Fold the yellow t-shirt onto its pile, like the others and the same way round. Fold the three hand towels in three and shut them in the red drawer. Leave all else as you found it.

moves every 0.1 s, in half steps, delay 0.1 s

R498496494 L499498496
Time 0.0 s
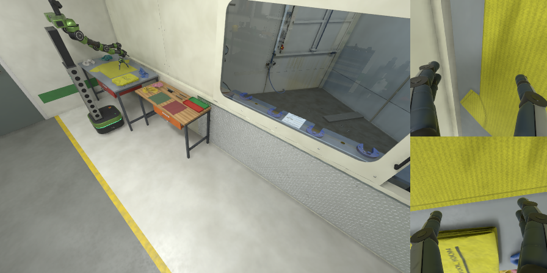C545 R162798959500600500574500568126t500425646i512574647m488574647e141705901 L152786999535588532435548441126t500575645i512426647m488426647e080718957

B500503501
B499512502
B498525504
B497537506
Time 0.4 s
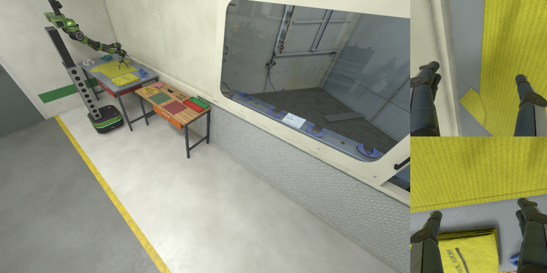C545 R160798961499600500573500568126t500425646i512574647m488574647e140704903 L150786999535588533435548441126t500575645i512426647m488426647e079718959

B496546508
B495553509
B494558510
B494560510
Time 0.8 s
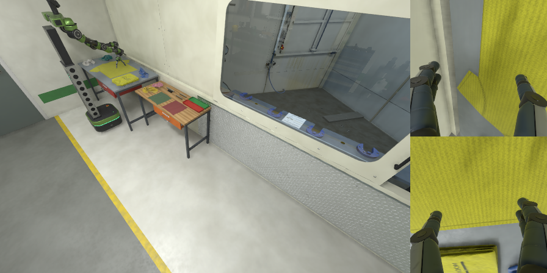C545 R142798978500600500572500570126t500425646i512574647m488574647e125704917 L130786999534588533437548439126t500575645i512426647m488426647e063718971

L500496496 B494558510
B495553510
B496547509
B497538507
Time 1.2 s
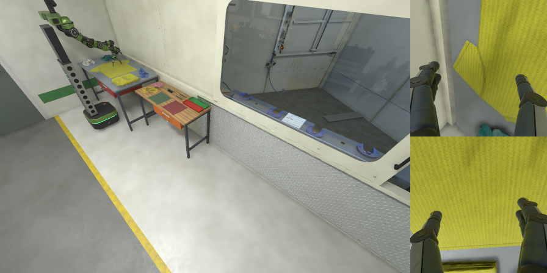C545 R120798996500600499570500572126t500425646i512574647m488574647e105704935 L107786999534588534439548437126t500575645i512426647m488426647e042718988

B498527504
B499515503
hold
hold
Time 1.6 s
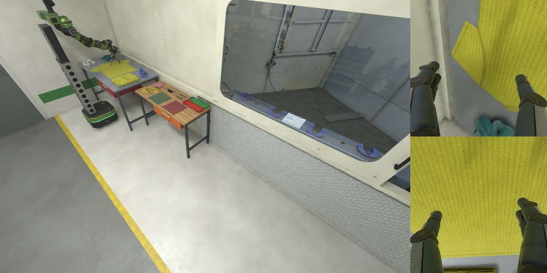C545 R111798999500600499569500573126t500425646i512574647m488574647e095704944 L097786999533588535440548436126t500575645i512426647m488426647e030717996

hold
hold
hold
hold
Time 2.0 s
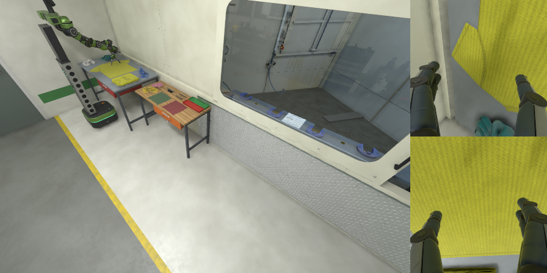C545 R112798999500600500569500573126t500425646i512574647m488574647e095704944 L098786999533588535439548436126t500575645i512426647m488426647e031717996

hold
hold
hold
hold
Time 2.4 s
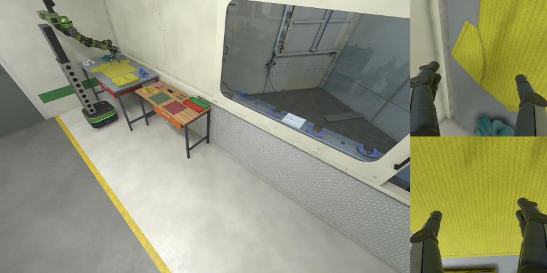C545 R112798999500600500569500573126t500425646i512574647m488574647e095704944 L097786999533588535440548436126t500575645i512426647m488426647e030717996

hold
hold
R503496492506496493500t500501500i500499500m500499500 L492498495501506502500t500499500i500501500m500501500
R509496490512490487500t500502500 L483498494502512506500t500498500
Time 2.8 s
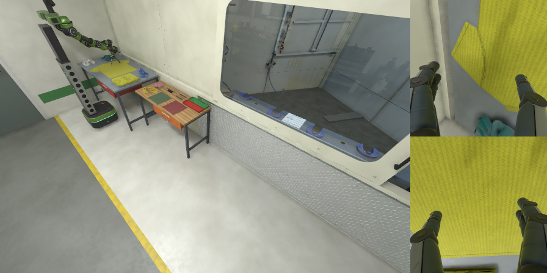C545 R112798999501600500568499573126t500425646i512573647m488573647e094706943 L097786999533588535439548437126t500575645i512426647m488426647e030718996

R515498484520484480500t500506502i500496501m500496501 L475500490505518509500t500494502i500505502m500505502
R520498480523480476500t500503500i500497500m500497500 L469498486507524512500t500497500i500503500m500503500
R523498476524478472500t500507502i500494502m500494502 L464502484508528514500t500493503i500506502m500506502
R523498476523476470500t500500499i500499499m500499499 L462500484506530515500t500499499i500501499m500501499
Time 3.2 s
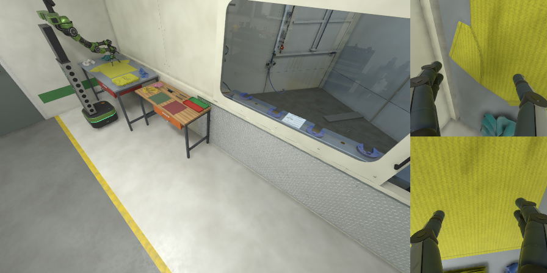C545 R115798999511599512560484578123t500430647i512570647m488570647e089719932 L093786999532589533430546445123t500570646i512430648m488430648e029720994

R525500476519472471500t500503501i500497501m500497501 L457504482506532517500t500497500i500501500m500501500
R526500473514470474500t500512503i500491502m500491502 L454504481507536519500t500489502i500508502m500508502
R527500470505466479500t500501500i500501500m500501500 L450506476505538519500t500499499i500501499m500501499
R528498466497464482500t500506501i500495501m500495501 L450504474505540519500t500494501i500505501m500505501
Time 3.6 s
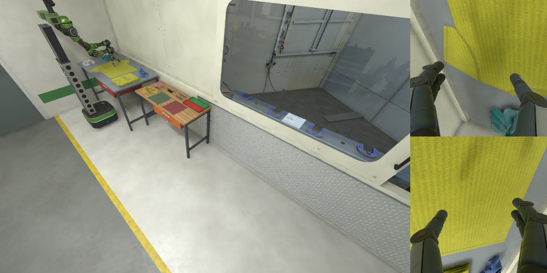C545 R121798998524593526539466585108t500438649i512564649m488564649e083730917 L084787999529591530414538466109t500562648i512436649m488436649e024726989

R526498462491462486500t500494497i500503498m500503498 L449504472505540519500t500504498i500497498m500497498
R523500459488462490500t500498497i500500498m500500498 L447506473503540520500t500501499i500499499m500499499
R520500456486462492500t500498498i500501498m500500498 L444508472501540521500t500491501i500507501m500507501
R516502451486460492500t500502499i500498499m500498499 L444508472501538521500t500498499i500503499m500503499
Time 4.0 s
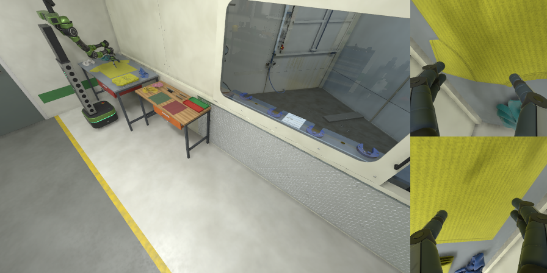C545 R125798991524593526516469594112t500435646i512564647m488564647e082733913 L075788999525594525405528489109t500562647i512436647m488436647e018730983

R515502449486460490500t500504500i500496500m500496500 L444508470501538519500t500499499i500503499m500503499
R513502448485458493500t500503501i500498501m500498501 L446506469501538519500t500501498i500501499m500501499
R510502447485458493500t500514502i500490502m500490502 L445508467498540518500
R508502448485458493500t500504500i500496500m500496500 L447508467498540518500t500490501i500508501m500508501
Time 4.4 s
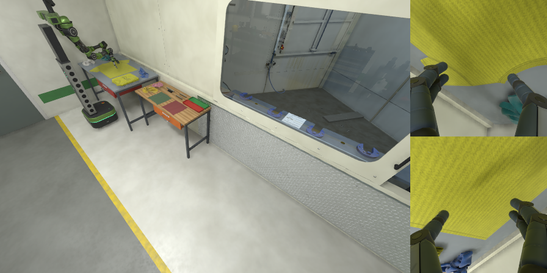C545 R128799982522595524490478597102t500441647i512560648m488560648e080736906 L065790999519596519402517512103t500560646i512440647m488440647e012735977

R508502448485460493500t500501499i500498499m500498499 L447510467498538518500t500498500i500501500m500501500
R508502448485460495500t500499498i500500498m500500498 L449510466497538516500t500490501i500508501m500508501
R505502447485458495500t500501500i500500499m500500499 L450510463497538514500t500501499i500501499m500501499
R504502447486458497500t500510501i500493501m500493501 L451510461499540513500t500495500i500503500m500503500
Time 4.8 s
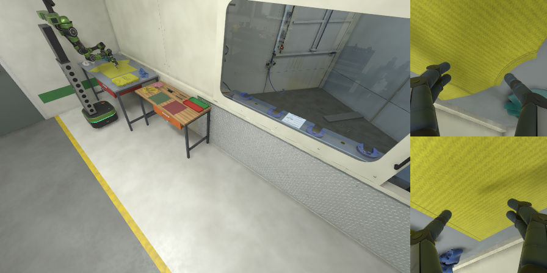C545 R129799974520596521468486594096t500443646i512557647m488556647e078738901 L057792999514598514406509532090t500553646i512445647m488445647e007738972

R502502450488458496500t500502500i500497500m500497500 L452510458500540511500t500486499i500510500m500510500
R502504450488458496500t500505500i500495501m500495501 L453510456500540511500t500501500i500499500m500499500
R501504451488456496500t500513499i500488500m500488500 L453510454499540509500t500495500i500506500m500506500
R501504451488456496500t500499500i500501500m500500499 L454512451499542509500t500505499i500500499m500500499
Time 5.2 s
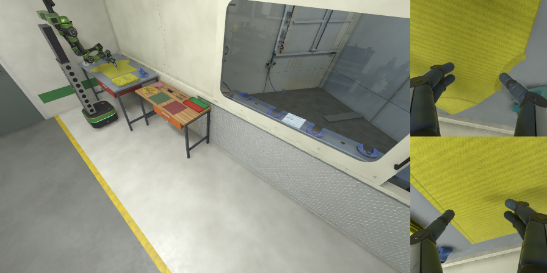C545 R129800965516597518442495581081t500452646i512550647m488550647e074741890 L048794999510599510418502557082t500548646i512449647m488449647e000741961

R499504451488458496500t500506499i500494499m500494499 L453514449499542509500t500502499
R499506451489458498500t500496499i500500499m500501499 L453514449499542509500t500501500i500502500m500502500
R499508451489458498500m500499500 L453514449498542507500t500496500
R497508452489456498500t500499500m500499500 L453514449498542507500t500497500i500503500m500503500
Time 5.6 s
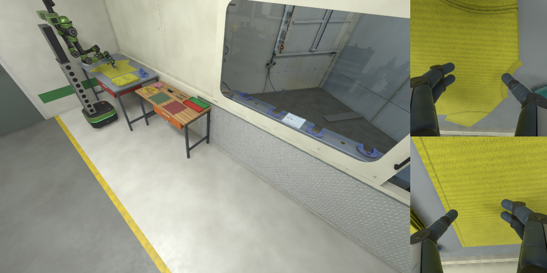C545 R129801957513598515425500566076t500454645i512546647m488546646e072742884 L041796999507600507433499574080t500549645i512452647m488452647e000743953

R496508450490456497500i500499500 L454514447498544507500t500495500i500504500m500504500
R496508450490456497500t500503500i500497500m500497500 L454514445498544507500t500488499i500510499m500510499
R494508451491458499500t500506500i500495500m500495500 L454516445500544504500t500497500i500502500m500502500
R492508452491458499500t500503500i500497500m500497500 L454516445500542504500t500491499i500507499m500507499
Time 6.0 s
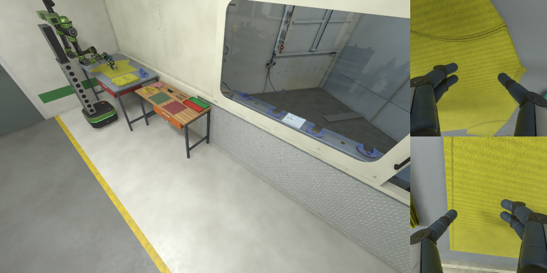C545 R129803948510599511409505540072t500455645i512544646m488544646e066743872 L032799999504600504458498591063t500539645i512459646m488459646e000742940

R492510450492456501500t500505500i500496500m500496500 L455518442497542503500t500503500i500499500m500499500
R491512448492456501500t500512499i500490500m500490500 L455518442497542503500t500501500i500501500m500501500
R490512450492456501500t500503500i500497500m500497500 L454518440497542503500i500500501m500500501
R489512449492456501500t500510498i500492499m500492499 L454518440499542503500t500499500
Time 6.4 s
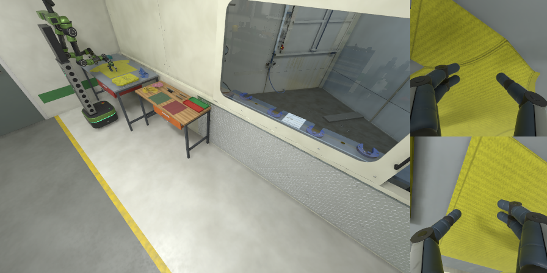C545 R127805939507599508401506514056t500464645i512537647m488537647e061742864 L024802999502600502483499598063t500540645i512460646m488460646e000739929

R487512449492456501500t500497500i500501500m500501500 L455518438499544503500t500495500i500504500m500504500
R485512450493456503500t500500501i500499500m500499500 L456518435499544503500t500497501i500503500m500503500
R485514450493456503500t500497501 L456520435499544503500t500495500i500504500m500504500
R484514451493456503500 L458520435498542501500t500487498i500510499m500510499
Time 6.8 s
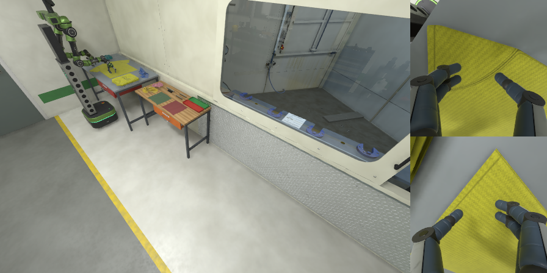C545 R125807931504600505401504490056t500464645i512536646m488536646e056741858 L017805999500600501506499600057t500537646i512462647m488462647e000735920

R484514451493456503500t500505499i500496500m500496500 L457522433500542500500t500497500i500502500m500502500
R482514451493458505500t500502500i500497500m500497500 L460520434500542500500t500493499i500507499m500507499
R485512461495464504500t500507499i500495500m500495500 L465516442500536500500t500505501i500499500m500499500
R489510470497474503500t500500501i500499500m500499500 L476512458500526500500
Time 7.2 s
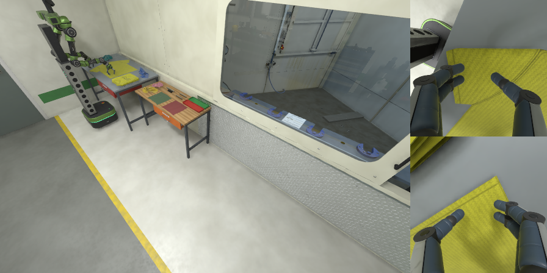C545 R122810922500600501408501462049t500467645i512533646m488533646e047738853 L009809989500600500534500594043t500529645i512469646m488469646e000726906

R494506483498484501500 L486508475500514500500
R497502493
Rt500499500
hold
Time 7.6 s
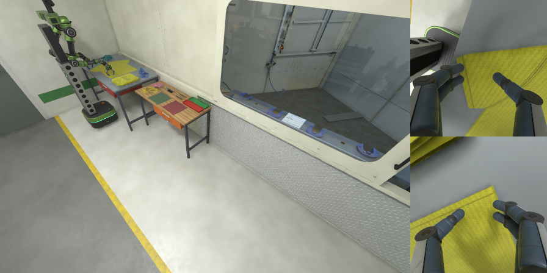C545 R121810919500600500411500455049t500466646i512533646m488533646e045738852 L007810986500600500540500592049t500534645i512467646m488467646e000724903

hold
R501508502 L500508500
R499518503 L500518500
R499526503 L500524500
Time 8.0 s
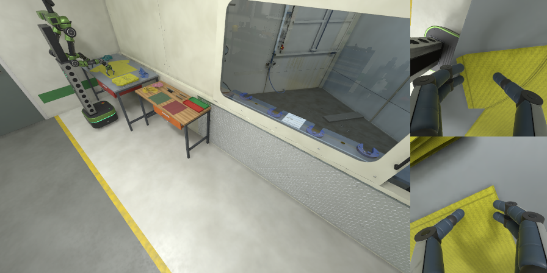C545 R121812920500600500410500456050t500466646i512533646m488533646e046738853 L007812986500600500540500592049t500534645i512467646m488467646e000725904

R500526504 L500526500
R500526504 L500526500
R500524504 L499526498
R501518502
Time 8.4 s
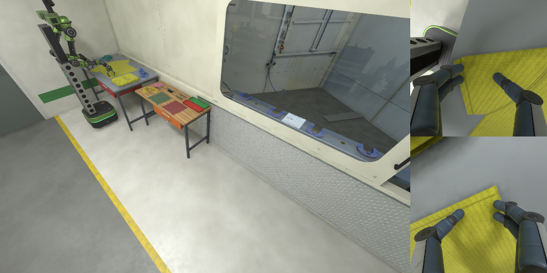C545 R121816921500600500410500456050t500466646i512533646m488533646e047738853 L007816986500600500540500592049t500534645i512467646m488467646e000725905

R500508500 L500508500
hold
hold
hold
R500502500 L500502500
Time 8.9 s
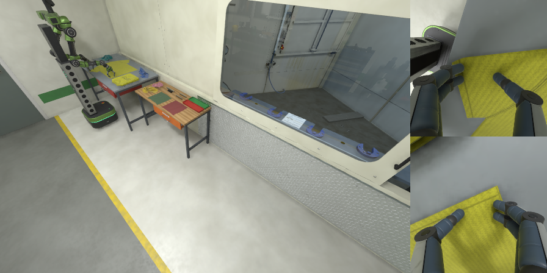C545 R121817921500600500410500455050t500466646i512533646m488533646e047738854 L007817986500600500540500592049t500534645i512467646m488467646e000726905

R500504500 L500504500
R500506500 L500506500
R500506500 L500506500
hold
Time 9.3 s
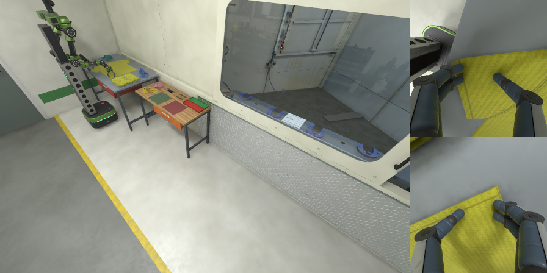C545 R121818921500600500410500455050t500466646i512533646m488533646e047739854 L007818986500600500540500592049t500534645i512467646m488467646e000726906

hold
hold
R500502500 L500502500
R500504500 L500504500
R500504500 L500506500
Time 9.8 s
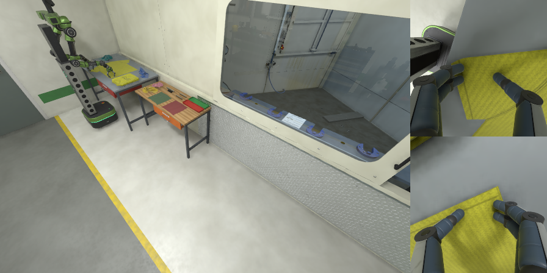C545 R121819921500600500410500455049t500466646i512533646m488533646e047739854 L007819986500600500540500592049t500534645i512467646m488467646e000726906

R500504500
hold
R500504500t500499500 L500506500
Lm500500501
Lt500501500i500500501
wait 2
R503504501t500507499i500495500m500495500 Lt500493499i500505499m500505499
Rt500515496i500489498m500489498 L501506504t500485497i500511498m500512498
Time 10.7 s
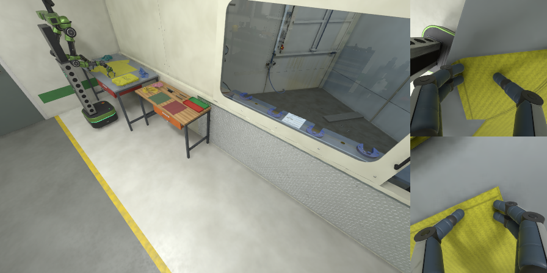C545 R121819921500600500410500455048t500467645i512533646m488532646e048739854 L008819986500600500540500592048t500533645i512468647m488467647e000726906

R505502502t500525493i500481496m500481496 Lt500475492i500519495m500519495
R505502502t500526490i500478494m500478494 L502504506t500473490i500521494m500522494
R506500504t500517494i500484496m500484496 L502502506t500483494i500515496m500515496
R505500502t500506499i500492499m500492499 L502500506t500494499i500507499m500507499
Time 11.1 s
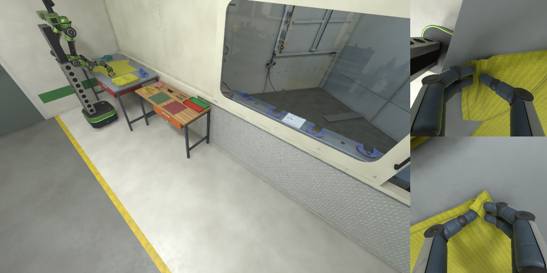C545 R122819921500600500410500456000t500495637i512511641m488511641e048739855 L008819987500600500540500592000t500506637i512489641m488488641e000727906

R505500502t500496504i500501502m500501502 L500498506t500504504i500499502m500499502
R504500500t500488507i500508504m500508504 Lt500511506i500493504m500493504
R505500502t500483507i500512504m500512504 L502500506t500516507i500489505m500490504
R505500502t500488505i500509503m500508503 L504500505t500512505i500492503m500493503
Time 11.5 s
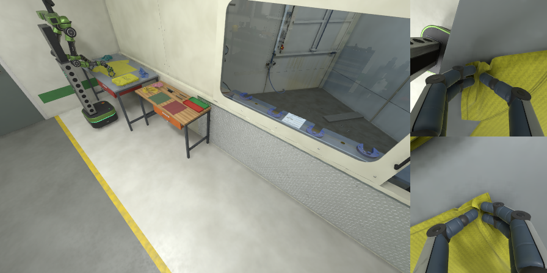C545 R123819922500600500410500456014t500485643i512516645m488516645e049739856 L008819988500600500540500592014t500515643i512484645m488484645e000727907

R505500502t500493503m500505502 L502502506i500495502m500494502
R503502503t500497501 L501504504
R505502502t500505498i500496499m500497499 L502504506t500496499i500504500m500503500
R505502502t500513495i500490497m500490497 L502504506t500488496i500510497m500510497
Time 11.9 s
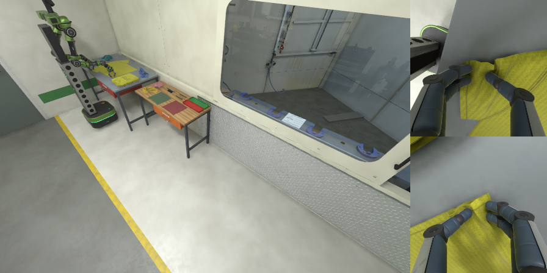C545 R124819922500600500410500455021t500481645i512519646m488520646e049739856 L009819988500600500540500592021t500519645i512481646m488480646e000728907

R506502504t500521491i500483494m500483494 L502504506t500479491i500517494m500517494
R506500504t500522489i500482493m500481493 L502504506t500477488i500519492m500519492
R506500504t500516492i500485494m500485494 L502500506t500483491i500515494m500515494
R505500502 L502500506t500486493
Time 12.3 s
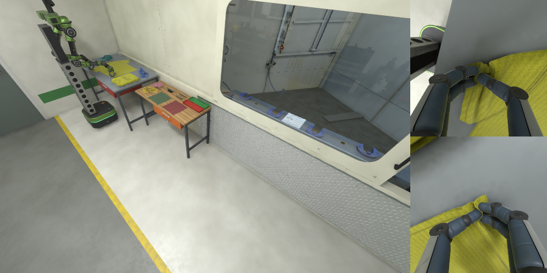C545 R125819923500600500410500455000t500496639i512508642m488508643e050740857 L009819990500600500540500592000t500505639i512492643m488492642e000728908

R505500502t500513494i500488495m500487495 L501500504i500513495m500513495
R504500500 L502500506
R505500502i500487495 L502500506t500485493i500514495
R505500502t500514493m500486494 L502500506t500485492i500514494m500513494
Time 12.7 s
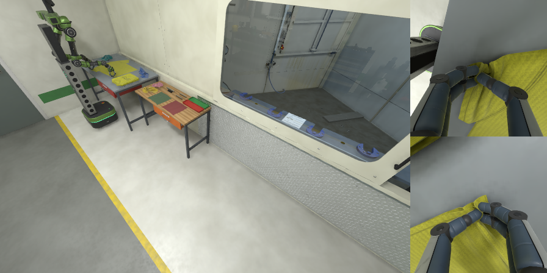C545 R126819923500600500410500456000t500496640i512508643m488508643e050740858 L010819990500600500540500592000t500506640i512492643m488492643e000729908

Ri500486494 Lt500484492
Rt500515492i500486494 Lt500484491i500515493m500514494
Rm500485494
Lm500515494
Ri500485493m500485493 L501502502
R502502499t500516491m500485493 Lt500483491
hold
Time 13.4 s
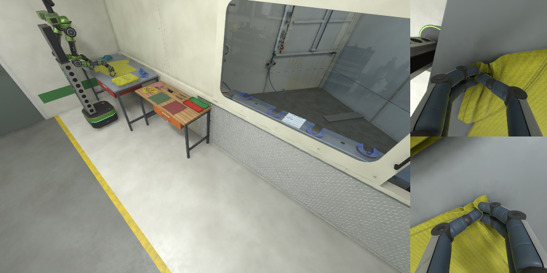C545 R126819923500600500410500455000t500496640i512507644m488508644e051740858 L010819991500600500540500592000t500506641i512492644m488493644e000729908

hold
Ri500485493 Li500516493
Lm500515493
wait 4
R500496500 L500484500
R499490503 L502466499
R499482503 L507446502t500482490
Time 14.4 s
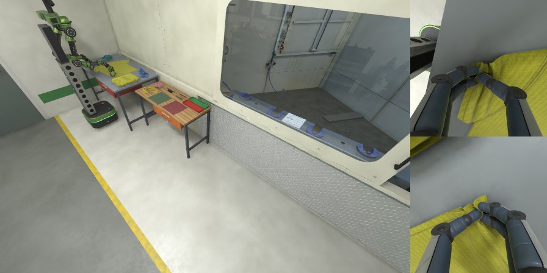C545 R126819923500600500410500456000t500496640i512507644m488508644e051740858 L010818991500600500540500592000t500506641i512492644m488493644e000729908

R497476503 L510432503
R497474503 L514426508i500516492
R498472505m500485493 L517422511
R500472506i500485493 L520424514
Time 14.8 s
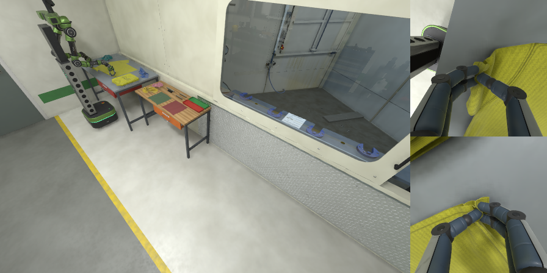C545 R126815924500600500410500456000t500497640i512507644m488507644e050740857 L012806992500600500540500592000t500505641i512492644m488493644e000728908

R500472506 L523426517
R503472507 L527430522
R503472507m500484493 L531432527
R504472509 L535436530
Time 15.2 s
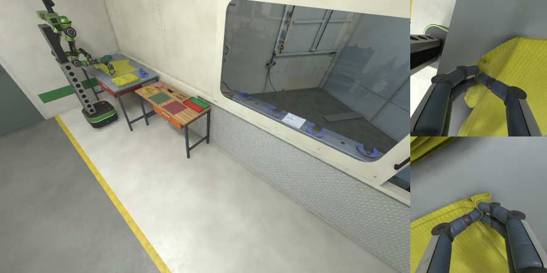C545 R126810925500600500410500455000t500496640i512507644m488507644e051740857 L016793995500600500540500592000t500505641i512492644m488493644e000730912

R504474509 L539440535
R506474511i500485493 L542444538
R506476511 L545446539
R507478512t500517491 L546452543
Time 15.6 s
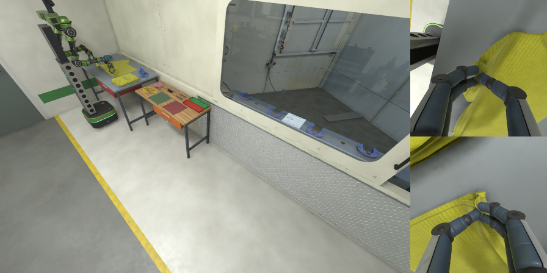C545 R127806927500600500410500455000t500496640i512507644m488507644e051740858 L022784999500600500540500592000t500505641i512492644m488493644e000733918

R509480512 L549458544
R509482514m500484492 L551464549
R512486515t500517490i500484492 L553472550500502500500
R513492517 L554482552
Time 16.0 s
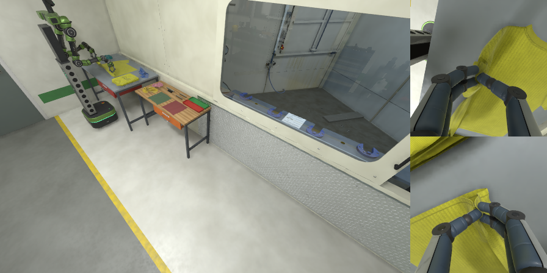C545 R129802929500600500410500456000t500497641i512507644m488507645e054741860 L032776999500600500540500592000t500505641i512492644m488493644e000740931

R513496518 L555492554
R516498520 L555498556
R516500520 L555502556
R519500523 L555504554
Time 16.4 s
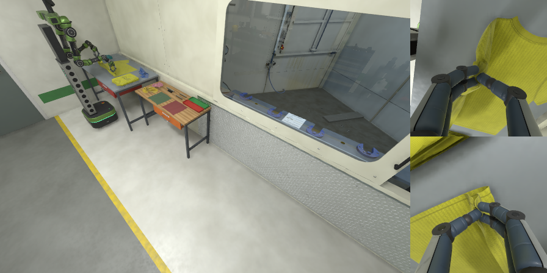C545 R131801933500600500410500456000t500497641i512507644m488507645e057742863 L042774999499600500541500591000t500505641i512492644m488493644e000742943

R522502524 L553506555
R522504524 L553510555
R522504524 L550512552
R518504519 L542512542
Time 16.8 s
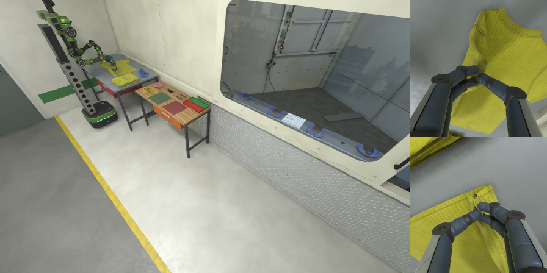C545 R135802937500600500410500456000t500497641i512507644m488507645e061742867 L051776999499600500541501591000t500505641i512492644m488493644e000743953

R514502514 L531510531
R507502506 L517506517
hold
hold
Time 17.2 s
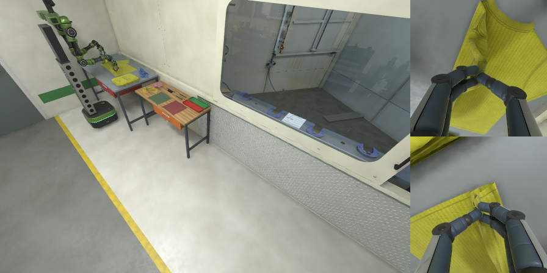C545 R138803940500600500410500455000t500497641i512507644m488507645e063743869 L057778999499600500540500591000t500505641i512492644m488493644e000742957

hold
hold
hold
hold
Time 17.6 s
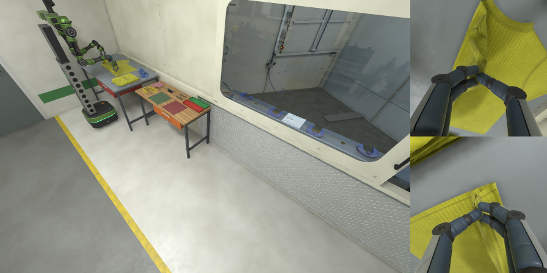C545 R138803940500600500410500456000t500497641i512507644m488507645e063743869 L057778999500600500540500591000t500505641i512492644m488493644e000742957

R497498499 L497498497
hold
hold
hold
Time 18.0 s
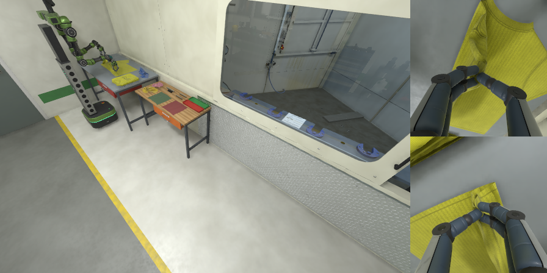C545 R138803940500600500410500456000t500497641i512507644m488507645e063742869 L056778999499600500541500591000t500505641i512492644m488493644e000742956

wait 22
Rm500483491
hold
hold
hold
hold
hold
hold
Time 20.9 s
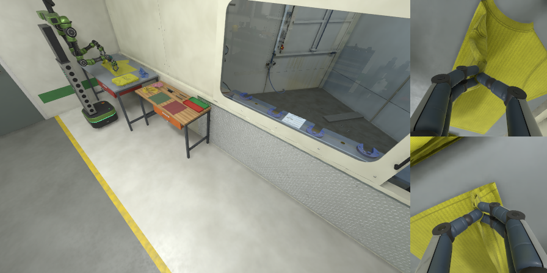C545 R138803940500600500410500456000t500498640i512507644m488507645e063742869 L056778999500600500541500591000t500505641i512492644m488493644e000742956

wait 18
Ri500483492
hold
R503502503 L503508503
R507504508 L510522509
R513508512 L517538517
R517512517 L521550522
R520516518 L525554527
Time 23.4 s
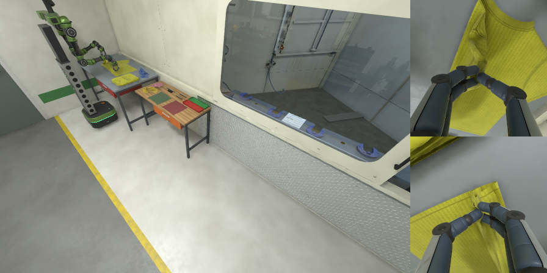C545 R139804941500600500410500455000t500498640i512507645m488507645e065743871 L058782999499600500541500591000t500505641i512492644m488493644e000742958

R520516520 L528556528
R517518517 L528554530
R517518517 L531552531
R517520517 L532552533
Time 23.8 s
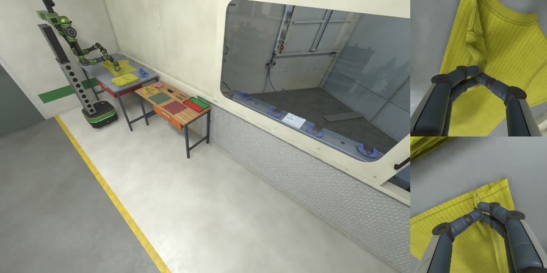C545 R143807945500600500410500456000t500498640i512507645m488507645e068743875 L064792999499600500541501591000t500505641i512492644m488493644e000741963

R519520516 L532550533
R519520516 L532550535
R519518516 L532550535
R518518514 L534550534
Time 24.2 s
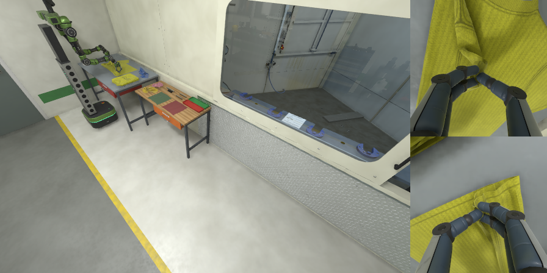C545 R146810948500600500410500456000t500498640i512507645m488507645e071742878 L069801999499600500541501591000t500505641i512492644m488493644e003739968

R518518514 L534548534
R518518514 L534548534
R516518515 L534546534
R513516512 L528540530
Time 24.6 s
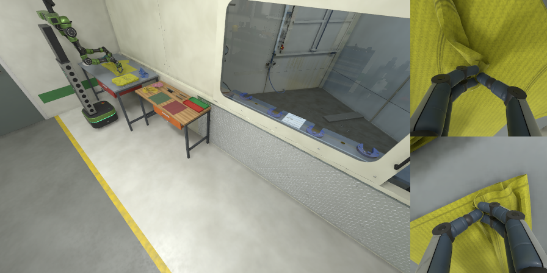C545 R150814951500600500410500455000t500498640i512507645m488507645e075742882 L076811999499600500541501591000t500505641i512492644m488493644e013734978

R510512509 L522530524
R506506504 L511516513
L504506505
R499500498
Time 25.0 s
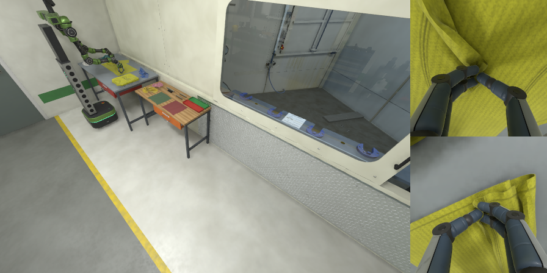C545 R152816953500600500410500456000t500498640i512507645m488507645e077742884 L080816999499600500541500591000t500505641i512492644m488493644e017731983

L499498498
hold
hold
hold
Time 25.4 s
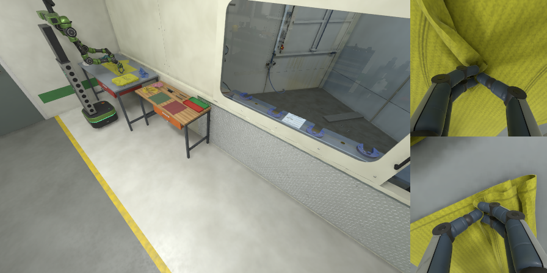C545 R152817953500600500410500456000t500498640i512507645m488507645e077741884 L080816999499600500541500591000t500505641i512492644m488493644e017731983

hold
hold
hold
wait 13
R494492496 L490486491
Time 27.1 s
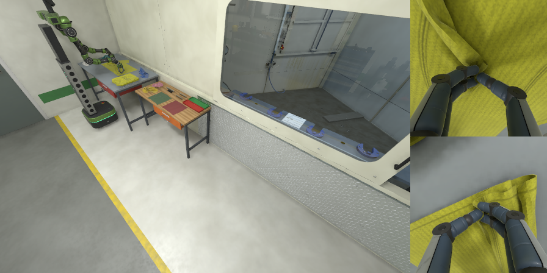C545 R152817953500600500410500456000t500498640i512507645m488507645e077742884 L080816999500600500541500591000t500505641i512492644m488493644e017731983

R490484491 L482472481
R486474486 L469456469
R482468481 L462446461m500515493
R478466476 L458440456
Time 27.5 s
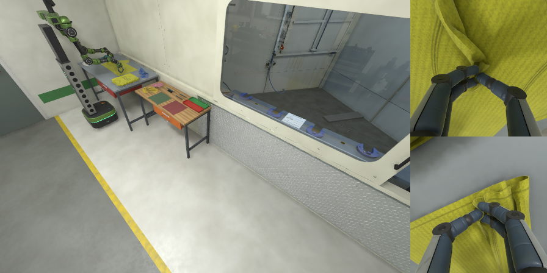C545 R150814951500600500410500455000t500498640i512507645m488507645e075742883 L077811999500600500541500591000t500505641i512492644m488493644e013734979

R476468475 L457440454
R476470475 L457442454
R476474475 L454444453
R472478472 L454446453
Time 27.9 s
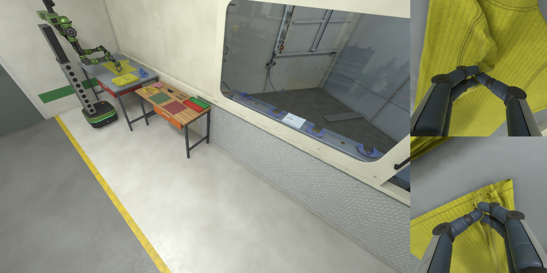C545 R146808947500600500410500455000t500498640i512507645m488507645e070743877 L068800999500600501541499591000t500505641i512492644m488493644e002740967

R472480470 L454446451
R469482469 L454446453
R471484468 L454446453
R468486467 L454444453
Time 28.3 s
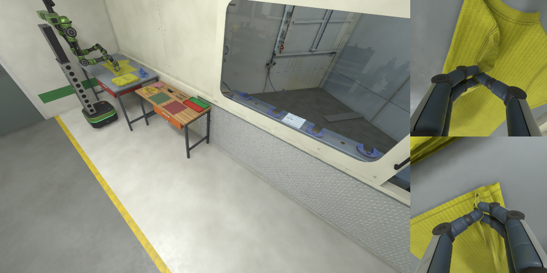C545 R141805942500600500410500455000t500498640i512507645m488507645e065743872 L060790999500600501541500591000t500505641i512492644m488493644e000742959

R468488465 L454444453
R464490462 L454446451
R459492460 L451452450
R455494455 L448462447
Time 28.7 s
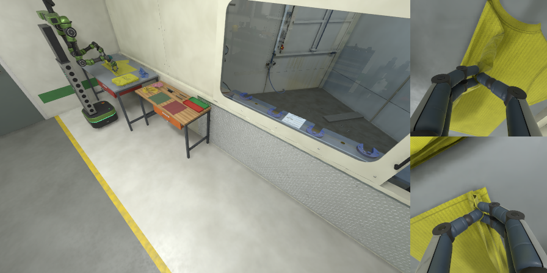C545 R135803935500600500410500456000t500498640i512507645m488507645e059742865 L052781999500600501541499591000t500505641i512492644m488493644e000743951

R452496452 L445474444
R450508448 L444488442
R450522446 L444498442
R450538448 L448508447
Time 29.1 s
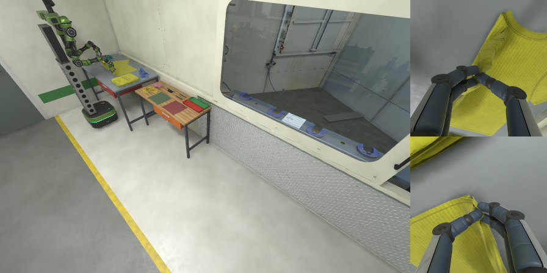C545 R126804927500600500410500455000t500498640i512506645m488507645e051740857 L043778999500600500541500591000t500505641i512492644m488493644e000742942

R454544451 L454514451
R461542459 L464516462
R472532470 L474516471
R485518482 L485510484
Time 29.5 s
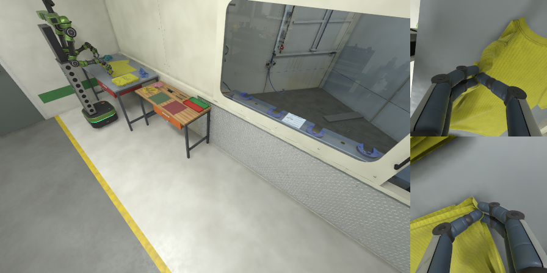C545 R119811919500600500410500456000t500498640i512506645m488507645e045737851 L036780999500600500540500591000t500505641i512492644m488493644e000740934

hold
hold
hold
hold
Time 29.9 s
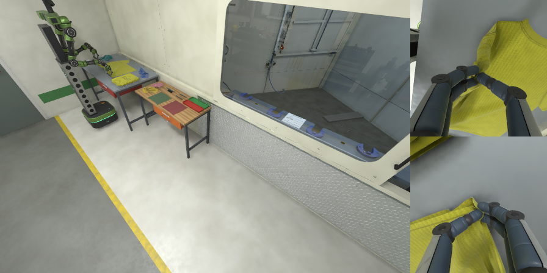C545 R118812918500600500410500456000t500498640i512506645m488507645e044737850 L035781999500600500541500591000t500505641i512492644m488493644e000740933

hold
hold
hold
hold
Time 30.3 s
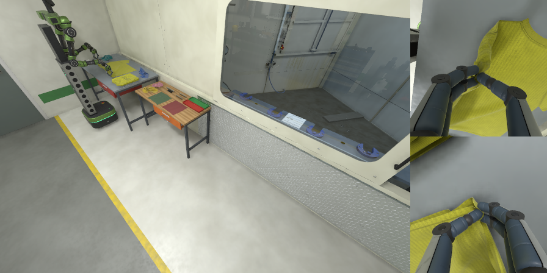C545 R119812918500600500410500456000t500498640i512506645m488507645e044737850 L035781999500600500541500591000t500505641i512492644m488493644e000740933

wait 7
R507490506 L504496505
R514480514 L511492511
R524468525 L520490520
R532464533 L528490528
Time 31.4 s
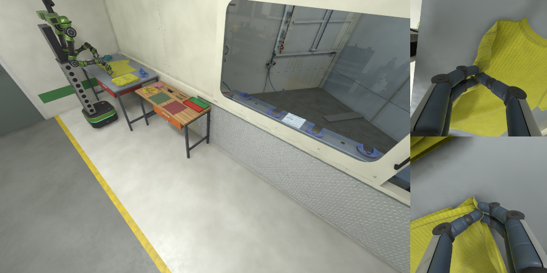C545 R120810920500600500410500455000t500498640i512507645m488507645e045737851 L036780999500600500541500591000t500505641i512492644m488493644e000740934

R538470539 L535496536
R539480541 L539502541
R536492538 L540516543
R532498535 L538528539
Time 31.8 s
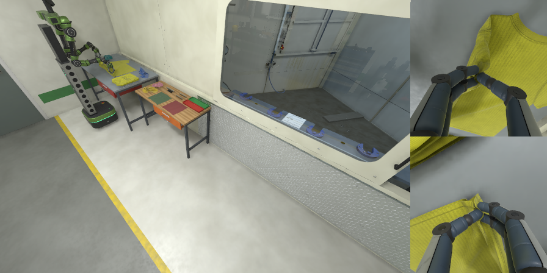C545 R127805927500600500410500455000t500498640i512506645m488507645e052740858 L043781999499600500541500591000t500505641i512492644m488493644e000742942

R528502528 L535540536
R524502525 L532544533
R521504522 L529546532
R521504522 L529548532
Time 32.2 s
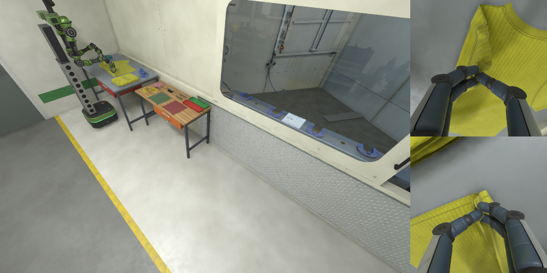C545 R132806932500600500410500456000t500498640i512506645m488507645e057742863 L050788999499600500541500591000t500505641i512492644m488493644e000743948

R521506522 L529548532
R521506522 L531548531
R521508522 L531548531
R521508522 L532546533
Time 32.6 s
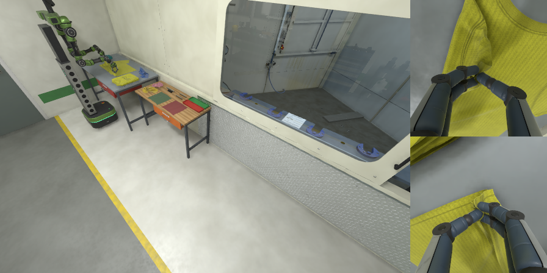C545 R136808937500600500410500456000t500498640i512506645m488507645e061742867 L055797999499600500541501591000t500505641i512492644m488493644e000743953

R521512522 L534544532
R520516520 L534544532
R520518520 L534544532
R520522520 L534546532
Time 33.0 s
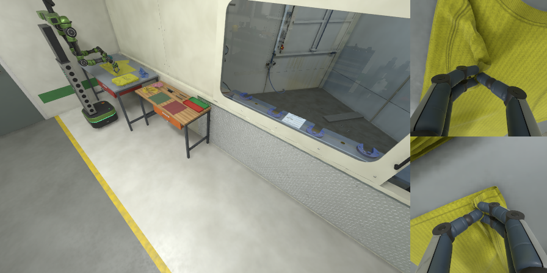C545 R140810941500600500410500456000t500498640i512506645m488507645e065743871 L061806999499600500541501591000t500505641i512492644m488493644e000742960

R520524520 L533546530
R518526519 L530544529
R515522516 L526536524
R511516511 L520526518
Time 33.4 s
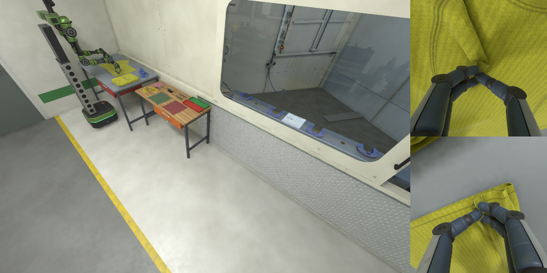C545 R143815944500600500410500456000t500498640i512506645m488507645e069743875 L067814999499600500541501591000t500505641i512492644m488493644e003740967

L510514509
R500502500
hold
hold
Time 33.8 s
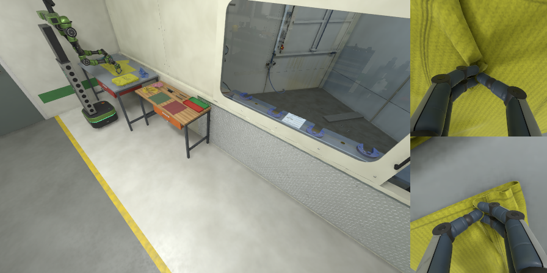C545 R144816945500600500410500456000t500498640i512506645m488507645e069743876 L068816999499600500541500591000t500505641i512492644m488493644e004739968

hold
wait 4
R500500500t500512494i500487494m500486493 L500500500t500483491i500516493
Rt500510495i500488494m500488494 Lt500484491i500515493m500514493
R503502503t500505498i500492496m500491496 L503502503t500489495i500511496m500510496
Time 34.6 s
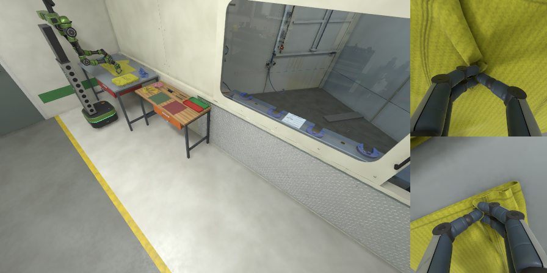C545 R144816945500600500410500456000t500498640i512507645m488507645e069743876 L068816999499600500541500591000t500505641i512492644m488493644e004739968

R504502505t500495503i500501500m500501500 L503502503t500501501i500501500m500499500
R507500506t500487505i500507502m500506501 L504502505t500509504i500494502m500493502
R507500506t500486505i500508502m500507501 L507500506t500512504i500491502m500491502
R507498506t500486503i500510501m500509501 L507498508t500513503i500490502m500490502
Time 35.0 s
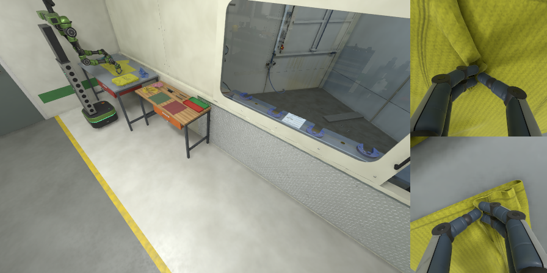C545 R145817946500600500410500456000t500493643i512509645m488509646e070743877 L069816999499600500541500591000t500508643i512491645m488491645e005739969

R507498506t500494501i500505500m500505500 L507498508t500506501i500494501m500495501
R507498508t500495500i500506500m500506500 L507498508t500505500i500495500m500495500
R507498508t500497500 L507498508i500496500
R507498508t500495500i500505500m500505500 L507498508t500505500i500494500m500495500
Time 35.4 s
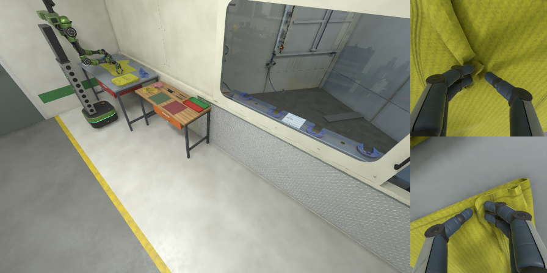C545 R146816947500600500410500456019t500481645i512517646m488517646e072742879 L071816999499600500541500591019t500519646i512482647m488482647e007738971

R507496508i500504500m500504500 L510498509t500503500i500496500
R510496509t500495500i500505500m500505500 L511496513t500505500i500495500m500495500
R511492513 L517490517
R520476520t500497500i500503500m500503500 L525476527t500503500i500497500m500497500
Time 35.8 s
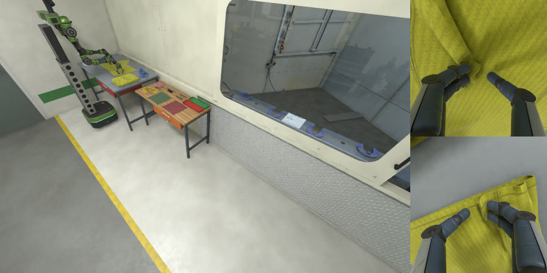C545 R148816949500600500410500455031t500475646i512524647m488523647e074742881 L073816999499600500541500591031t500525646i512476647m488477647e009736974

R525456527m500502500 L538456537m500498500
R528434530 L545436545
R528422528 L545422545
R525412527 L545416545
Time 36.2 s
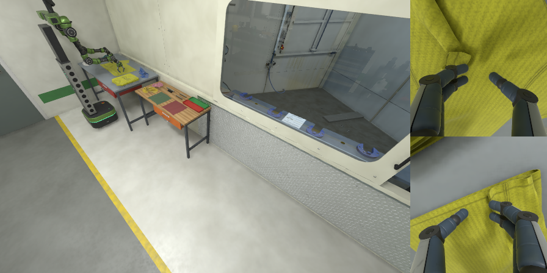C545 R153808954500600500410500456036t500473646i512526647m488526647e078741885 L079808999500600500541500591035t500527646i512474647m488474647e016732981

R524412523 L544414543
R524412523 L544414543
R523414521 L545414541
R525414521 L547414540
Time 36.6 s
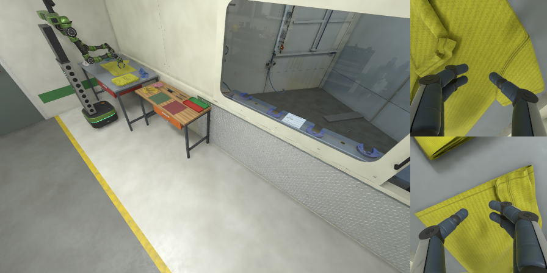C545 R157793959500600500410500456036t500473646i512526647m488526647e082740889 L087794999500600500541500591035t500527646i512474647m488474647e022727988

R525414521 L548414537
R524414519 L548412537
R523414517 L548412537
R521414516 L548412535
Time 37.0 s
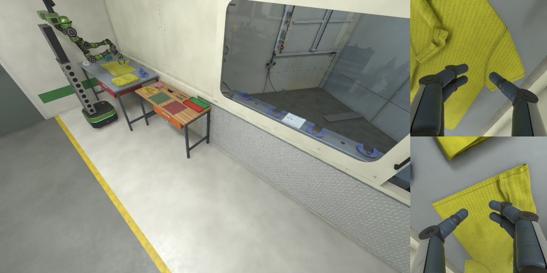C545 R162778962500600500410500455036t500473646i512526647m488526647e087738894 L096779999500600500541500591035t500527646i512474647m488474647e030718995

R520416514 L547416534
R517432511 L540430526
R511450507 L530446518
R505470502 L516468509
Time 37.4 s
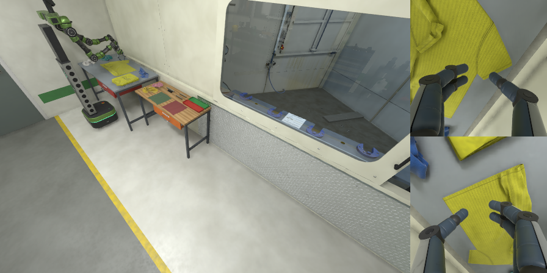C545 R165765965500600500410500455036t500473646i512526647m488526647e092736899 L104765999499600500541500591035t500527646i512474647m488474647e037709999

hold
R499494498
hold
hold
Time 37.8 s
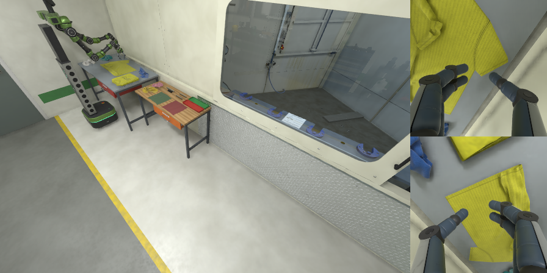C545 R166762965500600500410500456036t500473646i512526647m488526647e092735899 L106762999499600500541500591035t500527646i512474647m488474647e038708999

hold
B506500500
B516500500
B528500499
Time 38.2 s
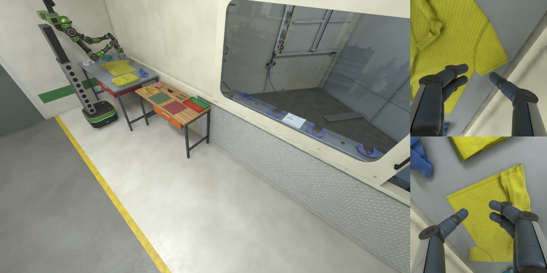C545 R167762966500600500410500456036t500473646i512526647m488526647e094735902 L107762999500600500541500591035t500527646i512474647m488474647e040708999

B536499499
B542499499
B545499499
B544500498
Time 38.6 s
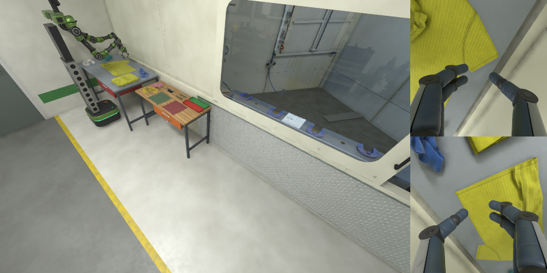C545 R180763979500600500410500456036t500473646i512526647m488526647e106735913 L121763999499600500541500591035t500527646i512474647m488474647e052707999

B538500499
B530500499
B519499500
B508500500
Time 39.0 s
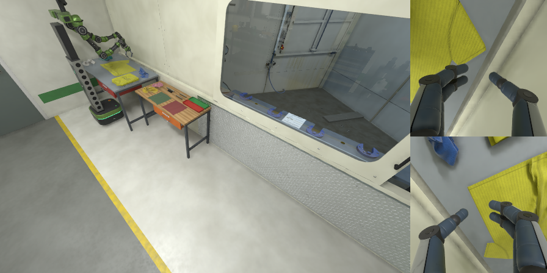C545 R190763988500600500410500456036t500473646i512526647m488526647e115735922 L130763999499600500541500591035t500527646i512474647m488474647e061708999

hold
hold
hold
hold
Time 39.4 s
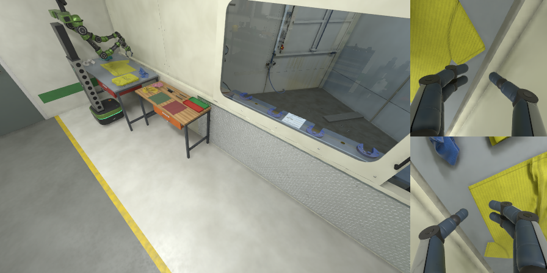C545 R189762987500600500410500456036t500473646i512526647m488526647e115735922 L129762999500600500541500591035t500527646i512474647m488474647e061708999

hold
hold
hold
hold
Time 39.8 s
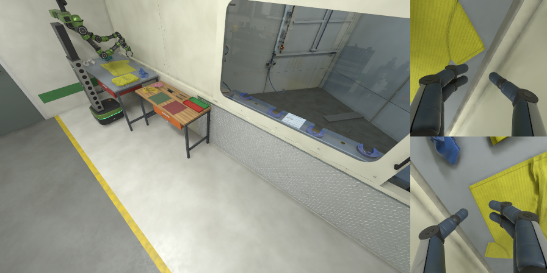C545 R190763988500600500410500456036t500473646i512526647m488526647e115735923 L130763999499600500541500591035t500527646i512474647m488474647e061708999

hold
hold
hold
hold
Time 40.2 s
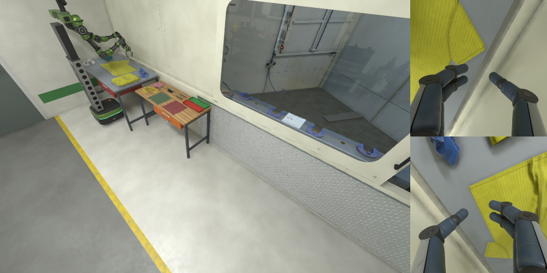C545 R189762988500600500410500456036t500473646i512526647m488526647e115735923 L130762999500600500541500591035t500527646i512474647m488474647e061708999

R499504498e503504503 L499504498e503500503
R497514499e503516503 L497514497e503512503
R497528497e503530503 L497528497e503526503
R497542499e503542503 L497542497e503538503
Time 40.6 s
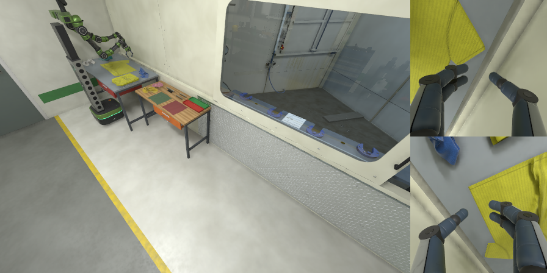C545 R189764988500600500410500456036t500473646i512526647m488526647e115736923 L130764999499600500541500591035t500527646i512474647m488474647e061709999

R499554498e503548501 L497554499e503544503
R499562498e500552500 L497562499e503546503
R499562498e500552500 L497560499e503546503
R497556499e501550502 L499554498e503546503
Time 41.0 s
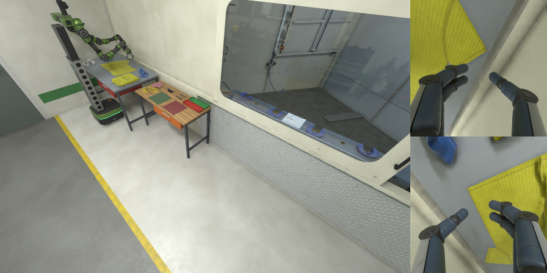C545 R189775988500600500410500456036t500473646i512526647m488526647e115747922 L130776999499600500541500591035t500527646i512474647m488474647e061719999

R497552499e503550503 L499550498e503546503
R497550499e503550503 L499550496e503546503
R497548499e503550503 L497546497e503546503
R499548498e503548503 L497546499e503546503
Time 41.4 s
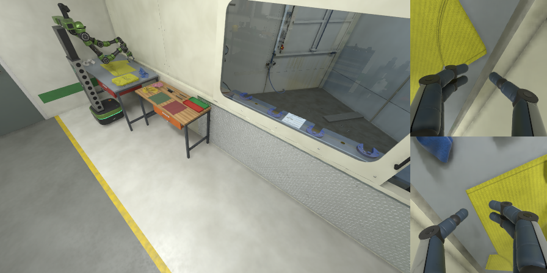C545 R189785988500600500410500456036t500473646i512526647m488526647e115756922 L130785999499600500541500591035t500527646i512474647m488474647e061728999

R499548498e503550503 L497548499e503544503
R499550498e503550503 L497550499e503544503
R497548499e503550503 L499548498e503546503
R497550499e503550503 L499550498e503546503
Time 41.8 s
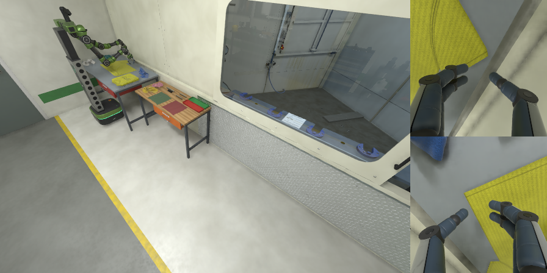C545 R189794988500600500410500456036t500473646i512526647m488526647e115765922 L130794999500600500541500591035t500527646i512474647m488474647e061737999

R497550499e503550503 L499550498e503546503
R499550498e503550503 L497550497e503546503
R499548498e503550503 L497546497e503546503
R499546498e503548503 L497544497e503546503
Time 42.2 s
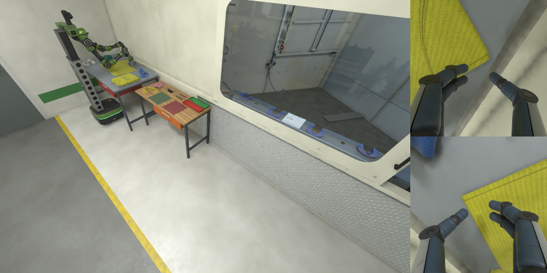C545 R189803988500600500410500456036t500473646i512526647m488526647e115774922 L130803999499600500541500591035t500527646i512474647m488474647e061746999

R497538499e504548505 L497538499e503544503
R497528499e506540504 L497528499e503536503
hold
hold
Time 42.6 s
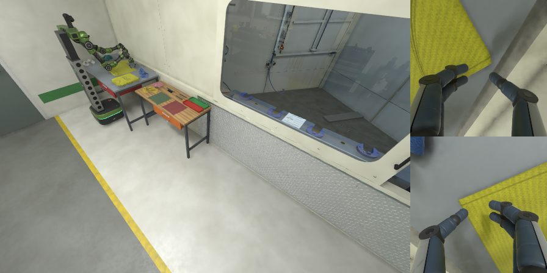C545 R189809988500600500410500456036t500473646i512526647m488526647e115781923 L130809999500600500541500591035t500527646i512474647m488474647e061754999

hold
R499500498
hold
L499500498
L499500498
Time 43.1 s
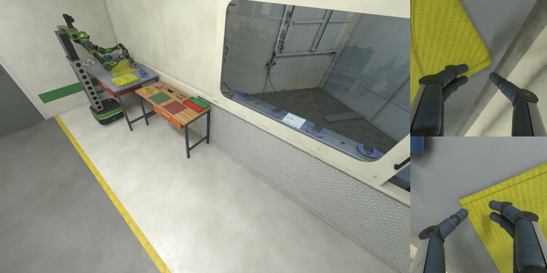C545 R189809988500600500410500456036t500473646i512526647m488526647e115781923 L130809999500600500541500591035t500527646i512474647m488474647e061754999

R500502504 L497504499
R501508508 L493508498
R502516516 L489516500
R503522518 L487520500
R503526518 L488526502500498500500
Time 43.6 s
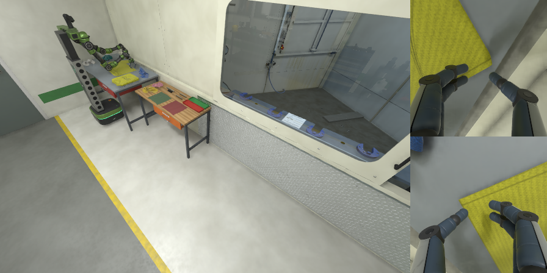C545 R190810990500600500410500456036t500473646i512526647m488526647e116781924 L129811999499600500541500591035t500527646i512474647m488474647e061755999

R504530516 L490528502
R502532510 L494530500
R500532506 L496530500
R498528501 L497526499
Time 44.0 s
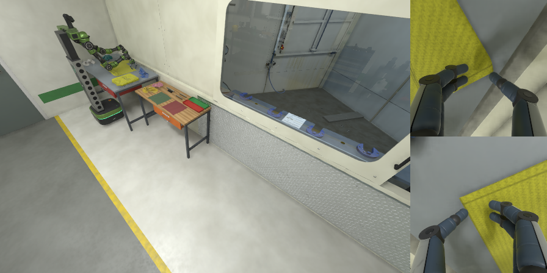C545 R191815993500600500410500456036t500473646i512526647m488526647e116781925 L128815999499600500540500591035t500527646i512474647m488474647e060755999

R498520501 L497520499
R499512498 L497512497
L497508497
hold
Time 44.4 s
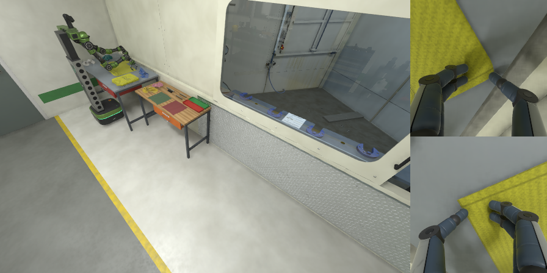C545 R190819993500600500410500456036t500473646i512526646m488526646e116781924 L128819999500600500540500592035t500527646i512474647m488474647e060754999

hold
Lt500501500
Rt500502500i500499500m500498500 Lt500499500i500502500m500501500
R497504499t500506498i500496499m500496499 L496506495t500495499i500504499m500503499
R495504498t500512496i500491498m500491498 Lt500489497i500508498m500508498
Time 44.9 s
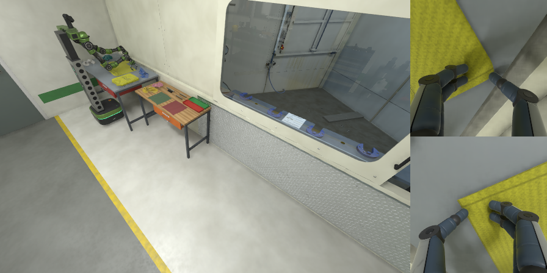C545 R190819993500600500410500456033t500475645i512525646m488525646e116781924 L128819999500600500540500592033t500526645i512475646m488475646e061754999

R494504496t500519493i500485496m500485496 L495506493t500481493i500514496m500515496
R494502496t500523490i500481494m500482494 L495504493t500476490i500519494m500520494
R494500496t500517493m500485495 L495502491i500516495
R494498496t500507498i500492498m500492498 Lt500492498i500510498m500509498
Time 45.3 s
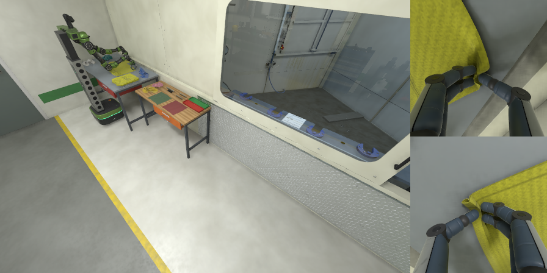C545 R190820993500600500410500456000t500495638i512509642m488511642e115781924 L127820999499600500540500592000t500505638i512490642m488490642e060755999

R494496496t500501502i500497501m500496501 L495498493t500499502i500504501m500503501
R494498496t500498503i500500501m500499501 L495498493t500502503i500501501m500501501
R494498496t500498503i500500501m500499501 L495500491t500503503i500500501m500500501
Rt500498502i500500501 Lm500499501
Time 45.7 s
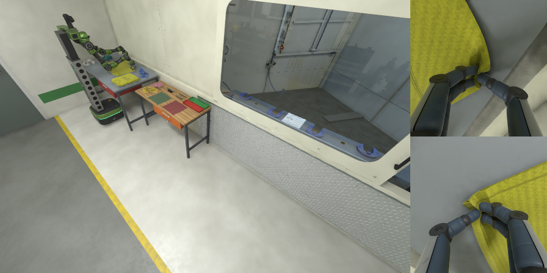C545 R189819992500600500410500456000t500493641i512509643m488510644e114782923 L127819999500600500540500592000t500507641i512491644m488491643e059757999

R495500498t500498502i500501501m500500501 L497500493t500503502i500498501m500498501
R494500496t500499501i500500501m500500501 L497500493t500508504i500494503m500494503
R492500497t500503500i500498500m500498500 L497500493t500504502i500497502m500497502
Rt500505498i500496499m500496499 L495502493t500498499i500501500m500501500
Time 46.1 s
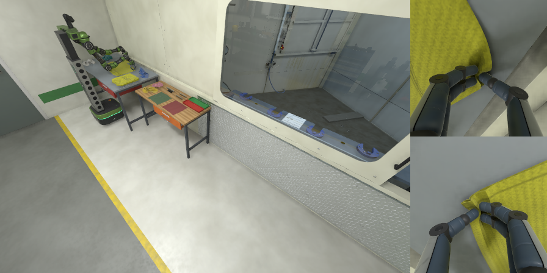C545 R188819992500600500410500456000t500492642i512509644m488509644e114782923 L127819999500600500540500592003t500510643i512490645m488490645e059757999

R494500496t500511495i500492497m500491497 L495504493t500489495i500508497m500508497
R494500496t500512494i500490496m500490496 L495502493t500482491i500513494m500513494
R494500496t500516491i500487494m500487494 L497500493t500482490i500515494m500514494
R495500498 L497500493t500482490i500515494m500514494
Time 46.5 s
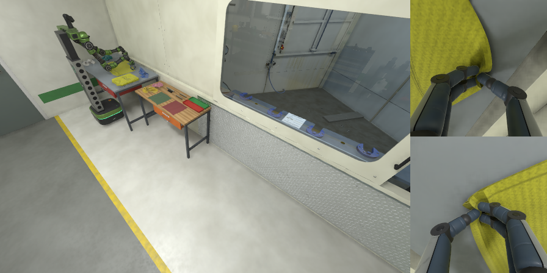C545 R187819991500600500410500456000t500494642i512507644m488507644e113782922 L126819999499600500540500592000t500505641i512493644m488493643e058759999

R495500498t500515492i500488495
Rm500488495
Ri500489495 Lt500483491
Rt500517491i500487494m500486494 L497500499499500498500
Rt500519489i500485493m500485493 Lt500482490i500515493m500514494
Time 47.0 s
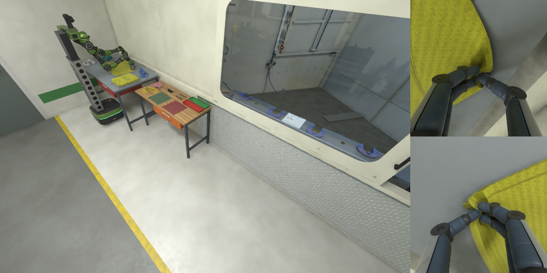C545 R187819991500600500410500456000t500494642i512506644m488507644e113782922 L126819999499600500540500592000t500506642i512494644m488494644e058759999

Rm500484493 Lt500481489m500514493
Lm500515493
hold
Rm500484492
Rt500520489
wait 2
R497496497 L489490489
R495490493 L480476482
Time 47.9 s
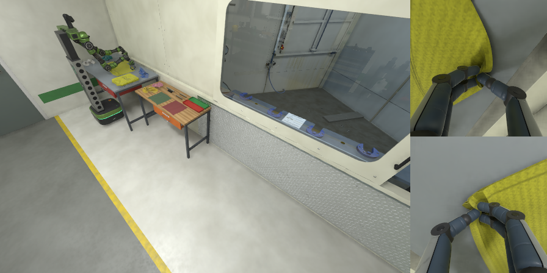C545 R187819991500600500410500456000t500494642i512506644m488507644e113782922 L126819999500600500540500591000t500506642i512494644m488494644e057760999

R492484490 L470462473
R491480486i500484492 L464450467
R490478485 L458446462
R490478485 L458444462
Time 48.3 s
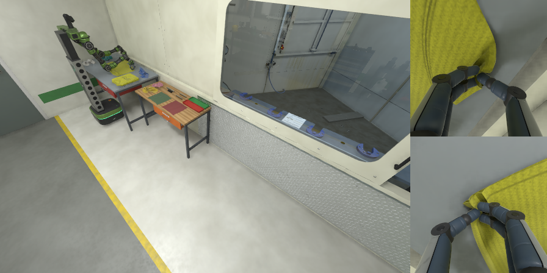C545 R186817990500600500410500456000t500494642i512506644m488507644e112783921 L121813999500600500540500592000t500506642i512494644m488494644e052767999

R488480485 L458446462
R488480485 L458448462
R485480484 L457448461
R485480484 L455448459
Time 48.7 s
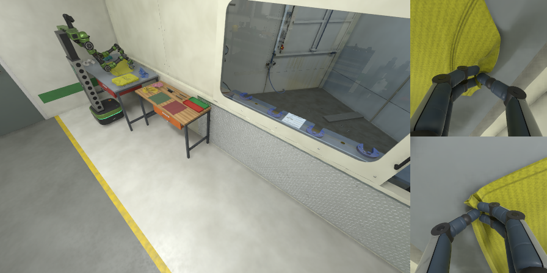C545 R184813987500600500410500456000t500494642i512506644m488507644e111784919 L114804999501600500540500592000t500506642i512494644m488494644e047772999

R485480484 L457448459
R485482484 L457448461
R485480482 L457446461
R483482483 L458446462
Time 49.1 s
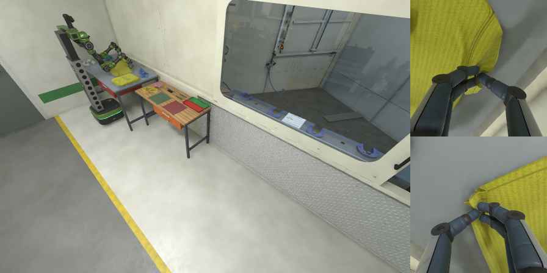C545 R182810985500600500410500456000t500494642i512506644m488507644e110784918 L107796999501600500540499592000t500505642i512493644m488494644e044775999

R483480483 L459446460
R483482483 L459448460
R482482481 L457450459
R481484479 L453454456
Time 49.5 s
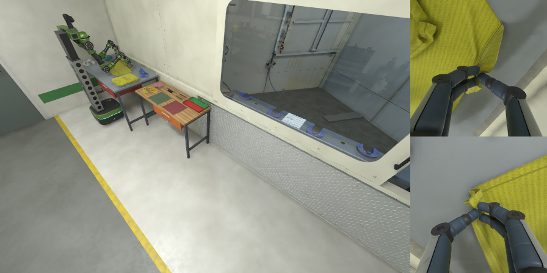C545 R179807982500600500410500456000t500494642i512506644m488507644e108785916 L100786999501600500540499592000t500505642i512493644m488494644e042777999

R479486478 L450462453
R479490478 L449472451
R479494478 L447492450
R480500480 L449510451
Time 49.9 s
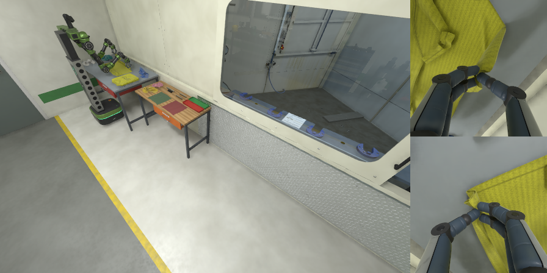C545 R175805978500600500410500456000t500494642i512506644m488507644e105786913 L090779999501600500540499592000t500505642i512493644m488494644e037780999

R482504481 L450528453
R483506483 L453540456
R483508483 L457548459
R484508485 L459552460
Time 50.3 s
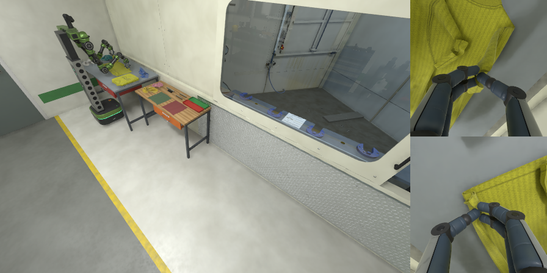C545 R172806975500600500410500456000t500494642i512506644m488507644e102787910 L082784999501600500540500592000t500505642i512493644m488494644e028785993

R484510485 L459552460
R484510485 L459552460
R485510484 L459552460
R483512483 L457550459
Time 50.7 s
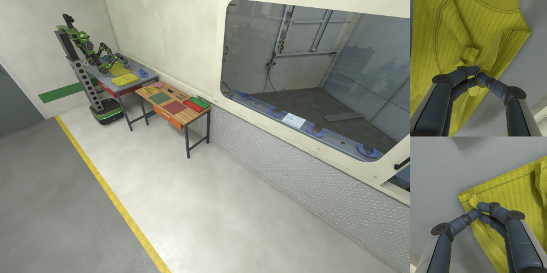C545 R170807973500600500410500456000t500494642i512506644m488507644e100788908 L076792999500600500540500592000t500505642i512493644m488494644e021787985

R483514483 L457548459
R483516483 L457548459
R482518481 L457548459
R482520481 L457548459
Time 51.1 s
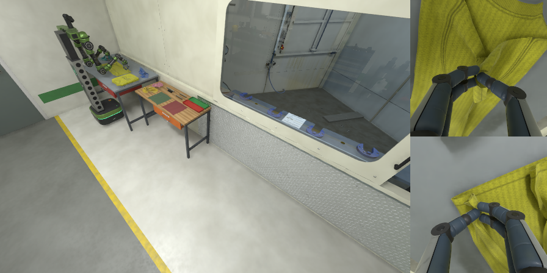C545 R167810970500600500410500456000t500494642i512506644m488507644e096788904 L068802999500600500540500592000t500505642i512493644m488494644e008789972

R482522481 L457548459
R483522483 L457548459
R486518486 L463540465
R489514489 L473530474
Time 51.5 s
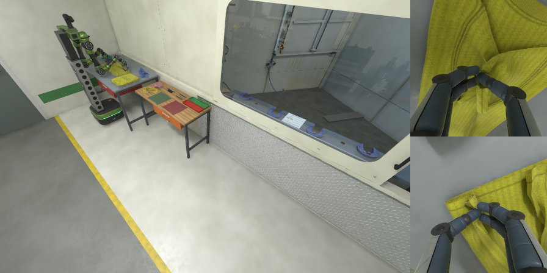C545 R164814967500600500410500456000t500494642i512506644m488507644e092789900 L060811999500600500540500592000t500505642i512493644m488494644e000787961

R493508494 L485516484
hold
hold
hold
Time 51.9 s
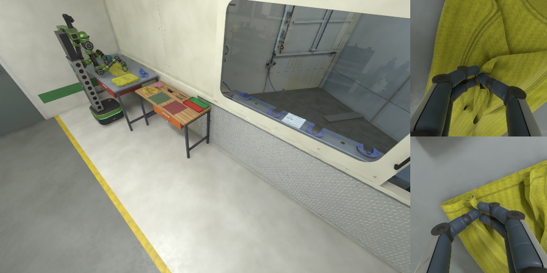C545 R163816966500600500410500456000t500494642i512506644m488507644e091789899 L058814999500600500540500592000t500505642i512493644m488494644e000787958

hold
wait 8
L497500499
R499500498 L491500493
R499502498 L482500486
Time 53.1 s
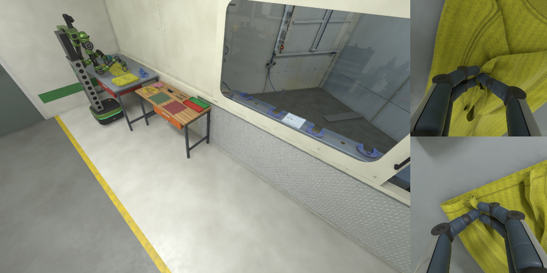C545 R163816966500600500410500456000t500494642i512506644m488507644e091789899 L058814999500600500540500592000t500505642i512494644m488494644e000787958

L475500479
R499502498 L473502478
R499502498 L473502478
R499504498 L475502479
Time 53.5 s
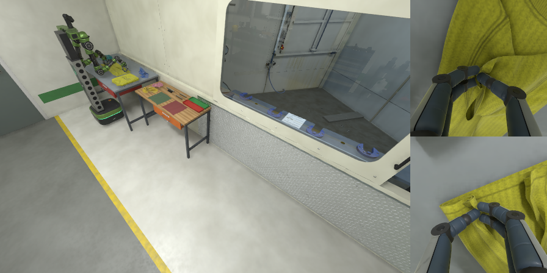C545 R163816966500600500410500456000t500494642i512506644m488507644e091789899 L054814999500600500540500592000t500505642i512494644m488494644e000785954

L484502485
hold
hold
hold
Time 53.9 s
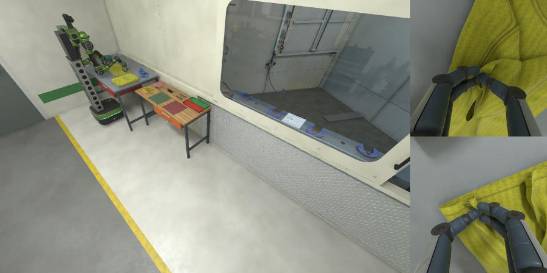C545 R163817966500600500410500456000t500494642i512506644m488507644e091789899 L051815999500600500540500592000t500505642i512494644m488494644e000784951

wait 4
R497500499 L497500497
R497500497t500518490i500486494m500485493 Lt500483490i500514493m500513493
R494500496t500513494i500490496m500490496 L494500496t500488494i500510496m500509496
R493500494t500499500i500501500m500501500 L493500494t500501500i500499500m500499500
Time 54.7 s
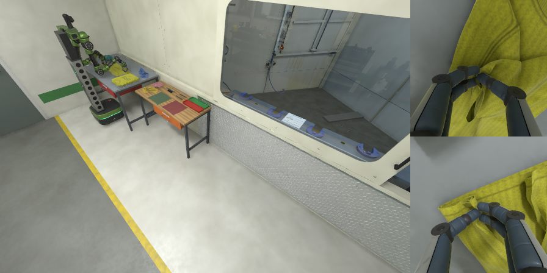C545 R163817966500600500410500456000t500494642i512506644m488507645e091789898 L051815999500600500540500592000t500506642i512494644m488494644e000784950

R493500492t500491503i500508502m500507502 L493500492t500510503i500492502m500492502
R493500492t500489503i500509502m500508502 L493500492t500512504i500490503m500490503
R492498490t500486503i500512502m500510502 L493500492t500514503i500489502m500488502
R492498490t500493501i500506501m500506501 L490498491t500507501i500493501m500493501
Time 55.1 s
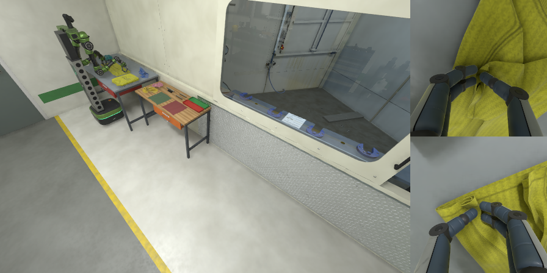C545 R162817965500600500410500456011t500486645i512513646m488513646e090789897 L050815999500600500540500592011t500515645i512486646m488487646e000783949

R492498490t500494500i500506500m500506500 L490498491t500505500i500495500m500494500
R490498491 L489498489t500503500i500496500m500496500
R490496491t500496500i500505500m500505500 L489498489t500504500i500496500m500495500
R489496489t500497500i500504500m500504500 L489496489t500504500i500496500m500496500
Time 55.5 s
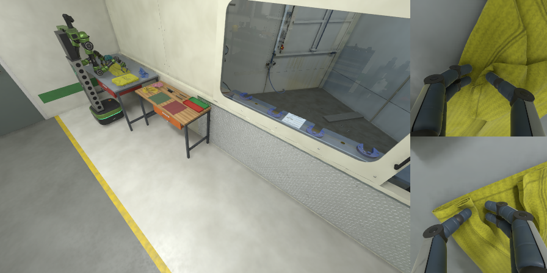C545 R160817963500600500410500456025t500478645i512520646m488520647e088789896 L049815999500600500540500592025t500522645i512479647m488479646e000782947

R489494489t500495500i500505500m500505500 L489494489t500505500i500495500m500495500
R489492487 L489492489
R486484486t500495500i500506500m500506500 L489484489t500505500i500495500m500495500
R486476486i500504500m500504500 L489474489i500496500
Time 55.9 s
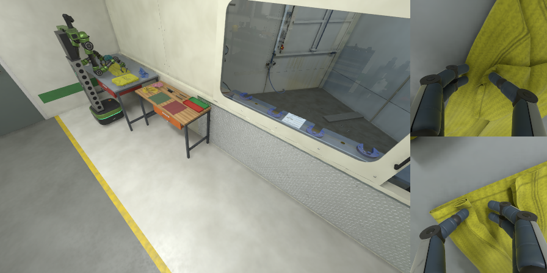C545 R159816961500600500410500456035t500473645i512525646m488525647e087789894 L047814999500600500540500592035t500527645i512474647m488474647e000781945

R489470487t500496500i500504500m500504500 L493470492t500503500i500496500m500496500
R492472490 L493474494t500502500m500498500
L497482497
R497492497
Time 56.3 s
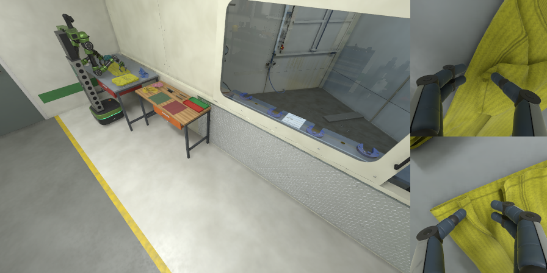C545 R157812960500600500410500456043t500469646i512529647m488529647e086789894 L046810999500600500540500592042t500530645i512471647m488470647e000781945

hold
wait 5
R500498500 L499498498
R500490500e500492500 L499490498e498492501
R499476498e500478500 L499476498e498478501
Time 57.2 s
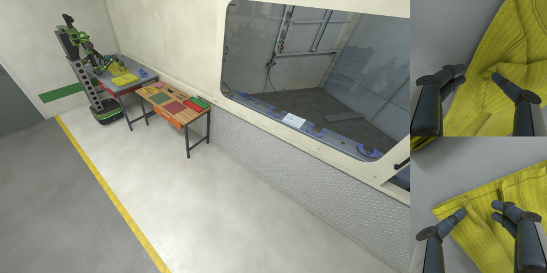C545 R157811959500600500410500456044t500469645i512530647m488530647e087789894 L046809999500600500540500592043t500531645i512470647m488470647e000782945

R497458499e500462500 L499458498e500462500
R497442499e501452502 L499444498e501454504
R497436499e503448503 L497438499e503450503
R499442498e501448502 L498442501e501450502
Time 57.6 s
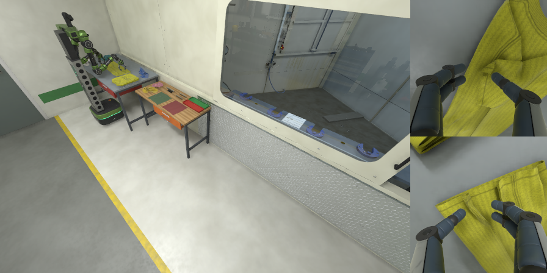C545 R156803959500600500410500456044t500469645i512530647m488530647e087781894 L046801999500600500540500592043t500531645i512470647m488470647e000774946

R500446500e501448502 L498446501e501450502
R500448500e500448500 L500448500e501450502
R500446500e500448500 L499448498e498448501
R499448498e499448498 L499448498e498448501
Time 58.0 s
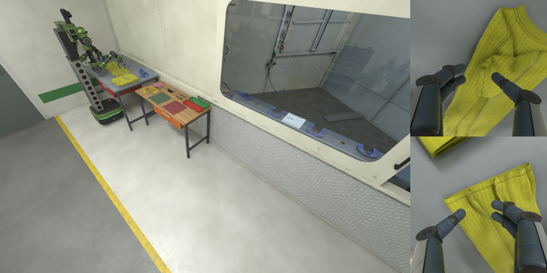C545 R157794959500600500410500456044t500469645i512530647m488530647e087774894 L046793999500600500540500592043t500531645i512470647m488470647e000767946

R499448498e499448498 L499448498e498448501
R499454498e497448497 L499454498e497448499
R499466498e496452495 L499466498e496450495
R497482499 L497482499
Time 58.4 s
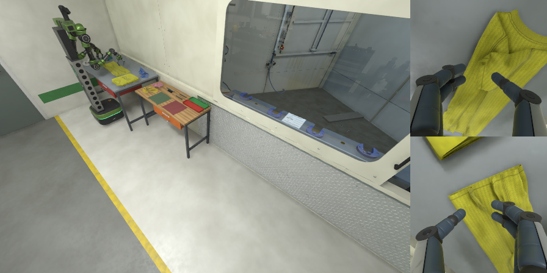C545 R157785959500600500410500456044t500469645i512530647m488530647e087763894 L046783999500600500540500592043t500531645i512470647m488470647e000756946

hold
hold
hold
hold
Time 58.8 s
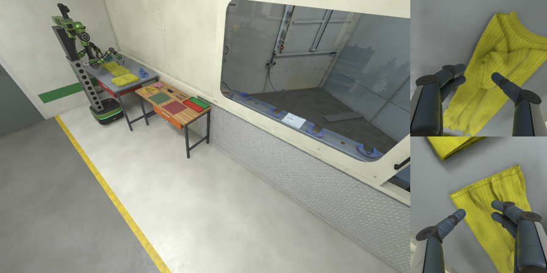C545 R156783959500600500410500456044t500469645i512530647m488530647e087761894 L046782999500600500540500592043t500531645i512470647m488470647e000754945

hold
R499498498 B496496504
B491489511
B484481518
B478474524
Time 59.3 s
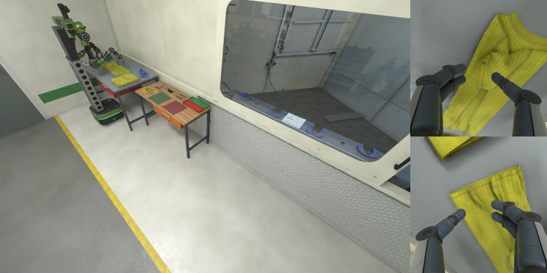C545 R156783959500600499411500454044t500469645i512530647m488530647e088761890 L044782999500600499538501592043t500531645i512470647m488470647e000754938

B472467530
B467461537
B463456542
B460452546
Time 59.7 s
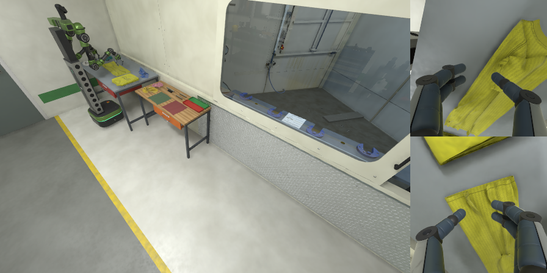C545 R154783952500600500415500447044t500469645i512530647m488530647e091761879 L038781999500600500531500595043t500531645i512470647m488470647e000754920

B458449548
B456446550
B456445552
B456445552
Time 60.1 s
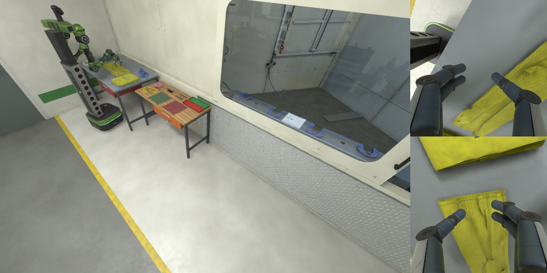C545 R153783939500600500424500435044t500469645i512530647m488530647e104761855 L029782973500600500516500599043t500531645i512470647m488470647e000754877

B456446551
B457448548
B460451545
B464456541
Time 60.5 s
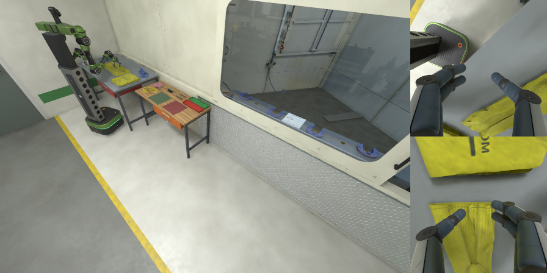C545 R153783929500600500434500425044t500469645i512530647m488530647e113761842 L026781946500600500503500600043t500531645i512470647m488470647e001754851

B468462537
B473468531
B478474525
B484481518
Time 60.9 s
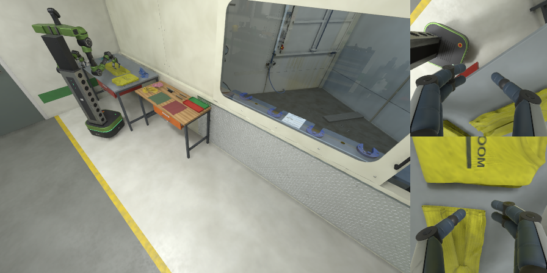C545 R155783919500600500443500418044t500469645i512530647m488530647e126761827 L027781921500600500491500600043t500531645i512470647m488470647e014754823

B490489511
hold
hold
hold
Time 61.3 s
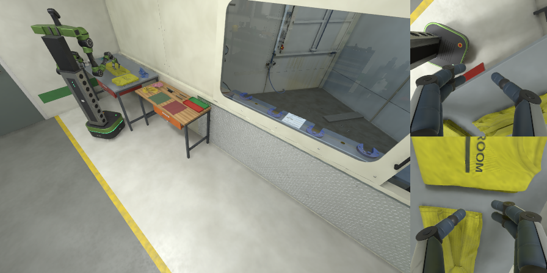C545 R156783917500600500445500416044t500469645i512530647m488530647e128761825 L027781916500600500488500599043t500531645i512470647m488470647e016754818

hold
hold
hold
R496502501500508506500
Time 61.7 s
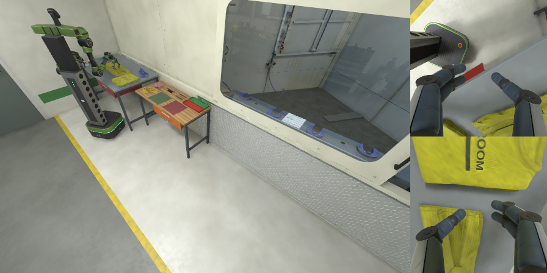C545 R155783918500600500445500416044t500469645i512530647m488530647e128761826 L027782917500600500488500599043t500531645i512470647m488470647e016754819

R488506509500514513500 L502500499
R480510516501524521500 L503500501
R475514520502530527500 L504500500
R474514521501534530500 L506500500
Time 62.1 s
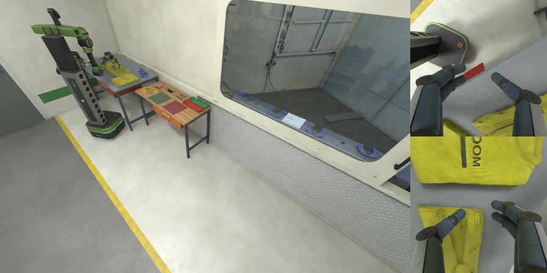C545 R153785919492600501437495422044t500469645i512530647m488530647e129762828 L027781917500600500488500599043t500531645i512470647m488470647e016754819

R474514521499536530500 L508500499
R474512523498536529500 L508500499500502500500
R474512523500538528500 L509500501
R474508523499538526500 L509500501
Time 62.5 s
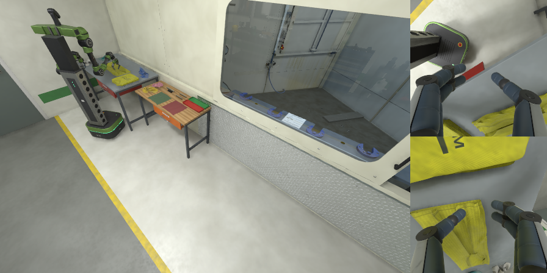C545 R148787924474597504424482437044t500469645i512530647m488530647e130761833 L029782917500600500489500599043t500531645i512470647m488470647e015755820

R474506523501540525500 L511500500
R477504524500540523500 L511500500
R479504525500540523500 L511500500
R485502527500540523500 L513500500500502500500
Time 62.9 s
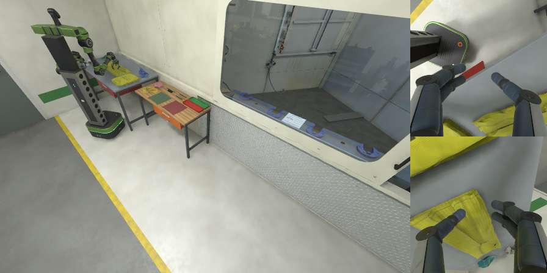C545 R143788928462592512415470457044t500469645i512530647m488530647e131761836 L031782917500600500489500599043t500531645i512470647m488470647e014755821

R488502530500540523500 L513502500
R490502531500542522500 L513502500
R493502533498542522500 L513502501
R496502534498540522500 L513500501
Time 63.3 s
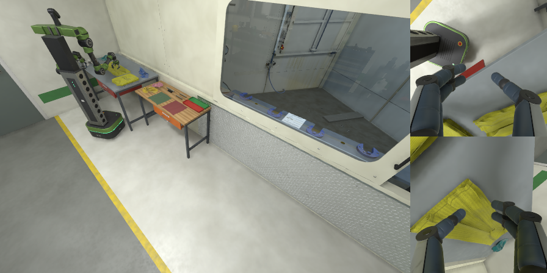C545 R141789933454586521412459476044t500469645i512530647m488530647e131761838 L033782918500600500490500599043t500531645i512470647m488470647e013755822

R497502533495540521500 L515500501500502500500
R500500534495540521500 L517500500
R501502532493542520500m500501500 L518502502
R502500533494542519500 L518502502502502499500
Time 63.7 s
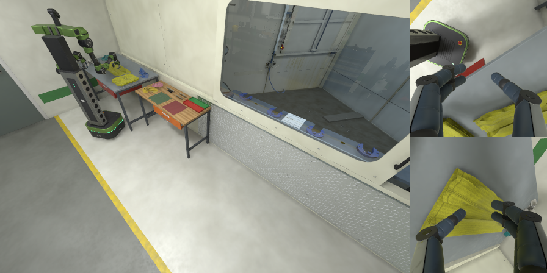C545 R140789941449580532416446502044t500469645i512530647m488530647e133760844 L036782918500600500491500600043t500531645i512470647m488470647e011756824

R504500533494542519500 L518502502
R506500534496542517500 L517502500
R509500535497544516500 L520502501500502500500
R513502534497544514500 L520502501
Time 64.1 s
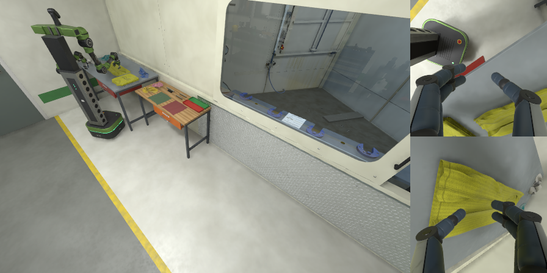C545 R141790947450576543426437525044t500469645i512530647m488530647e134760848 L039783919500600500491500600043t500531645i512470647m488470647e010756826

R515502533497544516500 L520502503500504500500
R518502530495544515500 L522502502
R519502529495544515500 L522502502
R523502526494544513500 L524502502499502498500
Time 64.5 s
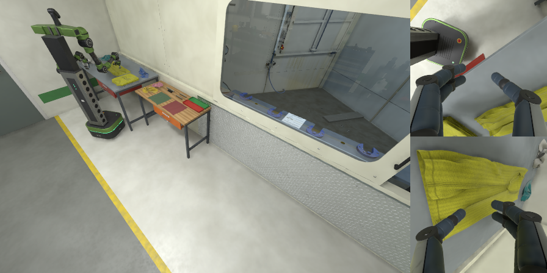C545 R144790953457572554442432545044t500469645i512530647m488530647e135759851 L043784920500600500493500600043t500531645i512470647m488470647e009757829

R525502527494544513500 L525504503
R524502525493544511500 L527504503500502500500
R525502527493544511500 L529502504500504500500
R525504527496544512500 L529502504
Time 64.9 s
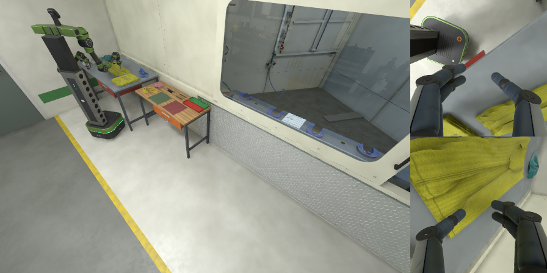C545 R149791959467572561462430561044t500469645i512530647m488530647e137758855 L047784920500600500494500600043t500531645i512470647m488470647e009758832

R525504527496544512500 L529502504500504500500
R524506525497544514500 L529502504
R524502525497544514500 L531502503m500499500
R525504521497544514500 L531504503500502500500
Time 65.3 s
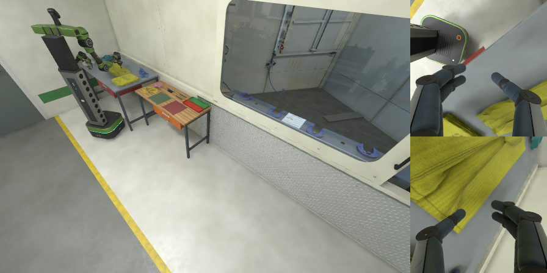C545 R153792964478571567485430570044t500469645i512530647m488530647e138757858 L053785922500600500496500600043t500531645i512470647m488470647e010759836

R522504519496542512500 L531504503500504500500
R516502513497530508500
R508500505 L511500500
hold
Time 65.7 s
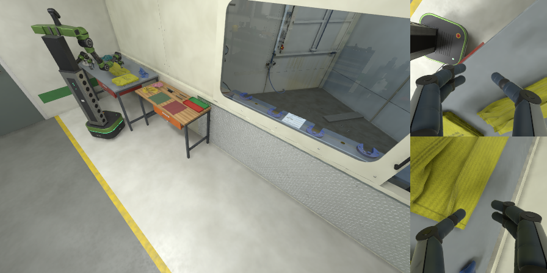C545 R157793968489572569506431573044t500469645i512530647m488530647e139756861 L057785922500600500498500600044t500531645i512470647m488470647e010760839

hold
hold
R508502503500516504500 L511502500
R519504510498530507500 L522504502500502500500
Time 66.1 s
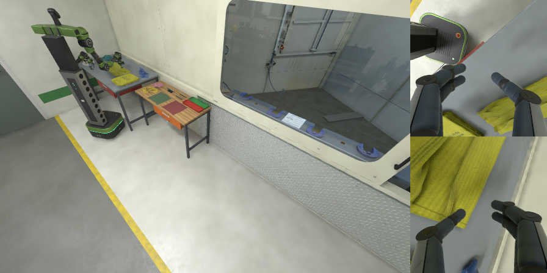C545 R158793967490572569507432573044t500469645i512530647m488530647e139756861 L058786922500600500498500600044t500531645i512470647m488470647e011760839

R527506515497542510500 L532506505
R531506514495544510500i500501500 L534506506500504500500
R530506512493546511500 L536506506
R529504508494544513500 L536506506502504499500
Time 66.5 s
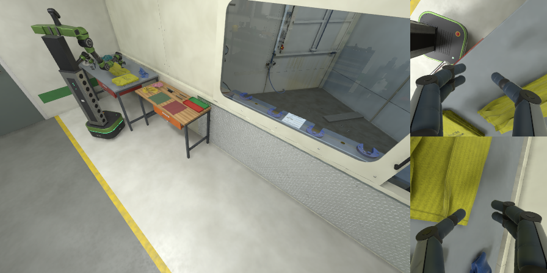C545 R163794970502573568528434570044t500469645i512530647m488530647e140755863 L063787923500600500500500600044t500531645i512470647m488470647e012760843

R526506507493544515500 L538506505501504497500
R526506507491542516500 L538508505499504498500
R524506506491542516500 L540508504500504500500
R524506506490542514500 L541508506500504500500
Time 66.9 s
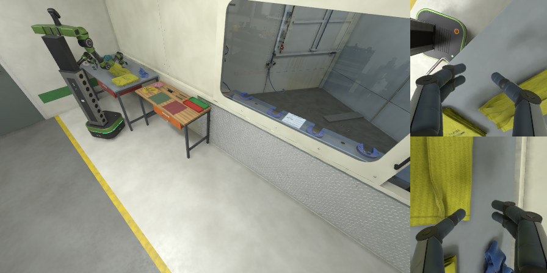C545 R168796972513577562552441562045t500469645i512530647m488530647e142753867 L070788925500600500502500600044t500531645i512470647m488470647e015761847

R523506504492544514500 L541508506500504500500
R522506502494544513500 L541508506500504500500
R519506499496544512500 L541508506500504500500
R515506499496544512500 L543508507502504499500
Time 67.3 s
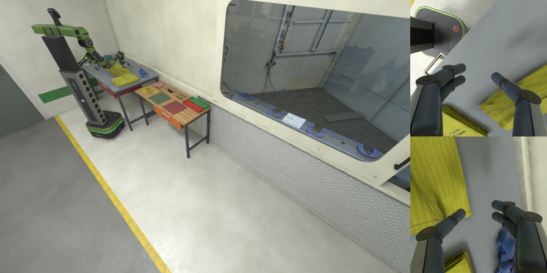C545 R172797972521581555569448550045t500469645i512530647m488530647e143751870 L076790926500600500504500600044t500531645i512470647m488470647e018761851

R510508498498546511500 L543510507501504497500
R507508495498546511500 L545510506499504498500
R504508494499544513500 L547510506499506498500
R504508494497542514500 L548510508t500501500i500499500
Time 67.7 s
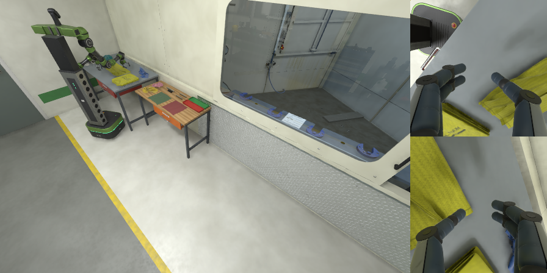C545 R174799972530584545585455527045t500469645i512530647m488530647e144751870 L085792928500600500507500600044t500531645i512470647m488470647e023762856

R503508497494542517500 L548512508500506500500
R503508497492542518500 L548510509
R503506497492542518500 L548512508500504500500
R503504497492542518500 L548510508502504499500
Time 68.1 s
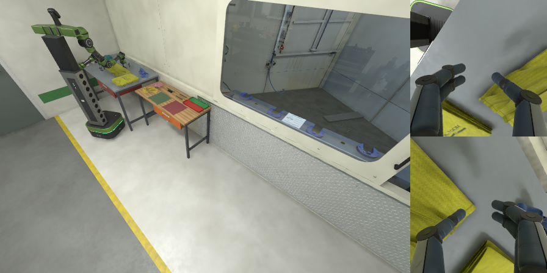C545 R175801971531589533594465505045t500469645i512530647m488530647e145750873 L094794929500600500510500599045t500532645i512469647m488470647e028761860

R501504497493542520500 L547512506502506499500
R499502498494540519500 L545512506
R497502499495540521500 L543510505499504498500
R496500500498540522500 L539510507499504498500
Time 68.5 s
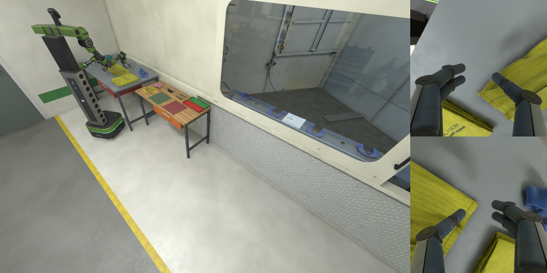C545 R176802971528593523596475485045t500469645i512530647m488530647e146748875 L102796931500600500513500599045t500532645i512469647m488470647e032761862

R492500501496540523500 L534508506
R487498500496540523500 L531508503500504500500
R485498501494540524500 L529506504
R483498500492540524500 L529508504
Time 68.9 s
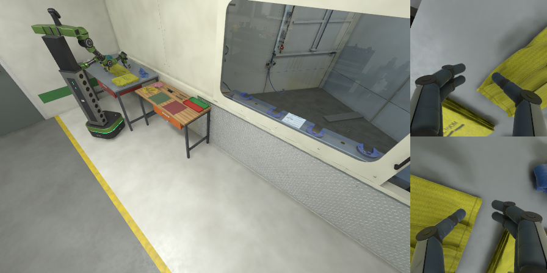C545 R174802971520597514592487462045t500469645i512531647m488530647e148747876 L108798932500600500515500599045t500532645i512469647m488470647e037760865

R483498500490538523500 L532510505502502499500
R481498501490538523500 L537510507502504499500
R480500499491534521500 L552516508500506500500
R483504500491530516500 L571524512500508500500
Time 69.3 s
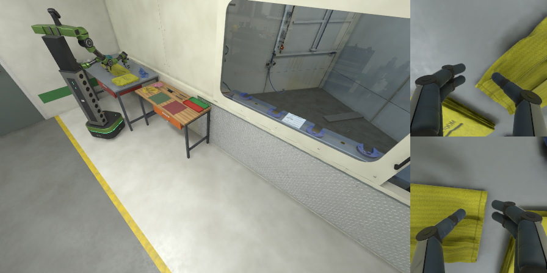C545 R171802971506600504579498439045t500469645i512531647m488530647e149746878 L115800934500600500517500599045t500532645i512469647m488470647e043758869

R489518500493518511500 L584534513500508500500
R494534500 L589538515499508498500
R497538497 L578534513501508497500
R497532497 L557526510501506497500
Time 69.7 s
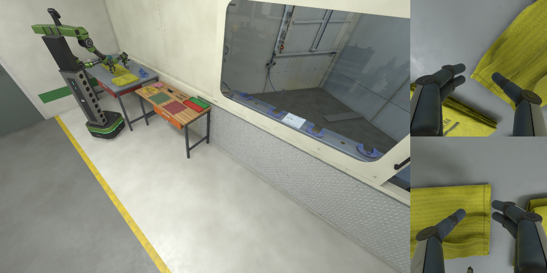C545 R169806971499600500572500431045t500469645i512531647m488530647e150745879 L130806936499600500522501598045t500532645i512469647m488470647e054754874

R497516497 L531514503
R497506497
hold
L497498499
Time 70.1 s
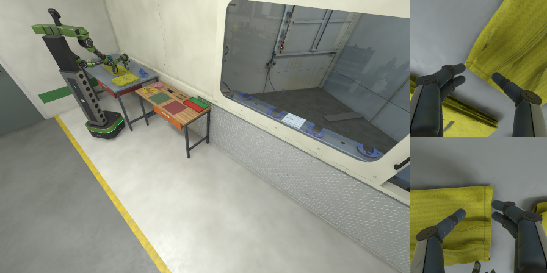C545 R169810971499600500572500431045t500469645i512531647m488530647e149745879 L136809937500600500524500597045t500532645i512469647m488470647e057752876

hold
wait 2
R497496499
R496496500 L496498500
R496496500
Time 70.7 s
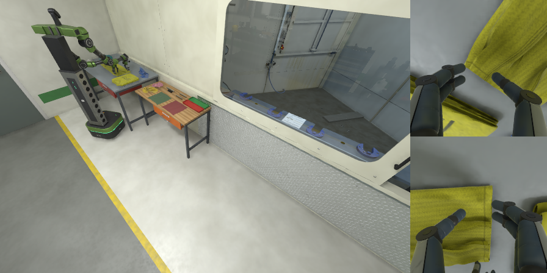C545 R169810971499600500572500431045t500469645i512531647m488530647e149745879 L136809937500600500524500597045t500532645i512469647m488470647e057752876

hold
hold
R499502498t500499500i500501500m500501500 L496504501t500502500i500498500m500498500
R500506500t500498500i500502500m500502500 L494508502502500499500t500504500i500496500m500496500
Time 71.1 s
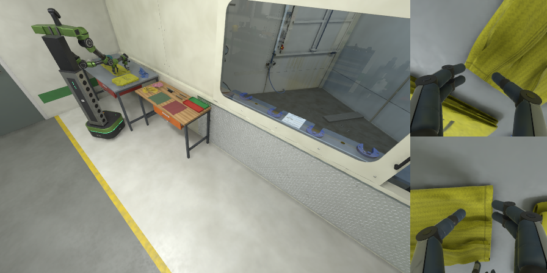C545 R169810971499600500572500431045t500469645i512531647m488531647e149745879 L136809938500600500524500597046t500532645i512469647m488469647e057752876

R500512500503502501500 L491516504
R500516500t500498500i500502500m500502500 L487520505504500499500t500504500i500496500m500496500
R500522500503500503500 L487526505
R500524500 L491528504
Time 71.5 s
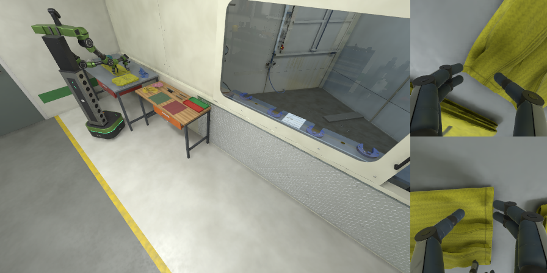C545 R169813972499600501572502431049t500467645i512533647m488532647e150745879 L134813939501600502524498597054t500536645i512465647m488465647e056753875

R500526500 L494530502502500499500
R500526500 L496528501
R497522499 L497524499
R497516499 L497518499
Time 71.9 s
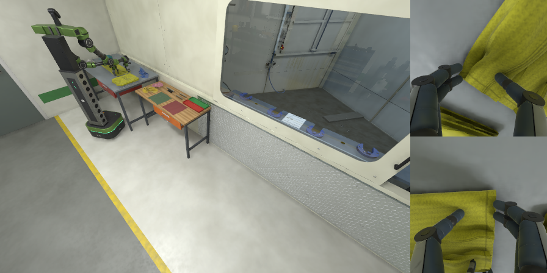C545 R170818972498600501572503431049t500466645i512533647m488533647e151743881 L134818939501600503524497597055t500537645i512464647m488465647e056753875

hold
R497504497
hold
hold
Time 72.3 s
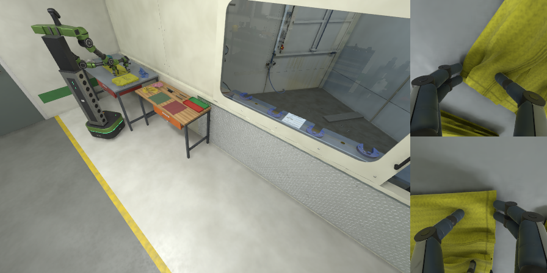C545 R170818972498600502572503431050t500466645i512533646m488533647e151743881 L134818939501600503524497597055t500537645i512464647m488465646e056752876

R496504500t500503500i500498500m500498500 L498504501t500497500i500503499m500502500
Rt500510498i500493499m500492499 L499504503t500489498i500509498m500508499
R494502500t500519495i500485498m500485497 L500504504t500479495i500516497m500516497
R494502502t500528490i500478495m500477494 L500504504t500471490i500523494m500523494
R493502503t500522492i500481495m500481495 L499502503t500476492i500520495m500520495
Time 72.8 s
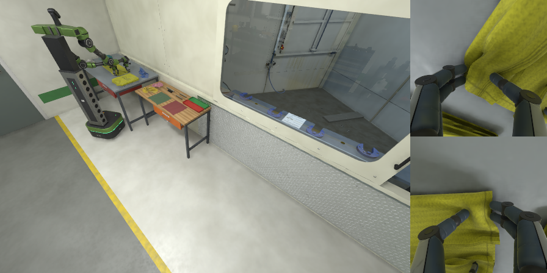C545 R169819972498600501572503431019t500484641i512520644m488519644e151743882 L134819940501600503524497597022t500518641i512479644m488479643e057752876

R493500503t500512496i500489497m500489497 L499500503t500489497i500512498m500512498
Rt500500501i500498500m500498500 L499498503t500501504i500502502m500503502
R494498500t500491505i500505503m500505503 L498498505t500504505i500499503m500499503
R494498502t500486507i500509504m500510504 L500498504t500507504i500496502m500496502
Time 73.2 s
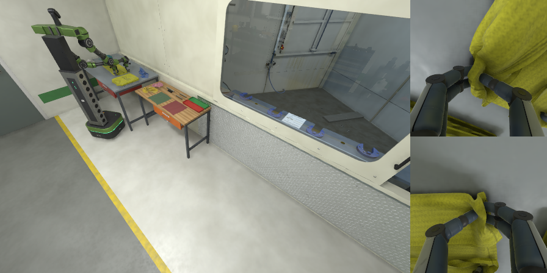C545 R168819973498600502572503431009t500489640i512515644m488514643e151743882 L134819941501600503524497597005t500510641i512488644m488487643e057752877

R493498503i500507503m500508503 L500498504t500510504i500493502m500493502
Rt500490503i500505502m500506502 L500500504t500512504i500491503m500491503
R494502502t500497501m500503501 L500500506t500508503i500494502m500494502
R494502502t500504499i500496499m500497500 Lt500507503m500496502
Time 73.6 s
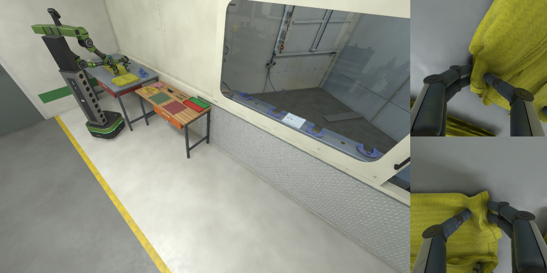C545 R168819974498600502572503431027t500478645i512522647m488521646e150742882 L135819942501600503524497597022t500519644i512480647m488481646e058751877

R493502503t500513496i500490497m500491498 L500502504t500504501
Rt500520492i500484494m500484495 L498504505t500495499i500506499m500504500
R494500502t500524488i500480492m500480492 L498504507t500487495i500512496m500511496
R494498502t500519491i500484494m500484494 Lt500479490i500518493m500518493
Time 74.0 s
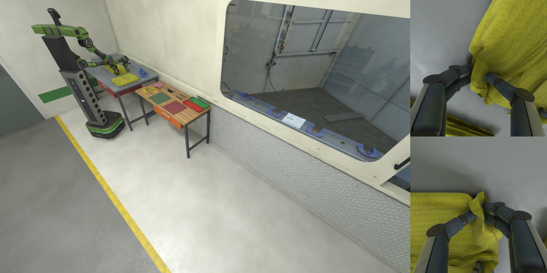C545 R167819974498600502572503431005t500490641i512512643m488512644e150742883 L135819943501600503524497597019t500518644i512482646m488481646e058751878

R494498502t500516492 L500502504t500477488i500519492m500519492
R494498502t500517492i500486495 L500500504t500483492i500514495m500514495
R494498502i500485494m500485494 L500498504t500487494m500513495
R493500503t500518491 L500498504t500487494i500513495
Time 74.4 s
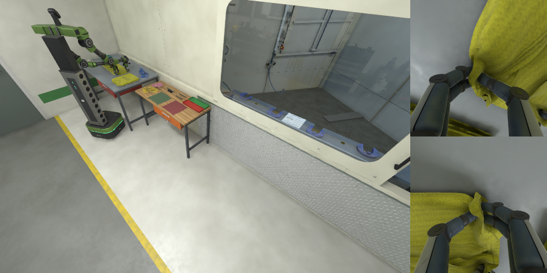C545 R166819975498600502572503431003t500491641i512511644m488511644e150742884 L135819944501600503524497597000t500506639i512492643m488490643e059751879

R493500503i500485494m500484494 L500498504t500485493m500515494
Rm500484493 L500498506i500514494
R494500502
Rt500519490i500484494 Lt500484492
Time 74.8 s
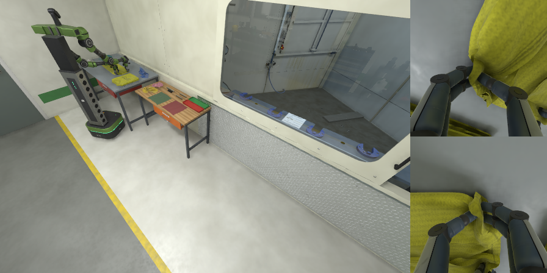C545 R166819976498600502572503431003t500491642i512511644m488511644e150741884 L136819945501600503524497597000t500506640i512492644m488491644e059750879

L498500501i500515493m500516493
hold
Ri500484493m500484493 Lt500484491
L498500501
R496500500
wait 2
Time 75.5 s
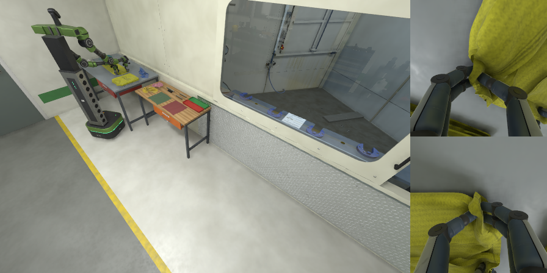C545 R165819976498600502572503431002t500491642i512510644m488511644e150741884 L136819945501600503524497597000t500506641i512492644m488491644e060750880

hold
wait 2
R497482499 L496482500
R496464500499500498500 L496464500498500501500
R493442503 L494440502
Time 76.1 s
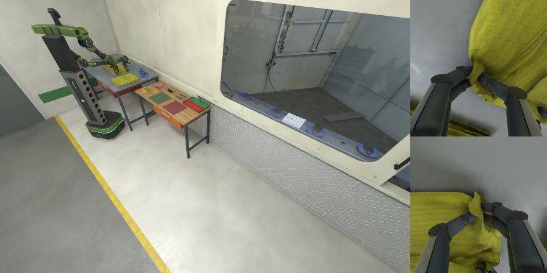C545 R165817976498600502572503431002t500491642i512510644m488511644e149742884 L135817946501600502524498597000t500506641i512492644m488491644e059750879

R491426504497500497500 L493426505496500501500i500515493m500516493
R489416506 L491418505t500483491
R488414509 L489416506
R486416509 L488416507
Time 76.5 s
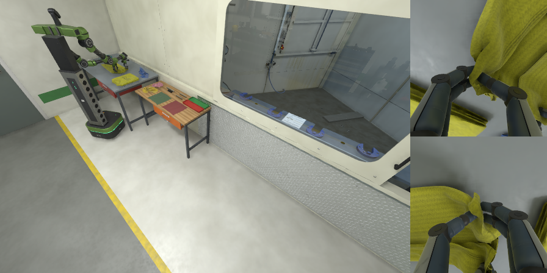C545 R164803977499600500572501431002t500491642i512510644m488511644e148742883 L134803947500600501524499597000t500505641i512492644m488491644e058750880

R483416513 L485416510i500516492m500517492
R482418513 L482418513
R479418517 L479420517
R477420517 L477420517
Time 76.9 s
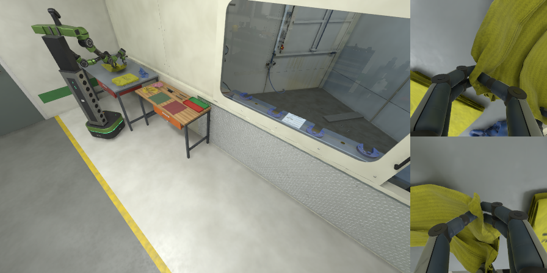C545 R161789980499600500572501431002t500491642i512510644m488511644e147741885 L131789949500600501524499597000t500505641i512493644m488491645e058750881

R477424519 L475424520
R479436517 L479436517
R483452513 L482454513
R489472506 L489472506
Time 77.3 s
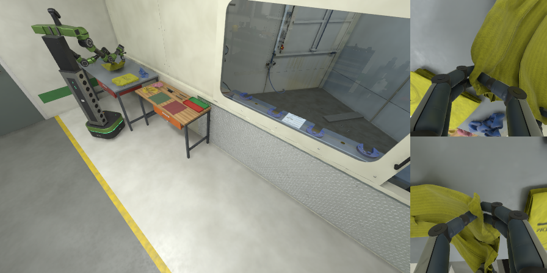C545 R158778983499600500572501431002t500491642i512510644m488511644e147738889 L128778952500600501524499597000t500505641i512493644m488491645e059749884

hold
hold
hold
hold
hold
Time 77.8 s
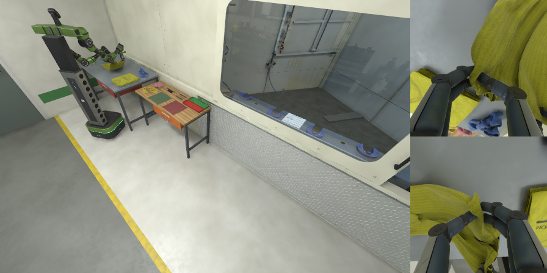C545 R157776984499600500572501431002t500491642i512510644m488511644e147738890 L128776953500600501524499597000t500505641i512493644m488491645e059749884

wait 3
B501501500
B503505500
B508513500
R494498500 B514522500
R491498504499500498500 L491500504 B520531500
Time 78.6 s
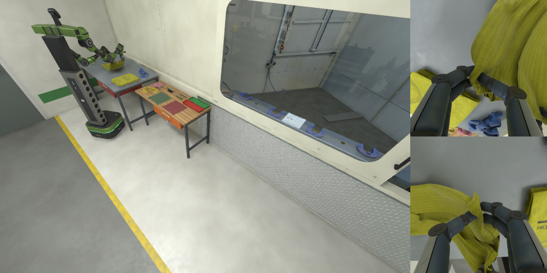C545 R155776986499600500572501431002t500491642i512510644m488511644e143738894 L126776955500600501524499597000t500505641i512493644m488491645e055749888

B524539500
B529547499
B532552499
B535555499
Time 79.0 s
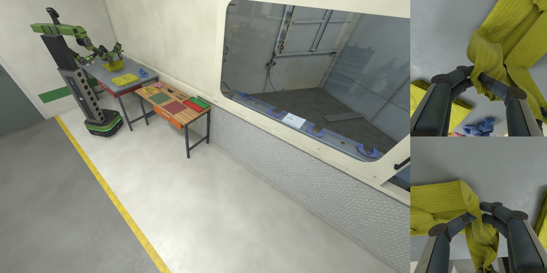C545 R140776999500600500572500431002t500491642i512510644m488511644e127738910 L110776970500600501524499597000t500505641i512493644m488491645e039749904

B536557500
B537559500
B536558500
B535556499
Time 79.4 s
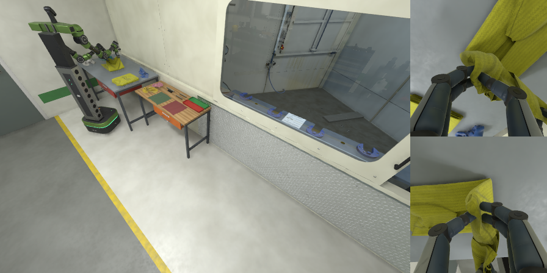C545 R120776999500600500572500431002t500491642i512510644m488511644e107738930 L090776990500600501524500597000t500505641i512493644m488491645e019749924

B532552499
B529547500
B524540500
B520532500
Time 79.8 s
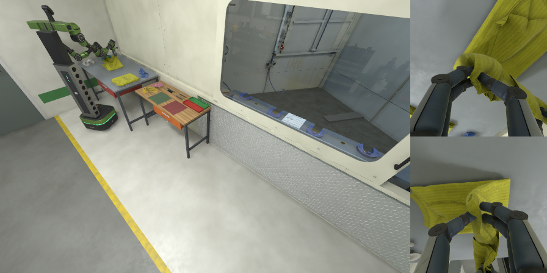C545 R102776999500600500572500431002t500491642i512510644m488511644e090738946 L072776999500600500524500597000t500505641i512493644m488491645e003749941

B514523500
B509514500
hold
hold
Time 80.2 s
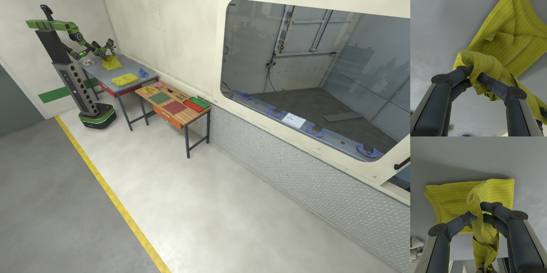C545 R095776999500600500572500431002t500491642i512510644m488511644e085738952 L065776999500600500524500597000t500505641i512493644m488491645e000749946

hold
hold
hold
hold
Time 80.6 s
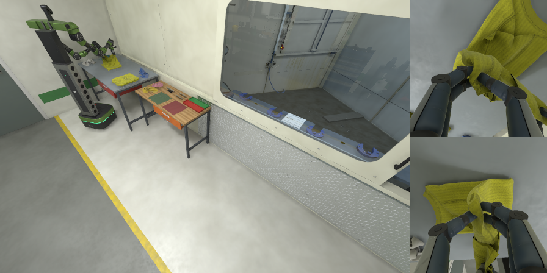C545 R096776999499600500572500431002t500491642i512510644m488511644e085738952 L066776999500600501524499597000t500505641i512493644m488491645e000749946

hold
hold
hold
hold
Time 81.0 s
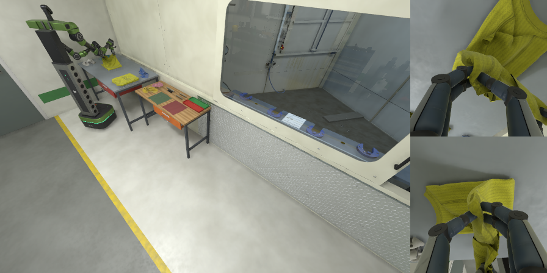C545 R096776999500600500572500431002t500491642i512510644m488511644e085738952 L066776999500600500524500597000t500505641i512493644m488491645e000749947

hold
hold
R491508505503500497500 L489510504
R483520513505500496500 L483520511
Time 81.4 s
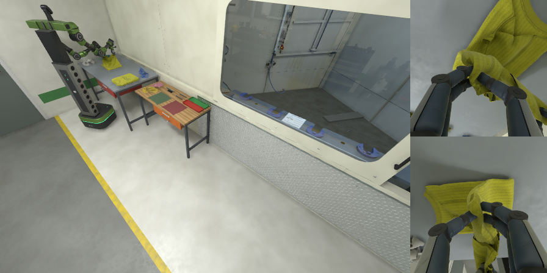C545 R096776999500600500572500431002t500491642i512510644m488511644e085738952 L066776999500600501524499597000t500505641i512493644m488491645e000749947

R473534519508500493500 L472536517
R467542525509500490500 L466542523
R464548529511500489500 L462548525
R464548531511500489500 L461548527
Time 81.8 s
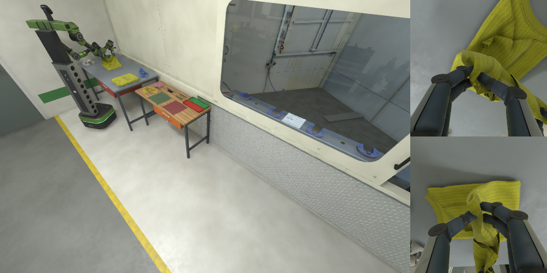C545 R092783999504600504572500431002t500491642i512510644m488511644e081739952 L062783999500600500524500597000t500505641i512493644m488491645e000750946

R463548531511500489500 L461548527
R464546531511500489500 L461548527
R463546531511500489500 L461548527
R465546532514500491500 L462548529
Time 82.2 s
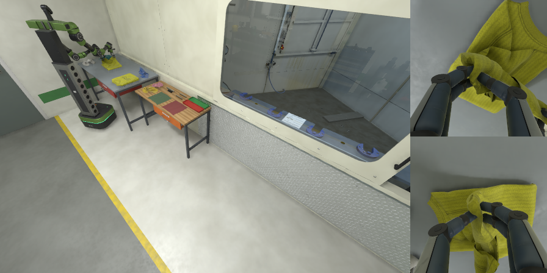C545 R086792999510599510572500431002t500491642i512510644m488511644e077739952 L055792999500600500524500597000t500505641i512493644m488491645e000752947

R463546533514500491500 L461546532
R463544533512500491500 L461546532
R461544534511500489500 L460546530
R463544533511500489500 L460546530
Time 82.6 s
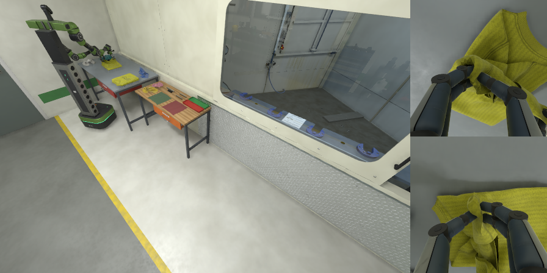C545 R080800999516597517572500430002t500491642i512510644m488511644e074737955 L048800999500600500524500597000t500505641i512493644m488491645e000752948

R461544534511500489500 L461544532
R463542533512500491500 L461542532
R468534527510500492500 L468534527
R477524517 L475526520
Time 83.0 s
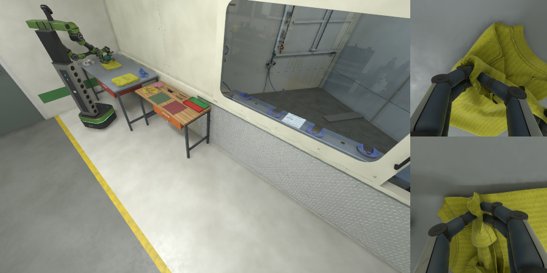C545 R074807999521595522572500430002t500491642i512510644m488511644e071733959 L042807999500600500524500597000t500505641i512493644m488491645e000753949

R486512509505500496500 L486512509
L493504503
hold
hold
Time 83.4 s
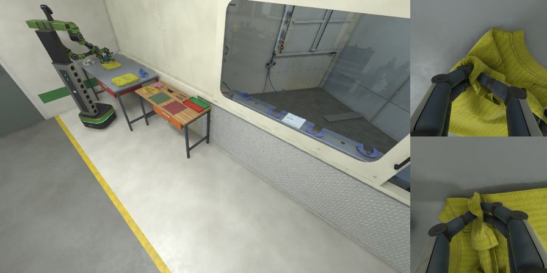C545 R071811999524594525572500430002t500491642i512510644m488511644e069729963 L039811999500600500524500597000t500505641i512493644m488491645e000752950

hold
hold
hold
R500496494 L501498497
hold
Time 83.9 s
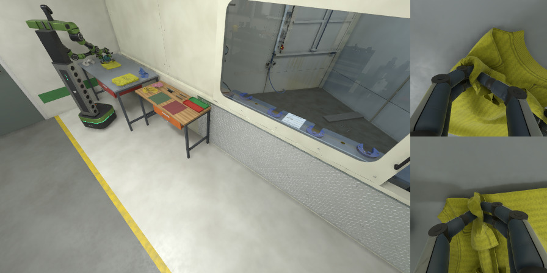C545 R071811999524594525572500430002t500491642i512510644m488511644e069729963 L039811999500600501524500597000t500505641i512493644m488491645e000752950

hold
hold
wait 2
R499500496 L499500498
R499502496503500501500 L497504497t500485492i500514494m500515493
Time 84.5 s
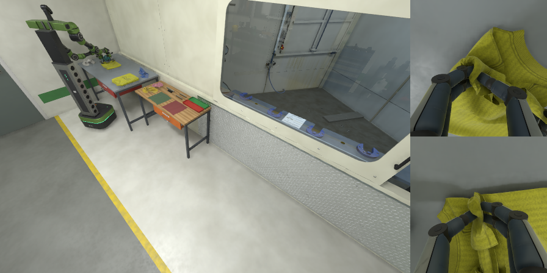C545 R071811999524594525572500430002t500491642i512510644m488511644e069730962 L039811999500600501524500597000t500505641i512493644m488491645e000752950

R497504497503500503500t500518491i500485494 L493506498t500490496i500509496m500511496
R496506500504500505500i500486494m500485494 L490508502t500492497i500508497m500509497
R494504502504500505500t500512495i500490496m500490496 L488508502t500496499i500504498m500506498
R494504502507500506500t500500501i500500499m500499500 L489508504t500505502i500497501m500498500
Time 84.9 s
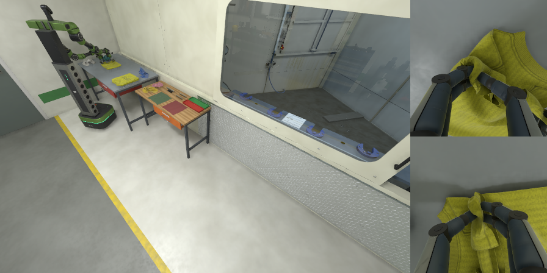C545 R071812999522594527572503430003t500491642i512510645m488511645e069729963 L038812999500600501524499597000t500506642i512492645m488491645e000753950

R493502503507500506500t500491503i500506502m500506502 L487506505t500512503i500491502m500492501
R491502504507500506500t500489503i500508502m500509502 L485502506t500511503m500493501
R489500506507500506500t500487502i500510502m500511502 L484500508t500514502i500489501m500490501
R486498508507500508500t500494501i500506501m500506501 L483498511t500506501i500494500m500495500
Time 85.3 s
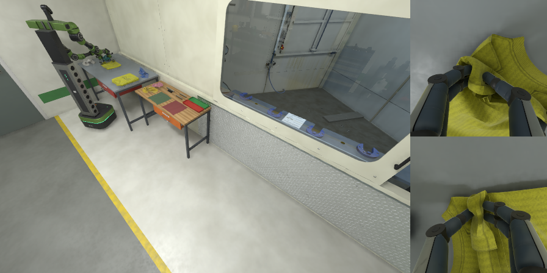C545 R070813999519594530572508431018t500482645i512517646m488517646e069729963 L036813999500600500524500597014t500516645i512485646m488485646e000753950

R483496511508500510500t500495500i500505500m500505500 L482498513t500506500i500493500m500493500
R480494514510500509500t500497500i500504500m500503500 L480496514t500503500
R479494517511498511500t500496500i500505500m500505500 L478498515t500505500i500494500m500494500
R480492514511500511500 L477496517t500504500
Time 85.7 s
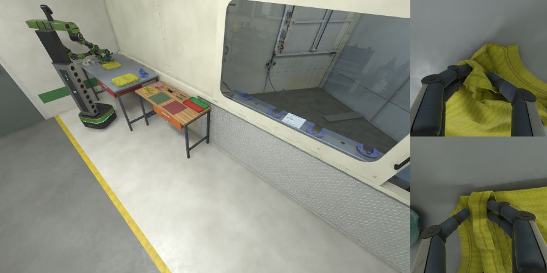C545 R066813999513593535571516431032t500475646i512524647m488524647e069725967 L032813999500600500524500597030t500524645i512477646m488477646e000753951

R482484513511500511500t500495500i500505500m500505500 L478492515t500505500i500495500m500495500
R484480508511500511500t500497500i500503500 L477484513500498500500t500504500i500496500m500496500
R488460507506498511500t500496500i500503500m500503500 L481464505500494500500t500504500i500496500m500496500
R494444500502498512500 L485442499500488500500
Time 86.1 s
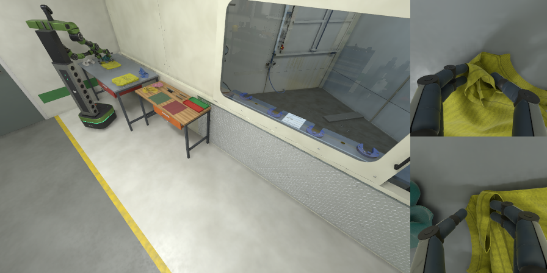C545 R063810999506591540570525433041t500471646i512528647m488528647e069724967 L029811999500600500523500597041t500530645i512472646m488472646e000753952

R498432494496498512500 L490430491500478500500
R502434489492496514500 L492430484503470501500
R508440482490496512500 L496442474503464503500
R511452472487494511500 L502454465504460505500
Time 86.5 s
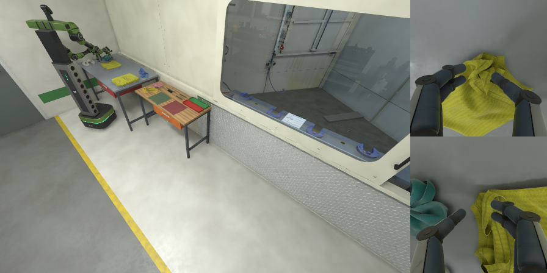C545 R063799999499593537569528433043t500469646i512529647m488529647e071731961 L027799999500600502507498600043t500531645i512470646m488470646e000753950

R514464463486496509500 L510466458507458506500
R517472455486496509500t500501500 L516472451509458507500
R520476450486496509500 L519478448509458507500t500496500i500503500m500503500
R520480445486496509500i500499500m500499500 L522482445509458507500t500498500i500502500m500502500
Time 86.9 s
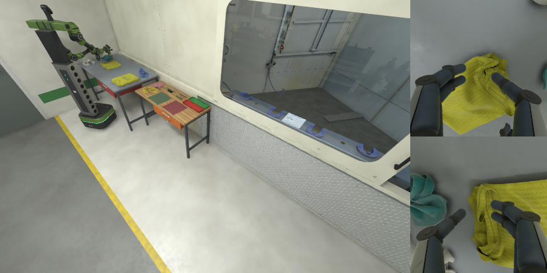C545 R066794999492595529569526433043t500469646i512529647m488529647e073735957 L029794999496600506482493598042t500530645i512471646m488471646e000754946

R522484445486496508500t500502500 L524486444511458507500t500495499i500504499m500504499
R521490443486496508500t500503500i500498500m500498500 L525490441511458507500t500499500i500502500m500502500
R521492443485496506500t500504499i500496499m500497499 L527492441513458506500t500497500i500502500m500502500
R521494443485496506500t500502500i500498500m500498500 L527494441513458506500t500500501
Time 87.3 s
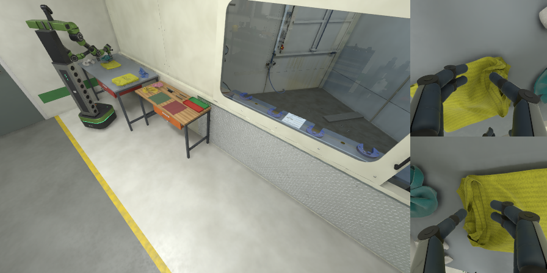C545 R070792999487597521570524432038t500472646i512527647m488527647e076740951 L033792999490599511458486589036t500527645i512474646m488474646e000754943

R518494451486496503500i500499500 L524496450512466504500t500497500i500502500m500502500
R516496462491498504500 L517498461508474503500t500501500i500500501m500500501
R509498478 L509498478505486502500
L502498489i500499500m500499500
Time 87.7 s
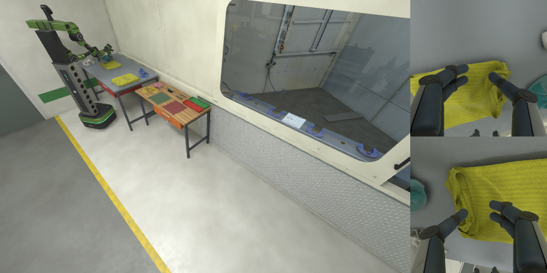C545 R072791999485598515570521432036t500473646i512526647m488526647e077742949 L037791999486598515444480580034t500526645i512474647m488474647e000754941

L499498496500498500500
hold
hold
hold
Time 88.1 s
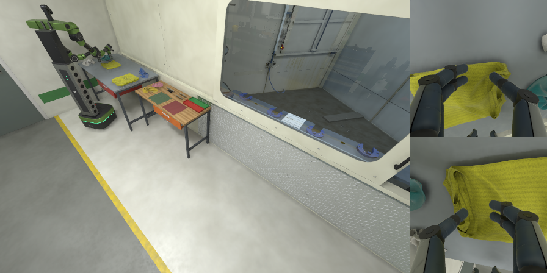C545 R073792999485598515570521432036t500473646i512526647m488526647e078742948 L037791999485598515442479579036t500527645i512474646m488474646e000754941

hold
hold
R497498499
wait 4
B498494500
B495482500
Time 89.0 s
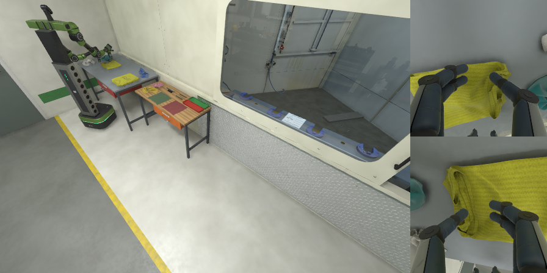C545 R072792999485598515570521432036t500473646i512526647m488526647e077742948 L037791999485598515442479579036t500527645i512474646m488474646e000754941

B491467500
R508496493500500500500 B487455500
B485447500
B484443500
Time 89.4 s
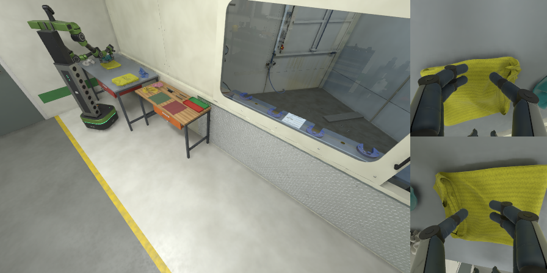C545 R088792999485598514570521432036t500473646i512526647m488526647e094742939 L053791999486598515442479579036t500527645i512474646m488474646e005754932

L499500498 B484443500
R494500502 B485447500
B487454500
B490465500
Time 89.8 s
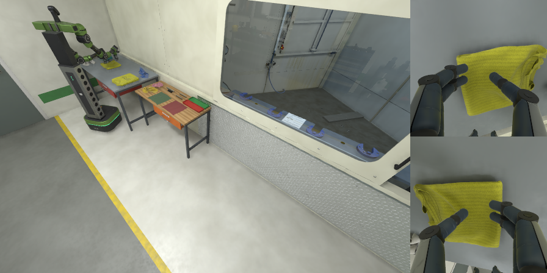C545 R109791999485598514570521432036t500473646i512526647m488526647e114742928 L074791997485598515442479579036t500527645i512474646m488474646e025754920

B494479500
B498492500
hold
hold
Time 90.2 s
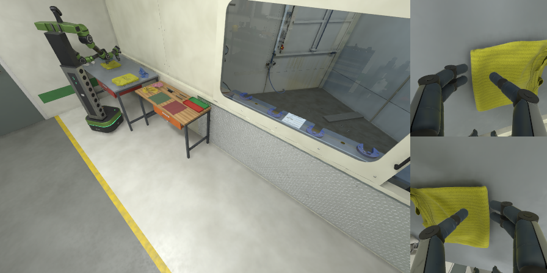C545 R114792999485598514570521432036t500473646i512526647m488526647e119742926 L079792994485598515442479579036t500527645i512474646m488474646e030754918

hold
hold
hold
hold
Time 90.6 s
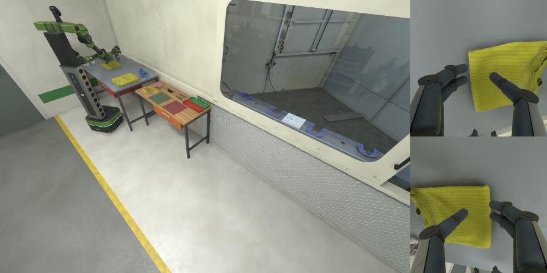C545 R114791999485598514570521432036t500473646i512526647m488526647e119742925 L079791994485598515442479579036t500527645i512474646m488474646e030754918

hold
hold
R495508498t500499500 L498510501500498500500
R496520495i500501500m500501500 L500520500502494499500t500501500i500499500m500499500
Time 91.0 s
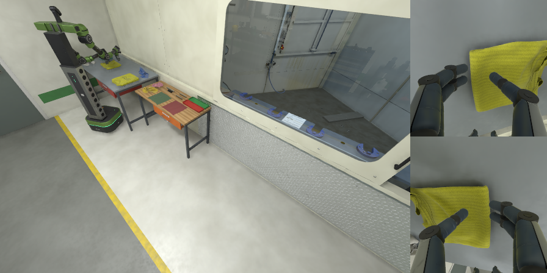C545 R114792999485598514570521432036t500473646i512526647m488526647e119742925 L079792994485598515442479579036t500527645i512474646m488474646e030754918

R495534493501500502500 L503534501502492499500
R496540495t500499500 L501540502502490499500t500501500
R495546493503500501500 L501546504502490499500i500499500
R494548496 L500548504502492499500
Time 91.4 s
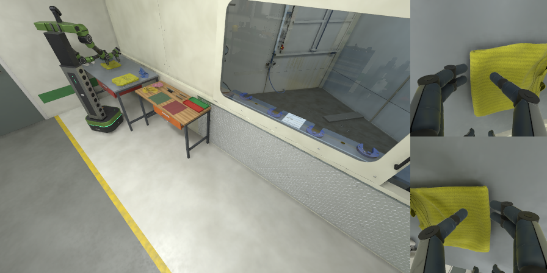C545 R113799999484598515570521432038t500472646i512527647m488527647e119742925 L079799995485598515438479575038t500528645i512473647m488473646e031753919

R494548496 L500548504502492499500
R495548498t500499500i500501500m500501500 L497548503t500501500m500499500
R495546498 L497548503502496499500
R495548498 L494548502
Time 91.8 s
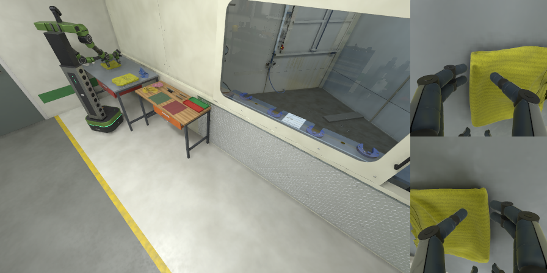C545 R113808999485598515570522432040t500471646i512528647m488528647e119742925 L079808996484598515435478573039t500529645i512472647m488472646e032752920

R494546500 L495548504500498500500
R494546502 L493546503
R493538503 L493538505
R494526502 L493528503
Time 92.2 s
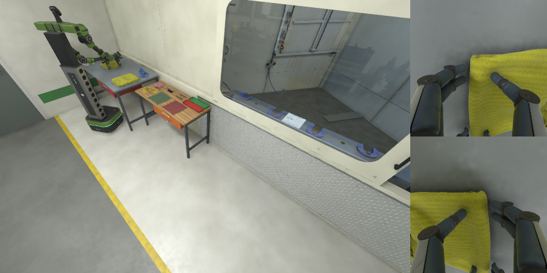C545 R112816999484598515570522432040t500471646i512528647m488528647e119740928 L078816997484598515434478572039t500529645i512472647m488472646e033752921

R496514500
R497504499
L497502499
L497502499
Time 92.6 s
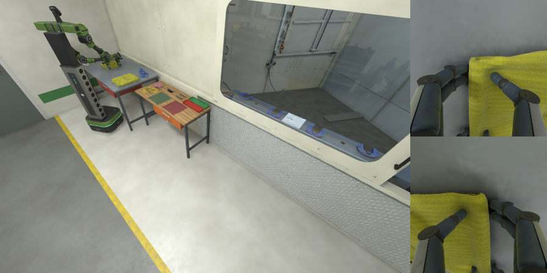C545 R111818999485598515570522432040t500471646i512528647m488528647e119738930 L078818997484598515434478572039t500529645i512473646m488473646e033752921

Li500499500m500499501
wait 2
R496502500t500501500i500499500m500499500 L496502501
R496502501501498502500t500506498i500496499m500496499 Lt500495499i500504500m500503500
R494502502t500515495i500489497m500489497 L494504502t500486496i500511498m500510498
R494502502t500517495i500487497m500487497 L493504503t500483495i500513497m500513497
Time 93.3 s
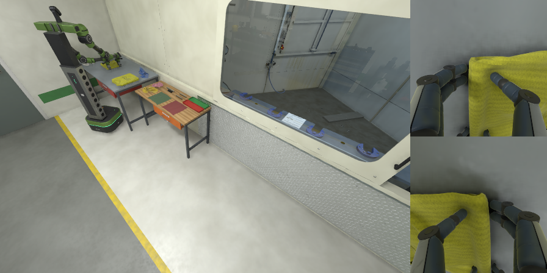C545 R111818999484598515570522432037t500472645i512527646m488527646e119738930 L078818997484598515434478572038t500528645i512473646m488473646e033752921

R494498502t500522491i500482494m500482494 L493502505t500478491i500518494m500518494
R494498500t500521491i500482494m500482494 L494498502t500478491i500518494m500518494
R496498500t500515494i500486496m500486496 L496498501t500485494
R496498500t500511497i500490498m500489498 L494498502t500488496i500511497m500511497
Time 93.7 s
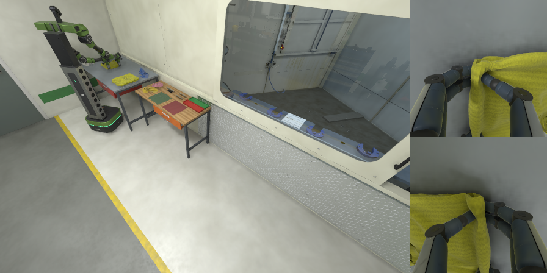C545 R110818999484597515571522433006t500490640i512513643m488513643e119737931 L077818998484598515434478572006t500510640i512487643m488487643e033752921

R494498502t500510497m500490498 L494500502t500489496
R494498502t500513495i500488496m500488496 L494500502t500486494i500512496m500512496
R494498502 L494502502t500484493i500514495m500514495
R494498502t500515493i500487495m500486495 L495502504m500515495
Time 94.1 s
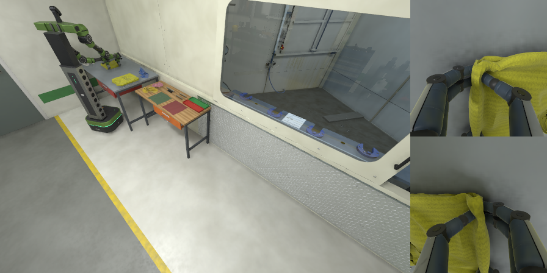C545 R110818999484597515571523433006t500490641i512512644m488513644e118736932 L076818999484598515434478572006t500511641i512488644m488488644e033752922

R494500502t500518491i500485493m500484493 L494502502t500483492i500515494m500515494
R494500502i500484493m500483493 L494500502t500482491i500516493m500516493
R494500500t500518491 L493502503
R494498502 L493502505
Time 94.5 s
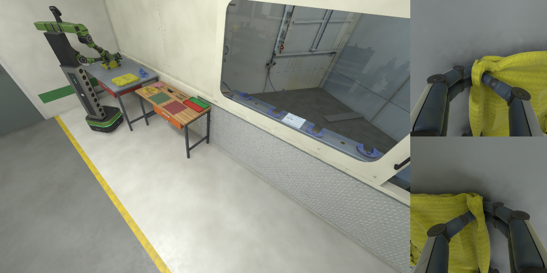C545 R109818999484597515571523433005t500490641i512512644m488513645e118735934 L076818999484598515434478572005t500510641i512488644m488488644e032752922

R494500502
R494500502 L494502502
hold
R496498500
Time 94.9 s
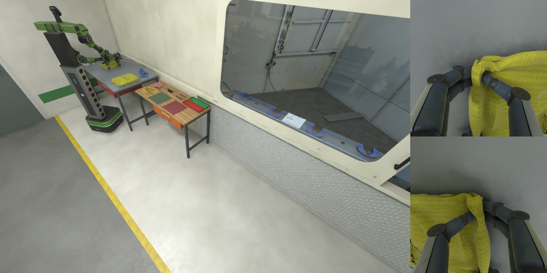C545 R108818999484597515571523433005t500490641i512512644m488512645e118734935 L075818999484598515434478572005t500510641i512488644m488488644e032752922

hold
hold
L496502501
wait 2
R497500499
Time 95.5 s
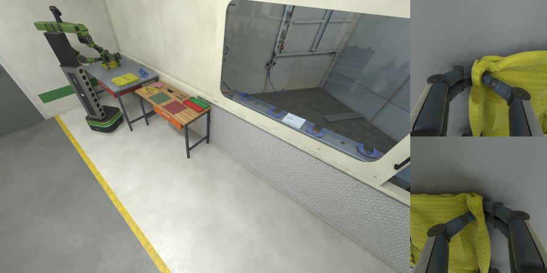C545 R108818999484597515571523433005t500490641i512512644m488512645e118734935 L075818999484598515434478572005t500510641i512488644m488488644e032752922

L497502499
hold
hold
R496484500 L496486500502498499500
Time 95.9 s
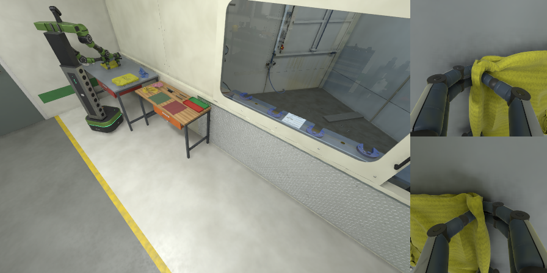C545 R108818999484597516571523433005t500490641i512512644m488512645e118734935 L075818999484598515434478572005t500510641i512488644m488488644e032752922

R493468503501496497500 L493470503
R489446506501494497500 L491448504502496499500
R490432508501492497500t500519490i500484493 L489434504500496500500
R491422505502494499500 L490424502500496500500
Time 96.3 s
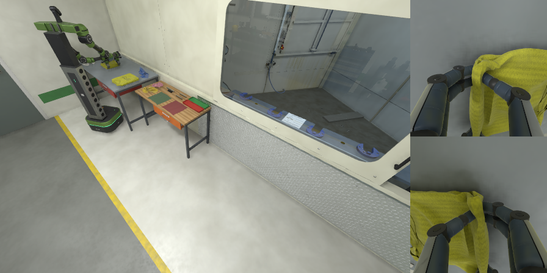C545 R107811999484598515573522435005t500490642i512512644m488512644e117736933 L074811999484597516433478571005t500510641i512488644m488488644e031752921

R494420502 L492422501
R497420499 L496422500503498501500
R500422496503502503500 L497422499503500503500
R502422493504502505500 L499422498504502505500
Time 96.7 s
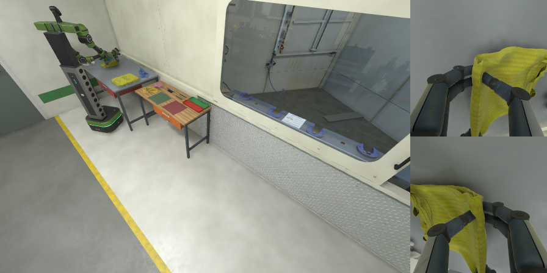C545 R106797999484597516573523436005t500490642i512512644m488512644e117739930 L073797999483597516432477570005t500510641i512488644m488488644e031753921

R503422492505504507500 L499422496504504505500
R505422490507504506500 L499422496507506506500
R505422490507506506500 L497422497507506508500
R506422487507508508500 L497424497509508507500
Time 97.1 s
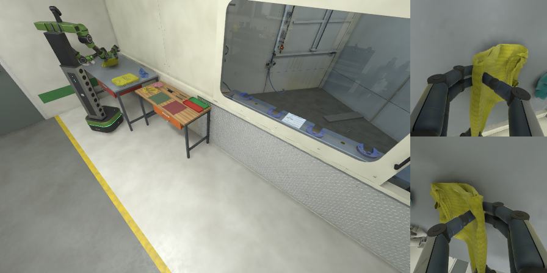C545 R107784999481596521571528435005t500490642i512512644m488512644e117741926 L073784999481596520435472571005t500510641i512488644m488488644e031752921

R506422487507508508500 L499424496507508508500
R507424485507508508500 L498424494507508506500
R509422484507510506500 L498424494507510506500
R511426479507512506500i500484493 L498426494507512506500
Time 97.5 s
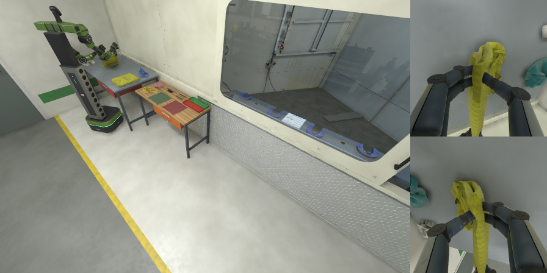C545 R108772999478594525567533433005t500490642i512512644m488512644e118743924 L073772999478594525440467573005t500511642i512488644m488489644e033752921

R514428474506512504500 L499428492507512506500
R516430468506514504500 L502430489507514506500
R519432465506516504500 L505432485508516505500
R521436460507518506500 L507436485508518505500i500516494
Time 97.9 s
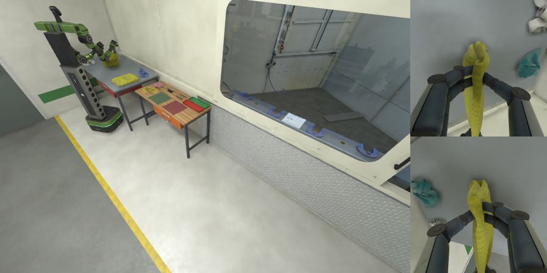C545 R111758999478592531559538429005t500490642i512511644m488512644e119746919 L073758999477592531448462576005t500511642i512488644m488489644e034752920

R522438457507518506500 L506438483508518505500m500515494
R524440455506518504500 L506440483506518504500
R525440454505520502500m500484493 L507440480506520504500t500481490
R525444452505520502500 L507442480505520502500i500516493m500516493
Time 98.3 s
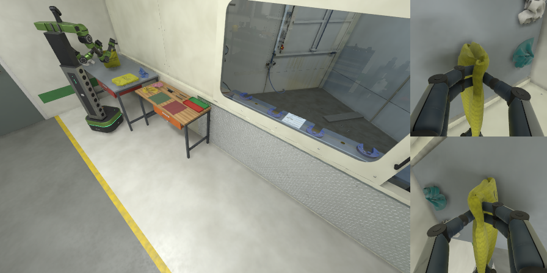C545 R116747999479590537549543424005t500490642i512511644m488511644e119749914 L075748997479590537458457580005t500511642i512489644m488489644e035751919

R524444450505520502500 L507444480505522502500t500480490
R523446448505520502500 L509446479505522502500
R524446446505522502500 L509448479505522502500
R524450444503522501500 L510450477505522502500
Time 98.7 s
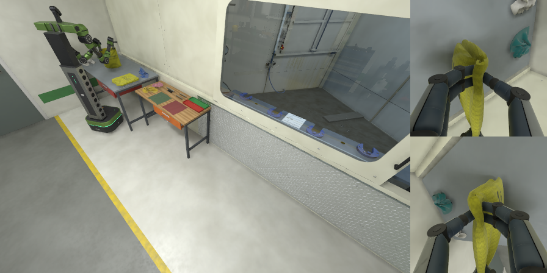C545 R121738999483589543539546420005t500490642i512511644m488511644e120751910 L077738994483589542469454583004t500511642i512489644m488489644e036751918

R523452442503522501500 L510452477504522500500
R522454440503522501500 L512454476503522501500
R524458438503524501500 L512458474503522501500
R524460438504524500500 L514460474504524500500
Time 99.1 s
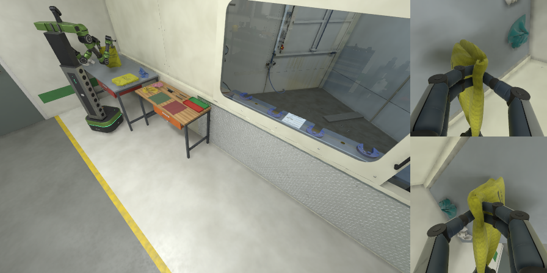C545 R125730999488588547527548416004t500490642i512511644m488511644e120753906 L079730990488588546481452586004t500511642i512489644m488489644e038751917

R522462438504522500500 L515464473504524500500
R516470447502518499500 L510470477504520500500
R512478459502514499500i500484493 L508478482502514499500
R506488476 L503488490
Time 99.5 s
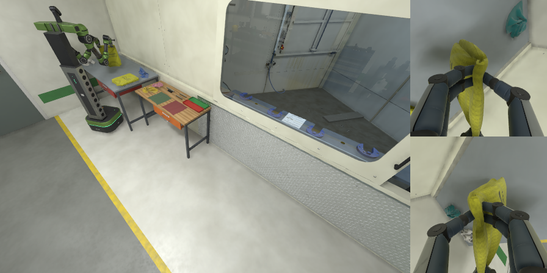C545 R129725994493587549517550415004t500490642i512511644m488511644e120755903 L082725987493587549491450586004t500511642i512489644m488489644e039751916

R502494489500504500500 L500494496
hold
hold
hold
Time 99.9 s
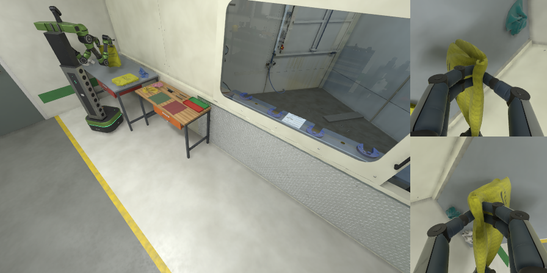C545 R130724992494587550515550415004t500490642i512511644m488511644e120755902 L082724986494587549493450587004t500511642i512489644m488489644e039751916

hold
hold
hold
L497498497
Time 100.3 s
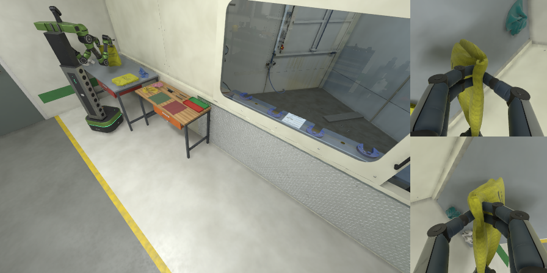C545 R130724992494587550515550415004t500490642i512511644m488511644e120755902 L082724986494587549493450587004t500511642i512489644m488489644e039751916

hold
hold
hold
hold
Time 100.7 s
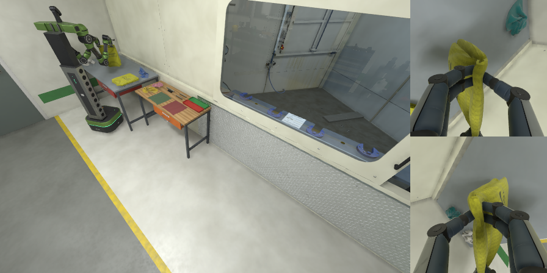C545 R130724992494587550515550415004t500490642i512511644m488511644e120755902 L082724986494587549493450587004t500511642i512489644m488489644e039751916

hold
hold
hold
hold
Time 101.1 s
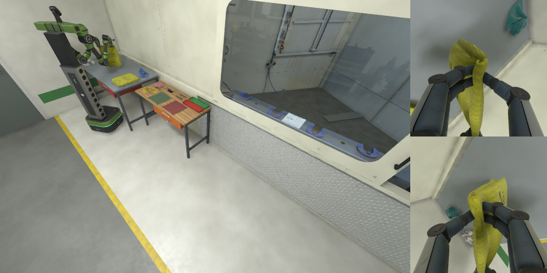C545 R130724992494587550515550415004t500490642i512511644m488511644e120755902 L082724986494587549493450587004t500511642i512489644m488489644e039751916

hold
hold
B499500498
B497500492
L497498497 B493500482
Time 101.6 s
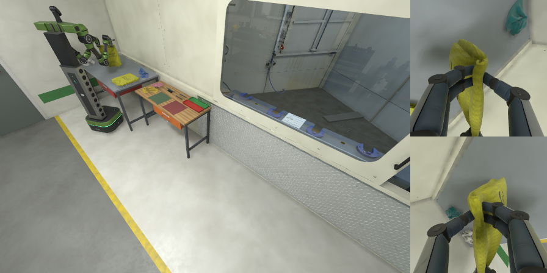C545 R130724991495587549515550415004t500490642i512511644m488511644e120755901 L083724986495587549493450587004t500511642i512489644m488489644e039751915

B488501471
B484501460
B480502450
B477502442
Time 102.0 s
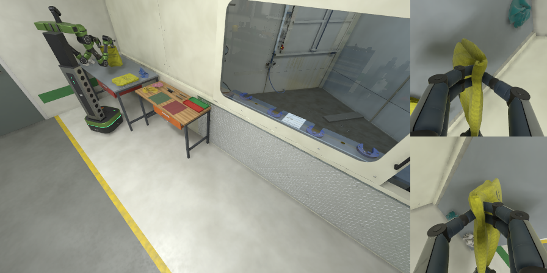C545 R140724978499587550507550413004t500490642i512511644m488511644e122755887 L093724977499587550501450587004t500511642i512489644m488489644e043751910

B474502434
B472503428
B470504423
B468504420
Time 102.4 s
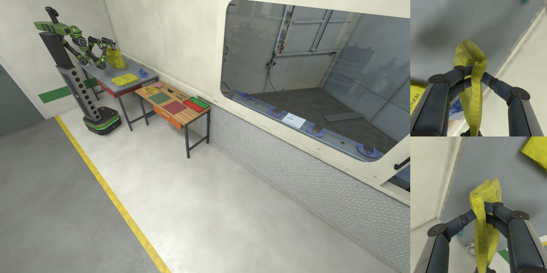C545 R158724948509587549490550414004t500490642i512511644m488511644e121755861 L111724956509587549518450585004t500510642i512489644m488489644e049751900

L493498498 B468503418
B468503419
Li500517493 B468503420
Rm500483493 B469503423
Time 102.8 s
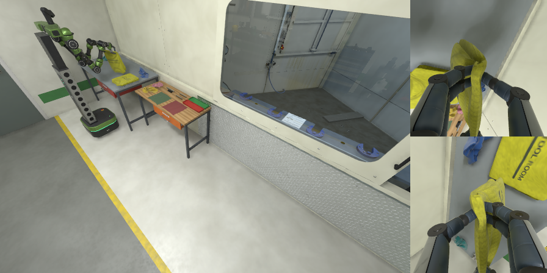C545 R169724907520587546470550419004t500491642i512511644m488511644e114755831 L126724926520587545538450578004t500510642i512489644m488489644e053751886

B472503427
Ri500483493 B474503433
Rt500519490 Lm500517493 B477503441
B480502450
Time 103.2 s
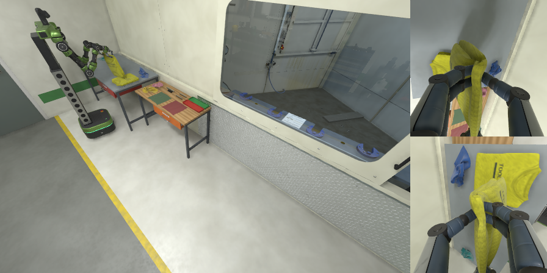C545 R172724874528587541455550426004t500491642i512511644m488511645e105755814 L132724901528587541552450570004t500510642i512489645m488489644e054751877

B484501459
B488501469
B492501480
B496500491
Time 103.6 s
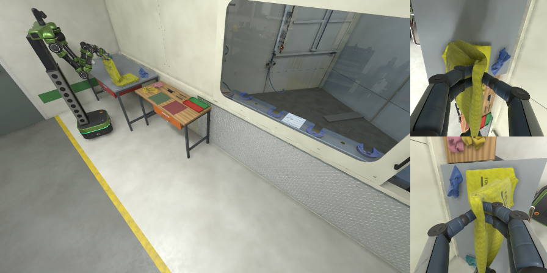C545 R170724851534587537446550432003t500491642i512511645m488511645e095755799 L134724883533587537560450562004t500510642i512489645m488489645e053751870

hold
hold
hold
hold
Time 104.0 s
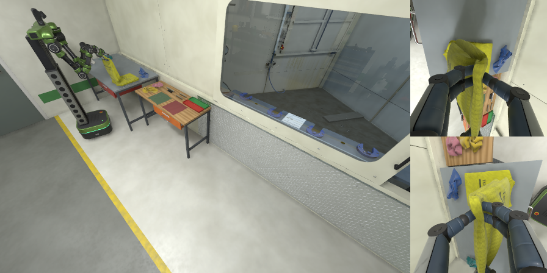C545 R170724850534587536445550433003t500491642i512511645m488511645e095755799 L135724882534587536561450562004t500510642i512489645m488489645e053751869

hold
Lt500480489
hold
hold
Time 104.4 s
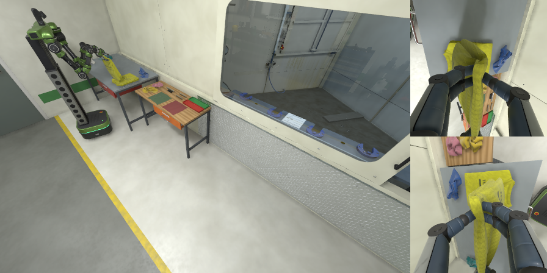C545 R170724849534587537445550433003t500491642i512511645m488511645e095755799 L134724882534587536561450562004t500510642i512489645m488489645e053751869

hold
hold
hold
hold
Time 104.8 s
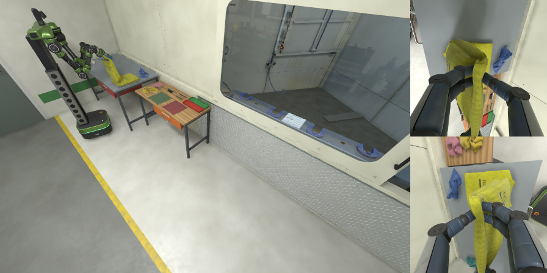C545 R170724850534587536445550433003t500491642i512511645m488511645e095755799 L134724882534587536561450562004t500510642i512489645m488489645e053751869

hold
hold
hold
hold
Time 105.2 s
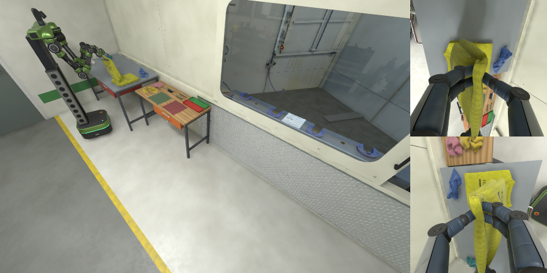C545 R170724850534587537445550433003t500491642i512511645m488511645e095755799 L134724882534587536561450562004t500510642i512489645m488489645e053751869

hold
hold
hold
hold
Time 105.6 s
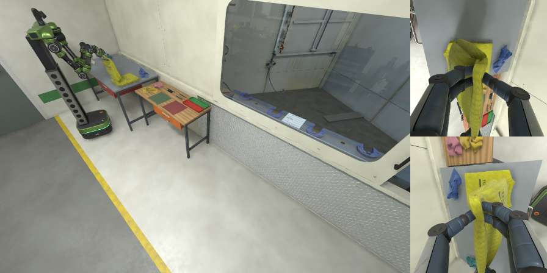C545 R170724850534587537445550433003t500491642i512511645m488511645e095755799 L134724882534587536561450562004t500510642i512489645m488489645e053751869

hold
hold
hold
hold
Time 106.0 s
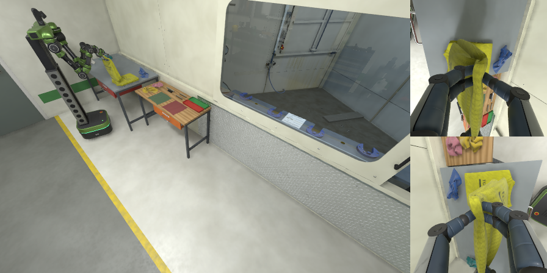C545 R170724850534587537445550433003t500491642i512511645m488511645e095755799 L134724882534587536561450562004t500510642i512489645m488489645e053751869

hold
hold
R494498496498500501500 L494498496498500501500
R491498488497502503500 L492500490497502503500
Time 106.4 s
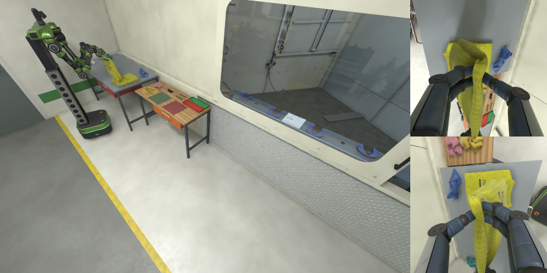C545 R170724850534587536445550433003t500491642i512511645m488511645e095755799 L134724882534587536561450562004t500510642i512489645m488489645e053751869

R486500480494502507500 L489500483494502507500
R484502476493502509500 L487502477492504507500
R481502473491502510500 L484502476491502510500t500480490
R481502473490502508500 L484502474491502510500
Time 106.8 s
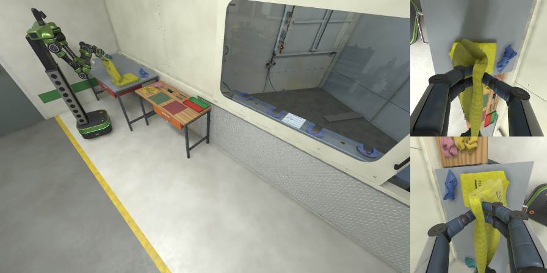C545 R167725845530590532442544431003t500491642i512511645m488512645e096754799 L133725878530590532564456563004t500510642i512488645m488489645e054750868

R481502473490502508500 L484502474491502510500i500518492
R483504472491502510500i500483492 L484504474490502508500
R483506472489500511500 L484506476490500508500
R482506475489500511500t500519490 L483508477490500508500m500518492
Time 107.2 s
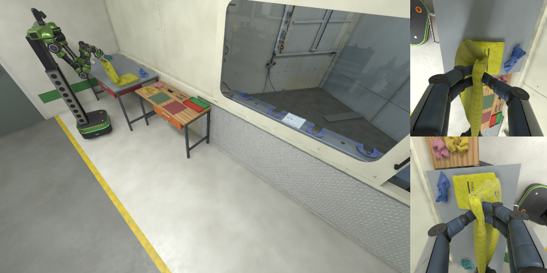C545 R165726840525593527439537430003t500491641i512511645m488512645e097754798 L130726873526593527567463565004t500510642i512488645m488489645e056749866

R483508477490500508500m500482492 L482510475491500510500
R483508477490500508500 L483510477491500510500
R486508480492500507500 L484508480492500507500
R488506485 L488504485493500505500
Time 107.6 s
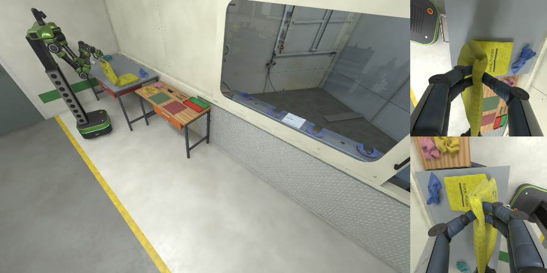C545 R162728836521596521438530427003t500491641i512511645m488512645e098754798 L128728869520596522568470567004t500510642i512488645m488489645e056748865

R493504492497500503500 L491502493
L495500498
hold
hold
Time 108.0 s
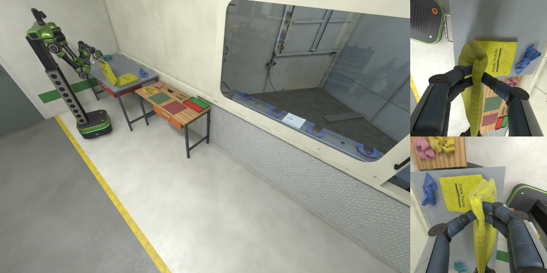C545 R162728835519596520438528427003t500491641i512511645m488512645e098754797 L127728868519596520569472567004t500510642i512488645m488489645e056748865

R496496501
hold
hold
R496498501
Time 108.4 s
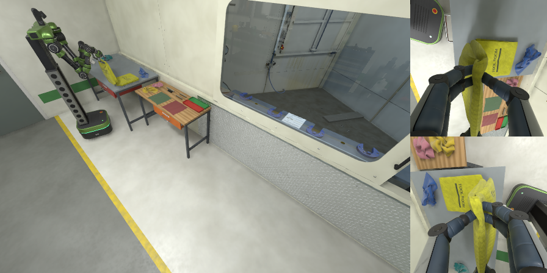C545 R162728835519596520438528427003t500491641i512511645m488512645e098754797 L127728868519596520569472567004t500510642i512488645m488489645e056748865

hold
hold
hold
hold
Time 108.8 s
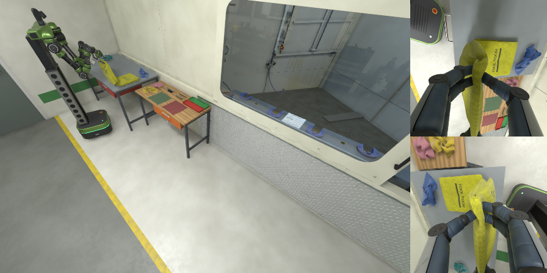C545 R162728835519596520438528427003t500491641i512511645m488512645e098754797 L127728868519596520569472567004t500510642i512488645m488489645e056748865

hold
hold
hold
hold
hold
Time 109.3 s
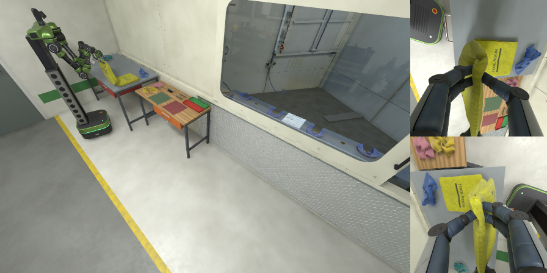C545 R162728835519596520438528427003t500491641i512511645m488512645e098754797 L127728868519596520569472567004t500509642i512488645m488489645e056748865

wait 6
R502508506 L500508506
R506518511 L506518511498500501500
R513530517498500501500 L513530518
R517534523 L517534521499500503500
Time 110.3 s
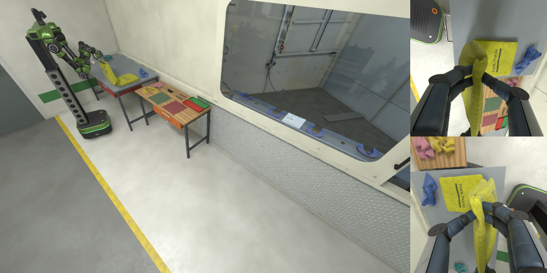C545 R162730835519596520438528427003t500491641i512511645m488512645e097754797 L128730869519596520569472567004t500509642i512488645m488489645e056749866

R521538526497500503500 L521538526499500503500
R523538528 L521538528
R524536529 L524536529496502501500
R524534529498502501500 L524536529
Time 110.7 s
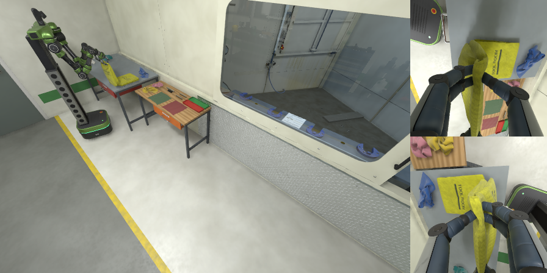C545 R167737840517597518437525426003t500491641i512511645m488512645e095755798 L132737873517597519569474568004t500509642i512488645m488489645e054751870

R525532531 L523534532
R525532531498500501500 L523534534498500501500
R525532533498500501500 L523532534
R525532533498500501500 L525532533498500501500
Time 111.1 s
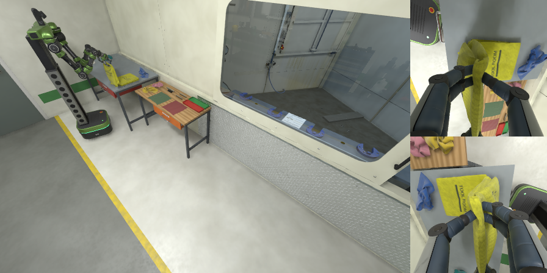C545 R171743845517597517437524426003t500491641i512511645m488512645e095755799 L136743878517597517570476568004t500509642i512488645m488489645e053751873

R525532533498500501500 L525530533498500501500
R525530533499500503500 L525530533496500501500
R525530531 L527530532
R525530533498500501500 L525532533498500501500
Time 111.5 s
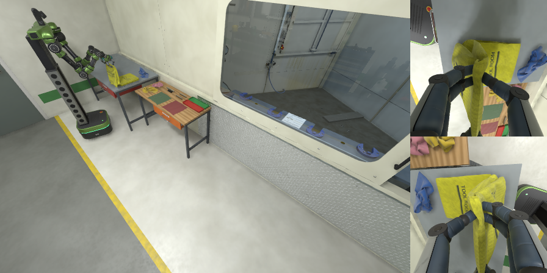C545 R176749851515598516437522426003t500491641i512511645m488512645e096754801 L141749884515597516570478568004t500509642i512488646m488489645e054751876

R525532531496500501500 L525532533499500503500i500519491
R525532533 L525532531
R527532531499500503500 L525532531496500501500
R527532531499500503500 L525534531496500501500
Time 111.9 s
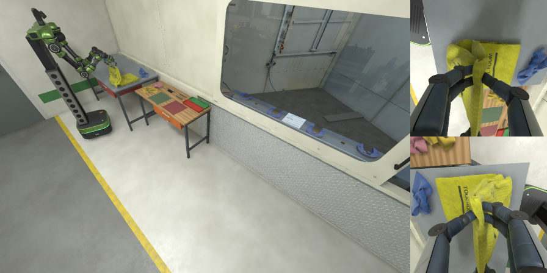C545 R182756857514598514436520425003t500491641i512511645m488512645e099752804 L147755890514598515570480568004t500509642i512488646m488489645e055751879

R525532531 L525534531496500501500
R525534531496502501500 L525534531497500503500
R525532531496502501500 L525534531
R527532531496500501500 L525532531497500503500
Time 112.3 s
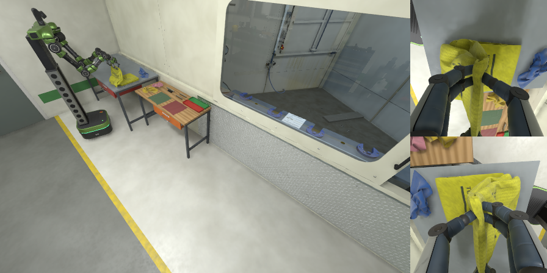C545 R187762863512598513436517425003t500491641i512511645m488512645e102750807 L152762896512599512570483569004t500509642i512488646m488488645e057750881

R525532531497500503500 L525532533
R527532531 L527532531496500501500
R525534531497500503500 L525534531496500501500
R524532529 L524532529496502501500
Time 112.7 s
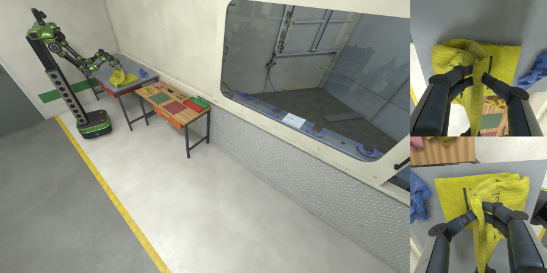C545 R192768868510599511435515425003t500492641i512511645m488512645e105748810 L157768901510599511571485569004t500509642i512488646m488488645e059749884

R520526525496500501500 L520526525496502501500
R513518518i500482492 L514518520
R506508511 L506510511498500501500
hold
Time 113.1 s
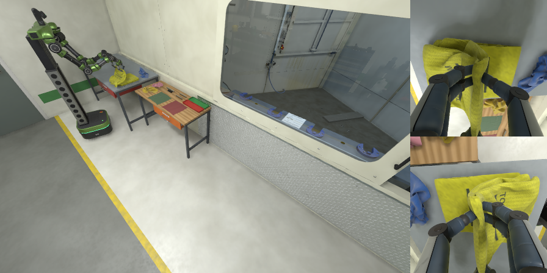C545 R195773872509599509435512425003t500492641i512511645m488512645e108746812 L161773905509599509571488569004t500509642i512488646m488488645e061748886

R498498501
hold
hold
hold
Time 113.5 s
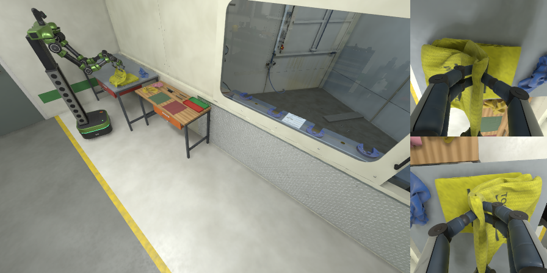C545 R195773873509599509435512425003t500492641i512511645m488512645e108746812 L161773906509599508571488569004t500509642i512488646m488488645e061748886

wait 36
R497498499
R497498497 L495498498 B501500500
R493498494 L494498496 B503501500
R491498493 L491498493 B504502500
R490498491 L491500493 B505502500
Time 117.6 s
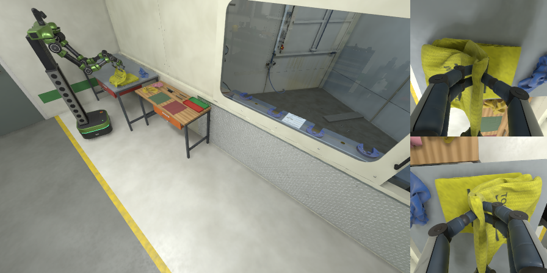C545 R195773873509599509435513425003t500492641i512511645m488512645e108746813 L161773906509599508571488569004t500509642i512488646m488488645e062748886

R488498490 L488500490 B506502500
R484498487 L484498487 B507503500
R484500485 L484498485 B508503500
R481498484 L481498484 B509503500
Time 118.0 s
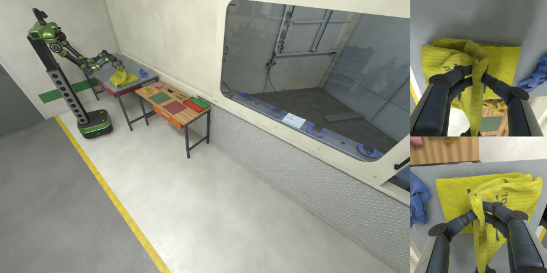C545 R196773873509599509435513425003t500492641i512511645m488512645e108748814 L161773906509599509571488569004t500509642i512488646m488488645e062749888

R480498482 L480498482 B511503500
R480498480 L480498480 B511504500
R479500478 L477500479 B512504500
R476498477 L476498477 B513505500
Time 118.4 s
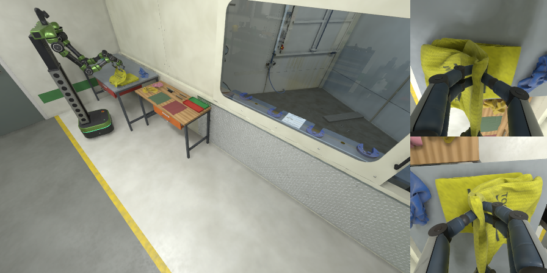C545 R196773873509599509435513425003t500492641i512511645m488512645e108749814 L161773906509599508571488569004t500509642i512488646m488488645e062750889

R473498474 L473498474 B514505500
R473498474 L473498474 B514505500
R472498472 L471500475 B514505500
R472498472 L472498472 B515506500
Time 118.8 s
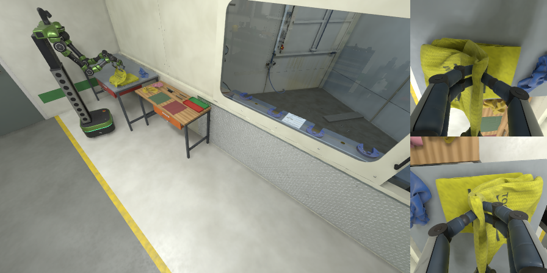C545 R196773873509599509435513425003t500492641i512511645m488512645e109752816 L161773906509599508571488569004t500509642i512488646m488488645e063752893

R472498470 L470500471501500502500 B516506499
R470498471 L470498471 B516506499
R470500471 L470498471 B516506500
R469498469 L469498469 B517506501
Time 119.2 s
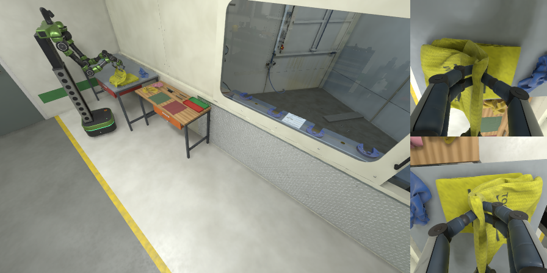C545 R196773873509599509435513425003t500492641i512511645m488512645e109754818 L161773906509599509571488569004t500509642i512488646m488488645e064753896

R469498469 L467498470 B517506500
R469498469 L469498469 B516506500
R469500469 L469500469 B516506500
R467498470 L467498470 B517505500
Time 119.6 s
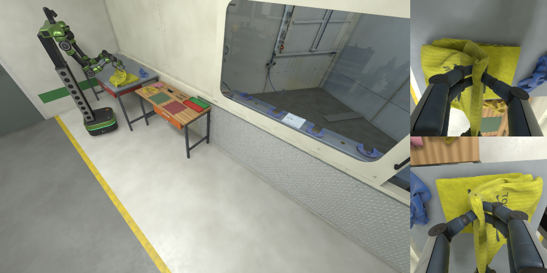C545 R196773873509599509435513425003t500492641i512511645m488512645e109756820 L161773906508599509571488569004t500509642i512488646m488488645e066755900

R469498469 L470498471 B516505500
R472498470 L470500473 B516506500
R472498470 L472500470 B515506500
R471498475 L470498473 B515505500
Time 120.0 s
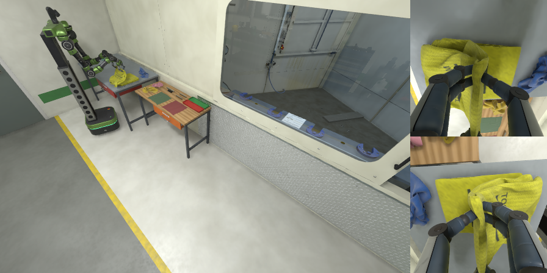C545 R196773872509599509435513425003t500492641i512511645m488512645e109759822 L161773906508599509571488569004t500509642i512488646m488488645e067756905

R471500475 L471498475 B514505500
R473498474 L473498474 B514505500
R476498475 L476500475 B513505500
R477498479 L476498477 B512504500
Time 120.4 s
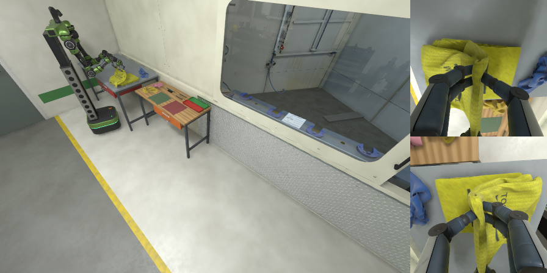C545 R196773873509599509435513425003t500492641i512511645m488512645e109760824 L161773906508599509571488569004t500509642i512488646m488488645e069757908

R477500479 L477498479 B511504500
R478498481 L478498481 B511504500
R480498482 L480498482 B510504500
R484498485 L482500486 B508503499
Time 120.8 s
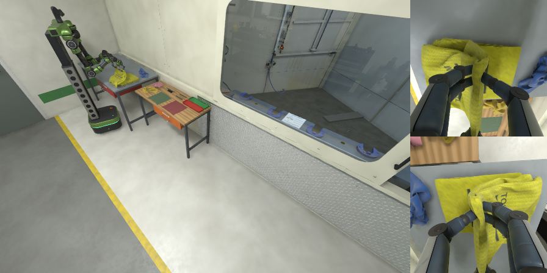C545 R195773873509599509435513425003t500492641i512511645m488512645e108760826 L161773905508599509571488569004t500509642i512488646m488488645e070758911

R486498486 L484500487 B507502500
R486498486 L485498489 B506502500
R487498488 L488498490 B505502500
R490500491 L491498493 B504502500
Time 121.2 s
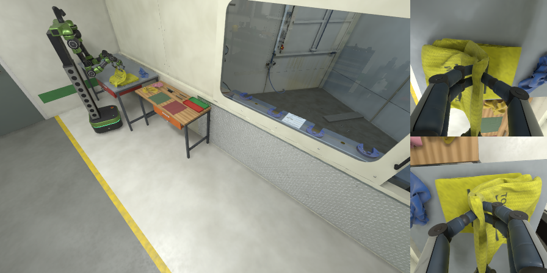C545 R195773872509599509435513425003t500492641i512511645m488512645e108761827 L161773905508599509571488569004t500509642i512488646m488488645e070758913

R492498495 L492498495 B503501500
B502500500
hold
hold
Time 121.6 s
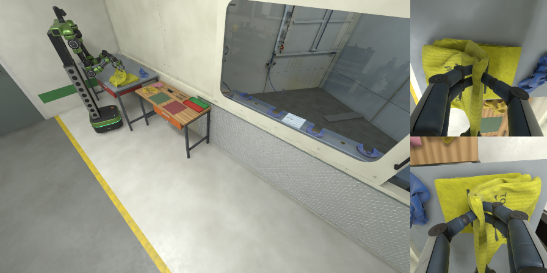C545 R195773872509599509435513425003t500492641i512511645m488512645e108761827 L161773905508599509571488569004t500509642i512488646m488488645e071758913

R497498499 L497500499
hold
hold
hold
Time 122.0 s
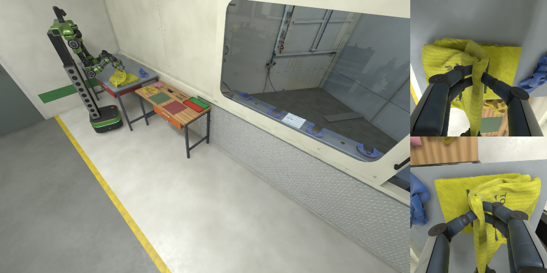C545 R195773872509599509435513425003t500492641i512511645m488512645e108761827 L161773905508599509571488569004t500509642i512488646m488488645e071758913

R503506507498500501500 L503506507498500501500
R509512514497500503500 L509514514497500503500
R517522521495500504500 L517522521495500504500
R523528528496500506500 L521528528495500504500
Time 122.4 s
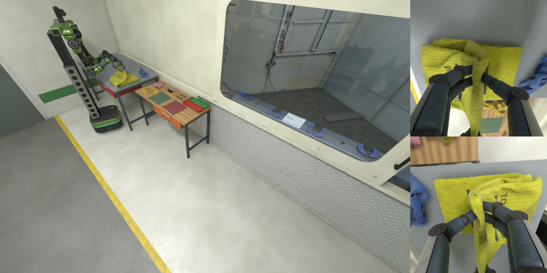C545 R197775874507599507435510425003t500492641i512511645m488512645e110761828 L162775907507600507571490569004t500509642i512488646m488488645e072758914

R525532531494500507500 L525530531493500505500
R527530531494500507500 L525530531494500507500
R525530531492500507500 L527530531492500507500
R525530531494500507500 L525530531492500507500
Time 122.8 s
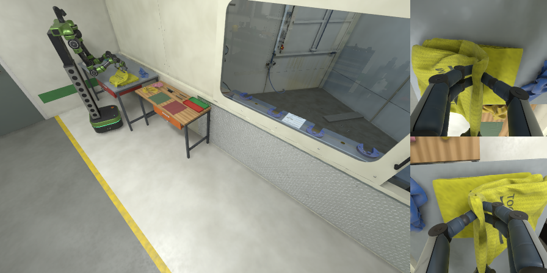C545 R202781879503600503435504424003t500492641i512511645m488512645e116759831 L167781912503600503572496570004t500509642i512488646m488488646e074757915

R525530531494500507500 L525530531491500505500
R527530531494500507500 L525530531493500505500
R527528532492500507500 L527530531493500505500
R527528531492500507500 L525530533492500507500
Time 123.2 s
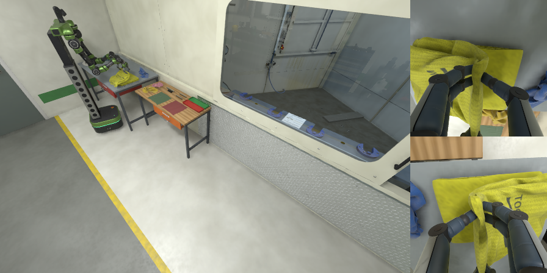C545 R206786884499600500435499424003t500492641i512511645m488512645e120758834 L171786917499600499572501570004t500509642i512488646m488488646e077757917

R527528532492500507500 L527528532492500507500
R527528532492500507500 L527528532492500507500
R527528532492500507500 L527528532492500507500
R527528532492502507500 L527528532492500507500t500481490
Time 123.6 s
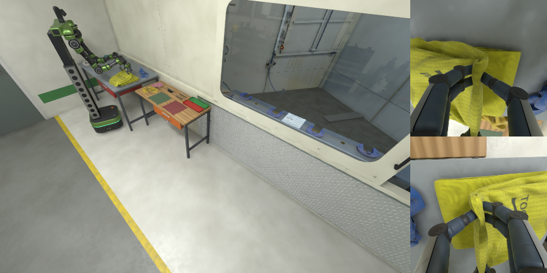C545 R211791889494600494435492424003t500492641i512512645m488512646e128755839 L177791922494600494571508570004t500509642i512488646m488488646e082755919

R527528532492502507500 L525528533492500507500
R527528532492500507500 L527528532492500507500
R527528532492500507500 L528528534490500508500m500519491
R527526532490500508500 L528528534490500508500
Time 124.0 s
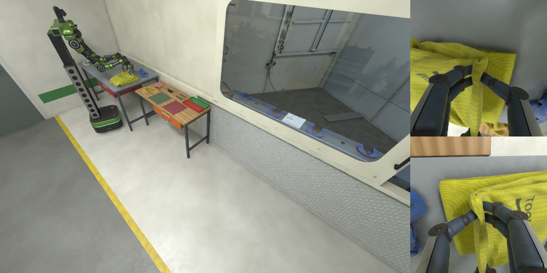C545 R217798896488599488436483425003t500492641i512512645m488512646e137750846 L182798929488599488571517569004t500509642i512487646m488488646e090751922

R528526534490500508500 L528526534490500508500
R527524532490500508500 L527526532490500508500
R523520528493500505500 L521520526491500505500
R516514520495500504500 L516514520495500504500t500481490
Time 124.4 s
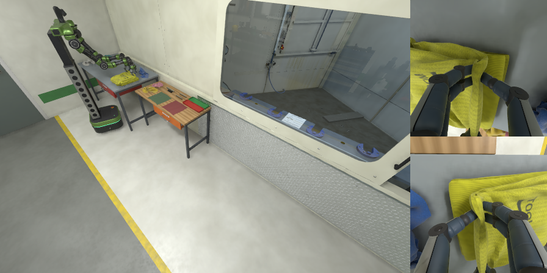C545 R222802901483597482437475426003t500492641i512512645m488512646e146743853 L187802934483597482569525568004t500509642i512487646m488488646e098747925

R508508510 L506506511
hold
hold
L498498501
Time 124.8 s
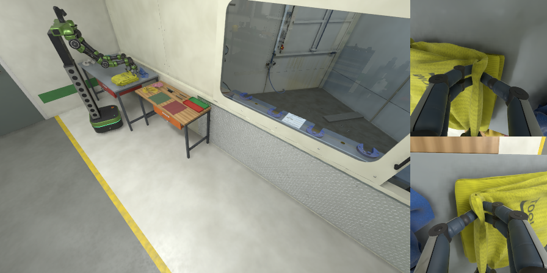C545 R223804903482597481437474427003t500492641i512512645m488512646e148741854 L188803936482597482569526567004t500509642i512487646m488488646e099746926

hold
R498498501 L501500502
R501500504498500501500 L503502503498500501500
R507502506497500503500 L507504506496500501500
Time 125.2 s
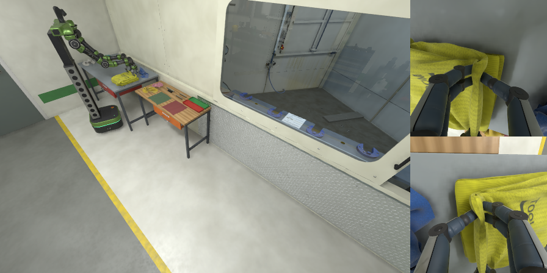C545 R223804903482597481437474427003t500492641i512512645m488512646e148741855 L189804936482597482569526567004t500509642i512487646m488488646e100745926

R509506507497500503500 L509506507495500504500
R510506509497500503500 L508506510495500504500
R507504506 L505504507
R503500503498500501500
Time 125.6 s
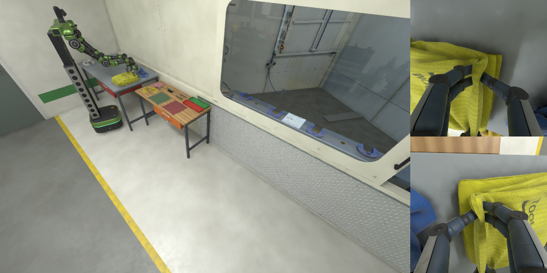C545 R225805904480596479438471427003t500492641i512512645m488512646e152737857 L190805937480596479569529567004t500508642i512487646m488488646e103743928

hold
L497498499
hold
hold
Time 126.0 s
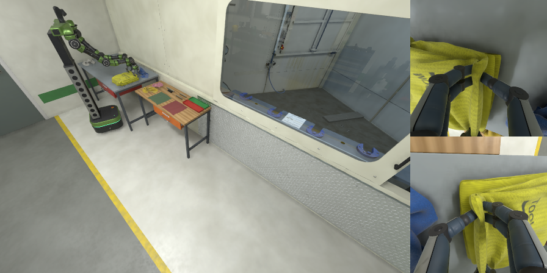C545 R225805904480596479438471427003t500492641i512512646m488512646e152736857 L191805937480596479569529567004t500508642i512487646m488488646e103743928

hold
L500500500
hold
hold
L500498500
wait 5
R498498501t500517491i500483492m500482492 L499500503t500483492i500518492m500518492
R501500502t500516492m500483492 Lt500484492i500517492m500517492
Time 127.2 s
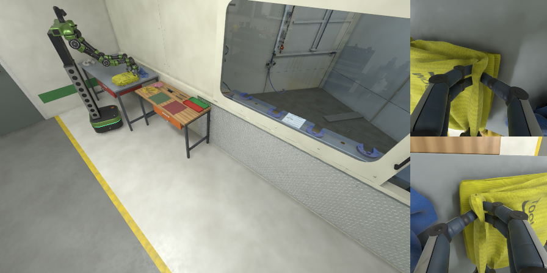C545 R225805904480596479438471427003t500492641i512512646m488512646e152736857 L191805937480596479569529567004t500508642i512487646m488488646e104743928

R501500504t500514493i500485493m500485493 L501500504t500486493i500516493m500515493
R502500506t500506499i500492497m500492497 L502500506t500494498i500509496m500508496
R502498506t500494503i500502500m500502500 L505498507t500506503i500499500m500498500
R504498505t500490504i500505501m500505501 L505498507t500510504i500496501m500495501
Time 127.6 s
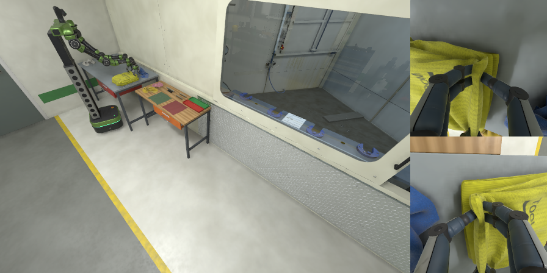C545 R226805905480596479438471427005t500490642i512512646m488512646e153735858 L192806938480596479569529567005t500509642i512487646m488487646e104742928

R505498507t500487503i500509501m500508501 L505498507t500512503i500492501m500493501
R505498507t500489502i500508501m500508501 L505498507t500510501i500492500m500493500
R505498507t500492500i500507500m500507500 L505498507t500508500i500493500m500494500
R505498507t500497500i500503500m500504500 L505498507t500503500i500497500
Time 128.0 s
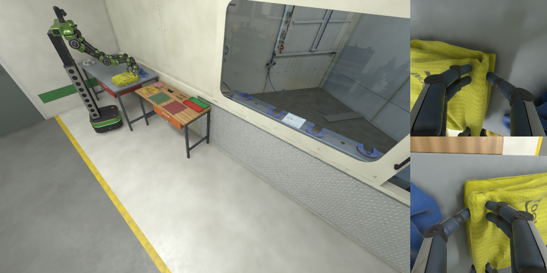C545 R227805906480596479438471427028t500476646i512521647m488521647e155733859 L193805939480596479569529567027t500523646i512479647m488479647e106741929

R505498507t500497500i500504500m500504500 L505498509t500503500i500496500m500496500
R506496511 L506498511
R506496511501500497500t500496500i500505500m500505500 L509496512502500499500t500504500i500495500m500495500
R509494512 L509496512
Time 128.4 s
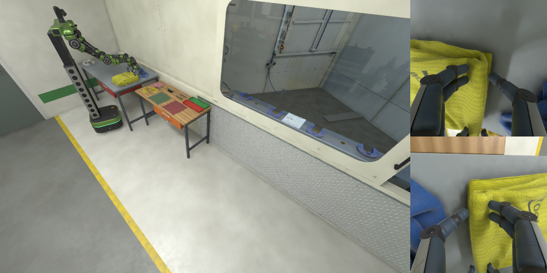C545 R229805908480596479438471427034t500474646i512525647m488525647e156731861 L194805941480596479569529567033t500526646i512475647m488475647e107740929

R509494512503500497500t500495500i500505500m500505500 L509494512503500497500t500505500i500495500m500495500
R511492513503500497500 L509494512503500497500
R509486512505500496500t500495500i500505500m500505500 L511486513506500493500t500505500i500495500m500495500
R512472515508500493500 L514474514508500493500
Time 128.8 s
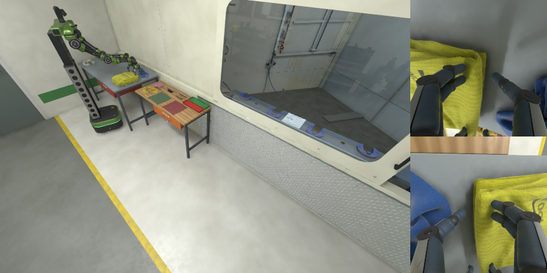C545 R231805910481596480437473427044t500469646i512530647m488530647e158729862 L196805943481596480569527567043t500531646i512470647m488470647e109738930

R511456513513500489500t500497500i500504500m500504500 L511456513511500489500t500503500i500496500m500496500
R507438508514500486500 L508438510514500486500t500502500
R498426501514500486500 L501426502514500486500
R494420496514500486500 L492422497514500486500
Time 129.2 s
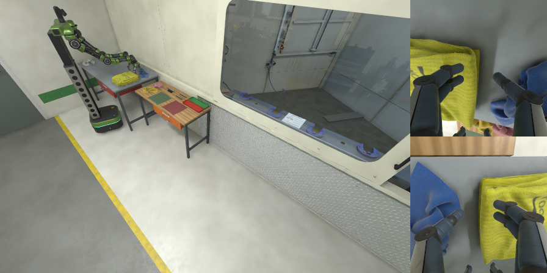C545 R233795912489599488436484425051t500465646i512534647m488534647e154734859 L199795945489599488571516569051t500535646i512466647m488466647e106741929

R487422488514500486500 L487422488514500486500
R480424482513500489500 L480424482513500489500
R474428476511500489500 L476426475511500489500
R469430469510500492500 L470432471510500492500
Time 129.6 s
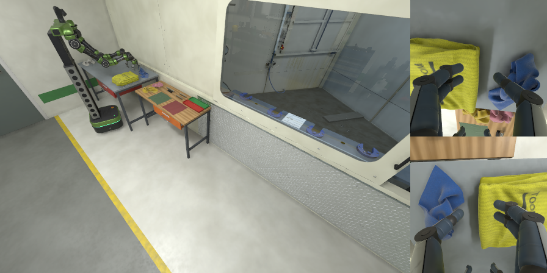C545 R231782910497600497435495424052t500465646i512534647m488534647e148741854 L197782943497600496571505570051t500535646i512466647m488466647e101744926

R469442469506500493500 L467442470508500493500
R472456472505500496500 L472456472
R480472482 L480472482
hold
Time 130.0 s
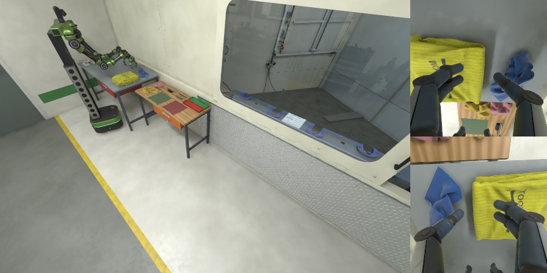C545 R226773905500600500435501424052t500465646i512534647m488534647e144745850 L192773938500600500572500570051t500535646i512466647m488466647e098747923

R495494498
L498498501
hold
hold
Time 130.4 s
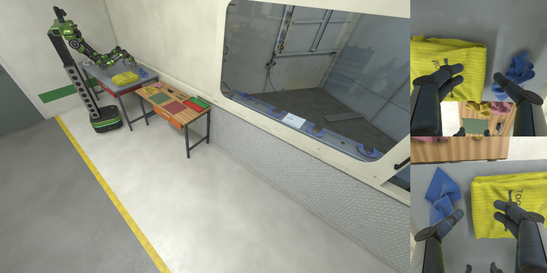C545 R226773905500600500435500424052t500465646i512534647m488534647e144745850 L192773938500600500572500570051t500535646i512466647m488466647e098747923

hold
hold
L496498500
hold
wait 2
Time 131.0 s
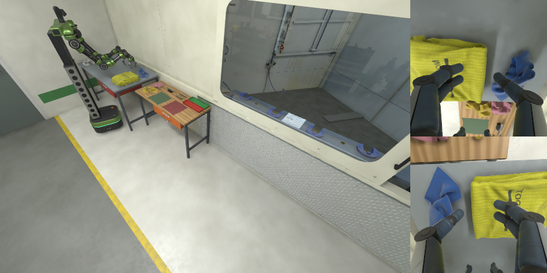C545 R226773905500600500435500424052t500465646i512534647m488534647e144745850 L192773938500600500572500570051t500535646i512466647m488466647e098747923

B498500501
B493499503
B485499505
B476498508
B468498511
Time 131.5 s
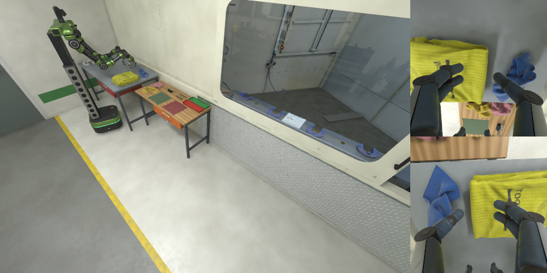C545 R224773905500600500435500424052t500465646i512534647m488534647e141745849 L189773938500600499571501570051t500535646i512466647m488466647e095747922

B460496514
B454496516
L497498499502500499500 B448495519
B442495521
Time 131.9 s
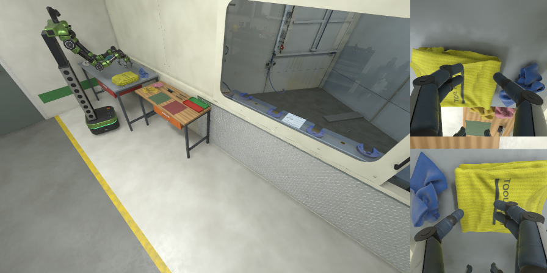C545 R205773902500600500439500421052t500465646i512534647m488534647e124745842 L169773933500600500568500574051t500535646i512466647m488466647e073747912

B437494523
B433494524
B430493525
B428493525
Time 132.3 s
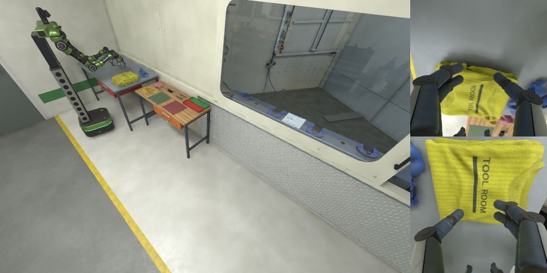C545 R180773898500600500444500417052t500465646i512534647m488534647e102745832 L142773926500600500563500578051t500535646i512466647m488466647e046747898

B427493526
B427493526
B428493526
B429493525
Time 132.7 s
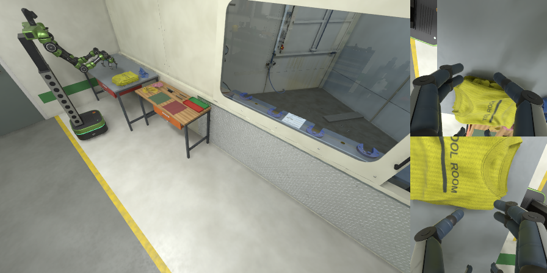C545 R154773891500600500450500413052t500465646i512534647m488534647e084745822 L114773917500600500557500582051t500535646i512466647m488466647e025747885

B432493525
B436493523
B440494522
B445495519
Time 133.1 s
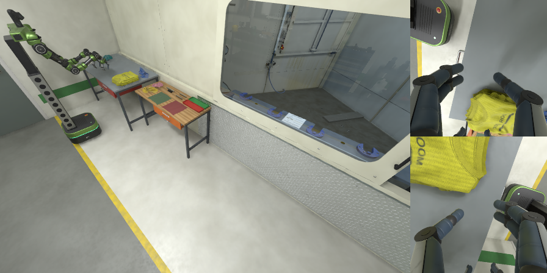C545 R125772881500600500457500410052t500465646i512534647m488534647e058745805 L083772903500600500551500586051t500535646i512466647m488466647e000747862

B451496517
B458497515
B466497513
B474498510
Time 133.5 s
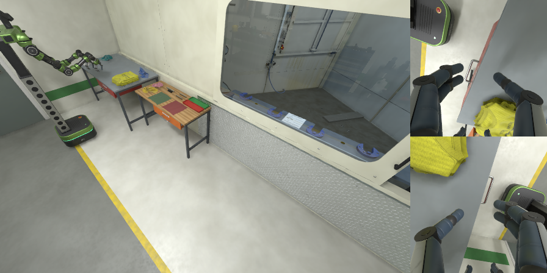C545 R109772874500600500461500408052t500465646i512534647m488534647e048745797 L066773895500600500547500588051t500535646i512466647m488466647e000747852

B481498507
B489499504
hold
hold
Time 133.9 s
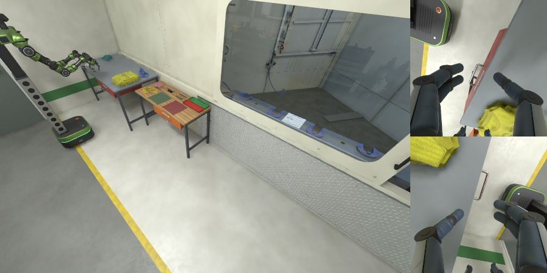C545 R101772871500600500463500407052t500465646i512534647m488534647e042745792 L058773890500600500545500590051t500535646i512466647m488466647e000747846

hold
hold
hold
hold
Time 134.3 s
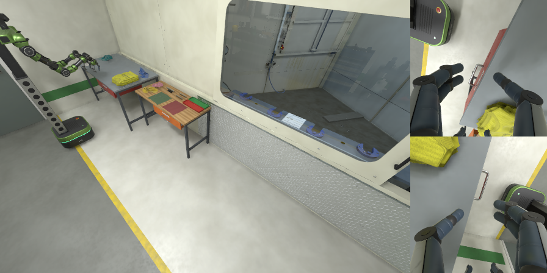C545 R102773871500600500463500407052t500465646i512534647m488534647e042745792 L059773891500600500545500590051t500535646i512466647m488466647e000747846

hold
hold
hold
R497502499 L498502501
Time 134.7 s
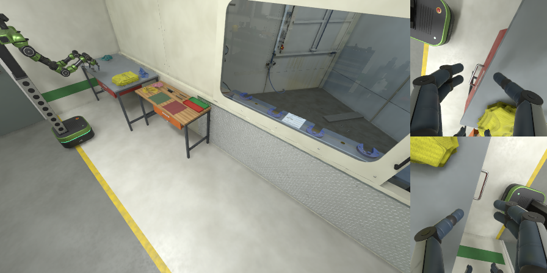C545 R102773871500600500463500407052t500465646i512534647m488534647e042745792 L058773891500600500545500589051t500535646i512466647m488466647e000747846

R497512499e501512502 L497512499e503512501
R497528497e503530501 L497530497e503530501
R497548499e503546501 L497548497e501546502
R497560499e500552500 L497560499e500552500
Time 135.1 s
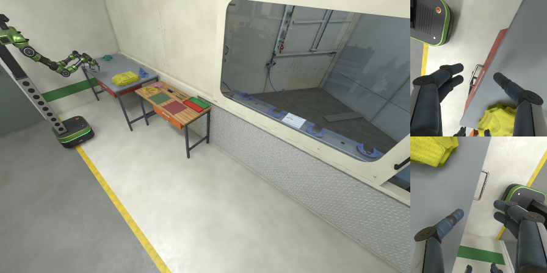C545 R101776871500600500463500407052t500465646i512534647m488534647e042750792 L058776891500600500545500590051t500535646i512466647m488466647e000752846

R498560501e500552500 L498560501e500552500
R497556499e501550502 L498556501e501550502
R497548499e503548503 L497550499e503550501
R497546499e503548503 L497546499e503548501
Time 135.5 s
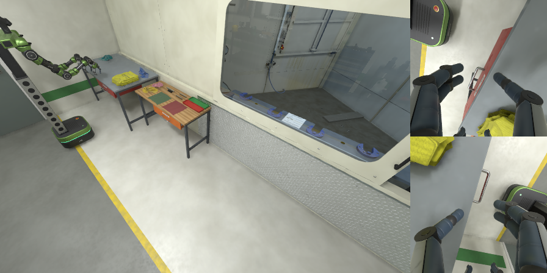C545 R102786871500600500463500407052t500465646i512534647m488534647e042757792 L058786891500600500545500590051t500535646i512466647m488466647e000759846

R497544499e503548503 L497544499e503548501
R497538499e504546505 L497538499e505546502
Re504532505 Le505534502
hold
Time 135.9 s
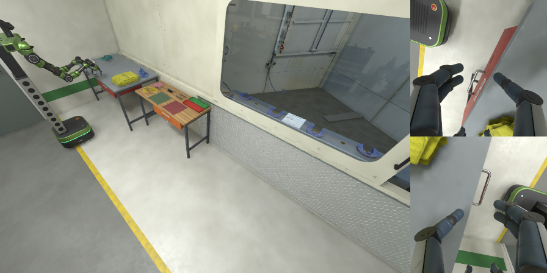C545 R101794871500600500463500407052t500465646i512534647m488534647e042766792 L058794891500600500545500590051t500535646i512466647m488466647e000767846

hold
R497500499 L497500499
hold
hold
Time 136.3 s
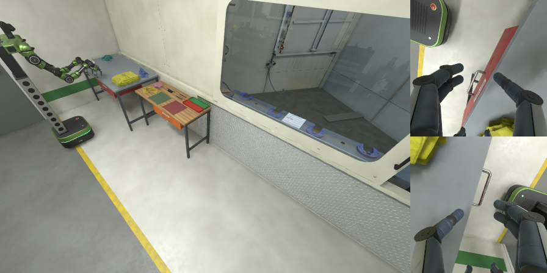C545 R101795871500600500463500407052t500465646i512534647m488534647e042768792 L058795891500600500545500590051t500535646i512466647m488466647e000770846

R494514485496494495500 L487500500
R490530467492486490500m500499500 L475498501i500501500m500501500
R483548449485476484500 L460498500
R479556438482470481500i500499500 L451496501t500499500
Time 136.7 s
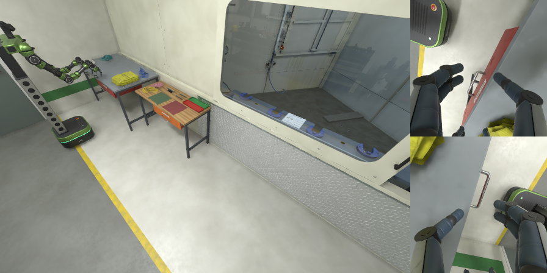C545 R101798868503600497468498405051t500465646i512534647m488534647e039770789 L056795891500600500545500590051t500535646i512466647m488466647e000771845

R477560434480466480500 L445496502500498500500
R477560434479464478500t500501500 L443498502i500501500m500501500
R478556436480464480500 L443498502
R479552438480464480500 L443498502t500499500
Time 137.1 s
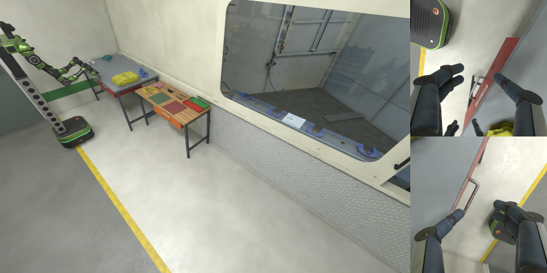C545 R098808857515598489485491402051t500465646i512533647m488533647e033775783 L048795891500600500544500590050t500534646i512467647m488467647e000774844

R481546439480464482500 L443496502i500501500m500501500
R482542441480462482500i500499500m500499500 L445496502500498500500t500499500
R481538443480462482500 L443498502i500501500m500501500
R481536445482462481500 L445498502t500499500
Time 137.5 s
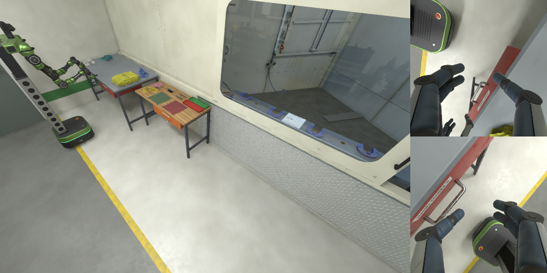C545 R095817845532593482508478403050t500466646i512533647m488533647e024780772 L037794892500600500543500590048t500533646i512468647m488468647e000778843

R482532451482462481500 L445498502i500501500m500501500
R484530457482462481500t500501500i500499500m500499500 L446498503t500499500
R487526464483462483500 L448498503i500501500m500501500
R488524468483462483500 L448498503500498500500t500499500
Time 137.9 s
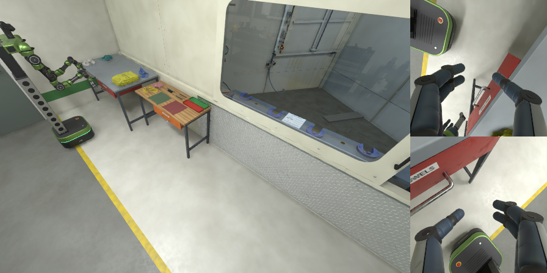C545 R092823837547586481527466410049t500466646i512532647m488532647e017783764 L028794892501600500543499590047t500532646i512468647m488468647e000780841

R489520472483462483500 L449496502i500501500m500501500
R490520474483462483500t500501500i500499500m500499500 L449496502t500499500
R492518478483460483500 L451498501i500501500m500501500
R493516481485460484500t500502500 L453498501t500499500
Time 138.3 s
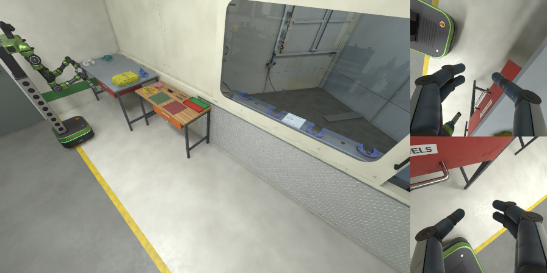C545 R091826833558580485541455421048t500467646i512532647m488532647e013783759 L020794893501600500542499591045t500532646i512469647m488469647e000781839

R493516488486460486500t500501500 L455498500i500501500m500501500
R495516493488458485500 L458496501501498502500t500499500
R498516501488458485500 L458498501i500501500m500501500
R498516505488458485500i500499500m500499500 L460498502
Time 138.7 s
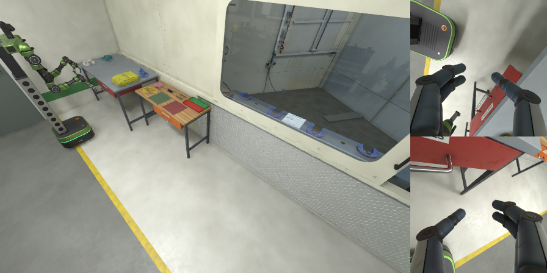C545 R091829831568573494554444437046t500468646i512531647m488531647e010784755 L012793893500600500542500591044t500531646i512470647m488470647e000782837

R497514510488460485500 L462498501
R498512511485460484500 L464498501t500499500i500501500m500501500
R496512512485460482500 L470498501
R497514514485460482500t500501500i500499500m500499500 L472498500
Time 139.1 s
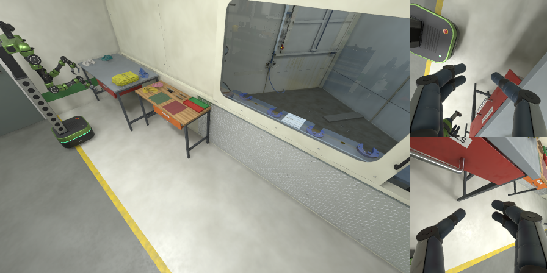C545 R091832832574566507562435457045t500468646i512531647m488531647e008784752 L005793893500600501541499591043t500530646i512471647m488471647e000783835

R496514519485460484500 L475498501500498500500
R498514522487460483500 L477498500
R498514529488458485500 L478498500
R499516532488458485500t500501500i500499500m500499500 L478498500
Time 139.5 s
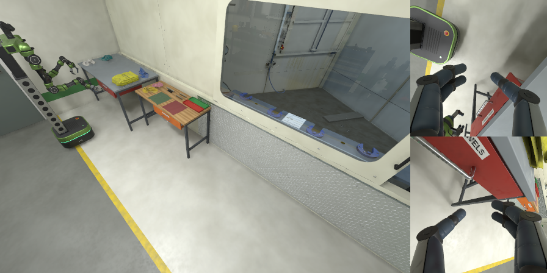C545 R090834836578560520563425479044t500469646i512530647m488530647e007784751 L001793894500600500541500591041t500530646i512471647m488471647e000783834

R498514535489458487500 L480498499
R497516537489458487500 L483498500
R494516536488460485500 L487498499
R493518537485460484500i500499500m500499500 L489500498
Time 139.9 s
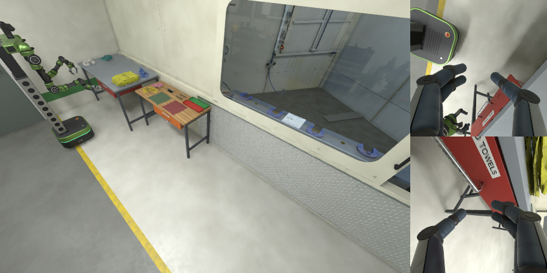C545 R090837843575555537558419503043t500470646i512529647m488529647e009784753 L000793894500600501541500591041t500530646i512471647m488471647e000784832

R493516537485460484500 L489500500
R491516538486458486500 L489500500t500499500i500501500m500501500
R491518538488458485500 L491498499
R490518536489458487500t500501500 L493498498
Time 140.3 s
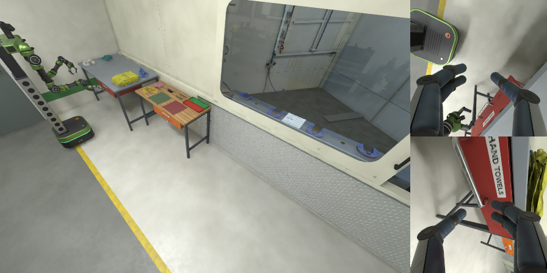C545 R089840851569552551547415523042t500470646i512529647m488529647e010784756 L000793894500600500541500591041t500529646i512471647m488471647e000784832

R490514531492466490500
R491510522495474493500
R494506513
R497502503499492498500
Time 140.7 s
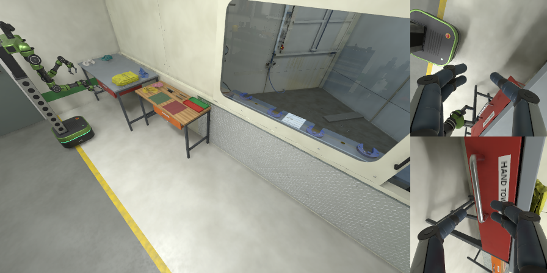C545 R087843856561550562535413535041t500470646i512529647m488529647e012784758 L000793894500600500541500591040t500529646i512472647m488472647e000784832

hold
R499498498
hold
hold
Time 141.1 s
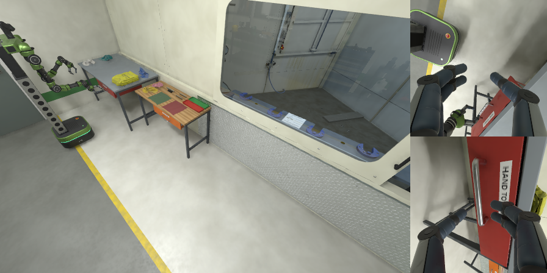C545 R087843857560550563534413536041t500470646i512529647m488529647e012784758 L000793894500600500541500591040t500529646i512472647m488472647e000784831

hold
hold
R500498500
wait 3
R506504504i500499500m500499500
R513510512t500502500
R520516520i500498500m500498500
R525520527i500499500 L500500500
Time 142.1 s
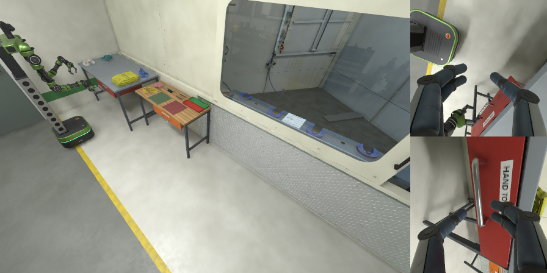C545 R088844858560550563534413536040t500471646i512528647m488528647e013784759 L000793894500600500541500591040t500529646i512472647m488472647e000784832

R528522528i500498500
R528522530t500502500i500499500
R528522530i500498500m500499500
R526520529i500499500
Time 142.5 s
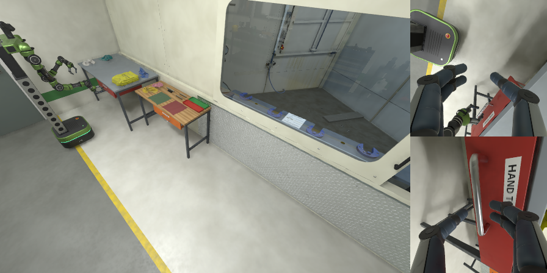C545 R093849863560550563534413536036t500473646i512526647m488527647e019782768 L000793894500600500541500591040t500529646i512472647m488472647e000784832

R522518524i500499500m500499500
R517512517m500499500
R510506509
hold
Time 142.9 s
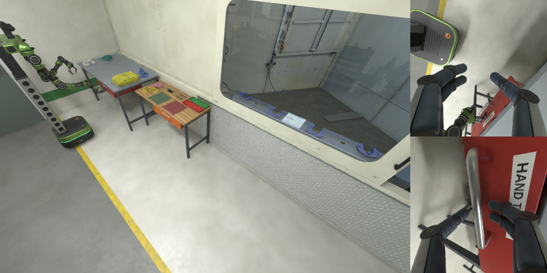C545 R097852867560550563534413536034t500474646i512525647m488526647e022781772 L000793894500600500541500591040t500529646i512472647m488472647e000784832

hold
hold
Rt500503499i500498500m500498500
Rt500507498i500495499m500495499
Rt500503499i500498499m500498499
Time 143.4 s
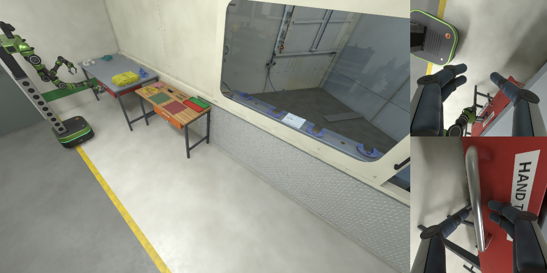C545 R098852868560550563534413536032t500475646i512524647m488524647e023780773 L000793894500600500541500591040t500529646i512472647m488472647e000784832

Rt500510497i500493498m500493498
Rt500499501i500499501m500499501
Rt500505499i500496500m500496500
Rt500498502i500499501m500499501
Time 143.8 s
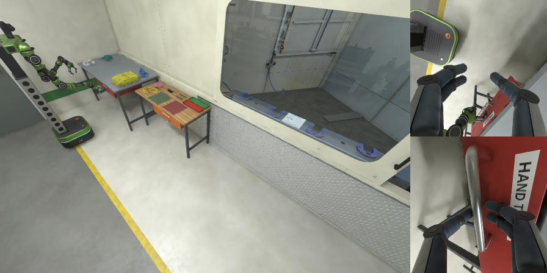C545 R098852868560550563534413536020t500482644i512519646m488519646e023780773 L000793894500600500541500591040t500529646i512472647m488472647e000784832

Rt500504499i500497499m500496499
Rt500510496i500492497m500491497
Rt500502500i500498500m500498500
Rt500507498i500494499m500494499
Rt500496502i500502501m500502501
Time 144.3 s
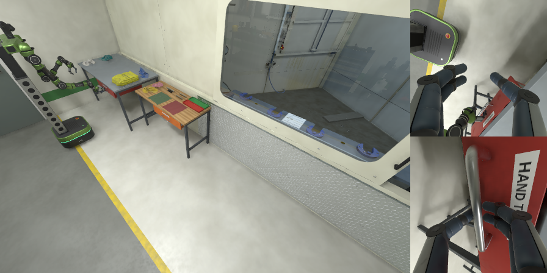C545 R098852868560550563534413536010t500487643i512515645m488514645e023780773 L000793894500600500541500591040t500529646i512472647m488472647e000784832

Rt500504499i500496499m500496499
Rt500497502i500501501m500501501
Rt500505498i500496499m500496499
Rt500497501i500502501m500502501
Rt500507497i500494498m500494498
Rt500497503i500500502m500501502
Rt500502500i500498500m500497500
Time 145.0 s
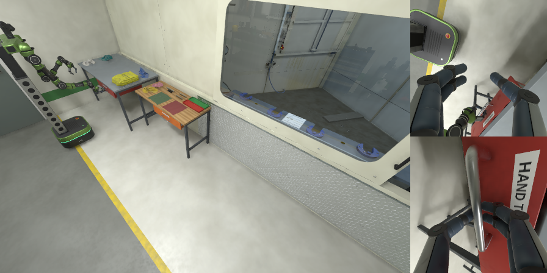C545 R098852868560550563534413536006t500489643i512512645m488512645e023780773 L000793894500600500541500591040t500529646i512472647m488472647e000784832

Rt500511496i500491497m500491497
Rt500516493i500487495m500487495
Rt500495503i500501502m500502502
Rt500497502i500504502m500503502
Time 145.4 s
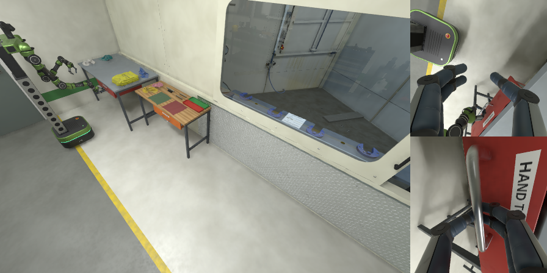C545 R098853868560550563535413536000t500495642i512504643m488504643e023780773 L000793894500600500541500591040t500529646i512472647m488472647e000784832

Rt500501499i500502500m500501500
Rt500497501i500503501m500503501
Ri500499502m500499502
Ri500499502m500499502
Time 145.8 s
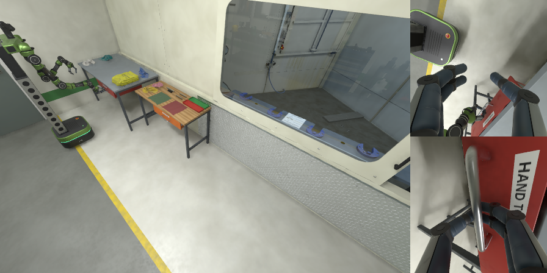C545 R098852868560550563534413536000t500491644i512508645m488508645e023780773 L000793894500600500541500591040t500529646i512472647m488472647e000784832

Ri500496501m500496501
Rt500503499i500498499m500498499
Rt500512495i500492496m500492496
Rt500521490i500485492m500485492
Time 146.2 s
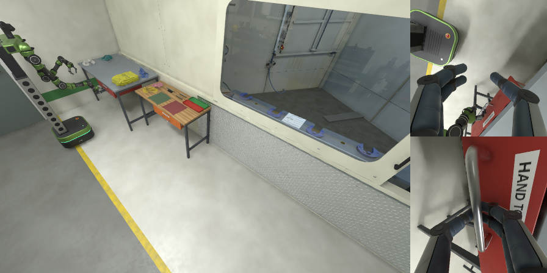C545 R098852868560550563534413536000t500490645i512505646m488505646e023780773 L000793894500600500541500591040t500529646i512472647m488472647e000784832

Rt500524486i500481490m500481490
Ri500484491m500483490
Ri500484491
Rm500484491
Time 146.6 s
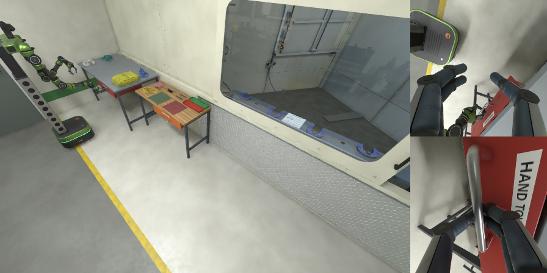C545 R098853868560550563535413536000t500496642i512501644m488500644e023780773 L000793894500600500541500591040t500529646i512472647m488472647e000784832

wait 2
R493494494
R489494489
R485496484
R480496480
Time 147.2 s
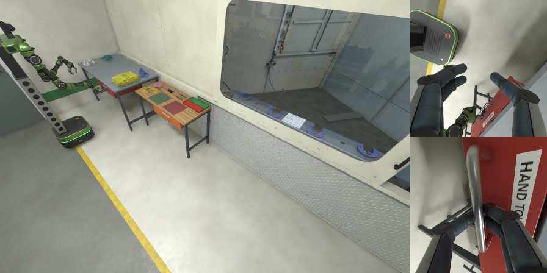C545 R097852867560550563534413536000t500496642i512500644m488500644e022781772 L000793894500600500541500591040t500529646i512472647m488472647e000784832

R472496472
R465496464
R457496454
R451496450
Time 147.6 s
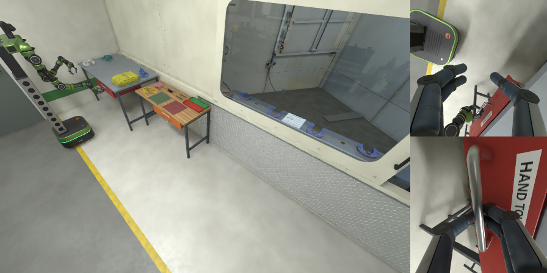C545 R093853863560550563534413536000t500496642i512501644m488501645e018782767 L000793894500600500541500591040t500529646i512472647m488472647e000784831

R447496445
R445496444
R444496442
R447496443
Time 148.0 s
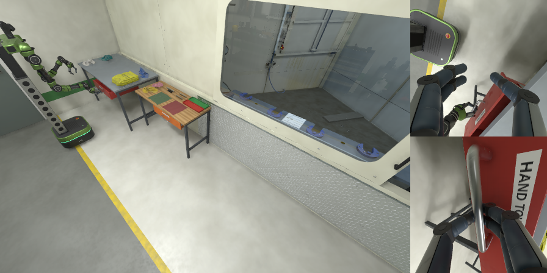C545 R085853855560550563534413536000t500496642i512500644m488500644e011784757 L000793894500600500541500591040t500529646i512472647m488472647e000784831

R447496443
R447496443
R445496444
R445494444
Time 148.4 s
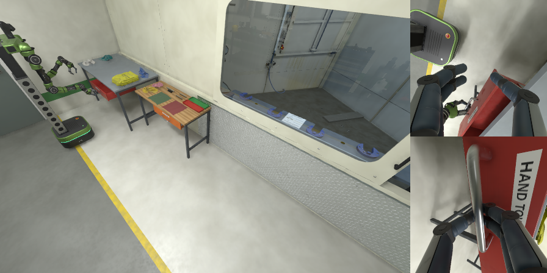C545 R076853846560550563535413536000t500496642i512500644m488500644e005784747 L000793894500600500541500591040t500529646i512472647m488472647e000784832

R447496445
R450496448
R454496451
R458496456
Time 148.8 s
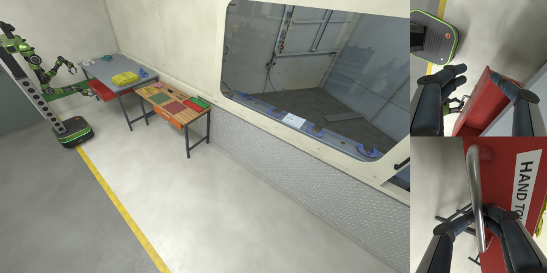C545 R069852838560550563534413536000t500496642i512500644m488500644e000783740 L000793894500600500541500591040t500529646i512472647m488472647e000784832

R464496462
R472496470
R481496479
hold
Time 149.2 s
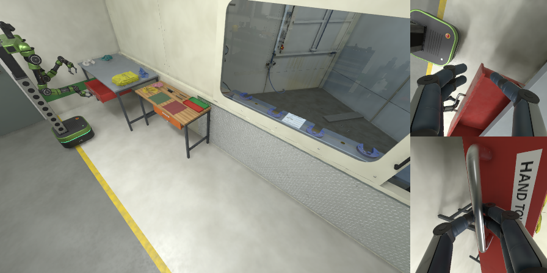C545 R064853832560550563534413536000t500496642i512500644m488500644e000781732 L000793894500600500541500591040t500529646i512472647m488472647e000784832

hold
hold
R492496490
R485496484
R478496476
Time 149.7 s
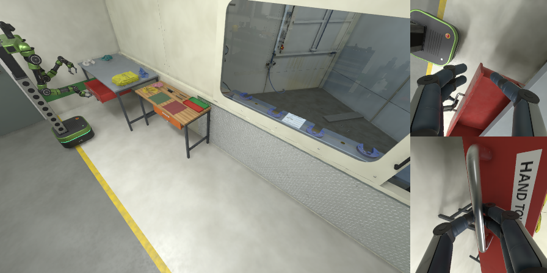C545 R063853832560550563534413536000t500496642i512500644m488500644e000781732 L000793894500600500541500591040t500529646i512472647m488472647e000784832

R472496470
R468496465
R465496464
R468496465
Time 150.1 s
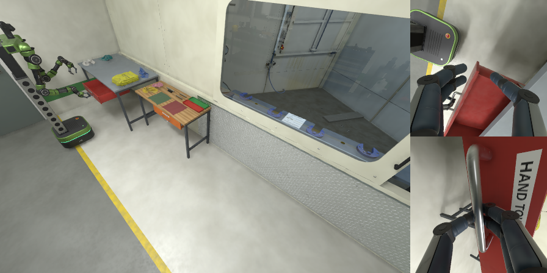C545 R058852827560550563534413536000t500496642i512500644m488500644e000779726 L000793894500600500541500591040t500529646i512472647m488472647e000784832

R471496468
R479496478
hold
hold
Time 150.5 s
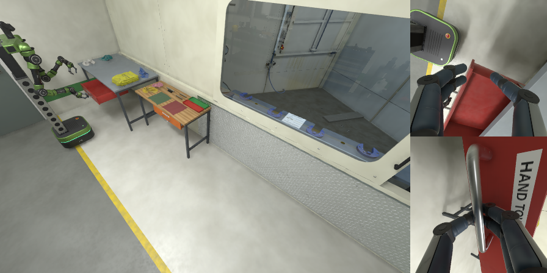C545 R055852823560550563534413536000t500496642i512500644m488500644e000778722 L000793894500600500541500591040t500529646i512472647m488472647e000784832

hold
R492496490
R485496484
R478496476
R472496470
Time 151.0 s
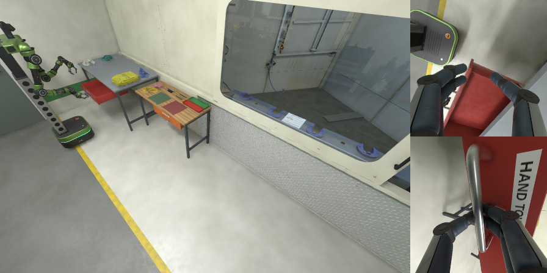C545 R054852822560550563534413536000t500496642i512500644m488500644e000777721 L000793894500600500541500591040t500529646i512472647m488472647e000784832

R468496467
R465496464
R468496465
R471496468
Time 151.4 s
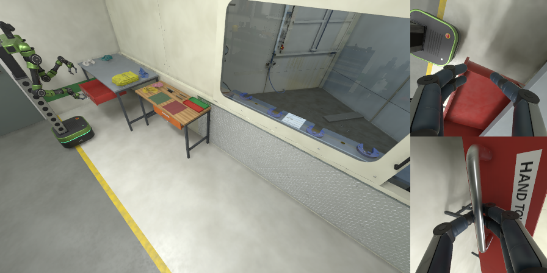C545 R048853816560550563534413536000t500496642i512500644m488500644e000775713 L000793894500600500541500591040t500529646i512472647m488472647e000784832

R479496478
hold
hold
hold
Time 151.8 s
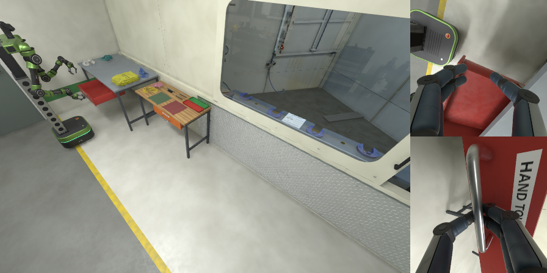C545 R046853814560550563534413536000t500496642i512500644m488500644e000773711 L000793894500600500541500591040t500529646i512472647m488472647e000784832

hold
Rt500511494i500492496m500492496
Rt500499500i500499500m500499500
Rt500499500i500501500m500501500
Rt500496501i500507501m500508501
Rt500497501i500508501m500508501
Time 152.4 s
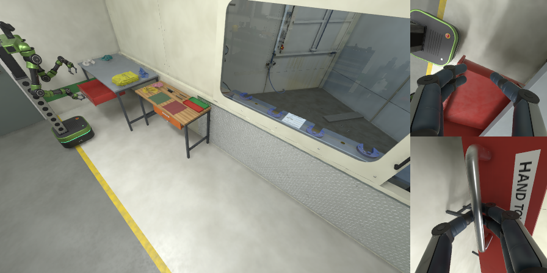C545 R046852814560550563534413536000t500493643i512502645m488502645e000773711 L000793894500600500541500591040t500529646i512472647m488472647e000784832

Rt500497501m500507501
R499498498t500498501i500504501
Rt500498501m500502500
Rt500496501i500504501m500504501
Rt500496501i500504501
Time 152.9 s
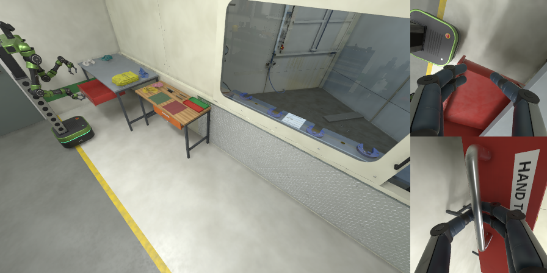C545 R046852813560550563534413536002t500490644i512509646m488509646e000773710 L000793894500600500541500591040t500529646i512472647m488472647e000784832

hold
Ri500502500m500502500
Rt500496500i500504500m500504500
hold
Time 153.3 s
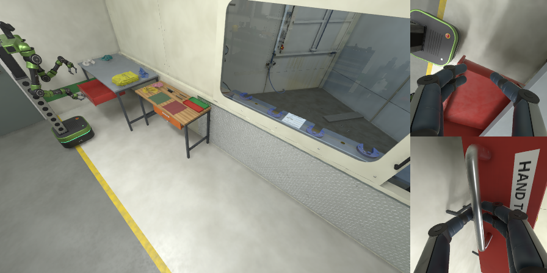C545 R046852813560550563534413536009t500486645i512513647m488513647e000773710 L000793894500600500541500591040t500529646i512472647m488472647e000784832

hold
hold
Rt500497500i500503500m500503500
hold
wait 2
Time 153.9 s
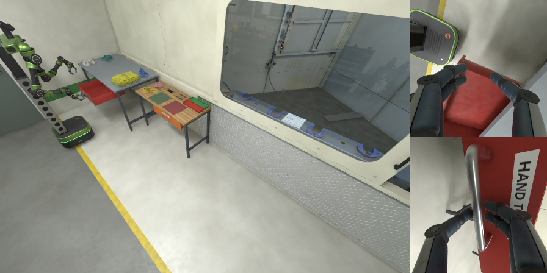C545 R046852813560550563534413536021t500480645i512518647m488518647e000773710 L000793894500600500541500591040t500529646i512472647m488472647e000784832

Rt500497500i500503500m500503500
Ri500503500m500503500
hold
hold
Rt500497500i500503500m500503500
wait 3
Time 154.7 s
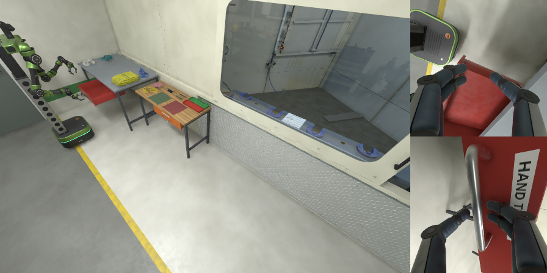C545 R046852813560550563534413536031t500475645i512524647m488523647e000773710 L000793894500600500541500591040t500529646i512472647m488472647e000784832

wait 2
R482496486i500501500m500501500 L500500496
R465488470t500499500 L503500492
R453468454i500501500m500501500 L510500486
R452446447498500501500t500498500i500502500m500502500 L514500482
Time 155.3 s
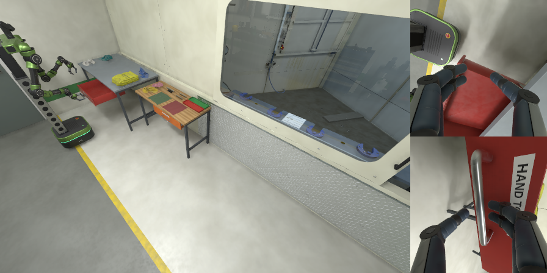C545 R041850810560550563534413536033t500474645i512524647m488524647e000771704 L000793893500600501541500591040t500529646i512472647m488472647e000784832

R461422453496502506500t500499500i500501500 L516500481
R469408464492504512500t500499500i500501500 L514502482498500501500
R472414470484500515500 L513502482
R468434472475490514500 L514504482t500499500i500501500m500501500
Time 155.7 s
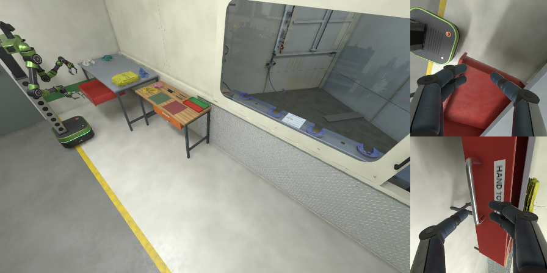C545 R035836802557556559540417540035t500473645i512525647m488526647e002764694 L000793890499600500541500591040t500529646i512472647m488472647e000784832

R471466479473478508500 L514502480
R478490491473468502500 L514502482
R482502504478462498500 L511502483
R480502516481460496500 L510502486
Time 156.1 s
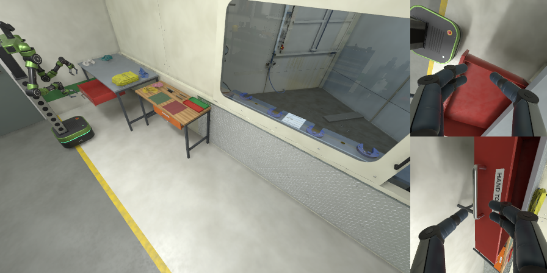C545 R030832800546567558534426559036t500473645i512526647m488526647e001764694 L002794887499600500540500591038t500528646i512473647m488473647e000784831

R479500525486458497500 L508500486
R480498531488456496500 L508500488
R480496533490456497500 L507500489
R481492535492456497500 L507502489
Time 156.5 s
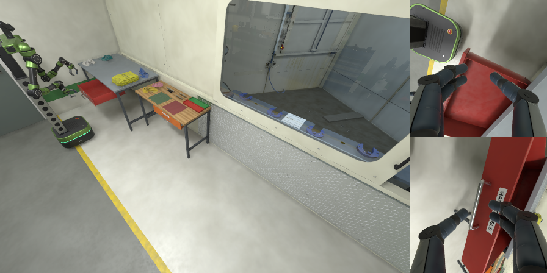C545 R027832805531571563515431571036t500473645i512526647m488526647e000767698 L003794884499600500541500591038t500528646i512473647m488473647e000784831

R481492535492456497500 L505500490
R481490535493456494500 L505500492
R483490534493456494500 L505500492
R483488534496456495500 L505500492
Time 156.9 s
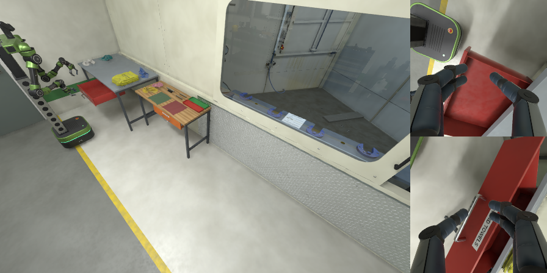C545 R023831811516573566493434575036t500473645i512526647m488526647e000770702 L004794883499600500541500591038t500528646i512473647m488473647e000784831

R485486534496454495500 L505500490
R487484535495454493500 L503500492
R489484532495456493500 L503500492
R490484531495456493500 L503500492
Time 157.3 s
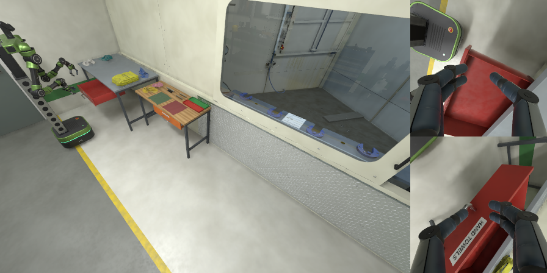C545 R021828817500575566470437572036t500473645i512526647m488526647e000773708 L005795882499600500541500591038t500528646i512473647m488473647e000784831

R492484529495456491500 L503500492
R495484527496458489500 L502500493
R496490517497472493500 L500500496
R497494508499486496500
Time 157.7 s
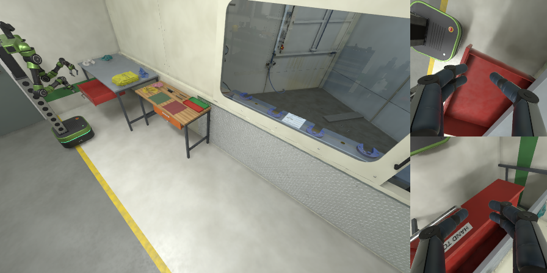C545 R019826822488577563450441563036t500473645i512526647m488526647e000775714 L006795881499600500541500591038t500528646i512473647m488473647e000784831

R498498501
hold
hold
R499492509499486496500 L500500496i500501500m500501500
R498486518496472491500 L502500495
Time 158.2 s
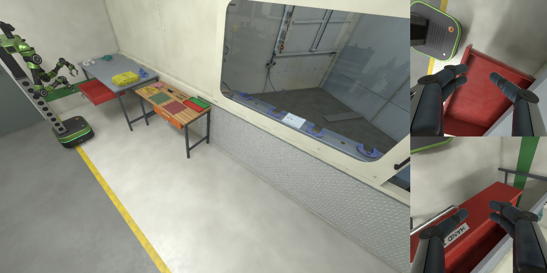C545 R019826822487577562449441563036t500473645i512526647m488526647e000776714 L006795880499600500541500591038t500528646i512473647m488473647e000784831

R501482525496460489500 L503500492
R503480525493456488500 L502500493
R508480521496456489500 L502500493
R511478517495456487500 L502500493
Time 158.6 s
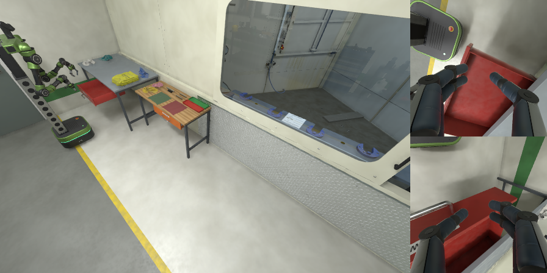C545 R019823826478580555432447550036t500473645i512526647m488526647e000779721 L007795879499600500541500591037t500528646i512473647m488473647e000784831

R515478516495458487500 L503500492
R515476516494458485500 L503498492
R517476517492460484500 L502498493
R520476518493460481500 L502500493
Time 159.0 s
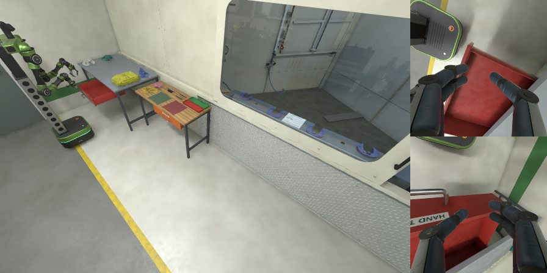C545 R021819828472583547418453534036t500473645i512526647m488526647e001780726 L008795878499600500541500591037t500528646i512473647m488473647e000784831

R522474518493460481500 L502500493
R525474514490460480500 L502500493
R530470512490460480500 L502498493
R534470511490460480500 L502498495t500499500
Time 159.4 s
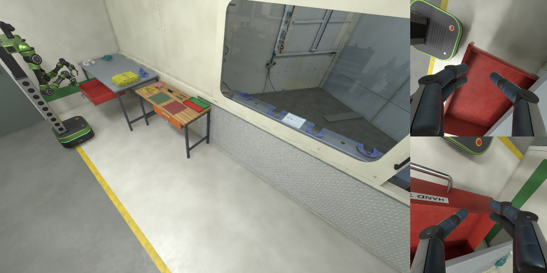C545 R026815832471589534407466512036t500473645i512526647m488526647e003782736 L008795877499600500541500591037t500528646i512473647m488473647e000784831

R538468509490462478500 L502500495
R540466510489462476500 L502500493
R544464509489464476500 L502500493
R546462508488464475500 L502500493
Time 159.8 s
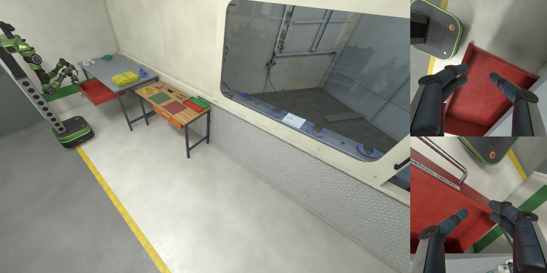C545 R033809833477595522403478490036t500473645i512526647m488526647e005784744 L009795876499600500541500591037t500527646i512473647m488473647e000784831

R550460507488466475500 L502500493
R552456506486466473500 L502498493
R555454505484466474500 L502498493
R553454505482468475500 L502498495
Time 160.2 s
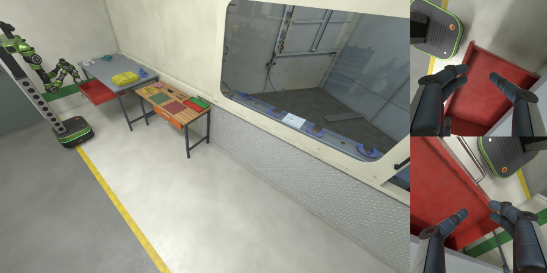C545 R042802834488599510405492471036t500473645i512526647m488526647e007784752 L009795875499600500541500591036t500527646i512473647m488473647e000784831

R546460504486474480500 L502500495
R535470502490480485500
R521482499494488489500
hold
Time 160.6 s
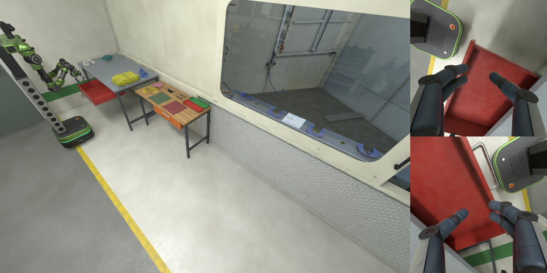C545 R051796835499600501410499457036t500473645i512526647m488526647e010784757 L010795875499600500541500591036t500527646i512473647m488473647e000784831

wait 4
R497500499
hold
R497500499
hold
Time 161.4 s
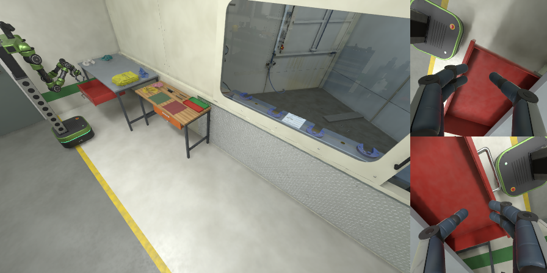C545 R051796835500600500410501456036t500473645i512526647m488526647e010784757 L010795875499600500541500591036t500527646i512473647m488473647e000784831

hold
B500499500
B502495500
B504489500
L501500497502500499500 B506483500
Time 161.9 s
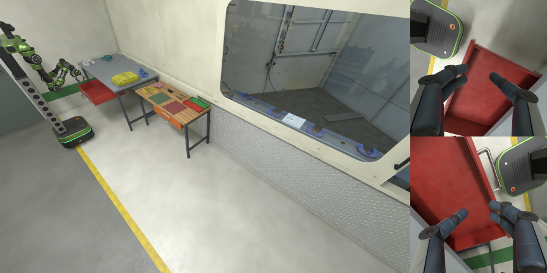C545 R053795834501600500410501456036t500473645i512526647m488526647e012784757 L011795874500600500541500591036t500527646i512473647m488473647e000784830

B507477500
L502498495 B509472500
B511466499
B513461499
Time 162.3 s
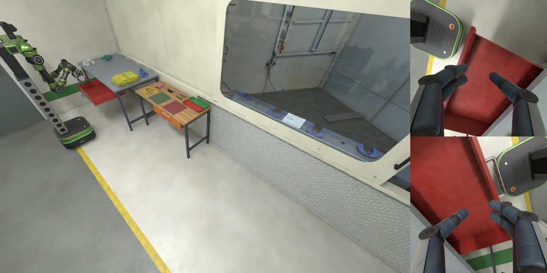C545 R062796830501600500410501456036t500473645i512526647m488526647e019784753 L021795870500600500541500591036t500527646i512473647m488473647e000784826

B514456500
B515452500
B517448499
B519444499
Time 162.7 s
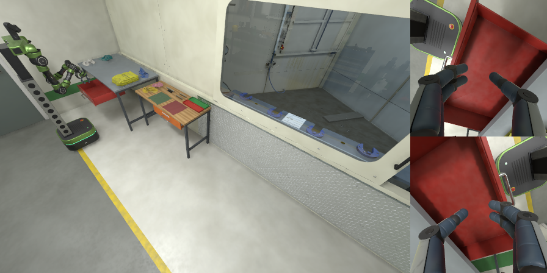C545 R083795820501600500410501456036t500473645i512526647m488526647e041784742 L041795860500600500541500591036t500527646i512473647m488473647e000784816

B520440500
B520437500
B521434499
B522432499
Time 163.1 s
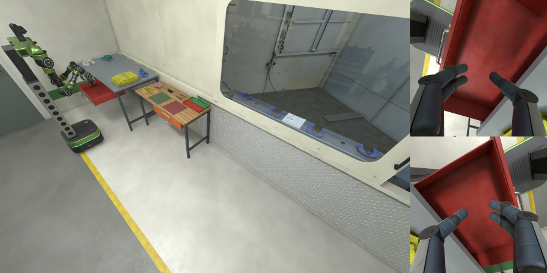C545 R108796808501600500410501456036t500473645i512526647m488526647e066784730 L067795848500600500541500591036t500527646i512473647m488473647e000784804

B523430499
B523429499
B524427500
B524427500
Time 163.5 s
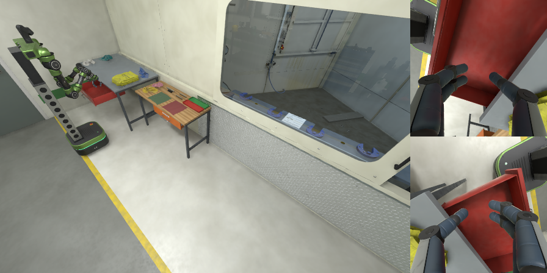C545 R136796794500600500410501456036t500473645i512526647m488526647e094784716 L095795834500600500541500591036t500527646i512473647m488473647e019784790

B523427499
B523429499
B523429499
B523431499
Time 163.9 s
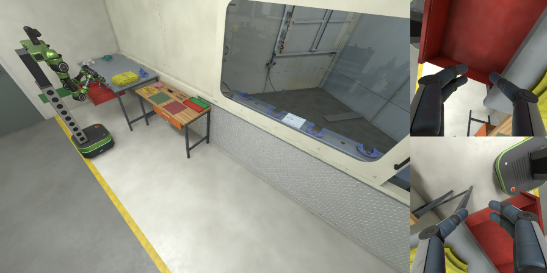C545 R165796779500600500410501456036t500473645i512526647m488526647e123784702 L124795819500600500541500591036t500527646i512473647m488473647e048784776

B522433500
B521436500
B520438499
B519441499
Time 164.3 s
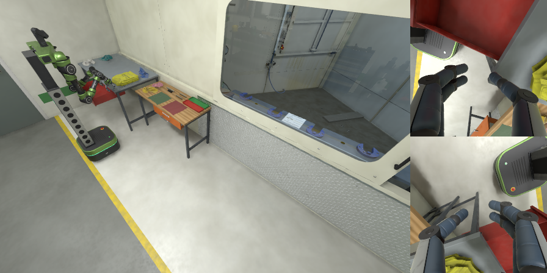C545 R192796766500600500410500456036t500473645i512526647m488526647e149784689 L151795807500600500541500591036t500527646i512473647m488473647e074784763

B518445500
B516449500
B515454499
B514458499
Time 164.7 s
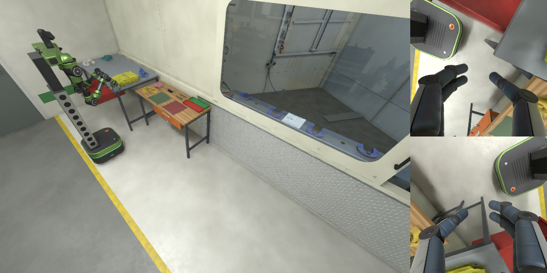C545 R212796756500600500410500457036t500473645i512526647m488526647e169784679 L171795796500600500542500591036t500527646i512473647m488473647e095784753

B512463500
B510469500
B508475500
B507480500
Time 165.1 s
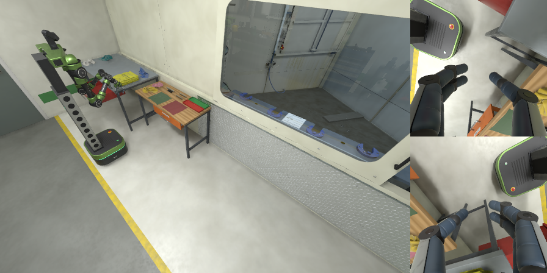C545 R225796749500600500410500457036t500473645i512526647m488526647e182784673 L184795790500600501542500591036t500527646i512473647m488473647e107784747

B505485500
B503491500
hold
B505497500
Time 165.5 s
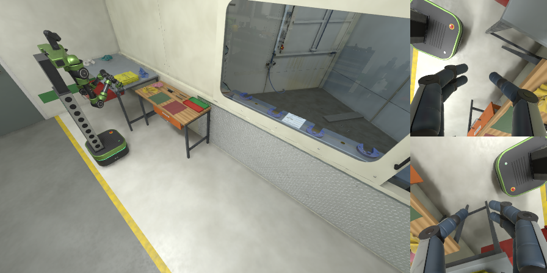C545 R229796748500600500410500457036t500473645i512526647m488526647e186784671 L188795788500600500542500591036t500527646i512473647m488473647e111784745

B512493500
B521487500
B528482500
B535477500
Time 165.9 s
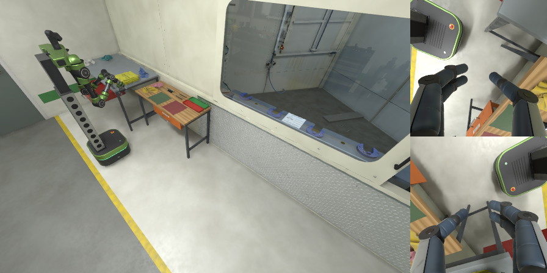C545 R237795750501600500410501457036t500473645i512526647m488526647e195784673 L196795790500600500542500591036t500527646i512473647m488473647e120784747

B541473500
B547469500
B551466500
B555464500
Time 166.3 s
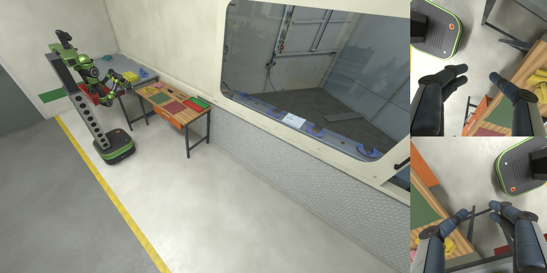C545 R260795755501600500410501457036t500473645i512526647m488526647e218784678 L219795795500600500542500591036t500527646i512473647m488473647e143784752

B558463500
B560462500
B560461500
B560461500
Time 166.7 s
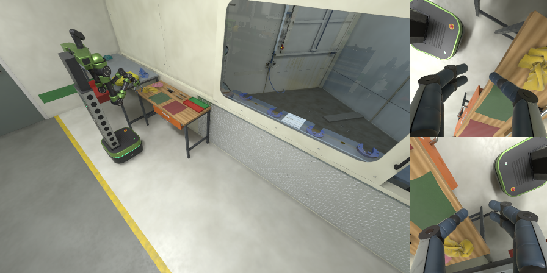C545 R289796762500600500410500457036t500473645i512526647m488526647e246784684 L248796802500600500542500591036t500527646i512473647m488473647e172784758

B559462500
B556463500
B552466500
B548469500
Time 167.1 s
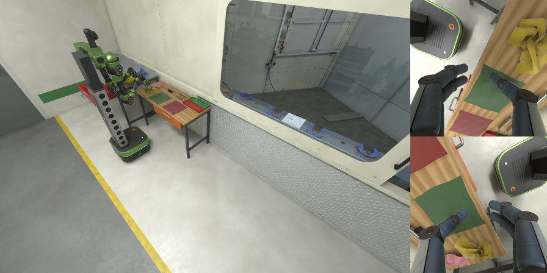C545 R314796767500600500410500457036t500473645i512526647m488526647e268784689 L273796807500600500542500591036t500527646i512473647m488473647e193784763

B543472500
B537476500
B530481500
B522486500
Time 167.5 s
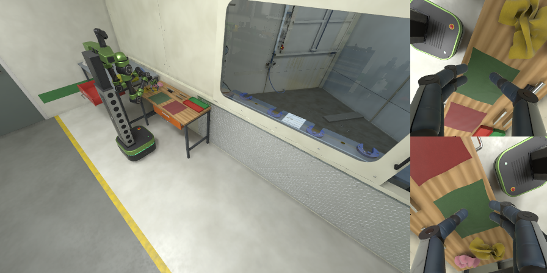C545 R336796772500600500410500457036t500473645i512526647m488526647e293784694 L295796812500600500542500591036t500527646i512473647m488473647e218784769

B514490500
B507495500
hold
hold
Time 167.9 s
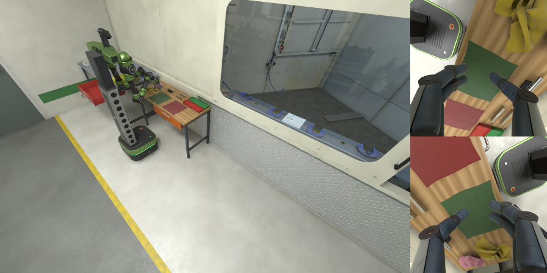C545 R340796773500600500410500457036t500473645i512526647m488526647e297784695 L299795813500600500542500591036t500527646i512473647m488473647e222784770

hold
hold
hold
hold
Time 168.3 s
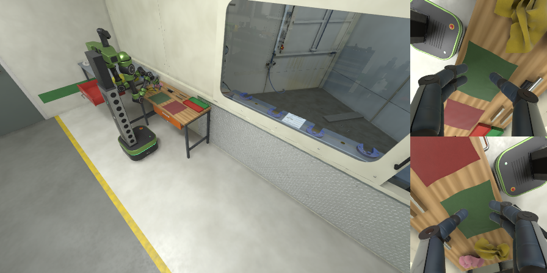C545 R340795773501600500410501457036t500473645i512526647m488526647e297784696 L299795813500600500542500591036t500527646i512473647m488473647e222784770

hold
hold
R518498485496506495500 L484500519506494504500
R539500468492514490500 L468500540509486507500
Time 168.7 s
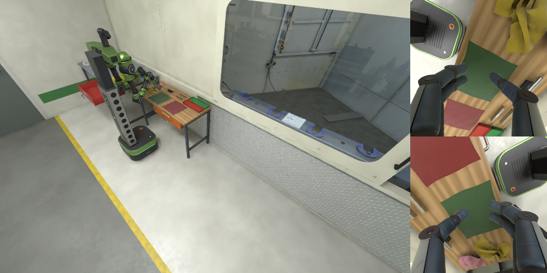C545 R340795772501600500410501457036t500473645i512526647m488526647e297784696 L298795814499600501541499591036t500527646i512473647m488473647e222784770

R564498448487522483500 L447498563516478513500
R577498432484528480500 L432496575519472516500
R581494420481532477500 L419494580522468519500
R579492415479532478500 L414492577521468522500
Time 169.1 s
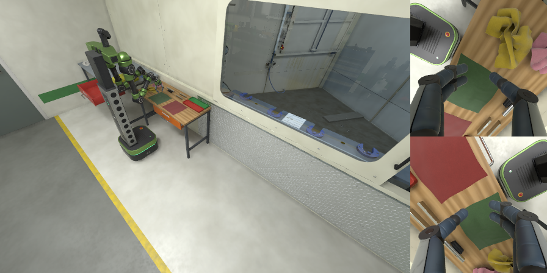C545 R353795762511599490404507471036t500473645i512526647m488526647e297784695 L288795826490599510527493596036t500527646i512473647m488473647e221784770

R573490410477532479500 L410490573522468524500
R568486408475532479500 L408486567520468525500
R561484406475532479500 L403484560520468525500
R556482404475532479500 L403482554520468525500
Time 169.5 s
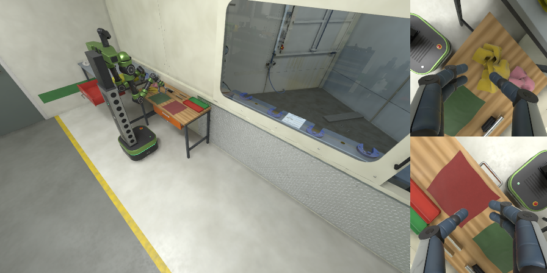C545 R365794748518595476402515487036t500473645i512526647m488526647e297784694 L273793837476595517511485598036t500527646i512473647m488473647e221784770

R549480403474532482500 L400480546518468525500
R544476400474534482500 L400478542519466527500
R537474400474534482500 L398474534517466528500
R530472399472532483500 L400472529517466528500
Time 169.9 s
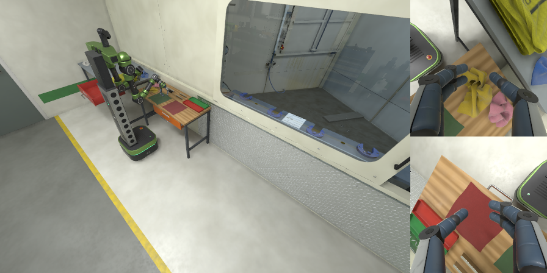C545 R375789728521587456404526505036t500473645i512526647m488526647e298784693 L253789847456587520493474596036t500527646i512473647m488473647e219784770

R522472400471532485500 L399470521514468527500
R516470400472532487500 L399470517513468529500
R510468402472534487500 L401468510513468529500
R504466404472534487500 L403466504513466529500
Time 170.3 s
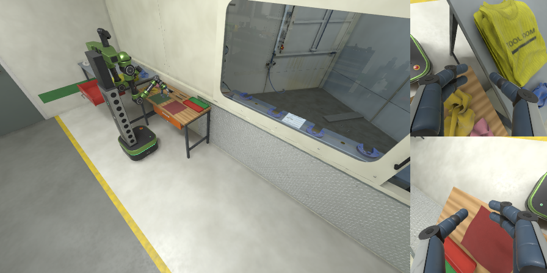C545 R378785712518579441408534517036t500473645i512526647m488526647e297784692 L238785850441579517481466592036t500527646i512473647m488473647e218784769

R500464408472534487500 L408464499511466528500
R495464414472530489500 L414464494508468527500
R494474440480522493500 L440474493505478519500
L470486494504490511500
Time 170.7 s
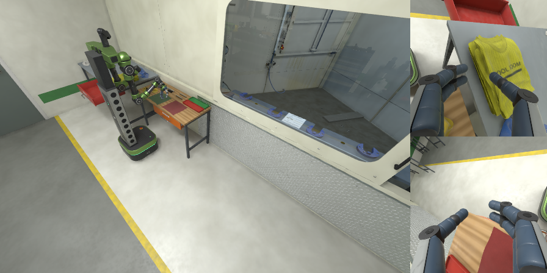C545 R378778695510566425416545529036t500473645i512526647m488526647e297784691 L220778849425566507469456584036t500527646i512473647m488473647e218784769

L490496497
R499498498
hold
hold
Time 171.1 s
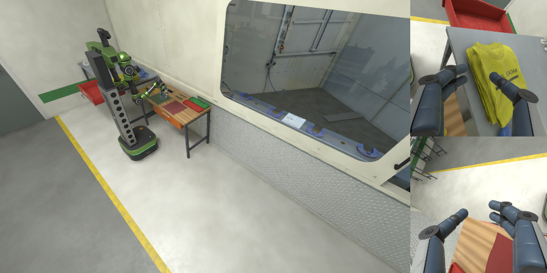C545 R378778694509564424416546529036t500473645i512526647m488526647e297784691 L219777849424564507469454583036t500527646i512473647m488473647e217784769

hold
R493486471490512497500 L471486492504488509500
R487472443481522494500 L443472485505476519500
R480462424474532493500 L424462480505468526500
R473460423472532494500 L422458474506466528500
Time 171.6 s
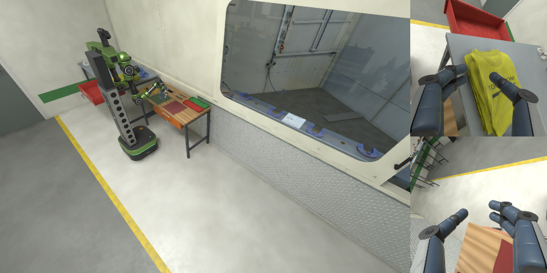C545 R376775688504559419420550533036t500473645i512526647m488526647e297784691 L213775848419559502465450580036t500527646i512473647m488473647e217784769

R470458426472534494500 L427458470507466529500
R468458431470534494500 L431458464505466530500
R463456437471534496500 L436458462505468530500
R461458442471534496500 L442456460502466529500
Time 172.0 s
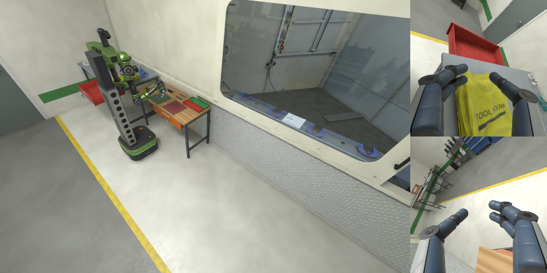C545 R370766674486543411430560540036t500473645i512526647m488526647e296784691 L199766841411543484459440569036t500527646i512473647m488473647e217784768

R458456445471534496500 L447456456502466529500
R456458450470534499500 L451456454502466529500
R453458456470534499500 L456458452502466529500
R454460462472534500500 L462460455501468530500
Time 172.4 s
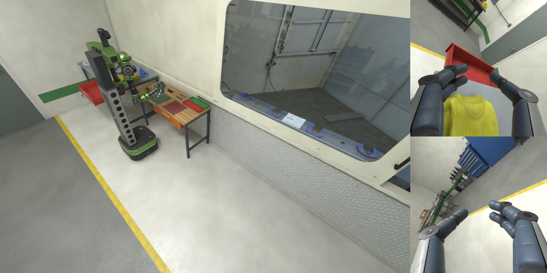C545 R363759666470529409439567542036t500473645i512526647m488526647e296784690 L191759834410530468457433560036t500527646i512473647m488473647e216784767

R459464471476528498500 L470466460500472523500
R469472480483522500500 L480474469499478520500
R481484488489512500500 L488484481500486511500
hold
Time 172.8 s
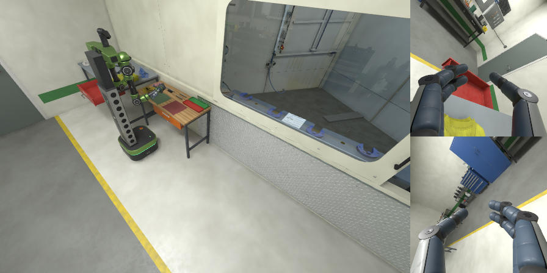C545 R356753661455517412446573542036t500473645i512526647m488526647e295784690 L187753827413517453457427553036t500527646i512473647m488473647e216784766

hold
hold
R511502500504494500500 L500502511500508496500
R525506503508484499500 L503506525501516491500
R542510510513474500500 L509510541501526487500
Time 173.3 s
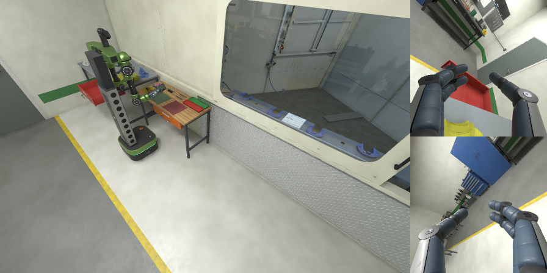C545 R357753661456517412446573541036t500473645i512526647m488526647e295784690 L186753828413517454458427553036t500527646i512473647m488473647e216784767

R553514516516468498500 L513514551501532485500
R557516521519464499500 L517516558501536480500
R561516526519462499500 L522516558501538480500
R559516531521462499500 L529516560501538480500
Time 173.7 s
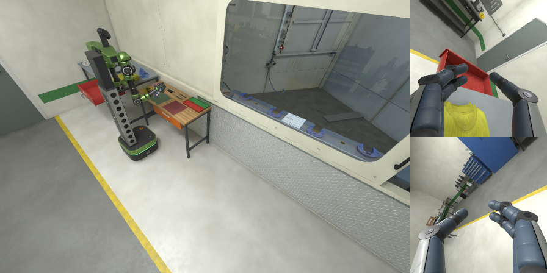C545 R367756664473526407438570537036t500473645i512526647m488526647e297784691 L189756837408526471461431561036t500527646i512473647m488473647e217784768

R555514533520464497500 L531514554502536482500
R539510524515474499500 L523510538501526487500
hold
hold
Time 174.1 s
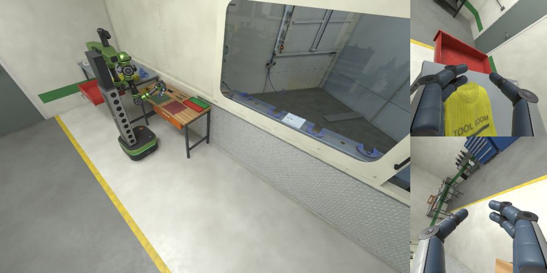C545 R376758669491535407433567532036t500473645i512526647m488526647e298784691 L194758846407535488467434567036t500527646i512473647m488473647e217784769

hold
hold
hold
R519506516506486500500 L516506520502512493500
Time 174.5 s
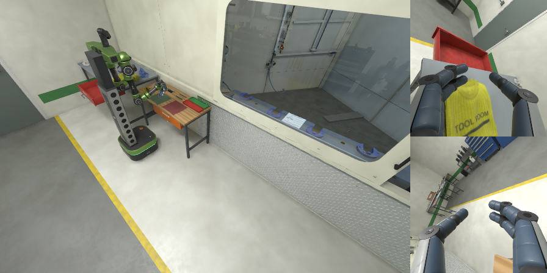C545 R376758670492536407432566531036t500473645i512526647m488526647e298784691 L194758847407536490467434568036t500527646i512473647m488473647e217784769

R539510535514474497500 L532512539503526484500
R551514551520464497500 L548514553503536480500
R553514557522462496500 L553514555503538480500
R551514562522462496500 L558514553503538480500
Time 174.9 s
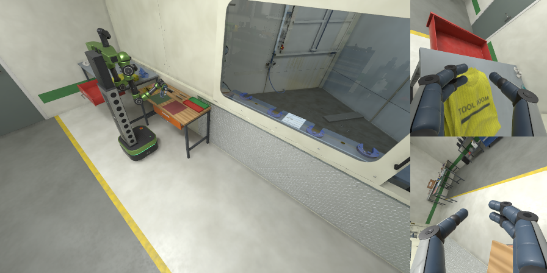C545 R383760676506543410428565526036t500473645i512526647m488526647e299784692 L200760854410543504472436571036t500527646i512473647m488473647e218784770

R549512567522462496500 L563514549504538477500
R547512572522460496500 L569512547504538477500
R543510576523460498500 L572510543504538477500
R539508580523460498500 L578508541504538477500
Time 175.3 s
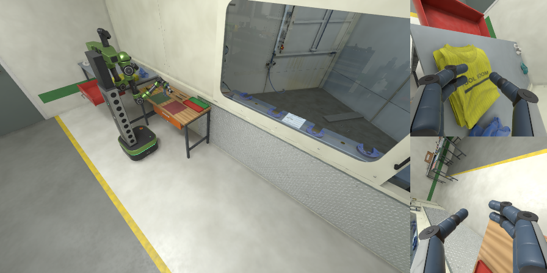C545 R393763688528554421425563517036t500473645i512526647m488526647e300784693 L212763864420554525481437575036t500527646i512473647m488473647e219784771

R534506585522460496500 L582506537504540477500
R529504589524460495500 L587504533503540475500
R526504591525462497500 L588502529503538475500
R523500594525462497500 L592500523503538475500
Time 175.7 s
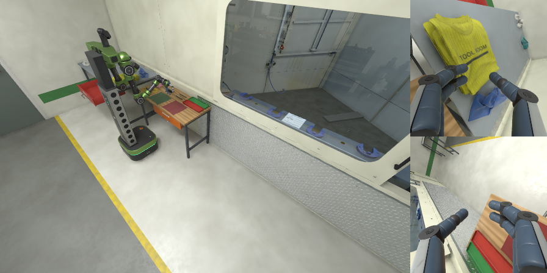C545 R400765706548564440423563506036t500473645i512526647m488526647e301784695 L229765872439565545491437577036t500527646i512473647m488473647e221784773

R518498598525462497500 L595498520505538474500
R512496600526462496500 L597496515505538474500
R507494602526460496500 L600494509505538474500
R501490604526460496500 L602490504503538475500
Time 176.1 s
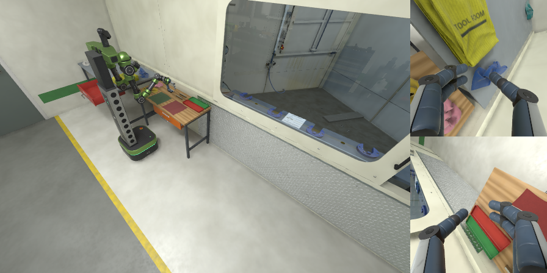C545 R403765725560571463423564498036t500473645i512526647m488526647e303783697 L247765875460571559499436577036t500527646i512473647m488473647e222784774

R493488607526460496500 L604488499503538473500
R489484607527462498500 L604484493502538471500
R483482607527462498500 L604484486502538471500
R476478607527462498500 L606480481503538473500
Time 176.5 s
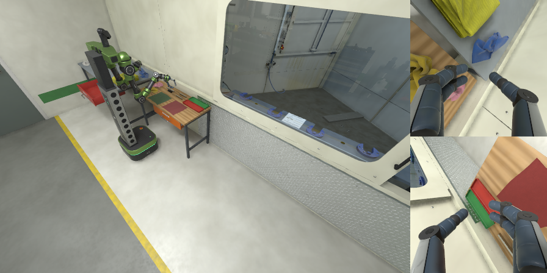C545 R402762745567574489426566491036t500473645i512526647m488526647e303783699 L266762875487574566506434575036t500527646i512473647m488473647e224783775

R472476607527462498500 L607476477503538473500
R465474605528462500500 L604472469502538471500
R460472603528462500500 L602470464502538471500
R453468603530462501500 L601468457499538470500
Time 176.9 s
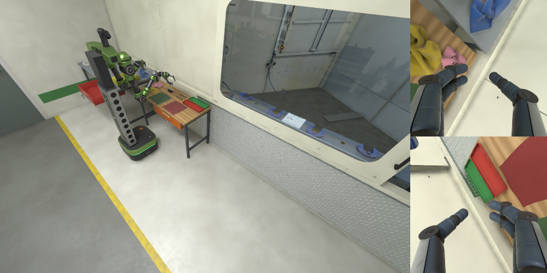C545 R396758765566573516429568485036t500473645i512526647m488526647e304783700 L286758871514573567512432572036t500527646i512473647m488473647e225783775

R448464601530462501500 L600464454499538470500
R442460597530462501500 L598460448499538470500
R440460591529464502500 L592460444500536472500
R445464574524468502500 L576464448499530475500
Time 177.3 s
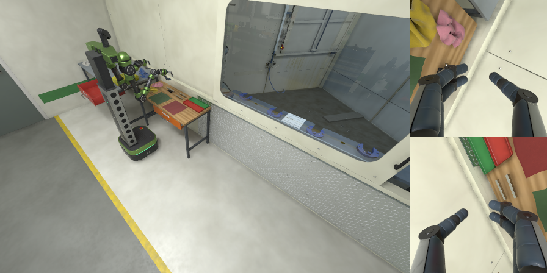C545 R387752783559568543432571482036t500473645i512526647m488526647e304783702 L304752862541568561516429569036t500527646i512473647m488473647e227783776

R455472556518476502500 L557472457499524481500
R473482531511486502500 L531482475500514487500
L513492489500508494500
hold
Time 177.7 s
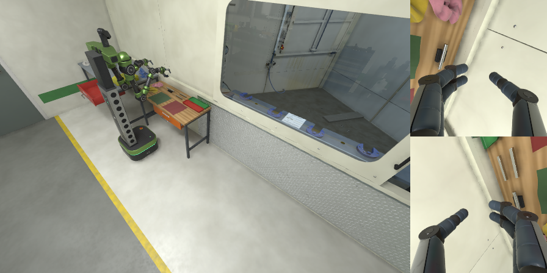C545 R381748791553565555433572480036t500473645i512526647m488526647e304783704 L312748857553564556517428567036t500527646i512473647m488473647e228783776

R497498499502498499500
hold
hold
hold
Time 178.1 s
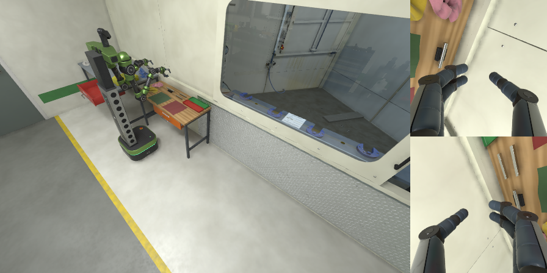C545 R381748791553564556433572480036t500473645i512526647m488526647e304783703 L312748857553564555517428567036t500527646i512473647m488473647e228783776

B500500497
B500499492
B500499486
L499498496 B500498480
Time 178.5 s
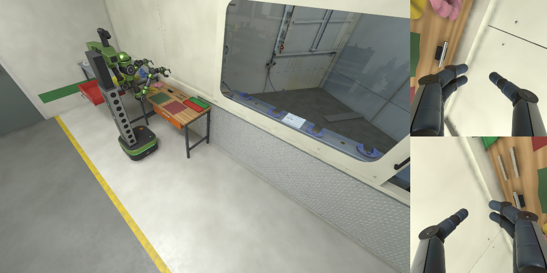C545 R382748788554564554433572482036t500473645i512526647m488526647e304783702 L315748855554564554519428567036t500527646i512473647m488473647e229783776

B500498473
B501497467
B501496462
B501496457
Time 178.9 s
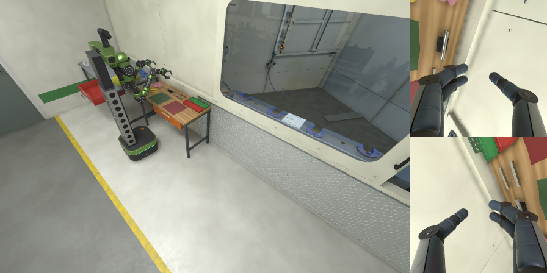C545 R390748774559564549432572488036t500473645i512526647m488526647e304783695 L329748847559564549525428565036t500527646i512473647m488473647e236783776

B500496451
B500495446
B500494442
B501494437
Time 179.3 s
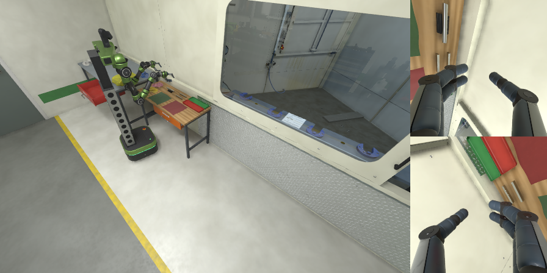C545 R398748749566564540431572498036t500473645i512526647m488526647e301783685 L350748830566564539534428560036t500527646i512473647m488473647e247783775

B501494433
B500494429
B500493426
B501493422
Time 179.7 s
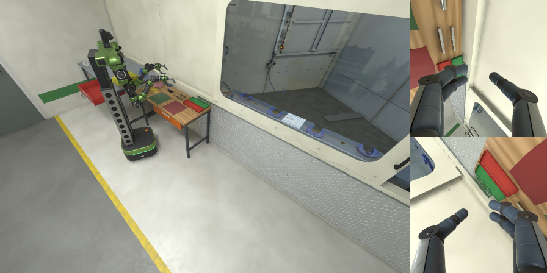C545 R404748714572564525432572513036t500473645i512526647m488526647e296783671 L373748804572564525546428552036t500527646i512473647m488473647e261783771

B501493419
R499500498 L499498498 B500493417
B500492415
B501492414
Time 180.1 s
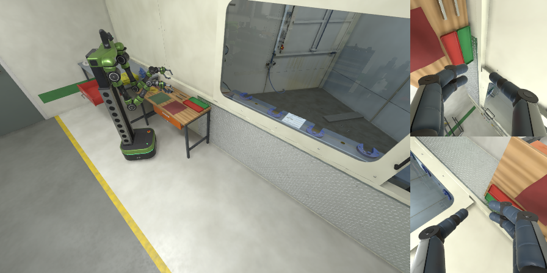C545 R402748673576564507437572529036t500473645i512526647m488526647e286783657 L393748768576564507557428539036t500527646i512473647m488473647e277783762

B501492412
B500492412
B500492411
B501492411
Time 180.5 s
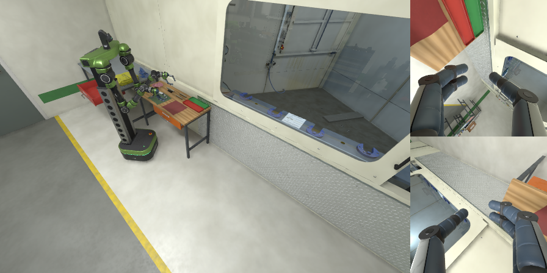C545 R388748631576564487446572544036t500473645i512526647m488526647e273783646 L404748725576564487565428523036t500527646i512473647m488473647e290783749

B501492412
B501492413
B500492414
B500492416
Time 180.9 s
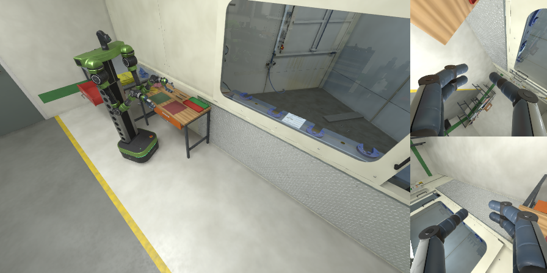C545 R368748598571564471457572555036t500473645i512526647m488526647e261783639 L405748686571564470569428508036t500527646i512473647m488473647e298783737

B500492419
B501493421
B501493424
B501494427
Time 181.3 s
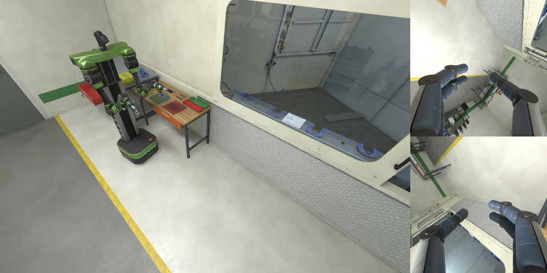C545 R339748569562564455472572563036t500473645i512526647m488526647e244783635 L395748646562564454569428491036t500527646i512473647m488473647e304783721

B500494431
B500494435
B501494439
B501495444
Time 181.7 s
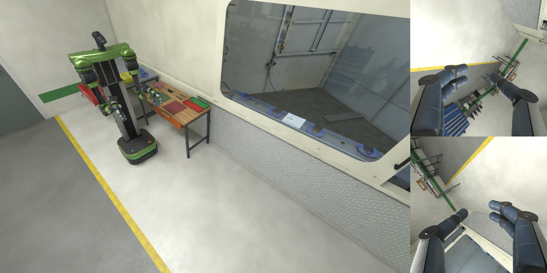C545 R307748550551564442486572568036t500473645i512526647m488526647e227783634 L379748612550564442565428477036t500527646i512473647m488473647e306783703

B500495449
B500496454
B501497459
B501497465
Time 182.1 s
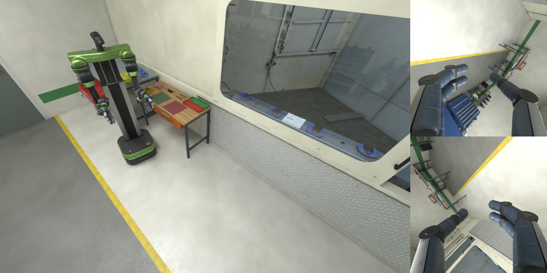C545 R287748542543564437495572569036t500473645i512526647m488526647e219783635 L366748594543564436562428469036t500527646i512473647m488473647e306783695

B500497471
B500498477
B500498482
B500499488
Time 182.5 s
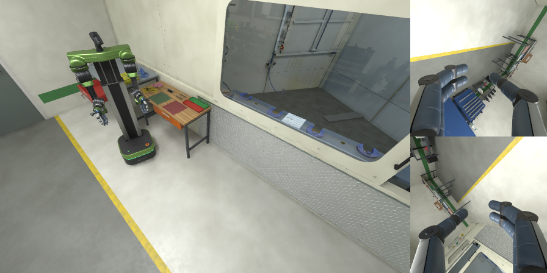C545 R274748538538564433501572570036t500473645i512526647m488526647e213783637 L357748584537564433559428464036t500527646i512473647m488473647e305783689

hold
B501500499
B504500500
B508500500
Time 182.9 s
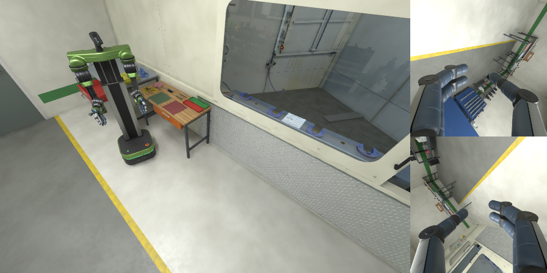C545 R272748537537564433502572569036t500473645i512526647m488526647e212783637 L355748582536564432558428463036t500527646i512473647m488473647e305783687

B511500500
B514500500
B518500500
B521500500
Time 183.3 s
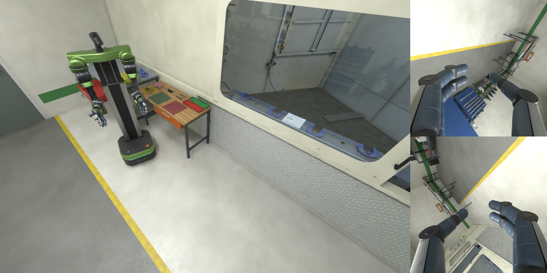C545 R274748533537564433502572569036t500473645i512526647m488526647e214783634 L358748578536564432558428463036t500527646i512473647m488473647e307783683

B524500500
B527500500
B531500500
B534500500
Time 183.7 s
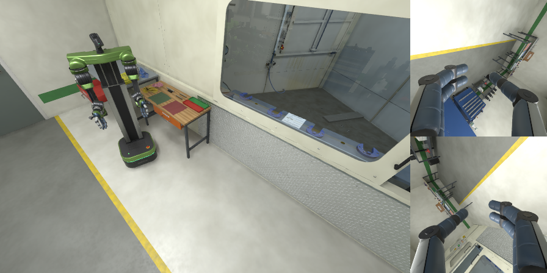C545 R280748522537564433502572569036t500473645i512526647m488526647e220783622 L363748567536564432558428463036t500527646i512473647m488473647e313783672

B536500500
B539500500
B542500500
B545500500
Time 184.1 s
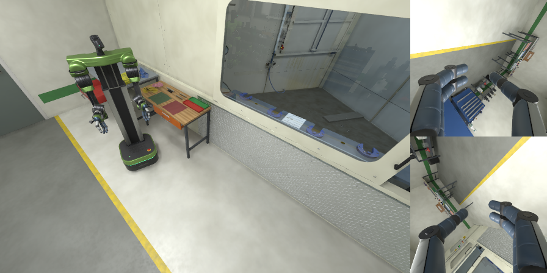C545 R287748507537564433502572569036t500473645i512526647m488526647e228783607 L371748553536564432558428463036t500527646i512473647m488473647e320783657

B547500500
B550499500
B552499500
B554500500
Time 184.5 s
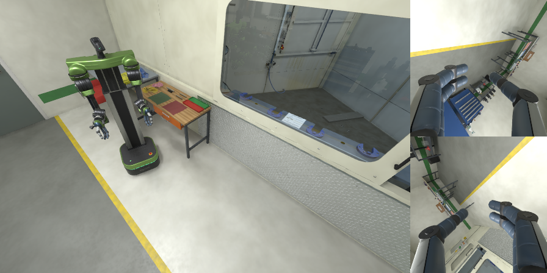C545 R297748489536564433502572569036t500473645i512526647m488526647e237783589 L380748534536564432559428463036t500527646i512473647m488473647e330783639

B556500500
B558500500
B560500499
B561500499
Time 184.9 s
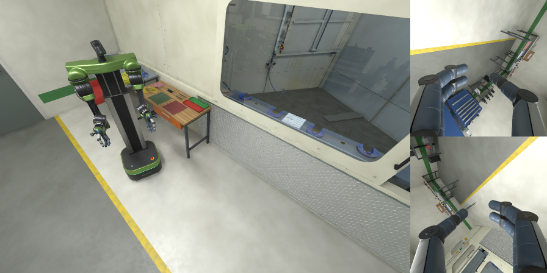C545 R308748467536564433502572569036t500473645i512526647m488526647e248783568 L392748512536564432558428463036t500527646i512473647m488473647e341783617

B563500500
B564500500
B565500500
B566500500
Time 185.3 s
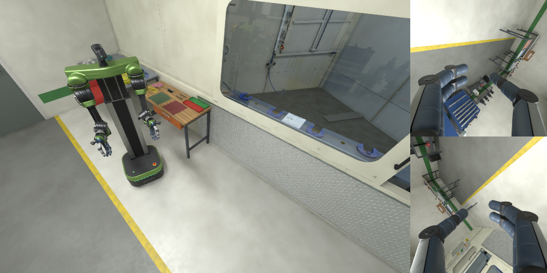C545 R319748446536564433502572569036t500473645i512526647m488526647e258783550 L402748491536564432558428463036t500527646i512473647m488473647e350783600

B567500500
B568500500
B568499500
B569499499
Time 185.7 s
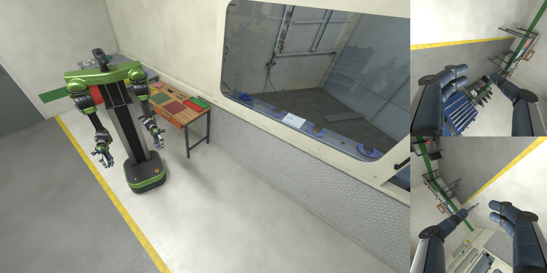C545 R333748418536564433502572569036t500473645i512526647m488526647e274783518 L417748463536564432558428463036t500527646i512473647m488473647e367783568

B569500499
B568500500
B568500500
B568500500
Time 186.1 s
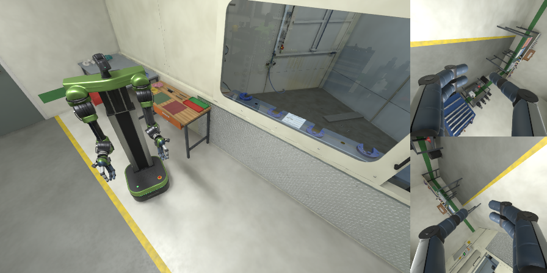C545 R347748392536564433502572569036t500473645i512526647m488526647e287783493 L430748437536564432558428463036t500527646i512473647m488473647e380783542

B567500500
B566500500
B566500500
B565500500
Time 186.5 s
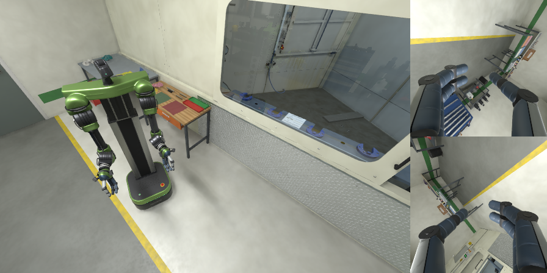C545 R359748367536564433502572569036t500473645i512526647m488526647e300783468 L443748412536564432558428463036t500527646i512473647m488473647e393783517

B563500500
B562500499
B560499499
B558499500
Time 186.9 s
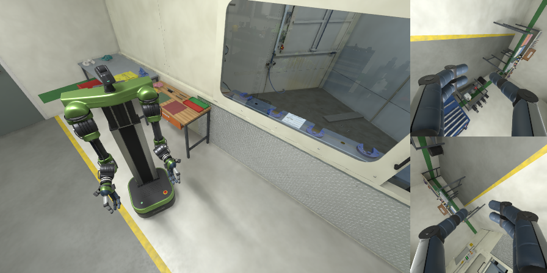C545 R370748347536564432502572569036t500473645i512526647m488526647e309783450 L454748392536564432558428463036t500527646i512473647m488473647e402783500

B556500500
B555500500
B553500500
B551500500
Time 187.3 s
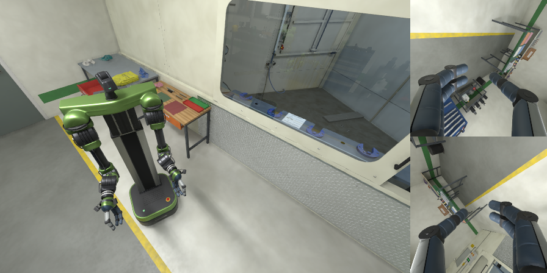C545 R382748323536564432502572569036t500473645i512526647m488526647e323783424 L466748368536564432558428463036t500527646i512473647m488473647e416783473

B548500500
B545500500
B542500500
B540500500
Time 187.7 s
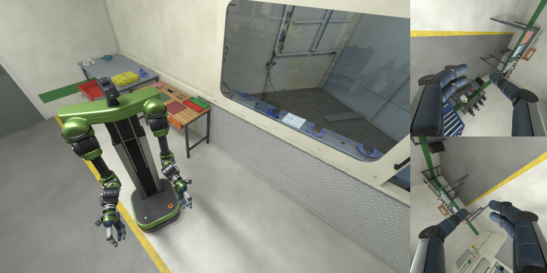C545 R391748306536564432502572569036t500473645i512526647m488526647e332783407 L475748351536564432558428463036t500527646i512473647m488473647e425783456

B538500500
B535500500
B531500500
B528500500
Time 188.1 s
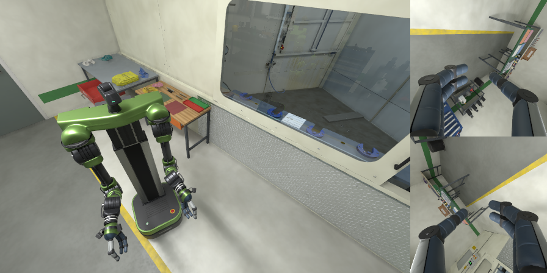C545 R398748293536564433502572570036t500473645i512526647m488526647e339783394 L482748337536564432558428462036t500527646i512473647m488473647e431783443

B525500500
B522500500
B518500500
B515500499
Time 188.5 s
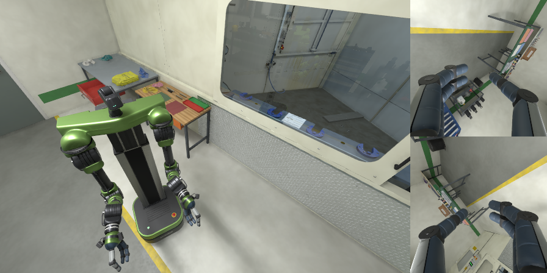C545 R402748285536564432502572569036t500473645i512526647m488526647e343783385 L486748329536564432558428463036t500527646i512473647m488473647e436783435

B512500499
B508500500
B505500501
hold
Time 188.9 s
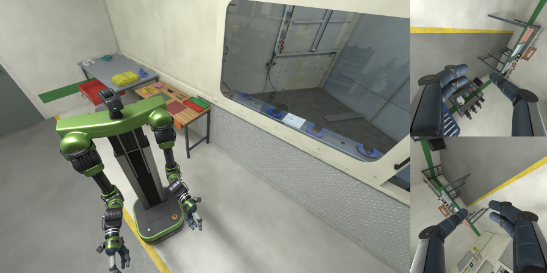C545 R404748281536564432502572570036t500473645i512526647m488526647e345783382 L488748326536564432558428463036t500527646i512473647m488473647e437783431

B502500500
B504500500
B508500501
B511500502
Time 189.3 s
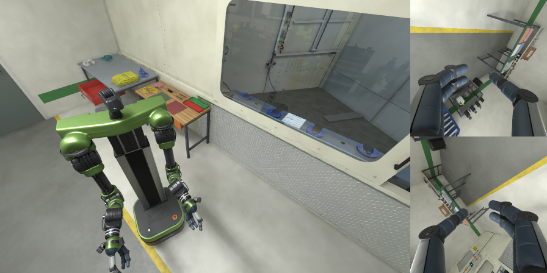C545 R404748280536564432502572569036t500473645i512526647m488526647e346783380 L488748325536564432558428463036t500527646i512473647m488473647e438783430

B515500502
B518500502
B521499502
B523499503
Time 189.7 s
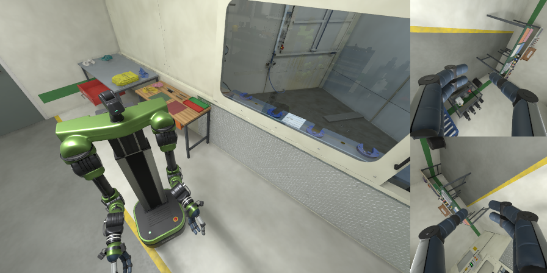C545 R409748273537564433501572569036t500473645i512526647m488526647e349783373 L493748319536564432559428463036t500527646i512473647m488473647e442783423

B526500504
B529500504
B532500504
B535500505
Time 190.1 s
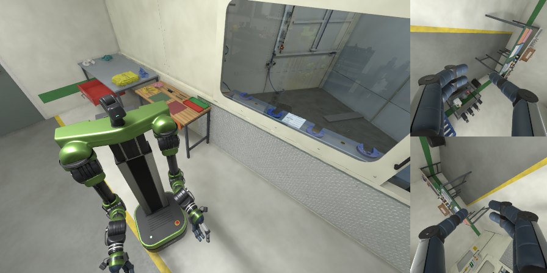C545 R415748265537564433501572569036t500473645i512526647m488526647e354783366 L498748311537564433559428464036t500527646i512473647m488473647e446783416

B537500505
B540500505
B542500506
B545500506
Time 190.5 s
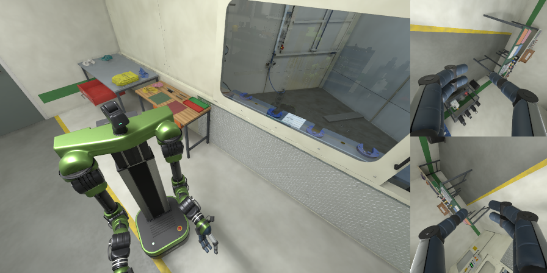C545 R425748251538564434500572569036t500473645i512526647m488526647e362783352 L508748298538564433559428464036t500527646i512473647m488473647e453783404

B547500506
B550500507
B552500507
B554500507
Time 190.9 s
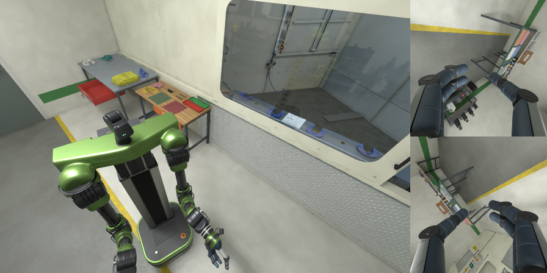C545 R440748232540564434498572569036t500473645i512526647m488526647e376783329 L521748281539564434560428466036t500527646i512473647m488473647e466783383

B555500507
B557500508
B559500508
B561500508
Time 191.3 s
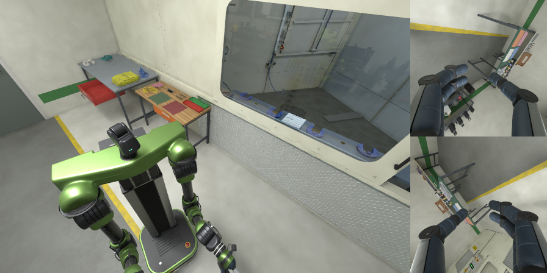C545 R453748215541564435497572569036t500473645i512526647m488526647e386783313 L534748265541564435561428467036t500527646i512473647m488473647e475783369

B562500508
B563500509
B564500509
B565500509
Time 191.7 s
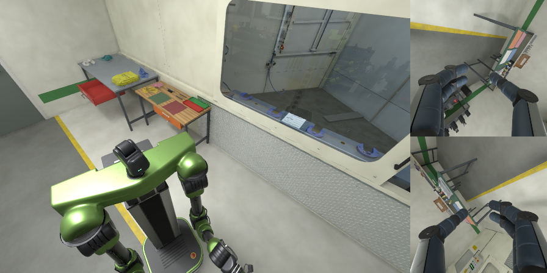C545 R474748191543564436495572569036t500473645i512526647m488526647e405783285 L553748244543564436562428469036t500527646i512473647m488473647e492783343

B566500509
B567500509
B568500509
B569500509
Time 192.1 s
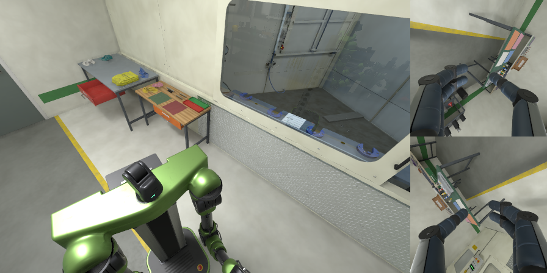C545 R493748168545564438493572569036t500473645i512526647m488526647e422783261 L571748223544564437563428470036t500527646i512473647m488473647e508783321

B569500509
B569500509
B568500509
B568500510
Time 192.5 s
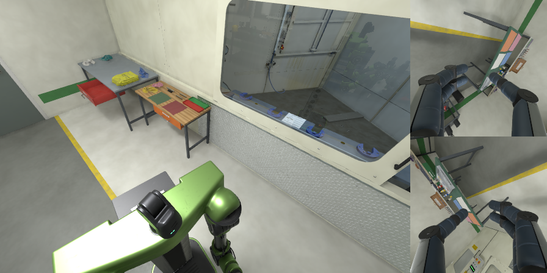C545 R511748149546564439491572569036t500473645i512526647m488526647e436783242 L588748205546564438563428472036t500527646i512473647m488473647e520783305

B568500510
B568500509
B568500509
B567500509
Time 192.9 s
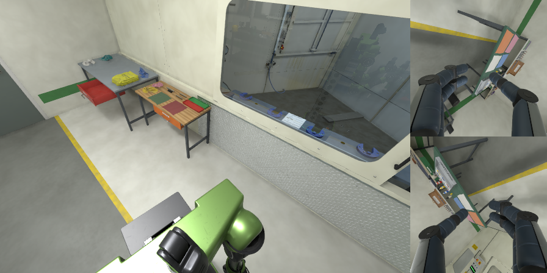C545 R535748124548564440489572569036t500473645i512526647m488526647e459783213 L610748184548564440564428474036t500527646i512473647m488473647e541783278

B566500509
B565500508
B564500508
B562500508
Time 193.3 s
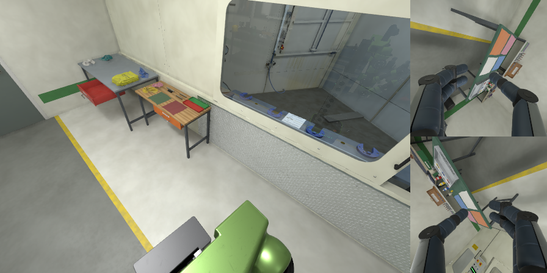C545 R556748104549564441488572568036t500473645i512526647m488526647e477783190 L629748165549564441565428475036t500527646i512473647m488473647e558783258

B561500509
B560500508
B558500508
B556500508
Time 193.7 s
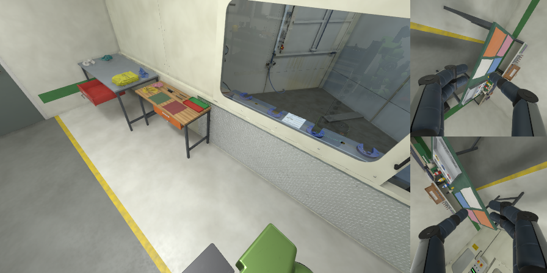C545 R576748086551564443486572568036t500473645i512526647m488526647e495783171 L647748149550564442565428477036t500527646i512473647m488473647e574783240

B555500508
B553500507
B550500506
B548500506
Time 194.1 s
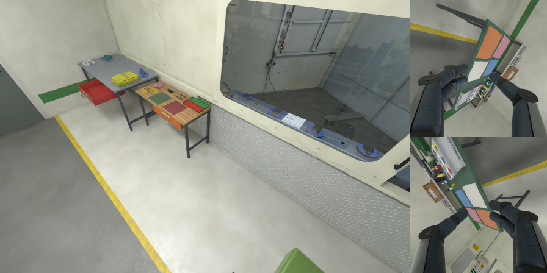C545 R593748071552564444485572568036t500473645i512526647m488526647e511783153 L663748135552564443566428478036t500527646i512473647m488473647e588783224

B546500506
B544500506
B541500506
B539500505
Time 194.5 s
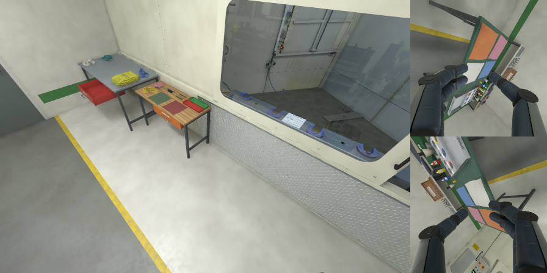C545 R608748058553564445483572567036t500473645i512526647m488526647e525783139 L677748123553564444566428479036t500527646i512473647m488473647e601783212

B536500505
B533500505
B530500504
B528500503
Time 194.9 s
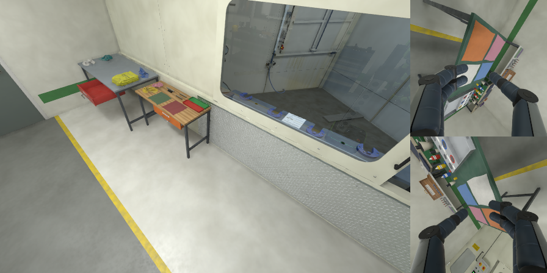C545 R620748049554564445482572567036t500473645i512526647m488526647e535783129 L688748115553564445567428480036t500527646i512473647m488473647e610783202

B525500503
B522500503
B519500503
B516500502
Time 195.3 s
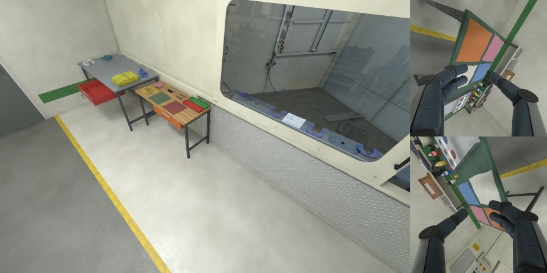C545 R628748042554564446482572567036t500473645i512526647m488526647e542783122 L695748109554564445567428481036t500527646i512473647m488473647e617783196

B512500502
B509500501
B506500501
B504500500
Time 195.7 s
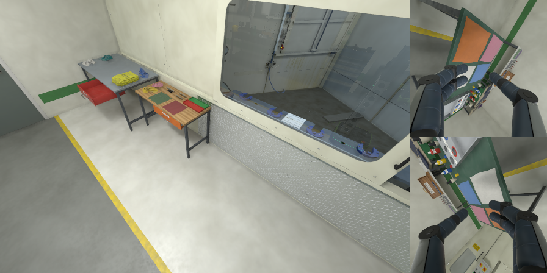C545 R631748040554564446482572567036t500473645i512526647m488526647e545783119 L699748107554564446567428481036t500527646i512473647m488473647e620783193

hold
hold
hold
hold
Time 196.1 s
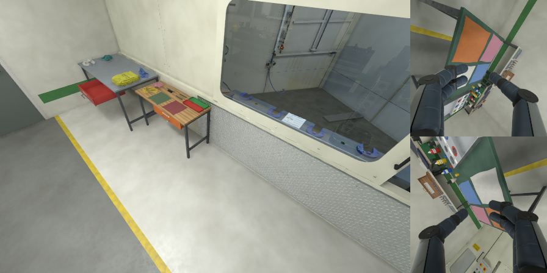C545 R632748039554564446482572567036t500473645i512526647m488526647e546783118 L699748107554564446567428481036t500527646i512473647m488473647e620783193

R498490501e502490499 L498490501e502490499
R498476501e502476499 L498476501e502476499
R498456501e502460499 L498456501e501460497
R499442503e505450496 L499442503e504450494
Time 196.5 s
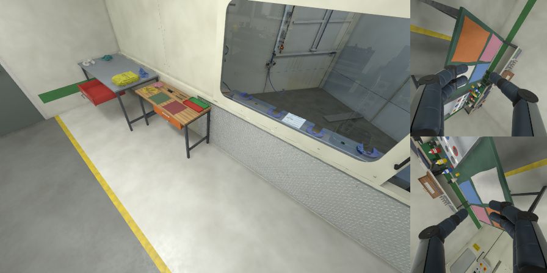C545 R632744039554564446482572567036t500473645i512526647m488526647e546779118 L699744106554564446567428481036t500527646i512473647m488473647e620780192

R499436503e507446495 L499436503e506446493
R499438503e507446495 L499440503e504446494
R498444501e504448499 L499446503e501448497
R498448501e502448499 L498448501e502448499
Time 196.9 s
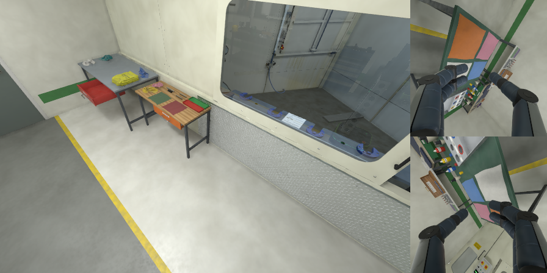C545 R632734039554564446482572567036t500473645i512526647m488526647e547770117 L699734107554564446567428481036t500527646i512473647m488473647e621770191

R498448501e500448500 L498448501e500448500
R499448503e500448500 L498448501e500448500
R497448503e500448500 L499448503e500448500
R497454503e496450501 L497452503e499450503
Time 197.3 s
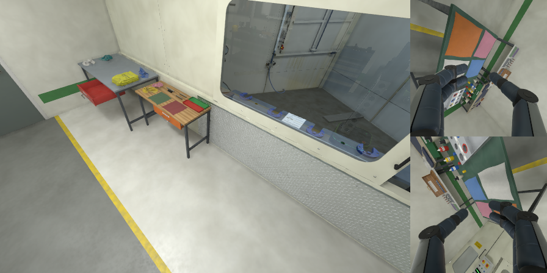C545 R632725039554564446482572567036t500473645i512526647m488526647e547761117 L699725106554564446567428481036t500527646i512473647m488473647e621761191

R498464501e493456505 L497464503e495456508
hold
hold
hold
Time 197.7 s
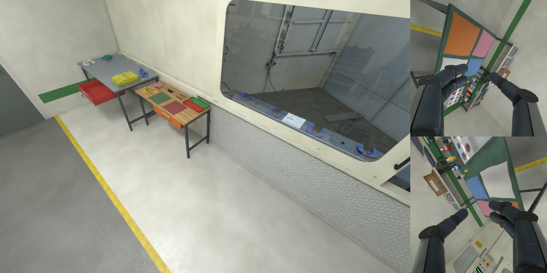C545 R632720039554564446482572567036t500473645i512526647m488526647e546755118 L699721107554564446567428481036t500527646i512473647m488473647e620755193

R499498503
hold
hold
hold
B502503500
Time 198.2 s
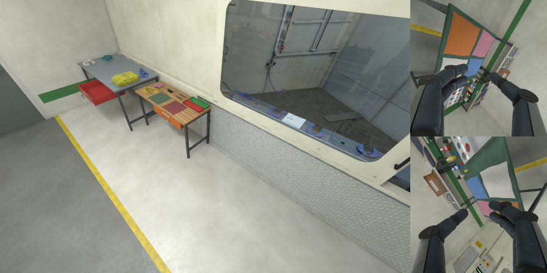C545 R632720039554564446482572567036t500473645i512526647m488526647e546755118 L699720106554564446567428481036t500527646i512473647m488473647e620755193

B504508500
B507514500
B509519501
B512524501
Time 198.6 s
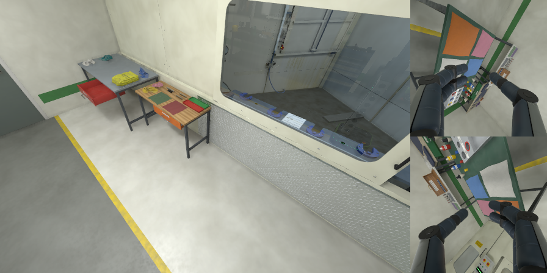C545 R635720040555564446482572567036t500473645i512526647m488526647e551755120 L702720107554564446566428481036t500527646i512473647m488473647e626755194

L504500505 B514529501
B517533501
B519538501
B521542501
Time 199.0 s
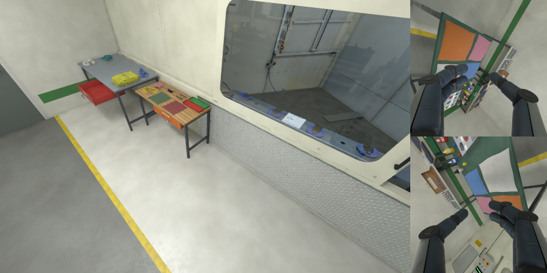C545 R647720044555564446481572567036t500473645i512526647m488526647e562755123 L714720112554564446567428481036t500527646i512473647m488473647e636755198

B523546501
B525550502
B527554502
B528557502
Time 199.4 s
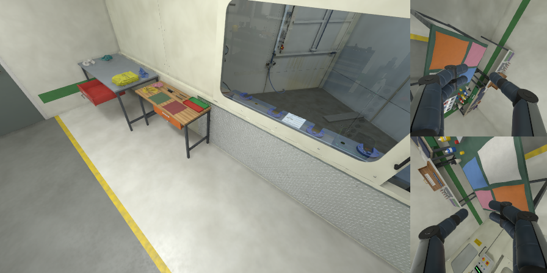C545 R671720052555564446481572567036t500473645i512526647m488526647e588755132 L738720120555564446567428482036t500527646i512473647m488473647e662755207

B529559501
B531562501
B532564502
B533566502
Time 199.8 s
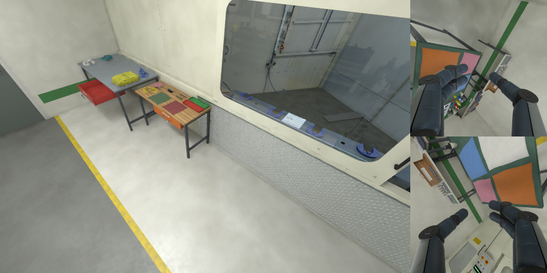C545 R699720062555564447481572567036t500473645i512526647m488526647e616755141 L765720130555564446567428482036t500527646i512473647m488473647e689755216

B533567502
B534568502
B534569502
B534569502
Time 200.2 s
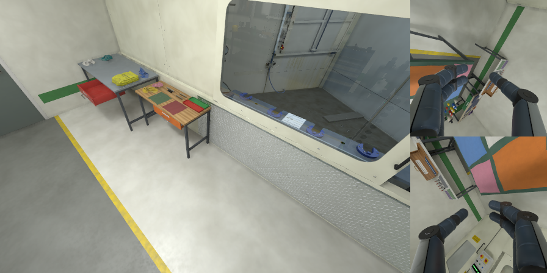C545 R726720071555564447480572567036t500473645i512526647m488526647e639755148 L792720139555564447567428482036t500527646i512473647m488473647e712755224

B534568502
B534567502
B533567502
B532566502
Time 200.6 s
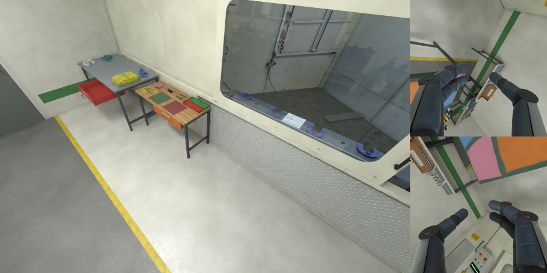C545 R761720084556564447480572567036t500473645i512526647m488526647e677755162 L827720152555564447567428483036t500527646i512473647m488473647e750755238

B531563502
B530561502
B529558502
B528555501
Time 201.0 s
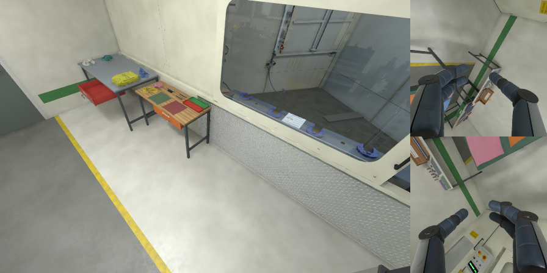C545 R790720094556564448480572566036t500473645i512526647m488526647e705755171 L855720163556564447567428483036t500527646i512473647m488473647e777755248

B526552501
B524549502
B522545502
B520540501
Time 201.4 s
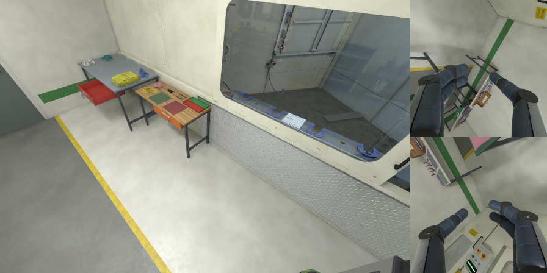C545 R813720102556564448479572566036t500473645i512526647m488526647e727755179 L878721172556564447567428484036t500527646i512473647m488473647e799755256

B518536501
B516531501
B513526501
B510521500
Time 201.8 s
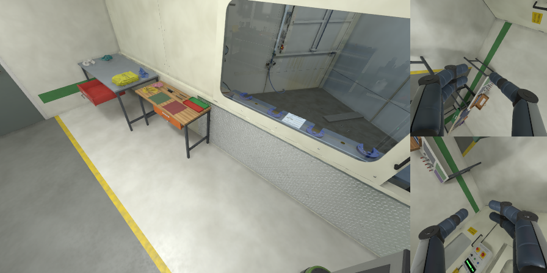C545 R829720108556564448479572566036t500473645i512526647m488526647e741755184 L894721178556564448567428484036t500527646i512473647m488473647e813755261

B508517500
B506512500
B503506501
B502502500
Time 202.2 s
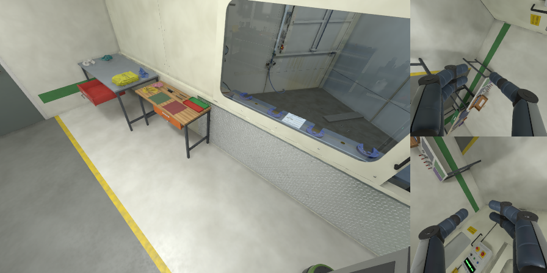C545 R836720111556564448479572566036t500473645i512526647m488526647e747755186 L900720181556564448567428484036t500527646i512473647m488473647e818755263

B502500500
B505500500
B508500500
B511500500
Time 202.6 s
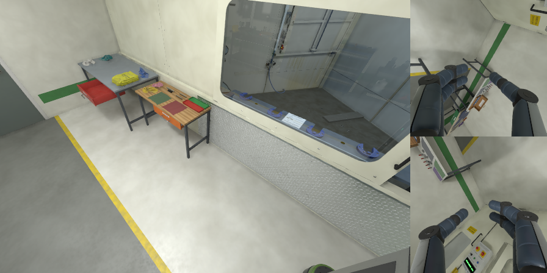C545 R836720110556564448479572566036t500473645i512526647m488526647e748755185 L901720180556564448567428484036t500527646i512473647m488473647e820755262

B514500500
B517500500
B519500500
B521500500
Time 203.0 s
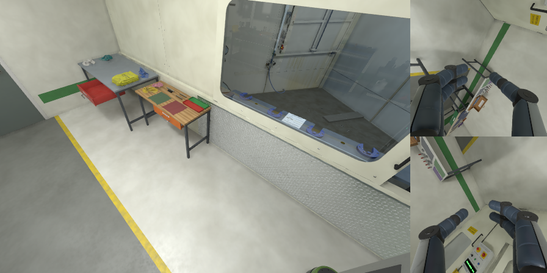C545 R842720106556564448479572566036t500473645i512526647m488526647e753755180 L906720175556564448567428484036t500527646i512473647m488473647e825755257

B524500500
B527500500
B530500500
B533500500
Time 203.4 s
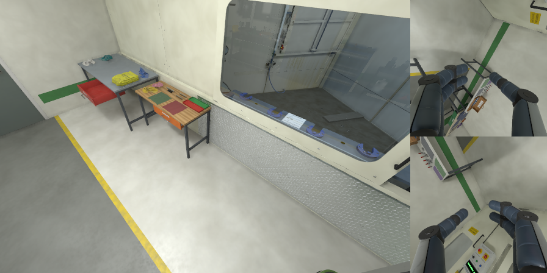C545 R849720099556564448479572566036t500473645i512526647m488526647e761755173 L913720168556564448567428484036t500527646i512473647m488473647e833755250

B535500500
B537500500
B539500500
B541500500
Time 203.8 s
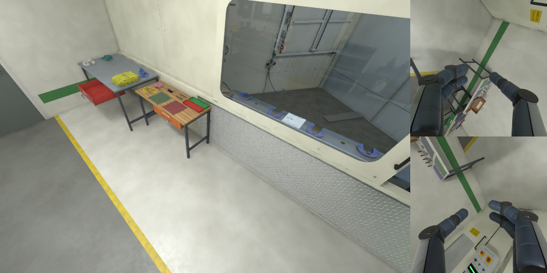C545 R860720088556564448479572566036t500473645i512526647m488526647e773755162 L924720158556564448567428484036t500527646i512473647m488473647e844755239

B544500500
B546500500
B548500500
B550500499
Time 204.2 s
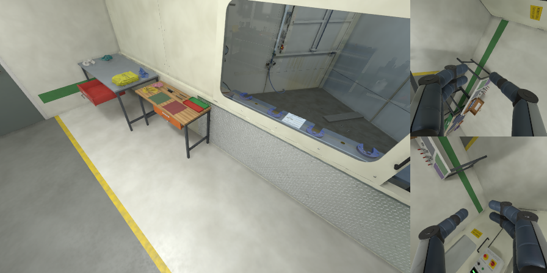C545 R873720075556564448479572566036t500473645i512526647m488526647e787755149 L938720145556564448567428484036t500527646i512473647m488473647e858755226

B552500499
B553500500
B555500500
B557500500
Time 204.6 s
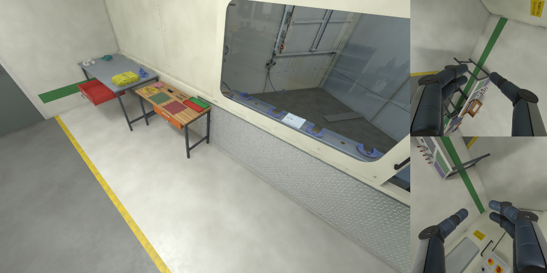C545 R887720062556564448479572566036t500473645i512526647m488526647e799755137 L952720131556564448567428484036t500527646i512473647m488473647e870755215

B558500500
B559500500
B561500500
B562500500
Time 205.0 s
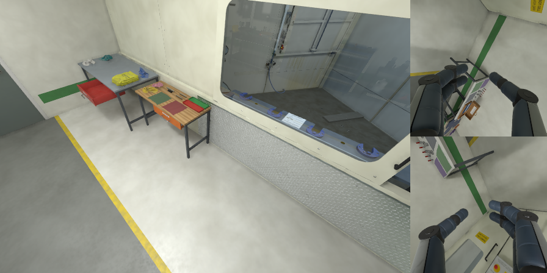C545 R905720045556564448479572566036t500473645i512526647m488526647e816755121 L969720115556564448567428484036t500527646i512473647m488473647e888755198

B563500500
B564500500
B565500500
B565500500
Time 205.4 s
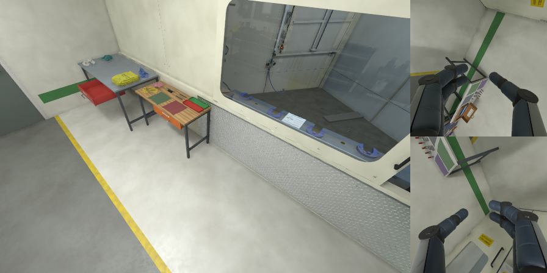C545 R927720025556564448479572566036t500473645i512526647m488526647e840755098 L991720094556564448567428484036t500527646i512473647m488473647e912755175

B566500500
B566500500
B567500500
B567500500
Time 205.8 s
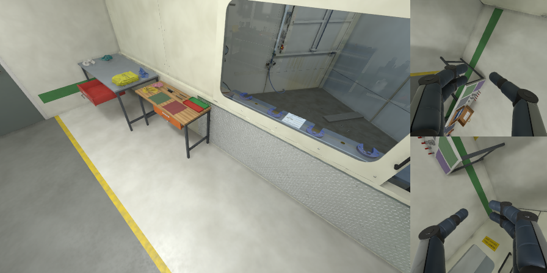C545 R947720005556564448479572566036t500473645i512526647m488526647e861755079 L999720075556564448567428484036t500527646i512473647m488473647e932755156

B567499499
B567499499
B567500500
B567501500
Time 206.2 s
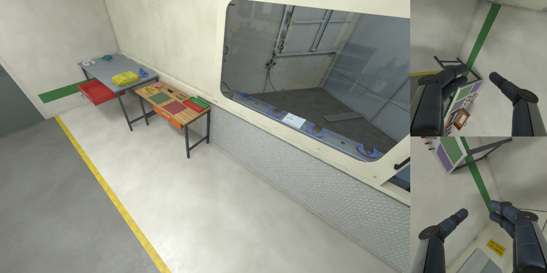C545 R967720000556564448479572566036t500473645i512526647m488526647e881755059 L999720055556564448567428484036t500527646i512473647m488473647e953755136

B566500500
B566500500
B565500500
B565500500
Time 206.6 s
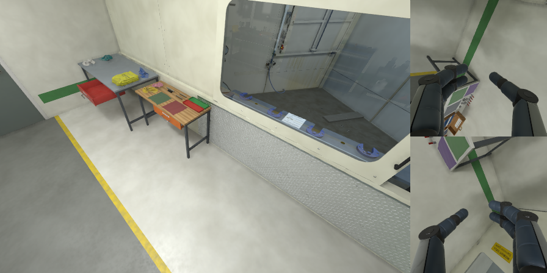C545 R985720000556564448479572566036t500473645i512526647m488526647e896755045 L999720038556564448567428484036t500527646i512473647m488473647e968755121

B564500500
B563500500
B561500500
B560500500
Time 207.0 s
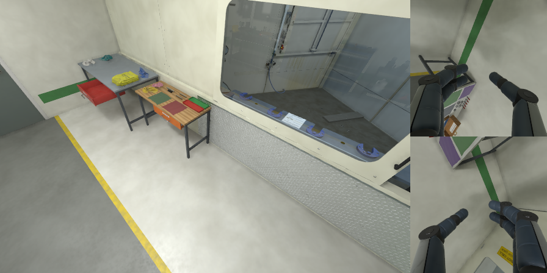C545 R999720000556564448479572566036t500473645i512526647m488526647e921755021 L999720017556564448567428484036t500527646i512473647m488473647e992755098

B559500500
B558500500
B557500500
B555500500
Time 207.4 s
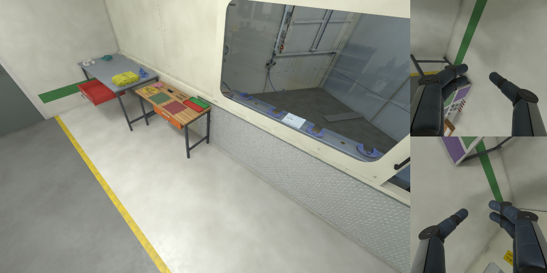C545 R999720000556564448479572566036t500473645i512526647m488526647e938755005 L999720000556564448567428484036t500527646i512473647m488473647e999755082

B553500500
B551500500
B550500499
B548500500
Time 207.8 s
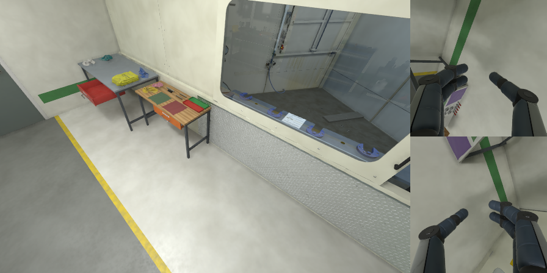C545 R999720000556564448479572566036t500473645i512526647m488526647e954755000 L999720000556564448567428484036t500527646i512473647m488473647e999755066

B546500500
B543500500
B541500500
B539500500
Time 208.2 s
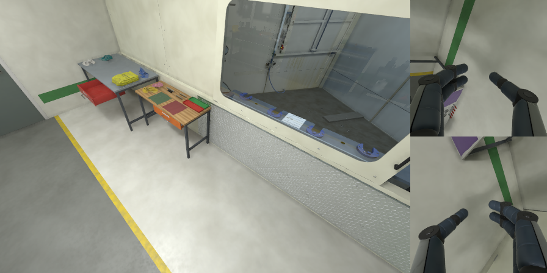C545 R999721000556564448479572566036t500473645i512526647m488526647e968755000 L999721000556564448567428483036t500527646i512473647m488473647e999755054

B537500500
B534500500
B532500500
B529500500
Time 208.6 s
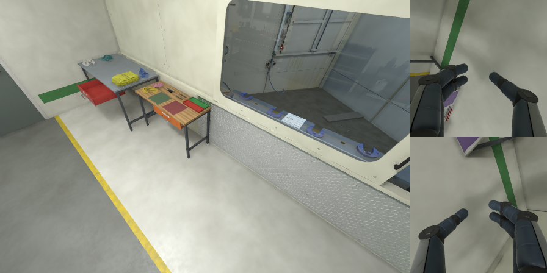C545 R999720000556564448479572566036t500473645i512526647m488526647e978755000 L999720000556564448567428484036t500527646i512473647m488473647e999755043

B527500500
B524500500
B522500500
B519500500
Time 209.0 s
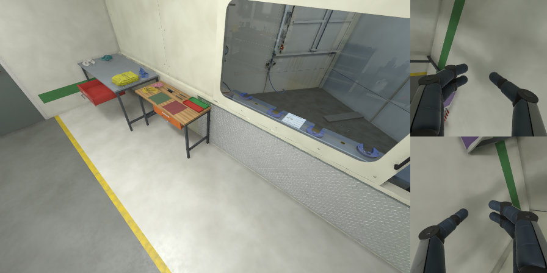C545 R999720000556564448479572566036t500473645i512526647m488526647e984755000 L999720000556564448567428484036t500527646i512473647m488473647e999755038

B516500500
B513500500
B510500500
B508500500
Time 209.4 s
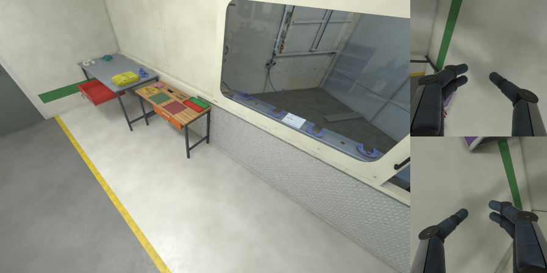C545 R999720000556564448479572566036t500473645i512526647m488526647e990755000 L999720000556564448567428484036t500527646i512473647m488473647e999755032

B505500500
hold
B501496500
B501490500
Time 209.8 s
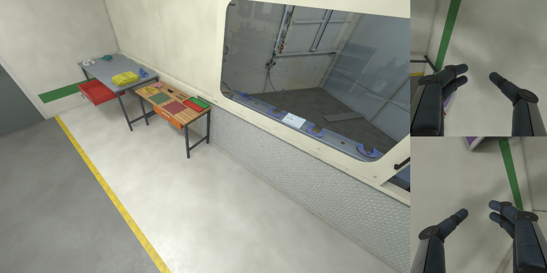C545 R999720000556564448479572566036t500473645i512526647m488526647e991755000 L999720000556564448567428484036t500527646i512473647m488473647e999755031

B502482500
B503474500
B504466500
B504460500
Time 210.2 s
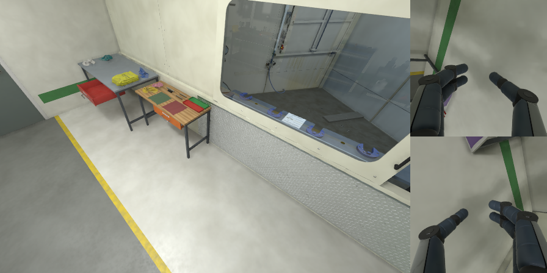C545 R999720000556564448479572566036t500473645i512526647m488526647e985755000 L999720000556564447567428484036t500527646i512473647m488473647e999755023

B505453500
B506448500
B507443500
B507438500
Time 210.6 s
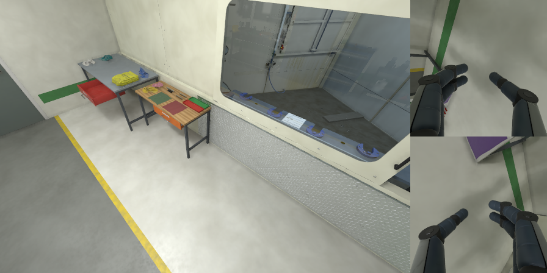C545 R999720000556564448479572566036t500473645i512526647m488526647e972755000 L999720000556564447567428484036t500527646i512473647m488473647e999755006

B507434500
B508431500
B508430500
B508429501
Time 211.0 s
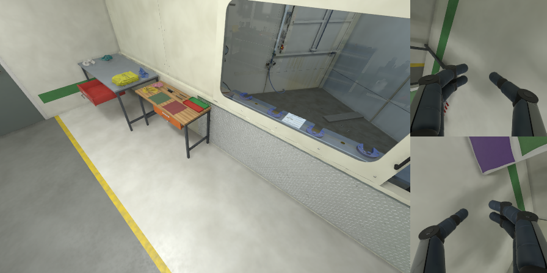C545 R999720000556564448479572566036t500473645i512526647m488526647e954755000 L999720000556564447567428484036t500527646i512473647m488473647e999755000

B508429501
B508429500
B508431500
B508434500
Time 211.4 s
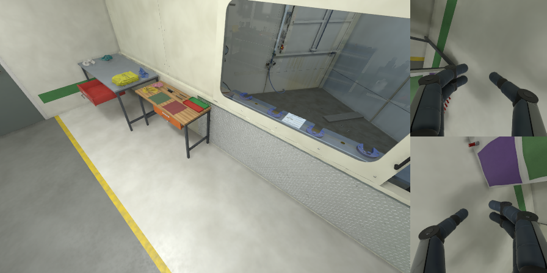C545 R999720000556564448479572566036t500473645i512526647m488526647e936755000 L999720000556564448567428484036t500527646i512473647m488473647e999755000

B507438500
B506442500
B506446500
B506452500
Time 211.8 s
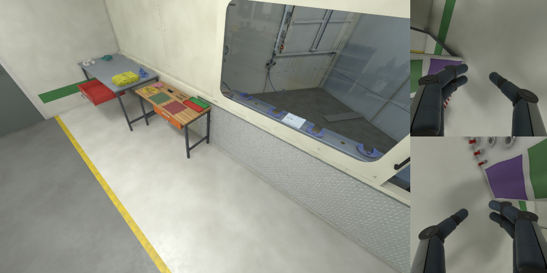C545 R999720000556564448479572566036t500473645i512526647m488526647e921755000 L999720000556564448567428484036t500527646i512473647m488473647e993755000

B505459500
B504466501
B503473501
B502480500
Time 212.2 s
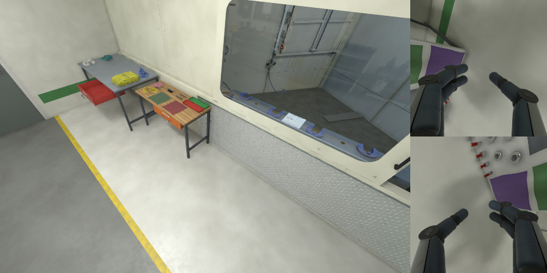C545 R999721000556564448479572566036t500473645i512526647m488526647e912755000 L999720000556564448567428484036t500527646i512473647m488473647e984755000

B501488499
hold
hold
hold
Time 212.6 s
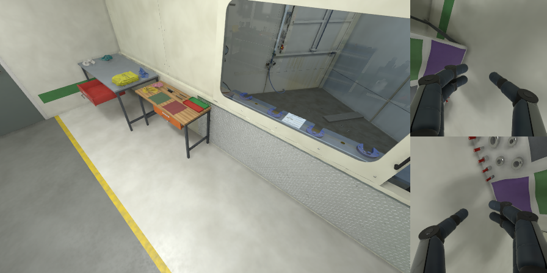C545 R998720000556564448479572566036t500473645i512526647m488526647e910755000 L999720000556564448567428484036t500527646i512473647m488473647e982755000

hold
hold
hold
R492514512502498506500 L484514504505502502500
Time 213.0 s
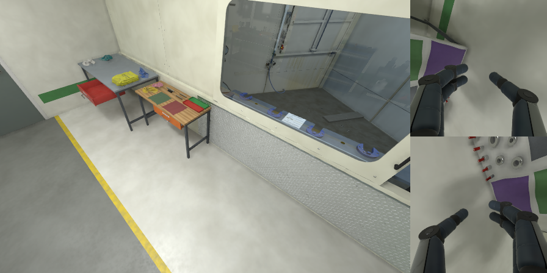C545 R999720000556564448479572566036t500473645i512526647m488526647e910755000 L999720000556564448567428484036t500527646i512473647m488473647e982755000

R487532528506496511500 L471532509511504507500i500501500m500501500
R483554545509494518500 L454554515517506511500
R478566555512494521500 L442566517522506513500
R477574558514494525500 L436574518525508514500
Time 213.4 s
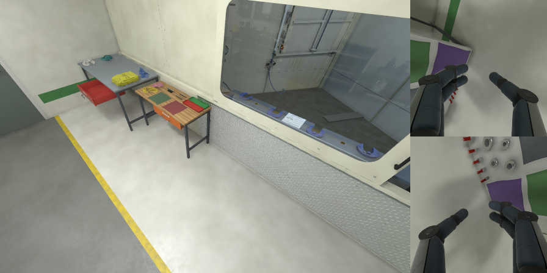C545 R997725000554569451474569568036t500473645i512526647m488526647e907756000 L999725000553569450569431479036t500527646i512474647m488474647e980756000

R475576559516492526500 L435576516525508516500
R475578559516492526500 L435578516525508516500
R476578560516490524500 L437578515523508517500
R476578560516492524500 L435578516523510517500
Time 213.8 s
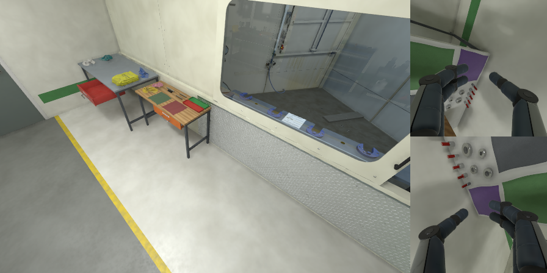C545 R993741000543581461460556572036t500473645i512526647m488526647e899757000 L999741000543581460574443464036t500527646i512474647m488474647e974757000

R476578560516490524500 L435576516523510517500t500499500
R476578560516490526500 L435578516524510519500
R478578560516490524500 L438578517524510519500
R478578560517492523500 L438578517524510519500
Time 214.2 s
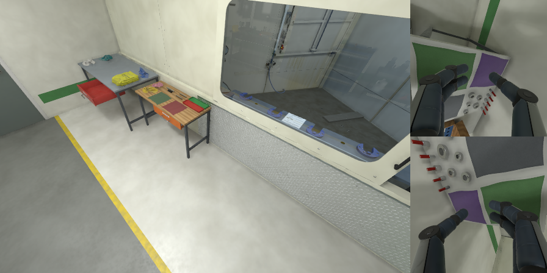C545 R988755000532590471448543574036t500473645i512526647m488526647e893756000 L999755000532590470577457453035t500527646i512474647m488474647e971756000

R478578560517490523500t500501500m500499500 L436578518522510519500
R476578560517490523500 L435578516522512519500
R475578559517490523500 L435578516520512520500
R476578560519490523500 L438578517522512519500
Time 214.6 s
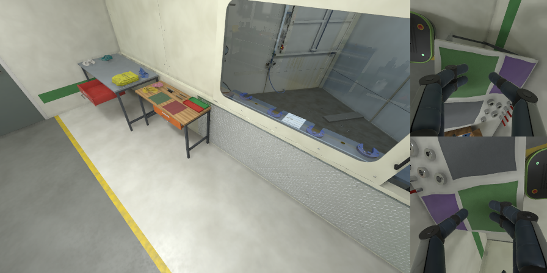C545 R984769000520596481439527574035t500474645i512526647m488525647e888756000 L999769000520596482577473443035t500526646i512474647m488474647e970756000

R475578559519490523500 L435578516520510520500
R476578560519490521500 L437578515520510520500
R477576558519490521500 L438576517520510518500
R480564548515492518500 L448562515516510515500
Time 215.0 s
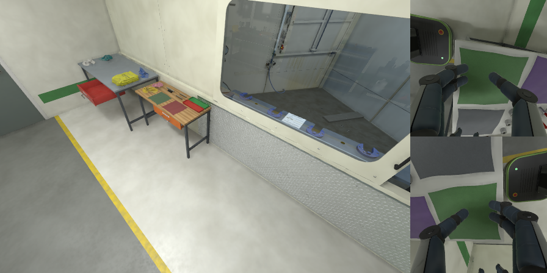C545 R980783000508599493432510573034t500474645i512526647m488525647e884756000 L999783000508599493576490436035t500526646i512474647m488474647e969756000

R486546537511494513500 L461546510511508513500
R491526521507496506500 L479526506
hold
L496502501
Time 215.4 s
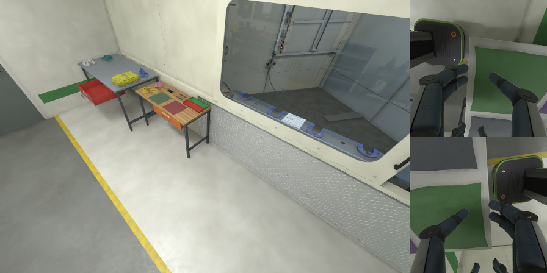C545 R977791000500600499429501571034t500474645i512526647m488525647e884756000 L999791000501600500573499432035t500526646i512474647m488474647e969756000

hold
hold
R505526496i500499500 L503526497t500499500i500501500m500501500
R509554490m500499500 L509554490
R511576485t500501500i500498500 L511574485i500502500m500502500
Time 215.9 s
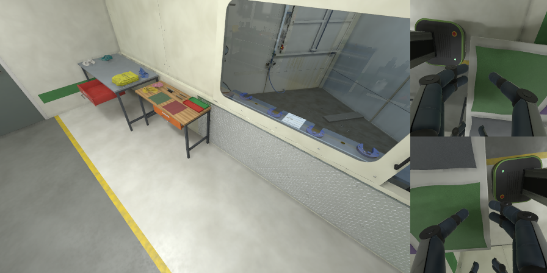C545 R978794000500600500429500570034t500474645i512525647m488525647e884756000 L999794000500600500573500432034t500526646i512475647m488475647e969756000

R513576482i500499500 L513576482500500500500i500501500m500501500
R508560488 L508560488
R505542496 L505542496
R500524500 L501524502
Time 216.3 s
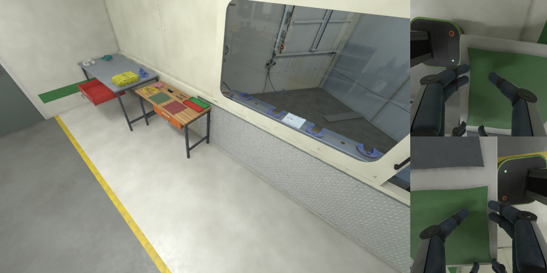C545 R980805000500600500429500570032t500475645i512524647m488524647e885756000 L999805000500600500573500432032t500525646i512476647m488476647e970756000

R497516503 L497516503
hold
L498504501
hold
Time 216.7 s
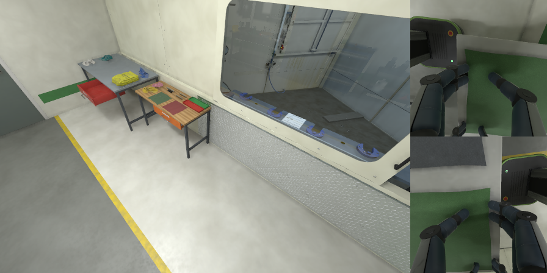C545 R980809000500600500429500570032t500475645i512524647m488524647e885756000 L999809000500600500573500432032t500525646i512476647m488476647e970756000

R500500500
hold
Ri500499500m500499500 Lt500499500i500501500m500501500
R500502500t500504499i500496499m500496499 L500502500t500494498i500504499m500504499
R502502499t500509497i500492498m500492498 L502502499t500488496i500509497m500509497
R503504497t500517494i500486496m500486496 L502504499t500481492i500515495m500515495
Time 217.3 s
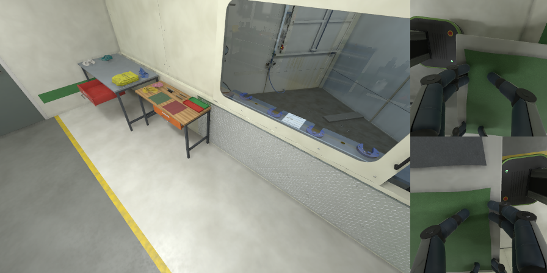C545 R980809000500600500429500570029t500477645i512522646m488522646e885756000 L999809000500600500573500432027t500522645i512478646m488478646e970756000

R503504497t500517493i500486495m500486495 L503502497t500478490i500519494m500518494
R503502497t500517493i500486495m500486495 L503502497t500483492i500515495m500515495
Rt500508498i500493498m500492498 L503500497t500512507i500493504m500493504
R501498497t500489506i500508504m500508504
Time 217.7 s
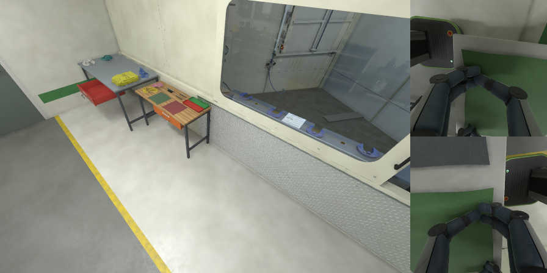C545 R981810000500600500429500570000t500497638i512506641m488506641e886756000 L999810000500600500573500432000t500503638i512493642m488493642e970756000

R501498497t500486508i500510505m500510505 L501498497t500514508i500491505m500491505
Rt500489506i500508504m500508504 L502500499t500505503
R501500497t500498502i500501502m500502502 L504502499t500498500i500501500m500501500
R503502497t500506498i500495499m500495499 L504504499t500489495i500509497m500509497
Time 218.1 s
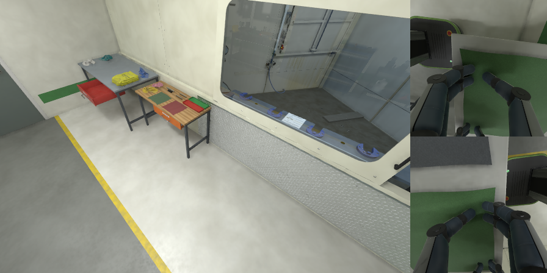C545 R981809000501600500429501570011t500486645i512514646m488514646e886756000 L999809000500600500573500432012t500515645i512485646m488485646e970756000

Rt500516493i500487495m500487495 L503504497t500480491i500516494m500516494
R503504497t500524487i500480491m500480491 L503502497t500478488i500519492m500519492
R503500497t500517491i500486494m500485494 L503500497t500486493i500512495m500512495
R501498497t500510495 L502498499t500492497i500509497m500509497
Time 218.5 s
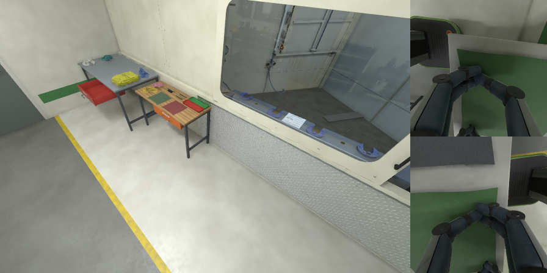C545 R982810000500600500429500570000t500499639i512504642m488504642e887756000 L999810000500600500573500432000t500501639i512496642m488496642e970756000

R502498499t500490507i500506505m500506505 L502498499t500509505i500495503m500495503
Rt500496504i500502502m500502502 Lt500502502i500501501m500501501
Rt500493505i500504503m500503503 Lt500505505i500499503m500499503
Rt500500503i500499502m500499502 L500500500t500503504
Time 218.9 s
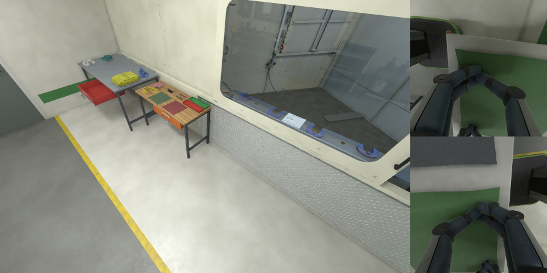C545 R982810000500600500429500570000t500494643i512506645m488505645e888756000 L999809000500600500573500432000t500504642i512495645m488495645e970756000

Rt500500502 Lt500502503i500501502m500501502
Rt500500501i500500501m500501501 Lt500499500i500501500m500501500
R500504500t500510495i500492496m500492496 Lt500488494i500510495m500510495
Rt500520489i500484492m500484492 Lt500479487i500517491m500517491
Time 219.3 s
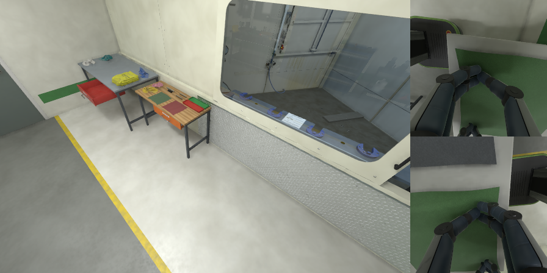C545 R982809000501600500429501570000t500494645i512506646m488505646e888756000 L999809000500600500573500432000t500506644i512496646m488496646e970756000

Rt500525484i500480489m500479489 Lt500477485i500520489m500520489
R498502501t500522485 Li500518490m500518490
Rm500482490 Lt500481488
Rt500519488 Lt500481488
Rt500519488
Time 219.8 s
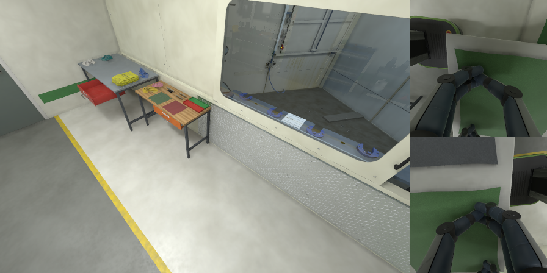C545 R982810000500600500429500570000t500500642i512502644m488501644e888756000 L999810000500600500573500432000t500501642i512499644m488499644e970756000

hold
Lt500483490i500515492m500515492
Rt500517489i500485492m500485492 Lt500489494i500510495m500510495
Rt500511493i500490495m500490495 Lt500495497i500505498m500505498
Rt500505497i500495498m500495498 Lt500501500i500499500m500499500
Rt500499500i500501500m500501500 Lt500504501i500497501m500496501
Rt500496501i500504501m500503501 Lt500503501i500497501
R497498503t500496501i500504501m500504501 L497498503t500503501i500497501m500497501
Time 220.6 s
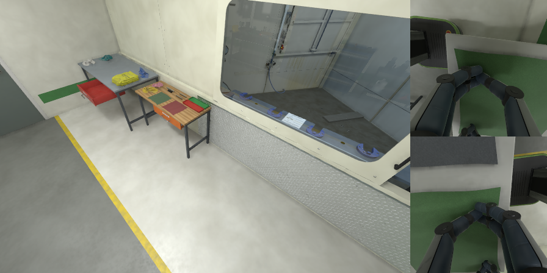C545 R983810000500600500429500570000t500497643i512503645m488502645e888756000 L999809000500600500573500432000t500505643i512498645m488497645e970756000

R497494503t500494502i500505502m500506502 L497494503t500505502i500494502m500495502
R495488504t500489502i500509502m500511502 L495488504t500509502i500490502m500490502
R496484506t500489502i500509502m500511502 L495484504t500509502i500490502m500491502
R496486506t500491501i500509501m500510501 L493486505t500508501i500491501m500491501
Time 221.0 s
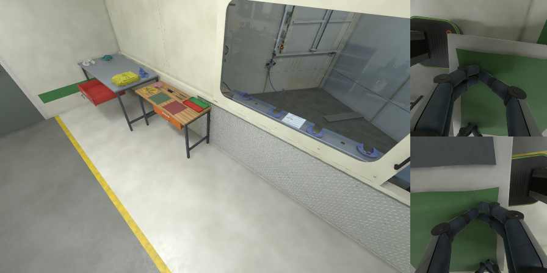C545 R982808000500600500429500570006t500487645i512511647m488511647e887756000 L999808000500600500573500432006t500512645i512489647m488489647e970756000

R496492506i500505500m500505500 Lm500495500
Rt500495500i500505500m500505500 L495496504t500505500i500495500m500495500
R497498503t500497500m500503500
R497498503t500496500i500505500m500504500 L497500503t500504500i500496500m500495500
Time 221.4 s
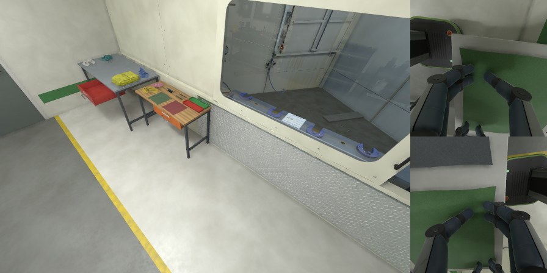C545 R982807000500600500429500570018t500482645i512516647m488517647e887756000 L999807000500600500573500432017t500518645i512483647m488484647e970756000

R495498504 L497500503t500503500
Rt500496500i500505500m500505500 L495498504t500504500i500496499m500496499
Ri500503500m500503500
R497500503 Lm500498500
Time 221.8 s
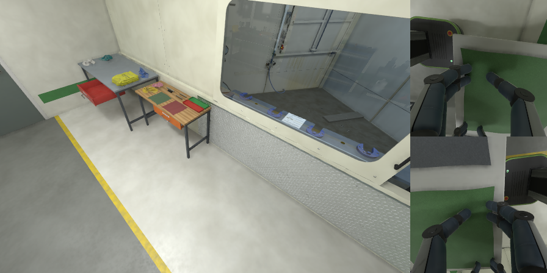C545 R981807000500600500429500570027t500478645i512521647m488521647e886756000 L999807000500600500573500432025t500522645i512480647m488479647e970756000

hold
Rt500497500i500503499m500503499 Lt500503500i500497500m500497500
L499500503
Rt500498500i500502500m500502500
hold
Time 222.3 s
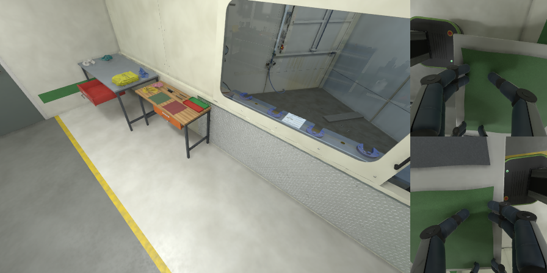C545 R981807000500600500429500570033t500474645i512524646m488524646e886756000 L999807000500600500573500432032t500525645i512476646m488476646e970756000

Rt500499500i500502500m500502500 Lt500501500i500498500m500498500
Ri500501500 Lt500501500
R498504501m500501500 L498504501
R498512501 L498512501
R498518501 L498518501
R498518501 L498518501
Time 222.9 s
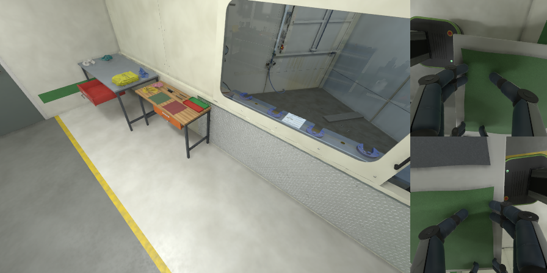C545 R981809000500600500429500570036t500473645i512526646m488526647e886756000 L999808000500600500573500432035t500527645i512474646m488474646e970756000

R499514503 L498512501
hold
R498512501 L498512501
Ri500501501
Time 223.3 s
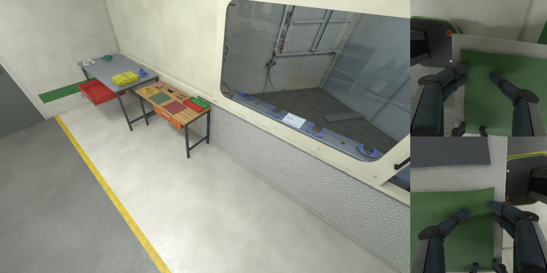C545 R981809000501600500429501570036t500473645i512525646m488526646e886756000 L999809000501600500573499432035t500527645i512474646m488474646e970756000

Rm500501501
Lt500501501i500500501m500500501
Rt500503499i500498500m500498500 Lt500497499i500501500m500501500
R500510500t500511497i500492498m500492498 L500510500t500489497i500507499m500508499
R501510497t500520493i500485496m500485496 L502510499t500480493i500515496m500515496
R505508496t500525489i500479493m500479493 L505508496t500474489i500521493m500521493
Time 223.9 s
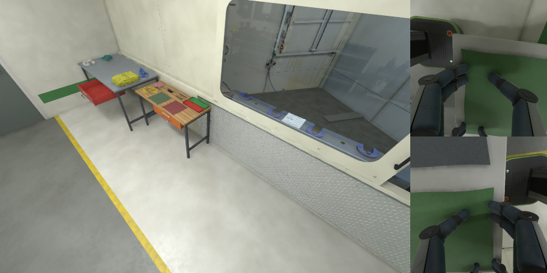C545 R981810000500600500429500570020t500483642i512519644m488520644e886756000 L999809000500600500573500432020t500517642i512479645m488480645e970756000

R504504494t500520491i500482494m500482494 Lt500480491i500519494m500519494
R505500496t500487507i500509505m500509505 L505500496t500514506i500492504m500492504
Rt500484509i500513507m500512507 Lt500517508i500488506m500488506
R500498500t500484508m500512505 L500498500t500517508i500487506m500487506
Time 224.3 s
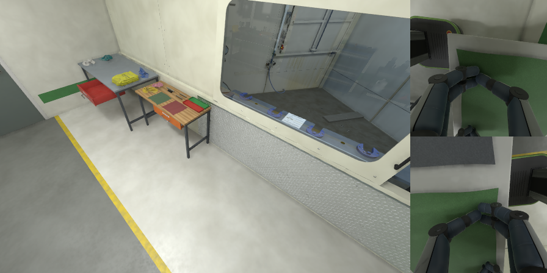C545 R982810000501600500429500570008t500487642i512512644m488512644e887756000 L999810000500600500573500432009t500514642i512487644m488487644e970756000

R498504501t500494503m500507503 L500502500t500506503i500494503m500494503
R501506497t500496503i500506503m500506503 L502506499t500498500i500501500m500501500
Rt500500501i500501501m500501501 L504506499t500488496i500508498m500508498
R503508497t500508497i500493498m500493498 L504506499t500480491i500515494m500515494
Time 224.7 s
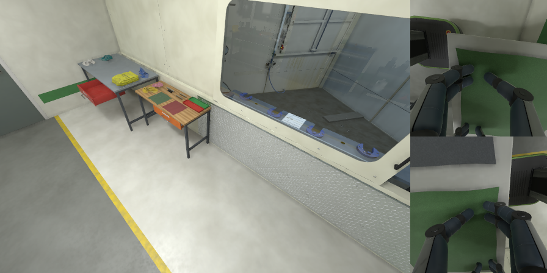C545 R982809000501600500429501570016t500483645i512516646m488517646e888756000 L999809000500600500573500432011t500515643i512486645m488486645e970756000

R503508497t500517492i500485495m500485495 Lt500478489i500518493m500518493
Rt500520490i500483493m500483493 L503502497t500485493m500514495
R503504497t500518491i500485494m500484494 L503500497t500495499i500506499m500506499
R501500497t500510496i500490497m500490497 Lt500513508i500491505m500491505
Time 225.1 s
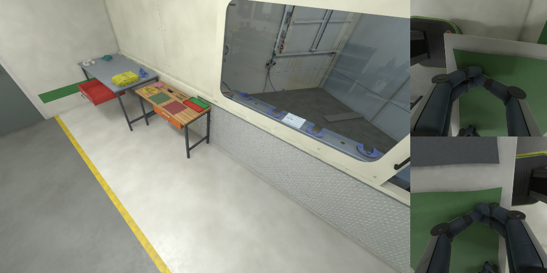C545 R983810000500600500429500570000t500498638i512504642m488504642e888756000 L999810000500600500573500432000t500501638i512496642m488496642e971756000

R501498497t500504499i500495499m500495499 L502500499t500508505i500495503m500495503
Rt500490506i500506504m500506504 L502500499t500509506i500494504m500494504
R502500499t500498502i500501501m500500501 Lt500501501i500499501m500499501
Rt500491505i500507503m500507503 L500504500t500495498i500504499m500504499
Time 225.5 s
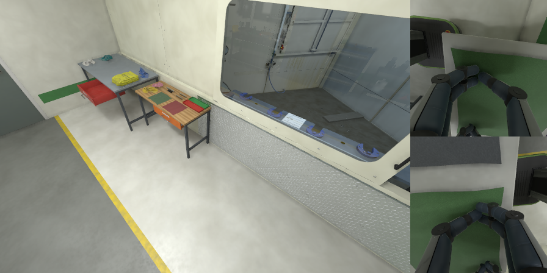C545 R983810000501600500429501570000t500494642i512505644m488505644e889756000 L999809000500600500573499432000t500508644i512492645m488492645e971756000

Ri500507503m500507503 Lt500493497i500506498m500506498
Ri500508504m500508504 Lt500496498i500504499m500504499
Rt500494503i500507503m500507503 Lt500507504i500494503m500493503
Rt500495503i500507503 Lm500492504
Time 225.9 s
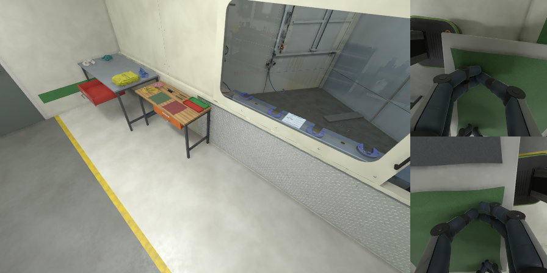C545 R984809000501600500429501570002t500490644i512509646m488509646e889756000 L999810000500600500573500432000t500506642i512495644m488495644e971756000

R496502501t500493502i500509502m500508502 L498498501t500508503i500490503m500489503
R496494501t500493502i500508502m500508502 L499490503t500508503i500491503m500490503
R496478500t500490502i500510502m500510502 L499476503t500511502i500489502m500488502
R497460499t500492501i500508501 L501458504i500493501m500491501
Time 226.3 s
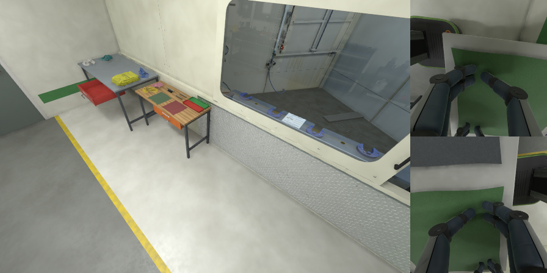C545 R984808000500600500429500570017t500483647i512517648m488517648e889756000 L999808000500600500573500432013t500515646i512485647m488484647e971756000

R495442498t500497499i500503499m500503499 L504442505i500496499m500497499
R492432497499502498500t500500499i500499499m500499499 L505432509499498498500t500501499i500500499m500501499
R488424490497504497500t500499499i500500499m500500499 L511426513497498497500t500502499i500498499m500500499
R483420483494504496500 L516420520493496494500
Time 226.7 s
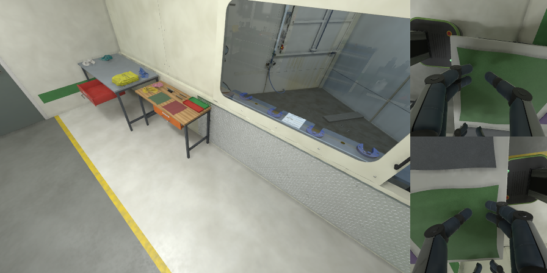C545 R983799000501600500429501571022t500480646i512519647m488519647e889756000 L999799000501600500574499432020t500519646i512482647m488481647e971756000

R478416476493506492500t500497500i500503500m500503500 L524416525493494492500t500504500i500496500m500496500
R472414472490506491500i500503500 L529414532490492491500
R469412469489508489500t500496500i500504500m500504500 L534412534489492489500t500504500i500496500m500496500
R466412466489510487500 L536414540489492487500m500497500
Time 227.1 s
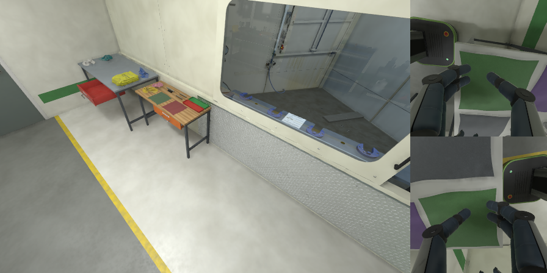C545 R978782000507600494433509573029t500477646i512522647m488522647e887756000 L999782000506600493576491436028t500523646i512478647m488478647e969756000

R465414464488510485500t500496500i500504500m500504500 L538414539486492486500t500504500i500496500m500496500
R464416462486510486500 L541416540486490486500
R464418462486510486500t500497500i500503500m500503500 L542416542484490487500t500503500i500497500m500497500
R464418460485510484500 L542418542484490487500
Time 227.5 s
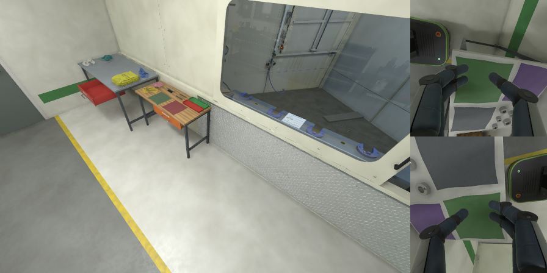C545 R973769000514598487438519576036t500473646i512526647m488526647e886756000 L999769000514598486578481441035t500527646i512474647m488474647e967756000

R468426465488510485500t500498500i500502500m500502500 L536426540487490488500t500502500i500498500m500498500
R472440472491508488500 L529442532489492489500
R480462482493504492500 L519462521493494492500
R490480491 L511480511
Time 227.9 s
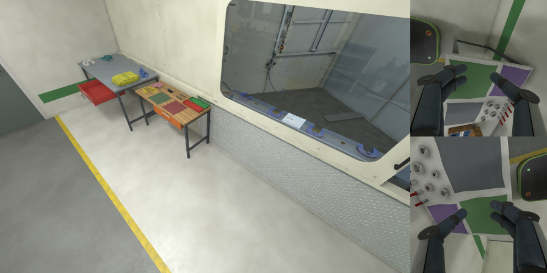C545 R968756000522595479444530578040t500471646i512528647m488528647e885756000 L999756000522595479580470447039t500529646i512472647m488472647e965756000

hold
R498498501500500500500
L498500501
hold
B500502501
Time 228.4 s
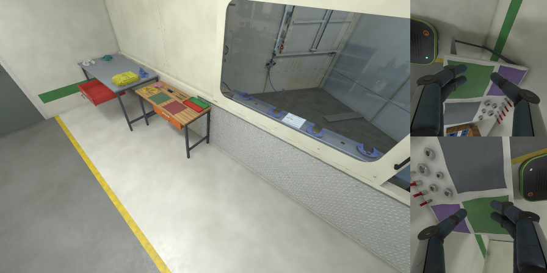C545 R968755000523595479444530577040t500471646i512528647m488528647e885756000 L999755000523595479580469448040t500529646i512472647m488472647e965756000

B500508503
B501517507
B502527511
B502536515
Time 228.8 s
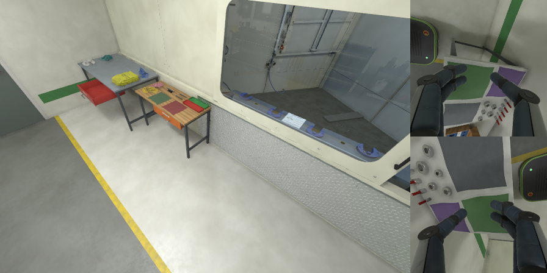C545 R971755000523595479443530577040t500471646i512528647m488528647e891756000 L999755000523595479580469449040t500529646i512472647m488472647e969756000

B502544518
B502550521
B502556523
B502561526
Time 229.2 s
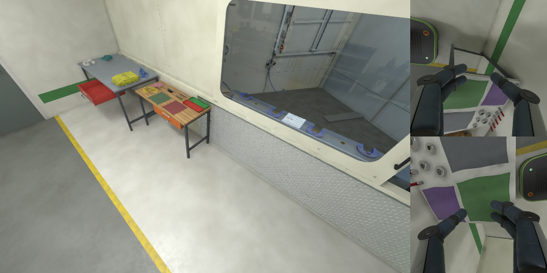C545 R992755000524595480439530573040t500471646i512528647m488528647e908756000 L999755000524595480583469454040t500529646i512472647m488472647e981756000

B502565527
B502568528
B502570529
B502570529
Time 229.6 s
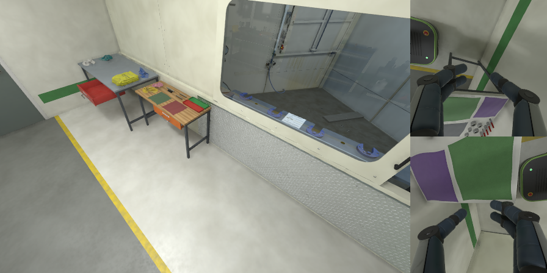C545 R999755000525595482434530569040t500471646i512528647m488528647e924756000 L999755000526595482586469459040t500529646i512472647m488472647e992756000

B502568529
B502565527
B502562526
B502557524
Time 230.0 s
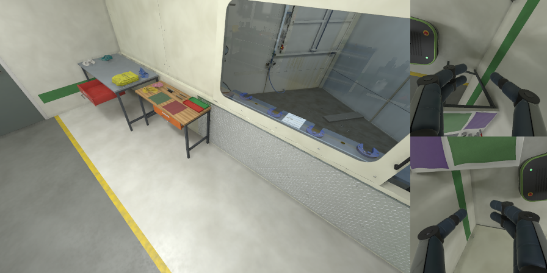C545 R999755000527595484428530562040t500471646i512528647m488528647e950756000 L999755000527595484589469468040t500529646i512472647m488472647e999756020

B502551521
B502543518
B502536515
B501527512
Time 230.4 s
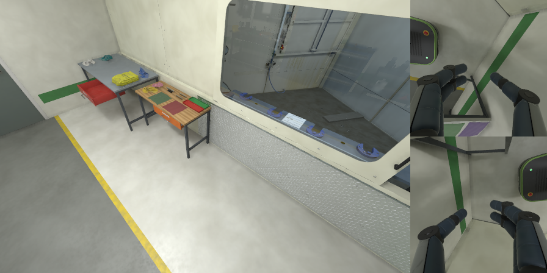C545 R999755000527595486424530558040t500471646i512528647m488528647e963756000 L999755000528595486591469473040t500529646i512472647m488472647e999756038

B501518508
B501509504
B500503502
B500502505
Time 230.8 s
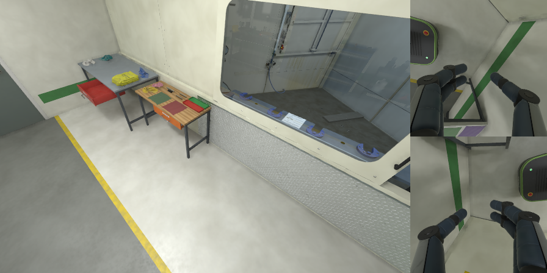C545 R999755000528595486423530556040t500471646i512528647m488528647e967755000 L999755000528595486592469475040t500529646i512472647m488472647e999756043

B500504512
B500507518
B499509524
B499511529
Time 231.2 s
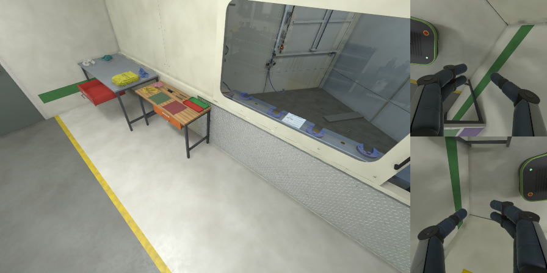C545 R999755000528595488422530554040t500471646i512528647m488528647e969756000 L999755000529595488592469478040t500529646i512472647m488472647e999756045

B499513535
B499515540
B498517546
B498518551
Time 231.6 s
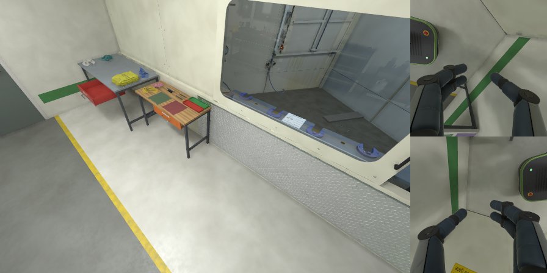C545 R999755000530595491416530545040t500471646i512528647m488528647e979756000 L999755013530595491594469488040t500529646i512472647m488472647e999756056

B498520556
B498522560
B497524564
B497525568
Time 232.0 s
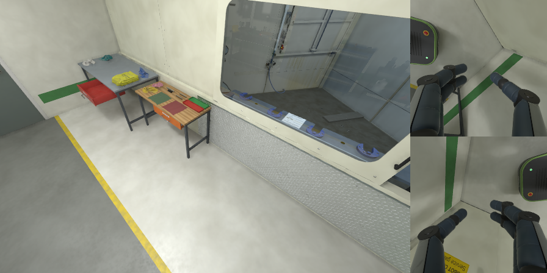C545 R999755000530595495410530532040t500471646i512528647m488528647e987756000 L999755037531595495595469502040t500529646i512472647m488472647e999756065

B497526572
B497527575
B497529578
B496530580
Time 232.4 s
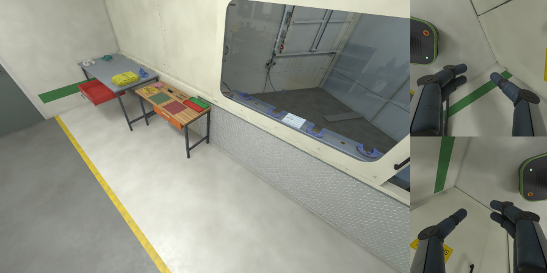C545 R999755000531595503405530510040t500471646i512528647m488528647e999756000 L999755077531595503592469524040t500529646i512472647m488472647e990756081

B496530583
B496531585
B496532587
B496532588
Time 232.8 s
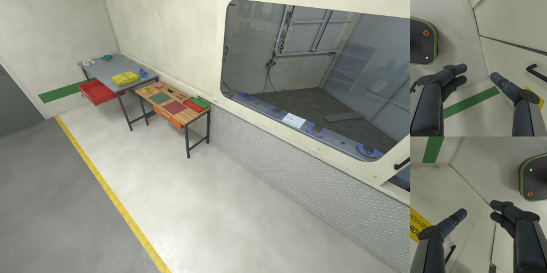C545 R999755018529595509405530490040t500471646i512528647m488528647e999756000 L999755109530595509585469543040t500529646i512472647m488472647e977756089

B496532588
B496532589
B496533589
B496532589
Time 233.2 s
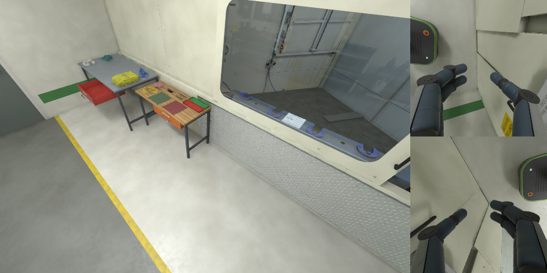C545 R999755067526595517412530463040t500471646i512528647m488528647e999756004 L999755146526595517569469566040t500529646i512472647m488472647e951756098

B496532587
B496531586
B496531585
B496530583
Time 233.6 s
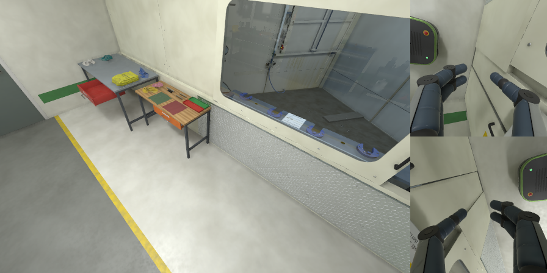C545 R999755106520595523425530442040t500471646i512528647m488528647e999756024 L999755170521595523550469581040t500529646i512472647m488472647e929756098

B496530580
B496529578
B497527575
B497526572
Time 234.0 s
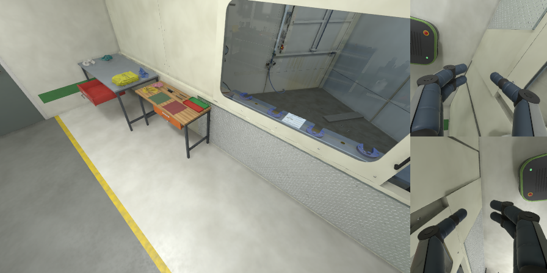C545 R999755137515595527440530426040t500471646i512528647m488528647e999756042 L971755182515595527529469591040t500529646i512472647m488472647e910756094

B497525568
B498523563
B498521559
B498520555
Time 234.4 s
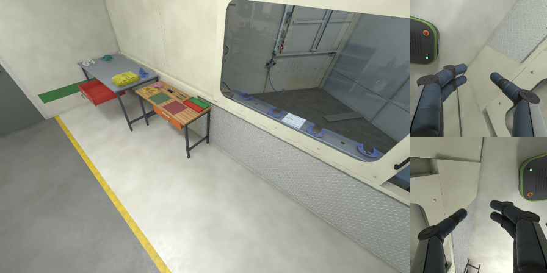C545 R999755157509595529456530416040t500471646i512528647m488528647e999756056 L937755185509595530511469595040t500529646i512472647m488472647e895756088

B498519550
B499517545
B499515540
B499512535
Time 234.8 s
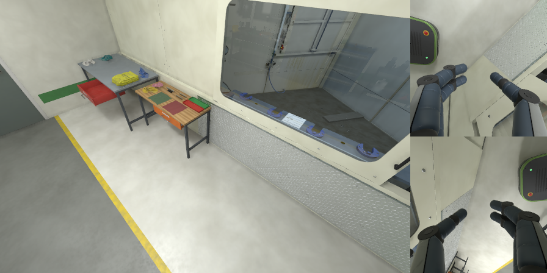C545 R999755169505595530468530410040t500471646i512528647m488528647e999756065 L913755184505595531497469595040t500529646i512472647m488472647e886756082

B499510529
B499508523
B500507517
B500504511
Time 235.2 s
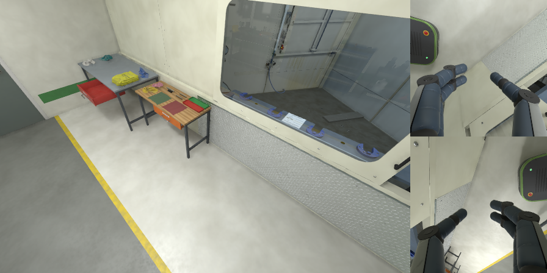C545 R994755174502595531476530408040t500471646i512528647m488528647e996756069 L899755181502595531490469595040t500529646i512472647m488472647e881756078

B500502506
B501501503
B505503503
B511505506
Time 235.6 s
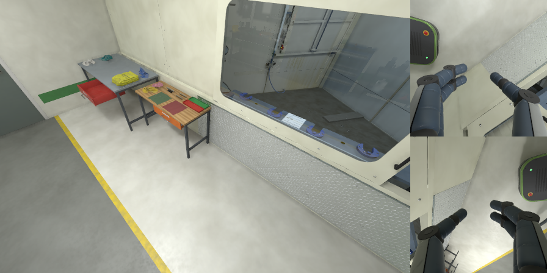C545 R991755175502595531477530408040t500471646i512528647m488528647e996756070 L897755181502595531488469594040t500529646i512472647m488472647e880756077

B516508510
B521510513
B526513516
Rm500500499 B530515520
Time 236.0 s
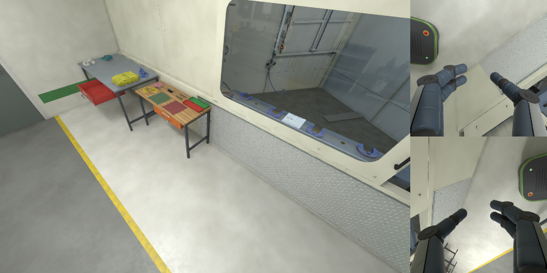C545 R985755184501595531480531407040t500471646i512528647m488528647e992756082 L890755186500595531485469594040t500529646i512472647m488472647e876756084

B534517523
B539519525
B543521528
B547524531
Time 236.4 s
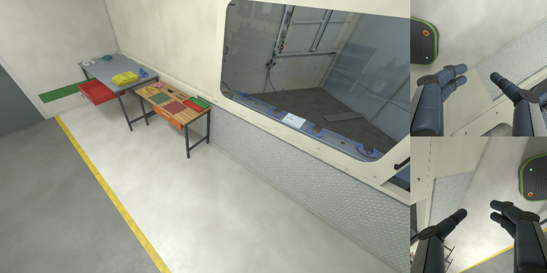C545 R970755202498595531487531406040t500471646i512528647m488528646e983756102 L875755198498595531479469593040t500529646i512472647m488472647e868756096

B550526533
B554528535
B557529537
B560530539
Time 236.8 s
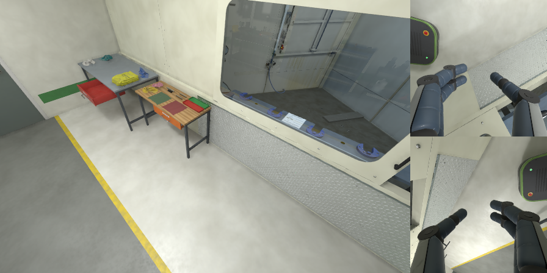C545 R946755227495595531496530405040t500471646i512528647m488528646e969756129 L852755214495595531470469590040t500529646i512472647m488472647e855756111

B561532541
B563533542
B565534543
B567534543
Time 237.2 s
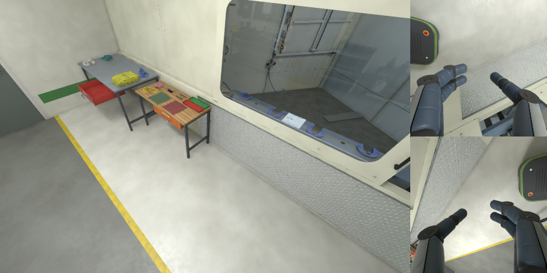C545 R915755254492595530507530405040t500471646i512528647m488528646e948756159 L823755229491595530459469586040t500529646i512472647m488472647e837756128

B567535544
B568536545
B568536545
B568535545
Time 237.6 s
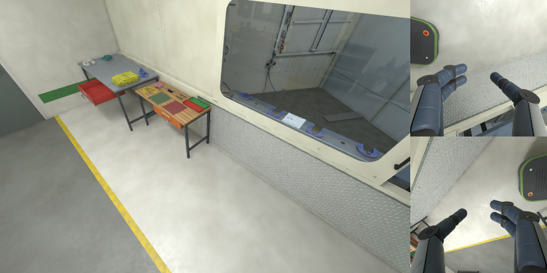C545 R876755278488595528520530407040t500471646i512528647m488528646e922756189 L788755242488595529448469580040t500529646i512472647m488472647e816756143

B567535544
B566535544
B565534543
B564532542
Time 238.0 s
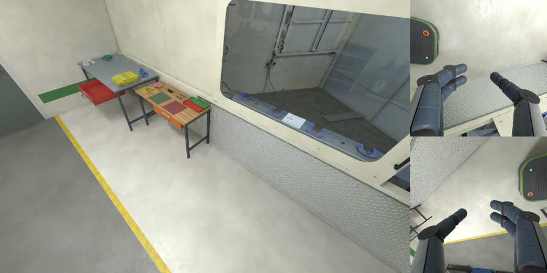C545 R835755297484595527532530410040t500471646i512528647m488528646e893756214 L753755250484595527438469572040t500529646i512472647m488472647e793756155

B562531540
B559531538
B556529537
B553527535
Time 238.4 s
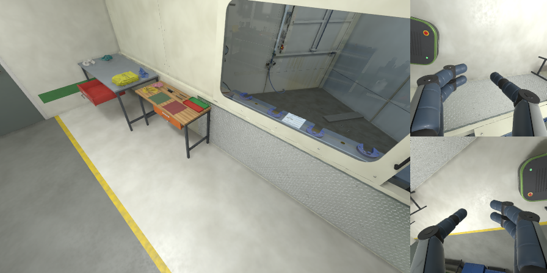C545 R797755310481595525542530414040t500471646i512528647m488528646e864755234 L721755253481595525430469565040t500529646i512472647m488472647e772756164

B550525533
B546524530
B542522528
B538519525
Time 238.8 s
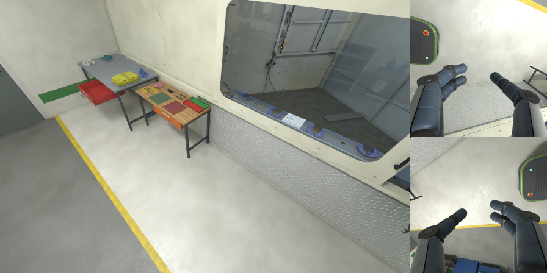C545 R768755315480595523549530418040t500471646i512528647m488528646e845755244 L697755253479595523425469559040t500529646i512472647m488472647e759756167

B534517522
B530514519
B525512516
B520510513
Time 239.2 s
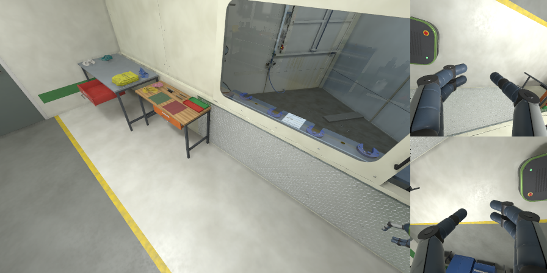C545 R743755319478595521555530422040t500471646i512528647m488528646e824755254 L677755251478595522421469553040t500529646i512472647m488472647e744756171

B515508510
B510505507
B505502503
B503500501
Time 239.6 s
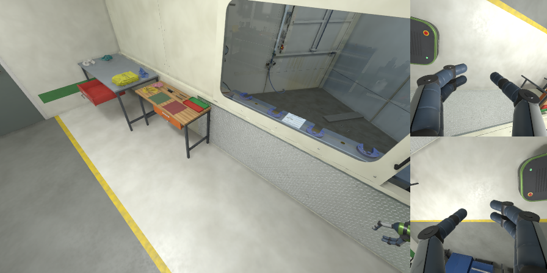C545 R734755319477595521557530424040t500471646i512528647m488528646e818755256 L669755250477595521420469551040t500529646i512472647m488472647e739756171

B503500500
B506500500
B510500500
B514501500
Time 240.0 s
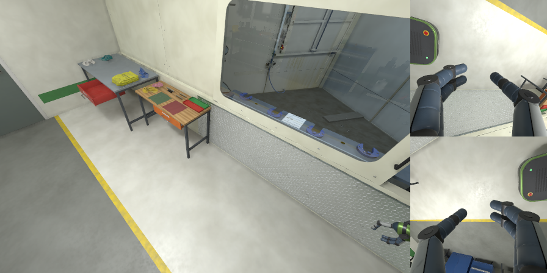C545 R734755320477595521557531424040t500471646i512528647m488528646e816756258 L669755251477595521420469551040t500529646i512472647m488472647e737756173

B517501500
B520501500
B524501500
B527501500
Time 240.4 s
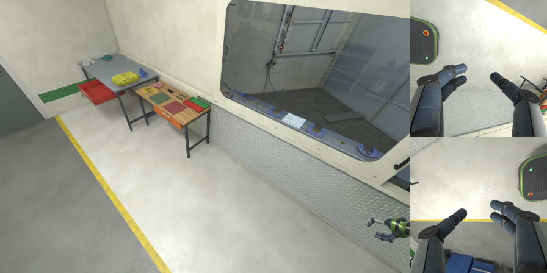C545 R728755324477595521557530424040t500471646i512528647m488528646e812756261 L663755255477595521420469551040t500529646i512472647m488472647e733756177

B529501500
B532502500
B535502500
B538502500
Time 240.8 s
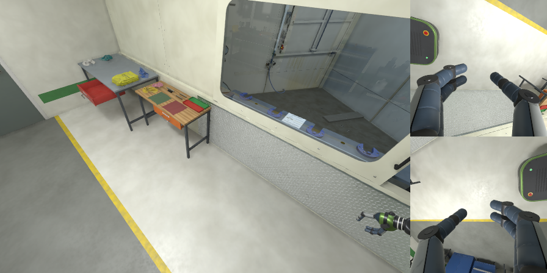C545 R718755334477595521557530424040t500471646i512528647m488528646e799756272 L653755264477595521420469551040t500529646i512472647m488472647e721756187

B541502501
B544502501
B547502500
B549502500
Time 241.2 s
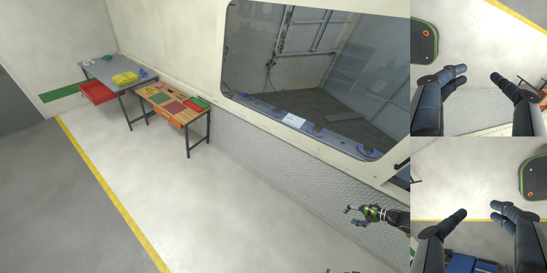C545 R706755343477595521557531424040t500471646i512528647m488528646e789756280 L641755273477595521419469551040t500529646i512472647m488472647e711756195

B551502500
B553502500
B556503500
B558503501
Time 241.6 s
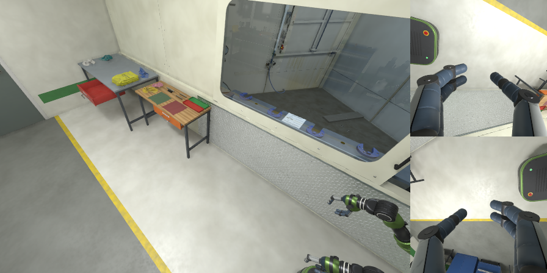C545 R687755359477595521557530424040t500471646i512528647m488528646e768756298 L623755289477595521419469551040t500529646i512472647m488472647e690756213

B559503501
B561503500
B563503500
B565503500
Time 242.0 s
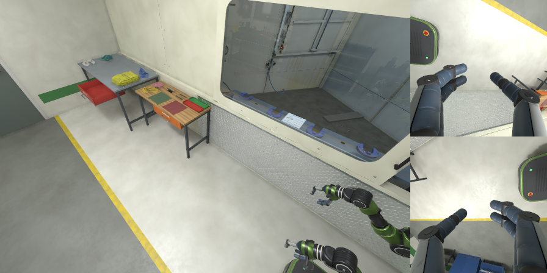C545 R670755373477595521557530424040t500471646i512528647m488528646e753756310 L605755303477595521419469551040t500529646i512472647m488472647e675756225

B566503500
B567503500
B568503501
B569503501
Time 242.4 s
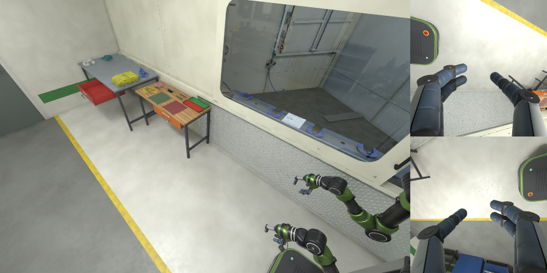C545 R646755393477595521557530424040t500471646i512528647m488528646e726756332 L581755323477595521419469551040t500529646i512472647m488472647e648756247

B570503500
B570503500
B570504501
B571504501
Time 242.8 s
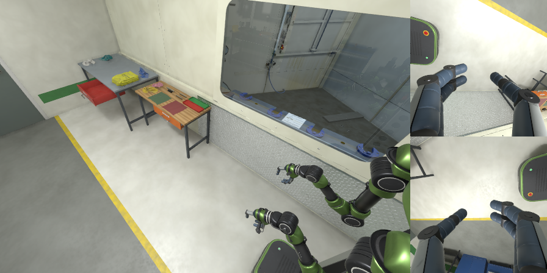C545 R623755412477595521557530424040t500471646i512528647m488528646e703756351 L558755342477595521419469550040t500529646i512472647m488472647e625756266

B572503500
B571503500
B571503500
B571504500
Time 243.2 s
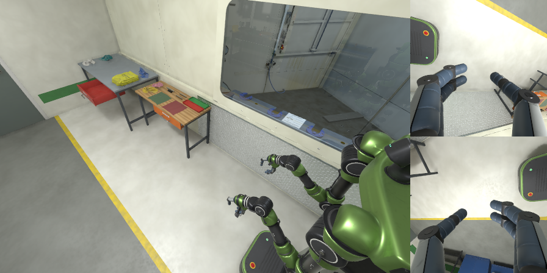C545 R602755428477595521557530424040t500471646i512528647m488528646e686756366 L538755358477595521419469550040t500529646i512472647m488472647e608756280

B570503500
B569503501
B569503501
B568504500
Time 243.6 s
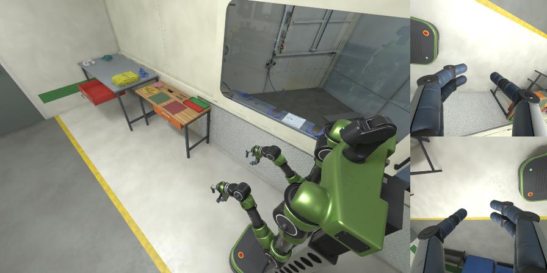C545 R579755447477595521557530424040t500471646i512528647m488528646e663756385 L515755377477595521419469550040t500529646i512472647m488472647e585756299

B566503500
B565503501
B564503501
B563503500
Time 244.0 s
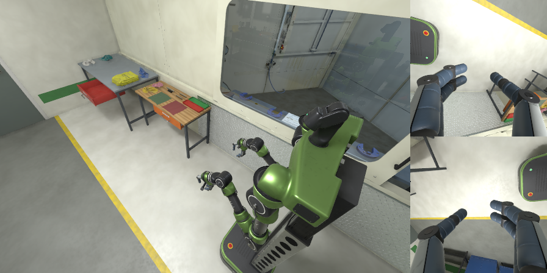C545 R554755467477595521558530424040t500471646i512528647m488528646e636756407 L490755397477595521419469550040t500529646i512472647m488472647e558756321

B561503500
B559503500
B557503500
B555502500
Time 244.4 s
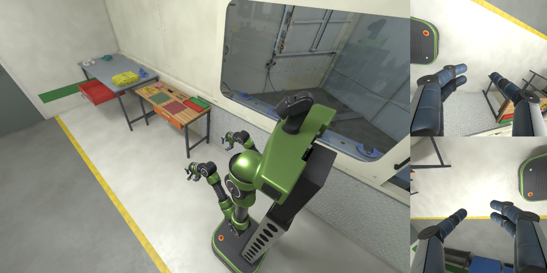C545 R537755482477595521558530424040t500471646i512528647m488528646e621756419 L473755411477595521419469550040t500529646i512472647m488472647e543756333

B552502501
B550502501
B548502500
B546502500
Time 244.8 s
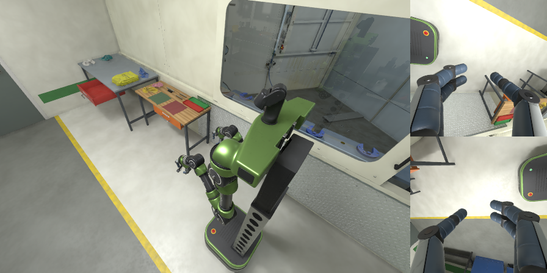C545 R520755496477595521558530424040t500471646i512528647m488528646e604755433 L456755425477595521419469550040t500529646i512472647m488472647e526756348

B543502500
B540502500
B537502500
B534502500
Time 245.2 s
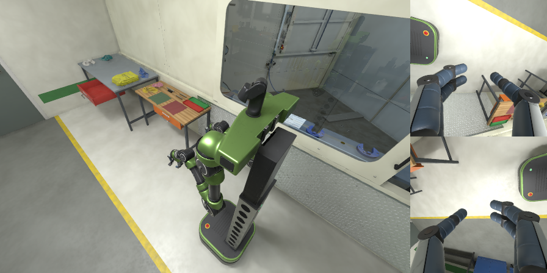C545 R505755507477595521558530424040t500471646i512528647m488528646e590756445 L441755437477595521419469550040t500529646i512472647m488472647e512756359

B532502500
B529501500
B525501501
B522501501
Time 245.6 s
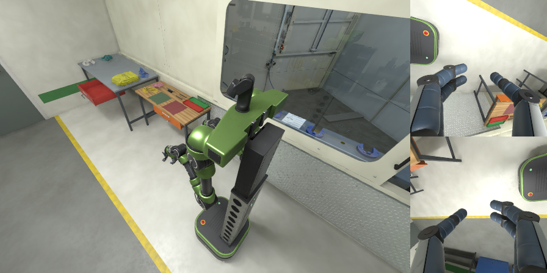C545 R494755517477595521558530424040t500471646i512528647m488528646e577755455 L430755446477595521419469550040t500529646i512472647m488472647e499756369

B519501500
B516501500
B512501500
B509500500
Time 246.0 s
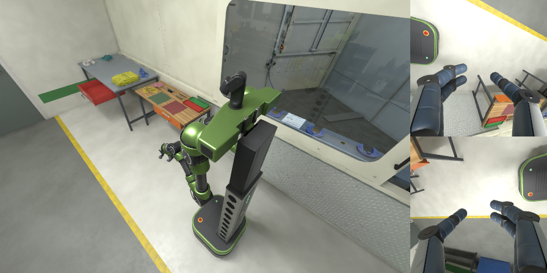C545 R488755521477595521558530424040t500471646i512528647m488528646e573755459 L424755451477595521419469550040t500529646i512472647m488472647e495756373

B506500500
hold
B502501499
B504501499
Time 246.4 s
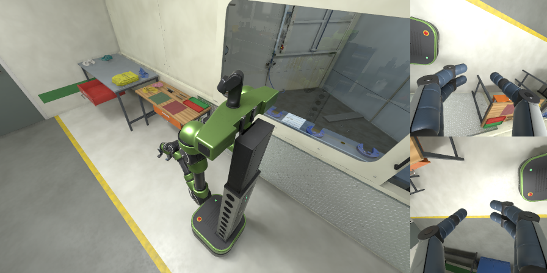C545 R486755523477595520558530424040t500471646i512528647m488528646e570755460 L422755452477595521419469550040t500529646i512472647m488472647e493756375

B508503498
B512504497
B517505496
B520506496
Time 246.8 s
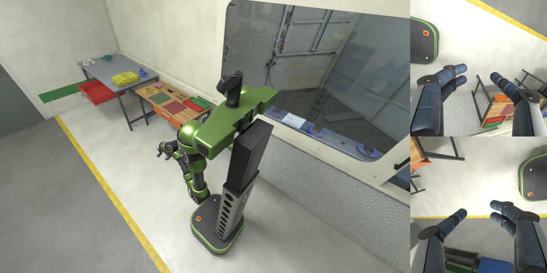C545 R484755524477595521557531424040t500471646i512528647m488528646e566756462 L419755454477595521419469550040t500529646i512472647m488472647e488756377

B524508495
B527509494
B530510493
B533511493
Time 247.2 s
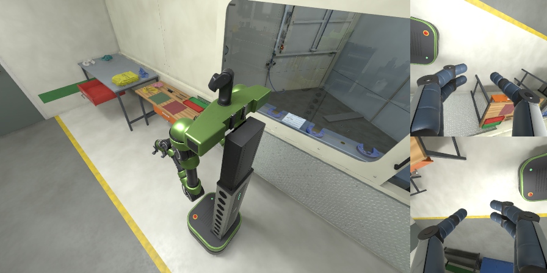C545 R475755530477595521556530423040t500471646i512528647m488528646e556756467 L410755461477595521420469552040t500529646i512472647m488472647e476756383

B537512492
B540513491
B543514490
B546515490
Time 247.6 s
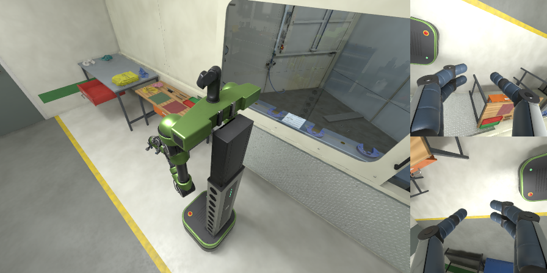C545 R463755538478595522554530422040t500471646i512528647m488528646e542756473 L396755471478595522421469554040t500529646i512472647m488472647e460756391

B549515489
B552516489
B555517488
B557518488
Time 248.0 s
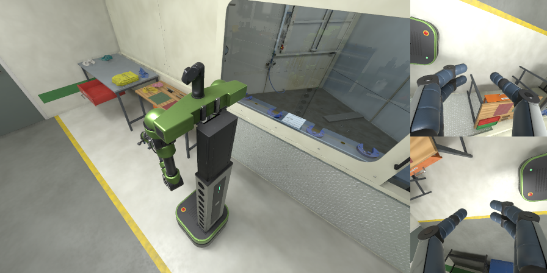C545 R447755550479595522552531420040t500471646i512528647m488528646e523756482 L378755485478595522423469556040t500529646i512472647m488472647e439756404

B559519487
B561520487
B563520486
B564520486
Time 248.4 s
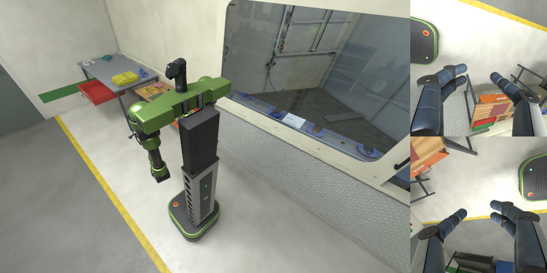C545 R428755564479595523549530418040t500471646i512528647m488528646e501756494 L356755502479595523425469559040t500529646i512472647m488472647e414756419

B566520485
B567521485
B568522485
B569522485
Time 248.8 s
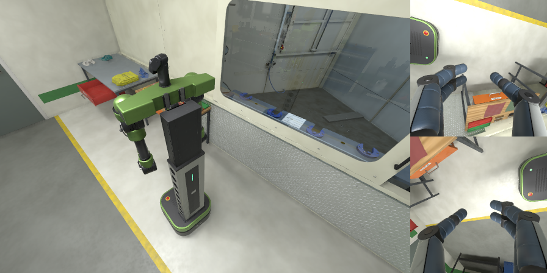C545 R408755581480595524545530416040t500471646i512528647m488528646e478756508 L334755522480595524428469562040t500529646i512472647m488472647e387756436

B570522484
B571522484
B571522484
B571522484
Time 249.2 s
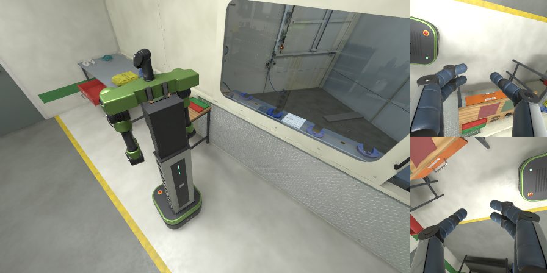C545 R388755600482595525541530414040t500471646i512528647m488528646e454756524 L311755544481595525431469565040t500529646i512472647m488472647e360756456

B571522484
B571523485
B570523485
B570522485
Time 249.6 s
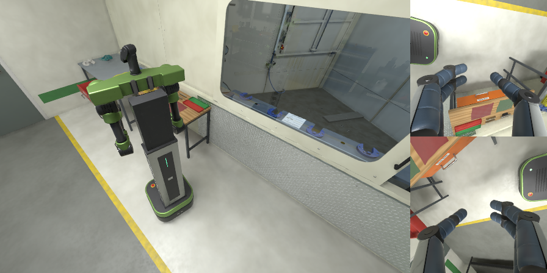C545 R370755617483595526538530412040t500471646i512528647m488528646e437756536 L291755565482595526434469568040t500529646i512472647m488472647e340756472

B569521485
B568521485
B566521485
B565521485
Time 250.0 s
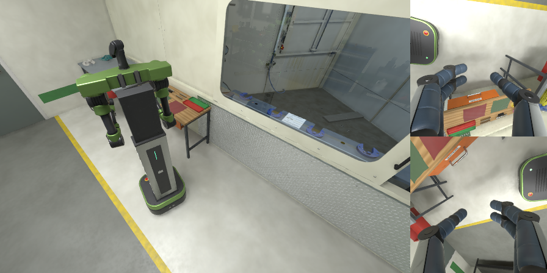C545 R350755640484595526533530411040t500471646i512528647m488528646e409756558 L268755591484595527437469571040t500529646i512472647m488472647e310756499

B563520486
B561519487
B559519487
B557518487
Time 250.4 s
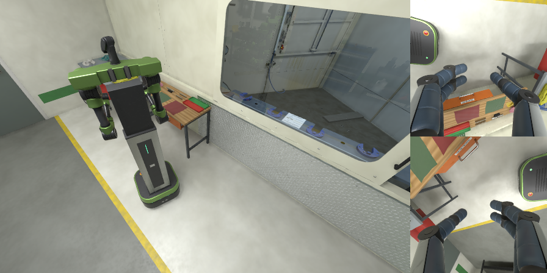C545 R334755659485595527529530409040t500471646i512528647m488528646e391756574 L250755614485595527440469574040t500529646i512472647m488472647e289756520

B555517488
B553517489
B550516489
B547515489
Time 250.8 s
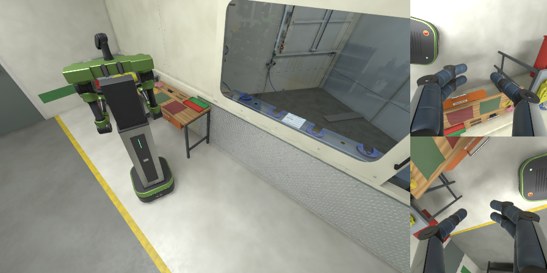C545 R321755676486595527526530408040t500471646i512528647m488528646e375756589 L236755634486595528443469576040t500529646i512472647m488472647e271756538

B544514490
B541513491
B538512492
B535511492
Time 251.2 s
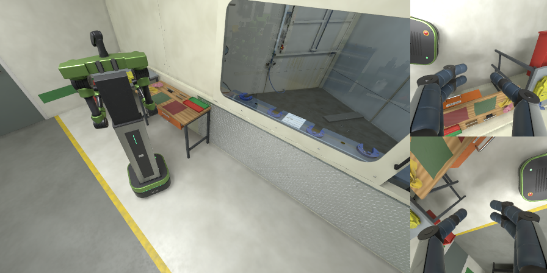C545 R311755690487595528524530408040t500471646i512528647m488528646e363755601 L225755650487595528445469578040t500529646i512472647m488472647e258756553

B531510493
B528509494
B524508495
B521507495
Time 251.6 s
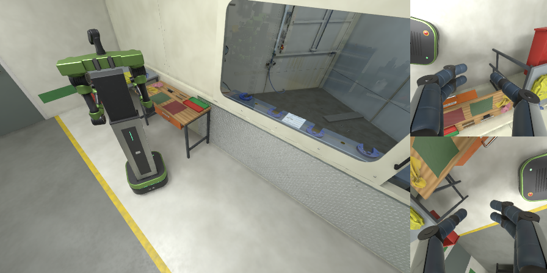C545 R304755700487595528522530407040t500471646i512528647m488528646e355755609 L217755662487595528446469579040t500529646i512472647m488472647e249756563

B517506496
B513505497
B509503498
B506502499
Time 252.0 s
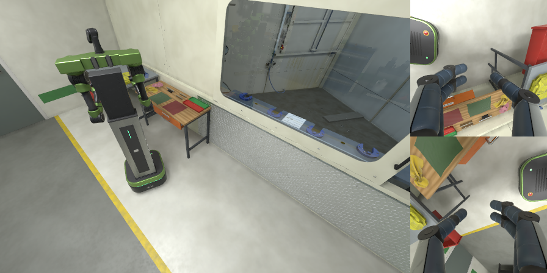C545 R300755705488595528521530407040t500471646i512528647m488528646e351755613 L213755668488595528447469579040t500529646i512472647m488472647e244756568

hold
hold
hold
B501501498
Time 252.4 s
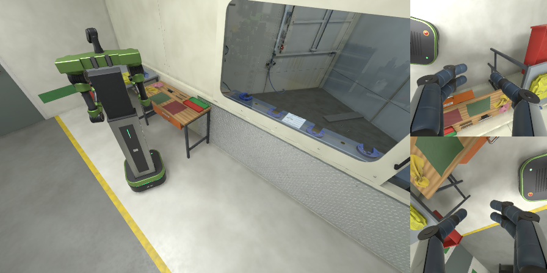C545 R300755706488595528521530407040t500471646i512528647m488528646e350755614 L213755669487595529447469579040t500529646i512472647m488472647e244756569

B505504494
B510508489
B515512483
B520516478
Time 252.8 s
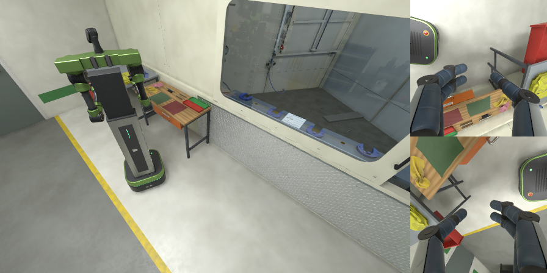C545 R300755707488595529519531407040t500471646i512528647m488528646e347756615 L212755672488595529449469580040t500529646i512472647m488472647e239756573

B525520472
B529524466
B533527461
B538530457
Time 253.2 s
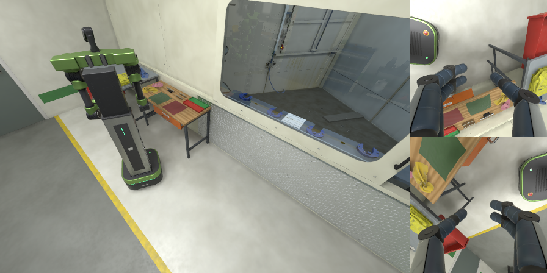C545 R298755713491595530510530405040t500471646i512528647m488528646e336756617 L207755686491595530456469585040t500529646i512472647m488472647e225756586

B542533453
B545535448
B549537444
B552540441
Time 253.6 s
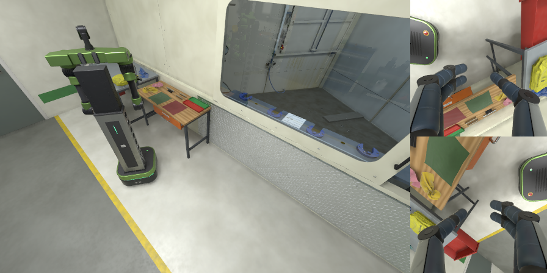C545 R297755724495595531497531405040t500471646i512528647m488528646e320756624 L203755710495595531469469590040t500529646i512472647m488472647e205756609

B554542439
B556543436
B558544434
B560545433
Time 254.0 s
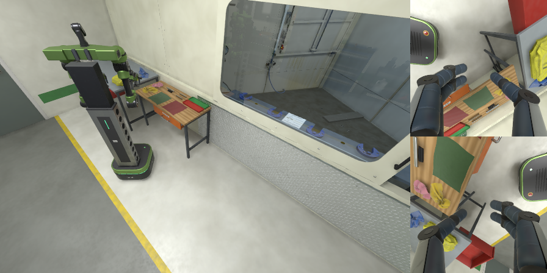C545 R297755737501595531479531407040t500471646i512528647m488528646e301756635 L202755740501595531486469594040t500529646i512472647m488472647e186756641

B561545432
B561545432
B560546432
B560545432
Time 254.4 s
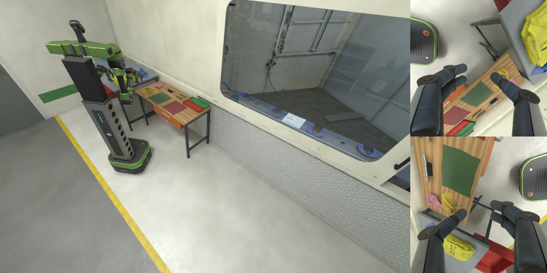C545 R299755750506595530464530412040t500471646i512528647m488528646e288756646 L207755770506595531502469595040t500529646i512472647m488472647e175756670

B559544433
B558543435
B556543437
B553541439
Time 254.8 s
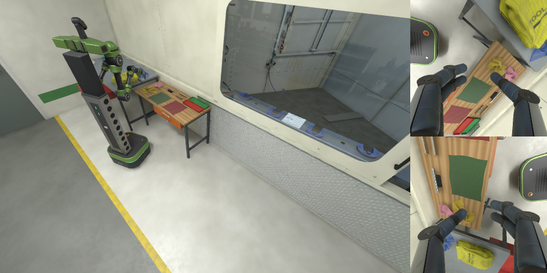C545 R306755765513595528445530422040t500471646i512528647m488528646e271756668 L220755805513595528523469592040t500529646i512472647m488472647e167756719

B550539443
B547536446
B544534450
B540532454
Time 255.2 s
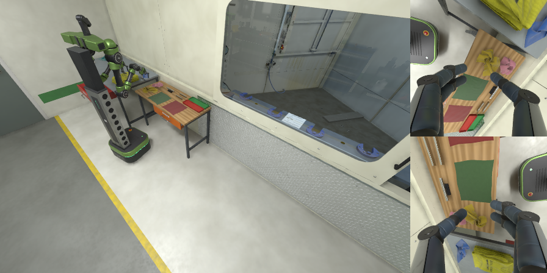C545 R313755775517595526433530432040t500471646i512528647m488528646e262756685 L234755829517595526538469587040t500529646i512472647m488472647e168756751

B536529459
B532525463
B527522468
B522518474
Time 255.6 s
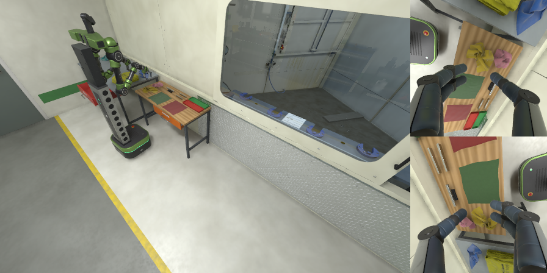C545 R319755782520595523426530441040t500471646i512528647m488528646e258755697 L247755844520595524548469582040t500529646i512472647m488472647e172756773

B518514480
B513510485
B508507491
hold
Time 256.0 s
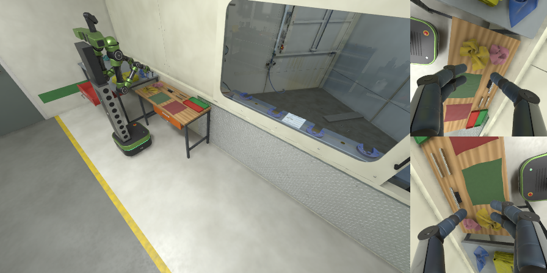C545 R322755784521595522422530445040t500471646i512528647m488528646e257755702 L254755850521595522553469579040t500529646i512472647m488472647e174756783

hold
hold
hold
hold
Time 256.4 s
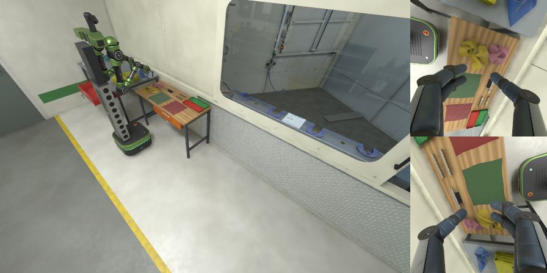C545 R322755784521595522422530445040t500471646i512528647m488528646e257755702 L254755850522595523553469579040t500529646i512472647m488472647e174756783

hold
hold
hold
hold
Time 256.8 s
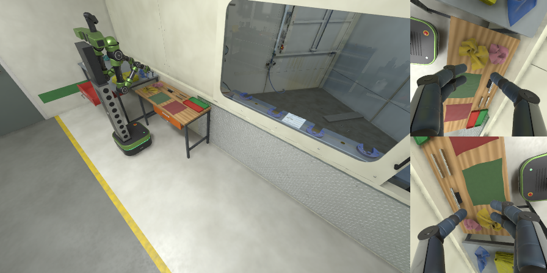C545 R322755784521595522422530445040t500471646i512528647m488528646e257756702 L254755851521595523553469579040t500529646i512472647m488472647e174756783

L499502520497492499500
L500506545493482498500
L503514576489472500500
L503520593485466501500t500499500i500501500m500501500
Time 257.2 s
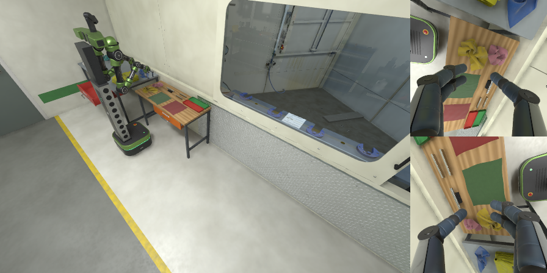C545 R322755784521595522422530445040t500471646i512528647m488528646e257756702 L254756854521595522549470582040t500529646i512472647m488472647e177756784

L505526603485462501500
L503530604485460499500
L504534601487460500500
L503538599488460502500
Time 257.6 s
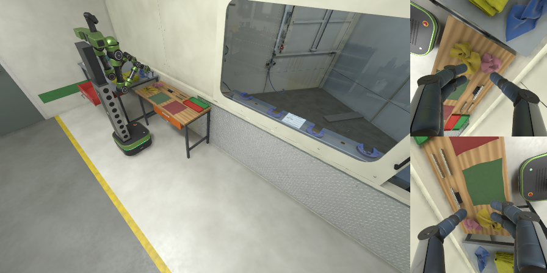C545 R322755784521595522422530445040t500471646i512528647m488528646e257756702 L255761873516597516527480594038t500528646i512473647m488473647e191756797

L504544597488462502500
L506548594488462502500t500499500i500501500m500501500
L507554592491464504500
L508556589491464504500
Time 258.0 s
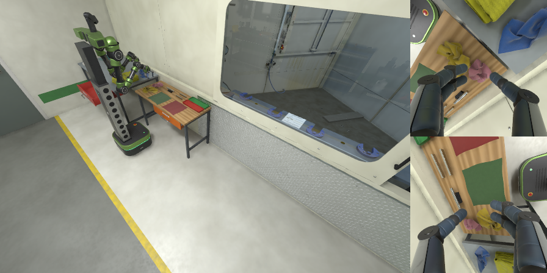C545 R322755784521595522422530445040t500471646i512528647m488528646e257755702 L256769890512599511505488599037t500528646i512473647m488473647e200754808

L508562584491466505500
L510564582491466505500
L512570577491468505500
L512576572491470505500
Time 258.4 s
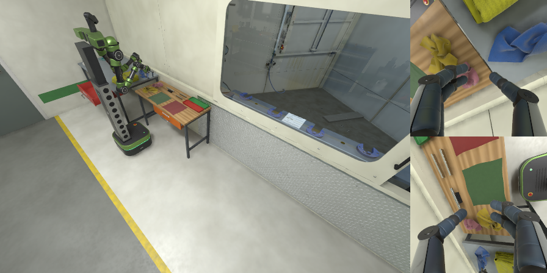C545 R322755784521595522422530445040t500471646i512528647m488528646e257755702 L258781906506600507484494599036t500527646i512474647m488474647e207749820

L512582566493472505500
L510586560495476504500
L511590551495478504500
L511590545495480504500t500499500i500501500m500501500
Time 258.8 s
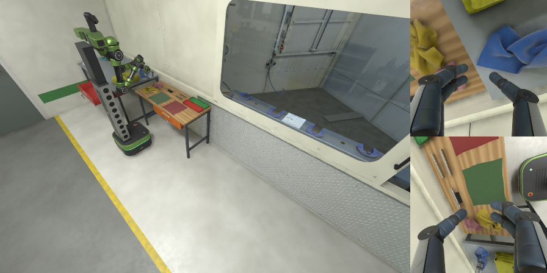C545 R322755784521595522422530445040t500471646i512528647m488528646e257755702 L260794916503600503470498595036t500527646i512474647m488474647e213744828

L508578533497484503500
L506558521499490503500
L502532510
hold
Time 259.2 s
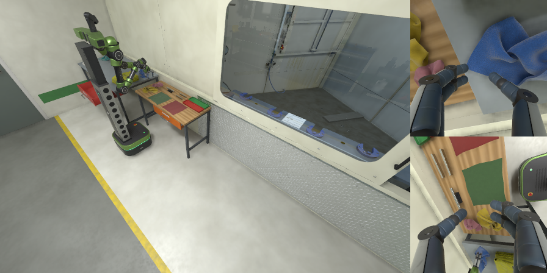C545 R322755784521595522422530445040t500471646i512528647m488528646e257755702 L261808923500600500460500592035t500527645i512474647m488474647e219737838

hold
L499498498
hold
hold
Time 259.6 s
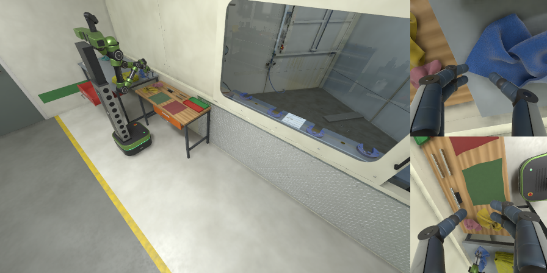C545 R322755784521595522422530445040t500471646i512528647m488528646e257755702 L261810924500600500459500591035t500526645i512475647m488475647e219736839

L499522498
L499544498500498500500
L499550498
L499536498
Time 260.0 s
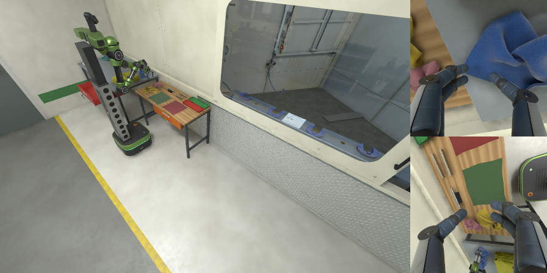C545 R322755784521595522422530445040t500471646i512528647m488528646e257755702 L262816924500600500459500591034t500526645i512475647m488475647e221734841

L499522498
L499512498
L497506499t500494499i500504499m500505499
L496504500t500488496i500509497m500510497
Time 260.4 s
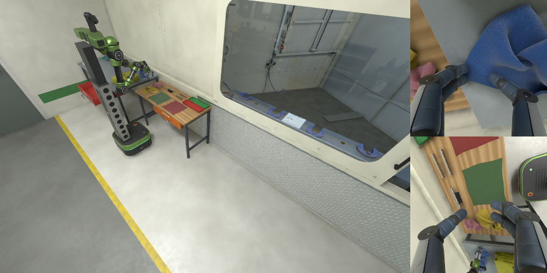C545 R322755784521595522422530445040t500471646i512528647m488528646e257755702 L262818924500600500459500591034t500526645i512475646m488475647e222732842

L496504501t500479492i500516495m500517495
L495504504t500476489i500520493m500520493
Lt500482492i500516495
L495498504t500490497i500510498m500510498
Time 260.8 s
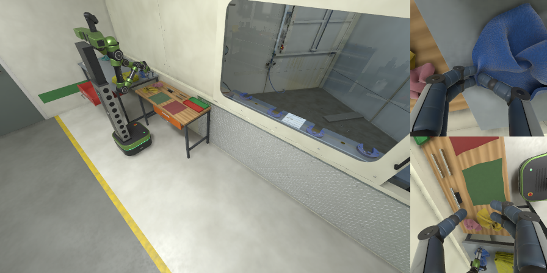C545 R322755784521595522422530445040t500471646i512528647m488528646e257755702 L261819925500600500459500591000t500507639i512490642m488490642e222732843

L496496501t500493499i500506500m500507499
L496496501t500492498i500507499m500508498
L496498501
L497500503t500493498m500508498
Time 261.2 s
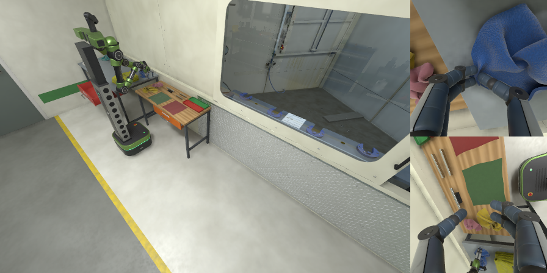C545 R322755784521595522422530445040t500471646i512528647m488528646e257755702 L261819926500600500459500591000t500507641i512490644m488490644e222731844

L495500504t500492497
L495500504t500489495i500510496m500511496
L495500504t500485492i500514494m500515493
Lt500484491i500515494m500516493
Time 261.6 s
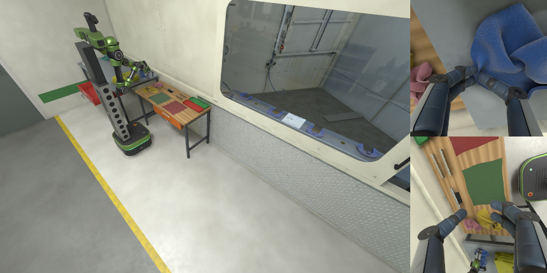C545 R322755784521595522422530445040t500471646i512528647m488528646e257755702 L260819927500600500459500591000t500507641i512490644m488490644e222730845

L496500501t500483491i500516494m500517493
L496500501i500516493
L496500501t500482490
Lm500517492
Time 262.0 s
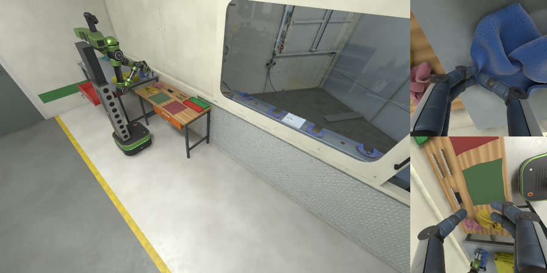C545 R322755784521595522422530445040t500471646i512528647m488528646e257755702 L260819927500600500459500591000t500507641i512491644m488490645e222730845

L498500501
hold
hold
hold
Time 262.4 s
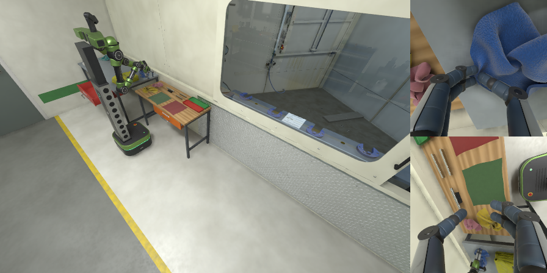C545 R322755784521595522422530445040t500471646i512528647m488528646e257755702 L260819928500600500459500591000t500507641i512491644m488490645e222729846

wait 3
L496478500500502500500
L494454502502506499500
L493424505503508497500
L493404503505510496500
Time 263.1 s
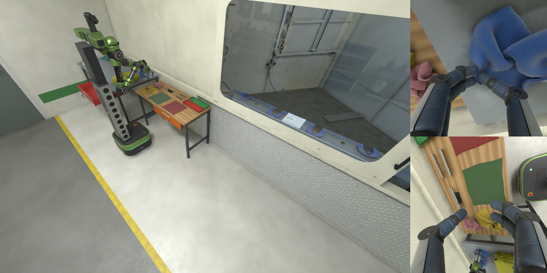C545 R322755784521595522422530445040t500471646i512528647m488528646e257755702 L259813929501600501461500592000t500507641i512491644m488490645e220733842

L491392504506510493500
L489390504508510493500
L488392507508510493500
L488392507510510492500
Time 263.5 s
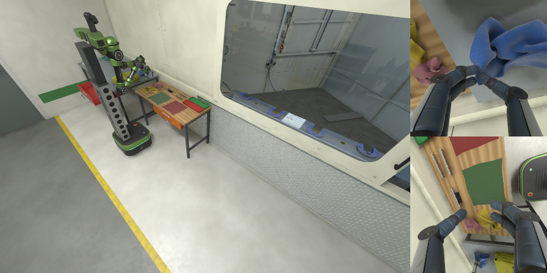C545 R322755784521595522422530445040t500471646i512528647m488528646e257755702 L258794930505600505467497594000t500507641i512491644m488490645e215739837

L488392507510510492500
L485392506512510491500
L483392506513510489500
L482392504515510488500
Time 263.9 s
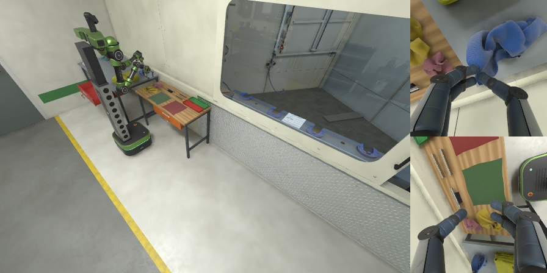C545 R322755784521595522422530445040t500471646i512528647m488528646e257755702 L256777931510599511471493596000t500507641i512491644m488490645e212741836

L482392504515510488500
L484392504515510490500
L486392503515510488500
L487392500517510487500
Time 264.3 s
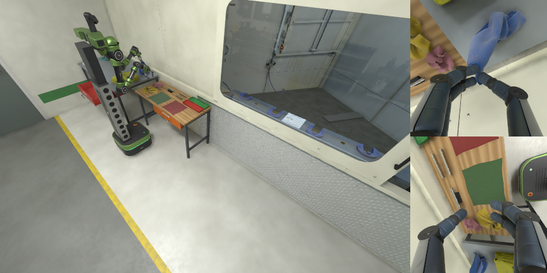C545 R322755784521595522422530445040t500471646i512528647m488528646e257755702 L253756933519596520477485596000t500507641i512491644m488490645e209742835

L489392498517510489500
L490392497515510490500
L492390497515510490500
L492390497515510490500
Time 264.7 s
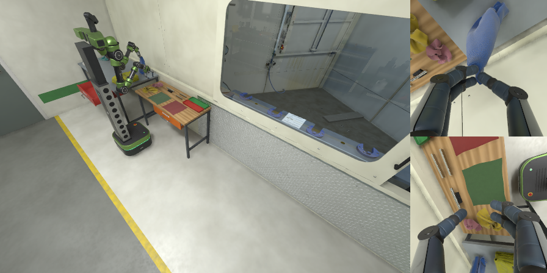C545 R322755784521595522422530445040t500471646i512528647m488528646e257755702 L252737933527592528482476595000t500507641i512491644m488491645e209740838

L492390495517508489500
L492392495517508489500
L492392495517508489500
L493392494517510489500
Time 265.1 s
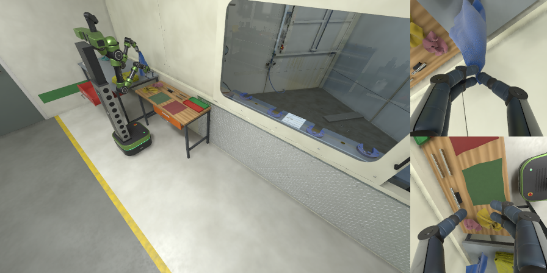C545 R322755784521595522422530445040t500471646i512528647m488528646e257755702 L250718933534587536485468593000t500507641i512491644m488491645e209738842

L493392492518508491500
L493394492518508491500
L495410493514506492500
L496432495512506493500
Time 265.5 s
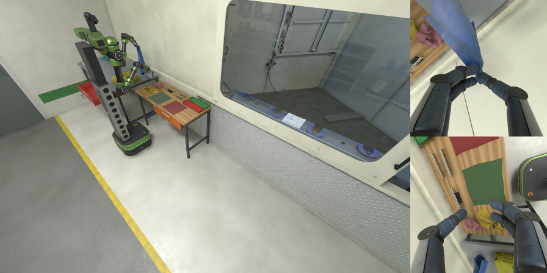C545 R322755784521595522422530445040t500471646i512528647m488528646e257755702 L250702932540581542487460591000t500507641i512491644m488491645e210734846

L498462494
L497482497
hold
hold
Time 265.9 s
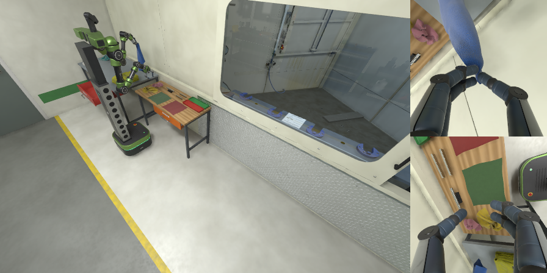C545 R322755784521595522422530445040t500471646i512528647m488528646e257755702 L249695932542579544488456589000t500507641i512491644m488491644e210732849

hold
hold
hold
L500498496
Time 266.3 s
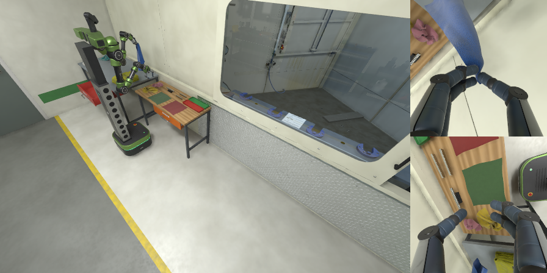C545 R322755784521595522422530445040t500471646i512528647m488528646e257755702 L249695932543579544488456589000t500507641i512491644m488491644e210732849

L500498494
hold
hold
hold
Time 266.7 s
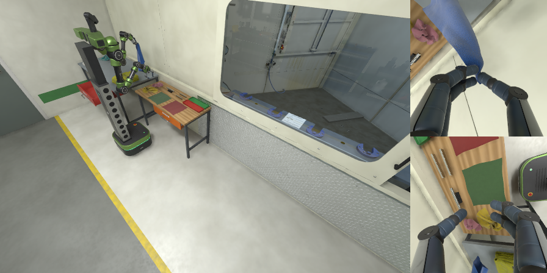C545 R322755784521595522422530445040t500471646i512528647m488528646e257755702 L249695932543579544488456589000t500507641i512491644m488491644e210732849

hold
hold
hold
hold
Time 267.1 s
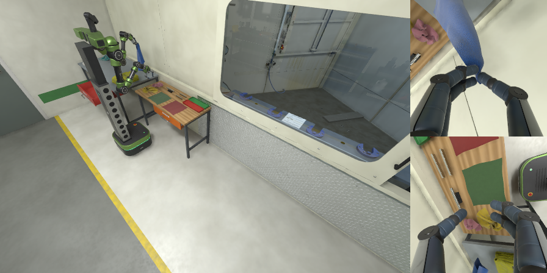C545 R322755784521595522422530445040t500471646i512528647m488528646e257755702 L249695932543579544488456589000t500507641i512491644m488491644e210732849

hold
hold
hold
hold
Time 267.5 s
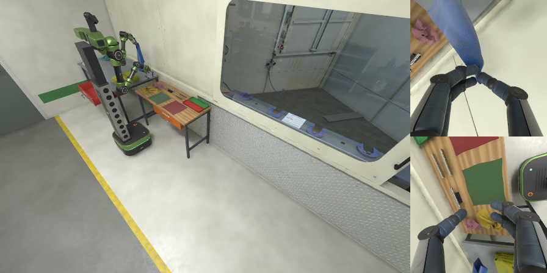C545 R322755784521595522422530445040t500471646i512528647m488528646e257755702 L249695932543579544488456589000t500507641i512491644m488491644e210732849

hold
hold
hold
hold
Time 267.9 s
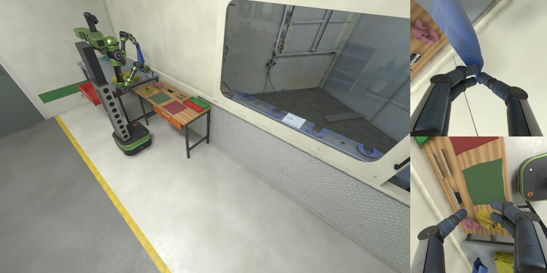C545 R322755784521595522422530445040t500471646i512528647m488528646e257755702 L249695932543579544488456589000t500507641i512491644m488491644e210732849

hold
hold
hold
hold
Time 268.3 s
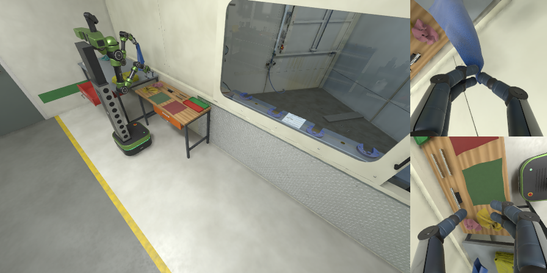C545 R322755784521595522422530445040t500471646i512528647m488528646e257755702 L249695932543579544488456589000t500507641i512491644m488491644e210732849

hold
hold
hold
hold
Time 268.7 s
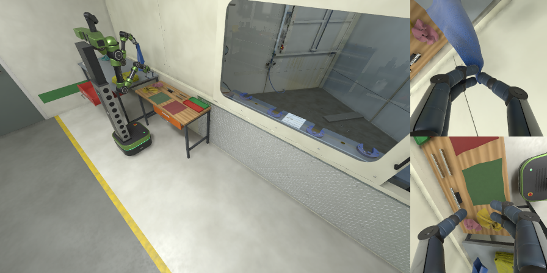C545 R322755784521595522422530445040t500471646i512528647m488528646e257755702 L249695932543579544488456589000t500507641i512491644m488491644e210732849

hold
hold
hold
hold
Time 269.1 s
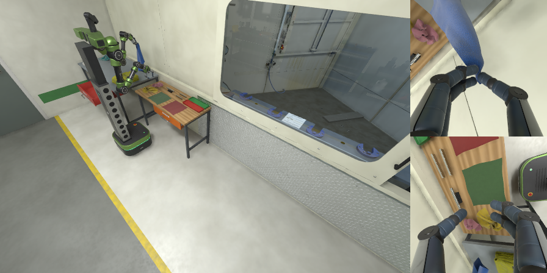C545 R322755784521595522422530445040t500471646i512528647m488528646e257755702 L249695932543579544488456589000t500507641i512491644m488491644e210732849

hold
hold
hold
hold
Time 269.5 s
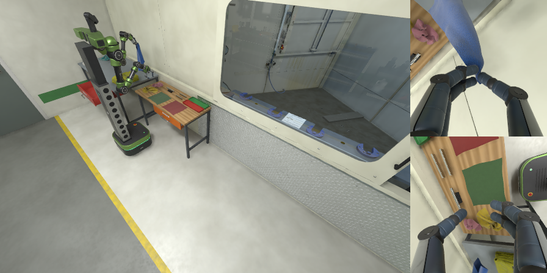C545 R322755784521595522422530445040t500471646i512528647m488528646e257755702 L249695932543579544488456589000t500507641i512491644m488491644e210732849

hold
hold
hold
hold
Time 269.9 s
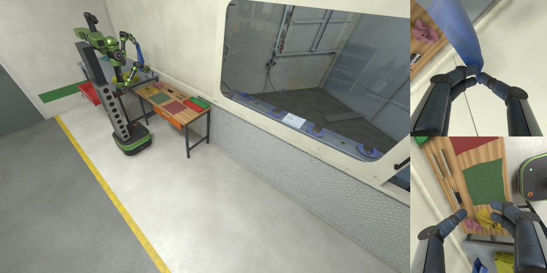C545 R322755784521595522422530445040t500471646i512528647m488528646e257755702 L249695932543579544488456589000t500507641i512491644m488491644e210732849

hold
hold
hold
hold
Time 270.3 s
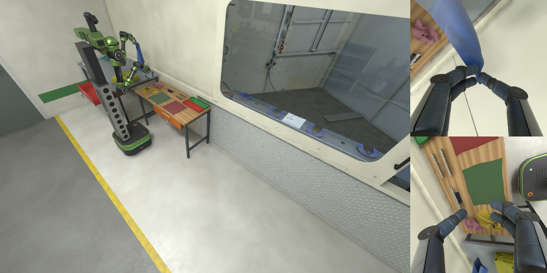C545 R322755784521595522422530445040t500471646i512528647m488528646e257755702 L249695932543579544488456589000t500507641i512491644m488491644e210732849

hold
hold
hold
hold
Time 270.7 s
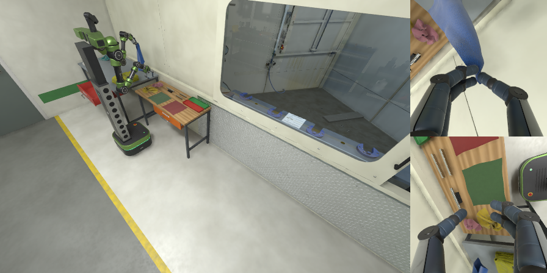C545 R322755784521595522422530445040t500471646i512528647m488528646e257755702 L249695932543579544488456589000t500507641i512491644m488491644e210732849

hold
hold
hold
hold
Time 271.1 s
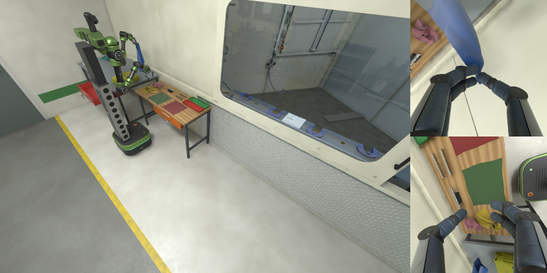C545 R322755784521595522422530445040t500471646i512528647m488528646e257755702 L249695932543579544488456589000t500507641i512491644m488491644e210732849

hold
hold
hold
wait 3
R505494502505500507500t500499499i500501499m500502500 L507484489504502499500
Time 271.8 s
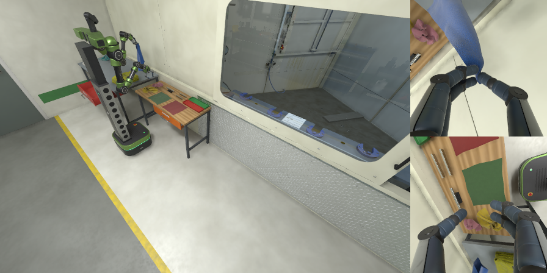C545 R322755784521595522422530445040t500471646i512528647m488528646e257755702 L249695932543579544488456589000t500507641i512491644m488491644e210732849

R512490510512500515500t500497499i500503499m500504500 L516472479506502498500
R523484517518500525500t500497500i500503500 L526454467509506496500
R527480522522500530500t500496500i500504500m500504500 L533446458512506498500
R531476525523500534500i500503500 L539440451516508496500
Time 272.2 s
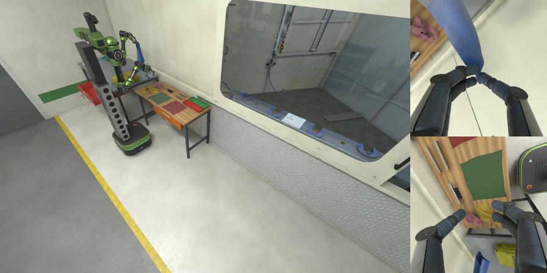C545 R325753788509595531419525447046t500468645i512531647m488531646e260756709 L253689927545576547489453587000t500507641i512491644m488491644e213731849

R531476525526500535500t500496500i500504500m500504500 L542440446516508496500
R530476523526500535500 L545446438514510497500
R530476523525500533500t500496500i500504500m500504500 L547454433515510499500
R527478522523498532500 L550464428515510501500
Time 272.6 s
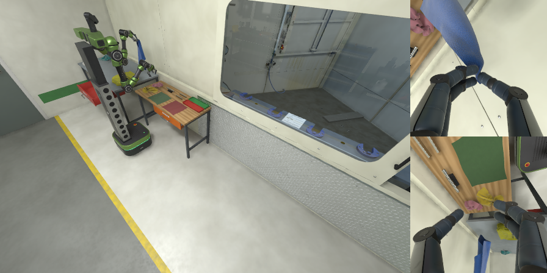C545 R330749793490589545414515451054t500464645i512535646m488535646e268756717 L261680918549571551493445583000t500507641i512491644m488491644e219730847

R525480521522498530500t500497500i500504500m500503500 L553474425515512501500
R524482519521498526500 L554482422513512501500
R522482518520498525500t500497500i500503500m500503500 L551486421511510502500
R520484518517498523500 L551486419512510504500
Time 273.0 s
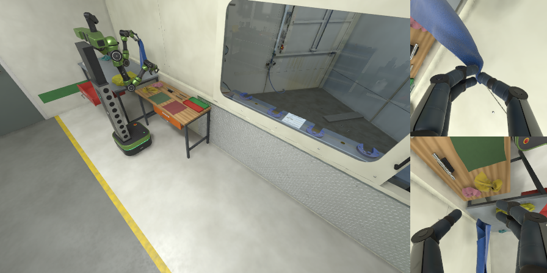C545 R334746797474579555413506451060t500461645i512538646m488538646e276756721 L271676905551567554499438578000t500507641i512491644m488491644e226731840

R519486516517498523500t500497500i500503500m500503500 L549486420512510504500
R516486515517500521500i500502500 L549488420512510504500
R516488513516500520500t500498500i500502500m500502500 L548490418511508502500
R513488512513498517500 L546492418510508503500
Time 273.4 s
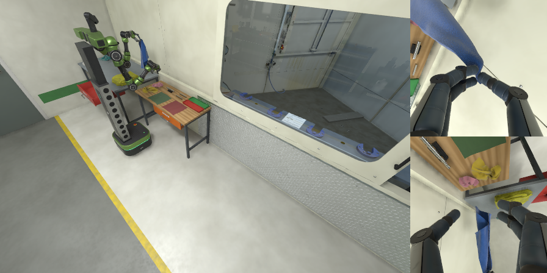C545 R337743800464569563413499450065t500458645i512540646m488540646e281755723 L280674891553564556505432573000t500507641i512491644m488491644e232733832

R513490512512498515500t500498500i500502500m500502500 L545492417510508503500
R511490511511498513500 L545494417508508505500
R508490510511500513500i500502500m500502500 L545496417508508505500
R507492508509500512500 L544496417508508505500
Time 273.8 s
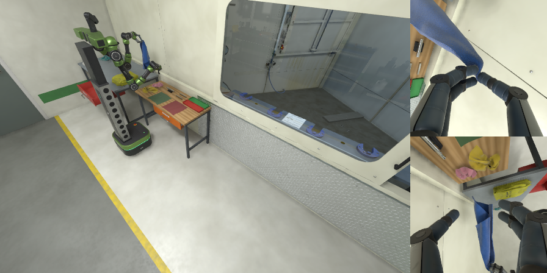C545 R339741802457561567414495449068t500457645i512542646m488542646e284754724 L289673876554562557510429569000t500507641i512491644m488491644e238734821

R507492506507500508500 L540496419508508505500
R504494505505498507500 L534498432506508504500
L523498448503506503500
L513498472
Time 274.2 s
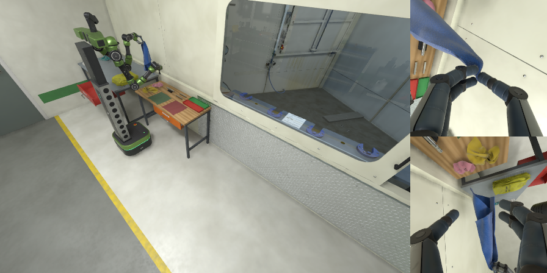C545 R341741803454557568415493448069t500457645i512543646m488543646e286754724 L296673864555562557515426566000t500507641i512491644m488491644e242735813

R496498501
hold
hold
hold
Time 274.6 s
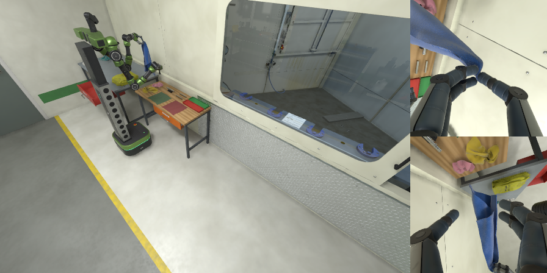C545 R341741804454557568415492448069t500457645i512543646m488543646e286754724 L297673863555562556516426566000t500507641i512491644m488491644e242734812

hold
hold
L496500500
R496498500 L494500502
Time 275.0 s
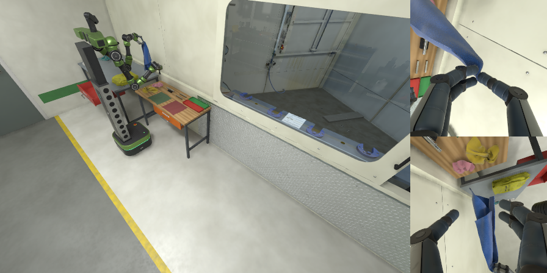C545 R341740804454557568415493448069t500457645i512543646m488543646e286754724 L297673863555562556515426566000t500507641i512491644m488491644e242734812

hold
hold
L496498500
hold
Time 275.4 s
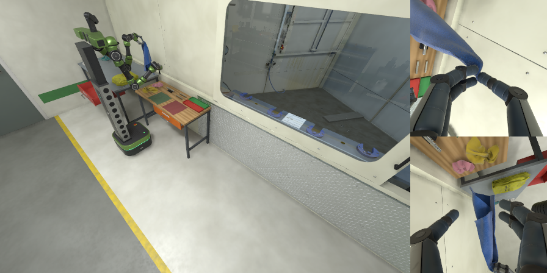C545 R340740804454557568415492448069t500457645i512543646m488543646e286754724 L296673863555562556515426566000t500507641i512491644m488491644e242734812

hold
hold
hold
hold
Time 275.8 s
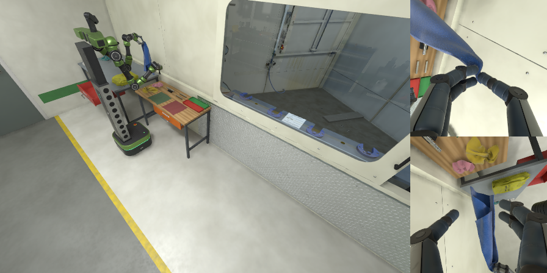C545 R341740804454557568415492448069t500457645i512543646m488543646e286754724 L296673863555562556515426566000t500507641i512491644m488491644e242734812

B498500500
B491502500
L495498498502500499500 B480504500
R492494497502500499500 B468506501
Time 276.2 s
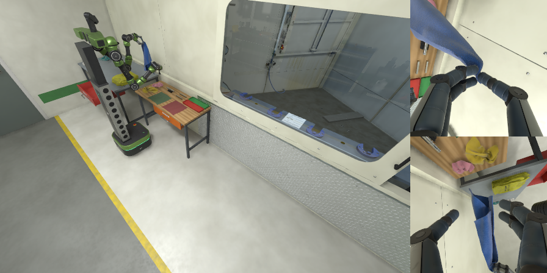C545 R339741802453557568415492448069t500457645i512543646m488543646e282754722 L295674862555562556516426566000t500507641i512491644m488491644e239734810

L484492491502500499500 B457508501
R489492493 B448510501
B441512500
B436512501
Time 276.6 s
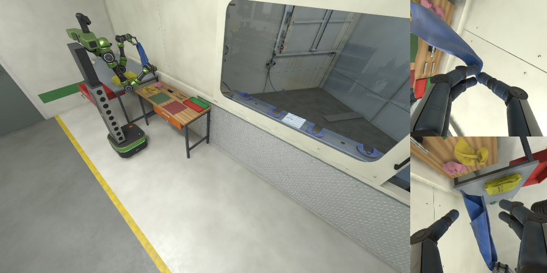C545 R320740789453556568415493448069t500457645i512543646m488543646e265754710 L275672848555561557515426565000t500507641i512491644m488491644e222735797

B434512501
B434512501
B437513501
L498500501 B442512501
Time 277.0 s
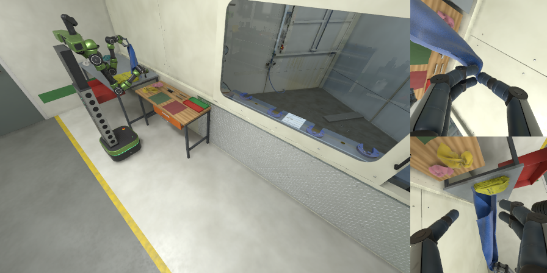C545 R297740773453556568415493448069t500457645i512543646m488543646e242754694 L252673832554562557515426565000t500507641i512491644m488491644e198735781

B449510500
B457508500
B467506501
B479504501
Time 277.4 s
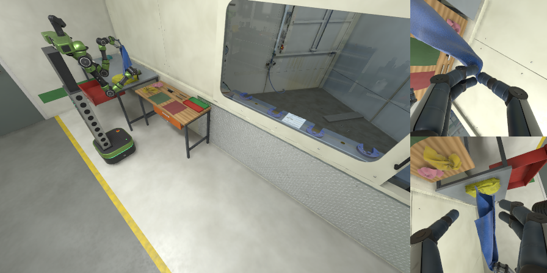C545 R281740763453556568415493448069t500457645i512543646m488543646e227754683 L236672821554561557515426565000t500507641i512491644m488491644e182735770

hold
B499503500
B501507500
B500513499
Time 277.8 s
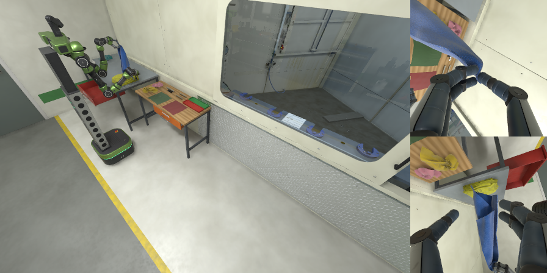C545 R279740762453556568415493448069t500457645i512543646m488543646e225754682 L234673821554562557515426565000t500507641i512491644m488491644e180735769

B500518499
B500524500
B500529500
B499534500
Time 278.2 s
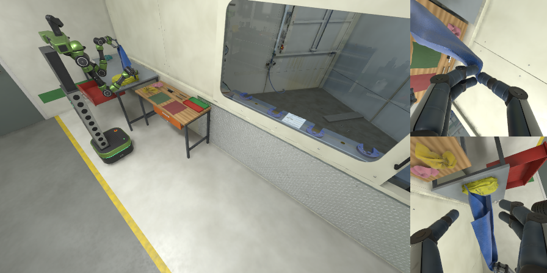C545 R272740768453556568415493448069t500457645i512543646m488543646e217754689 L227672827554561557515426565000t500507641i512491644m488491644e173735776

B500538500
B500543500
B500547499
B500551499
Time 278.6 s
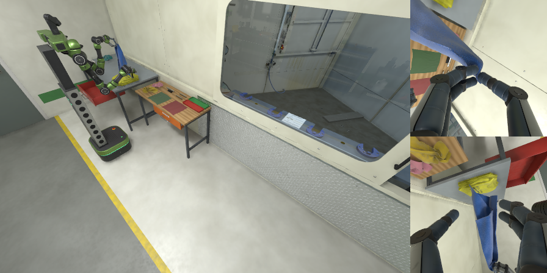C545 R260741781453556568415493448069t500457645i512543646m488543646e204754701 L215673840554562557515426565000t500507641i512491644m488491644e160735788

B500555500
B500560500
B500563500
B500566499
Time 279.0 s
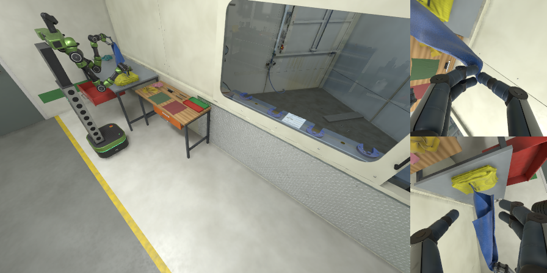C545 R241740798453556568415493448069t500457645i512543646m488543646e187754718 L197673856554562557515426565000t500507641i512491644m488491644e143735805

B500568499
B500571499
B500573500
B500574500
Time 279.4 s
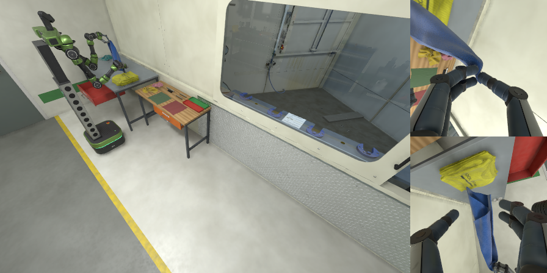C545 R220740818453556568415493448069t500457645i512543646m488543646e165754738 L176673877554562557516426565000t500507641i512491644m488491644e121735826

B500575500
B500577499
B500578499
B500577499
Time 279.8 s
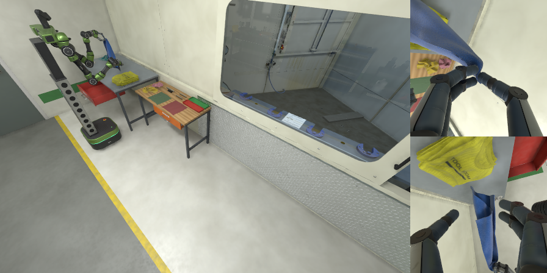C545 R197740840454556568415493448069t500457645i512543646m488543646e142754761 L153673899555562557516426565000t500507641i512491644m488491644e098735848

B500577500
B500576500
B500575499
B500574499
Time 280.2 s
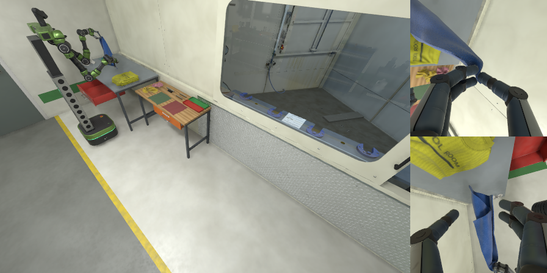C545 R177740860454556568415493448069t500457645i512543646m488543646e124754777 L132673919555562557516426565000t500507641i512491644m488491644e081735865

B500573500
B500570500
B500568499
B500565499
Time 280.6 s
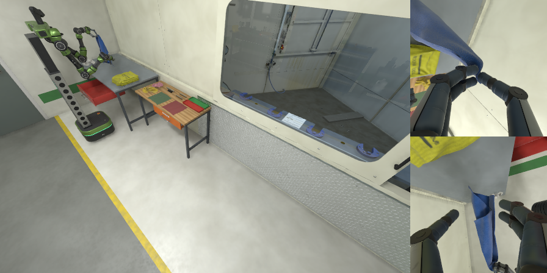C545 R155740881454556569415493448069t500457645i512543646m488543646e102754799 L110673940555562557516426565000t500507641i512491644m488491644e059735886

B500562500
B500558500
B500555499
B500551499
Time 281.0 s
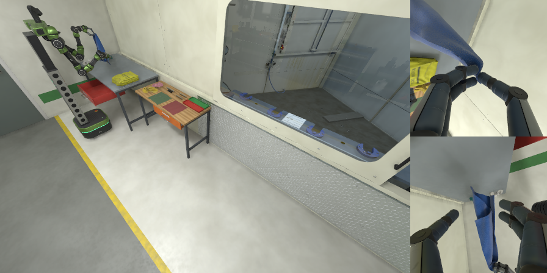C545 R134740900454556569415493449069t500457645i512543646m488543646e079754821 L090673960555562556516426565000t500507641i512491644m488491644e036735908

B500546500
B500542500
B500537500
B500533500
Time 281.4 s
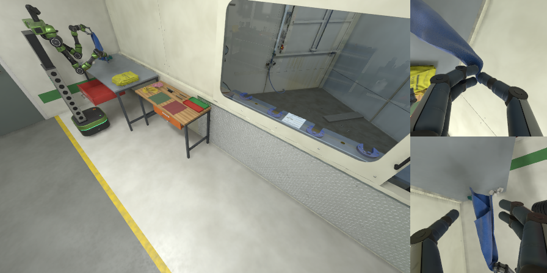C545 R121740913454556569414493449069t500457645i512543646m488543646e066754833 L077673972555562556516426565000t500507641i512491644m488491644e023735921

B500527500
B500522500
B500517500
B500512500
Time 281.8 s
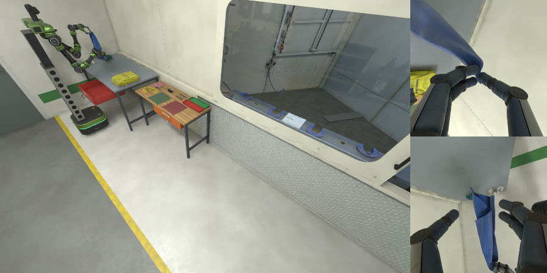C545 R114740920454556569415493449069t500457645i512543646m488543646e059754840 L070673979555562556516426565000t500507641i512491644m488491644e016735928

B500506499
hold
hold
hold
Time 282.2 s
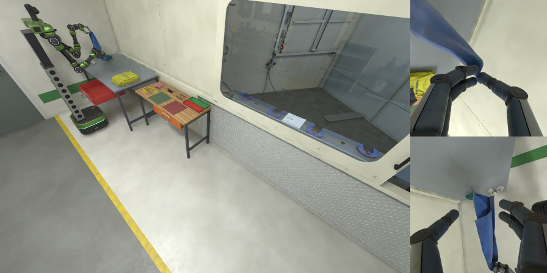C545 R113740920454556569414493449069t500457645i512543646m488543646e058754841 L069673980555562556516426565000t500507641i512491644m488491644e015735929

hold
hold
hold
hold
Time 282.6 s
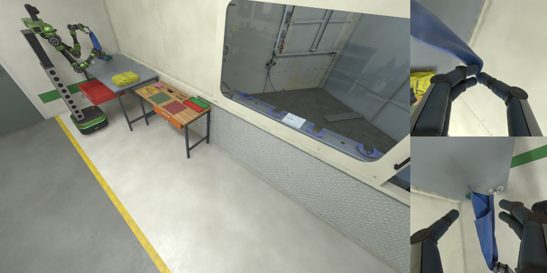C545 R114740920454556569414493449069t500457645i512543646m488543646e058754841 L070673980555562556516426565000t500507641i512491644m488491644e015735929

hold
hold
hold
hold
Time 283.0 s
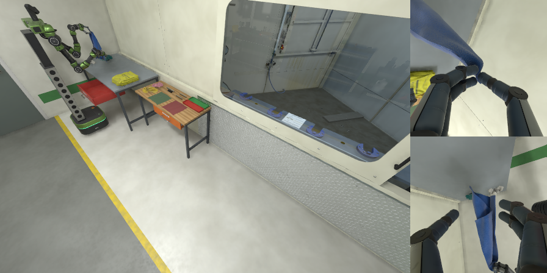C545 R114740920454556569414493449069t500457645i512543646m488543646e058754841 L070673980555562556516426565000t500507641i512491644m488491644e015735929

hold
hold
hold
hold
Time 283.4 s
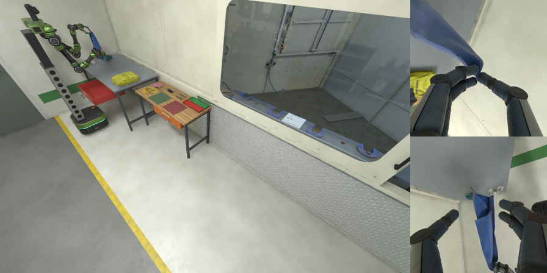C545 R114740920454556569414493449069t500457645i512543646m488543646e058754841 L070673980555562556516426565000t500507641i512491644m488491644e015735929

hold
hold
hold
hold
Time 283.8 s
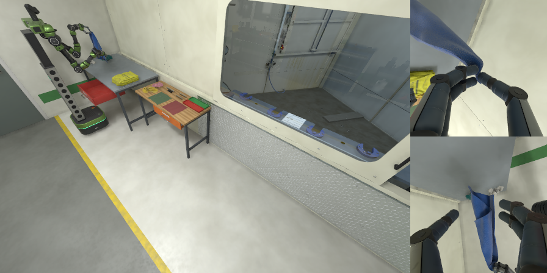C545 R114740920454556569414493449069t500457645i512543646m488543646e058754841 L070673980555562556516426565000t500507641i512491644m488491644e015735929

hold
hold
hold
hold
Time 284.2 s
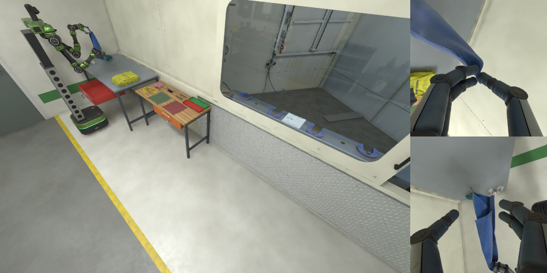C545 R114740920454556569414493449069t500457645i512543646m488543646e058754841 L070673980555562556516426565000t500507641i512491644m488491644e015735929

hold
hold
hold
hold
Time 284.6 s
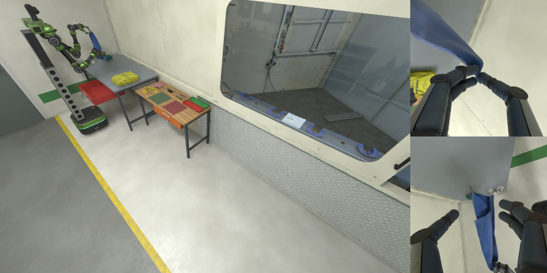C545 R114740920454556569414493449069t500457645i512543646m488543646e058754841 L070673980555562556516426565000t500507641i512491644m488491644e015735929

hold
hold
hold
hold
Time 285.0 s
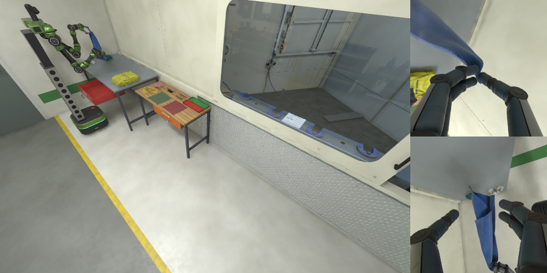C545 R114740920454556569414493449069t500457645i512543646m488543646e058754841 L070673980555562556516426565000t500507641i512491644m488491644e015735929

hold
hold
hold
hold
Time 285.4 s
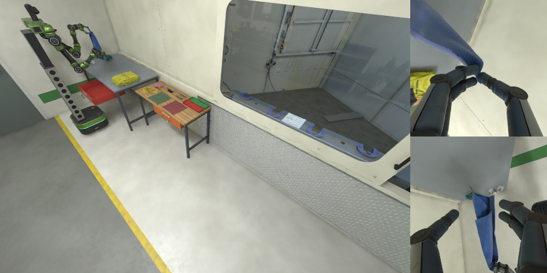C545 R114740920454556569414493449069t500457645i512543646m488543646e058754841 L070673980555562556516426565000t500507641i512491644m488491644e015735929

hold
hold
hold
hold
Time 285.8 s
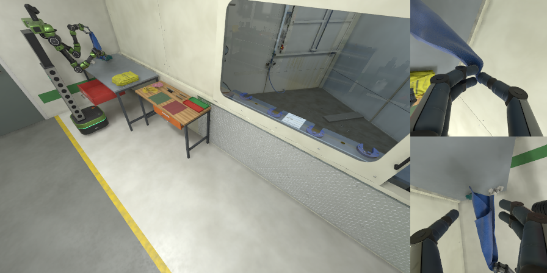C545 R114740920454556569414493449069t500457645i512543646m488543646e058754841 L070673980555562556516426565000t500507641i512491644m488491644e015735929

hold
hold
hold
hold
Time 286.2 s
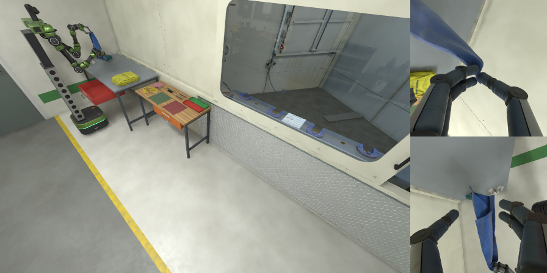C545 R114740920454556569414493449069t500457645i512543646m488543646e058754841 L070673980555562556516426565000t500507641i512491644m488491644e015735929

hold
hold
hold
hold
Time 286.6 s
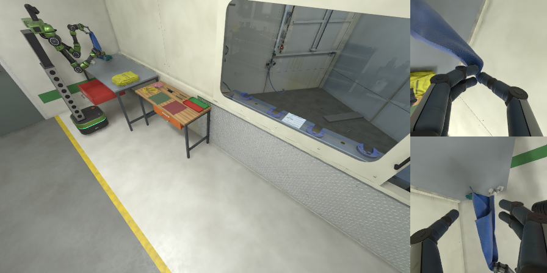C545 R114740920454556569414493449069t500457645i512543646m488543646e058754841 L070673980555562556516426565000t500507641i512491644m488491644e015735929

hold
hold
hold
hold
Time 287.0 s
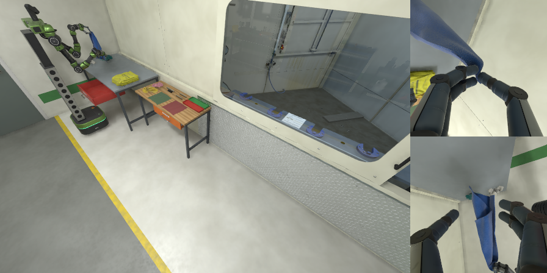C545 R114740920454556569414493449069t500457645i512543646m488543646e058754841 L070673980555562556516426565000t500507641i512491644m488491644e015735929

hold
R498498507500496500500 L496500500497504499500
R497496516498494501500i500499500m500499500 L495500498496510495500
R497494527496488501500 L495500498493516494500
R497494533496486501500t500501500 L497502497491522493500
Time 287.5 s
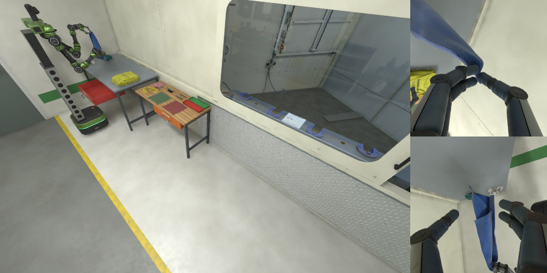C545 R114740922452556567416492447069t500457645i512543646m488542646e060753843 L069673980558562554517427566000t500507641i512491644m488491644e014735931

R500492539496484500500i500499500 L495502498489524493500
R500492539496484500500 L495502498489526493500
R500492539494484502500t500505500i500496500m500496500 L494502496492526495500
R498492539494484502500t500502500i500498500m500498500 L496502495492526495500
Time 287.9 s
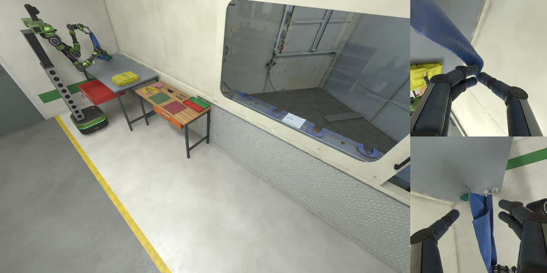C545 R114739928447558562421491440068t500457645i512542646m488542646e065751847 L070674979566562543523430567000t500507641i512491644m488491644e012735935

R498492539494482502500t500505500i500496500m500496500 L496502495494526496500
R498492541496482501500t500501500i500499500m500499500 L496502495494526496500
R500492540496482501500t500499500 L496502495495526498500
R500492540496484501500t500499500m500499500 L496502495495528498500
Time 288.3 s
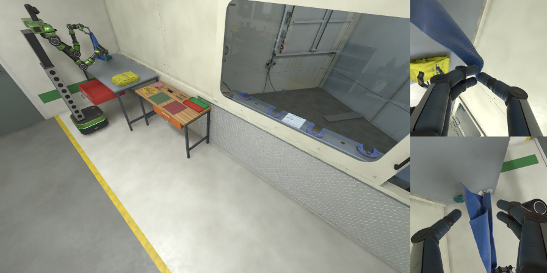C545 R114738935439559553428487432060t500461645i512539646m488539646e072747853 L070674978573562529532432566000t500507641i512491644m488491645e008736940

R500492540496484501500 L496502495497528497500
R498492539497484503500t500501500 L496502495497528497500
R497494537495484504500i500499500 L496502495497528499500m500517492
R499494537495484504500 L496502495497528499500
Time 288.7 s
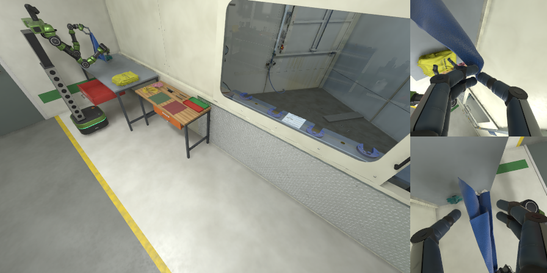C545 R114737942433559546435484425061t500460645i512539646m488538646e077743859 L070675977577561515541433561000t500507641i512491644m488491645e004736945

R501494536496484501500t500504500i500496500m500497500 L496502495497526499500i500516492
R500494534496486501500t500502500i500498500m500498500 L497504497496526500500
R497494533497486503500t500505500i500497500m500496500 L497502497496526500500
R499494532497486503500t500501500i500499500m500499500 L497502497496528500500
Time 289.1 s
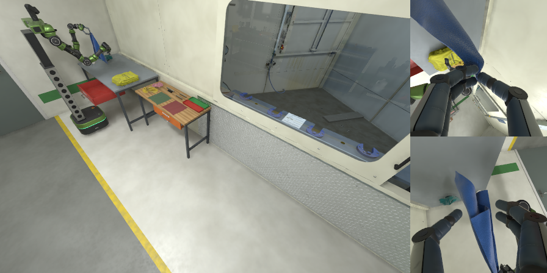C545 R114737949428559536444481419056t500463645i512536646m488536646e083736867 L070676976579562499552434554000t500507641i512491644m488491645e000736950

R499492532499486503500t500499500 L496502495497528499500t500482490
R499492532499488503500t500498500 L498502494498528501500
R499494526499490503500 L498500494498522501500
R498496518498492501500 L499498496498516501500i500517492
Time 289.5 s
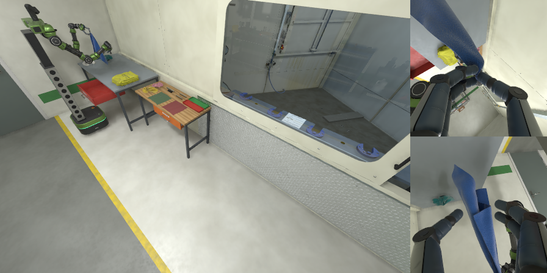C545 R114736955423557529452478415055t500463645i512536647m488535646e087731872 L070677975577562485560435546000t500507641i512491644m488491645e000735954

R497496510
L497500497
R497498499500500500500 L497500497500502500500
hold
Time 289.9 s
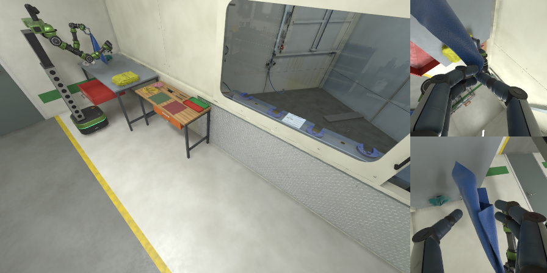C545 R114735957422557526454478414055t500463645i512536647m488535646e087730874 L070677975576562481563435543000t500507641i512491645m488491645e000734955

hold
R499498498
hold
R501498497 L499498498
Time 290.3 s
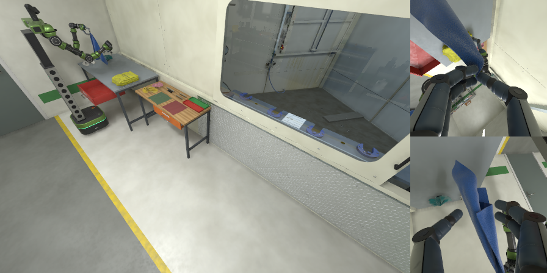C545 R114735957422557526454477414055t500463645i512536647m488535646e087730874 L070677975576562480563436543000t500507641i512491645m488491645e000734955

hold
hold
hold
hold
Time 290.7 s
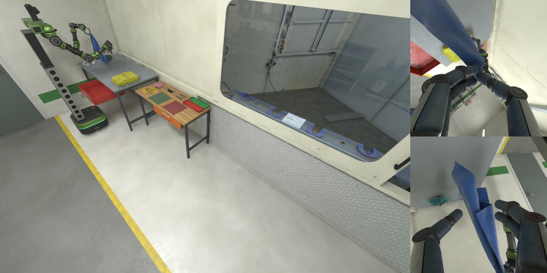C545 R114735957422557526454477414055t500463645i512536647m488535646e088729874 L070677975576562480563436543000t500507641i512491645m488491645e000734955

hold
hold
hold
L499498496
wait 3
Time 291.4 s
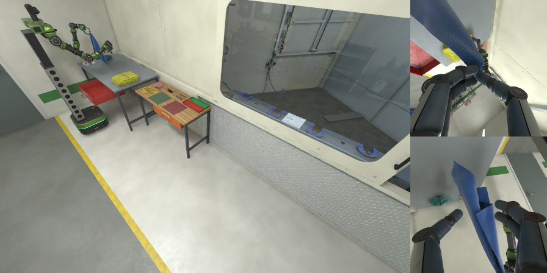C545 R114735957422557526454477414055t500463645i512536647m488535646e088729874 L070677975576562480563436543000t500507641i512491645m488491645e000734955

hold
hold
hold
hold
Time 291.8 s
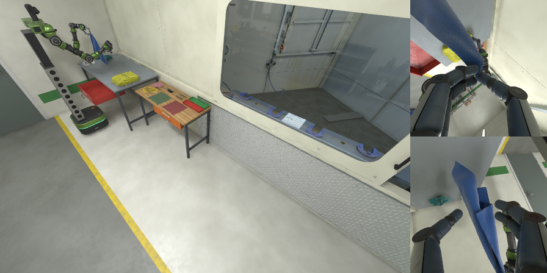C545 R114735957422557526454477414055t500463645i512536647m488535646e088729874 L070677975576562480563436543000t500507641i512491645m488491645e000734955

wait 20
R493496503501496502500
R486494509500492506500t500501500
R479492519500488511500t500505500i500496500m500497500
R474492523500486513500t500502500i500498500m500498500
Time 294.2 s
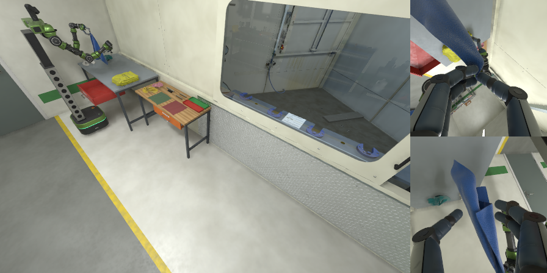C545 R113735958420556524457477413055t500463645i512536647m488535646e088728876 L070677975576562480563436543000t500507641i512491644m488491645e000734955

R469490527501484515500t500506499i500495499m500495499
R467490525501484515500t500501500i500499500m500500501
R467490525500486513500m500499500
R468492523500486511500t500500501
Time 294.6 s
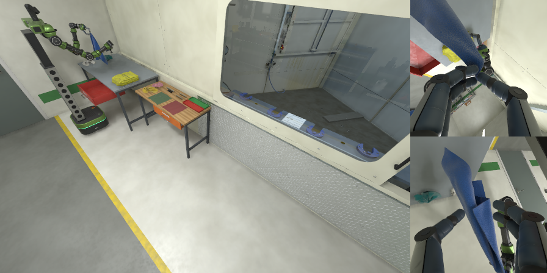C545 R108733962414548516468473409048t500468645i512532646m488533647e089724880 L070677975576562480563436543000t500507641i512491644m488491645e000734955

R466494523502486510500t500499500i500499500m500499500
R466494523502486510500t500501500i500499500
R466496523501488508500m500499500
R466496523500488506500
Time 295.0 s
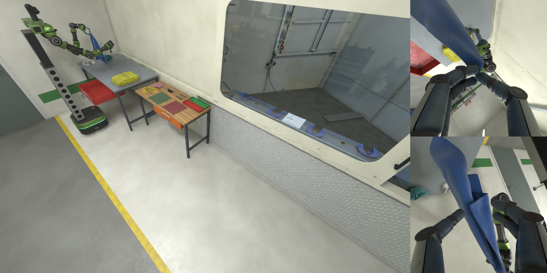C545 R102732967410542509478472407048t500467645i512532646m488532647e089720885 L070677975576562480563436543000t500507641i512491644m488491645e000734955

R465498522500488506500i500499500m500499500
R464498518500490506500
R461498515500492504500
R459500509501492504500
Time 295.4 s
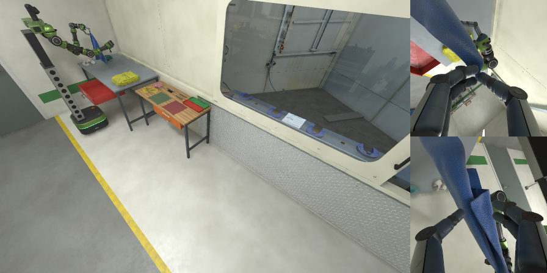C545 R096732971408539502485471405046t500468645i512531646m488531647e088718888 L070677975576562480563436543000t500507641i512491644m488491645e000734955

R458500501i500499500m500499500
R459498494
R460498485
R463498482
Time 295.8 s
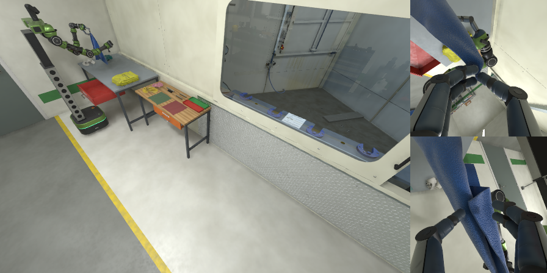C545 R089732971407538500488472405046t500468645i512531646m488531647e084721888 L070677975576562480563436543000t500507641i512491644m488491645e000734955

R469498480
R478498482
hold
hold
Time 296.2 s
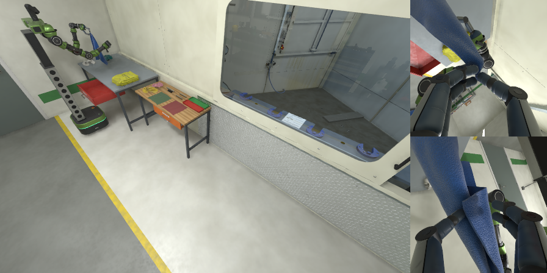C545 R085732969407538500488472405046t500468645i512531646m488531647e081725886 L070677975576562480563436543000t500507641i512491644m488491645e000734955

hold
hold
hold
hold
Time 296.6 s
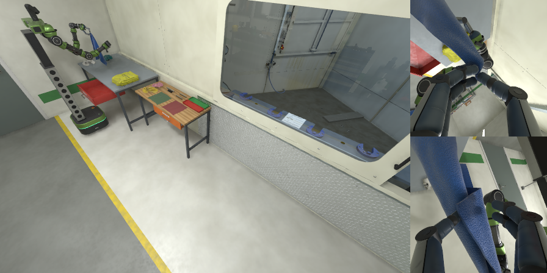C545 R084732968407538500488472405046t500468645i512531646m488531647e081726885 L070677975576562480563436543000t500507641i512491644m488491645e000734955

hold
hold
hold
hold
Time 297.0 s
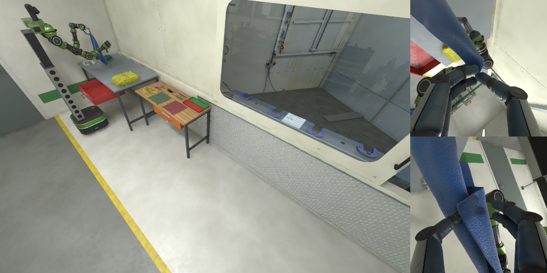C545 R084732968407538500488472405046t500468645i512531646m488531647e081726885 L070677975576562480563436543000t500507641i512491644m488491645e000734955

hold
hold
hold
hold
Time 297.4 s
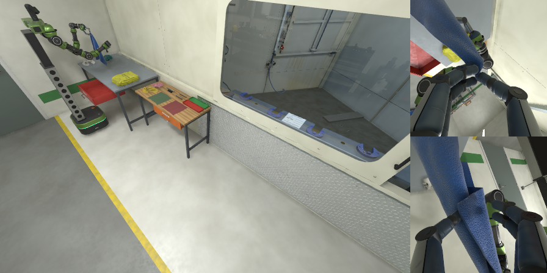C545 R084732968407538500488472405046t500468645i512531646m488531647e081726885 L070677975576562480563436543000t500507641i512491644m488491645e000734955

hold
hold
hold
hold
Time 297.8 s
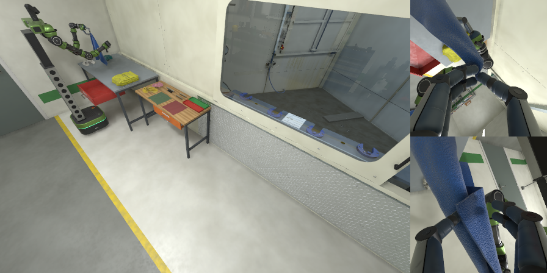C545 R084732968407538500488472405046t500468645i512531646m488531647e081726885 L070677975576562480563436543000t500507641i512491644m488491645e000734955

hold
hold
hold
hold
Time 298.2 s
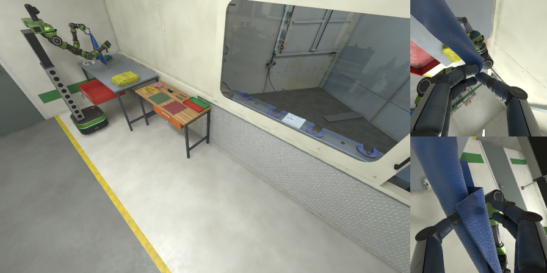C545 R084732968407538500488472405046t500468645i512531646m488531647e081726885 L070677975576562480563436543000t500507641i512491644m488491645e000734955

hold
hold
hold
hold
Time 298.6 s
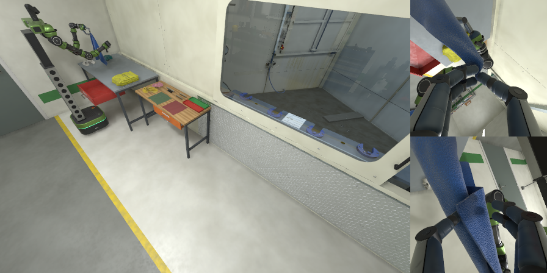C545 R084732968407538500488472405046t500468645i512531646m488531647e081726885 L070677975576562480563436543000t500507641i512491644m488491645e000734955

hold
hold
hold
hold
R497500499t500503500i500497500m500497500
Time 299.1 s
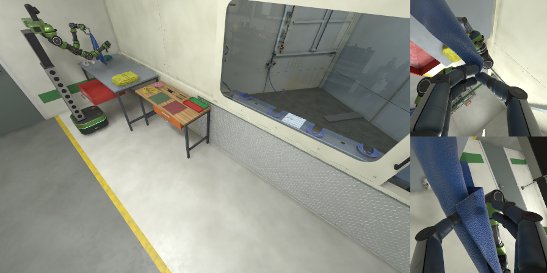C545 R084732968407538500488472405046t500468645i512531646m488531647e081726885 L070677975576562480563436543000t500507641i512491644m488491645e000734955

Rt500506499i500496499m500496499
R497502499t500503500i500497500m500497500
R500502500t500504499i500497499m500497499
Rt500512497i500490498m500490498
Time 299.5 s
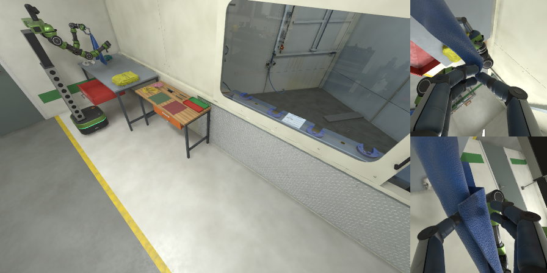C545 R084733969407538500488471405038t500472645i512527646m488527646e081726886 L070677975576562480563436543000t500507641i512491644m488491645e000734955

R500500500t500504501i500496501m500496501
Rt500507498i500495499m500495499
R497498499t500497501i500501501m500501501
Rt500497501
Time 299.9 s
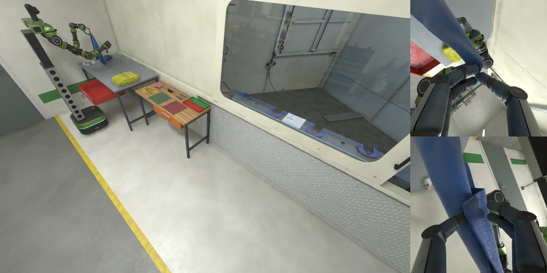C545 R085733969407538500488471405024t500480644i512521645m488521645e081725886 L070677975576562480563436543000t500507641i512491644m488491645e000734955

Rt500499501i500501501m500501501
Rt500508498i500494499m500494499
R499500498t500502500i500498500m500498500
Rt500510497i500491498m500491498
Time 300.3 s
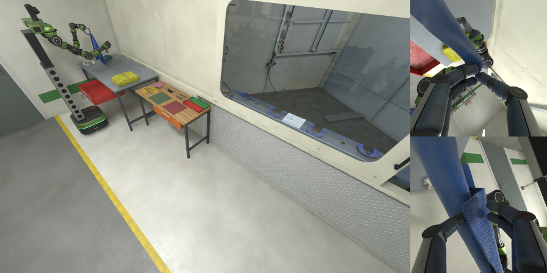C545 R084733969407538500488471405020t500482644i512519646m488519646e081725886 L070677975576562480563436543000t500507641i512491644m488491645e000734955

Rt500498501i500501500m500501500
R498498501t500506499i500495499m500495499
Rt500495502i500503501m500503501
Rt500504499i500497500m500497500
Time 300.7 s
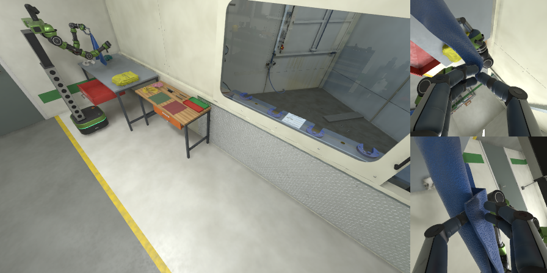C545 R084733969407538500488472405014t500485644i512516645m488516645e081725886 L070677975576562480563436543000t500507641i512491644m488491645e000734955

Rt500499502i500500502m500500502
R499498498t500504499i500497500m500497500
Rt500511496i500491497m500491497
R500500500t500501500i500498500m500498500
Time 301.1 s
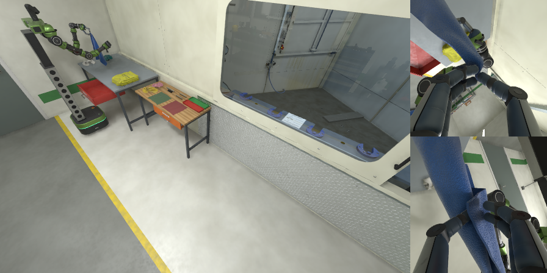C545 R084733970407538500488472405008t500488643i512514645m488514645e081725886 L070677975576562480563436543000t500507641i512491644m488491645e000734955

Rt500508497i500492498m500492498
Rt500515493i500487495m500487495
R497498499t500521488i500482491m500482491
R497498499t500519490i500484493m500484493
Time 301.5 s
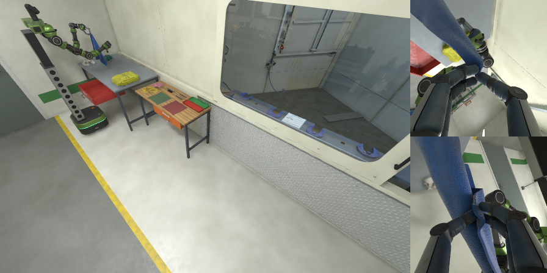C545 R085733970407538500488471405000t500494641i512508644m488508644e081725886 L070677975576562480563436543000t500507641i512491644m488491645e000734955

Ri500485493
R499500498t500517490
Rt500518490i500485493m500484493
hold
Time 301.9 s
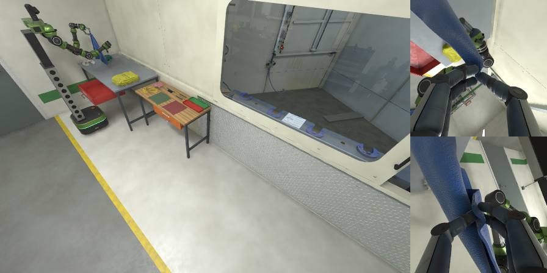C545 R085733970407538500488471405000t500495641i512507644m488507644e081724887 L070677975576562480563436543000t500507641i512491644m488491645e000734955

R499498498
hold
hold
Ri500484492m500484492
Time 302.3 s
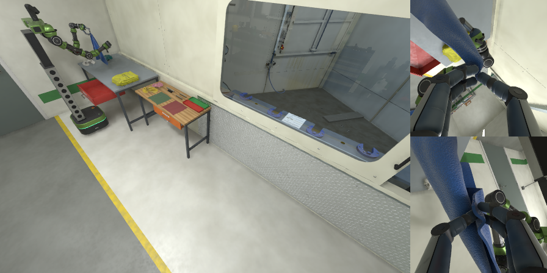C545 R085733970407538500488472405000t500495642i512507644m488507644e081724887 L070677975576562480563436543000t500507641i512491644m488491645e000734955

hold
Rt500519489
hold
hold
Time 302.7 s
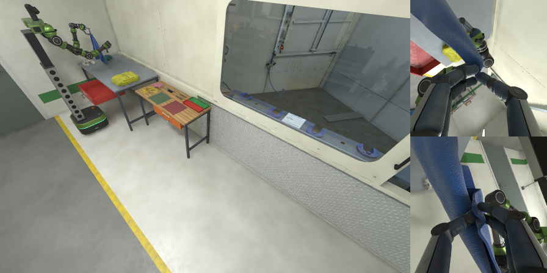C545 R085733970407538500488472405000t500495642i512506644m488507644e081724887 L070677975576562480563436543000t500507641i512491644m488491645e000734955

hold
hold
hold
hold
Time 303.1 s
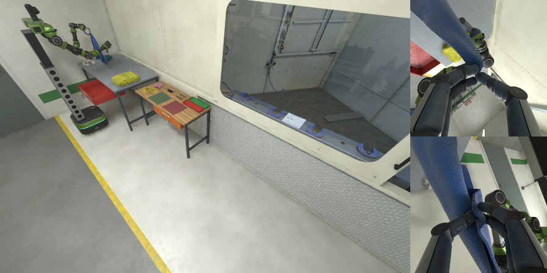C545 R085733970407538500488472405000t500495642i512506644m488507644e081724887 L070677975576562480563436543000t500507641i512491644m488491645e000734955

hold
hold
hold
hold
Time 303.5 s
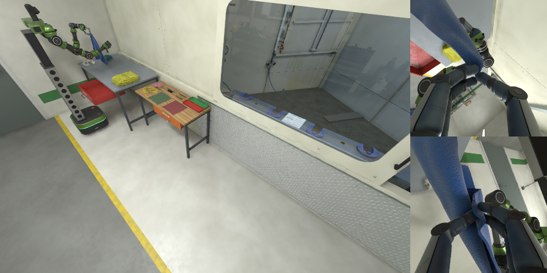C545 R085733970407538500488472405000t500495642i512506644m488507644e081724887 L070677975576562480563436543000t500507641i512491644m488491645e000734955

hold
hold
hold
hold
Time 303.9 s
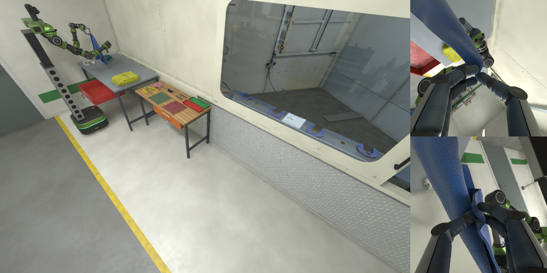C545 R085733970407538500488472405000t500495642i512506644m488507644e081724887 L070677975576562480563436543000t500507641i512491644m488491645e000734955

hold
hold
hold
hold
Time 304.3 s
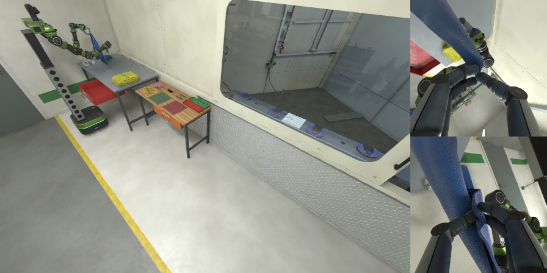C545 R085733970407538500488472405000t500495642i512506644m488507644e081724887 L070677975576562480563436543000t500507641i512491644m488491645e000734955

hold
hold
hold
hold
hold
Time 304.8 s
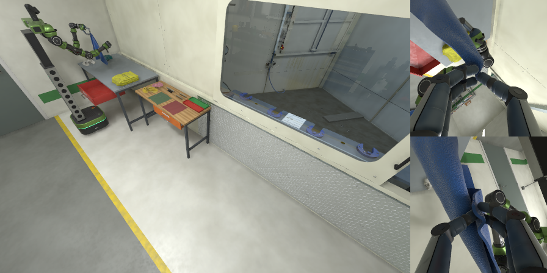C545 R085733970407538500488472405000t500495642i512506644m488507644e081724887 L070677975576562480563436543000t500507641i512491644m488491645e000734955

hold
R504496494500504496500 L499502503500496500500
R514494491500508489500 L498504507501494502500
R524490484504514481500 L500510513501490504500
R533486481503518475500 L501512519503486507500
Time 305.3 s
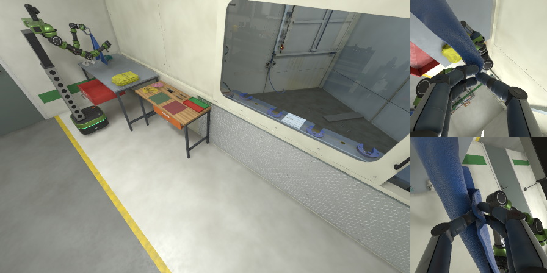C545 R087733969410543504483473405000t500495642i512506644m488507644e081726885 L070678977576562483562436545000t500507641i512491644m488491645e000735955

R537484480504520471500 L501518521503484507500
R538484481504520471500 L501518521505484507500
R536484482504522471500 L503520520505484507500
R536484482504522471500 L504520522503484507500
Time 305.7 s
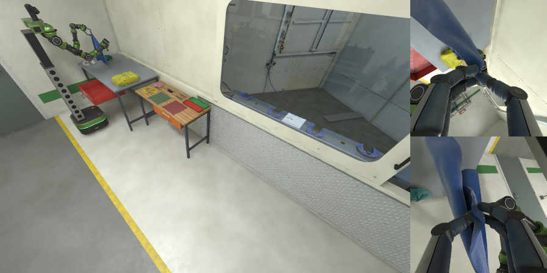C545 R094731967420557516467480408000t500495642i512506644m488507644e081729881 L071681981575566491561438550000t500507641i512491644m488491645e000735953

R534482483505522468500 L506522521503482507500
R535480485505520468500 L505522519503482507500
R532480484504522471500 L507522519505484507500
R530478484504522471500 L507524519503484507500
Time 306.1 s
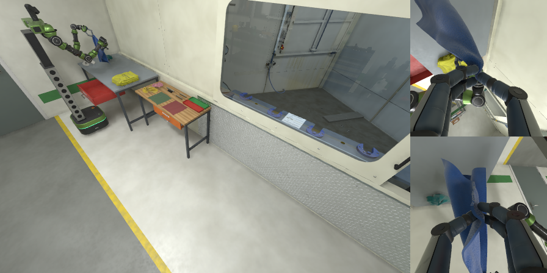C545 R101728964435571528452490413000t500495642i512506644m488507644e079732878 L072685985572569500558440555000t500507641i512491644m488491645e000736951

R531478486504522471500 L509524518503484507500
R529478487503520469500 L509524518503482507500
R530478489503520469500 L511524517503482507500
R527478488506522470500 L511526517503482507500
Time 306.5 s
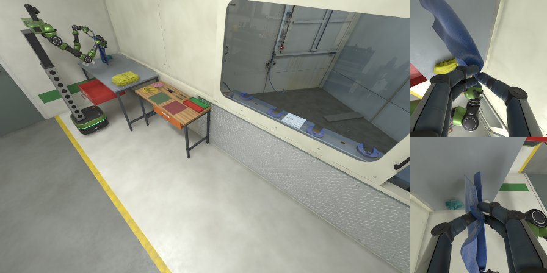C545 R107725963453580537440502420000t500495642i512506644m488507644e078734877 L074690989568573508555442560000t500507641i512491644m488491645e000738948

R528478489506522470500 L510528515505484507500
R525478488504522471500 L510528515505484509500
R524476491503522469500 L512528515503484507500
R524476491503522469500 L514528514503484507500
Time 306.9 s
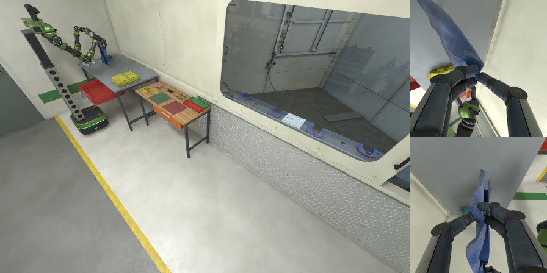C545 R112722961471585544432514428000t500495642i512506644m488507644e076736876 L075695992564575515552443563000t500507641i512491645m488491645e000739945

R525476493503522469500 L514530514503484507500
R523476493504522471500 L513530512503484507500
R523476493506522470500i500485493 L515530511503482507500t500482490
R521474494506522470500 L517530511503482507500
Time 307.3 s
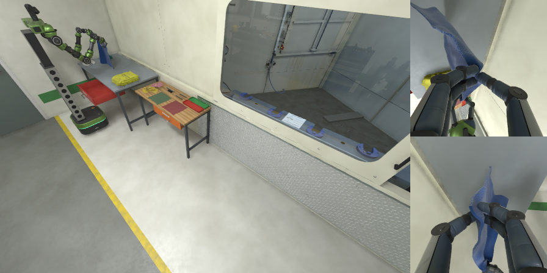C545 R118717960496587549427530439000t500495642i512506644m488507644e072738876 L078701995558578523548445568000t500507641i512491645m488492645e001740941

R521474494505522468500 L517532511505482507500
R519474495503522469500 L517530511505484507500
R518476496502520471500 L516530509503486507500
R515478499503518475500 L515526507502486506500
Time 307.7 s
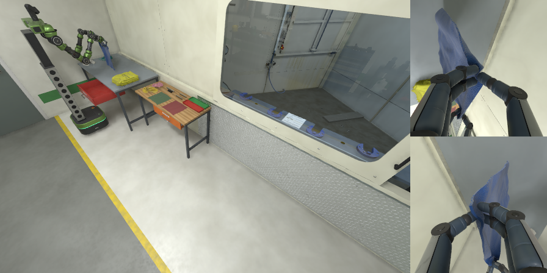C545 R122713960516585550426544449000t500495642i512506644m488507644e068739876 L081706997553580529544445571000t500506641i512491645m488492645e001740939

R513482500503514480500 L513522506502488506500
R508486499503512484500 L510516503503490503500
L506508500
R499494498
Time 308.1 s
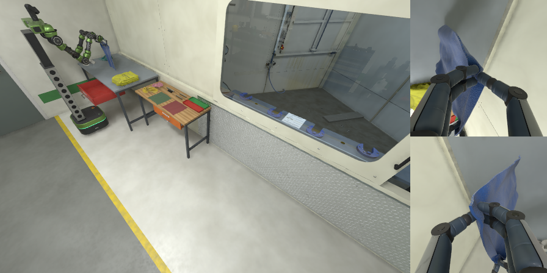C545 R124710960530582549428554456000t500495641i512506644m488507644e065740877 L084710999548581534540445573000t500506641i512491645m488492644e003740936

R499496498501502497500
hold
hold
L497498499
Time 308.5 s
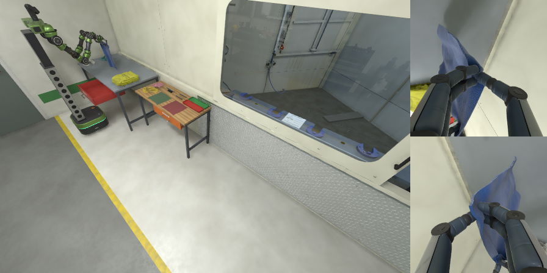C545 R125710960532581549428555457000t500495641i512506644m488507644e065740877 L084710999548581534540445573000t500506641i512491645m488492644e003741936

hold
hold
hold
hold
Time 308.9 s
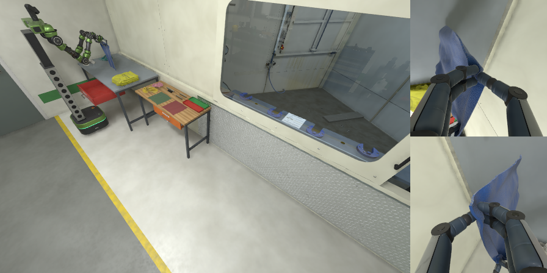C545 R125710960532581549428554457000t500495641i512506644m488507644e065740877 L084710999548581534540445573000t500506641i512491645m488492644e003741936

hold
hold
hold
hold
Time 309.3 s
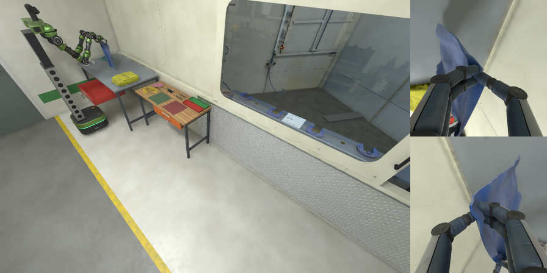C545 R125710960532581549428554457000t500495641i512506644m488507644e065740877 L084710999548581534540445573000t500506641i512491645m488492644e003741936

hold
hold
hold
hold
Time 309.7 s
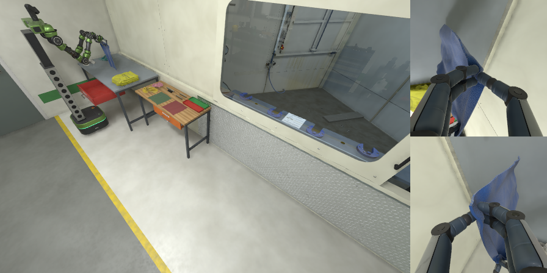C545 R125710960532581549428554457000t500495641i512506644m488507644e065740877 L084710999548581534540445573000t500506641i512491645m488492644e003741936

hold
hold
hold
hold
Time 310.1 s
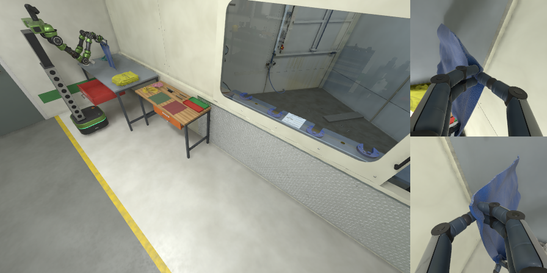C545 R125710960532581549428554457000t500495641i512506644m488507644e065740877 L084710999548581534540445573000t500506641i512491645m488492644e003741936

hold
hold
hold
hold
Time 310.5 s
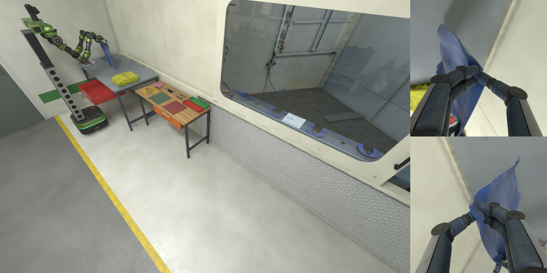C545 R125710960532581549428554457000t500495641i512506644m488507644e065740877 L084710999548581534540445573000t500506641i512491645m488492644e003741936

hold
hold
hold
hold
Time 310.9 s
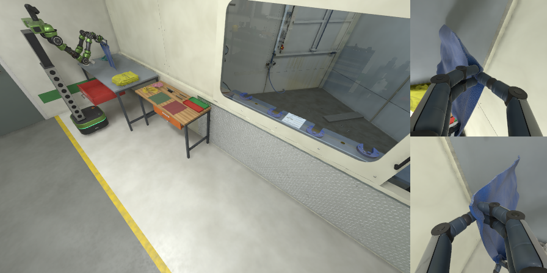C545 R125710960532581549428554457000t500495641i512506644m488507644e065740877 L084710999548581534540445573000t500506641i512491645m488492644e003741936

hold
hold
hold
hold
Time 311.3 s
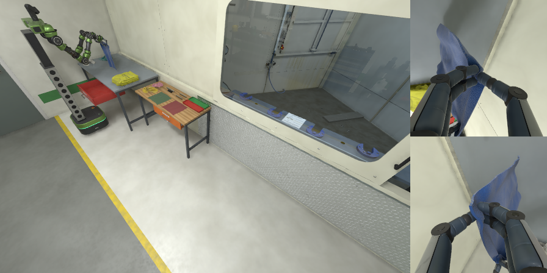C545 R125710960532581549428554457000t500495641i512506644m488507644e065740877 L084710999548581534540445573000t500506641i512491645m488492644e003741936

hold
hold
hold
hold
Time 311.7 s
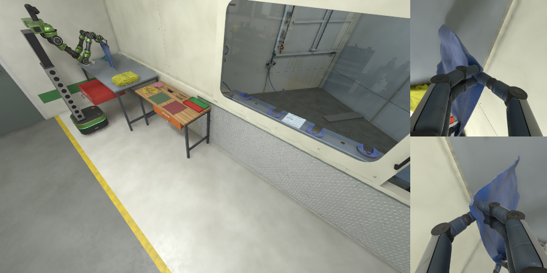C545 R125710960532581549428554457000t500495641i512506644m488507644e065740877 L084710999548581534540445573000t500506641i512491645m488492644e003741936

hold
hold
hold
hold
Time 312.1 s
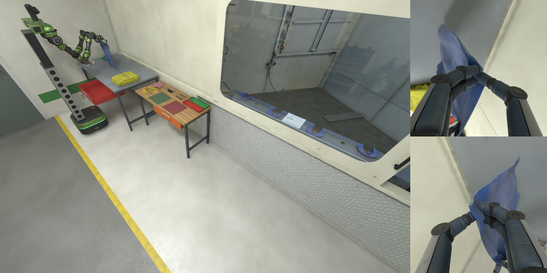C545 R125710960532581549428554457000t500495641i512506644m488507644e065740877 L084710999548581534540445573000t500506641i512491645m488492644e003741936

hold
R509500507500498500500 L508500510501502502500
R522502519499496498500 L520502525
R537508535 L534506539501504502500
R545514545499496496500 L544516548503504501500
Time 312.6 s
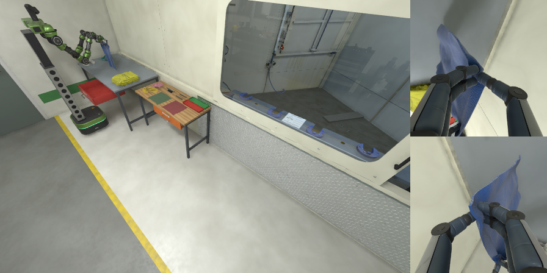C545 R127711962531581549429555456000t500495641i512506644m488507644e067739878 L086711999548581534541445573000t500506641i512491645m488492644e004739938

R546526547 L544526548
R542538542497498499500 L540538543503502501500
R531550531498498501500 L529550532499502503500
R519558516497498503500 L517560517
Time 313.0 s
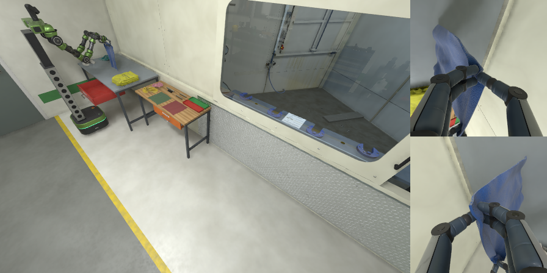C545 R134715970531581549430555454000t500495641i512506644m488507644e069736880 L093715999548581533543445572000t500506641i512491645m488492644e006737941

R495558493497500503500 L494560496497500503500
R475554473495500504500 L475554473496500506500
R458544458493500503500 L458544458497500508500
R454538451491498504500 L454538451495502508500
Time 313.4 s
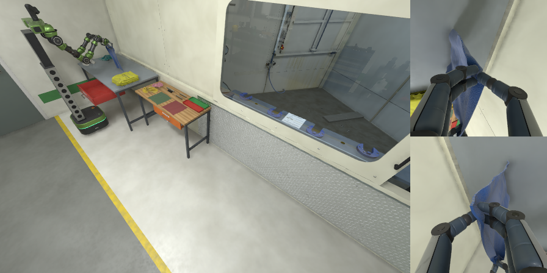C545 R135725971529583547429552452000t500495641i512506644m488507644e067739877 L094726999546583531545448573000t500506641i512491645m488492644e003739939

R453538449491498505500 L452538452495502508500
R454540453490498508500 L454540453493502509500
R457544454490498508500 L455542455492502512500
R457542454488498509500 L457542454492502512500
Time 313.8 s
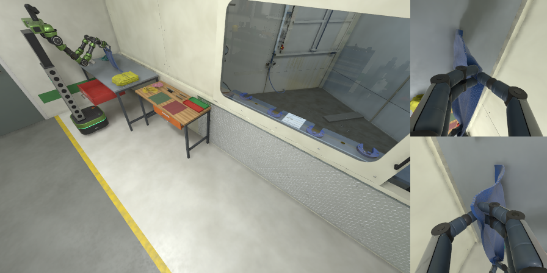C545 R126733961526587542428546448000t500495641i512506644m488507644e061745869 L085734999541587528548453574000t500506641i512491645m488492645e000746933

R454542453488498509500 L455542455492502512500
R454542453486498509500 L454544453490502512500
R455544455486498509500 L455544455490500512500
R458546456488500509500 L458546456490500512500
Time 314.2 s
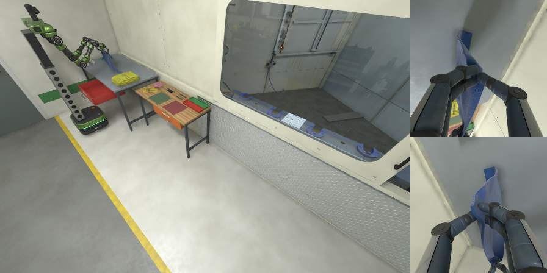C545 R118741953521591536427539444000t500495642i512506644m488507644e057749863 L077742992535591522552461576000t500506641i512491645m488492645e000749928

R460548457488500509500 L458548458492500512500
R460550457488498509500 L460550457492502512500
R461552459488498509500 L461552459491502510500
R461554459490498508500 L461552459491502510500
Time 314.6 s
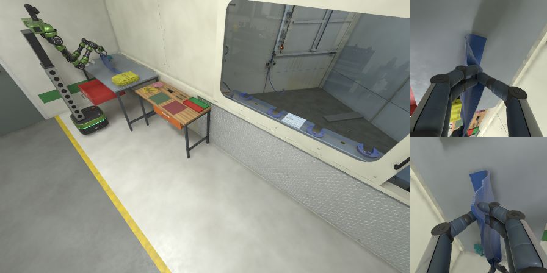C545 R111750946516594530425531441000t500495642i512506644m488507644e052752856 L070750985529594517555469578000t500506641i512491645m488492645e000752923

R462554461491500510500 L462554461491502510500
R462554461491498510500 L462554461491502510500
R462554463490498508500 L462554463491502510500
R464554460490498508500 L462554463491500510500
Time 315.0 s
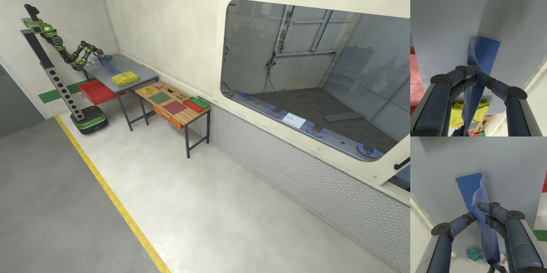C545 R105760939510596524424523439000t500495642i512506644m488507644e047754849 L064760978524596511557476578000t500506641i512491645m488492645e000754919

R464554460488500509500 L462554461492500512500
R464552460488500509500 L462554461492500512500
R462554461488500509500 L461554459492502512500
R461554459488498509500 L461554459491502510500
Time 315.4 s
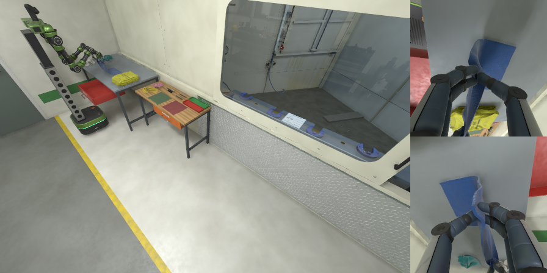C545 R098770932506598518424516437000t500495642i512506644m488507644e043756842 L057770971517598506559484579000t500506641i512491645m488491645e000756914

R461554459489498511500 L461554459491502510500
R461552459489498511500 L462552461490502512500
R462552461488500509500 L462554461490502512500
R464552462488500509500 L462552463490500512500
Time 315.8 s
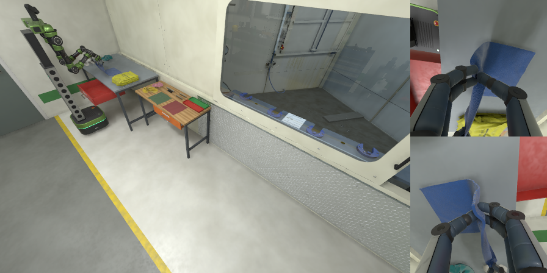C545 R091780925500599511424507436000t500495642i512506644m488507644e040756836 L051780964511599500561493579000t500506641i512491645m488491645e000756911

R471544468490500508500 L469544469493500509500
R477532474494498507500 L476532475494500507500
R486516486 L486516486
R493506492498500501500
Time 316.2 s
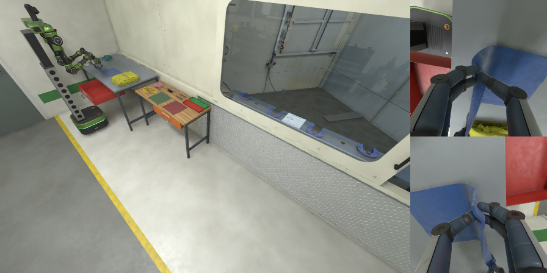C545 R087787920496600506424500436000t500495642i512506644m488507644e038757832 L046787959506600496561499579000t500506641i512490645m488491645e000757909

L497500499
hold
hold
hold
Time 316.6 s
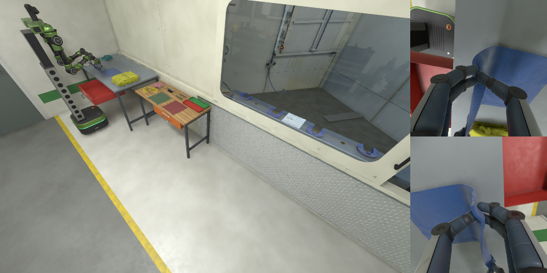C545 R086788919495600505424500436000t500495642i512506644m488507644e037757832 L045788959505600495561501579000t500506641i512490645m488491645e000757908

R507504506497500503500 L505504507499500503500
R516508515495500504500 L515508516496500506500
R527516526492498507500 L525516527493502509500
R534520532491498510500 L532520533491502510500
R534524534489498511500 L531526537489502511500
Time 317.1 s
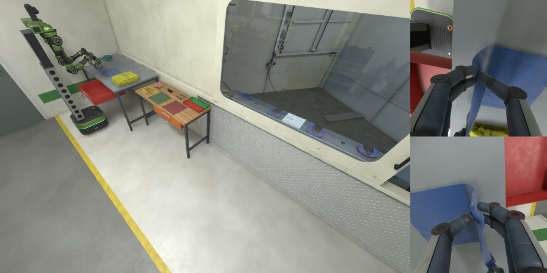C545 R088789921493600502424496435000t500495642i512506644m488507644e040756836 L047789961503600493561504579000t500506641i512490645m488491645e000756911

R534526534489500511500 L531528536489500511500
R532530533489500511500 L530530534489500511500
R531532531490500508500 L529532532491500510500
R530534529490498508500 L528534530491502510500
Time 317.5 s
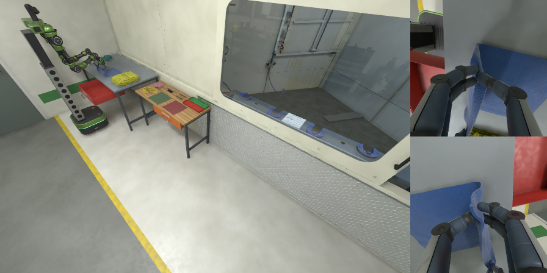C545 R095795929485599494425485436000t500495642i512506644m488507644e047754848 L054795968495599485561515578000t500506641i512490645m488491645e000755919

R530536529490498508500 L528538530493502509500
R528538528490500508500 L528538528493502511500
R527540526489500506500 L526540529493500511500
R524542525489500506500 L525542527493500511500
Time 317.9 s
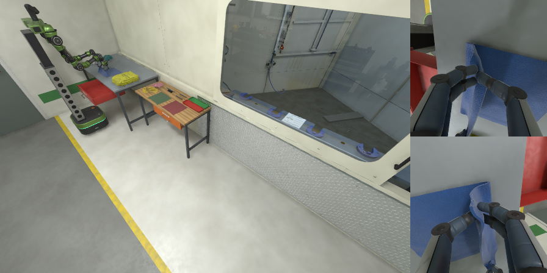C545 R100801933481597489426478436000t500495642i512506644m488507644e052752855 L058801973489598481561522577000t500505641i512490645m488491645e000752923

R524544525489500506500 L524544525493500509500
R522544524489500506500 L524544523493500509500
R521544522489500506500 L520542520493500509500
R517536517491498505500 L515536518495500508500
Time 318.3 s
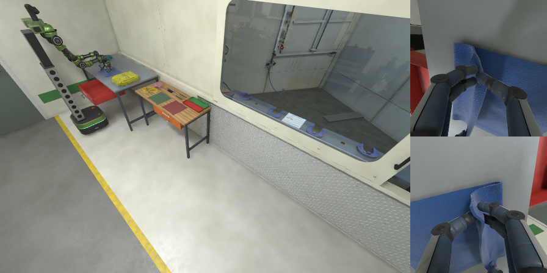C545 R104810938476595481428469438000t500495642i512506644m488507644e059747866 L063810978482595475559531575000t500505641i512490645m488491645e000747931

R512528510 L511528511
R506514504498500501500 L505514507
hold
hold
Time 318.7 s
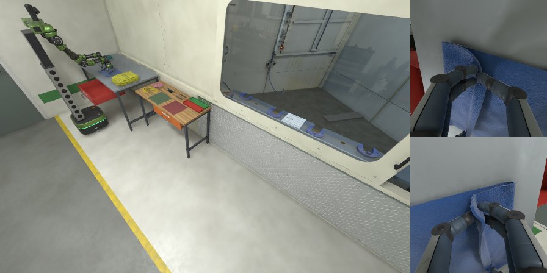C545 R107815941474594477429466439000t500495642i512506644m488507644e062745870 L065815980479594473558534574000t500505641i512490645m488491645e000745933

hold
hold
Rt500517490m500485493 L500500500
R500500500t500516491i500487494m500486493 Lt500485492i500516492m500515493
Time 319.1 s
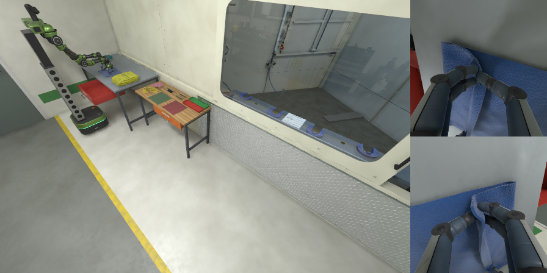C545 R107815940474594478428466439000t500495642i512506644m488507644e062745870 L065815980479594473558534574000t500505641i512490645m488491645e000745933

R503498501502500499500t500511495i500491497m500491496 L501500504502500499500t500489495i500512494m500512495
R505498502503500497500t500499501i500501501m500501500 L502498506503502497500t500491497i500511496m500510496
R508496505505500496500t500491503i500508502m500507502 L504498509t500495499i500507497m500507497
R509496507505500496500t500488503i500510502m500509502 L504498511505500496500t500505502i500499499m500498500
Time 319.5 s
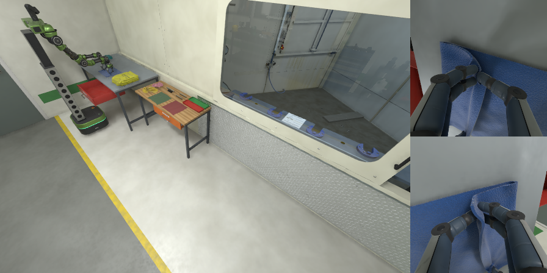C545 R108815941475595479428468438000t500492643i512509645m488510645e062745870 L066815981480595474559532574000t500506642i512490646m488491645e000745934

R511496511505500496500t500486503i500511502m500510502 L507498512505500496500t500512504i500494501m500493501
R511498511506500493500t500493502i500506501m500506501 L509496514506500493500t500512504i500494501m500493501
R514496514506500493500t500495500i500505500m500505500 L511496517506500493500t500512502i500491501m500490501
R517496517508500493500t500497500i500503500m500504500 L514494520508498493500t500506501i500495501m500495501
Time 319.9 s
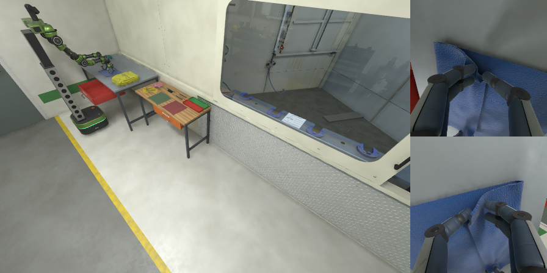C545 R110814943478596482427471438021t500480646i512518647m488518647e062744870 L067815983483596477559529575014t500516645i512485646m488485646e000745934

R523492521510500492500t500496500i500504500m500504500 L518494525510498492500t500506500i500494500m500494500
R526490524513500489500t500497500m500504500 L523490526513500489500m500496500
R525480527514500486500i500503500 L525480527514500486500t500504500i500496500m500496500
R523470528513500484500t500498500m500502500 L527470522516502485500i500497500m500497500
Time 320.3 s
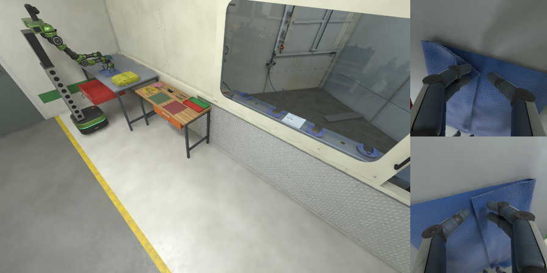C545 R114813948484598488426480436029t500476646i512522647m488523647e063744871 L072813989489598484560519577028t500524645i512478647m488478647e000744935

R521462526513500484500i500502500 L527464520515502488500
R519462527511498485500 L528464517515502490500
R522468530510498488500 L530468523514502491500
R525474533508496488500 L535474525514504491500
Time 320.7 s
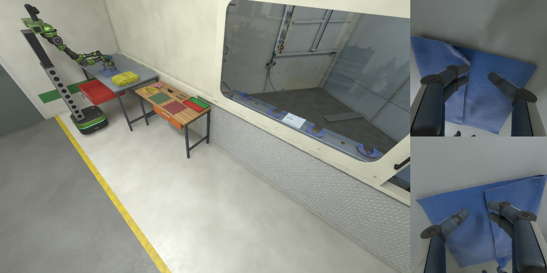C545 R119807953493600495425492434032t500475646i512524647m488523647e063744871 L077807993496600493562508578031t500525646i512476647m488476647e000744934

R531480536507496489500 L538480528512504491500
R530486534507494491500 L538484526511504494500
R526488529505496492500 L530488523507504495500
R518492519 L523492517
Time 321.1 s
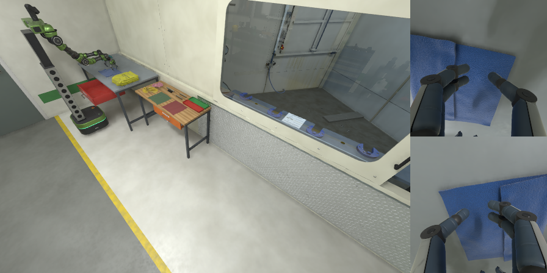C545 R124804959498600499426498432032t500475646i512524647m488523647e064742874 L083805997499600499564502577031t500525646i512476647m488476647e000742936

R509494512501498497500 L512496508502502499500
hold
hold
hold
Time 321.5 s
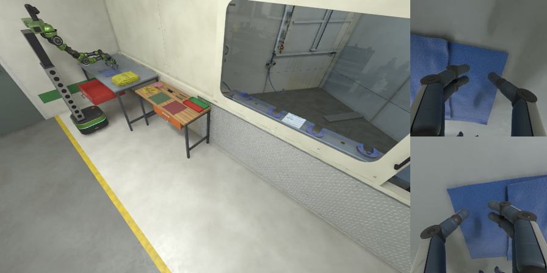C545 R125804961500600500427500431032t500475646i512524647m488523647e066740876 L085804999500600500565500576031t500525646i512476647m488476647e002740938

L499498498 B501500500
B507500500
R499500498 B518500500
B526500500
R506504504500500500500 L504504505500500500500 B526500500
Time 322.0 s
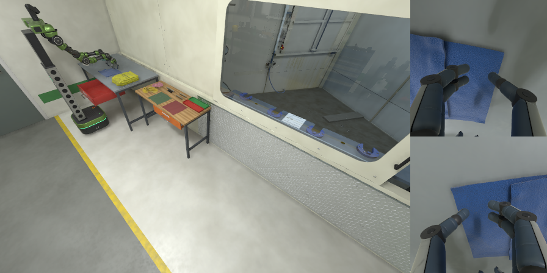C545 R129803965500600500427500431032t500475646i512524647m488523647e071739881 L089804999500600500565500576031t500525646i512476647m488476647e007740943

R503502503 B517500500
hold
hold
hold
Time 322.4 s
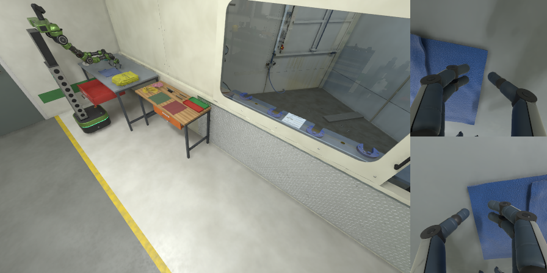C545 R133804969500600500427500431032t500475646i512524647m488523647e073741883 L094805999500600500565500576031t500525646i512476647m488476647e009741945

hold
L503504503
hold
hold
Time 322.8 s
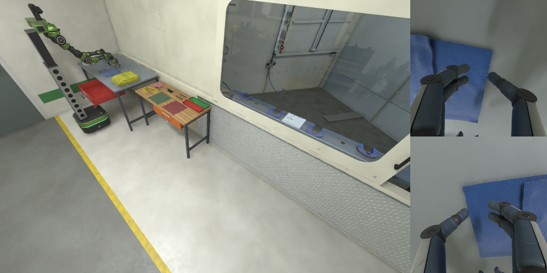C545 R133804969500600500427500431032t500475646i512524647m488523647e073740884 L093804999500600500565500576031t500525646i512476647m488476647e010740945

hold
hold
hold
hold
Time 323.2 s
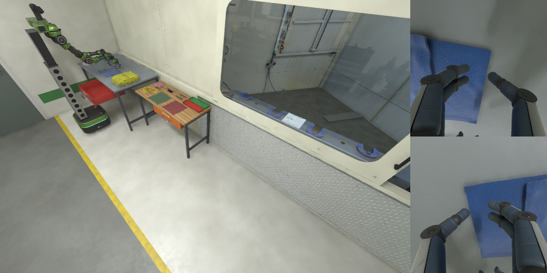C545 R133804969500600500427500431032t500475646i512524647m488523647e073740884 L093804999500600500565500576031t500525646i512476647m488476647e009740945

R500504500 L500504500
R504524500 L500524500
R506546500 L498546501
R508562499 L498560501
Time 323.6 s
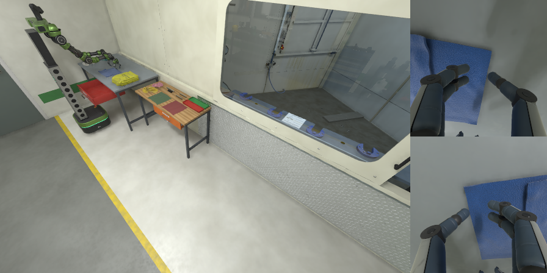C545 R133806969500600500427500431032t500475646i512524647m488523647e073740884 L093806999500600500565500576031t500525646i512476647m488476647e010740945

R508564499 L496562501
R504552499 L497550499
R501536497 L497534499
R499520498 L499520498
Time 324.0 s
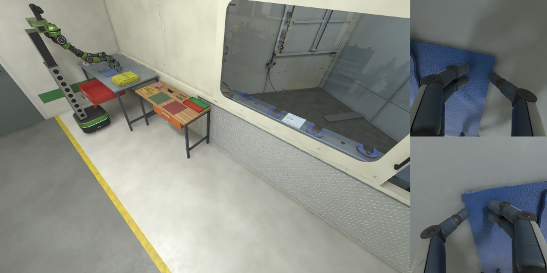C545 R134817969500600500427500431032t500475646i512524647m488523647e076737887 L093817999500600500565500576031t500525646i512476647m488476647e011739947

R499512496t500501500i500499500m500499500 L497512499t500499500
Rt500502500i500498500 L497506497t500495499i500503499m500503499
R496504495t500503500i500496500m500497500 L494506496t500490497i500508498m500508498
R496504495t500509497i500493498m500493498 L496506495t500482493i500515496m500514496
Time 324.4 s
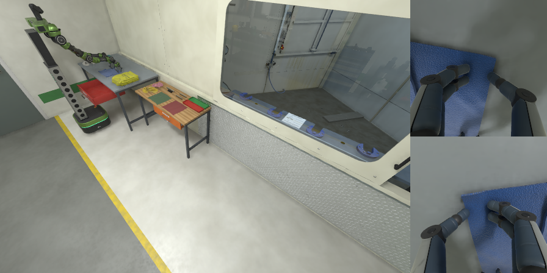C545 R134818969500600500427500431029t500477646i512523647m488522647e076736888 L093818999500600500565500576024t500520644i512479646m488479646e012738947

R495504493t500517494i500487496m500487496 L496504495t500476489i500520493m500520493
R493504494t500524489i500481493m500481493 L495502493t500481491i500517494m500517494
R493502494t500520491i500483494m500483494 L493500494t500489496i500511497m500511497
R493498494t500511496i500489497m500489497 L493498494t500492498i500509498m500507499
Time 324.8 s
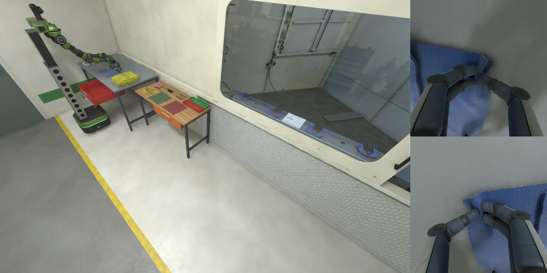C545 R134819968500600500427500431000t500494639i512509642m488509642e076737887 L092819999500600500565500576001t500508640i512490643m488490643e011739946

Rt500507498i500493499m500493499 L493498494t500491497m500508498
R493498494 L493500494t500490496i500510497m500509497
Rt500508497i500492498m500492498 L493500494t500489495i500511496m500510496
R493500494t500508497 Lt500488495m500510496
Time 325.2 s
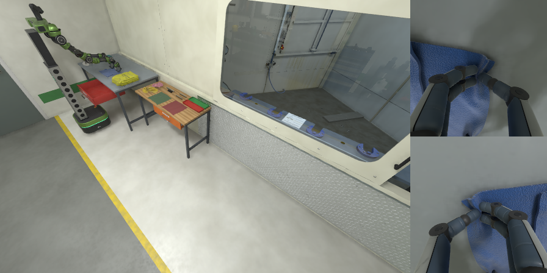C545 R133819968500600500427500431000t500493641i512509644m488508644e075738886 L092819999500600500565500576001t500508641i512490644m488490644e010739946

Rt500511496i500491497m500491497 L493500494t500485493i500513495m500513495
R493500494t500513494i500489495m500489495 L493500494t500483491i500515493m500514494
R495500493t500516492i500486494m500486494 L493502494t500482491i500516493m500515493
R493500494t500518490i500484493m500485493 L495500493
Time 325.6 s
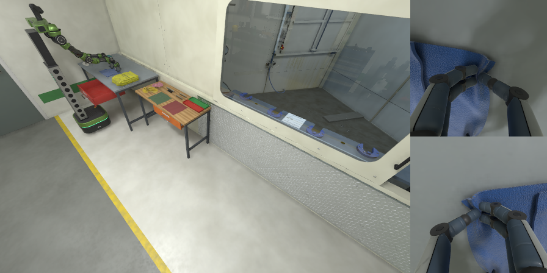C545 R132819967500600500427500431000t500494641i512508644m488507644e074739885 L091819999500600500565500576000t500508641i512490644m488491644e010740945

R496500495m500484493 L495500493m500515493
Rm500485493 Lt500482490
R497500497 Li500517493
Rt500517491i500485493
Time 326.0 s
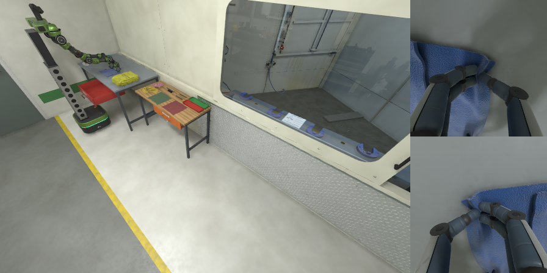C545 R132819967500600500427500431000t500494641i512508644m488507644e074739884 L091819999500600500565500576000t500508641i512490644m488491644e009741945

Rt500518490
Ri500484492 Lm500516493
Rt500519489m500485492
hold
Lt500481490i500517492
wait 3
R498490494 L495492498
R496478489501500497500 L490480495501500497500
R491464482503500497500 L484466491503500497500
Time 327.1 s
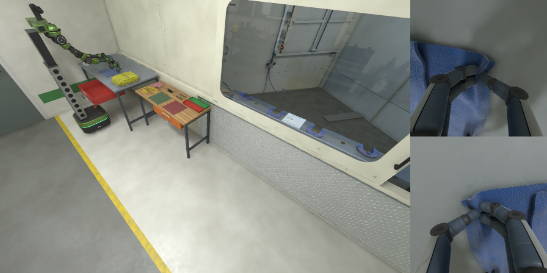C545 R132819966500600500427500431000t500494641i512508644m488507644e074740884 L090819999500600500565500576000t500508642i512490645m488491644e009741944

R487456477507500495500 L480456486507500495500
R481452473506500493500 L476452481506500493500
R478456470508500493500 L473454478508500493500
R475460469508500493500 L469458475508500493500
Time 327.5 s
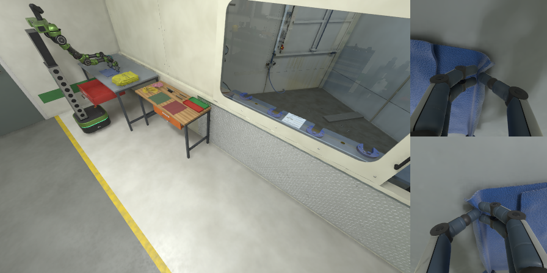C545 R130811963503600503427505431000t500494641i512508644m488507644e067746875 L087811999503600503565495576000t500508642i512490645m488491644e000747939

R475464467510500492500 L466462472510500492500
R472464466509500490500 L465466470510500492500
R470464466509500490500 L465466470509500490500
R470464466509500490500 L467464470511500489500
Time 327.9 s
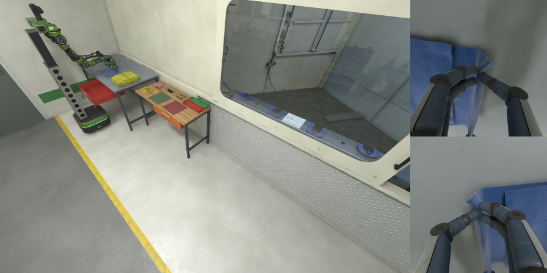C545 R125805957508599509428512432000t500494641i512508644m488507644e061751865 L082805997509599509565488575000t500508642i512490645m488491644e000752932

R470464466511500489500 L467464470511500489500
R469468464512500487500 L466468468513500489500
R469476463514500486500 L464476467513500489500
R466490461514500486500 L463490465515500488500
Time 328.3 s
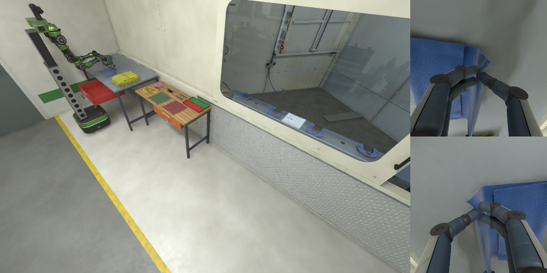C545 R120799952515598516429522433000t500494641i512508644m488507644e054755855 L077799992516598516563478574000t500508642i512490645m488491644e000755925

R464506462512500487500 L461504464515500488500
R464518462512500487500 L462518463513500489500
R467526463510500488500 L463528465513500489500
R467532463510500488500 L466532466513500489500
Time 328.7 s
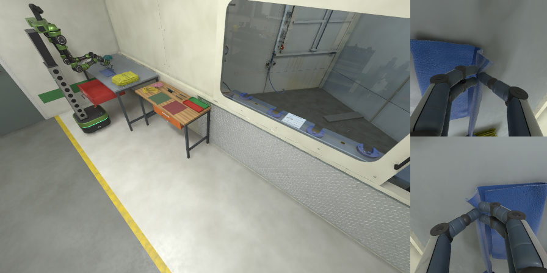C545 R114799945523594524431533435000t500494641i512508644m488507644e047756843 L070799986522595524562468572000t500508642i512490645m488491644e000756918

R468534465511500489500m500485493 L466534468513500489500
R469536464513500489500 L467536470511500489500
R470538466513500489500 L467538470511500489500
R471540468511500489500 L467540470511500489500t500480489
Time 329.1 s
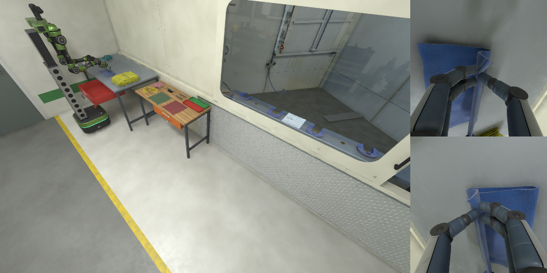C545 R109805940529591530433542438000t500494641i512508644m488507644e042756833 L065805980529591530559458569000t500508642i512490645m488491644e000756913

R474540471509500490500 L470540473509500490500
R478534476507500491500 L476536477508500493500
R485528482506500493500 L484528485506500493500
R491518488 L490518491
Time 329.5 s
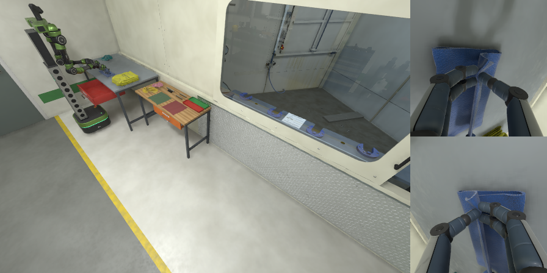C545 R104811935534587535436549441000t500494641i512508644m488507644e039756827 L061811975534587535557452567000t500508642i512490644m488491644e000756911

L494508496
hold
R499502498
hold
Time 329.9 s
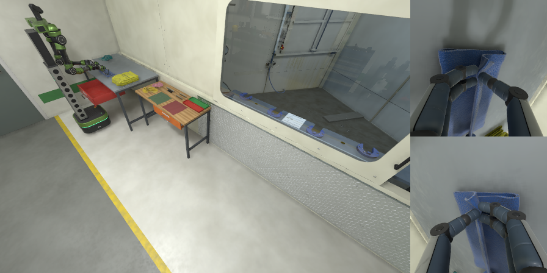C545 R104813935534587536436550441000t500494641i512507644m488507644e039756826 L060813975535586536556450566000t500508642i512490644m488491644e000756910

Rt500518490
R496504495i500485493 L492504497502500499500
R492508490501500497500t500516492i500487494m500487494 L489508493t500482490i500516493m500514493
R491508488t500511495i500491496m500491496 L488508490502500499500t500484492i500514495m500512495
R491506488501500497500t500509496i500492497m500493497 L490506491502500499500t500485493i500513495m500511495
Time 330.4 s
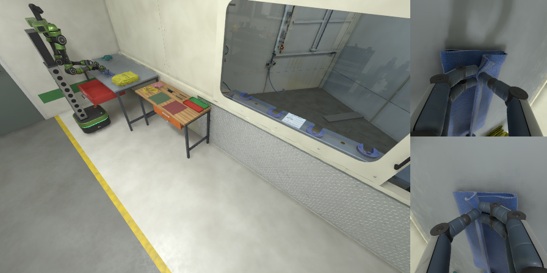C545 R103813934535586537437551442000t500494642i512508644m488507644e039755825 L059813974535586537556449566000t500508642i512491645m488491644e000755910

R495502491t500505498i500495498m500496498 L492502495t500490496i500509497m500507497
R495502493t500496502i500503501m500504501 L494502496t500501501i500499500m500498501
Rt500489503i500508502m500509502 L495500498t500509502i500493501m500492502
R497500497t500489503i500509502m500509502 L495500498t500510503i500492502m500491502
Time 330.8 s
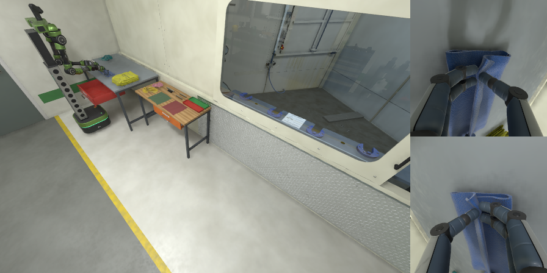C545 R102814932536586537437551442004t500489644i512511645m488511645e038755824 L058814973536586537556449565004t500511643i512489645m488489645e000755910

R494498496t500488502i500510501m500510501 L494500496t500511502i500491501m500491501
R493498494t500494501i500505501m500505501 L493498492t500506501
R489496489497500503500t500495500i500505500m500505500 L489496487497500503500t500505500i500495500m500495500
R484494485494502507500t500497500i500504500m500504500 L485494482493498505500t500504500i500496500m500496500
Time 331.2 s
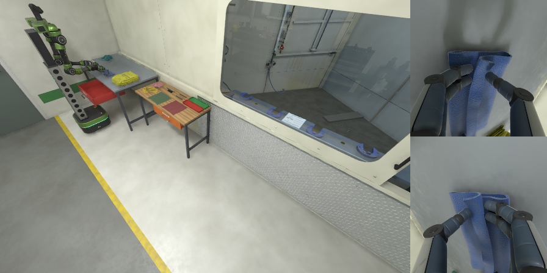C545 R101814932535586537437551441023t500479646i512519647m488519647e038755823 L057813972535586537556449566024t500521645i512480646m488480646e000755909

R477492479491502510500t500496500i500505500m500505500 L481492477488498509500t500504500i500496500m500496500
R476490475488502513500i500504500 L478490476487498511500t500504500i500496500m500496500
R474486476487502516500t500496500i500505500m500504500 L479486474485498512500t500504500i500495500m500496500
R475482479487502516500t500496500m500503500 L479484474484498515500t500504500m500496500
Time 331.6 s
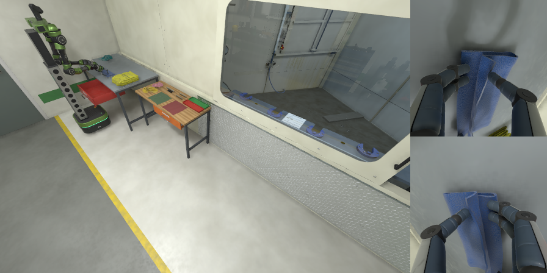C545 R097812928529591531433542439033t500475646i512524647m488524647e037755821 L054812968530590531558457570033t500526645i512476647m488475646e000755909

R475480484485502516500t500496500i500504500m500504500 L482480475482498515500t500503500i500496500m500496500
R476478488484502515500t500497500i500503500m500504500 L487476477484498515500t500503500i500497500m500497500
R478478491488502513500t500498500 L490478480487498511500
R483482494491502510500 L494482485490498508500
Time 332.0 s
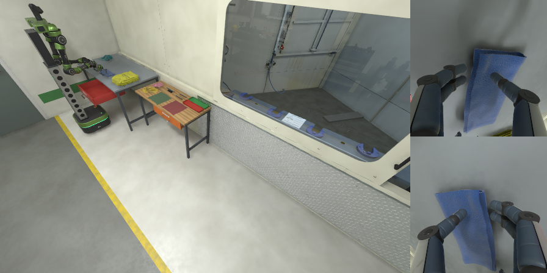C545 R093809925522595523429532437040t500471646i512528647m488528647e038755821 L051809964522595523560468574040t500529646i512472647m488472646e000755909

L496490491
L498494494497500503500
hold
hold
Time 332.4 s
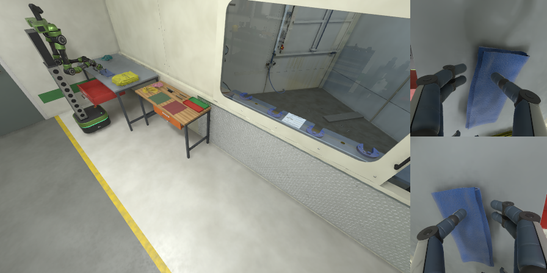C545 R092807925519596520427528437042t500470646i512529647m488529647e038755822 L050807963519596520560473575041t500530646i512471647m488471646e000755910

hold
hold
hold
L499498503
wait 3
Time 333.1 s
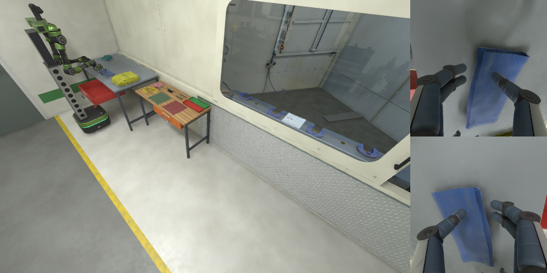C545 R092807925519596520427528437042t500470646i512529647m488529647e038755822 L050807963519596520560473575041t500530646i512471647m488471646e000755909

R506510511496498501500 L510512505499500503500
R512524521493498505500 L521524511495502504500
R516534532492498507500 L530534518492502507500
R516536532492498507500 L530536518492502507500
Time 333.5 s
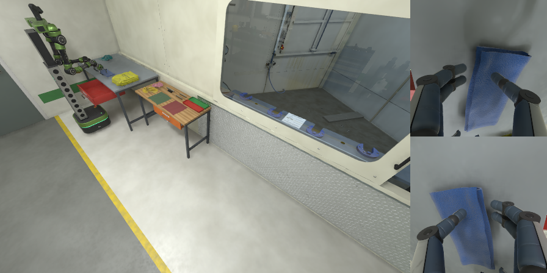C545 R093811928517597517427524436042t500470646i512529647m488529647e040756827 L053811965517597517561476575041t500530646i512471647m488471646e000756911

R510534522 L522536513
R505532509 L510534505
R500526500 L499526498
R499520496t500501500i500499500m500499500 L497518497500500500500
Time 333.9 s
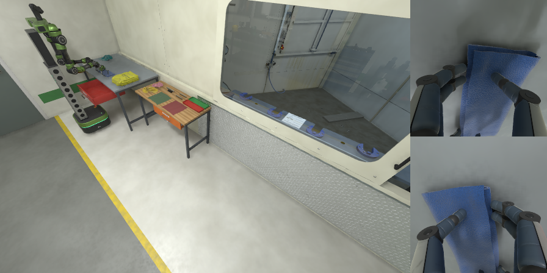C545 R095816931515598515427521434042t500470646i512529647m488529647e041756831 L056817967515598515562479575042t500530646i512471647m488471646e000756912

R500512500500500500500t500504499i500496499m500496499 L498510501t500494499i500504499m500504499
Rt500511497i500492498m500492498 L501508504t500487497i500509498m500509498
R503506503t500520493i500485496m500485496 L504506505t500478493i500516496m500517496
R504502505t500526490i500480494m500480494 L504504505t500474489i500521494m500521494
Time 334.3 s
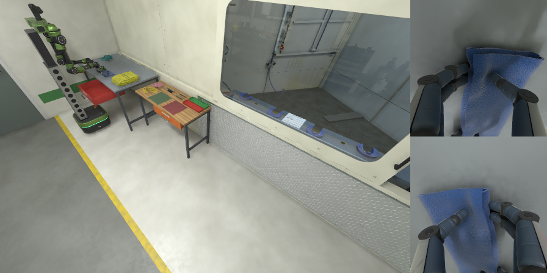C545 R095818931515598515427521434025t500480643i512521645m488522645e042756832 L056818967515598515562479575022t500519643i512479644m488479645e000756913

R506500504t500521491i500482494m500482494 L503502503t500480491i500517495m500518494
R503500503t500513496i500487497m500487497 L501500502t500489497i500511498m500511498
R503500501t500508498i500492499m500492499 L501500502t500494499i500506499m500505500
R503500501t500508498i500493499m500493499 L501500504i500506499
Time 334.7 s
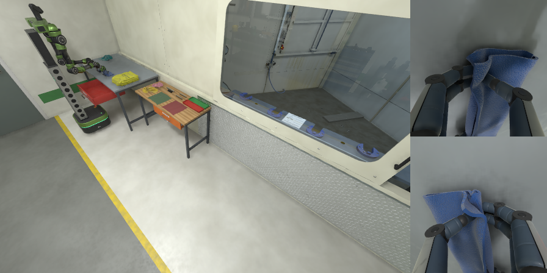C545 R096818932514598515427521435007t500489640i512513643m488513643e042756833 L057818967515598515562479575007t500511641i512487644m488488643e000756913

R505502502t500508498 L502502506t500494499i500506499
R505502502t500510497i500492498m500491498 L504502505t500493498i500507498m500506499
R505504502t500511496i500490497m500490497 L504502505t500489496i500511497m500509498
R505504502t500514494i500488496m500487496 L502504506t500485494i500514495m500512496
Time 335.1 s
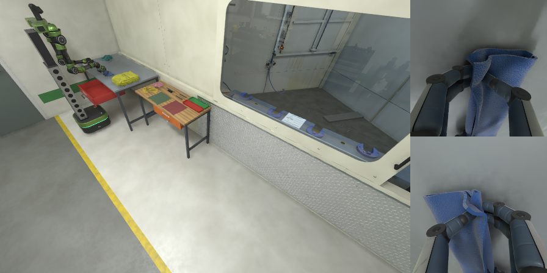C545 R096818932514598515427521435007t500489642i512513644m488514645e042756834 L058818968515598515562479575007t500511642i512487645m488488644e000756913

R505504502t500518491i500484494m500484493 L502504506t500481491i500517493m500515494
Rm500483493 L502504506t500481490i500517493m500516494
R505502502t500519490i500483493m500483493 L502504506t500480490i500517493
R505502502m500483493 L502504506i500517493
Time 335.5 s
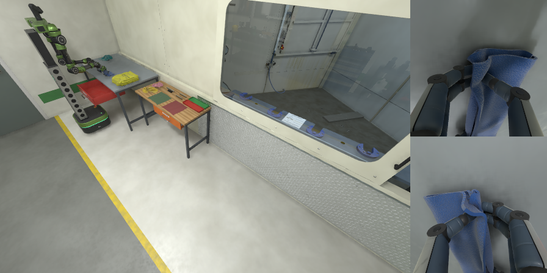C545 R097818933514598515427521435005t500490642i512511644m488513645e043756834 L059818969515598515562479575005t500511642i512488645m488489644e000756914

R505502502 L502502506
R505502502 Li500518492m500516493
hold
L499504503t500480489
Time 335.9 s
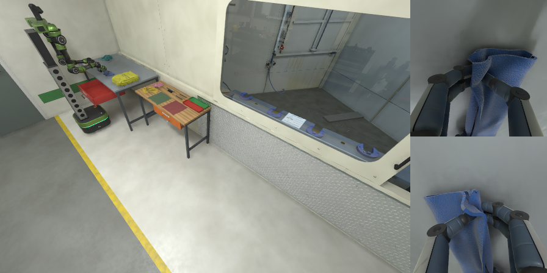C545 R098818934514598515427521434005t500490642i512511644m488512645e043756835 L059818970515598515562479575005t500510642i512488645m488489644e000756914

hold
hold
hold
R502502499 L499502503
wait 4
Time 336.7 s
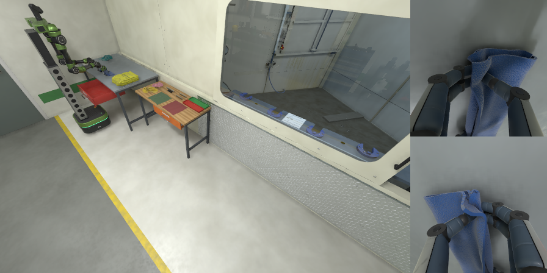C545 R098818934514598515427521434005t500490642i512511644m488512645e043756836 L059818970515598515562479575005t500510642i512488645m488489644e000756914

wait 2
R502502499 L499502503
R502500499 L501500504
R503498501t500517492i500485494m500485494 L502498506t500482491i500516493m500515494
R504496500t500514494i500488496m500487496 L502496506t500487494i500512495m500511496
R504492500t500513495i500490496m500489496 L501492504t500489495i500510496m500509497
R502488499501500497500t500508497i500493498m500492497 L500488504502500499500t500493497i500507498m500506498
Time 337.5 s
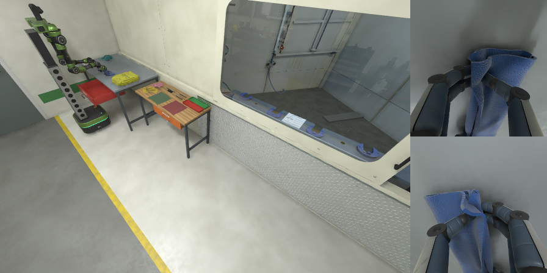C545 R099818934514598515427521434006t500489642i512511645m488512645e043757836 L060818971515598515562479575005t500511643i512488645m488489645e000757914

R501484497t500498501i500502501m500501500 L499484503t500503501i500498501m500497501
R499480498503500497500t500490502i500508501m500507501 L499480503504500499500t500510503i500492502m500492502
R501472497t500491502i500508501m500507501 L500472500503500497500m500491502
R499460498505500496500t500488502i500511501m500510501 L500460500505500496500t500512502i500490501m500489501
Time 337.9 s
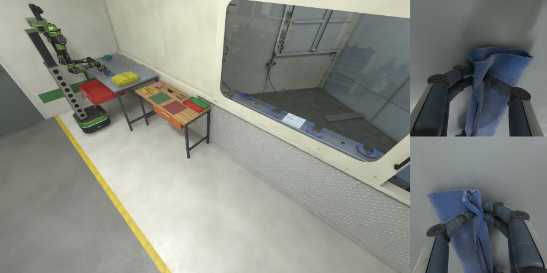C545 R099815934516597516428522435016t500483644i512516646m488516646e043756835 L060815971515598516562478575016t500517645i512484646m488484646e000756914

R499446498507500495500t500493501i500506501m500506501 L500446500506500493500t500506500i500494500m500494500
R497434497508500493500t500497500i500503500m500503500 L497434497508500493500t500503500i500497500m500497500
R496424495509500490500 L494424496509500490500
R493418492511502489500t500501500 L493418494511498489500m500501500
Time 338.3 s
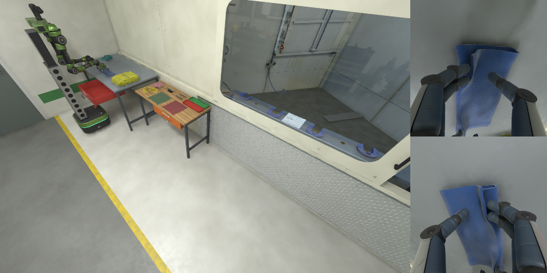C545 R099807934518596519428526436031t500475646i512523647m488523647e042756833 L060807971518596519561474574031t500525645i512477647m488476647e000756913

R492416490513502489500 L491416493511498489500
R489418489513502489500 L490418491511498489500
R491418488513502489500 L490418491512498487500
R489418489513504489500 L490418491512496487500
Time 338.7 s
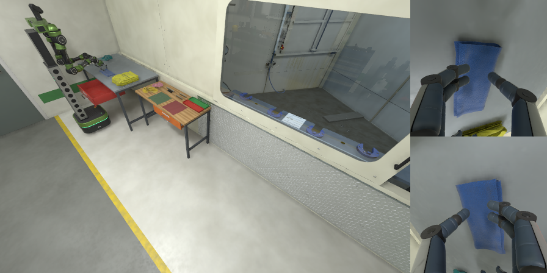C545 R098791933525593527430537439030t500476646i512523646m488523647e040756827 L059791970525593526558464573030t500525646i512477647m488477647e000756911

R490420491513504489500 L492420490512496487500
R491432493510502492500 L493432492509498490500
R495450491508502493500 L493450494505498492500
R496472495 L497472497
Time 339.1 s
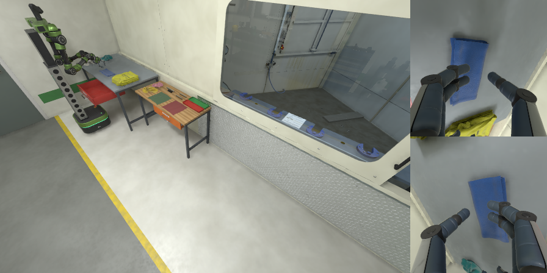C545 R097779932531589532431544443030t500476646i512523646m488523647e039755824 L058779969531589532554456571030t500525646i512477647m488477647e000755911

hold
L499496498502500499500
hold
hold
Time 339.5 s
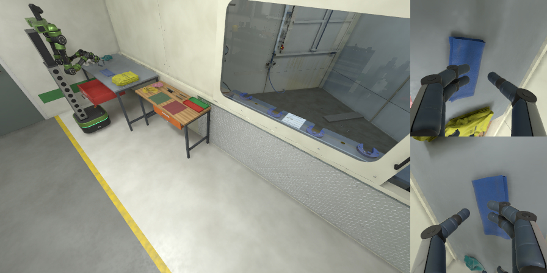C545 R097775931533588534432547444030t500476646i512523646m488523647e039755823 L058775969533588534553453571030t500525646i512477647m488477647e000755911

L497500499
hold
B499498500
B494492500
B487484501
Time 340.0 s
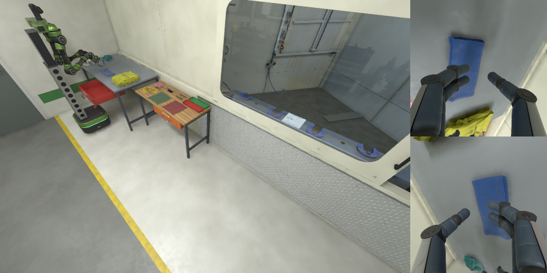C545 R097776931533588534432547444030t500476646i512523646m488523647e039755823 L058776969533588534553453571030t500525646i512477647m488477647e000755911

B480475501
R500496487 B474467501
B468460501
B464454501
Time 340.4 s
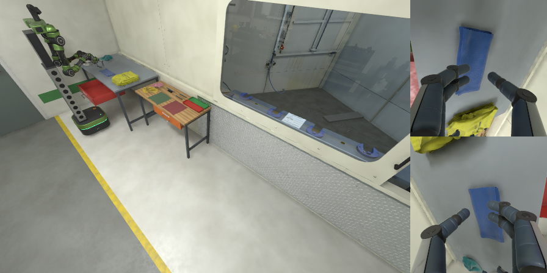C545 R098775917533588534432547444030t500476646i512523646m488523647e041755811 L059775955533588534553453571030t500525646i512477647m488477647e000755898

B460450501
B458447502
B457446502
R499498498 B457446502
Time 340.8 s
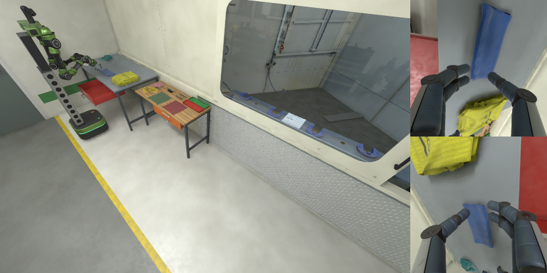C545 R102775887533588534432547443030t500476646i512523646m488523647e046755778 L063775924532588534552453571030t500525646i512477647m488477647e000755865

B458448502
B461450502
B464455501
B469460501
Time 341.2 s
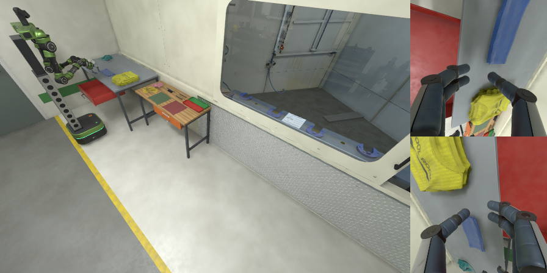C545 R105775863532588534432547443030t500476646i512523646m488523647e049755758 L065775900532588535552453571030t500525646i512477647m488477647e000755844

B474467501
B480475501
B487484500
B494492500
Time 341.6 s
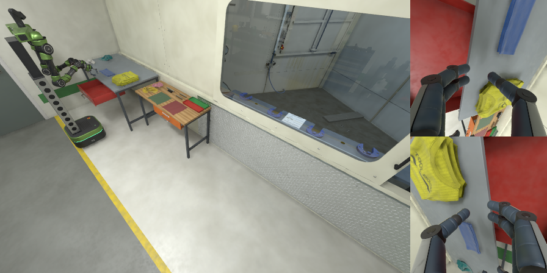C545 R107775846532588535432547443030t500476646i512523646m488523647e051755739 L068775883532588535552453571030t500525646i512477647m488477647e000755826

hold
hold
hold
hold
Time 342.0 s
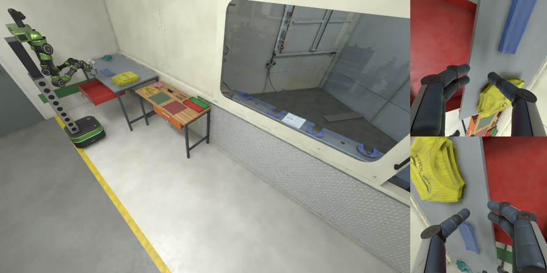C545 R107775846532588534433547443030t500476646i512523646m488523647e052755737 L068776884532588534552453572030t500525646i512477647m488477647e000755823

hold
hold
B503504500
B508511500
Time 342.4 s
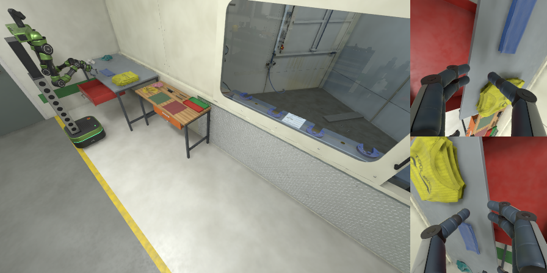C545 R107775846532588535432547443030t500476646i512523646m488523647e052755738 L068775883532588535552453571030t500525646i512477647m488477647e000755824

B515521500
B521531499
B527539499
B532545499
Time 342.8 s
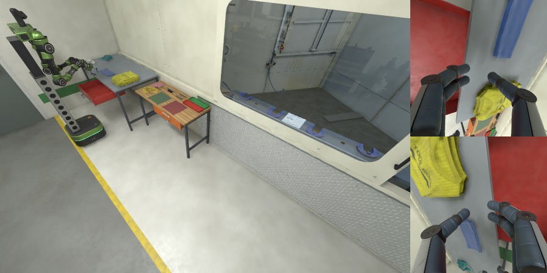C545 R105775857532588535432547443030t500476646i512523646m488523647e050755746 L066775894532588535552453571030t500525646i512477647m488477647e000755832

B536550499
B538554499
B538556499
B538556499
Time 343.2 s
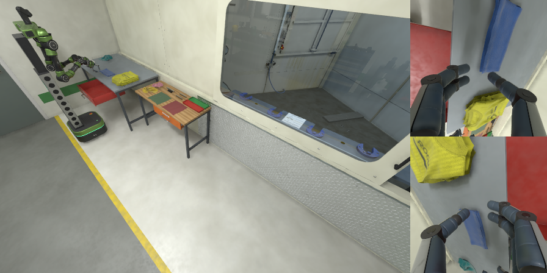C545 R099775887532588534432547443030t500476646i512523646m488523647e043755778 L060775924532588534552453571030t500525646i512477647m488477647e000755864

B537553499
B535549499
B531544499
B526538499
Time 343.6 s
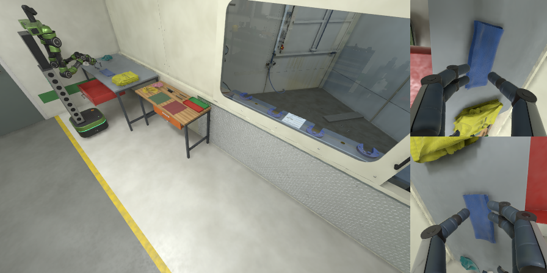C545 R094775912533588534432547443030t500476646i512523646m488523647e038755803 L055776950532588534552453571030t500525646i512477647m488477647e000755890

B521530500
B514520500
B507510500
hold
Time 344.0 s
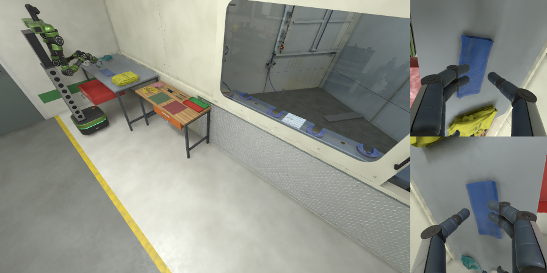C545 R092775923533588534432547443030t500476646i512523646m488523647e036755814 L053776961533588534552453571030t500525646i512477647m488477647e000755901

hold
hold
hold
hold
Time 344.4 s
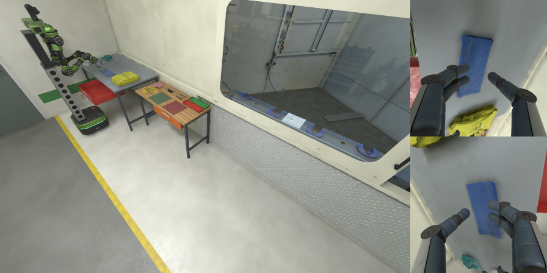C545 R092775922532588534432547444030t500476646i512523646m488523647e036755814 L053775959532588535553453571030t500525646i512477647m488477647e000755901

R498518507497500503500t500499500i500501500m500501500 L498518507497500503500i500499500m500499500
R499536509492500507500t500498500i500502500m500502500 L500536506494502507500t500502500i500498500m500497500
R500560511489498511500 L503560507489502511500
R503572514485498512500t500497500i500503500m500503500 L504572509486502514500t500503500i500497500m500497500
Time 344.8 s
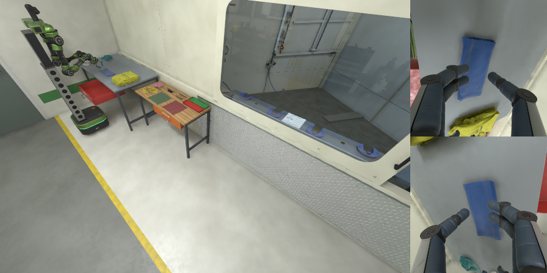C545 R092779924530590532431544442032t500475646i512524646m488524647e036755815 L053779961530590532554456572032t500525646i512476647m488476647e000755901

R502582516484498515500 L502582512485502516500
R503584520482498515500t500497500i500503500m500503500 L503584514485504516500t500503500i500497500m500497500
R501586521482498515500 L504586516485504516500
R501582519484498515500t500498500i500502500m500502500 L503582514484504515500t500502500i500498500m500498500
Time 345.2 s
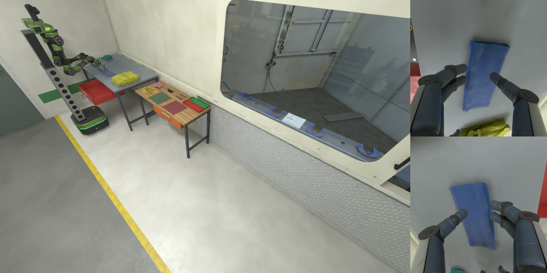C545 R093796927521595521428530437039t500471646i512527647m488527647e039756823 L054796963521595522560470574039t500529646i512472647m488472647e000756902

R501568515487498511500m500502500 L502568512485502512500
R500550511490498508500i500501500 L500550506490502508500
R500528504 L499528503496502506500
hold
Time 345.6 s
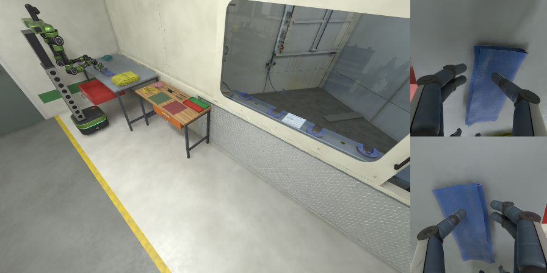C545 R093806929515598515427521435041t500470646i512529647m488529647e041757829 L054806965515598515562479575041t500530646i512471647m488472647e000756904

R497502499501500502500
L499498498
hold
R500498500
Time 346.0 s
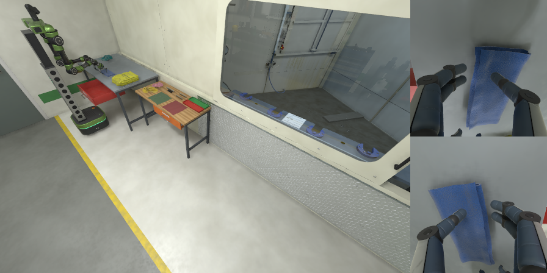C545 R093807929514598515427521435042t500470646i512529647m488529647e041757829 L054807965514598515563479575041t500530646i512471647m488471647e000756904

hold
L499498498
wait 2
R504512505 L506512504
R511528511 L512528510
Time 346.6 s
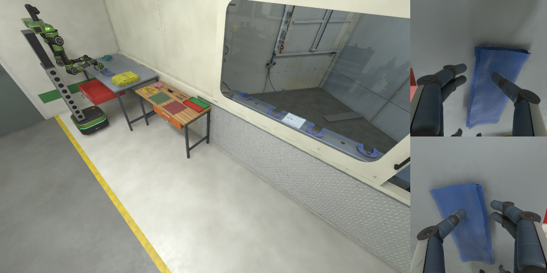C545 R093807930514598515427521435042t500470646i512529647m488529647e041757829 L054807965514598515563479575041t500530646i512471647m488471647e000756904

R516538515 L517538517
R516540513 L517540517
R511538511 L511538513
R503534503 L504534505
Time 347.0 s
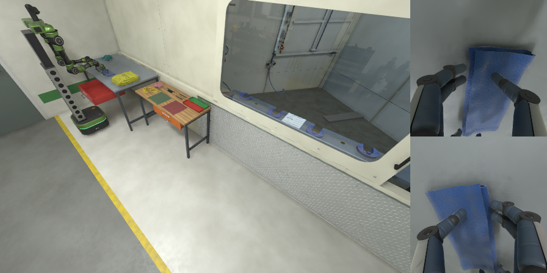C545 R096814933514598515427520435042t500470646i512529647m488529647e042756833 L058814968514598515563479575041t500530646i512471647m488471647e000757906

R497528499 L498528501
R497520499t500501500 L497520499t500499500i500501500m500501500
R500512500t500505499i500497499m500497499 L500512500t500495499i500504499m500504499
R503506501t500511497i500492498m500492498 L501508502t500489497i500508498m500508498
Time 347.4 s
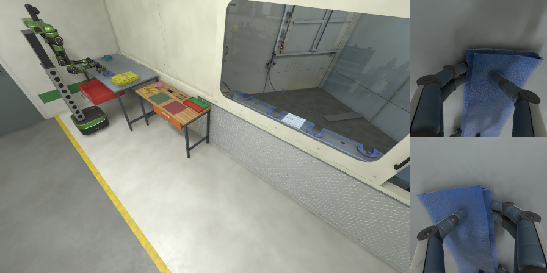C545 R096818933514598515427521435040t500471645i512528646m488528646e042756833 L058818968514598515563479575039t500529646i512473646m488473646e000756907

R505504502t500520493i500485496m500485496 L504506505t500481493i500515496m500515496
R506502504t500526489i500479494m500479494 L504504505t500475490i500520494m500520494
R504500505t500521491i500482495m500482495 L503502503t500479492i500517495m500518495
R503500503t500513495 L501500502t500487496i500511497m500512497
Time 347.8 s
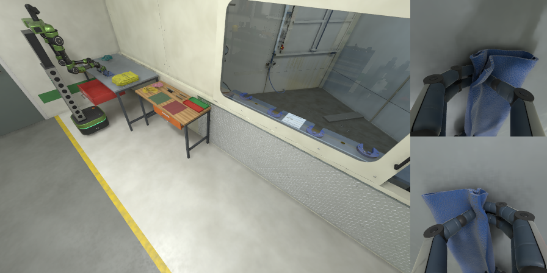C545 R097819933514598515427521435009t500489640i512514643m488515643e043756834 L058819969514598515563479575008t500511640i512487643m488486643e000757907

Rt500509498i500492499m500491499 L501500502t500492498i500507499m500507499
R503500501 L501500504t500494499i500506499m500506499
R503502503 L502502506t500495499i500505499m500505499
R506502504t500512495i500489496m500489496 L504502505t500492498i500507498m500507498
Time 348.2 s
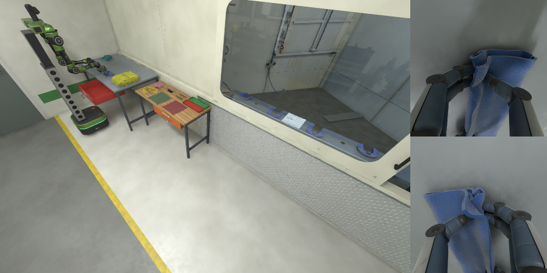C545 R097818934514598515427521435008t500488641i512513644m488514645e043756835 L059818970514598515563479575007t500511642i512487644m488487644e000756908

Rt500512495 L504502505t500489496i500510497m500510497
R505502502t500515494i500487496m500487495 L503502503t500486494i500513496m500513496
Rt500518491i500485494m500484493 L501502504t500482491i500516494m500516494
R505502502t500519491i500484494m500483493 L501504504i500517493m500517493
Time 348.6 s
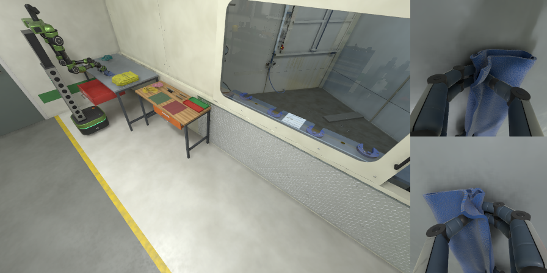C545 R098818935514598515427521435007t500489642i512513644m488514645e044756836 L060818970514598515563479575005t500511642i512488644m488488644e000756908

R505504502 L502504506t500481490
R505502502 L504502505
R505502502t500519490i500484493m500483493
R505502502 L501502504
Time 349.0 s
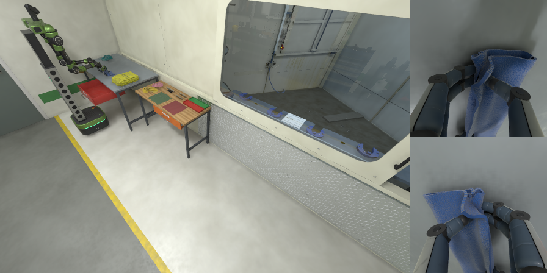C545 R099818935514598515427521435007t500489642i512512644m488514645e044756837 L060818971515598515563479575005t500510642i512489644m488488644e000756909

hold
L501502502
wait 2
R501502497
hold
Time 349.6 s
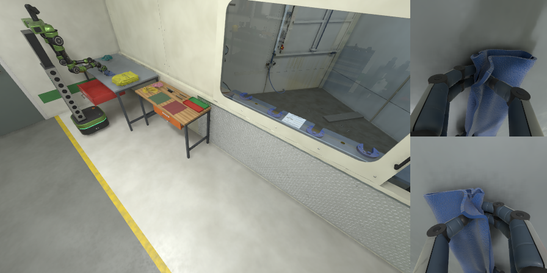C545 R099818936514598515427521435007t500489642i512512644m488513645e044756837 L061818972515598515563479575005t500510642i512489644m488488644e000756909

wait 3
R504486499501500497500 L501486504
R504468500503500497500 L504466505503500497500
R505444502504500494500 L505444507506500493500
R504428500506500493500 L502428506508500493500
R501418497509500490500m500483493 L499418503510500492500
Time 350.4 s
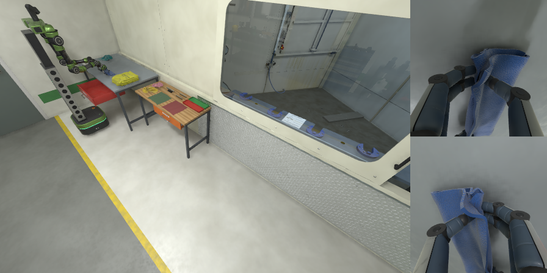C545 R100812937516597517428523435006t500489642i512512644m488513645e044756836 L061812973517597517562476575004t500510642i512489644m488489644e000756908

R498416494511500489500i500484493 L497416499509498490500
R495416491511502489500 L492416497511498489500
R495416491511502489500 L492416495511498489500m500516493
R491418488511502489500t500520490m500483493 L488416492511498489500
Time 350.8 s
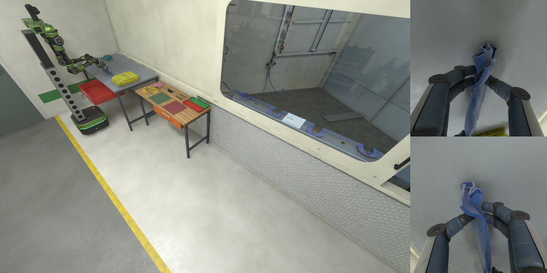C545 R100800936521595522429531436006t500489642i512512644m488513645e042756833 L061800973521595522560470574004t500511642i512489644m488489644e000757907

R490418485513502489500 L487418488511498489500t500480490
R487418482513504489500 L484420485512496487500
R486422480513504489500i500484493 L481422484512496487500i500516493
R485434482511504489500t500521489m500483493 L482436486511496489500m500516493
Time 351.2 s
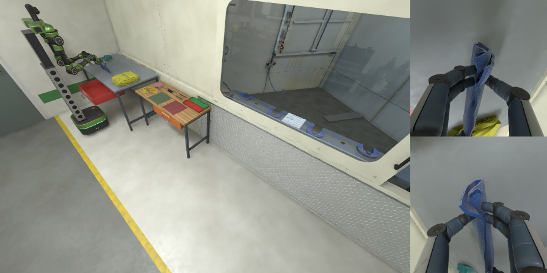C545 R098783934528591530430541441006t500489643i512512644m488513645e040757827 L060784971529591529556459572004t500511642i512490644m488489644e000756904

R488452485508502493500 L485452489508498493500
R494472489505502496500 L489472493
L495486498503500497500t500479489
hold
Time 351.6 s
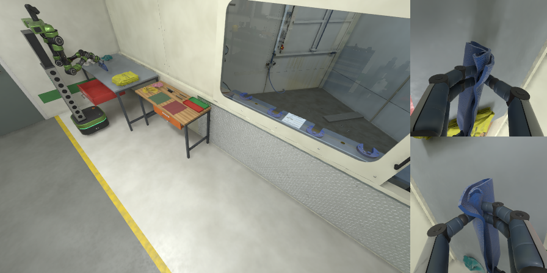C545 R096775932532589534431546444006t500489643i512511644m488512645e039756825 L058776969532589533554454571004t500511643i512490644m488489644e000756903

hold
L496500500
hold
hold
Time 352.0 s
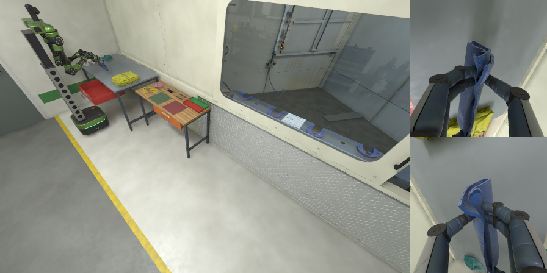C545 R096775932532589534431546444006t500489643i512511644m488512645e039756825 L058775969533588534553453571004t500511643i512490644m488489644e000756903

hold
hold
hold
hold
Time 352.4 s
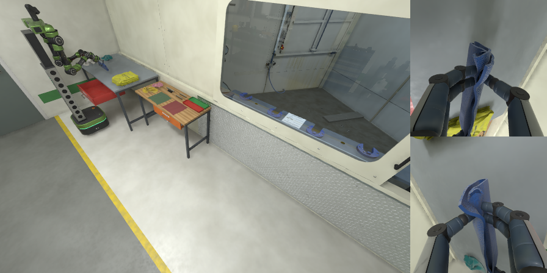C545 R096775932532589534431546444006t500489643i512511644m488512645e039756825 L058775969533588534553453571004t500511643i512490644m488489644e000756903

hold
hold
hold
hold
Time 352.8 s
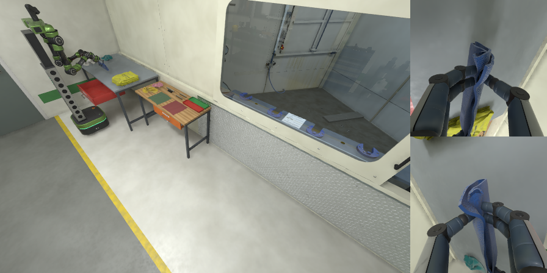C545 R096775932532589534431546444006t500489643i512511644m488512645e039756825 L058775969533588534553453571004t500511643i512490644m488489644e000756903

hold
hold
hold
hold
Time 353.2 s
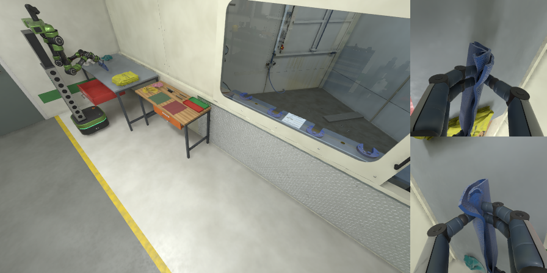C545 R096775932532589534431546444006t500489643i512511644m488512645e039756825 L058775969533588534553453571004t500511643i512490644m488489644e000756903

B499499500
B496495500
B491487500
B485477500
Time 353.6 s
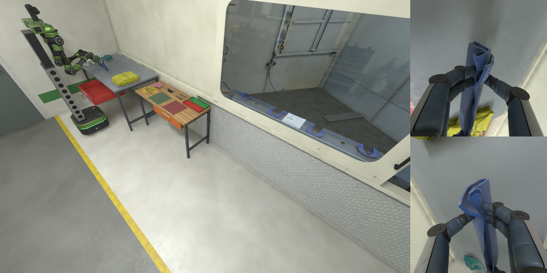C545 R096775931532589533431546444006t500489643i512511644m488512645e040756822 L058776968533588533553453571004t500511643i512490644m488489644e000756900

B478467500
B472459500
B468453500
B465448500
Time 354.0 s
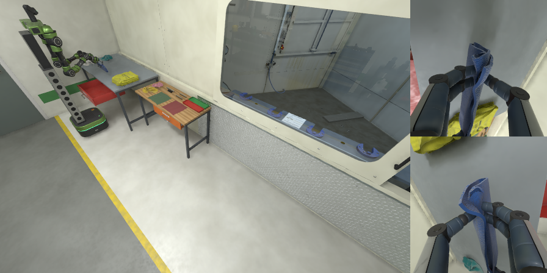C545 R100775914532589534431546444006t500489643i512511644m488513645e043756802 L061775950533588534553453571004t500511643i512490644m488489644e000756881

B462445499
B461444499
B462445500
B464446500
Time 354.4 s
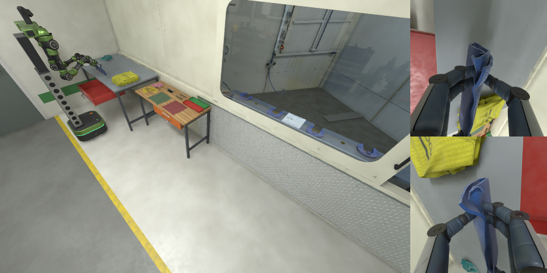C545 R106775886532589534431546444006t500489643i512511644m488513645e049756775 L067775923533588534553453570004t500511643i512490644m488489644e000756853

B467450500
B470456500
R501500502499500498500 B475464500
B481472500
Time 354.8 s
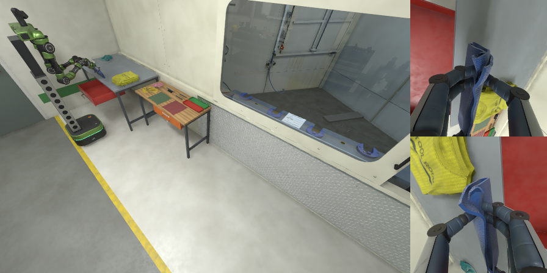C545 R111775864532589534431546444006t500489643i512511644m488513645e053756757 L072775901533588534553453570004t500511643i512490644m488489644e000756835

B488482500
R498502505 B494492500
hold
hold
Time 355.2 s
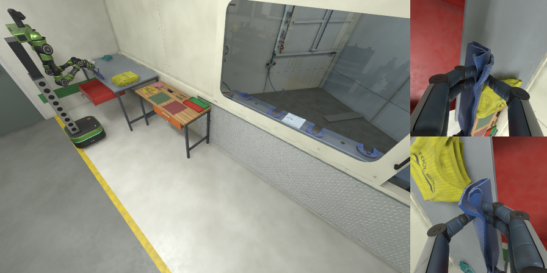C545 R113775853532588534432547444006t500489643i512511644m488512645e055756747 L074775890533588534553453570004t500511643i512490644m488489644e000756825

hold
hold
hold
hold
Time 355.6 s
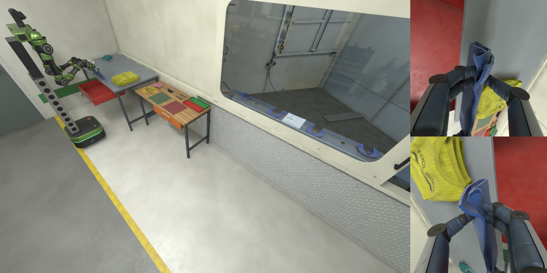C545 R112775855532588534432546444006t500489643i512511644m488512645e055756747 L074775892533588534553453571004t500511643i512490644m488489644e000756825

hold
hold
R498500501 L498500501
hold
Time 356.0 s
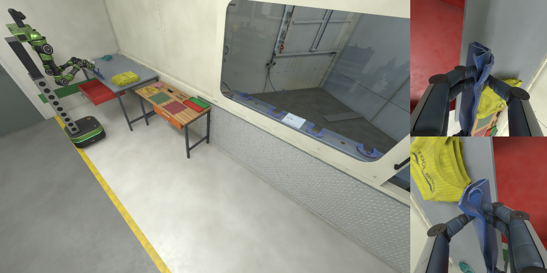C545 R112775855532588534432546444006t500489643i512511644m488512645e055756747 L074775891533588534553453570004t500511643i512490644m488489644e000756825

hold
hold
hold
R495512491 L493512494
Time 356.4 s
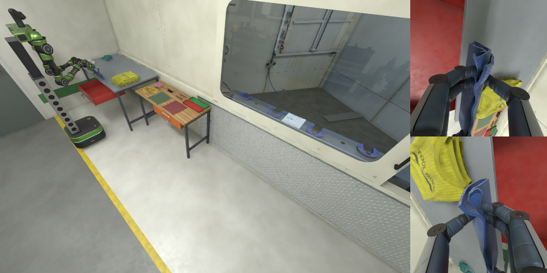C545 R112775855532588534432546444006t500489643i512511644m488512645e055756747 L074775891533588534553453570004t500511643i512490644m488489644e000756825

R491526486 L489528487
R487546477500498500500 L483546479
R484556474 L482556475
R483564472 L481564473500502500500
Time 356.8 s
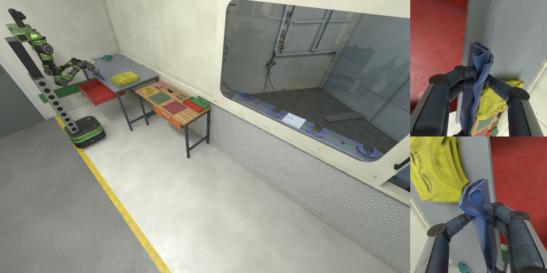C545 R111780853532589534432546443006t500489643i512511644m488512645e054756742 L072780889533588534553453570004t500511643i512490644m488489644e000756824

R483566472 L484568474
R484570476499500498500 L484570476
R488570479 L486570480501500502500
R488572481 L487572482
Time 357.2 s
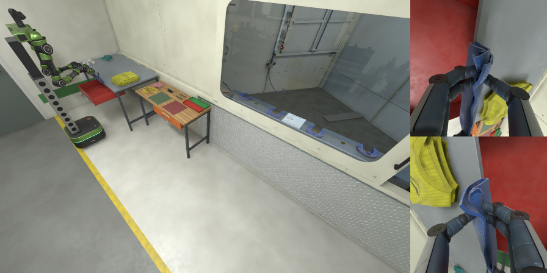C545 R108792848532588534432546443006t500489643i512511644m488512645e052755737 L070792885533588533554453570004t500511643i512490644m488489644e000755822

R490572485500498500500 L490572485
R491574488 L491574488
R495574491 L495574493
R498574494 L497574497
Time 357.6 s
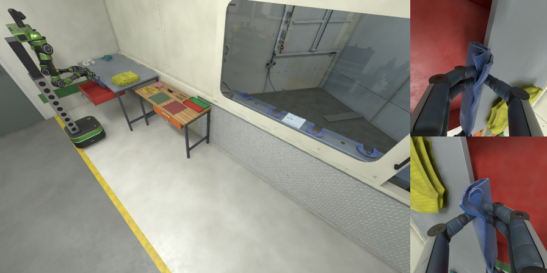C545 R107805846532588534433546442006t500489643i512511644m488512645e052755735 L069805883532589534554454570004t500511643i512490644m488489644e000755822

R499574498 L498572501
R502574499 L501572502
R503574501i500484493 L501574502
R503574501 L501574502
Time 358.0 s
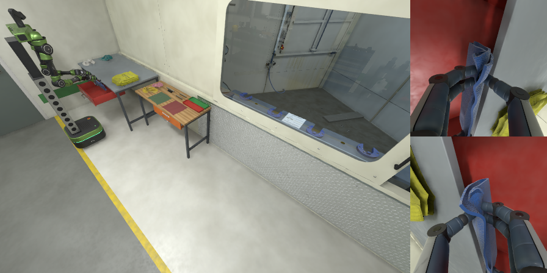C545 R107818846532589534433546442006t500489643i512511644m488512645e052755738 L069818883532588534554454570004t500511643i512490644m488489644e000755823

R499574498 L497574499
R493572492 L491570493
R485568484 L484568485
R478564476498500501500 L477564479498500501500
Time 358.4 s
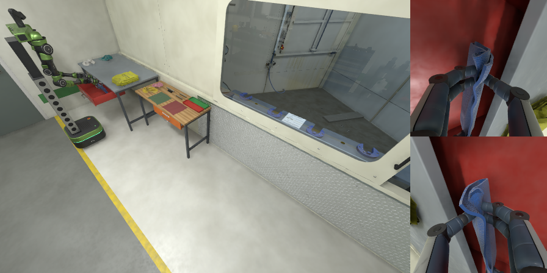C545 R107830846532588534433546442006t500489643i512511644m488512645e054756741 L068830882532589534554454570004t500511643i512490644m488489644e000756824

R472562470497500503500 L472562472497500503500
R468560467495500504500 L468560467496500506500
R467558463492500507500m500483492 L466556466492500507500m500517493
R466556461489500511500 L463554465491500510500
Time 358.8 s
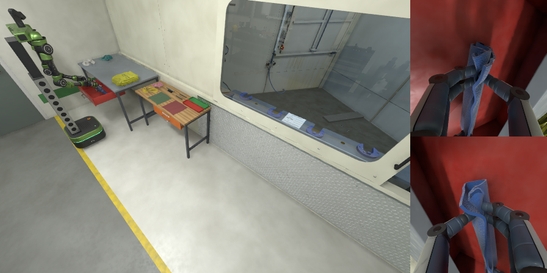C545 R102841841531590532432544441006t500489643i512511644m488512645e054756741 L064841878530590532555456571004t500511643i512490644m488489644e000756825

R467552463487500511500 L466550466487500511500
R472542470489500511500 L470542471487500511500
R478530476491500510500 L477532479489500511500i500517493
R488518485494500507500i500483493 L486518486
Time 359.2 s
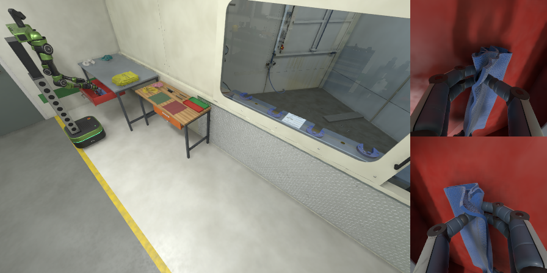C545 R097850836525593526430536439006t500489643i512512644m488513645e054756741 L058850872525594525558465574004t500510643i512489645m488489644e000756825

R495508491495500504500
Rm500482492 Li500517492
hold
hold
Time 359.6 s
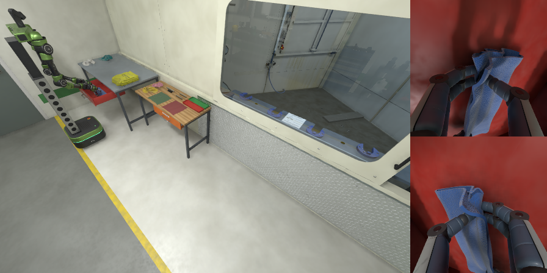C545 R096851834523595524429533438006t500489643i512512645m488513645e054756741 L057852871523594524559467574004t500511643i512490645m488489645e000756825

hold
R499500496
L497498499
R496498495 L495498498498500501500t500480490i500516493m500516493
R496496495t500519490i500485493m500484493 L494498496t500481490
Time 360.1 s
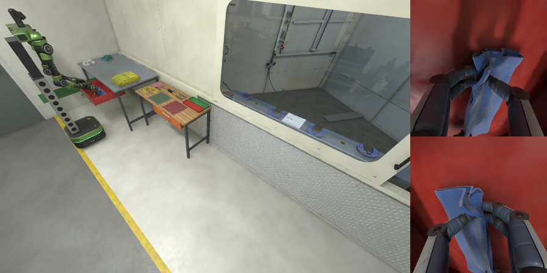C545 R095851834522595523429532438006t500489643i512512645m488513645e054756740 L057851871523595523559468574004t500511643i512489645m488489645e000756825

R495496493498500501500t500515493i500488495m500487495 L494498496t500486494i500511496m500511496
R495496493t500513494i500490496m500489495 L493496494501500502500t500498500i500501500m500501500
R493496494498500501500t500508497i500493498m500492497 L493496494t500507502i500494501m500495501
R493496494t500498501i500502501m500501500 L493496494499500503500t500509502i500492501m500492501
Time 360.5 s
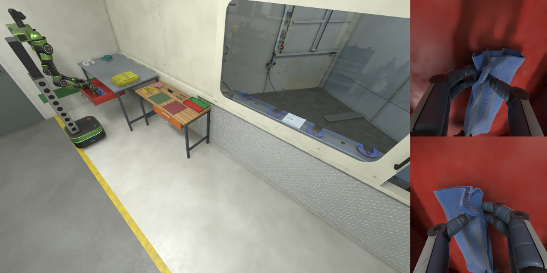C545 R095851833522595523428531438007t500489643i512512645m488513645e054756740 L056851870522595523559468574007t500512644i512488646m488488645e000756825

R493496494499500503500t500491502i500507501m500506501 L493496494t500511502i500491501m500491501
R493496494t500491502i500507501m500507501 L493496494
R493496494t500489502i500509501m500509501 L493496492498500501500i500495500m500495500
R493496494t500493501i500505501m500505501 L493496492t500503500i500496500m500496500
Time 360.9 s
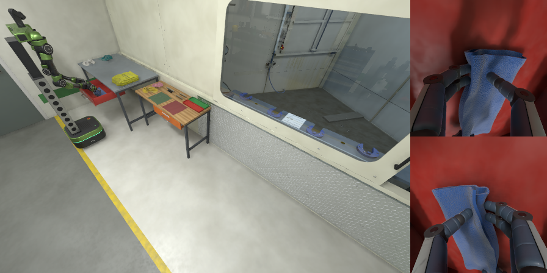C545 R094851832521595522428530437024t500479645i512520646m488520646e054756738 L055851869521595522559470575028t500523646i512479647m488478646e000755825

R493496494498500501500t500494500i500506500m500505500 L493496494498500501500t500503500i500496500m500497500
R493496492m500503500 L493496494t500503500m500497500
R493496492499500503500t500496500i500505500m500505500 L493494492499500503500t500504500i500496500m500496500
R492492490499500503500m500504500 L492492490497500503500
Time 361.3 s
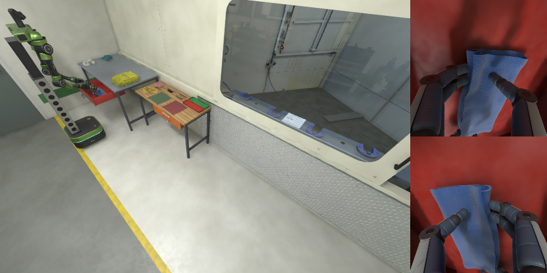C545 R092850831520596521428529437036t500473645i512526647m488525647e054755737 L054850868520596521559471575035t500527646i512474647m488474646e000755824

R492484490497500503500t500496500i500505500m500505500 L492484490497500503500t500505500i500495500m500495500
R489474489495500504500 L491476488495500504500t500503500i500497500m500497500
R490464491495500504500t500497500m500503500 L490464491495500504500t500503500i500497500m500497500
R491454493495500504500 L493454492495500504500
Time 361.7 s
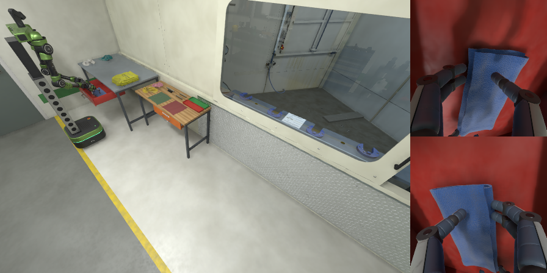C545 R091846829518597519427526437044t500469646i512530647m488530647e053755734 L053846866518597519560474576043t500531646i512470647m488470647e000755824

R499448496 L497448497
R502448499 L499448503
R510450503 L504448509
R515450507 L506450515
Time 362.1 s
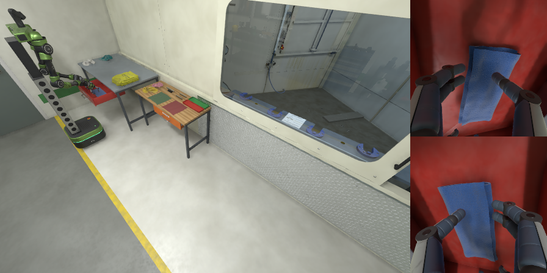C545 R091837829517597518427524436046t500468646i512531647m488531647e052754730 L052837866517597517560476576045t500532646i512469647m488469647e000754823

R521452509 L508452521
R523454510 L509456524
R522464509 L508464522
R517474506 L507474519
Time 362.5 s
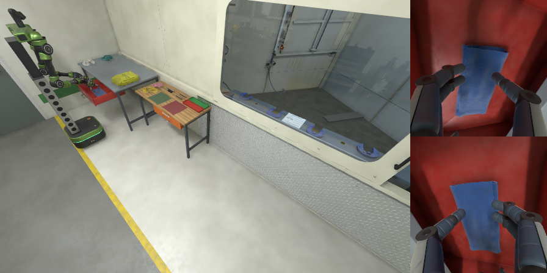C545 R095829831517597518427524436046t500468646i512531647m488531647e051754730 L054830870517597517560476576045t500532646i512469647m488469647e000754821

R510486503 L504486509
L501492504
hold
R500498500
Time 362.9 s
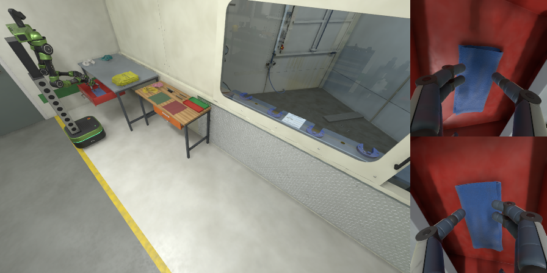C545 R096828831517597517427524436046t500468646i512531647m488531647e051754731 L054828871517597517560476576045t500532646i512469647m488469647e000754821

hold
R500496500 L498496501
R504478499 L499478503
R507454497 L498456505
R513428495499502503500 L497428510498498501500
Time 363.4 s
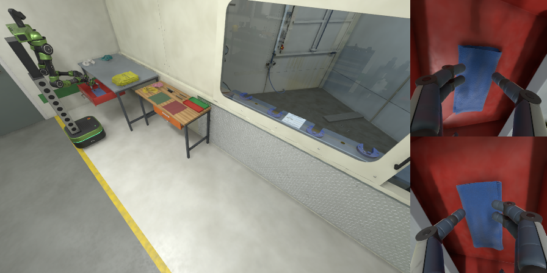C545 R097824831517597518427524436046t500468646i512531647m488531647e050754730 L054825872517597517560476576045t500532646i512469647m488469647e000754821

R517410494499504503500t500501500m500499500 L497408514498496501500t500499500i500501500m500501500
R520400490499504503500 L494398519498496501500
R524396489499504503500i500499500 L493396522498496501500
R525396488499506503500 L490396523498494501500
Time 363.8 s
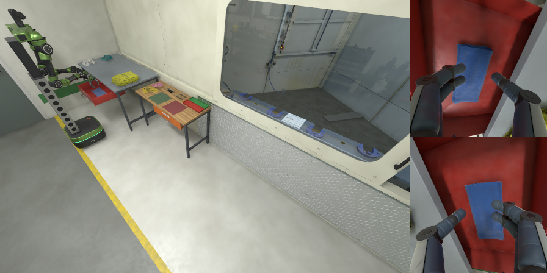C545 R100808830516597517425523438045t500469646i512531647m488530647e048753729 L053808875516597517559477578044t500531646i512470647m488470647e000753819

R530396489499506503500t500501500m500499500 L490398525496494501500t500499500m500501500
R532398488499508503500i500499500 L487398528496492501500
R533400485499508503500 L486400531496492501500t500498500i500501500
R534400483497510503500i500499500m500499500 L483400534496490501500t500499500m500501500
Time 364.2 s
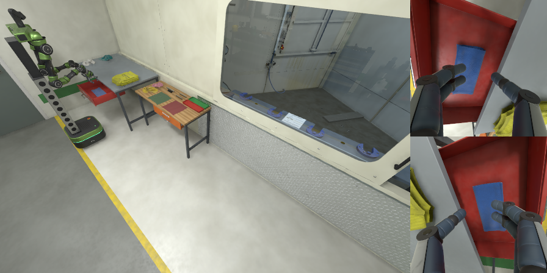C545 R106790828515598516422521441043t500470646i512530647m488530647e047754732 L051790880515598515555479581042t500530646i512470647m488470647e000754818

R536400482498510505500t500501500 L480402537497490503500t500498500
R540402481498512505500i500499500m500499500 L479402540497488503500t500500499i500501500m500501500
R539406479498512505500 L476406539494488502500
R533422481497510503500 L480422533496490501500
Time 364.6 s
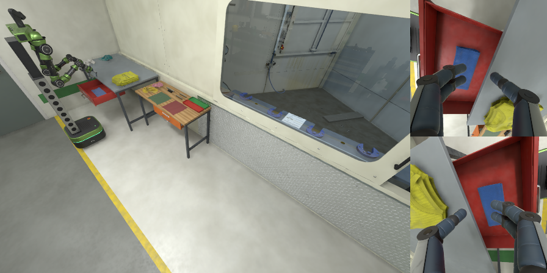C545 R113773825513598514418518446041t500470646i512529647m488529647e050756740 L048773887513598513550482585041t500529645i512471647m488471647e000755821

R524442484499508503500 L484442525496492501500
R514468491 L490466514
hold
hold
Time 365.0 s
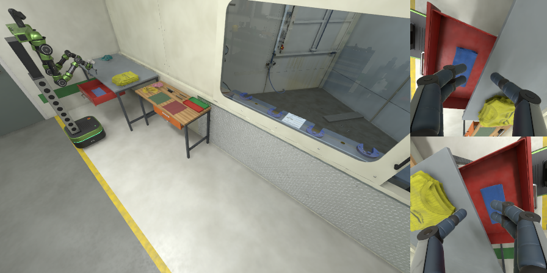C545 R116765823512598513416517449041t500470646i512529647m488529647e052756745 L046765890512599512547484587041t500530645i512471647m488471647e000756823

hold
hold
hold
hold
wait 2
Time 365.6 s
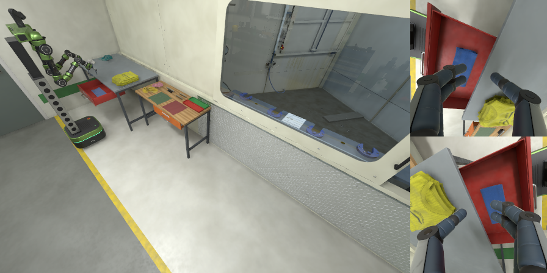C545 R116765823512598513416517449041t500470646i512529647m488529647e052756745 L046765890512599512547484587041t500530645i512471647m488471647e000756824

hold
B501501500
B502505500
B504511500
B507517500
B510523500
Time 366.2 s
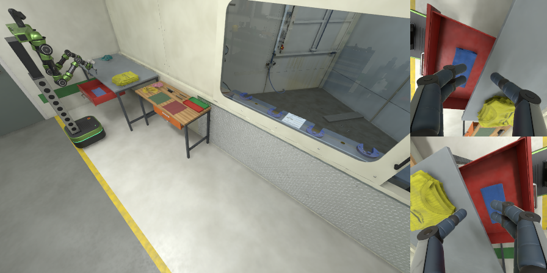C545 R115765825512598513416517449041t500470646i512529647m488529647e051756749 L045765892512599513547483587041t500530645i512471647m488471647e000756827

B512529500
B514535500
B516540501
B518544501
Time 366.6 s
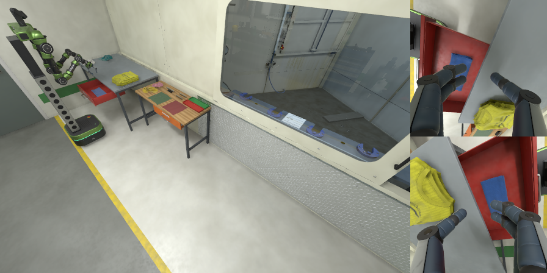C545 R109765838512598513416517449041t500470646i512529647m488529647e044756763 L039765906512599512547483587041t500530645i512471647m488471647e000756841

B520548500
B522553500
B523557501
B524560501
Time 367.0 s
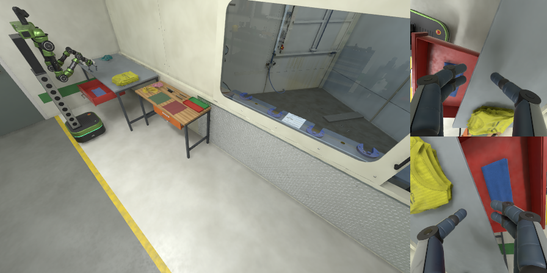C545 R100765859512598513416517449041t500470646i512529647m488529647e035756785 L030765926512599512547483587041t500530645i512471647m488471647e000756863

B526563500
B527566500
B528567501
B528568501
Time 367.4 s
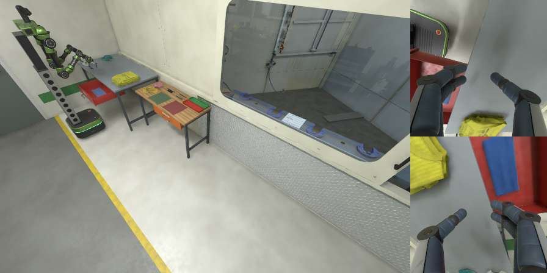C545 R088765886512598513416517449041t500470646i512529647m488529647e023756812 L018765953512599512547484587041t500530645i512471647m488471647e000756890

B529570501
B529571500
B529570500
B528569501
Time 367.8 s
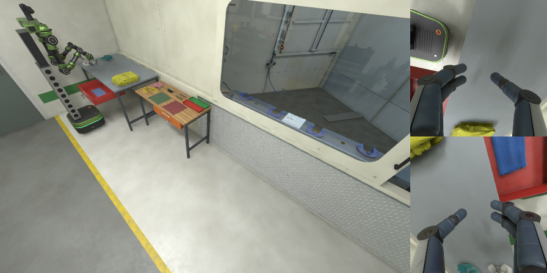C545 R075765916512598513416517449041t500470646i512529647m488529647e010756841 L005765983512599512546484587041t500530645i512471647m488471647e000756919

B528568501
B527567500
B526565500
B525562501
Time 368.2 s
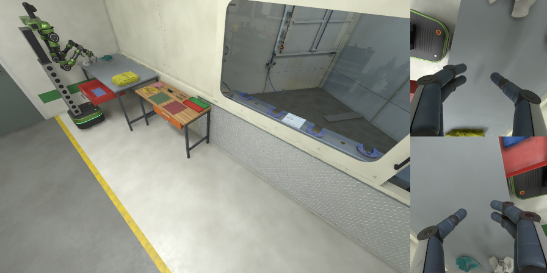C545 R063765944512598513416517449041t500470646i512529647m488529647e000756869 L000765999512599512546484587041t500530645i512471647m488471647e000756947

B524558501
B523555500
B521551500
R501500497500500500500 B519547501
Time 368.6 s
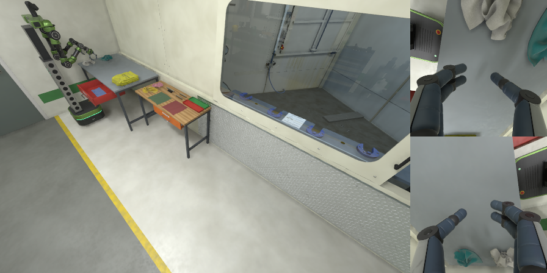C545 R052765968512598513416517448041t500470646i512529647m488529647e000756892 L000765999512599512546484587041t500530645i512471647m488471647e000756970

B517542501
B516537500
B513532500
B511527500
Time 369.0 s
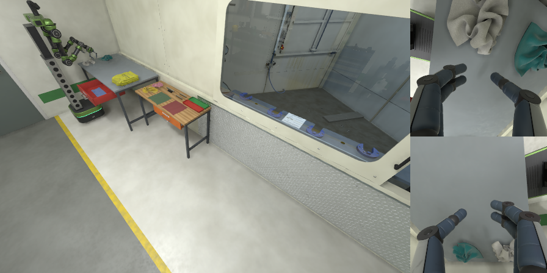C545 R044765986512598512416517448041t500470646i512529647m488529647e000756908 L000765999512599512546484587041t500530645i512471647m488471647e000756986

B508521500
B506514500
B503508500
hold
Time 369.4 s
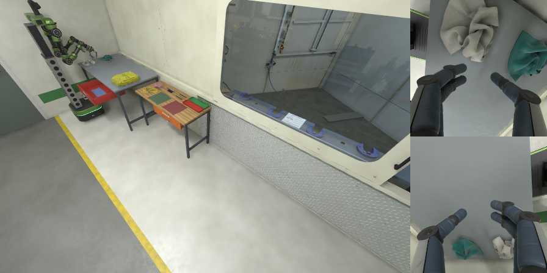C545 R040765994512598512416517448041t500470646i512529647m488529647e000756915 L000765999512599512546484587041t500530645i512471647m488471647e000756992

hold
hold
hold
hold
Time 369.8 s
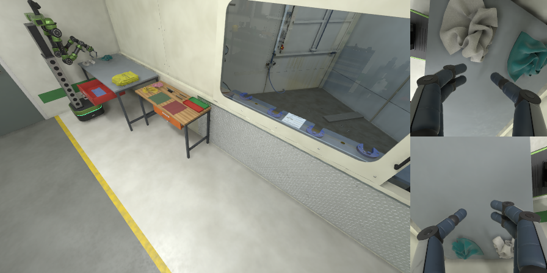C545 R041765993512598513416517448041t500470646i512529647m488529647e000756915 L000765999512599512546483587041t500530645i512471647m488471647e000756992

hold
B505500500
B515500500
B528499499
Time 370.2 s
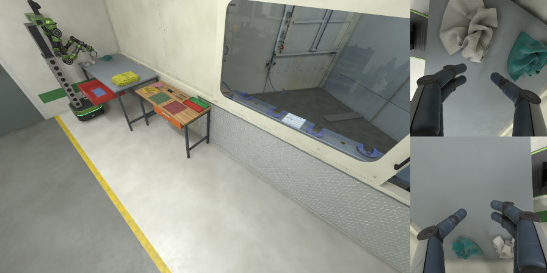C545 R041765994512598513416517448041t500470646i512529647m488529647e000756915 L000765999512599512546483587041t500530645i512471647m488471647e000756993

B540499499
B549499499
B554499499
B555499499
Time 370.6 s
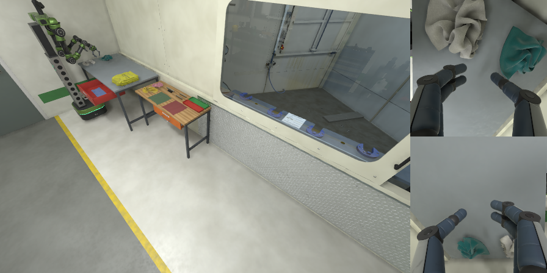C545 R054765999512598513416517449041t500470646i512529647m488529647e000756930 L000765999512598512546483587041t500530645i512471647m488471647e000756999

B551499499
B544499499
B534499500
B522500500
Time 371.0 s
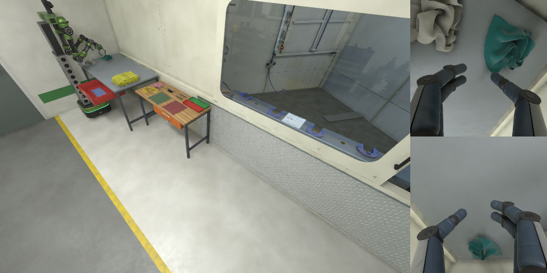C545 R069766999512599512416516449041t500470646i512529647m488529647e006756943 L000766999512599512547484587041t500530645i512471647m488471647e000756999

hold
hold
hold
hold
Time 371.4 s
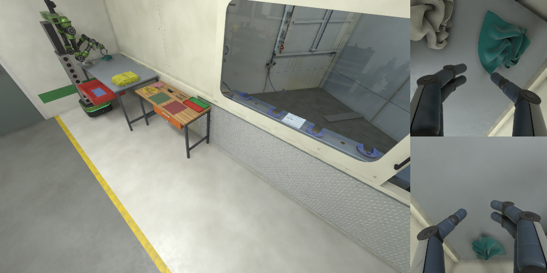C545 R071766999512599513416517449041t500470646i512529647m488529647e007756945 L000765999512599512547484587041t500530645i512471647m488471647e000756999

hold
hold
hold
hold
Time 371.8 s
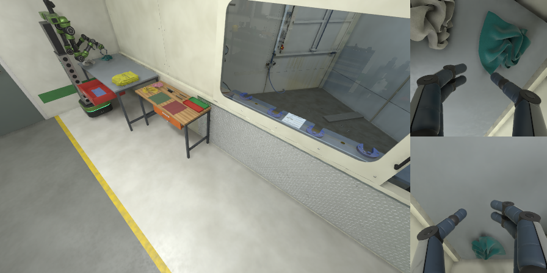C545 R071766999512599513416517449041t500470646i512529647m488529647e007756945 L000765999512599512547484587041t500530645i512471647m488471647e000756999

hold
hold
hold
hold
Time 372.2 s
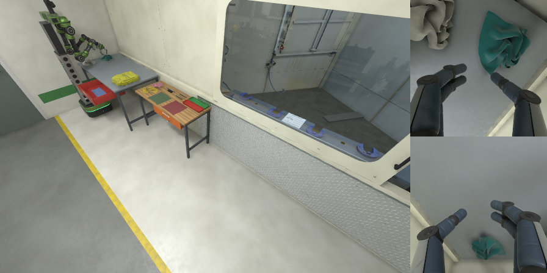C545 R071765999512598513416517449041t500470646i512529647m488529647e007756945 L000765999512599512547483587041t500530645i512471647m488471647e000756999

R490500519498496501500t500501500i500499500m500499500 L498500505i500502499
R478500538498492501500 L495502508498498501500t500497500i500504499m500503500
R464502563496488501500 L490504514496496501500t500499501i500501500m500501500
R457504578496484500500t500501500m500499500 L488508519496494501500t500497500i500503500m500503500
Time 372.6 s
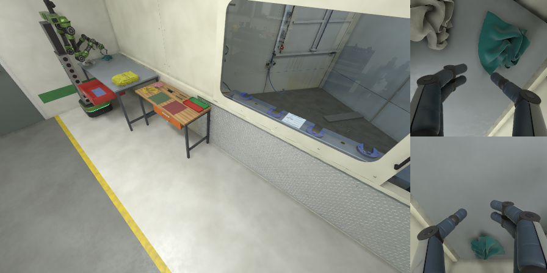C545 R069766999511599512417516446040t500471646i512528647m488528647e010756948 L000766999512599512546484587038t500528645i512474646m488473647e000756999

R452508589494482502500i500499500 L487512522497494503500t500501500i500499500m500499500
R451512591496480501500t500501500m500499500 L488516524497494503500t500501500m500500501
R453514590496480501500 L490518523497494503500t500501500i500499500m500499500
R452518589496480501500 L488522524497494503500
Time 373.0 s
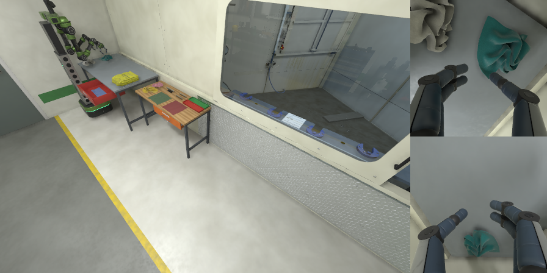C545 R061767999510599510423514437038t500472646i512527647m488527647e014756957 L000768999510599510543487589038t500528645i512473646m488473647e000756999

R454522588494480502500 L487526522497494503500
R453526586495480504500t500501500i500499500m500499500 L486530525497494503500m500501500
R455528585497480503500 L488534524497496503500t500496499i500502499m500504499
R455530585497480503500 L488536526495496504500t500498500i500501500m500501500
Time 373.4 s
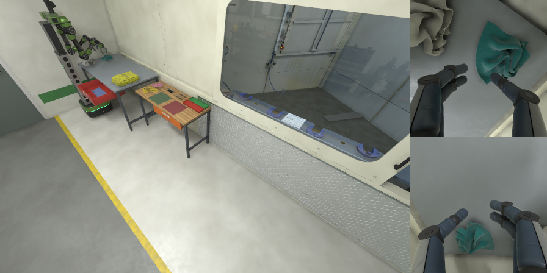C545 R054771999508599507431511429038t500472646i512527647m488527647e016755966 L000772999508599508540490591038t500528645i512473646m488473647e000756999

R455534585497478503500 L488540526495496504500t500496500i500503500m500503500
R456538583497478503500i500499500m500499500 L486542526497496503500t500500501i500500501m500500501
R458542582497478503500 L486546526497496503500
R458544580497480503500 L486546526497496503500
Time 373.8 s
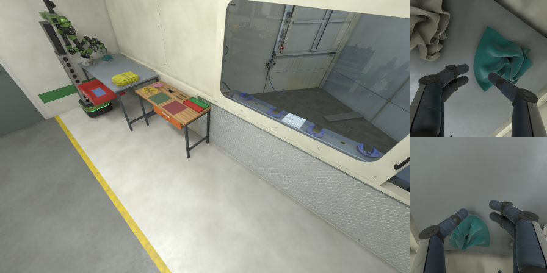C545 R045778999505600505441507419036t500473646i512526647m488526647e016753978 L000780999505600505538494592033t500526645i512475646m488475647e000757999

R459550578497480503500 L487550528497496503500
R461556572497480503500t500501500 L487556528497498503500
R467566566497480503500 L488562526497498503500
R469572561497480503500 L490566523497498503500i500501500
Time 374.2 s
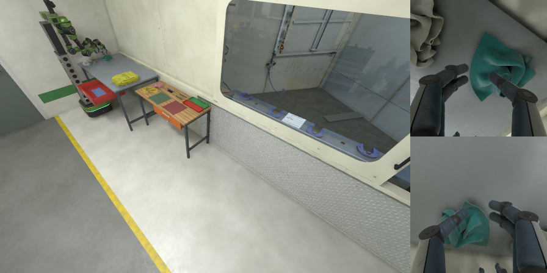C545 R038788999503600502452503412035t500473646i512526647m488525647e016749988 L000790999503600503537497593034t500526646i512474647m488475647e000757999

R474578555497482503500 L489568521497498503500
R476578550499484503500 L491568521
R480568537499486503500 L492558518499498503500
R485552527501490502500 L494544513
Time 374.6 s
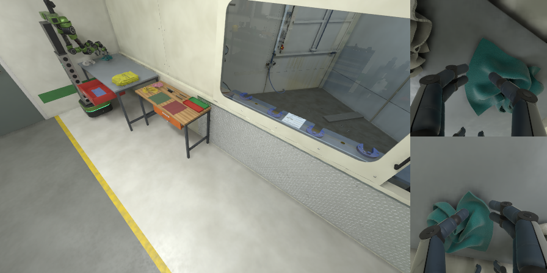C545 R033800999501600500460500408034t500474646i512526647m488525647e016746995 L000801999501600500536499593034t500526646i512475647m488475647e000757999

R492528514 L496524506
R497512503
L499500496
hold
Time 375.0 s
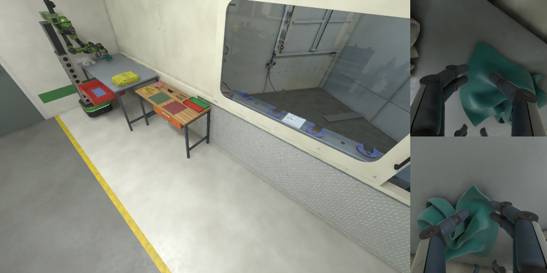C545 R031807999500600500465500406034t500474646i512526647m488525647e016744998 L000807999500600500535500594034t500526646i512475647m488475647e000757999

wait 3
R501498497
hold
hold
R503516497 L499516498
R503534497 L498536501
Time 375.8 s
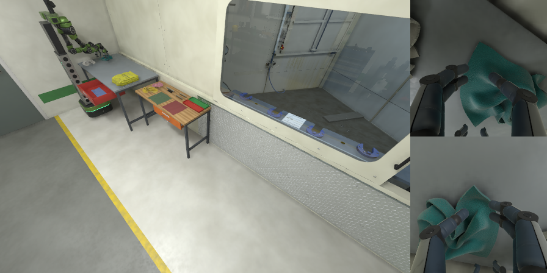C545 R032807999500600500465500407034t500474646i512526647m488525647e016744998 L000807999500600500535500594034t500526646i512475647m488475647e000757999

R503548497 L498550501
R504550499 L498550501
R503542497 L498540501
R501530497 L497530499
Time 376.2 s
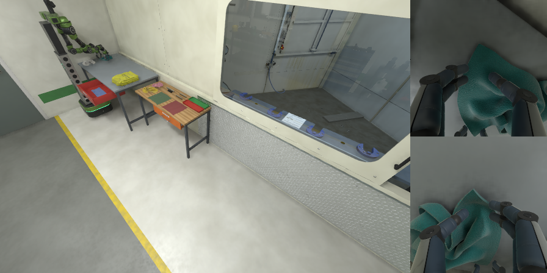C545 R032815999500600500464500407034t500474646i512526647m488525647e017743999 L000815999500600500535500594034t500526646i512475647m488475647e000757999

R499520496 L499520498
R499512498 L499514498t500499500i500501500m500502500
Rt500507498i500495499m500495499 Lt500493498i500505499m500505498
R503504501t500514496i500490497m500489497 L500506500t500487496i500509497m500510497
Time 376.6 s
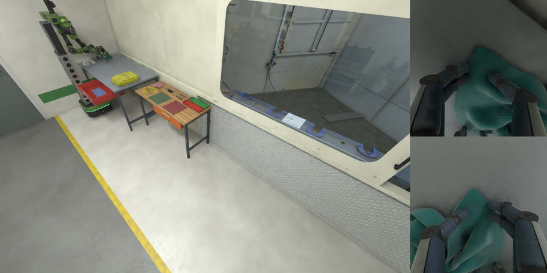C545 R032818999500600500465500406034t500474645i512525647m488525647e017743999 L000818999500600500535500594033t500526646i512475647m488475647e000756999

Rt500522492i500483495m500482495 L501506502t500480492i500516495m500516495
R501502504t500524489i500480493m500480493 L503504503t500477489i500519493m500519493
R501500504t500517492i500485495m500485495 L503502503t500482492i500515495m500516495
R501498504t500507498i500492498m500492498 L503498503t500491497i500509498m500510498
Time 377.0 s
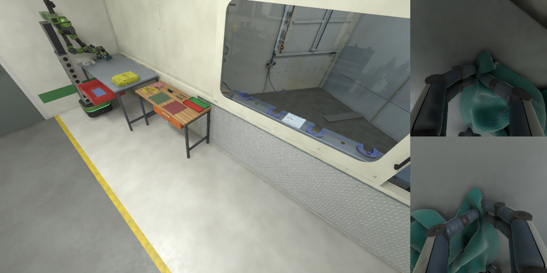C545 R033819999500600500465500407000t500494639i512511642m488510642e017742999 L000819999500600500535500594001t500507639i512489642m488489642e000757999

R501498502t500503501i500495500m500496500 L501498502t500493499i500507499m500508499
R501498502 L501498502t500492498i500508498m500509498
R503498503m500495499 L501500504t500491497
R503500503t500504499i500494498 L501500504t500490496i500510497m500510497
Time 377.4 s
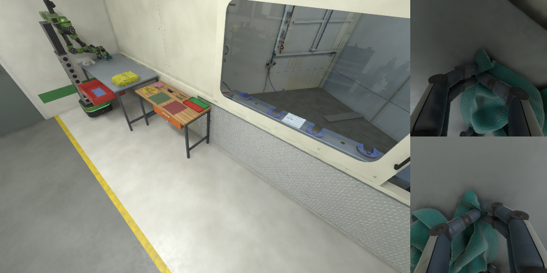C545 R033819999500600500465500407000t500494640i512510644m488509644e017741999 L000819999500600500535500594000t500507641i512490644m488490644e000756999

R503500503 L501500504
R501500504t500506498i500492498m500493498 L501502504t500487494i500512495m500513495
R501498504t500511495i500488495m500489496 L501502504t500484491i500515493m500516493
R501500504t500514493i500485494m500486494 L501502504t500483491
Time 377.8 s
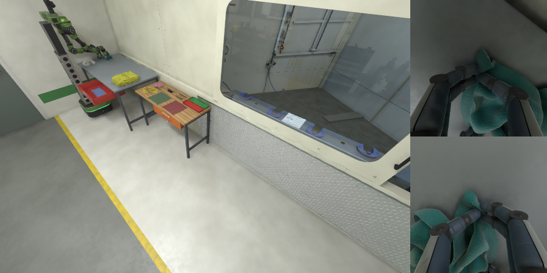C545 R033819999500600500465500406000t500494641i512510645m488509644e018741999 L000819999500600500535500594000t500507641i512491644m488490644e000756999

R501500504t500516491i500484492m500484493 Li500516493m500517493
Rt500517490i500483492 L503502501t500482491
R503500501
Lt500482490m500517492
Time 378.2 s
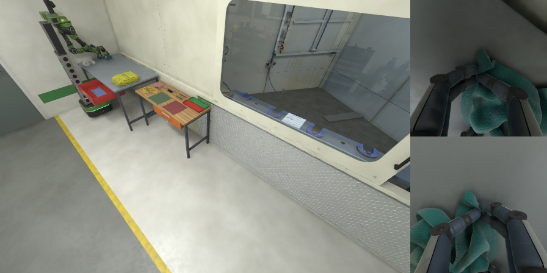C545 R034819999500600500465500407000t500495641i512509645m488508644e018740999 L000819999500600500535500594000t500507641i512491644m488490645e000756999

Rt500517491 L499502498m500518492
R499500498 Lt500482490
Rm500484492
Rt500517490i500483492 L500502500
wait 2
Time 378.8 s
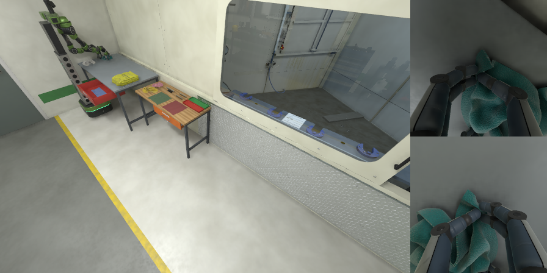C545 R034819999500600500465500407000t500495641i512509645m488508644e018740999 L000819999500600500535500594000t500507641i512491644m488490645e000756999

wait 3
R502482495502502499500 L504484499499502498500
R507460491 L509462501501502497500
R512434487506506498500 L515436505502502495500
R514418486507506497500 L518418508504502494500i500516493
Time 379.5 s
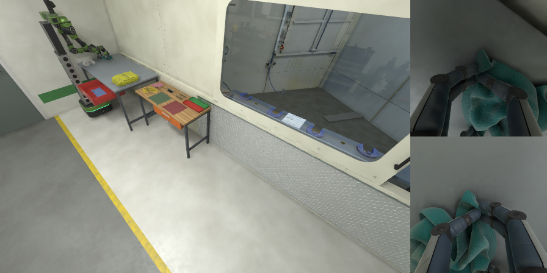C545 R034815999500600501464501407000t500495641i512509645m488507644e018742999 L000815999501600500536499593000t500507641i512491644m488490645e000756999

R516410481509508496500 L522410507505502492500
R519408482509510496500 L524408508505504492500
R521410481509510495500 L526408507505504490500
R521412483509510495500 L527408509507502489500i500516492
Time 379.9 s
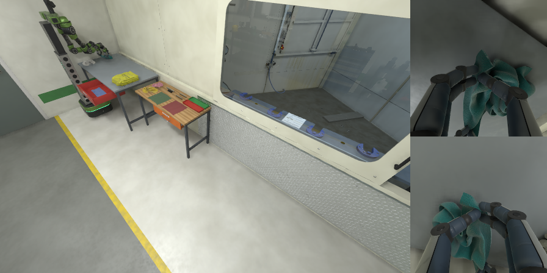C545 R037802999502600506460506409000t500495641i512509645m488507644e017745996 L000802999505600503537495593000t500507642i512491645m488490645e000756999

R524410484511510494500 L528410506507502489500
R526410484511512496500 L530410506507502491500
R527410486513512495500 L531410503507502491500
R529412485513512495500 L531412503508502488500
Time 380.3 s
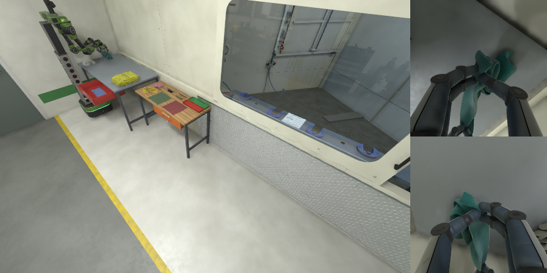C545 R042784999506599513453514413000t500495641i512508645m488507644e018747992 L000784999512599507538489592000t500507642i512491644m488490645e000756999

R531414486512510493500 L533414503508502488500
R533414485512512493500 L536414504508502488500
R534414487513512495500 L537414501508502488500
R536414487513512495500 L537412503508502488500
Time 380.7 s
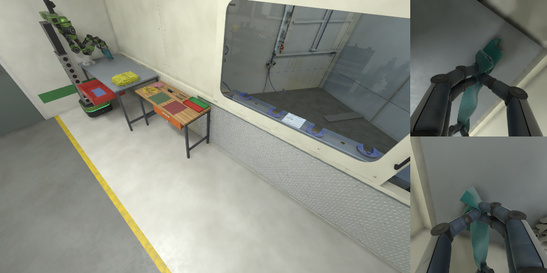C545 R047769999511597520448523418000t500495641i512508645m488506644e018748991 L006769999519597512538481591000t500507642i512491644m488490645e000755999

R537414486513512495500t500518490 L539414500508504488500
R539416483513512495500 L540414500510504488500
R540416483515512494500 L542416499510504488500
R542418480513514495500i500483492 L542416499508502488500
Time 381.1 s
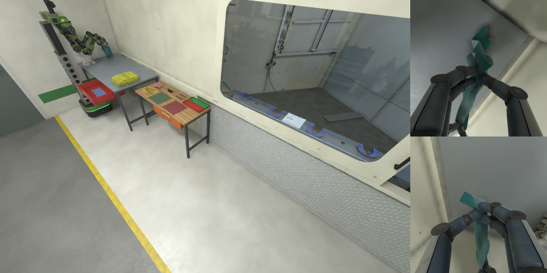C545 R054754999515595527443531424000t500495641i512508645m488506644e020747992 L013754999526595517538473589000t500507642i512492644m488490645e000754999

R543418479513514495500m500485493 L545418496508502488500
R545420479514514497500 L547420495509504490500
R548420480514512497500i500482492 L550422492509504490500
R549422477514512497500 L552420491511504489500
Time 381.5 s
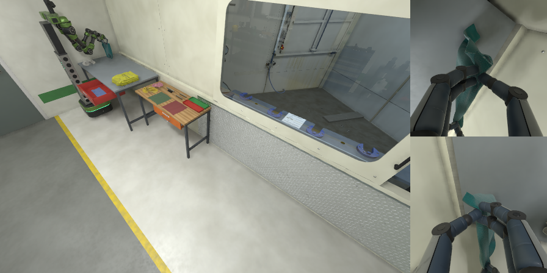C545 R062740999520592534438539432000t500496641i512509645m488502642e023746994 L021740999533592521538466586000t500507642i512492644m488491645e000751999

R553424476514512497500 L553424488511504489500
R555426475514514497500t500517490 L555426488512506491500
R557428476514514497500 L558428484510506492500
R557430474514512497500i500482491 L560428484510506492500
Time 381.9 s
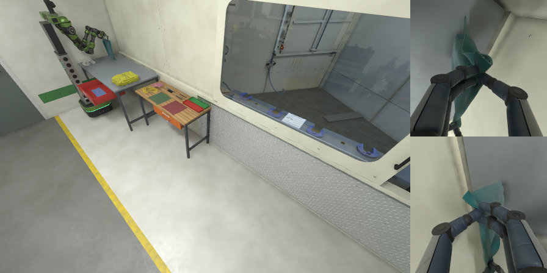C545 R071727999524588540434545440000t500497641i512508645m488502642e027744996 L031727999539588526538459583000t500507642i512492644m488491645e000748999

R559430476514512497500m500489494 L560430484510506492500
R560432473515512499500 L561432481512506491500
R561434475513512500500 L563434480512506491500
R560438473513512500500 L562436479512506491500
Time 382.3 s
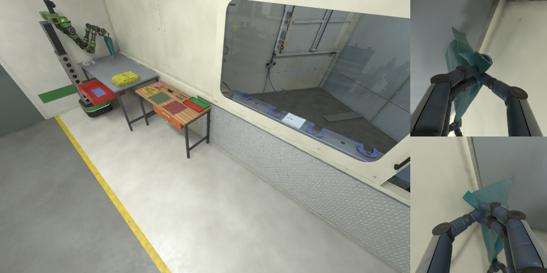C545 R082715999528584546430551450000t500497641i512508645m488502642e032741999 L043715999544585530539452579000t500507642i512492644m488491645e000743999

R551448476510510498500 L551446483511504494500
R538460481508508499500 L538460488507502495500
R522476490 L521478492
hold
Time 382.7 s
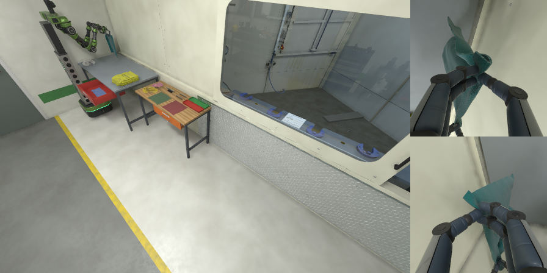C545 R091706999531582549427553457000t500497641i512508645m488502642e037739999 L052706999547582533539447575000t500507642i512492644m488491645e000739999

L497496499502502499500
hold
R497498497502500499500
hold
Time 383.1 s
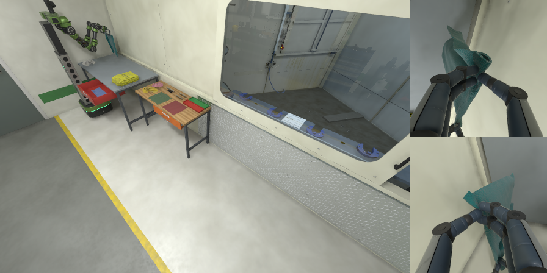C545 R092705999531581549427554457000t500497640i512508645m488502642e037738999 L052705999548581533539446574000t500507642i512492644m488491645e000739999

hold
hold
hold
hold
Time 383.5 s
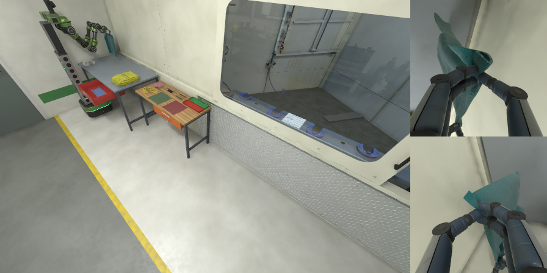C545 R091705999531581550427554458000t500497640i512508645m488502642e037739999 L052705999548581534539446574000t500507642i512492644m488491645e000739999

hold
hold
hold
hold
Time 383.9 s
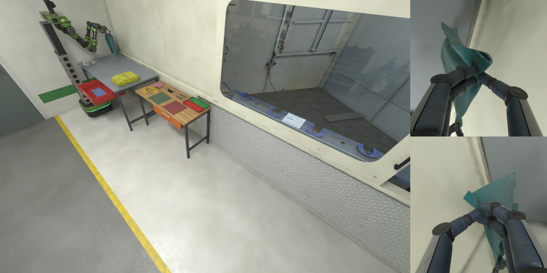C545 R091705999531581550427554458000t500497640i512508645m488502642e037739999 L052705999548581534539446574000t500507642i512492644m488491645e000739999

hold
hold
hold
hold
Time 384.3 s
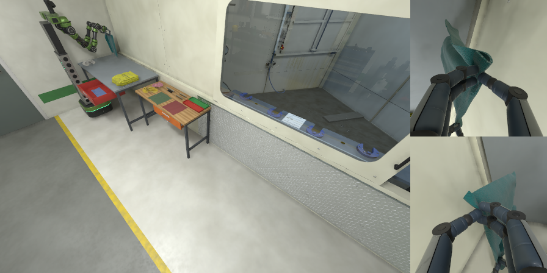C545 R091705999531581550427554458000t500497640i512508645m488502642e037739999 L052705999548581534539446574000t500507642i512492644m488491645e000739999

hold
hold
hold
hold
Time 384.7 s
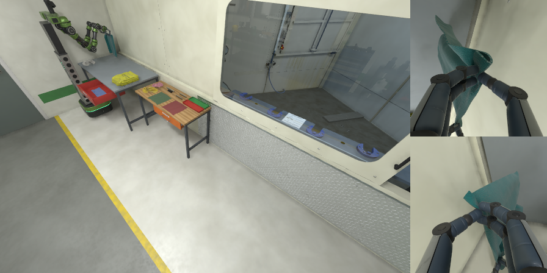C545 R091705999531581550427554458000t500497640i512508645m488502642e037739999 L052705999548581534539446574000t500507642i512492644m488491645e000739999

hold
hold
hold
hold
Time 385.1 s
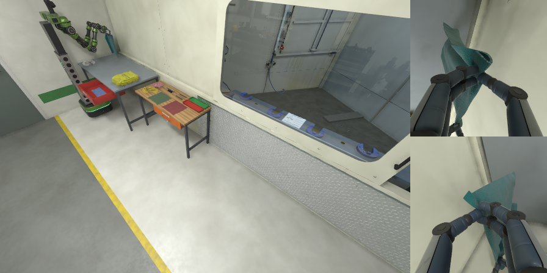C545 R091705999531581550427554458000t500497640i512508645m488502642e037739999 L052705999548581534539446574000t500507642i512492644m488491645e000739999

hold
hold
hold
hold
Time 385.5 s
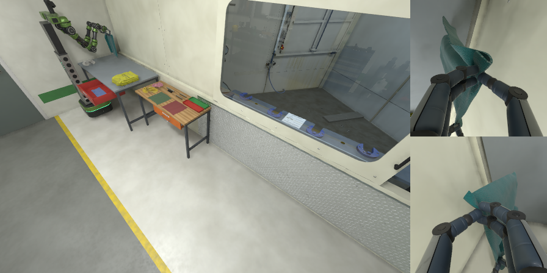C545 R091705999531581550427554458000t500497640i512508645m488502642e037739999 L052705999548581534539446574000t500507642i512492644m488491645e000739999

hold
hold
hold
hold
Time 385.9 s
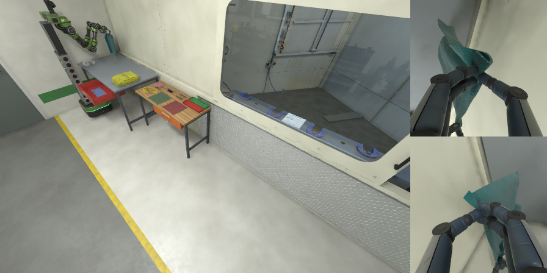C545 R091705999531581550427554458000t500497640i512508645m488502642e037739999 L052705999548581534539446574000t500507642i512492644m488491645e000739999

hold
hold
hold
hold
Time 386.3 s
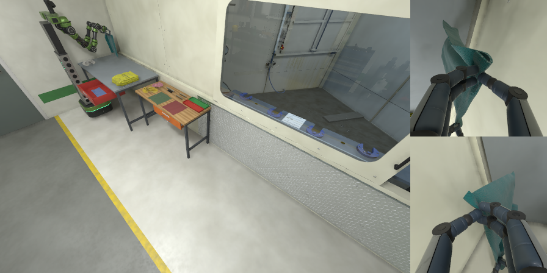C545 R091705999531581550427554458000t500497640i512508645m488502642e037739999 L052705999548581534539446574000t500507642i512492644m488491645e000739999

hold
hold
hold
hold
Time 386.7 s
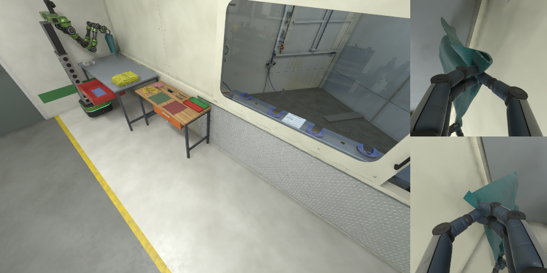C545 R091705999531581550427554458000t500497640i512508645m488502642e037739999 L052705999548581534539446574000t500507642i512492644m488491645e000739999

hold
hold
hold
hold
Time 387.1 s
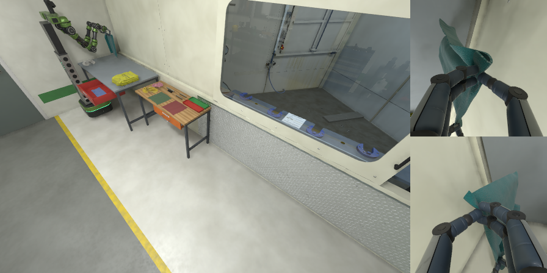C545 R091705999531581550427554458000t500497640i512508645m488502642e037739999 L052705999548581534539446574000t500507642i512492644m488491645e000739999

hold
hold
hold
hold
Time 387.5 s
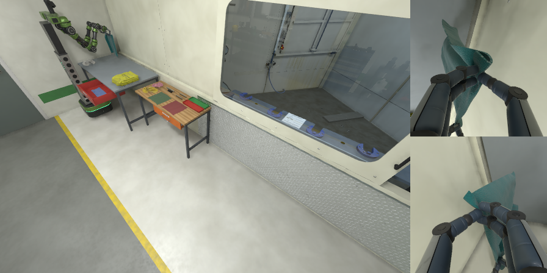C545 R091705999531581550427554458000t500497640i512508645m488502642e037739999 L052705999548581534539446574000t500507642i512492644m488491645e000739999

hold
hold
hold
hold
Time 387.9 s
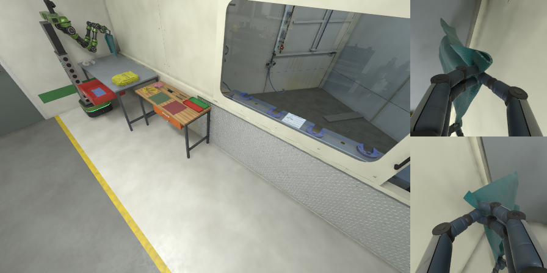C545 R091705999531581550427554458000t500497640i512508645m488502642e037739999 L052705999548581534539446574000t500507642i512492644m488491645e000739999

hold
hold
hold
hold
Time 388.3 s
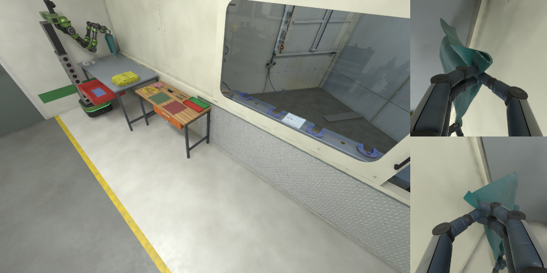C545 R091705999531581550427554458000t500497640i512508645m488502642e037739999 L052705999548581534539446574000t500507642i512492644m488491645e000739999

hold
hold
hold
B499499500
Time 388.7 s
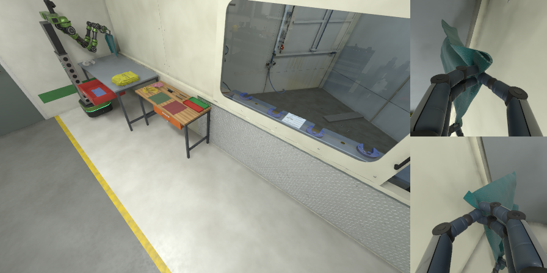C545 R091705999531581550427554458000t500497640i512508645m488502642e037739999 L052705999548581534539446574000t500507642i512492644m488491645e000739999

B493494500
L499498496 B483487500
B472480500
B463473500
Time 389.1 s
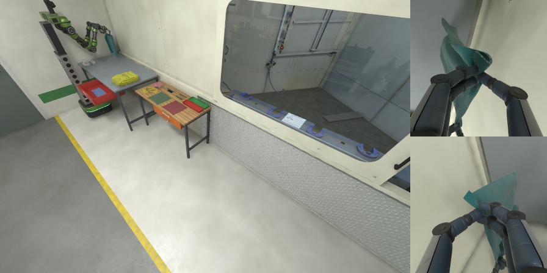C545 R091706999531581549427554457000t500497640i512508645m488502642e037739997 L052706999548581533539447575000t500507642i512492644m488491645e000739999

B456467500
R500496489 B451463500
B448462499
B447461499
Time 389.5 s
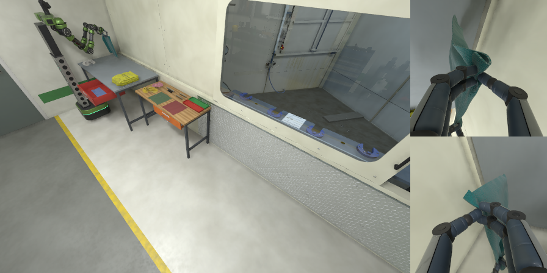C545 R088705999531581550427554458000t500497640i512508645m488502642e034739975 L049705999548581534539446574000t500507642i512492644m488491645e000740999

B449462500
B452464500
B457468500
B464474499
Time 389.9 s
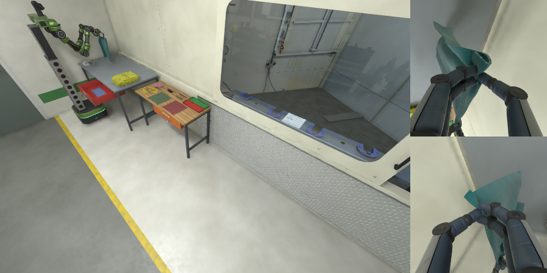C545 R085705999531581550427554458000t500497640i512508645m488502642e030739943 L046705999548581534540446574000t500507642i512492644m488491645e000739999

B474481500
B484488500
B493494500
B498492500
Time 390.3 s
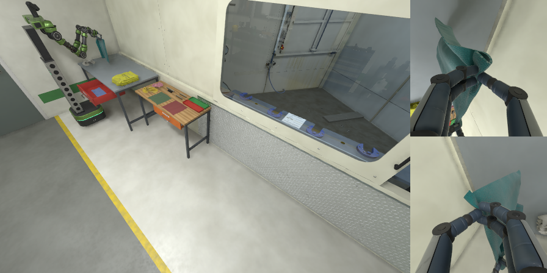C545 R083705999531581550427554458000t500497640i512508645m488502642e029738933 L044705999548581534539446574000t500507642i512492644m488491645e000739991

B500482500
B498469500
B497458500
B496448500
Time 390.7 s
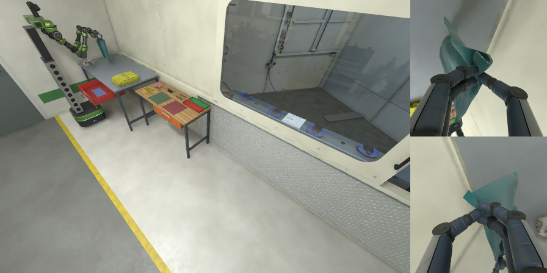C545 R087706999532581549427554457000t500497640i512508645m488502642e033739928 L048706999548581533539447575000t500507642i512492644m488491645e000739986

B495441501
B495438501
B495438501
B495439501
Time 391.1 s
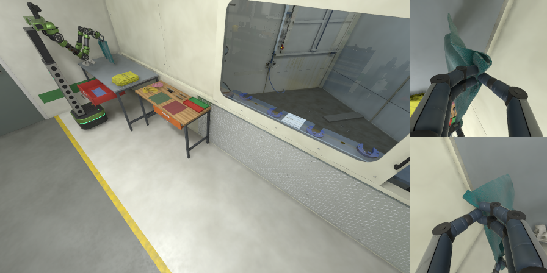C545 R106705988531581550427554458000t500497640i512508645m488502642e053739906 L067705999548581534539446574000t500507642i512492644m488491645e000739964

B496443501
B496450500
B497458500
B497469500
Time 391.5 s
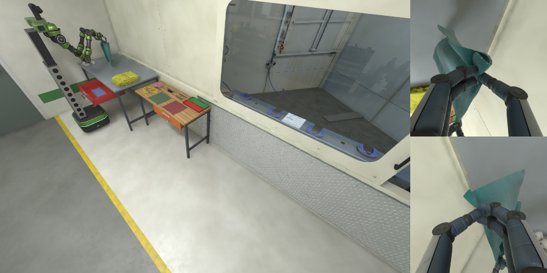C545 R121705972531581550427554458000t500497640i512508645m488502642e068739890 L082705999548581534539446574000t500507642i512492644m488491645e007739947

B499481500
hold
hold
hold
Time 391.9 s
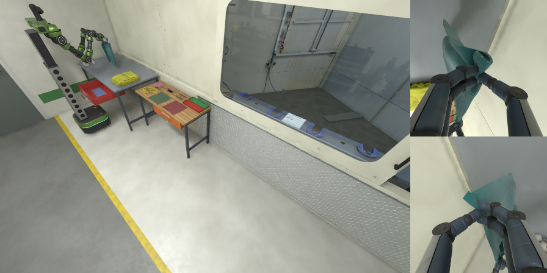C545 R126705967531581550427554458000t500497640i512508645m488502642e071739886 L087705999548581534539446574000t500507642i512492644m488491645e010739944

hold
hold
hold
hold
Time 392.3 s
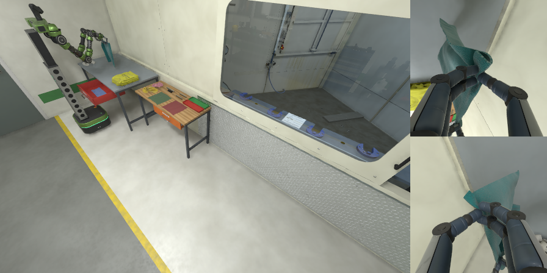C545 R125705968531581550427554457000t500497640i512508645m488502642e071739886 L086706999548581534539446575000t500507642i512492644m488491645e010739944

hold
hold
hold
L497498499
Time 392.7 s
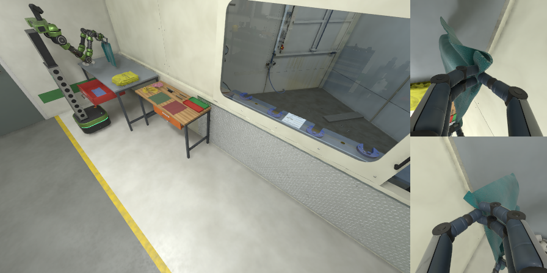C545 R126705967531581550427554457000t500497640i512508645m488502642e071739886 L086706999548581534539446574000t500507642i512492644m488491645e011739944

L499498496
hold
hold
hold
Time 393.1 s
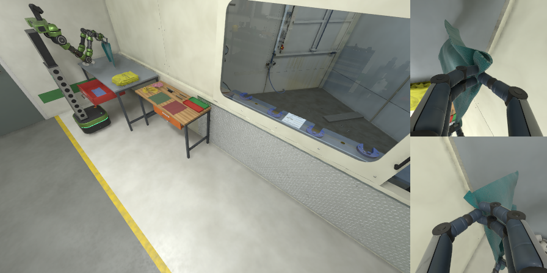C545 R125705967531581550427554457000t500497640i512508645m488502642e071739886 L086706999548581534539446574000t500507642i512492644m488491645e011739944

hold
hold
hold
hold
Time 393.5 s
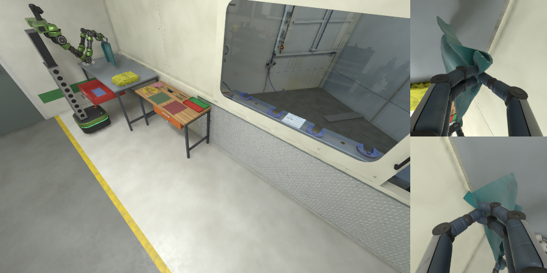C545 R125705967531581550427554457000t500497640i512508645m488502642e071739886 L086706999548581534539446575000t500507642i512492644m488491645e011739944

hold
hold
hold
hold
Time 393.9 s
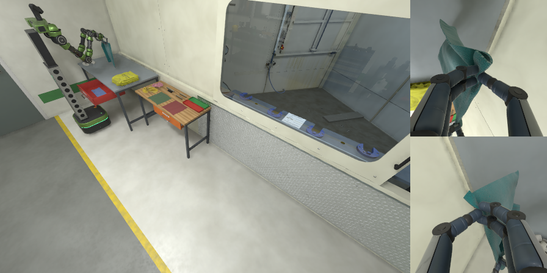C545 R125705967531581550427554457000t500497640i512508645m488502642e071739886 L086706999548581534539446574000t500507642i512492644m488491645e011739944

hold
hold
hold
hold
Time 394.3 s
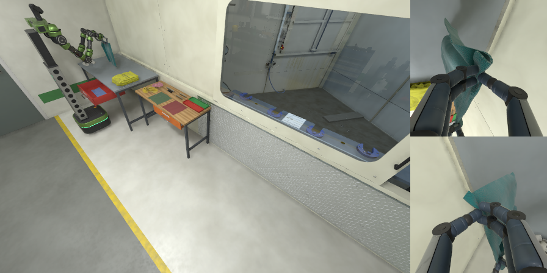C545 R125705967531581550427554457000t500497640i512508645m488502642e071739886 L086706999548581534539446574000t500507642i512492644m488491645e011739944

hold
hold
hold
hold
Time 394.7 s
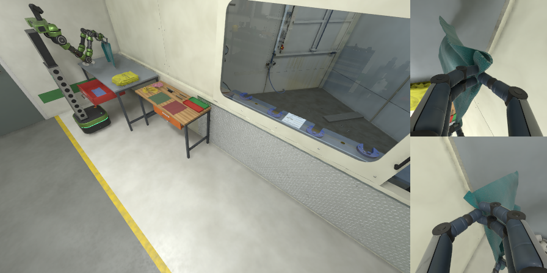C545 R125705967531581550427554457000t500497640i512508645m488502642e071739886 L086706999548581534539446574000t500507642i512492644m488491645e011739944

hold
hold
hold
hold
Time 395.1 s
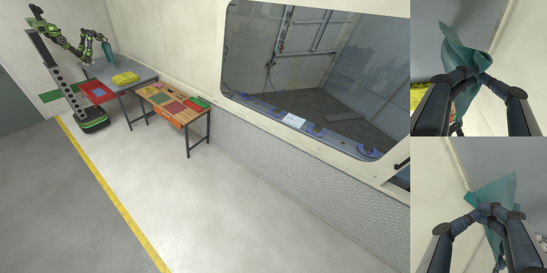C545 R125705967531581550427554457000t500497640i512508645m488502642e071739886 L086706999548581534539446574000t500507642i512492644m488491645e011739944

hold
hold
hold
hold
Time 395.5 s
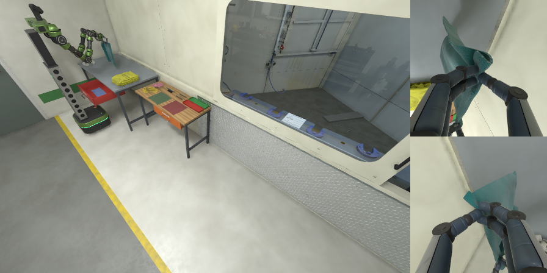C545 R125705967531581550427554457000t500497640i512508645m488502642e071739886 L086706999548581534539446574000t500507642i512492644m488491645e011739944

hold
hold
hold
hold
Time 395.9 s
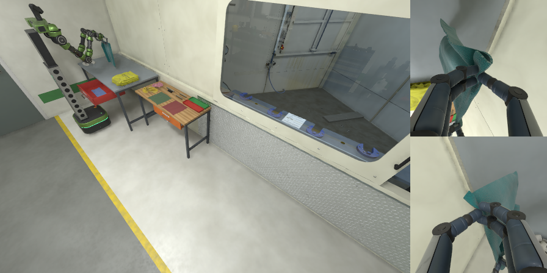C545 R125705967531581550427554457000t500497640i512508645m488502642e071739886 L086706999548581534539446574000t500507642i512492644m488491645e011739944

hold
hold
hold
hold
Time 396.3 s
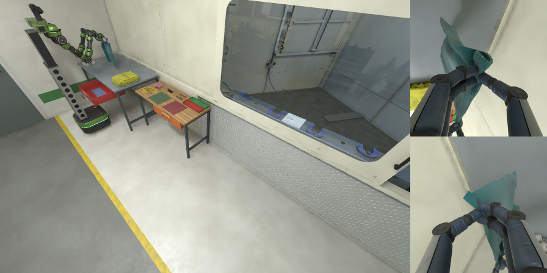C545 R125705967531581550427554457000t500497640i512508645m488502642e071739886 L086706999548581534539446574000t500507642i512492644m488491645e011739944

hold
hold
hold
hold
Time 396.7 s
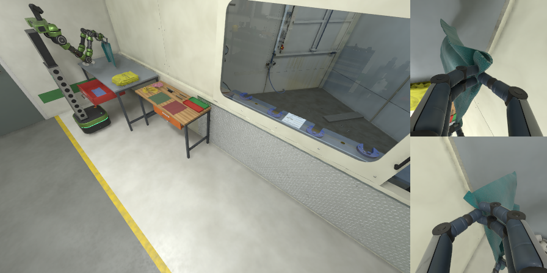C545 R125705967531581550427554457000t500497640i512508645m488502642e071739886 L086706999548581534539446574000t500507642i512492644m488491645e011739944

hold
hold
hold
hold
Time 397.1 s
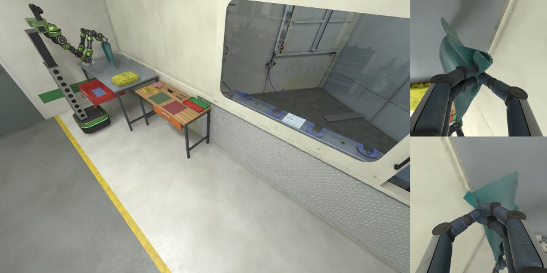C545 R125705967531581550427554457000t500497640i512508645m488502642e071739886 L086706999548581534539446574000t500507642i512492644m488491645e011739944

hold
hold
hold
hold
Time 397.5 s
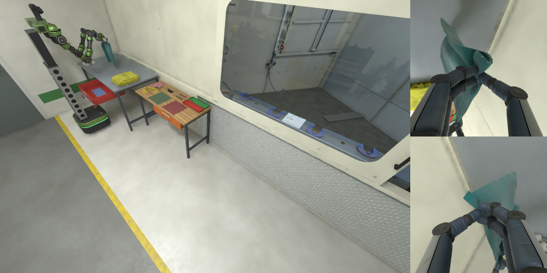C545 R125705967531581550427554457000t500497640i512508645m488502642e071739886 L086706999548581534539446574000t500507642i512492644m488491645e011739944

hold
hold
hold
hold
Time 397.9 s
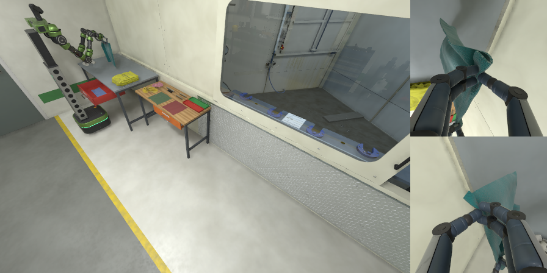C545 R125705967531581550427554457000t500497640i512508645m488502642e071739886 L086706999548581534539446574000t500507642i512492644m488491645e011739944

hold
hold
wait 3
R502498499 L500504500
R504498500 L504508500
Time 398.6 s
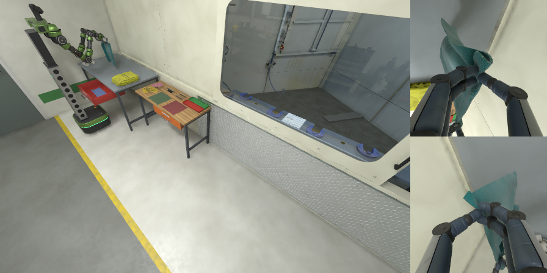C545 R125705967531581550427554457000t500497640i512508645m488502642e071739886 L086706999548581534539446574000t500507642i512492644m488491645e010740944

R509498501498498501500 L508516503499502503500
R511498502 L510520505
R514496503496498500500 L513524506499504503500
R514496503496498500500 L513524506
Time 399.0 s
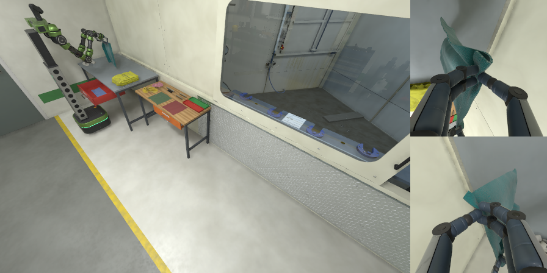C545 R127705968530582549428553456000t500497640i512508645m488502642e072738887 L088709999547582533541447574000t500507642i512492644m488491645e010740943

R514496503 L511524507501502502500
R512496504498498501500 L510522505499502503500
R511496502498498501500 L508518503
R509496501 L508512503501502502500
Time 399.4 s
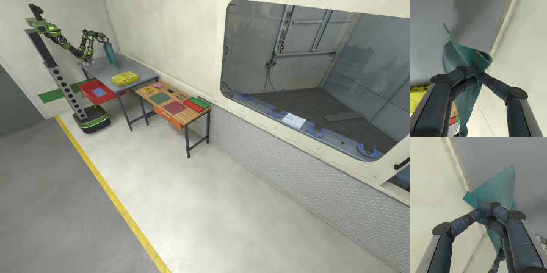C545 R130705969530583548428552454000t500497640i512508645m488502642e074736888 L090713999547583531543448574000t500507642i512492644m488491645e009740943

L503508501
hold
hold
hold
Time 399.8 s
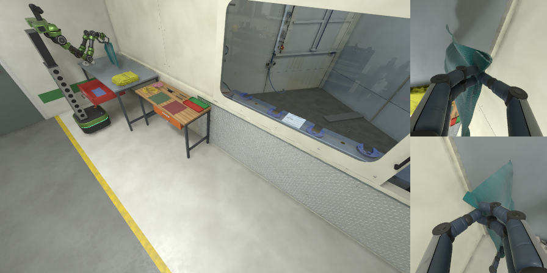C545 R131705970529583547428552454000t500497640i512508645m488502642e075736889 L091715999546583531543448574000t500507642i512492644m488491645e009741943

hold
hold
hold
hold
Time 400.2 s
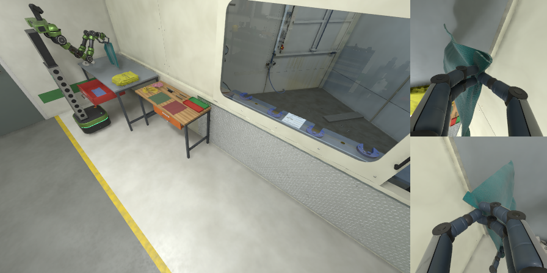C545 R130705970529583547428552454000t500497640i512508645m488502642e075736889 L091715999546583531543448574000t500507642i512492644m488491645e009741943

hold
hold
hold
hold
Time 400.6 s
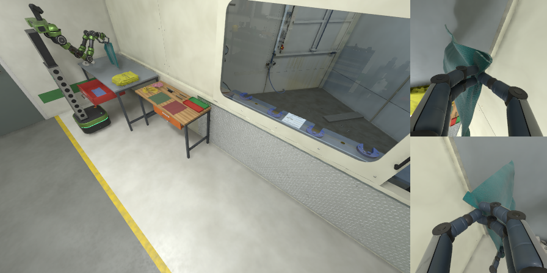C545 R131705970529583547428552454000t500497640i512508645m488502642e075736889 L091715999546583531543448574000t500507642i512492644m488491645e009741943

hold
hold
hold
hold
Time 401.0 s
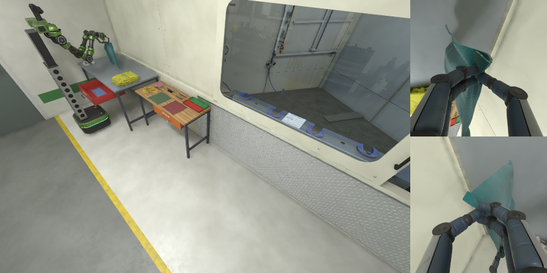C545 R130705970529583547428552454000t500497640i512508645m488502642e075736889 L091715999546583531543448574000t500507642i512492644m488491645e009741943

hold
hold
hold
hold
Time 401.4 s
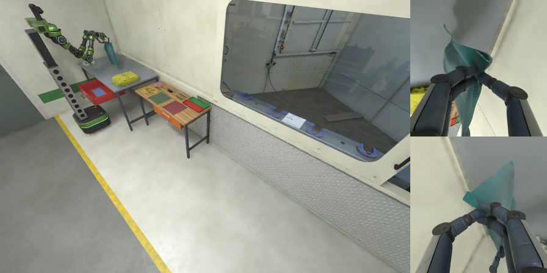C545 R130705970529583547428552454000t500497640i512508645m488502642e075736889 L091715999546583531543448574000t500507642i512492644m488491645e009741943

hold
hold
hold
hold
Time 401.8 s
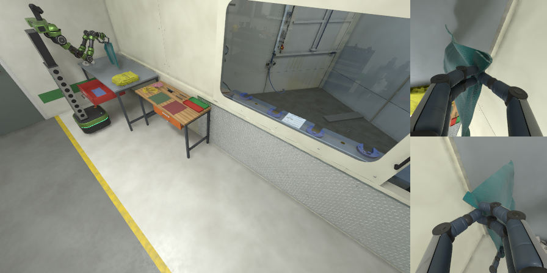C545 R130705970529583547428552454000t500497640i512508645m488502642e075736889 L091715999546583531543448574000t500507642i512492644m488491645e009741943

hold
hold
R506510504501498497500 L505508507
R512522515 L514520514502500499500
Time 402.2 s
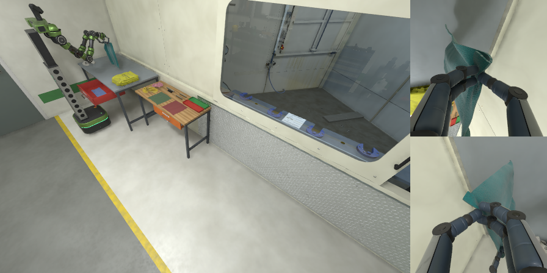C545 R131705970529583547428552454000t500497640i512508645m488502642e075736889 L091715999546583531543448574000t500507642i512492644m488491645e009741943

R519542521500498496500 L521540522504502499500
R521556522 L523554521
R517570517499498498500 L517566517
R510572509498498501500 L508570510499500503500
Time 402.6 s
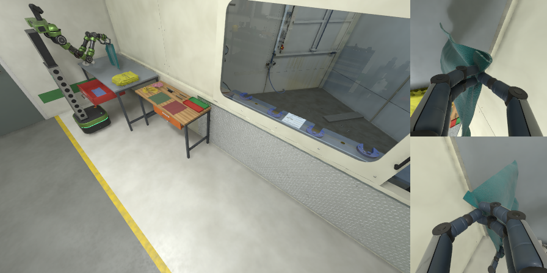C545 R133711973530583548430553453000t500497640i512508645m488502642e074737887 L095721999547583532544447573000t500507642i512492644m488491645e008741943

R493568492497498503500 L492568495498500505500
R477560474495500504500 L476560477498502505500
R462550461494500502500 L462552461498502505500
R454542453494500502500 L454542453498502505500
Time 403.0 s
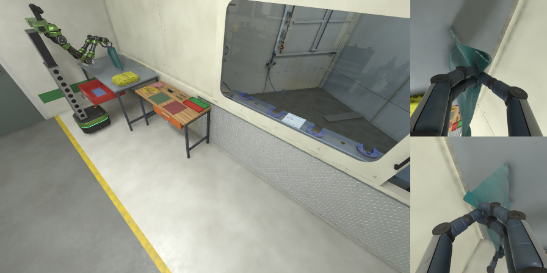C545 R133725973528584546429551451000t500497640i512508645m488502642e070743880 L094734999545584530546449573000t500507642i512492644m488491645e001746938

R451538450493498503500 L451540450497500508500
R453540449491498505500 L453540449495500508500
R456542450489498506500 L454542451493502509500
R456544452488498509500 L454542453492502512500
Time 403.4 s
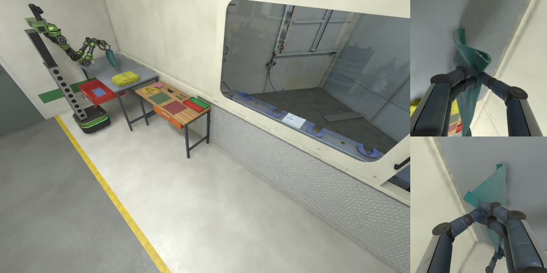C545 R125731965527586543429548449000t500497640i512508645m488502642e066747874 L087741999542586528548452574000t500507642i512492644m488491645e000749933

R454544453488498509500 L454542453492502512500
R454544453486498509500 L454544453490502512500
R454544453486498509500 L454546453490502512500
R457544454486498509500 L455546455490502512500
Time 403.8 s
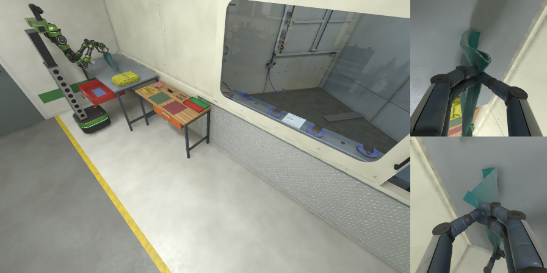C545 R117741956521591536427540445000t500498640i512509645m488502642e060751865 L078749993536591523552460576000t500507642i512492644m488491645e000753927

R458548456489500511500 L458548456490502512500
R460550457489500511500 L458552458490502512500
R460552457488500509500 L458554458492502512500
R461554459488498509500 L459554460491500510500t500481490
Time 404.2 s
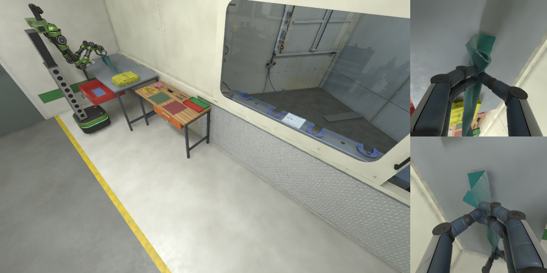C545 R109749948516594530425531442000t500498640i512509645m488502642e056754858 L071758985530594517555469577000t500507642i512492644m488491645e000755922

R461556459490498508500 L461554459491500510500
R463556458490498508500 L461556459491500510500
R463554458490498508500i500481491 L461556459492502512500
R464554460488498509500 L462556461492502512500
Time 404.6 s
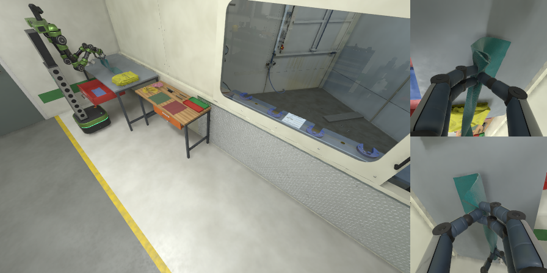C545 R103759941511596524424524439000t500498640i512509645m488502642e051756849 L064768978524596512557476579000t500507642i512491644m488491645e000756917

R462556461488498509500 L462556461492502512500i500517492m500518491
R461556459488498509500 L461556459491502510500
R461556459489500511500 L459556460489502511500
R461554459489500511500 L459554460489502511500
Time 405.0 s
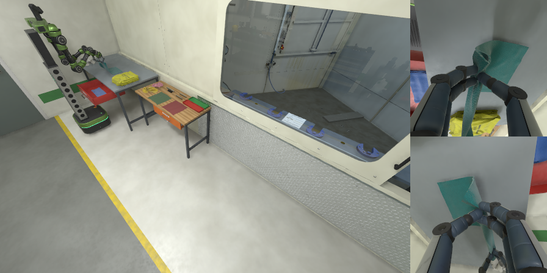C545 R096769934506598518424516437000t500498640i512508646m488502642e048756842 L058778971518598506559484579000t500507642i512491645m488491645e000757913

R461554459489498511500 L459556460490500512500
R461556459488498509500 L461556459490500512500
R461556459486498509500t500516491m500488494 L461556459490500512500
R464554460486500509500i500481490 L462554461490502512500
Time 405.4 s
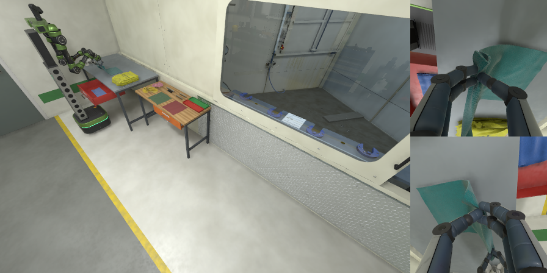C545 R089779927500599511423507436000t500498640i512508646m488502642e045757835 L051788964511599500560493580000t500507642i512491645m488491645e000756910

R468544467490498508500 L468544467493502509500
R477532474494500507500 L476534475495502508500
R485518484495500504500 L485518484
L491508493
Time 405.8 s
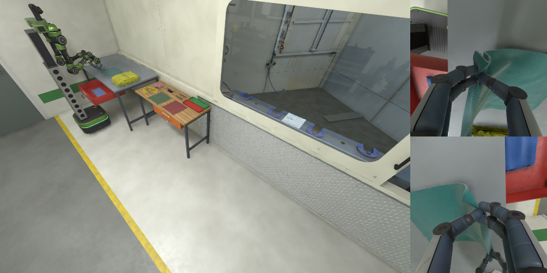C545 R084786922495600506424500436000t500498640i512509646m488502643e043756830 L046796959506600496561500579000t500507642i512491645m488491645e000756908

R499502498
hold
hold
R499498498
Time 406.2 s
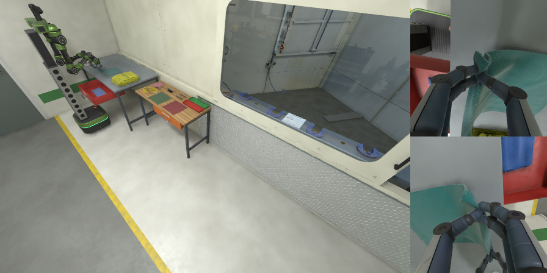C545 R084787921495600505423499436000t500498640i512509646m488502643e043756830 L045796958505600495561501579000t500507642i512491645m488491645e000756908

hold
R499498496
R493498492 L491498493
R484498487 L482498487
R481500484 L479500484499500503500
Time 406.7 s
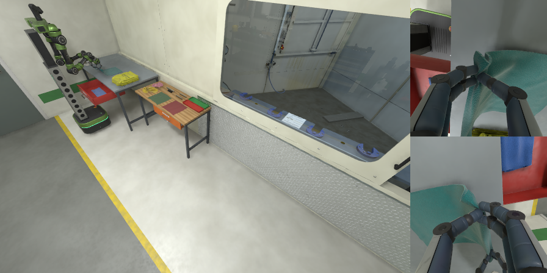C545 R083787921495600505423499436000t500498640i512509646m488502643e043756830 L045796958505600495561501579000t500507642i512491645m488491645e000756908

R485502489497498503500 L482500487497500503500
R502504506494498507500 L499502503494500507500
R522508524492498507500 L516504520492500507500
R535512536490500508500 L528508530491500510500
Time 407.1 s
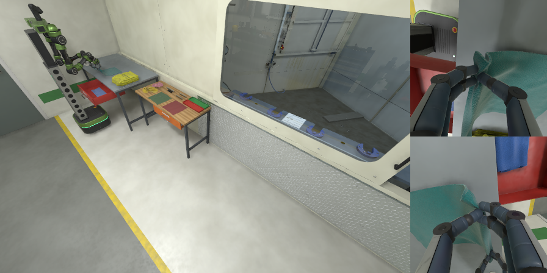C545 R082788920492600502424495435000t500498640i512509646m488502643e043756831 L043797957503600492561505579000t500506642i512491645m488490645e000756908

R538516539490500508500 L530512534491502510500
R538518537491500510500 L529514532491502510500
R534518534491498510500 L526516529490502508500
R532522533491498510500 L524516525491500510500
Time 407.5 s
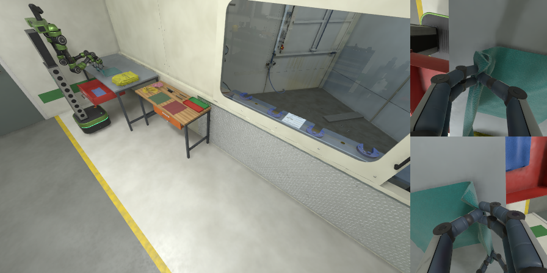C545 R088791927486599496425487436000t500498640i512509646m488502643e048756842 L048799963497599486561513578000t500506642i512491645m488490645e000757913

R532524533490498508500 L524518523491500510500
R532528533490500508500 L524520523491500510500
R531532531490500508500 L522522524491502510500
R528534528490500508500t500516491 L519524523493502509500
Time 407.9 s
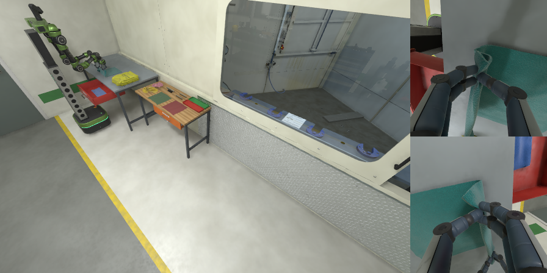C545 R094797933481598489426479436000t500498640i512509646m488502643e053755852 L053803967490598480560522577000t500506642i512491645m488490645e000756919

R527536526490498508500 L518522519493502509500
R524536525489498506500i500480490 L517522517493500509500
R524538523489498506500 L515522518493500511500m500519491
R522540524489500506500 L515524518492500512500
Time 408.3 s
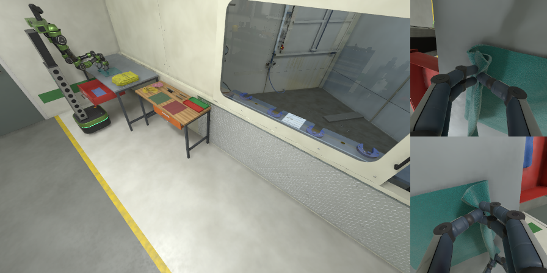C545 R098802937477596484428472437000t500499640i512509646m488502643e057753858 L055807970485596476560528575000t500506642i512491645m488490645e000755922

R524540523490500508500m500487493 L515526516492500512500
R524542523490500508500t500516490 L515526516492500512500
R520540520488500509500 L514526514492502512500
R516534515489500506500 L511522511493502509500
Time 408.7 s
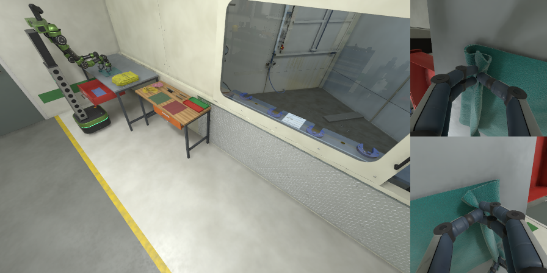C545 R102811942471593476430463440000t500499640i512509646m488502643e063749869 L059812973477593470557537573000t500506641i512491645m488490646e000752929

R511524511 L507516508496500506500
R506514504496500501500 L503508503499500503500
hold
hold
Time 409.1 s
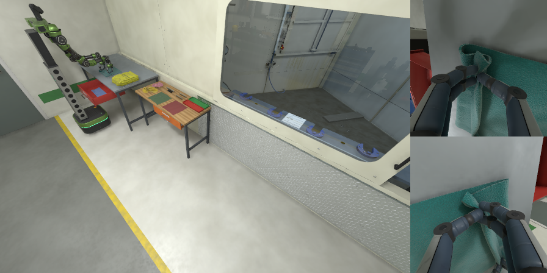C545 R104814943469591473430459441000t500499640i512509646m488502643e066747873 L060814974475591468556541572000t500506641i512491645m488490646e000751931

L497500499500500500500
L498500501
hold
L500498500
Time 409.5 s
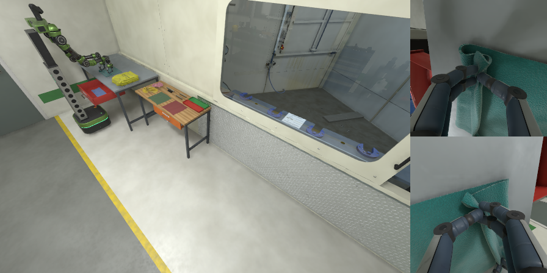C545 R104814943469591473430459441000t500499640i512509646m488502643e066747873 L060815974475591468556541572000t500506641i512491645m488490646e000751931

R500498500502498499500t500516491m500487494
R500498500503498497500t500510495i500485493m500492497 L503498503504502499500i500517492m500518491
R501498502503496492500t500498502i500495498m500502501 L508498510507504497500t500483491i500516492
R501498502505496492500t500489505i500502500m500509503 L511498511511504494500t500489495i500512495m500513494
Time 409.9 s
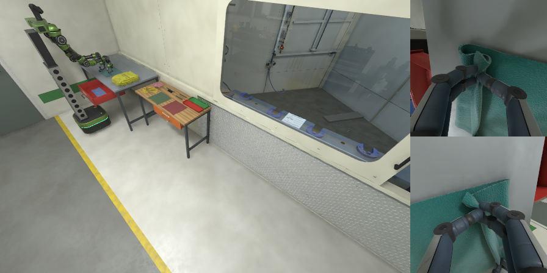C545 R104814944471592474430461440000t500498641i512509647m488503644e065747873 L060814975475592470557539572000t500506641i512491645m488490646e000751931

R503498501507498491500t500486505i500505500m500511503 L508498510510502492500t500501501i500502499m500503499
R503500501508500493500t500486503i500508500m500511502 L505498507508500493500t500509504i500495501m500496501
R503498503506500493500t500494501i500505501m500506501 L504498505506500493500t500512504i500492501m500493501
R503498503507500495500t500495500i500505500m500506500 L501498504507500495500t500514503i500491501m500491500
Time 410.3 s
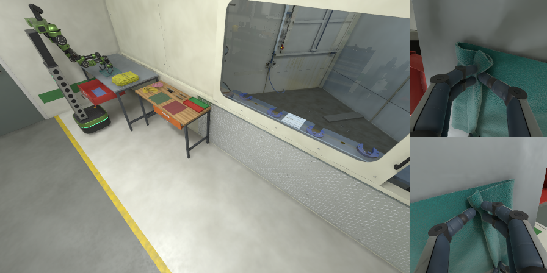C545 R105814944476594477429466438012t500485646i512514646m488513646e064748871 L062814977478594475559534573005t500511644i512488646m488488646e000751930

R504498505506500493500t500496500i500504500 L504500505506500493500t500507501i500495501m500495500
R508498505510500492500t500495500i500505500m500505500 L508500510508500493500t500505500i500496500m500495500
R512498510511500489500m500504500 L515498518511500489500t500503500i500496500m500496500
R519498516513500489500t500497500i500504500m500504500 L523498526514500486500
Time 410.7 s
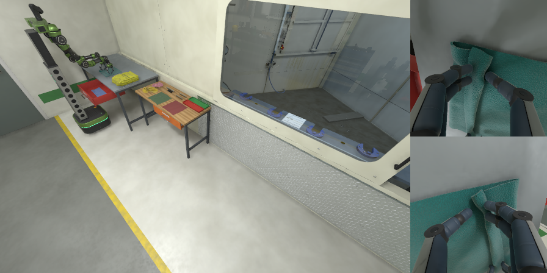C545 R106814946480596482428473436023t500479646i512519646m488519647e063749869 L064815979482596479561527575024t500522646i512481647m488480646e000752930

R524498523514502486500t500497500i500503500m500503500 L527498532514498486500t500502500i500497500m500497500
R527498526514502486500 L531498537512498487500
R528498528512500487500i500502500m500502500 L534498539513500489500t500501500
R528498528511500489500 L534496539513500489500
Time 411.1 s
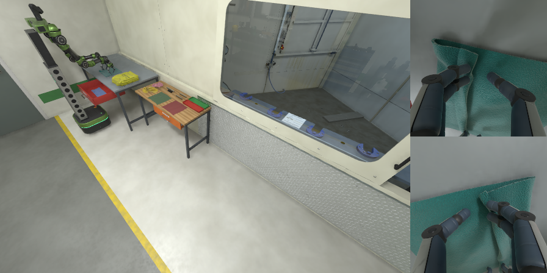C545 R111814951488599490426484435028t500476646i512522647m488522647e063749869 L069815986490599487562516577028t500523646i512478647m488478646e000751931

R528496528511500489500t500499500 L534494539511500489500t500501500i500499500m500499500
R530492527511500489500 L533492537509500490500
R529488525509500490500i500501500m500501500 L533490537509500490500i500499500
R527480526508498493500 L531482536509502490500
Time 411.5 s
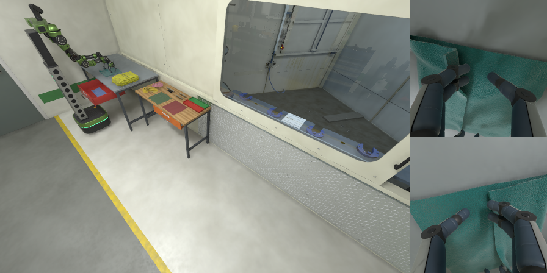C545 R117814956494600496425492434030t500476646i512523647m488523647e065748871 L075814993496600493563508578030t500524646i512477647m488477646e000749934

R526474524508496493500t500499500 L528474534508502493500t500501500i500499500m500499500
R524468525508496493500 L527466532508504493500
R524468523507496495500 L527466531506504493500
R527472526505496496500 L527472532505504496500
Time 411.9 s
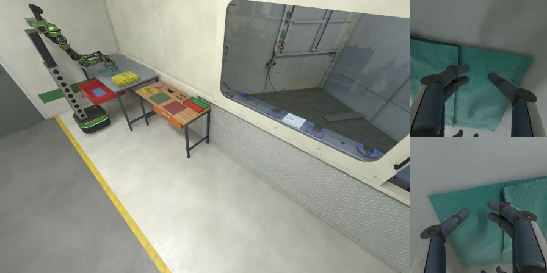C545 R121809961498600500426498432032t500475646i512524647m488524647e067747874 L081809999500600497564502577032t500525646i512476647m488476647e000748937

R530480529 L531480536
R531490531 L531490537
R532494535 L534494539
R534498534 L534496539
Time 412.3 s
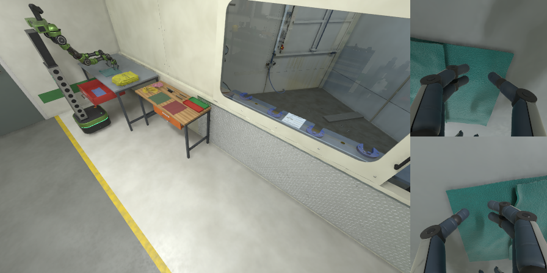C545 R127807967498600501427499431032t500475646i512524647m488524647e071743880 L086807999501600498565501576032t500525646i512476647m488476647e005743942

R534496534 L533496537
R528496528 L527498531
R519496521 L519498523
R510498509 L511498513
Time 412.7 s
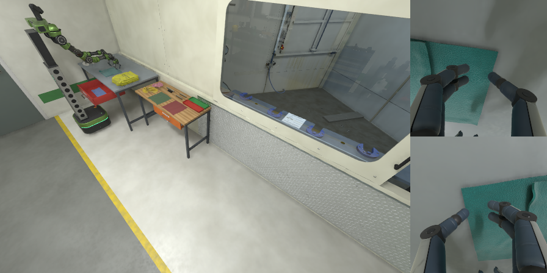C545 R132807972498600501427499431032t500475646i512524647m488524647e076737886 L092807999501600498565501576032t500525646i512476647m488476647e011738947

hold
R499498498
hold
hold
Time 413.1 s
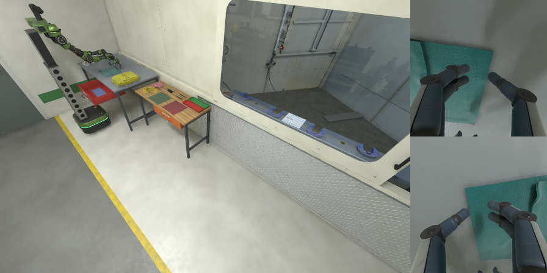C545 R133806973499600501427500431032t500475646i512524647m488524647e076736887 L093807999501600499565501576032t500525646i512476647m488476647e012737948

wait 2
R500516500 L499516498
R500536500499500498500 L499534498502500499500
R500550500 L501550497503500501500
R501550502499500498500 L502550499
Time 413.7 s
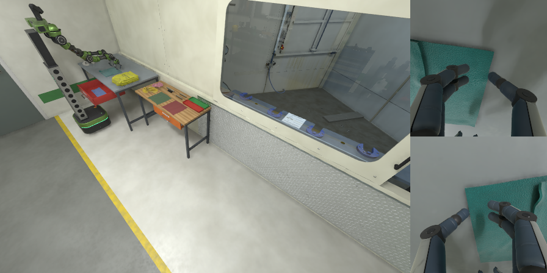C545 R133810973499600501427500431032t500475646i512524647m488524647e077735889 L093810999501600499565500576032t500525646i512476647m488476647e013736949

R500542500499500498500 L502542499
R499530498 L499530498
R497518497 L497520497
R497510497t500501500 L497510497t500499500
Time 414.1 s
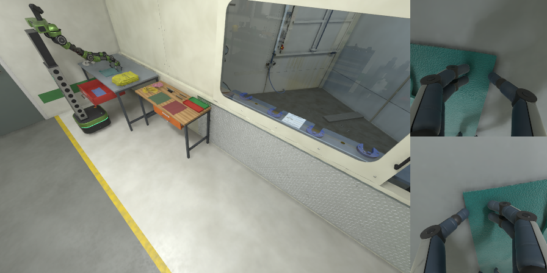C545 R134818973500600500427500431032t500475646i512524647m488524647e078732891 L093818999500600499565500576032t500525646i512476647m488476647e016733951

R497504497t500505498i500497499m500497499 Lt500494498i500504499m500504499
R496504495t500511497i500493498m500493498 L494504496t500488496i500509498m500508498
R496502495t500518493i500487496m500487496 L494504496t500481493i500515496m500514496
R496502495t500523490i500482494m500482494 L493504494t500477489i500519493m500519493
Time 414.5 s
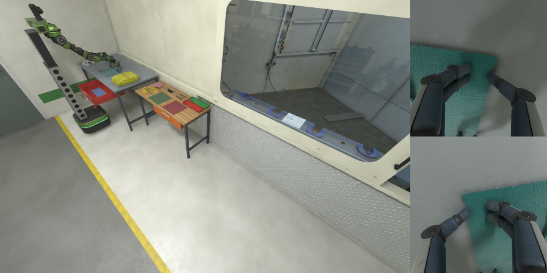C545 R133819973500600500427500431021t500482644i512519645m488519645e078732892 L093819999500600500565500576019t500517643i512481645m488481645e016733951

R496500495t500519491i500483494m500483494 Lt500482491i500516494m500516494
R495498493t500511496i500489497m500489497 L495498493t500490496i500510497m500510497
R493496494t500508497i500491498m500492498 L495496493t500493499i500507499m500508499
R493498494t500509497m500492498 L493498494t500491497i500509498m500509498
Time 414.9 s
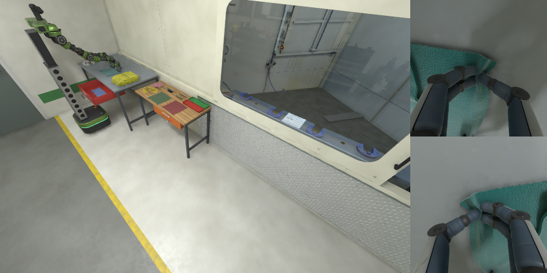C545 R133819973500600500427500431000t500493640i512511643m488510643e078733890 L092819999500600500565500576000t500507640i512490643m488489643e015734950

R493498494i500490497 L493500494t500489495i500511496m500511496
R495498493t500512495i500489496m500490496 L493500494t500489495i500511496m500511496
R495498493i500488496m500489496 L493500494
R495498493t500515493i500486495m500487495 L493500494t500486493i500513495m500513495
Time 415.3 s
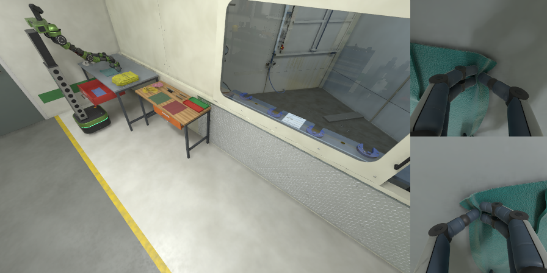C545 R132819972500600500427500431000t500493641i512510644m488509644e077734889 L092819999500600500565500576000t500507641i512490644m488490644e014735949

R493500494t500517491i500485493m500486494 L493500494t500483492i500515494m500515494
R493500494t500518491i500484493m500485494 L495500493t500483491i500515493m500515493
Rt500518490m500485493 L495500493t500482491m500516493
R496500495 L495500493i500516493
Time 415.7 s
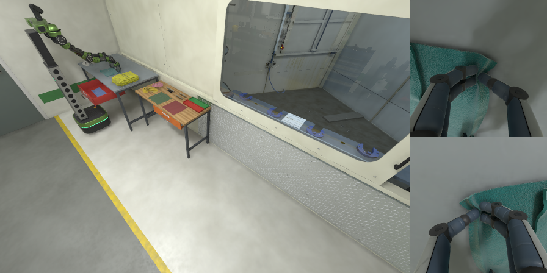C545 R131819971500600500427500431000t500493641i512510644m488508644e076735889 L091819999500600500565500576000t500507641i512491644m488490644e013736948

R496500495i500483492m500485493
hold
hold
Lt500482490
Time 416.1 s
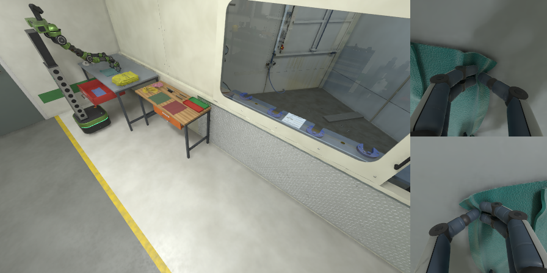C545 R131819971500600500427500431000t500493641i512510644m488508644e076736888 L091819999500600500565500576000t500507641i512491644m488490644e013736948

L497502497
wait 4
R498488494 L493490494
R496478491501500497500 L488478492502500499500
R492464484503500497500 L483464489505500496500
R488456479506500493500 L477456485507500495500
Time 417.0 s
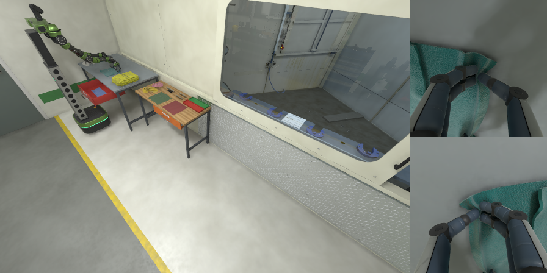C545 R131817970500600500427501431000t500493641i512510644m488508644e074738885 L090817999501600500565499576000t500507641i512490645m488490644e009740945

R484452474506500493500 L473454480506500493500
R478454470508500493500 L469456475506500493500
R475458467508500493500 L469458473508500493500
R472464466508500493500 L468462472510500492500
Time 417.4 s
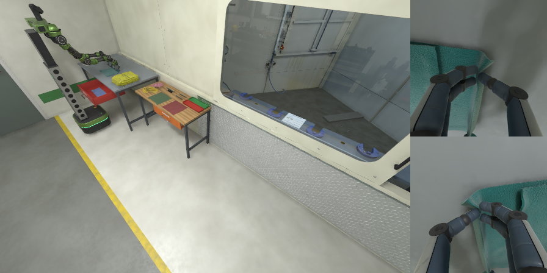C545 R128810967504600504427506432000t500493641i512510644m488508644e070744878 L086810999504600504565494576000t500507641i512491645m488490644e003745940

R471464464509500490500 L467464470510500492500
R469466464509500490500 L466466468510500492500
R469464464511500489500 L466464468511500489500
R470464466511500489500 L467464470513500489500
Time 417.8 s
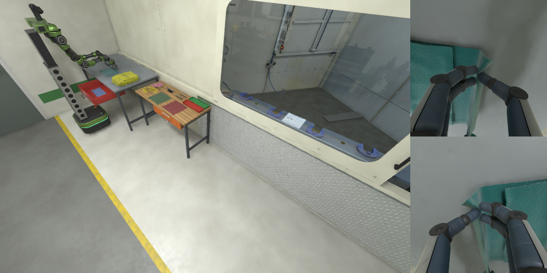C545 R123804961509599510428513432000t500493641i512509644m488508644e063750868 L081804999509599509565487575000t500507641i512491645m488490644e000750933

R469468464512500487500 L466468468513500489500
R467476463512500487500 L464476467513500489500
R464490462514500486500 L462490463514500486500
R464506460514500486500 L460506462514500486500
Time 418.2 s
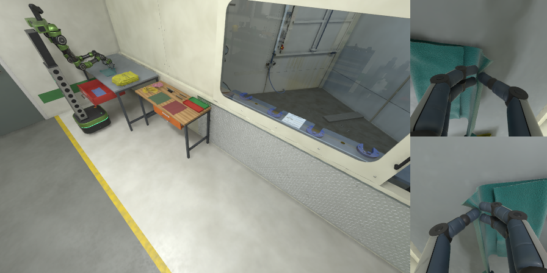C545 R118798955516597517429523433000t500493641i512509644m488508644e056754858 L076798996516597517563477574000t500507641i512491644m488490644e000754925

R464520460512500487500 L462520463513500489500
R466526461512500487500 L463528465513500489500
R467530463511500489500 L466532466513500489500m500516493
R468534465511500489500 L466534466513500489500t500481490
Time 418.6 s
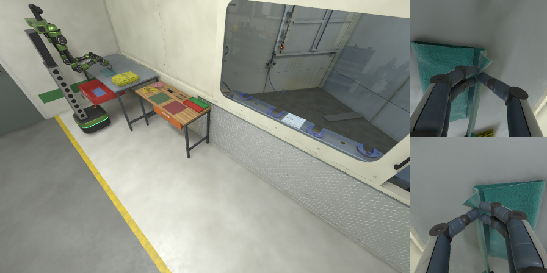C545 R111800948524593526432535436000t500493641i512509644m488508644e048756843 L069801989525594525561465571000t500508641i512491644m488490644e000756916

R468536465511500489500 L466534468511500489500
R468538467511500489500 L466536468511500489500
R471538468511500489500 L467540470511500489500i500517492m500517492
R472540470511500489500 L470540471509500490500
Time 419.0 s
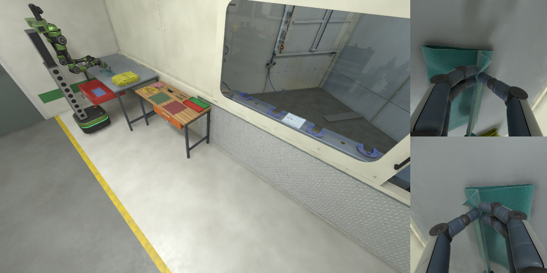C545 R106806943530590532434544439000t500493641i512509644m488508644e044756834 L063806983531590532558456568000t500507642i512491644m488490645e000756910

R477536474 L474536478508500493500
R484528480506500493500 L483528483507500495500
R492516490 L490518491
R495510493
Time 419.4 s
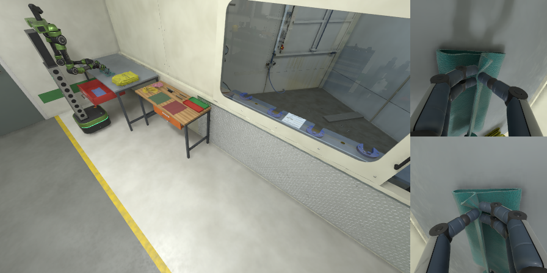C545 R102811939534587536436549441000t500493641i512509644m488508644e043756829 L060811980534587535556451566000t500508642i512491644m488491644e000756908

hold
hold
hold
R498504494 L493504498501500497500
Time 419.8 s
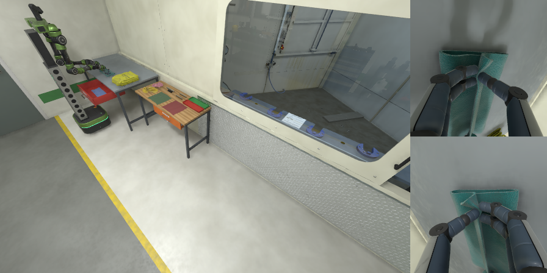C545 R102812939535586536437550441000t500493641i512509644m488508644e043756828 L060813979535587536556450566000t500508642i512491644m488491644e000756908

R496508491501500497500t500517491i500485493m500486494 L492506495t500482490i500515493m500515493
R494508489t500515493i500487495m500488495 L489508493t500485493i500513495m500513495
R495506491t500514493i500488495m500489495 L492504495502500499500t500486493i500512495m500512495
R497502493t500509496i500492497m500493497 L492502497t500491496i500508497m500508497
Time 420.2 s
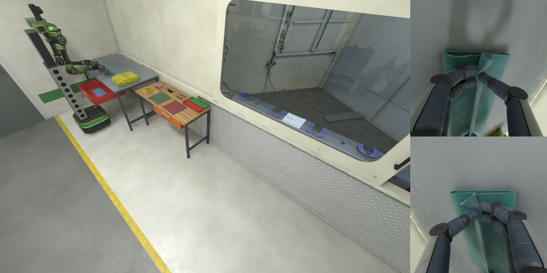C545 R101813938535586537437551441000t500493642i512509645m488508644e042756827 L059813978536586536556449566000t500508642i512491645m488490645e000756907

R498502494t500498501i500501500m500502500 L495500498t500502501i500499500m500499500
R498502494t500490503i500507501m500508502 L495500498t500509503i500493502m500494502
R498500494t500488504i500509502m500509502 L494500496t500511503i500491502m500492502
R495500493t500488503i500509502m500510502 L493500494t500512502i500491501m500491501
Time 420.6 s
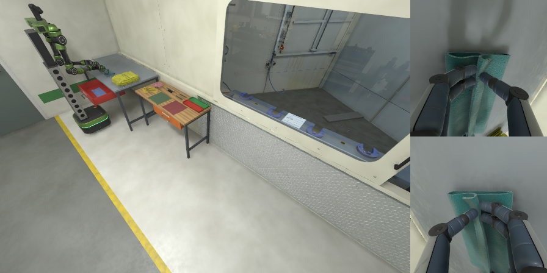C545 R101814937536586537437551441012t500485644i512514646m488514646e042756826 L058814978536586537556449565011t500515645i512486646m488486646e000755907

R493498492i500506501 L493498492t500506501i500495500m500495500
R487496488499500503500t500495500i500505500m500505500 L489496489497498503500t500505500i500495500m500495500
R484494485496502506500i500504500m500504500 L485494484493498505500t500504500i500495500m500496500
R480492480491502510500t500496500i500505500m500504500 L481492479490498508500t500504500i500495500m500495500
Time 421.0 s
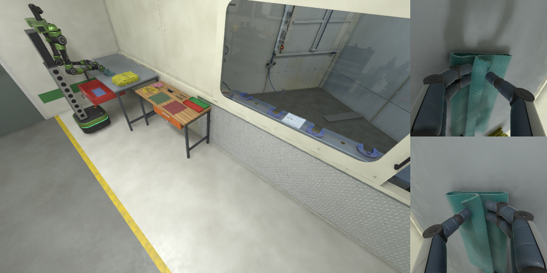C545 R099813935534587536436550441027t500477646i512521647m488521646e041756825 L056813976534587536556451567026t500523645i512479646m488479647e000755906

R476490477488502513500i500504500m500504500 L479490474487498511500t500504500i500496500m500496500
R474486478487502516500t500496500i500504500m500504500 L479486472486498514500t500504500i500496500m500496500
R473482480485502516500t500496500i500504500m500504500 L479484472484498515500t500504500i500496500m500496500
R474478482485502516500t500496500i500504500m500504500 L482478475484498515500t500503500i500496500m500496500
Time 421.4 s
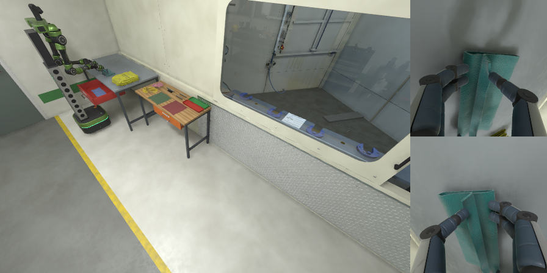C545 R095811931527592529431539439036t500473646i512526647m488526647e041755823 L052811972527592529558460571036t500527645i512474646m488474647e000755906

R475476486484502515500t500497500m500503500 L486476475484498515500t500503500
R479478491488502513500i500502500m500502500 L492478479485498512500m500498500
R485482493491502510500 L494482485488498509500
L496490491
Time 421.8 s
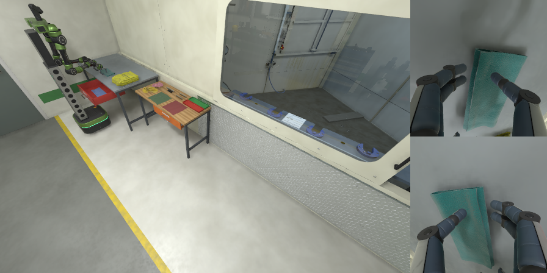C545 R091808929520596521428529437041t500470646i512528647m488528647e042756824 L050808968520596521560471575041t500530645i512471646m488471647e000755906

L498494494
R497498499
hold
hold
R506512511497498503500 L508512505497502503500
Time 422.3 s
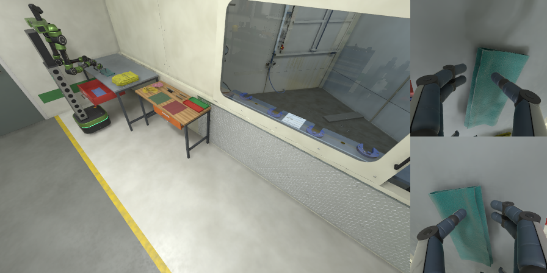C545 R091807929519596520427528437041t500470646i512529647m488529647e042756824 L050807968519596520560472575042t500530645i512471646m488471647e000755906

R510524522493498505500 L519524512496502506500
R516534530492498507500 L528534517493502509500
R516536530492498507500 L529536519492502507500
R510534522 L520536514
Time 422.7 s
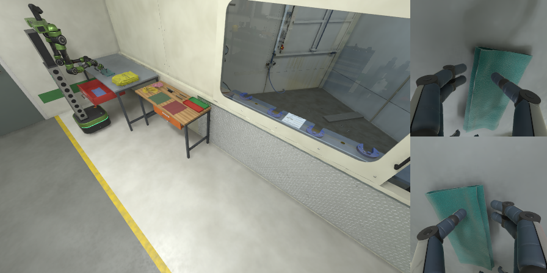C545 R092812933516597517427523435041t500470646i512529647m488529647e044756831 L054812970516597517561477575042t500530645i512471646m488471647e000756909

R504532509 L508532505
R498526501 L499526498
R497518499t500501500i500499500m500499500 L497518497
R500510500t500505499i500496499m500497499 L499512498t500495499i500504499m500504499
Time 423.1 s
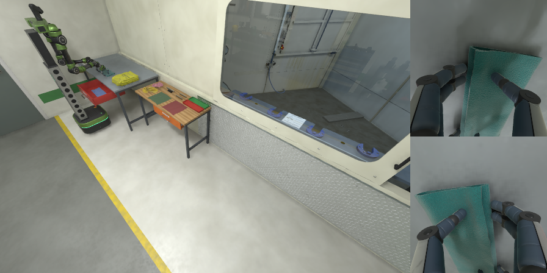C545 R094817935514598515427521434041t500470646i512529647m488529647e044756833 L055817971515598515562479576042t500530645i512471646m488471647e000756910

R503506501t500504500i500497500m500497500 L503506501t500497500i500503500m500503500
R505504502t500507498i500495499m500495499 L504506505t500495499i500503500m500504500
R505502502t500517495i500487497m500487497 L504504505t500485496i500511498m500511498
R505502502t500526489i500480493m500479493 L504504505t500475490i500519495m500519494
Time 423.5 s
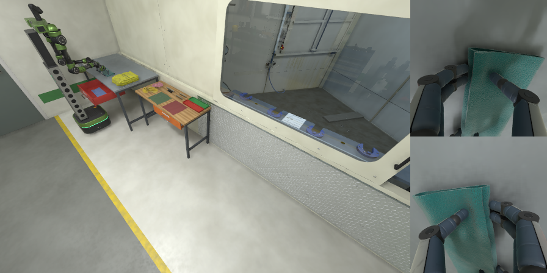C545 R094818935514598515427521434032t500476645i512524646m488525646e045756834 L056818971515598515562479576033t500526645i512475646m488475646e000756911

R503502503t500524489i500480493m500480493 Lt500474489i500520494m500521493
R503500501t500515494i500486496m500485496 L501500502t500481492i500516495m500517495
R503500501t500507499i500493499m500492499 L501500502t500491497i500510497m500510498
R503500501t500505500i500495500m500494500 L501500504t500494499i500507499m500507499
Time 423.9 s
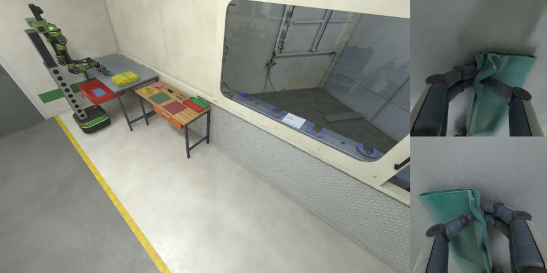C545 R095819936514598515427521434002t500492639i512511642m488511642e045757835 L057819972515598515562479576002t500508639i512489642m488489642e000756911

R505500502t500507499i500493499m500493499 L502500506t500493498i500508498m500507498
R505502502t500506498 L502502506t500492498
R506502504t500508497i500491497m500491497 L502502506t500489496i500510497m500510497
Rt500509497 L502502506501500502500t500486494i500513495m500513495
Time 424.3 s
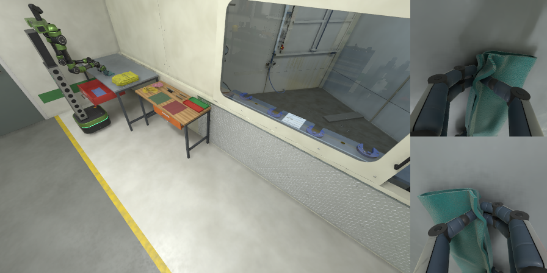C545 R095818936514598516427521434002t500492641i512511644m488511645e045757836 L057818973515598515562479576002t500509641i512489644m488489644e000756911

R503502503t500511495i500490496m500489496 L502502506t500485492i500515494m500515494
R505502502t500517491i500485493m500484493 L502502506t500483491i500516493m500516493
R506502504t500518490i500484493m500483492 L502502506
R505502502i500484493 L502502506
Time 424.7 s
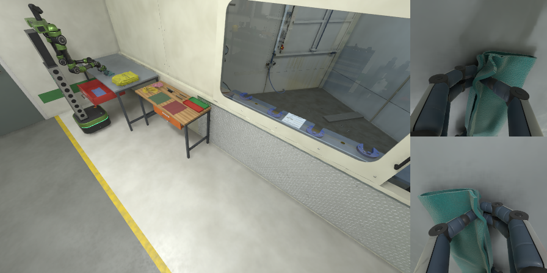C545 R096818937514598516427521434001t500492641i512510644m488511644e046757837 L058818974514598515562479575001t500508641i512490644m488490644e000757912

R505500502 L502502506
Ri500484493
hold
R499502498
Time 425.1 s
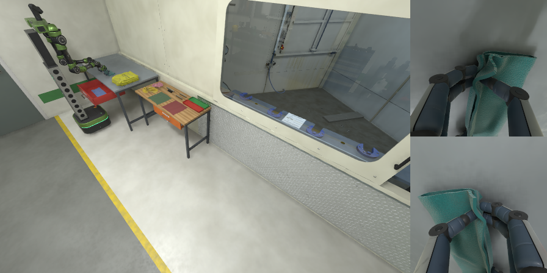C545 R097818938514598516427521434001t500492641i512510644m488511644e046757838 L058818974514598515562479575001t500508641i512490644m488490644e000757912

Rm500483493
hold
L498502501
Rt500518490
Rm500483492
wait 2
R503484501499500498500 L501484502501500497500
R505466502501500497500 L502466506503500497500
R506444504504500494500 L503444507507500495500
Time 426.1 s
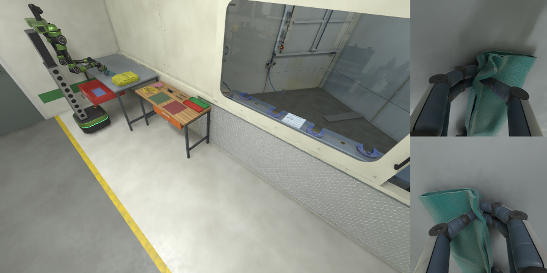C545 R097818938514598516427521434000t500492641i512509644m488510645e046757838 L059818974515598515562479575001t500508641i512490644m488490644e000757912

R504428500508500493500i500484493 L502428506508500493500t500483491m500516493
R501418497509500490500 L500418500510500492500
R498414494511500489500 L497414497509500490500
R495414493511502489500 L494414496511498489500i500515493
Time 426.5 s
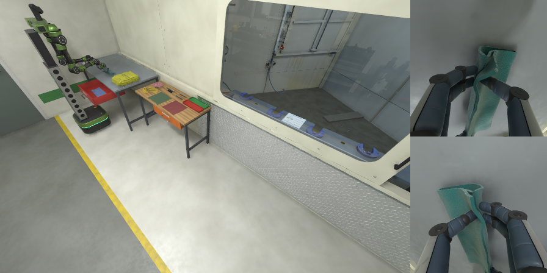C545 R098805939519596520429527435000t500492641i512509644m488510645e045757835 L060805976519596520561473574000t500508641i512491644m488491644e000756911

R492416490511502489500 L491416493511498489500
R491416488511502489500 L488416492511498489500t500482491
R488418485513502489500t500519490 L486418486510498488500
R485418482513504489500 L483418483512496487500
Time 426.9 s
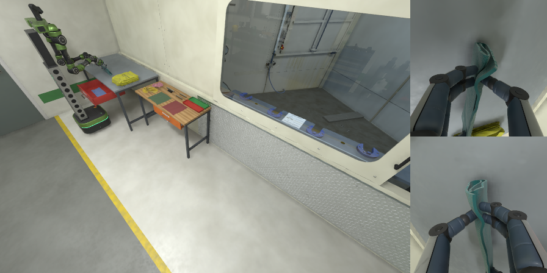C545 R097792938524594525430535438000t500492642i512509644m488510645e044756832 L059792975524594525559465573000t500508641i512491644m488491644e000756909

R481422479513504489500 L480422482512496487500i500516493m500516493
R482434481511504489500m500483492 L480434482511496489500t500482490
R487452483510502492500 L484452487507498491500
R492472490 L490472491m500517493
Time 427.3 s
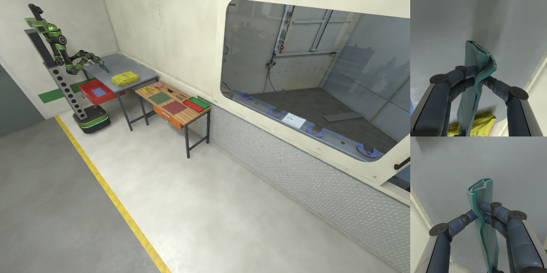C545 R094779935530590532431544442000t500492642i512509644m488510645e043756826 L056779972531590532554456571000t500508642i512491644m488491644e000755907

hold
Lt500481490
R501498497 L498498501
hold
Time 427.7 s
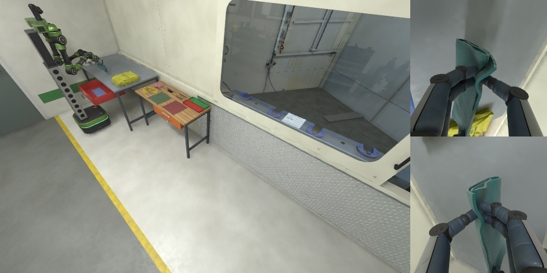C545 R093775934532588534432546444000t500492642i512509644m488510645e042756825 L055775971533589533553454571000t500508642i512491644m488491645e000755907

Lm500517492
Li500516492
hold
hold
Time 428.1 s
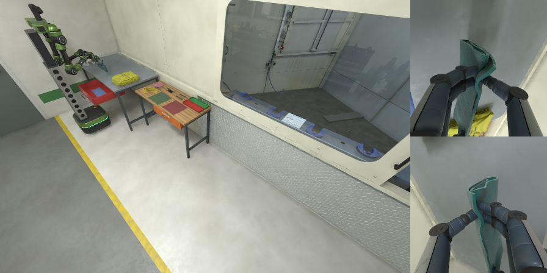C545 R093775934532588534432546444000t500492642i512509644m488510645e042756824 L055775971533589533553454571000t500508642i512491644m488491645e000755907

hold
hold
hold
hold
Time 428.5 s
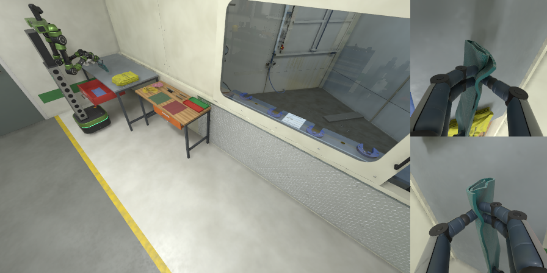C545 R093775934532588534432546444000t500492642i512509644m488510645e042756824 L055775971533589533553454571000t500508642i512491644m488491645e000755907

hold
hold
hold
hold
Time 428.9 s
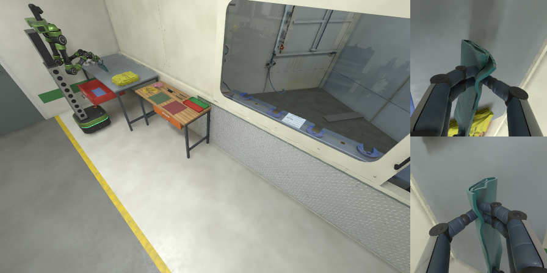C545 R093775934532588534432546444000t500492642i512509644m488510645e042756824 L055775971533589533553454571000t500508642i512491644m488491645e000755907

hold
hold
hold
hold
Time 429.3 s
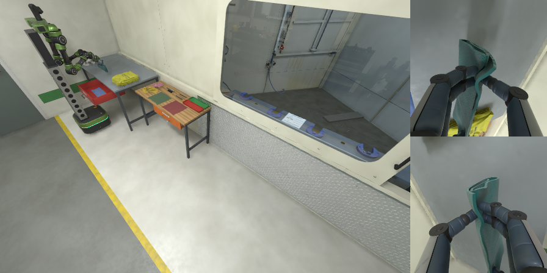C545 R093775934532588534432546444000t500492642i512509644m488510645e042756824 L055775971533589533553454571000t500508642i512491644m488491645e000755907

hold
hold
hold
hold
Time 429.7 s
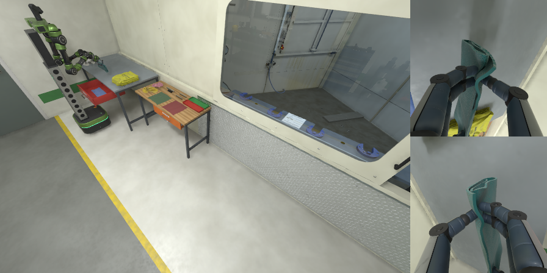C545 R093775934532588534432546444000t500492642i512509644m488510645e042756824 L055775971533589533553454571000t500508642i512491644m488491645e000755907

hold
hold
hold
hold
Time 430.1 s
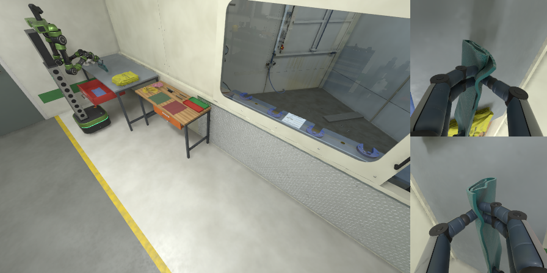C545 R093775934532588534432546444000t500492642i512509644m488510645e042756824 L055775971533589533553454571000t500508642i512491644m488491645e000755907

B497497500
B492490500
B485481500
B478472500
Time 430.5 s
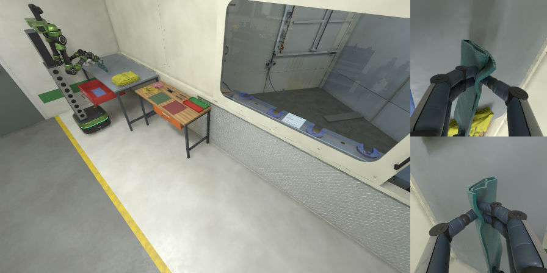C545 R093776933532589533432546443000t500492642i512509644m488510645e043756822 L055776970533589533553454571000t500508642i512491644m488491645e000755905

B471464500
B466458501
B463453501
B460449500
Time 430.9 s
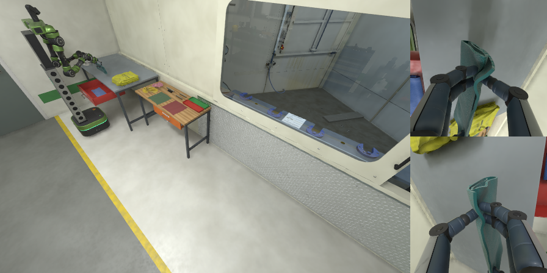C545 R096775911532588534432546444000t500492642i512509644m488510645e046756798 L058775948533589533553454571000t500508642i512491644m488491645e000755880

B458447500
B457447501
B458447501
B459449500
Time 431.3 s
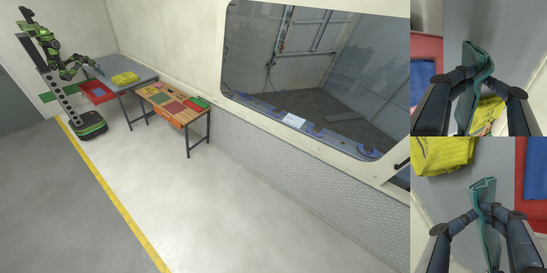C545 R100775883532588534432546443000t500492642i512509644m488510645e050756770 L062775920532589533553454571000t500508642i512491644m488491645e000755852

B462453500
B467458500
B472464501
B478472501
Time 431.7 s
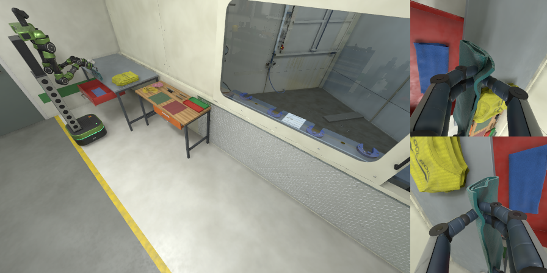C545 R103775860532588534432547443000t500492642i512509644m488510645e052756751 L065775897532588534553454571000t500508642i512491644m488491645e000755834

B484480500
B491489500
hold
hold
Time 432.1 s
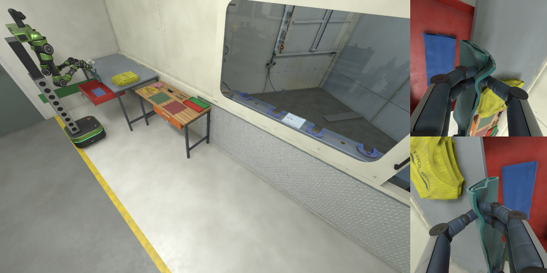C545 R105775849532588534432547443000t500492642i512509644m488510645e054756740 L066775886532588534553454571000t500508642i512491644m488491645e000755822

hold
hold
hold
hold
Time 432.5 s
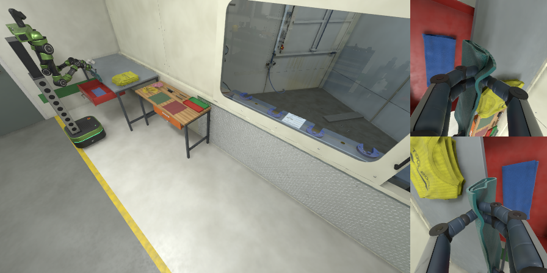C545 R105775851532589534432546443000t500492642i512509644m488510645e054756740 L066776887532589533553454571000t500508642i512491644m488491645e000755822

R499498496 L499498496
hold
hold
hold
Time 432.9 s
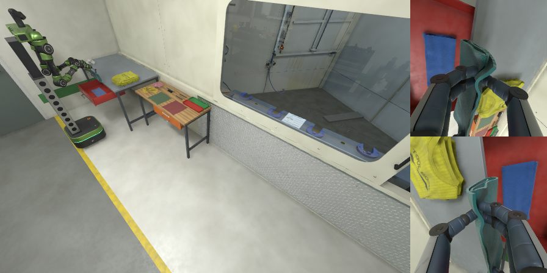C545 R105775850532588534432546443000t500492642i512509644m488510645e054756740 L066775886532589533553454571000t500508642i512491644m488491645e000755822

hold
hold
R502512495 L500512496
R505530492 L503528492
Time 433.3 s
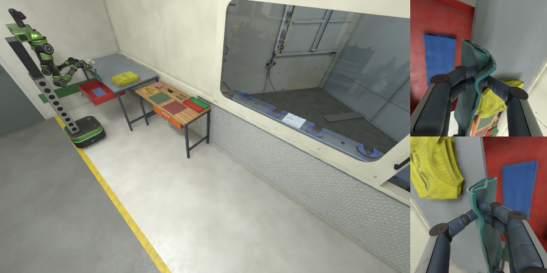C545 R105775850532588534432546443000t500492642i512509644m488510645e054756740 L066776887532589533553454571000t500508642i512491644m488491645e000755822

R508550488 L508550488502502499500
R510562486 L510562488
R511570485499498498500 L510570486503502501500
R510574486 L510572486
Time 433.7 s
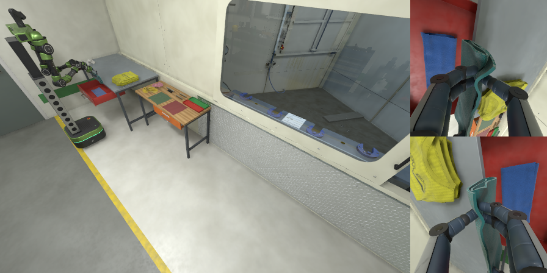C545 R106784848532589534432546443000t500492642i512509644m488510645e053755737 L068784885533588534553453570000t500508642i512491644m488491645e000755822

R508574488 L508574488
R507574489 L505574492500502500500
R505574492 L504574494
R502576495 L502574495
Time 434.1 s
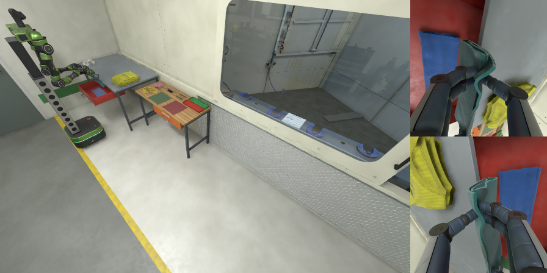C545 R108797847532588534433547442000t500492642i512509644m488510645e052755735 L070797883532588534554453570000t500508642i512491644m488491645e000755823

R501576497 L501576497
R502576499 L500576500
R502574499 L501576502
R503574501 L501574502
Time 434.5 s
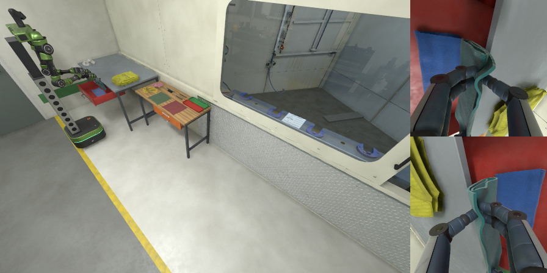C545 R108811847532588534433547442000t500492642i512509644m488510645e052755737 L070811883532588534555453570000t500508642i512491644m488491645e000755823

R500574500 L500574500
R497574497 L497574497
R489572487 L487572488
R481568477499500503500 L479566478
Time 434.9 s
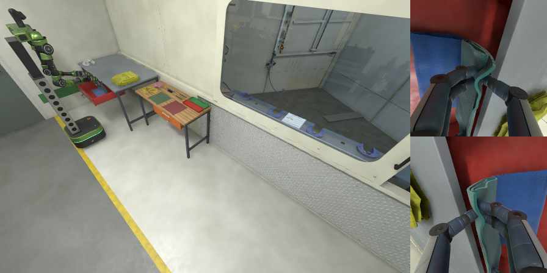C545 R108822847532588534433547442000t500492642i512509644m488510645e053756739 L070822883532588534555453570000t500508642i512491644m488491645e000756824

R473562469 L472562470499500503500
R468560465497500503500 L466560468497500503500
R465558464493500505500 L465558464494500507500
R464556462492500507500 L462556463492500507500
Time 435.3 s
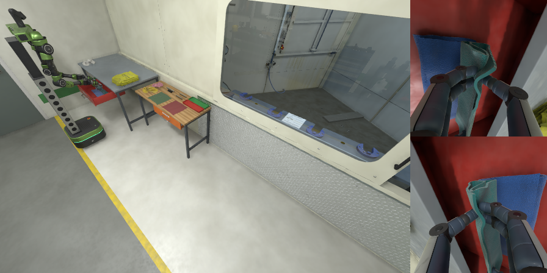C545 R104835842531589533432545442000t500492642i512509644m488510645e054755739 L066835878531589533555455570000t500508642i512491644m488491645e000756824

R464552460489500511500 L462554461489500511500
R464550460488500513500 L462550463487500511500
R468540467489500511500 L466542468487500511500
R476530475491500510500i500484492 L474530476491500510500
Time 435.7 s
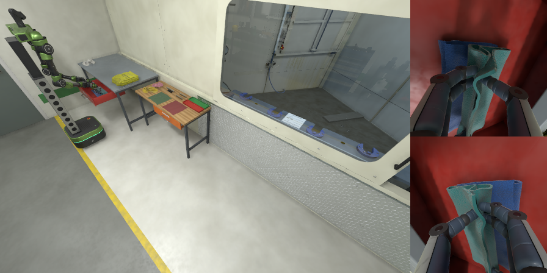C545 R098844835525593527430537439000t500492642i512509644m488510645e054755737 L060844872526593527558463573000t500508642i512491644m488491645e000755825

R485516484 L484518485
R493508492
hold
hold
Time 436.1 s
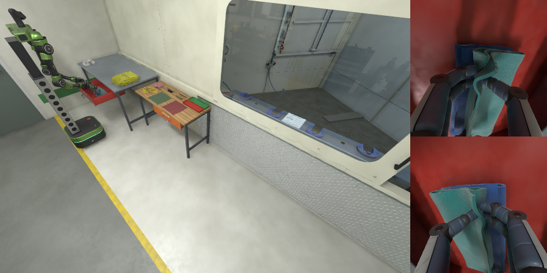C545 R095847833522594524429533438000t500492642i512509644m488510645e054755737 L057847869523594524559467574000t500508642i512491644m488491645e000755825

hold
hold
R492498490 L490498491
R485498482 L484498485
R481496479 L480498482i500516493
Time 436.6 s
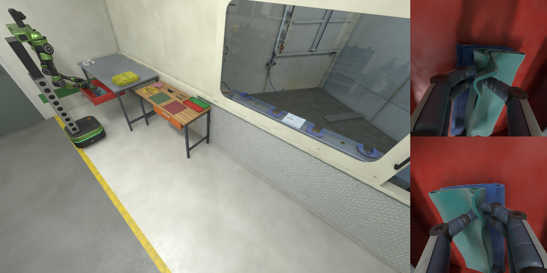C545 R094847832522595524429532438000t500492642i512509644m488510645e054755736 L056847868523594524559467574000t500508642i512491644m488491645e000755825

R485496482t500517491i500486493m500485493 L484496485498500501500t500483491i500514494m500515493
R490496491498500501500t500511495i500490496m500489496 L488496490t500489495i500510496m500510496
R495498493t500509496i500492497m500491496 L493498494t500491497i500508497m500508497
Rt500505498i500495498m500494498 L497498497t500495498i500505498m500505498
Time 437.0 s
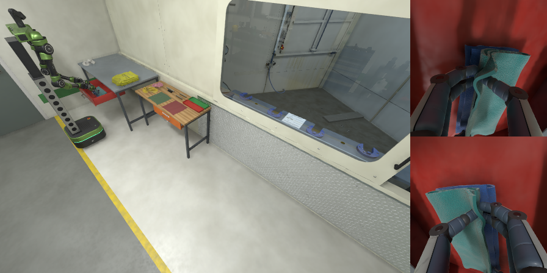C545 R092847830522595523428532438001t500492642i512509645m488510645e054755733 L054847866522595523559468574001t500508642i512491645m488490645e000755825

R499498496t500496501i500503500m500502500 L497498497498500501500t500504501i500497500m500498500
R496498495499500503500t500489503i500509501m500508501 Lt500511503i500492501m500492501
Rt500489503i500508501m500507501 L494498496499500503500
R493496494t500488503i500510502m500510501 L493498494t500512502i500490501m500489501
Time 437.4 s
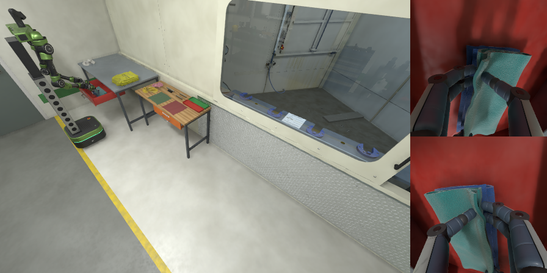C545 R092847829521595522428531438016t500483645i512516646m488516646e054754733 L053846866522595523559469574015t500517645i512484646m488484646e000755824

R493496494498500501500t500494501i500506501m500505501 L493496494499500503500t500506501i500495501m500495501
R493496492t500494500i500506500m500506500 L493496494t500506500i500493500m500494500
R493496494498500501500t500497500 L495496491498500501500i500496500
R493496492499500503500t500495500i500505500m500506500 L492496490498500501500t500505500i500494500m500494500
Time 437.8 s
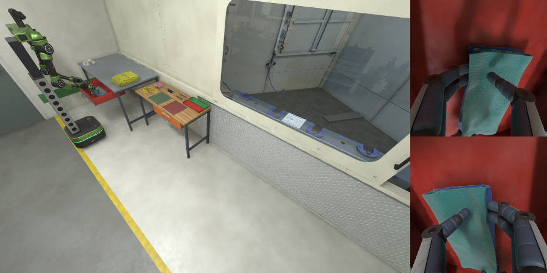C545 R091846828521595522428530437029t500476646i512522646m488522647e054754732 L052846865521595522560470574029t500524646i512478646m488478647e000754824

R491494493499500503500m500504500 L492494490t500503500i500496500m500496500
R490488491497500503500t500494500i500506500m500506500 L490488491497500503500t500505500i500494500m500494500
R489480489495500504500t500497500i500504500m500503500 L491480488495500504500i500496500m500496500
R489468489495500504500t500496500i500504500m500504500 L491468488493500505500t500504500i500496500m500496500
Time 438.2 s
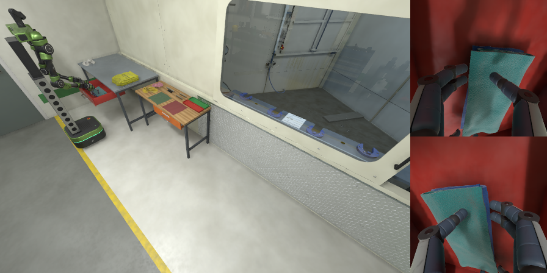C545 R089844826519596520427527437041t500470646i512528646m488529647e054754730 L051844863519596520560472575041t500530646i512471647m488471647e000754824

R492456490495500504500 L492456490495500504500
R497448497497500503500 L495448498497500503500
R504446500i500501500 L500444504
R513448506 L505448513
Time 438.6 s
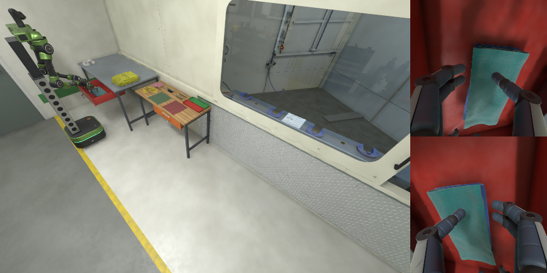C545 R088836825517597518427524436046t500468646i512530646m488531647e053753726 L050836862517597518561475576045t500532646i512469647m488469647e000753823

R521450511 L510450520
R527454515 L515454529
R530458518 L516460532
R528468517 L516468530
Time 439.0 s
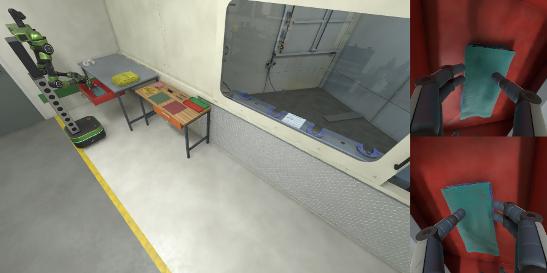C545 R093828828517597518427524436046t500468646i512531646m488531647e051753727 L052828867517597518561475576045t500532646i512469647m488469647e000753822

R522476513 L513478523
R513488506 L507488512
hold
hold
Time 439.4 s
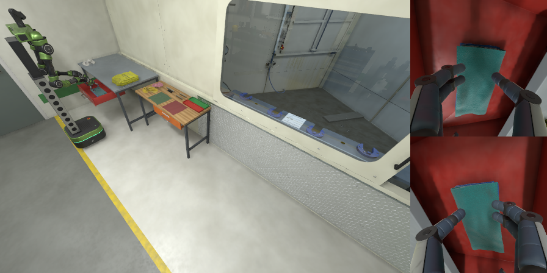C545 R096825829517597518427524436046t500468646i512531646m488531647e050753728 L054825870517597518561475576045t500532646i512469647m488469647e000753821

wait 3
R498500501
hold
R498500501 L498500501
hold
hold
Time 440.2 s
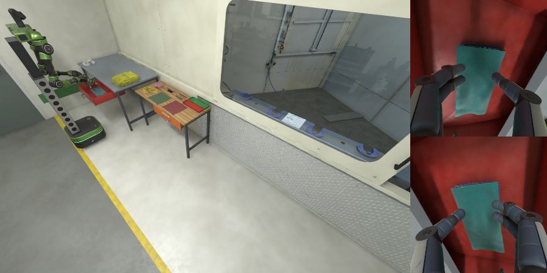C545 R095825830517597518427524436046t500468646i512531646m488531647e051753728 L054825870517597518561475576045t500532646i512469647m488469647e000753821

hold
R498478501 L495478504500498500500
R495454504500498500500 L491454510498496501500
R493426509498498501500 L484426519498492501500
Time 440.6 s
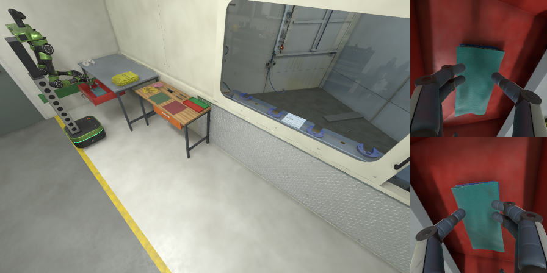C545 R095822830517597518427524436046t500468646i512531646m488531647e051753728 L053822871517597518560476576045t500532646i512469647m488469647e000753820

R488412513498496501500t500501500i500499500m500499500 L478412526498492501500t500499500m500501500
R484404519498496501500 L472404534499490503500i500501500
R479406523496494501500 L471404537499488503500
R476408526496494501500t500501500i500499500m500499500 L466406541499488503500m500501500
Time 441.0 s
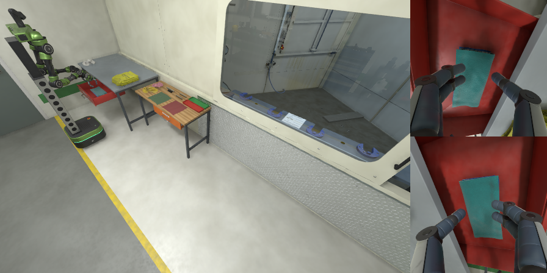C545 R093806833516597517428523434044t500469646i512530646m488530647e052753728 L049806876515597517555477580044t500531646i512470647m488470647e000752817

R471412530494492502500 L463410544500486504500
R467416536494492502500t500505499i500497500m500497500 L458412548500486506500t500496499i500503499m500503499
R460422541494490502500t500502500i500498500m500498500 L457416550500486506500t500498500i500503500m500502500
R455426545494490502500t500505499i500496499m500496499 L454420554501486508500t500495499i500503499m500504499
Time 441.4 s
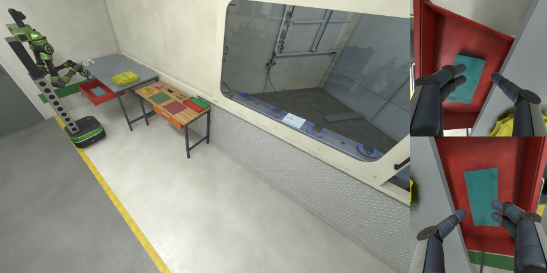C545 R087791839514598515432520430039t500472645i512528646m488528647e055755734 L042791884511598518549479585040t500529645i512472646m488472646e000753814

R448430550495488504500t500501500i500498500m500498500 L451424557501484508500t500499500i500502500m500502500
R443434553493488505500t500503500i500498500m500497500 L447428558502484510500t500496499i500503500m500503500
R442440556493488505500t500500501i500501500m500501500 L447432558502484510500t500500501i500501501m500500501
R450452549493490505500i500500501m500499500 L455444551502486510500t500497500i500501500m500502500
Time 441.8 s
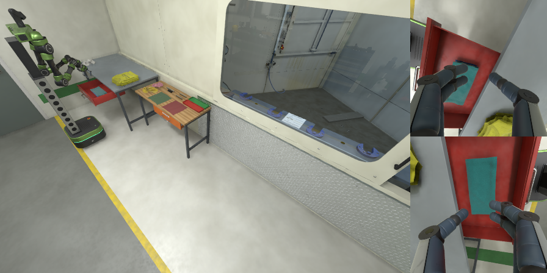C545 R078780848512599512436517425035t500474645i512526646m488526646e057756747 L032778895504598519542481589034t500526645i512474646m488474646e000754814

R462466536495492504500t500499500m500500501 L465460539501488508500t500501500m500499500
R477480519m500499500 L478478521t500501500
Ri500499500 Lm500499500
R497496499500498500500
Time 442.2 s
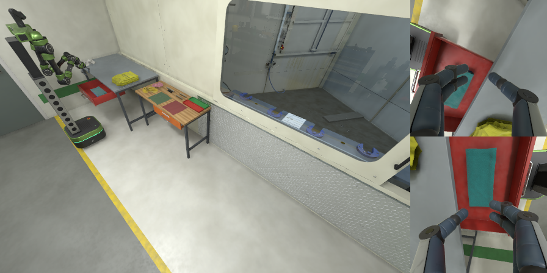C545 R073775853510599510439514422036t500473646i512526647m488526647e057757754 L028773900500598519538482591035t500526645i512475646m488474646e000755817

Rm500501500
Rm500501500
hold
B501503500
B503508500
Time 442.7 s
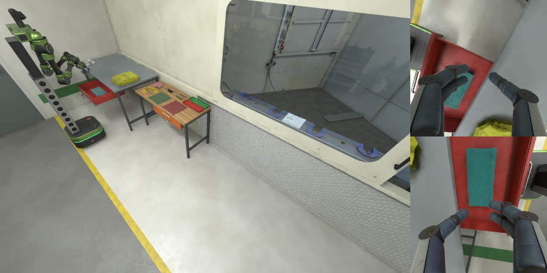C545 R073775853510599510440514422036t500473645i512526647m488526647e057757755 L028773900500598519538482591035t500527645i512475646m488474646e000755817

B506515500
B508521500
B511527500
B513532500
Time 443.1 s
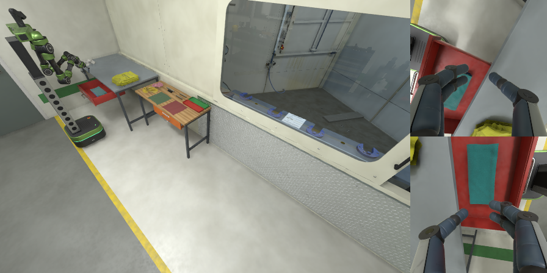C545 R070775859509599510439514422036t500473645i512526647m488526647e053757763 L025772906500598520538482591035t500527645i512475646m488474646e000755825

B515538500
B516543500
B518548500
B520552500
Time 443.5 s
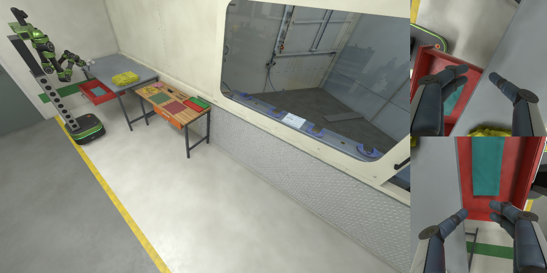C545 R063775873509599510439514422036t500473645i512526647m488526647e048757775 L018772920500598520538482591035t500527645i512475646m488474646e000755837

B521556500
B523559500
B524563500
B525565500
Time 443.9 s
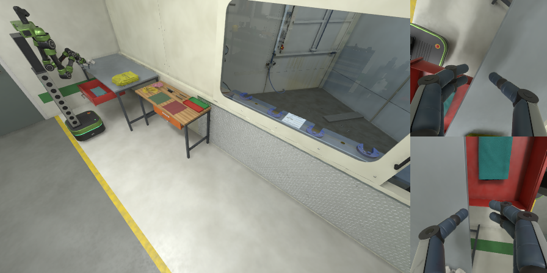C545 R051775899510599510439514422036t500473645i512526647m488526647e034757804 L006772946500598520538482591035t500527645i512475646m488474646e000755866

B526567500
B527569500
B527571500
B527571500
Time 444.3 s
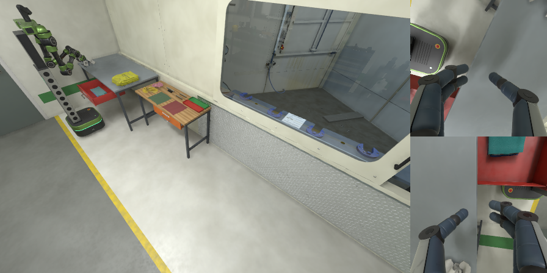C545 R038775927510599510439514422036t500473645i512526647m488526647e020757832 L000773973500598520538482591035t500527645i512475646m488474646e000755894

B527570501
B527570501
B526569500
B526567499
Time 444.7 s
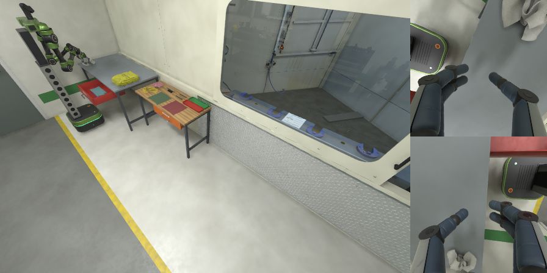C545 R024775956510599510440514421036t500473645i512526647m488526647e007757860 L000773999500598519538482591035t500527645i512475646m488474646e000755922

B525565500
B524562500
B523559500
B521555500
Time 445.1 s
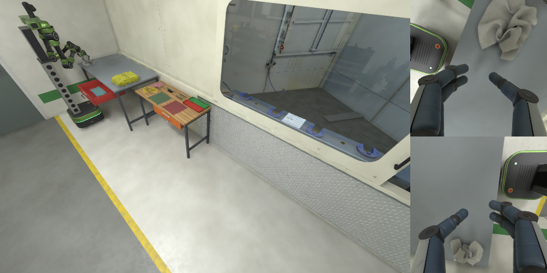C545 R013775979510599510440514422036t500473645i512526647m488526647e000757880 L000773999500598519538482591035t500527645i512475646m488474646e000755942

B520552500
B518547500
B516542500
B514537500
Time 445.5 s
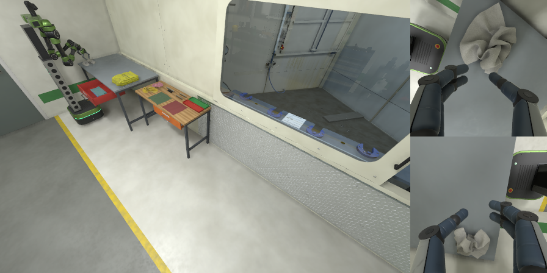C545 R001775999510599510440514422036t500473645i512526647m488526647e000757905 L000773999500598519538482591035t500527645i512475646m488474646e000755967

B512532500
B510526500
B508520500
B506514500
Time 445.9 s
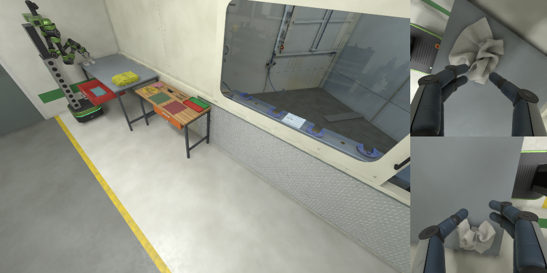C545 R000775999510599510440514422036t500473645i512526647m488526647e000757916 L000773999500598519538482591035t500527645i512475646m488474646e000755979

B503508500
hold
hold
hold
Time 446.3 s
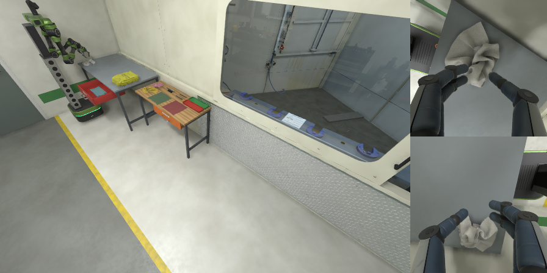C545 R000775999510599510440514422036t500473645i512526647m488526647e000757918 L000773999500598519538482591035t500527645i512475646m488474646e000755980

hold
hold
R485510506498496501500 L500496504499500498500
R472520511498490501500t500501500i500499500 L500492506499498496500t500499500
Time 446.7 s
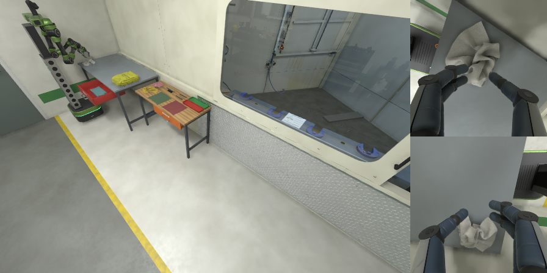C545 R000775999510599510440514422036t500473645i512526647m488526647e000757918 L000773999500598520538482591035t500527645i512475646m488474646e000755980

R455534517496484501500m500499500 L499488509498498494500t500500501
R446542520496480501500 L500486511497498493500
R441546524496478501500 L500484513495498493500t500501500i500500501
R440550527494478502500i500499500 L500484513495498493500
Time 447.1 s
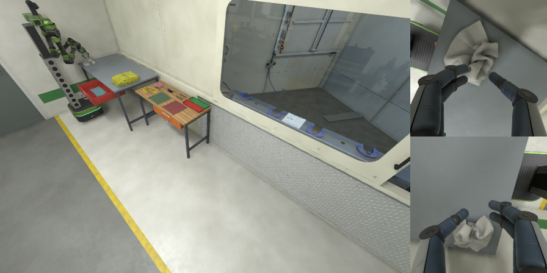C545 R000781999508599508447511416034t500474645i512525647m488525646e000756920 L000771999503598518536482591035t500527646i512475646m488474646e000756982

R441552531494476502500t500501500m500499500 L500486513495498493500
R444552532494476502500 L500486511497498493500t500499500m500501500
R444552534495476504500t500504499i500496499m500497499 L500486513498498494500
R449554534495476504500t500501500i500499500m500499500 L502486510498498494500
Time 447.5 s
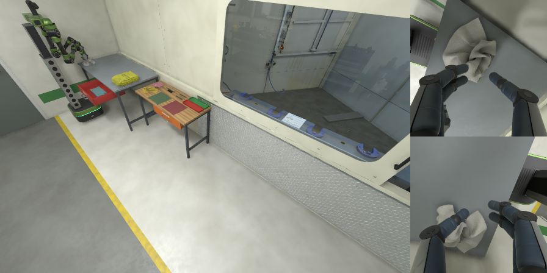C545 R000791999506600506460508409033t500475645i512524647m488525646e000756924 L000769999507599515534483592035t500527646i512474647m488474646e000756984

R450554538495474504500 L501488508498498494500
R452556537495474504500i500499500 L501490508496496495500
R455556538496472506500i500501500m500499500 L501490508496498495500
R456554536496472506500i500500499 L501490508497498497500
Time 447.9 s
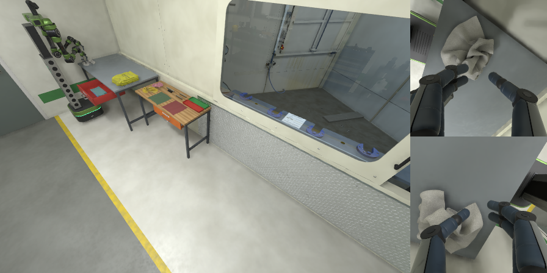C545 R000801999504600502474503403031t500476645i512523647m488524646e000755931 L000767999510599514532484593034t500526646i512474647m488475646e000756986

R464546531496478506500i500501500 L500492506499498496500
R474534521498484505500 L501494502
R485518512499490503500 L500496500
hold
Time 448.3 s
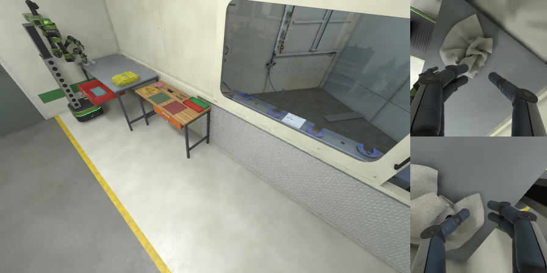C545 R000809999500600500487500401031t500476645i512524647m488523646e000754936 L000766999512599512531484594034t500526646i512474647m488475646e000756987

Ri500499500
hold
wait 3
R500498496 L500496496
hold
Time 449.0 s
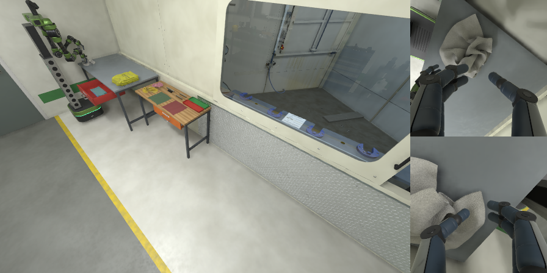C545 R000809999500600500489500401030t500476645i512523647m488523646e000754936 L000766999512599513531484594034t500526646i512474647m488475646e000756987

hold
L500498496
R501500497
hold
R499502498
R497512503
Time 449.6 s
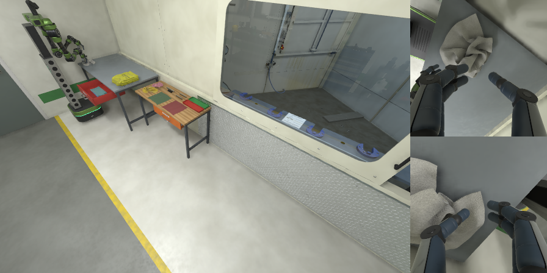C545 R000809999500600500489500401030t500476645i512523647m488523646e000754936 L000765999512599513531484594034t500526646i512474647m488475646e000756987

R495524508i500501500m500501500
R493534511
R492536512
R495532508
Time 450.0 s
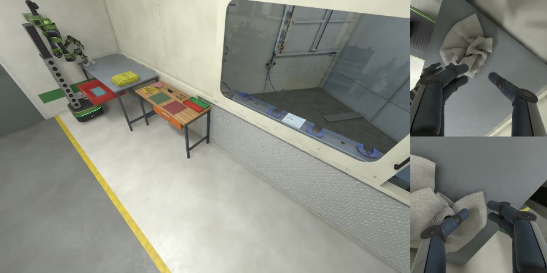C545 R000813999500600500489500401031t500476645i512523647m488524646e000754938 L000765999512599513531484594034t500526646i512474647m488475646e000756987

R497526503
R500520500
R499514498
Rt500504499i500496499m500497499
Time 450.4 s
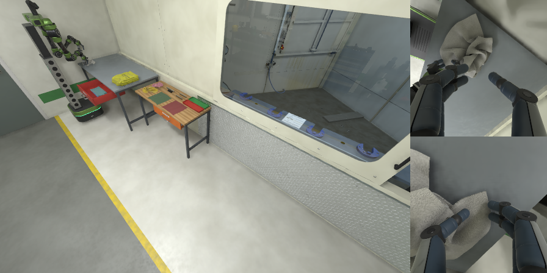C545 R000818999500600500489500401031t500476645i512524647m488524646e000754940 L000765999512599513531484594034t500526646i512474647m488475646e000756987

R500504500t500511497i500491498m500492498
Rt500520492i500484495m500485495
R501502504t500525488i500480492m500480493
Rt500519491i500483494m500483495
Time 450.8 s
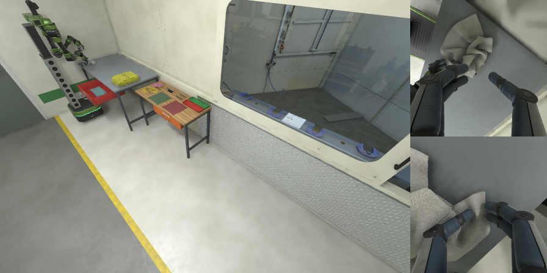C545 R000819999500600500489500401006t500490640i512513644m488514643e000753940 L000765999512599513531484594034t500526646i512474647m488475646e000756987

R501498504t500510496i500490497m500490497
R501498502t500507499i500493499m500493499
R501498502m500493498
R501500502
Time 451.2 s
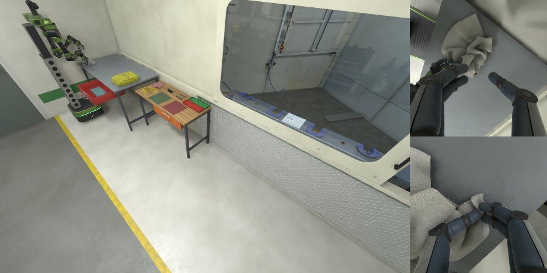C545 R000819999500600500489500401000t500494640i512509643m488510643e000753941 L000765999512599513531484594034t500526646i512474647m488475646e000756987

R501500504i500492497m500492497
hold
R500500504t500510496i500490496m500490496
Rt500514492i500486494m500486494
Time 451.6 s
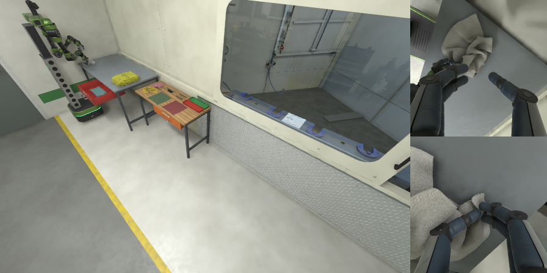C545 R000819999500600500489500401000t500495640i512509644m488510644e000753942 L000765999512599513531484594034t500526646i512474647m488475646e000756987

R500500504t500515492i500485494m500485494
Rt500515491m500484493
R501500502t500516491i500485493
Ri500485493
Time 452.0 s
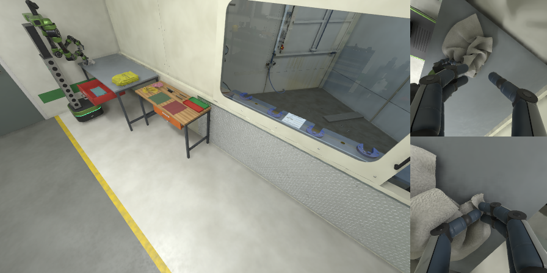C545 R000819999500600500489500401000t500495640i512508644m488509644e000753943 L000765999512599513531484594034t500526646i512474647m488475646e000756987

hold
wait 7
R506496487500502500500
R512490476500504500500
R522484462500508500500
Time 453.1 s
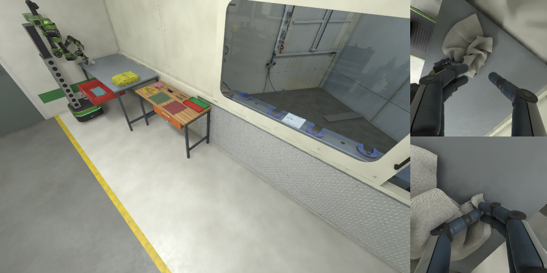C545 R000819999500600500488500401000t500495640i512507644m488509644e000753943 L000765999512599513531484594034t500526646i512474647m488475646e000756987

R530482455500510500500
R539486451500512500500
R546492453500512500500
R552496457500512500500
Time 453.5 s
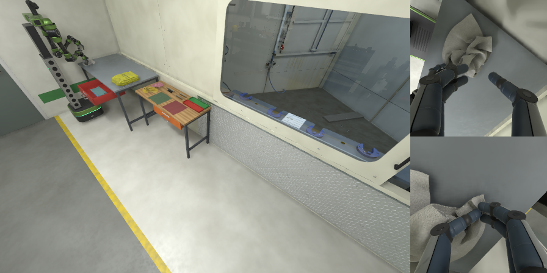C545 R000816999500600500483500401000t500495640i512507644m488508644e000755935 L000765999512599513531484594034t500526646i512474647m488475646e000756987

R553498459500512500500
R554498461500512500500
R554498461500512500500
R554498462500512500500
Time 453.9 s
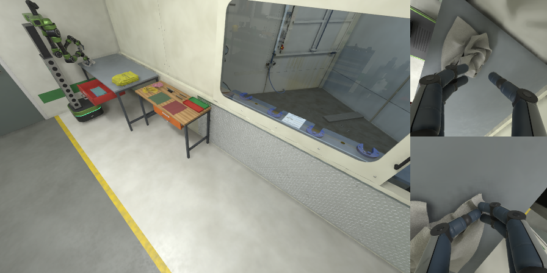C545 R000816999500600500475500403000t500495640i512507644m488508644e000756926 L000765999512599513531484594034t500526646i512474647m488475646e000756987

R555498464500512500500
R556498466499512498500
R558500467499512498500
R560500471499512498500
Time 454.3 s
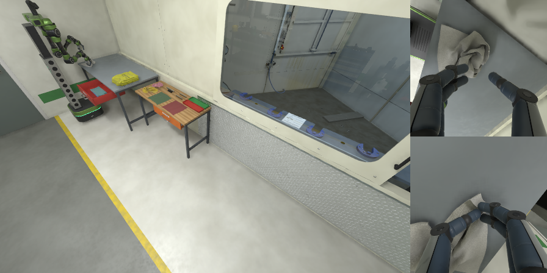C545 R000816999500600500468500405000t500495640i512507644m488508644e000756920 L000765999512599513531484594034t500526646i512474647m488475646e000756987

R560500473500512500500
R561498475502514499500
R562498479502512499500
R561498481499512498500
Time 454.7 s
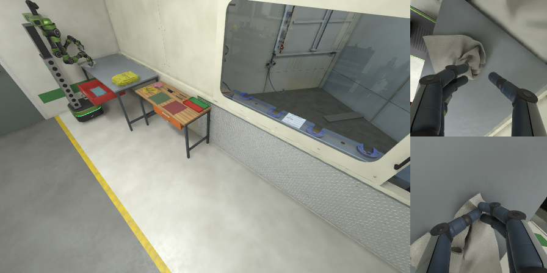C545 R000816999499600500462500408000t500495640i512507644m488508644e000757918 L000765999512599513531484594034t500526646i512474647m488475646e000756987

R559500482499512498500
R550500485499510498500
R538500488
R521498494500504500500
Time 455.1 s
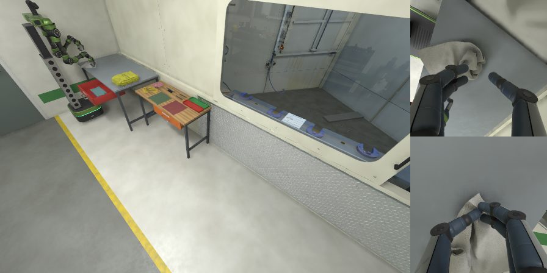C545 R007816999500600500455500411000t500495640i512507644m488508644e000757917 L000765999512599513531484594034t500526646i512474647m488475646e000756987

R509498496
hold
hold
hold
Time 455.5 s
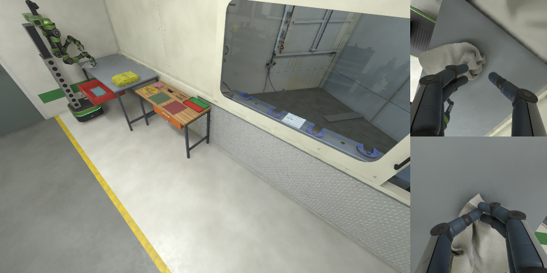C545 R008816999500600500454500411000t500495640i512507644m488508644e000757917 L000765999512599513531484594034t500526646i512474647m488475646e000756987

hold
R512500498500502500500 L508504486
R525500497500506500500 L515508473498500501500
R541498495500510500500 L526516456496498501500
R549498494500512500500 L531520446i500501500m500501500
R556498496500514500500 L535524440497496503500
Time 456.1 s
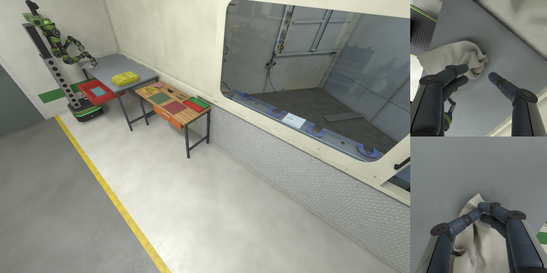C545 R012816999500600500451500413000t500495640i512507644m488508644e000757918 L000767999511599512531485594034t500526646i512475647m488475646e000756986

R557498498501514497500 L537524439495496504500
R555498498501514497500 L537524439495496504500
R552500497499514498500 L535526440494496502500
R553498499500514500500 L535526440496496501500
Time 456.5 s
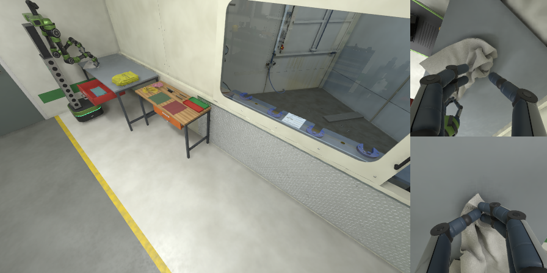C545 R023816999500600500443500418000t500495640i512507644m488508644e000756921 L000772999508599509529488595033t500526646i512475647m488475646e000756985

R551498500500512500500 L536528442496496501500t500499500
R551498500500512500500 L536528442495496504500
R549498501499512498500 L536528442495496504500
R548498501499512498500 L538528441494494502500
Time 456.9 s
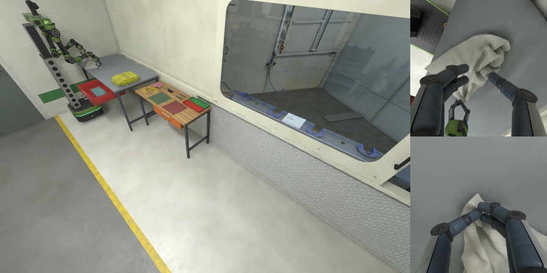C545 R032816999500600500437500422000t500495640i512507644m488508644e000756925 L000777999506600507526491596032t500525646i512475647m488476646e000756987

R548500501499512498500 L538528441496494501500
R546498502502512499500 L536528442496494501500
R546498502502512499500 L535528444497494503500
R537498501500510500500 L530524455496494501500
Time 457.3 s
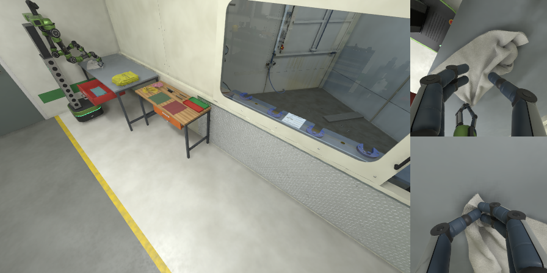C545 R040816999500600500432500427000t500495640i512507644m488508644e000756928 L000781999505600506523493597032t500525646i512475647m488476646e000756989

R527498503 L521518466496496501500
R513500501500504500500 L512510481
L503504490498498501500
hold
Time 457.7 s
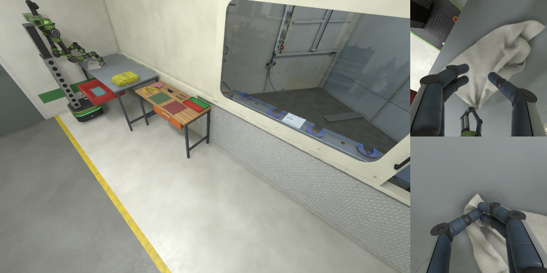C545 R045816999500600500429500430000t500495640i512507644m488508644e000755931 L000785999504600504521495598032t500525646i512475647m488476646e000756991

hold
hold
R499498498
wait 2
L498500501
hold
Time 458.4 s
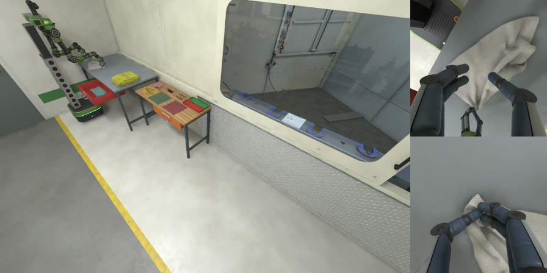C545 R046816999500600500428500430000t500495640i512507644m488508644e000755931 L000785999503600504520496598032t500525646i512475647m488476646e000756991

hold
hold
hold
B499495500
B499487500
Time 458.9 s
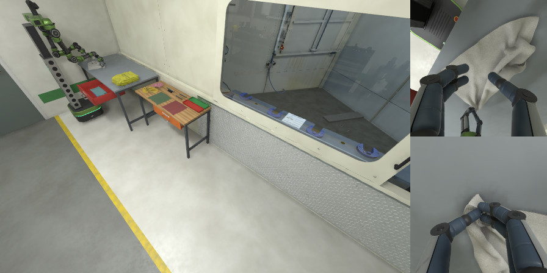C545 R046816999500600500428500430000t500495640i512507644m488508644e000755930 L000785999504600504520496598032t500525646i512475647m488476646e000756990

L500498496 B498477500
B497468499
B495459499
B495452499
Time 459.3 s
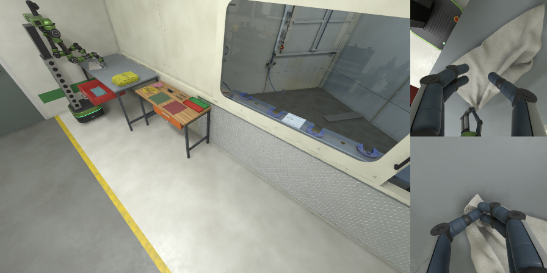C545 R054816999500600500428500430000t500495640i512507644m488508644e000755921 L000785999504600503520496598032t500525646i512475647m488476646e000756981

B495445499
B494440499
B493435499
B493433499
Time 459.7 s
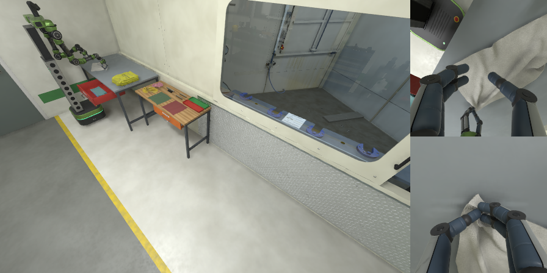C545 R071816988500600500428500431000t500495640i512507644m488508644e013755902 L002785999504600503520496598032t500525646i512475647m488476646e000756962

B493431499
B493431498
B493432498
B493435499
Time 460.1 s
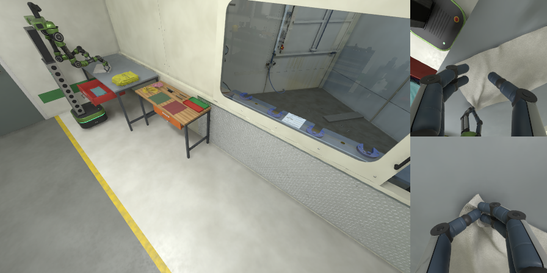C545 R088816967500600500428500431000t500495640i512507644m488508644e027755885 L019785982503600504521496598032t500525646i512475647m488476646e000756945

B494438499
B495443499
B495450499
B495458499
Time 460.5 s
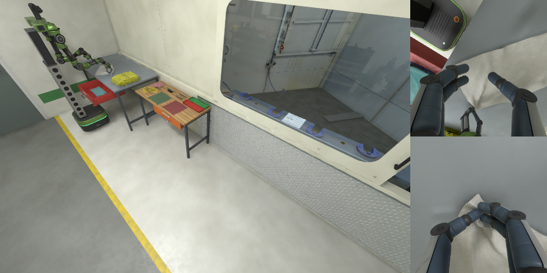C545 R106816945500600500428500431000t500495640i512507644m488508644e047755861 L038785960503600504521496598032t500525646i512475647m488476646e000756921

B496466499
B498474500
B499484500
hold
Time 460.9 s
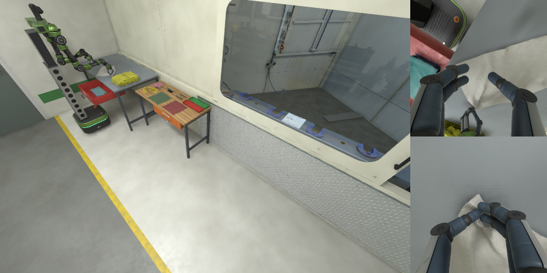C545 R114816936500600500427500431000t500495640i512507644m488508644e055755852 L046785951503600504521495598032t500525646i512475647m488476646e000756913

hold
hold
hold
hold
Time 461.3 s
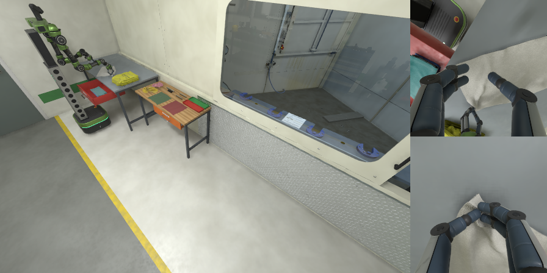C545 R113816937500600500427500431000t500495640i512507644m488508644e055755852 L045785952504600503521496598032t500525646i512475647m488476646e000756913

hold
hold
hold
hold
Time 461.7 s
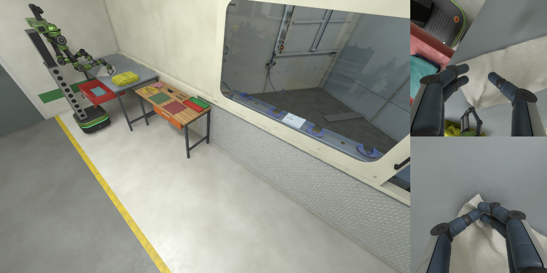C545 R114816937500600500427500431000t500495640i512507644m488508644e055755852 L046785951503600504521496598032t500525646i512475647m488476646e000756913

R497498499507504506500 L503508490500498500500i500501500
R499496498511508513500 L512518481498494501500
R502496495519514521500 L522534468498488501500
R502494495523518526500 L529544459496486501500m500501500
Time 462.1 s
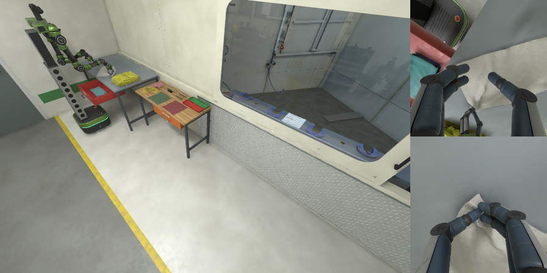C545 R114815937495600504425499433000t500495640i512507644m488508644e055755851 L047787950503600503519496598032t500525646i512476647m488476646e000756913

R502496495523520528500 L534552453497482503500
R501496497521518528500 L535554451497482503500
R501496497519516527500 L535554452498480501500
R500496496517514523500 L534556453498480501500
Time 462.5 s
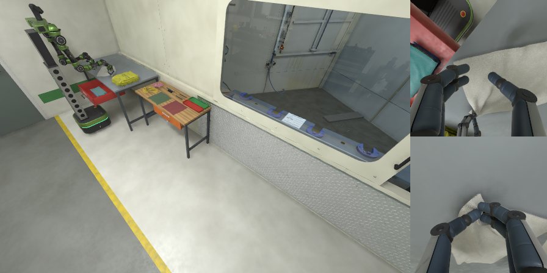C545 R114815937478595520418494443000t500495640i512507644m488508644e056755849 L054798941501600502507498600031t500525646i512476647m488476646e000757914

R500496496513512518500 L535558452498478501500
R499496496510508515500 L534556455496478501500
R499498498507506512500 L528548462496482501500
R499498498505504509500 L520534473498486501500
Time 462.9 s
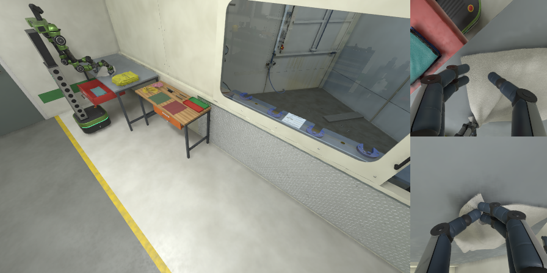C545 R114814936470591529416489447000t500495640i512507644m488508644e056755849 L060808933500600501494499600031t500525646i512476647m488476646e000756914

L509520484
hold
hold
hold
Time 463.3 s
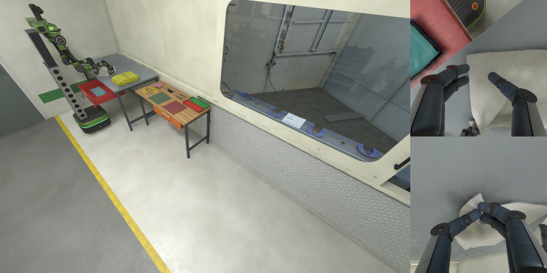C545 R114814936469590530416488448000t500495640i512507644m488508644e056755848 L061810931500600500491500600031t500525646i512476647m488476646e000756914

hold
hold
hold
R498498501
R496498501
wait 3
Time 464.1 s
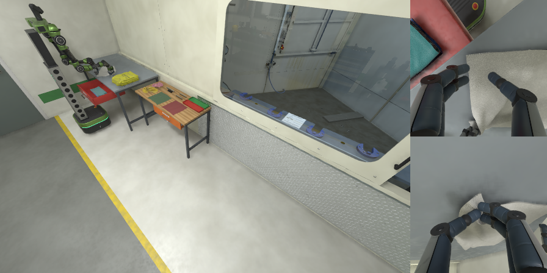C545 R114814937469590530416488448000t500495640i512507644m488508644e057755849 L061810931500600500491500600031t500525646i512476647m488476646e000756914

L510522498500496500500
L518542496500492500500
L516546496
L507532497
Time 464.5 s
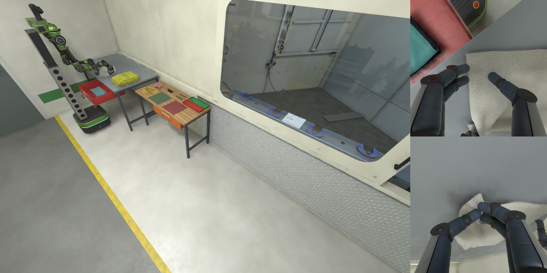C545 R114814937469590530416488448000t500495640i512507644m488508644e056755849 L064816931500600500488500599031t500525646i512476647m488476646e000756914

L500520500
L498512501i500501500
L498508501t500495499i500504499m500503500
L497504503t500488496i500510497m500509498
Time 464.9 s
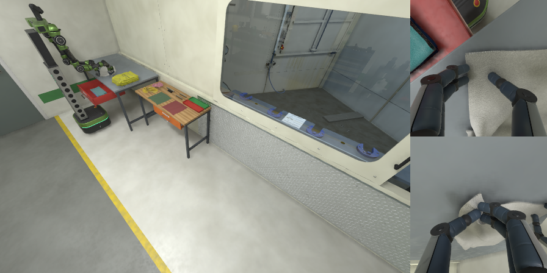C545 R114814937469590530416488448000t500495640i512507644m488508644e056755849 L064818931500600500488500599030t500524645i512477647m488477646e000756914

Lt500479492i500516495m500516495
L498504505t500475488i500520492m500520492
Lt500481491i500516494m500516494
L497500503t500490496i500510497m500510497
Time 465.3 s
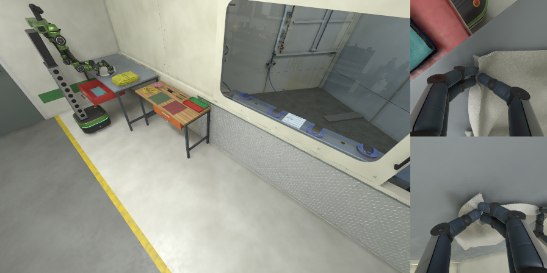C545 R114814937468590530416488448000t500495640i512507644m488508644e057755849 L064819932500600500488500599000t500507639i512490642m488490642e000756914

L497498503t500493498i500508498m500507498
L498498505t500491497i500509498m500509498
L498500505t500490496i500510497m500509497
L498500505t500487494i500512495m500512495
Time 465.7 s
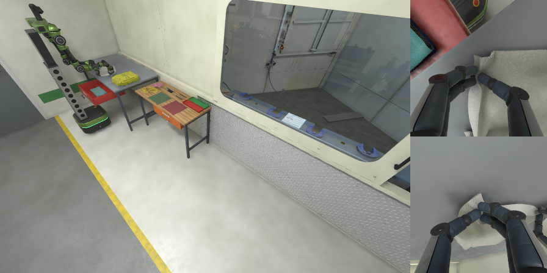C545 R114814937469590530416488448000t500495640i512507644m488508644e056755849 L064819932500600500488500599000t500507640i512491644m488490644e000756914

L498500505i500513495m500512495
L498500505t500485493m500513495
L498500505t500484492i500515494m500514494
L498500505t500483491i500515493m500515493
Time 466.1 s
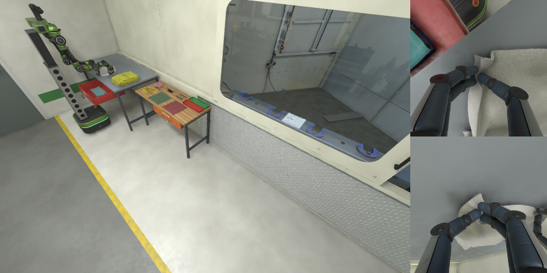C545 R114814937469590530416488448000t500495640i512507644m488508644e057755849 L064819933500600500488500599000t500507641i512491644m488491644e000756914

Li500516493
L497502503m500516493
L497502503t500483491
hold
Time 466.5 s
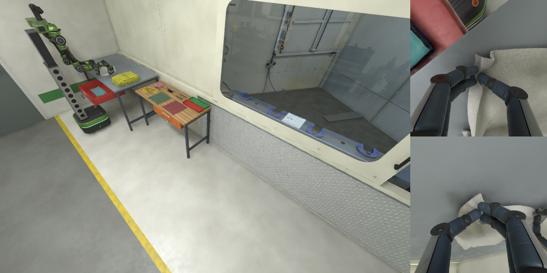C545 R114814937469590530416488448000t500495640i512507644m488508644e057755849 L064819934500600500488500599000t500507641i512491644m488491644e000756914

hold
Lt500482490i500516492
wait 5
R501486502501500497500 L498488507502502499500
R502470506502500495500 L500472517503504497500
R506450511503500490500 L504450528507508495500
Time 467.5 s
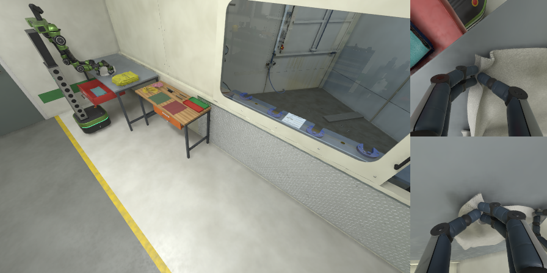C545 R114813937469590530416489448000t500495640i512507644m488508644e056755848 L064818935500600501488499599000t500506641i512492644m488491644e000756915

R507436512504502488500 L508434538508512493500
R508426514503502486500 L509424541510514492500
R506424515503502486500 L508420544512514491500
R506424517503500486500 L511420545512514493500
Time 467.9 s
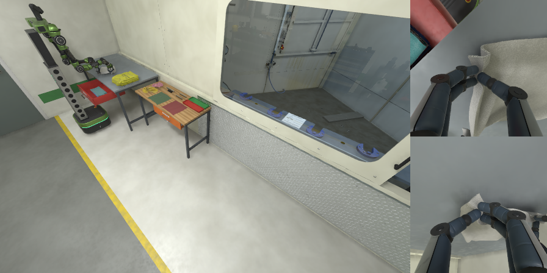C545 R116802939476591533415496448000t500495640i512507644m488508644e056755848 L065807941505600505495495600000t500506641i512492644m488491644e000756915

R508424516506500487500 L511422545512514493500
R508422516506500487500 L511422545512514493500
R508422516505502485500 L511422545512514491500
R506422517503502486500m500485493 L511420545512514491500
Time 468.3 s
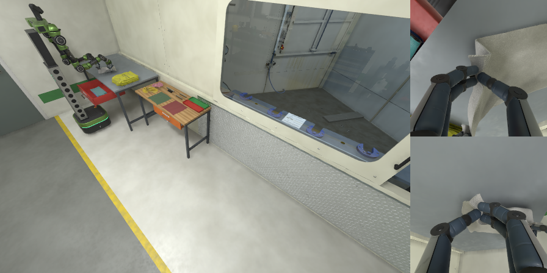C545 R118789942484592535414505448000t500495640i512507644m488508644e056755850 L067793950509599512503488599000t500506641i512492644m488491644e000756916

R506424515503502486500 L511420545512514491500
R506424515505500485500 L511420545512514491500
R504424516505500485500i500485493 L513422544512514491500
R504424516505500485500 L513422544512514493500
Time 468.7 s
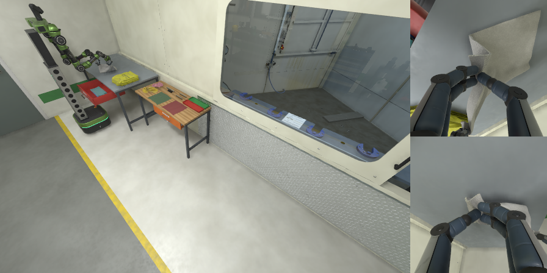C545 R119776945492592538415514449000t500495640i512507644m488508644e057755852 L070779958516597517511481598000t500506641i512492644m488492644e000756917

R504424516504500488500m500485493 L512422543512514493500
R506424515503502486500 L512420543512514491500
R504424516503502486500 L514420544512514491500
R504424516505502485500t500517491 L513420544512514491500
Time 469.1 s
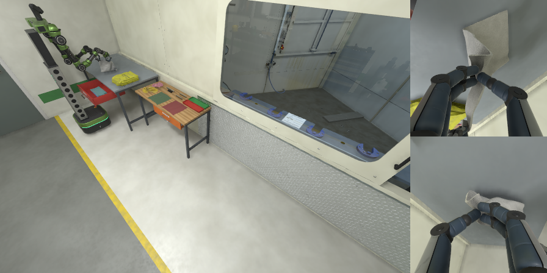C545 R120762948500592540416522450000t500495641i512507644m488508644e059754856 L072765966522595522518474595000t500506641i512492644m488492644e000755918

R504422516505500485500m500485493 L513420544512514491500
R504424516505500485500 L513420544512514491500i500516493
R504424516505500485500m500484493 L514422544512514491500
R502424516506502487500m500484492 L514420544512514493500
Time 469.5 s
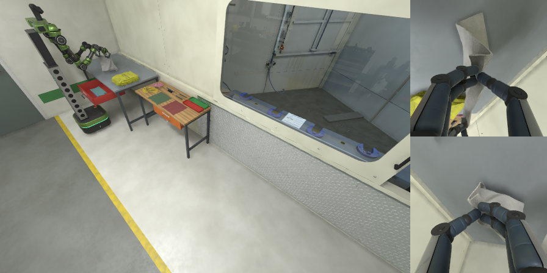C545 R121751951508590542418530451000t500496641i512507644m488508644e061753859 L075753973527593526524468591000t500506641i512492644m488492644e000754921

R502424516505502485500t500517490i500484492 L514422544511514494500
R502424516503500486500m500484492 L514420544510514492500
R502424516503500486500 L514420544512514491500
R502424516503500486500 L514420544512514491500
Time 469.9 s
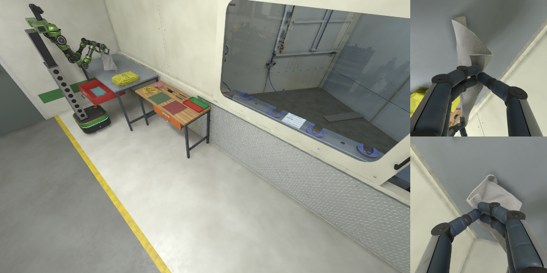C545 R123736955517588545421539453000t500496641i512507644m488508644e064750867 L078737982535589529531460586000t500506641i512493644m488492644e000751926

R501424515505502485500 L516422543512514491500
R499424515505502485500 L516420543512514491500
R499426515505502485500 L516420543512514491500
R499430515504500488500 L515424539510514492500
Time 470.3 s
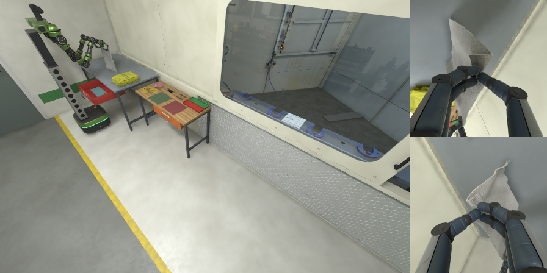C545 R123724957524585547424546454000t500496641i512507644m488508644e066748872 L081725989540586532536453581000t500506641i512493644m488492644e000749931

R499436515504500488500 L513432536510512492500
R500448511503500490500 L511446528509510495500
R500460506503502492500 L508460521507508495500
R499476503 L504474511
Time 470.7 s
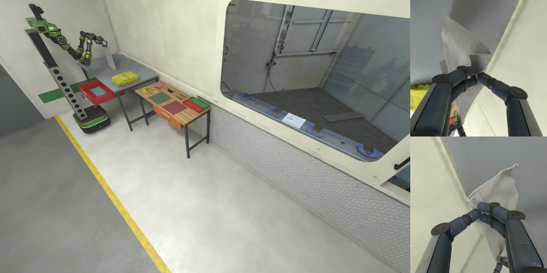C545 R124712960530582549428553456000t500496641i512506644m488508644e068744879 L084713997547582533540447575000t500506641i512493644m488492644e006744938

hold
hold
hold
hold
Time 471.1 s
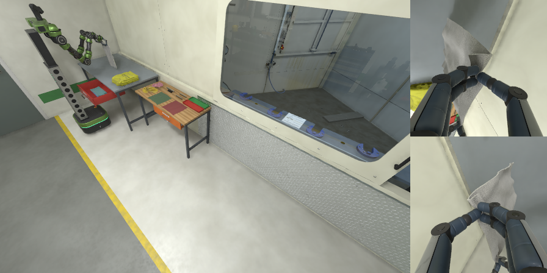C545 R124710961532581549428554457000t500496641i512506644m488508644e068743880 L085710998548581533540446574000t500506641i512493644m488492644e007744939

hold
hold
hold
hold
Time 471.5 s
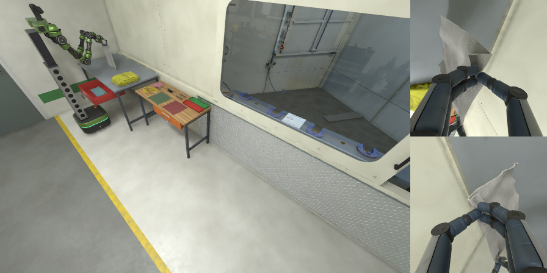C545 R124710961532581549428554457000t500496641i512506644m488508644e068743880 L085710998548581534540446574000t500506641i512493644m488492644e007744939

hold
hold
hold
hold
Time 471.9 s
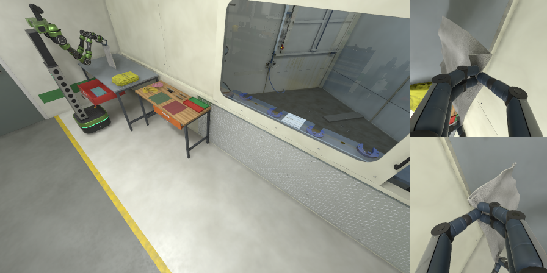C545 R124710961532581549428554457000t500496641i512506644m488508644e068743880 L085710998548581534540446574000t500506641i512493644m488492644e007744939

hold
hold
hold
hold
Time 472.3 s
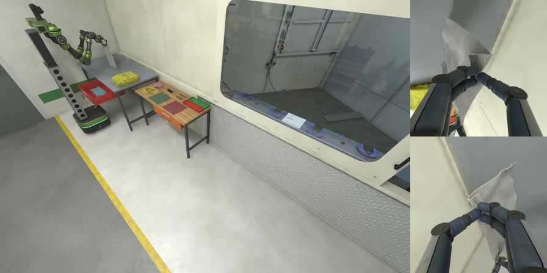C545 R124710961532581549428554457000t500496641i512506644m488508644e068743880 L085710998548581534540446574000t500506641i512493644m488492644e007744939

hold
hold
hold
hold
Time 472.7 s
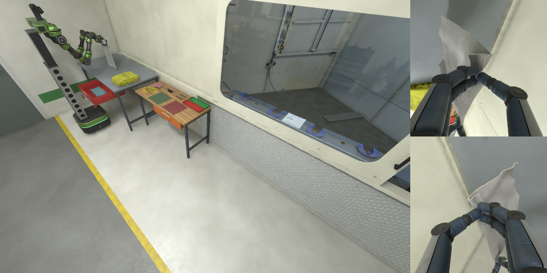C545 R124710961532581549428554457000t500496641i512506644m488508644e068743880 L085710998548581534540446574000t500506641i512493644m488492644e007744939

hold
hold
hold
hold
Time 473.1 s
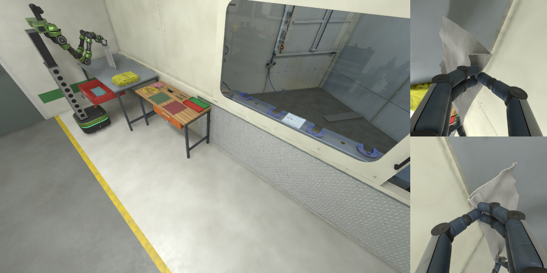C545 R124710961532581549428554457000t500496641i512506644m488508644e068743880 L085710998548581534540446574000t500506641i512493644m488492644e007744939

hold
hold
hold
hold
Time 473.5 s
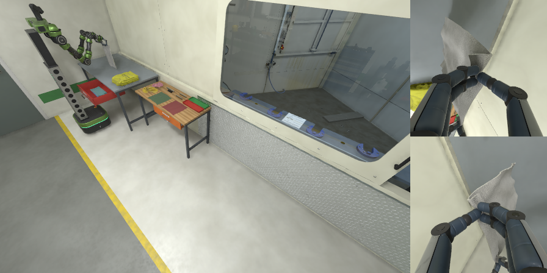C545 R124710961532581549428554457000t500496641i512506644m488508644e068743880 L085710998548581534540446574000t500506641i512493644m488492644e007744939

hold
hold
hold
hold
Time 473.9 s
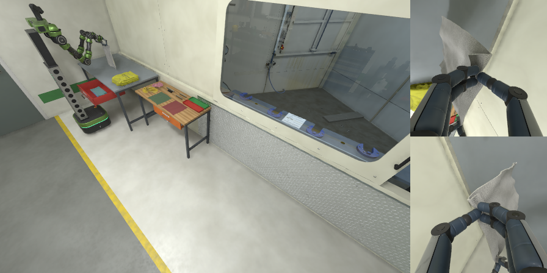C545 R124710961532581549428554457000t500496641i512506644m488508644e068743880 L085710998548581534540446574000t500506641i512493644m488492644e007744939

hold
hold
hold
hold
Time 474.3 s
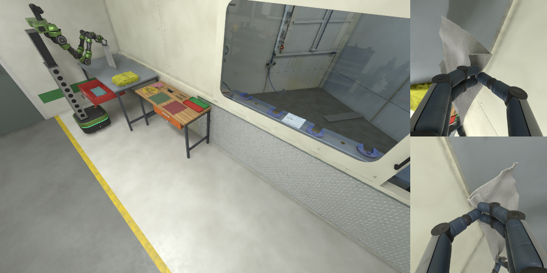C545 R124710961532581549428554457000t500496641i512506644m488508644e068743880 L085710998548581534540446574000t500506641i512493644m488492644e007744939

hold
hold
hold
hold
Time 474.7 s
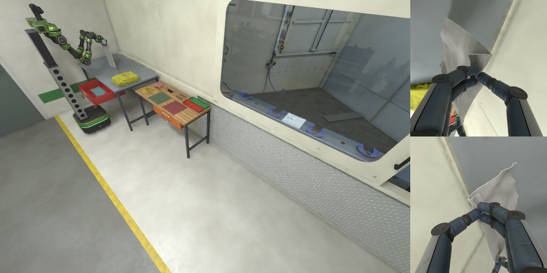C545 R124710961532581549428554457000t500496641i512506644m488508644e068743880 L085710998548581534540446574000t500506641i512493644m488492644e007744939

hold
hold
hold
hold
hold
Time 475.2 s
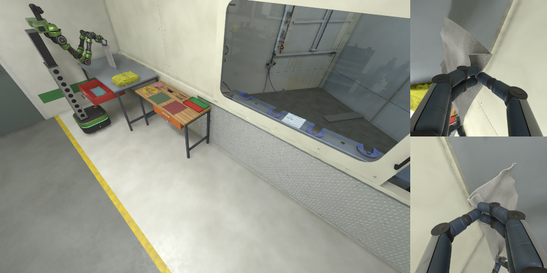C545 R124710961532581549428554457000t500496641i512506644m488508644e068743880 L085710998548581534540446574000t500506641i512493644m488492644e007744939

hold
hold
hold
hold
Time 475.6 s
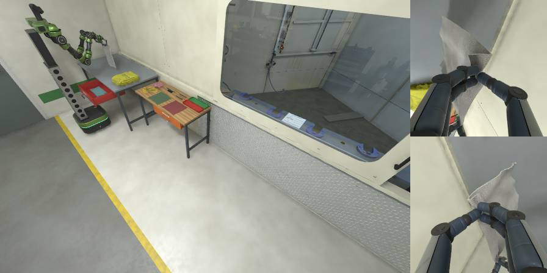C545 R124710961532581549428554457000t500496641i512506644m488508644e068743880 L085710998548581534540446574000t500506641i512493644m488492644e007744939

hold
hold
hold
hold
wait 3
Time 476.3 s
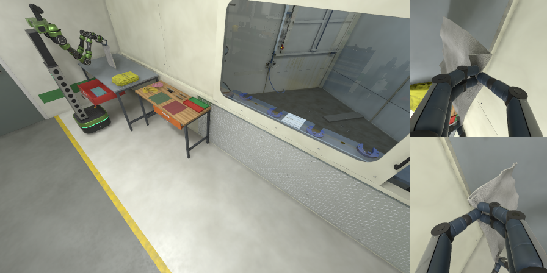C545 R124710961532581549428554457000t500496641i512506644m488508644e068743880 L085710998548581534540446574000t500506641i512493644m488492644e007744939

hold
hold
hold
R504500505 L504502505
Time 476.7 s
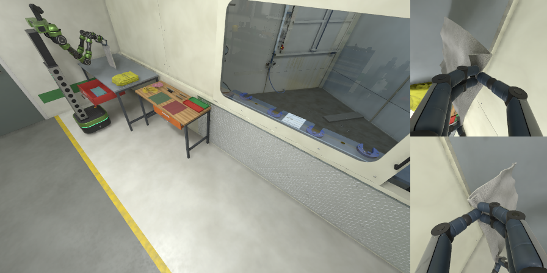C545 R124710961532581549428554457000t500496641i512506644m488508644e068743880 L085710998548581534540446574000t500506641i512493644m488492644e007744939

R511500511499498498500 L511508511
R519502521 L519514521501502502500
R523504528497498499500 L523518526
R525504531498498501500 L527518531501502502500
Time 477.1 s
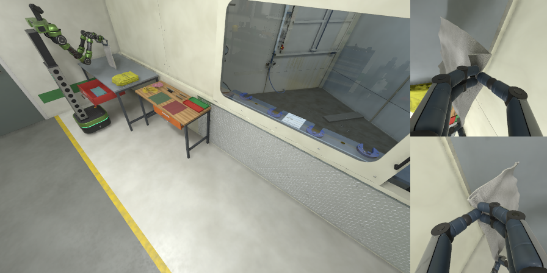C545 R126711963532581549429554456000t500496641i512506644m488508644e069743881 L087712999548581533541446573000t500506641i512493644m488492644e007743940

R527504531498496501500 L527520531501502502500
R527502531 L527518531
R526502529499498498500 L526518529501504502500
R520502525499498498500 L522514524
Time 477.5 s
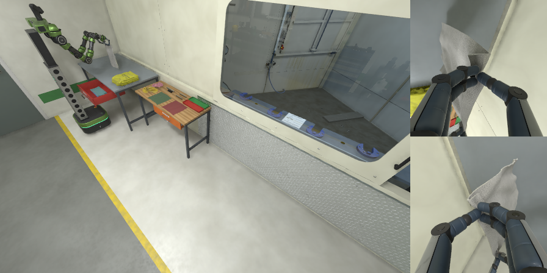C545 R132712970530582548429553454000t500496641i512506644m488508644e073739885 L093716999547582533543447573000t500506641i512493644m488492644e009742942

R513502518 L515510518
L507506508m500516493
R501498502
Lt500482490
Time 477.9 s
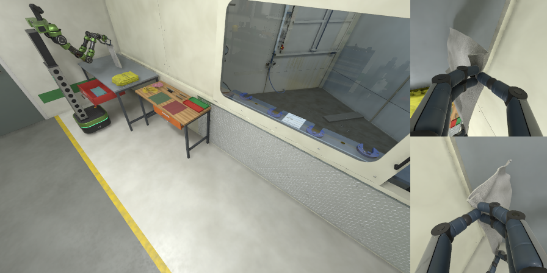C545 R134712973531582548430554453000t500496641i512506644m488508644e074738886 L095718999547582532544447572000t500506641i512493644m488492644e009741943

Li500516492
hold
hold
hold
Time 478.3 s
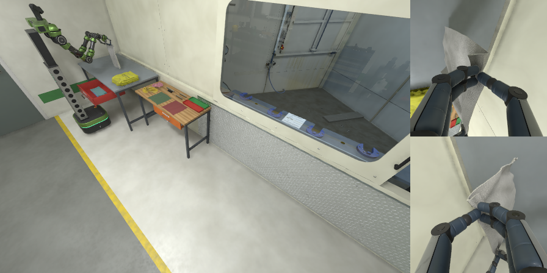C545 R134712973531582548430554453000t500496641i512506644m488508644e074738886 L095718999547582532544447572000t500506641i512493644m488492644e009741943

hold
hold
hold
hold
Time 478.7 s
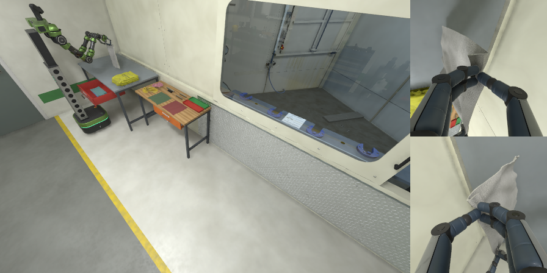C545 R134712973531582548430554453000t500496641i512506644m488508644e074738886 L095718999547582532544447572000t500506641i512493644m488492644e009741943

hold
hold
R499498498
hold
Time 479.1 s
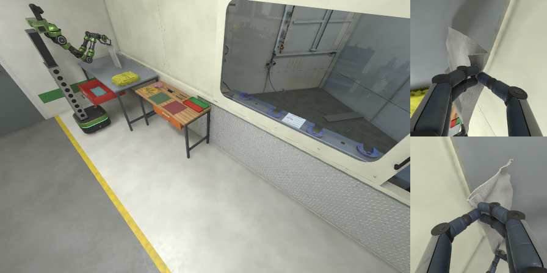C545 R134712973531582548430554453000t500496641i512506644m488508644e074738886 L095718999547582532544447572000t500506641i512493644m488492644e009741943

hold
hold
hold
hold
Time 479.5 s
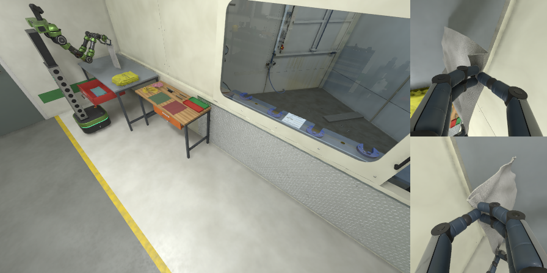C545 R134712973531582548430554453000t500496641i512506644m488508644e074738886 L095718999547582532544447572000t500506641i512493644m488492644e009741943

hold
hold
hold
hold
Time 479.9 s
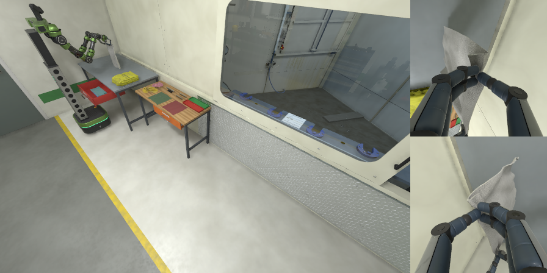C545 R134712973531582548430554453000t500496641i512506644m488508644e074738886 L095718999547582532544447572000t500506641i512493644m488492644e009741943

hold
hold
hold
hold
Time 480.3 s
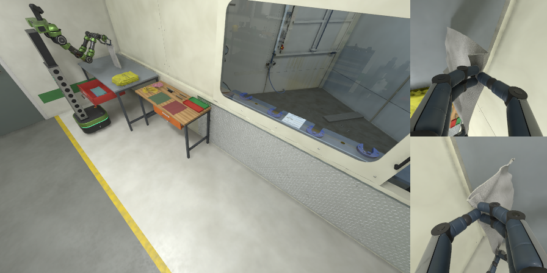C545 R134712973531582548430554453000t500496641i512506644m488508644e074738886 L095718999547582532544447572000t500506641i512493644m488492644e009741943

hold
hold
hold
hold
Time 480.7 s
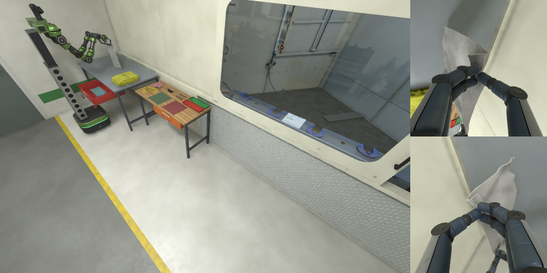C545 R134712973531582548430554453000t500496641i512506644m488508644e074738886 L095718999547582532544447572000t500506641i512493644m488492644e009741943

hold
hold
hold
hold
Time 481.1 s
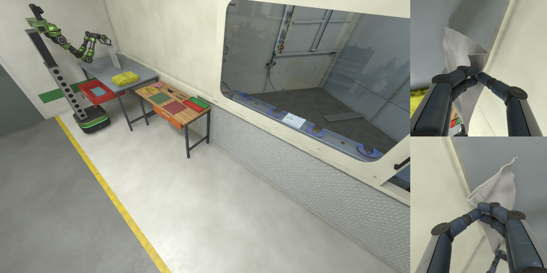C545 R134712973531582548430554453000t500496641i512506644m488508644e074738886 L095718999547582532544447572000t500506641i512493644m488492644e009741943

hold
hold
hold
hold
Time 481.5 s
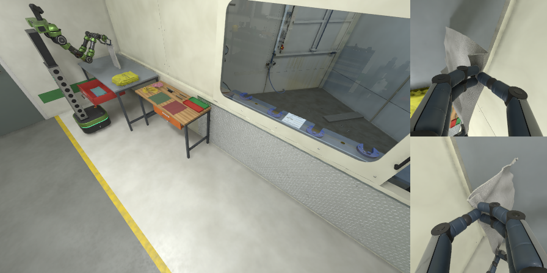C545 R134712973531582548430554453000t500496641i512506644m488508644e074738886 L095718999547582532544447572000t500506641i512493644m488492644e009741943

hold
hold
hold
hold
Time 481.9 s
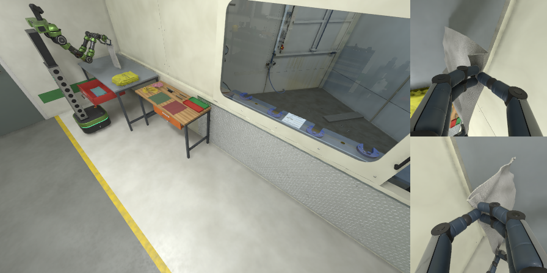C545 R134712973531582548430554453000t500496641i512506644m488508644e074738886 L095718999547582532544447572000t500506641i512493644m488492644e009741943

hold
hold
hold
hold
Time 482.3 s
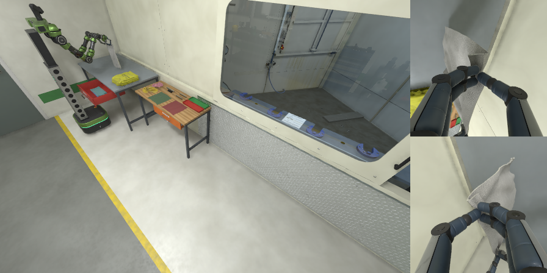C545 R134712973531582548430554453000t500496641i512506644m488508644e074738886 L095718999547582532544447572000t500506641i512493644m488492644e009741943

hold
hold
hold
hold
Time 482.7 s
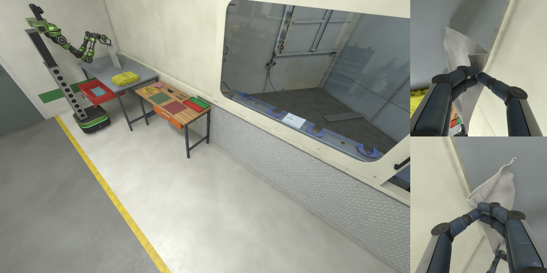C545 R134712973531582548430554453000t500496641i512506644m488508644e074738886 L095718999547582532544447572000t500506641i512493644m488492644e009741943

hold
hold
hold
hold
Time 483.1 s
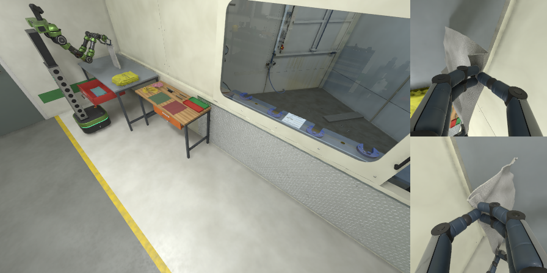C545 R134712973531582548430554453000t500496641i512506644m488508644e074738886 L095718999547582532544447572000t500506641i512493644m488492644e009741943

hold
hold
R507502508 L507490508
R516510513 L515490516
R512530510498500501500 L511510511498500501500
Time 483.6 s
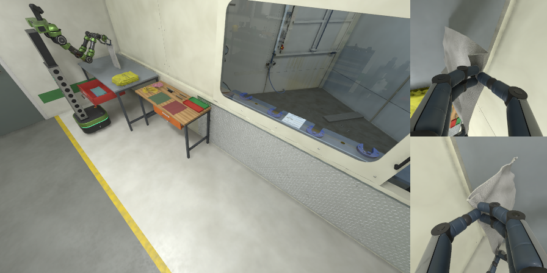C545 R134713974531582548430554453000t500496641i512506644m488508644e074738886 L096717999547582532544447572000t500506641i512493644m488492644e011740944

R499550496497500503500 L497540497
R480558480497498503500 L480556480497500503500
R466556466495498504500 L466554466498502505500
R458546456494498502500 L458546456498502507500
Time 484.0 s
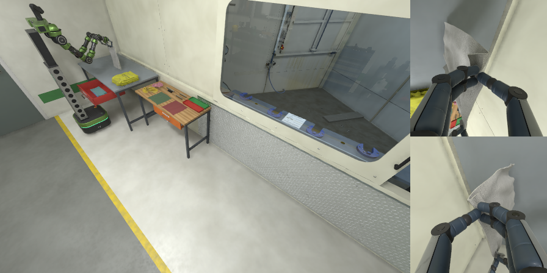C545 R134721973529583547429552452000t500496641i512506644m488508644e071742881 L095724999546583531545448573000t500506641i512493644m488492644e006743941

R454542451493500503500 L454542451497502508500
R454540451493500503500 L454542451497500508500
R454542453491500505500 L456542452495500508500
R454542453489498506500 L456544452493502509500
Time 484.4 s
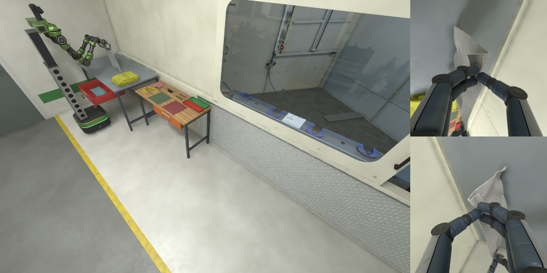C545 R126729965527586544429549449000t500496641i512506644m488508644e066747874 L087732999542586529547452573000t500506641i512493644m488492644e000748935

R454542453488498509500 L454542453491502510500
R454542453488498509500 L454542453490502512500
R454544453487498511500 L454542453490502512500
R455546455486498509500 L456544452490502512500
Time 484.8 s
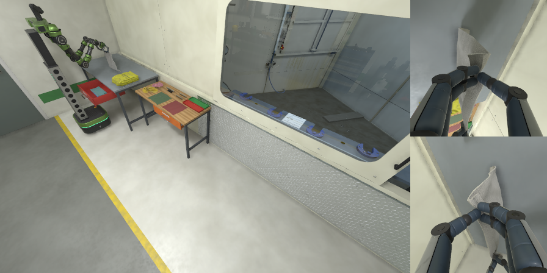C545 R119736958524589539427543446000t500496641i512506644m488508644e062750868 L081739995538589525550457575000t500506641i512493644m488492644e000751931

R457548454486498509500 L457546454490502512500
R458548456488498509500 L458548456490502512500
R460550457489498511500 L458552458492502512500
R461552459491498510500 L461554459491502510500
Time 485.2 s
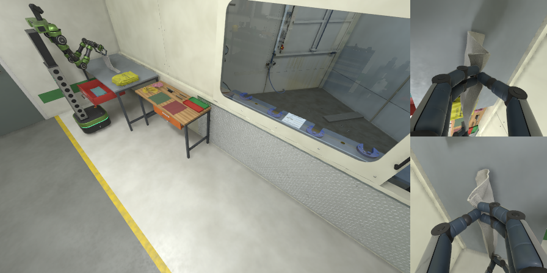C545 R111746949517593531426533442000t500496641i512506644m488508644e057753860 L072748986531593518555467577000t500506641i512493644m488492645e000754925

R461554459490500508500 L461554459491500510500
R461554459490500508500 L462554461491500510500
R462554461488500509500 L461554459491502510500
R462556461488498509500 L462554461491502510500
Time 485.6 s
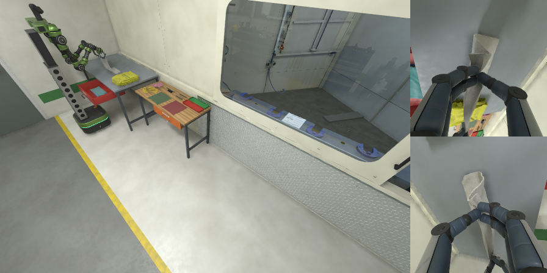C545 R104755942512596526424526440000t500496641i512506644m488508644e052755851 L065758979525596513557474578000t500506641i512493644m488492645e000756920

R462556461488498509500 L462554461491502510500
R462556461488498509500 L462554461491500510500t500482490
R461554459489498511500 L461554459491502510500
R461554459489498511500 L461554459492502512500
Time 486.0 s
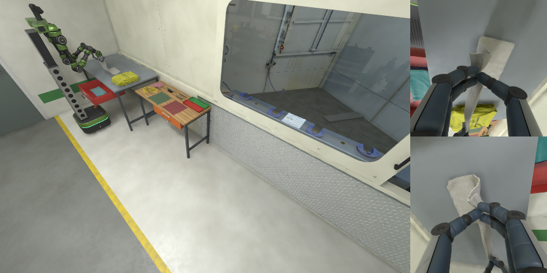C545 R098764936508598520424519438000t500496641i512507644m488508644e050756846 L060767973520598508558481579000t500506641i512493644m488492645e000756917

R461552459490500508500 L461554459490502512500
R461554459488500509500 L461554459490500512500
R461554459488498509500 L461554459489500511500
R461554459489498511500 L461554459492502512500
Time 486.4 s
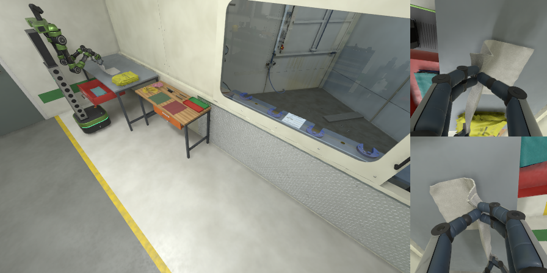C545 R091775928501599512423509436000t500496641i512507644m488508644e045757836 L052778965513599502560491579000t500506641i512493645m488492645e000756912

R462552461488498509500 L464552460492502512500
R468544467490500508500 L468544467493502509500
R476532475491500505500 L476532475494500507500
R486518486 L486518486495500504500
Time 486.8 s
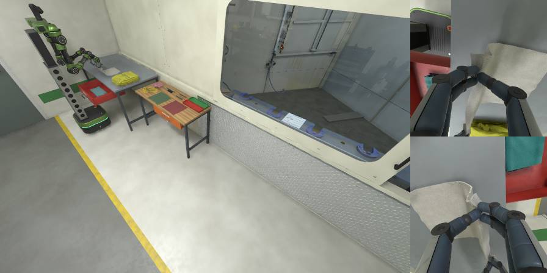C545 R084784921496600506424501435000t500496641i512507644m488508644e043756830 L046787958506600497561499579000t500505641i512493645m488492645e000756910

hold
hold
hold
hold
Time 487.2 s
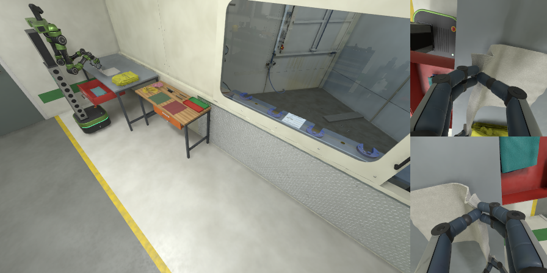C545 R083786920495600504424499435000t500496641i512507644m488508644e043756830 L045789957505600495561501579000t500505641i512493645m488492645e000756909

R493498494 L493498494
R489500487 L489500487
R483502483 L483502483
R481502477 L479502478
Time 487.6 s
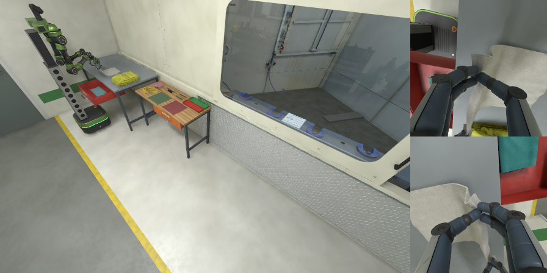C545 R082786919495600504424499435000t500496641i512507644m488508644e042756828 L043789956505600495561501579000t500505641i512493645m488492645e000756909

R478502476 L476502477
R478502476 L476504477
R476504477 L478504476
R478504476 L478504476
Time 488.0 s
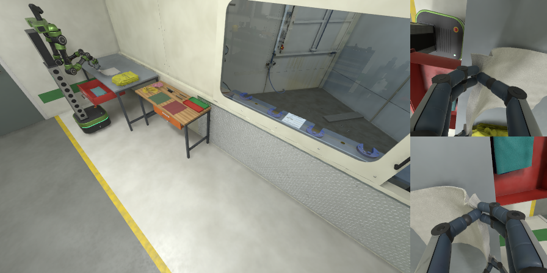C545 R078787915495600504424499435000t500496641i512507644m488508644e041755823 L040790952505600495561501579000t500505641i512493645m488492645e000755907

R481502479 L481502479
R485502484 L485500484
hold
hold
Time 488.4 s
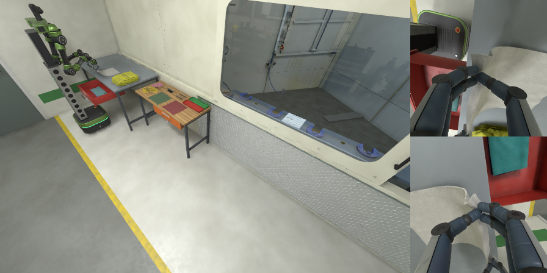C545 R076787912495600504424499435000t500496641i512507644m488508644e040755819 L037790949505600495561501579000t500505641i512493645m488492645e000754906

L497500499
hold
hold
hold
R507498506 L507500506
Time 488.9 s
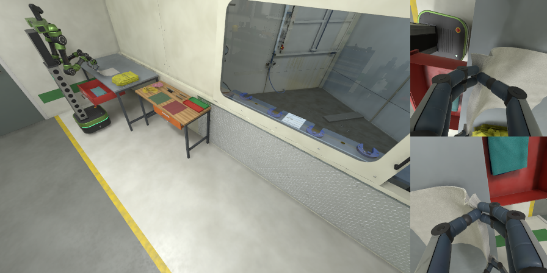C545 R076787912495600504424499435000t500496641i512507644m488508644e040755819 L037790949505600495561501579000t500505641i512493645m488492645e000754906

R515500516499500503500 L515500516499500503500
R525504527495500504500 L526502529495500504500
R532508533494500507500 L532504535494500507500
R536510538494498507500 L534510539492500507500
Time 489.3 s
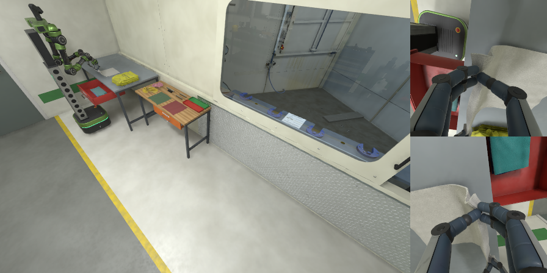C545 R079788916493600502424496435000t500496641i512507644m488508644e041756826 L040790953503600493561504579000t500505641i512493645m488492645e000755908

R536512538492498507500 L536512538492502507500
R535516536490498508500 L533514537492502507500
R534520534490500508500 L532518533493502509500
R532524533491500510500 L529522532491500510500
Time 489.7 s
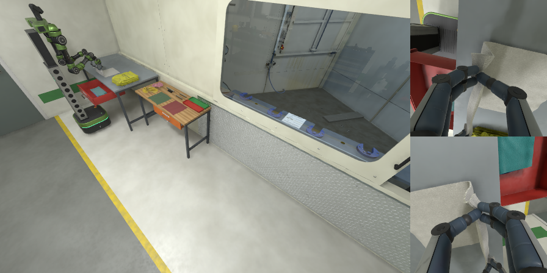C545 R086791923488599497425489435000t500496641i512507644m488508644e046757837 L047793960498599488561511578000t500505641i512493645m488492645e000756913

R531528531491500510500 L529526532491500510500
R528532530490500508500 L528528530490500508500
R528534528492500507500 L528530528492502507500
R527534526491498505500 L527532526493502509500
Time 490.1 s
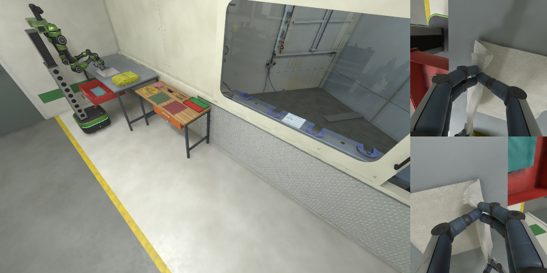C545 R091797928482598491426480436000t500496641i512507644m488508644e050756846 L052798965492598481561520577000t500505641i512493645m488492645e000756918

R525536527491498505500 L525534527495500508500
R524538525491498505500 L524534525495500508500
R523540526491500505500 L524536525495500508500
R522540524491500505500 L524536523493502509500
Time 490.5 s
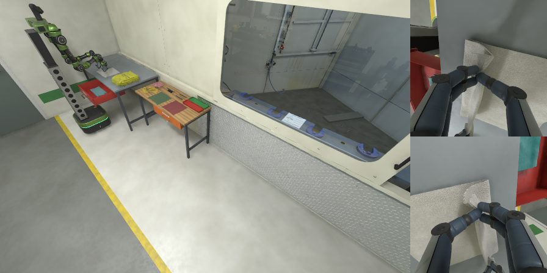C545 R095803933479596485427474437000t500496641i512507644m488508644e054755854 L056805970486596478560526576000t500505641i512493645m488492645e000755923

R521542522491500505500 L523536521493500509500
R520542520489500506500 L520538520493500509500
R520542520489500506500 L519536521495500508500m500517492
R515534518493500505500 L515532516497500508500
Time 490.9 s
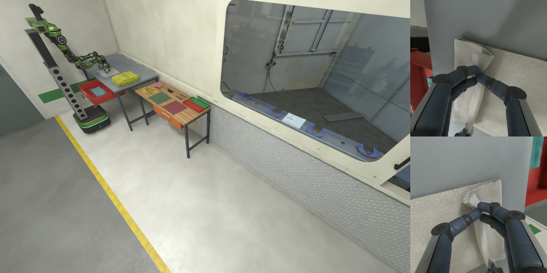C545 R099810936475595479428468438000t500496641i512507644m488508644e058753860 L060811973481595473558533574000t500505641i512493645m488492645e000754927

R511526511495500504500 L511522511498500505500
R504514505 L504512505i500517492
hold
L499500498500500500500
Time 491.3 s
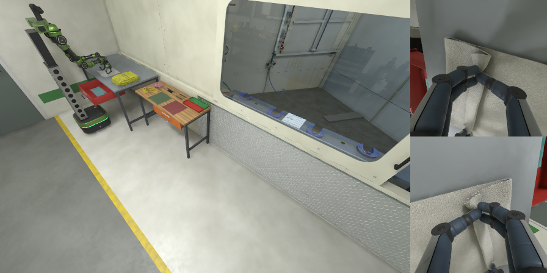C545 R101815939473593476429464439000t500496641i512507644m488508644e061751865 L062815975478593472557536574000t500505641i512493645m488492645e000752930

hold
Lt500482490
hold
Rt500516491i500485493 L500498500t500483491i500516492m500516492
R500498500501498497500t500515492i500486494m500486493 L501498502502502499500t500485492i500515493m500515493
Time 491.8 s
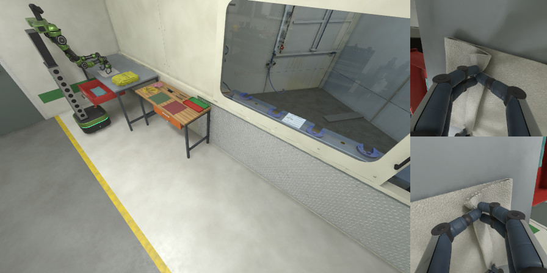C545 R101815938473593476429464439000t500496641i512507644m488508644e061751865 L062815975478593472557536574000t500505641i512493645m488492645e000752931

R503498501500496496500t500514493i500487494m500486494 L504498505506504498500t500486493i500514493m500514493
R503498503502496495500t500509496i500491496m500490496 L504498505t500491497i500510496m500510496
R506498504504498494500t500497501i500501500m500500499 L504498505507502497500t500503501i500500499m500500499
R506500504506500493500t500489504i500507502m500506502 L504498505505500496500t500510504i500493501m500494501
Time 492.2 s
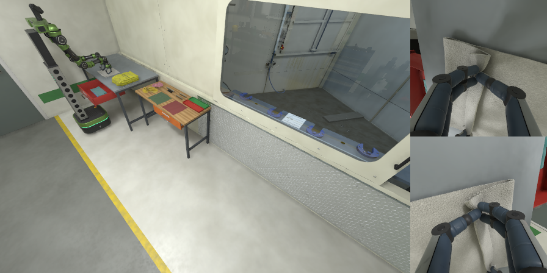C545 R101815939476594477429467438000t500495641i512507645m488508645e061751865 L063815976478594475559533574000t500505642i512492646m488491646e000752930

Rt500487504i500509502m500508502 L503500503505500496500t500512504i500492501m500493501
R503498503505500496500t500487504i500510502m500510502 L503498503504500494500t500513503i500490501m500491501
R504498505507500495500t500494502i500506501m500506501 L501498504506500493500t500507501i500494501m500494501
R510498509508500493500t500495500i500506500m500505500 L506498511508500493500t500505500i500495500m500495500
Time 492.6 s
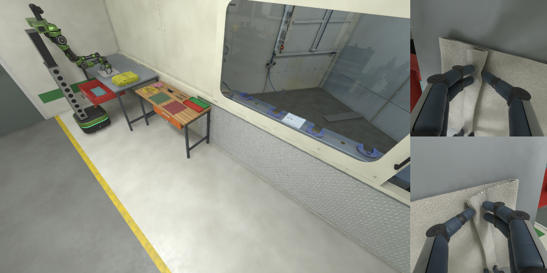C545 R103815940479596480428471437019t500481646i512517647m488517647e060751864 L063815977481596478560529574018t500519646i512483646m488483646e000752930

R516498513509500490500 L513498517511500489500t500504500i500496500m500496500
R523500521510500488500t500497500i500504500m500503500 L523500526513500489500m500496500
R530500529512500487500t500497500i500503500m500503500 L527500532512500487500t500503500i500497500m500497500
R534500534515500488500 L531500537513500489500
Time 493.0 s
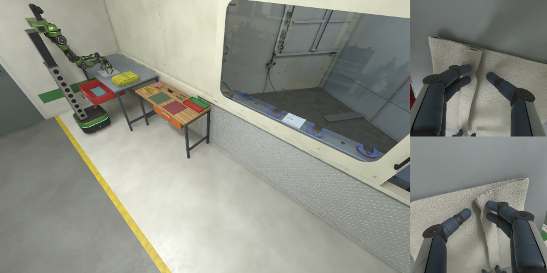C545 R106815944485598486427479435026t500478646i512521647m488521647e060751864 L067815982487598484562520576026t500523646i512479646m488479646e000752930

R537498535513500489500i500502500m500502500 L533498537513500489500i500498500m500498500
R537496535513500489500i500501500 L533496537513498489500
R536494533511500489500t500499500i500501500m500501500 L533494537511500489500t500501500
R534490532511500489500 L533490537511500489500i500499500
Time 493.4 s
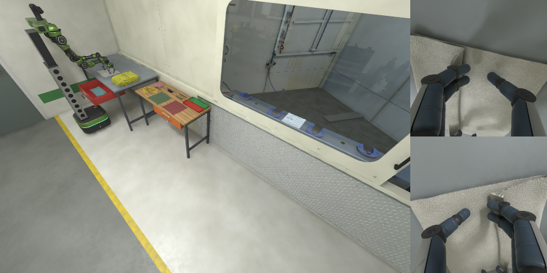C545 R113815951491599493426489434029t500476646i512523647m488523647e063750867 L073815989494599491562511578029t500524645i512477646m488477647e000751932

R533484530511500489500t500499500i500501500m500501500 L532486535509502490500t500501500i500499500m500499500
R530478529509498490500 L529478532509502490500
R528472528510496492500 L529470532509504490500
R528470528506496493500 L527470531506504493500
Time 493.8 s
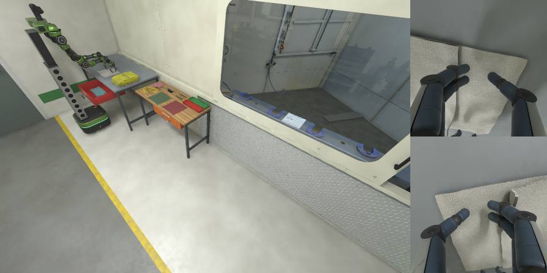C545 R119812956496600498426496433031t500475646i512523647m488523647e064749869 L078812994499600496563504577031t500525646i512477647m488476647e000750934

R527472526505496496500 L529472532505504496500
R530478529 L532478535
R531484531 L532486535
R527492526 L528490530
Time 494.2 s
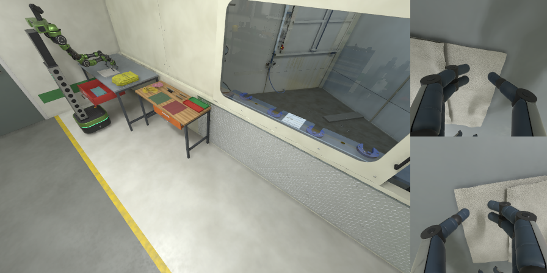C545 R124808962498600501427499432031t500475646i512524647m488523647e068746875 L085808999501600499565501576031t500525646i512476647m488476647e002746939

R520494518 L521494522
R510496509 L511496511
hold
hold
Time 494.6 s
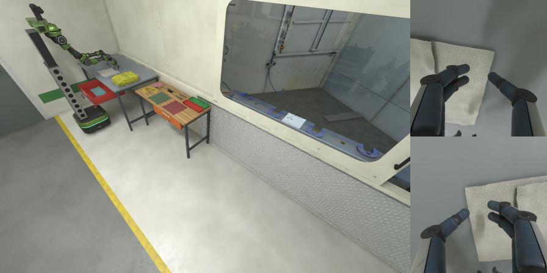C545 R127807964498600501427499432031t500475646i512524647m488523647e070744878 L087807999501600499565501576031t500525646i512476647m488476647e005744941

hold
hold
R491502493 L492502490
R482504486t500499500i500501500m500501500 L482504481t500501500i500499500
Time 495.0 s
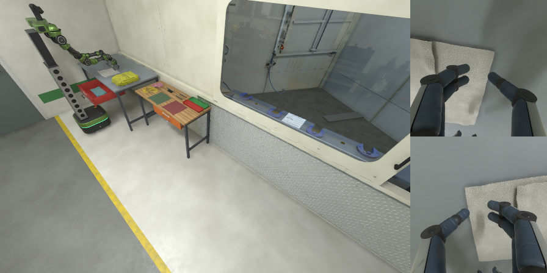C545 R127807964499600501427500432031t500475646i512524647m488523647e070744878 L087807999501600499565501576031t500525646i512476647m488476647e005744941

R469508475 L471508468
R463508469498502501500 L464508460500498500500
R460510468 L460510457499498503500
R460512468498502501500 L460512457499498503500m500499500
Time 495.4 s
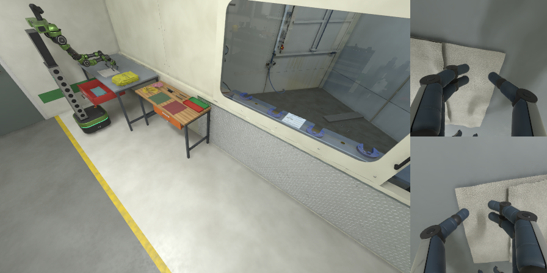C545 R121809960498600500427499432033t500475646i512524647m488524647e066747873 L082809998501600499565501576032t500526646i512476647m488476647e000748936

R460512468498502501500 L460512457499498503500
R460512468 L460512457
R460512468498502501500 L460512457499498503500
R459512466496502501500 L458512456
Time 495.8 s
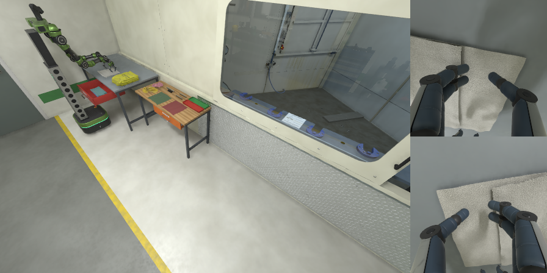C545 R115811955498600500426498433033t500474646i512524647m488524647e062750868 L076811992500600498564502577033t500526646i512476647m488475647e000751932

R459512466 L460512455499498503500
R460512468498502501500 L460512457
R467510474 L468510465499498503500
R476508481498502501500 L475508473
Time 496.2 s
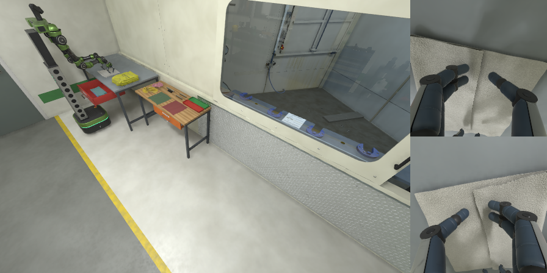C545 R109813949498600498425497434033t500474646i512524647m488524647e058752862 L069813984498600498563503578033t500526646i512476647m488475647e000754927

R485514489 L486512486
R493520494 L493520492
R497522497 L497522499
R499516498t500502500i500499500m500498500 L499518498t500499500i500501500m500501500
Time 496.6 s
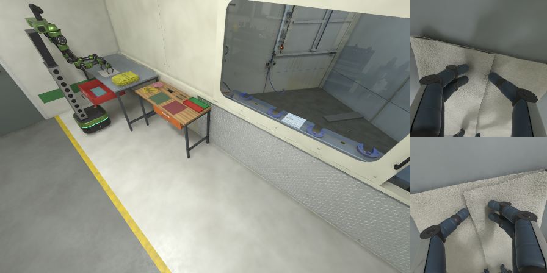C545 R106817947497600497425496434033t500474646i512524647m488524647e057753860 L066817982497600497563504578033t500526646i512476647m488475647e000755924

R497510499t500501500m500499500 L499510498t500496499i500503499m500503499
R497504497t500503500i500497500m500497500 L496504495t500490497i500507498m500507498
R496500495t500508497i500494498m500493498 L495502493t500483494i500513496m500513496
R496500495t500515494i500488496m500488496 Lt500477490i500519494m500519494
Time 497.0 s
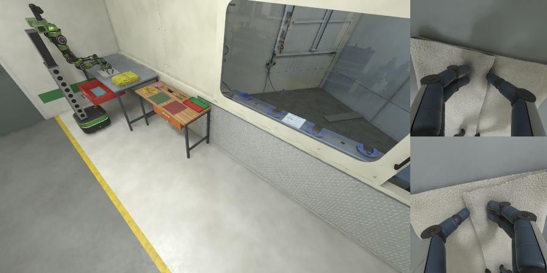C545 R106818947497600497425496434027t500478645i512522646m488522647e056753860 L066818981498600497563504578018t500516643i512482645m488481645e000755924

R496500495t500522491i500482494m500482494 L496500495t500480491i500517494m500518494
R494500496t500520491i500483494m500483494 Lt500487495i500513496m500513496
R493500494t500515494i500487496m500486495 L493498494t500490496i500511497m500510497
Rt500510497m500490497 Lt500488495i500513496m500512496
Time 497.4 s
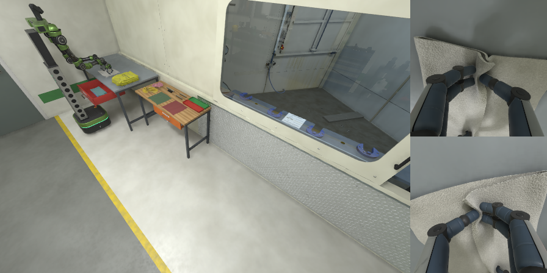C545 R105818947497600497425496434000t500493640i512510643m488510643e056754859 L066818981498600497563504578004t500509641i512488644m488488644e000755924

R495498493i500492498 L493500494
R496498495t500512495i500490497m500488496 L495500493t500485493i500514494m500513495
R494498496 L495500493t500483492i500515494m500515494
R494500496t500514493i500487495m500486494 L495500493t500482491i500516493
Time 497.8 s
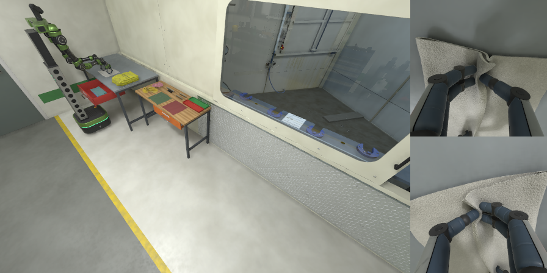C545 R104818946497600497425496434000t500493641i512509644m488510644e056754858 L065818980498600497563504578003t500509641i512488644m488489644e000755923

R494500496t500516492i500486494m500484494 L496500495m500516493
R496500495t500517491i500485494m500484493 L496500495
R496498495t500518490i500485493m500483492 L496500495t500482491
R495498493m500483492 L496500495
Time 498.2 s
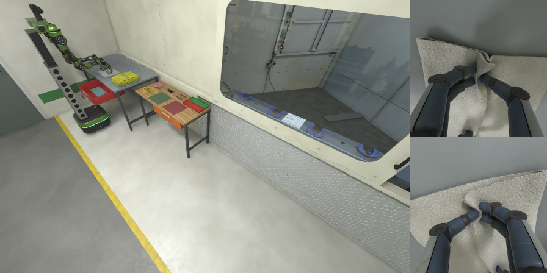C545 R104818946497600497425496434000t500492641i512508644m488509645e055754858 L065818979498600497563504578003t500509641i512489644m488489644e000755923

L496500495i500517493
R497500497
hold
hold
Lt500481490
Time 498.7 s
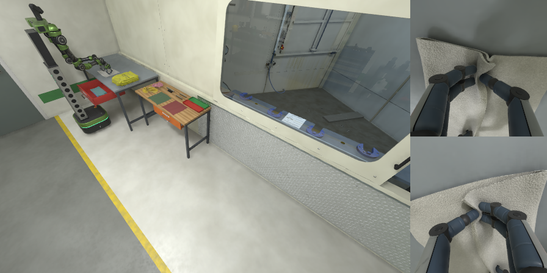C545 R103818945497600497425496434000t500493641i512508644m488509644e055754857 L064818979498600497563504578003t500509641i512489645m488489644e000755923

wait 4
L500500500t500484493i500514494m500514495
L501500504t500486493i500513494m500513495
L504500505t500491496i500509496m500508497
L505500507t500503501i500499500m500499500
L507500508t500512504i500492502m500491502
L508500510t500512504
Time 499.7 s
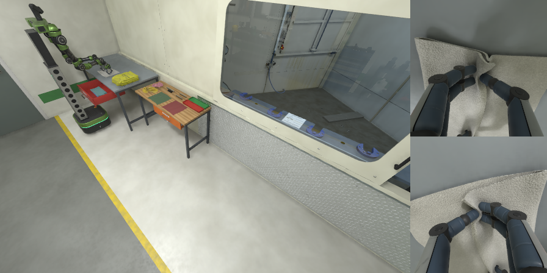C545 R103818945497600497425496434000t500492641i512508644m488509644e055754857 L065818980497600497563504578005t500510642i512487645m488488645e000755923

L508500510t500515503i500488501m500488502
L505502509t500506501i500491501m500491501
L505502507t500507500i500487500m500487500
L504502505t500503499m500490500
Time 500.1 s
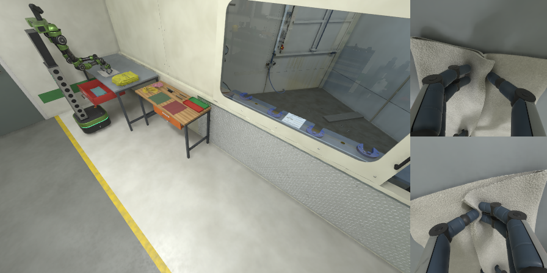C545 R103818945497600497425496434000t500493641i512508644m488509644e055754857 L067818982498600497563504578031t500525646i512477647m488477647e000754925

L504500505t500506499i500489500m500488500
L503500503t500506500i500491500m500491500
Lt500506500
R497498499 L501500502t500501500i500497500
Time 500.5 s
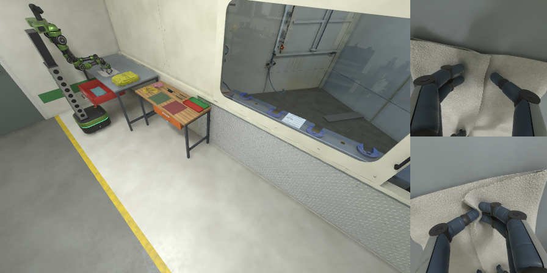C545 R103818945497600497425496434000t500493641i512508644m488509644e055754857 L067818983497600497562504578046t500530645i512467646m488466646e000754925

R496490495 L501492502t500491498i500507499m500507499
R493482492499500503500 L501484502499500498500t500480495i500516498m500516498
R491470488498500505500 L503474503t500472490i500524495m500524495
R488464485498500507500 L506470504i500520495m500520495
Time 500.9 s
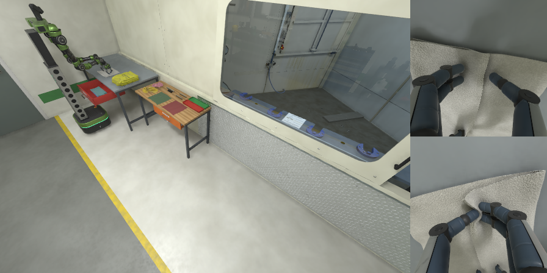C545 R103816944497600497425495434000t500493641i512508644m488509644e055754856 L068816983498600497563504578027t500519642i512474645m488474645e000754925

R484462480498500505500 L507470508499500498500t500516505i500493502m500494502
R480464475498500505500 L508472510501500497500t500522508i500488504m500488504
R477466474495500504500 L509474512i500487504m500487504
R477472472 L511474513t500506502i500496502m500496502
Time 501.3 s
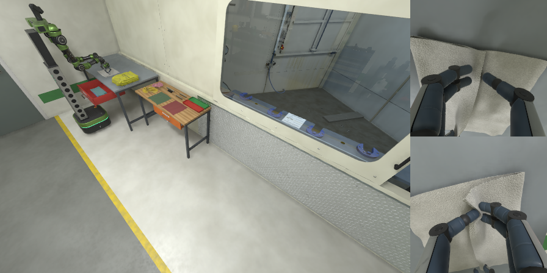C545 R100810941493600496425492434000t500493641i512508644m488509644e053755853 L069812985499600497563503578031t500524644i512476646m488476646e000754926

R483486479 L517476517501500497500
R490504485499500503500 L522478524
R495522493 L524484525i500501500m500501500
R499536496 L524488525t500499500i500502500m500502500
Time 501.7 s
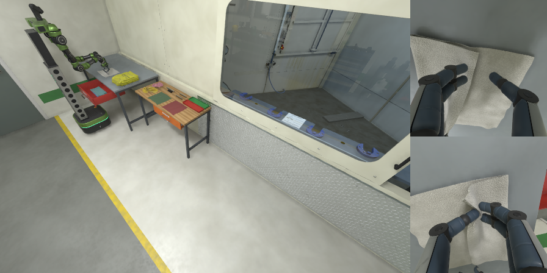C545 R097808938492599494425490435000t500493641i512508644m488509645e052755851 L072808988500600497563502578036t500527645i512473647m488474647e000753929

R506540504501500497500 L522494524502500499500m500501500
R510538509 L519496521
R511528513505500496500 L514498514504500499500
R511518511 L510498509
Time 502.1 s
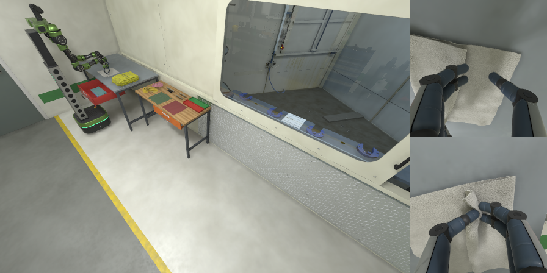C545 R099815939492600494425491435000t500493641i512508644m488509644e053755852 L076807992500600498563502578034t500526645i512475647m488475647e000751932

R507508506503500497500
R503502503
hold
hold
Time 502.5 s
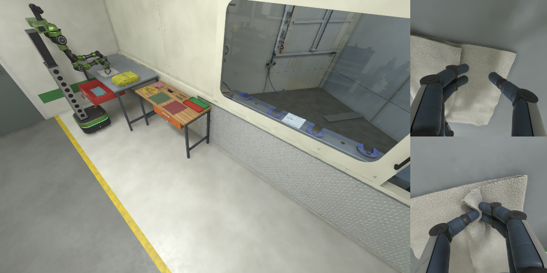C545 R100817940494600496425493434000t500493641i512508644m488509644e053755853 L077807993501600499563500578034t500526645i512475647m488475647e000751932

R497490499
R495478498
R489466498
R484458497
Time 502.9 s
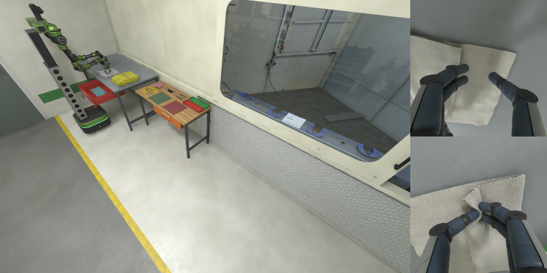C545 R099814940494600496425493434000t500493641i512508644m488509644e053755852 L077807993501600499563500578034t500526645i512475647m488475647e000751932

R481456496
R476456494
R473460491
R469462490502500499500
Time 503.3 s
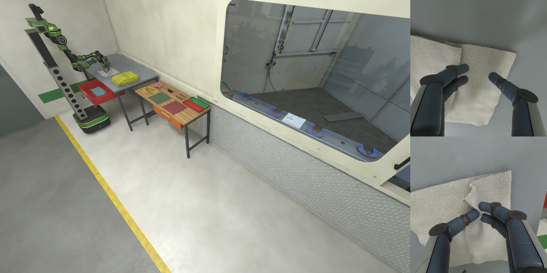C545 R095806939494600496425493434000t500493641i512508644m488509644e051755850 L077807993501600499563500578034t500526645i512475647m488475647e000751932

R466466489
R461470487503500497500
R459474483
R459478481503500497500
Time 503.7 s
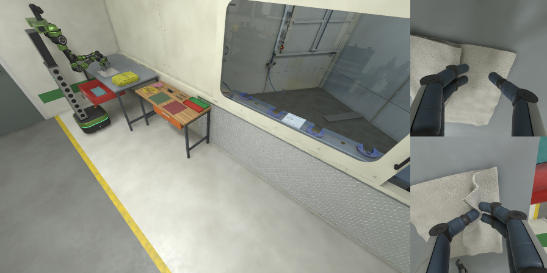C545 R089801937496600498425495434000t500493641i512508644m488509644e049756846 L077807993501600499563500578034t500526645i512475647m488475647e000751932

R461490476
R466504472
R474520476
R482532481
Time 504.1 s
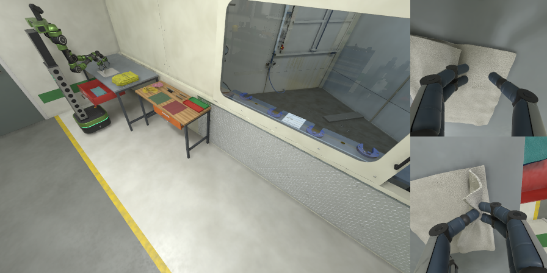C545 R083801933497600499425497434000t500493641i512508644m488509644e047756841 L077807993501600499563500578034t500526645i512475647m488475647e000751932

R499538492499498503500
R515538501497500503500
R529534508495500504500
R534530511495500504500
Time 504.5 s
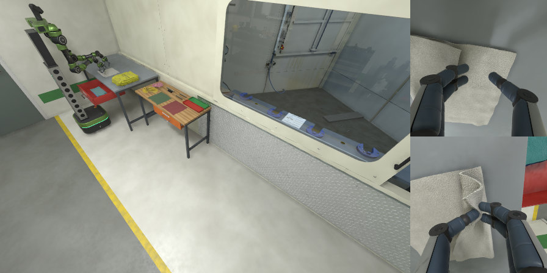C545 R084807933495600497425495434000t500493641i512508644m488509644e047757840 L077807993501600499563500578034t500526645i512475647m488475647e000751932

R537526514
R538522516499500503500
R538520516
R539518517
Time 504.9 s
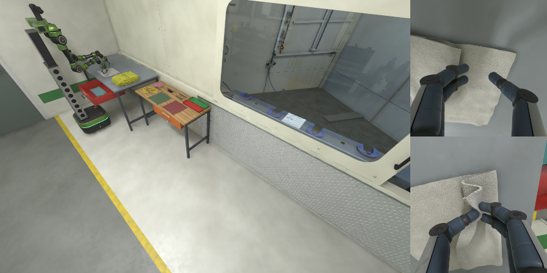C545 R092812936493600495425491434000t500493641i512508644m488509645e050756847 L077807993501600499563500578034t500526645i512475647m488475647e000751932

R539518517
R537516520
R531514514501500497500
R523510510
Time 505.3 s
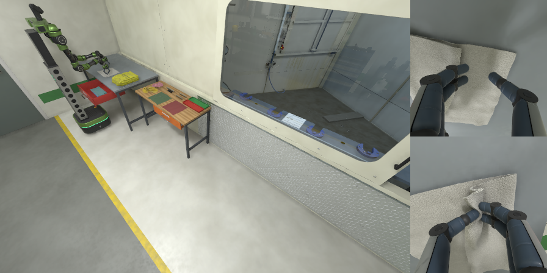C545 R098815939493600495425492434000t500493641i512508644m488509644e052755852 L077807993501600499563500578034t500526645i512475647m488475647e000751932

R512506504
hold
hold
hold
R505500507 L500498500
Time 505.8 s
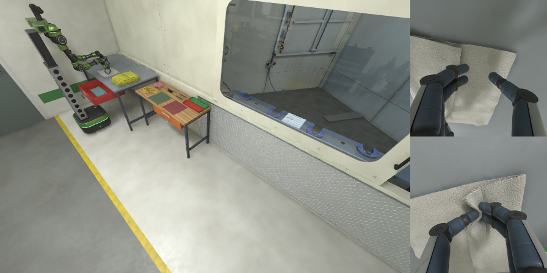C545 R100816940494600496425492434000t500493641i512508644m488509644e053755853 L077807993501600499563500578034t500526645i512475647m488475647e000751932

R512500515 L503498503m500501500
R520500525502500499500 L505498509
R523500528 L506498511
R519500523t500517491i500486494m500484493 L506498511
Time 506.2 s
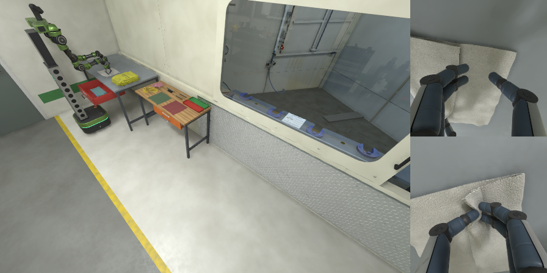C545 R102816943494600496425493434000t500493641i512508644m488509644e055754857 L078807994501600499563500578034t500526645i512475647m488475647e000750933

R511498513t500516492i500487494m500485493 L505498507
R507498506501500497500t500511496i500491497m500489496 L504500505
R503498503t500499501i500501500m500499500
R503498503503500497500t500491504i500507502m500506502 L503500503
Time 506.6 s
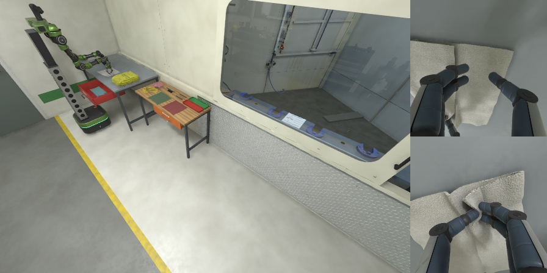C545 R105816945494600496425493434000t500492642i512509645m488510645e056754859 L079807996501600499563500578033t500526645i512475647m488476647e000750934

R506498504t500488503i500509502m500508501 L503500503
R509498507t500487503i500511502m500511501 L505500507
R514498510502500499500t500494501i500507501m500506501 L505500507t500499500i500501500
R518496514t500495500i500508500m500505500 L505498509
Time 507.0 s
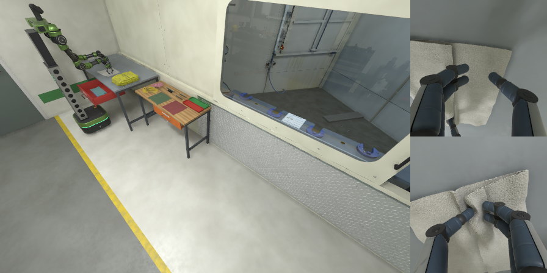C545 R106816947495600497425495434021t500480646i512518646m488518646e057753860 L080807997501600499563500578033t500526645i512475647m488476647e000749935

R525494521503500497500t500496500i500508500m500504500 L505498509
R529492525t500497500i500507500 L505498509
R532492528503500497500t500498500i500502500 L508500510499502498500
R535490532i500499500 L508500510
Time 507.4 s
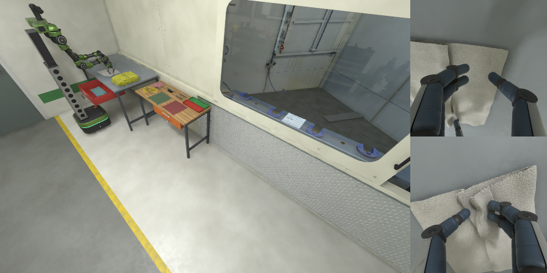C545 R111815951497600499425496434031t500476646i512526647m488523647e060752864 L081807999501600499563500578032t500525645i512476647m488476647e000748936

R534488532503500497500i500497500 L508500510500504500500
R533480530503498497500i500498500 L505500509
R530476527503496497500t500499500 L505500509500504500500
R530472527 L505500507
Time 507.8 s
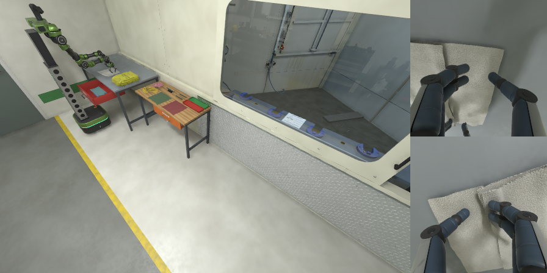C545 R117813956498600500425499433031t500476646i512524647m488523647e064749869 L083808999501600499564501577032t500525645i512476647m488476647e000747938

R528474528502494499500 L507502506
R530478529502496499500 L507500508
R531482531 L509500512
R525488527 L508500510
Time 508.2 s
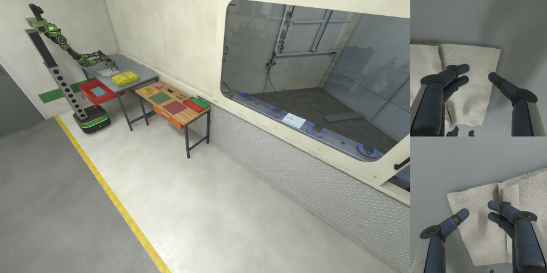C545 R122810961499600501427499432032t500475646i512524647m488523647e066747873 L084808999501600498565501576032t500525645i512476647m488476647e001746939

R519492521 L505500507
hold
R503498503
hold
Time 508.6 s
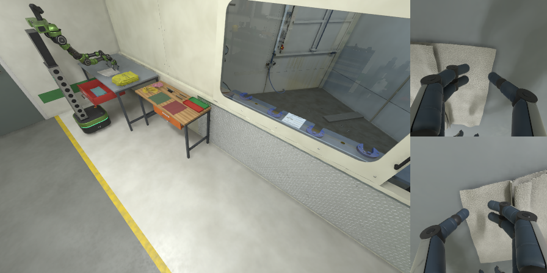C545 R126808965498600501427500431032t500475646i512524647m488523647e070744878 L085808999501600498565501576032t500525645i512476647m488476647e003745940

hold
R499498498
R500500500 L500502500
R501514504499500498500 L499514503502502499500
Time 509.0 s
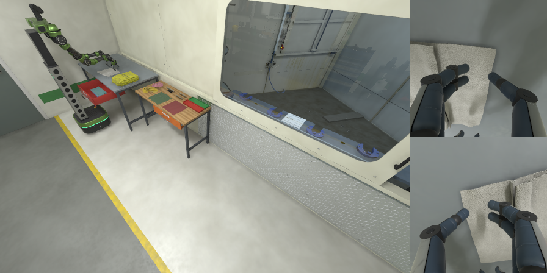C545 R126808965499600501427500431032t500475646i512524647m488523647e070744878 L085808999501600498565501576032t500525645i512476647m488476647e003745940

R504528511 L498528507503500501500
R504540516497500499500 L499538509503500501500
R506540515 L500540511
R504534511499500498500 L498536507
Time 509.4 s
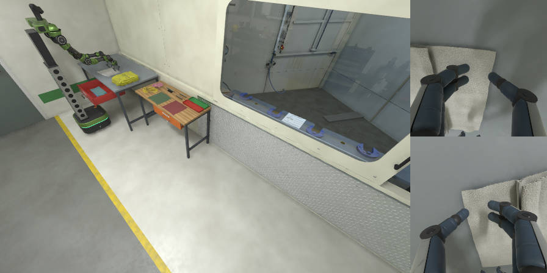C545 R127812967499600500427500431032t500475646i512524647m488523647e071742881 L085812999500600499565500576032t500525645i512476647m488476647e004745941

R501528504 L497528503
R497518499 L497518499
R497512497t500501500 L497512497i500501500m500501500
R496506495t500505499i500497499m500497499 Lt500495499i500505499m500505499
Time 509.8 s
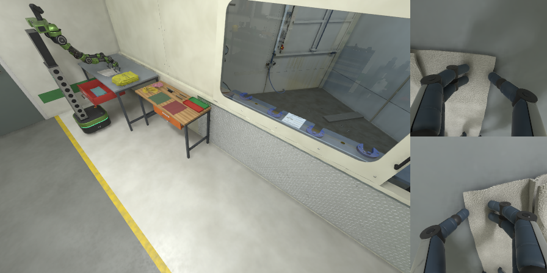C545 R127818969500600500427500431032t500475646i512524647m488523647e072740884 L085818999500600499565500576032t500525645i512476647m488476647e005744942

Rt500511497i500492498m500492498 L496506495501500502500t500488496i500510497m500510497
R496504495t500519493i500486496m500486496 L496504495t500480492i500516495m500516495
R497502497t500524489i500481493m500481493 L496504495t500476489i500519493m500519493
R496500495t500518492i500484495m500484495 L496502495t500483493i500515495m500515495
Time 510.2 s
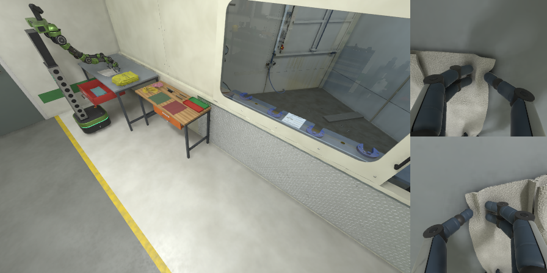C545 R127819968500600500427500431008t500489641i512514644m488514644e072740884 L085819999500600500565501576005t500510640i512488643m488488643e005744942

R494498496t500509497i500491498m500490498 L495498493t500492498i500509498m500509498
R493496494t500506498i500493499m500493499 Lt500494499i500507499m500507499
R493498494t500508497i500492498m500493498 L495498493
R495498493t500508498 L495500493t500493498i500507498
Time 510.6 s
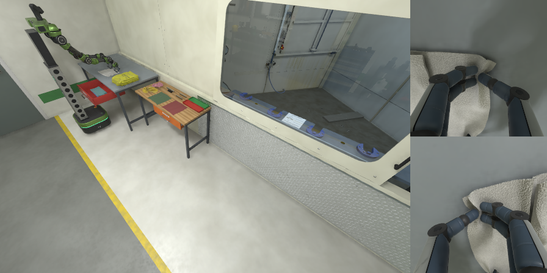C545 R126819968500600500427500431001t500491641i512510644m488509644e071741882 L084819999500600500565500576000t500508640i512491644m488491644e004744941

R496498495t500510496i500491497m500492497 L493500494t500492497i500508497m500508497
R496500495t500512495i500490496m500490496 Li500509497
R496500495t500515493i500487495m500487495 L493500494t500489495i500511495m500510496
R493500494t500517491i500484493m500485493 Lt500484492i500515493m500515494
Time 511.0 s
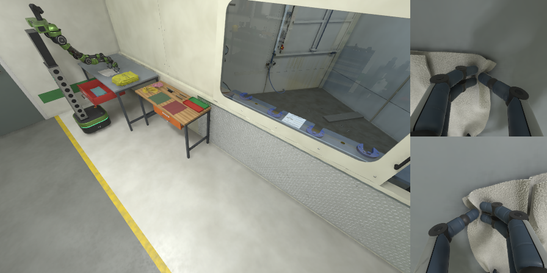C545 R126819967500600500427500431001t500492641i512510644m488509644e071742882 L084819999500600500565500576000t500508641i512491644m488491644e003745941

Rt500518490m500484493 L495500493t500483491i500516493m500515493
R493500494i500483493 L496500495m500515493
L496500495t500483491
R496500495t500519490 L496500495m500515493
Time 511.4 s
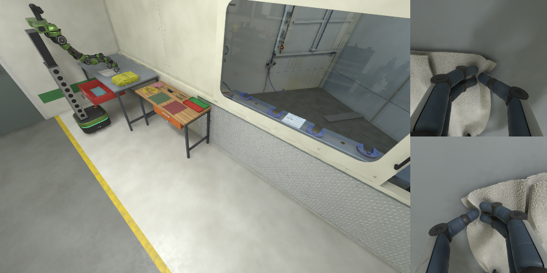C545 R125819966500600500427500431000t500492642i512510645m488509644e070742881 L083819999500600500565500576000t500507641i512491644m488492644e003745940

hold
Rm500484493
Ri500483492
hold
hold
Rm500484492
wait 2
R499482498503500497500 L499484498503500497500
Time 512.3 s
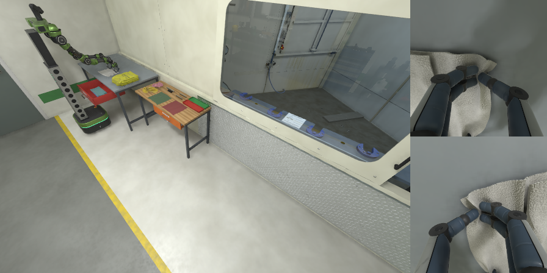C545 R124819966500600500427500431000t500492642i512509645m488508644e070742881 L083819999500600500565500576000t500507641i512492644m488492644e002746940

R500464496507502495500 L500464500506498493500
R500440496511502494500 L500440500507498489500t500482491i500516492
R500426494512504493500 L501424502508498486500
R500416496514504491500 L500418500508498486500
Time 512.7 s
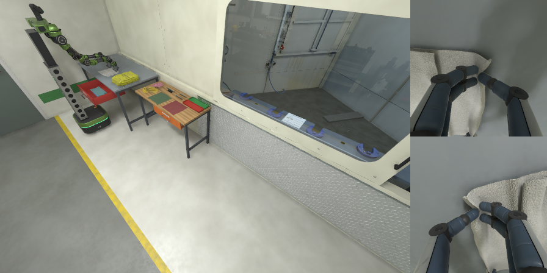C545 R125811966503600505426506432000t500492642i512509645m488508644e067746876 L083811999505600503564494576000t500507641i512491644m488492644e000748937

R500416496514504491500t500520489 L503416501510496486500t500482490i500517492m500516492
R501416497514502492500 L502416499508496486500
R501416497512502493500 L503416501508496486500
R500416496512502493500 L500416500508498486500
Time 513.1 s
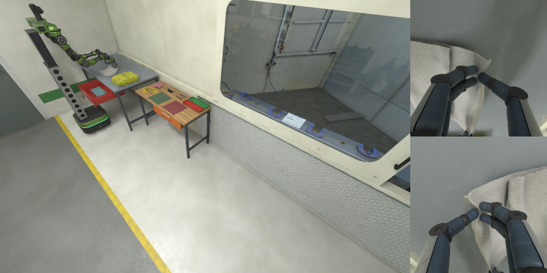C545 R125796966508599514426515435000t500492642i512509645m488508644e065748871 L084796999514599509562485577000t500507641i512491644m488492644e000750935

R500416496512504493500 L500416500508498488500
R499416496514504492500 L499416498508498486500
R499416496514504492500 L501416497508496486500
R499416496512502493500 L501416497506496487500
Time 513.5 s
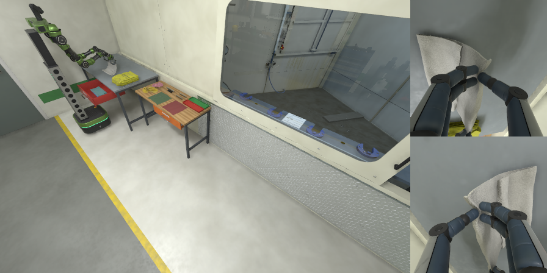C545 R125783965513597520425523438000t500492642i512509645m488508644e064749869 L084783999520597513559477577000t500507641i512491644m488492644e000751934

R500416496513502495500 L502416499507498489500
R500416496513502495500 L502416499507498489500
R500416496512502493500 L502416499507498489500
R501416497511502494500 L502416499507498489500
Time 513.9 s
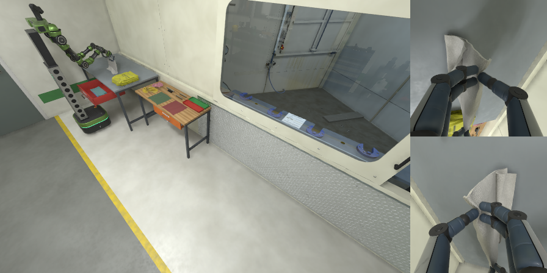C545 R126766965517594529426531441000t500492642i512509645m488508644e063750868 L085767999528594518556469577000t500507641i512492644m488492644e000751933

R501416497511502494500 L504416499507498489500
R502416499511500494500 L504416500507500489500
R504418499511500494500 L505416502507500489500
R504416500511502494500 L505416502507500491500
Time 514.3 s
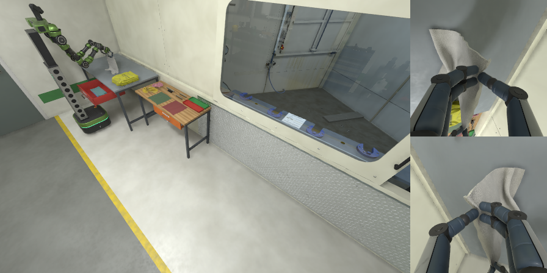C545 R126752965520591535427538444000t500492642i512509645m488508644e064749870 L086752999534591522553462576000t500507641i512492644m488492644e000749935

R504416500511502494500 L505418502507498491500
R505416502511502494500 L505416502507498491500
R506416504509502495500 L506416504507498489500
R508418503509502495500 L506416504507498491500
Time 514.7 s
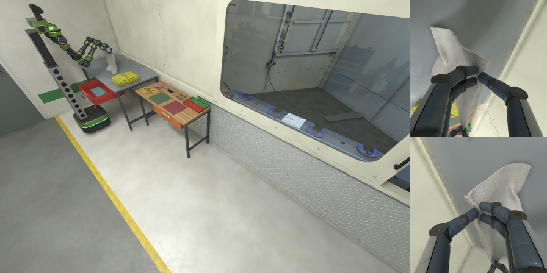C545 R127739966524589540427543447000t500492642i512509645m488508644e066747873 L087739999538589525550457575000t500507641i512492644m488492644e000748937

R508416505508502493500 L508416503505498492500
R508418505508500493500 L508418503505500492500
R508416505509500495500 L508416505505500492500
R508418505509500495500 L508416505505498492500
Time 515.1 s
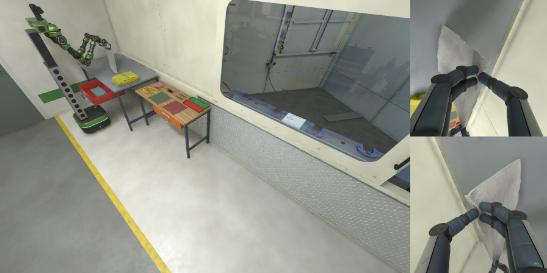C545 R129723967528585544429549450000t500491642i512509645m488508644e070743879 L089723999543585529547451573000t500507641i512492644m488492644e005744941

R510418505509502495500 L508420505505498492500
R508432505507502495500 L508432503
R506448504505502496500 L505450502504500494500
R503472501 L503470501
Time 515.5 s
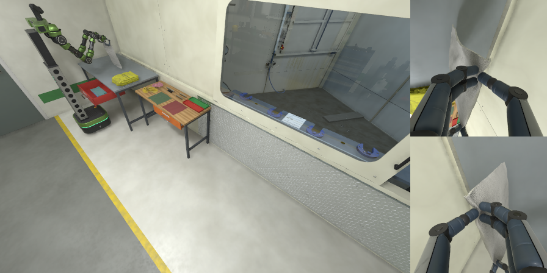C545 R131712969530583547430553452000t500491642i512509645m488508644e073740884 L090712999546583531545448573000t500507642i512492644m488492644e010740944

R500486500502500499500 L499486498
hold
hold
hold
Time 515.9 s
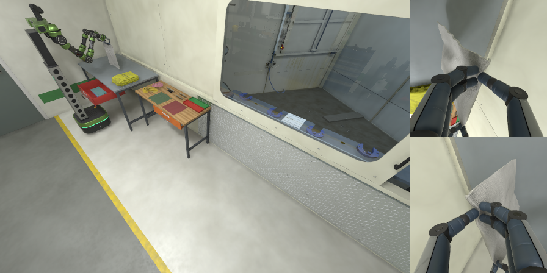C545 R132709969530582548430553453000t500491642i512509645m488508644e074738886 L091709999547582532544446572000t500507642i512492644m488492644e011739945

hold
hold
hold
hold
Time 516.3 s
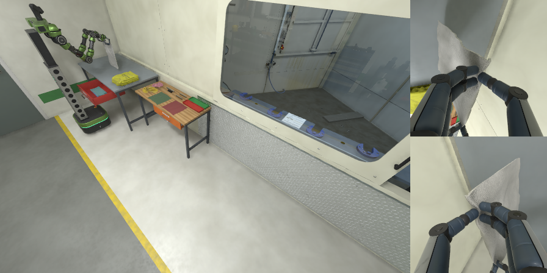C545 R132709969530582548430553453000t500491642i512509645m488508644e074738885 L091709999547582532544446572000t500507642i512492644m488492644e011739945

hold
hold
hold
hold
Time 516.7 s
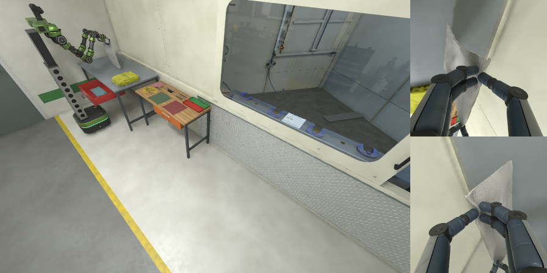C545 R132709969530582548430553453000t500491642i512509645m488508644e074738885 L091709999547582532544446572000t500507642i512492644m488492644e011739945

hold
L497498499
hold
hold
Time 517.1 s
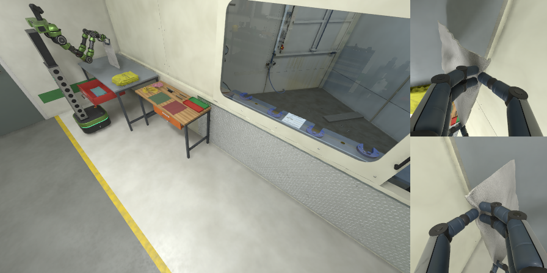C545 R132709969530582548430553453000t500491642i512509645m488508644e074738885 L091709999547582532544446572000t500507642i512492644m488492644e011739945

hold
hold
hold
hold
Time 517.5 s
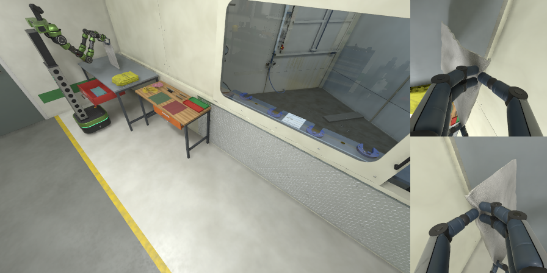C545 R132709969530582548430553453000t500491642i512509645m488508644e074738885 L091709999547582532544446572000t500507642i512492644m488492644e011739945

hold
hold
hold
hold
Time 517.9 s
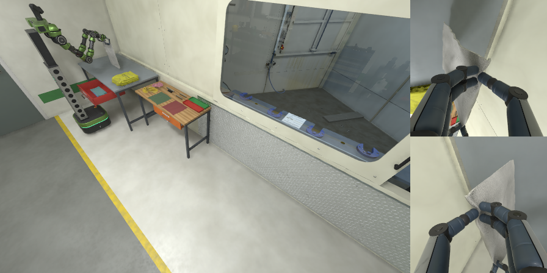C545 R132709969530582548430553453000t500491642i512509645m488508644e074738885 L091709999547582532544446572000t500507642i512492644m488492644e011739945

hold
hold
hold
hold
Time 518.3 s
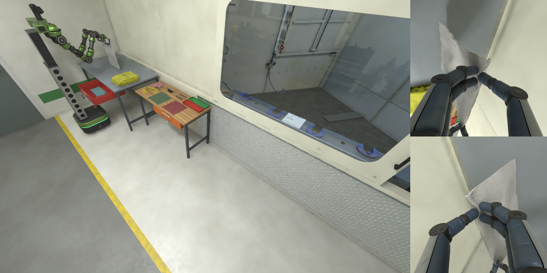C545 R132709969530582548430553453000t500491642i512509645m488508644e074738885 L091709999547582532544446572000t500507642i512492644m488492644e011739945

hold
hold
hold
hold
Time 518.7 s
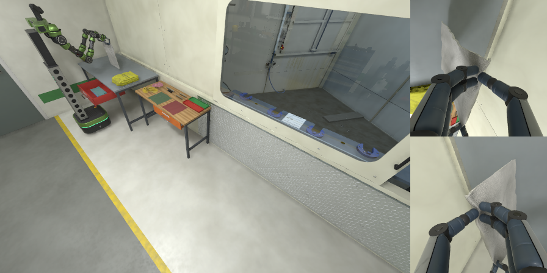C545 R132709969530582548430553453000t500491642i512509645m488508644e074738885 L091709999547582532544446572000t500507642i512492644m488492644e011739945

hold
hold
hold
hold
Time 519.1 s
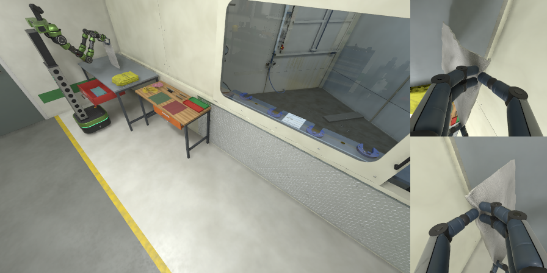C545 R132709969530582548430553453000t500491642i512509645m488508644e074738885 L091709999547582532544446572000t500507642i512492644m488492644e011739945

hold
hold
hold
hold
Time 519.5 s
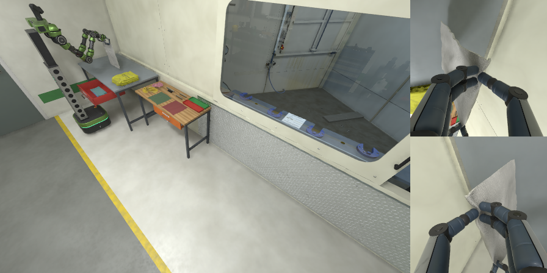C545 R132709969530582548430553453000t500491642i512509645m488508644e074738885 L091709999547582532544446572000t500507642i512492644m488492644e011739945

hold
hold
hold
hold
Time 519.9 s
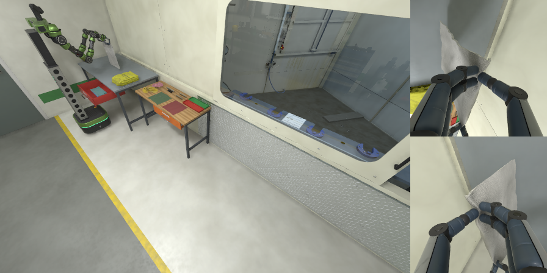C545 R132709969530582548430553453000t500491642i512509645m488508644e074738885 L091709999547582532544446572000t500507642i512492644m488492644e011739945

hold
hold
hold
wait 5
R507500508 L507502508
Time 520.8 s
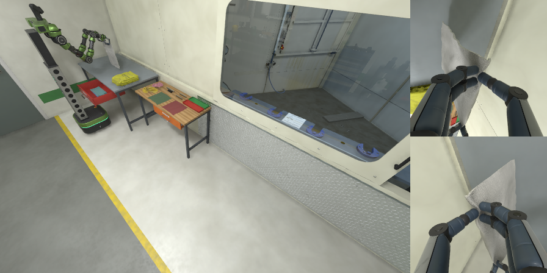C545 R132709969530582548430553453000t500491642i512509645m488508644e074738885 L091709999547582532544446572000t500507642i512492644m488492644e011739945

R518504519 L518506519
R528516528 L528518530
R531530531 L531530531
R523546521500500500500 L521548522498500501500
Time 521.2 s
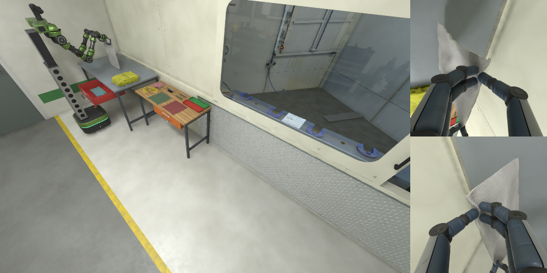C545 R136712973530583548430553453000t500491642i512509645m488508644e075737887 L095712999547582532544447572000t500507642i512492644m488492644e012738947

R509558507498500501500 L507558506499500503500
R491560488497500503500 L491560488497500503500
R478556476497500503500 L479554478497500503500
R468546467496498501500 L468546467498500505500
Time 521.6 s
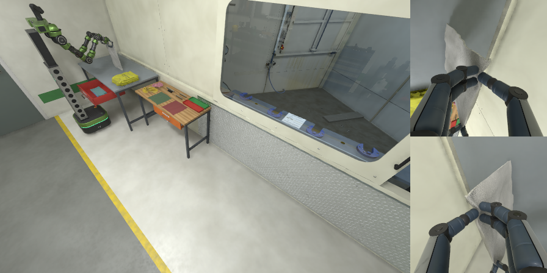C545 R136722973529584546429551452000t500491642i512509645m488508644e073740882 L095722999545584531545449573000t500507642i512492644m488492644e008741944

R462540461494498502500 L462540461
R458536456494498502500 L460536455498502505500
R457534454493500505500 L457534454496502506500
R458536456493500505500 L458534456495502508500
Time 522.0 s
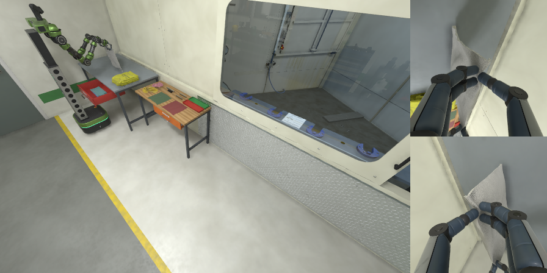C545 R130729967528585545429549450000t500492642i512509645m488508644e069744877 L089729999544585530547451573000t500507641i512492644m488492644e003745940

R458536458491500505500 L458536456493500509500
R458538458489498506500 L458538458493500511500
R458538458488498509500 L458538458492502512500
R458538458488498509500 L460538457492502512500
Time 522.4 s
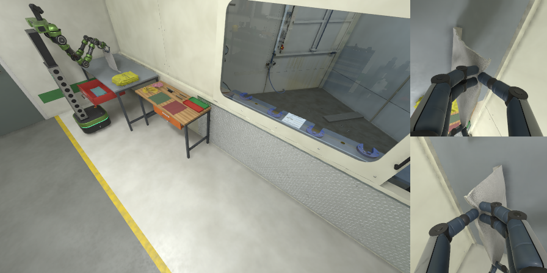C545 R122736959524589539427543446000t500492642i512509645m488508644e063749869 L081736998538589526550457575000t500507641i512492644m488492644e000750934

R461538459488498509500 L461540459492502512500
R461540459488498509500 L461540459491502510500
R462542461488498509500 L462542461491502510500
R462544461490500508500 L462544461491502510500
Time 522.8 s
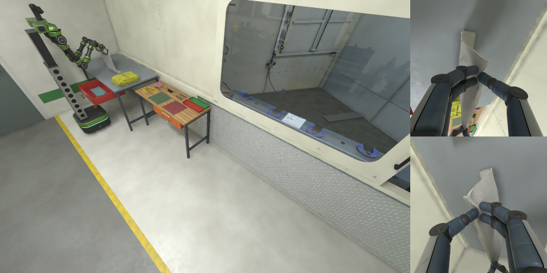C545 R115744952519592533426536443000t500492642i512509645m488508644e060752863 L074744991533592520554464576000t500507641i512492644m488492644e000752929

R462546461490500508500 L464546462491500510500
R464546462490500508500 L464546462491500510500
R465548464490498508500 L464548462491500510500
R465548464490498508500 L465548464491502510500
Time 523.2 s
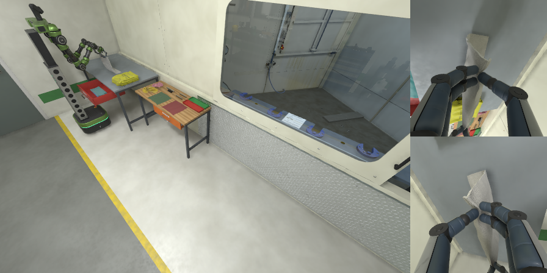C545 R110751946515595528425530441000t500492642i512510645m488508644e056754858 L069751985528595516555471578000t500507641i512492644m488492644e000754926

R465550464490498508500 L465550464493502509500
R465550464490498508500 L465548464493502509500
R467550463490500508500 L465548464493502509500
R467548463490500508500 L465548464491500510500
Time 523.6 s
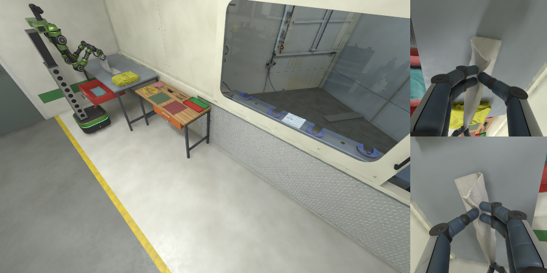C545 R103761939510597522424522438000t500492642i512510645m488508644e052756849 L062761978522597510558478578000t500507641i512492645m488492644e000756920

R468548465490500508500 L468550465491500510500
R466550466490498508500 L468550465493500509500
R466552468490498508500 L468552467493502509500
R468554467492498507500 L468552465493502509500
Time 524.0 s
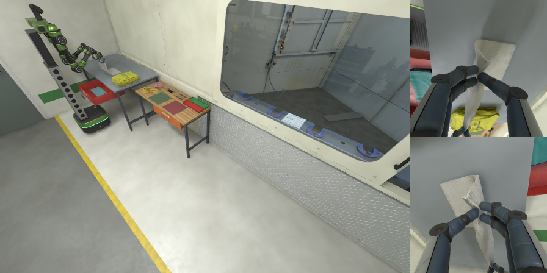C545 R097770933505599516424514437000t500492642i512510645m488508644e048756843 L056770972516598506559486579000t500507641i512492645m488492644e000756916

R468554467492500507500 L468552467493502509500
R468552467492500507500 L468552467493500509500
R468550465489500506500 L466552468493500509500
R465548464489498506500 L465548464492500507500
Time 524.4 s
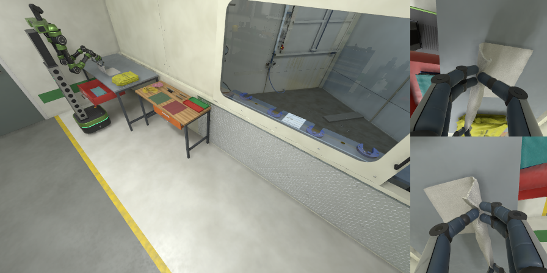C545 R092780927501599511423508436000t500492642i512510645m488508644e045757836 L051780966511599501560493579000t500507641i512492645m488492644e000756913

R462542461492498507500 L462544461492502507500
R458536458492500507500 L458536456494502507500
R457526454494500507500m500483492 L457526454494500507500
R464518460495500504500 L462518461496500506500
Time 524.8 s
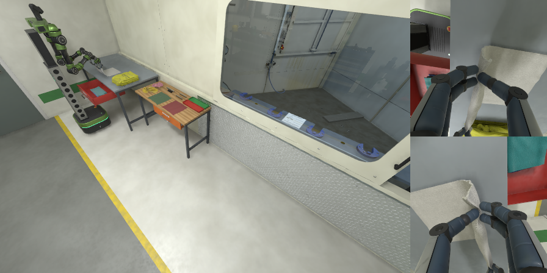C545 R085787920497600506424501436000t500492642i512510645m488508644e042756829 L044787959507600497561498579000t500507641i512492645m488492644e000756909

R471510468497500503500 L472510470
R483506483 L483504483
Ri500482491 L493500492498500501500
hold
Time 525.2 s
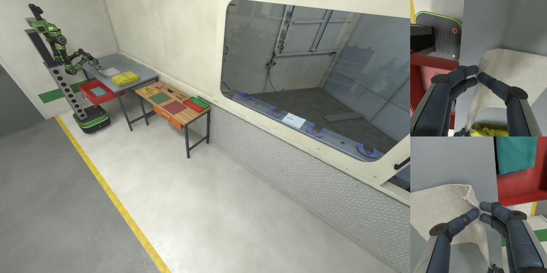C545 R081788916495600505424499436000t500492642i512510645m488508644e041756824 L040788955505600496561500579000t500507641i512492645m488492644e000755907

L499500498
R499498498
hold
hold
hold
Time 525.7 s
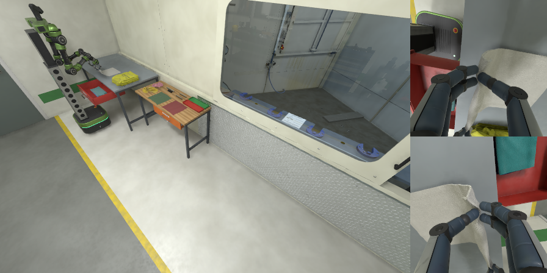C545 R081788916495600505424499436000t500492642i512510645m488508644e041756824 L040788955505600495561501579000t500507641i512492645m488492644e000755907

R499498496
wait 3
R504504505501498497500 L503502503504500499500
R511508511504498494500 L510508509507502495500
R519514516507498489500 L518516514511502494500
R522520519508498488500 L522520518512502491500
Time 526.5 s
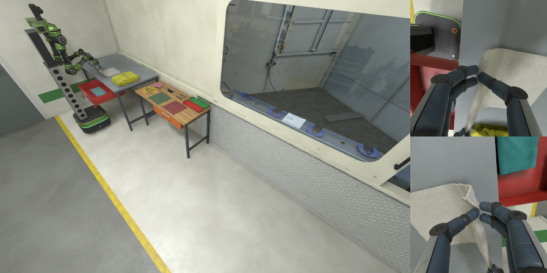C545 R082789917497600506424502435000t500492642i512510645m488508644e041756824 L041789956506600497562498579000t500507641i512492645m488492644e000755907

R525524521508500488500 L522524519512500491500
R525526521508500488500 L522526519512500491500
R523528521508500488500 L520528518510500492500
R520530520507500491500 L519530516511500494500
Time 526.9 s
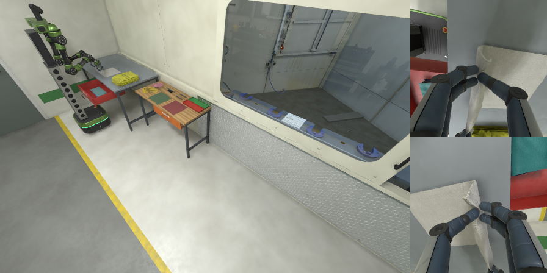C545 R087793921504599511425510435000t500492642i512510645m488508644e041756825 L046794960511599504562490578000t500507641i512492645m488492644e000755907

R520532520507500491500 L516532515509500495500
R520532518 L518532514509500495500
R520534518504500494500 L519532516
R520534518 L517534517504500499500
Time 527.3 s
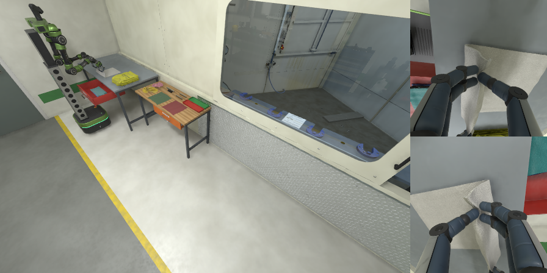C545 R091799925508599514425515435000t500492642i512510645m488508644e041756826 L049799963514599509561484577000t500507641i512492645m488492644e000755908

R519534516501500497500 L517534517
R519534516499500498500 L516536515503500501500
R516536515499500496500 L516536515
R515536516 L516536513503500501500
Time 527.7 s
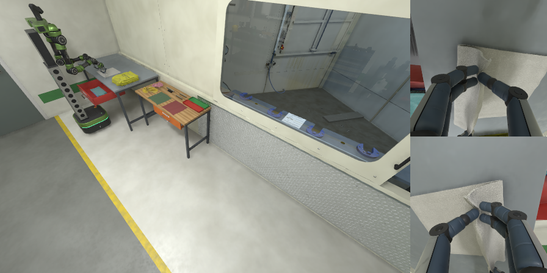C545 R095806928510599514426517435000t500492642i512510645m488508644e043756830 L053806966514599510561483577000t500507641i512492645m488492644e000756910

R514538514496500500500 L514538514501500504500
R514536514494500502500 L513536512498500507500
R512532510493500503500 L512530510497500508500
R507524508493500503500 L509522507496500506500
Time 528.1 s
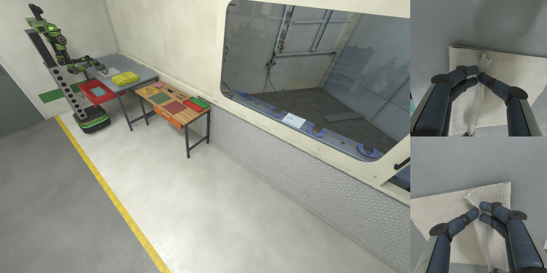C545 R097812931510599511426515435000t500492642i512510645m488508644e045757835 L055813969511599510562485577000t500507641i512492645m488492644e000756912

R503512503 L503512503
hold
hold
L499498498
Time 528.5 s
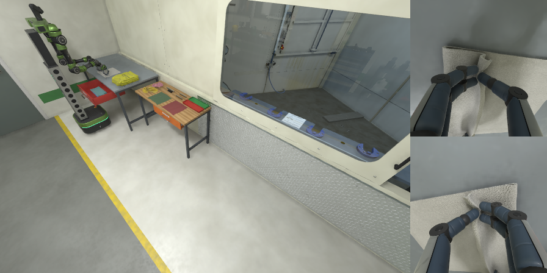C545 R098815932509599508426512434000t500492642i512510645m488508644e045757836 L056815970509599509562488577000t500507641i512492645m488492644e000756912

hold
hold
L500500500
R500500500
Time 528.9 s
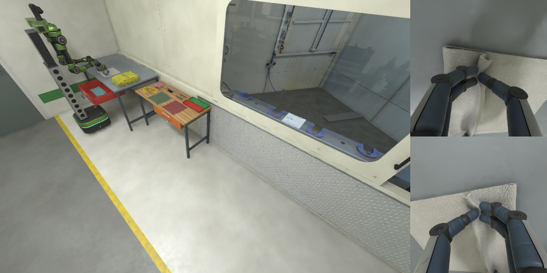C545 R098815932509599509426512434000t500492642i512510645m488508644e045757836 L056815970509599509562488577000t500507641i512492645m488492644e000756913

R500500500
hold
R500500500
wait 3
R505496507497500503500 L505496507497500503500
R509494514494500507500 L512494515494500507500
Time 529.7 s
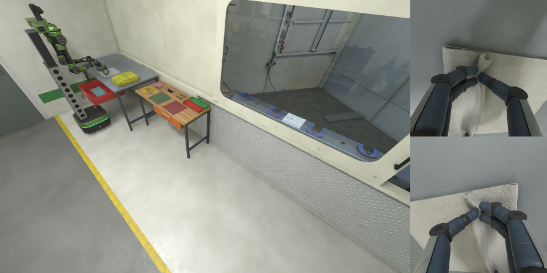C545 R098815932509599508426512434000t500492642i512510645m488508644e046757837 L056815970509599509562488577000t500507641i512492645m488492644e000757913

R515498518491502510500 L517498521491500510500
R515504518489500511500 L516504520489500511500
R511510513491500510500 L511510513489500511500
R507514506492500507500m500484492 L506514504492500507500m500516493
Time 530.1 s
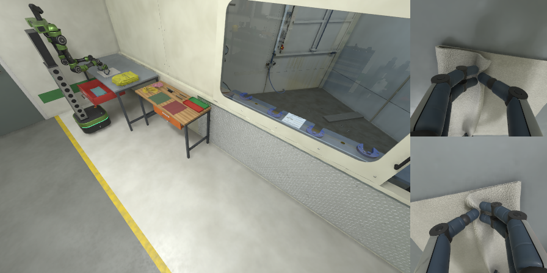C545 R101815935504600504425505434000t500492642i512510645m488508644e048756843 L058815973504600504563494578000t500507641i512492645m488492644e000757916

R503514501t500514493i500487494m500489495 L502514499496500506500t500488495i500512495m500511496
R500510500497500503500t500501500i500499499m500501500 L500510500t500501501i500500499m500499500
R503506501t500491503i500506501m500508502 L501506502t500510504i500492502m500492502
R506502504t500489503i500508501m500510502 L504504505t500512504i500491502m500491502
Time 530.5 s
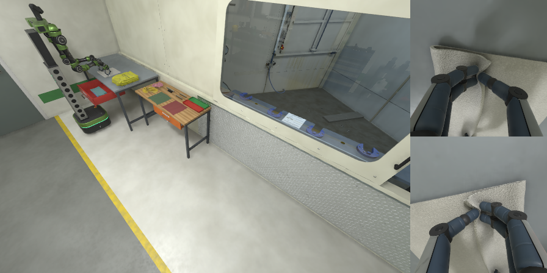C545 R101817936500600500425500434001t500492642i512511645m488509645e050756847 L059817974500600500563500578000t500508642i512491645m488491645e000756918

R507500506t500484503i500512501m500514502 L507502508t500516503i500486502m500486502
R507500508t500492502i500510502 L507500508t500507501i500489502
R507502506t500492501i500514501m500516501 L507500506t500508500i500484501m500483501
R507500506t500497500i500512501 L507502506t500503500m500487501
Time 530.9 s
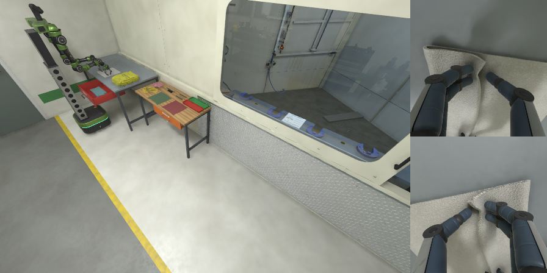C545 R103817937500600500425500434026t500478646i512520646m488521646e051756849 L061817975500600500563500578025t500522646i512480646m488480646e000756919

R505500507t500493500i500515500m500515500 L507502506t500507500i500484500m500484500
R505500507t500496500i500511500m500510500 L505502507t500504500m500488500
R504500505t500495500i500510500m500509500 L504502505t500505500i500489500m500489500
R503500503 L503500503
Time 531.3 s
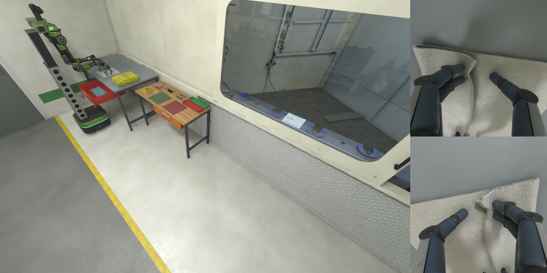C545 R104817938500600500425499434044t500472646i512533646m488534646e052755850 L062817976500600500563500578044t500528646i512467646m488467646e000756920

R503496501i500504500m500503500 L501496502i500496500
R500488500i500499500m500499500 L499490498i500500501m500500501
R500476500i500496500m500496500 L500478500i500504501m500503501
R501468504t500501499 L503468501t500499500m500505501
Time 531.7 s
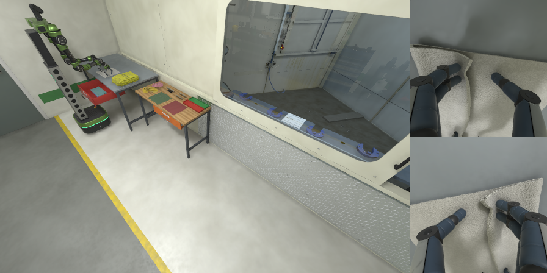C545 R105816939500600500425499434051t500469646i512537646m488537646e052755851 L063816977500600500563500578051t500531646i512462646m488462646e000756920

R510464509i500495500m500495500 L510464509i500505500m500505500
R518466519t500502500i500495500m500495500 L518466519t500498500i500505500m500505500
R530470529m500495500 L529470532i500506500m500506500
R539472541t500502500i500496500m500495500 L539472541t500497500i500505500m500505500
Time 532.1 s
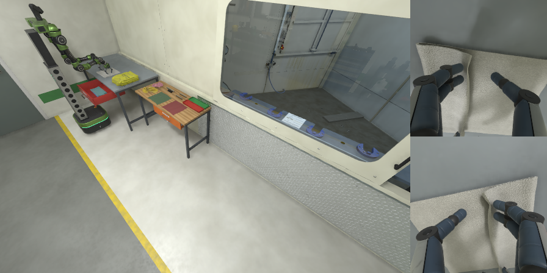C545 R107811941500600500425500434044t500471645i512531646m488532646e054755854 L065811979500600500563500578044t500530646i512468647m488468647e000755922

R544478550t500502500i500496500m500495500 L546478549t500499500i500501500m500501500
R546484553499498498500t500506498i500496499m500496499 L548484553500502500500t500493498i500504499m500504499
R546490555t500502500i500498500m500497500 L546490553t500498500i500504500m500504500
R546492555502496499500t500504500i500497500m500497500 L546492553t500495499i500505499m500505499
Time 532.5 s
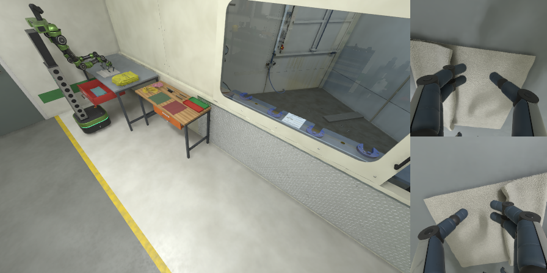C545 R115808950500600499425499434035t500475645i512527646m488526646e060751864 L073807988500600500563500578036t500525645i512472647m488473646e000753929

R546494555t500510498i500492499m500492499 L546494553499502498500t500501501i500503500m500502500
R546498553t500501500i500499500m500499500 L545498556t500496499i500503499m500503499
R546502555500498500500t500497501i500500501 L544502554500504500500t500501500i500501500m500501500
R544504554 L543504552t500501500
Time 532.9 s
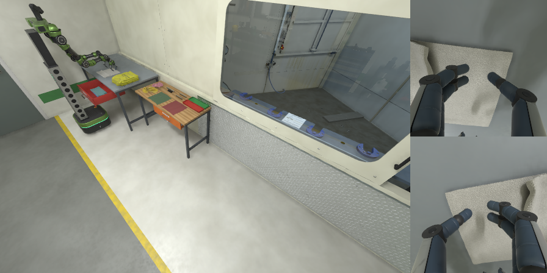C545 R123807960500600500426500432026t500479644i512523646m488522646e068746875 L081807998500600499564501577029t500523645i512476646m488476646e000748937

R536504544 L537504542502502499500
R527504531501498497500 L527504531
R515500516
L504498505
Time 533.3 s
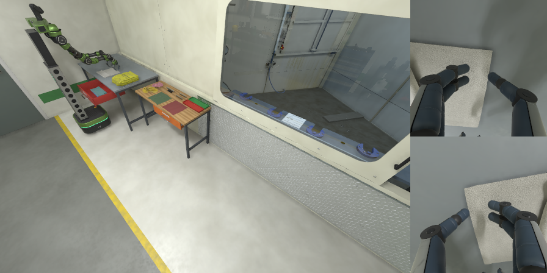C545 R129808968500600499427499432032t500475646i512524647m488524646e072741882 L087808999500600500565501576031t500525645i512476646m488476646e006744942

R500496500502500499500
hold
hold
R499516496 L497516497
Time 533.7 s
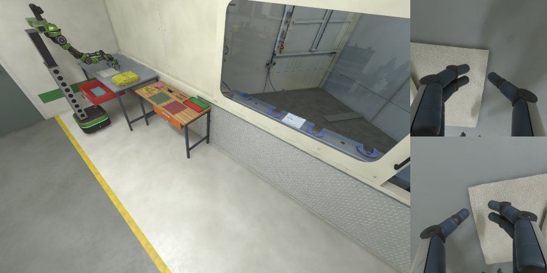C545 R130808968500600500427500431032t500475646i512524647m488524646e073741882 L088808999500600500565500576031t500525645i512476646m488476646e006743942

R496530495 L493530494
R493542494 L490542491
R493540494 L492540490
R493534494 L495534493
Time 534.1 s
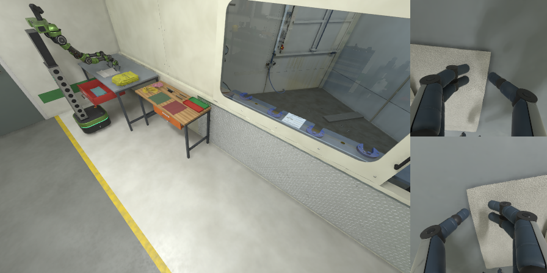C545 R129814968500600500427500431032t500475646i512524647m488524646e073740883 L087814999500600500565500576031t500525645i512476646m488476646e005744942

R496526495 L497528497
R497518499 L499518498
R499512498t500502500i500498500m500498501 L497512499i500499500m500499500
R499508496t500504499i500496499m500498500 L497506497t500495499i500504500m500503500
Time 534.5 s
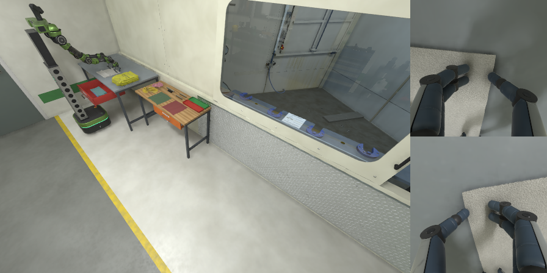C545 R129818968500600500427500431032t500475646i512524647m488524646e073740883 L087818999500600500565500576031t500525645i512476646m488476646e006743942

R496504495t500511496i500491497m500493498 L496504495t500487496i500510498m500510498
R496504495t500519492i500484495m500486495 L496504495t500478491i500517495m500517495
R496502495t500523490i500481494m500481494 L496504495t500475489i500520493m500521493
R496500495t500518492i500484495m500484495 L496502495t500483492i500516494
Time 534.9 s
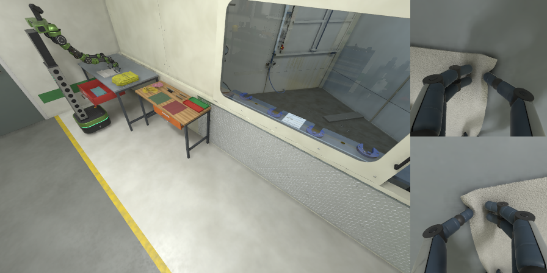C545 R128819967500600500427500431014t500486642i512517644m488518644e073740883 L086819999500600500565500576011t500513641i512484644m488484644e006743942

R495498493t500511496i500489497m500489497 L493500494t500491497i500510497m500509497
R493498494t500508498i500492498m500493498 Lt500494499i500507499m500506499
R493498494m500493498 L493498494i500508498m500507498
R494500496t500508498m500493498 L493500494t500492497i500509497
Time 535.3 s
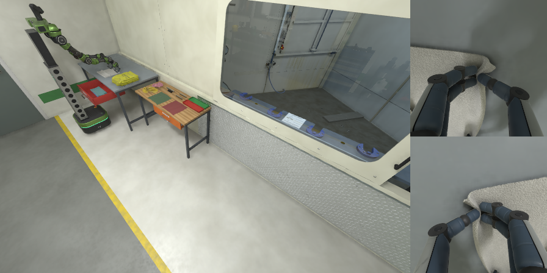C545 R128819966500600500427500431000t500493640i512510644m488510643e072741882 L086819999500600500565500576000t500507640i512489644m488490643e005744941

R496500495t500509496i500490496m500491497 Lt500490496i500511496m500510496
R496500495t500510496i500489496m500490497 L495502493
R495500493t500513494i500486495m500487495 L495502493t500487494i500513495m500512495
R493500494t500516491i500484493m500485493 L493502492t500484492i500515493m500514494
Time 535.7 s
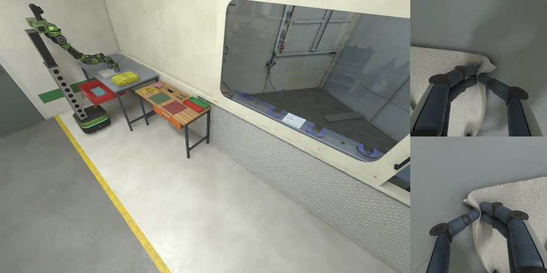C545 R127819966500600500427500431000t500494641i512510644m488510644e072742881 L085819999500600500565500576000t500507641i512490644m488491644e004745940

R493502494t500517491i500483493m500485493 Li500516493m500515494
R493502494i500483492m500484492 L493502494t500483491
Rt500518490 L494502496m500515493
R496500495m500484493 L494502496i500517493
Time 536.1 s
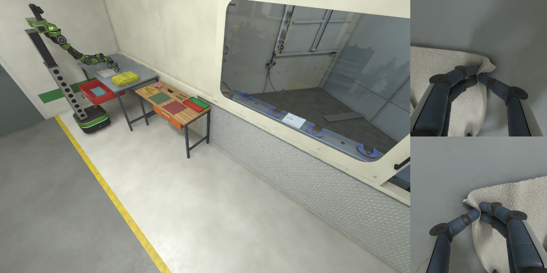C545 R127819965500600500427500431000t500493641i512509645m488510644e071742880 L085819999500600500565500576000t500507641i512490644m488492644e003745940

hold
Li500517492m500515493
L497502497
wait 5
R495492493 L494492496
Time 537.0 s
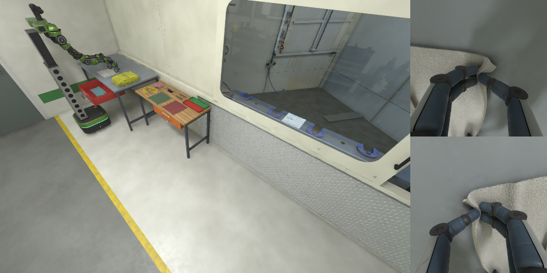C545 R126819965500600500427500431000t500493641i512509645m488509645e071742880 L084819999500600500565500576000t500507641i512490645m488492644e003745940

R494480489502500499500 L489482493502500499500
R491468482503500497500 L483468489503500497500
R488458479505500496500 L479458484505500496500
R484454474506500493500 L475454479506500493500
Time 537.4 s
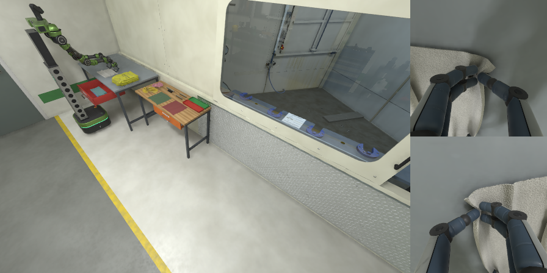C545 R125815963502600502427502431000t500493641i512509645m488509645e068745876 L082814999502600502565498576000t500507641i512490645m488492644e000748937

R479456472506500493500 L474458476506500493500
R475462469506500493500i500483492 L471462475506500493500
R475466467508500493500 L470464473506500493500
R475468467508500493500 L470466471508500493500
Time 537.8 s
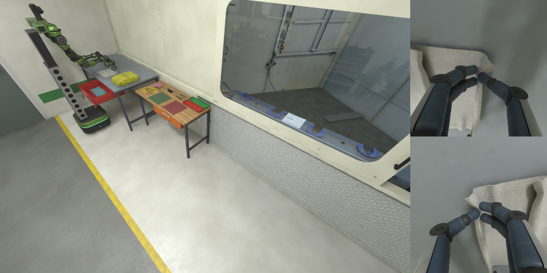C545 R122807958506600506428508432000t500493641i512509645m488509645e063750867 L078807996506600506565492576000t500507641i512490645m488492644e000752931

R472468466508500493500 L469466469510500492500m500515493
R472466466507500491500 L471466468510500492500
R472466466509500490500 L471466468510500492500
R473466468511500489500 L471466468509500490500
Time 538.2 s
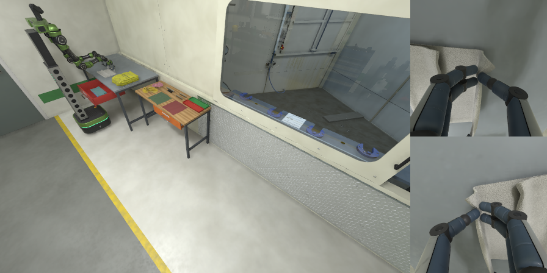C545 R118802953510599510428515432000t500494641i512509645m488509644e058753860 L074802992510599511564485575000t500507641i512490645m488492644e000754926

R473468468511500489500i500484492m500485493 L471468468511500489500
R469474464513500489500t500516491 L468476465513500489500
R468484461513500489500 L466486461513500489500
R465500460513500489500 L464500460512500487500t500482490
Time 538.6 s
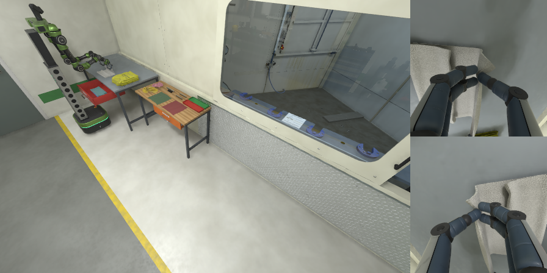C545 R112797947518597519430526434000t500496640i512508644m488507644e051756848 L068797985517597519563475574000t500507641i512490645m488492644e000756918

R466512461512500487500 L466512461512500487500
R466522461511500489500 L467522463513500489500
R469526463511500489500 L468526465511500489500i500517492m500515493
R469530464511500489500 L468528465511500489500t500483491
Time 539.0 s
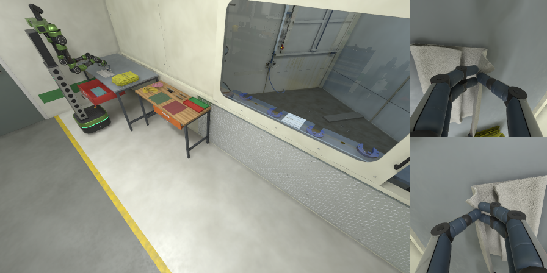C545 R106800940524594525432535436000t500496640i512508644m488507644e045757836 L062800979524594526561465571000t500505641i512491644m488492644e000756912

R470530466511500489500 L468530465511500489500
R470532466511500489500 L468532467511500489500
R470534466509500490500 L470534466509502490500m500516492
R470538466509500490500 L471536468510500492500
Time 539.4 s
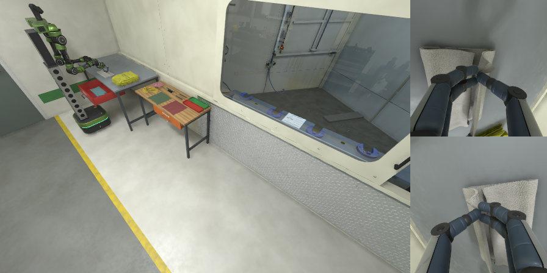C545 R101805935530590531434543439000t500496640i512508644m488507644e041756826 L057805973530590531558457569000t500505641i512491645m488492644e000755908

R473536469510500492500 L473536469510500492500t500483490
R478532476508500493500 L478532476508500493500
R485524482507500495500 L482526481
R491516488503500497500 L490516491503500497500
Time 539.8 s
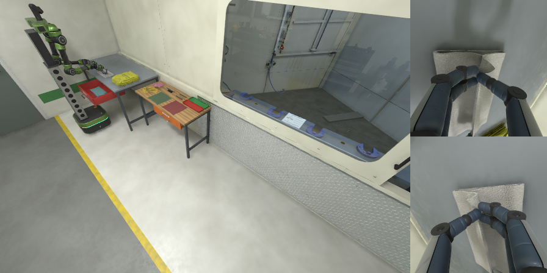C545 R098810930534587535436549441000t500496640i512508644m488507644e040755820 L053810969534587536556451566000t500505641i512492645m488492644e000754906

hold
L497502499
hold
R499500498
hold
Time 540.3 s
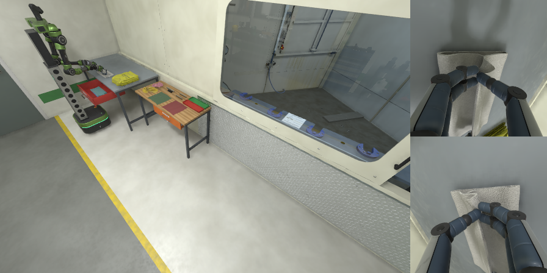C545 R097811930535587536437550441000t500496640i512508644m488507644e040755819 L053811968535586536556450566000t500505641i512492645m488492644e000754906

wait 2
R495502493 L493502492
R489504487501500497500 L486504486502500499500
R483506479i500484493 L480508482
R482508475t500514493i500486494m500488494 L478510481501500497500t500485492i500515493m500514493
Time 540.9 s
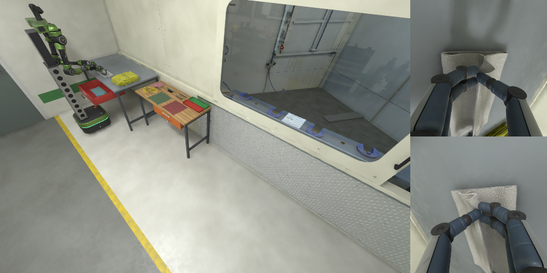C545 R096812928535586536437551441000t500496640i512507644m488507644e039754817 L051812967535586537556449566000t500505641i512492645m488492644e000753906

R483506479502500499500t500509496i500490496m500492496 L481508484t500490496i500510496m500510496
R488504485t500507498i500492497m500494498 L485506489t500492497i500509497m500508497
R495502491t500502499i500496498m500497498 L491502493t500496499i500505498m500505498
R496500495t500494503i500503501m500503501 Lt500505502i500498500m500497500
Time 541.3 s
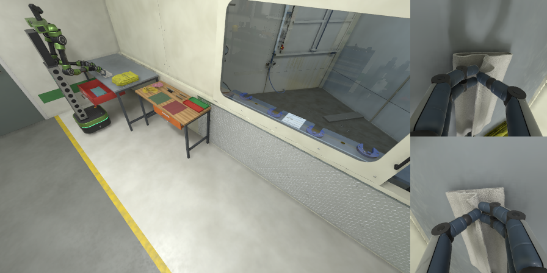C545 R093813925536586537437552442000t500496641i512508645m488508645e039753814 L049813964536586537555449565000t500505642i512492645m488492645e000752905

Rt500486504i500509501m500509501 L497500497t500513503i500491501m500491501
R496498495i500509502m500508502 L496498495t500512504i500491502m500491502
R493498494t500488502i500510501m500510501 L493498492t500513503i500490502m500490502
R489498489499500503500t500495501i500505501m500505501 L489498489499500503500t500506501m500494501
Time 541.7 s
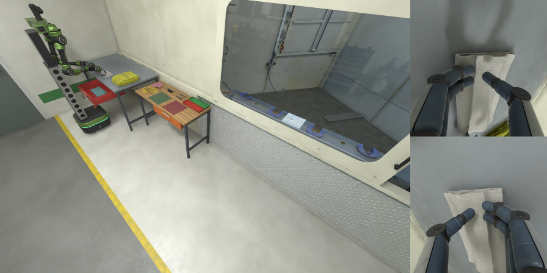C545 R093813925536586537437551442017t500482645i512516647m488517646e039753813 L048812963536586537555449566017t500518645i512484647m488483646e000752905

R484496485494502507500t500493500i500507500m500507500 L485496482494498507500t500507500i500493500m500493500
R477494479489502511500t500496500i500504500m500504500 L481494477489498511500t500503500i500497500m500497500
R474490476486504514500t500494500i500506500m500506500 L477490474485498512500t500505500i500494500m500494500
R474486476485504516500 L477486474482496515500i500496500m500496500
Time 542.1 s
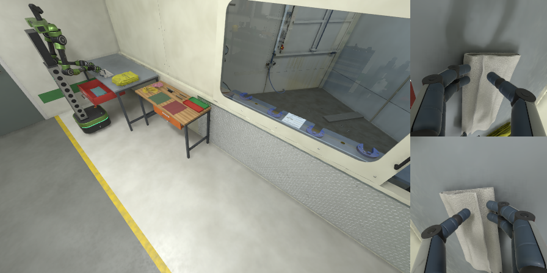C545 R089812921532589532434545440030t500476645i512523647m488523647e039753811 L045812960531589533557455569029t500524646i512478647m488478647e000751905

R475480479484504519500t500495500i500505500m500505500 L481480473480496516500t500505500i500494500m500494500
R475474486482502520500i500504500 L486476473480498516500i500497500m500497500
R479476491485502516500t500497500i500504500m500503500 L492476478484498515500t500504500i500497500m500497500
R483480496490500512500i500502500m500502500 L496480484487498511500t500502500m500498500
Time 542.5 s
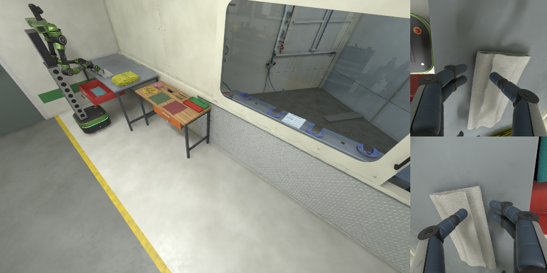C545 R085809918523594523429533438039t500471645i512527647m488527647e039752811 L042809956523594524559467574038t500528646i512473647m488473647e000751905

R490488497494500507500 L498488490
L499494496497500503500
hold
L500498500
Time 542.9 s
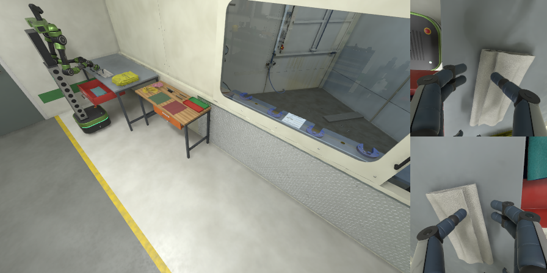C545 R084807918519596520428528437041t500470645i512529647m488529647e039753812 L042807954519596520560473575041t500530646i512472647m488471647e000752906

hold
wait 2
R508508510497498503500t500498500i500502500m500502500 L511508507496500501500t500502500i500498500m500498500
R517516521493496505500t500496500i500504500m500504500 L523516515495500504500t500504500i500496500m500496500
R522522530491496505500 L531522520492500507500
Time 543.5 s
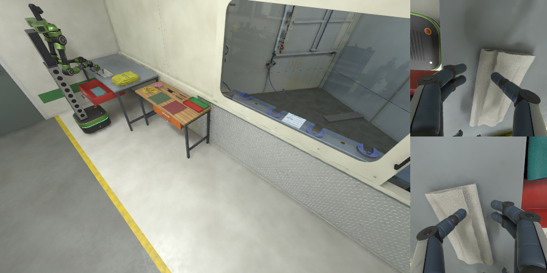C545 R084807919518596519428526436043t500469645i512529647m488529647e039753813 L043807955518596519560474576043t500531646i512471647m488470647e000752906

R523522534491496505500t500496500i500503500m500504500 L533524524493500509500t500503500i500497500m500497500
R523524534492494507500t500497500i500503500m500503500 L533524524492500507500t500503500i500497500m500497500
R522524530492494507500 L531524520492500507500
R514528520 L521526511
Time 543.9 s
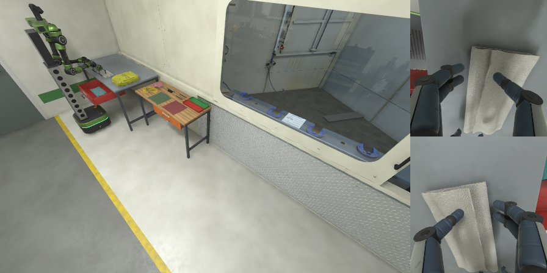C545 R089812924514598514429520432051t500465645i512533647m488534647e041755822 L049812959514598514561480577051t500535646i512467647m488467647e000754908

R505530509 L510530505
R500528500498500501500 L500528500
R499522496i500499500 L497522499t500499500i500501500m500501500
R500514500500500500500t500504499i500496499m500497499 L500512500t500495499i500504499m500504499
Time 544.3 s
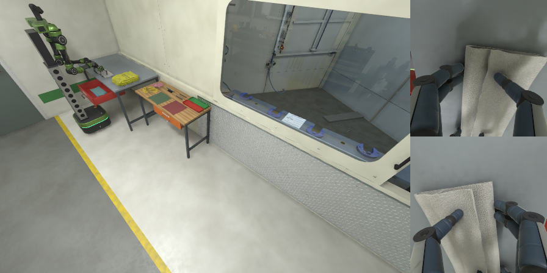C545 R090818926512599512429517431052t500465645i512534647m488534647e042756827 L051817960512598513561483577052t500535646i512466647m488466647e000755909

R503506501t500503500i500496500m500497500 L501506502t500496500i500504500m500503500
R503504503t500509498i500493499m500493499 L503506503t500493498i500506499m500505499
R505504502t500520495i500485497m500485497 L502504506t500482495i500514497m500514497
R506504504t500529490i500477494m500477494 L504504505t500473490i500521494m500522494
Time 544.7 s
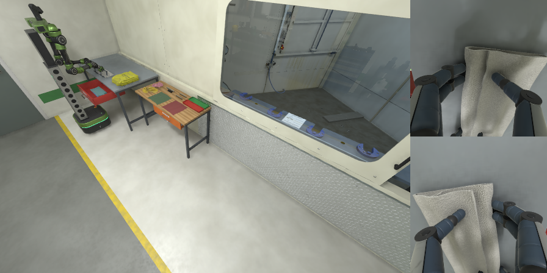C545 R090818927512599512429517431036t500474644i512526645m488527645e042756827 L051818961512598513561483577037t500527644i512473645m488472645e000756909

Rt500525491i500479494m500479494 L502502506t500474490i500521494m500521494
R503498503t500514496i500486497m500486497 L503500503t500485495i500514497m500514497
R503498501t500507499i500492499m500492499 Lt500494500i500507500m500507500
R503498503t500502501i500496500m500497500 L501500504t500499502i500503501m500503501
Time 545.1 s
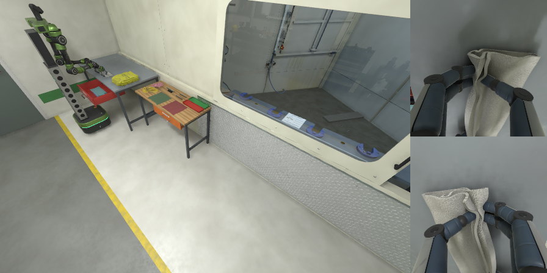C545 R091819928512599512429517431008t500489640i512514643m488514643e042756828 L052818962512598513561483577007t500510639i512487642m488486642e000756909

R503500503t500495504i500502502m500503502 L501502504t500506504i500497502m500497502
R504500505t500490504i500506502m500507502 L504504505t500511505i500493503m500493503
R506502504t500493504i500503502m500504502 L504504505t500508504i500496502m500496502
R504502505t500494503i500503501m500502502 L504502505t500507504i500497502
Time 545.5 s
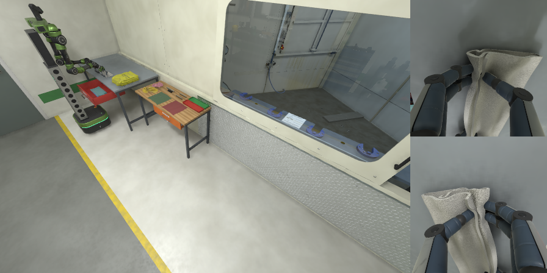C545 R092818928512598512429517431019t500482644i512518646m488519646e043756829 L052818962512598513561482577019t500517644i512481646m488481646e000756910

R503502503t500499502i500499501m500498501 L502502506t500501501i500502500m500502500
R503502503t500507498i500493498m500494498 L502504506t500491497i500509497m500509497
R503504503t500518493i500484495m500486495 L502504506t500482492i500516494m500516494
R503504503t500525487i500478491m500479491 L502504506t500476488i500520492m500520492
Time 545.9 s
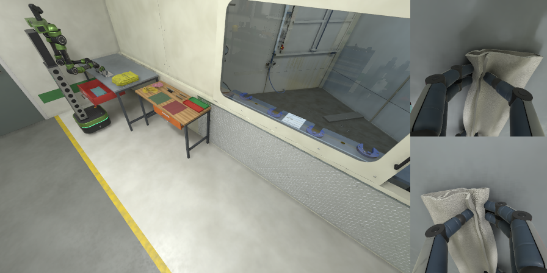C545 R093818929512598513429518431011t500486644i512514645m488515645e043756830 L053818963513598513561482577009t500513643i512487644m488487645e000756910

R503504503t500522488 L501502504m500517493
R503502501t500521489i500483492m500483493 L501504504t500480490i500515494
R503502503 L501504504
R503502503 L502504506
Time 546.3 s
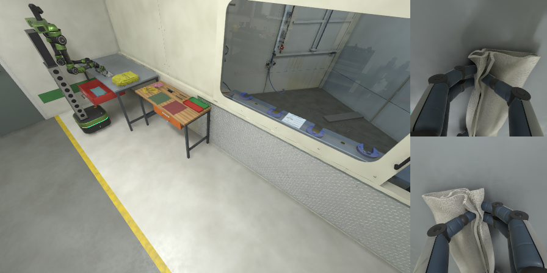C545 R094818930512598512429517431005t500490642i512511644m488512644e043756831 L054818964513598513561482577004t500511642i512490644m488490643e000756910

R506502504 L502504506i500515494
hold
R503502501 Lm500515495
hold
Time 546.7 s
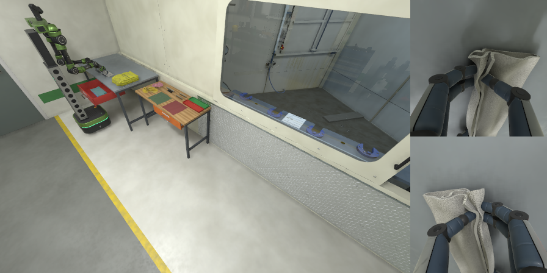C545 R094818930512598512429517431005t500490642i512511644m488512644e044756832 L054818965513598513561482577004t500511642i512490644m488490643e000756911

Lt500480490
L499504503m500515494
R502502499
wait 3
R503486501503502497500 L501488504504502499500
R505468502507504495500 L503470507507502495500
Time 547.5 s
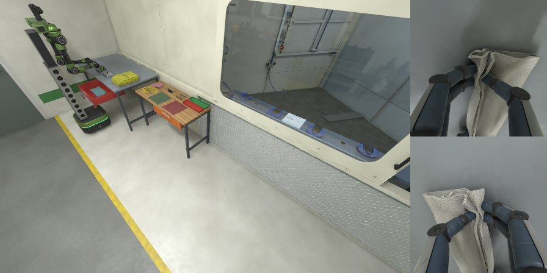C545 R094818931512598512429517431005t500490642i512511644m488512644e044756832 L054818965513598513561482577004t500511642i512490644m488490644e000756911

R506446504510506492500 L506448511510502492500i500515493
R506430504511506489500i500483493 L505430509511502489500t500479489
R503420501513506489500 L505420507513502489500
R502418499515504488500 L502418506515500488500
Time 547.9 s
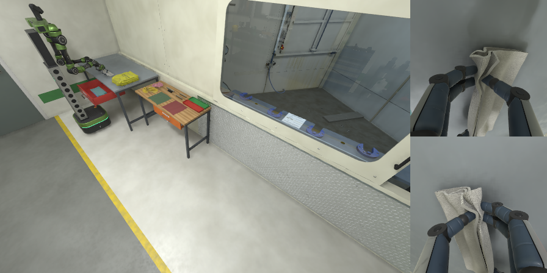C545 R096809932517597518428525435004t500490642i512510644m488512644e043756829 L056809967518597517561475575003t500511642i512490644m488490644e000756910

R501418497515504488500 L502418506515500488500
R501418497513504489500t500521489 L504418505513500489500
R499418498513504489500 L502418506513498489500
R499418498513502489500 L501418504513498489500
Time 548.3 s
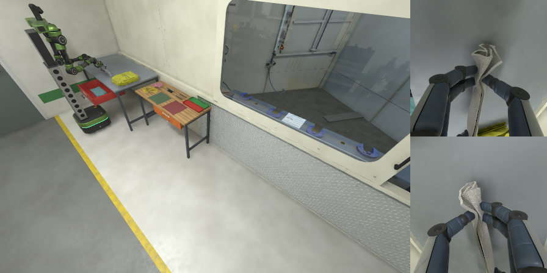C545 R096794932524594525429535439004t500489643i512510644m488512644e042756826 L057795968524594525559465572003t500511643i512490644m488490644e000755909

R499418498513502489500m500483493 L499416503512496487500
R499420496511502489500 L498418501510496488500
R499432496509502490500 L498432501508496488500
R499448496508500493500 L498448501
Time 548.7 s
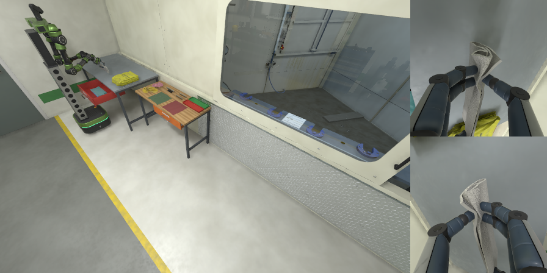C545 R096782932529590531430543442004t500489643i512510644m488511644e041756824 L057782968530590531556457571003t500511643i512491644m488490644e000755909

R499470498t500522488 L498470501505498496500i500515494
hold
hold
Lm500515493
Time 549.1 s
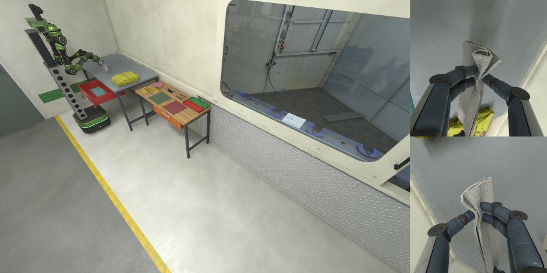C545 R096775932532588534432546443004t500489643i512509644m488511644e041755823 L058775969533588534553453571003t500511643i512491644m488490644e000755909

hold
hold
hold
hold
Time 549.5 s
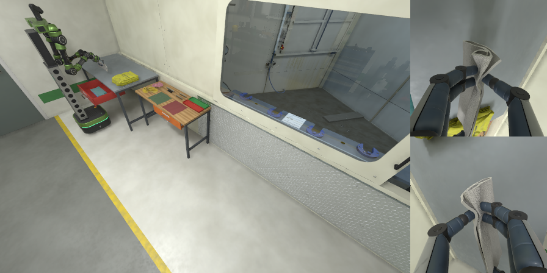C545 R096775932532588534432546444004t500489643i512509644m488511644e041755823 L058775969533588534553453571003t500511643i512491644m488490644e000755909

hold
hold
hold
hold
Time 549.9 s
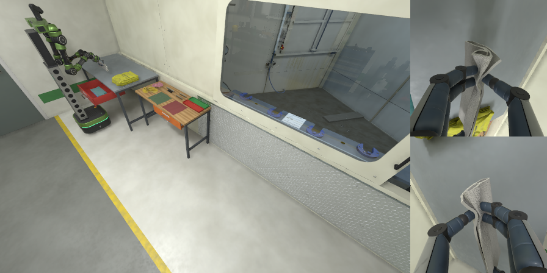C545 R096775932532588534432546444004t500489643i512509644m488511644e041755823 L058775969533588534553453571003t500511643i512491644m488490644e000755909

hold
hold
hold
hold
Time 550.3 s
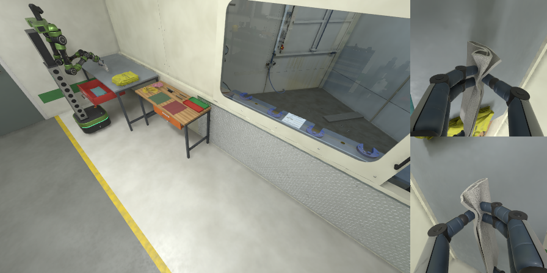C545 R096775932532588534432546444004t500489643i512509644m488511644e041755823 L058775969533588534553453571003t500511643i512491644m488490644e000755909

hold
hold
hold
hold
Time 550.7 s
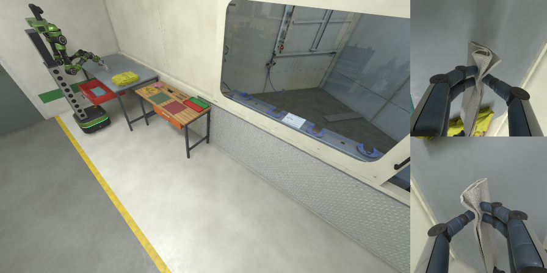C545 R096775932532588534432546444004t500489643i512509644m488511644e041755823 L058775969533588534553453571003t500511643i512491644m488490644e000755909

hold
hold
hold
hold
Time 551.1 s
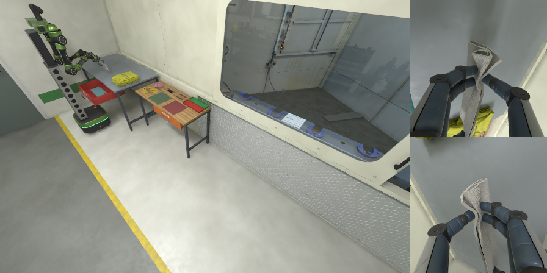C545 R096775932532588534432546444004t500489643i512509644m488511644e041755823 L058775969533588534553453571003t500511643i512491644m488490644e000755909

B498498500
B493491500
B486483500
B480474500
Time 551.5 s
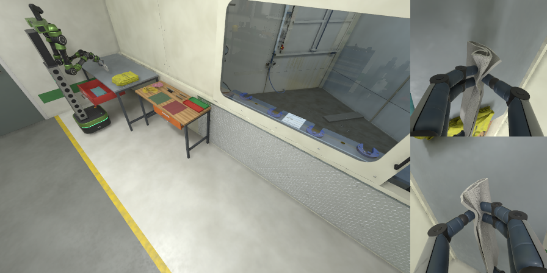C545 R096775930532589534432546443004t500489643i512509644m488511644e042755819 L058776967533588533553454571003t500511643i512491644m488490644e000755904

B473466500
B468459500
B463454500
B460450500
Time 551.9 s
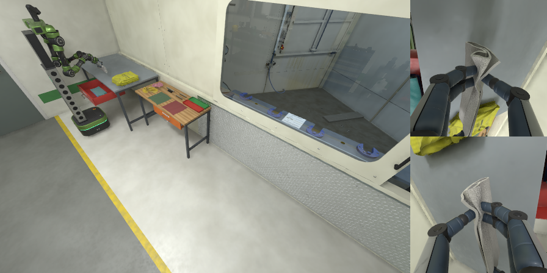C545 R098775914532588534432546443004t500489643i512509644m488511644e044755804 L060775950533588534553453571003t500511643i512491644m488490644e000755890

B458447501
B458446501
B458447500
B459449500
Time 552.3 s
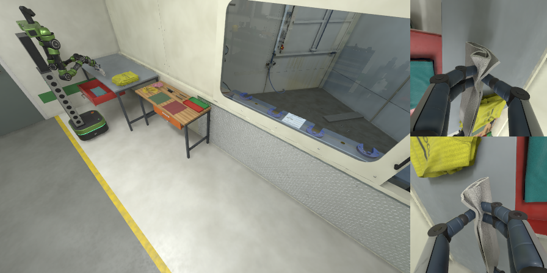C545 R102775882532588534432547443004t500489643i512509644m488511644e048755770 L064775919533588534553453571003t500511643i512491644m488490644e000755855

B461451500
B465456500
B470462500
B476470500
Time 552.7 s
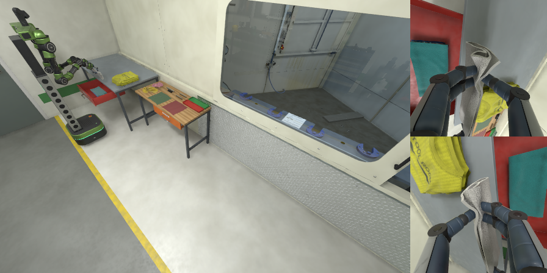C545 R106775857532588534432547444004t500489643i512509644m488511644e052755746 L067775893532588534553453570003t500511643i512491644m488490644e000755832

B482477500
B489486500
hold
hold
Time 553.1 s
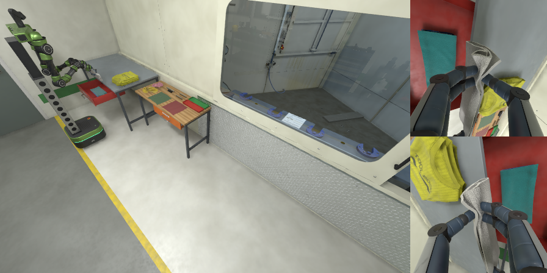C545 R107775846532588534432547444004t500489643i512509644m488511644e053755738 L069775882533588534553453570003t500511643i512491644m488490644e000755823

R498500505 L498502505 B500500500
hold
hold
L500496494
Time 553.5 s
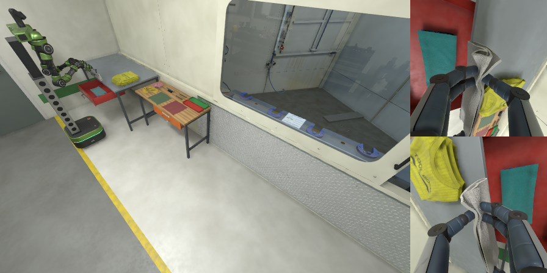C545 R107775847532588534432546443004t500489643i512509644m488511644e053755738 L069776884532588534553453571003t500511643i512491644m488490644e000755823

hold
hold
hold
R500500500
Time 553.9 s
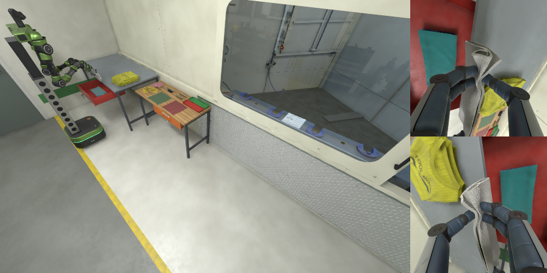C545 R107775846532588534432546443004t500489643i512509644m488511644e053755738 L069775883532588534553453571003t500511643i512491644m488490644e000755823

hold
hold
hold
hold
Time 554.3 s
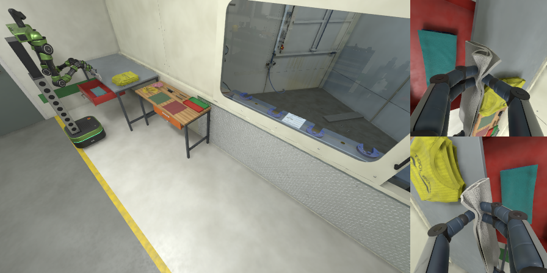C545 R107775847532588534432546443004t500489643i512509644m488511644e053755738 L069775883532588534553453571003t500511643i512491644m488490644e000755823

hold
hold
hold
hold
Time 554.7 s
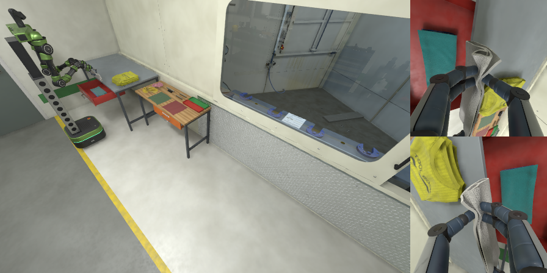C545 R107775847532588534432546443004t500489643i512509644m488511644e053755738 L069775883532588534553453571003t500511643i512491644m488490644e000755823

hold
hold
hold
hold
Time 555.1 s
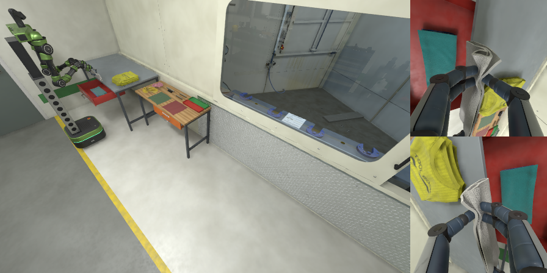C545 R107775847532588534432546443004t500489643i512509644m488511644e053755738 L069775883532588534553453571003t500511643i512491644m488490644e000755823

hold
hold
R499512498 L497514499
R499528498 L497530499
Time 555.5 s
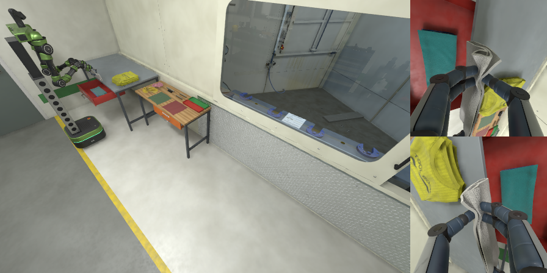C545 R107775847532588534432546443004t500489643i512509644m488511644e053755738 L069775883532588534553453571003t500511643i512491644m488490644e000755823

R499548496 L497548499500502500500
R499560496499498498500 L497558499
R499566498 L498566501
R499568498 L498570501
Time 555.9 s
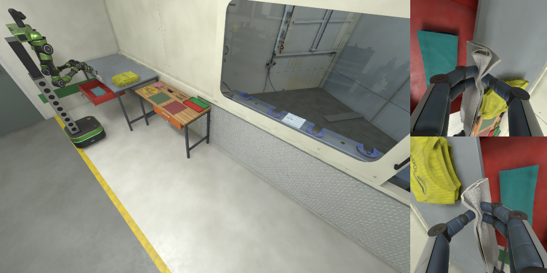C545 R107784847532588534433546443004t500489643i512510644m488511644e052755736 L069784883532588534554453570003t500511643i512491644m488490644e000755822

R499570498 L498570501500502500500
R499570498 L498570501
R499570498 L498570501
R499570498 L500570500
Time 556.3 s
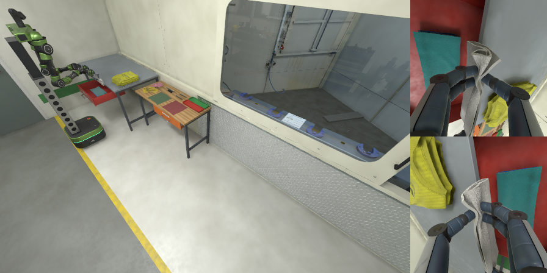C545 R107796847532588534433546442004t500489643i512510644m488511644e052755735 L069796883533589533555454570003t500511643i512491644m488490644e000755822

R502570499 L500570500
R502570499 L501568502
R503568501 L499568503
R500568500 L499570503
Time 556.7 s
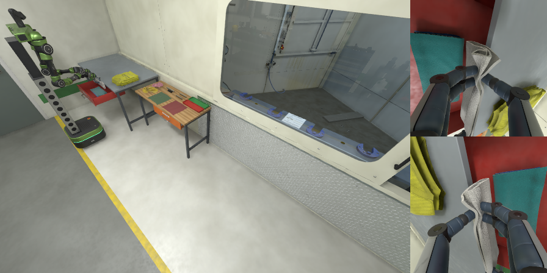C545 R107807847532588534433546442004t500489643i512510644m488511644e052755736 L069807883533589533555454570003t500511643i512491644m488490644e000755822

R499568498 L497570499
R496568495500500500500 L494568496
R489566487 L487564488
R481562479498500501500 L480562482499500503500
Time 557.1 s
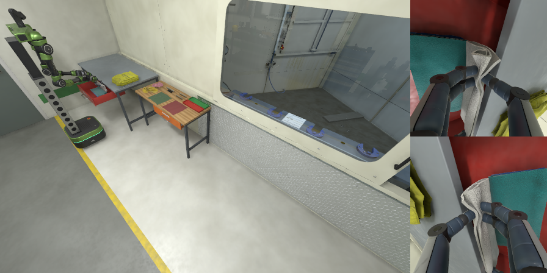C545 R107821847532589534433546442004t500489643i512510644m488511644e053756739 L069821883533589533555454570003t500511643i512491644m488490644e000755823

R474558471497500503500 L473560474
R471556468497500503500 L470556471497498503500
R468554465496500506500 L466554468493498505500
R467552463492500507500 L466550466492500507500
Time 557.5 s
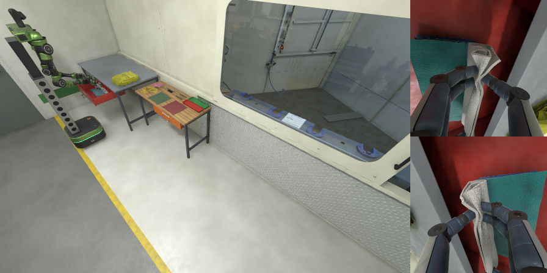C545 R104830843531589532432545441004t500489643i512510644m488511644e053755738 L066830880531589532555455570003t500511643i512491644m488490644e000755824

R464548462489500511500 L463548465489500511500
R467544463489500511500 L463544465490500512500
R471536468489500511500 L467536470489500511500
R477526474491502510500i500483492 L474528476490500508500i500515493
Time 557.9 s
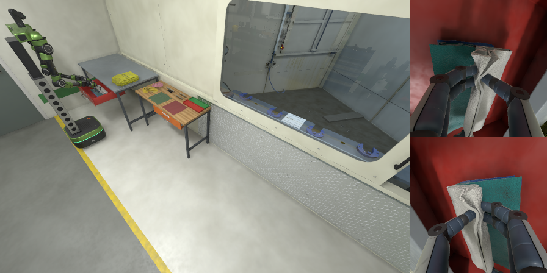C545 R097840836526593527430537439004t500489643i512510645m488511645e053755736 L059840873526593526558463573003t500511643i512491644m488490644e000755824

R485514484 L484516485
L493506492497500503500
Lm500516493
hold
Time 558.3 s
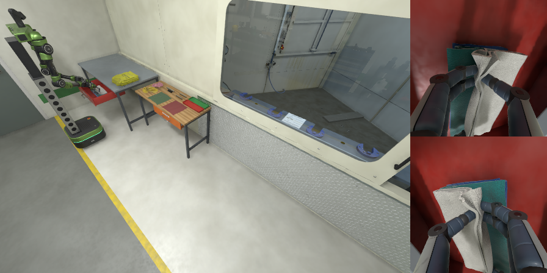C545 R095843834523595523429532438004t500490643i512510645m488511645e053755735 L057843870523595523559468574003t500511643i512491644m488490644e000755824

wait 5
L498500501
hold
hold
hold
Rt500521489i500484493 L497498499
R499500496t500519490i500485493m500485493 L497498497t500480490i500514494m500515494
R498498494498500501500i500485494m500485494 L495498498
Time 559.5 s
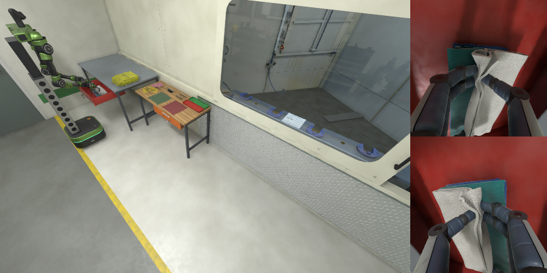C545 R095843834522595523428532438004t500490643i512510645m488511645e053755735 L057843870523595523559468574003t500511643i512491644m488490644e000755824

R496498495t500515493i500488495m500488495 L494498496t500484493i500511496m500511496
R496496495t500504499i500498499m500497499 L494498496499500503500t500496498i500501499m500502499
R495498493t500494502i500506501m500505501 L494498496t500506502i500494502m500494502
R495498493t500492502i500507501m500505501 L494496496t500507502i500493502m500494502
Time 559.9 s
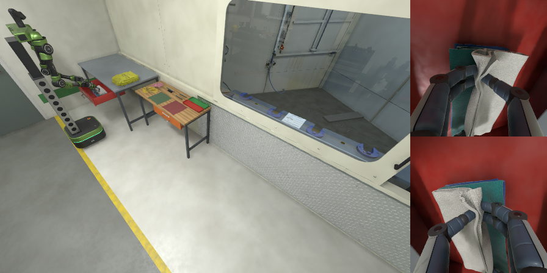C545 R094842833522595523428531438007t500489644i512512645m488513645e053755735 L056843870522595522559469574006t500512644i512489645m488488645e000755824

R495498493499500503500t500489502i500509501m500508501 L493496494t500511502i500490502m500490502
R493496494i500506501m500505501 L495496493498500501500t500507501i500494501m500494501
R493496494t500493500i500506500m500506500 L495498493t500507500i500493500m500493500
R493496494498500501500t500498500i500503500m500503500 L493498494t500502500i500497500m500498500
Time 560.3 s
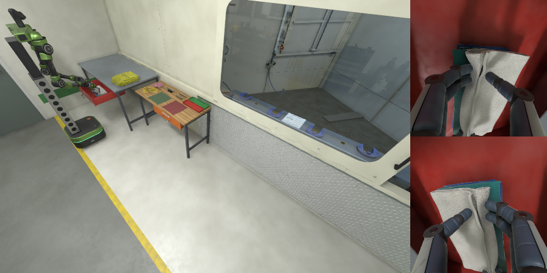C545 R094842832521595522428530438024t500479646i512520647m488520646e053755734 L055842869521595522559469574024t500522646i512481647m488480647e000755823

R493496494t500496500i500505500m500505500 L493496492498500501500t500504500i500495500m500495500
R493496494498500501500t500498500i500503500m500503500 L493496492t500502500i500497500m500498500
R493494492t500495500i500505500m500506500 L493494492499500503500t500505500i500494500m500494500
R490494491499500503500t500498500i500502500m500502500 L490494491499500503500t500502500i500498500m500498500
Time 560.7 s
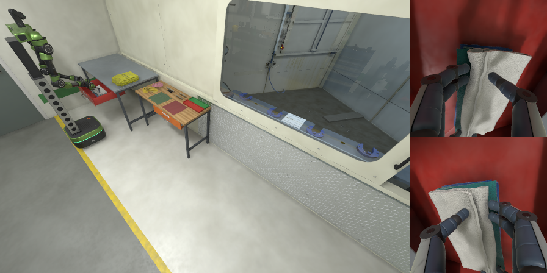C545 R092842831521596521428529437034t500474646i512525647m488525647e053755733 L054842868521596521560471575033t500526646i512475647m488475647e000754823

R489488487497500503500t500494500i500506500m500506500 L489488489497500503500t500506500i500494500m500494500
R486482486495500504500t500498500i500502500m500502500 L488482485495500504500t500502500i500498500m500498500
R487472488495500504500t500496500i500505500m500505500 L488472485495500504500t500504500i500495500m500495500
R488462490496500506500i500503500m500503500 L487462488495500504500
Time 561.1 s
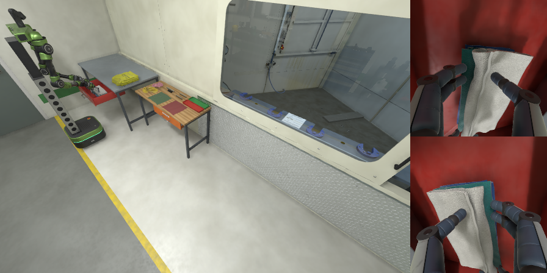C545 R090839829519596519427527437043t500469646i512529647m488529647e053754730 L052840866519596519560474575042t500531646i512471647m488471647e000754823

R493456492 L491456493497500503500
R500452496 L496452500
R508452499t500499500 L500452506t500501500
R514452503 L502452512
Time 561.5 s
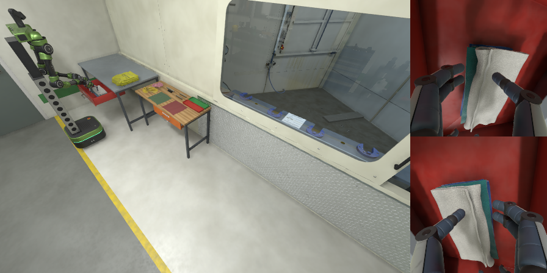C545 R090832828517597518427524436047t500468646i512532647m488532647e052753727 L051832865517597517561476576047t500532646i512468647m488468647e000753822

R517456506 L507456519
R522460509 L508458522
R521466509 L508466522
R518474508 L509474518
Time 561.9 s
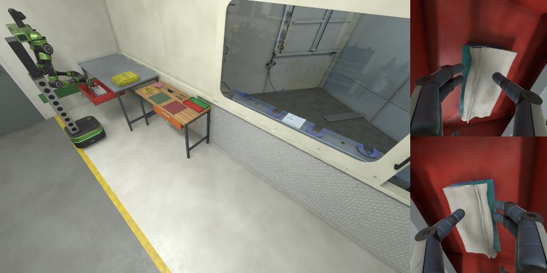C545 R092825829516597518427524436048t500467646i512532647m488532647e051753727 L052825868517597517561476576048t500533646i512468647m488468647e000753821

R510484505 L504486511
hold
hold
hold
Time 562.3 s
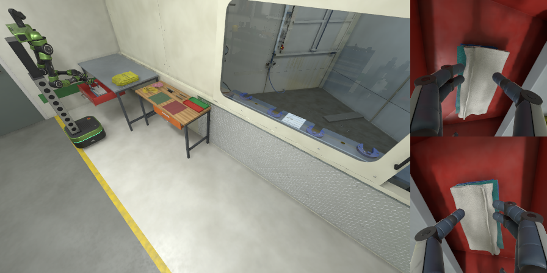C545 R095822830517597518427524436048t500467646i512532647m488532647e050753728 L053822870517597517561476576048t500533646i512468647m488468647e000753820

R504506505498500501500t500502500i500498500m500499500 L506504504498500501500t500498500i500502500m500502500
R509512512497500503500t500505499i500496499m500496499 L512512508497498503500t500495499i500504499m500504499
R513520518493502505500t500503500i500497500m500497500 L518520514493498505500t500497500i500504500m500504500
R517526521492502507500t500506498i500495499m500495499 L522526518492498507500t500493499i500506499m500506499
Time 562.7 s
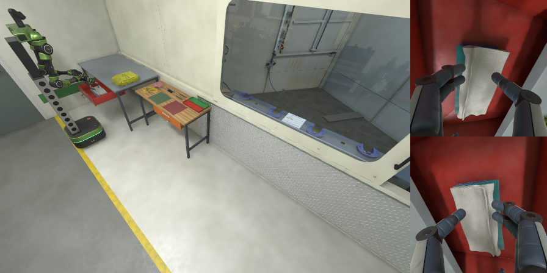C545 R096823832515598516426522436042t500470645i512529646m488529646e051754731 L054824871515598516560478577042t500530645i512471646m488471646e000754821

R517532523492502507500t500515496i500489498m500489498 L522532519492498507500t500485496i500512497m500512497
R517536521494502507500t500504500i500496500m500496500 L522534518492498507500t500496500i500505500m500505500
R514538520494502507500t500501502i500497501m500497501 L518538514494498507500i500500501m500500501
R513538517494500507500t500499502i500499501m500499501 L518538513494500507500t500496500i500503500m500503500
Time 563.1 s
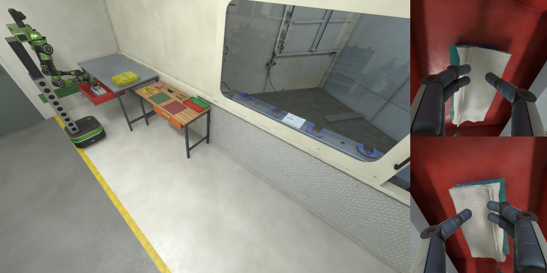C545 R099830836511599511425516436029t500477644i512523646m488523646e053756739 L058830875511599511560485578028t500523644i512477646m488477646e000755823

R510540515492500507500t500511497i500491498m500491498 L515542511494500507500t500499501i500502501m500502501
R507542512494500507500t500504500i500496500m500496500 L512542508494500507500t500497499i500503499m500503499
R502542506496500506500t500502501i500497501m500497501 L505542502493500505500t500489496i500510497m500510497
R494538496497500503500t500501500i500499500m500499500 L498536494t500500501i500501500m500501500
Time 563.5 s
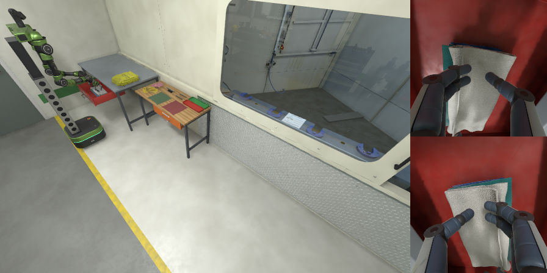C545 R100836838507599507424510436018t500483644i512518646m488518646e054756745 L061837876507599507561490579022t500520644i512480646m488480646e000756825

R483524483t500511496i500491497m500492497 L482524481t500492498i500507499m500507499
R472512472t500502500i500498500m500498500 L474512471500500500500t500504503i500498502m500498502
R465504464t500505499i500495499m500495499 L465504464t500495499i500504500m500504500
R465498464500500500500t500493503i500504502m500503502 L465500464t500504502i500498501m500498501
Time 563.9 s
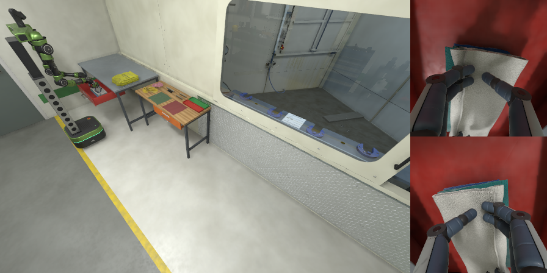C545 R097841834506600506424509436010t500487643i512514645m488514645e054756743 L057841872506600506561491579013t500515644i512485646m488484646e000756825

R472488470 L470488471502500499500i500498501m500498501
R481476477502500499500 L477474479
R490462485505500496500 L485462489503500497500t500502501
R493454488505500496500 L489454493504500494500
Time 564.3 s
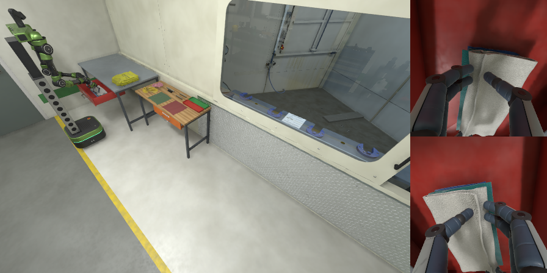C545 R093838830507600507424510436017t500482645i512517646m488516646e053755738 L053838868507600507561490579017t500517645i512483647m488483647e000755823

R496450489506500493500 L490452495506500493500
R495450487506500493500 L489450493506498493500
R495452487506502493500 L485452495507498495500
R494454485507502495500 L485454493507498495500
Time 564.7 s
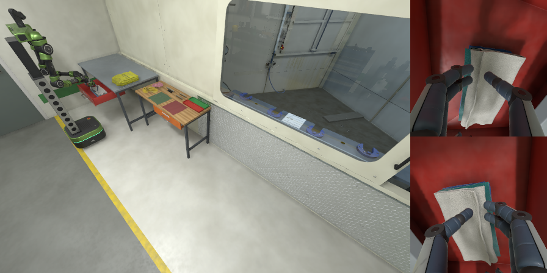C545 R092829828511599511424515436018t500482645i512517647m488517646e051754730 L051829868511599511560485579018t500518646i512483647m488483647e000754821

R495462487505502496500 L487462494505498496500
R496472489503502497500 L490470495503498497500
R498484494
R499492496 L497492499
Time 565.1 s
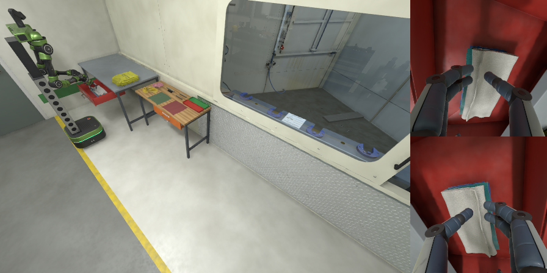C545 R092823826513598513424519438018t500482645i512517647m488517646e051753726 L049823867513598513559482579018t500518646i512483647m488483647e000752820

hold
hold
hold
R498490494504502499500t500501500i500499500 L496484501t500502500i500498500m500499500
R495480487507502495500i500499500 L495466504499498498500t500504500i500496500m500496500
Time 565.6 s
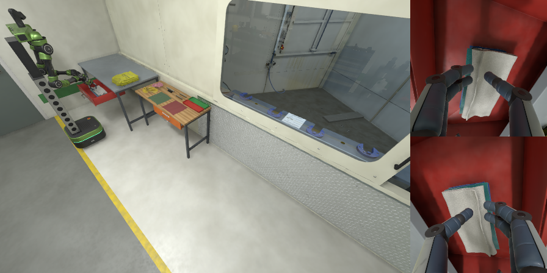C545 R092823826513598514424519438018t500482645i512517647m488517646e051753726 L049823867513598513559482579018t500518646i512483647m488483647e000752820

R489470476510504492500t500505498i500497499m500497499 L490444508499494498500
R485466467512506491500t500503500i500497500m500497500 L485432512499494498500t500503500i500497500
R481468462514508491500t500506498i500495499m500495499 L482424515499492498500t500503500i500496500m500496500
R477474457513508489500t500501501i500498501m500498501 L483422517500492500500t500503500
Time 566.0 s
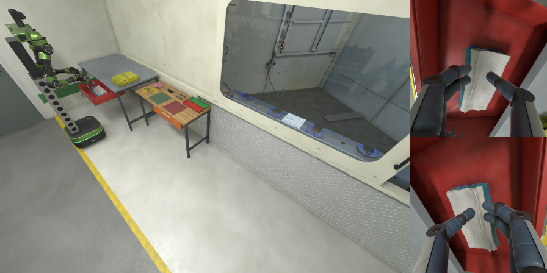C545 R090818822518597519423525441012t500485645i512514646m488514646e051751720 L047813869513598513556482581026t500522646i512479647m488479647e000752819

R472482455515508488500t500503499i500497499m500498499 L482424522500492500500t500504500i500496500m500496500
R472486453517508487500t500509496i500492497m500493497 L485426529498492501500i500497500m500497500
R469490452517508487500t500501499i500498499m500498499 L486430537498492501500t500504500i500496500m500496500
R466492451517506487500t500506497i500494498m500494498 L490434542498492501500
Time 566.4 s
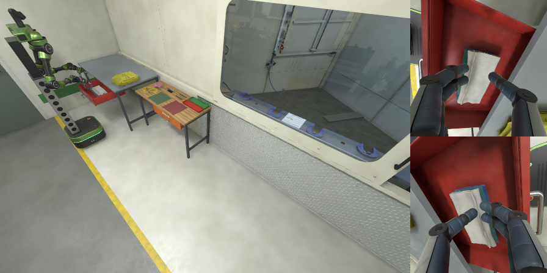C545 R085814813527592527423538449000t500492642i512508644m488509644e058745706 L044798874513598513551482584035t500527646i512474647m488474647e000751816

R471496457514506491500t500495503i500503502m500503502 L493446537498494501500
R477498468512504493500t500505498i500496499m500496499 L494460530498496501500
R487500483t500496503i500503502m500502502 L496478519m500499500
Rt500503499i500497499m500497499
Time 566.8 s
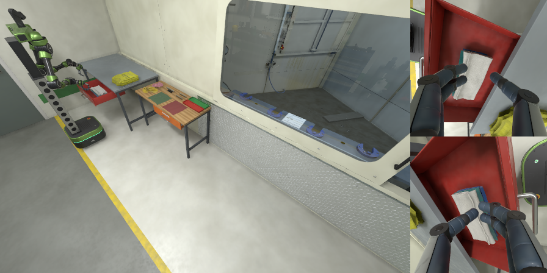C545 R081813807532589534423545454000t500493643i512507645m488508645e070742702 L043791879512598512549483586039t500529646i512472647m488472647e000752815

Rt500510495i500491496m500491496 L499498503500498500500
Rt500500501i500499500m500500501
Rt500503499i500497499m500497499
Rt500493504i500506503m500505503 B499500500
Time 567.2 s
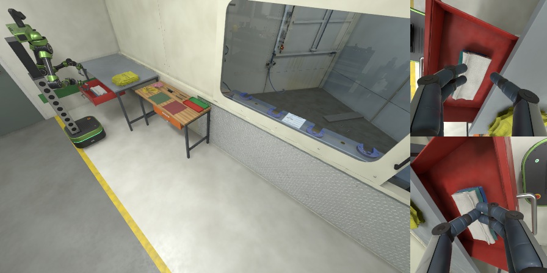C545 R081813807532588534423545454000t500494643i512505644m488506645e071742703 L043791880512598512548483586039t500529646i512472647m488472647e000753815

Ri500505502 B490500500
B475500501
Rt500498501 B462501501
B457501501
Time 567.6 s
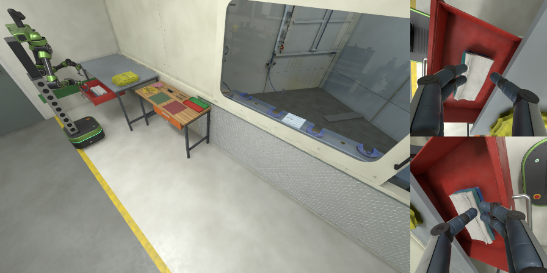C545 R075814802532589533423545454003t500489646i512509646m488509647e065741696 L038791874512599512548484586039t500529646i512472647m488472647e000752808

B462501501
B476500501
hold
hold
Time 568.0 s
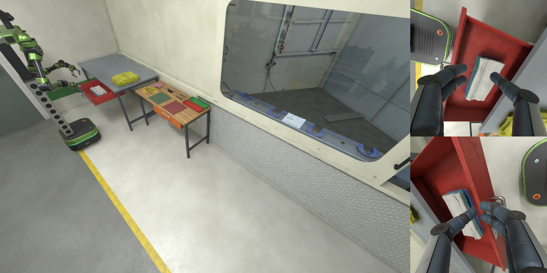C545 R065813792533588534424546454004t500489646i512510646m488510647e056742689 L027790864513598513548482586039t500529646i512472647m488472647e000753800

L513506512
hold
hold
hold
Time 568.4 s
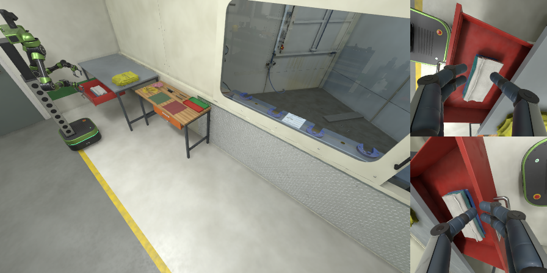C545 R068814794532589534423545454004t500489646i512510646m488510647e058742689 L030791867512599512548484586039t500529646i512472647m488472647e000753801

hold
R500500500
hold
hold
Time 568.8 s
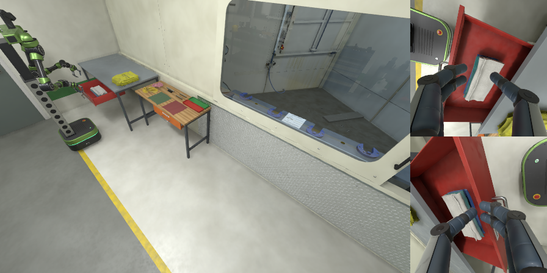C545 R067813793532588534424545454004t500489646i512510646m488510647e057742689 L029790866512598512548483586039t500529646i512472647m488472647e000753801

hold
hold
R499510492503500497500
R501524485506500493500
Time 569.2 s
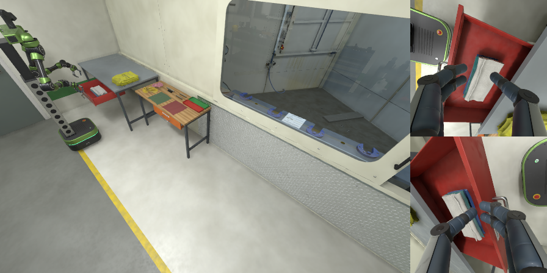C545 R067813793532589534423545454004t500489646i512510646m488510647e057741689 L029790866512599512548483586039t500529646i512472647m488472647e000753801

R502544478509502490500
R502554478511502489500
R502562482513500489500
R500564489515500488500
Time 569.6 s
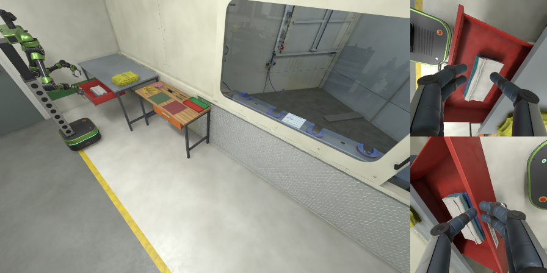C545 R068822790538584539426553458004t500489646i512510646m488510647e064742692 L029790866512599512548483586039t500529646i512472647m488472647e000753801

R500566494514500486500
R502566499512500487500
R507564506512500487500
R509558512514500486500
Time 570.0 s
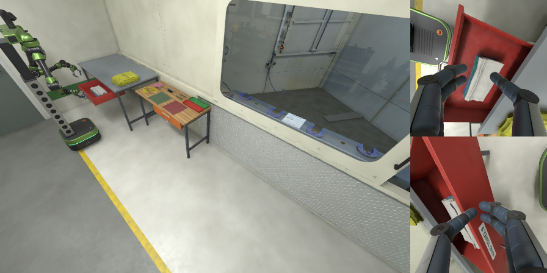C545 R068834789544577546431562463004t500489646i512510646m488510647e067746702 L029790866512599512548483586039t500529646i512472647m488472647e000753801

R513542517513500489500
R515524518509500490500
R517510517
R517504517
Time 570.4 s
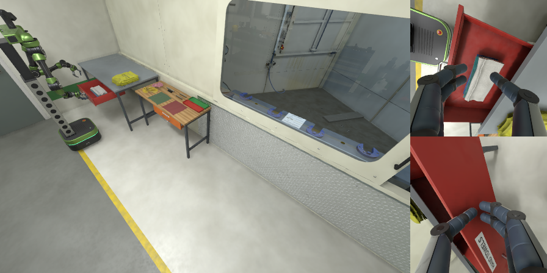C545 R071840793549571551435569467004t500489646i512510646m488510647e061749707 L029790866512599512548483586039t500529646i512472647m488472647e000753801

R518500519502500499500
R520500525
R526500529501500497500t500497501
R531500536t500496501
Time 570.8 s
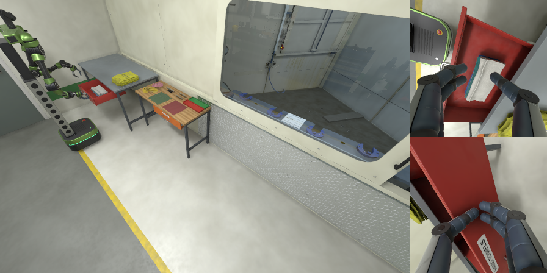C545 R075840796549570552436569468000t500492644i512510646m488510647e054750706 L029790866512598512548483586039t500529646i512472647m488472647e000753801

R537500542501498497500t500495502
R543500546501498497500t500494502
R547498551t500493503
R550498554501498497500t500493503
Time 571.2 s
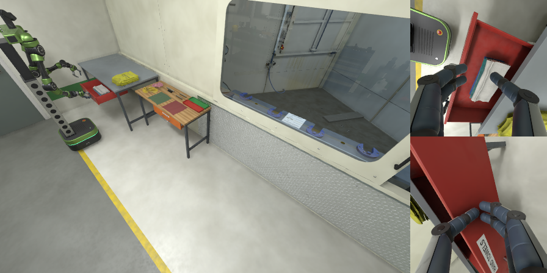C545 R080840802550569552437570467000t500492644i512510646m488510647e047751707 L029790866512598512548483586039t500529646i512472647m488472647e000753801

R553498557501498497500t500492503
R556498558500498496500t500492503
R556498558500500496500t500491503
R554498559502500495500
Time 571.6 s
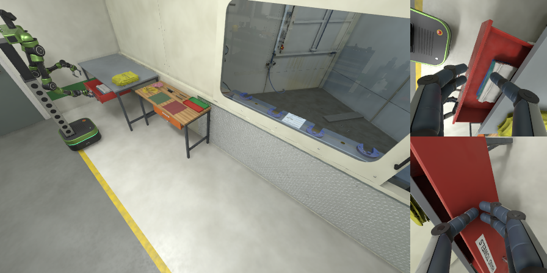C545 R090840813551568553439572466002t500491645i512510646m488510647e039754717 L029790866512598512548483586039t500529646i512472647m488472647e000753801

R554496559
R554496559503498497500t500491503
R554496559
R554496559502498495500
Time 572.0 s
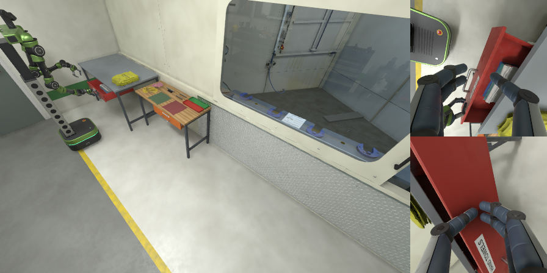C545 R098840821551567554440573467003t500489645i512510646m488510647e039756725 L029790866512598512548483586039t500529646i512472647m488472647e000753801

R556496558
R556496558
R556496558501500497500
R554496559502500495500
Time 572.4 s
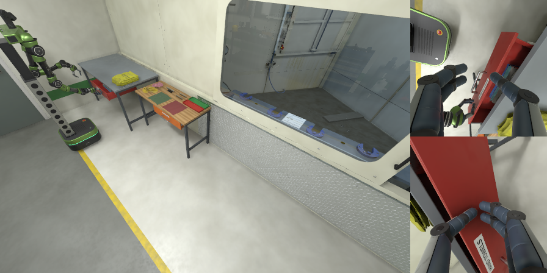C545 R109840832552565555442574467004t500489646i512510646m488510647e044757739 L029790866512598512548483586039t500529646i512472647m488472647e000753801

R554496559
R553494557
R550494552501498497500
R542494544
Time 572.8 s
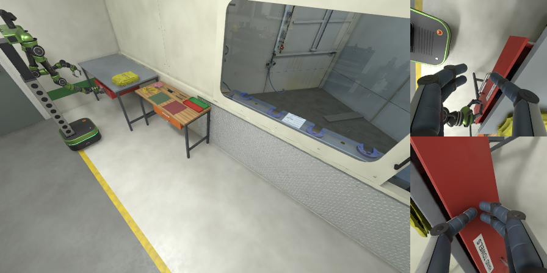C545 R118840841553564555443576467006t500487646i512510646m488510647e050755752 L029791866512599512548483586039t500529646i512472647m488472647e000753801

R532496533501498497500
R521498522501500497500t500502499
R511498511t500506498
Rt500506498
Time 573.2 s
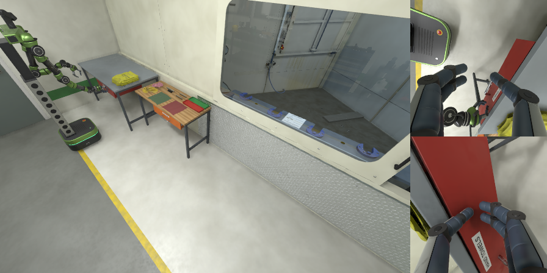C545 R122840846554563556445577467008t500485647i512510646m488510647e055753759 L029791866512599512548483586039t500529646i512472647m488472647e000753801

Rt500504499
hold
R500498500
hold
R503500501502500499500
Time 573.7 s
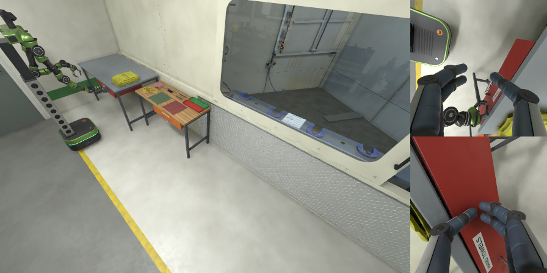C545 R122840846554563556445577467004t500489646i512510646m488510647e055753759 L029791866512599512548483586039t500529646i512472647m488472647e000753801

R503504503503500497500
R504504505
R504504505503500497500
R504504505503500497500
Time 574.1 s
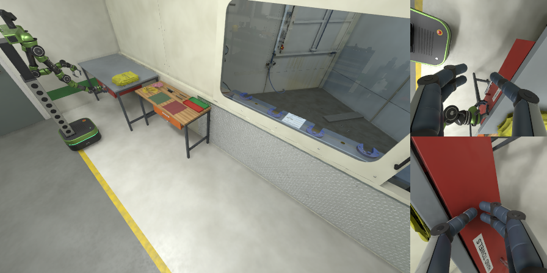C545 R123841847555561557446578468003t500489646i512510646m488510647e058752764 L029791866512599512548483586039t500529646i512472647m488472647e000753801

R506502504505500496500
R506500504
R506498504
R504498505t500496501
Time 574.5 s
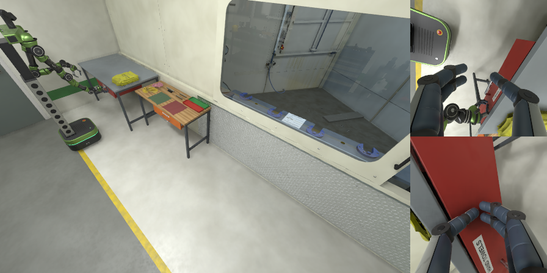C545 R124841847556559559447580470000t500492644i512510646m488510647e061750769 L029791866512599512548483586039t500529646i512472647m488472647e000753801

Rt500495502
Rt500494502
Rt500493503
Rt500492503
R501498502t500491503m500501500
R493498492498500501500
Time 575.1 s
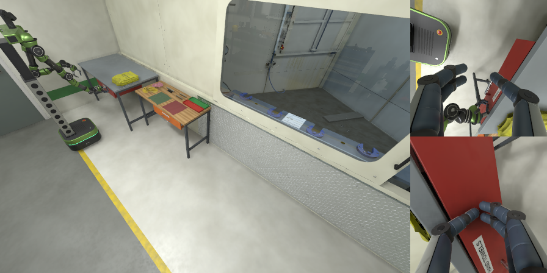C545 R124841848556559558447579470000t500492644i512510646m488510647e062749771 L029791866512599512548483586039t500529646i512472647m488472647e000753801

R482494481497500503500t500489503i500502500m500502500
R467490463492500507500t500490503
R454486451491500510500t500492502i500504500m500504500
R449480444487500511500t500500499m500503500
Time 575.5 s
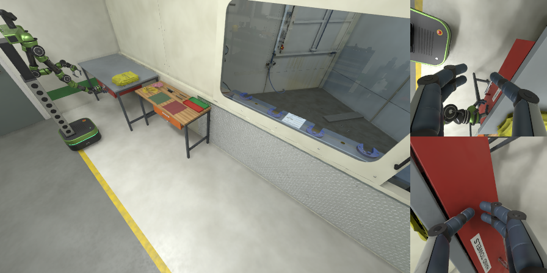C545 R120841844554563556445577467013t500482647i512511646m488511647e052755755 L029791866512599512548484586039t500529646i512472647m488472647e000753801

R452474447488500513500t500501498i500505500m500505500
R460466455486500514500
R467460463488500513500t500499499i500504500m500504500
R473456469488500513500t500498500i500504500m500504500
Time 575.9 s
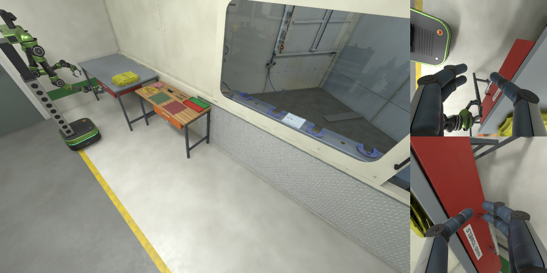C545 R112837835549571551439569462017t500482645i512516646m488516647e043757737 L029791866512599512548483586039t500529646i512472647m488472647e000753801

R476454471490502512500t500496500i500504500m500504500
R479452472490502512500t500496500i500504500m500504500
R479450472488502513500t500496500i500504500m500504500
R479448472488500513500t500496500i500504500m500504500
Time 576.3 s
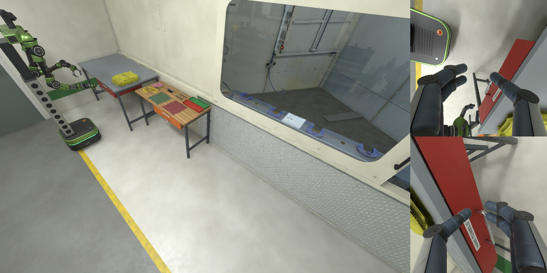C545 R108829830543578545433561458025t500478645i512520646m488521647e038756728 L029791866512599512548483586039t500529646i512472647m488472647e000753801

R479446472488500513500t500496500i500504500m500504500
R479444472488502513500t500496500i500505500m500505500
R479442474486502514500t500496500
R479440474485502516500t500496500i500505500m500505500
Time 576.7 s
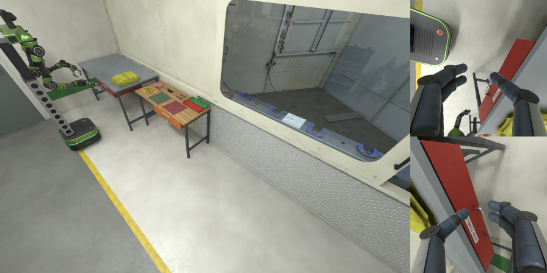C545 R105819825537584539428553454035t500473645i512525646m488526647e035755721 L029791866512599512548483586039t500529646i512472647m488472647e000753801

R479438474485502516500t500496500
R481436473485502516500t500495500i500505500m500505500
R482434475487502516500
R482430475487502516500t500496500i500505500m500505500
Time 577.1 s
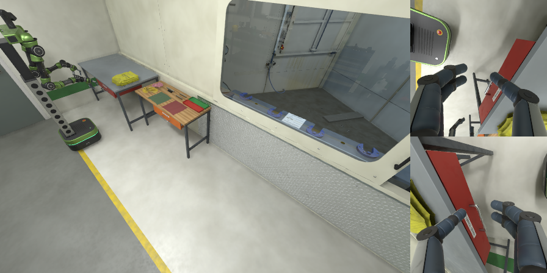C545 R101808820529591530423541451045t500468645i512530646m488530647e033754718 L029791866512599512548483586039t500529646i512472647m488472647e000753801

R484432476487504516500t500496500
R488442481488504513500i500504500m500503500
R492456486491502510500i500502500m500502500
R495474491
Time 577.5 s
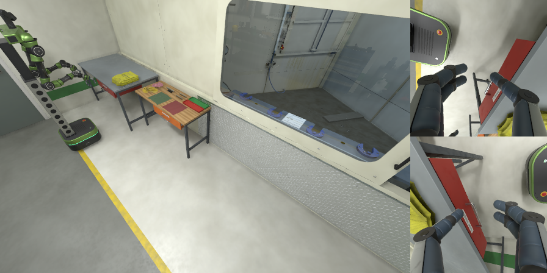C545 R099797816522595523419531450053t500464645i512535646m488534647e033754718 L029791866512599512548483586039t500529646i512472647m488472647e000753801

hold
hold
hold
hold
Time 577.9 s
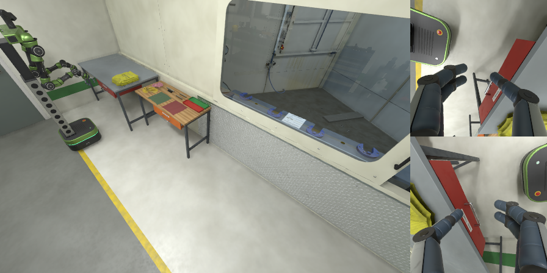C545 R098795815520596522419529450054t500464645i512535646m488535647e033754718 L029791866512599512548483586039t500529646i512472647m488472647e000753801

hold
hold
hold
hold
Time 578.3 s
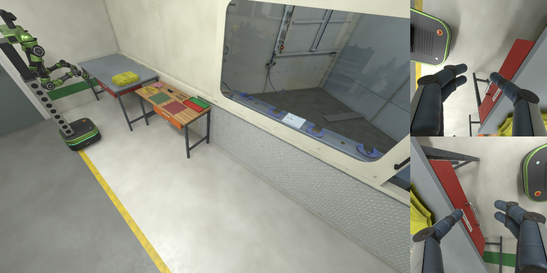C545 R098795815520596522419529450054t500464645i512535646m488535647e033754718 L029791866512599512548483586039t500529646i512472647m488472647e000753801

hold
hold
hold
hold
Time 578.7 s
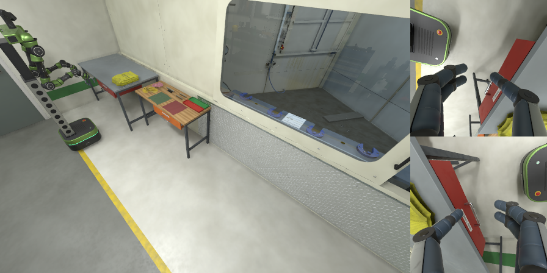C545 R098795815520596522419529450054t500464645i512535646m488535647e033754718 L029791866512599512548483586039t500529646i512472647m488472647e000753801

done
